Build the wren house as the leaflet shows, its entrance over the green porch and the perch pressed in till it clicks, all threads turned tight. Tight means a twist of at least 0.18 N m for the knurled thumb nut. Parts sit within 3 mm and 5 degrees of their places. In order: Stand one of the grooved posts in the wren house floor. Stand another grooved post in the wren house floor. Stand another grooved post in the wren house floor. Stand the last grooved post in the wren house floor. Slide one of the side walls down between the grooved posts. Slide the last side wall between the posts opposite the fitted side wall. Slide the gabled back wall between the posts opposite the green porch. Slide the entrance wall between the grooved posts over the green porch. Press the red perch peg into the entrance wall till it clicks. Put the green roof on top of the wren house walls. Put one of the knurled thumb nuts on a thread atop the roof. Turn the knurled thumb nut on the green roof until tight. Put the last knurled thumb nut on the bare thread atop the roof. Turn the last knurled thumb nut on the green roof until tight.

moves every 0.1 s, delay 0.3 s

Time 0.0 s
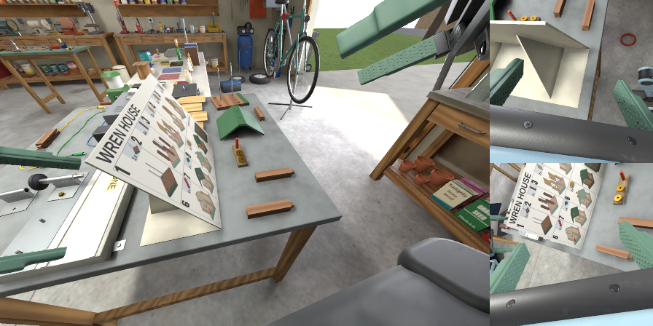C544 R533514308428559537566540564110e638514263 L442551281565561546528537411110e374579222 E482543

hold
R500498500 L500498500
R500492499e500490495 L500492500e498489496
R500485499e500480491 L500485499e496480493
R501478499501500500500e500473489 L500478499501500500500e497474494
R501474499e499470489 L500474499e498471497
R501473499e499470490 L500473500e499471497
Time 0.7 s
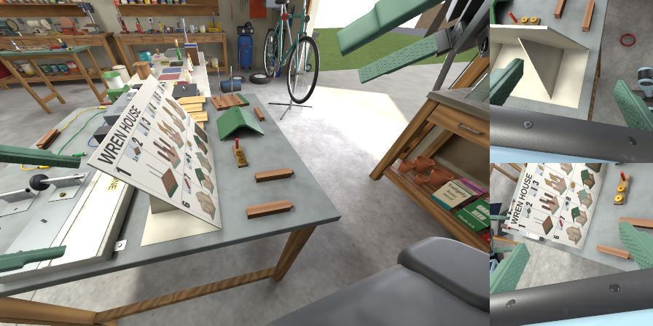C544 R532514308428558537565540564110e638514262 L442550281565561546528537411110e374579222 E482543

R500477499e500472492 L500477500e499474495
R500479499501500500500e500474492 L500479500501500500500e500476494
R500479499e500474492 L500479500e500476495
R500480499e500474492 L500480499e501477495
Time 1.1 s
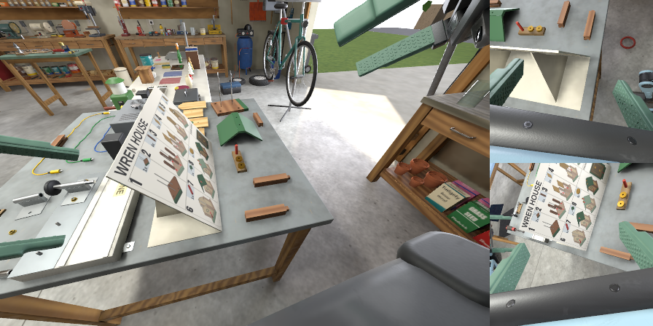C544 R532512310428558538565539565110e636511261 L441549284565561546528537412110e372576223 E482543

R500480500e500473492 L500480499e501477494
R500480500500500501500e500473491 L500480500e502476493
R500479500e500471490 L501479500e502475493
R501480499e499469490 L501480500e502475492
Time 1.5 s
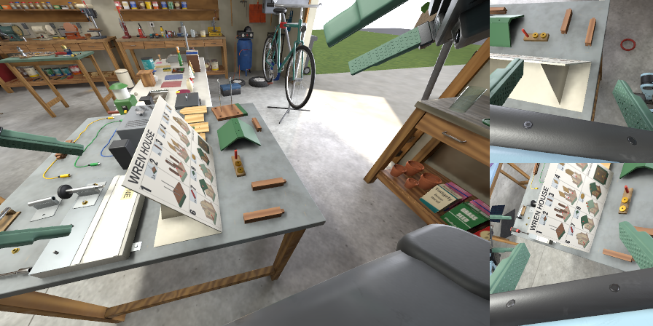C544 R530513313428558538565539565110e635509261 L439549287565560547528538412110e371576225 E482543

R500481500e498468490 L500481500e503475491
R500483501e497467490 L499483500e503476489
R499488503499500499500e497467491 L499488501499500500500e504478487
R499496504e496474494 L499497502e504485488
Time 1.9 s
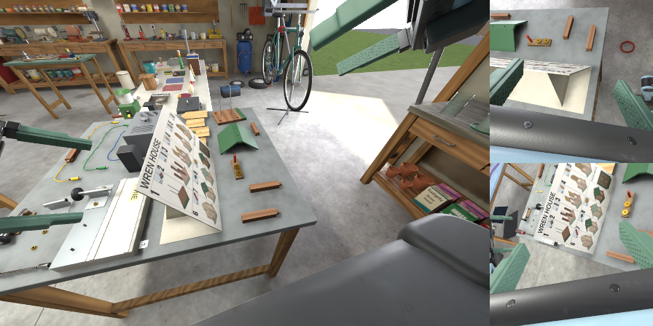C544 R529515319427557538565539565110e633508263 L438551293565560547528538412110e369576228 E482543

R499502504499500500500e497487498 L499502502499500500500
R500504502e499498500 L500504501
Re500502500
hold
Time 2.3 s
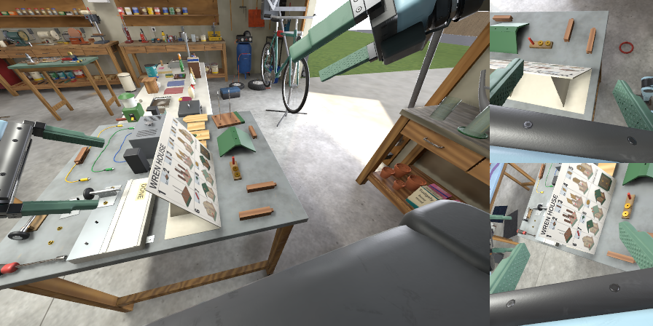C544 R526520328428558537565539565110e629504267 L435557301565561546528537411110e368577230 E482543

hold
R508509503503497498500
R518521507507493496500
R529532512511489496500
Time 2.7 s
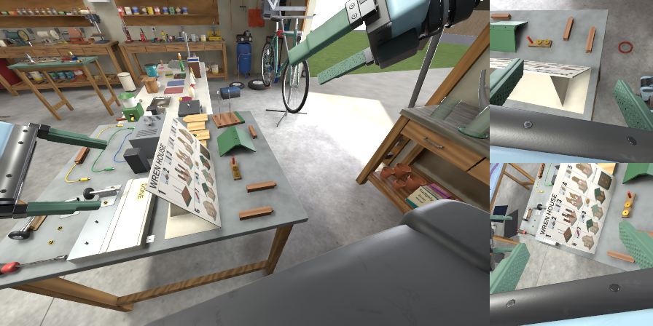C544 R526521328428558537565540564110e629503267 L435557301565561546528537411110e369577229 E482543

R534537513513488495500
R527532511511490495500
R517522507508493496500e509555515
R513516505506494497500
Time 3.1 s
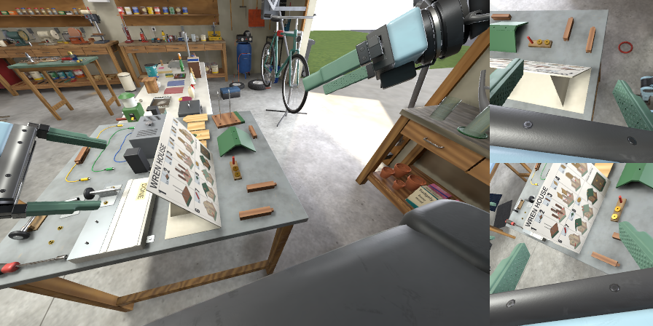C544 R535531332426557536559528576110e635515269 L435557301565561546528537411110e369577229 E482543

R512516505505494497500e494574529
R514517506506495497500e489563522
R521524513507495497500e489556509
R528532520507494495500e489552502
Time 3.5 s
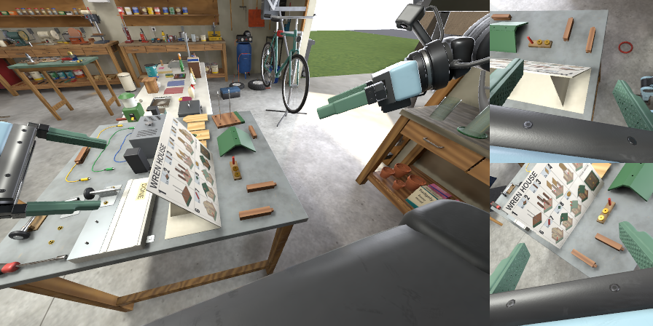C544 R542540335425557534551516585110e640543277 L435557301565561546528537411110e369577229 E482543

R528534533502499495500
R522527546496508495500
R514516546492514496500e503472508
R508507537491515498500e494484517
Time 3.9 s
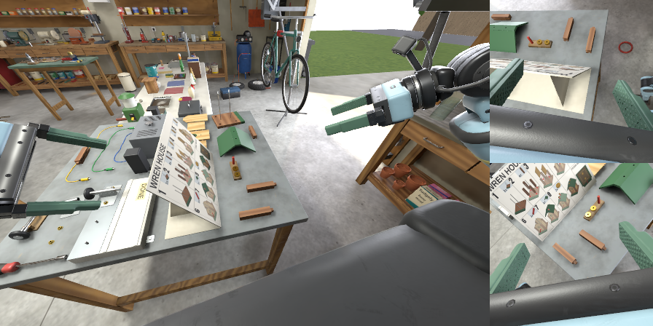C544 R553554345426558534545506589110e634571283 L435557301565561546528537411110e369577229 E482543

R504502531491514499500e484502526
R502501530491514499500e477512531
R501503530490514499500e476511531
R501502529491514500500e478504527
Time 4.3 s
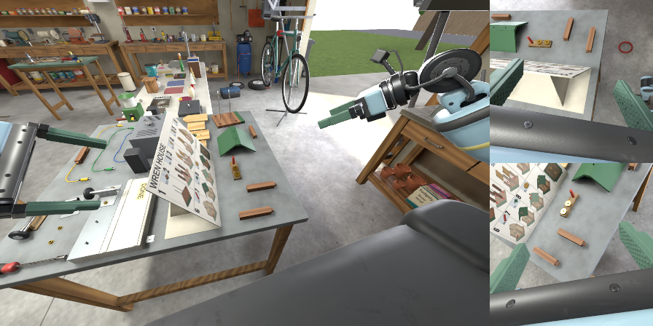C544 R556558360434565539560513579110e634565287 L435557301565561546528537411110e369577230 E482543

R501501521493510500500
R501499510497505500500
hold
hold
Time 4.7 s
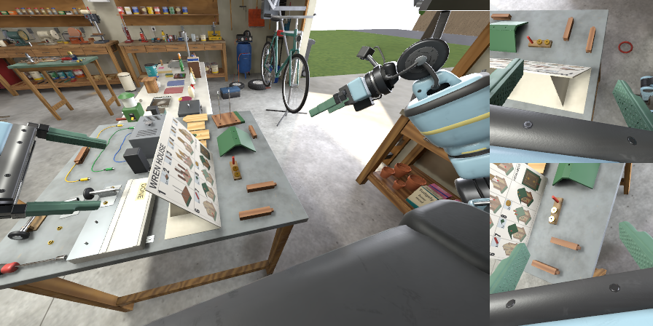C544 R557559373443571541574523563110e622569301 L435557301565561546528537411110e369576229 E482543

hold
hold
hold
hold
hold
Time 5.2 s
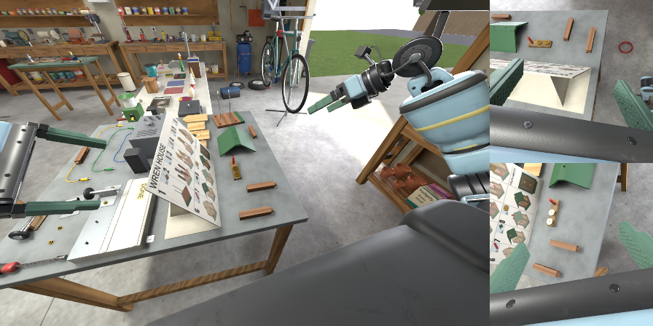C544 R557559374444572542575523561110e622568301 L435557301565561546528537411110e369577229 E482543

hold
E508501
E532502
E565505
E595507
E613508
E612508
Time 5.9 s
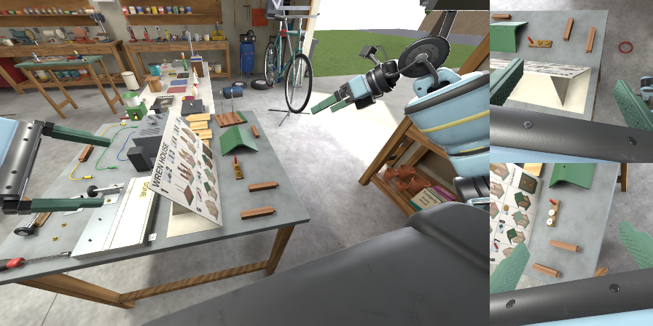C544 R562559371446572544577523559110e624568297 L437557303566561543525537410110e369576234 E484543

E592506
E558504
hold
hold
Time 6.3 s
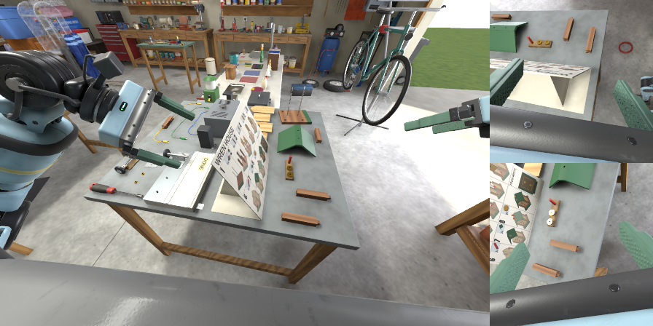C546 R615559334469572562595523521110e641568240 L474556324578561512485537408110e383576289 E509545

hold
hold
hold
hold
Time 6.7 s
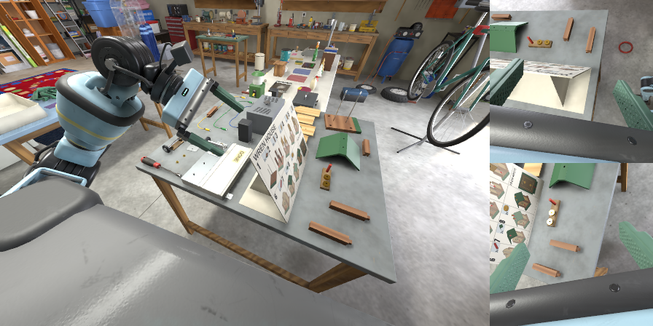C547 R634558309482572567597523502110e640567212 L493556327579561496467537413110e397576312 E520546

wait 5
L500500500500500500460
L500500500500500500460
L500500500500500500460
L500500500500500500460
L500500500500500500467
hold
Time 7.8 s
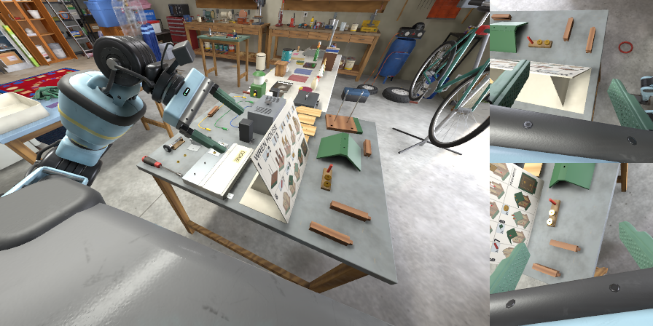C547 R634558309482572567597523502110e640567212 L493556327579561496467537413089e397576312 E520546

hold
hold
hold
hold
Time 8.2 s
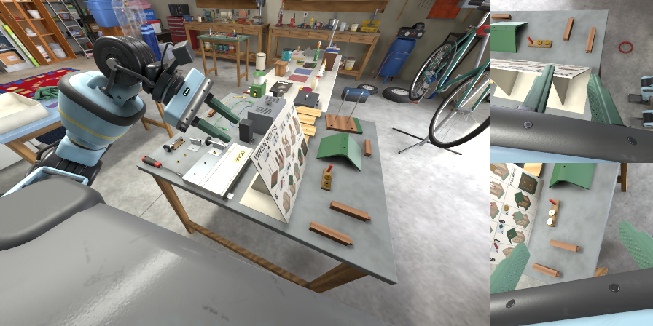C547 R634558309482572567597523502110e640567212 L493556327579561496467537413041e397576312 E520546

B500501499
B498503496
B495506490
B492510484
B490514479
B488518474
B486521469
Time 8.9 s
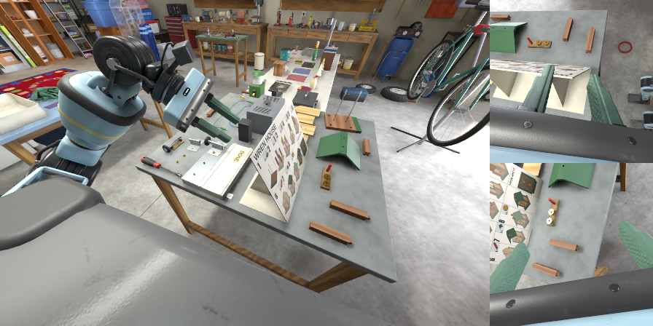C547 R634559309482572567597523502110e640567211 L493556327579561496467537413041e396576312 E520546

B484524464
B482527459
B480529455
B478532452
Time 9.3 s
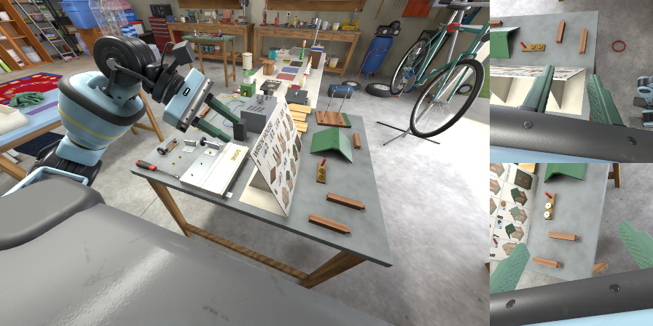C547 R634558309482572567597523502110e640567212 L493556327579561496467537413041e397576312 E520546

B477534449
B476536446
B475538443
B474540441
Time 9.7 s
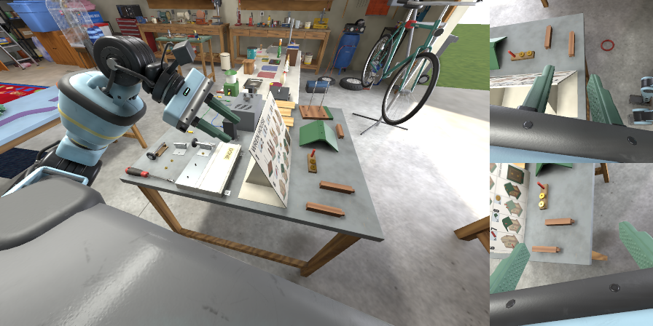C547 R634558309482572567597523502110e640567212 L493556327579561496467537413041e397576312 E520546

B474541440
B474541440
B473541439
B473540439
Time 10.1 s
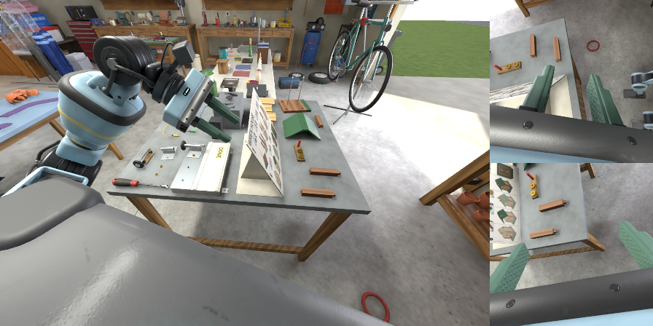C547 R634558309482572567597523502110e640568212 L493556327579561496467537413041e397576312 E520546

B474540439
B474540441
B475539443
B476537445
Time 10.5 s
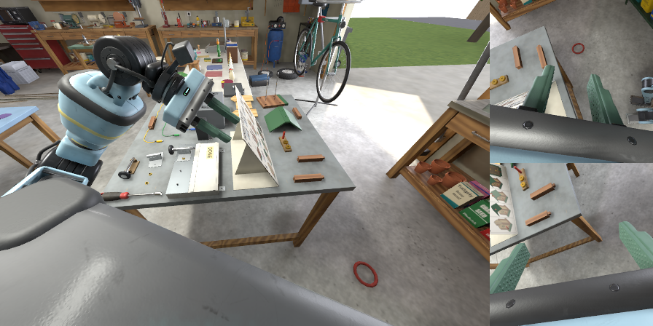C547 R634558309482572567597523502110e640567212 L493556327579561496467537413041e397576312 E520546

B477535447
B478533450
B479530454
B481527459
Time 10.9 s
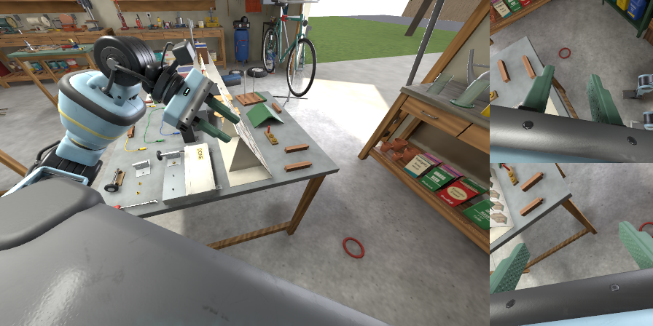C546 R634558309482571568597523502110e640568212 L493556327579561496467537413041e397576312 E520546

B483525463
B485522467
B487518472
B490515477
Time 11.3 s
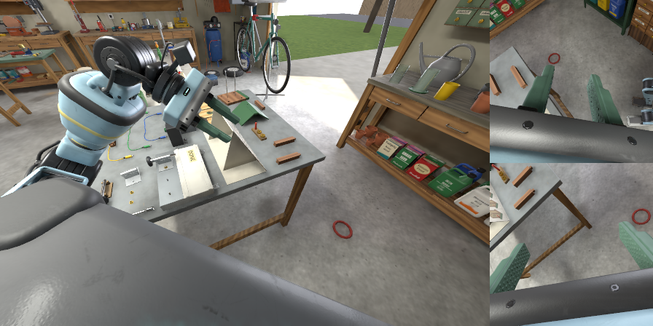C546 R634558309482572567597523502110e640568212 L493556327579561496467537413041e397576312 E520546

B492511483
B495508488
B497504494
B498502498
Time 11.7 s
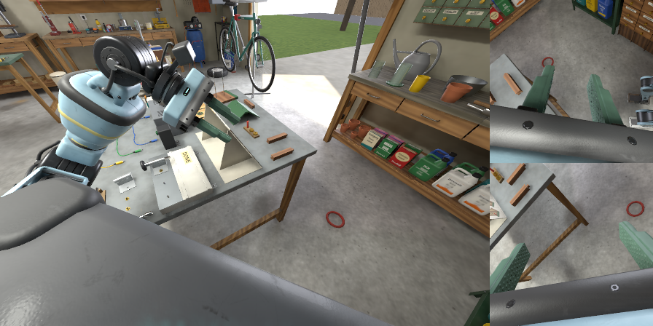C546 R634558309482572567597523502110e640567212 L493556327579561496467537413041e397576312 E520546

B497502500
B494505499
B491509499
B487512499
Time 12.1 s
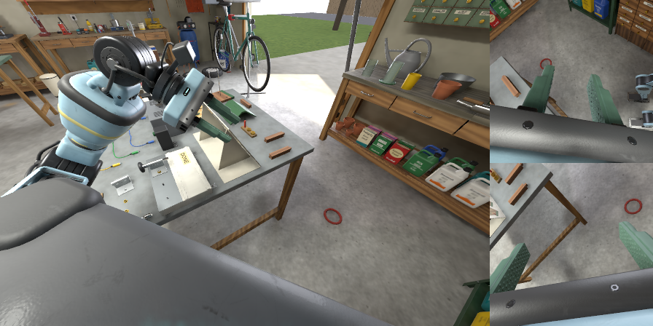C547 R634558309482572567597523502110e640567212 L493556327579561496467537413041e397576312 E520546

B484514498
B481517498
B479520498
B476522498
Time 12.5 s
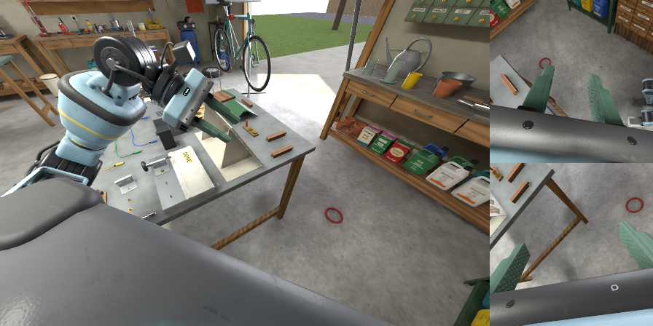C547 R634558309482572567597523502110e640567212 L493556327579561496467537413041e397576312 E520546

B473524497
B470527497
B468529496
B466531496
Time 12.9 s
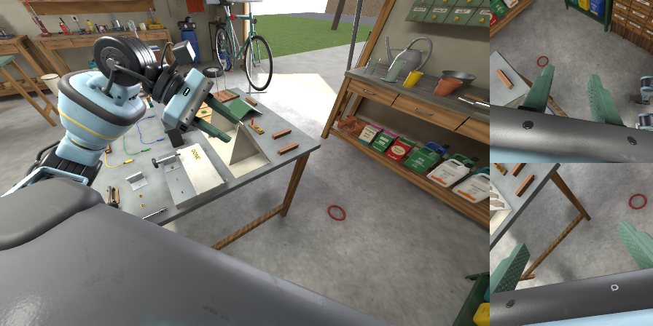C547 R634558309482572567597523502110e640567212 L493556327579561496467537413041e397576312 E520546

B465533496
B463534496
B461536496
B459537496
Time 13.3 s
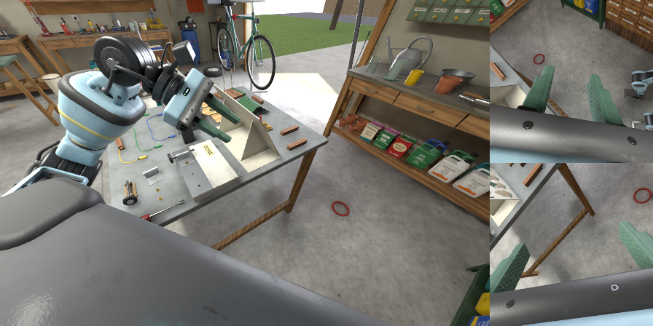C547 R634558309482572567597523502110e640567212 L493556327579561496467537413041e397576312 E520546

B458538496
B457539495
B456540495
B456541495
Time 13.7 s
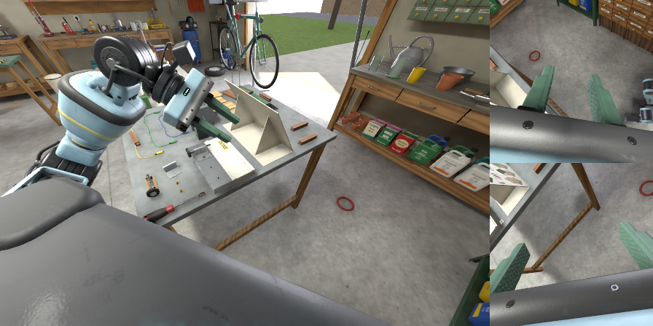C547 R634558309482572567597523502110e640567212 L493556327579561496467537413041e397576312 E520546

B455541496
B455541496
B456540495
B457540495
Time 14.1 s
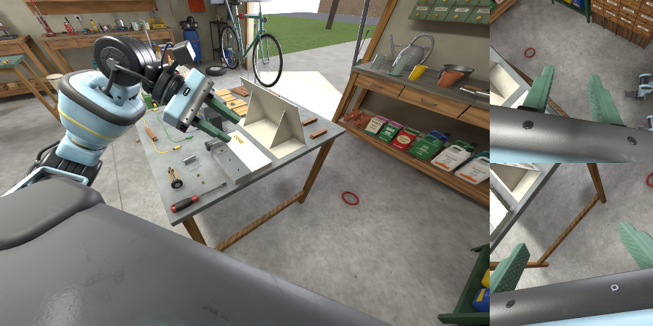C547 R634558309482572567597523502110e640567212 L493556327579561496467537413041e397576312 E520546

B457539495
B457539496
B458538496
B460536496
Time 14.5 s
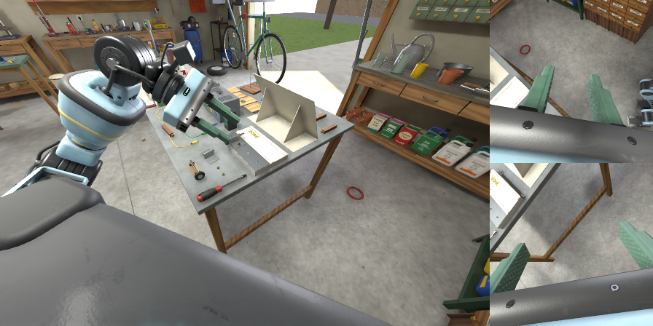C546 R634558309482572567597523502110e640567212 L493556327579561496467537413041e397576312 E520546

B462535496
B464533496
B465532496
B467530496
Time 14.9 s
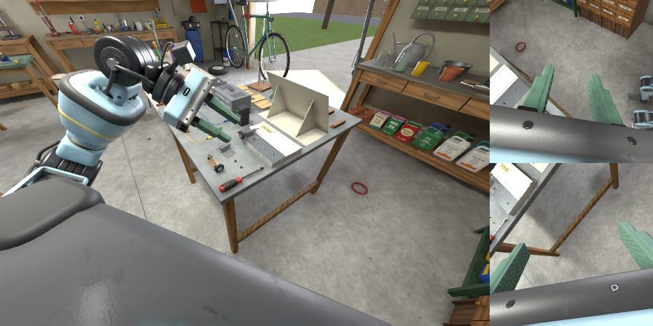C546 R634558309482572567597523502110e641568212 L493556327579561496467537413041e397576312 E520546

B469528497
B472525497
B475523498
B478520498
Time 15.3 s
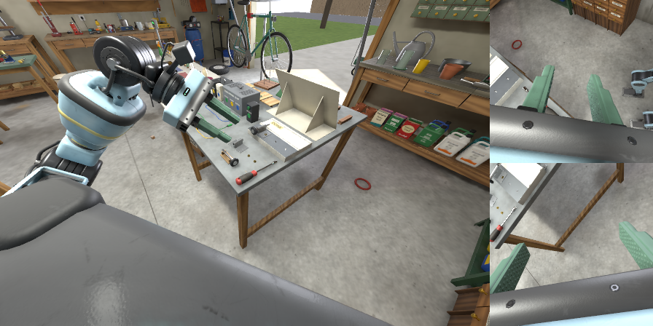C547 R634558309482572567597523502110e640568212 L493556327579561496467537413041e397576312 E520546

B480518498
B483515498
B486513498
B490510499
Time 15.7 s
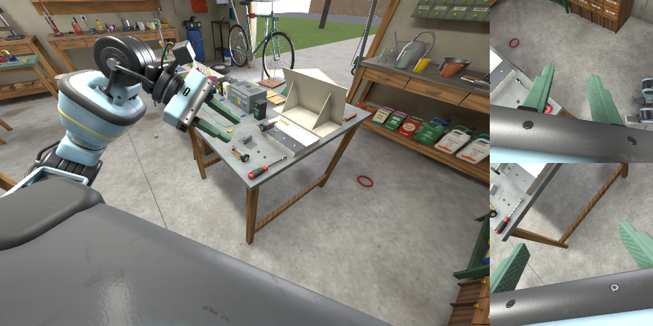C547 R634558309482572567597523502110e640567212 L493556327579561496467537413041e397576312 E520546

B493507499
B496504500
hold
B501502500
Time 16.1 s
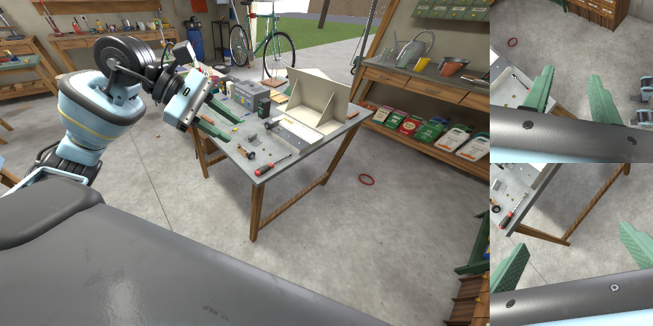C546 R634558309482572567597523502110e640568212 L493556327579561496467537413041e397576312 E520546

B504505498
B507509498
B509513497
B511516497
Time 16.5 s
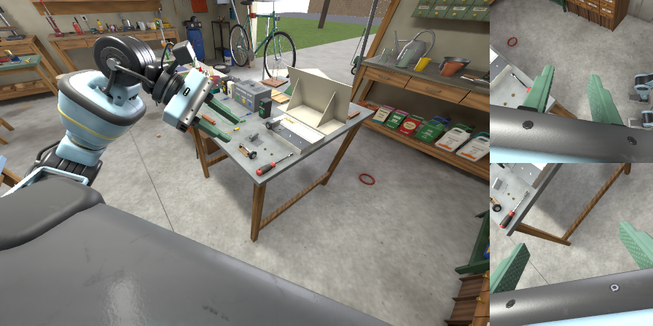C546 R634558309482572567597523502110e640567212 L493556327579561496467537413041e397576312 E520546

B514518496
B516521495
B518524495
B520527494
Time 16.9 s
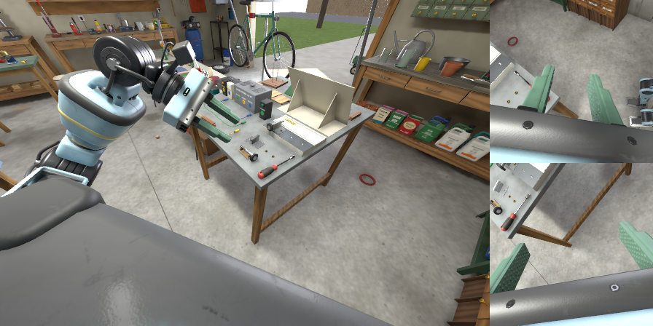C547 R634558309482572567597523502110e640567212 L493556327579561496467537413041e397576312 E520546

B522529494
B523531493
B524533493
B526535492
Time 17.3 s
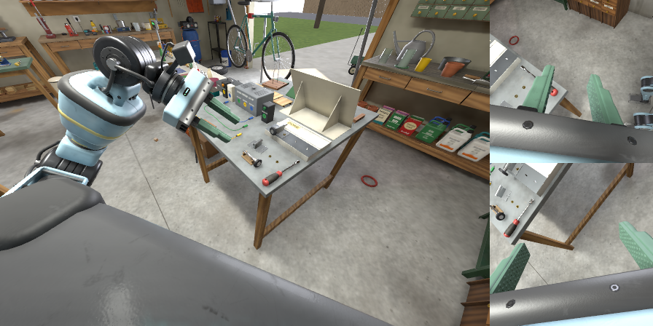C546 R634558309482572567597523502110e640567212 L493556327579561496467537413041e397576312 E520546

B527536492
B528538492
B529539492
B530539492
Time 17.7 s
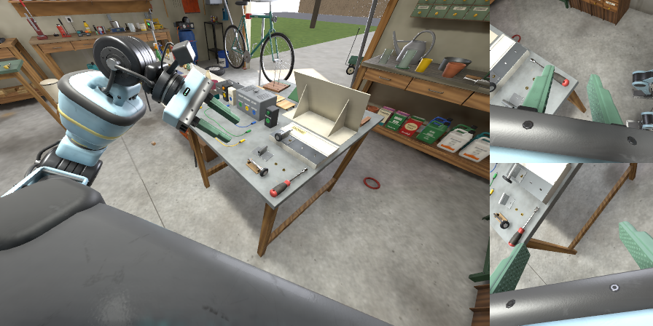C546 R634558309482572567597523502110e640567212 L493556327579561496467537413041e397576312 E520546

B530539492
B530540491
B530540491
B529539491
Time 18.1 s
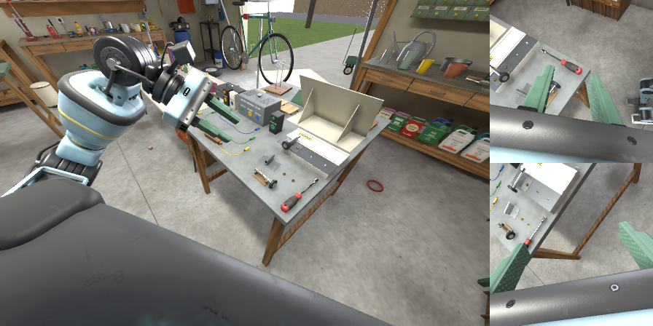C547 R634558309482572567597523502110e640567212 L493556327579561496467537413041e397576312 E520546

B528538492
B528537492
B527536492
B526535492
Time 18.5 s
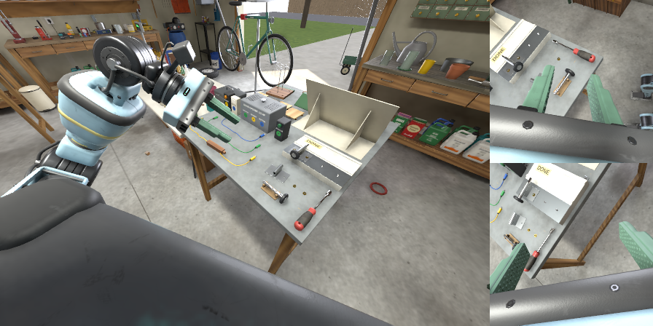C547 R634558309482572567597523502110e640567212 L493556327579561496467537413041e397576312 E520546

B525533493
B523531494
B521529494
B520527494
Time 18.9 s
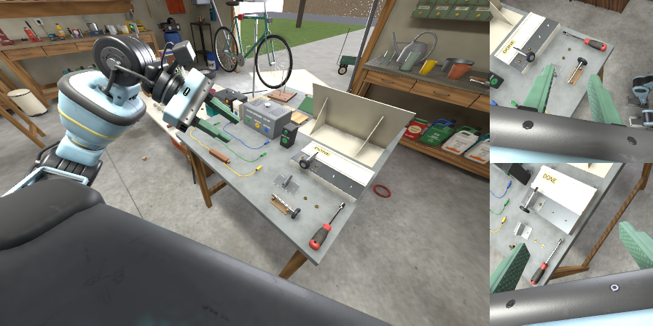C547 R634558309482572567597523502110e640567212 L493556327579561496467537413041e397576312 E520546

B518524495
B516521496
B513518496
B511515496
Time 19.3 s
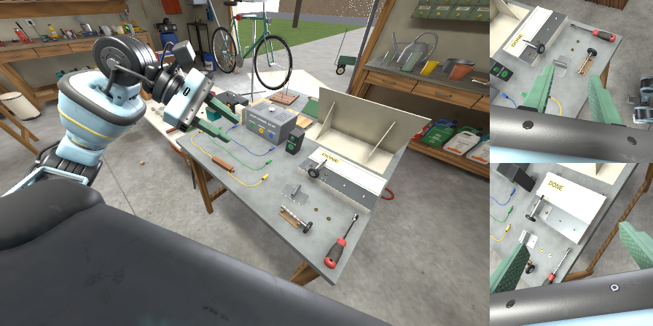C547 R634558309482572567597523502110e640567212 L493556327579561496467537413041e397576312 E520546

B509512497
B507509498
B504505499
hold
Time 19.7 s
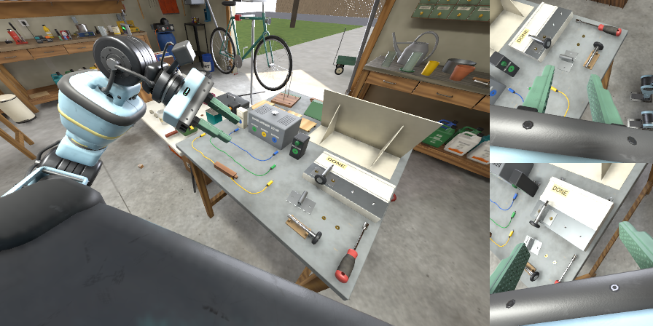C547 R634558309482572567597523502110e640567212 L493556327579561496467537413041e397576313 E520546

hold
hold
hold
hold
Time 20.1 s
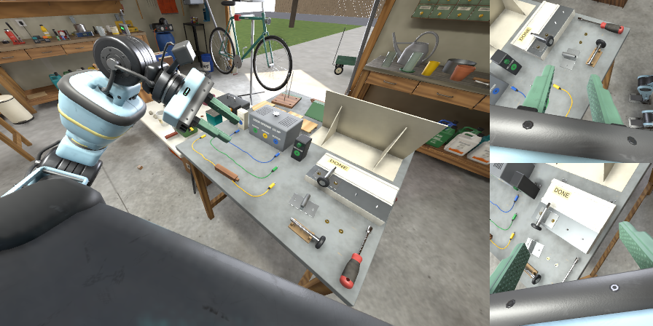C547 R634558309482572567597523502110e640567211 L493556327579561496467537413041e397576312 E520546

hold
hold
hold
L500504507494495501500
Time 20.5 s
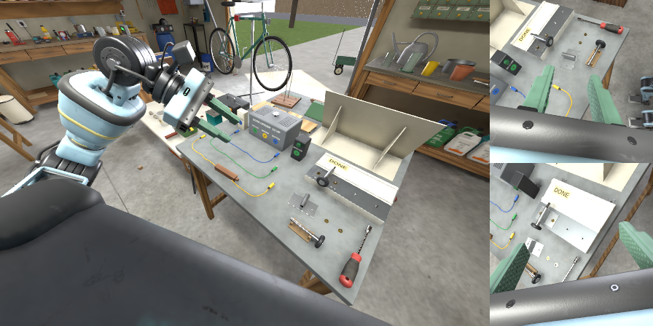C547 R634558309482572567597523502110e640567212 L493556327579561496467537413041e397576312 E520546

L500509515487490503500
L500514523481485504500
L501517528477482505500
L501519530475480505500
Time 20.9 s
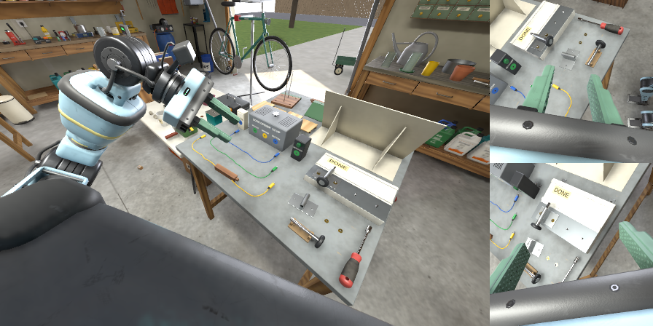C547 R634558309482572567597523502110e640567212 L493556328579561496469534411041e397576312 E520546

L500520529474480505500
L499521528475480506500
L498522527475480507500
L498523526475479507500
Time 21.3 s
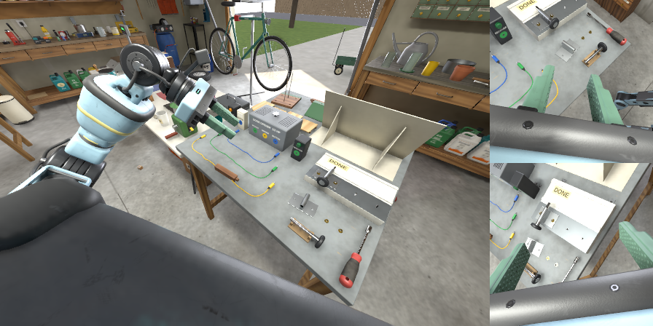C547 R634558309482572567597523502110e640567212 L493563339576564495492502400041e398576313 E520546

L497525524476479507500
L496526523476479508500
L495527522476479508500
L495528521477478508500
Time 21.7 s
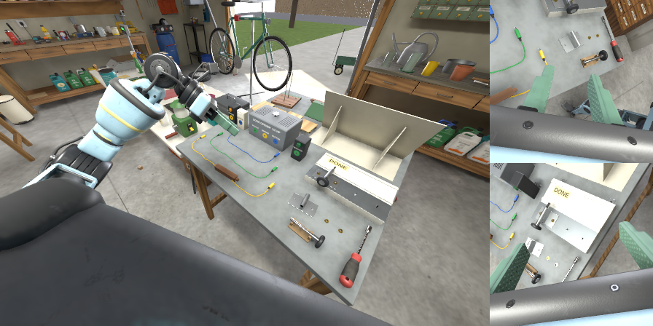C547 R634558309482572567597523502110e640567212 L492573351573568492523465409041e401576315 E520546

L494529519477478509500
L493529518477478510500
L492530517477478510500
L492531514478478510500
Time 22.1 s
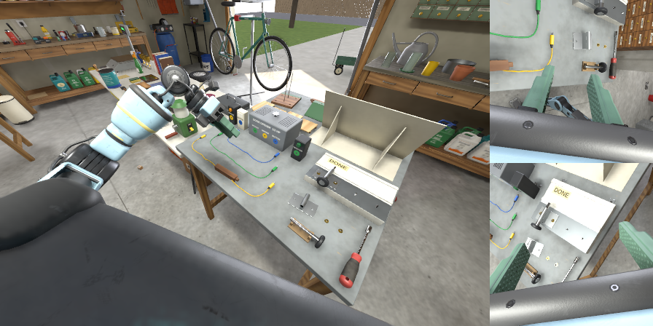C547 R634558309482572567597523502110e640567212 L490586361568573489556439444041e405577316 E520546

L491531513479478511500
L489530512479478512500
L489531510479478512500
L488531509479477512500
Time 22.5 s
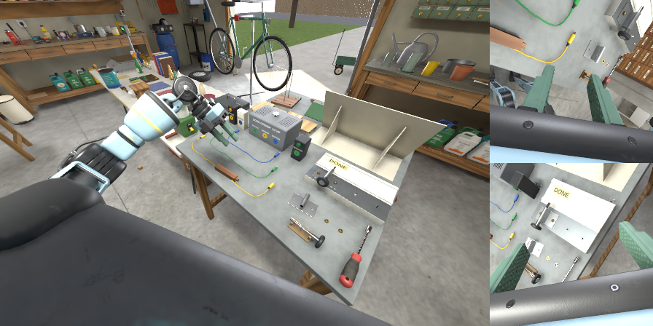C547 R634558309482572567597523502110e640567212 L486599368562577484576437488041e409578318 E520546

L486531507480477513500
L485530506481477513500
L485530505481477514500
L485529503481477514500
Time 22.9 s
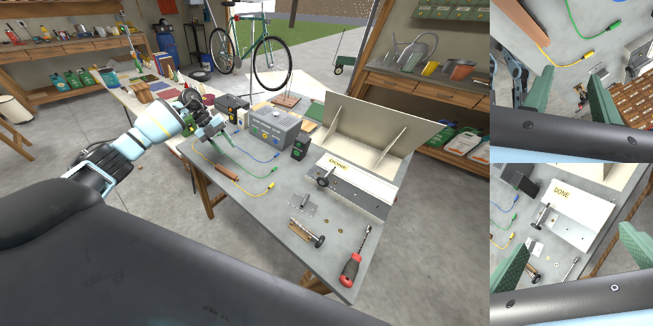C547 R634558309482572567597523502110e640567212 L482610372555581479582451528041e412578319 E520546

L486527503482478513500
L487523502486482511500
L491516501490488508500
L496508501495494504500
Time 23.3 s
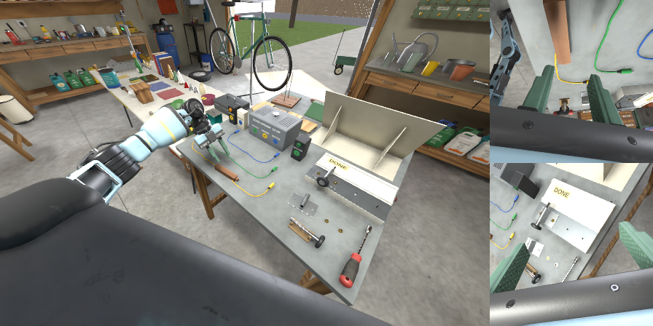C547 R634558309482572567597523502110e640567212 L474625374547584471571484569041e417580320 E520546

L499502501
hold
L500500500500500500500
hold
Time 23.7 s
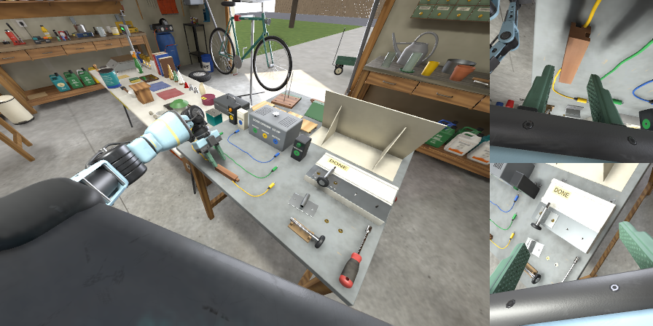C547 R634558309482572567597523502110e640567212 L471630374544584468560500580041e419580321 E520546

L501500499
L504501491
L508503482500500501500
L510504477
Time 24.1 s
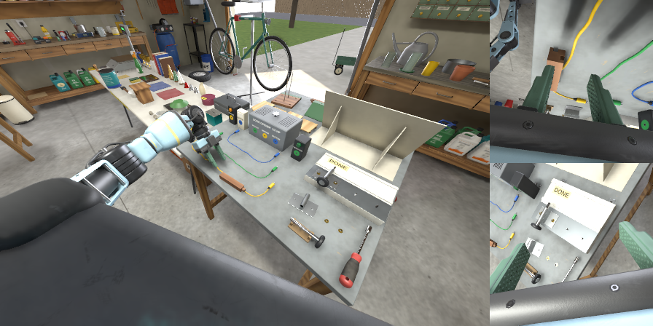C547 R634558309482572567597523502110e640567212 L471631374544584468560500580041e419580321 E520546

L510505477
L508509482
L507512487
L505515493
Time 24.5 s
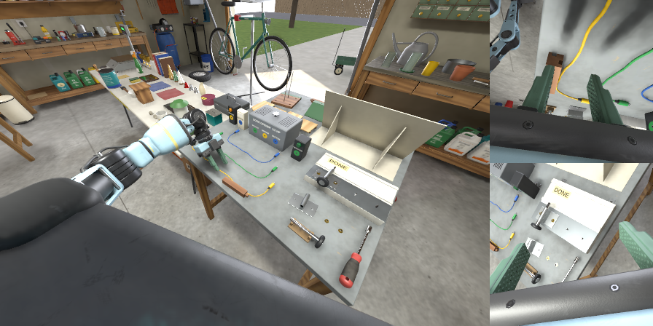C547 R634558309482572567597523502110e640567212 L474631368543584468560500580041e415583318 E520546

L504517496
L503516498
L503515498
L503515498500500500460
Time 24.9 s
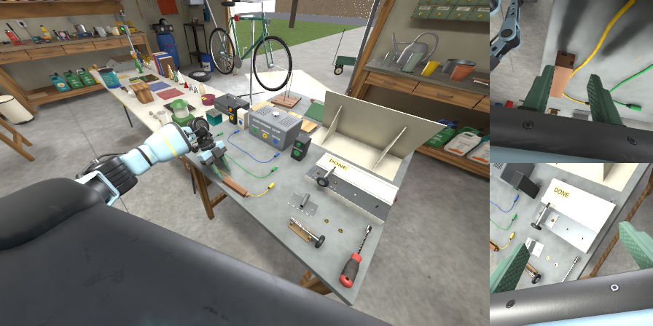C547 R634558309482572567597523502110e640567212 L477637362543584468560500580041e413587315 E520546

L502515498500500501460
L503515499501499501466
hold
hold
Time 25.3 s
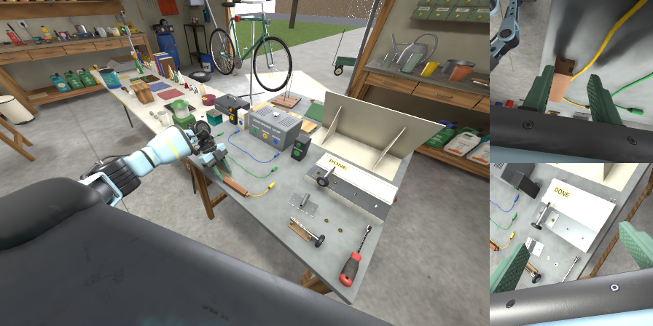C546 R634558309482572567597523502110e640568213 L478639363544584467560501580034e414587316 E520546

hold
hold
hold
hold
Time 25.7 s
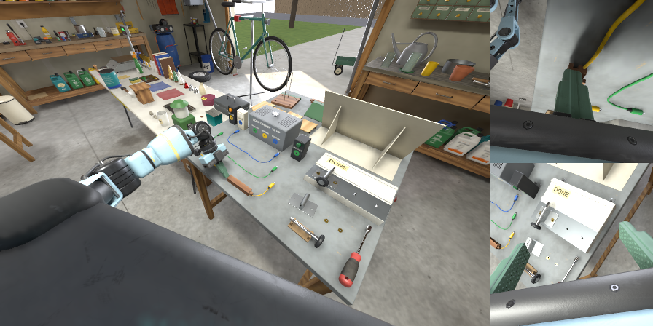C546 R634559309482572567597523502110e640568212 L479639362544583467559500580000e414587316 E520546

L498502498
L499491498501501502540
L505479498501502501540
L510472497501503500540e503494504
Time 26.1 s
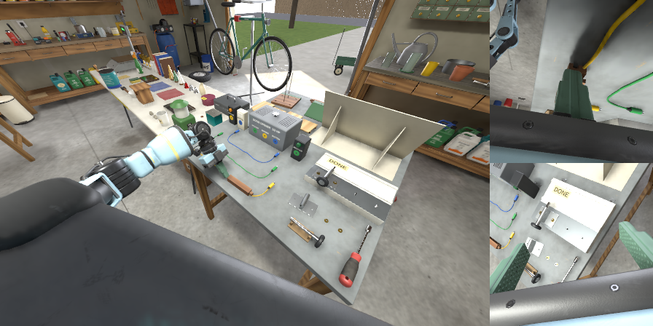C546 R634559309482572567597523502110e640568212 L479639363545583468559500581000e414587316 E520546

L514478494500503500500
L516486493500504500500
L511493496
L504499498
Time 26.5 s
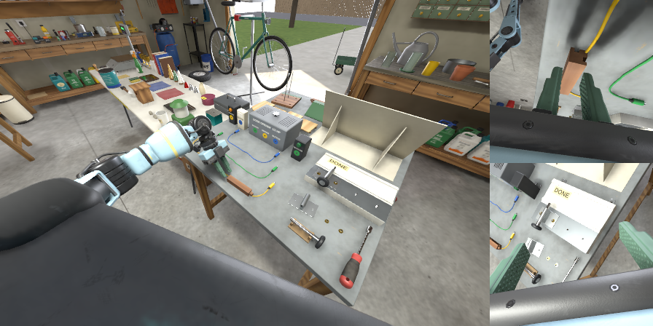C547 R634558309482572567597523502110e640567212 L481632361543584467561500579030e413585316 E520546

hold
hold
hold
hold
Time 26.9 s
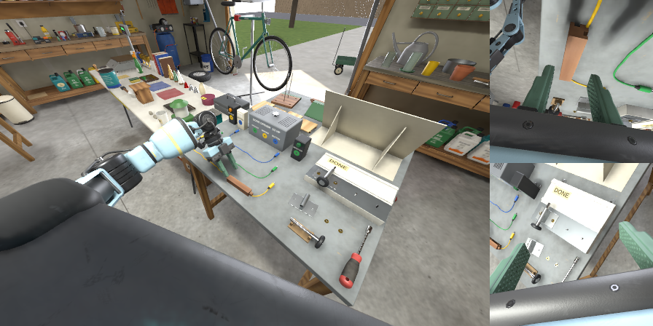C547 R634558309482572567597523502110e640567212 L485628359542584466564500577042e415585317 E520546

hold
hold
L500501500
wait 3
L501509499
L502517498499499500500
L502520497
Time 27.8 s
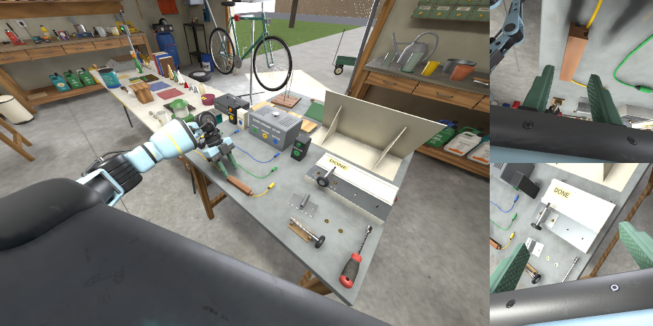C547 R634558309482572567597523502110e640567212 L485628359542584466564500577042e415585317 E520546

L503518497
L503516498
L502515498
L502514498
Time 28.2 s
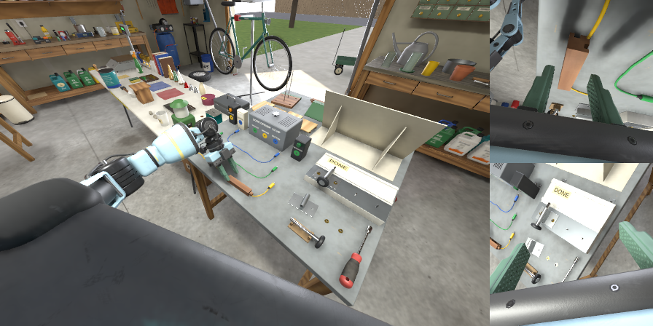C547 R634558309482572567597523502110e640567212 L486634358542584465563500578042e416587316 E520546

L502513498
L501508499
hold
hold
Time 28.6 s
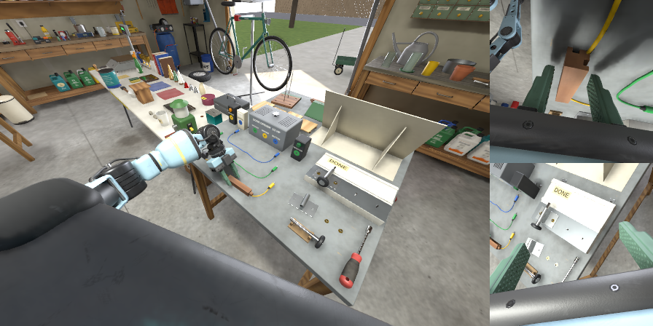C547 R634558309482572567597523502110e640567212 L487641357542584465563500578042e417589315 E520546

L500500500500500500460
L500500500500500500460
L500500500500500500460
L500500500500500500472
hold
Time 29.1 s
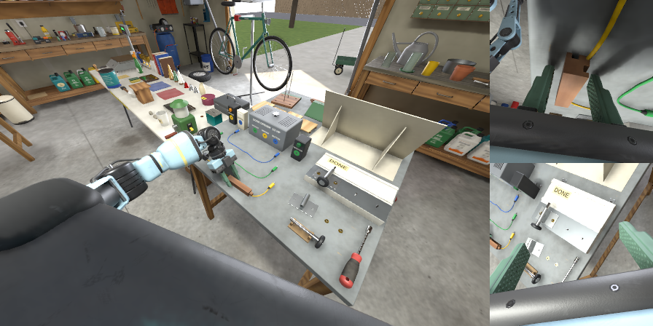C547 R634558309482572567597523502110e640567212 L487642357542584465563500578042e418590315 E520546

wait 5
L501499500
hold
hold
hold
R489499506500502499460 L500488500
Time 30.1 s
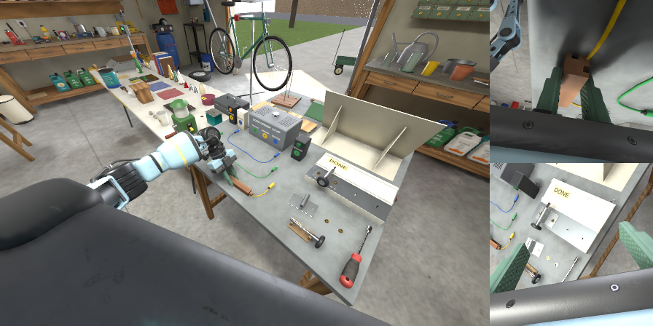C547 R634558309482572567597523502110e640567212 L487642357542584465563500578023e418590315 E520546

R477497513500504497460 L501476499501501500500
R464495520500506496460 L505467500505505498500
R457494525500507495460 L510464499509510496500
R453493527500508495465 L517461498514516493500
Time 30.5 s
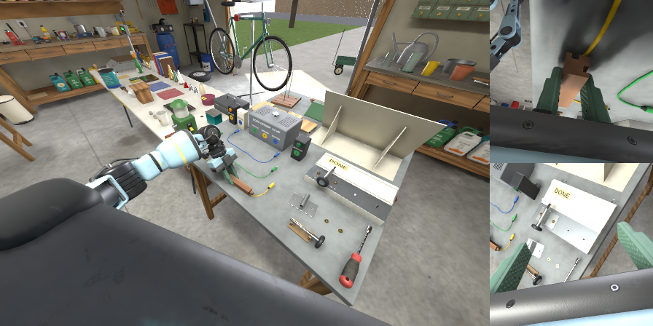C547 R629557311485572568598521499092e640568215 L487637357542584466563500577023e417588316 E520546

R453493527500508495500 L523461497518520491500
R453493526501508495500 L526462497520521490500
R453493526501508494500 L526462497520521490500
R452493526500508494500 L526461497520522490500
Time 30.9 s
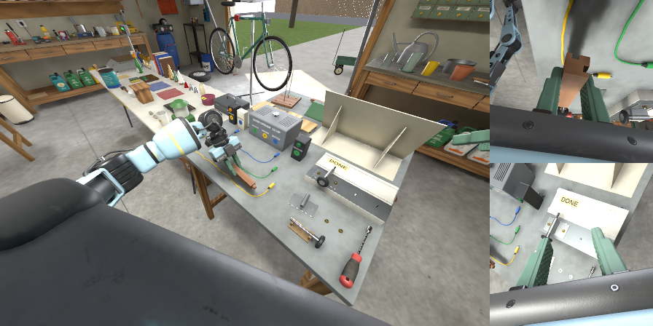C547 R612555320496573569598515489043e637567227 L493623356542586472575483564023e416585317 E520546

R452493527500508495500e476478546 L525461497520522490500
R453494526500508495500e479466538 L525462497520521490500
R456494524500507495500e479460532 L526461497520521490500
R465495519500506496500e480466525 L526461496520521491500
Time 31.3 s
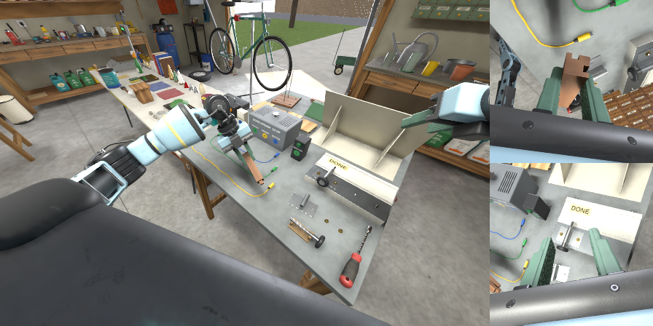C547 R592552331511572568597507478042e628564249 L504606355547587484586458528023e418580320 E520546

R475496514500504497500e484475517 L524463496519520491500
R487499507e491487509 L520472497515516493500
L515479498510511495500
L508489499505506497500
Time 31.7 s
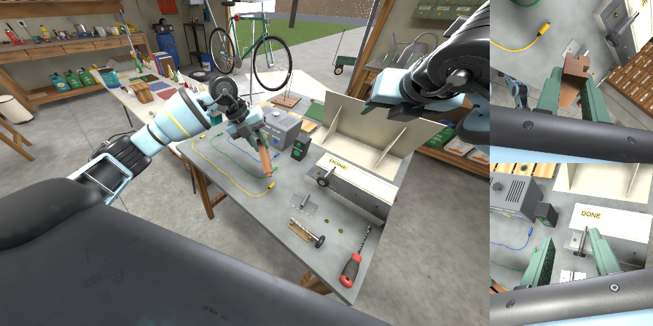C547 R575550340523571567595500468042e619549263 L515590354555583494582445486023e423576323 E520546

hold
L500500500
hold
hold
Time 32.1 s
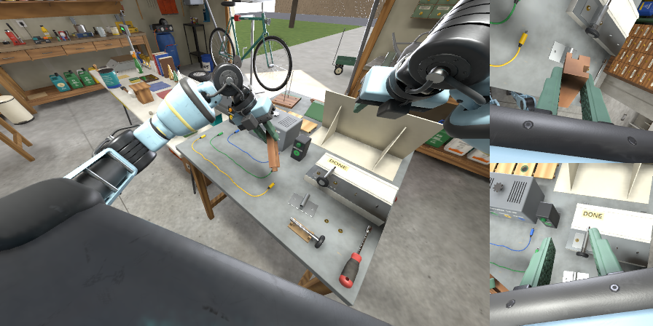C547 R572550341523571567594500467042e616546265 L520582354559580496575443467023e426573325 E520546

B499499502
B497497505
B495495509
B492493513
B490491516
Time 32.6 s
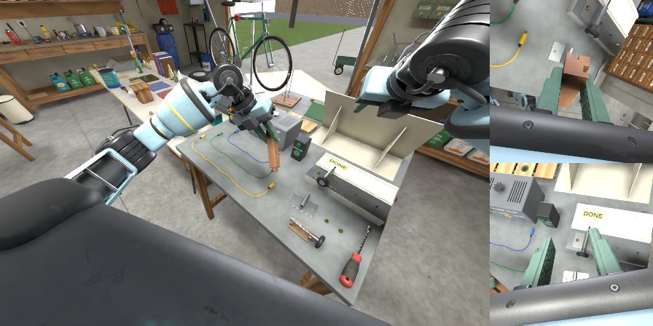C547 R572550341523571567594500467042e616546265 L520582354559580496575443467023e427573325 E520546

B488489520
B486487523
B484485527
B482483530
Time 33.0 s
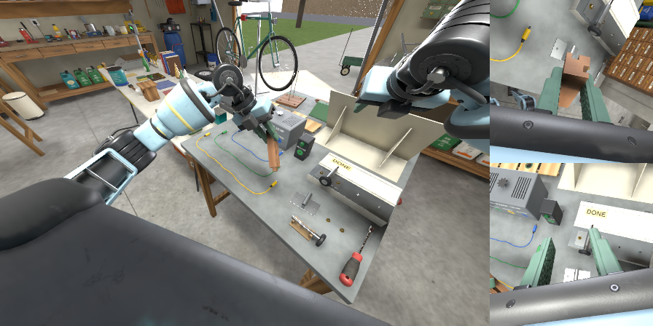C547 R572550341523571567594500467042e616546265 L520582354559580496575443467023e427573325 E520546

B481481534
B479479537
L500500500 B477477541
B475475544
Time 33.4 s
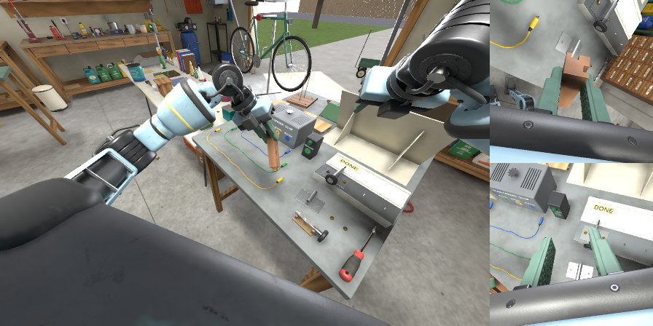C547 R572550341523571567594500467042e616546265 L520582354560580496575443467023e427573325 E520546

B473473546
B471472549
B470470552
B469468555
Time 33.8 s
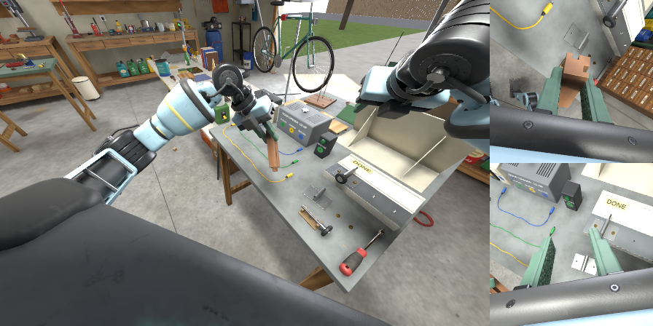C547 R572550341523571567594500467042e616546265 L520582354560580496575443467023e427573325 E520546

B467467557
R501500500 B466466560
B465464562
B464463564
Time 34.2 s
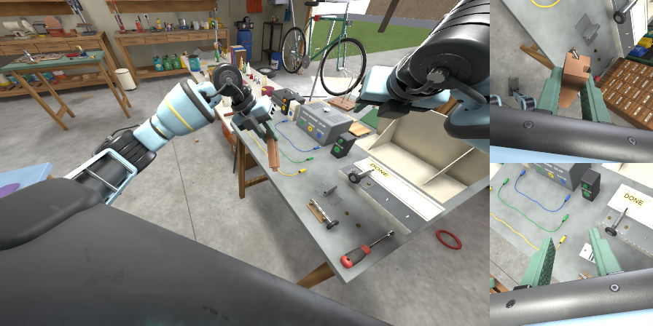C547 R572550341523571567594500467042e616546265 L520582354560580496575443467023e427573325 E520546

B463462566
B462460568
B461459570
B460459571
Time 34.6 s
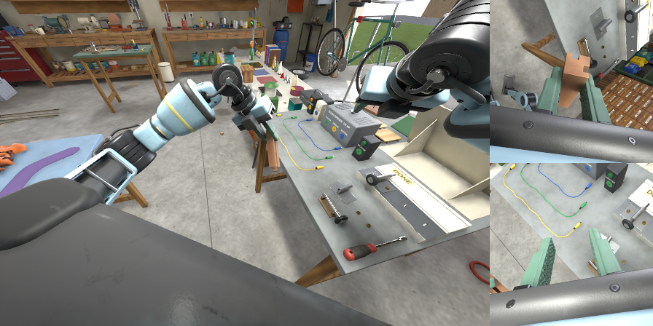C547 R572550341523571567594500467042e616546265 L520582354560580496575443467023e427573325 E520546

B459458572
B459457573
B459457574
B458456575
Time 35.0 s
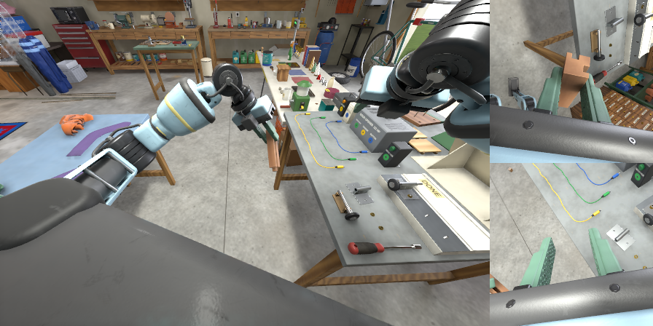C547 R572550341523571567594500467042e616546265 L520582354560580496575443467023e426573325 E520546

B458456575
B458456576
B458456576
B457455576
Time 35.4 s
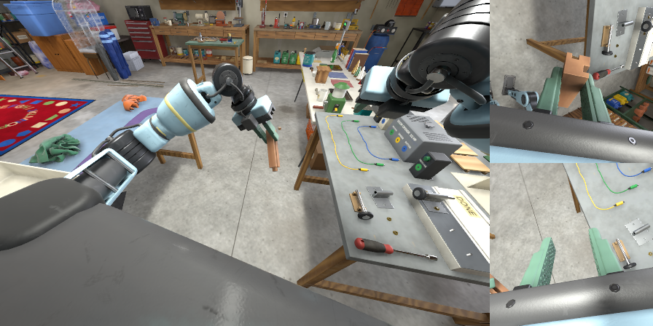C547 R572550341523571567594500467042e616546265 L520582354560580496575443467023e427573325 E520546

B457455576
B458456575
B458457574
B458457574
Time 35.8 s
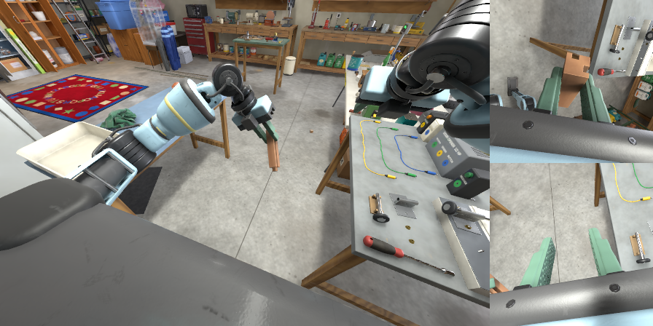C547 R572550341523571567594500467042e616546265 L520582354560580496575443467023e427573325 E520546

B459457574
B460458572
B461459570
B461460569
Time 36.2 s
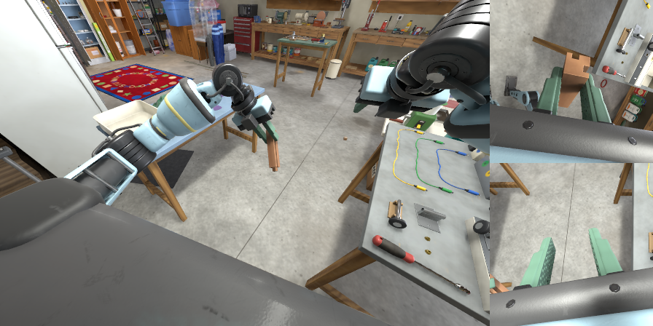C547 R572550341523571567594500467042e616546265 L520582354560580496575443467023e427573325 E520546

B462460568
B462461566
B464463564
B465464562
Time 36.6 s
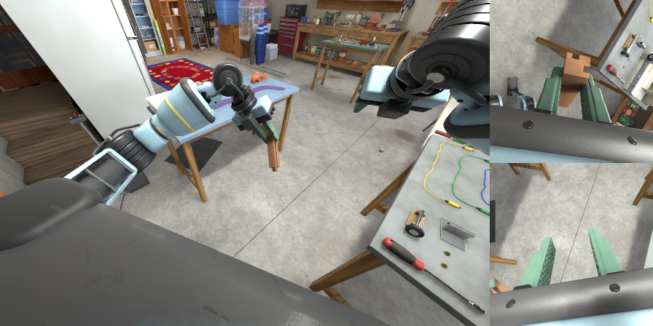C547 R572550341523571567594500467042e616546266 L520582354560580496575443467023e425573320 E520546

B466466560
B467467558
B469468555
B470470552
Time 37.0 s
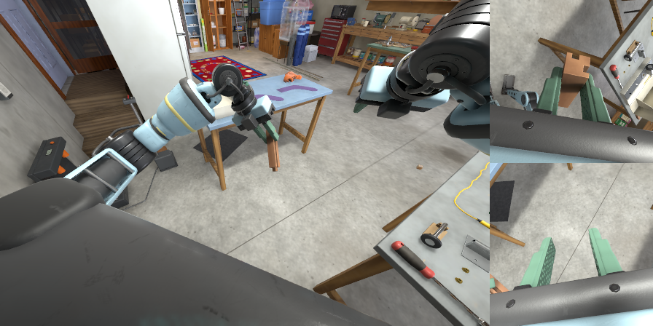C546 R572549342523571567594500467042e616546266 L520582354560580496575443467023e427573325 E520546

B472472549
B473474547
B475475544
B477477541
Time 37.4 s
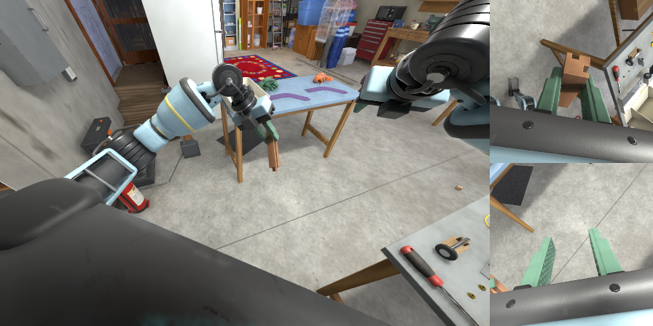C546 R572550342523571567594500467042e616546266 L520582354560580496575443467023e426573325 E520546

B478479537
B480481534
B482483530
B484485527
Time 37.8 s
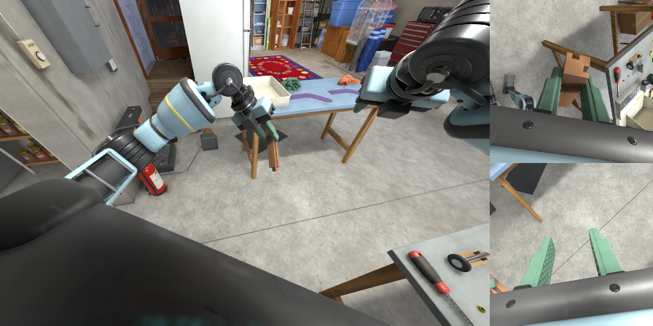C546 R572550342523571567594500467042e616546266 L520582354560580496575443467023e427573325 E520546

B486487524
B489489520
B491491516
B492493513
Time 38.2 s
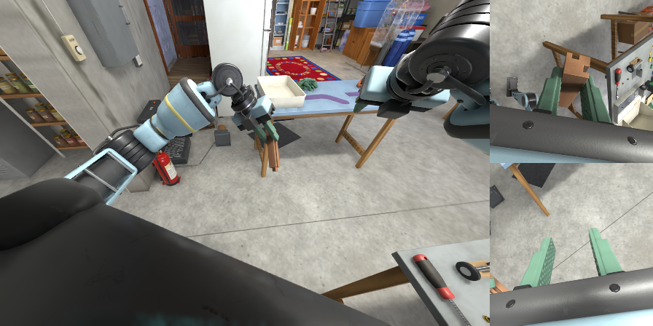C546 R572550341523571567594500467042e616546266 L520582354560580496575443467023e426573325 E520546

B494495509
B497497505
hold
B498499500
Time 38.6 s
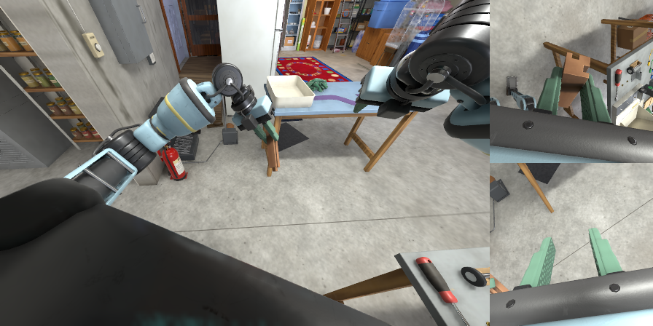C547 R572550341523571567594500467042e616546265 L520582354559580496575443467023e426573325 E520546

B495498500
B491497500
B488495500
B484494500
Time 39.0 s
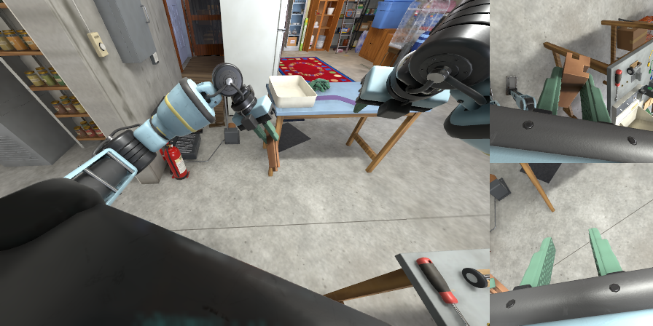C547 R572550341523571567594500467042e616546265 L520583354559580496575443467023e426573324 E520546

B481493500
B478492500
B476490500
B472489500
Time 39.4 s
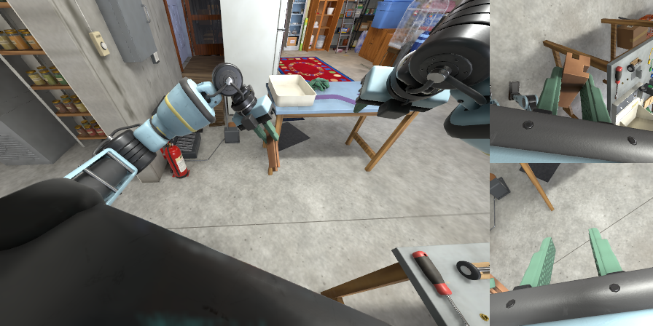C547 R572550341523571567594500467042e616546265 L520582354559580496575443467023e426573325 E520546

B469488499
B466487499
B463486500
B461485500
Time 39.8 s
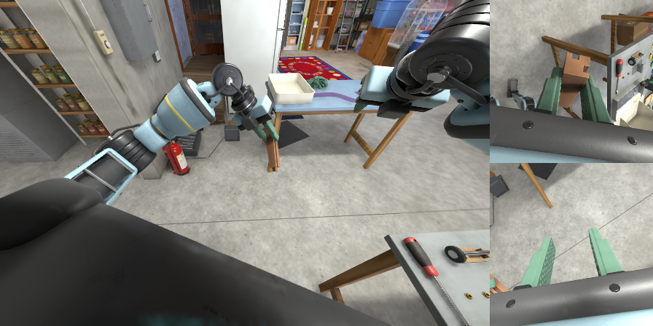C547 R572550341523571567594500467042e616546263 L520582354559580496575443467023e426573323 E520546

B458484500
B455483499
B452482499
B450481500
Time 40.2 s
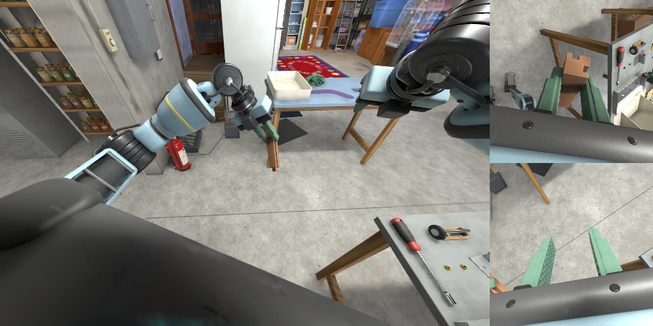C547 R572550341523571567594500467042e616546265 L520582354559580496575443467023e427573325 E520546

B448480500
B445479499
B443478499
B441477500
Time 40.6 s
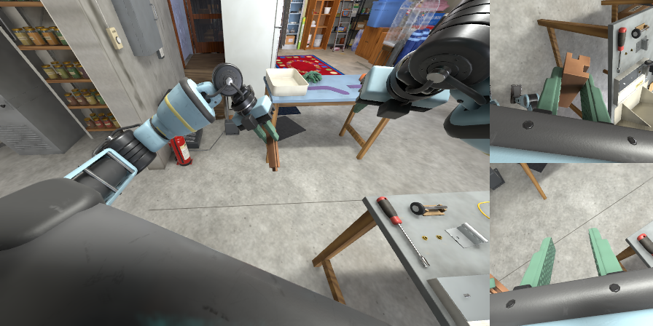C547 R572550341523571567594500467042e616546265 L520582354559580496575443467023e426573325 E520546

B440477500
B438476499
B436476499
B434475499
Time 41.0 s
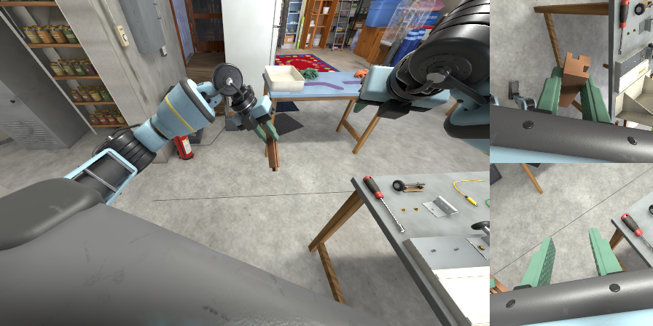C547 R572550341523571567594500467042e616546262 L520582354559580496575443467023e426573321 E520546

B433474500
B432474500
B431474499
B430473499
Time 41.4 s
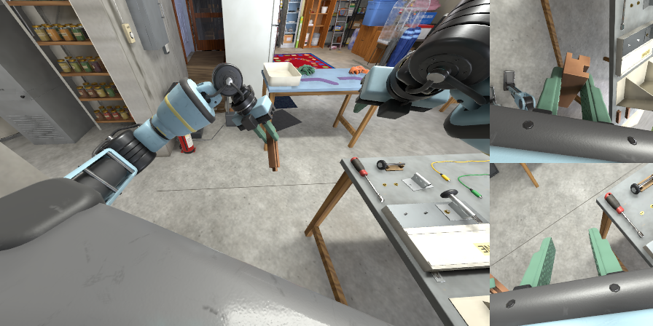C547 R572550341523571567594500467042e616546265 L520582354559580496575443467023e426573325 E520546

B429473499
B428472499
B428472499
B428472500
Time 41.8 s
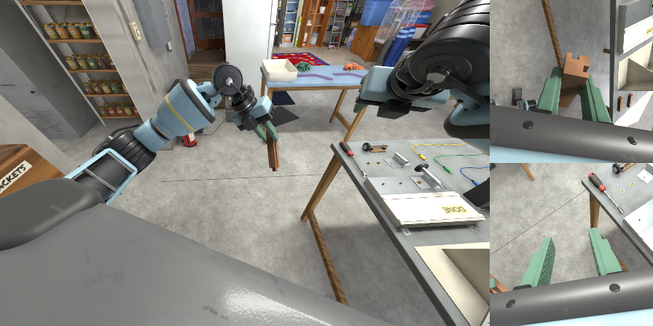C547 R572550341523571567594500467042e616546261 L520582354559580496575443467023e427573321 E520546

B427472500
B427472499
B427473499
B428473499
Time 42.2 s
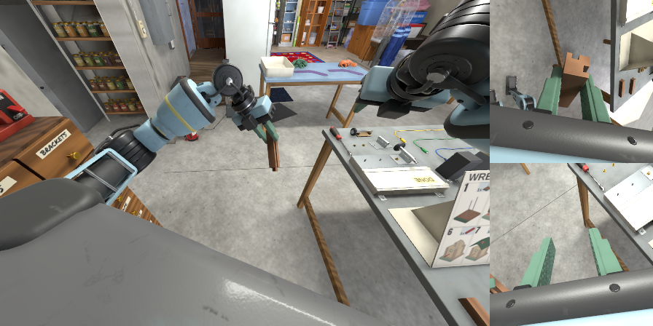C547 R572550341523571567594500467042e616546265 L520582354559580496575443467023e426573325 E520546

B428473499
B429472499
B430473500
B430473500
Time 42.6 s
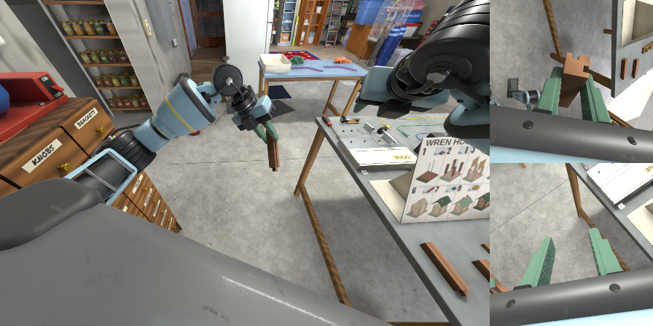C546 R572550342523571567594500467042e616546265 L520582354559580496575443467023e426573325 E520546

B431474499
B432474499
B434475499
B435475500
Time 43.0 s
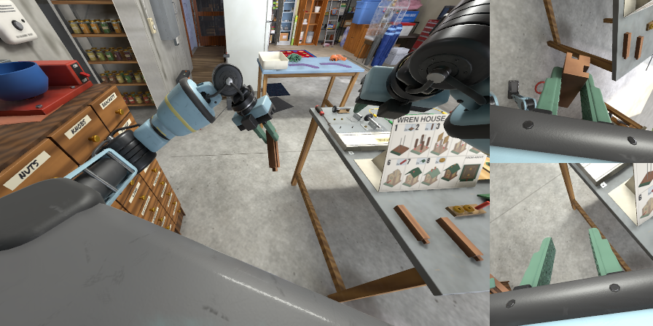C547 R572550342523571567594500467042e616546265 L520582354559580496575443467023e426573325 E520546

B437476500
B439476499
B440477499
B442478499
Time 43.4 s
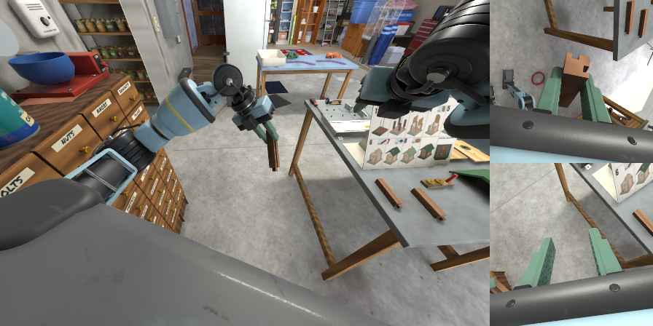C546 R572550341523571567594500467042e616546265 L520582354559580496575443467023e426573325 E520546

B444479500
B447479500
B449480500
B451481499
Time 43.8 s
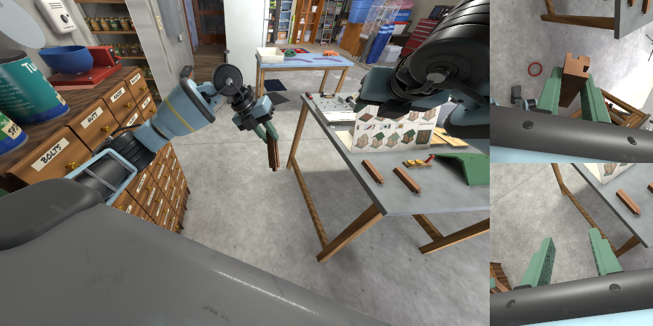C546 R572550342523571567594500467042e616546262 L520582354559580496575443467023e426573322 E520546

B453483499
B456484499
B459484500
B462485500
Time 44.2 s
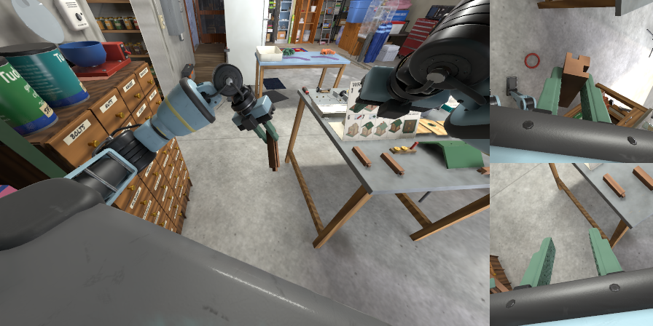C547 R572550341523571567594500467042e616546263 L520582354559580496575443467023e426573322 E520546

B465486500
B468488500
B471489500
B474490499
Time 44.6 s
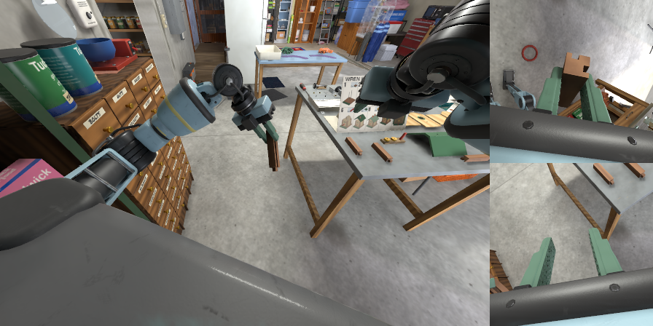C546 R572550341523571567594500467042e616546265 L520582354559580496575443467023e426573325 E520546

B476491499
B479492500
B483493500
B487495500
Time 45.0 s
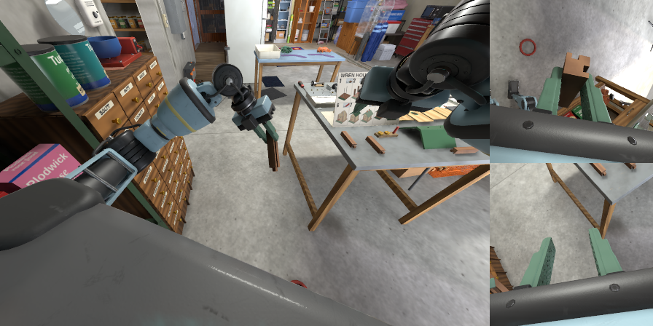C546 R572549341523571567594500467042e616546266 L520582354559580496575443467023e427573325 E520546

B490496500
B493497500
hold
B499499498
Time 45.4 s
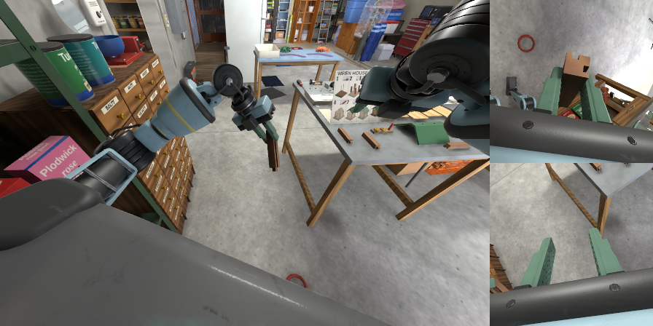C546 R572549342523571567594500467042e616546266 L520582354559580496575443467023e426573325 E520546

B501497490
B503493479
B504488468
B505483459
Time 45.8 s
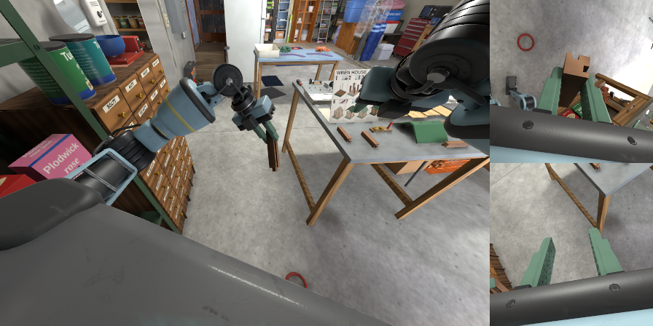C546 R572550341523571567594500467042e616546266 L520582354559580496575443467023e426573325 E520546

B506480449
B507477441
B508474433
B509472428
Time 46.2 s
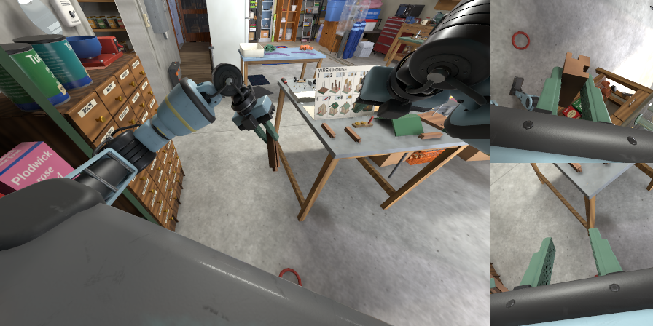C547 R572550341523571567594500467042e616546265 L520582354560580496575443467023e427573325 E521546

B509471424
B509469421
B509469419
B509469420
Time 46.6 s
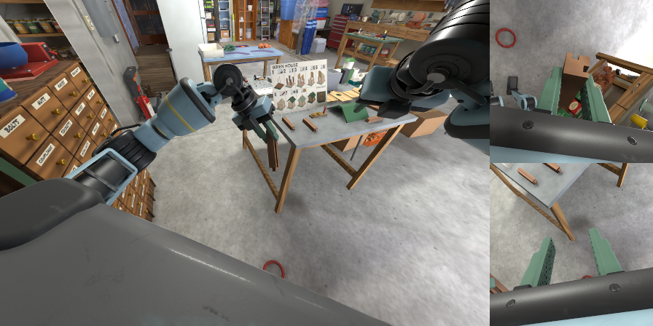C547 R572550341523571567594500467042e616546265 L520582354559580496575443467023e427573325 E521546

B509470422
B508470425
B508472429
B508475435
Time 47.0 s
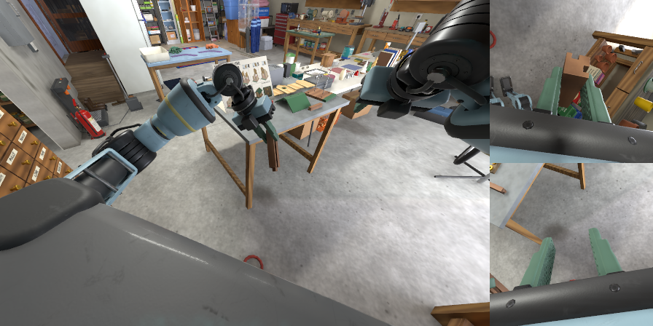C547 R572550341523571567594500467042e616546265 L520582354559580496575443467023e426573325 E520546

B507479443
B506482452
B505485461
B503489471
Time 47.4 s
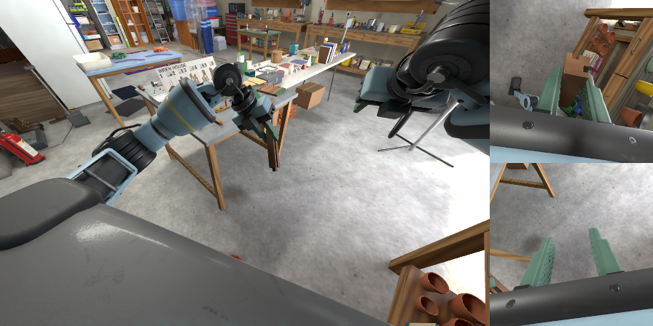C547 R572550341523571567595500467042e616546265 L520582354559580496575443467023e426573325 E520546

B502493482
hold
B502499500
B504498503
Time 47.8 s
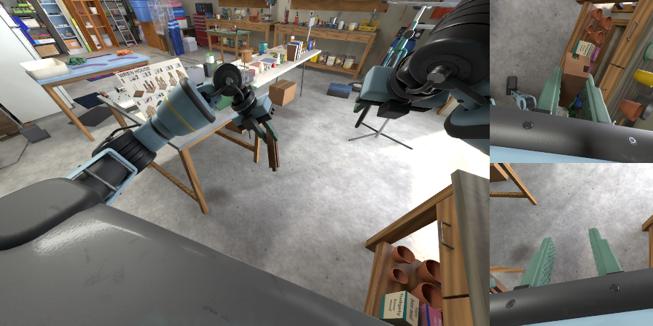C547 R572550341523571567595500467042e616546265 L520582354559580496575443467023e426573325 E520546

B508495505
B511492507
B514490510
B517488512
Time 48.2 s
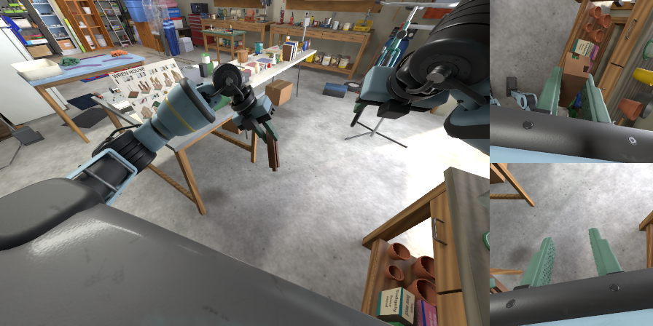C546 R572549341523571567594500467042e617546265 L520582354560580496575443467023e427573325 E520546

B521487514
B524485515
B526483518
B529481520
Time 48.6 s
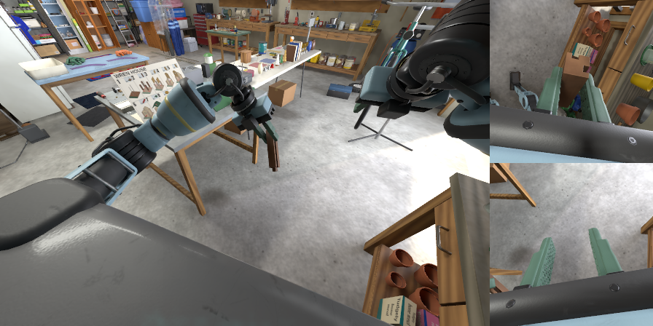C546 R572550342523571567594500467042e616546266 L520582354559580496575443467023e427573325 E520546

B532479522
B535478523
B537476525
B540475527
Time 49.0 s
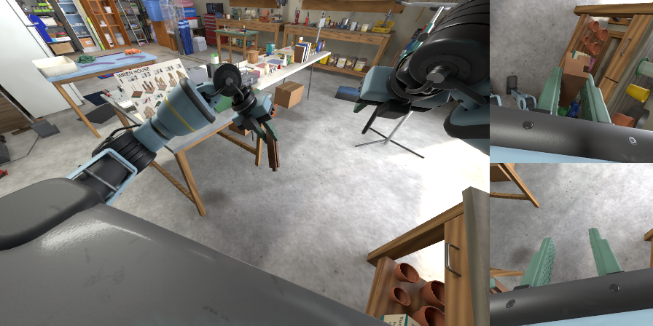C547 R572550341523571567594500467042e616546265 L520582354559580496575443467023e426573325 E520546

B543473529
B545472531
B547470532
B549469533
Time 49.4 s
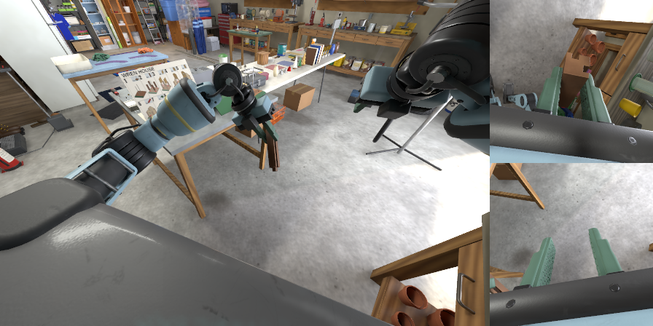C546 R572550341523571567594500467042e616546265 L520582354559580496575443467023e426573325 E520546

B552468535
B553467536
B555466537
B556465538
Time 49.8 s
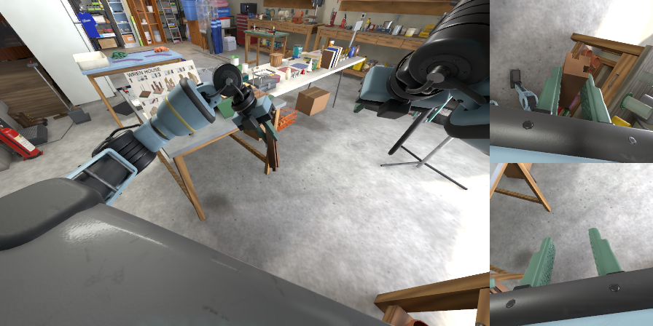C546 R572550341523571567594500467042e616546265 L520582354560580496575443467023e426573325 E520546

B558464539
B559463540
B560462540
B561462541
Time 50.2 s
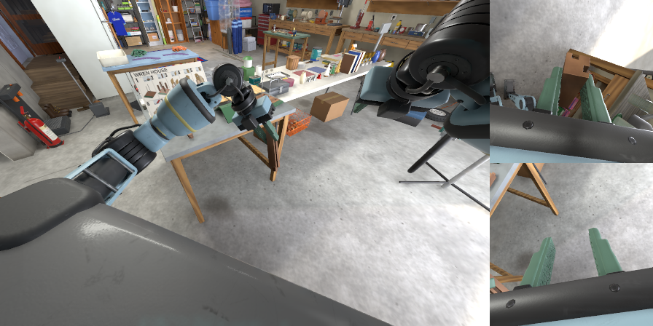C546 R572550341523571567594500467042e616546265 L520582354559580496575443467023e426573325 E520546

B562462541
B563462542
B563461542
B563461543
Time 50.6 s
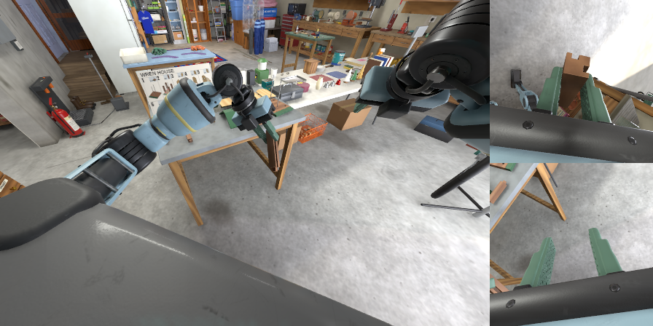C546 R572550342523571567594500467042e616546266 L520582354559580496575443467023e426573325 E520546

B563461543
B563461542
B563461542
B562462542
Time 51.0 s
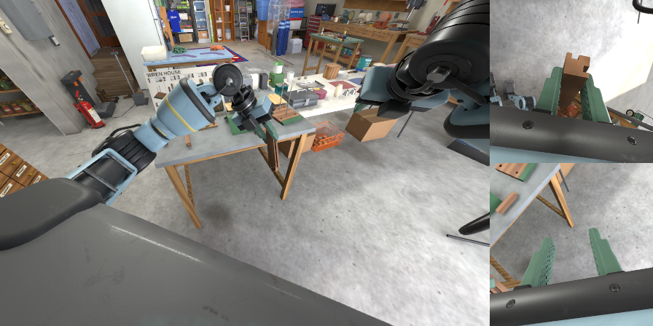C547 R572550341523571567594500467042e616546265 L520582354559580496575443467023e426573325 E520546

B561462541
B560463541
B560463540
B559464539
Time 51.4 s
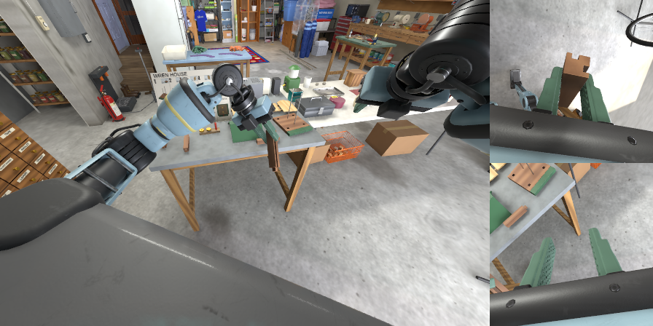C547 R572550341523571567594500467042e618546269 L520582354559580496575443467023e428573326 E520546

B558464539
B556465538
B554466537
B552467535
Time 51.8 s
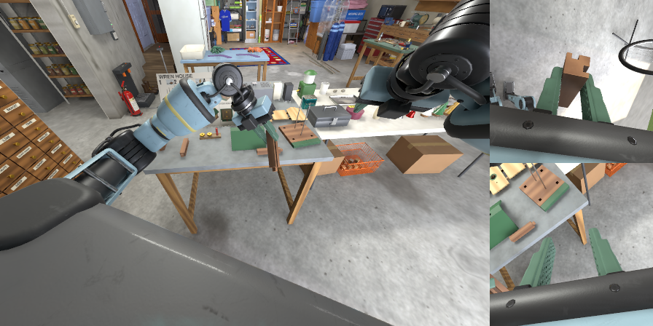C547 R572550341523571567594500467042e616546265 L520582354559580496575443467023e426573325 E520546

B551468534
B549470533
B547471532
B544472530
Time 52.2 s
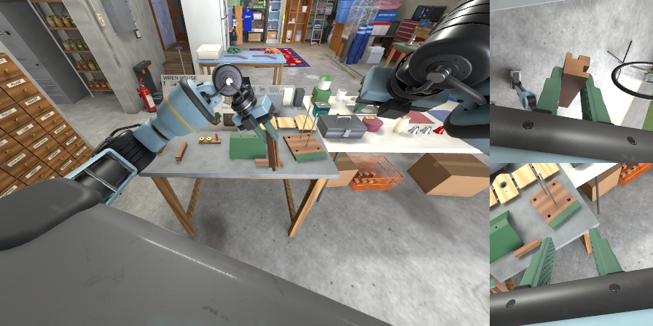C547 R572550341523571567594500467042e616546265 L520582354559580496575443467023e426573325 E520546

B542473528
B539475527
B537477525
B534478523
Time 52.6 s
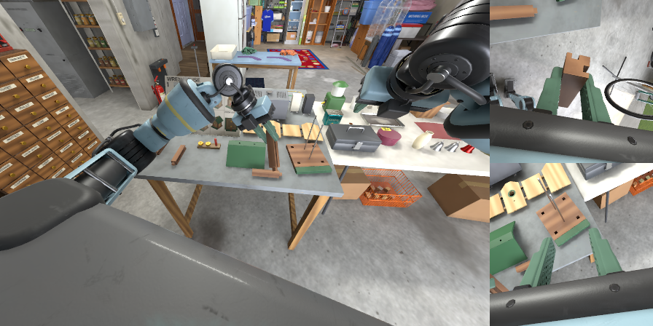C547 R572550341523571567594500467042e617546268 L520582354559580496575443467023e427573325 E520546

B531480521
B528482519
B525483517
B522485516
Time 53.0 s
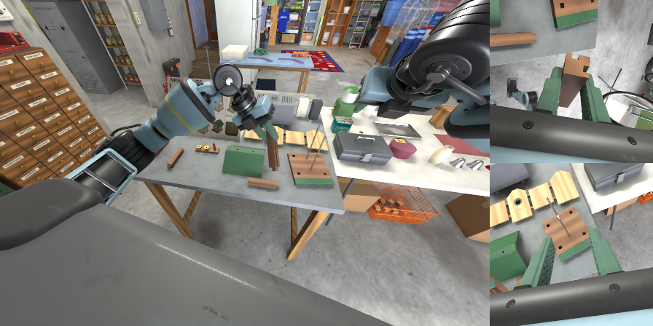C547 R572550341523571567594500467042e616546265 L520582354559580496575443467023e426573325 E520546

B520487514
B517489511
B513491509
B510494507
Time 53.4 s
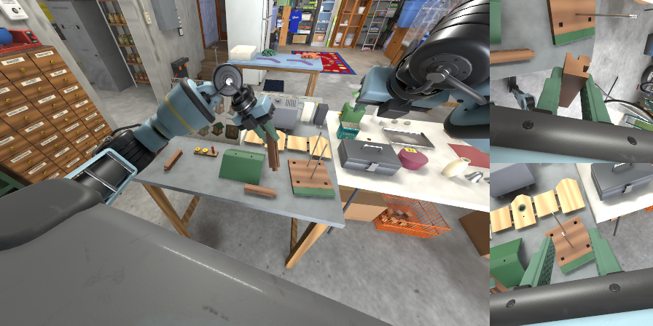C547 R572550341523571567594500467042e616546267 L520582354559580496575443467023e427573325 E520546

B507496504
B503498502
hold
hold
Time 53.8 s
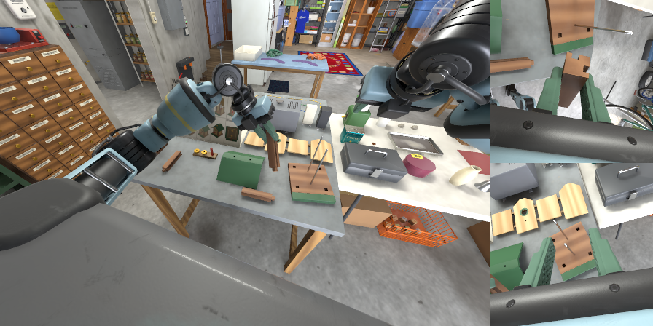C547 R572550341523571567594500467042e616546265 L520582354559580496575443467023e426573325 E520546

hold
hold
hold
R501495494e504492495 L501500488501498505500
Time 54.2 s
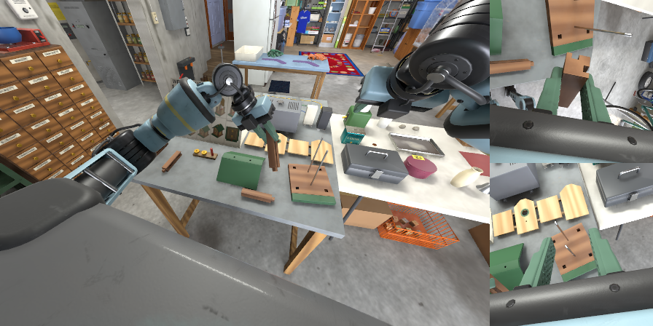C547 R572550341523571567594500467042e616546265 L520582354559580496575443467023e426573325 E520546

R501490487e508484491 L503499475503495510500
R502487484e507484491 L507499462507491516500
R502491486500501500500e505487493 L510504456509489520500
R501493492e503490495 L516507463515487521500
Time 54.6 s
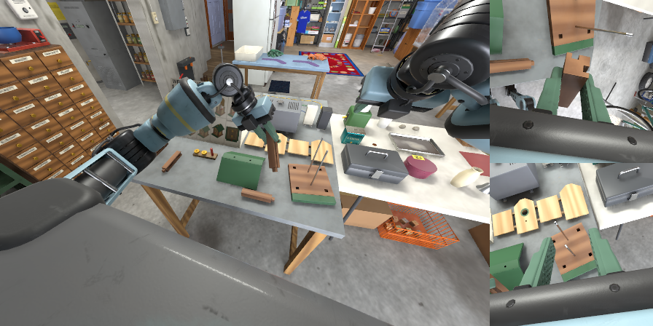C547 R572549341523571566594500467042e617545264 L520583352557582497577445468023e427572325 E520546

L522514475519486519500e549476505
L527520489524487515500e549468502
L531523501527489511500e550471498
L533526512528491506500e549486492
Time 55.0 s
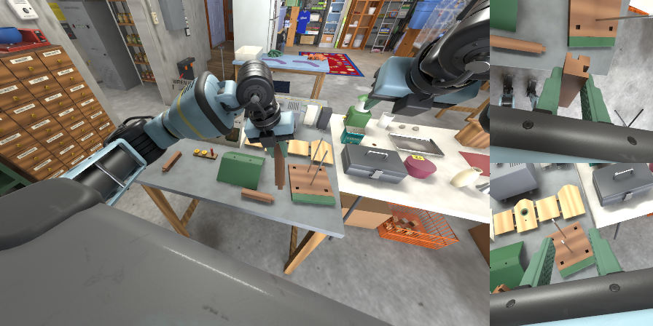C546 R573545335524570567594500466042e619539262 L525584336533593517593472475023e438566328 E520546

L535530520528493503500e547495488
L536529527527495500500e542496486
L533528528524498498500e537499486
L526525523518499498500e529501488
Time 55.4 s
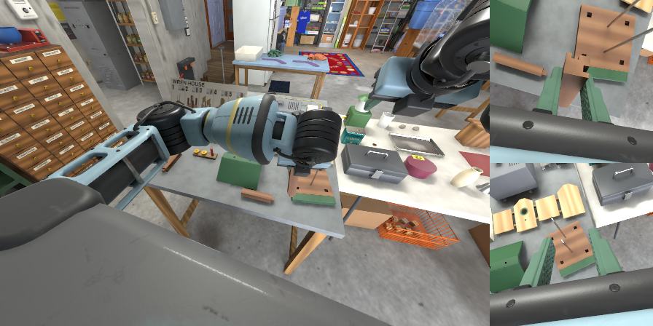C547 R573545335524571567594500466042e619539262 L538593336510583554599497487023e459555327 E520546

L517521517512500498500e521504490
L509519509506500499500e511507493
L503517503e506505496
L500511500e503502498
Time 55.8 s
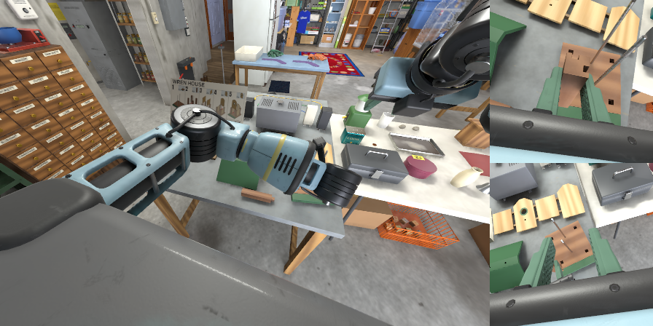C547 R573545335524571567594500466042e619539261 L551605346507559580600501491023e475554322 E520546

L500504500e501500500
hold
hold
L497501503
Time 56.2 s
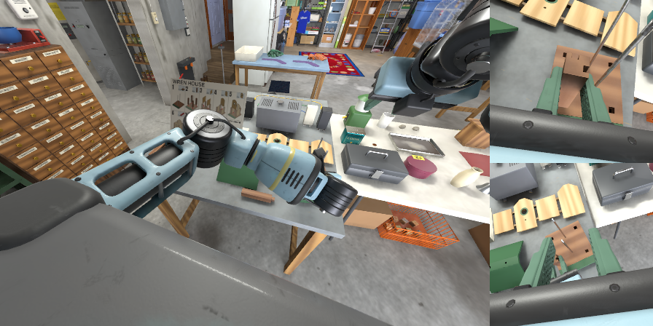C547 R573545335524571567594500466042e619539261 L554611349507555583600500491023e479556320 E520546

L495504505
L496506504
L498506502
hold
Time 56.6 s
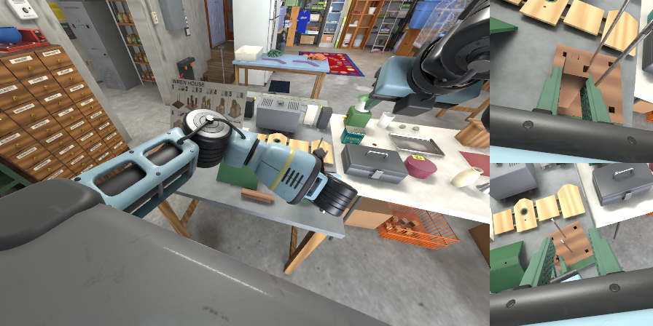C547 R573545335524571567594500466042e619539261 L553612350507555583600500491023e478556320 E520546

hold
hold
hold
hold
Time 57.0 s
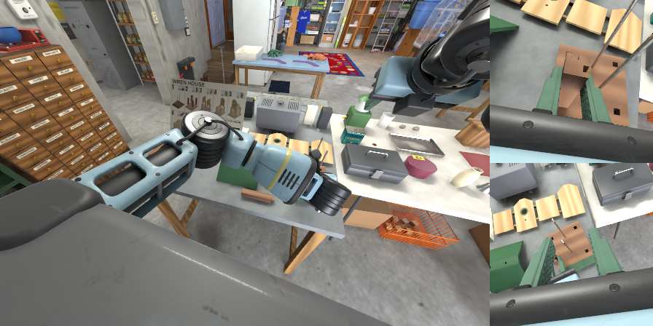C547 R573545335524571567594500466042e619539261 L552614350507555583600500491023e478557320 E520546

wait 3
L500503500501499500500
L500505501
L500506500
L500505500
hold
L500501500
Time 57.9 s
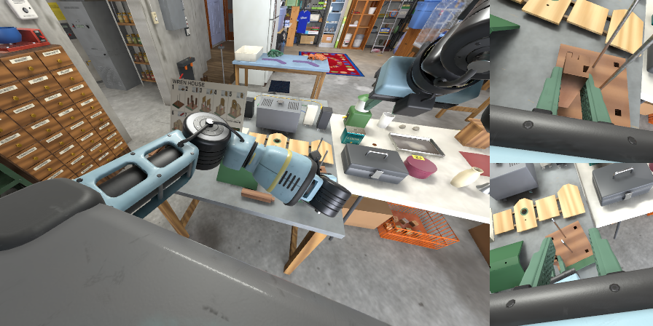C547 R573545335524571567594500466042e619539261 L552615350506554584600500492023e478558320 E520546

hold
hold
L501504501
L501507501500501500500
hold
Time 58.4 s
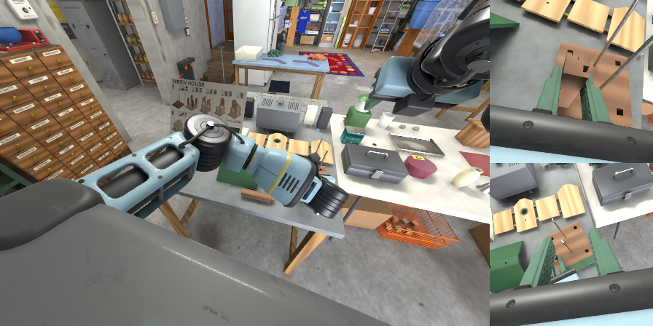C547 R573545335524571567594500466042e619539261 L552616350506554584600500492023e479559320 E520546

L500502500
hold
hold
L500501500500500500513
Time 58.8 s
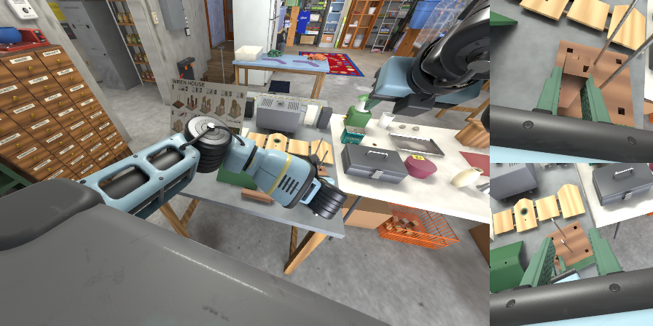C547 R573545335524571567594500466042e619539261 L552618351507554584600500491023e479560319 E520546

hold
hold
L500500500
hold
hold
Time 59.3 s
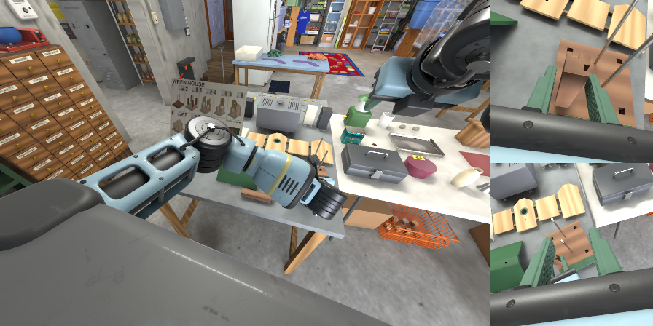C547 R573545335524571567594500466042e619539261 L552618351507554584600500491036e479560319 E520546

hold
hold
hold
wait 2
L499493490e502491500
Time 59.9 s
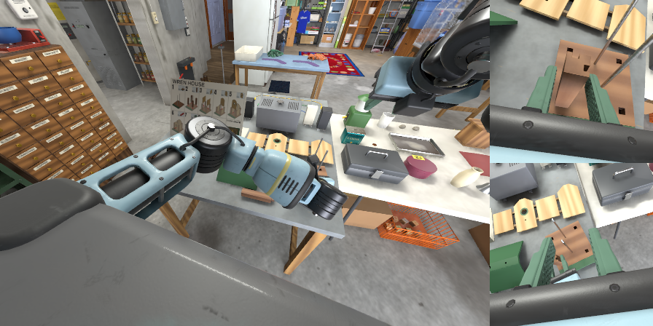C547 R573545335524571567594500466042e619539261 L552618351507554584600500491036e479560319 E520546

L495486480499500500506e503479500
L484482478499500501500e495476505
L471484485497501503500e481480511
L457490498495501505500
L448491510494501506500
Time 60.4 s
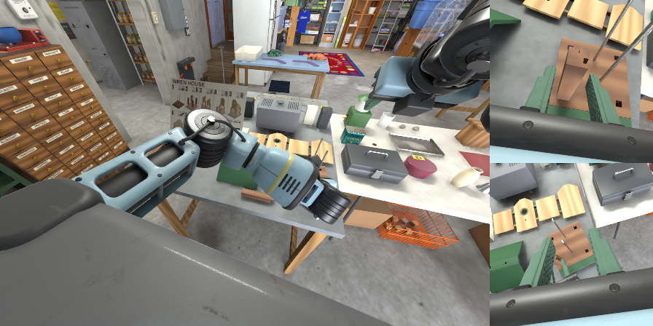C546 R573545335524570567594500466042e619539262 L550613344507555583600500491042e478553320 E520546

L443496515493501506500
L443497516494502505500e443485514
L443499515494502504500e442485509
L444499515494502504500e441487505
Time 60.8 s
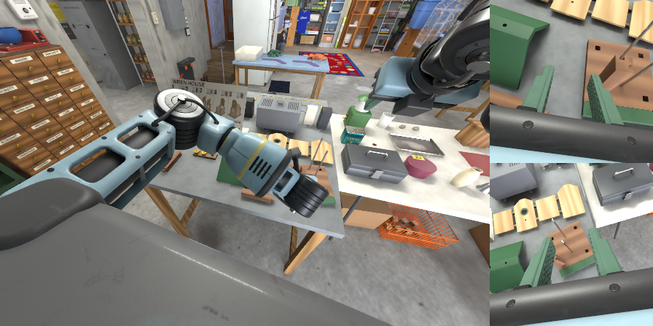C547 R573545335524571567594500467042e619539261 L532610345505561579599506489042e466548326 E520546

L443501515494502503500e439490500
L444503515494502503500e438493495
L444503516495502502500e438495490
L444505515496502501500e438497485
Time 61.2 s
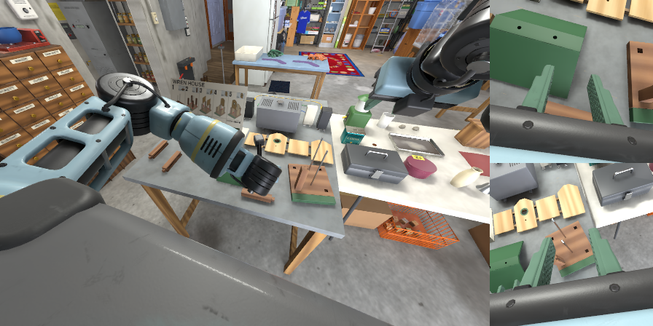C547 R573545335524571567594500467042e619539261 L508609351504568573598511485042e441542329 E520546

L444507515496502500500e439501480
L445506515497502499500e439502474
L445508515497502499500e445505471
L446509515497502499500e445512466
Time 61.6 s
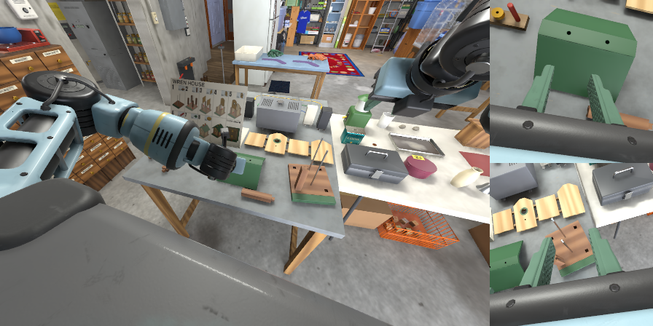C547 R573545335524571567594500467042e619539261 L484611356505573568597511481042e414540325 E520546

L447510516498502498500e448517462
L446510516499502497500
L446512515500502497500
L446514515501501497500
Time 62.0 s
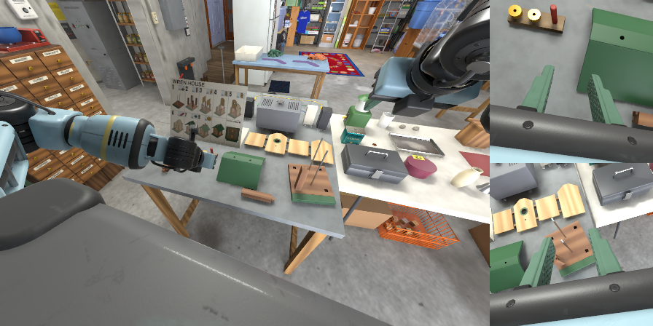C547 R573545335524571567594500466042e619539261 L460615362508576564597509477042e389543312 E520546

L447515516502501497500
L448516516503501497500
L448516515503501497500
L450516514503501497500
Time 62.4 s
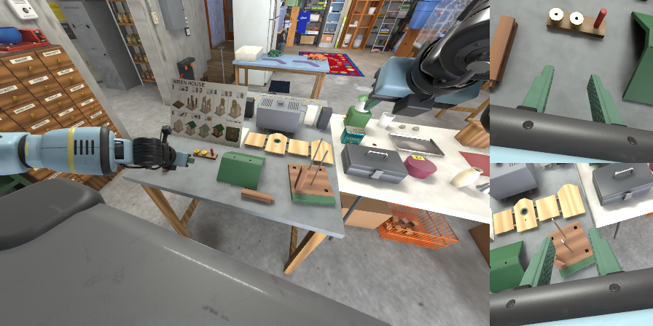C547 R573545335524571567594500467042e619539261 L437620369513575564597504475042e372549295 E520546

L459513512502501497500
L471509509502500498500
L486505505501500499500
L496501502
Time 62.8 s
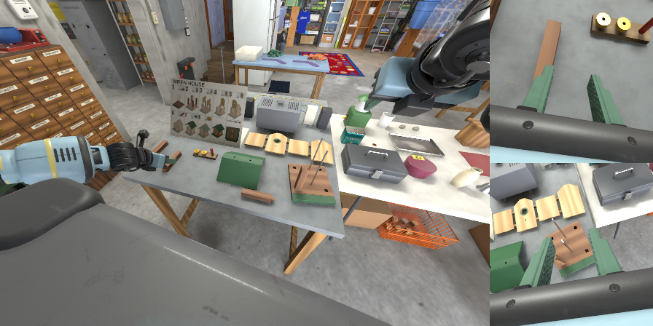C547 R573545335524571567594500467042e619539261 L415627375518572567596501473042e366552283 E520546

hold
hold
L499508503
L498516507
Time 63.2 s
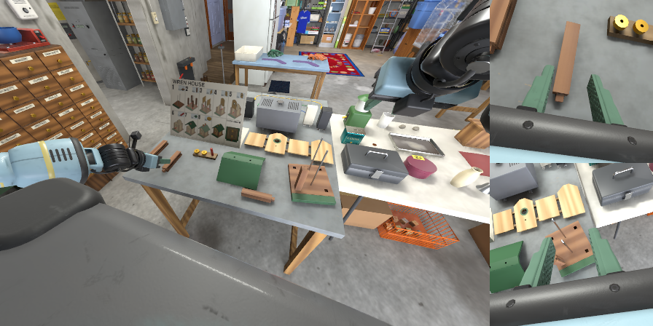C547 R573545335524571567594500466042e619539261 L410629376519571568596500473042e365552281 E520546

L498519508
L499516507
L500515505
L501515504
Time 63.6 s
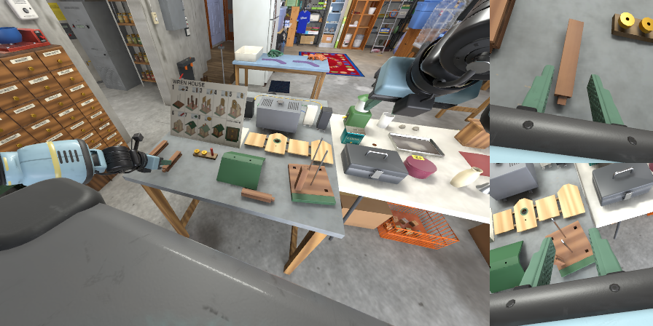C547 R573545335524571567594500466042e619539261 L409633378519571568596500473042e366552284 E520546

L501513504
L501511503
L500507502
hold
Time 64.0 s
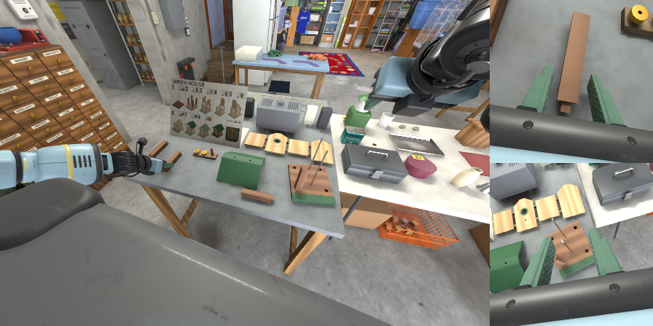C547 R573545335524571567594500466042e619539262 L409639380519571568596500473042e369554289 E520546

hold
L500500500500500500460
L500500500500500499460
L500500500500500500460
L499500500500500500472
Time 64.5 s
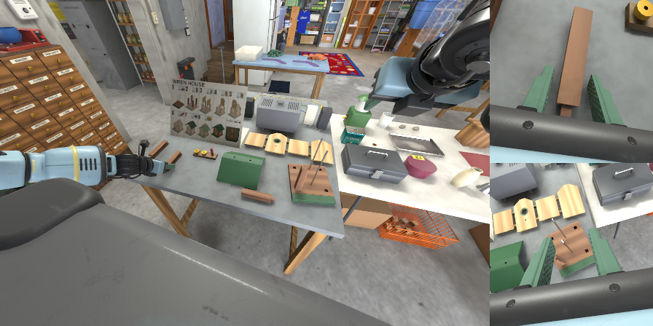C547 R573545335524571567594500466042e619539261 L409642381519571568596500473042e370555291 E520546

L500500500
hold
hold
hold
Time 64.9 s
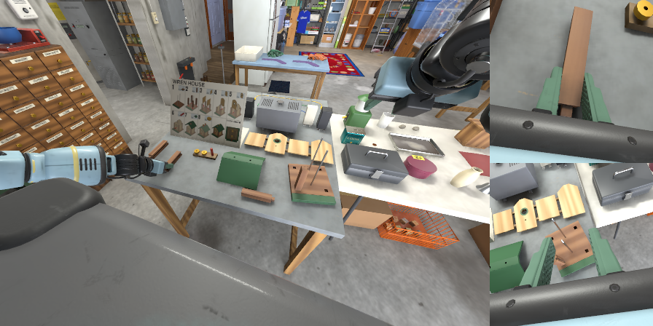C547 R573545335524571567594500466042e619539261 L409642381519571568596500473023e370555291 E520546

R497505501503493499508 L502488499
R492511501507486497500 L505476498500502499500
R489516500510480496500 L516472493499508497500
R488517500512477496500 L527476488499513495500
R488517500512478496500 L532482487498515494500
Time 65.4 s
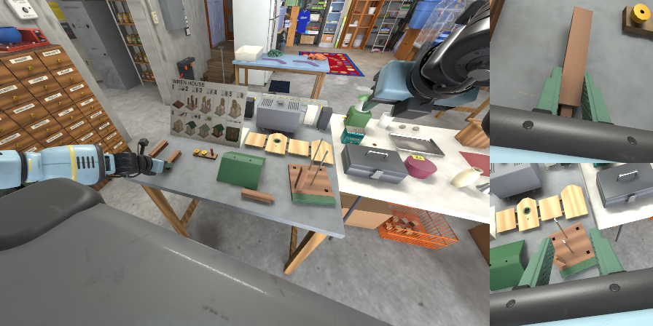C547 R572546336520568570596500473050e620540260 L410639381520571568596500473023e370554290 E520546

R489514499510481497500 L532489487498515494500
R489512499508483497500 L532493486498515494500
R490512500508484497500 L532495485498515494500e502502502
R490513499509483497500 L533494485498516494500e502505502
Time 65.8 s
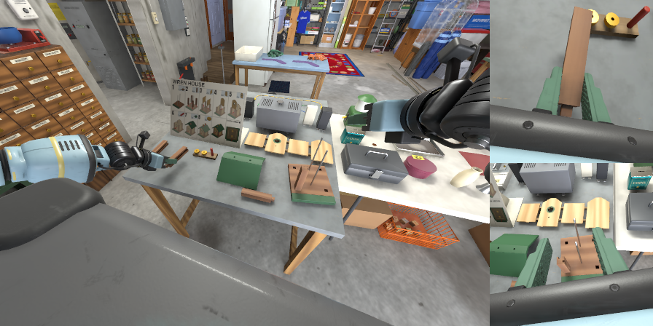C547 R567553336500555584600496503050e628550252 L421630376537570561589492456023e367552286 E520546

R490514498509483497500 L535493483497517493500e503506504
R489514498509482496500 L537491483497518492500
R487517498511478496500e508511478 L543490480497520491500
R484521497513473495500e508508476 L550489476497524490500
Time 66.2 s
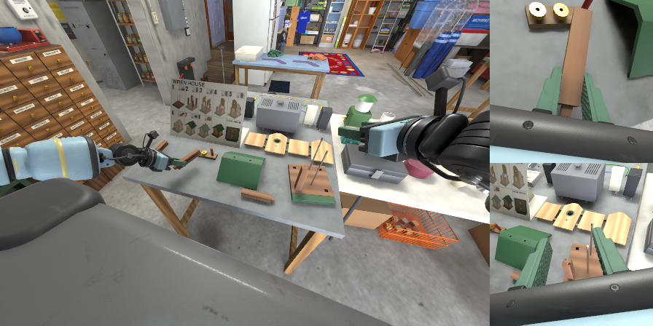C547 R563558335481544588596489527050e632557244 L435627370555568549576483437023e368552287 E520546

R485521495514473495500e507503481 L550488475497525490500
R486518495513476496500e505495489 L545488477497522490500
R487518495510479496500 L539491479497520492500
R489509496508484497500 L528491486498515494500
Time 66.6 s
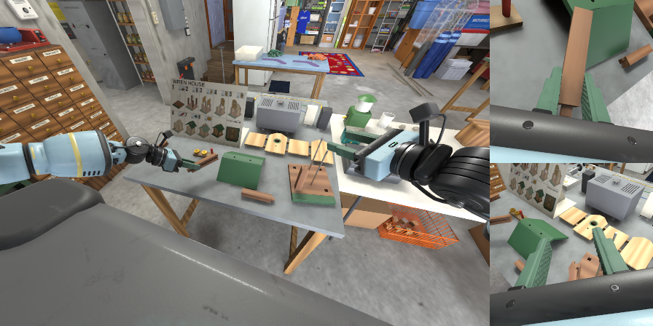C547 R557566334454532583581476554050e636562235 L454623362576561525550471418023e371555292 E520546

R494507498506490499500 L518496490499509496500
R497506500504493499500e500489503 L512498493499506497500
R497505499503494498500e498510501 L511497493499506497500
R496505498504493498500 L512497494499506498500
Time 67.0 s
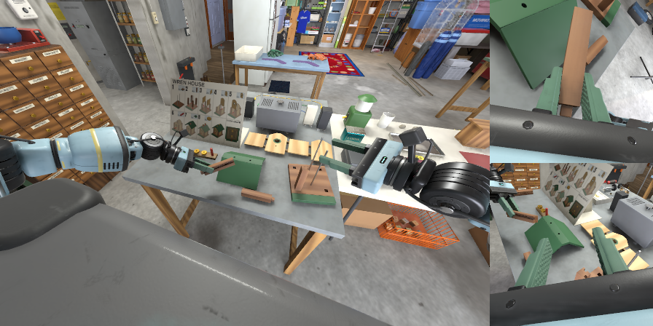C547 R552572332434523572563464569050e637557232 L469619354585553502524464410023e376558299 E520546

R496506497504493498500 L512497494499506498500
R496505498504493499500 L511497494499506498500
R495504498503493499500 L511497494499506497500
R495507497504492498500 L514497492499507497500
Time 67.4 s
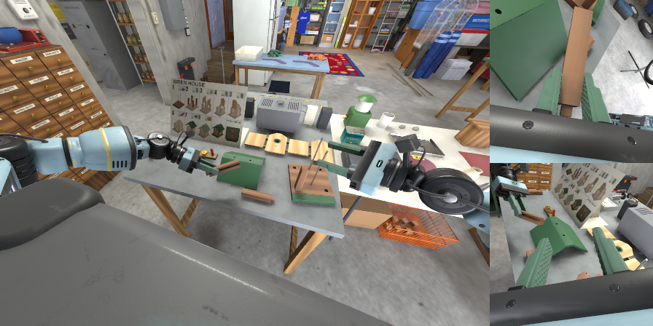C547 R551575332428521566555459573050e637559233 L474618352587549494515463408023e379560302 E520546

R492511496507486497500 L524493487498513495500
R489517495510480496500 L535490481498518492500
R488521494513476495500 L543489476497523491500
R487523492515473495500 L547487474496525490500e545514528
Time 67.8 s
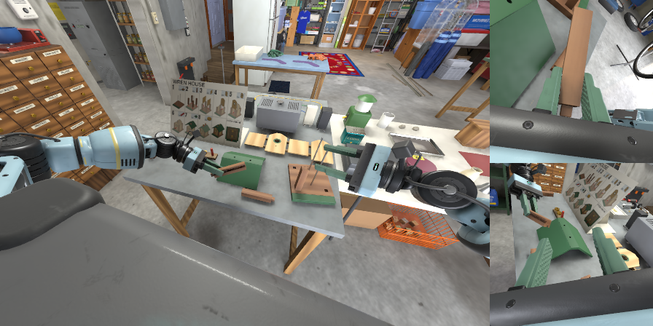C547 R549577331421519559545453576050e635570233 L480616349588545484503461408023e383561305 E520546

R486525490515471495500 L549486473496527489500e553513528
R487526490515470494500 L548486473496527489500e559514524
R489521491514474494500 L542487476497523490500e556512517
R492517493511480496500 L532491481497517492500
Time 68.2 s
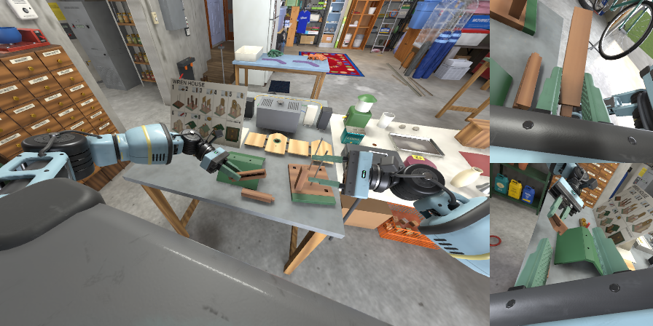C547 R544586327406516530514436576050e626585238 L498611339582532452466459415023e397566315 E520546

R495513495507487497500 L519495488498511495500
L508498495
hold
hold
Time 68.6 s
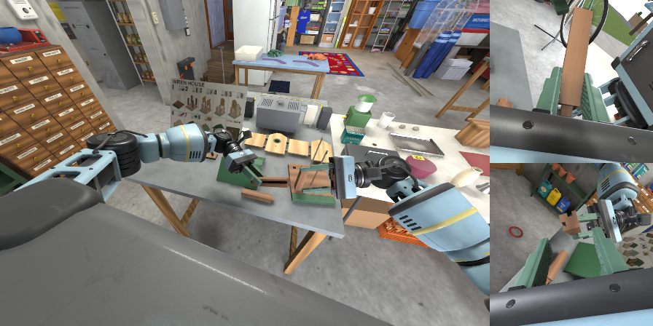C547 R540595324402519500485423563050e616589249 L515607330566519428437462432023e420572324 E520546

hold
R500500500
R495500500
R485501500500499500500
R478502500
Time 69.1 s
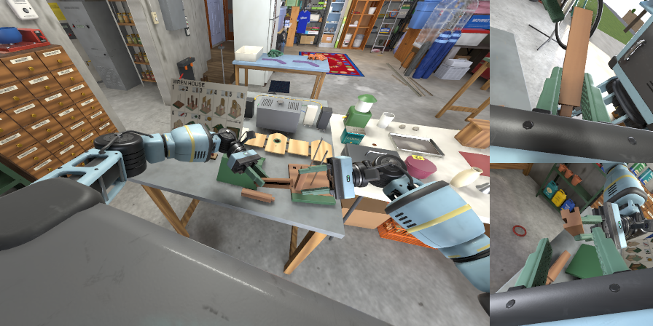C547 R540596324402520498483423561050e615590251 L516606329565518426435462434023e423573324 E520546

R476503500
R479504499
R480504499
R486503500
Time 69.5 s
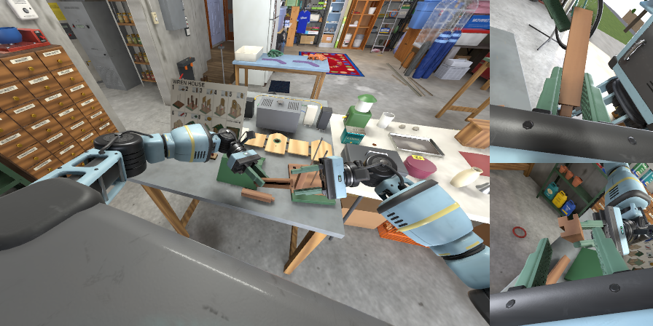C547 R533596324402520497482423561050e613590252 L516606329565518426435462434023e423573324 E520546

R493501500
hold
hold
R500500500500500501460
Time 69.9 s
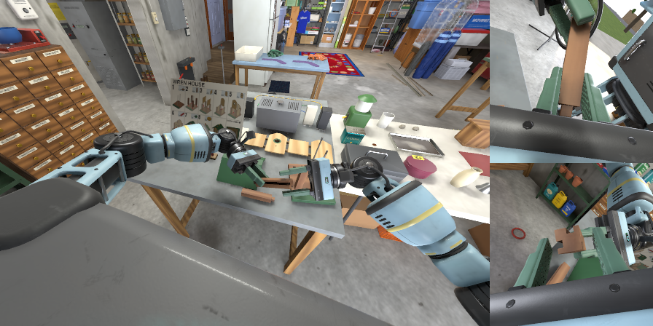C547 R526598323402520497482423561050e610592254 L516606329565518426435462434023e423573324 E520546

R500500500500500501460
R500500500500500500460
R500500500500500500466
hold
hold
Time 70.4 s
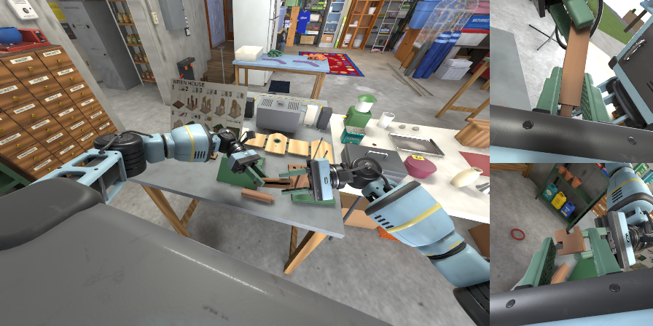C547 R526598323402519497483423561026e610593254 L516606329565518426435462434023e423573324 E520546

hold
hold
L500500500500500500513
hold
hold
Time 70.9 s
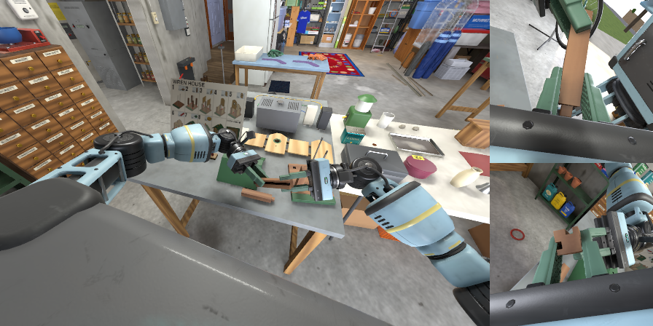C547 R526598323402519497483423561023e610593254 L516606329565519426435462434023e423573324 E520546

hold
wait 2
L494498507
L487496515
L482495521
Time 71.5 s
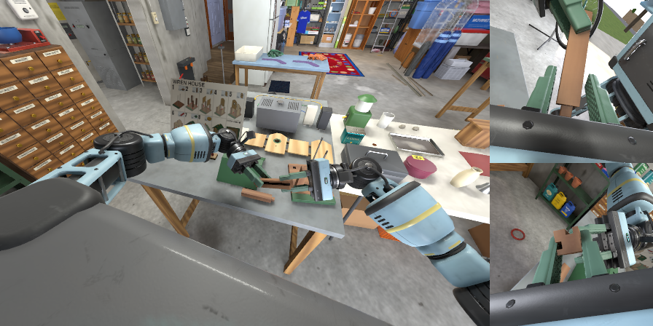C547 R526598323402519497483423561023e610593254 L516606329565519426435462434036e423573324 E520546

L481495523
L484495521
R503500501500500499500 L488496516
R513501503496503496500 L493498508
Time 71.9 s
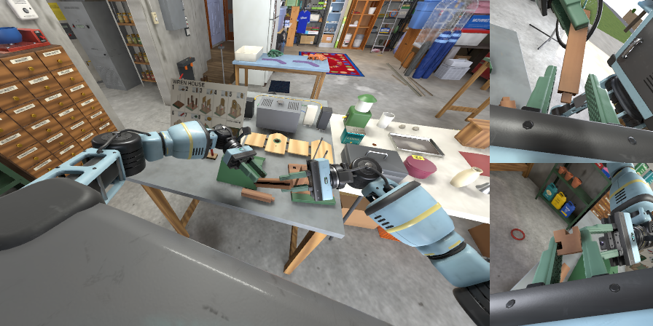C547 R526598323402519497483423561023e610593254 L511605335565519426436462434036e422572324 E520546

R525503506491507493500
R538504509487511490500
R548506511483514487500
R553506512482516486500 L500500500
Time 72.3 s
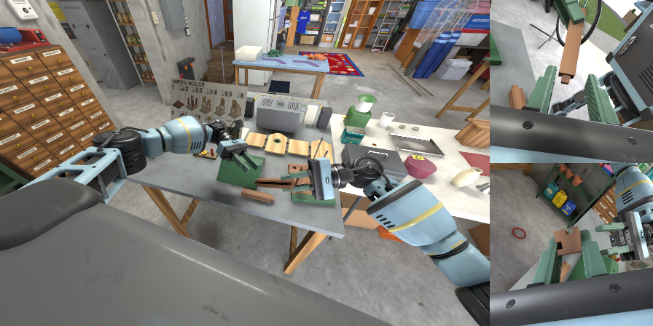C547 R528598324402522498482425563023e611592254 L505603341565518426435462434036e423571325 E520546

R555506512481516485500
R555506512481515485500
R555506512481515485500
R555506511481516485500
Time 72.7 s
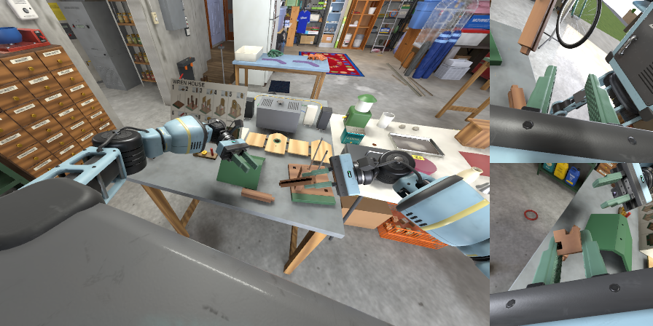C547 R546600329409540509484444581023e620583250 L505603341565519426435462434036e423571325 E520546

R556506511481516485500
R555506510482515485500
R551505509483514486500
R542503507486512488500
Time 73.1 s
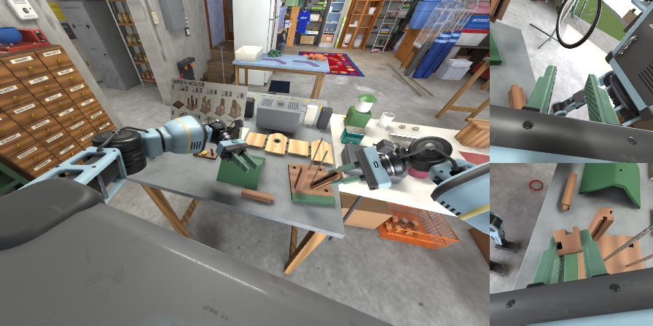C547 R573603335425565515498475597023e626569251 L505603341565519426435462434036e423571325 E520546

R530502505490508492500
R515501502495504496500
R505501501498502498500
hold
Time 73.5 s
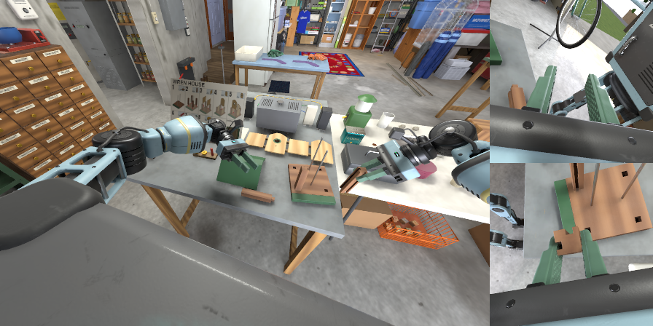C547 R593605338441580511514497599023e623562256 L505603341565519426435462434036e423571325 E520546

hold
hold
R499500500
hold
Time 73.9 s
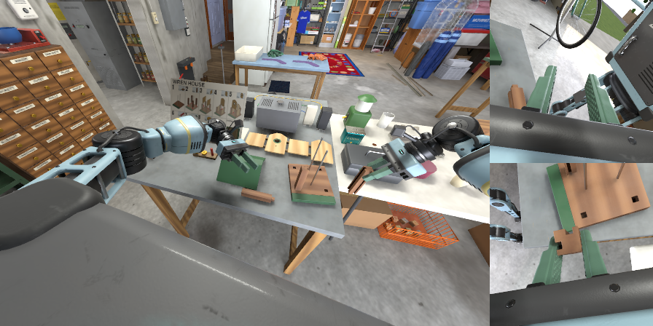C547 R596605339444582510517500599023e623561256 L505603341565519426435462434036e423571325 E520546

R498500500
hold
hold
hold
B503502501
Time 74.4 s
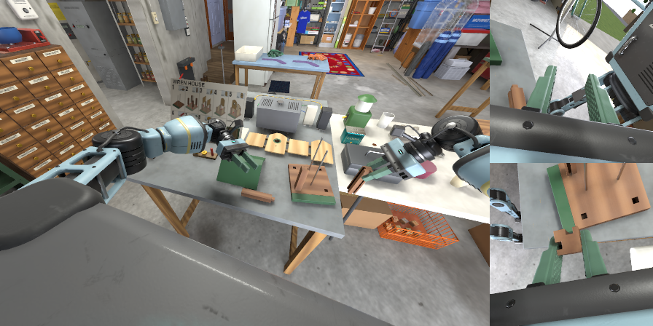C547 R595605339444582510517500599023e623561256 L505603341565519426435462434036e423571325 E520546

B514507505
R500501501 B529513511
B542519516
R500503506499499500500 B548522518
B548522518
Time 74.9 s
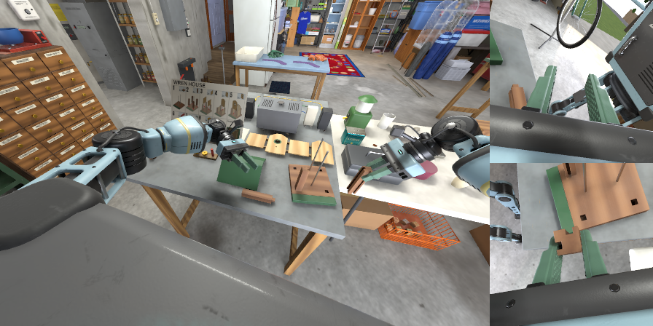C546 R595605340443582510517499599023e623562258 L505603342565519426435462433036e423571327 E520546

B541519516
B529514511
B514507505
hold
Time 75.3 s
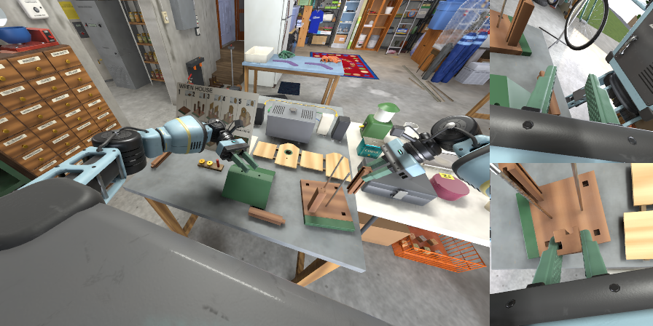C547 R595606339443582509516500599023e623561256 L505604341565518426436462434036e423571324 E520546

hold
hold
hold
hold
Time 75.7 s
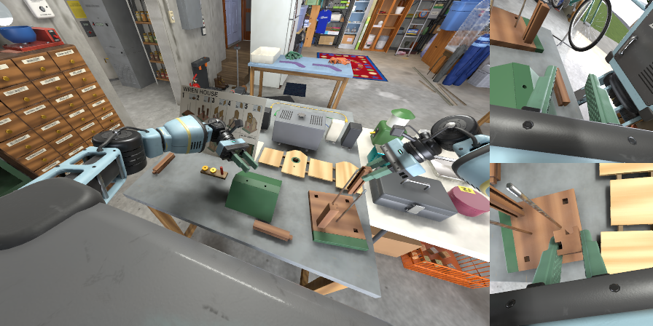C547 R595605339443582509516500599023e623561256 L505604341565518426435462434036e424571324 E520546

hold
hold
hold
hold
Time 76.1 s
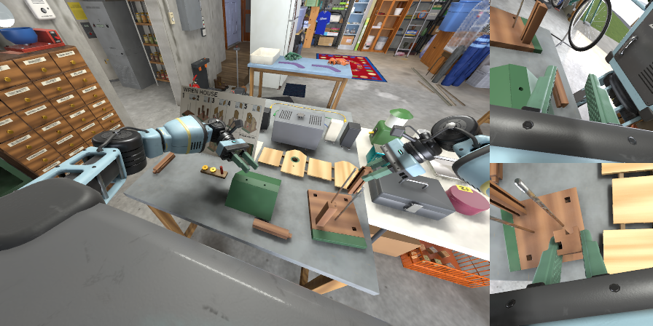C547 R595605339443582509516500599023e623561256 L505603341565518426435462434036e423571325 E520546

R503504498 L489503505501494503506
R505508494 L476507509502487505500
R503511495 L462510513503480508500
R500511498 L454512516504476510500
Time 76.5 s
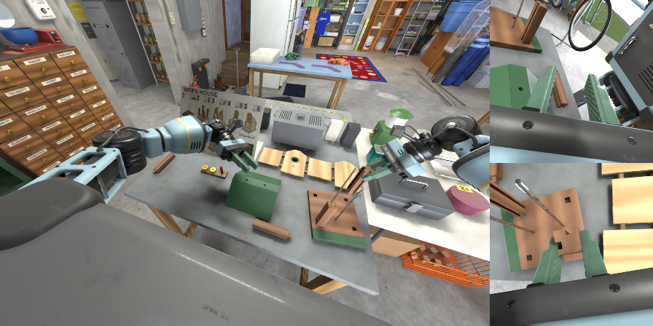C547 R595605339443582509516500599023e623561257 L505603341565519426435462434036e423571325 E520546

R500508500 L450514519504474511500
L449515520504473511500e445483470
L448514520505473511500e451482468
L448513520505473511500e457483466
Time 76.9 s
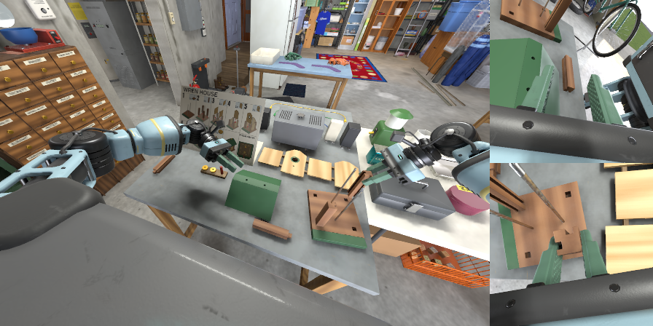C547 R596609338443582509516500599023e624563255 L491607346579529447460459418042e402568318 E520546

L447514520504474511500
L446514520504474511500
L445514520504473511500
L445513520504473511500
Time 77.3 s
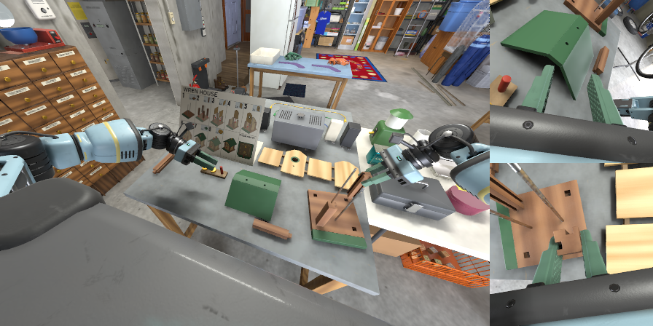C547 R596610338443582509516500599023e624564255 L469613355587546483502462408042e381561304 E520546

L444513519504473511500
L443513519505474511500
L442513519504474512500
L444513518504474511500
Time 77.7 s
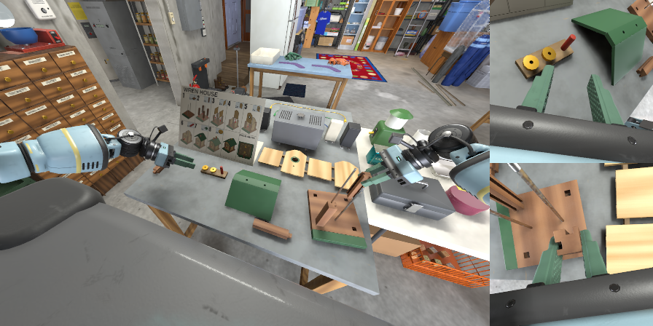C547 R596610338443582509516500599023e624564255 L445619363578559519543471415042e369555290 E520546

L452510515504477509500
L461508512503482508500
L465507511502484507500
L467507510502485506500
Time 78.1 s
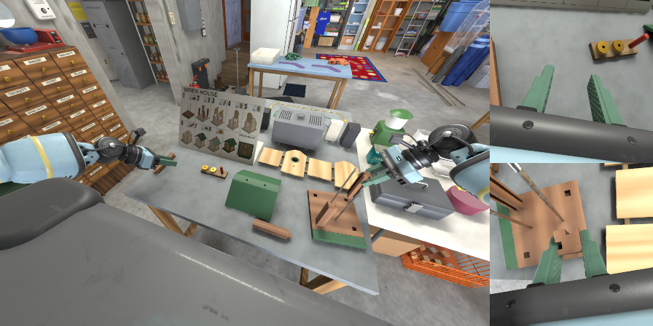C547 R596610338443582509516500599023e624564255 L420625370554568549576485437042e364552280 E520546

L470506508502486506500
L479504505502491504500
L491501503501496502500
hold
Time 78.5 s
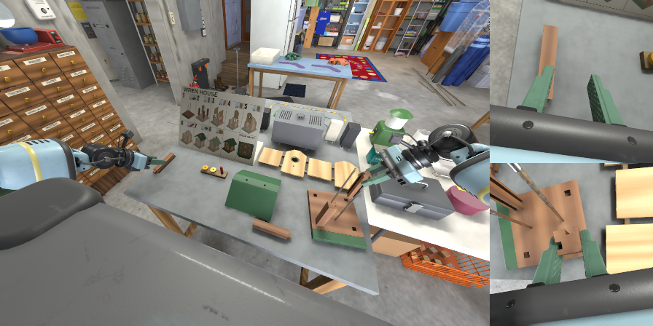C547 R596610338443582509516500599023e624564255 L405628374533571563591496458042e363551277 E520546

hold
L500500500
hold
hold
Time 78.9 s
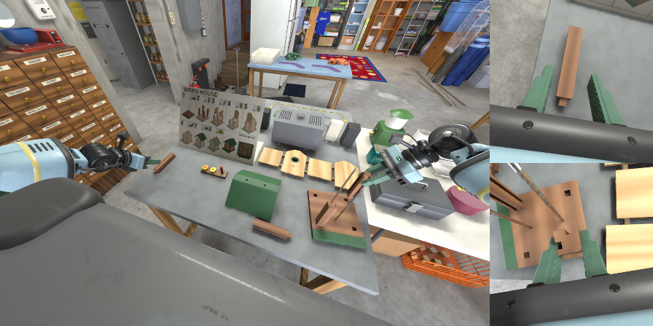C547 R596610338443582509516500599023e624564255 L399629376524571566594500465042e363551277 E520546

R501499500
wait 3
R498504499501501500500
R496507498
R497507498
R499505499
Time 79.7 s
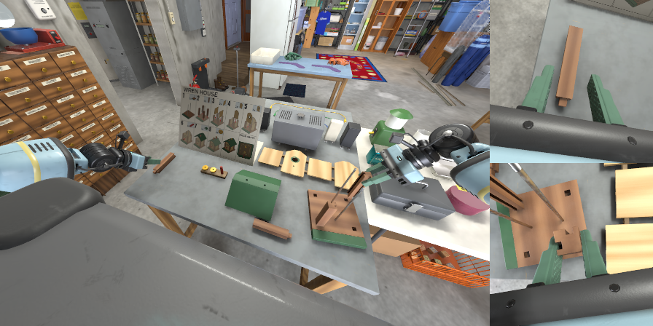C547 R597610338443582509516500599023e624564255 L399629376524571566594500465042e363551277 E520546

R500504500
hold
hold
hold
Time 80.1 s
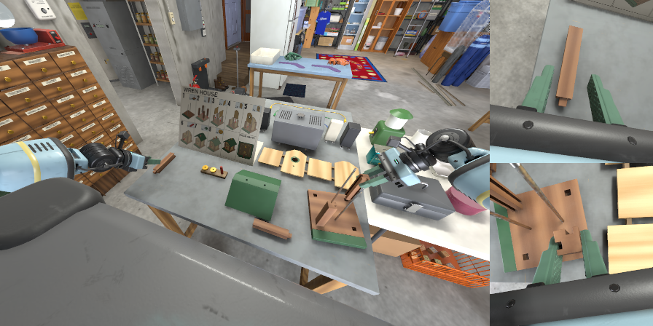C547 R596613337443582511517499599023e624565254 L399629376524571566594500465042e363551277 E520546

R500502500500500499500
R499505500
R499506500
R500506500
hold
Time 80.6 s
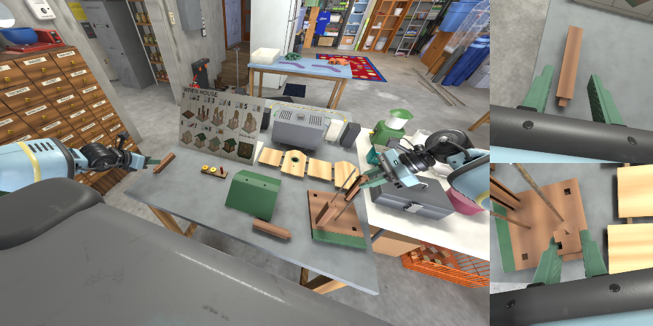C547 R596613337444582511517499599023e624565254 L399629376524571566594500465042e363551277 E520546

hold
hold
hold
R500500500
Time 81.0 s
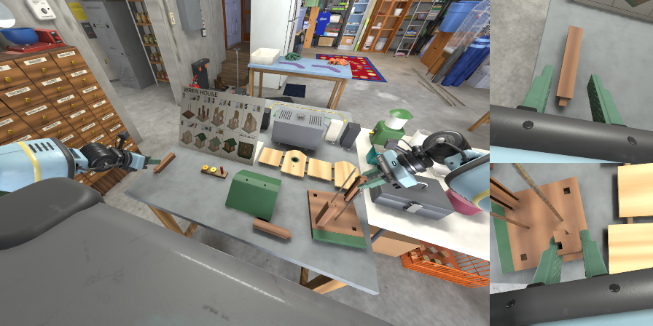C546 R596614338444582511517499599023e624566255 L399629376524571566594500465042e363551278 E520546

R500497500
R500496500
hold
hold
hold
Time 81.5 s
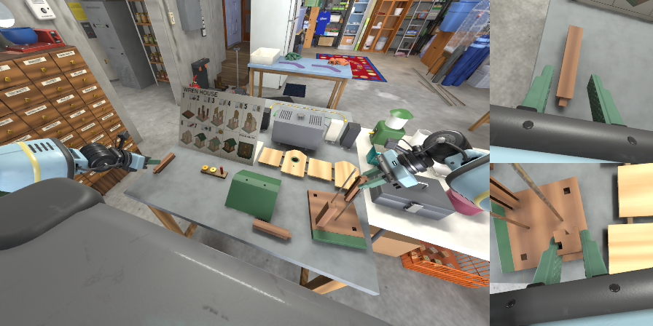C547 R595614337444582511517499599023e624566254 L399629375524571566594500465042e363551277 E520546

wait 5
R500501500500500501500
R500503500500500502500
R501505500
R500506500
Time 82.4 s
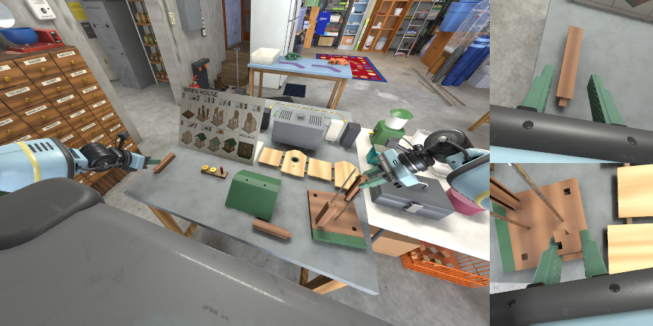C547 R596613337444582511517499599023e624565254 L399629376524571566594500465042e363551277 E520546

hold
hold
R501500500
hold
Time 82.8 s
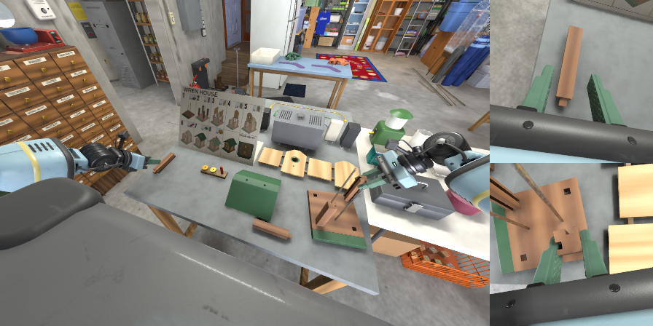C547 R596615337443581511517499599023e624566254 L399629376524571566594500465042e363551277 E520546

hold
R500502500
R500505500500499501500
R500506500
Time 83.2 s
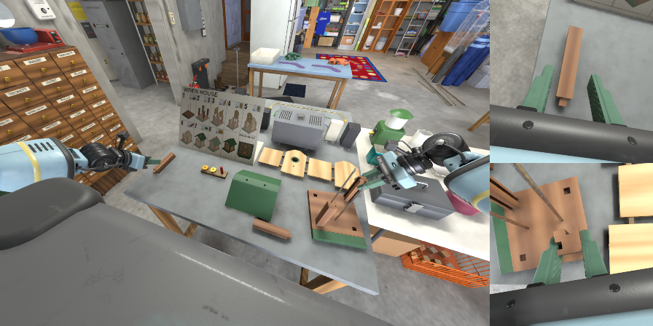C547 R596615337443581511517499599023e624567254 L399629376524571566594500465042e363551277 E520546

R500505500
R500503500
hold
hold
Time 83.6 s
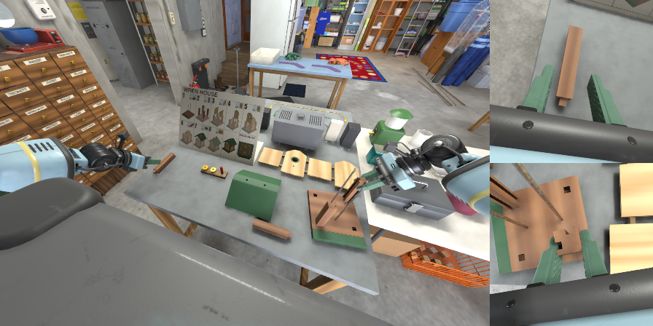C547 R596617337442581510516499599023e623567255 L399629376524571566594500465042e363551277 E520546

R500502500499500500500
hold
hold
R500502500500500500513
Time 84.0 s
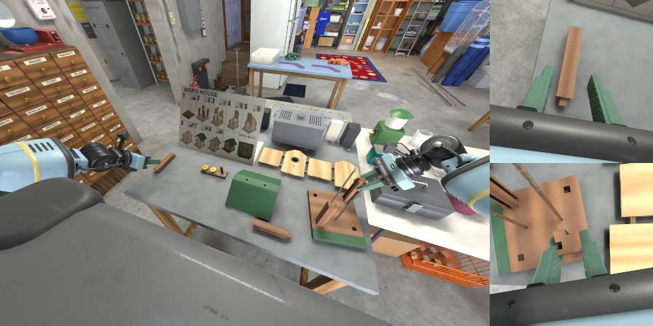C547 R596617337442581510516499599023e623568255 L399629376524571566594500465042e363551277 E520546

hold
hold
hold
hold
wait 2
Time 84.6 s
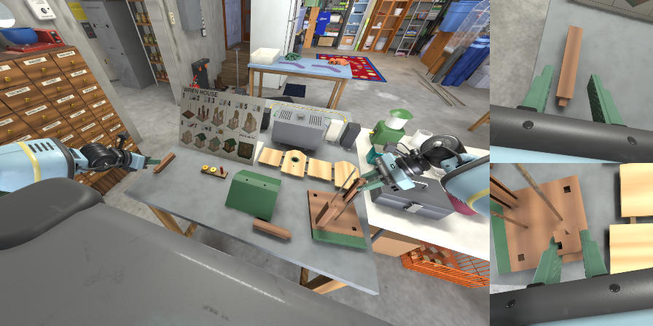C547 R596617337442581510516499599023e623568255 L399629376524571566594500465042e363551277 E520546

R499500500
hold
hold
hold
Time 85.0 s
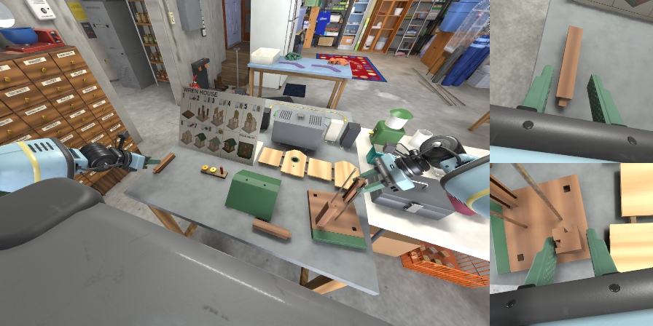C547 R596618337442581510516500599036e623568255 L399629376524571566594500465042e363551277 E520546

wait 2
R501499500
R503492499
R506484499
R509478499
R510475498
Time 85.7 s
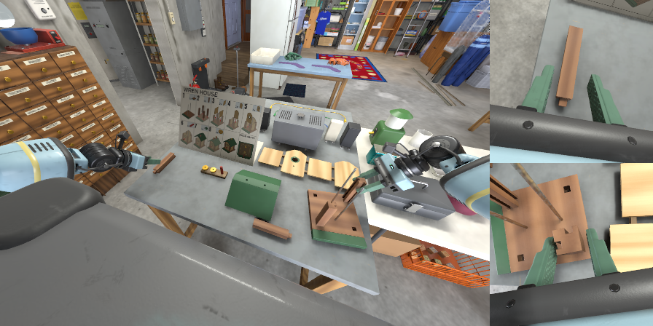C547 R596618337442581510516500599036e623568255 L399629376524571566594500465042e363551277 E520546

R509477498
R507483499
R503491500
hold
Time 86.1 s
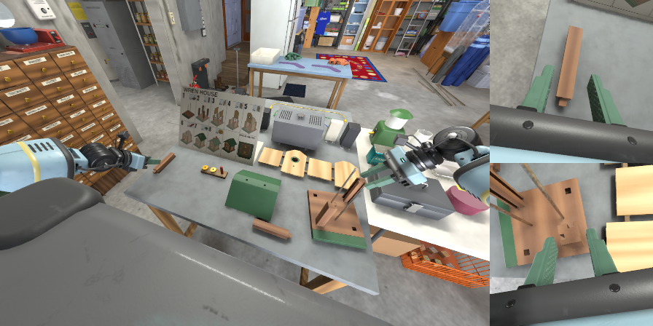C547 R599609337442581510516499599036e624564254 L399629376524571566594500465042e363551277 E520546

R500500500
hold
L500501500
L500508501500500499500
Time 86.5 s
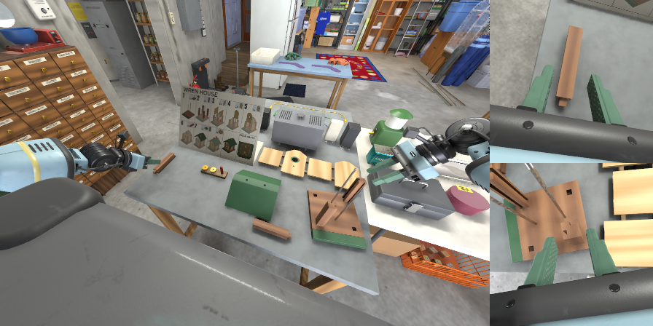C547 R601604336442581510516500599036e625562254 L399629376524571566594500465042e363551277 E520546

L501516502
L501519503
L501518504
L501516504
L501515504500500499500
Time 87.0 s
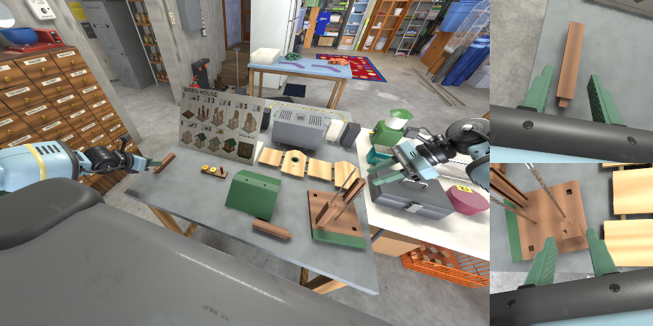C547 R601605336442581510516500599036e625562254 L400633376525571566594499465042e363552279 E520546

L501514503
L501511503
L502507501
L500502501
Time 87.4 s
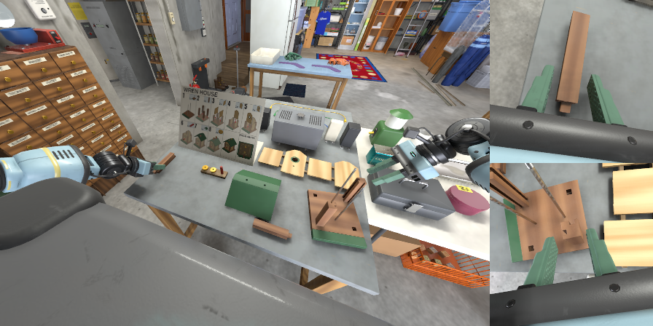C547 R601605336442581510516500599036e625562254 L400640378526570566594498465042e365555283 E520546

hold
L500500500500500500460
L500500500500500500460
L500500500500500500461
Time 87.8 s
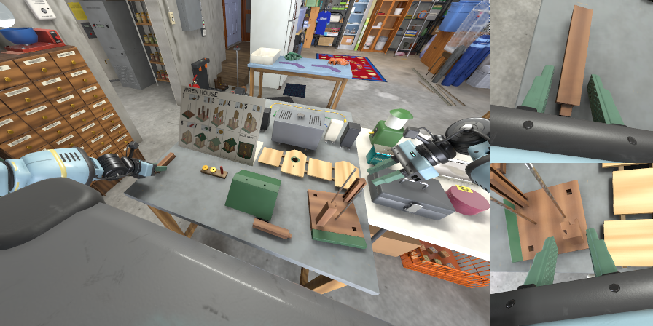C547 R601605336442581510516500599036e625562254 L400642379526570566594499465042e367557285 E520546

hold
hold
hold
R491490497502498500514 L501487500500501500500
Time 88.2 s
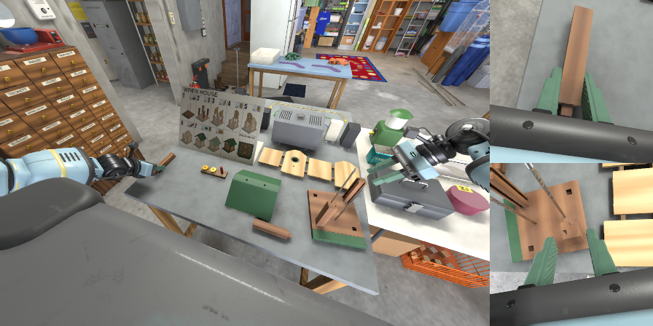C547 R601605336442581510516500599036e625562254 L400642379526570566594499465023e367557285 E520546

R482480495505496501500 L503475499500502500500
R479474493506495501500 L508473495500505499500
R480477492505495501500 L514480491499509497500
R480477494505495501500 L517481490499510496500
R479477495505495502500 L519482489500512496500
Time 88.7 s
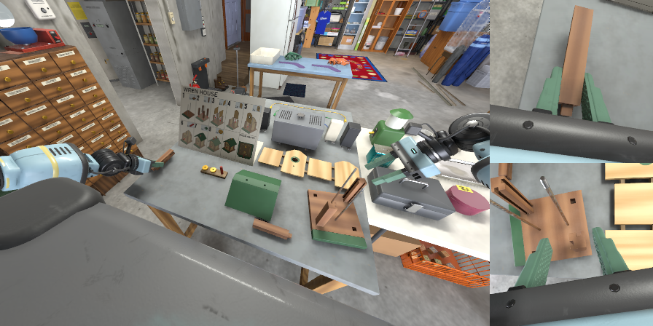C547 R595598335441580511511494599050e627560251 L402635378528570565592498462023e365554282 E520546

R479476494506495502500 L523484486500515495500
R479477493506495502500 L527485484499517494500
R478476493506495502500 L529484482499518494500
R471473491508493502500e503492497 L535481478499522493500
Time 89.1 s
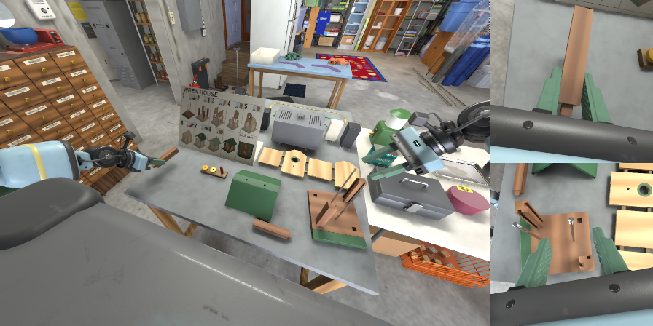C547 R587589332438578513505488599050e629559249 L409628374541569560586493449023e363552279 E520546

R461468489510491503500 L542476472499527490500
R454467486512490505500 L547472468498531489500
R451469485514489506500 L548472467498532489500
R449473484515489507500 L547472467499532489500
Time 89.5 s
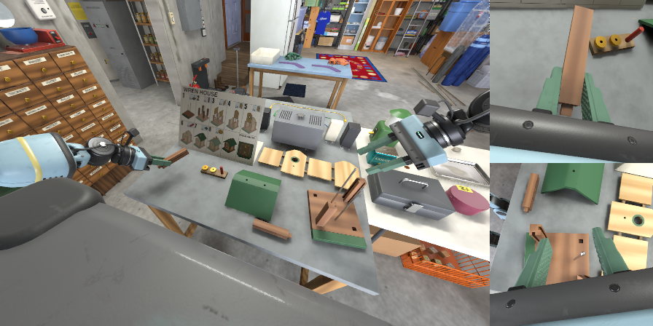C547 R576578328435574515496477597050e630557247 L422621365563565543566485426023e363551277 E520546

R447477484515489508500 L546472466499532489500
R446482483515489509500 L544472466498532489500e514503526
R444486483515489509500e494510508 L543472466498532489500e519501531
R443493482516489510500e492515509 L544470465498534489500
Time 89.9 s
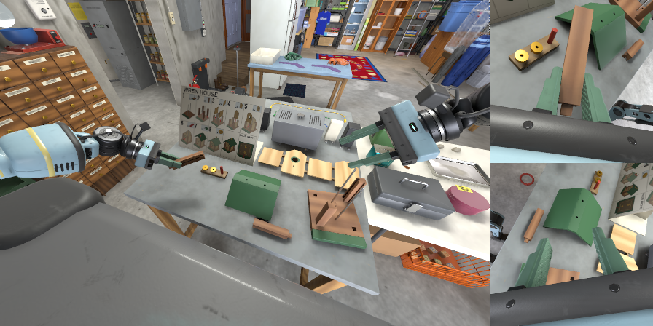C547 R555565321426565519485456589050e631556247 L443609352585553507523476406023e365552282 E520546

R444499482516489512500e490522509 L543471465498533490500
R446508482515489512500 L541473466498532490500
R448512482515490512500 L540472466498531489500
R456513484513492510500 L538472467498531489500
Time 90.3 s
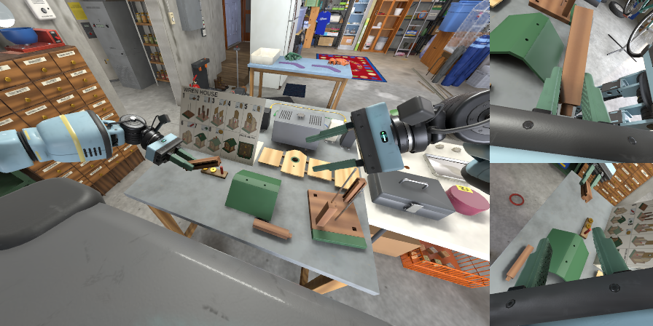C547 R531560313415549519479435573050e628561250 L462596337585539464473474407023e372553294 E520546

R467511488509494508500 L537474469498531490500
R481506493505496505500 L531477474498526491500e542500529
R493503497 L523483481499519493500
L513490489499511496500
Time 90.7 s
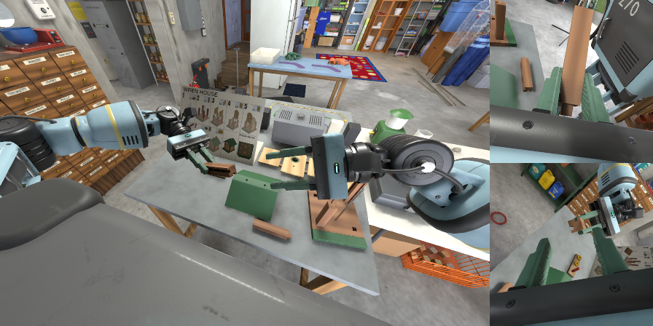C547 R511565305406531515482419556050e622574254 L479584323564526428431480431023e386555309 E520546

L505497495
hold
hold
R490501502500500501500
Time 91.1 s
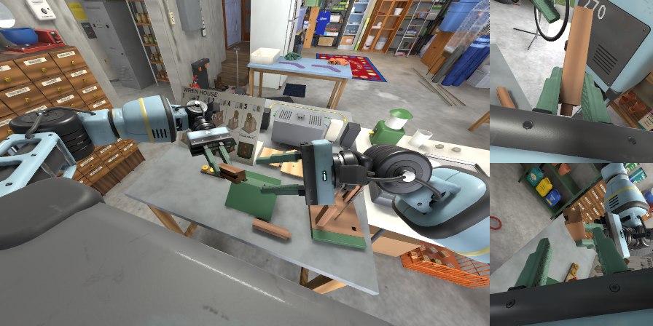C547 R507566304405528514483417553050e619578255 L487579317546520414414485451023e400555319 E520546

R480502504
R475504505
R477504505500500501500
R479505504
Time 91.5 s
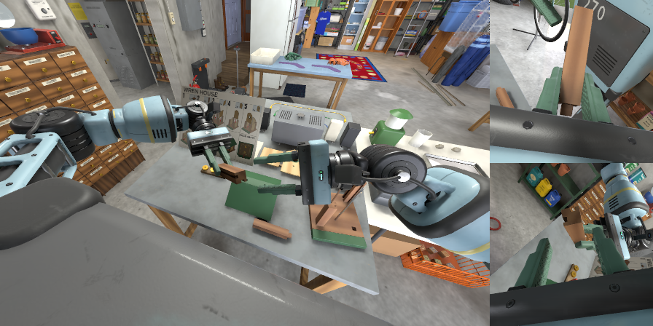C547 R504567305405527513484417553050e618578256 L487578316547520414414485450023e400555319 E520546

R482505503
R489503502
hold
hold
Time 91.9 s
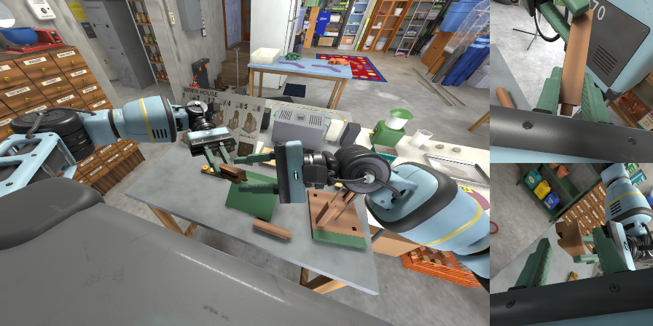C547 R495568307404526513485417554050e611579262 L487579316547520414414485450023e400555319 E520546

R501500499500500500460
R501500500500500500460
R500500500500500500460
hold
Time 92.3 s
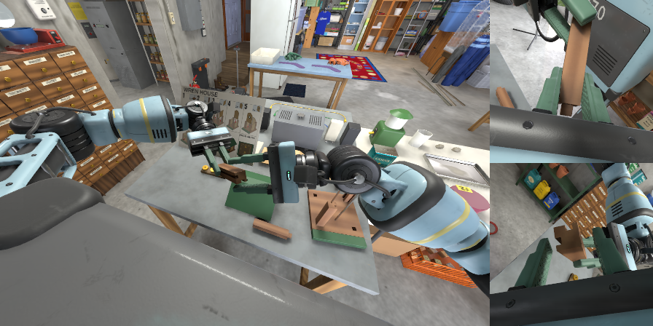C547 R493569307404526513485417554050e609579263 L487578316547520414414485450023e400555319 E520546

hold
hold
R500500500500500500460
R500500500500500500469
hold
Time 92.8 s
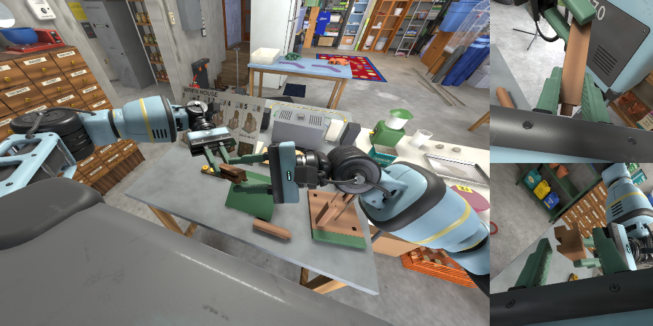C547 R493569307404526513485417554045e610579263 L487579316547520414414485450023e400555319 E520546

hold
hold
hold
L500500500500500500513
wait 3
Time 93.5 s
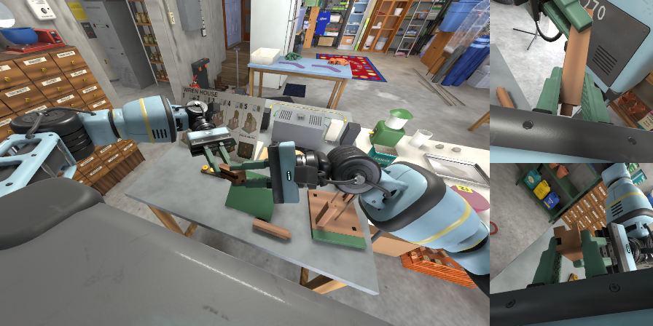C547 R493569307404526513485417553023e610579263 L487579316547520414414485450023e400555319 E520546

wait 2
L496498509
L491496518
L488494524
L487494526
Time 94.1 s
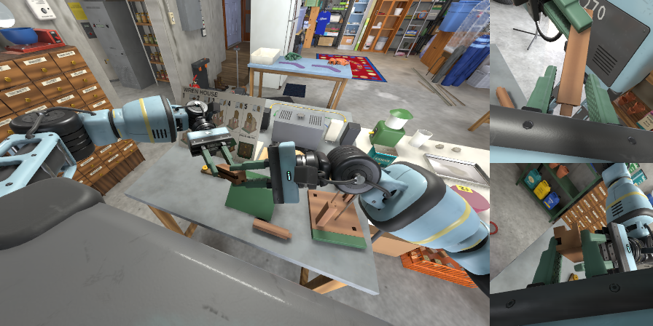C547 R493569307404526513485417554023e610579263 L487579316547520414414485450036e400555319 E520546

L489495523
R501499501499501500500 L491496518
R506498505495506501500 L495498510
R511497510491513502500e513489495 L498499503
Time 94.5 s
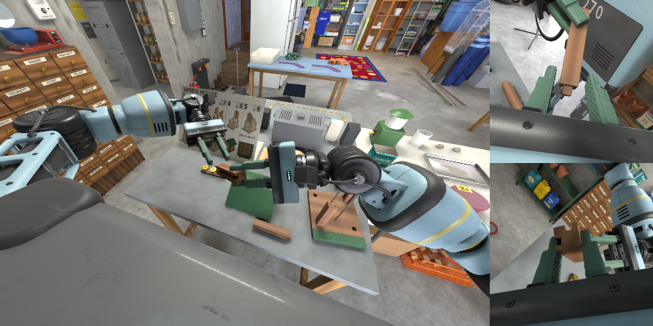C547 R493569307404526513485417554023e610579263 L482576326547520414415485450036e402555320 E520546

R516495514487519504500e515487493
R520494517485523505500e510500491
R522493520483525505500e503510491
R524494521481527505500
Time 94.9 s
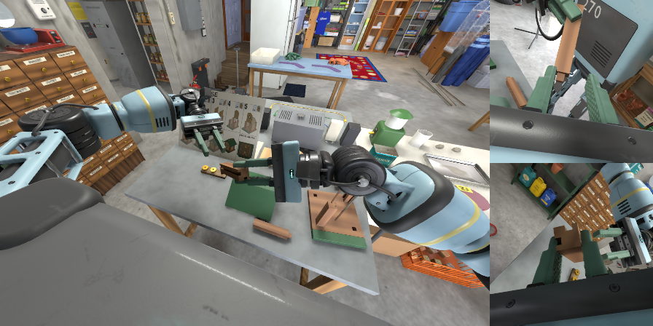C547 R495568309406526520491421560023e612577262 L480575330547520414414485450036e404555321 E520546

R524493521482527505500
R524495520483527505500
R520496516485522505500
R515497511489516504500
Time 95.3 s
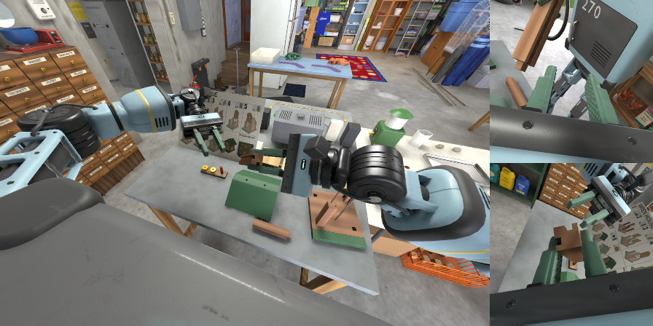C547 R504565317416529546520438576023e615578259 L480575330547520414414485450036e403555321 E520546

R508499506494509502500
hold
hold
R500500500500500500500
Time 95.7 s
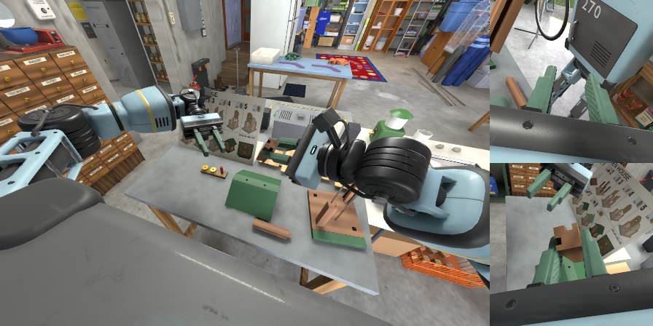C547 R513564324431536563548457576023e613580260 L480575330547520414414485450036e403555321 E520546

B500498492
B500495478
R501500500 B501491462
B502487448
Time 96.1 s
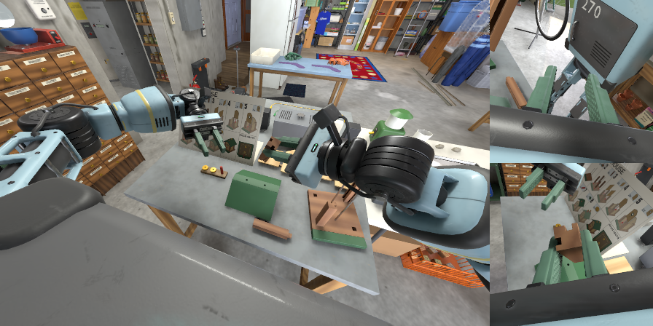C547 R514564325433537565551459576023e612580260 L480575330547520414414485450036e403555321 E520546

B502485438
B501484432
B501484430
B501484433
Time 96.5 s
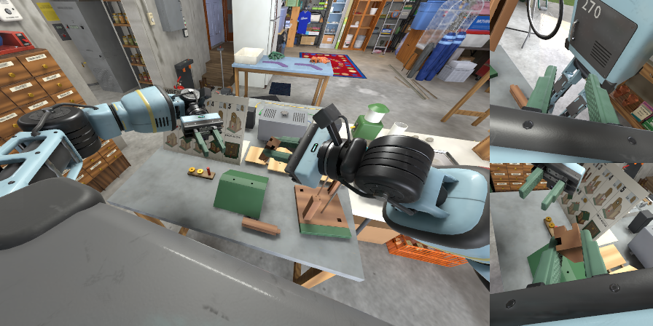C547 R514564325433537565551459576023e613580260 L480575330547520414414485450036e404555321 E521546

B501486442
B501489454
B501493469
B501497485
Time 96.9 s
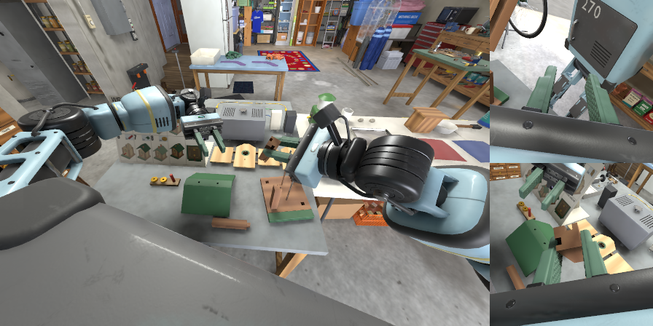C547 R514564325433536565551459576023e612580261 L480575330547520414414485450036e403555321 E520546

hold
hold
hold
hold
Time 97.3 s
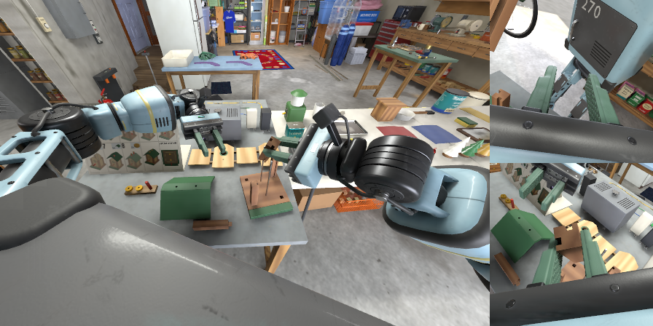C546 R513564325433536565551459576023e612580261 L480575330546520414414485450036e403555321 E520546

hold
hold
hold
R502510495496506501500
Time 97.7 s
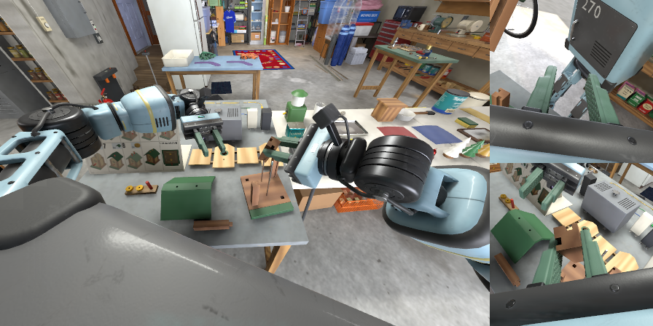C547 R514564325433537565551459576023e612580261 L480575330547520414414485450036e403555321 E520546

R505522489492512502500
R508533486488518504500
R511540487484522505500
R516544495483525505500
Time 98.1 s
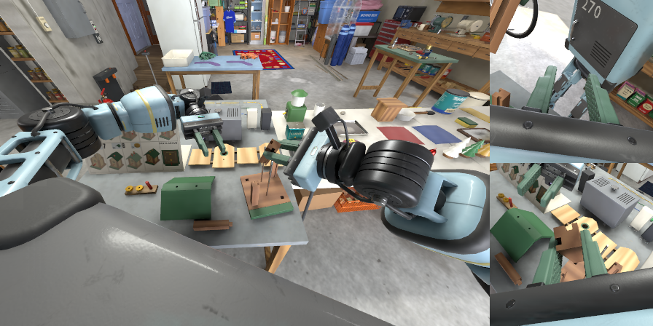C547 R514567323437539567556462574023e612581260 L480575330547520414414485450036e403555321 E520546

R520545506483525504500
R524542519484523504500e490514497
R526538528485521504500
R527534534487519503500
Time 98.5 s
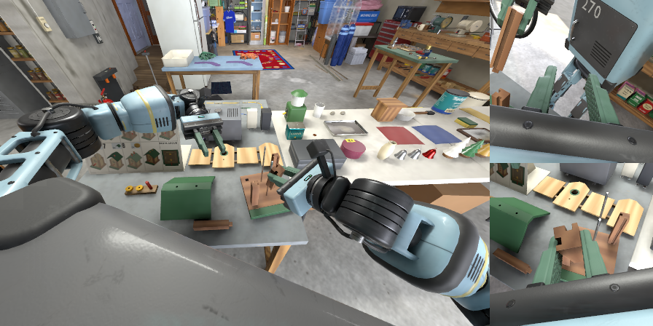C547 R520584320457551574579482558023e607593256 L480575330547520414414485450036e403555321 E520546

R526530534489516503500
R520525526492512502500
R513521517494508501500
R506518509497504501500
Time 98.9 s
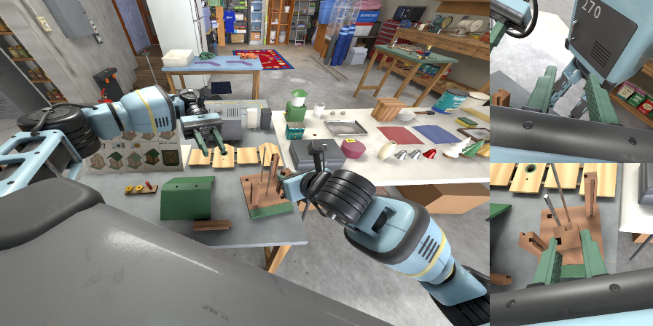C547 R531600332476565572594497534023e603597256 L480575330547520414414485450036e403555321 E520546

R502515503
R500509500
hold
hold
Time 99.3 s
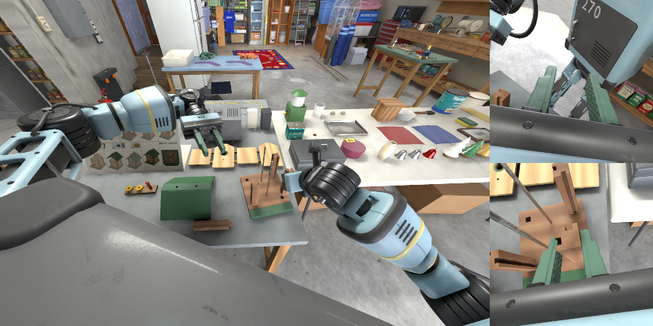C547 R535609339482570569597501524023e601600255 L480575330547520414414485450036e403555321 E520546

hold
R500500500
R500501500
R500503501500501499500
R500506502
R499506502
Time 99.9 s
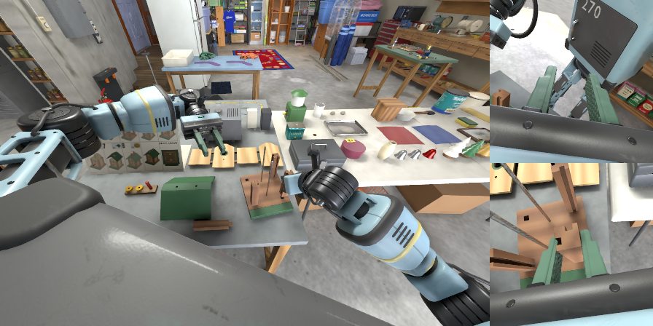C547 R535610339482570569597501525023e601600255 L480575330547520414414485450036e403555321 E520546

R500506501501500500500
hold
hold
hold
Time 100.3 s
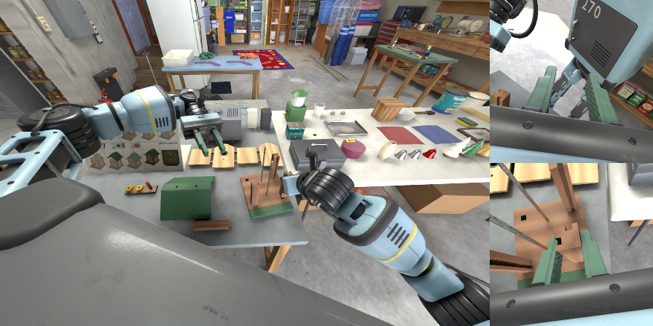C547 R535612340483570569597500524023e600601255 L480575330547520414414485450036e403555321 E520546

R500502500
R500504499
R500506499
R500505500
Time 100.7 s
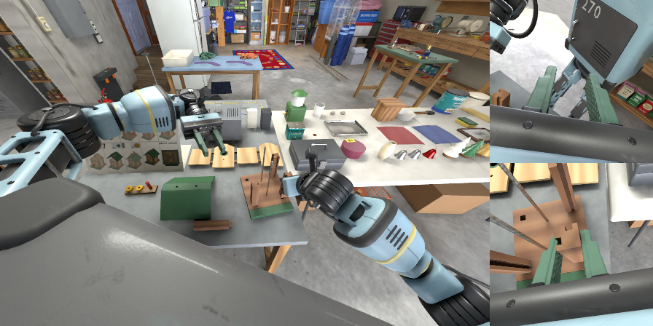C547 R535613340483570570597500524023e600601254 L480575330547520414414485450036e403555321 E520546

hold
R500501500
hold
hold
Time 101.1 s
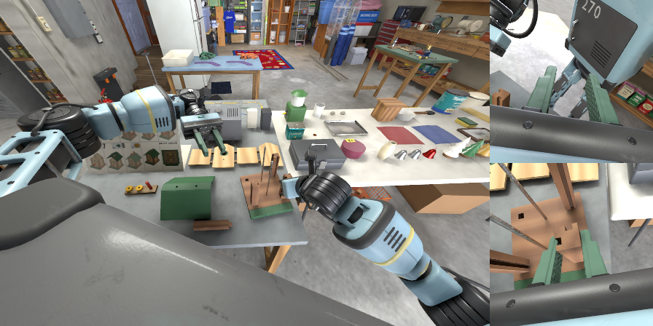C547 R535615340483570570597500524023e600602254 L480575330547520414414485450036e403555321 E520546

R500502500
R500504500
R500506500499500500500
R500505500
R500503500
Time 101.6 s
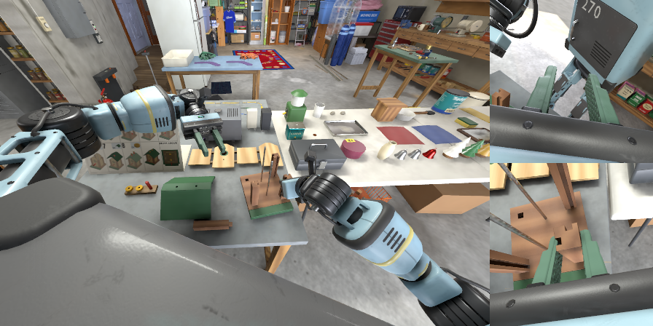C547 R535616340483570570597500524023e600602253 L480575330547520414414485450036e403555321 E520546

hold
hold
R500501500500500500513
hold
hold
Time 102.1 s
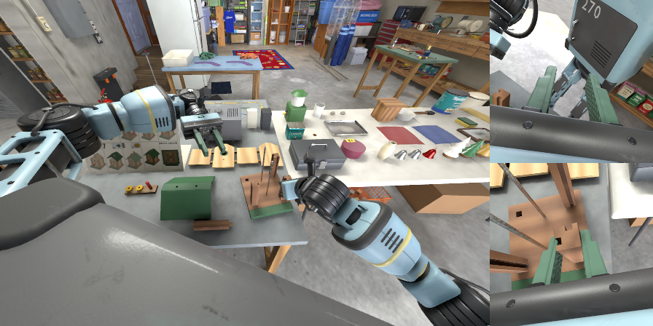C547 R535617340483570569597500524023e600603253 L480575330547520414414485450036e403555321 E520546

hold
R500500500
hold
hold
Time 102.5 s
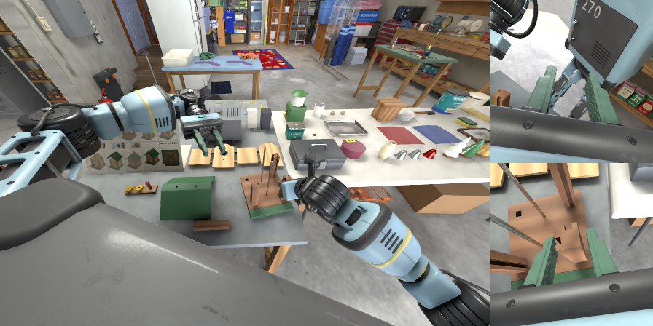C547 R535617340483570569597500524036e600603253 L480575330547520414414485450036e403555321 E520546

R501488494 L500490500
R501476488500499500506 L500479500
R496471481500496500500 L500475500
R486476474499491500500 L500479499
R470485467499483500500 L500488500
R456495463500475500500
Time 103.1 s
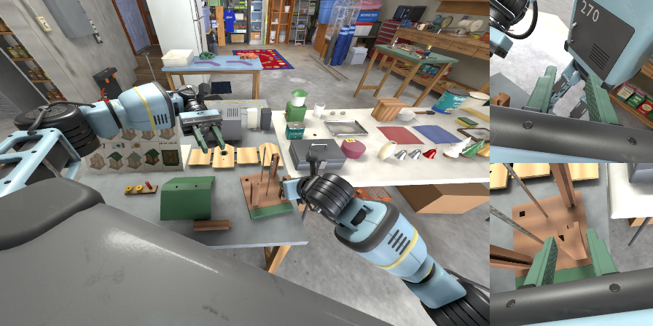C547 R536612337483570569597500524040e601602253 L480571330547520414414485450036e403553321 E520546

R450502460500471500500e499499501 L500500500
R449504461500470500500
R449509467499468500500
R449515474499466500500
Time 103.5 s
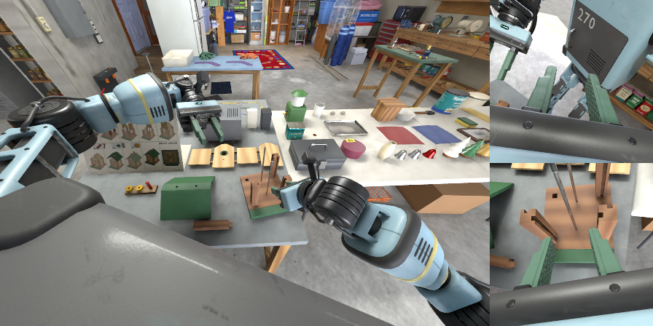C547 R524606324467570563589500546042e603600253 L480565330547520414414485450036e403551321 E520546

R454522486500465500500
R459528496500465501500
R464533505499466501500
R468534510499467500500
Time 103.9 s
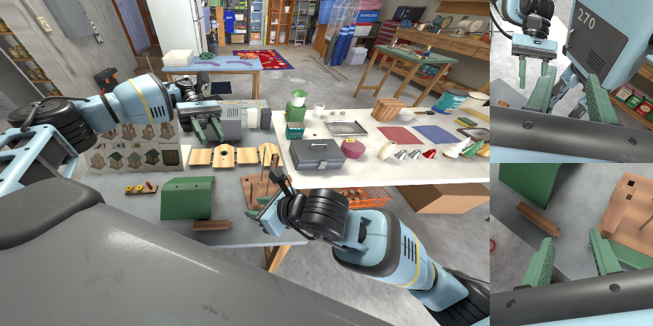C547 R503610309443571541558500581042e599600256 L480565330547520414414485450036e403551321 E520546

R474529511500473500500
R482521508500480500500
R491511504501489500500
hold
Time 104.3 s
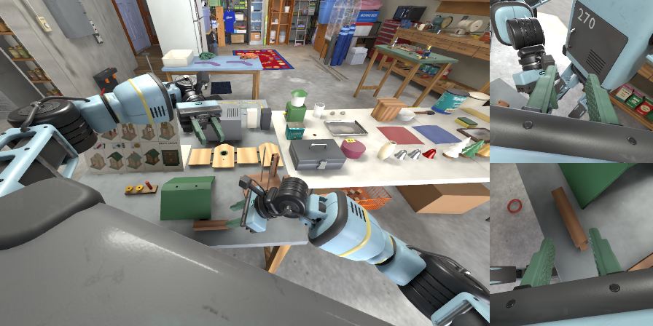C547 R487623309430571508512500599042e590598265 L480565330547520414414485450036e403551321 E520546

R500501500500500500500
hold
R500500500
hold
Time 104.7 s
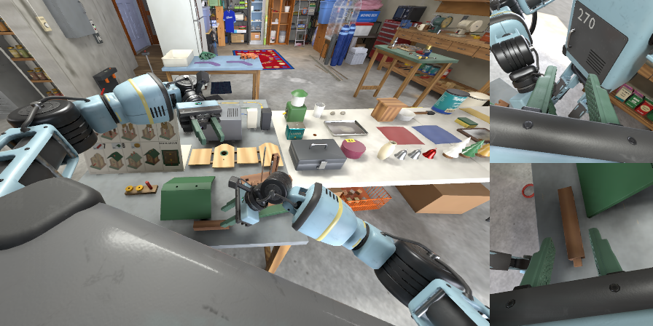C547 R482628311429571495493500600042e582597268 L480565330547520414414485450036e403551321 E520546

hold
R497507500
R495513500
R494516499499501500500
R495514500
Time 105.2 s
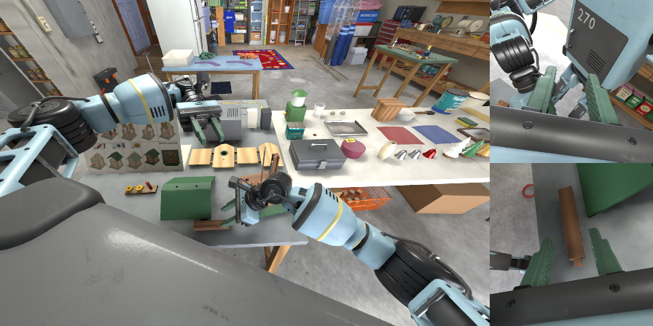C547 R482628311429571495493500600042e582597268 L480565330547520414414485450036e403551321 E520546

R495514500
R496514500
R496513499
R497510499
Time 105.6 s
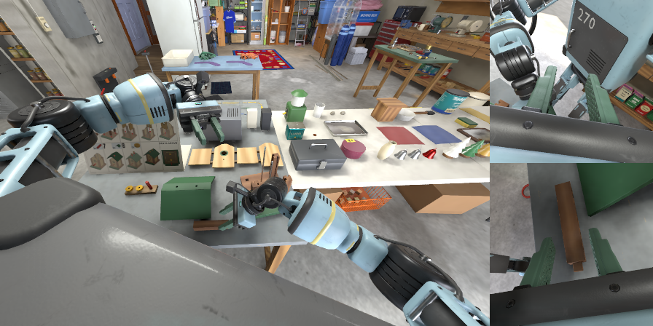C547 R480634311429571495494501600042e580599267 L480565330547520414414485450036e403551321 E520546

R498506500
hold
hold
R501500500500500500460
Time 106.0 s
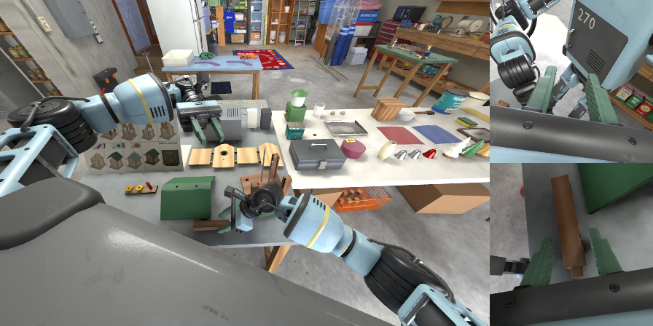C547 R478639311429571495494501600042e578601266 L480565330547520414414485450036e403551321 E520546

R501500500500500500460
R500500500500500500461
hold
hold
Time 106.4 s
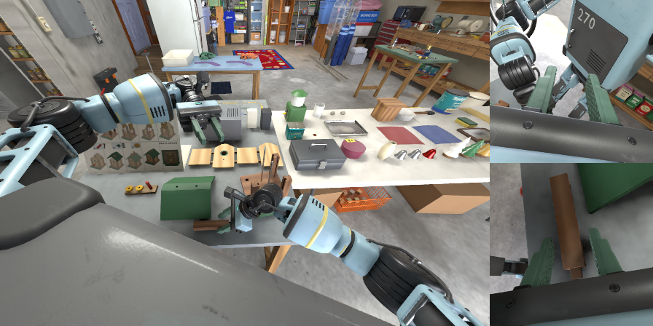C547 R478640311429571495494501600038e578601266 L480565330547520414414485450036e403551321 E520546

hold
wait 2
R500488499 L500493499505503496514
R501475497499500500500 L500487498511506491500
R504466492496499502500 L501483494517509486500
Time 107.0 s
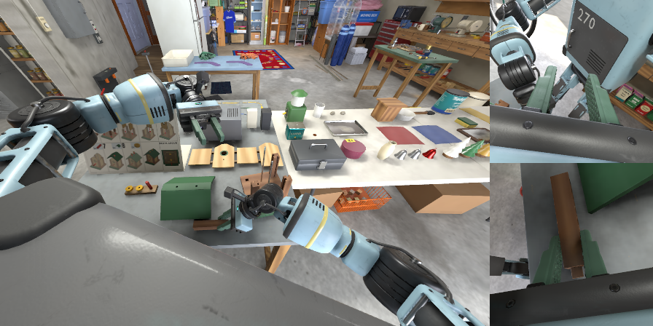C547 R478640311429571495494501600023e578601266 L480565330547520414414485450036e403551321 E520546

R507463483492498503500 L503485490520510483500e500489500
R511460473487497505500 L505490485522511481500e498490499
R514459466483496506500 L507497481522512481500e496494498
R517458465481495507500 L508501479522512481500e495497498
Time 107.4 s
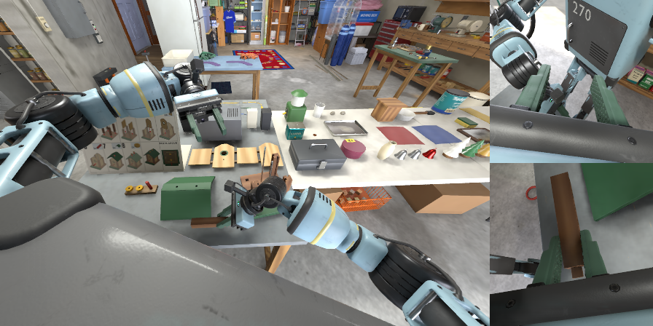C547 R479629308428569492493505600023e580599268 L480560329542530414409507458050e403549321 E520546

R520456469480494508500 L508502479523512481500e493498497
R525454478480495508500 L508502479523512481500e493498496
R530453488479495508500 L509503479522512481500e493499496
R533454501480495508500 L510503480522512481500e492499496
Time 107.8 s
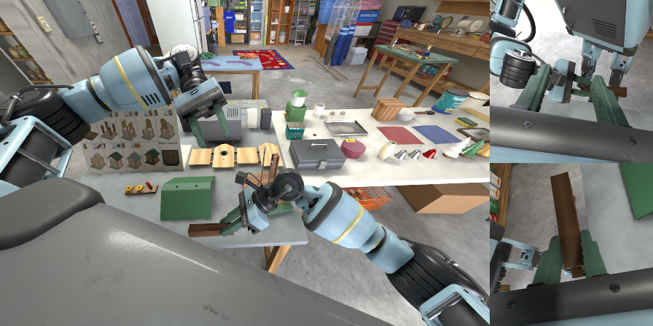C547 R487609293424556469485531594023e589596266 L484559319538549421412546487050e401546320 E520546

R535458511481495508500 L510503480522511481500
R535459516482495507500 L510501480522511481500
R533462517483496506500 L509501482522512481500
R526470515487497505500 L508501486522512481500
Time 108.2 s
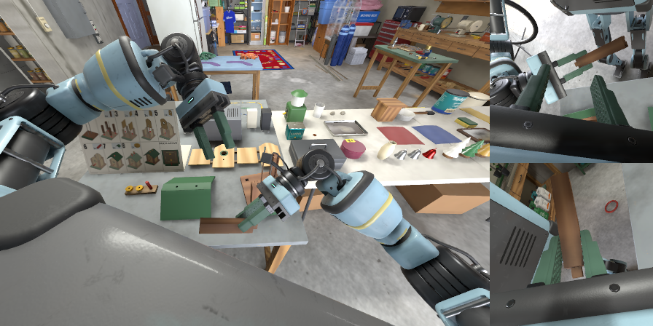C547 R499592292422539452475552582023e593594265 L488560312539562432426565517050e399546319 E520546

R518479511491498504500 L506501491521511482500e490500494
R509488506495499502500 L503501496517509485500e491500494
L501500499512506489500e493501495
R500500500 L501500500506503495500
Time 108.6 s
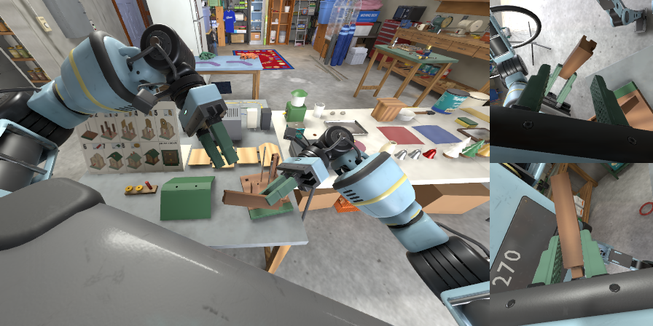C547 R511577298422521441466566568023e594589268 L492560305547571447452571551050e395546317 E520546

hold
hold
hold
hold
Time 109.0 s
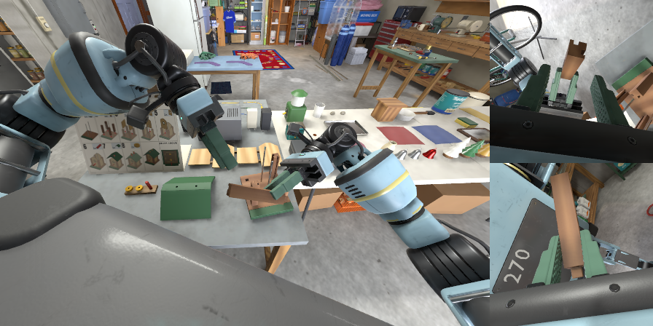C547 R513575299422519440465567565023e594588269 L492560304552572454465567565050e393546315 E520546

hold
hold
R500501500
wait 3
L502507496500500499500
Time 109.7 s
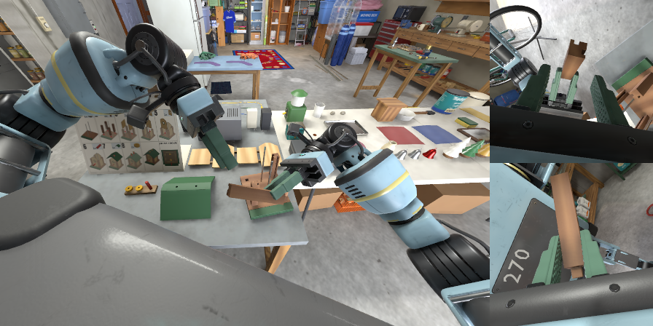C547 R513576299422519440466567566023e594588269 L492560304552572454465567565050e393546315 E520546

L505514493501501499500
L507516491
L507515491
L508515491501500499500
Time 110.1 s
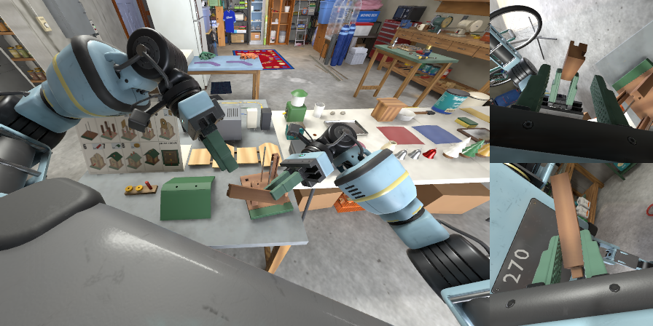C547 R513576299422519440466567566023e594588269 L493563303553572454465567566050e393548315 E520546

L509514492
L508513492500500500500
L508511493
hold
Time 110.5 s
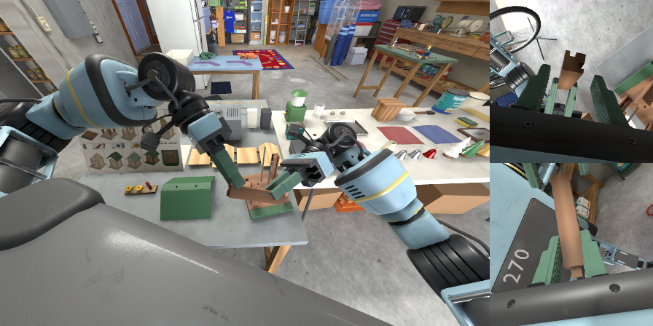C547 R513576299422519440466567565023e594588269 L496569299553572455466566567050e394550315 E520546

L501502499
hold
L500500500500500500460
L500500500500500500460
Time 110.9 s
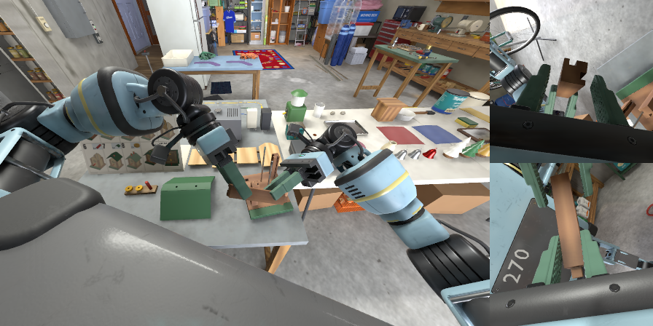C547 R513576299422519440466567566023e594588269 L499572297553572455466567567050e395551317 E520546

L500500500500500500460
L500500500500500500472
R500499500
hold
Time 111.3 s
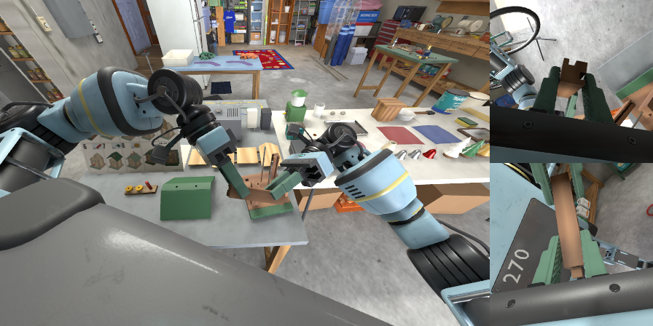C547 R513576299422519440466567566023e594588269 L499572297553572455466567567024e396551317 E520546

hold
hold
R500500500500499501513
hold
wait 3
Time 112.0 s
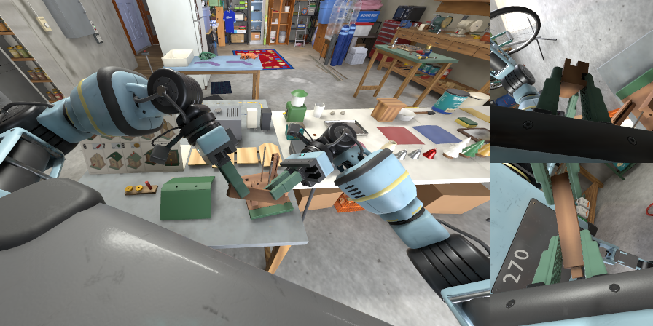C547 R513576299422519440465567566028e594588269 L499572297553572455466567566023e395551317 E520546

hold
R507498506
R516496512
R522495516
R524495517
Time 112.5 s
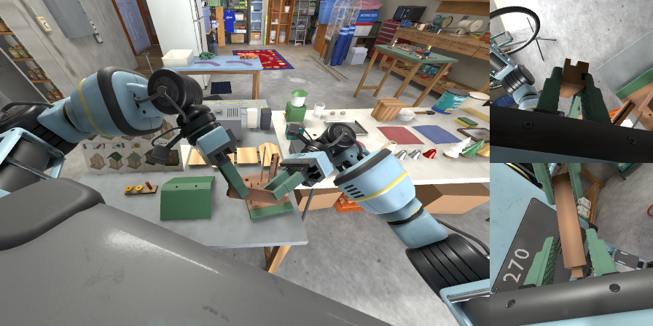C547 R513576299423518439465567565036e594588269 L499572297553572455466567567023e396551317 E520546

R521495516
R516496513 L499500501499499500500
R509498507 L491500508495494500500
L482501517490489500500e474502482
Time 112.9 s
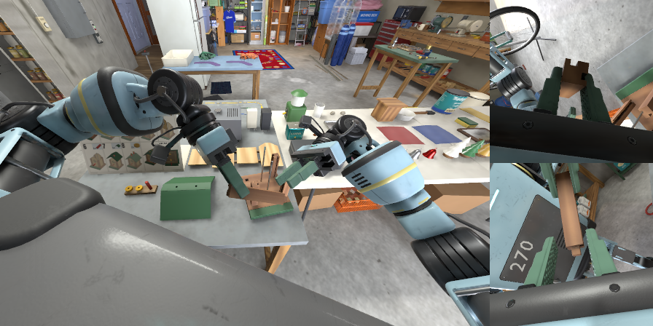C547 R522574306422518440465567565036e595584271 L499572297553572455466567567023e395551317 E520546

L473502527484483499500e465503473
L468502534480479499500e462503468
L468503536478477500500
L472502536478477502500
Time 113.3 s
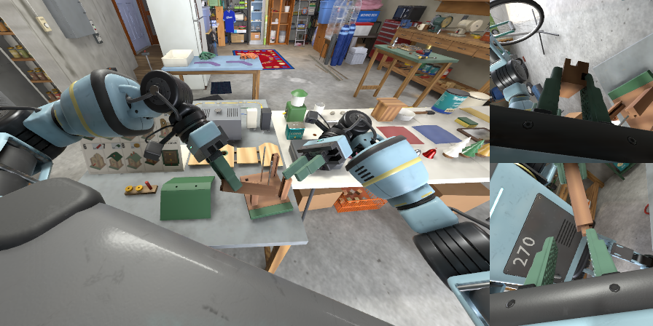C547 R525573309422518440465567565036e595582272 L494573302558567454460573555023e390552313 E520546

L479503535478477504500
L487503534477478506500
L497502532477479508500
L505502529477480510500
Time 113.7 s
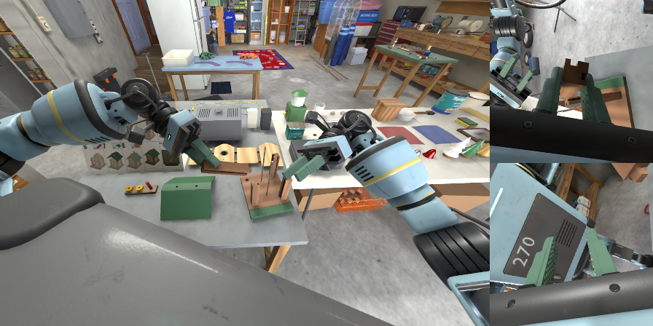C547 R525573309422518440465567565036e595582272 L481574317573553457447584513023e377553300 E520546

L513502526477481512500
L519502524477481514500
L523504523478481514500e519496519
L523508523479480513500e518495517
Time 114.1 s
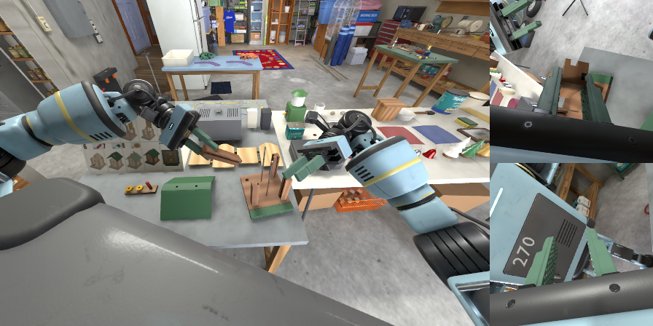C547 R525573309422518440465567565036e595582272 L480575330580548464441573467023e377554300 E520546

L521513523480478512500
L520518522481475511500
L518521521484473510500
L516525521486472510500
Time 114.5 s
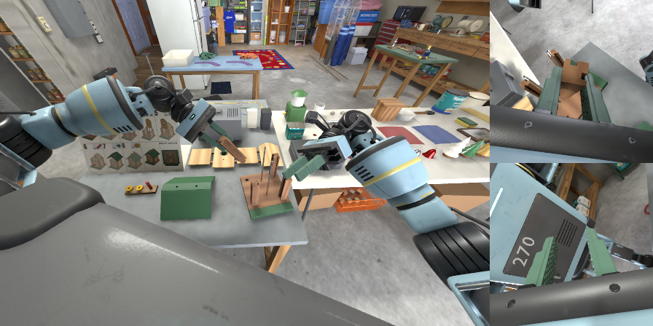C547 R525573309422518440465567565036e595581272 L489578341580552470444545430023e384553308 E520546

L514529520488472509500
L513532519489471509500
L511533519490471508500e510491507
L510531518491472508500
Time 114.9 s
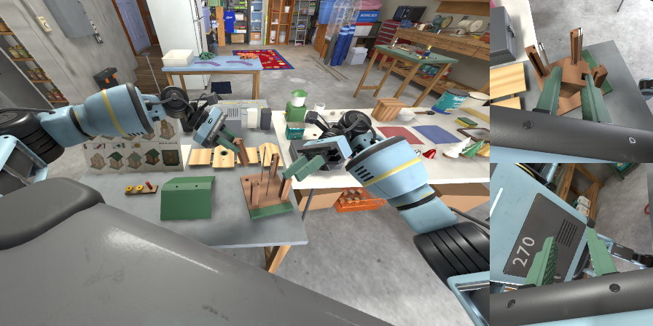C547 R525573309422518440465567565036e595582272 L496587350580559489473519406023e389553312 E520546

L507528514493477507500
L505525510495483505500
L502521506497490503500
L500517503498495501500
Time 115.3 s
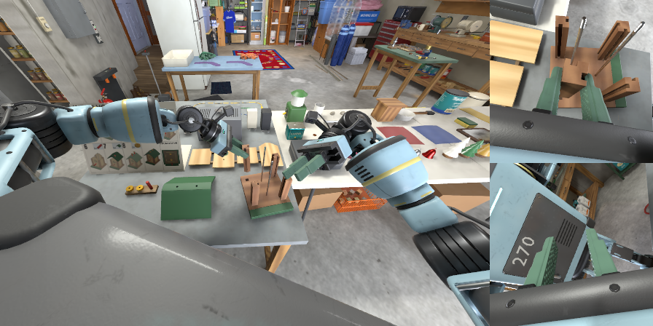C547 R526573310422518440465567565036e595582272 L501603359572569513515503401023e395549317 E520546

L500511500
L500504500500500500500
hold
hold
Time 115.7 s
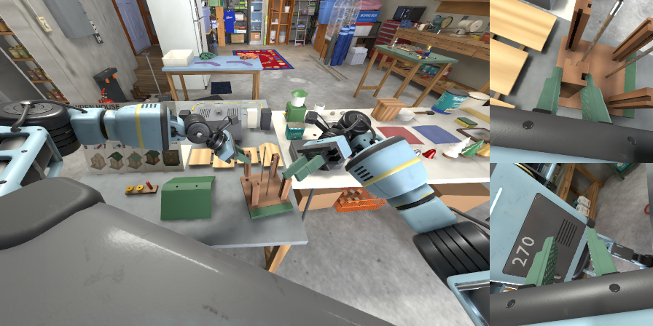C547 R525573310422518440465567565036e595582272 L502610360569571517524500403023e397550318 E520546

L499504499
L499508498499500500500
L499509499
L500506500
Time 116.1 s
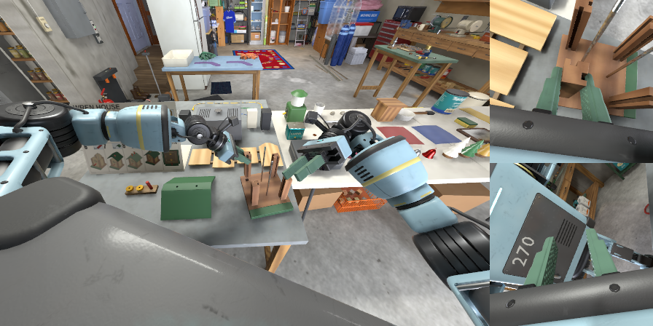C547 R525573310422518440465567565036e595582272 L502610360569571517524501403023e398551318 E520546

L500503500
hold
hold
hold
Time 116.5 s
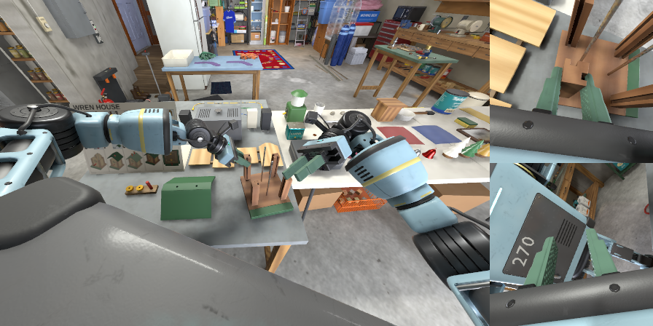C547 R526573310422518440465567565036e595582272 L501613360569571517524500403023e398552318 E520546

L500502500
L500505500
L500506500
L500506500
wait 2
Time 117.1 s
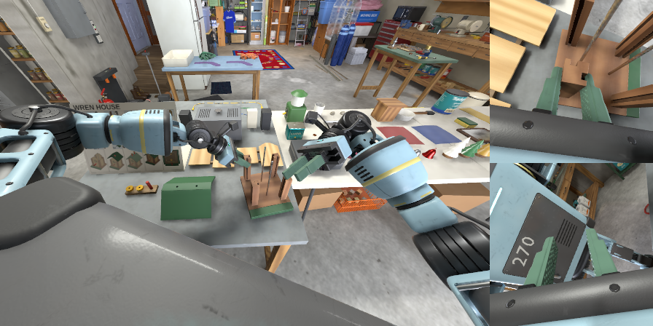C547 R526573310422518440465567565036e595582272 L501614360569571517524500403023e398553318 E520546

hold
L500502500
L500504500
L500505500
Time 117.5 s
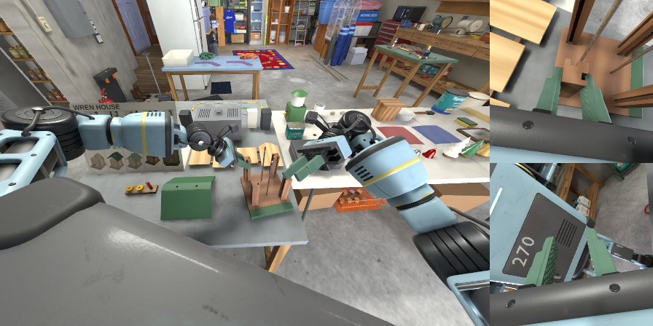C547 R526573310422518440465567565036e595582272 L501616360569571517524500403023e398553318 E520546

L500504500
L500503500
hold
R500500500
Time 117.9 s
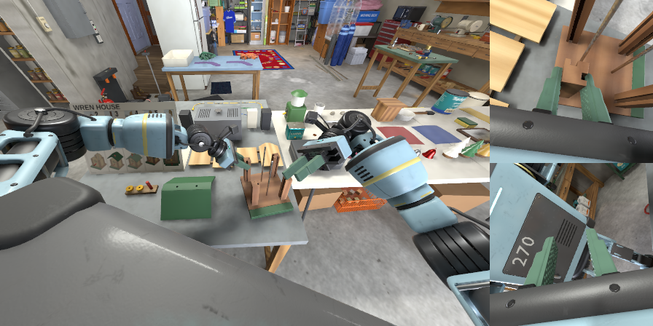C547 R526573310422518440465567565036e595582272 L501618360569571517524500403023e399554318 E520546

hold
L500502500500501500513
hold
L500501500500500500500
hold
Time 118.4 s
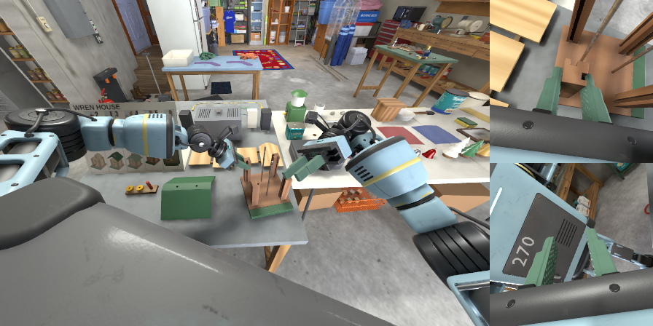C547 R525573310422518440465567565036e595582273 L501618360569571517524500403024e399554319 E520546

hold
hold
hold
hold
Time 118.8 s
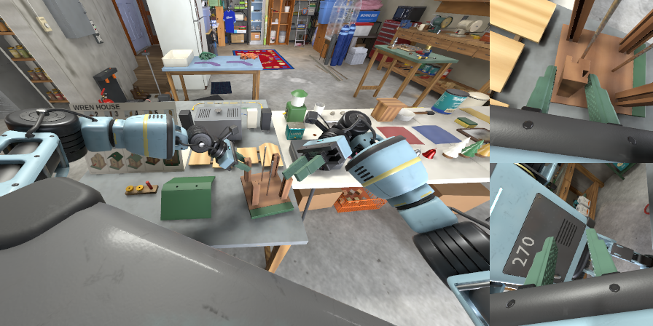C547 R525573310422518440465567565036e595582272 L501618360569571517523500403036e399554319 E520546

hold
hold
hold
hold
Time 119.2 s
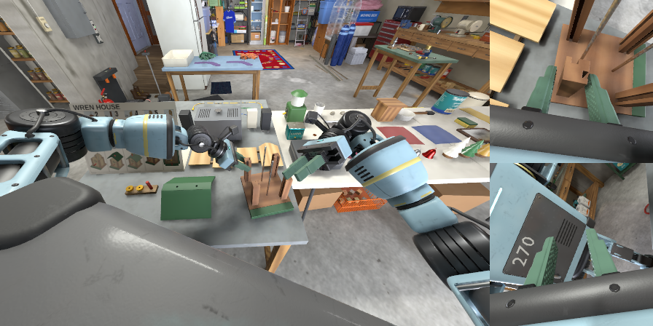C547 R526573310422518440465567565036e595582272 L501618360569571517523500403036e399554318 E520546

hold
L495489498
L489478498500499500500
L480474502500495500500
L473479508500489500500e479486487
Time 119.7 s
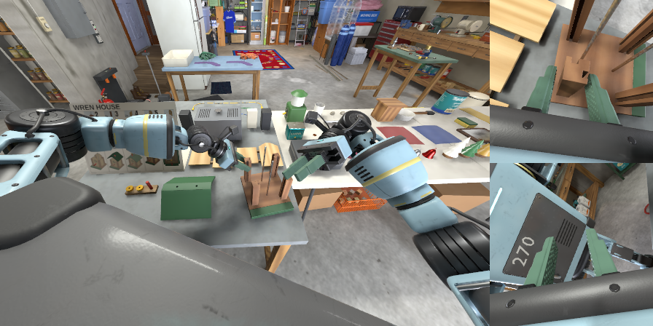C547 R525573310422518440465567565036e595582272 L501618360569571516523500403036e399554318 E520546

L467493518500480500500
L463509527500473500500
L461517531500469500500
L460519532500467500540
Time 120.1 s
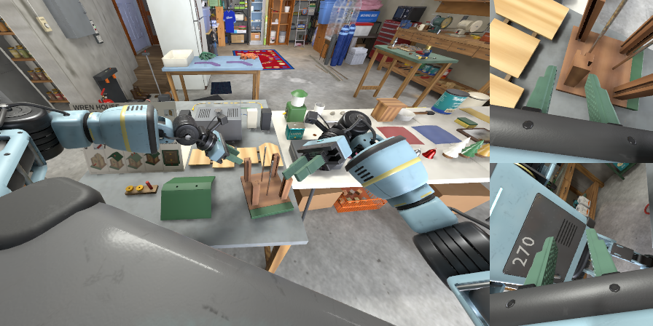C547 R525573309422518440465567565036e595581272 L492608362566571525535500406036e391549314 E520546

L459519532500467500540
L459519531500467500540
L458519530500467500540e501511500
L458519530500467500538e505509503
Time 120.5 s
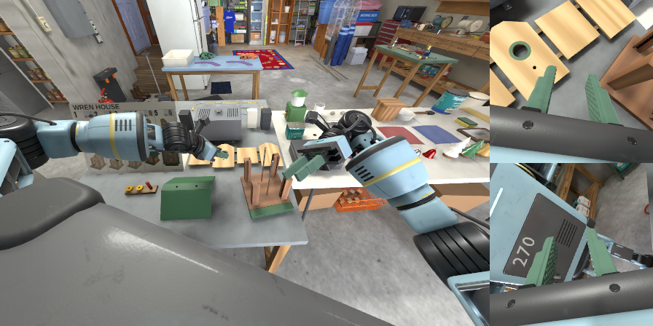C547 R525573309422518440465567565036e595582272 L475615374549571551572500431044e385552309 E520546

L458518529500467500500e508510505
L460517527500469500500e510511507
L468515520500475500500e510509507
L477511514500482500500
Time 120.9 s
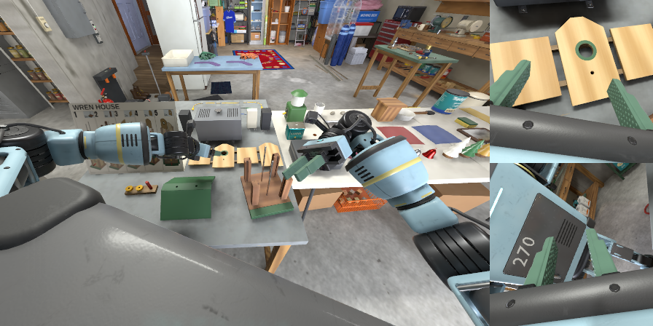C547 R525573309422518440465567565036e595581272 L454624388515571569598500479104e386558309 E520546

L488504508501490500500
hold
hold
hold
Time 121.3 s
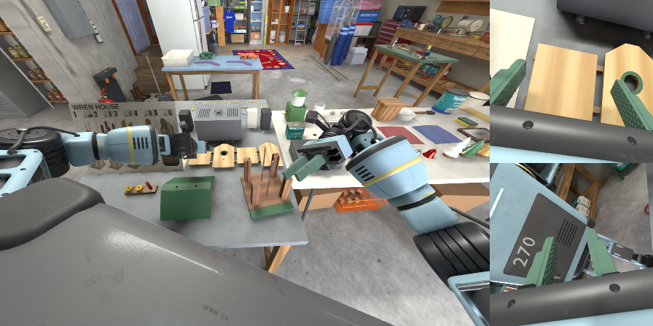C547 R525573309422518440465567565036e595581272 L443628394496571571600499506104e389561311 E520546

L500508501
L500515502499500500500
L500518503
L500516504
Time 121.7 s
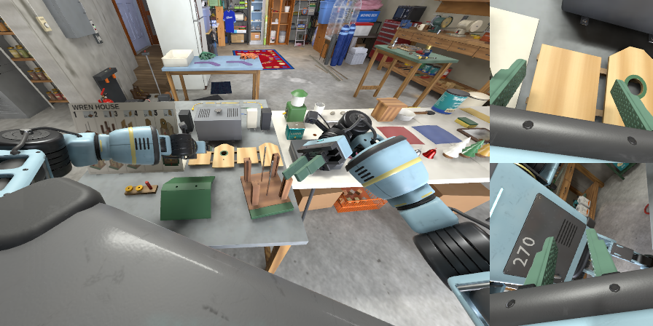C547 R525573309422518440465567565036e595582272 L443629394496570571600500507104e390561311 E520546

L500515503
L500514503500501500500
L499512504
L500511503
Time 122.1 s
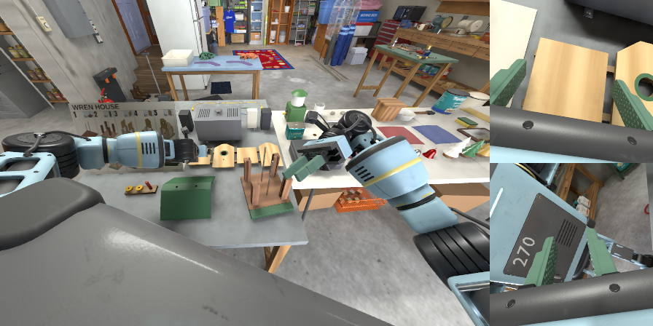C547 R525573309422518440465567565036e595582272 L443636396495571570600500507104e392564312 E520546

L500507501
hold
hold
L500500500500500500460
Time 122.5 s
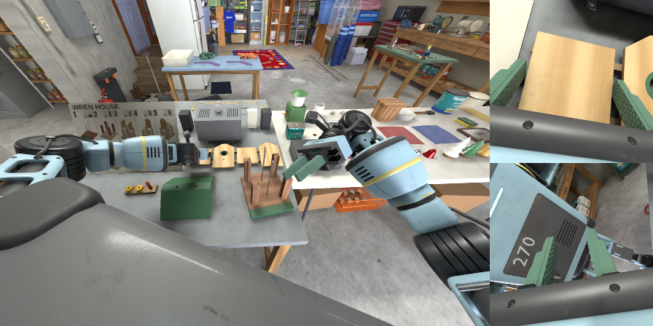C547 R525573309422518440465567565036e595582272 L443641397496571570600500506104e394567313 E520546

L500500500500500500460
L500500500500500500460
L500500500500500500490
L500500500500500500490
L500500500500500500490
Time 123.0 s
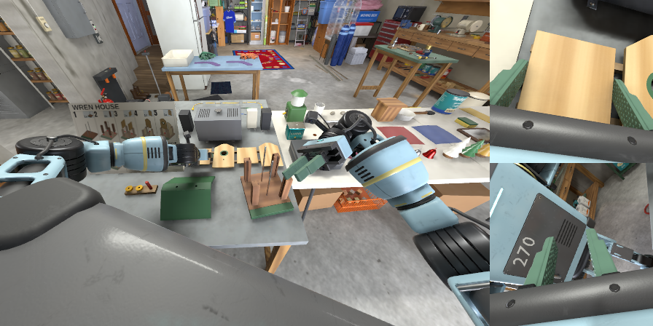C547 R525573309422518440465567565036e595582272 L443641397496571570600500506100e394567313 E520546

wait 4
L500488500
L502475499499502500500e493485499
L507465495497508498500e486478495
L512462488495515496500e482478491
L518462483493522494500e479477487
R499499501499501499497 L522463479492527493500e481477487
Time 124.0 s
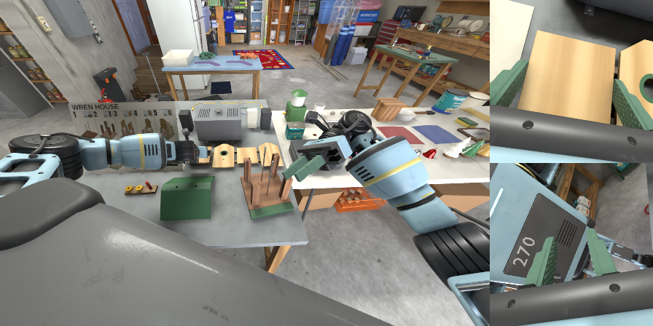C547 R525573309422518440465567565036e595582272 L443636397497571570600500505100e393565313 E520546

R496494508498506495500 L525464476493530491500
R492487517496511490500 L526464475495530489500
R487481526495516486500 L527463475499528487500
R484479532494520482500 L527464474503527485500
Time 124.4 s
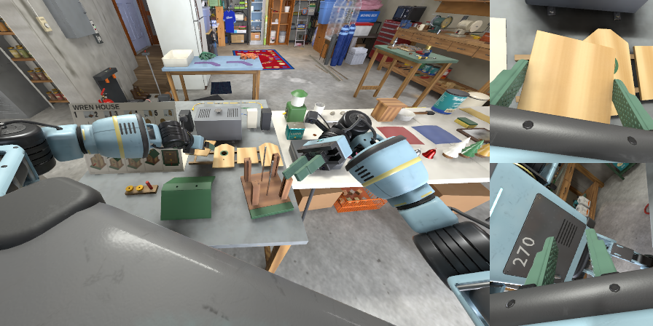C547 R525573310422518440465568565033e595581272 L451621391522577560597491476100e385555308 E520546

R482481537493524482500 L529464472507525482500
R482485540493527483500 L530463470510523479500
R482492541494529486500 L531464469514517479500
R483496541496529488500 L531465470518511478500
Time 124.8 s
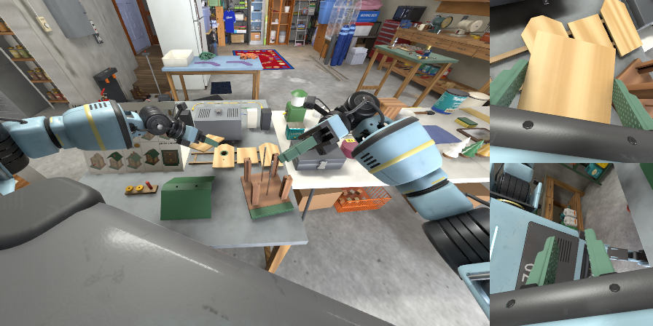C547 R520566319416531456494576565033e596572276 L462605380557570542576475439100e378551302 E520546

R485501535497525492500 L527473474517505482500
R487504529499520496500 L520482480515499488500
R489508525500518498500 L518486482513495492500
R491509524500517498500 L518487482512495493500
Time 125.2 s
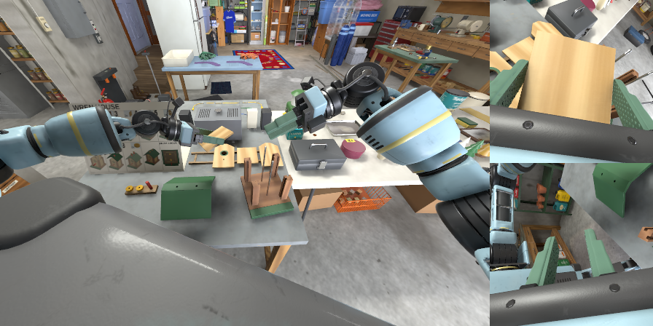C547 R512562336413547488535578551033e595561279 L476590367584541536549472417100e374554296 E520546

R491510523500516499500 L518486482512494493500
R490511523501516499500 L517490483511493494500
R493509518501512500500 L511494489508494496500
L504498495504497499500
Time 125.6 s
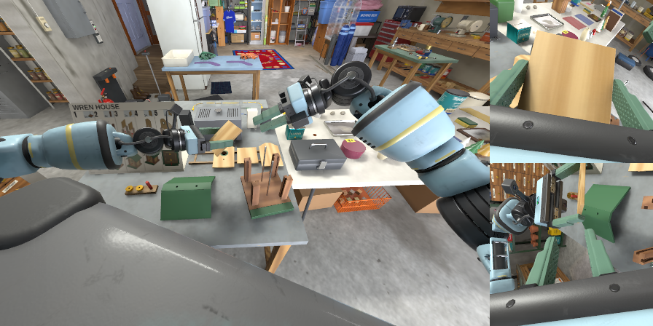C547 R507564348415551511551577538033e594559280 L484583359587520546549483414100e373553295 E520546

L501500499501499500500
hold
R500500500
R494503502
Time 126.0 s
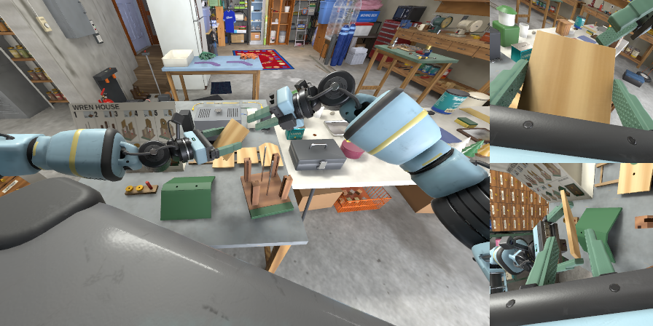C547 R504567355418551525557577529033e592559280 L489580354584510554555490417100e375551298 E520546

R486507504
R481510506
R481511506
R482511506
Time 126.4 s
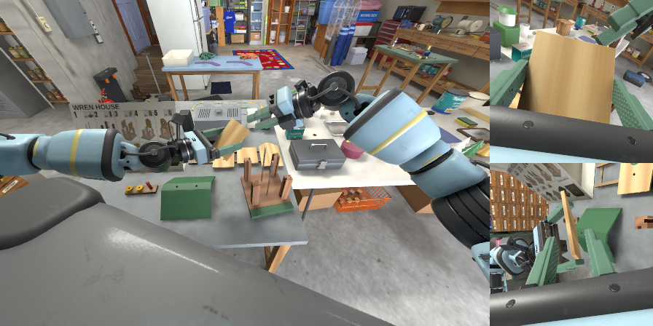C547 R503568355418551525557577530033e592559281 L489580354583509554555491417100e375551298 E520546

R484510505
R489507504
hold
hold
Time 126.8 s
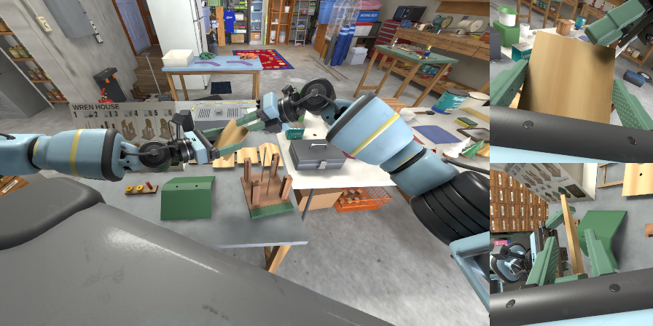C547 R495572357418552525557577530033e585561283 L489580354583510554555490417100e375551298 E520546

R500500499500500500467
hold
R500500500
hold
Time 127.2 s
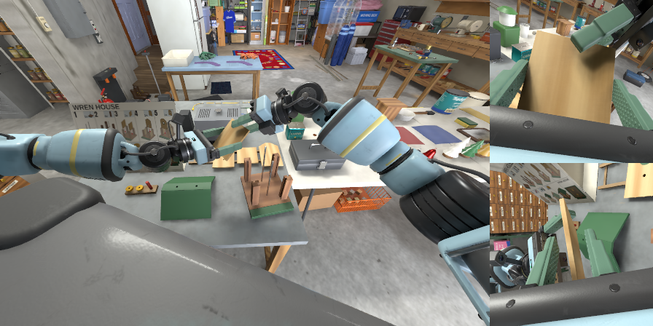C547 R492574358418551525557577530033e582561284 L489580354583509554555491417100e375551298 E520546

hold
hold
hold
L499500500500500500510
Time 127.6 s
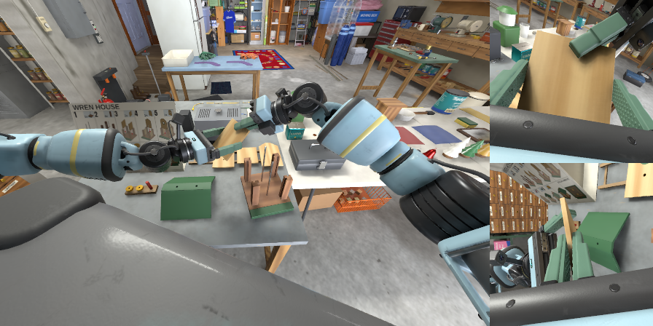C547 R492574358418551525557577530005e582561284 L489580355583510554555490417100e375551298 E520546

hold
hold
hold
hold
hold
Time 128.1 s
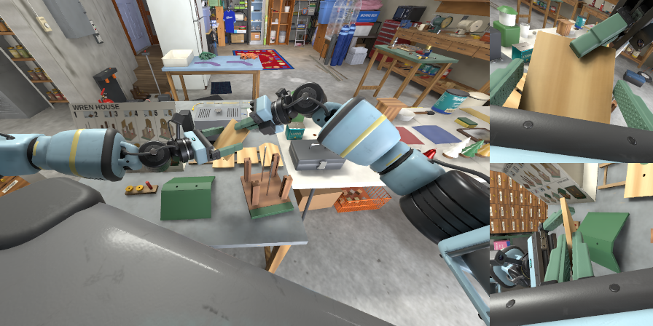C547 R492574358418551525557577530005e582561284 L489580355583510554555490417110e375551298 E520546

L490499493
L479497487
L471496483
L470494485499502502500
L479489499497509508500
L489484515494514514500
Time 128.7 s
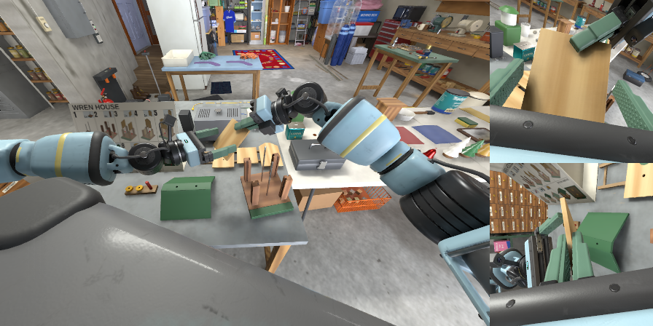C547 R492574358418551525557577530005e582561284 L483579351583510554555491417110e371551293 E520546

R501501500502501498500 L494482524493513517500
R503502498503502494500 L495484525492507518500
R504502495504503492500 L495485524493502518500
R506502493507504488500 L495485525493498520500e517480525
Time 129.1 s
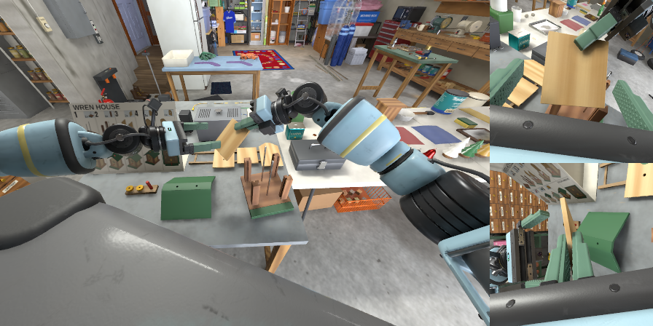C546 R492574358418552525557576530005e583561284 L475574352588524542545492411110e366550283 E520546

R509504490510506481500 L493484530492492523500
R512505488513509476500 L492483531493488523500
R513506486514510475500 L493487524495488518500
R513504486514509475500 L495491515497491512500
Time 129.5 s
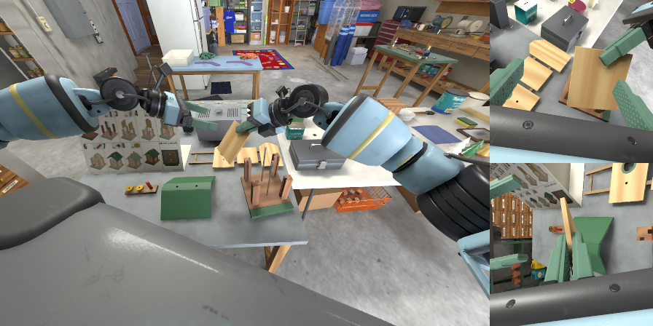C547 R494575356428561534570564533005e586557283 L473567363577552536545494411110e371544292 E520546

R513502486513509474500
R511503487512509476500
R508506490510507482500 L500501500
R506509494506505488500
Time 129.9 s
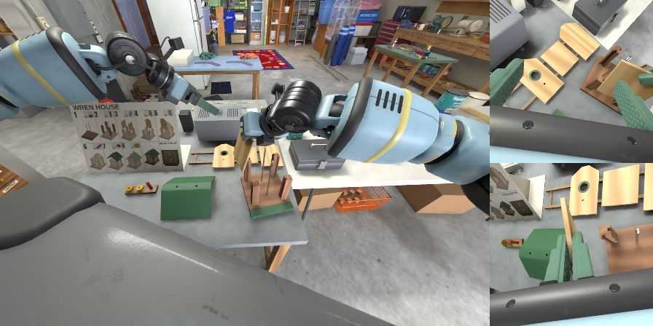C547 R500578350459572556591527531005e590542282 L470562372557571542559500419110e379535301 E520546

R504513497503502494500
R501512499
R500507500
hold
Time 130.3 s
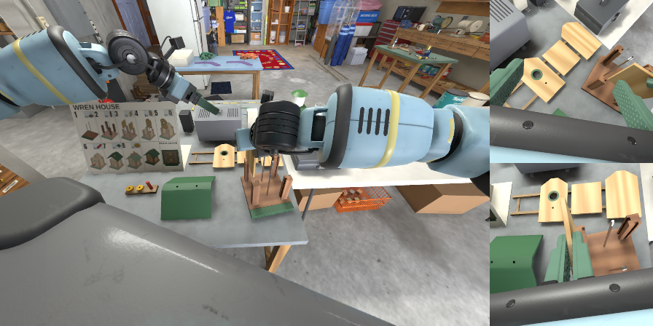C547 R503581347482571569597501524005e586534282 L470562372557571542559500419110e379535302 E520546

hold
R501504500
R501507500
R501506499
hold
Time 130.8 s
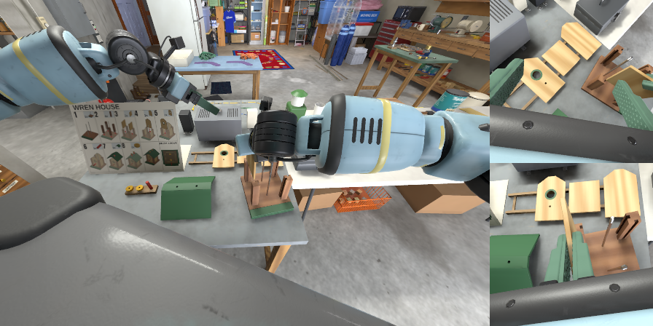C547 R503583346483570569597500525005e585536283 L470562372557571542559500419110e379535302 E520546

hold
hold
hold
hold
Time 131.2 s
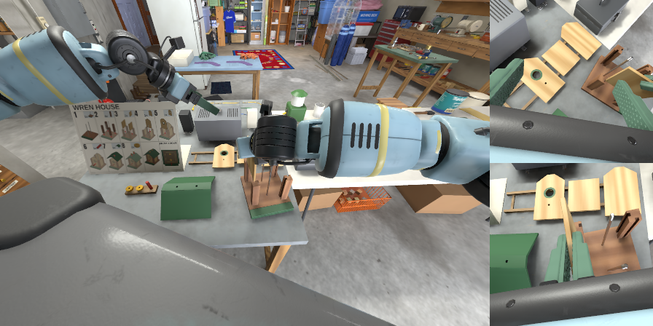C547 R504585346483570569597500525005e586537283 L470562372557571542559500419110e379535302 E520546

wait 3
R500502500
R500504501
R500505501
R500505500
hold
hold
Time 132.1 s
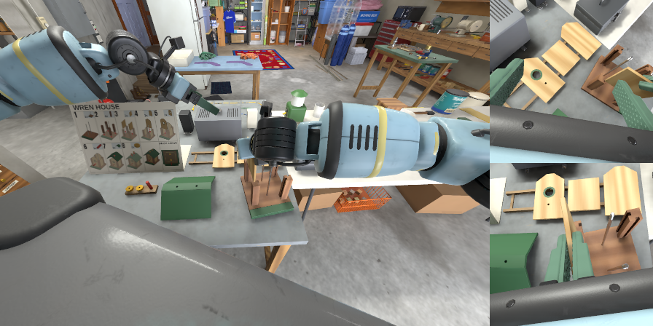C547 R504586346483570569597500525005e586537283 L470562372557571542559500419110e379535302 E520546

hold
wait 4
R500511500
R500522500
R500529500e499515502
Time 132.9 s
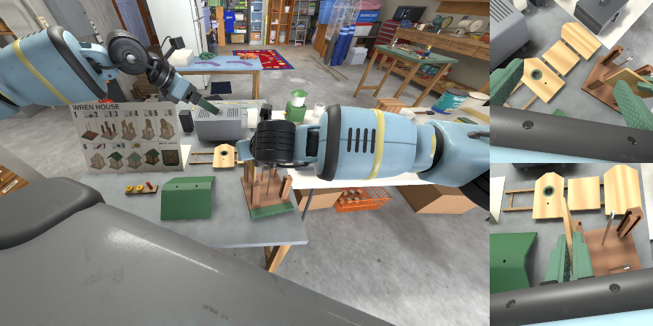C547 R504587346483570569597500525005e586538283 L470562372557571542559500419110e379535302 E520546

R500529500e499515502
R500530500e499518502
R500531499e498519501
R499529499e498518500
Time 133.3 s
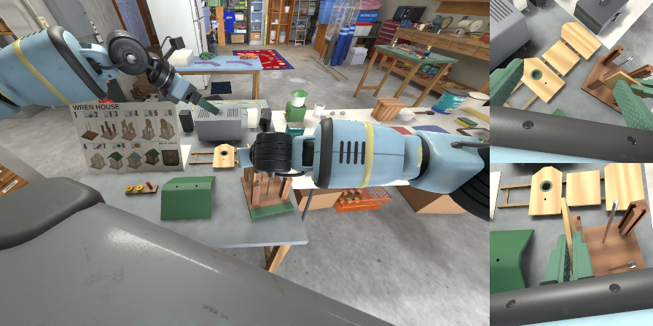C547 R504595346483570569597500524005e585543284 L470562372557571542559500419110e379535302 E520546

R499527499e498517500
R500522500500500501500e499514500
R500514500
R500509500
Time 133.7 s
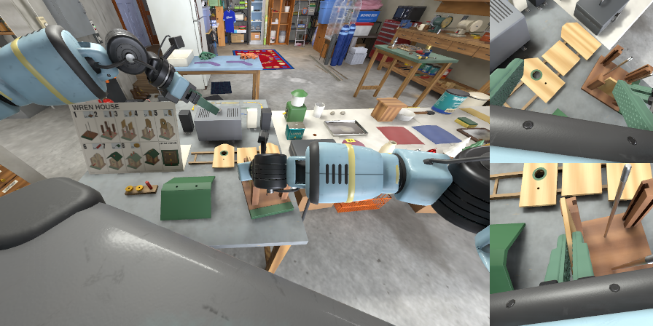C547 R504607346483570569597500525005e584550284 L470562372557570542559500419110e379535301 E520546

R500510499
R500506500
hold
hold
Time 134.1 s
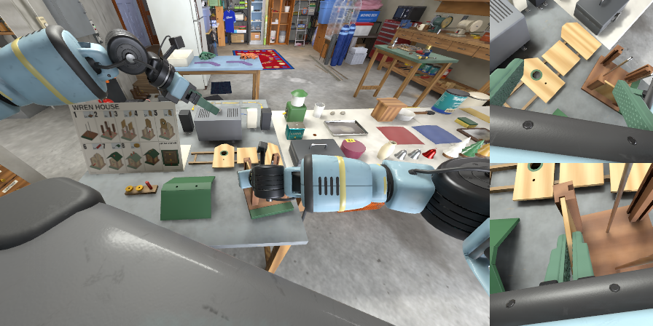C547 R504615346482570569597501524005e584555284 L470562372557571542559500419110e379535301 E520546

R500501500500500500510
R500501500500500500508
hold
hold
hold
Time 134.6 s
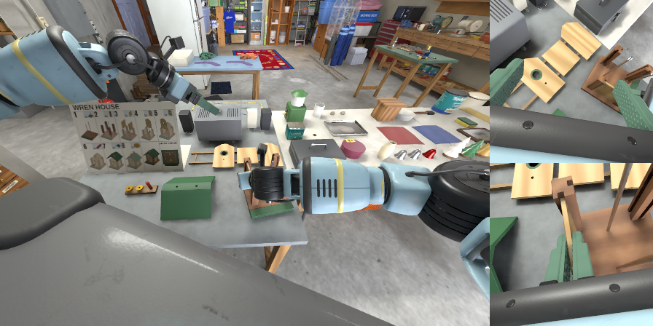C547 R504616346482570569597501524007e584556284 L470562372557571542559500419110e379535302 E520546

hold
hold
R502489495 L506513505497494502495
R503477488 L512527510493488503500
R506469483e512478497 L519540516490483504500e528491523
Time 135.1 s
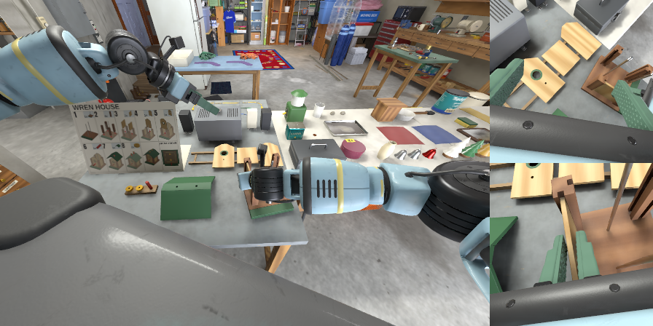C547 R503616346482570569597501524013e584556284 L470562372557571542559500419110e379535301 E520546

R508468478e514476495 L522547519488479505500
R512468470e520477492 L524550520489477506500
R516472461e525481488 L524552520491477506500
R520490455e526492487 L524552521493477506500
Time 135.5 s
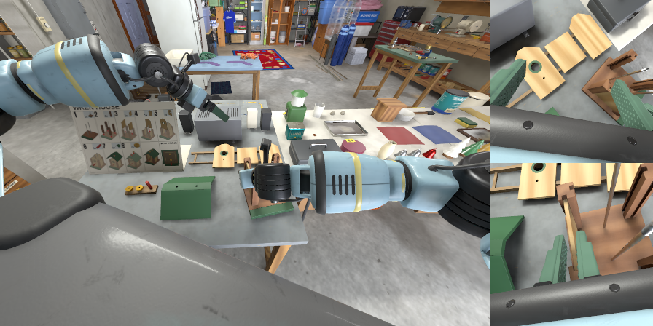C547 R505606341482570569597501524013e587551283 L475575377546578543573494432105e386533307 E520546

R521507455e524503487 L525550521495477505500
R517518463e518511491 L525552521497478505500
R511516475 L524549521499478504500
R505510487 L524549521501479503500
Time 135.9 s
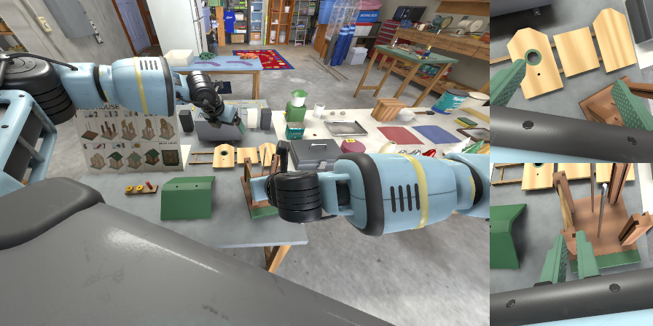C547 R513598324482570569597501525013e597543279 L485597387524587544592494462105e406532321 E520546

L523547521503480502500
R500501500 L520539517503484501500
L514528512502489501500
R500500500 L507514506502494501500
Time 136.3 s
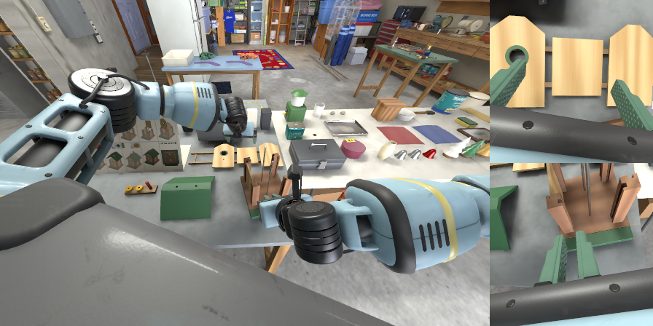C547 R517603314482570569597501524013e602547276 L497620397503588548600499496105e436544330 E520546

L502505502501498500500
hold
hold
hold
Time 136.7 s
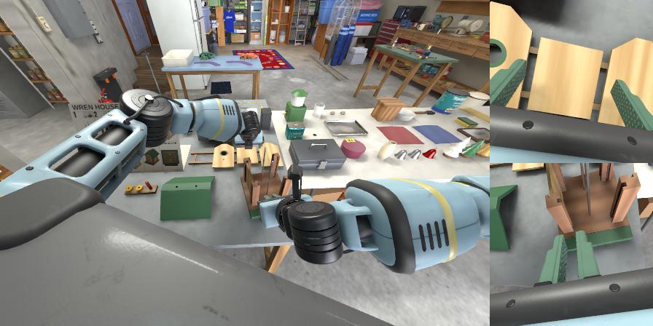C547 R517604315482570569597501524013e602547276 L501628400497587550600500507105e446550329 E520546

hold
hold
R500501500
hold
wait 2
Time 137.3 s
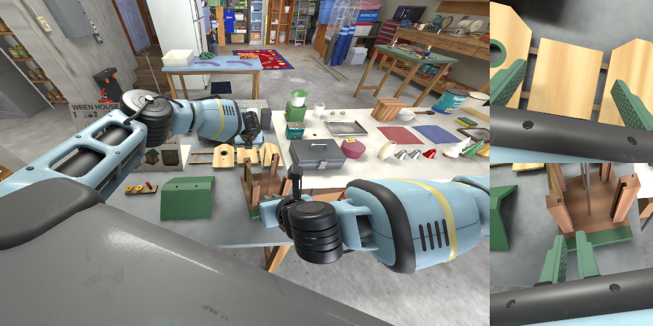C547 R517604315482570569597501524013e602547276 L501628400497587550600500506105e446550330 E520546

L500508499
L499517498
L499520498
L499517500
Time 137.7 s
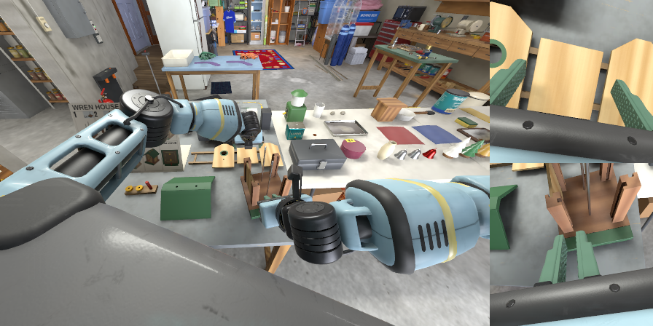C547 R517604315482570569597501524013e602548276 L501628400497587550600500506105e446550330 E520546

L500516501
L500516502
L500514503
L500512502
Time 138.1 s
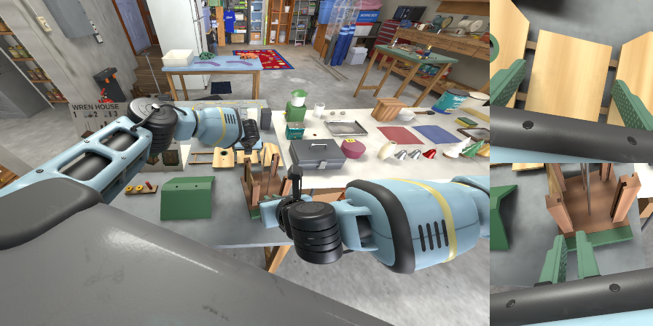C547 R517604315482570569597501524013e602548276 L500636399497587550600500506105e447555329 E520546

L500508501
hold
hold
L500499500500500500460
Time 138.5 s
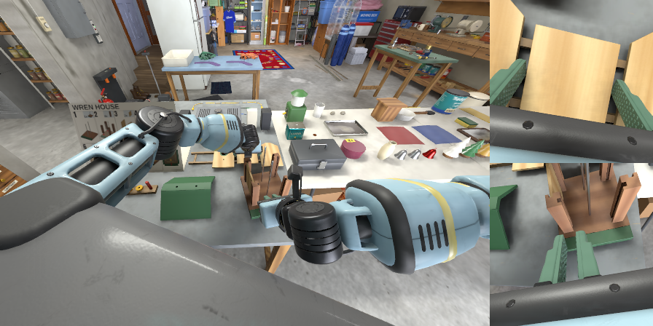C547 R517604315482570569597501524013e602548276 L500642400497587550600500506105e449559329 E520546

L500500500500500500460
L500500500500500500460
L500500500500500500490
L500500500500500500490
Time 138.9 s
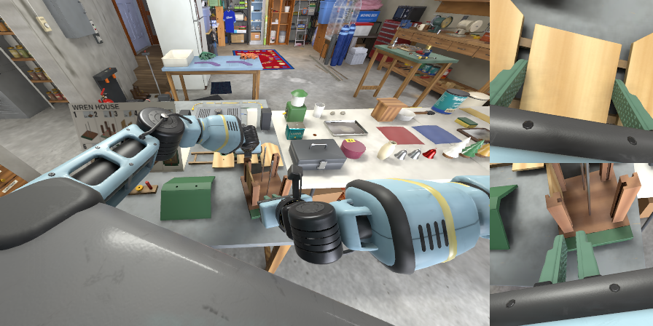C547 R517604315482570569597501524013e602548276 L500642400497587550600500506100e449560328 E520546

L500500500500500500490
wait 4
R500487501500500501521 L501487500
R501472501 L503473501501502499500
R501457501499500502500e506469493 L511461504502507496500e490475503
R500449500e505463492 L519459505503512494500
R500443501499499503500e507463488 L529454506505519490500
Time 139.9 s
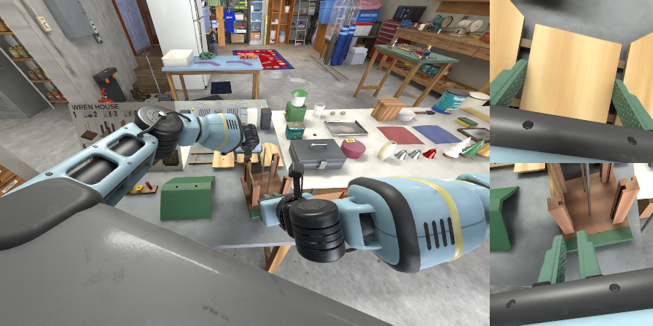C547 R517598315482570569597501524030e603544275 L501636401498586551600499505100e448556329 E520546

R500444501499499503500e507467487 L535453502507525487500
R500443502499500503500e505468487 L535450494510527485500
R500443502499500503500e503470487 L532449483512527484500
R501443503498500503500 L527450473513526484500
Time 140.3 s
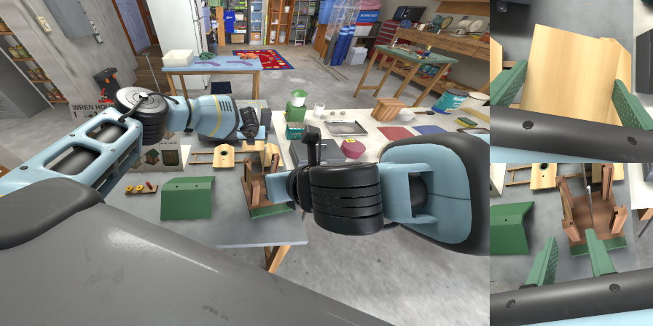C547 R518578315479570568597505525034e606533272 L510621403518583553598489484100e444549330 E520546

R504446506498500504500 L523451466514525485500
R514457518497499509500 L519453461515524486500
R524471530495499513500 L516457457515522486500
R532486538493499516500 L512461453515519487500
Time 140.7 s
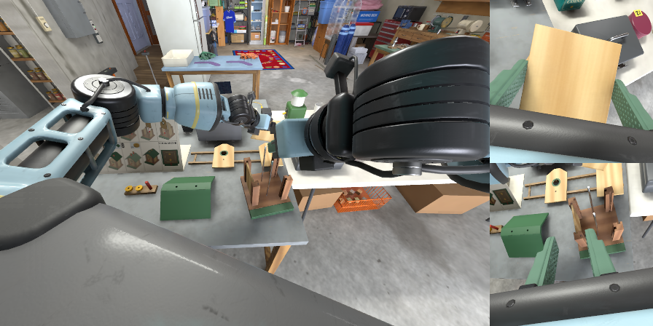C547 R518554316475571566596510525034e607520266 L523599395556564553580476445100e430543329 E520546

R533495542493499517500 L508464450515518488500e470514491
R533500543493499517500 L504466449515516489500e473515491
R533501541494499517500 L503468450514515490500
R531510538493498517500 L501478458511512492500
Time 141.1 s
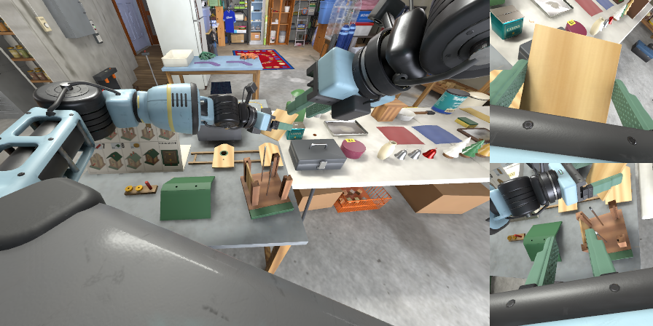C547 R528543329460570559592531525034e614524262 L529580376580540544554480419100e416544326 E520546

R526514533494498517500 L501482471508508494500
R516522521495499514500 L501491485504504497500e495510497
R506524509497500510500
R501514502498500505500
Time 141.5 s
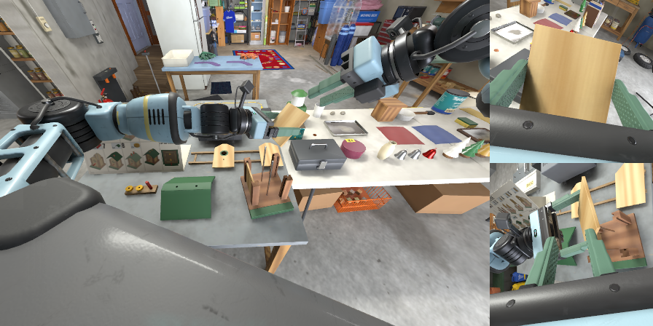C547 R541544346442564551580555522034e618536262 L531568357592522533535491407100e406551322 E520546

hold
R499500500
hold
hold
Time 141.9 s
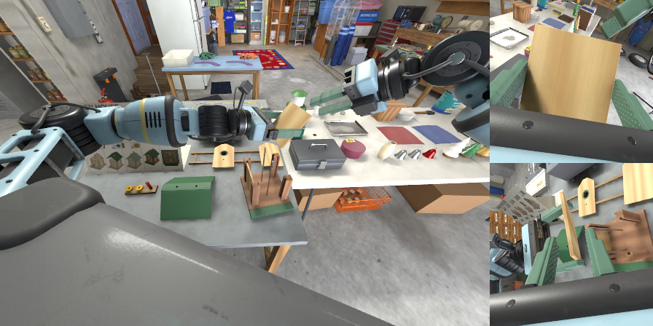C547 R544552350434558547572566520034e619546263 L531567354593520531533493406100e405554322 E520546

hold
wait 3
R493504503
R486509508501499500500
R483512510
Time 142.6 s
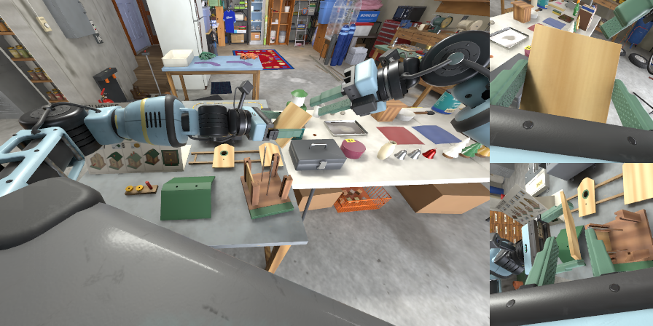C547 R544552350434558547573566520034e619546263 L531567355593520531533493406100e405554322 E520546

R485512511
R487511510
R489510508
R493506505
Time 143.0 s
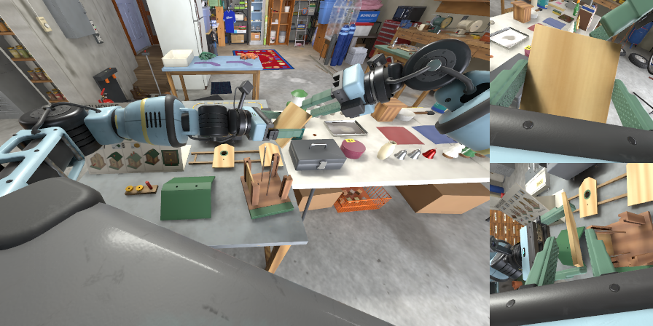C547 R539555353434558547572566521034e616548266 L531567355593520531533493406100e405554322 E520546

hold
hold
R500500499500500500466
hold
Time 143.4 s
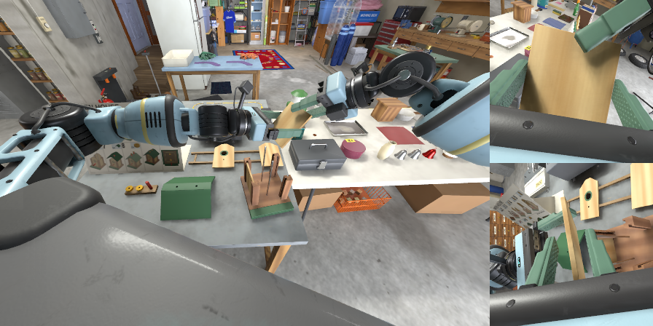C547 R535559356434558547572566521034e613549269 L531567355593520531533493406100e405554322 E520546

hold
hold
hold
R500500500
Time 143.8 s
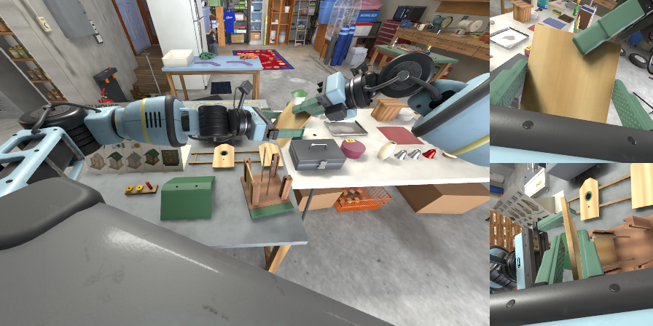C547 R535559356434558547572566521005e613549269 L531567355593520531533493406100e405554322 E520546

hold
hold
L500500500500500500510
hold
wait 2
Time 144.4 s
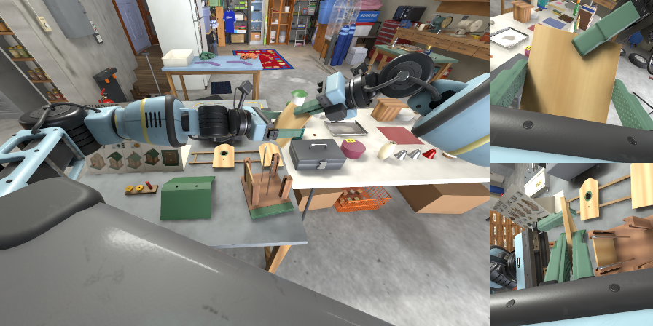C547 R535559356434558547572566521005e613549269 L531567355593520531533493406102e405554322 E520546

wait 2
L488497496e488501494
L475495492e475498488
L464496492499499502500e468489483
R499501500501500498500 L461502495498498506500e468481482
R499506499503501493500 L459512507496494514500e474475483
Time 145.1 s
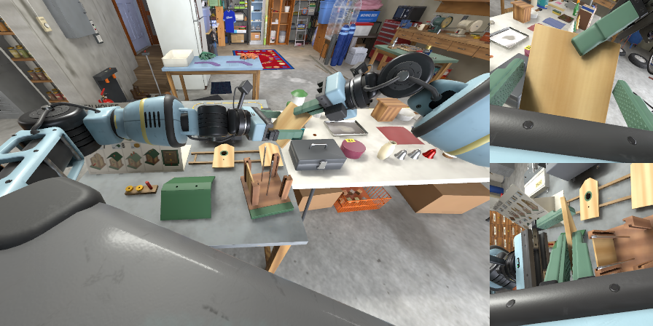C547 R535560356434558547572566521005e612549269 L529567354593520531533492406110e403554321 E520546

R499515498505501486500 L459528518492489522500
R499518497508502479500 L459534524490487527500
R498526496510503473500 L460537525490487528500
R498526495512504471500e493478504 L466530521492490524500e505486503
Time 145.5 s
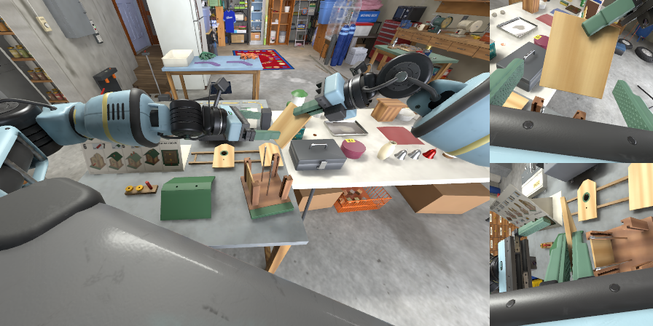C547 R534561356436560548575562522005e613548269 L513568353589530535538493408110e390547313 E520546

R498524495511503472500 L475521515494492518500
R499522496509502477500 L487511507497495510500
R499520497506502483500
R500518499504502491500
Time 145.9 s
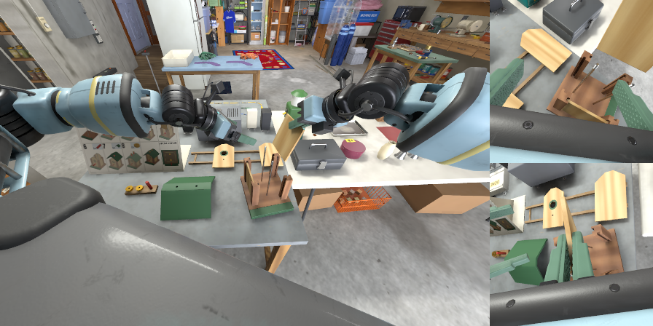C547 R533571354463570561593528525005e611541269 L496582362565564542556498417110e389540312 E520546

R499515500
R500510500500500500500
hold
hold
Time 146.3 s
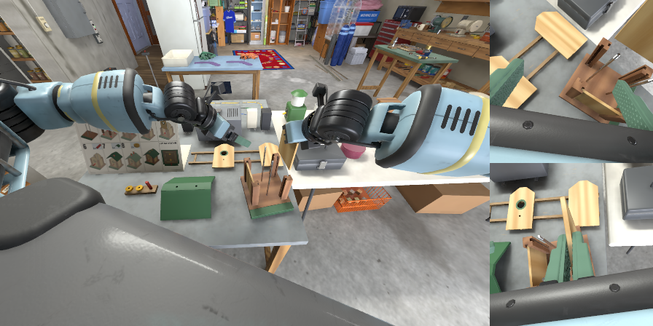C547 R533579353483570569597500524005e607539272 L493585364557571542559500419110e391538313 E520546

hold
R500503500 L500500501
R500506499
R500506499
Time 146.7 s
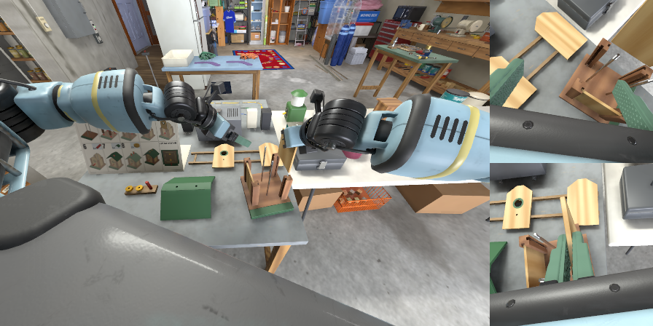C547 R533582353483570569597500524005e607541273 L493585364557571542559501419110e391538313 E520546

R500505500
hold
hold
hold
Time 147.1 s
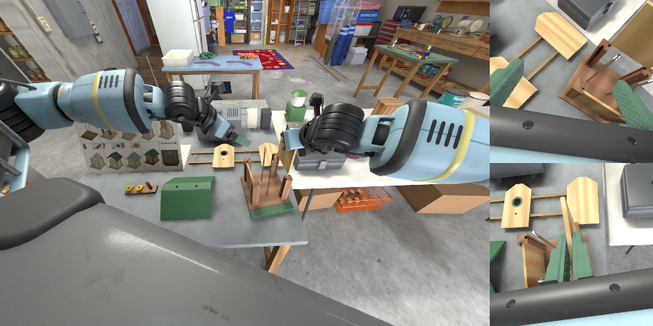C547 R533584353483570569597500524005e607542273 L493585364557571542559501419110e391538313 E520546

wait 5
R500502500500499499500
R500505500
R500506500500499500500
R500505500
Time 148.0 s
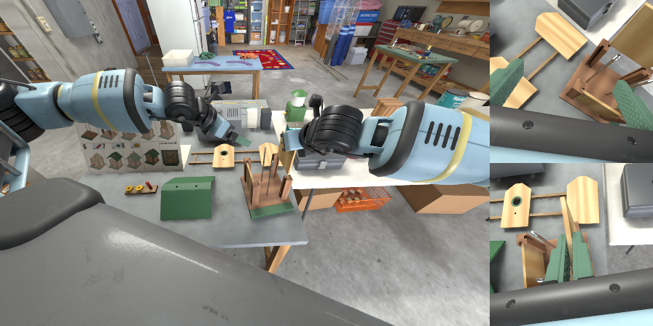C547 R533584353483570569597500524005e607542273 L493585364557571542559500419110e391538313 E520546

R500503500
hold
hold
hold
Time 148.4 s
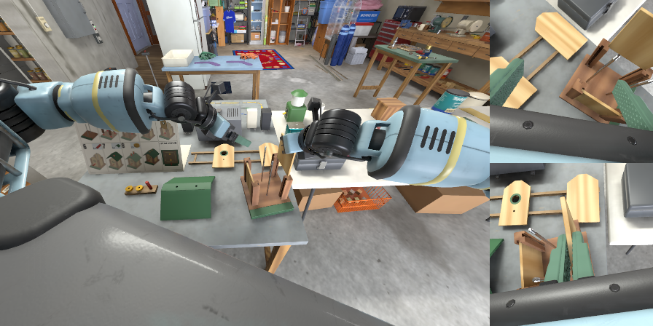C547 R533587353482571569597500525005e607543273 L493585364557571542559500419110e391538313 E520546

R500511500e500502500
R500522500
R500529500
R500530500
R500530499
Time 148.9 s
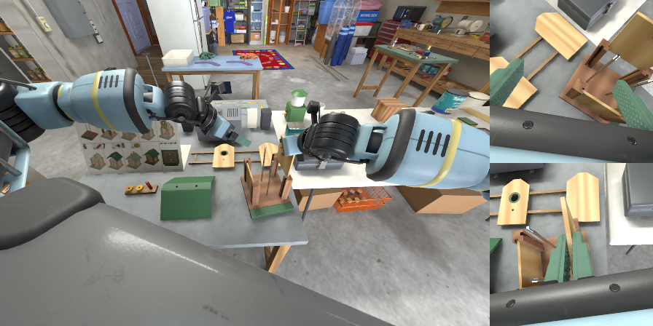C547 R533590353482570569597500525005e607544273 L493585364557570542559501419110e391538313 E520546

R500530499
R500529500e498515500
R500527500
R500521500
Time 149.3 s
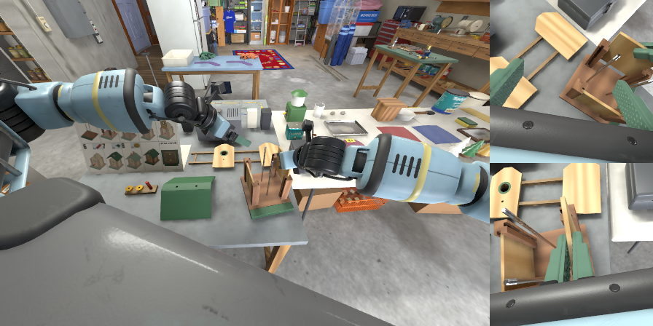C547 R533604353482570569597500525005e606554273 L493585364557571542559501419110e391538313 E520546

R500515499
R500510500
R500509500
hold
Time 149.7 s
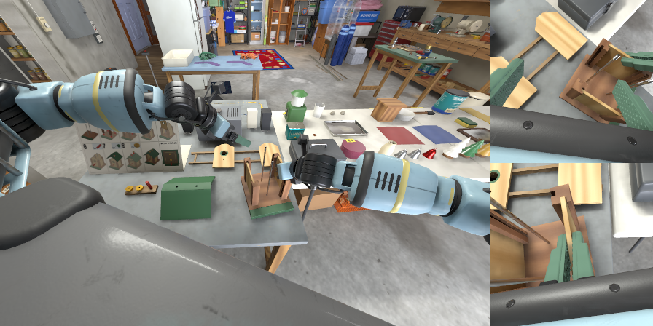C547 R533614353482570569597500525005e605559273 L493585364557571542559500419110e391538313 E520546

hold
R500501500500500500510
R500501500500500500508
hold
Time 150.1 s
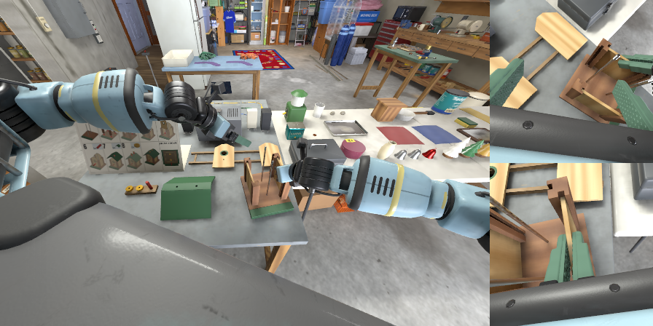C547 R533616353482570569597500525005e605561273 L493585364557571542559501419110e391538313 E520546

R500500500
hold
hold
hold
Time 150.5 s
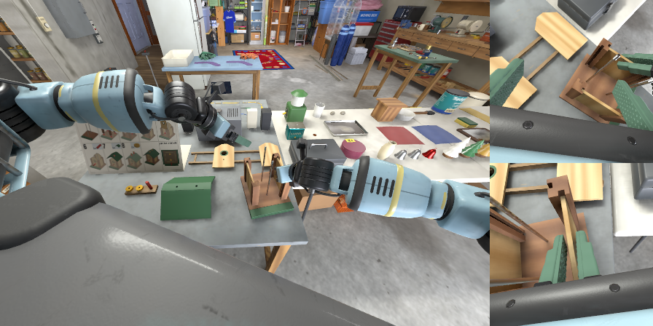C547 R533616353482570569597500525013e605561273 L493585364557571542559500419110e391538313 E520546

R501488498
R503476495499500500500e507482498
R512470494497503501500e511476495
R524474495495506501500
R540484497492510501500
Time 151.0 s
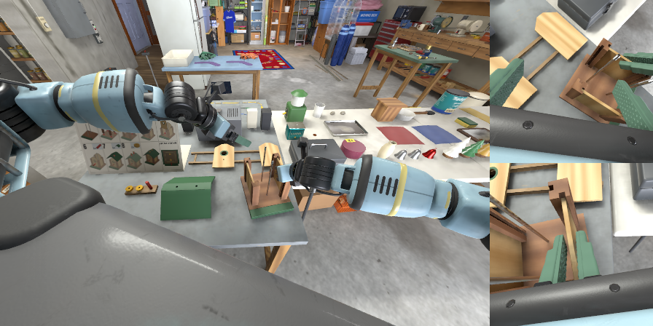C547 R533611352482571569597500525013e606557273 L493585364557571542559500419110e391538313 E520546

R553497498489513501540
R559504500487514502540e517491486
R559506500487514502540e514491487
R558508499487515501540
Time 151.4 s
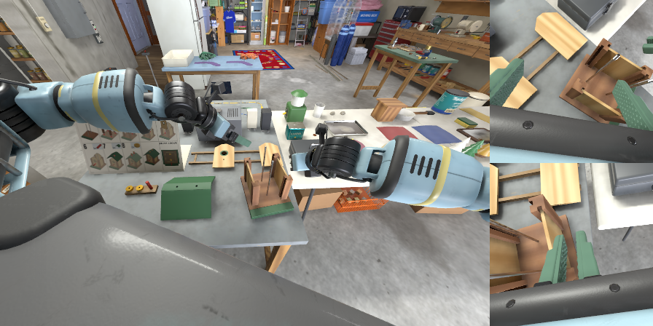C547 R546604351489576564599503514013e611551270 L493585364557570542559500419110e391538313 E520546

R557511499487515501540
R556518498487514501540 L500501500499500500500
R555520499488514501530 L500500500
R553523499489514501500
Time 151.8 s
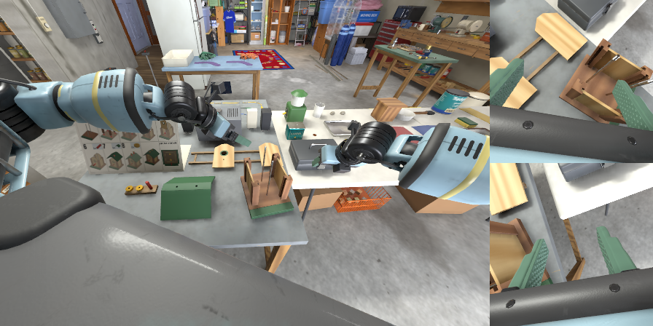C547 R571607351499587549599506492067e618548264 L493585364557570542559501419110e391538313 E520546

R551525498489513501500
R550526498489513501500
R548525499489513501500
R539521499491510501500
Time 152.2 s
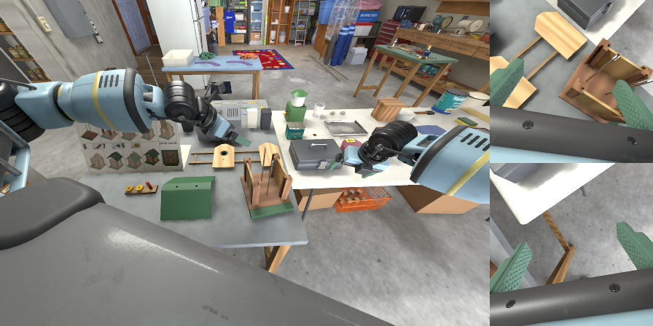C547 R594616351506594532596504471104e619552262 L493585364557571542559500419110e391538313 E520546

R527514499494507500500
R515507499
hold
R501500500500500500500
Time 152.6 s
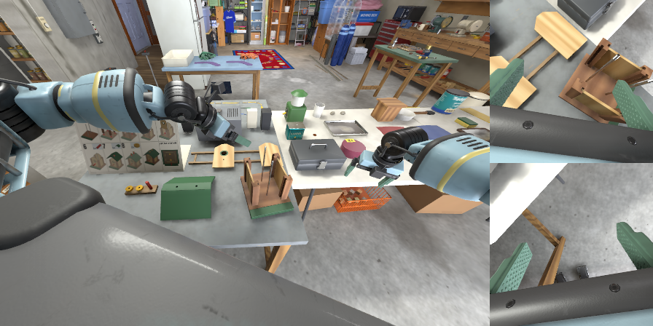C547 R612626351508598517589501455104e616557265 L493585364557571542559500420110e391538313 E520546

hold
hold
hold
hold
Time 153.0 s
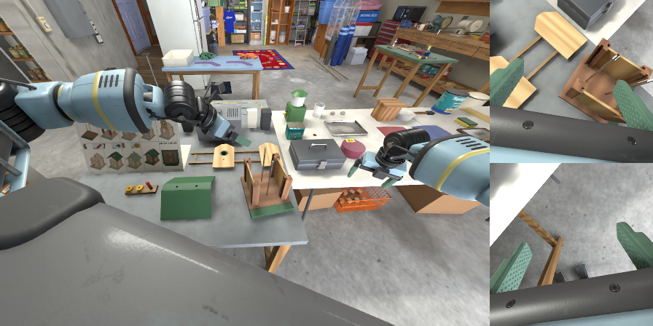C547 R615627351508598515589500454104e614558266 L493585364557571542559500419110e391538313 E520546

B500500503
B501500513
B503501527
B505501542
B506501554
B507501563
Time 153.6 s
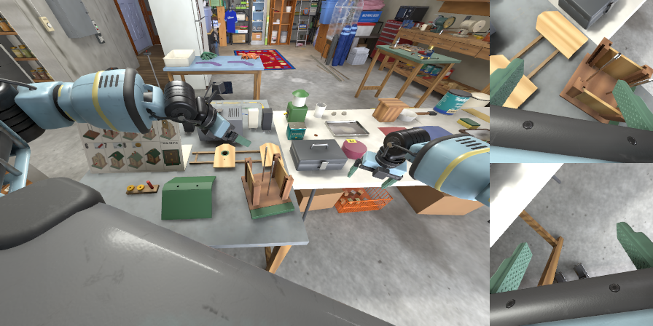C546 R615627351508598516589500454104e614558267 L493585364557571542559500419110e391538313 E520546

B508501570
B508501574
B508502574
B508502572
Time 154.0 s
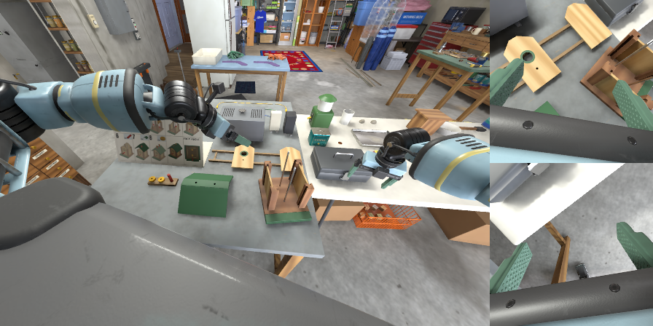C547 R615627351508598515589500454104e614558266 L493585364557571542559500420110e391538313 E520546

B507502567
B506501559
B505501548
B504500535
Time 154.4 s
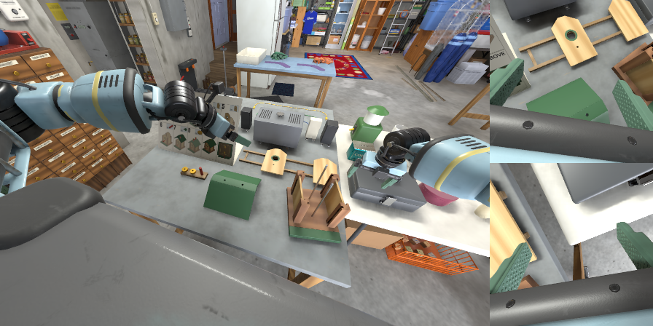C547 R615627351508598515589500454104e613558270 L493585364557571542559500419110e389538310 E520546

B502500521
hold
hold
hold
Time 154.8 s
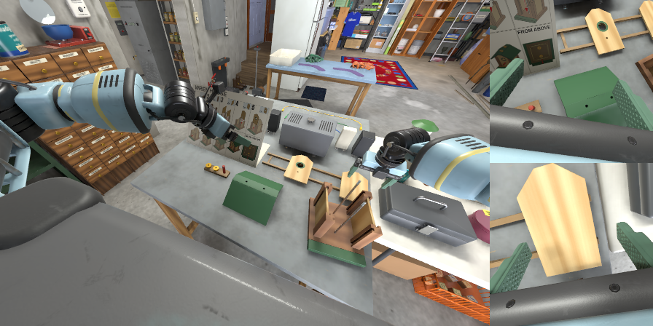C547 R615627351508598515589500454104e614558267 L493585364557571542559500419110e390538312 E521546

hold
hold
R500509502
R501518503
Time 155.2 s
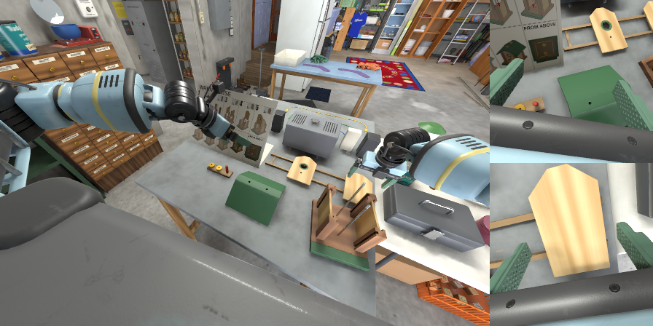C546 R615627351508598516589500454104e614558267 L493585364557571542559500419110e391538313 E520546

R501522503
R501519503
R500518502
R501517501
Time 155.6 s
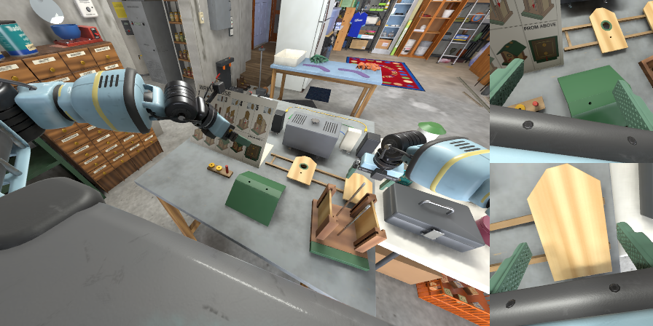C547 R615631351508598515589500454104e613560268 L493585364557571542559500419110e391538313 E520546

R501516501
R500514501
R500509500
hold
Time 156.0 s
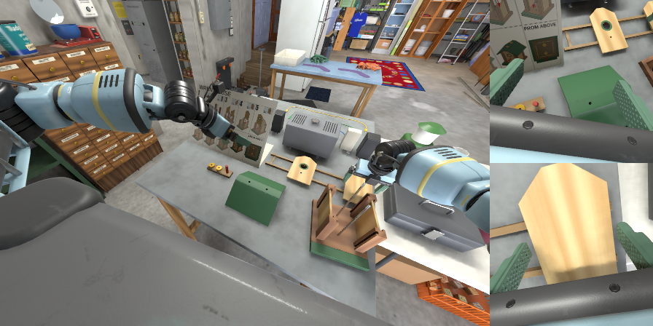C547 R615639352508598515589500454104e609565269 L493585364557571542559500419110e391538313 E520546

hold
R500499500500499500460
R500500501500499500460
R500500501500500500460
hold
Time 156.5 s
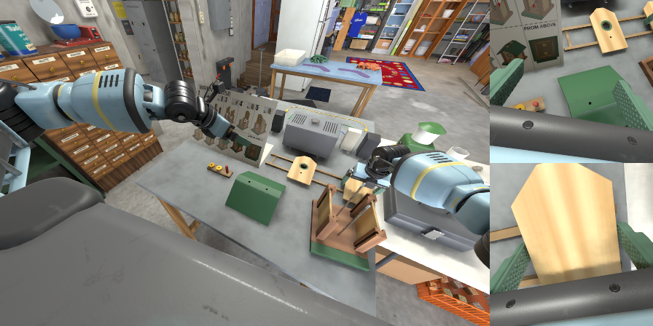C547 R615643353508598515589500454104e608567270 L493585364557571542559500419110e391538313 E520546

hold
R500500500500500500490
R500500500500500500490
R500500500500500500490
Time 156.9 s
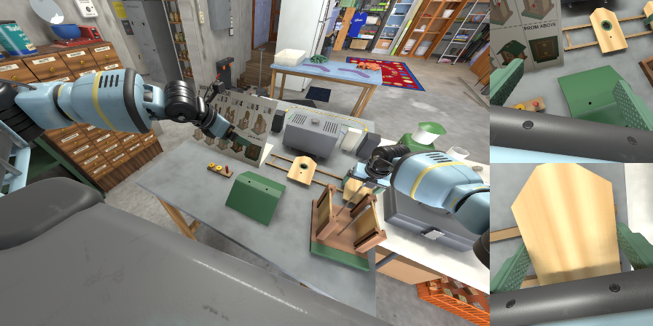C547 R615643353508598515589500454100e607567270 L493585364557571542559500419110e391538313 E520546

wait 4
R499487500501500500500 L513496499498502498460
R498473500502498499500 L527491498495504496460
R494463501507495498500 L540486497493506494460
R487462501511491498500 L547485497491507493460
R480460502517487497500 L550484497491507493461e536496518
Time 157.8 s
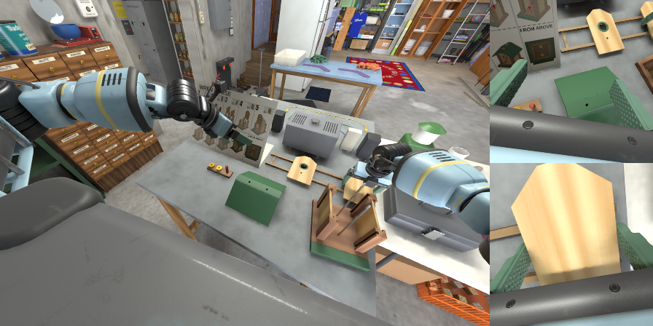C547 R615639353508598517589500454099e609566269 L497584364559570539558497418094e392538313 E520546

R474459503521483495500 L550483497491507492500e537498516
R469458503523481495500 L551481497491508492500
R467453503525479495500 L553480496490508492500
R465454502526479494500 L555482496489508492500
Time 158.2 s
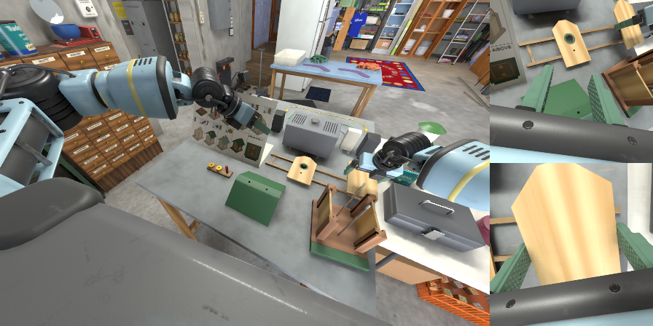C547 R609622353509592537595503469099e620557261 L516577363569568524548481415037e405536321 E520546

R465452502526479494500 L555481497490508491500
R465452501526479495500e512497480 L554480497490508491500
R466453501526479495500e509499482 L553480497490508491500
R470459500522482495500e506503487 L546484497491506493500
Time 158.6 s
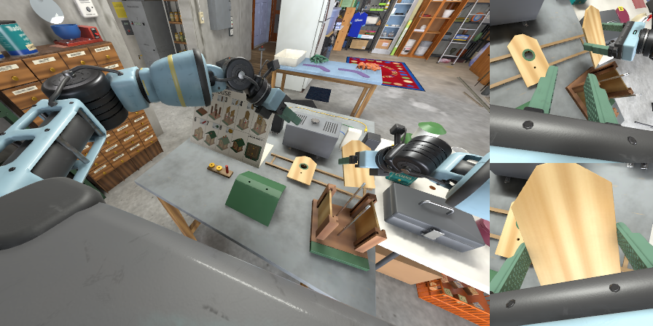C547 R595603354500572570600501499099e630553249 L540569362579561505534463414034e423539328 E520546

R477467499517487496500e504504491 L535486498494504494500
R485483499510492498500e502504496 L520494499496503497500
R494491500505496499500 L507496500
hold
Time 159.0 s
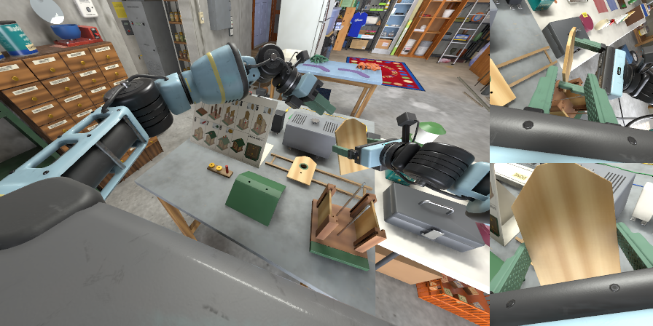C547 R581584354482545588596489525099e634552242 L560561361585551489520448417034e446544330 E520546

R500501500
hold
hold
hold
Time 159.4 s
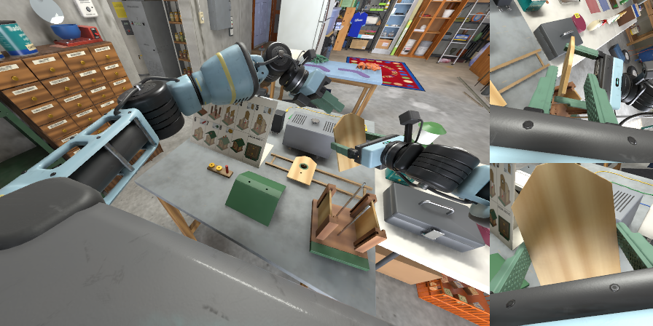C547 R579580354478539589594486530099e634553240 L564560361586549486517446418034e452545329 E520546

R501500501
hold
hold
L502501500
L509505500500499499500
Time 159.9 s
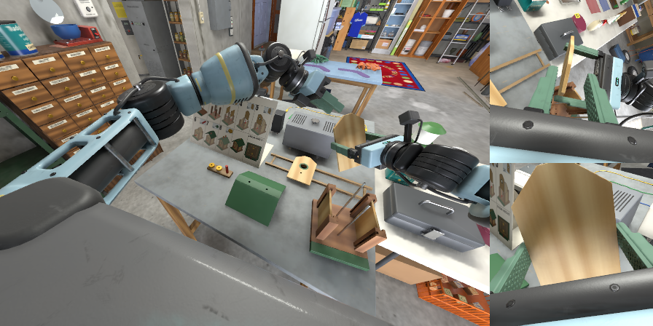C547 R579580354478539589594486529099e634553240 L564560361586549486517446418034e452545329 E520546

L516511500
L519513499500499500500
L519512498
L518510497
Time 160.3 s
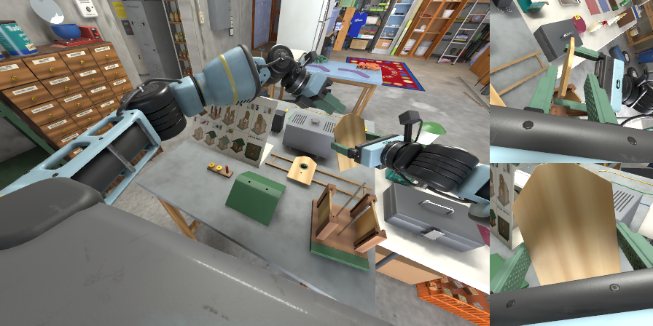C547 R579580354478539589594486530099e634553241 L566562361586548486518446418034e453546329 E520546

L516509497
L510505498
hold
hold
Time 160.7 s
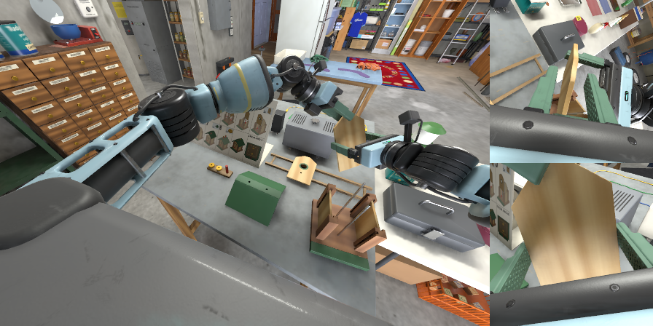C547 R579580354478539589594486530099e634553241 L574566360586549487518446418034e461548327 E520546

L499500501500500500466
hold
hold
hold
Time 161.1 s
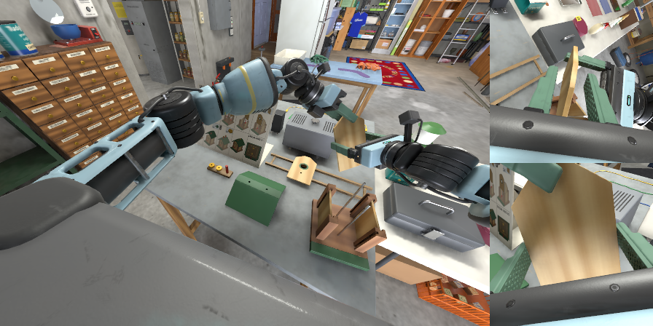C547 R579580354478539589594486530099e634553241 L576567360586549487518446418025e464549326 E520546

hold
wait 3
R500500500500500500510
hold
hold
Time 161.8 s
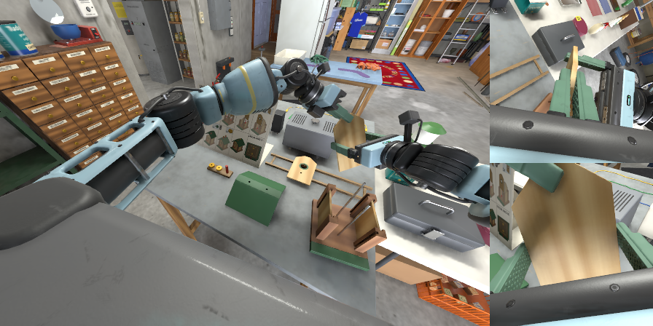C547 R579580354478539589594486530099e634553241 L576567360586549487518446418005e464549326 E520546

hold
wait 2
R502496489
R505491478
R508486471500501501500
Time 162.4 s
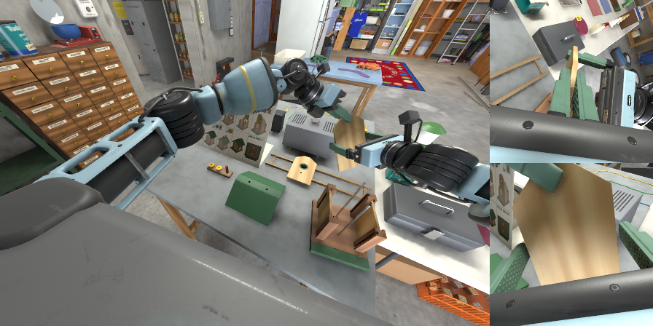C547 R579580354478539589594486530109e634553241 L576567360586549487518446418005e464549326 E520546

R511484469499503501500
R518479471496507501500e509483472
R526474474493512503500e507478475 L500500498501500500500
R533470477490516504500 L502499488506505501500
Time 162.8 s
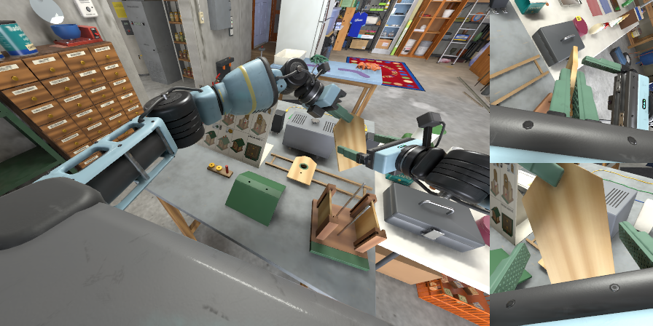C547 R582576345479539590595487528109e637552234 L576567360586549487518446418005e464549327 E520546

R538469477488520505500 L505498476512511503500
R540467477488521505500 L509494462518518504500
R541468477487521505500 L511494454522521505500
R540468478487521505500e498479495 L511495451524523505500
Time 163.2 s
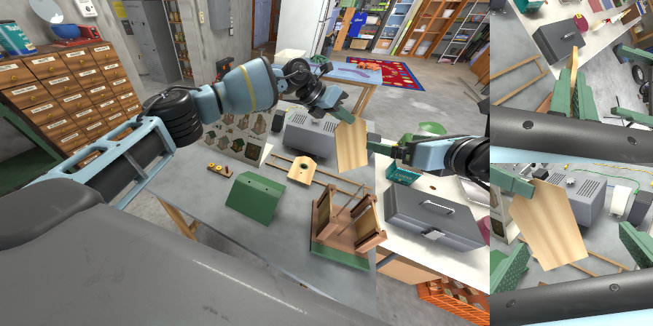C547 R594565333494549587599493511109e641544222 L576567356585551486515451414005e463548326 E520546

R537469478488520504500 L510495452524523505500
R529474482490517503500 L509498460521520504500
R521482488493512502500 L507501469516516503500
R511491495496506501500 L504508482509509502500
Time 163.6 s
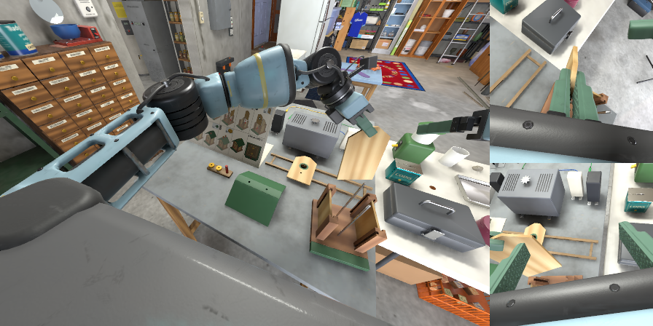C547 R613549323517566574597500478109e640534217 L582564335573565479484486402005e469540324 E520546

R504497499 L501514493
R500500500 L500511499e499501500
Le499498500
hold
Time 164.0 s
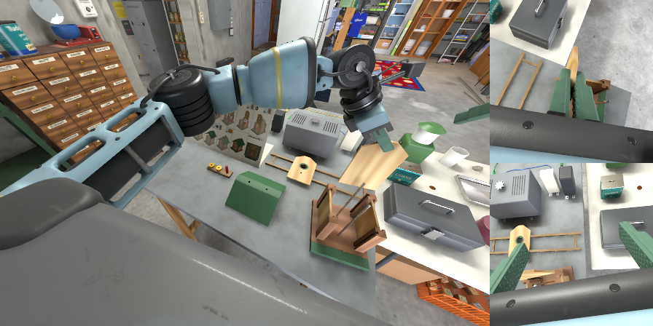C547 R619545319523571567594500467109e640532218 L584567326568571479470501405005e472538323 E520546

hold
L500503500
L499507500
L498510500
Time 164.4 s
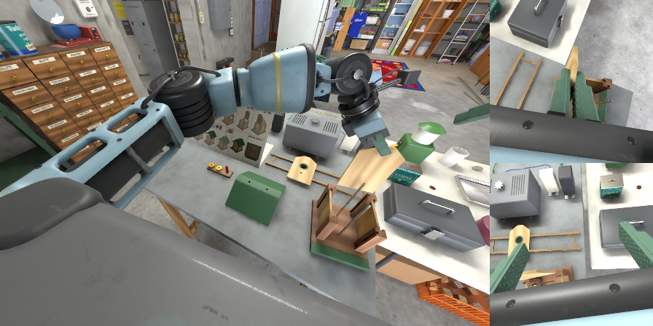C547 R619545319523571566594500467109e640532218 L584569326568570479470500405005e472538323 E520546

L499508500
hold
hold
hold
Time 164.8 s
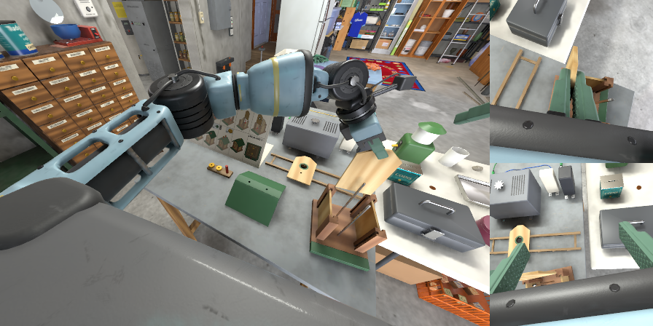C547 R619545319523571567594500467109e640532218 L584572326568570479470500405005e471539323 E520546

L500500500
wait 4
L500501500
L500502501
L500504501
L500504500
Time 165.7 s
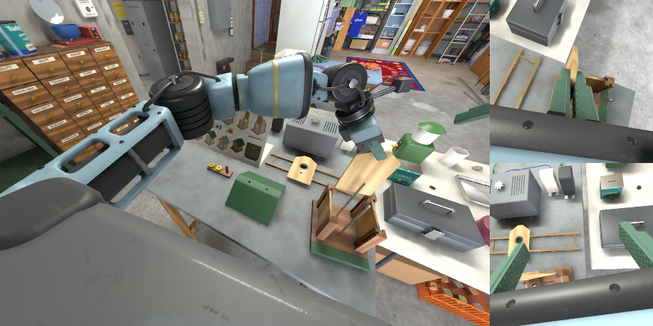C547 R619545319523571567594500467109e640532218 L584572326568570479470500405005e471540323 E520546

hold
hold
L500500500
hold
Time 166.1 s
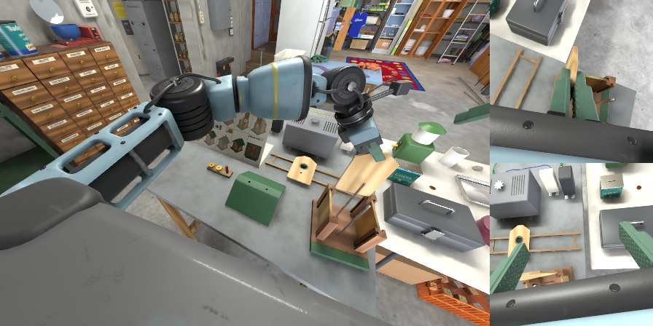C547 R619545319523571567594500467109e640532218 L584574326568570479470500405005e471541323 E520546

L500502500
L500511500
L500522500
L500528500
L500529500501500500500
L500530500
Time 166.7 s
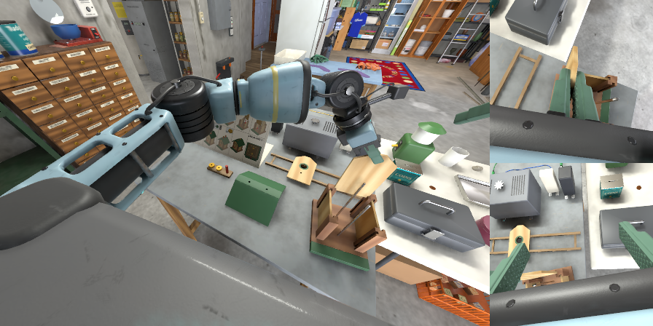C547 R619545319523571567594500467109e640532218 L584577326568570479470500405005e471542324 E520546

L500530500
L500529500
L500527500
L500521500
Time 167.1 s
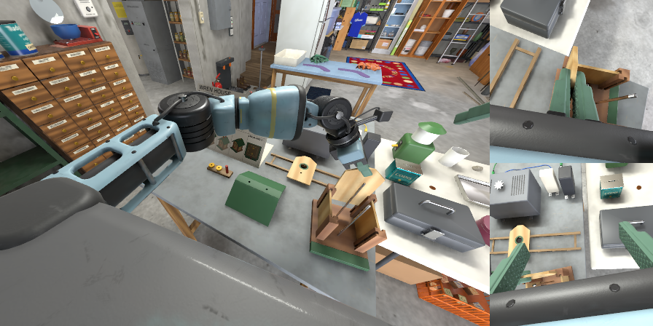C547 R619545319523571567594500467109e640532218 L584591326568571479470501405005e471550324 E520546

L500514500
L500510500
L500509500
L500505500
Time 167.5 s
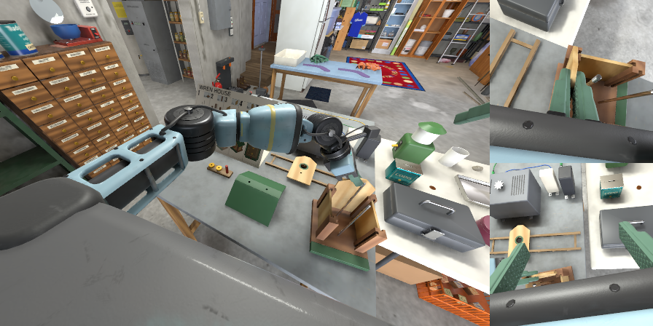C547 R619545319523571567594500467109e640532218 L584600326568571479470501405005e471555323 E520546

hold
hold
L500501500500500501510
L500501500500500501508
hold
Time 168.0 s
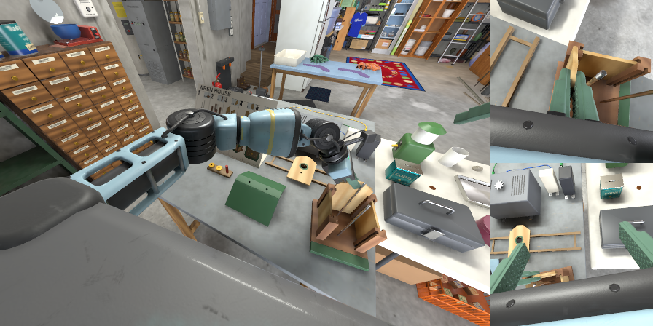C547 R619545319523571567594500467109e640532218 L584603326568570479470501405005e471557323 E520546

hold
L500500500
hold
hold
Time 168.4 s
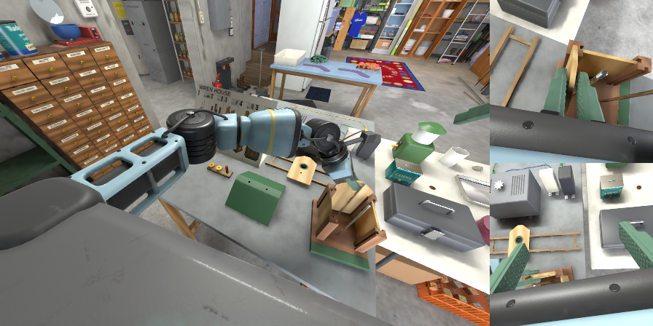C547 R619545319523571567594500467109e640532218 L584603326567571479470501405013e472557323 E520546

L495489502
L490478504500499500500
L485473511500494500500
L484478518500489500500
L486491529500480500500
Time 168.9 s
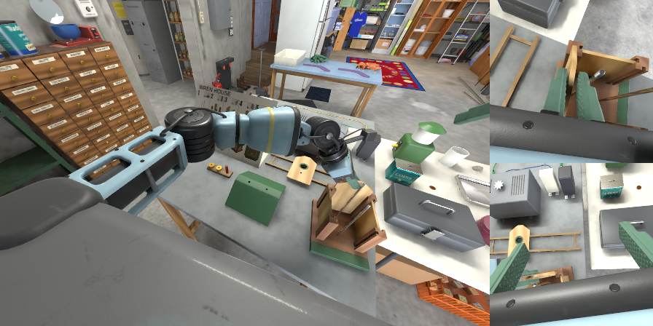C547 R619545319523571567594500467109e640532218 L582600327567571480470501404013e471556324 E520546

L490505536499472500500
L492514538499470500500e496477500
L492516537500470500500e501483498
L491521537500469500500e504499499
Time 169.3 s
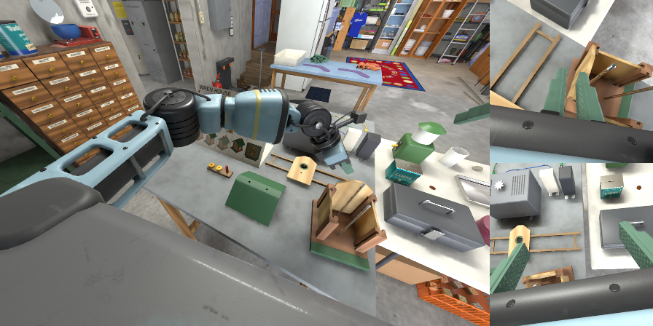C547 R619545319523571567594500467109e640532218 L576594336570571495493501400013e463548327 E520546

L491527538500468500540e508512499
L490534540500467500540e512520497
L489536540500467499540e516524495
L488540538500468499540e520529492
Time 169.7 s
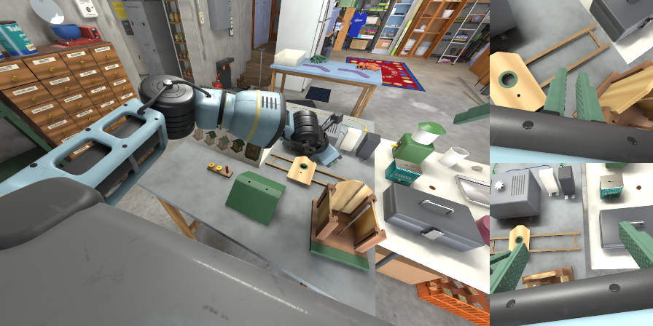C546 R619545319523571566594500467109e640532218 L572603354564571530542500409020e464544326 E520546

L488543536500469500540e525532488
L490536530500474500540
L492527522500480500527
L495515513500488500500
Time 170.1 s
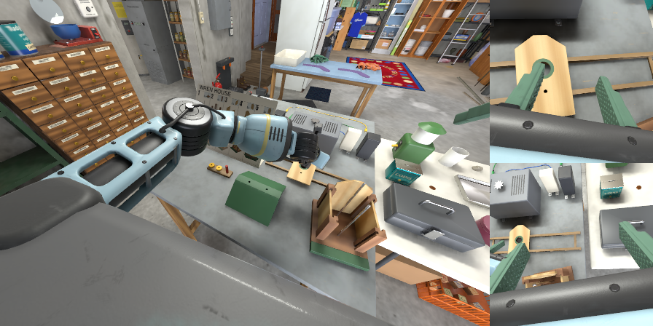C547 R619545319524571567594500467109e640532218 L567618369547571553575500433070e469552325 E520546

hold
hold
hold
L500509502
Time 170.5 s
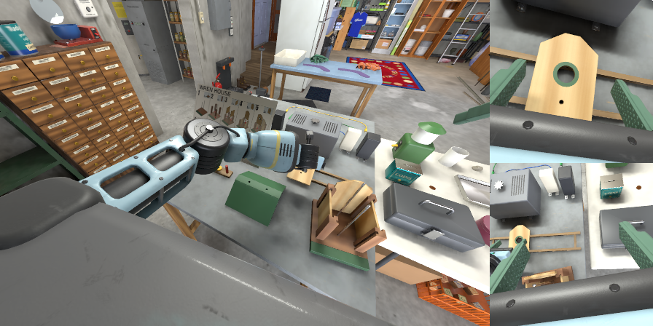C547 R619545319524571567594500467109e640532218 L564628377533571562589500453105e477562320 E520546

L501517504
L501521505
L502517505501500500500
L502516504
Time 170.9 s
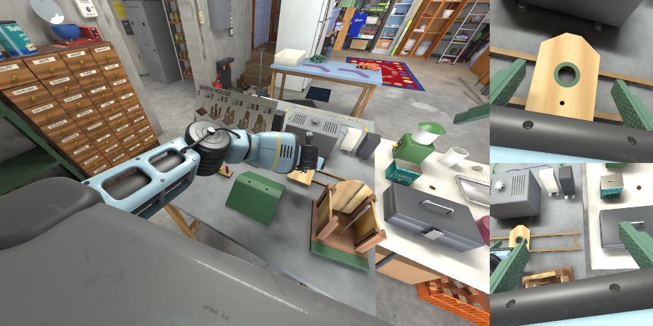C547 R619545320523571567594500467109e640532218 L564630377533571562589500454105e478563320 E520546

L502515504
L502514503
L502512503
L501507502
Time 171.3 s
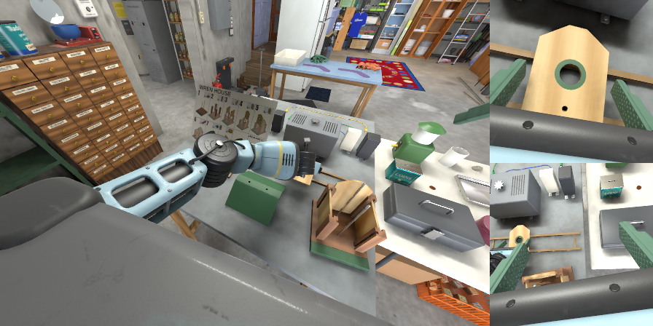C547 R619545319524571567594500467109e640532218 L565638379533570563589500454105e482569316 E520546

L500502501
hold
L500500500500500500460
L500500500500500500460
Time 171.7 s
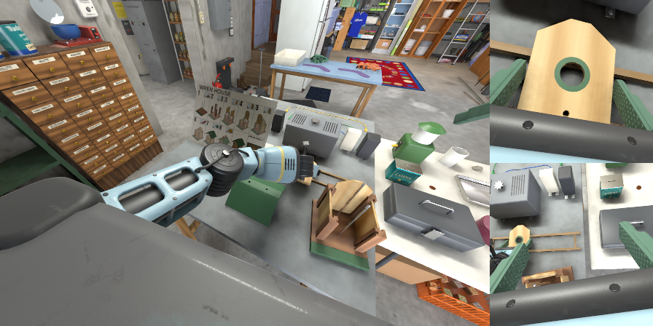C547 R619545319523571567594500467109e640532218 L565642380533570563589500454105e485573313 E520546

L500500500500500500460
L500500500500500500490
L500500500500500500490
L500500500500500500490
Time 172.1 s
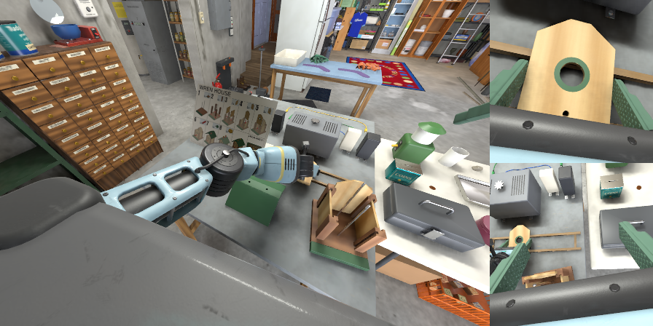C547 R619545319523571567594500467109e640532218 L565642380533570563589500454100e485573313 E520546

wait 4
R492504506501497507460 L500488499
R482510512502493514460 L500475498500502500500
R473515518503489520460 L500464496498508499500
R466518521503486525460 L499461491495514498500
R462518522504484528460 L498458486493522497500e463467525
R462517522504484528500 L497457480492528496500
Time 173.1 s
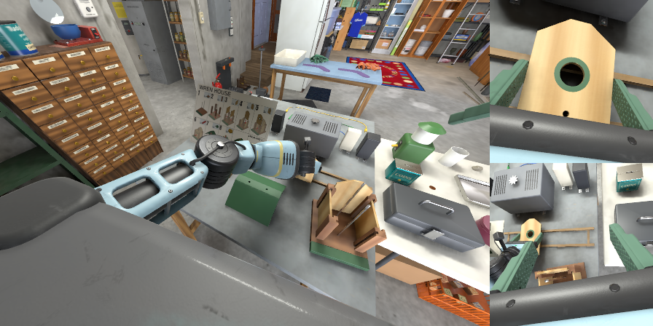C547 R614548323509572569596513474081e640533219 L566635380535570562587500451100e482569316 E520546

R464516521504484527500 L497456478493530494500
R465514520504485526500e497520518 L497456477495529491500
R466514519503485526500e496524519 L497456476498528487500
R466514519503485526500 L496454475501527482500
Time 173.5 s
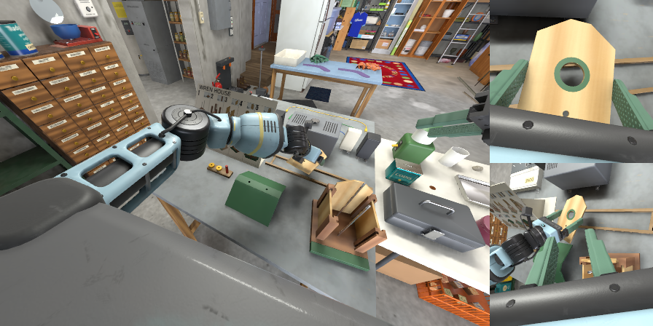C547 R598555332465564569586551496034e640540222 L565617373555573540566490426100e467556325 E520546

R472512516503487523500 L494453474505522478500
R479507512503491517500 L493449473510517475500
R488503505502495510500 L492459477511509480500
L493475484510501488500
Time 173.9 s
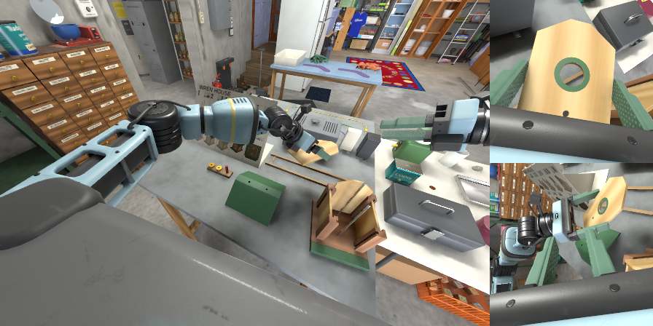C547 R583561340431542559560579515034e638551231 L563598362580559513530480407100e450555329 E520546

L496484487509498493500
L496486487508498494500
R500501501 L495487487507498494500
L495486487508497494500
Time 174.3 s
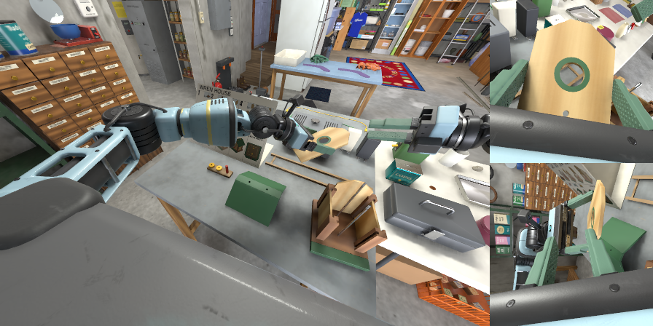C547 R579562342423531555548585520034e636558236 L561583354592537512517491402100e436557329 E520546

L494486488510494495500
L494488491510493497500
L497494496506495498500
L500498499
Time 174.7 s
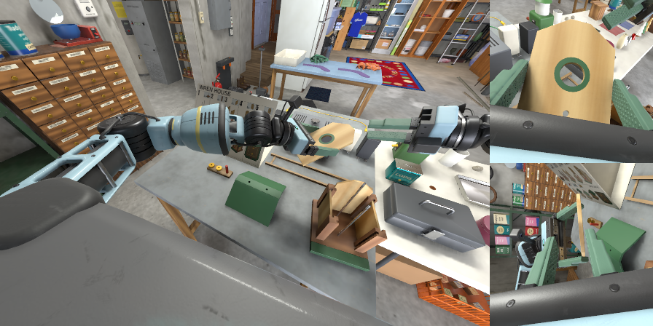C547 R579562342423531555549585520034e636558236 L559577348594527520520501402100e431562328 E520546

hold
hold
R493503504
R485505509
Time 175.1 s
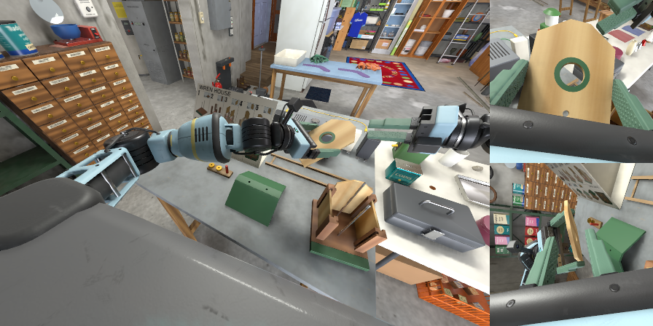C547 R579562342423531555549585520034e636558236 L557575346593524527526508404100e430572326 E520546

R482507513500499501500
R483507513
R485507511500500500500
R487505509
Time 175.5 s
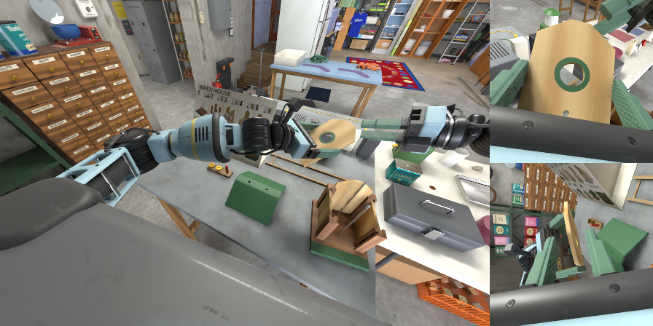C547 R575564344422531555548585520034e635558239 L557575346593524527526508404100e430572326 E520546

R492502506
hold
hold
R501500499500500500466
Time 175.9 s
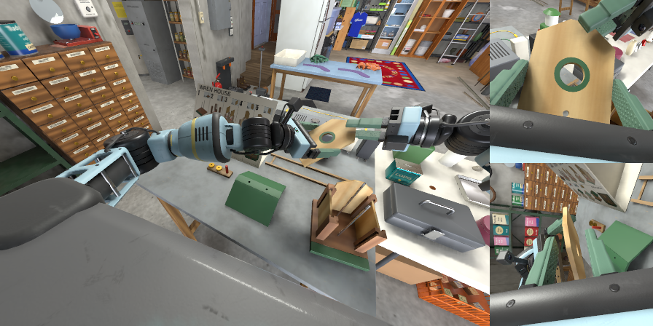C547 R569566349422531555548585520034e632560244 L557575346593524527526508404100e430572326 E520546

hold
hold
hold
hold
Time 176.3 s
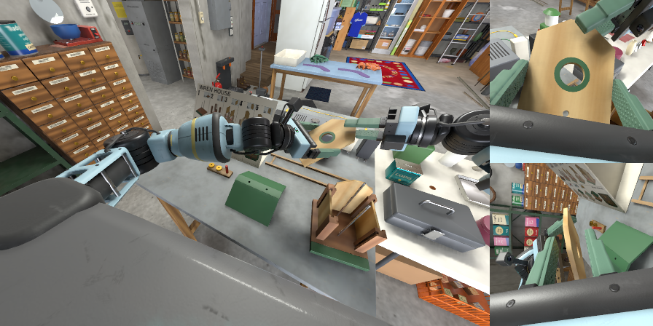C547 R569566349422531555548585520026e631560245 L557575346593524527526508404100e430572326 E520546

hold
hold
hold
L499500500500500500510
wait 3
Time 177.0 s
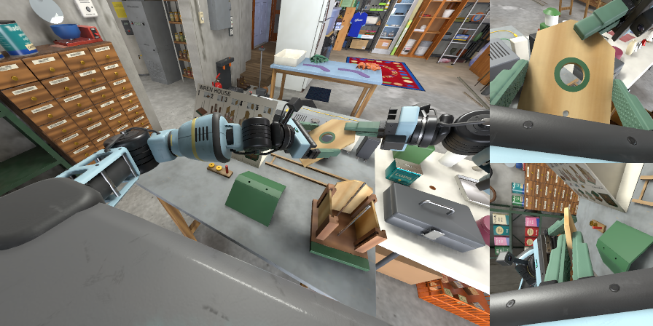C547 R569566349422531555548585520005e631560245 L557575346593524527526508404100e430572326 E520546

hold
hold
L491498498
L482495495
L474493493
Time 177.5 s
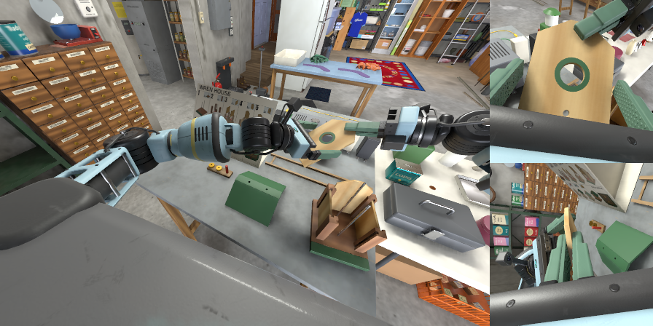C547 R569566349422531555548585520005e631560245 L557575346593524527526508404110e430572326 E520546

L472493492
L475494493
L480495495
L489497497
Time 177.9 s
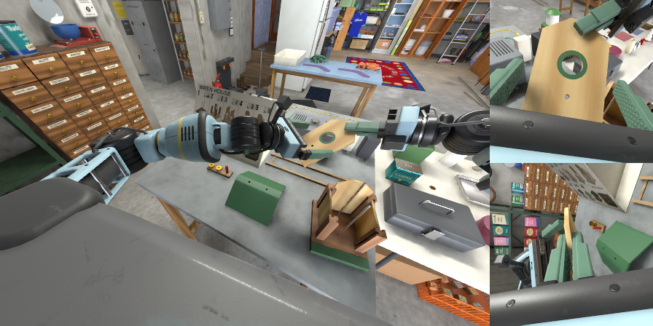C547 R569566349422531555548585520005e631560245 L549572344593524527526508404110e424571325 E520546

hold
hold
hold
B499498504
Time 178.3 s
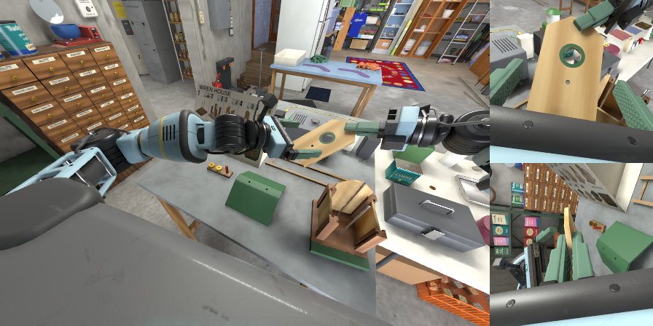C547 R569566349422531555548585520005e632560245 L542571342593524527526508404110e415570323 E520546

B495493517
B490487534
B486480550
B484475561
B483474565
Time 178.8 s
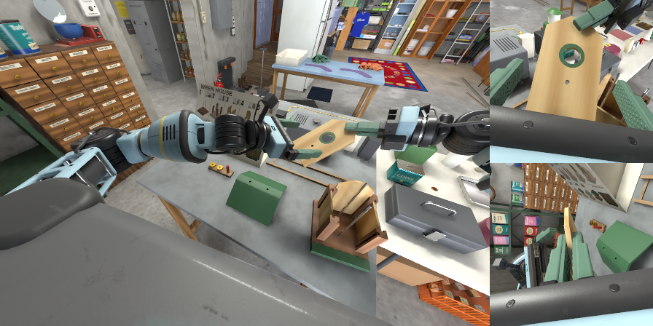C547 R569566349422531555548585520005e632560244 L542571342593524527526508404110e416570322 E520546

B483475562
B485479553
B489484540
B494492522
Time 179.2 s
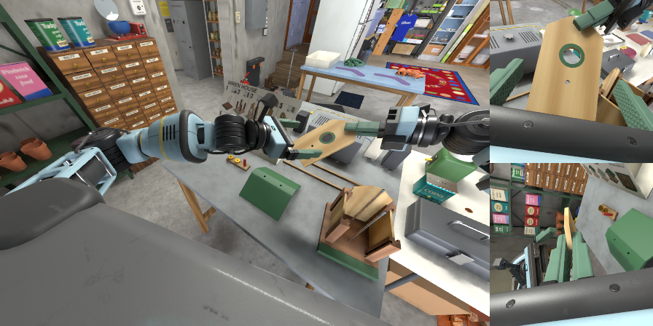C546 R569566349422531555548585520005e631560245 L542571342593524527526508404110e415570323 E520546

hold
hold
hold
R500500500
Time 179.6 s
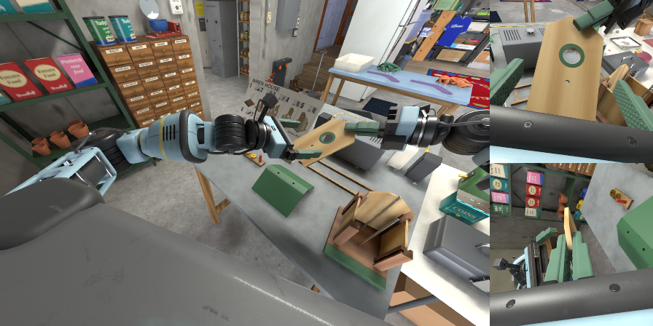C546 R569566349422531555548585520005e631560245 L542570342593524527526508404110e415570324 E520546

hold
hold
hold
R503500488503496495500 L486506497497495504460
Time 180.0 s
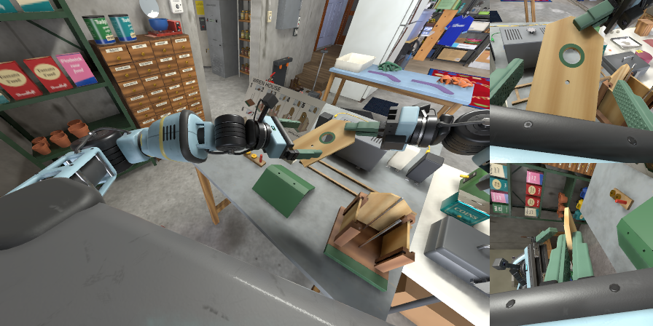C547 R569566349422531555548585520005e631560245 L542571342593524527526508404110e415570323 E520546

R507499473507492488500 L472514495493489508460
R510497458510489482500 L462525502490484511460
R511497449512486479500 L459535514489481514460e481500492
R514498446513484477500 L465542528489482514460e488499495
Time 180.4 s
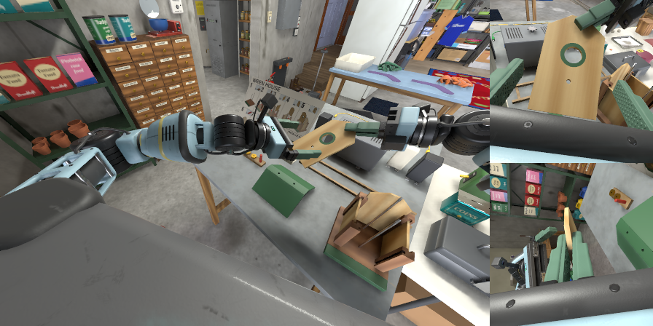C547 R569566347422532553550584523005e632560243 L540572341592526529529507404106e414570322 E520546

R515499446513483476500 L474545538490484512473e497502498
R515500446513483476500 L482546543492486510500e504506501
R515497446514484476500 L487542545494487509500e510506503
R515497446514484476500 L492540546494489508500e516506504
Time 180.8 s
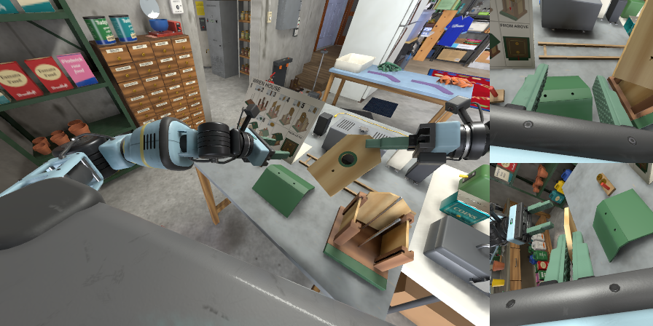C546 R575565328424546546565560547005e639556230 L524585347576547545551500414048e407572319 E520546

R515498448513484477500 L495539547495490507500e520506505
R513501457510487481500 L497539547495491506500
R509505469507490486500 L498537546496492506500
R505510483504494492500 L499529539497494505500
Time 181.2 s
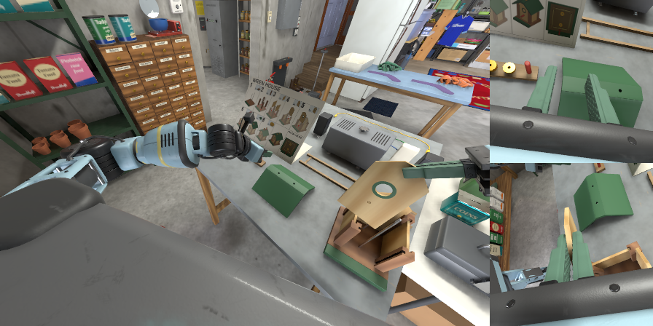C547 R582565304434563542567523571005e642551211 L517604366559562552567498426036e410574320 E520546

R502514494 L500521528498496503500
R500510499 L500511515499498501500
L500503504500499501500
hold
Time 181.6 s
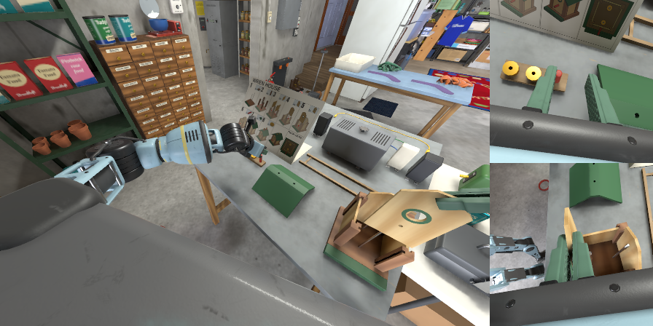C547 R586568290443571541558500582005e642549197 L516620386547570554575500434036e422577323 E520546

hold
R499503500
R497506500
R498505499
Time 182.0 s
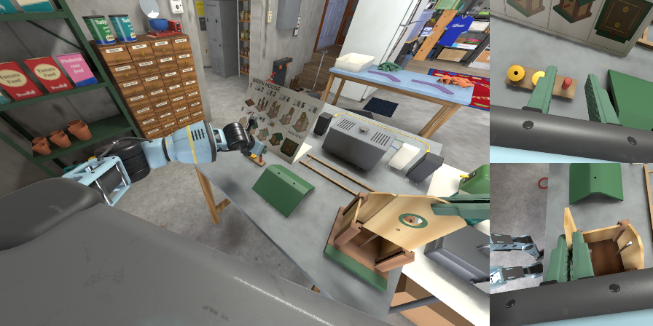C547 R586569290443571541558500582005e642549197 L516622388545571554576500435036e423577323 E520546

R499502499501500500500
R500500500
hold
hold
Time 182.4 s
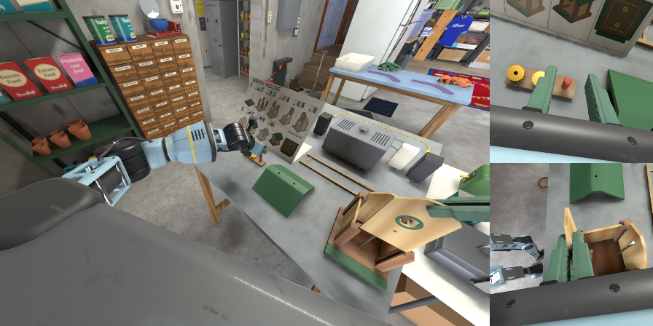C547 R585571290443571540558500582005e642549197 L516622388545571554576500435036e423577323 E520546

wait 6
R500502499
R500504499
R500505499
R500505499
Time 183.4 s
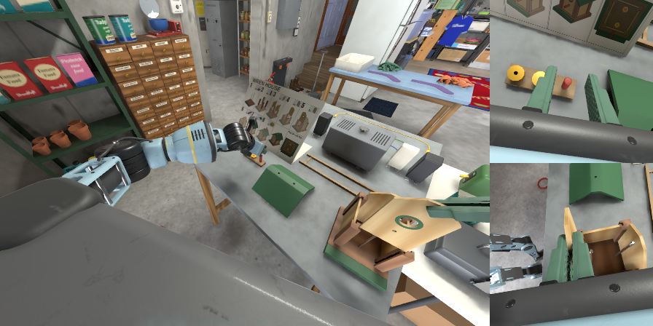C547 R585571290443571541558499582005e642549197 L516622388545571554576500435036e423577323 E520546

hold
R500502500
hold
hold
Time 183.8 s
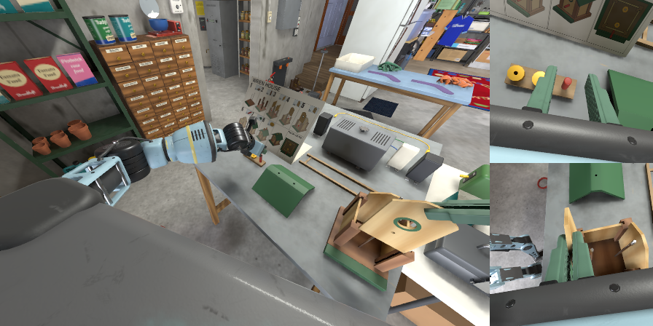C547 R585573290443571541558499582005e642549196 L516622388545571554576500435036e423577323 E520546

R500511500
R500522500500499500500
R500528500
R501529500
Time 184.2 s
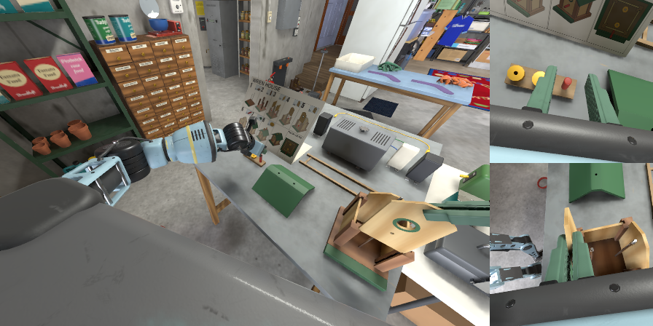C547 R585574290443571541558499582005e642550196 L516622388545571554576500435036e423577323 E520546

R500530499
R500530499
R500529500
R501527500
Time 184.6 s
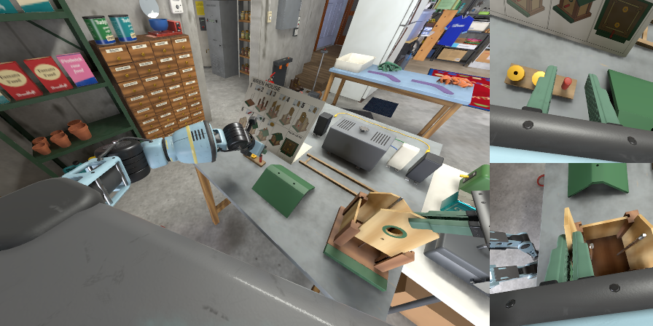C547 R585584290442571541557499582005e642551195 L516622388545571554576500435036e423577323 E520546

R500521500
R500514500
R500510500
R500509500
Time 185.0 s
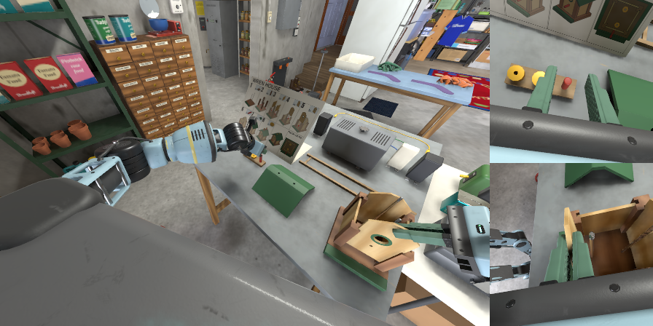C547 R585597290442571541557499582005e642554194 L516622388545571554576500435036e423577323 E520546

hold
hold
hold
R500501500500500500510
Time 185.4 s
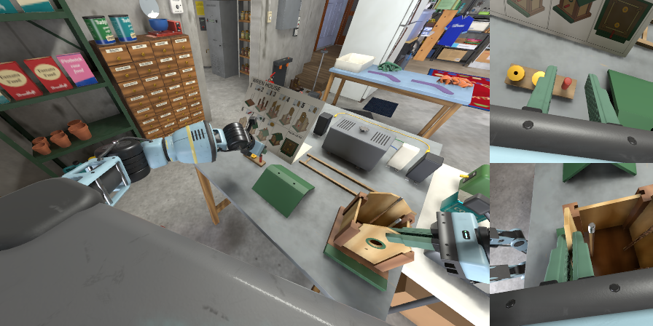C547 R585602290442571541557499582005e642555195 L516622388545571554576500435036e423577323 E520546

R500501500500500500508
hold
hold
hold
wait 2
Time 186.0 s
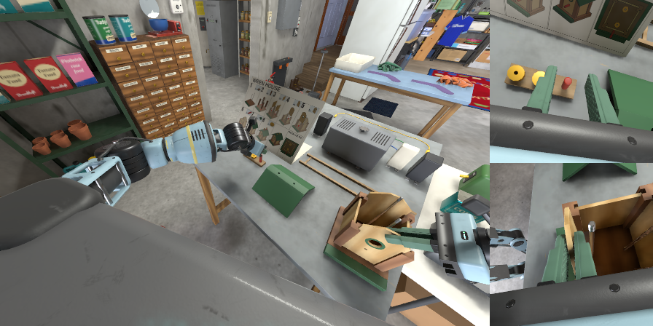C547 R585603290442571541557499582013e642555195 L516622388545571554576500435036e423577323 E520546

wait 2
R503492498
R506484495
R509479494
R510477494 L500500500
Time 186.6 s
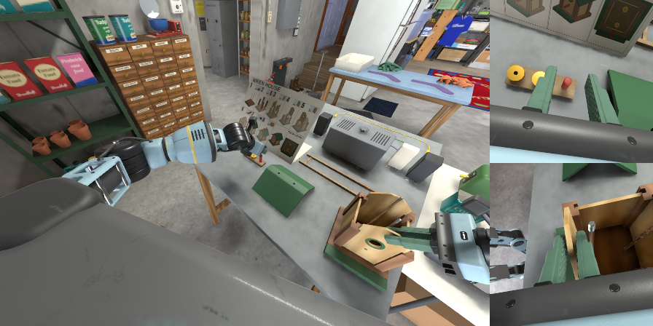C547 R585602290442571541557499582013e642555195 L516622388545571554576500435036e423577323 E520546

R509479494
R506484495
R503491498
hold
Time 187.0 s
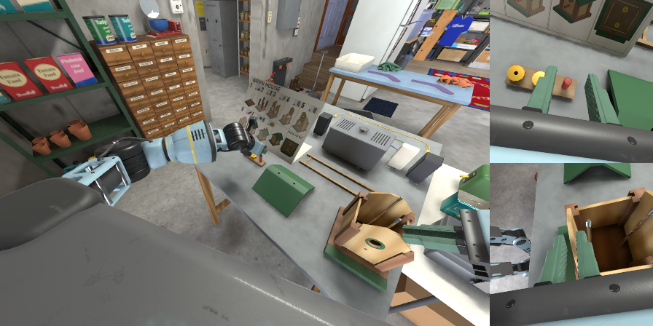C547 R589593287442571541557499582013e642552191 L516622388545571554576500435036e423577323 E520546

R500500500
hold
L500501500
L501508501
L502516502
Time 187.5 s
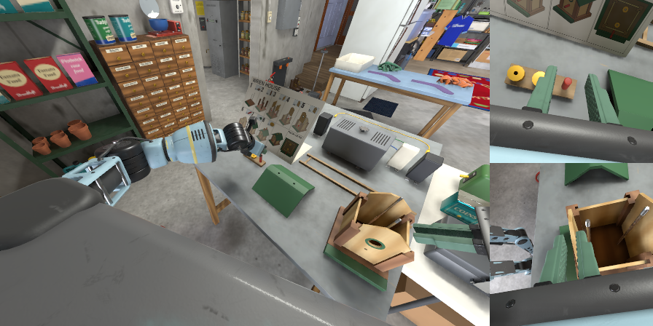C547 R590590286442571541557499582013e641551189 L516622388545571554576500435036e423577323 E520546

L502519502
L502517502
L502515502
L502514503
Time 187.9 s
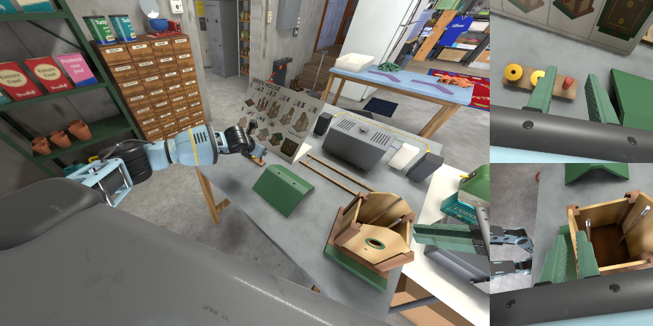C547 R590590286442571541557499582013e641551189 L516627389545571554576500435036e425580322 E520546

L503514503
L502512503
L501507502
hold
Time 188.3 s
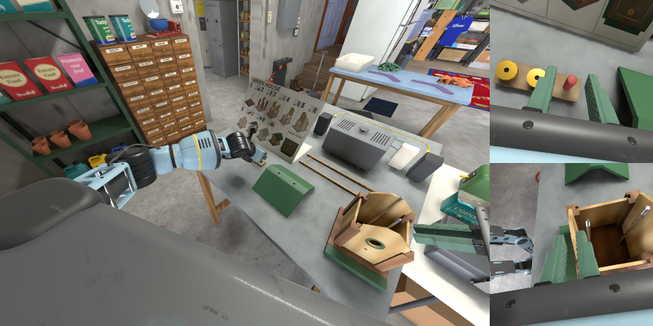C547 R590590286442571541557499582013e641551189 L517633390545571554576500435036e426582322 E520546

hold
L500499500500500500464
hold
L500500500
hold
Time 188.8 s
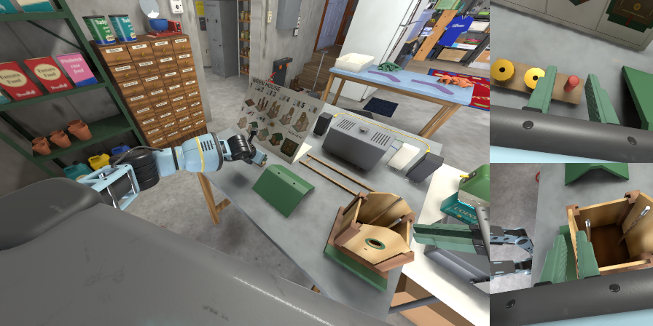C547 R590590286442571541557499582013e641551189 L518635390545571554576500435036e428583321 E520546

hold
hold
hold
hold
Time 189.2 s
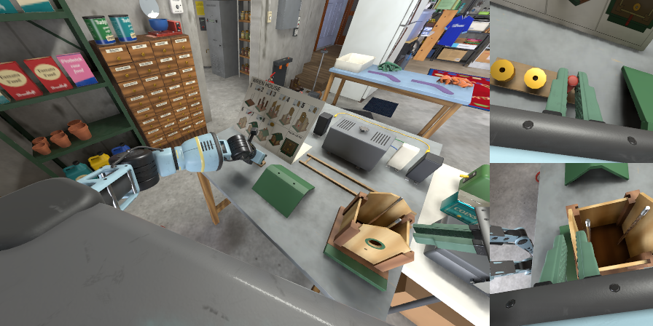C547 R590590286442571541557499582013e641551189 L518635390545571554576500435010e428583321 E520546

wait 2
Le501509495
R501500500500500500487 L500499500
R506503494501497501500 L500489499501500500500
R514508486503493503500 L501476497501501500500
R526512483508487503500 L503467488502504502500
R536514485512483501500 L505465476504508504500
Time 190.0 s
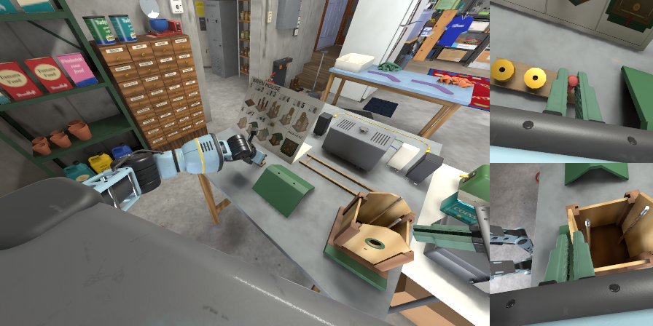C547 R591590286442571541556499583000e641551189 L518635390545571554576500435010e428586320 E520546

R540510501515482498500 L507466464506512507500
R538503523516483494500 L508467456508516509500
R532497540516486491500e507513538 L509467452508518509500
R528494548516489489500e506511542 L509467450508518509500
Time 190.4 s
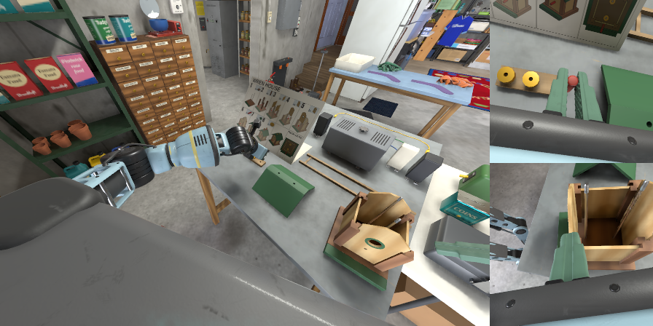C546 R605596282432563537537486592000e640550185 L520619381547570553569509428010e423580322 E520546

R524493551516490489500 L511468448509519510500e500480507
R521497550515489489500 L511471448510519511500e505479508
R514505549514485489500 L514471447511521511500e510479507
R504521545511480490500 L516478445512522511500e516483508
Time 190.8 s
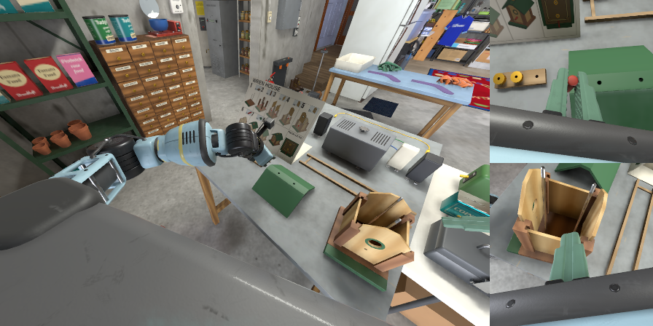C547 R616594297433563539518463591000e642554197 L523607362550570550549524416010e420575323 E520546

R491533535507478492500 L518481445515523511500e523483508
R480542523503478494500 L519486445516525512500
R475544515500478495500 L522488445517526513500
R474545510498479496500 L523494445518526513500
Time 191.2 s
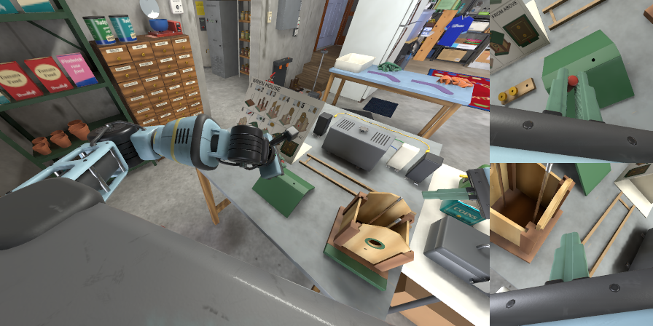C547 R620599317432565534491446584000e640560220 L530596340554571546516545412010e424567326 E520546

R478538507498483497500 L524499448519526512500
R484528505499487498500 L524503451520526512500
R491516502499492498500 L526508454521526511500e549484495
R496507500 L527513455521525511500e550485491
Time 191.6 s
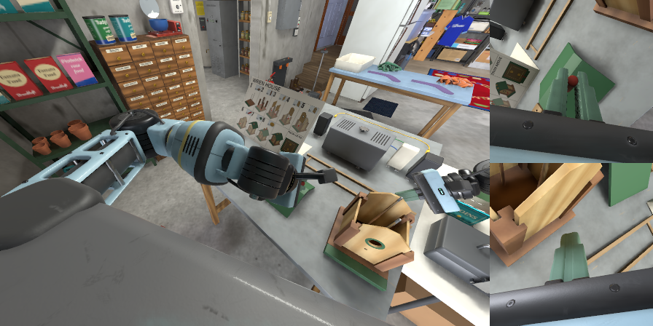C547 R610617323429569512462448576000e632567240 L540592316557570543474565429010e439560329 E520546

L528520459521525511500e549490487
L529526463521525511500e548494484
L529535467521524510500e546499481
L530539471522524509500
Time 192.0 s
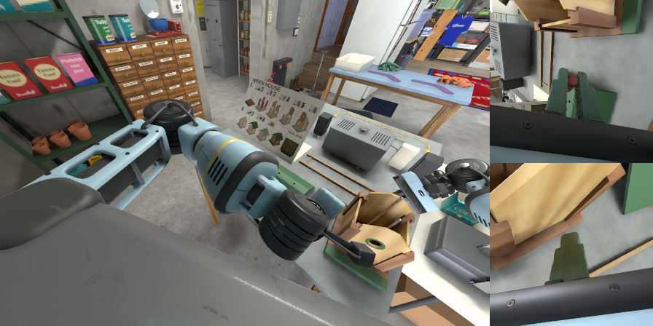C547 R606623324430571504453449573000e627571247 L552596297561567542441574467010e460554327 E520546

L531542475522523508500
L530546477521522508500e537516475
L527541482518519507500e530517477
L523533488514515506500
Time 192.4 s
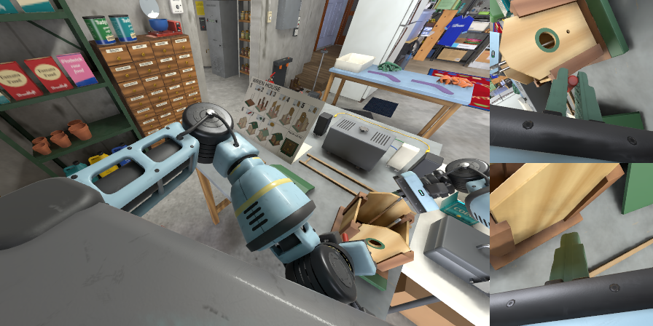C547 R607623324430571505454449573000e627570247 L565611284566563541427566515010e480553320 E520546

L519520498508509504500
L514509507503504502500
L508502509
hold
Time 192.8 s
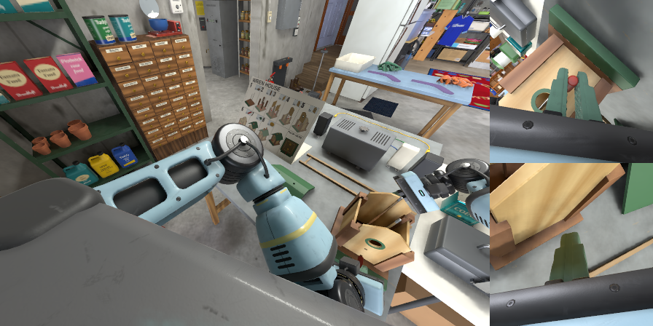C547 R606623324430571505454449573000e627570247 L576627277570560539429551549010e494558309 E520546

L500500501
R500500500
hold
R498502498 L502502501
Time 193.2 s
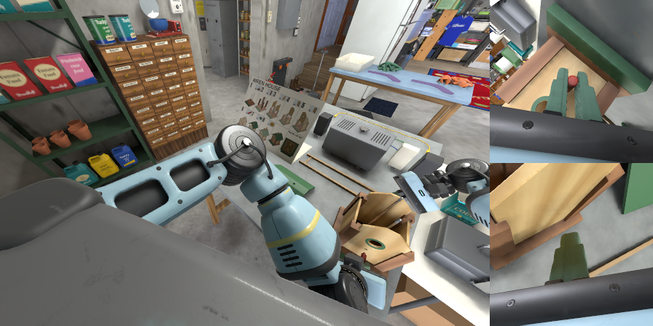C547 R606623324430571505454449573000e627570247 L579628280570561538429550550010e495558308 E520546

R496505494 L505503502499499500500
R495507490500501501500 L506503503
R494507490 L505501504
R494505492 L503500503
R495502494
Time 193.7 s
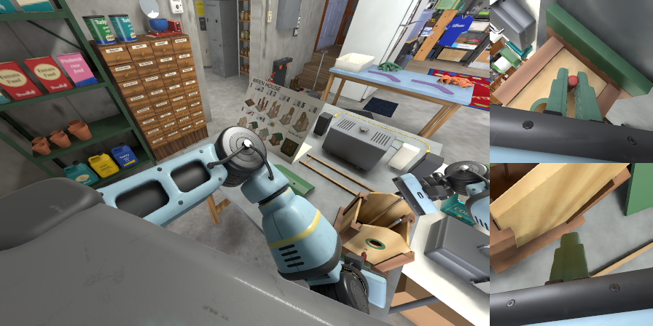C547 R605625322430571504454449573000e628571246 L581629281569561538429550549010e495559308 E520546

R497500496
hold
hold
hold
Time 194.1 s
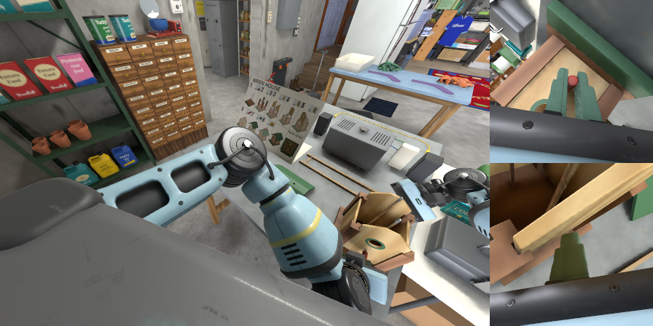C547 R603626319429570505455449573000e630572241 L582629282569561538429550549010e495559308 E520546

R499500499 L501500502
R498500498 L502501503501500500500
R498501498 L503500504
R498501497 L503500504
R497501497 L504500505
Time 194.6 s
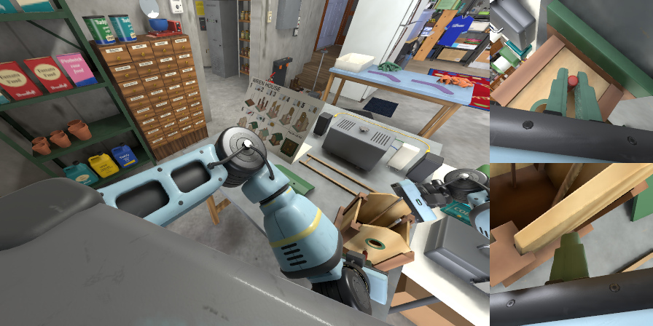C547 R603626318429570505455449573000e631572240 L582629282569561538429550549010e495559308 E520546

R496502496 L504501506
R496502495 L505501507
R495502495 L507501509
R494503494 L508502510
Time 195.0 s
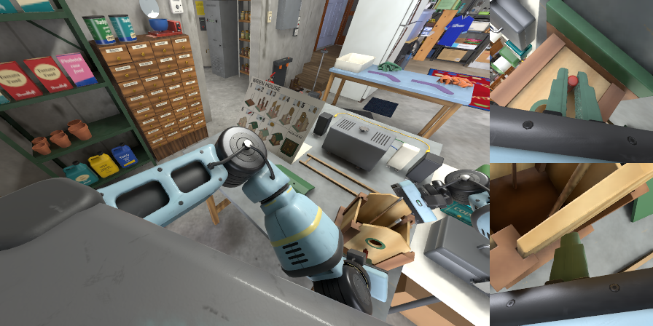C547 R603626318429571506455449573000e631572239 L582629283569561538429550550010e496559308 E520546

R493503493 L508501512
L508501511
L508500513e497507501
hold
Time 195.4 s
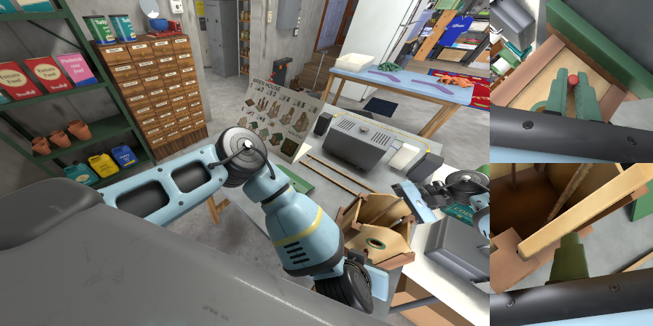C547 R602626318430571507455448573000e632572239 L583630283569561538429550550011e496559308 E520546

hold
hold
R497503498 L504499509
R500502501 L502498507
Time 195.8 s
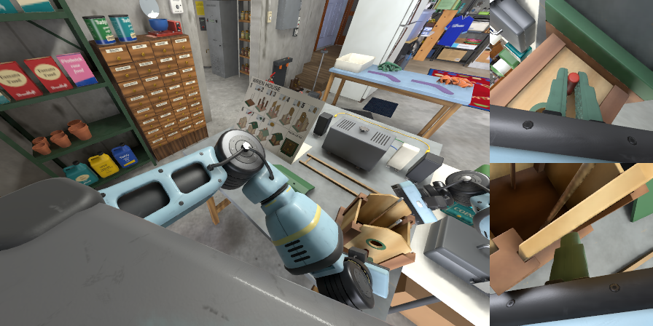C547 R603626318430571507455448573000e632572238 L584630284569562537429550550011e495561308 E520546

R503501504 L500497504501498499500
R504500506 L498497501
R503500505 L497498497
L496499495
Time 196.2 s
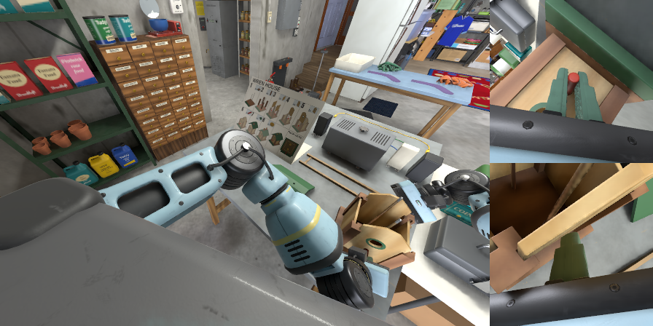C546 R603626318429571506455449573000e631572240 L584630284569562537429550550011e495561308 E520546

L497499496
hold
hold
hold
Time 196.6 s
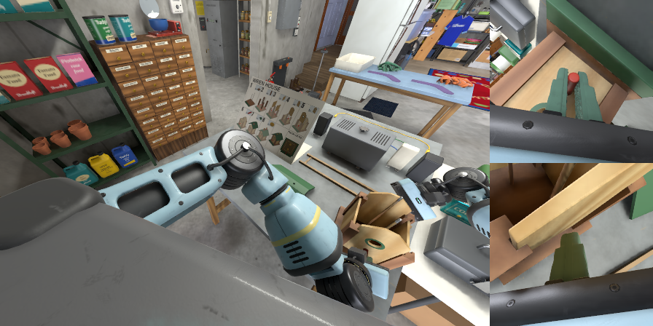C547 R604626320429570505455449573000e630572242 L583630284569561539429550549011e495561308 E520546

R500500499 L500500500499501501500
R499500498 L500500500497502502500
R498500498 L500500501496502503500
R498500498 L501500501496502503500
L501500501497503502500
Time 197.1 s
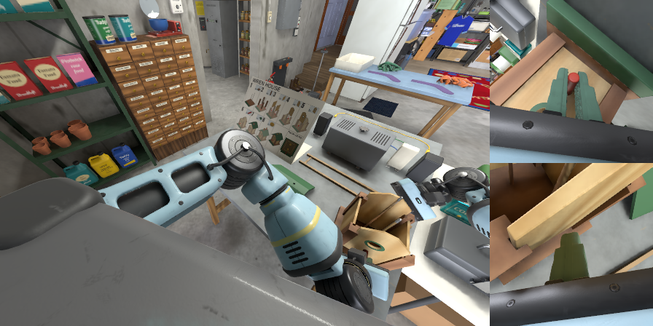C547 R604626320429570505455449573000e630572242 L583629283569561538429550549011e495560308 E520546

L500500501497503502500
L500500501496503503500
L500500501496502503500
L500500500496502502500
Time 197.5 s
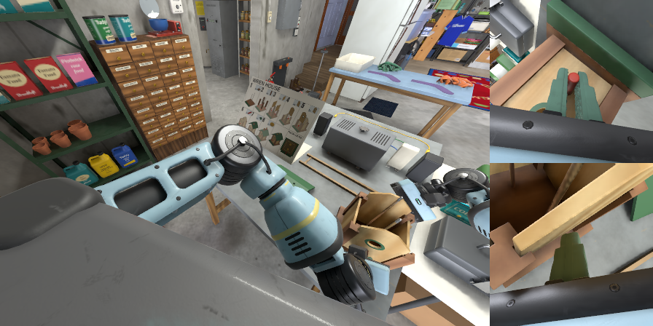C547 R603626319429570505455449573000e630572241 L583629284568566532428550549011e493559310 E520546

L500500500497502502500
hold
hold
hold
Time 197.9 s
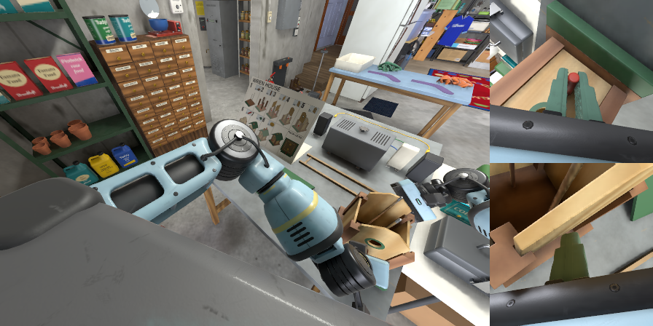C547 R603626319429570505455449573000e630572241 L583629284567570526428550549011e492557311 E520546

R499500499 L501501502
R498500498 L502501503500501500500
R498501497 L503501504
R497501497 L504501505
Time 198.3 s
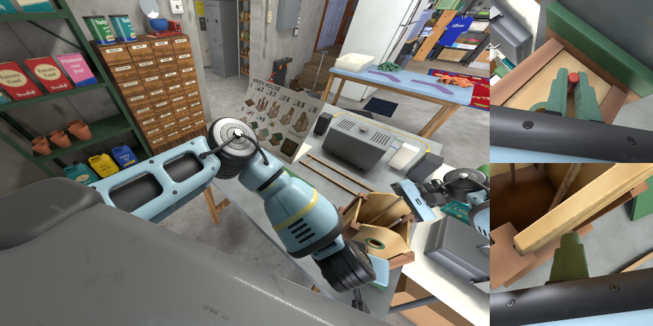C547 R603626319429570505455449573000e630572241 L583629284566571524428550549011e492556312 E520546

R497501496 L505501506
R496502496 L506501508
R495502495 L506502510501500500500
R494502494 L507501510
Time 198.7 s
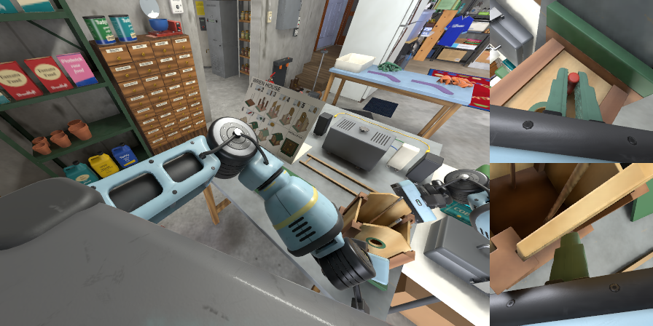C547 R603626318430571506455449573000e631572240 L584630284566571523429550550011e492556312 E520546

R493503493
R492503493
hold
L505500510
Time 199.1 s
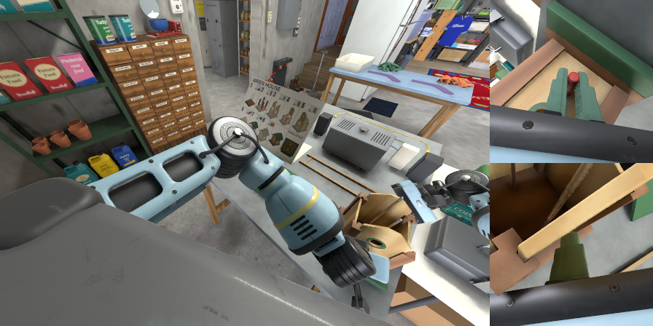C547 R603626318430571507455448573000e631572239 L585630285566572522429550550011e492556312 E520546

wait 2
R495503496 L504500508
R497503498 L503500506
R500502501 L502500504
R502502503 L500500502
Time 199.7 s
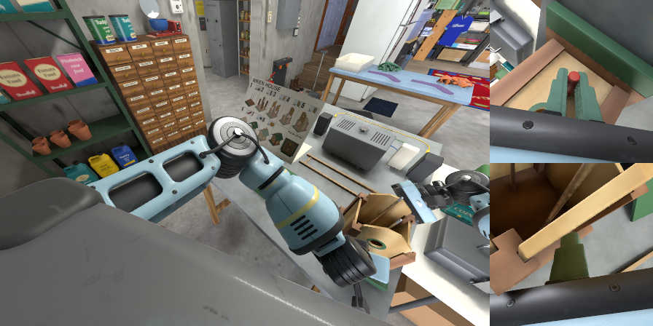C547 R603626318430571507455448573000e632572239 L585630285566572521429550550011e492556312 E520546

R503500505 L499500500
R504500505 L498500498
R503499503
hold
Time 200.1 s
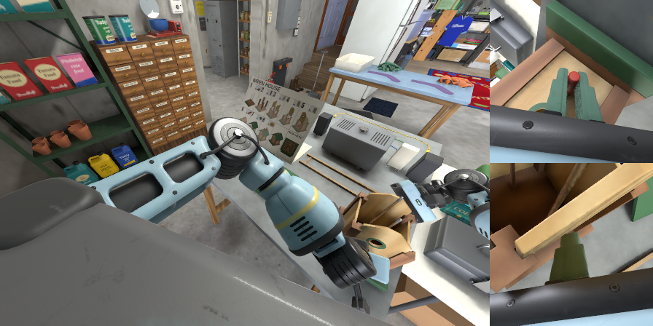C547 R603626319429570505455449573000e630573241 L585630285566572523429550550011e492556312 E520546

hold
hold
L500499499500500500511
hold
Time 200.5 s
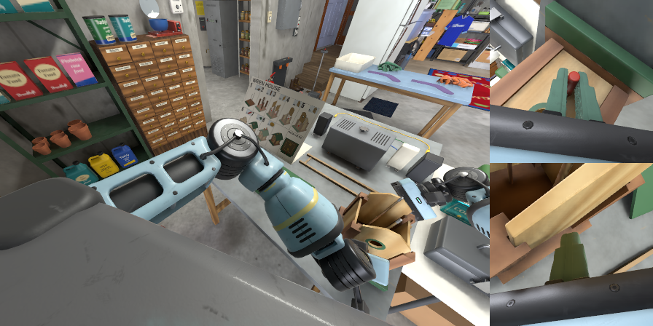C547 R604626320429570505455449573000e629573242 L584630284566571524429549550011e492556311 E520546

hold
hold
hold
hold
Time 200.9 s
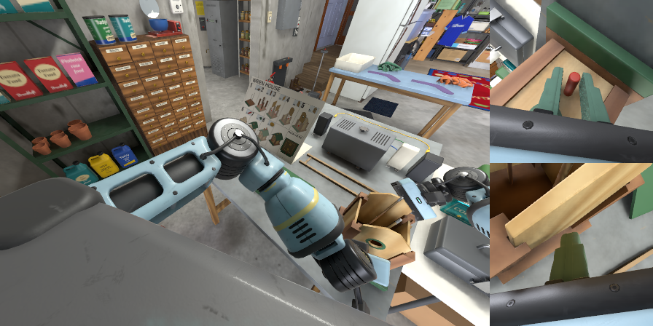C547 R604626320429570505455449573000e630573242 L584630284566571524429549550022e492556311 E520546

R510493505500499499500 L491491498
R522486508499498499500 L480482496499500500504
R535478500 L469480499495497501500
R542477489 L461485505490493503500
R540479485 L453493514483488504500e459493525
R529485488 L448501521477483506500e448497527
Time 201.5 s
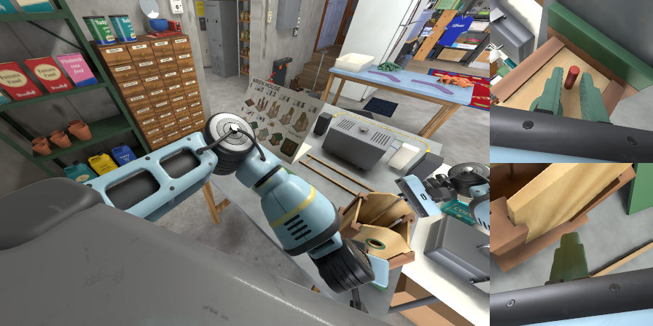C547 R608623322430571504453449573000e628571246 L580626283566571523429550550024e489554314 E520546

R515492495 L445505525474481507500e440501525
L444505526474481506500e436501520
L444506526474482506500e434499515
L445506525474482507500
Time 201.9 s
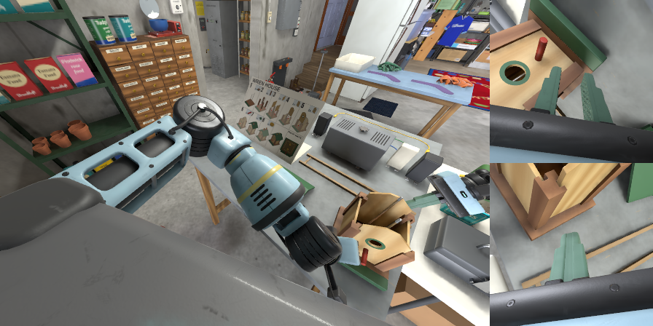C546 R624615317430571504453450573000e629566247 L561622288559579516420554525026e472550324 E520546

R500500499 L446504524474482507500
L446503524475481507500
L447503524475481507500
L449503523476483506500
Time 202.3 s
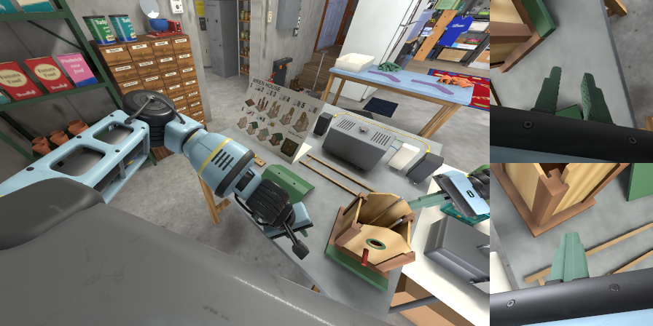C547 R626614317430571503453450573000e629565247 L537625298550587499415549482026e444550330 E520546

L458503519480486505500e455503489
L470502513485490504500e470503491
L485501507492495502500e485502495
L495500502497498501500
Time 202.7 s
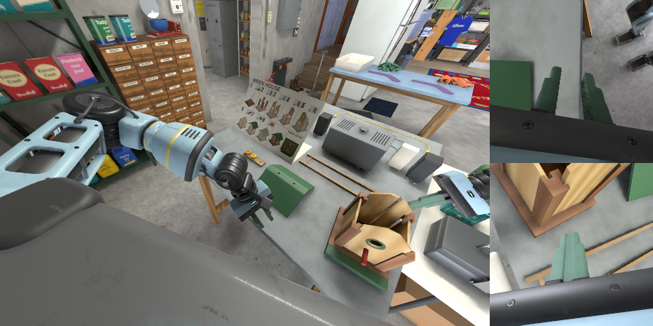C547 R625614317430571503453450573000e629565247 L514626308545587479422528445026e418550327 E520546

hold
hold
B500500499
B500502494
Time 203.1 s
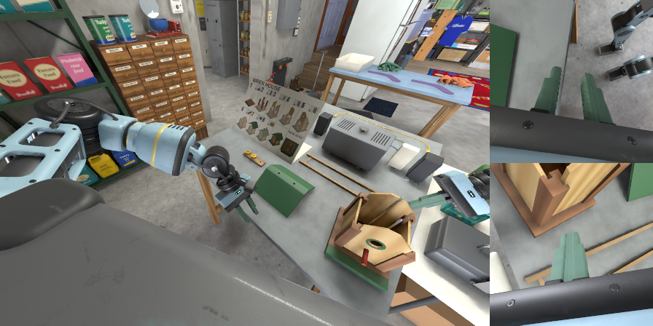C547 R625614317430571503453450573000e629565246 L505626311545584471427517434026e409551324 E520546

B501505484
B501508472
B501511460
L500500500 B502514450
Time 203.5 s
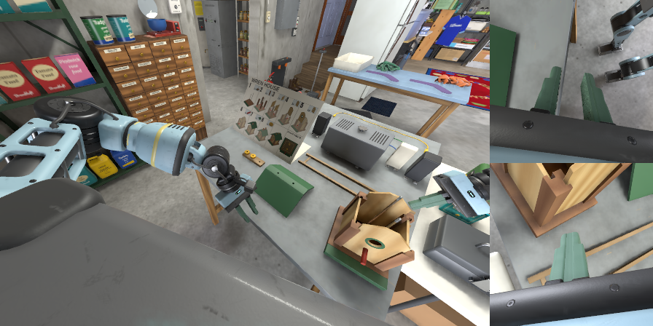C547 R625614317430571503453450573000e629565247 L505626311545585471427517434026e409551323 E520546

B503516441
B503518433
B503520428
B503521424
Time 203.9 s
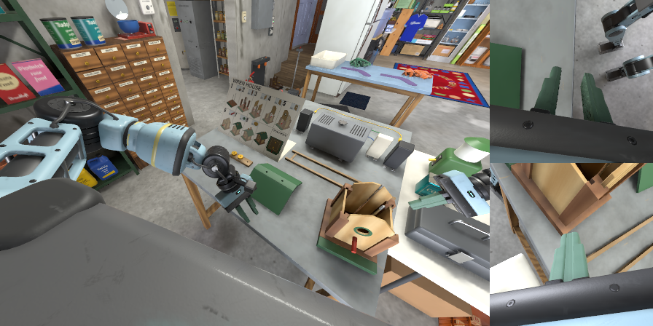C546 R625614317430571503453450573000e629565249 L505626311545585471427517434026e408551322 E520546

B503522421
B504522421
B504521423
B503520426
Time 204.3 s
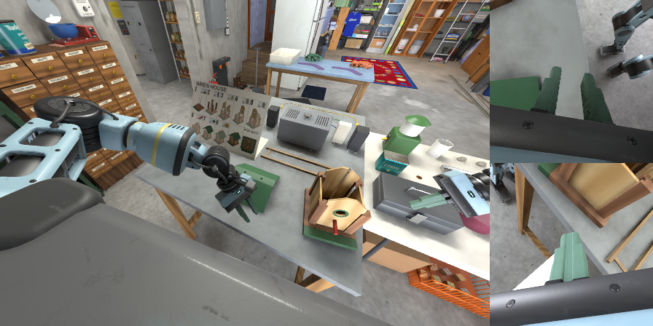C547 R625614317430571503453450573000e630565250 L505626311545585471427517434026e407551321 E520546

B503519431
B503517438
B502515446
B501512456
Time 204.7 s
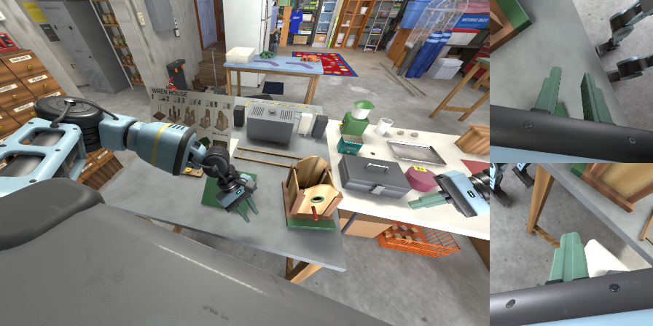C547 R625614317430571503453450573000e629565249 L505626311545585471427517434026e408551321 E520546

B501509466
B501506478
B501503490
hold
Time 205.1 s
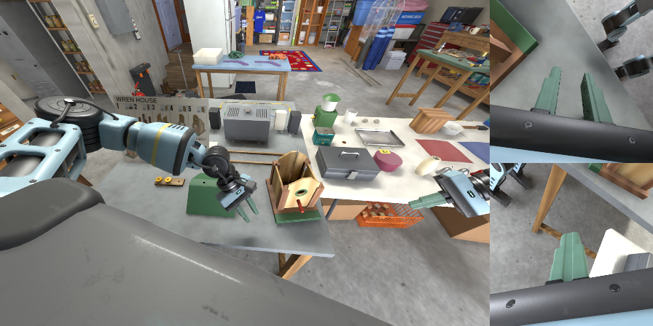C547 R625614317430571503453450573000e630565248 L505626311545585471427517434026e409551322 E520546

hold
hold
hold
hold
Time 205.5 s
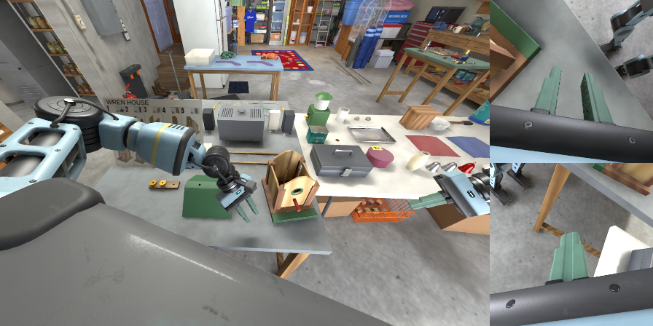C547 R625614317430571503453450573000e629565246 L505626311545585471427517434026e410551324 E520546

L496493510497497501500
L491484520494494503500
L486476530491491504500
L483472536489489505500
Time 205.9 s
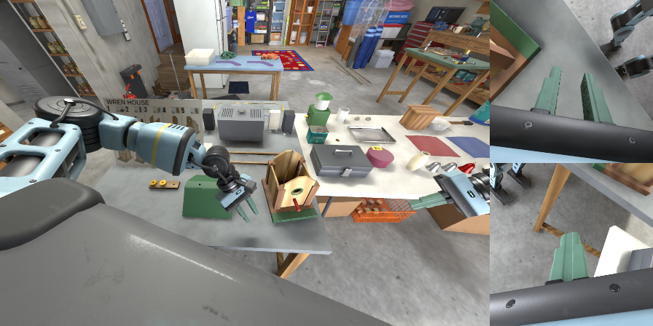C547 R625614317430571503453450573000e629565246 L505626311545585471427516434026e409551324 E520546

L478470539487488505500
L473472538487488504500
L467477535488489503500
L461481531489491502500e483496491
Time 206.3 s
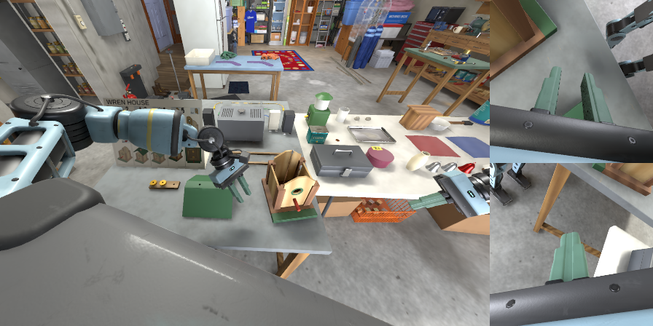C547 R625614317430571503453450573000e629565246 L499615325544583466437502423026e404549322 E520546

L455487526489492501500e480497488
L452491521490493500500
L449496517491494498500
L448499515492495498500
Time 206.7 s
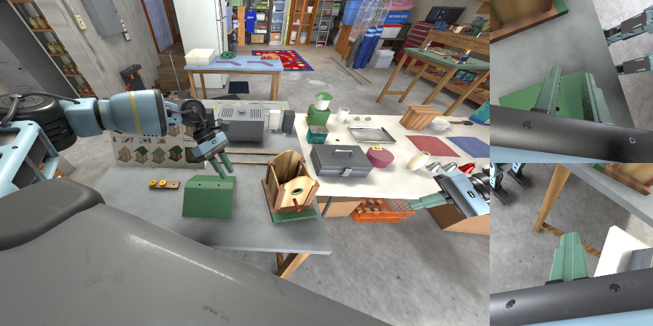C547 R625614317430571503453450573000e629565246 L483605339548577458450485415026e397547318 E520546

L447499514492495497500
L448499514492496497500
L448500514492496498500e491502492
L448500513492495498500e494501495
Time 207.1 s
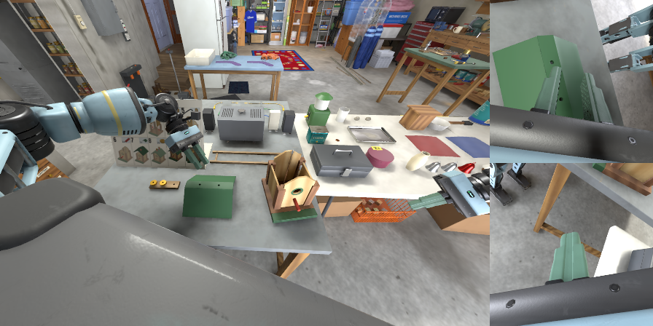C547 R625614317430571503453450573000e629565247 L461604346554570453457475413026e388549311 E520546

L449504511489493499500
L454512507485491501500
L474524497480488505500
L497535486476486508500
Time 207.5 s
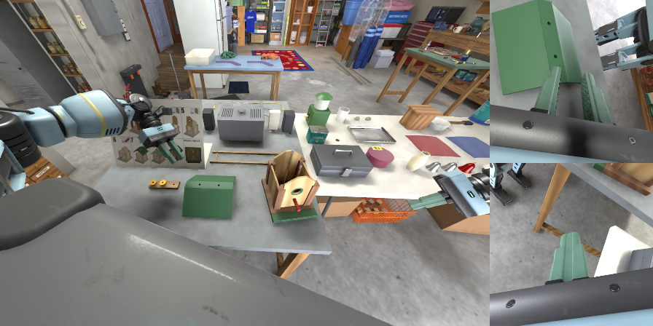C547 R625614317430571503453450573000e629565246 L438603351561561449462466414026e383550307 E520546

L514540479475486510500
L521539478477487511500
L520531481481489509500
L515523486486492506500
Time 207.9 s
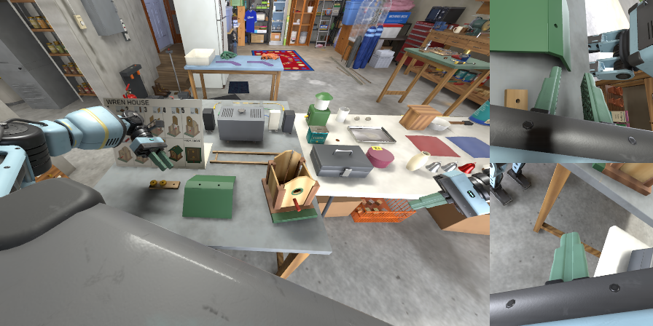C547 R625614317430571503453450573000e629565246 L430615348567549444481439423026e385556308 E520546

L508512493493496503500
L503504498e502498502
hold
hold
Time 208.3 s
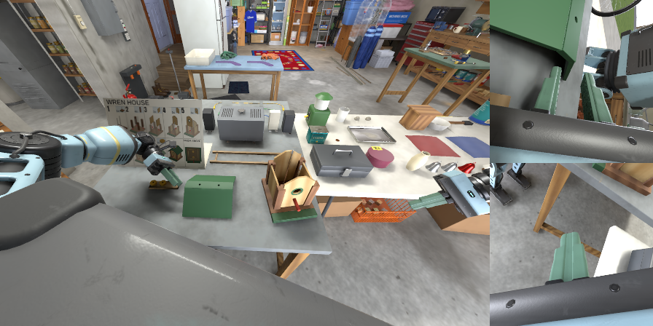C547 R625614317430571503453450573000e629565246 L437627341570542442498420440026e387562309 E520546

hold
L506503495
L512507489
L514508487
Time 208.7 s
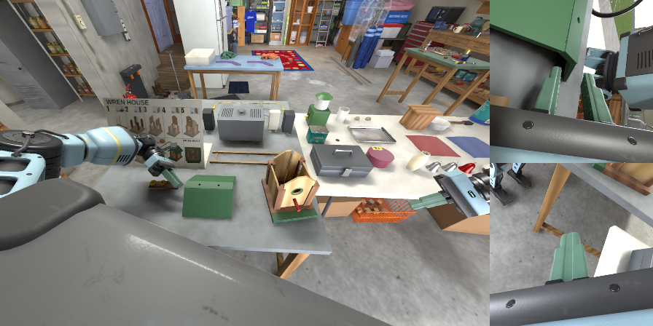C547 R625614316430571503453450573000e629565246 L438627340570542442499420441026e387562309 E520546

L512508489
L511507490
L509506492
L506503495
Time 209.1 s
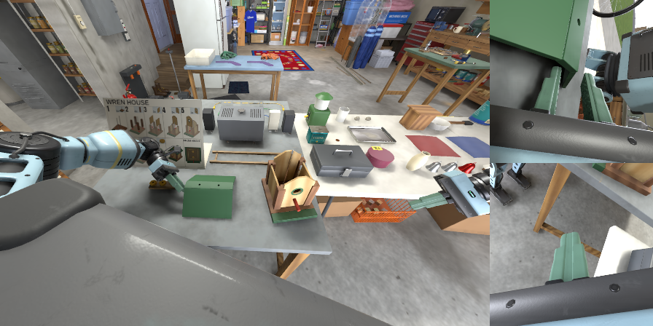C547 R625614316430571503453450573000e629565246 L442630336570542442498420440026e386562309 E520546

L502501498
hold
L499500500500500501474
hold
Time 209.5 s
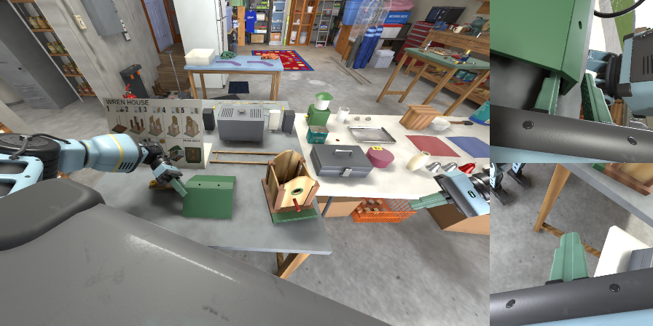C547 R625614316430571503453450573000e629565246 L446632334570542442498420440026e386563308 E520546

hold
hold
hold
hold
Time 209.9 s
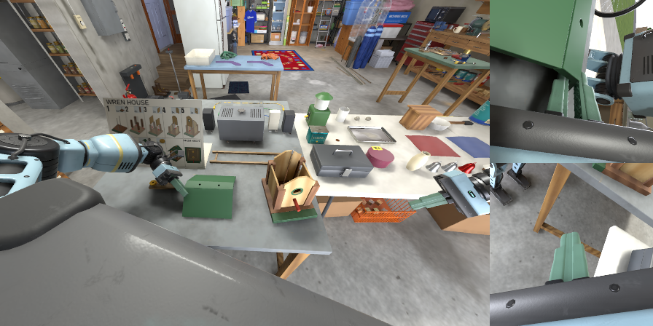C547 R625614316430571503453450573000e629565246 L446632333569542442499420440007e386562308 E520546

L501487501
L503473503501500499500
L510463510503497498500
L518461517504494498500
L527460526505492498500e500485502
L532461532507490497500e504486505
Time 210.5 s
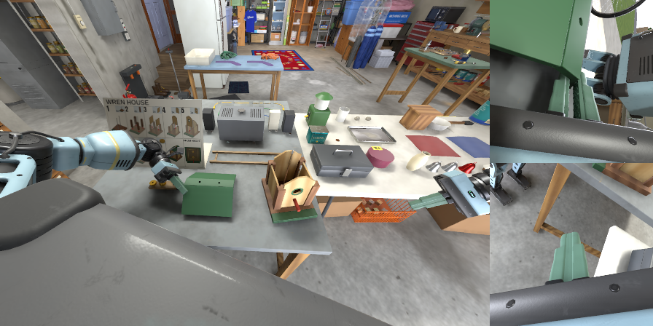C547 R625614316430571503453450573000e629565246 L446626334569543442499420440007e384560307 E520546

L535461534507489497500e506488506
L535461534507489497500e508489507
L536461532507489496500e508489507
L538461530507487496500e507489506
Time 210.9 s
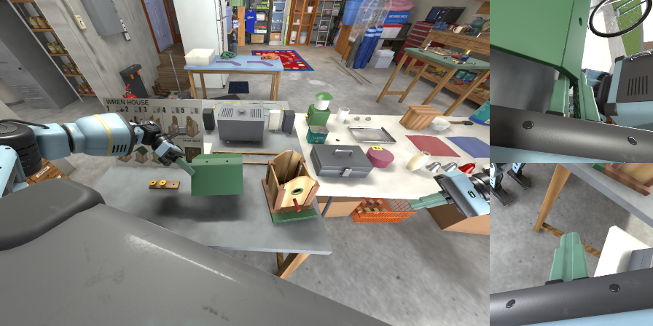C547 R625614316430571503453450573000e629565246 L456610344576545454505425434007e383554307 E520546

L543463521505485495500e504491504
L548464512503483493500e501492501
L551471499500482491500e498496498
L552474488499481489500e497498497
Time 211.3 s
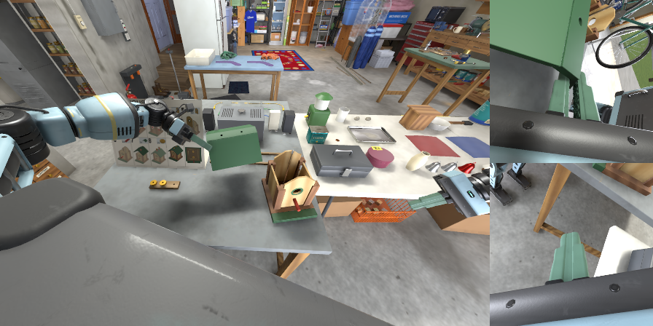C547 R625614317430571503453450573000e629565247 L472594359585546473514432428007e387549310 E520546

L551481478496480488500e497500498
L549485472494481488500
L548487470494482488500
L548485470495482488500
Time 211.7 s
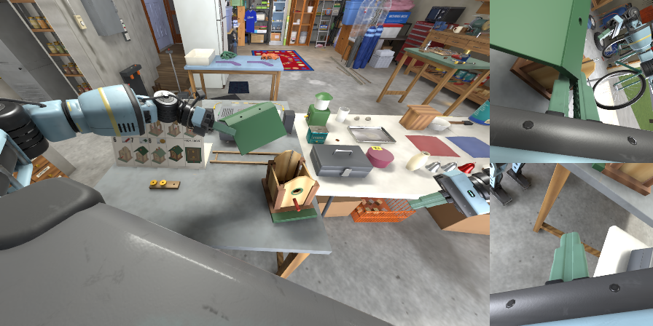C547 R626614317430571504453450572000e629565247 L493580361593536497524430432007e387547310 E520546

L547487470495481488500
L547488471495481489500
L546490472494481490500
L543492474494481491500e561520525
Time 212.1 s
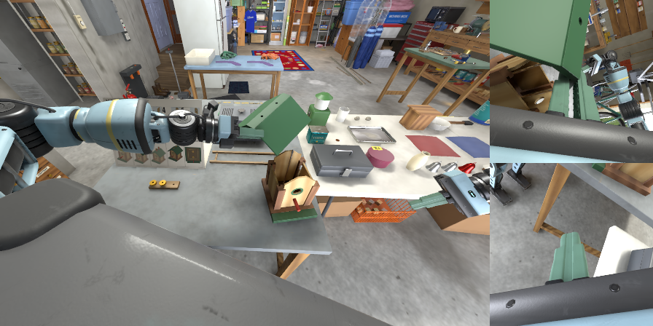C547 R625613316430571503453450573000e629565246 L514574349596520522529421446007e390547313 E520546

L539501478493479497500e570518521
L535511482491477503500e579512516
L530520485490476508500e584508509
L525530488489475513500e583508500
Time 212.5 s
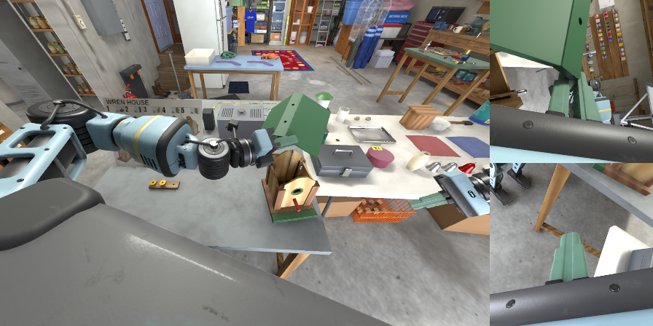C547 R625614316430571503453450573000e629565246 L534569337588509547529412462007e411553324 E520546

L519532491489477515500
L514528493491481513500
L508526495494487510500
L503521498497494505500
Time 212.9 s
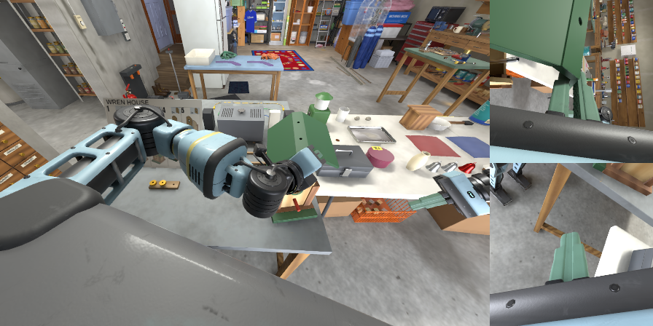C547 R625614316430571503453450573000e629565246 L548578330565526572547412490007e446558329 E520546

L500515500
L499507501
L500501501501500500500
L500500500
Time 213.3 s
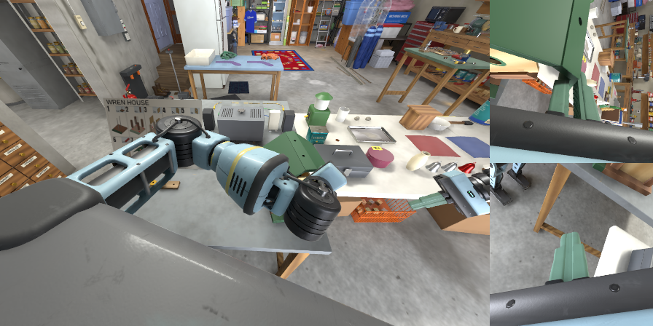C547 R625614317430571503453450573000e629565246 L552589328545542579559420510007e462563325 E520546

hold
hold
hold
hold
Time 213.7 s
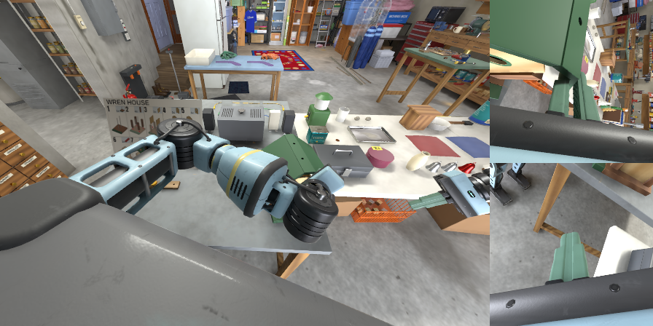C547 R625614317430571503453450573000e629565246 L552591328545542579559420510007e463564325 E520546

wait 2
L501501498502499501500
L501503496503499501500
L501505496
L501504498501500500500
L500502499
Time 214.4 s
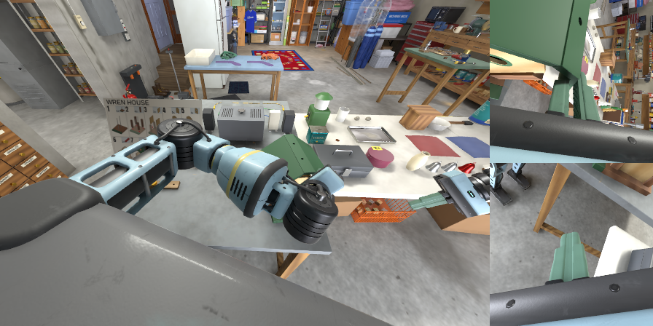C547 R625614317430571503453450573000e629565246 L552591328544542579559420510007e463564325 E520546

hold
hold
L500500500
hold
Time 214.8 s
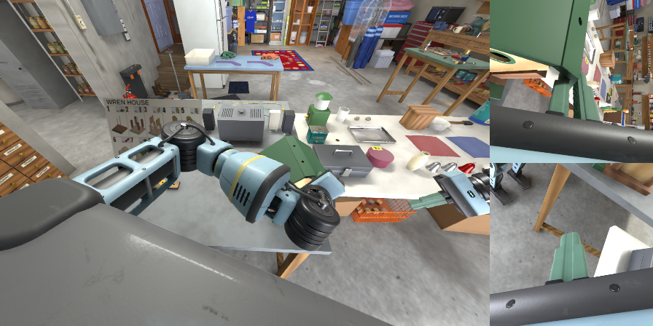C547 R625614317430571503453450573000e629565246 L552593327544541580559420509007e464565324 E520546

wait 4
L500502500
L500504500501499500500
L500506499
L500505499
L500503500
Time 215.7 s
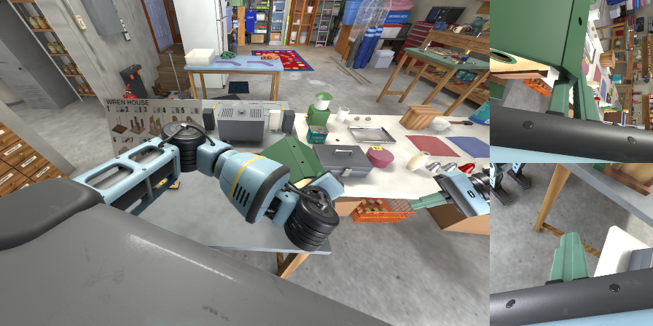C547 R625614317430571503453450573000e629565246 L552594327543540581559420509007e465565324 E520546

hold
hold
hold
L500503500
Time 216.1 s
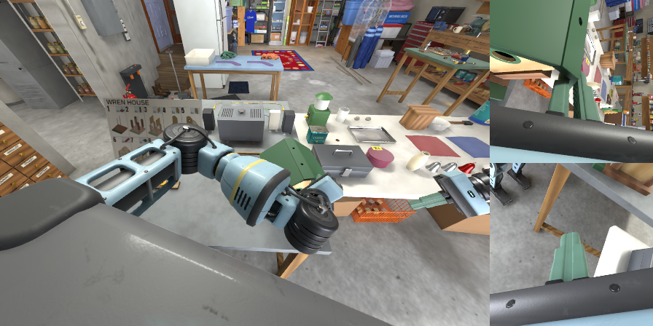C547 R625614317430571503453450573000e629565246 L553596326543540581559420508007e465566324 E520546

L500506500
L500507500
L500507500
L500508500500501500500
L500507500
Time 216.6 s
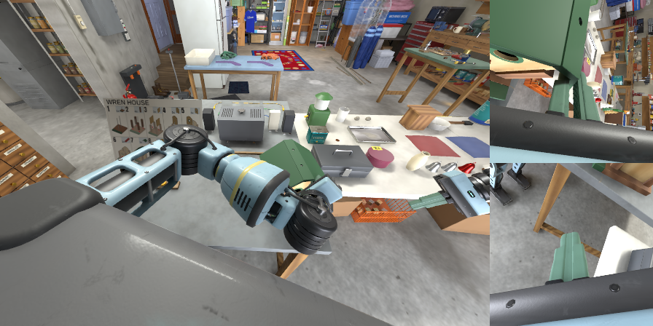C547 R625614317430571503453450573000e629565246 L553597327543540581559420509007e465567324 E520546

hold
hold
L500500499
hold
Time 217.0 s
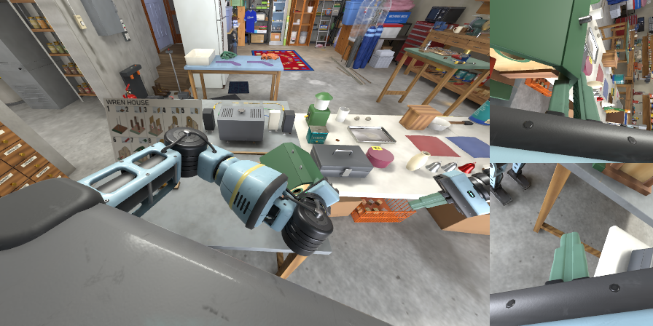C547 R625614317430571503453450573000e629565246 L553600327544540580559420508007e464569323 E520546

L500500500500500500513
hold
hold
hold
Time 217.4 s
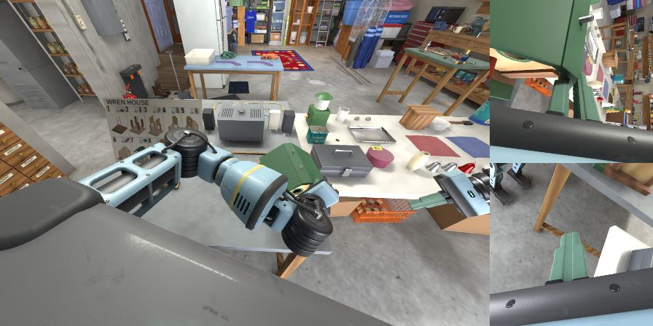C547 R625614317430571503453450573000e629565246 L553601326544540580559420508007e464569323 E520546

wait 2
L494495490e502496500
L488490479e502495501
L486486472501503498500
L487485470501507495500
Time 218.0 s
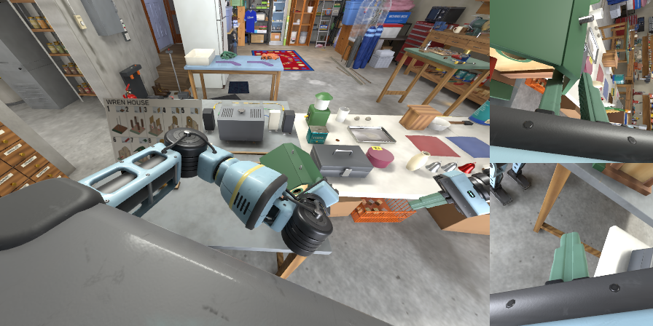C547 R625614317430571503453450573000e629565246 L553601327544540580559420508020e464569323 E520546

L493486475503515490500
L500490481504523485500
L499493487505527484500
L493495490506528486500e445490510
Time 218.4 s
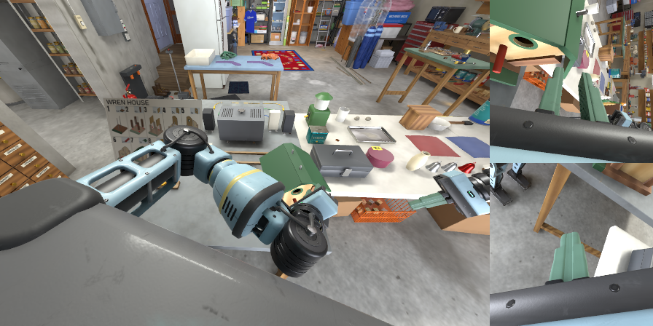C547 R625614317430571503453450573000e629565247 L547595316549538578556418505020e464568324 E520546

L479500498509529493500e431482507
L464506507513527500500e418476501
L454512515515523506500e417473492
L450515519515519510500e423472484
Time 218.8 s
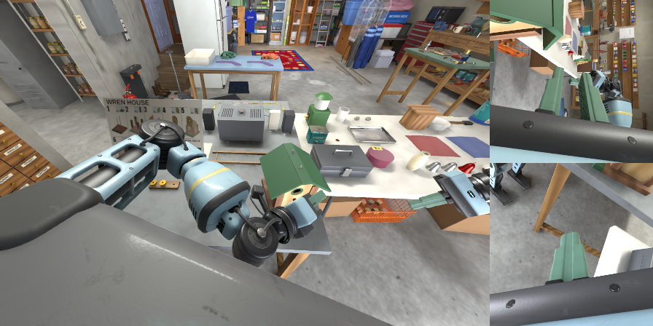C547 R625614317430571503453450573000e629565246 L546592309580519557535408481020e446565328 E520546

L450516521515516512500e428478477
L451516521515515512524e431492469
L455514519513514510500
L459513517512513509500
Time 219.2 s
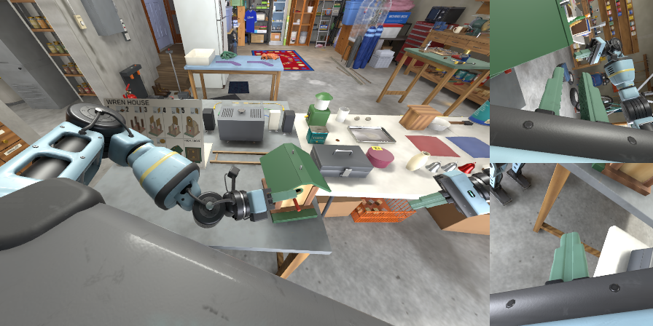C547 R625614317430571503453450573000e629565246 L526597315594518527530419449020e405553322 E520546

L466511514510511508500
L474509511507508507500
L481508509506506505500
L483506507505505504500
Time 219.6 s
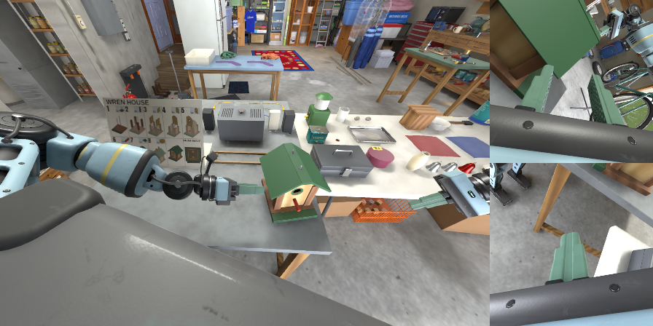C547 R625614316430571503453450573000e629565246 L509601321595527515529434431044e387554310 E520546

L483505507505505504500
L484503507505505504500
L479507510506506505500
L465511515510509508500
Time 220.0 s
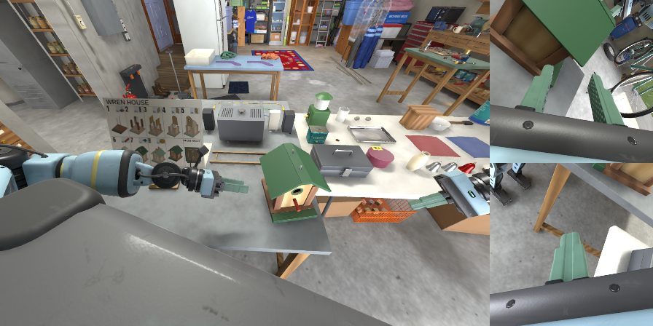C547 R625614316430571503453450573000e629565246 L499605325593535508528443422044e377564299 E520546

L453515519512512513500
L447516521511513516500
L446518521509511519500
L445519521508509521500
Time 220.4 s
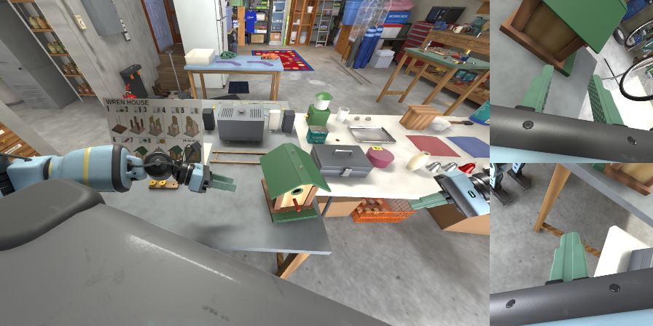C547 R625614316430571503453450573000e629565246 L488608329590543503524454414044e373563293 E520546

L444518520507507524500
L443518520505504527500
L442518519503502529500
L441518519503502529500
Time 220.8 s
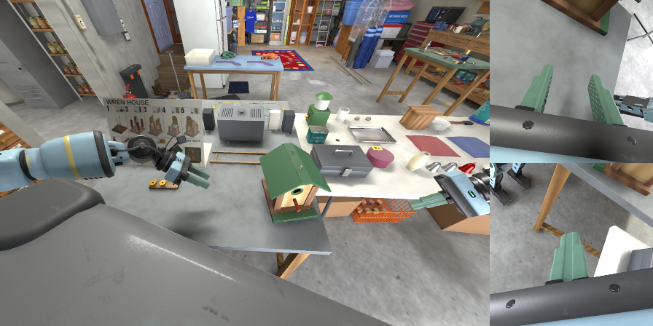C547 R625614316430571503453450573000e629565246 L465616338576565496519473406044e369558289 E520546

L441517520503501530500e503497505
L442516519503501530500e505497508
L447514518503501528500e505502507
L458511513502501522500e505503507
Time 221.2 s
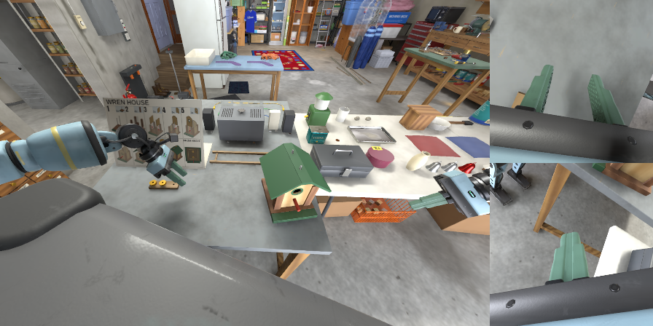C547 R625614316430571503453450573000e629565246 L439623345544590497522486404044e369556289 E520546

L472507509502500515500
L487503505501500508500
hold
L501501500
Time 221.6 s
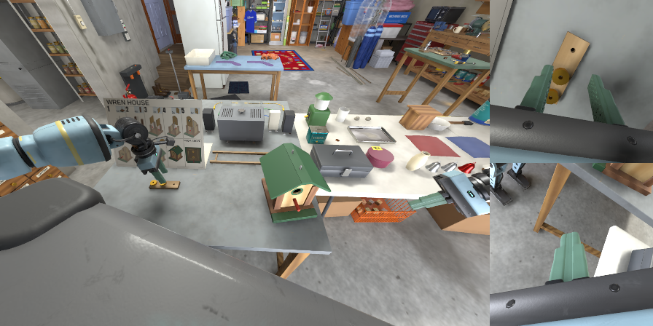C547 R625614317430571503453450573000e629565247 L417629352507600499524497403044e370556291 E520546

hold
hold
L500509499500499499500
L499518499501498499500
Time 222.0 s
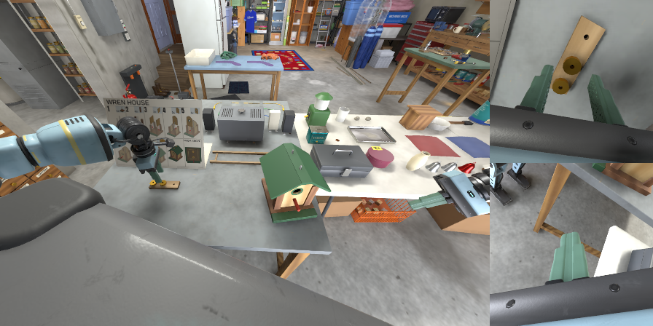C547 R625614317430571503453450573000e629565247 L413630353500600500524500403044e371556292 E520546

L499521499
L499518499500499500500
L500516500
L500513500
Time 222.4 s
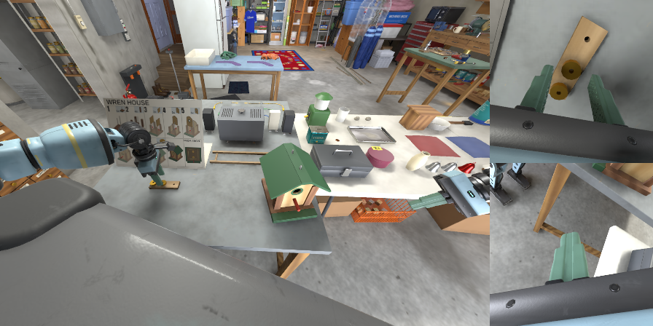C547 R625614317430571503453450573000e629565247 L413635353500600500526500403044e371557292 E520546

L500508500
hold
hold
L500500500500500500460
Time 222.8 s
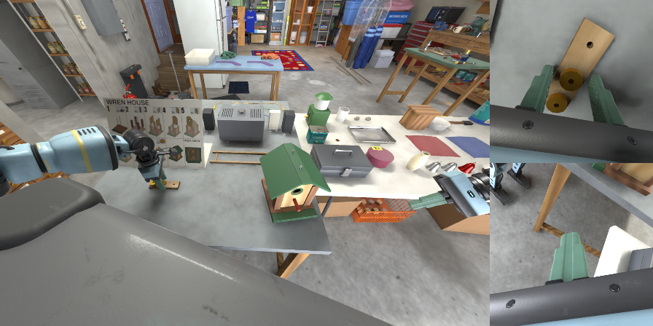C547 R625614317430571503453450573000e629565246 L413641353500600500527500404044e372559293 E520546

L500500500500500500460
L500500500500500500460
hold
hold
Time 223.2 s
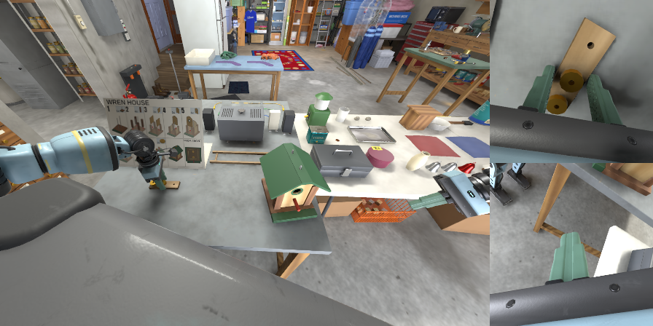C547 R625614317430571503453450573000e629565247 L413641353500600500527500404033e372559293 E520546

hold
R489503501497504500500 L501487500500499500500
R476506503494508501500 L505474500500497499500
R463510504492513502500 L519466500499488499500
R454512505489516502500 L534467499498479498500
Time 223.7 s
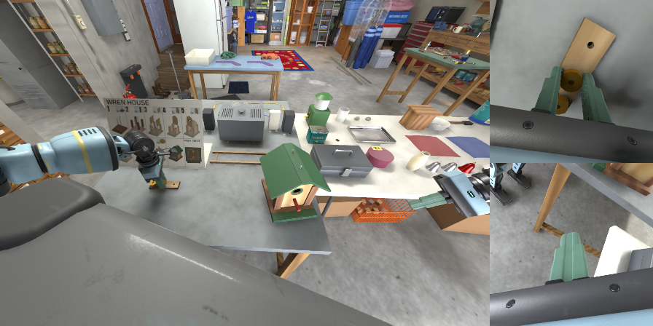C547 R625614317430571503453450573000e629565246 L413641353500600500527500404025e372559293 E520546

R450514506488518502500 L550470499498470497500
R449513507488518503500 L560472499497464497500
R449513506488518503500 L564473499496461498500
R449514506488518503500e499504499 L565473499496460498500e532502531
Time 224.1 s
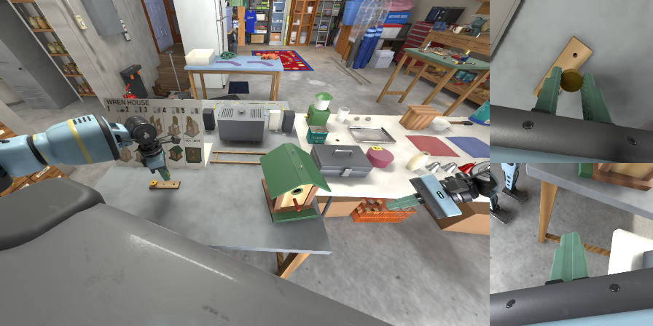C546 R608618319429570507470461587000e632569240 L423627353503600499547498412025e373558295 E520546

R450514506488518502500 L564474499496460499500
R450513506488518502500 L563474499496460500500
R451514506488518503500 L562475499496460500500
R454513506489517503500 L562474499496459501500
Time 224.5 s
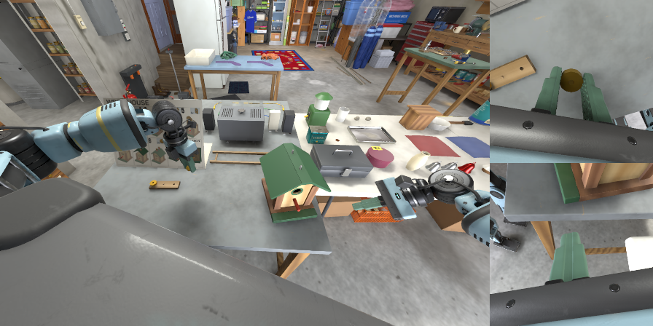C547 R586624321430570513496477597000e632572237 L451616353507600497587492452025e384560307 E520546

R463510504491513502500 L563473499496460502500
R473506503493510501500 L564473499497460502500
R486503502 L564473499497460502500e559486519
L563473499498460503500
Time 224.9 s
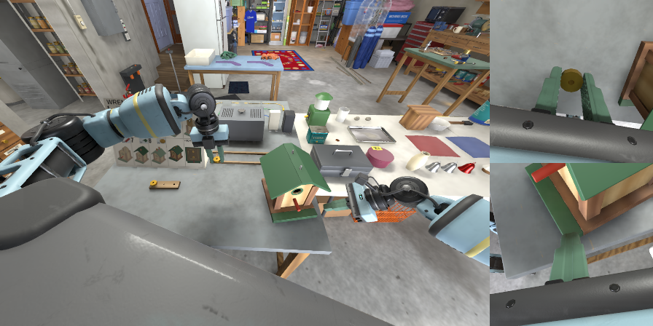C547 R566630323431570518521494598000e630574241 L478604353508600496599492509025e402560320 E520546

L563473500499461504500
L564474500500461504500
L563474500501461503500
L559475499501462503500
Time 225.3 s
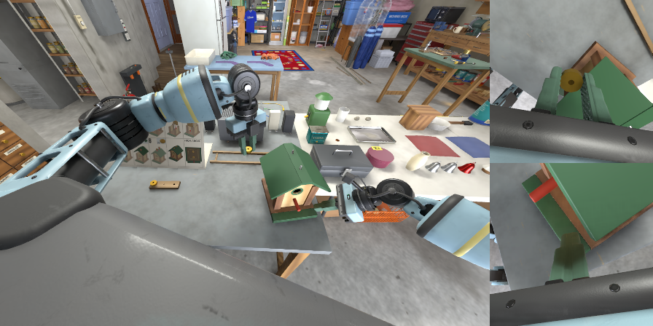C547 R561631323432571520527499596000e628575244 L505593353506600497578497563025e427555329 E520546

L549480499501468503500
L537488500501475502500
L521502501501486501500
L508512501501495500500
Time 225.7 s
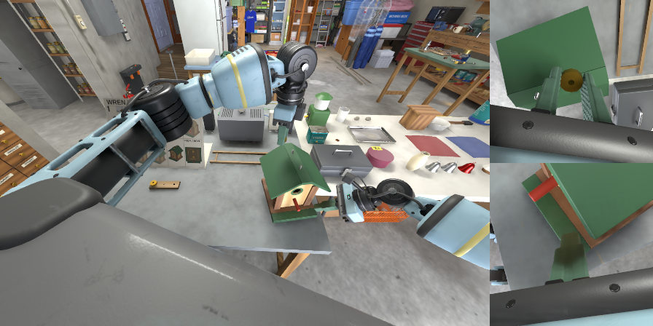C547 R561631323432571520527499596000e628575243 L533581354501600499528500596025e463544327 E520546

L500511501
hold
L500500500
hold
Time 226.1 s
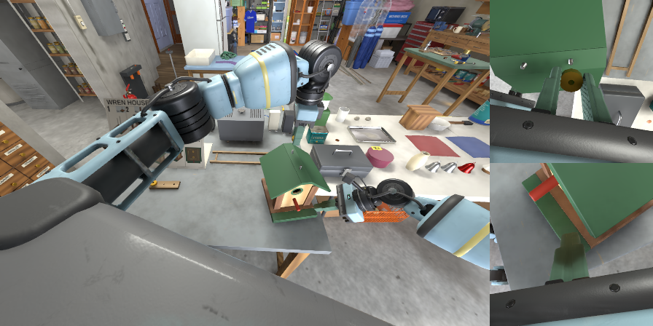C547 R561631323432571520527499596000e628575243 L539584354500600500516500599025e469544324 E520546

hold
L500500500500499500500
R499502500 L500503500
R496506501499501500500 L499509499500500501500
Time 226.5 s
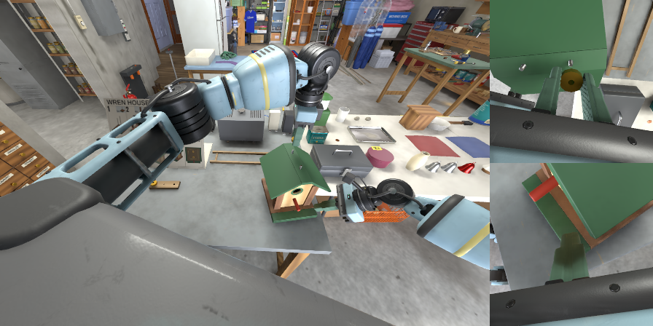C547 R561631323432571520527499596000e628575243 L539584354501600501516499599025e469544325 E520546

R494510501 L499514500
R493510501 L499514500500500501500
R494509501 L500512500
R495508501 L500510500
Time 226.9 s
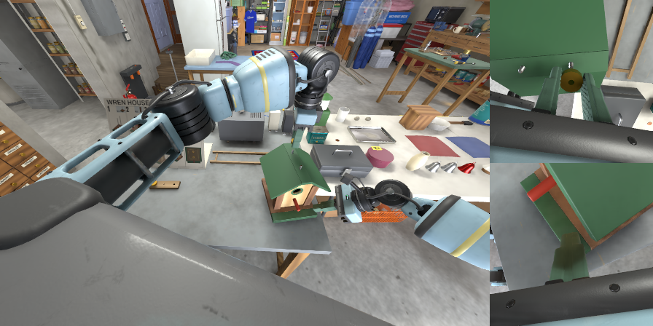C547 R560633324432571520528500596000e628575244 L538586354500600500515500599025e469545325 E520546

R497508501500501500500 L500509500
R499507501 L500507500
R500505500 L500505500
hold
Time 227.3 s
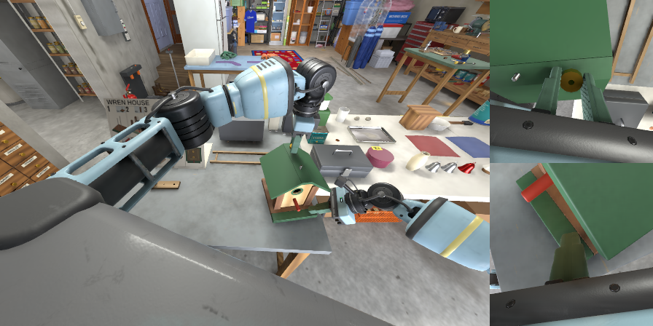C547 R557637324432571520528500596000e626578245 L538591354499600501515500599025e469548325 E520546

hold
hold
L500501500
L500503501
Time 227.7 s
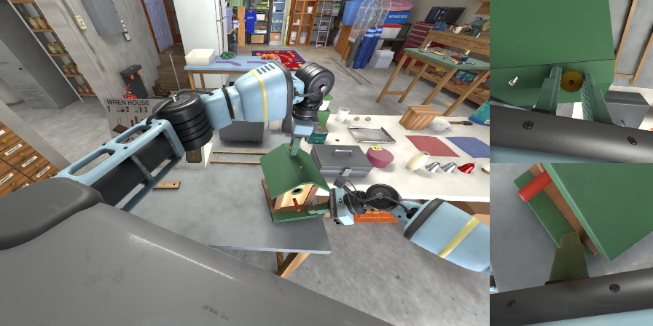C546 R557637324432570520528500596000e626578245 L538593354499600501515500599025e469549325 E520546

L500504501499500501500
L500503501499504501500
L500502500500522500500
L499501500500541500500
L499501500499551500500
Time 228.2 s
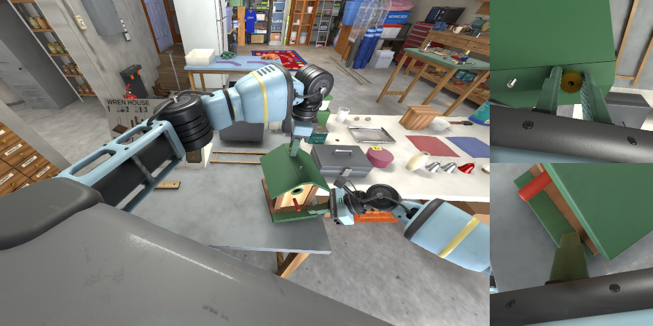C546 R557637324432570520529500596000e626578245 L538595354498600500516501599024e469550325 E520546

L499501500499554500500
L498501500499554500500
L498501500499554501500
L498501500499554501500
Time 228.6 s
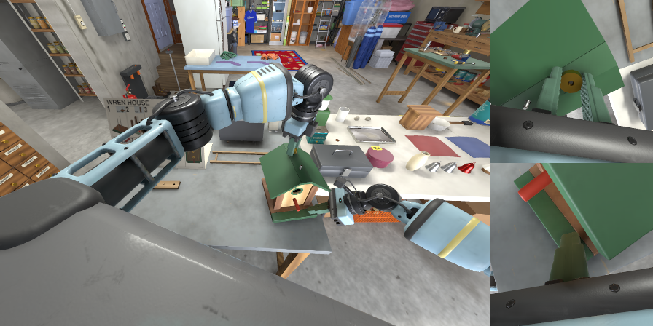C547 R557637324432570520528500596000e626578245 L538595354499600500568500573024e468549325 E520546

L498501500499554501500
L497501500499553501500
L497501500498553501500
L497501501499554501500
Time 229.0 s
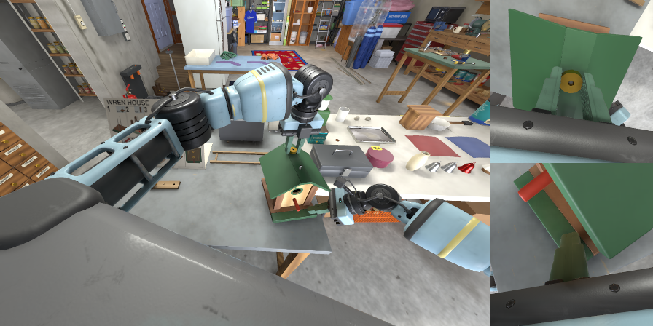C547 R557637324432570520528500596000e626578245 L538595355499600501600501503024e468549325 E520546

L498501501499554501500
L498501502499554501500
L498501502499553501500
L498501503500553501500
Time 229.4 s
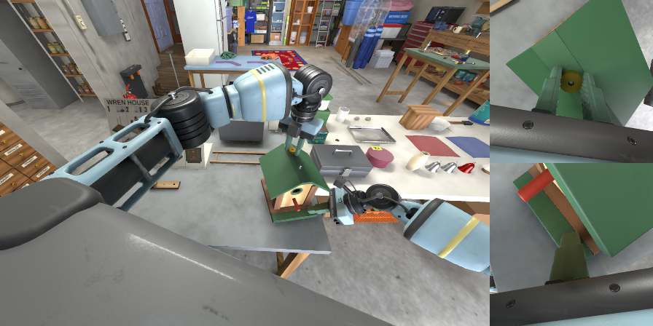C546 R557637325432570521529500596000e625578245 L538595354500600500566500425024e468548325 E520546

L498501503500554501500
L498501503499554500500
L499501504499553500500
L499501504499553501500
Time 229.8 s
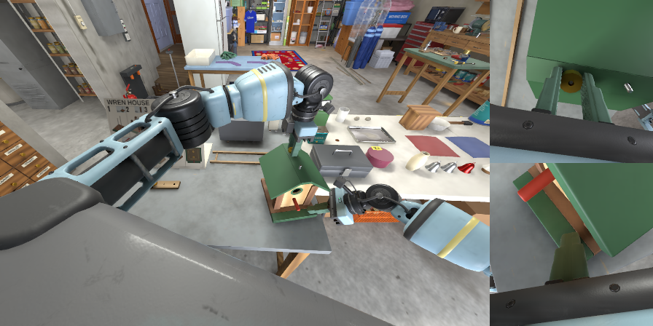C546 R557637325432570521529499596000e626578246 L538595354499600500503500400024e468547325 E520546

L499500504500553500500
L500500504500554500500
L500500504500553500500
L500500503499553500500
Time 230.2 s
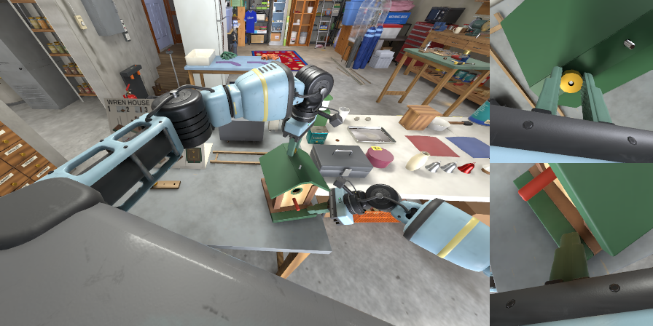C546 R557637325432570521529499596000e626579246 L538595354499600500431499427024e469547325 E520546

L500500502499554500500
L501500502500554500500
L501500502500553500500
L501500501499553500500
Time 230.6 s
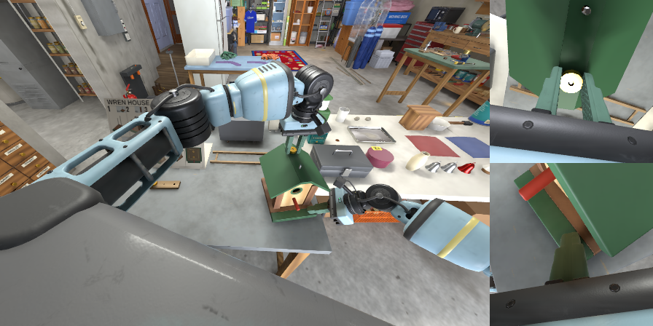C546 R557637325432570521529499596000e626578246 L538595354499600499400499497024e469547325 E520546

L501500501499550500513
L501500500499532500500
L501501500500512500500
hold
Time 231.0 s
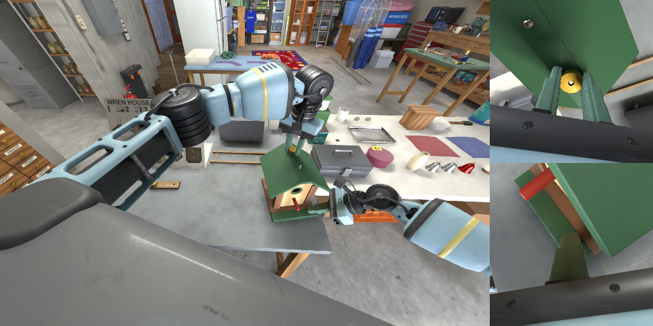C547 R557637325432570521529499596000e626578245 L538595354498600500427499568026e469546325 E520546

L500501500500497500500
L500500501500478500500
L500500501500458500500
L501500501501449500500
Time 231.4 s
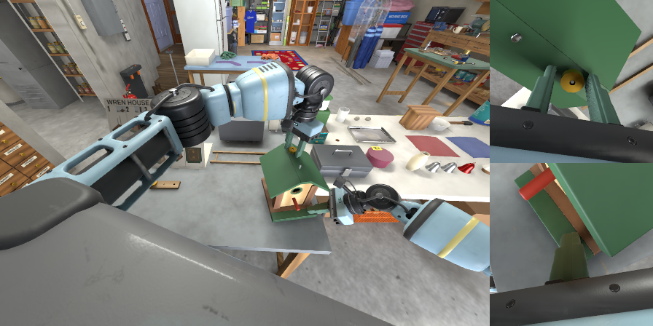C547 R557637325432570521529499596000e626578245 L539595354499600500441499581037e469546325 E520546

L501500501501447500500
L500500501500447500500
L500500501500447500500
L500501500501447500500
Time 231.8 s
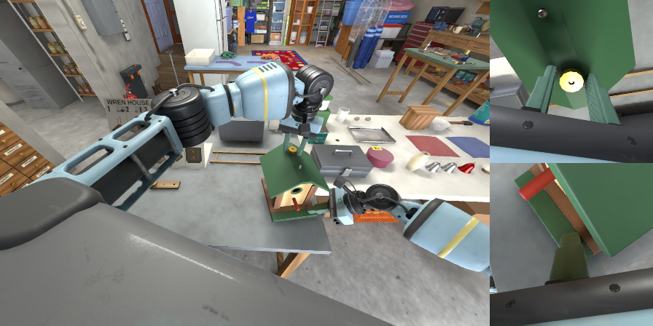C547 R557637325432570521529499596000e626578245 L539595355499600500406499533037e469546325 E520546

L500501500501447500500
L499500501501446500500
L499500501501446500500
L500500500500447500500
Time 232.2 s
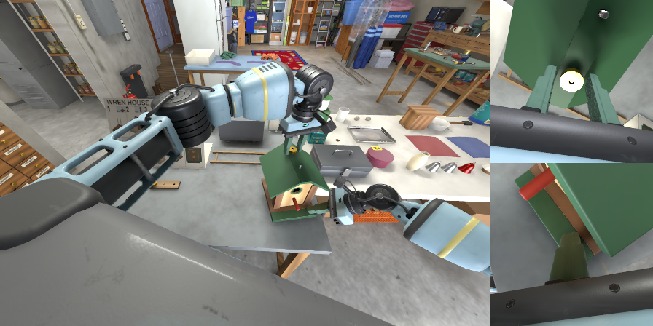C547 R557637325432570521529500596000e626578245 L538595355499600500410499457037e469546325 E520546

L500500500500447500500
L500500500501447500500
L500500500501447500500
L500500500501447500500
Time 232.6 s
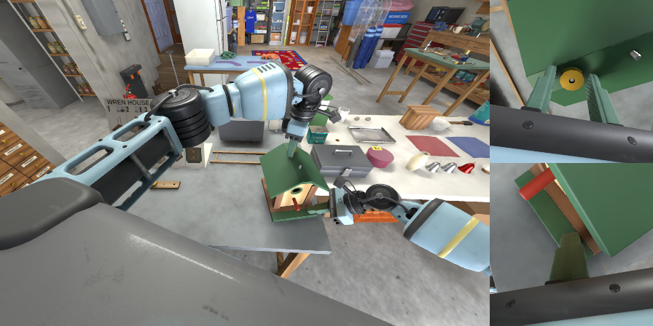C547 R557637325432570521529499596000e626578245 L538595355499600500467499406037e468547325 E520546

L500500500500447500500
L500500499500447500500
L500501499501446501500
L500501499501446501500e501505500
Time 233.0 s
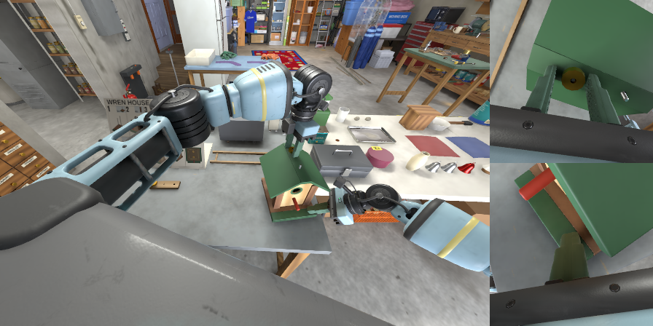C547 R557637325432570521529499596000e626578245 L538595355499600500543501410037e468547325 E520546

L501500499501447500500
L501500500501447500500
L501500500501447500500
L501501499500447500500
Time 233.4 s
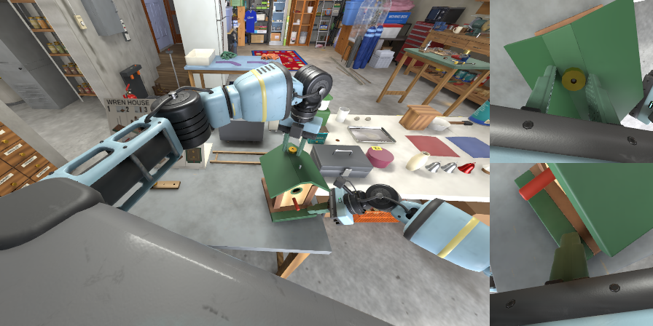C547 R557637325432570521529499596000e626578245 L538595354498600500594501467037e468548325 E520546

L501501500500447500500
L501500500501447500500
L501500500501447500500
L501500500501446500500
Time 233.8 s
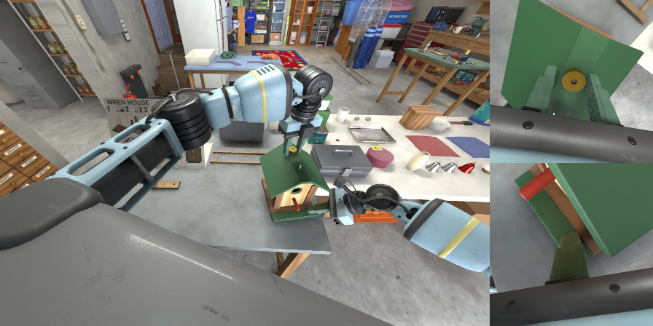C547 R557637324432570521529499596000e626578245 L538595354499600500590501543037e468549325 E520546

L501500500500450500500
L501500500500469500500
L500500501500488500500
hold
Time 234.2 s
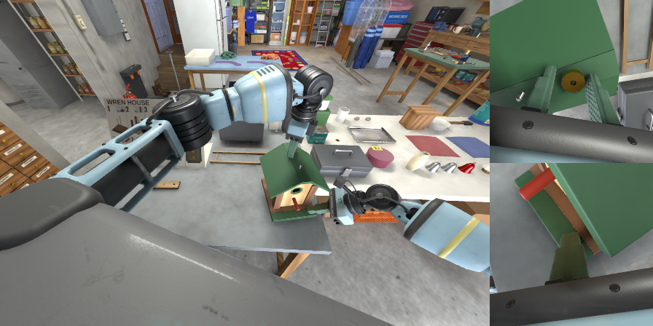C547 R557637324432570521529499596000e626578245 L538595354499600500534500594037e468549325 E520546

hold
L500501502
L500501503500500501463
hold
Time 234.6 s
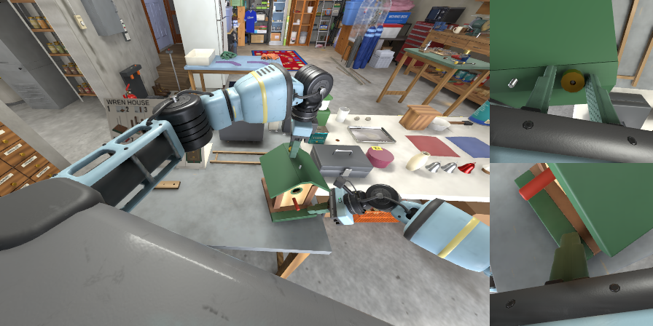C547 R557637324432570521529499596000e626578245 L538595354499600500515500599037e469550325 E520546

hold
hold
L500500501500504500500
L500500501500522500500
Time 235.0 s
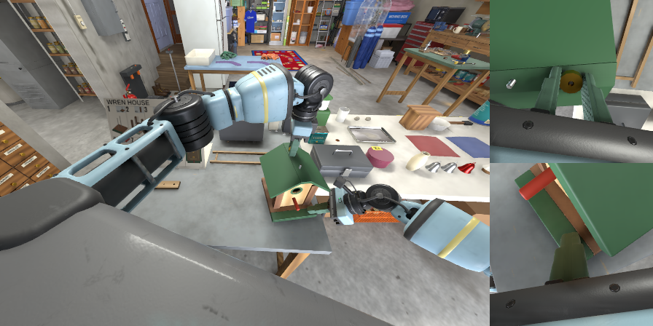C546 R557637325432570521529499596000e626578245 L538595355498600500515500599026e469549325 E520546

L500500501499541500500
L500500501499551500500
L500500500499553500500
L500500500499554500500
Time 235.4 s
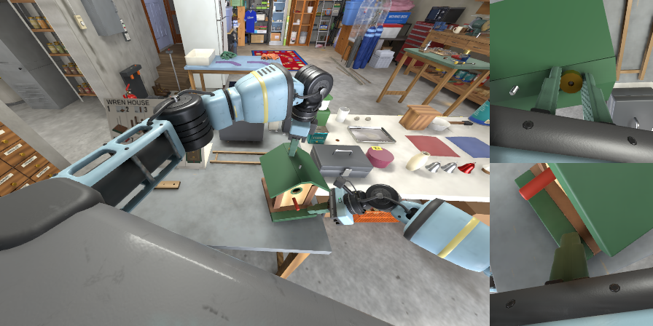C547 R557637325432570521529499596000e626578245 L538595355498600500536501593025e469549325 E520546

L500500500499554500500
L500500500499553500500
L499500500499553500500
L499500500499553500500
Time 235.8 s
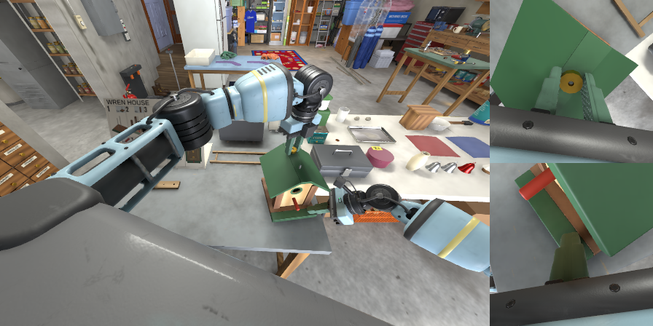C547 R557637324432570521529500596000e626578245 L538595355499600500591501540025e469549325 E520546

L499500500499553500500
L499500500499554501500
L498500500499554501500
L498500500499553500500
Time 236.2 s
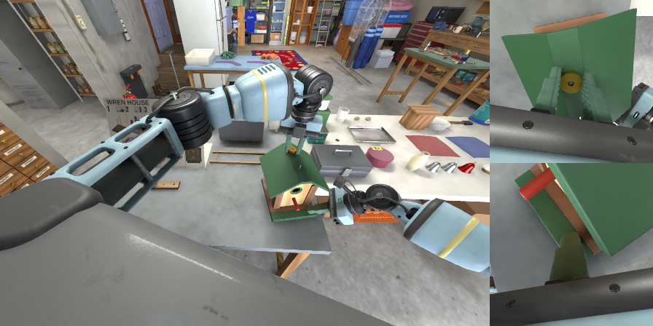C547 R557637324432570521529500596000e625578245 L538595355499600500593501464025e469548325 E520546

L498500500499553500500
L498500500499553501500
L498500501499553501500
L498500501499553501500
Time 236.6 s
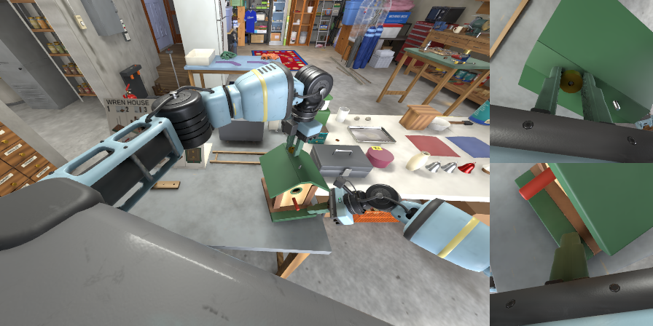C547 R557637324432570521529500596000e625578245 L538595355499600500541501409025e468548325 E520546

L498500501499553500500
L498500501499554500500
L498499502499554501500
L498500502499553501500
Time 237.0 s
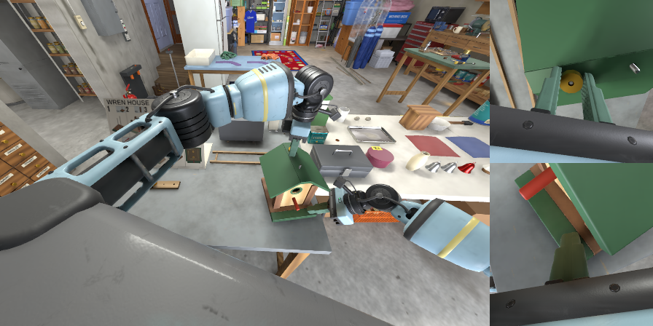C546 R557637325432570521529499596000e625578245 L538595355499600500464500407025e469547325 E520546

L499499502499553501500
L499499502500553500500
L499500502500553500500
L499500502500553500500
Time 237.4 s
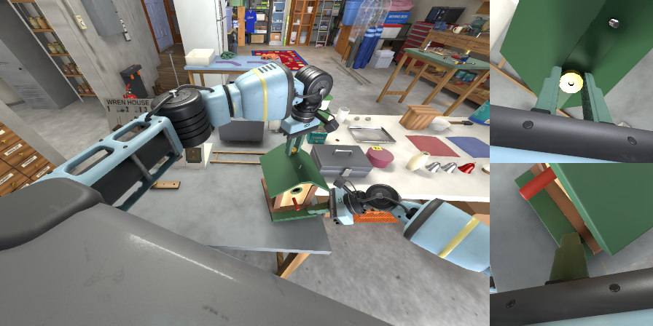C546 R557637325432570521529499596000e626578245 L538595355499600499408499460025e469547325 E520546

L499500502500553500500
L499500502499553500500
L500500502499550500512
L500500502500532500500
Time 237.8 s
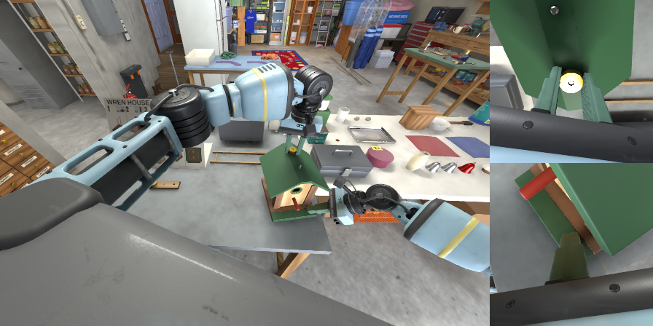C546 R557637325432570521529499596000e626578245 L538595355499600500407499536025e468547325 E520546

L500500500
hold
L500500500500496501500
L501500500500478501500
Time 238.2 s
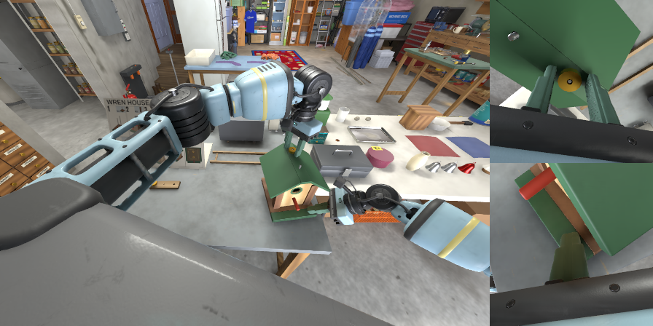C547 R557637324432570521529499596000e626578245 L538595355499600500441499581037e468546325 E520546

L501500500500459500500
L500500500501449500500
L500501500501447500500
L501501500501447500500
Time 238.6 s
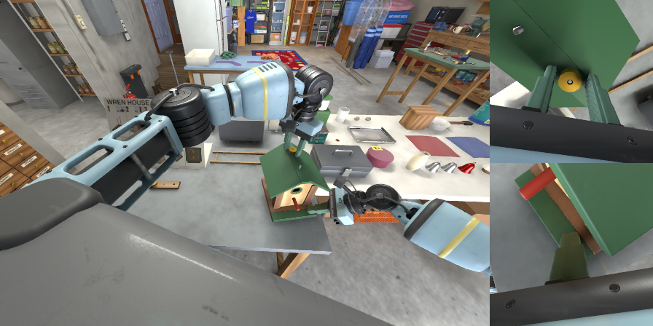C547 R557637325432570521529499596000e626578245 L538595355498600500426499567037e469546325 E520546

L501500501501446500500
L500500501501446500500
L500500500501447500500
L500500500501447500500
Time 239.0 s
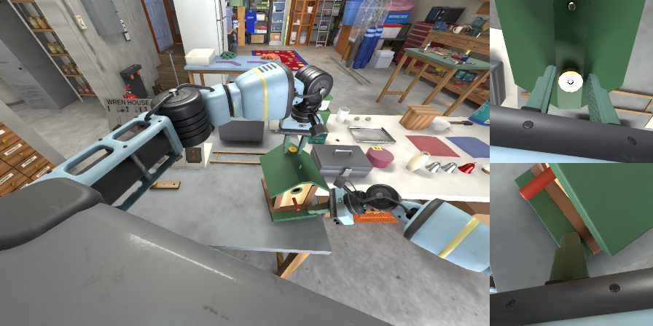C547 R557637324432570521529499596000e626578245 L538595355498600500401498485037e469546325 E520546

L500500500500447500500
L500500500500447500500
L501501500501447500500
L501500501501447500500
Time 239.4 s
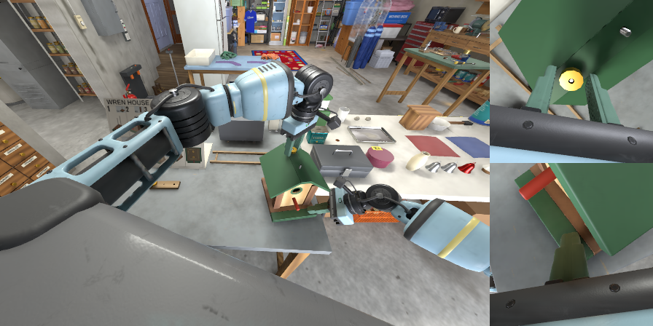C547 R557637324432570521529499596000e626578245 L538595355498600500433499426037e469546325 E520546

L501500500501447500500
L500500500501446500500
L500500500501447500500
L500500501501447500500
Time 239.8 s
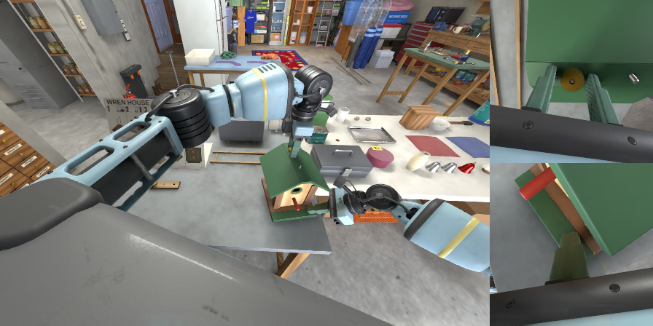C547 R557637324432570521529499596000e626578245 L538595355499600500505500400037e469547325 E520546

L501500500501447500500
L501500500500447500500e501505500
L500500500500446500500
L500501501501446501500
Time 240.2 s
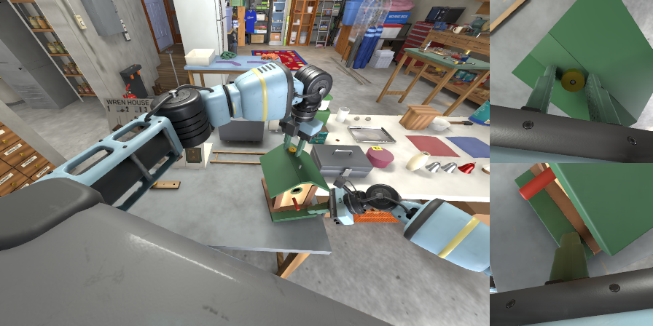C547 R557637324432570521529499596000e626578245 L538595355499600500574501433037e468547325 E520546

L500500501501447501500
L501500500501447500500
L500501500501447500500
L500501500500447500500
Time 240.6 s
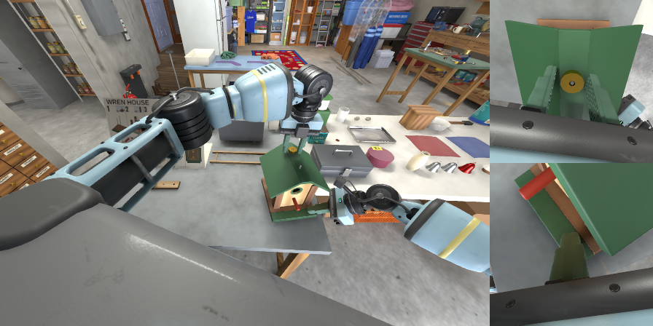C547 R557637324432570521529499596000e626578245 L538595355498600500600502505037e469548325 E520546

L500500500500447500500
L500500500501447500500
L501500500501450500500
L500500500500468500500
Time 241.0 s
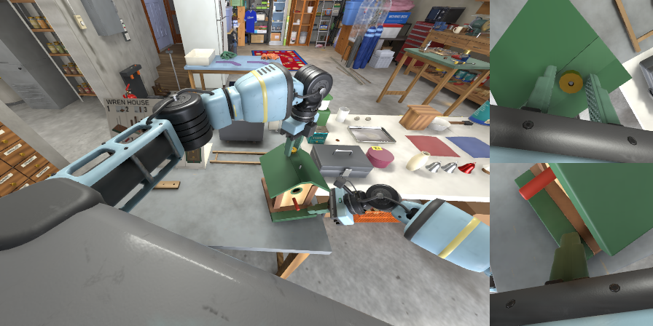C547 R557637324432570521529499596000e626578245 L538595355499600500567501574037e469549325 E520546

L500500500500488500500
hold
hold
L501500501
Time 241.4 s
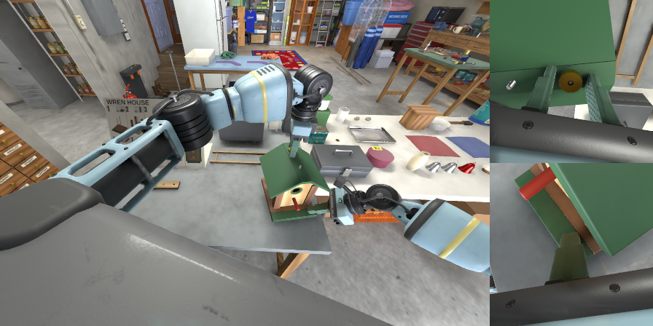C547 R557637324432570521529499596000e626578245 L538595355499600500516500599037e469549325 E520546

L501500501500500500494
hold
hold
hold
hold
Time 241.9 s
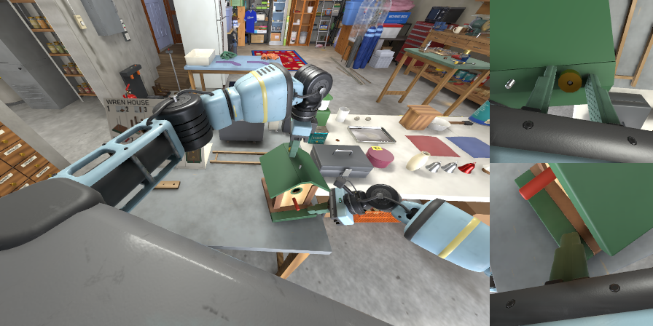C547 R557637324432570521529499596000e626578245 L538595355499600500516500599037e469549325 E520546

L501501500500500500494
L501501500500500500494
L501500501500500500494
hold
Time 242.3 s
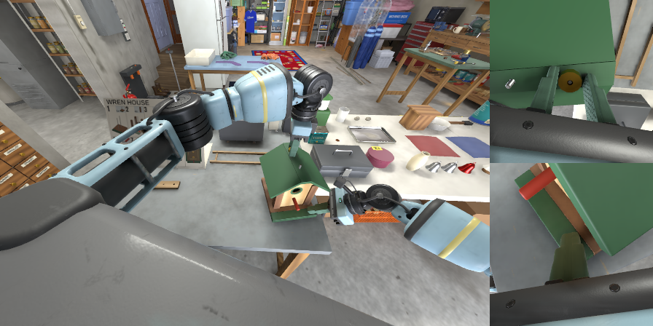C547 R557637324432570521529499596000e626578245 L538595355499600500516500599028e469549325 E520546

hold
L500500501500504500494
L501500501500522500500
L501501501499541500500
L501501501499551500500
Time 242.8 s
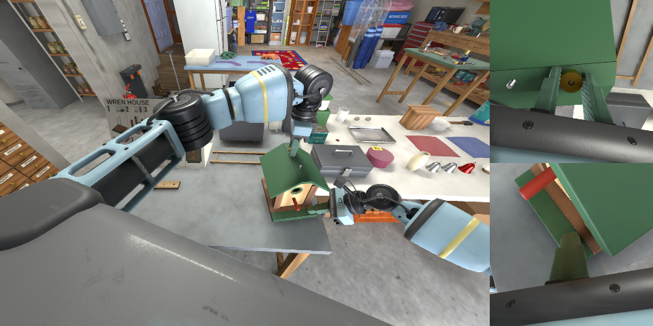C546 R557637324432570521529499596000e626578245 L538595355499600500516500599026e469549325 E520546

L500500501499554500500
L500500501500554500500
L500500501499553500500
L500500501499553500500
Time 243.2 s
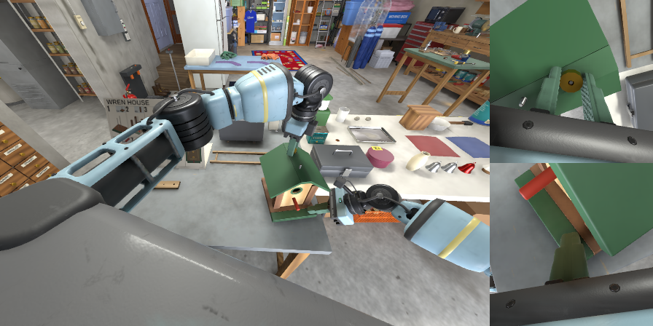C546 R557637324432570521529499596000e626578245 L538595355499600500562501579026e469549325 E520546

L500500501500553500500
L500500501500553500500
L500500501499553500500
L499500501499554500500
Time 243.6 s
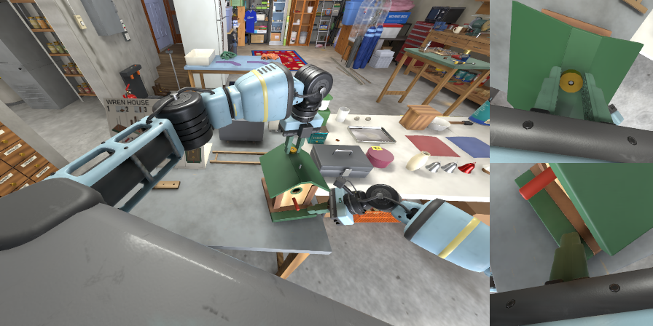C547 R557637324432570521529499596000e626578245 L538595355499600499599501512026e469548325 E520546

L499500501499554500500
L499500501499553500500
L499500501499553500500
L499500501499553500500
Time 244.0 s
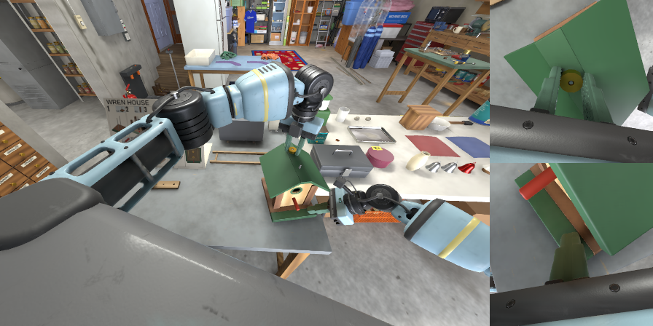C547 R557637324432570521529499596000e626578245 L538595355499600500578501438026e469548325 E520546

L499500501499553500500
L499500501499553500500
L499500502499554500500
L499500502499554500500
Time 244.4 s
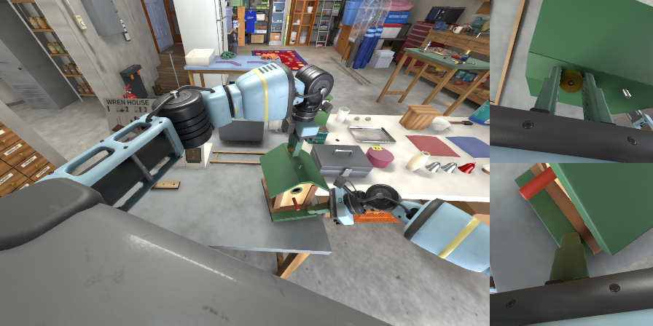C546 R557637324432570521529499596000e626578245 L538595355499600500512500401026e469547325 E520546

L499500502500553500500
L499500502500553500500
L499500502499553500500
L499500502499553500500
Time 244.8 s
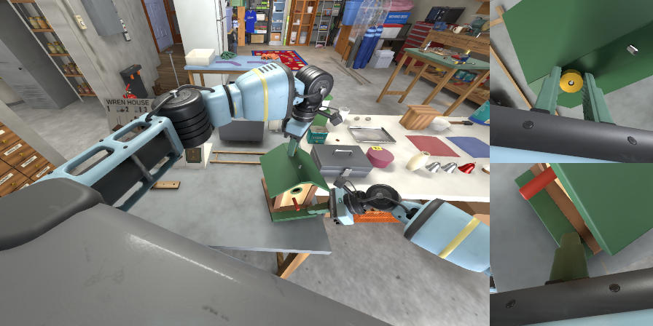C546 R557637324432570521529499596000e626578245 L539595355499600499438499422026e469547325 E520546

L499500502500553500500
L499500502500553500500
L500500502500553500500
L500500502499553500500
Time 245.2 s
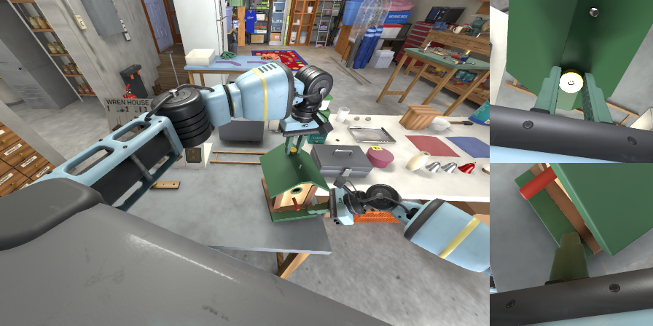C546 R557637324432570521529499596000e626578245 L538595354499600499401499488026e469547325 E520546

L500500502499550500511
L500500502500532500500
hold
L500500502500502500500
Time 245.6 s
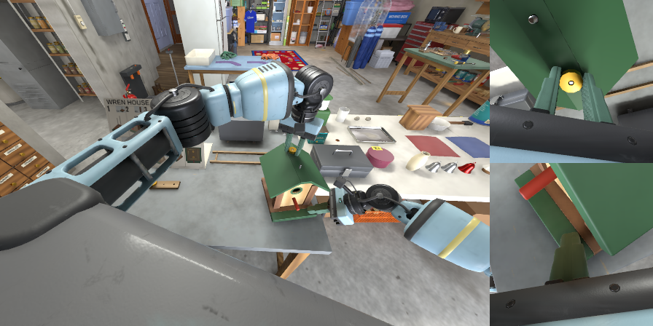C546 R557637324432570521529499596000e626578245 L538595354498600500421499562026e469546325 E520546

hold
hold
L501501500500496500500
L501501500501478500500
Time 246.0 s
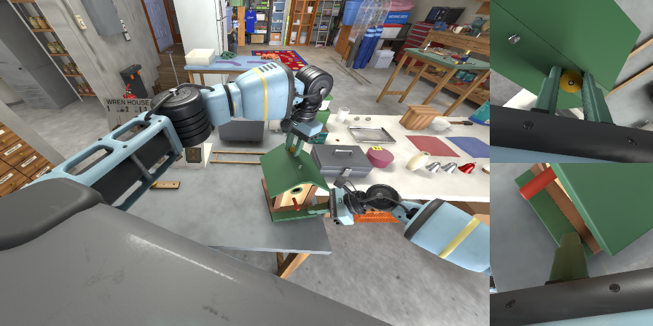C546 R557637324432570521529499596000e626578245 L538595355498600500442499582027e469546325 E520546

L501500500501458500500
L500500500501448500500
L500500500501447500500
L500501500500447500500
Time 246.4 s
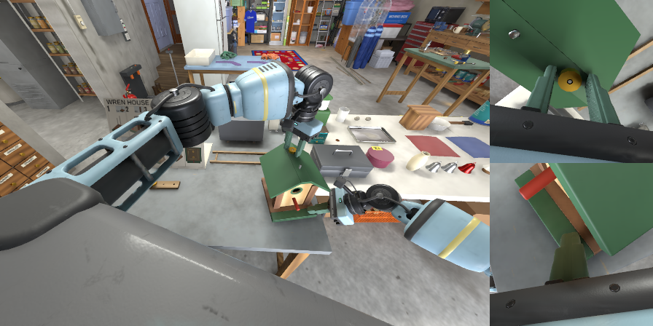C547 R557637324432570521529499596000e626578245 L538595355498600500432499573037e469546325 E520546

L500500500500447500500
L500500500501447500500
L501500500501447500500
L501500501501447500500
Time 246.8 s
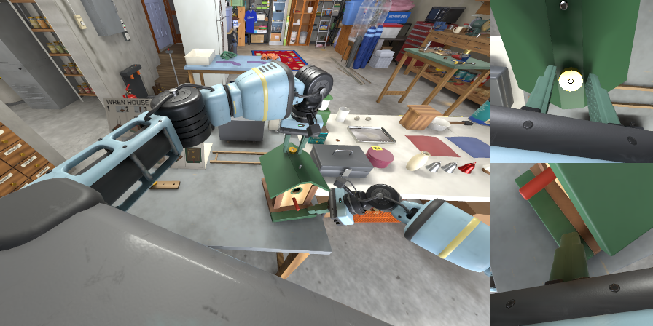C547 R557637324432570521529499596000e626578245 L538595355498600500400498505037e469546325 E520546

L500501500501447500500
L500500500501447500500
L500500501501446500500
L501500501501446500500
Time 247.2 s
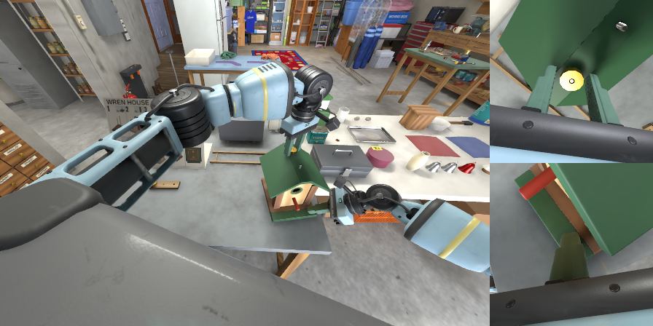C547 R557637324432570521529499596000e626578245 L538595355499600500425499433037e469546325 E520546

L501501500500447500500
L500500500500447500500
L500500500501447500500
L500500500501447500500
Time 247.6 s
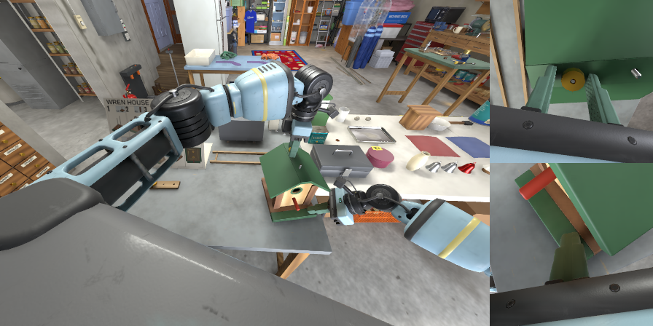C547 R557637324432570521529499596000e626578245 L538595355499600500495500400037e469547325 E520546

L500500500501447500500
L500500500501446500500
L501500500501446500500e502505499
L501500500500447500500
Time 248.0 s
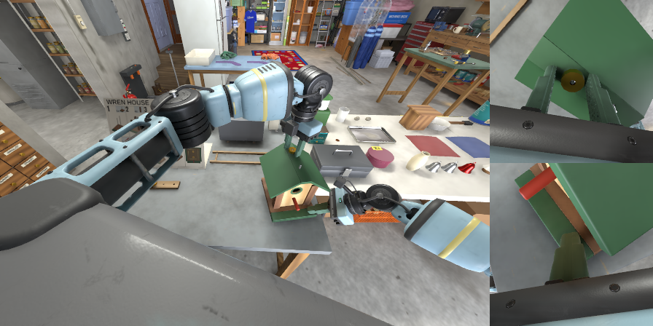C547 R557637324432570521529499596000e626578245 L538595355499600500566501425037e469547325 E520546

L500501501500447500500
L500501501500447501500
L500500500501447501500
L501500500501447500500
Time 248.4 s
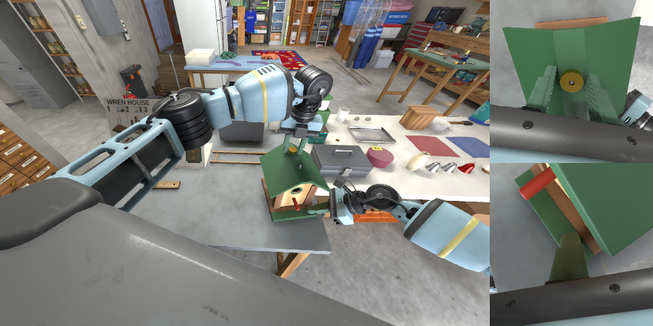C547 R557637325432570521529499596000e626578245 L538595355499600500600501494037e469549325 E520546

L500501500501447500500
L500500500501447500500
L501500500501450500500
L501500500500468500500
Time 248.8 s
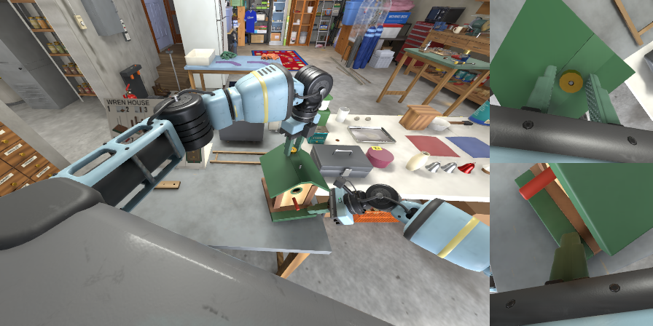C547 R557637325432570521529499596000e626578245 L538595355499600500575501566037e469549325 E520546

hold
hold
L500500500500500500500
hold
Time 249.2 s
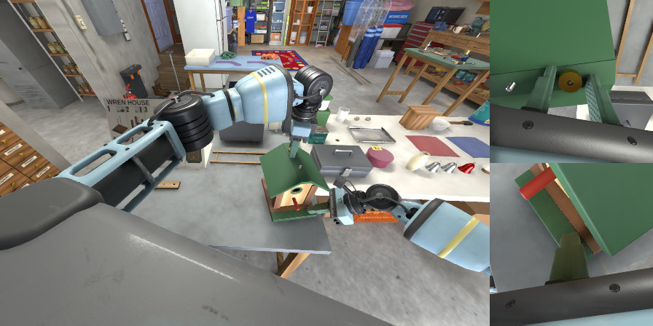C547 R557637325432570521529499596000e626578245 L538595355499600500518500598037e469550325 E520546

hold
L500501501500500500494
hold
L500500500500500500494
L501500500
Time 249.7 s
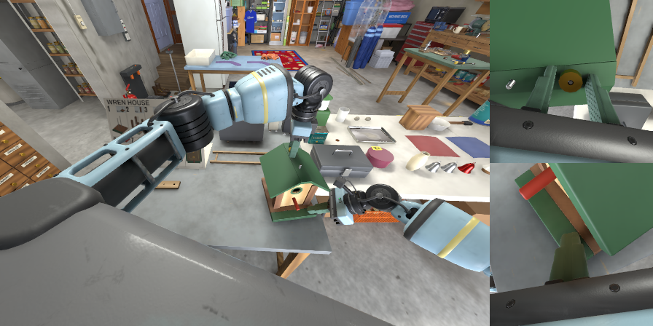C547 R557637325432570521529499596000e626578245 L538595355499600500517500599037e469550325 E520546

L501500501500500500494
hold
L501500501500504500494
L500500501500522500500
L500500501499542500500
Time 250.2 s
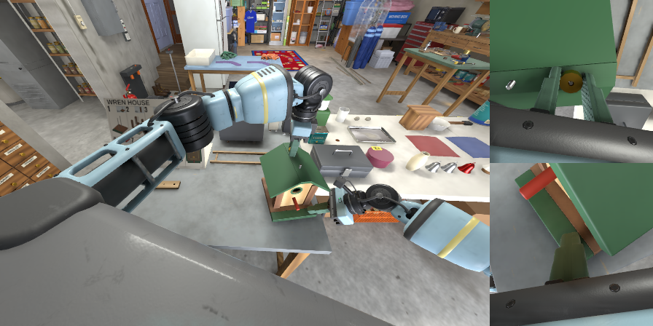C546 R557637325432570521529499596000e626578245 L538595355499600500517500599026e469550325 E520546

L500500501499551500500
L500500501499553500500
L500500500499553500500
L500500500500553500500
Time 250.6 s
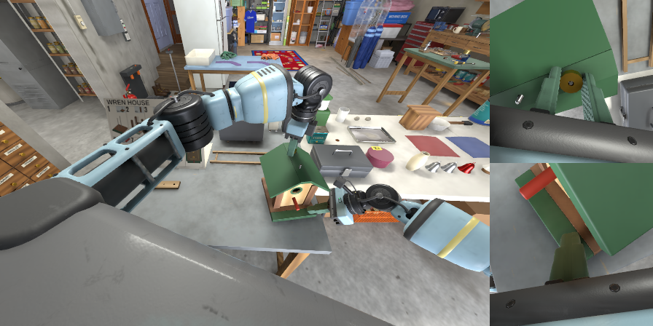C547 R557637325432570521529499596000e626578245 L538595355499600500555501584026e469550325 E520546

L500500500500553500500
L500500500499554500500
L499500500499554500500
L499500500499553500500
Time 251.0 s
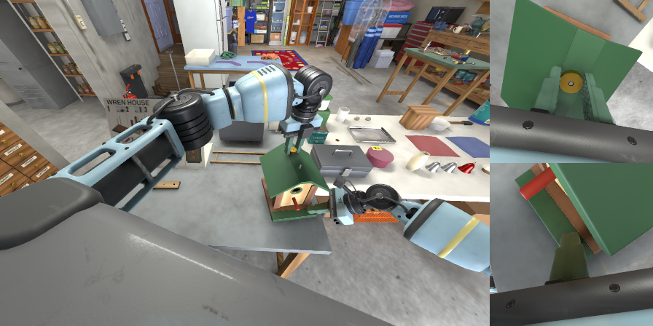C547 R557637325432570521529500596000e626578245 L538595355499600500598501521026e469549325 E520546

L499500500499553501500
L499500500499553501500
L499500500499554500500
L498500500499554500500
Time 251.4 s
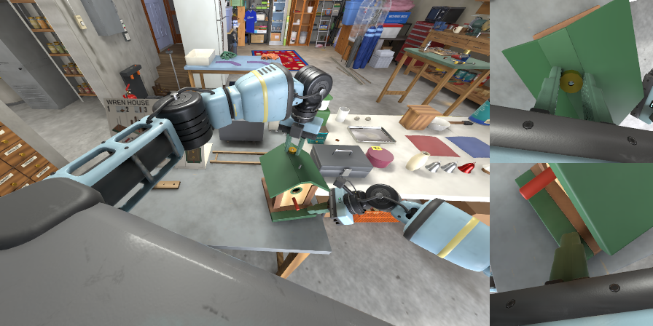C547 R557637325432570521529500596000e625578245 L539595355499600500584501446026e469548325 E520546

L498500501499553500500
L498500501499553500500
L498500501499553500500
L498500501499553501500
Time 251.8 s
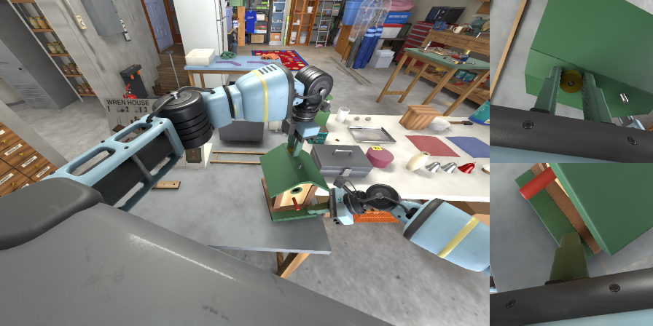C547 R557637325432570521529500596000e625578245 L539595355499600500521500402026e469548325 E520546

L498500502499553501500
L498500502499553500500
L498500502500553500500
L499500502500554500500
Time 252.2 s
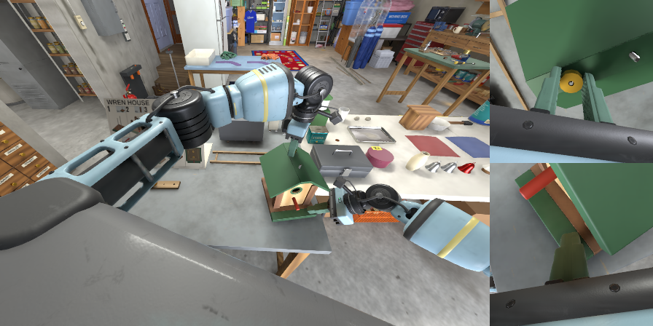C546 R557637325432570521529499596000e626579245 L539595355499600500446499416026e469547325 E520546

L499500502500554500500
L499500502500553500500
L499500502500553500500
L499500502499553501500
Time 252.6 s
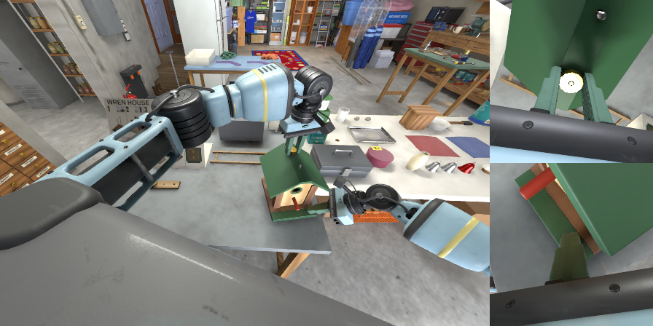C546 R557637325432570521529499596000e626578245 L539595355499600500402499480026e469547325 E520546

L499500502499553501500
L500500502500550500511
L500500502500532500500
hold
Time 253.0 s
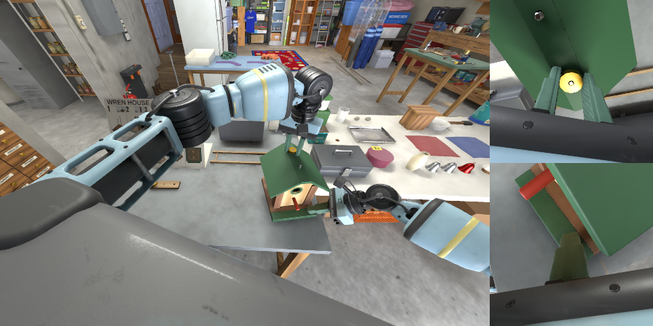C546 R557637325432570521529499596000e626578245 L538595355498600499416499554026e469547325 E520546

hold
L500501500500496500500
L500501500500478500500
L500500500501459500500
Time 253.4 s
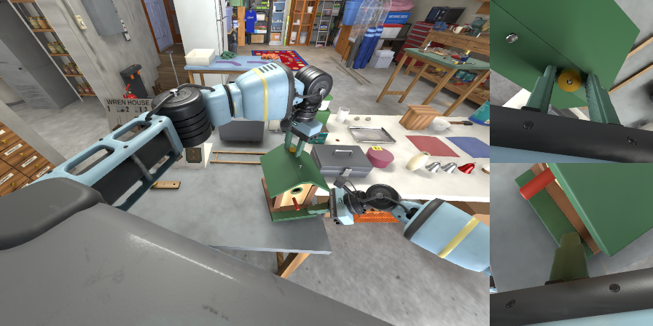C547 R557637325432570521529500596000e626578245 L538595355498600500442499582037e469546325 E520546

L501500500501449500500
L501500500501447500500
L500501500500447500500
L500501500500447500500
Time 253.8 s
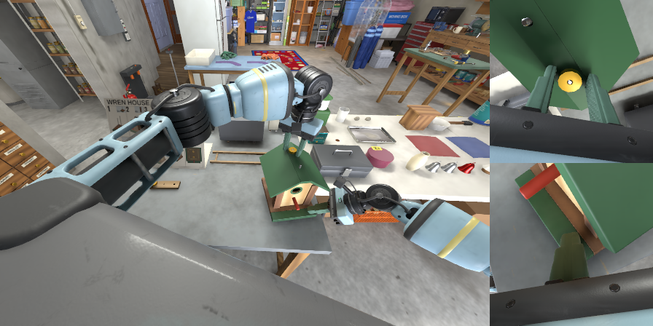C547 R557637325432570521529499596000e626578245 L538595355498600500410499544037e469546325 E520546

L500500501501446500500
L501500501501446500500
L500500500501447500500
L500500500501447500500
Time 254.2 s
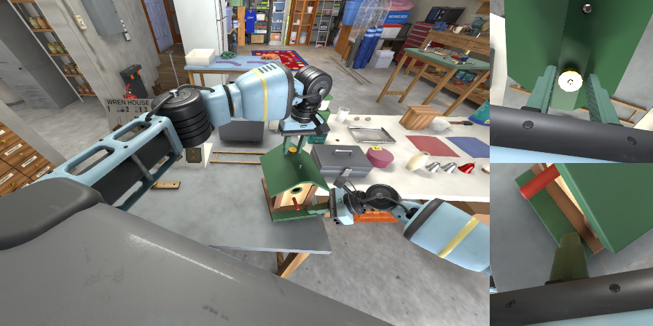C547 R557637325432570521529499596000e626578245 L538595355499600500406499467037e469547325 E520546

L500500500501447500500
L501500501500447500500
L500501501500447500500
L500501500501447500500
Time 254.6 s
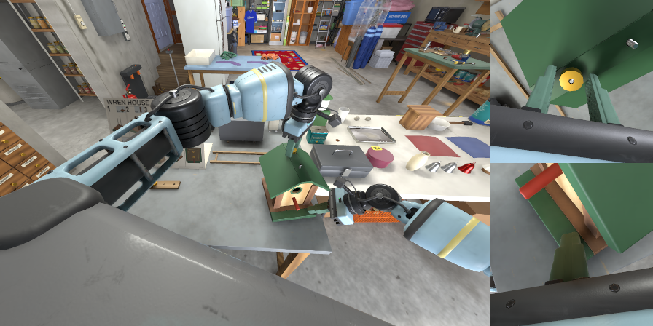C547 R557637325432570521529499596000e626578245 L538595355499600500448500415037e469547325 E520546

L500500500501447501500
L500500500501446500500
L501500500501446500500
L501500501500447500500
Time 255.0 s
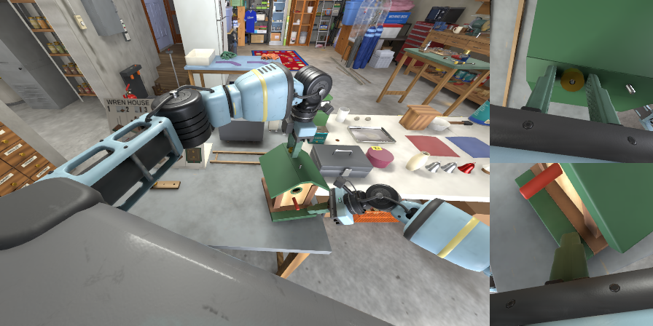C547 R557637325432570521529499596000e626578245 L538595355499600500523500403037e469547325 E520546

L501500500500447500500
L500500500501447500500
L500501500501447500500e500505501
L500501500501447500500
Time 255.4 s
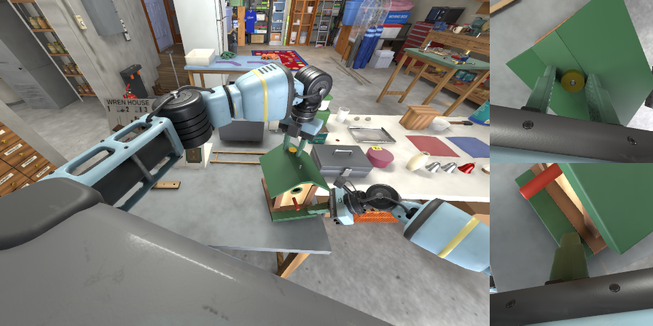C547 R557637325432570521529499596000e626578245 L538595355499600500585501448037e469547325 E520546

L500501500501447501500
L500499501500446500500
L501500500500446500500
L500501500501447500500
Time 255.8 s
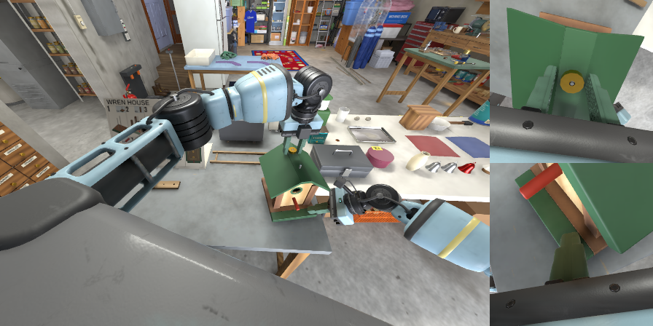C547 R557637324432570521529500596000e626578245 L538595355499600500597501523037e469549325 E520546

L501500500501447501500
L500500501501450500500
L501500500500469500500
L500501500500488500500
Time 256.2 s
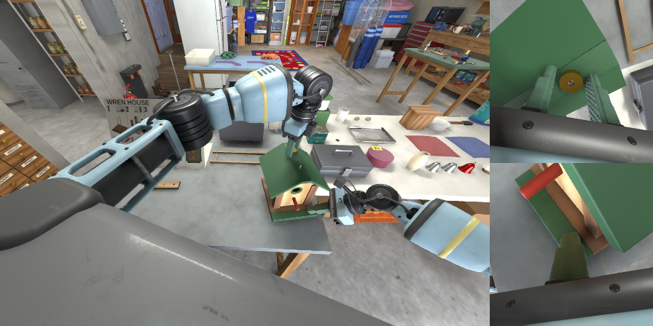C547 R557637324432570521529499596000e626578245 L538595355499600500553501585037e469549325 E520546

L500500500500498500500
hold
hold
hold
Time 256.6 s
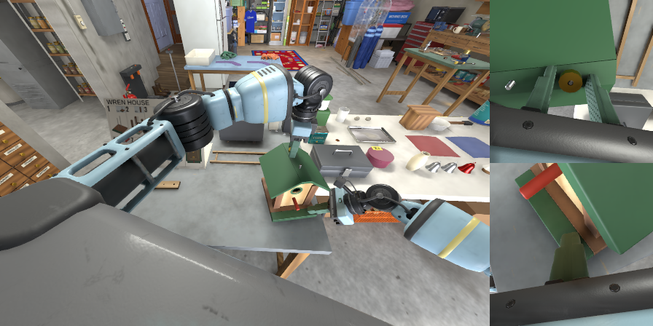C547 R557637324432570521529499596000e626578245 L538595355499600500517500599037e469549325 E520546

L501499500500500500494
hold
L501500500500500500494
L500500501500500500494
hold
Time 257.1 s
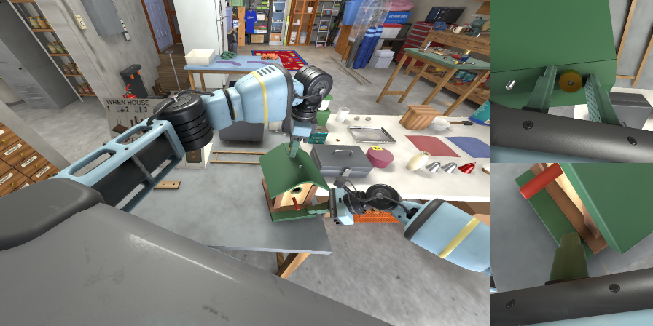C547 R557637324432570521529499596000e626578245 L538595355499600500517500599031e469549325 E520546

L500500501500500500494
hold
L500500501500500500494
L500500501500504500500
L500500501500522500500
L500500501499542500500
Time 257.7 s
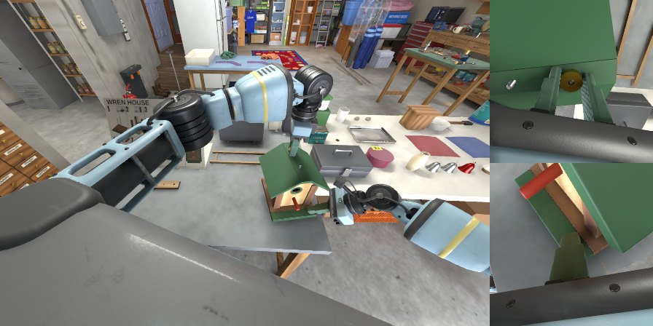C547 R557637324432570521529499596000e626578245 L538595355499600500517500599026e469549325 E520546

L500500501499552500500
L500500501499554500500
L500500501499554500500
L500500500500554500500
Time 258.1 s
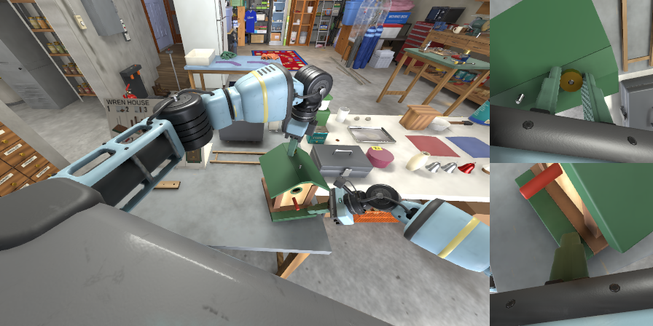C547 R557637324432570521529499596000e626578245 L538595355499600500555501583026e469549325 E520546

L500500500500553500500
L500500500499554500500
L499500500499554500500
L499500500499554500500
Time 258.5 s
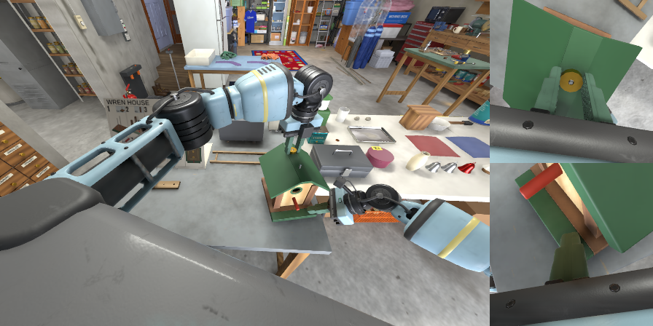C547 R557637324432570521529499596000e626578245 L538595355499600500598501519026e469548325 E520546

L499500500499554501500
L499500500499554501500
L499500500499554500500
L499500501499554500500
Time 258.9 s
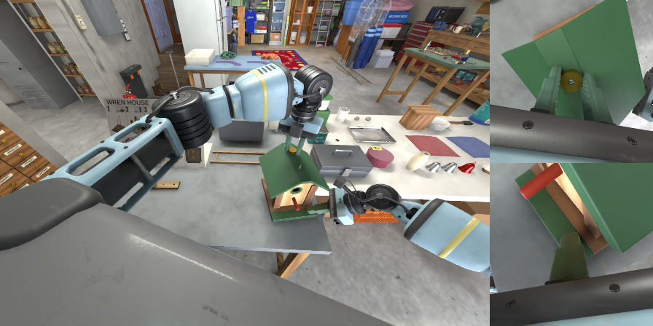C547 R557637324432570521529500596000e626578245 L538595355499600500583501444026e469548325 E520546

L499500501500554500500
L499500501500554500500
L499500501499554500500
L500501501499550500504
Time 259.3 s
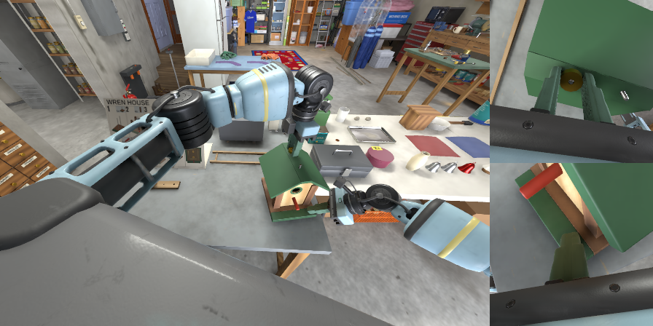C546 R557637325432570521529499596000e626578245 L539595355499600500517500402026e469547325 E520546

L500501501499532500500
hold
hold
hold
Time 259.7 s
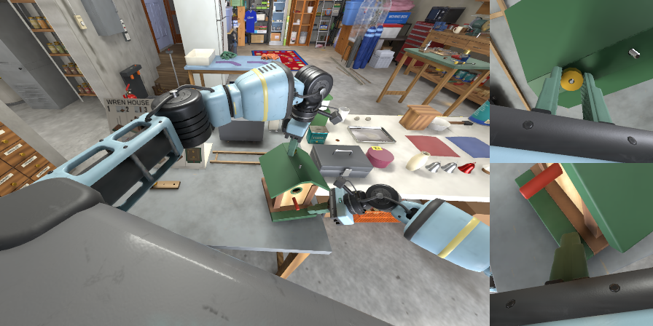C546 R557637325432570521529499596000e626578245 L538595355499600500445499417025e469547325 E520546

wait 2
L500501501500519500490
L500501501500539500500
L500501501499547500500
L500500501499544500500
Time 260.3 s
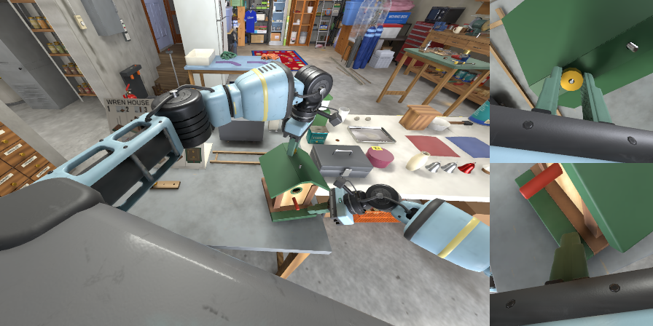C546 R557637325432570521529499596000e626578245 L538595355499600500441499419024e469547325 E520546

L500500501500528500500
L499500501500511500500
hold
hold
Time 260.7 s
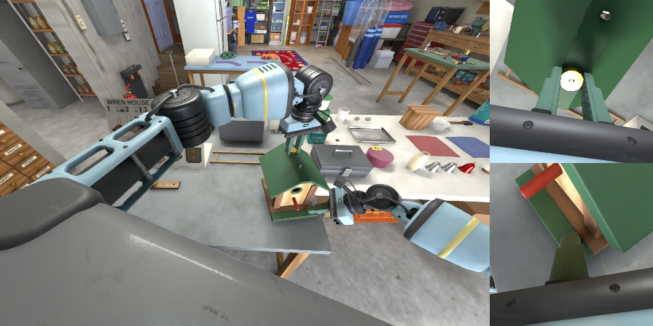C546 R557637325432570521529499596000e626578245 L538595355499600500405499469024e469547325 E520546

L499500501500515500500
L500500501500528500500
L499500501500522500500
hold
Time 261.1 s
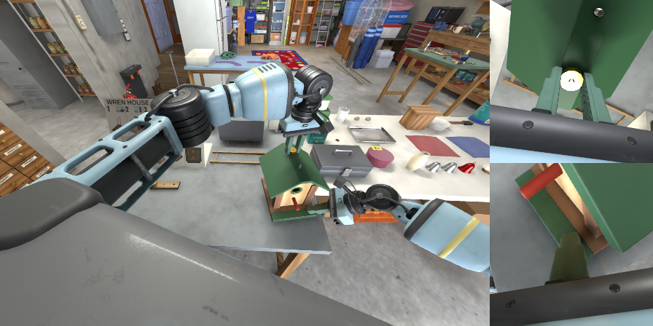C547 R557637324432570521529499596000e626578245 L538595355499600500403499476024e469547325 E520546

hold
hold
L499500501500515501500
L499500501499528501500
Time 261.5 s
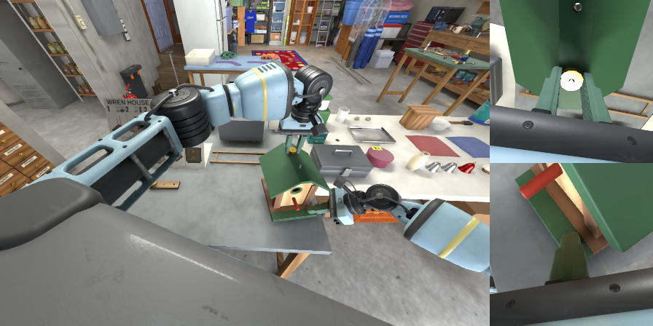C547 R557637324432570521529499596000e626578245 L538595355499600500400499500024e468547325 E520546

L499500501499522501500
L499500501500509500500
hold
hold
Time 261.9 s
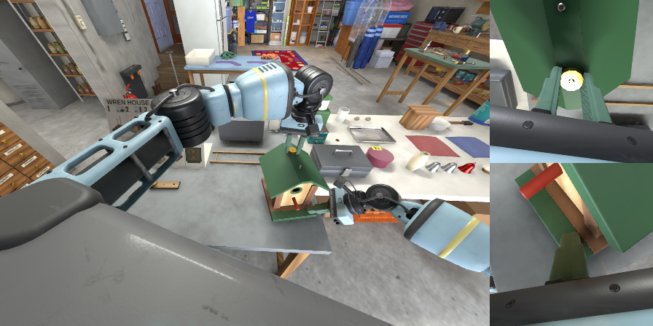C546 R557637325432570521529499596000e626578245 L538595355499600500403499523024e469546325 E520546

L499500500500516501500
L499500500500528501500
L499500500500522501500
hold
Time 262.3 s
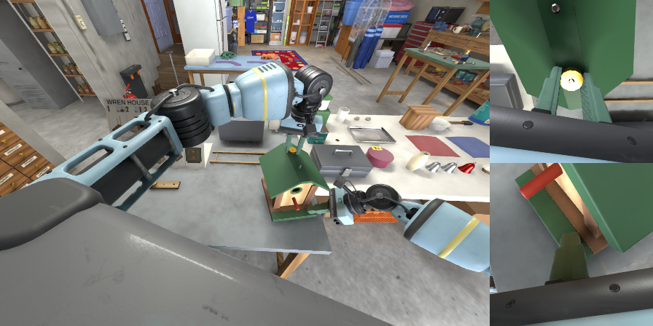C547 R557637324432570521529499596000e626578245 L538595355499600500406499534024e469546325 E520546

L499500500500503500500
hold
hold
L499500500499501501515
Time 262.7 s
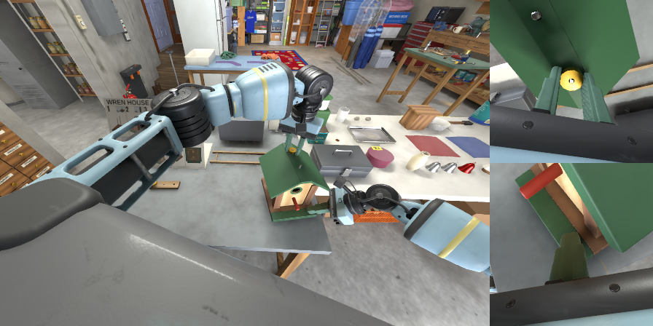C547 R557637324432570521529499596000e626578245 L538595355499600500414499551025e469546325 E520546

hold
hold
L500501500500500500500
hold
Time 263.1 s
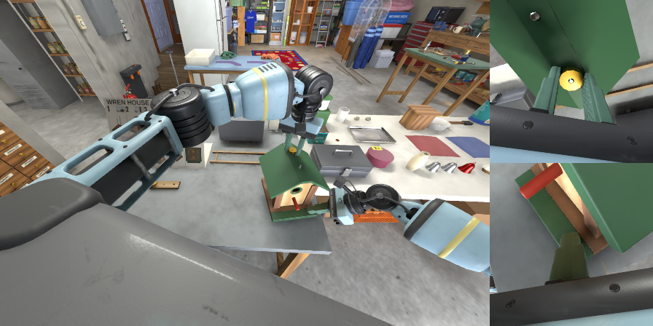C547 R557637324432570521529499596000e626578245 L538595355499600500414499552035e469546325 E520546

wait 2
R504497498499499500500 L499487500500499500500
R508491498499498500500 L494476500500497500504
R509485500 L479478500500489500500
R507486500500498499500 L461490500500480500500
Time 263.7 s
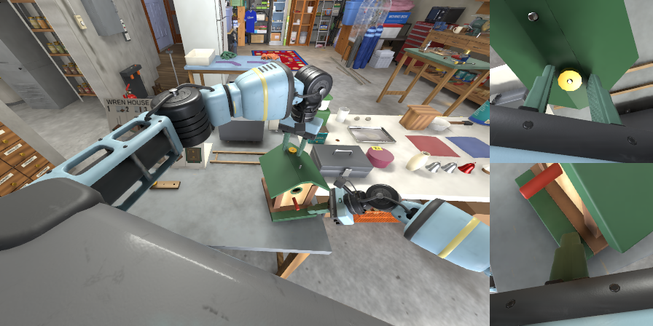C547 R557637324432570520528500596000e626578245 L538595355498600500414499552040e469546325 E520546

R504492500 L448501501500474500500
L443508501500472500500
L442512501499471500500
L443511500499471500500
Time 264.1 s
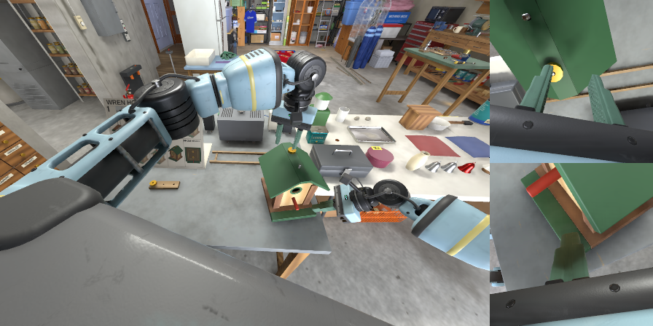C546 R560633324432571518526500597000e627576245 L529587355499600500407499538044e459543328 E520546

L443511500500470500500
L442512500500470500500
L442513501500471500500
L443513501499471500500
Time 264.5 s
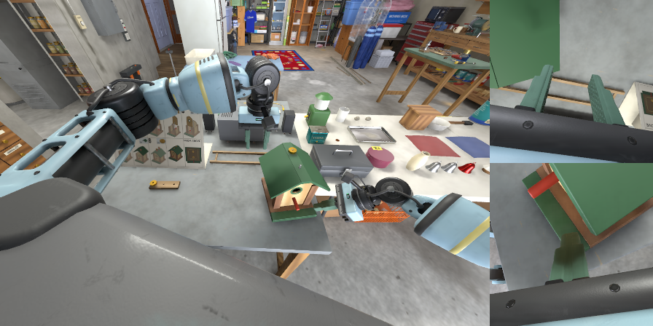C547 R561632324432571518526500597000e627575244 L505591354499600500400499496044e434546329 E520546

L444516500499471501500
L445518501500472501500
L445520501500473500500
L445521501500472500500
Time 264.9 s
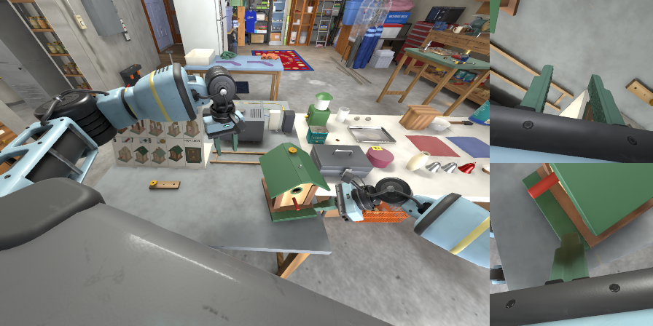C547 R561632324432571518526500597000e627576244 L480596354500600500411500454044e410550324 E520546

L446523500500472500500
L447525500500473500500
L448526501500474500500
L448526501500474500500
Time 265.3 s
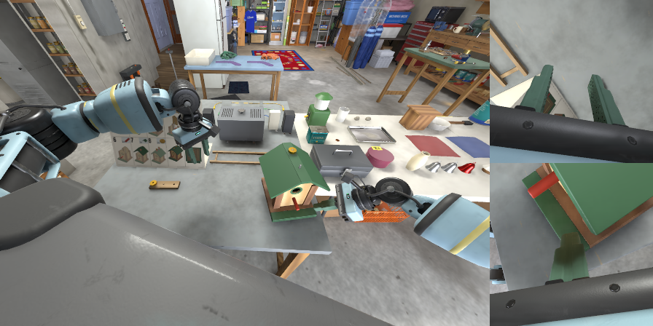C547 R561632324432571518526500597000e627576244 L457605354500600500438500422044e391553314 E520546

L447526501500473500500
L447525500500473500500
L448525500500474500500
L450524501500475501500
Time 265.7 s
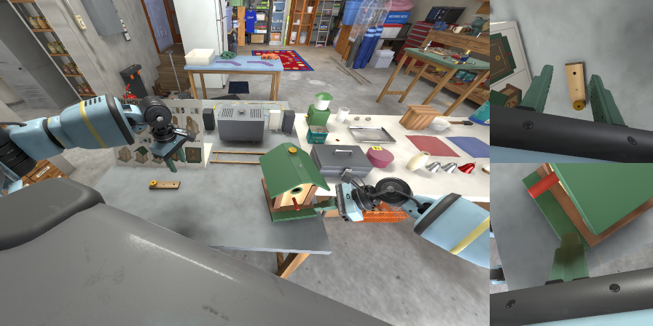C547 R561632324432571518526500597000e627576244 L434615354500600500473500404044e378555301 E520546

L459520501500479501500
L471514500500485500500
R500500500 L485507500500492500500
hold
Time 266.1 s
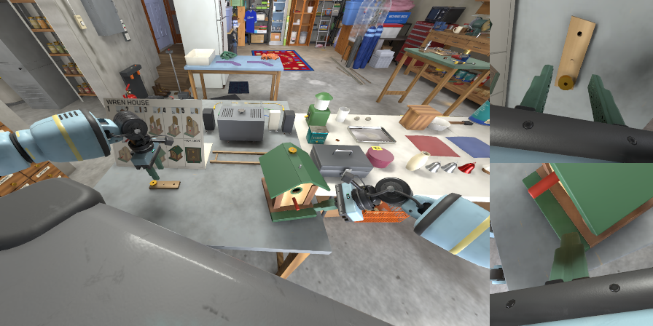C547 R561632324432571518526500597000e627576244 L412626353500600500512500401044e370554291 E520546

hold
hold
L500500500
L500502500
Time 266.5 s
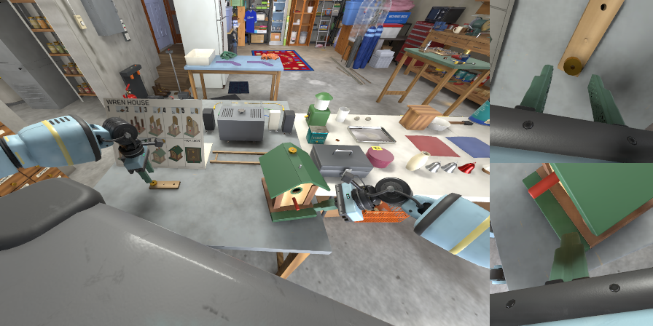C547 R561632324432571518526500597000e627576244 L404630353500600500526500404044e368554288 E520546

L499509499501500500500
L499517498501499500500
L499519497500498500500
L499518498
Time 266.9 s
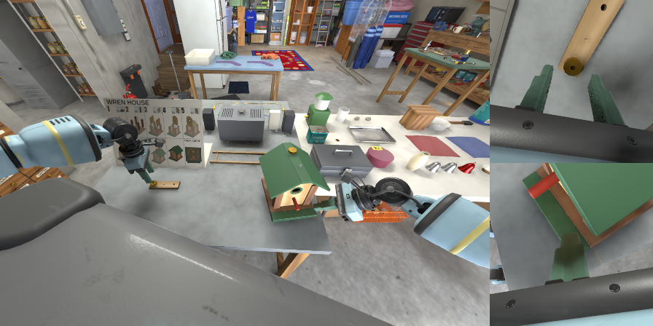C547 R561632324432571518526500597000e627576244 L404630353500600500526500403044e368554288 E520546

L500516499
L500514500
L500508500
L500503500
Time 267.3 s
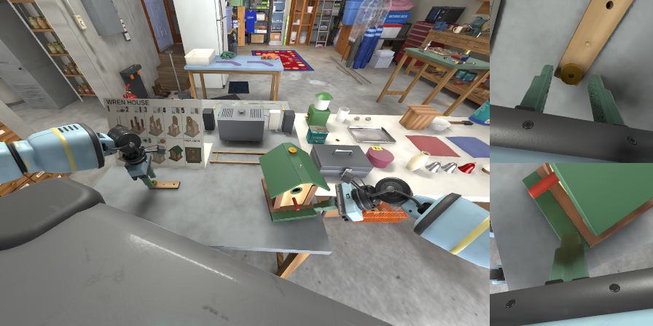C547 R561632324432571518526500597000e627576244 L403638352500600500528500404044e369556289 E520546

L500500500
L500500500500500500460
L500500500500500500460
L500500500500500500490
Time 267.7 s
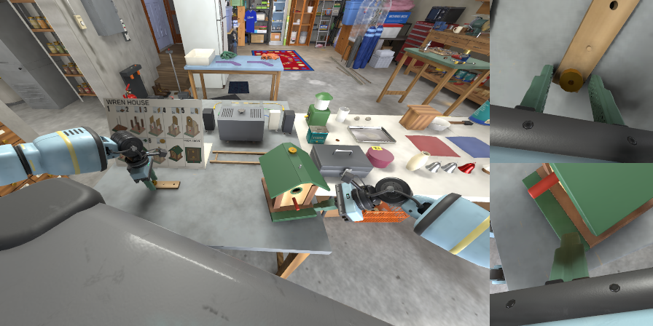C547 R561632324432571518526500597000e627576244 L403641352500600500528500404044e370557290 E520546

L500500500500500500490
L500500500500500500490
L500500500500500500490
hold
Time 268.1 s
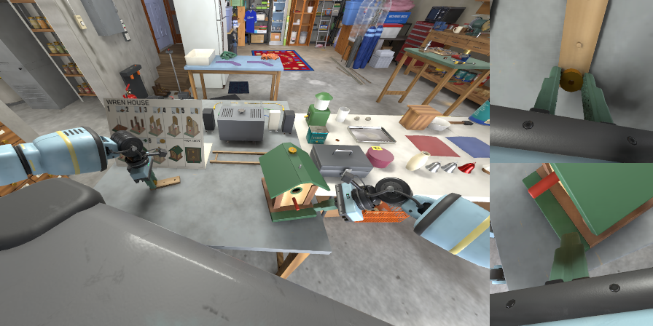C547 R561632324432571518526500597000e627576244 L403641352500600500528500404026e369557290 E520546

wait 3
L501487500
L505475500500497499500
L518468498500491498500
L533469495498483498500
L549472493497475497500e508497513
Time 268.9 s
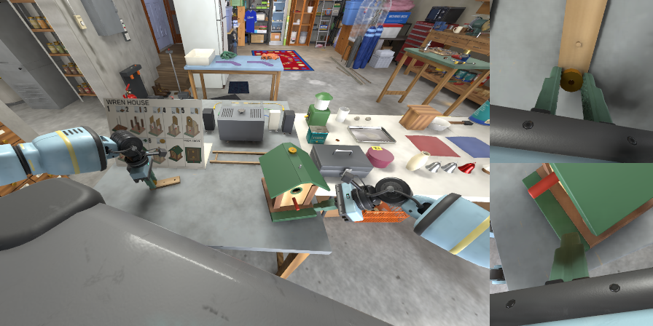C547 R561632324432571518526500597000e627576244 L403639352500600500528500404025e369556289 E520546

L560475492497470496500e513499519
L563476492497468497500e517501523
L564477491496467497500e521502526
L564477491495466498500
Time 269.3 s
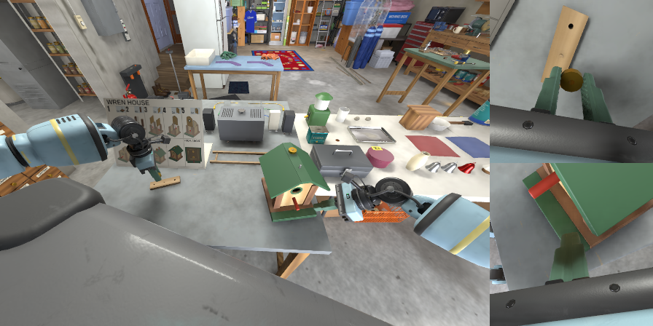C547 R561632324432571518526500597000e627575244 L420625350504600499554497416025e372554293 E520546

L564476491495465499500
L563476491495466500500
L563476491496466500500
L563476492496466501500e545495532
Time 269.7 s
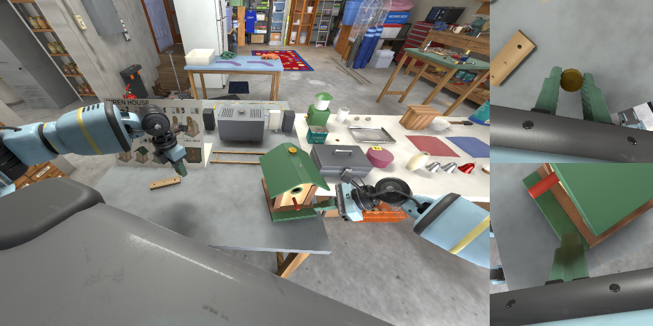C547 R561632324432571518526500597000e627576245 L444616348509600497584491446025e379555303 E520546

L563477492496467502500e549492530
L562477491496468502500e553491527
L563476492497468502500
L562477491497467503500
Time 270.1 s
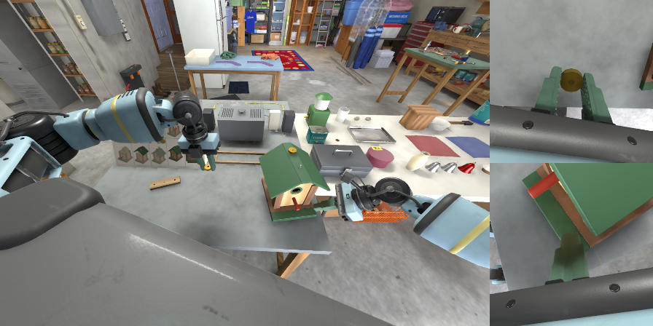C547 R561632324432571518526500597000e627576244 L474605344510599495600490500025e401554320 E520546

L563476492498467504500
L562476492499467504500
L562477492500467505500
L561477492501467504500
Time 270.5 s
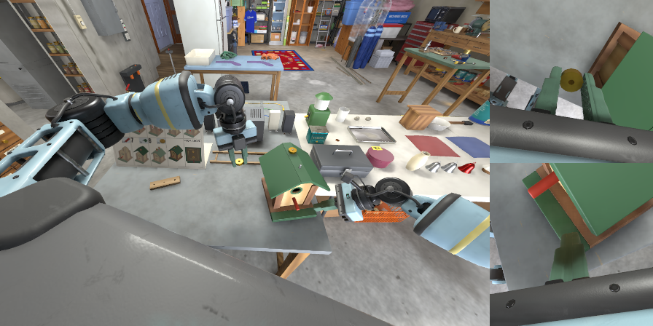C547 R561632324432571518526500597000e627576244 L498596342509600495591494540025e419551327 E520546

L559478493502469504500
L549483494502474503500
L536491495502480502500
L519503498501489501500
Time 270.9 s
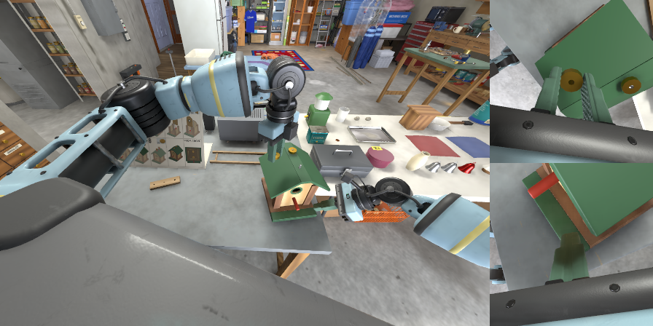C547 R561632324432571518526500597000e627576244 L525586339504600497562500578025e448544329 E520546

L507511500501496500500
L501511500500499500500
hold
L500500500
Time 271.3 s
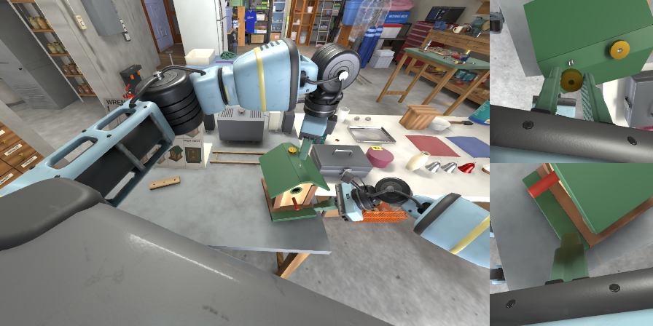C547 R561632324432571518526500597000e627576245 L541583337500600500536500593025e466540325 E520546

hold
R500501500 L500501500
R497504501500501500500 L500506500
R494507501 L500511500
R492509501499501501500e497502504 L500513500501500500500
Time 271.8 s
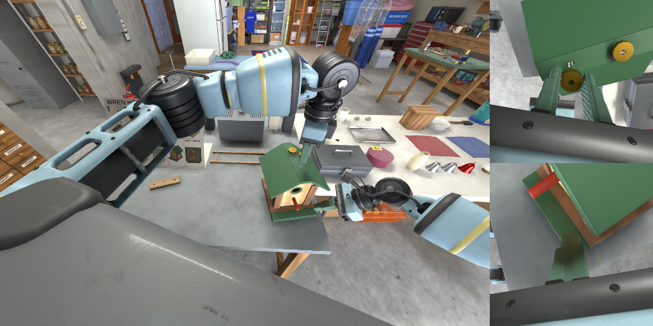C547 R561632324432571518526500597000e627576244 L541585337500600500536500593025e466541325 E520546

R493509502 L500512500
R495508502 L500510500
R496508500500501500500 L500509500
R498507500 L500508500
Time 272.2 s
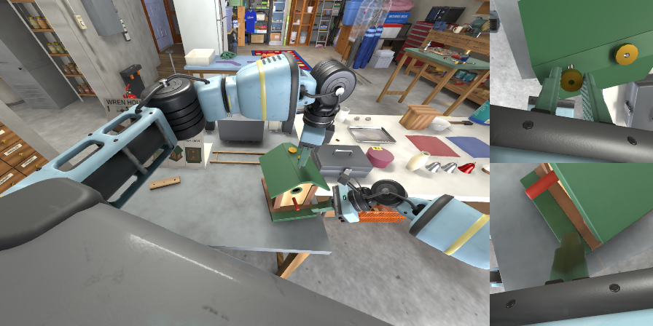C547 R559634324432571518527501596000e626576245 L541588337500600500536500593025e466543325 E520546

R499505500 L500507500
R500505500
hold
hold
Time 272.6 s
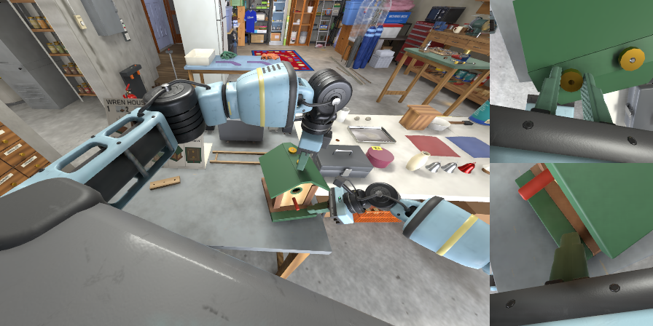C547 R557637325432570519528501596000e625578246 L541592337500600501536499593025e466545326 E520546

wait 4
L500502502499500500500
L499504502499504500500
L499503502499522500500
L499501502500541500500
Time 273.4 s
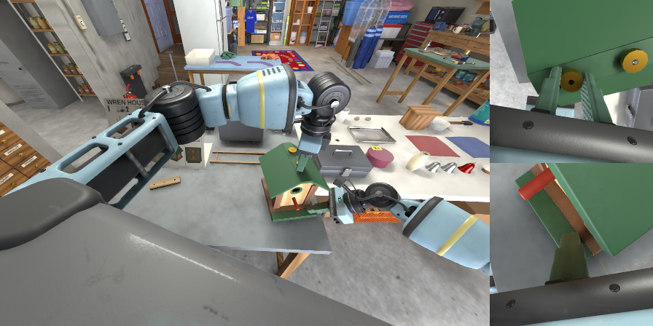C546 R557637325431570519528501596000e625578246 L541593337500600501536499593025e466545326 E520546

L499501501500551500500
L499501501500553500500
L498501501500554500500
L498501501500554500500
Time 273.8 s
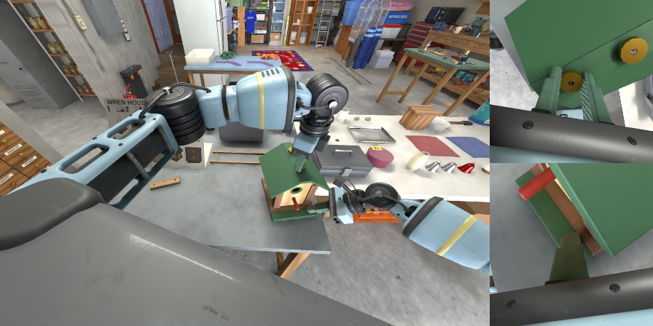C546 R557637325431570520528501596000e625578246 L541594337500600500562500578024e465546326 E520546

L498501501500554500500
L497501501500553500500
L497501502500553500500
R500505499 L497501502500554500500
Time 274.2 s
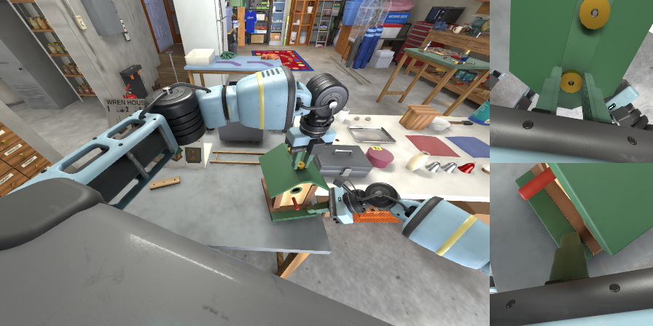C546 R557637325431570519528501596000e625578246 L541594337500600500599500511024e465546326 E520546

L497500502500554500500
L497500502500553500500
L497500503500553500500
L497500503499554500500
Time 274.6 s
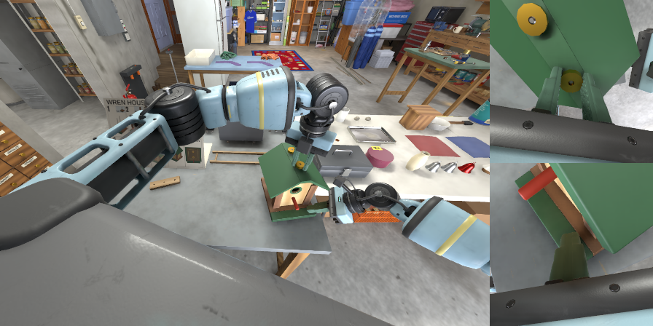C546 R557637325431570520528501596000e625578246 L541594338500600500578500438024e465546326 E520546

L497500504500553500500
L498500504500553500500
L498500504500553500500
L499500504500553500500
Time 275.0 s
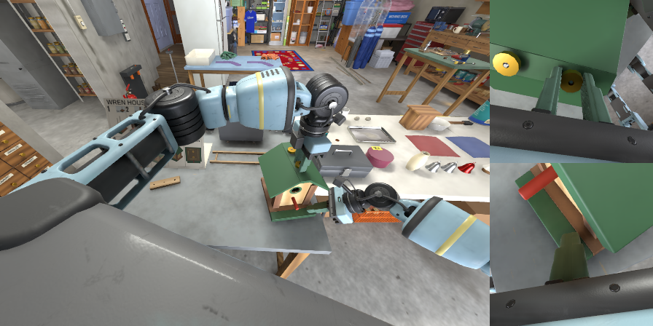C546 R556637325431570520528500596000e625578247 L541594338500600500511500401024e465546326 E520546

L500500504500553500500
L500500504500554500500
L501500503500554500500
L501500503500554500500
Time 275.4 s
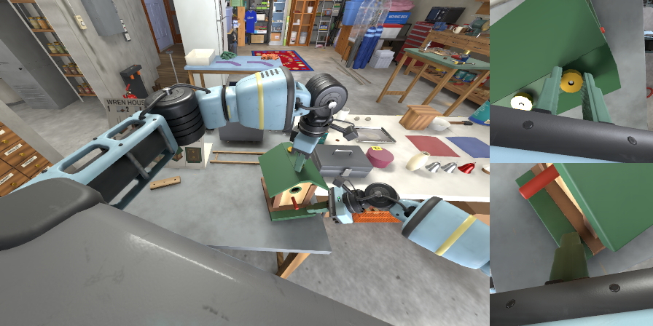C546 R556637325431570520528500596000e625578247 L541594338500600499438500422024e465546326 E520546

L501500503500553499500
L502500502500553499500
L502500502500553499500
L502500502500554499500
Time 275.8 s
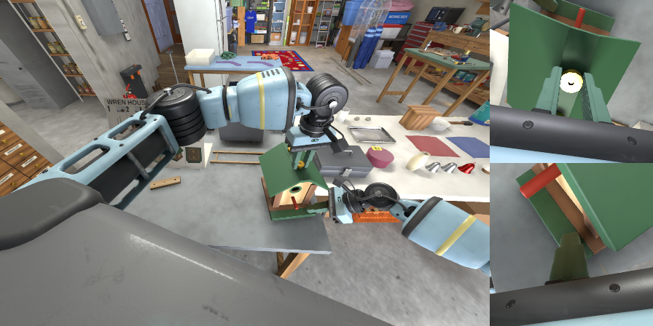C546 R557637325431570520528500596000e625578247 L541594338499600499401499489024e466546326 E520546

L502500501500554499500
L502500501500550499513
L502500501500532499500
L502501500500512499500
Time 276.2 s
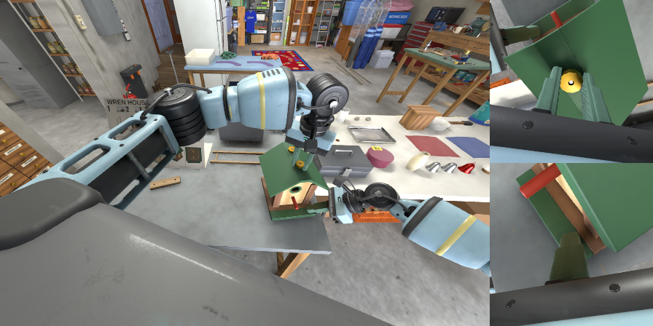C546 R557637325431570520528500596000e625578246 L541594338499600499422500562024e466546326 E520546

hold
L500500500500496500500
L500500501500478500500
L500500501500459500500
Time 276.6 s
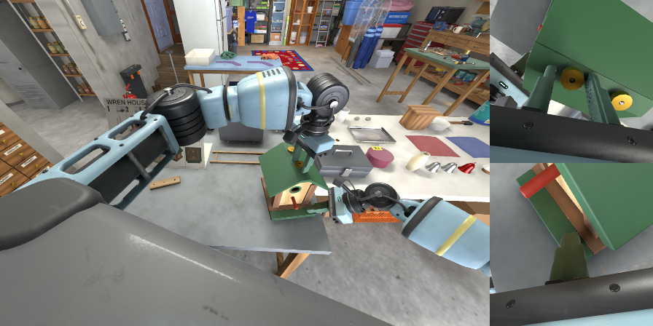C547 R556637325431570520528500596000e625578246 L541594338500600500459500591037e466546326 E520546

L500500501500449500500
L500500501500447500500
L500501501500447500500
L500501500500447500500
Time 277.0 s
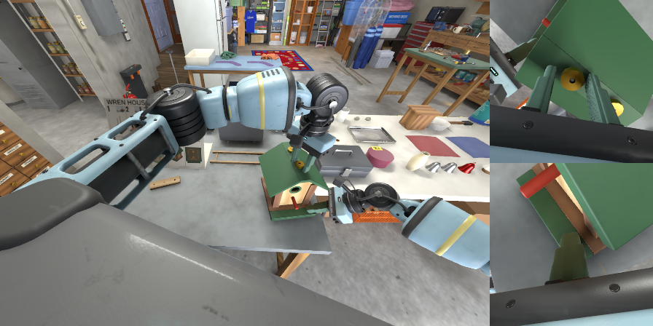C547 R556637325431570520528500596000e625578246 L541594338500600500427500568037e466546326 E520546

L500500500500447501500
L500500501500446501500
L500500501500446500500
L500500500500447500500
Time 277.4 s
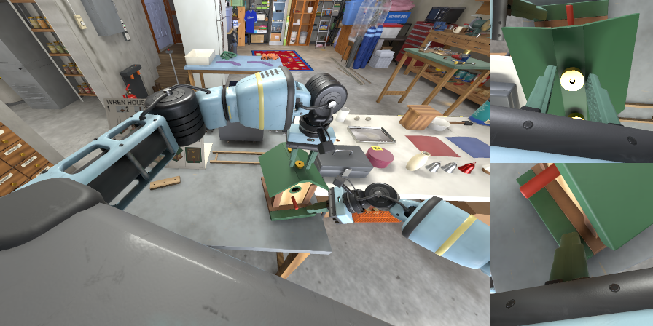C547 R556637325431570520528500596000e625578246 L541595338500600500400500496037e466547326 E520546

L499500500500447500500
L500500500500447500500
L500501500500447500500
L500501499500447501500e499496500
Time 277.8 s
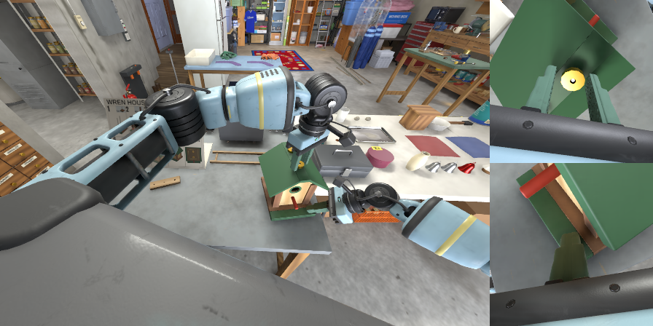C547 R556637325431570520528500596000e625578246 L541594338500600500425500434037e465547326 E520546

L500500499500447501500
L500499500500447500500
L500500500500446500500
L500500500500446500500
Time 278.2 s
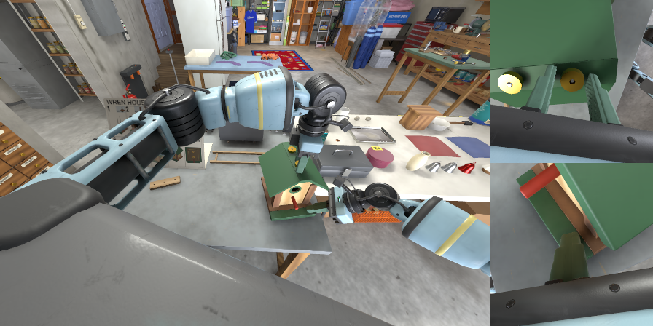C547 R556637325431570520528500596000e625578246 L540595338500600500494500400037e465546326 E520546

L501500499500447500500
L501500500500447501500
L501500500500447501500
L501500499500447500500
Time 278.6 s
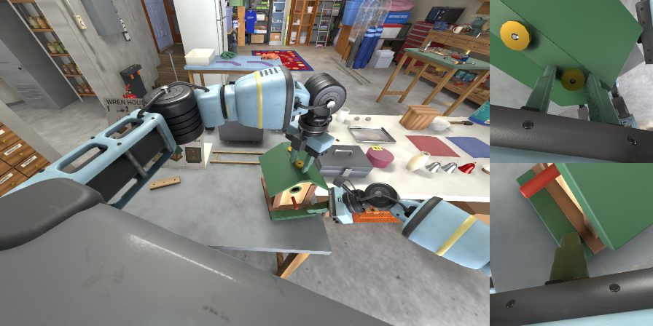C547 R556637325431570520528500596000e625578246 L540594338500600499566500425037e465546326 E520546

L501500499500447500500
L501501500500446501500
L501501500500446501500
L501500501500447500500
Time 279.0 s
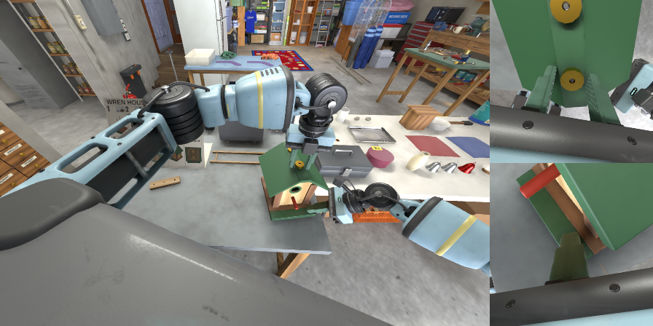C547 R556637325431570520528500596000e625578246 L540594337500600499600500494037e465545326 E520546

L501500501500447500500
L501500501500450501500
L501500500500469501500
L501500500500489500500
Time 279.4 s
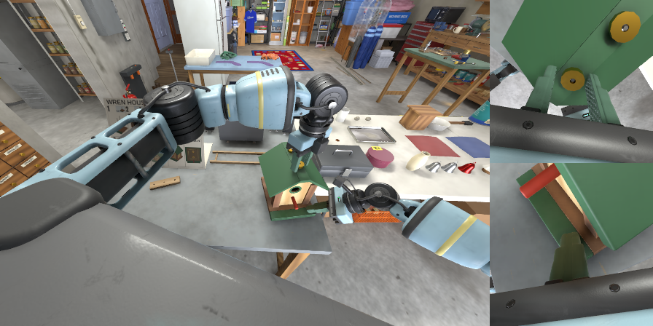C547 R556637325431570520528500596000e625578246 L541594337500600500575500566037e465545326 E520546

L501501500500498500500
hold
hold
L500500500
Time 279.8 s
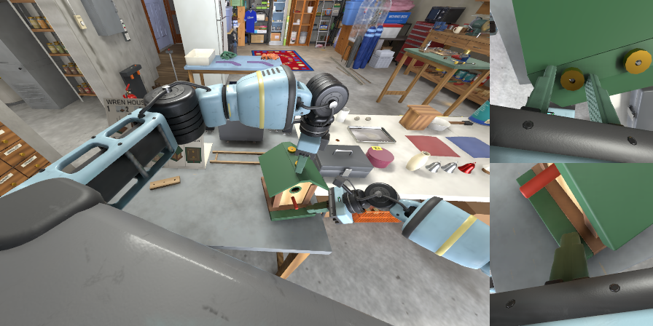C547 R556637325431570520528500596000e625578246 L541594337500600500536500593037e466545326 E520546

hold
L499499501
L499499503
L499499503500500500463
L499500501
hold
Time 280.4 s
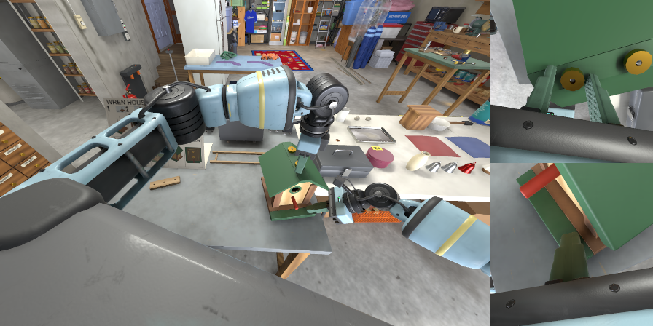C547 R556637325431570520528500596000e625578246 L541594337500600500536501593037e465545326 E520546

hold
hold
hold
L501500501500512500500
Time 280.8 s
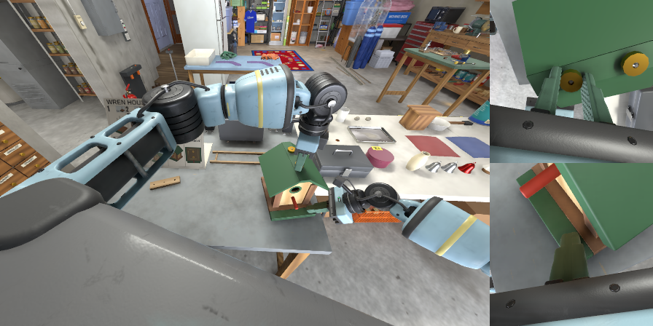C547 R556637325431570520528500596000e625578246 L540594338500600499536501593025e465545326 E520546

L501500501500533500500
L501500501500548499500
L500501501500552499500
L500500500500553500500
L500500500500554500500
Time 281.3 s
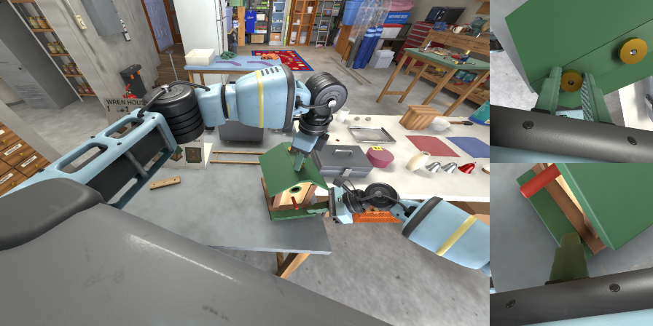C546 R556637325431570520528500596000e625578246 L540594338500600500563501578025e465545326 E520546

L500500500500553500500
L500500500500553500500
L499500500500553500500
L499500500500554500500
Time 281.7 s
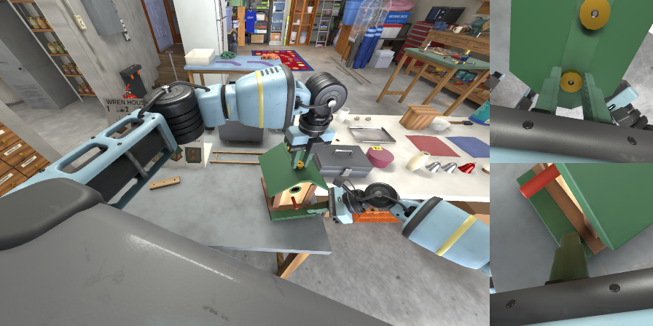C547 R556637325431570520528500596000e625578246 L540594338500600500599500511025e465545326 E520546

L499500500500554500500
L498500500499553500500
L498500500499553500500
L498500501500553500500
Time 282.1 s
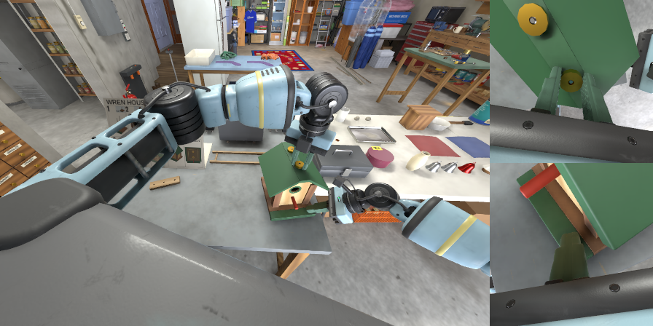C547 R556637325431570520528500596000e625578246 L541594338500600500571500430025e465545326 E520546

L499500501500553500500
L499500501500553500500
L499500501500554500500
L499500501500554500500
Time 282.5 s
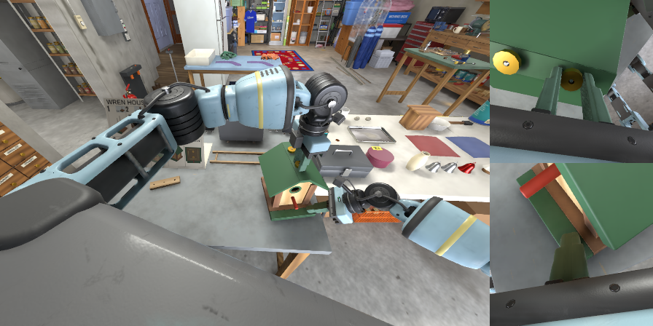C546 R556637325431570520528500596000e625578246 L541594338500600500511500401024e465546326 E520546

L499500502500553500500
L499500502500553500500
L499500502500553500500
L499500502500553500500
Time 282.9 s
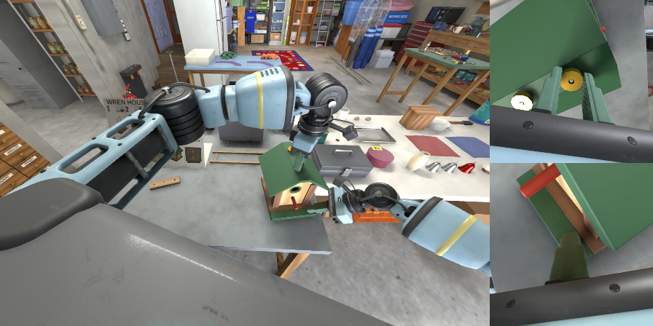C546 R556637325431570520528500596000e625578246 L541594338500600500430500429024e465546326 E520546

L499500502500553500500
L499500502500553500500
L499500502500553500500
L499500502499553500500
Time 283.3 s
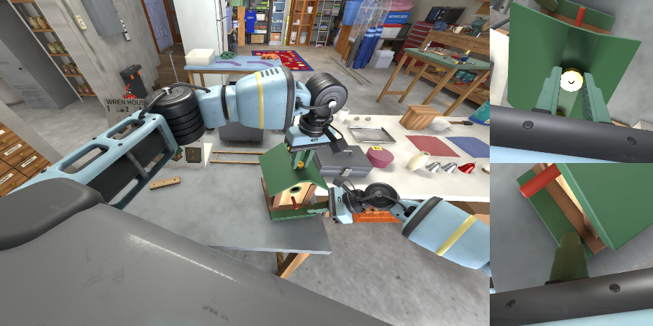C546 R556637325431570520528500596000e625578246 L541594338500600500401500489024e465546326 E520546

L499500502499554500500
L499500502500553499500
L499500502500541499513
L499500502500521500500
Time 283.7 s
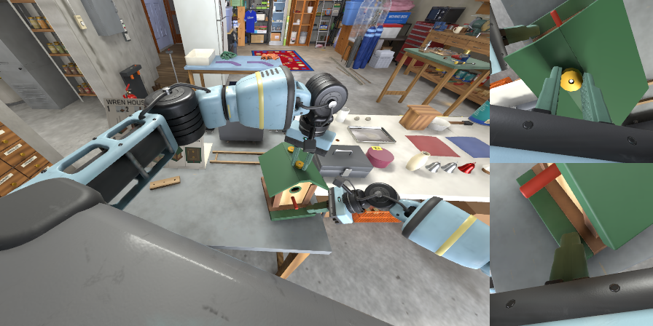C546 R556637325431570520528500596000e625578246 L541594338499600500422500563024e465546326 E520546

hold
hold
L501501499500488500500
L501501499500467500500
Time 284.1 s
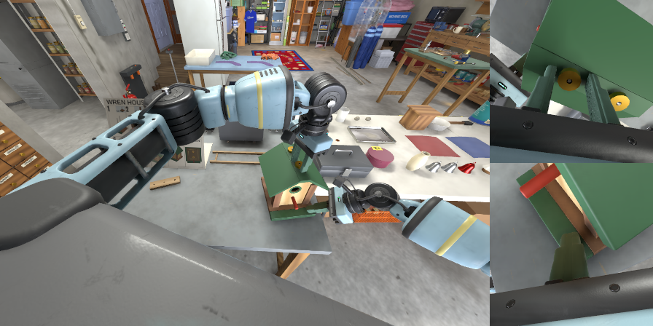C547 R557637325431570520528500596000e625578246 L540594338500600500460500592037e465546326 E520546

L500500500500452500500
L500500500500447500500
L500500501500447500500
L501500501500447500500
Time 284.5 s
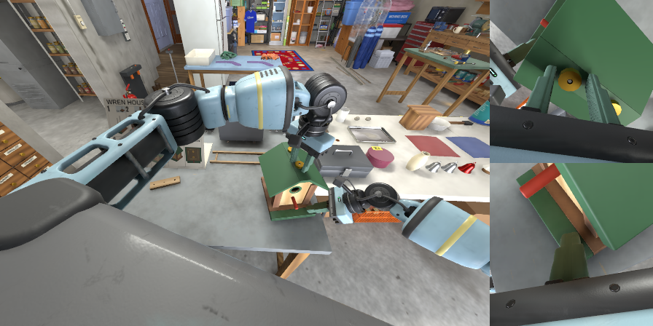C547 R556637325431570520528500596000e625578246 L540594338500600500434500575037e465546326 E520546

L501500500499447500500
L500500500499447500500
L500501500500447501500
L500501500500447501500
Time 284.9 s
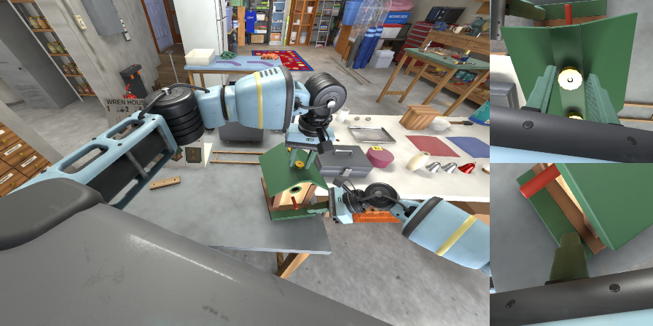C547 R556637325431570520528500596000e625578246 L540594338500600500400500507037e465546326 E520546

L501500500500446500500
L500500500500446500500
L500500500500447500500
L500500501500447501500
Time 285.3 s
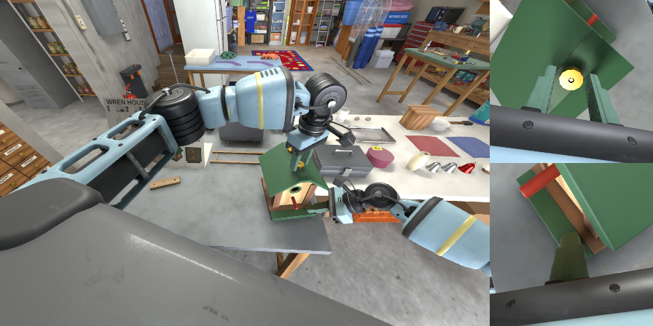C547 R556637325431570520528500596000e625578246 L540594338500600499425499434037e465546326 E520546

L501500501500447501500
L501501500500447500500
L501501500500447500500
L500500500500447500500e500496500
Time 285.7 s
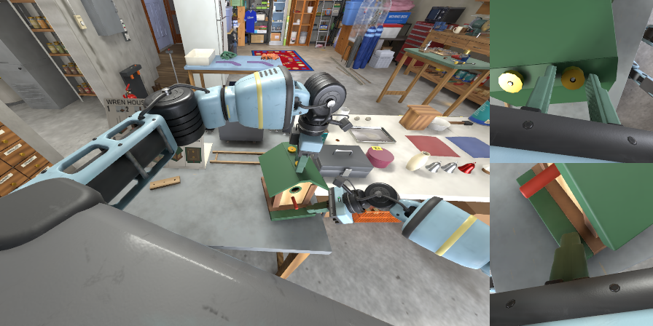C547 R556637325431570520528500596000e625578246 L540594338500600499494499400037e465546326 E520546

L500500500500447501500
L500500500500446501500
L501501500500446500500
L501500500501447500500
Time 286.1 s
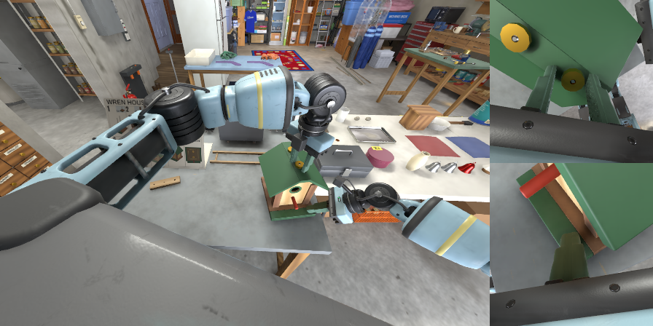C547 R557637325431570520528500596000e625578246 L540594338500600499566500425037e465546326 E520546

L500500501500447501500
L500500501500447501500
L501500500500447500500
L501500500500447500500
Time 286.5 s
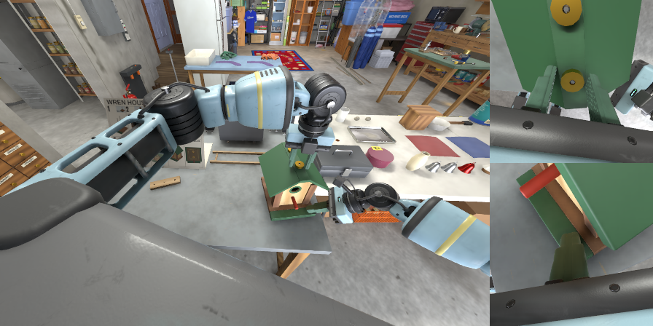C547 R557637325431570520528500596000e625578246 L540594338500600500600500493037e465546326 E520546

L500500500500446500500
L500500500500446500500
L500500500500459500500
L500500501500480501500
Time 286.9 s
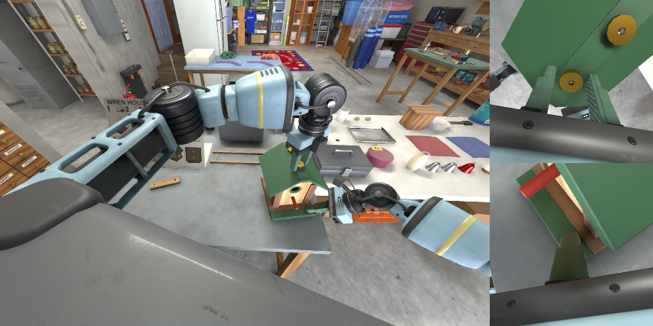C547 R557637325431570520528500596000e625578246 L540594338500600500575500566037e465546326 E520546

hold
L501500500500499500500
hold
hold
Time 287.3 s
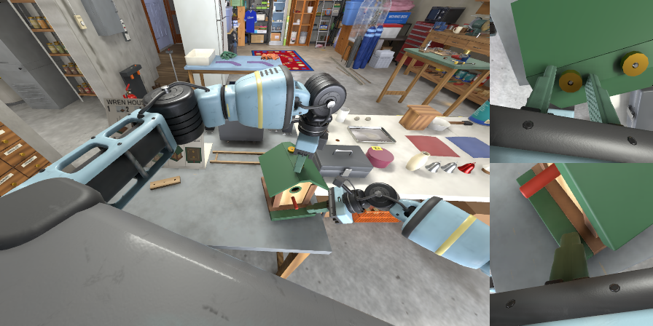C547 R557637325431570520528500596000e625578246 L540594338500600500537500593037e465545326 E520546

hold
L501501501500501500494
hold
L501500500500500500494
L501500500500500500494
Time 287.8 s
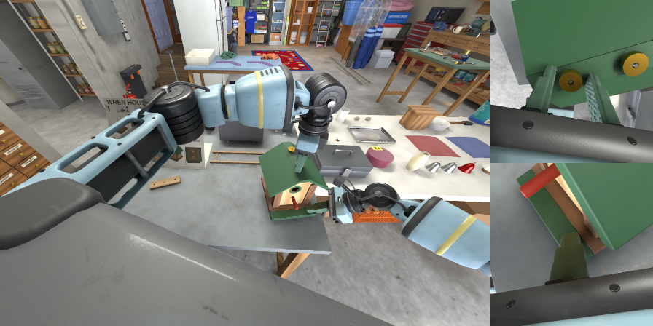C547 R557637325431570520528500596000e625578246 L540594338500600500536500593037e465545326 E520546

L501500500500500500494
L501500501500500500494
hold
L501500501500500500494
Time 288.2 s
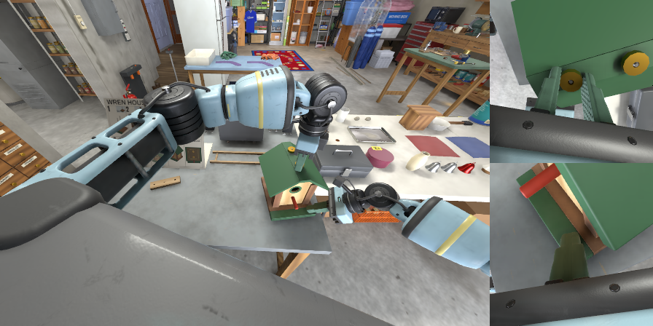C546 R557637325431570520528500596000e625578246 L541594338500600500537500593025e465546326 E520546

L501500501500503500500
L501500501500522500500
L501500501500542500500
L501500501500551499500
L501500501500553499500
L501500501500553500500
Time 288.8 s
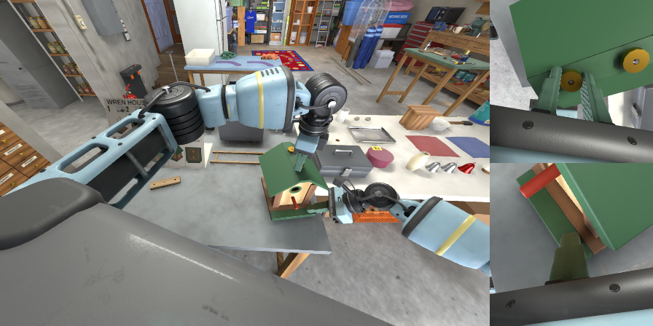C546 R557637325431570520528500596000e625578246 L541594338500600500548501588025e465546326 E520546

L500500500500553500500
L500500500500553500500
L500500500500554500500
L500500500500554500500
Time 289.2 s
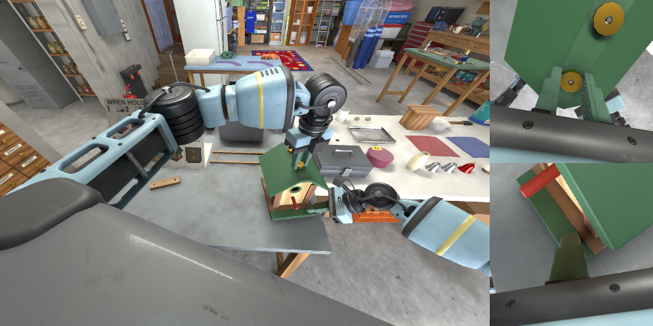C547 R557637325431570520528500596000e625578246 L541594338500600500596500530025e465546326 E520546

L500500500500553500500
L499500500500553500500
L499500500500553500500
L499500501499553500500
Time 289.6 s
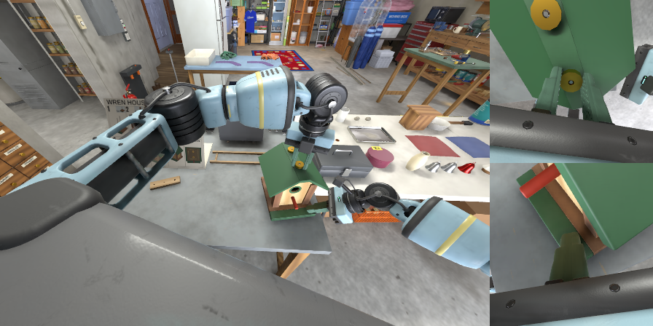C547 R556637325431570520528500596000e625578246 L541594338500600500583500445025e465546326 E520546

L499500501499554500500
L499500501500554500500
L498500501500553500500
L498500502500553500500
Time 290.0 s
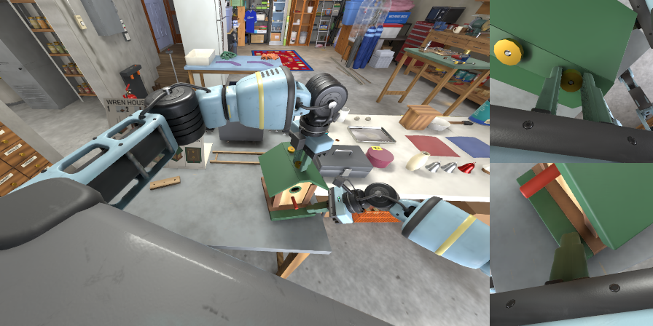C547 R556637325431570520528500596000e625578246 L541595338500600500530500405025e465546326 E520546

L499500502500553500500
L499500502500553500500
L499500502500553500500
L499500503500553500500
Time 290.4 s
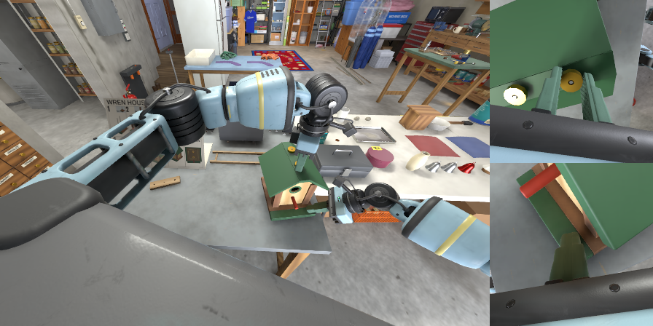C546 R556637325431570520528500596000e625578247 L541595338500600499445499417025e465546326 E520546

L499500503500553499500
L499500503500553499500
L500500503501553499500
L500500503501553500500
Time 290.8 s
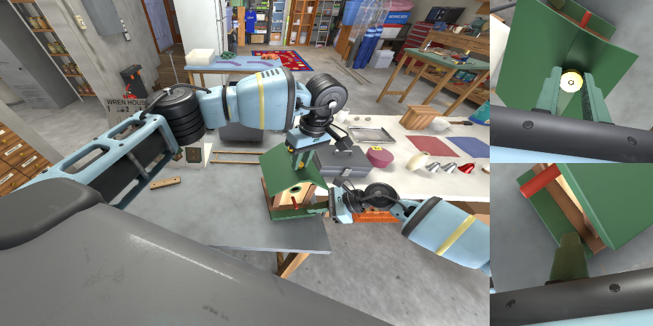C546 R557637325431570520528500596000e625578247 L541595338500600499404499471025e466546326 E520546

L500500503501553500500
L500500503500553499500
L501500502500550499512
L501500502500532500500
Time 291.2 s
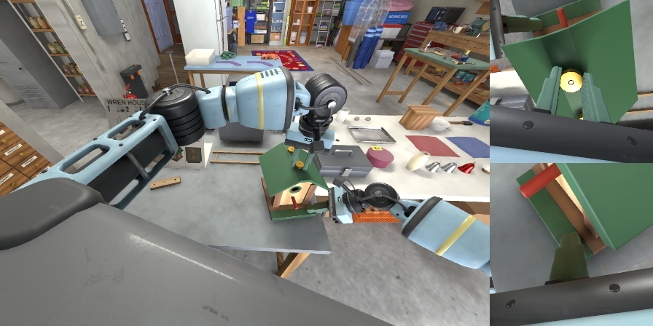C546 R557637325431570520528500596000e625578247 L541595338500600499412500547025e465546326 E520546

L501500502501512500500
hold
L500501500500496500500
L500501500500478500500
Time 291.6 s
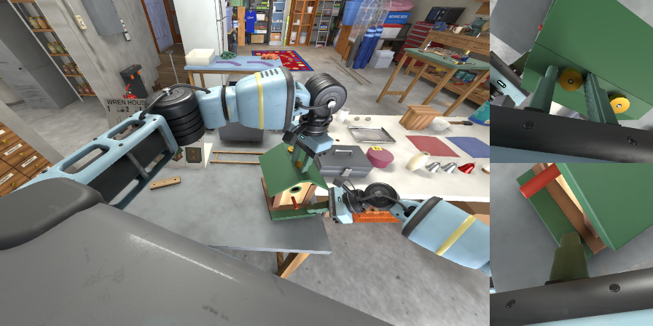C547 R557637325431570520528500596000e625578246 L541594338500600499459501591036e466546326 E520546

L500501500500459500500
L500500500500449500500
L500500500500447500500
L501500501500446500500
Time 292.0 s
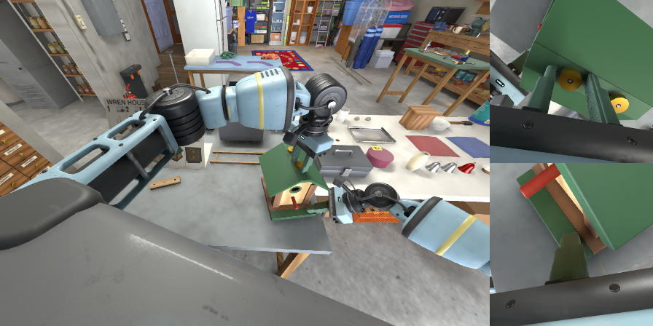C547 R557637325431570520528500596000e625578246 L541595338500600500449500586036e465546326 E520546

L501500501500446500500
L501500500500447500500
L500500500500447500500
L500500500499447500500
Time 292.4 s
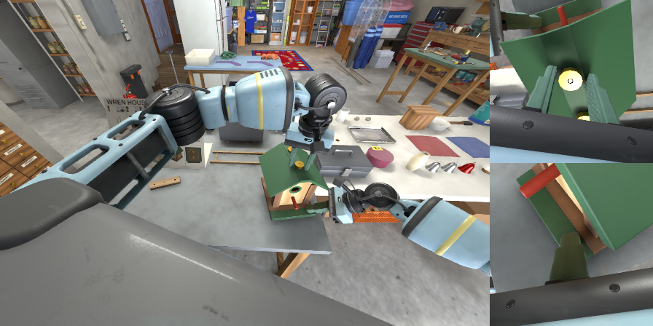C547 R557637325431570520528500596000e625578246 L541595338500600500403500526036e465547326 E520546

L500501500499447500500
L500501500500447501500
L500500500500447501500
L501500501500446500500
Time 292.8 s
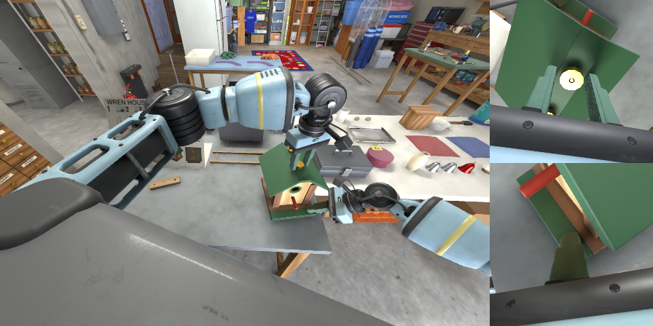C547 R557637325431570520528500596000e625578246 L541595338500600500413500451036e465547326 E520546

L501500501500446500500
L500500500500447501500
L500500500500447501500e500496500
L500500500501447500500
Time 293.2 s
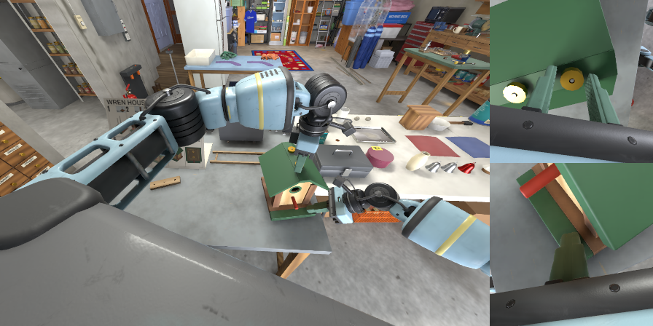C547 R557637325431570520528500596000e625578246 L541595338500600499474499404036e465547326 E520546

L500500500500447500500
L501500500500447500500
L501500501500446500500
L501500500500446500500
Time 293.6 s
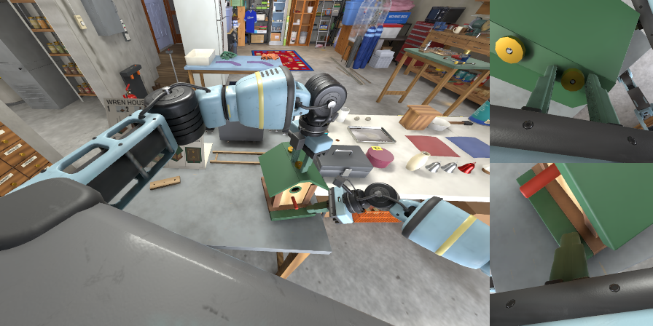C547 R556637325431570520528500596000e625578246 L540595338500600500549500413036e465546326 E520546

L500500500500447501500
L500501500500447501500
L501501501500447500500
L501500501500447500500
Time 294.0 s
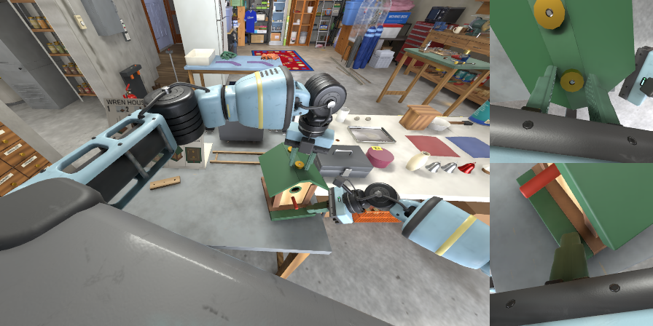C547 R557637325431570520528500596000e625578246 L541594338500600500597500474036e465546326 E520546

L500500500500447500500
L500500500500447500500
L500500500500450501500
L501500500500468501500
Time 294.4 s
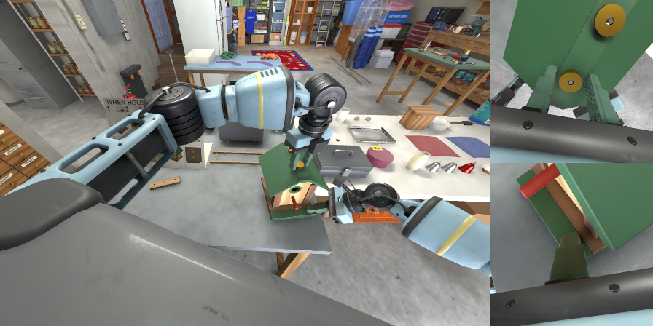C547 R557637325431570520528500596000e625578246 L541595338500600500587500550036e465546326 E520546

L501500500500488500500
hold
hold
hold
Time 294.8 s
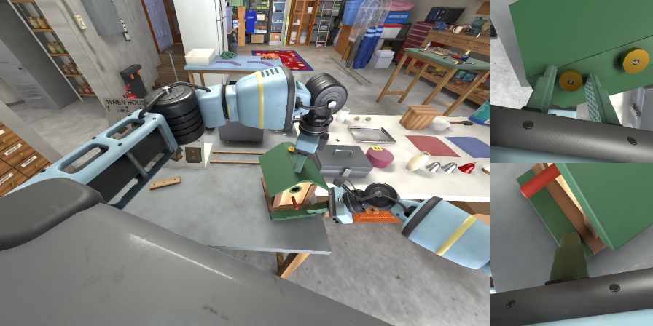C547 R557637325431570520528500596000e625578246 L541594338500600500538500592036e465546326 E520546

hold
L500501500
hold
L501501500
L501501500
hold
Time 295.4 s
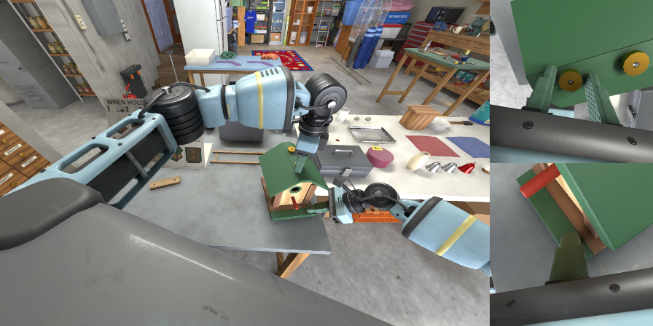C547 R557637325431570520528500596000e625578246 L540595338500600500537500593036e465546326 E520546

hold
L500500501
L500500501500500500494
hold
L500500500500500500494
L500500500500500500494
L500500501500500500494
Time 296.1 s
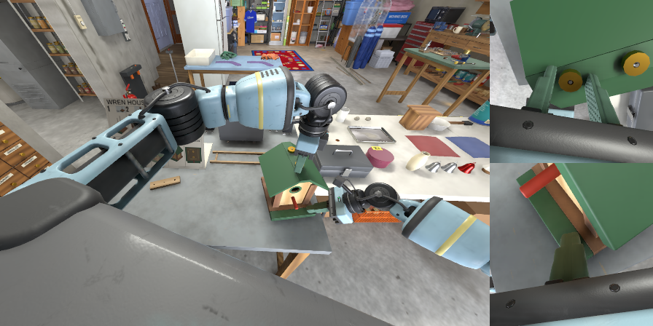C547 R557637325431570520528500596000e625578246 L541595338500600500537500593033e465546326 E520546

hold
L500500501500504500494
L500500501500522500500
L500500501500541500500
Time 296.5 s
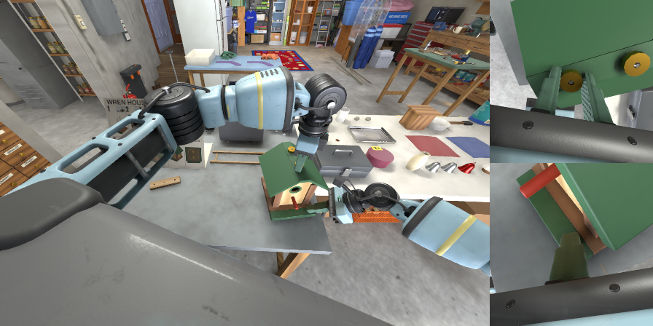C546 R557637325431570520528500596000e625578246 L540595338500600500537500593026e465546326 E520546

L500500501500551500500
L500500501500553500500
L500500501500553500500
L500500501500553500500
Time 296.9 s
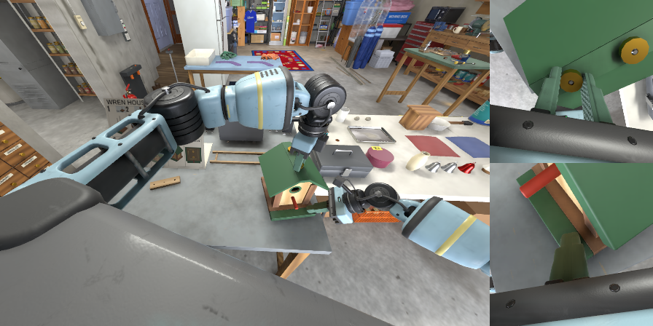C547 R556637325431570520528500596000e625578246 L540595338500600500564500577025e465546326 E520546

L500500501500554500500
L500500501500554500500
L499500501500553499500
L499500501500553499500
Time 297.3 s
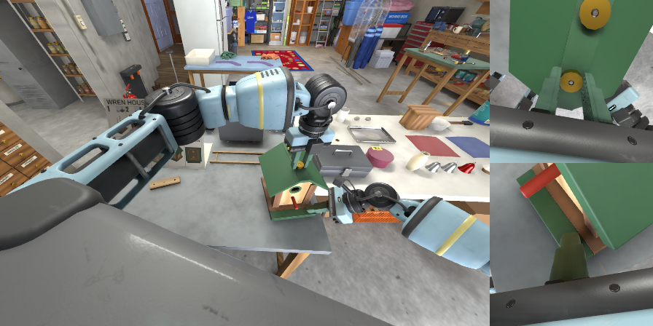C546 R556637325431570520528500596000e625578246 L541595338500600500599500510025e465546326 E520546

L499500501500553500500
L499500501500553500500
L499500501500554500500
L499500501500554500500
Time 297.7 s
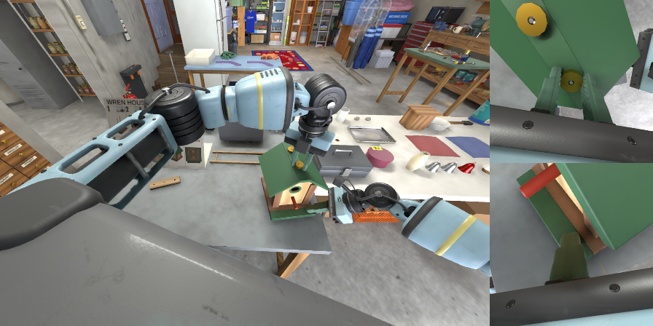C546 R556637325431570520528500596000e625578246 L541595338500600500577500437025e465546326 E520546

L498500501500553500500
L498500501500553500500
L499500501500553500500
L500500501500553500504
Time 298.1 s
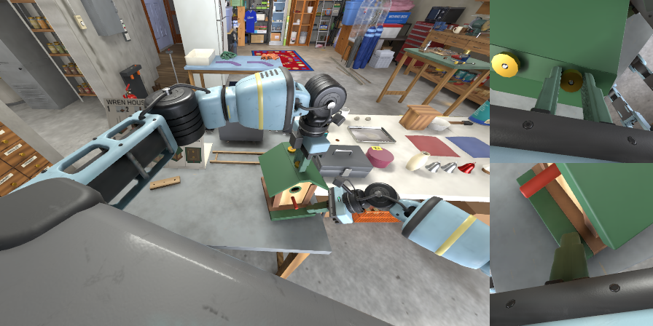C546 R556637325431570520528500596000e625578246 L541595338500600500509500400025e465546326 E520546

L500500501500554500500
L500500501500554500500
L500500501500553500500
L500500501500553500500
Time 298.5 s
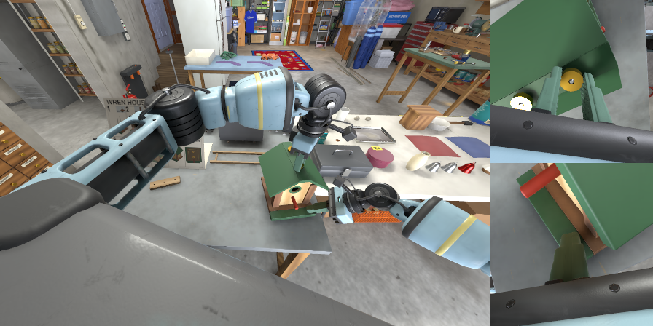C546 R556637325431570520528500596000e625578246 L541595338500600499429500429025e465547326 E520546

L499500501500553500500
L499500501500553499500
L499500501500553499500
L499500501500554500500
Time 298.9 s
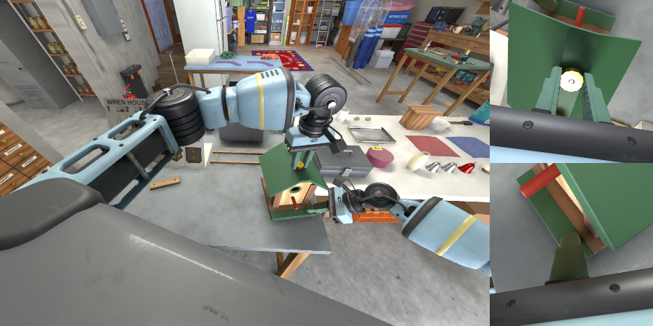C546 R556637325431570520528500596000e625578246 L541595338500600499400500490024e465546326 E520546

L499500501500554500500
L499500501500550500512
L499500501500531500500
L500500501500512500500
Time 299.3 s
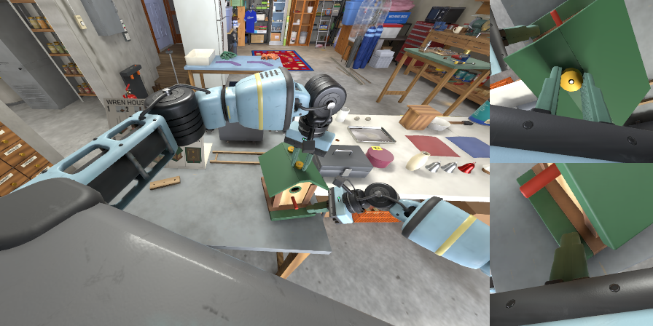C547 R556637325431570520528500596000e625578246 L541595338500600500423500564024e465547326 E520546

hold
L501501500500496500500
L500501500500478500500
L500500500500458500500
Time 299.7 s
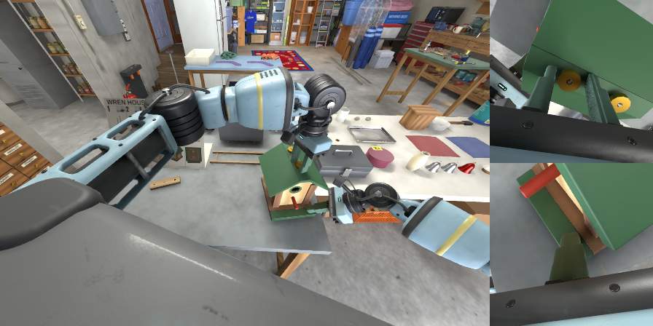C547 R557637325431570520528500596000e625578246 L540595338500600500461500592036e465547326 E520546

L500500500500449500500
L501500500500447501500
L501500501500447501500
L500500500500447500500
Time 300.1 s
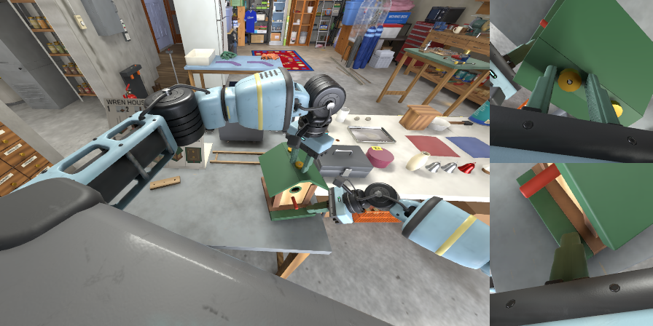C547 R557637325431570520528500596000e625578246 L540595338500600500435500576036e465547326 E520546

L500500500500447500500
L500501500500446500500
L501501500500446500500
L500500501500447500500
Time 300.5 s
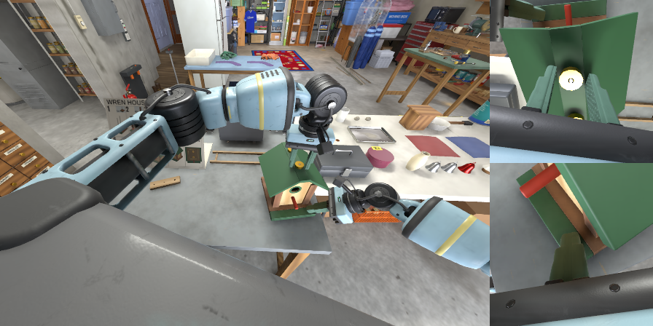C547 R556637325431570520528500596000e625578246 L540595338500600500400500508036e465547326 E520546

L500500501500447500500
L500500500500447500500
L501500500500447500500
L501500500500447501500
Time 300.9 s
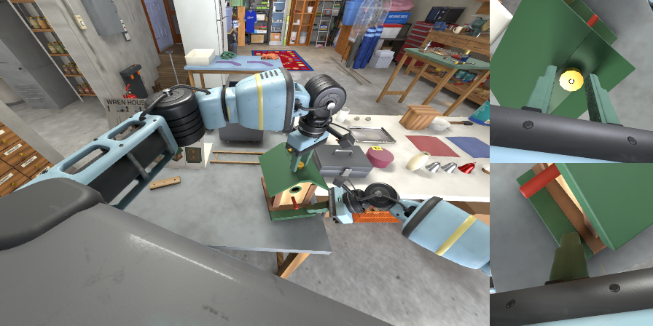C547 R557637325431570520528500596000e625578246 L540595338500600500424500435036e465547326 E520546

L500500500500447501500e500496500
L500500500500447500500
L500500501500446500500
L501501501500446500500
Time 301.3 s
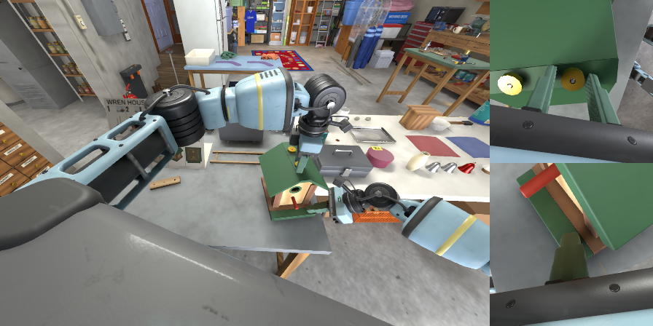C547 R557637325431570520528500596000e625578246 L541595338500600500492500400036e465547326 E520546

L501501500500447500500
L501500500500447500500
L500500500500447501500
L500500500500447501500
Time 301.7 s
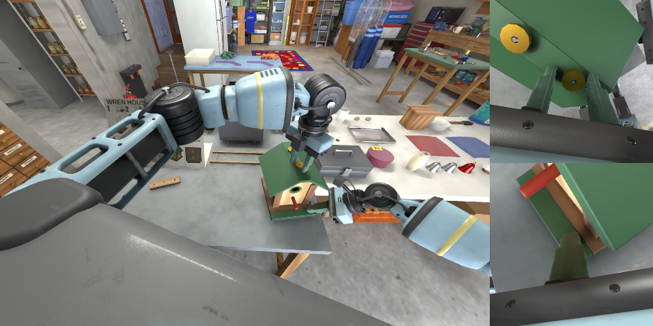C547 R556637325431570520528500596000e625578246 L540595338500600500572500431036e465546326 E520546

L500500500500447500500
L501500501500447500500
L501500501500446500500
L500501500500446501500
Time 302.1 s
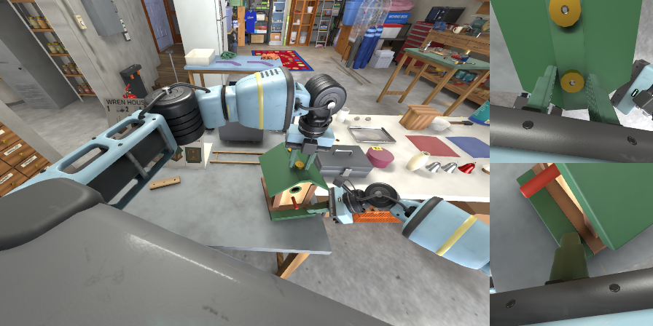C547 R556637325431570520528500596000e625578246 L540595338500600500600500492036e465546326 E520546

L500500500500447501500
L500500500500451500500
L501500500500469500500
L500501500500488500500
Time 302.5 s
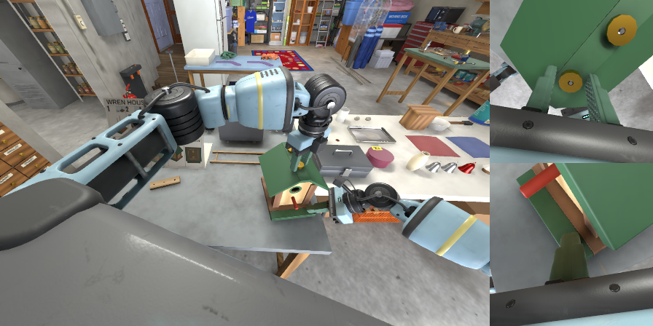C547 R556637325431570520528500596000e625578246 L540595338500600500569500572036e465546326 E520546

hold
hold
L501500501
L501500501500500500494
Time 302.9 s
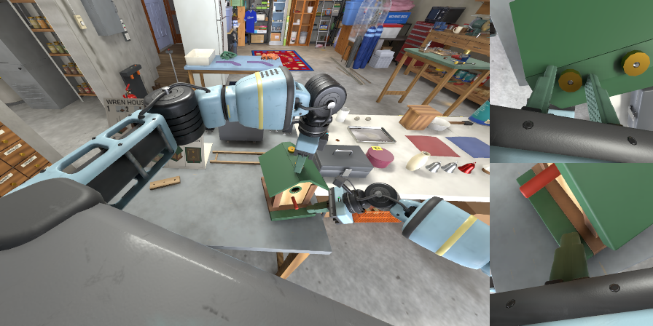C547 R556637325431570520528500596000e625578246 L540595338500600500537500593036e465546326 E520546

hold
L500500500500500500494
L500500501500500500494
L501500501500500500494
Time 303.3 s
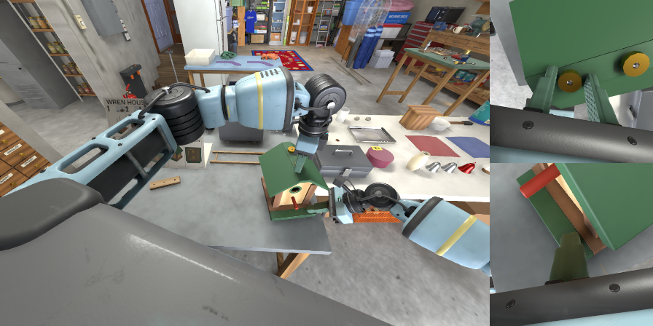C547 R556637325431570520528500596000e625578246 L540595338500600500537500593031e465546326 E520546

L501500502500500500494
hold
L501500501500500500494
L501500501500504500500
L501500502500522500500
L501500502500542500500
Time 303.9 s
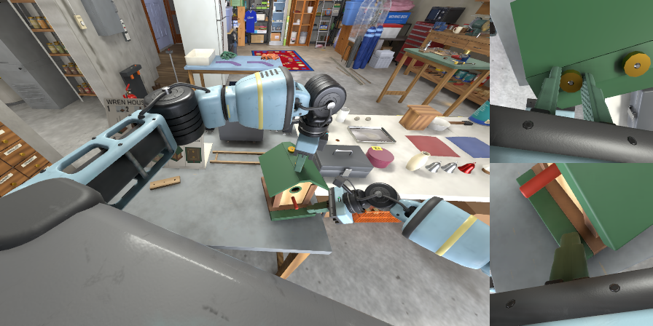C546 R557637325431570520528500596000e625578246 L540595338500600500537500593026e465546326 E520546

L501500501500552500500
L501500501500554499500
L501500501500554499500
L500500501500554500500
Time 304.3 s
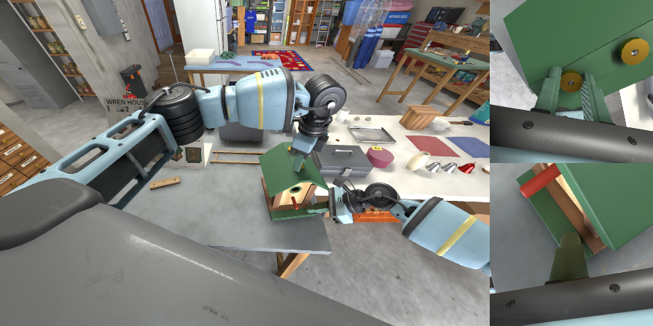C546 R557637325431570520528500596000e625578246 L540595338500600500571501570025e465546326 E520546

L500500501500554500500
L500500501500554500500
L500500501500554500500
L499500501500554499500
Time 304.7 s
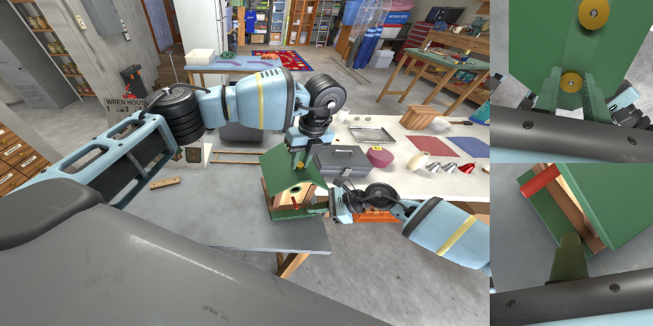C547 R556637325431570520528500596000e625578246 L541595338500600499600500508025e465546326 E520546

L499500501500554499500
L499500501500554500500
L499500501500554500500
L498500501500554500500
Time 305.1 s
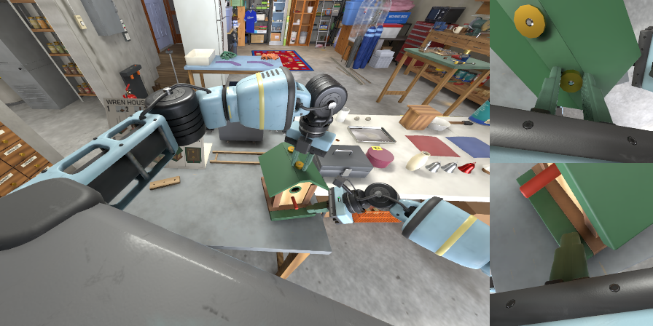C546 R556637325431570520528500596000e625578246 L541595338500600500576500435025e465546326 E520546

L498500502500554500500
L498500502500554500500
L499500502500553500500
L500500502500550500504
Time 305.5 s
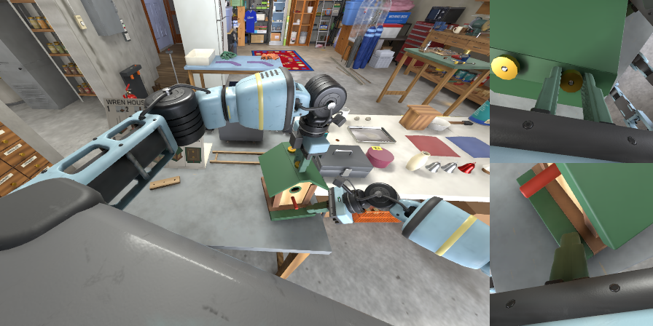C546 R556637325431570520528500596000e625578246 L541595338500600500506500400025e465546326 E520546

L500500502500532500500
hold
L500500502501502500500
hold
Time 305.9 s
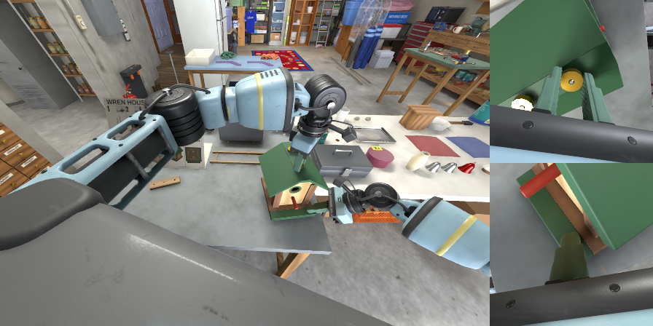C546 R556637325431570520528500596000e625578246 L541595338500600499430499428025e465547326 E520546

hold
L500500502500500500500
hold
hold
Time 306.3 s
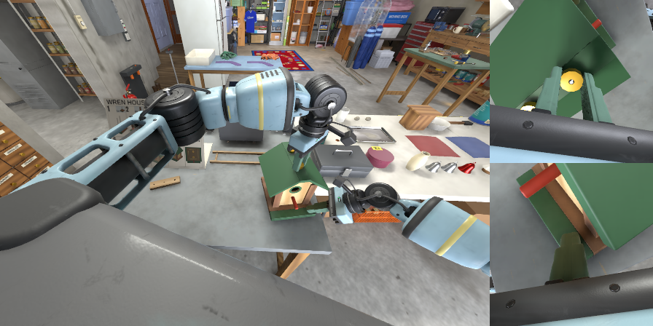C546 R556637325431570520528500596000e625578246 L541595338500600499427500432024e465547326 E520546

L500500502500519500490
L500500502500538500500
L500500502500547500500
L500500502500545500500
L500500501500530500500
L500500500500512500490
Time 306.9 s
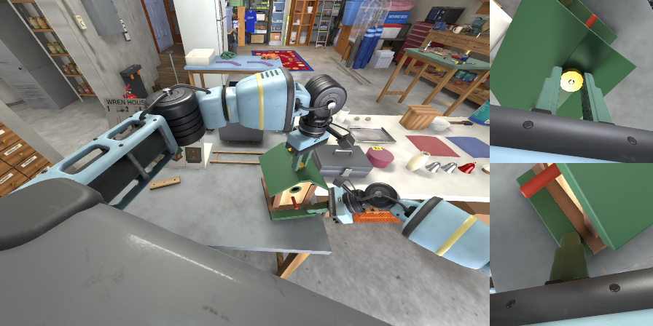C546 R556637325431570520528500596000e625578246 L541595338500600499412499453024e465547326 E520546

L500500500500503500490
L500500500500501500490
hold
hold
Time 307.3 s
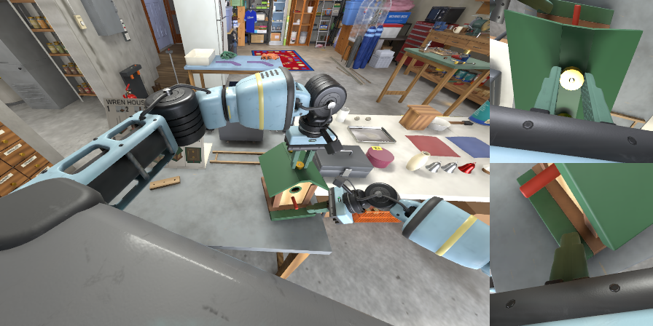C547 R556637325431570520528501596000e625578246 L541595338500600500400500494026e465546326 E520546

L500500500500515500500
L500500500500528500500
L499500500500522500500
hold
hold
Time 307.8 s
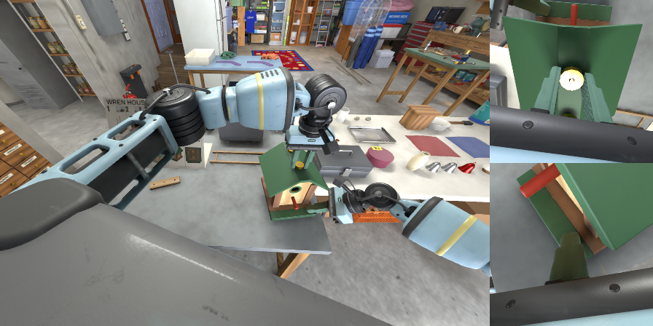C547 R556637325431570520528500596000e625578246 L541595338500600500400500508026e465546326 E520546

hold
L499500500500515500500
L499500500500527500500
L499500501500521500500
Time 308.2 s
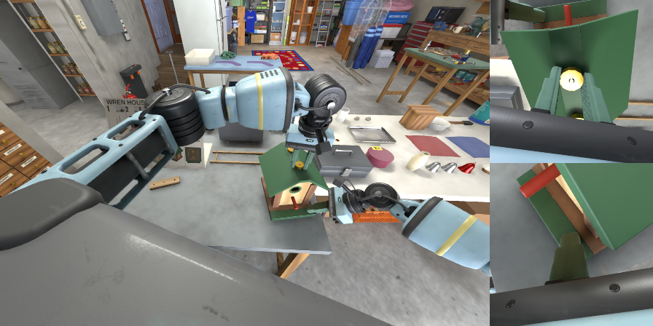C547 R556637325431570520528500596000e625578246 L541595338500600500402500521025e465547326 E520546

hold
L499500502500502501500
hold
hold
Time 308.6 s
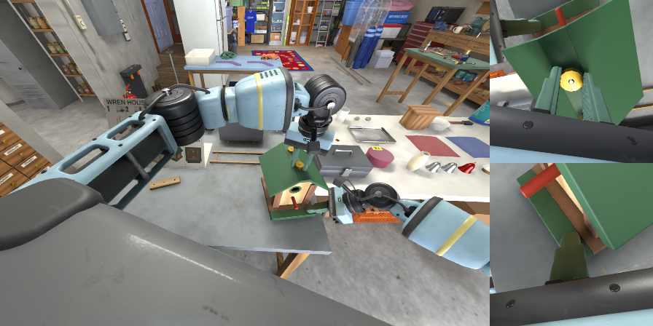C546 R556637325431570520528500596000e625578246 L541595338501600500411501546025e465547326 E520546

L499500501500515500500
L499500501500528500500
L499500501500522500500
hold
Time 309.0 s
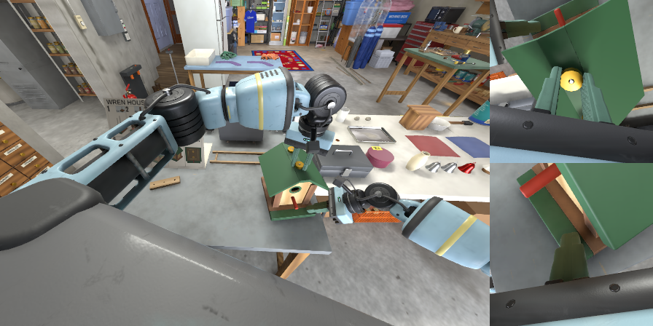C546 R556637325431570520528500596000e625578246 L541595338500600499412500548025e465547326 E520546

hold
hold
L499500502500501501514
hold
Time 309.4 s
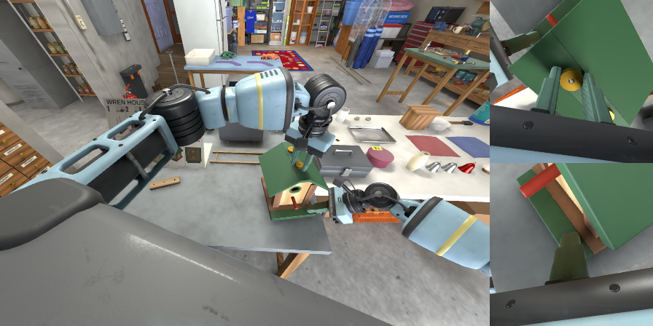C546 R556637325431570520528500596000e625578246 L541595338500600499427501568026e465547326 E520546

L499500501501500500500
L500501500
hold
hold
hold
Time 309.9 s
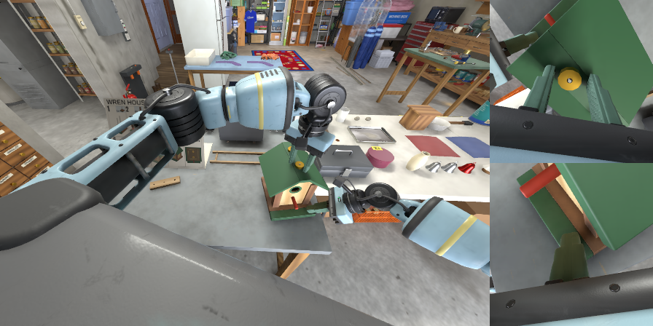C547 R557637325431570520528500596000e625578246 L540595338500600500427500569040e465546326 E520546

R506494498 L500489500
R511484495500499499500 L498477500500500500510
R516482482 L488471499
R519492464500500500540 L475475497
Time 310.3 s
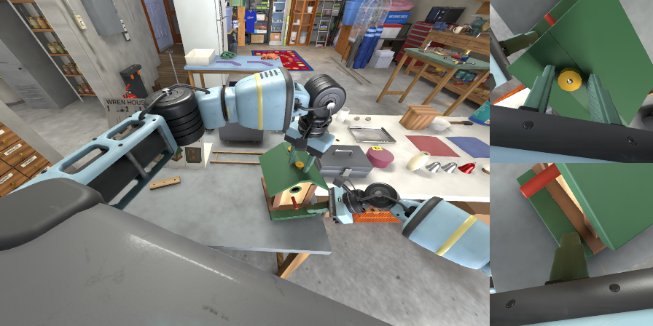C547 R557637325431570520528501596000e625578246 L540595338500600500427500569040e465547326 E520546

R522499453500500500540 L461481496
R521499452500500500540 L452485495
R517500460500500500530 L448489495
R512500472 L448489495
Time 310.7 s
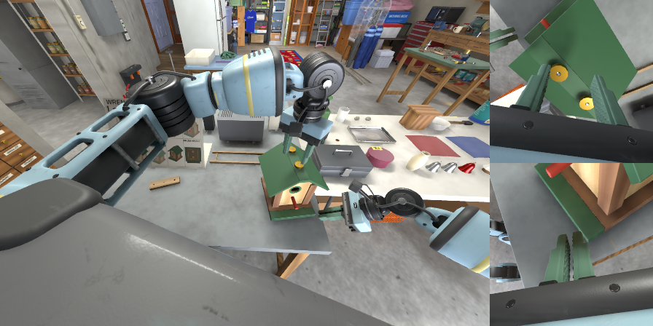C547 R564632314432570520528500596013e631574238 L533584337500600500427500569050e460542327 E520546

R506500485 L448490495e450495499
L451490495e452489495
L460492496e461486493
L472494497499500501500e473490494
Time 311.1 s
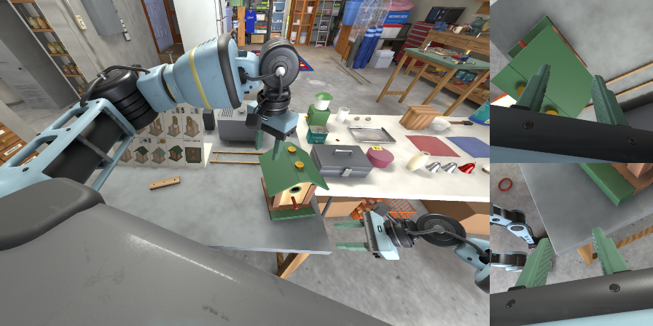C547 R571632300432570520528499596050e638571221 L511578335501600501427500569050e439540329 E520546

L486498499
R501501500 L496499500
hold
hold
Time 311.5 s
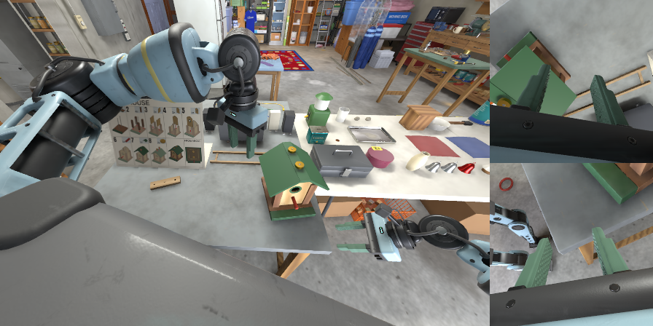C547 R572632299432570520528500596050e638571220 L497575333500600500427500569050e422536327 E520546

hold
hold
hold
hold
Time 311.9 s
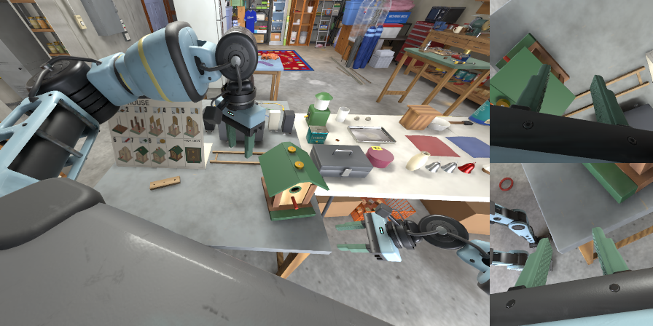C547 R572632299432570520528500596050e638571220 L496575333500600500427500569050e421536327 E520546

hold
hold
hold
hold
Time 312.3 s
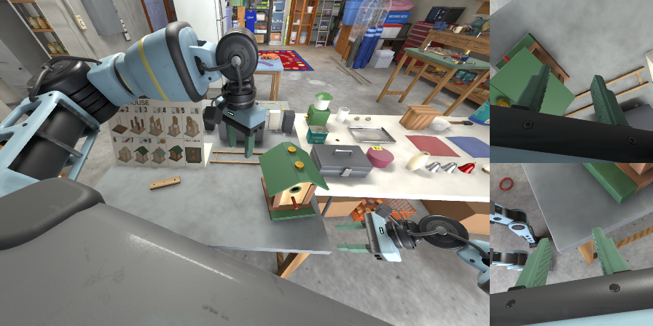C547 R572632299432570520528500596050e638571220 L496575333500600500427500569050e421536327 E520546

hold
hold
hold
hold
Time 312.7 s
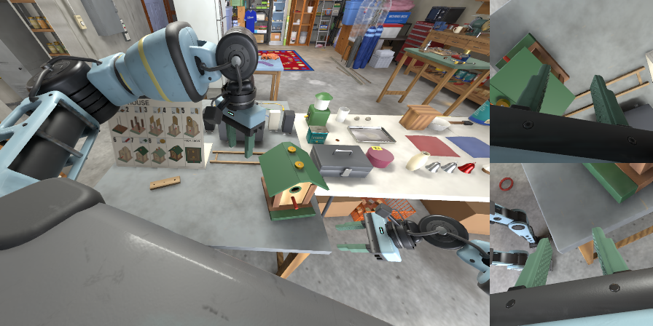C547 R572632299432570520528500596050e638571220 L496575333500600500427500569050e421536327 E520546

done
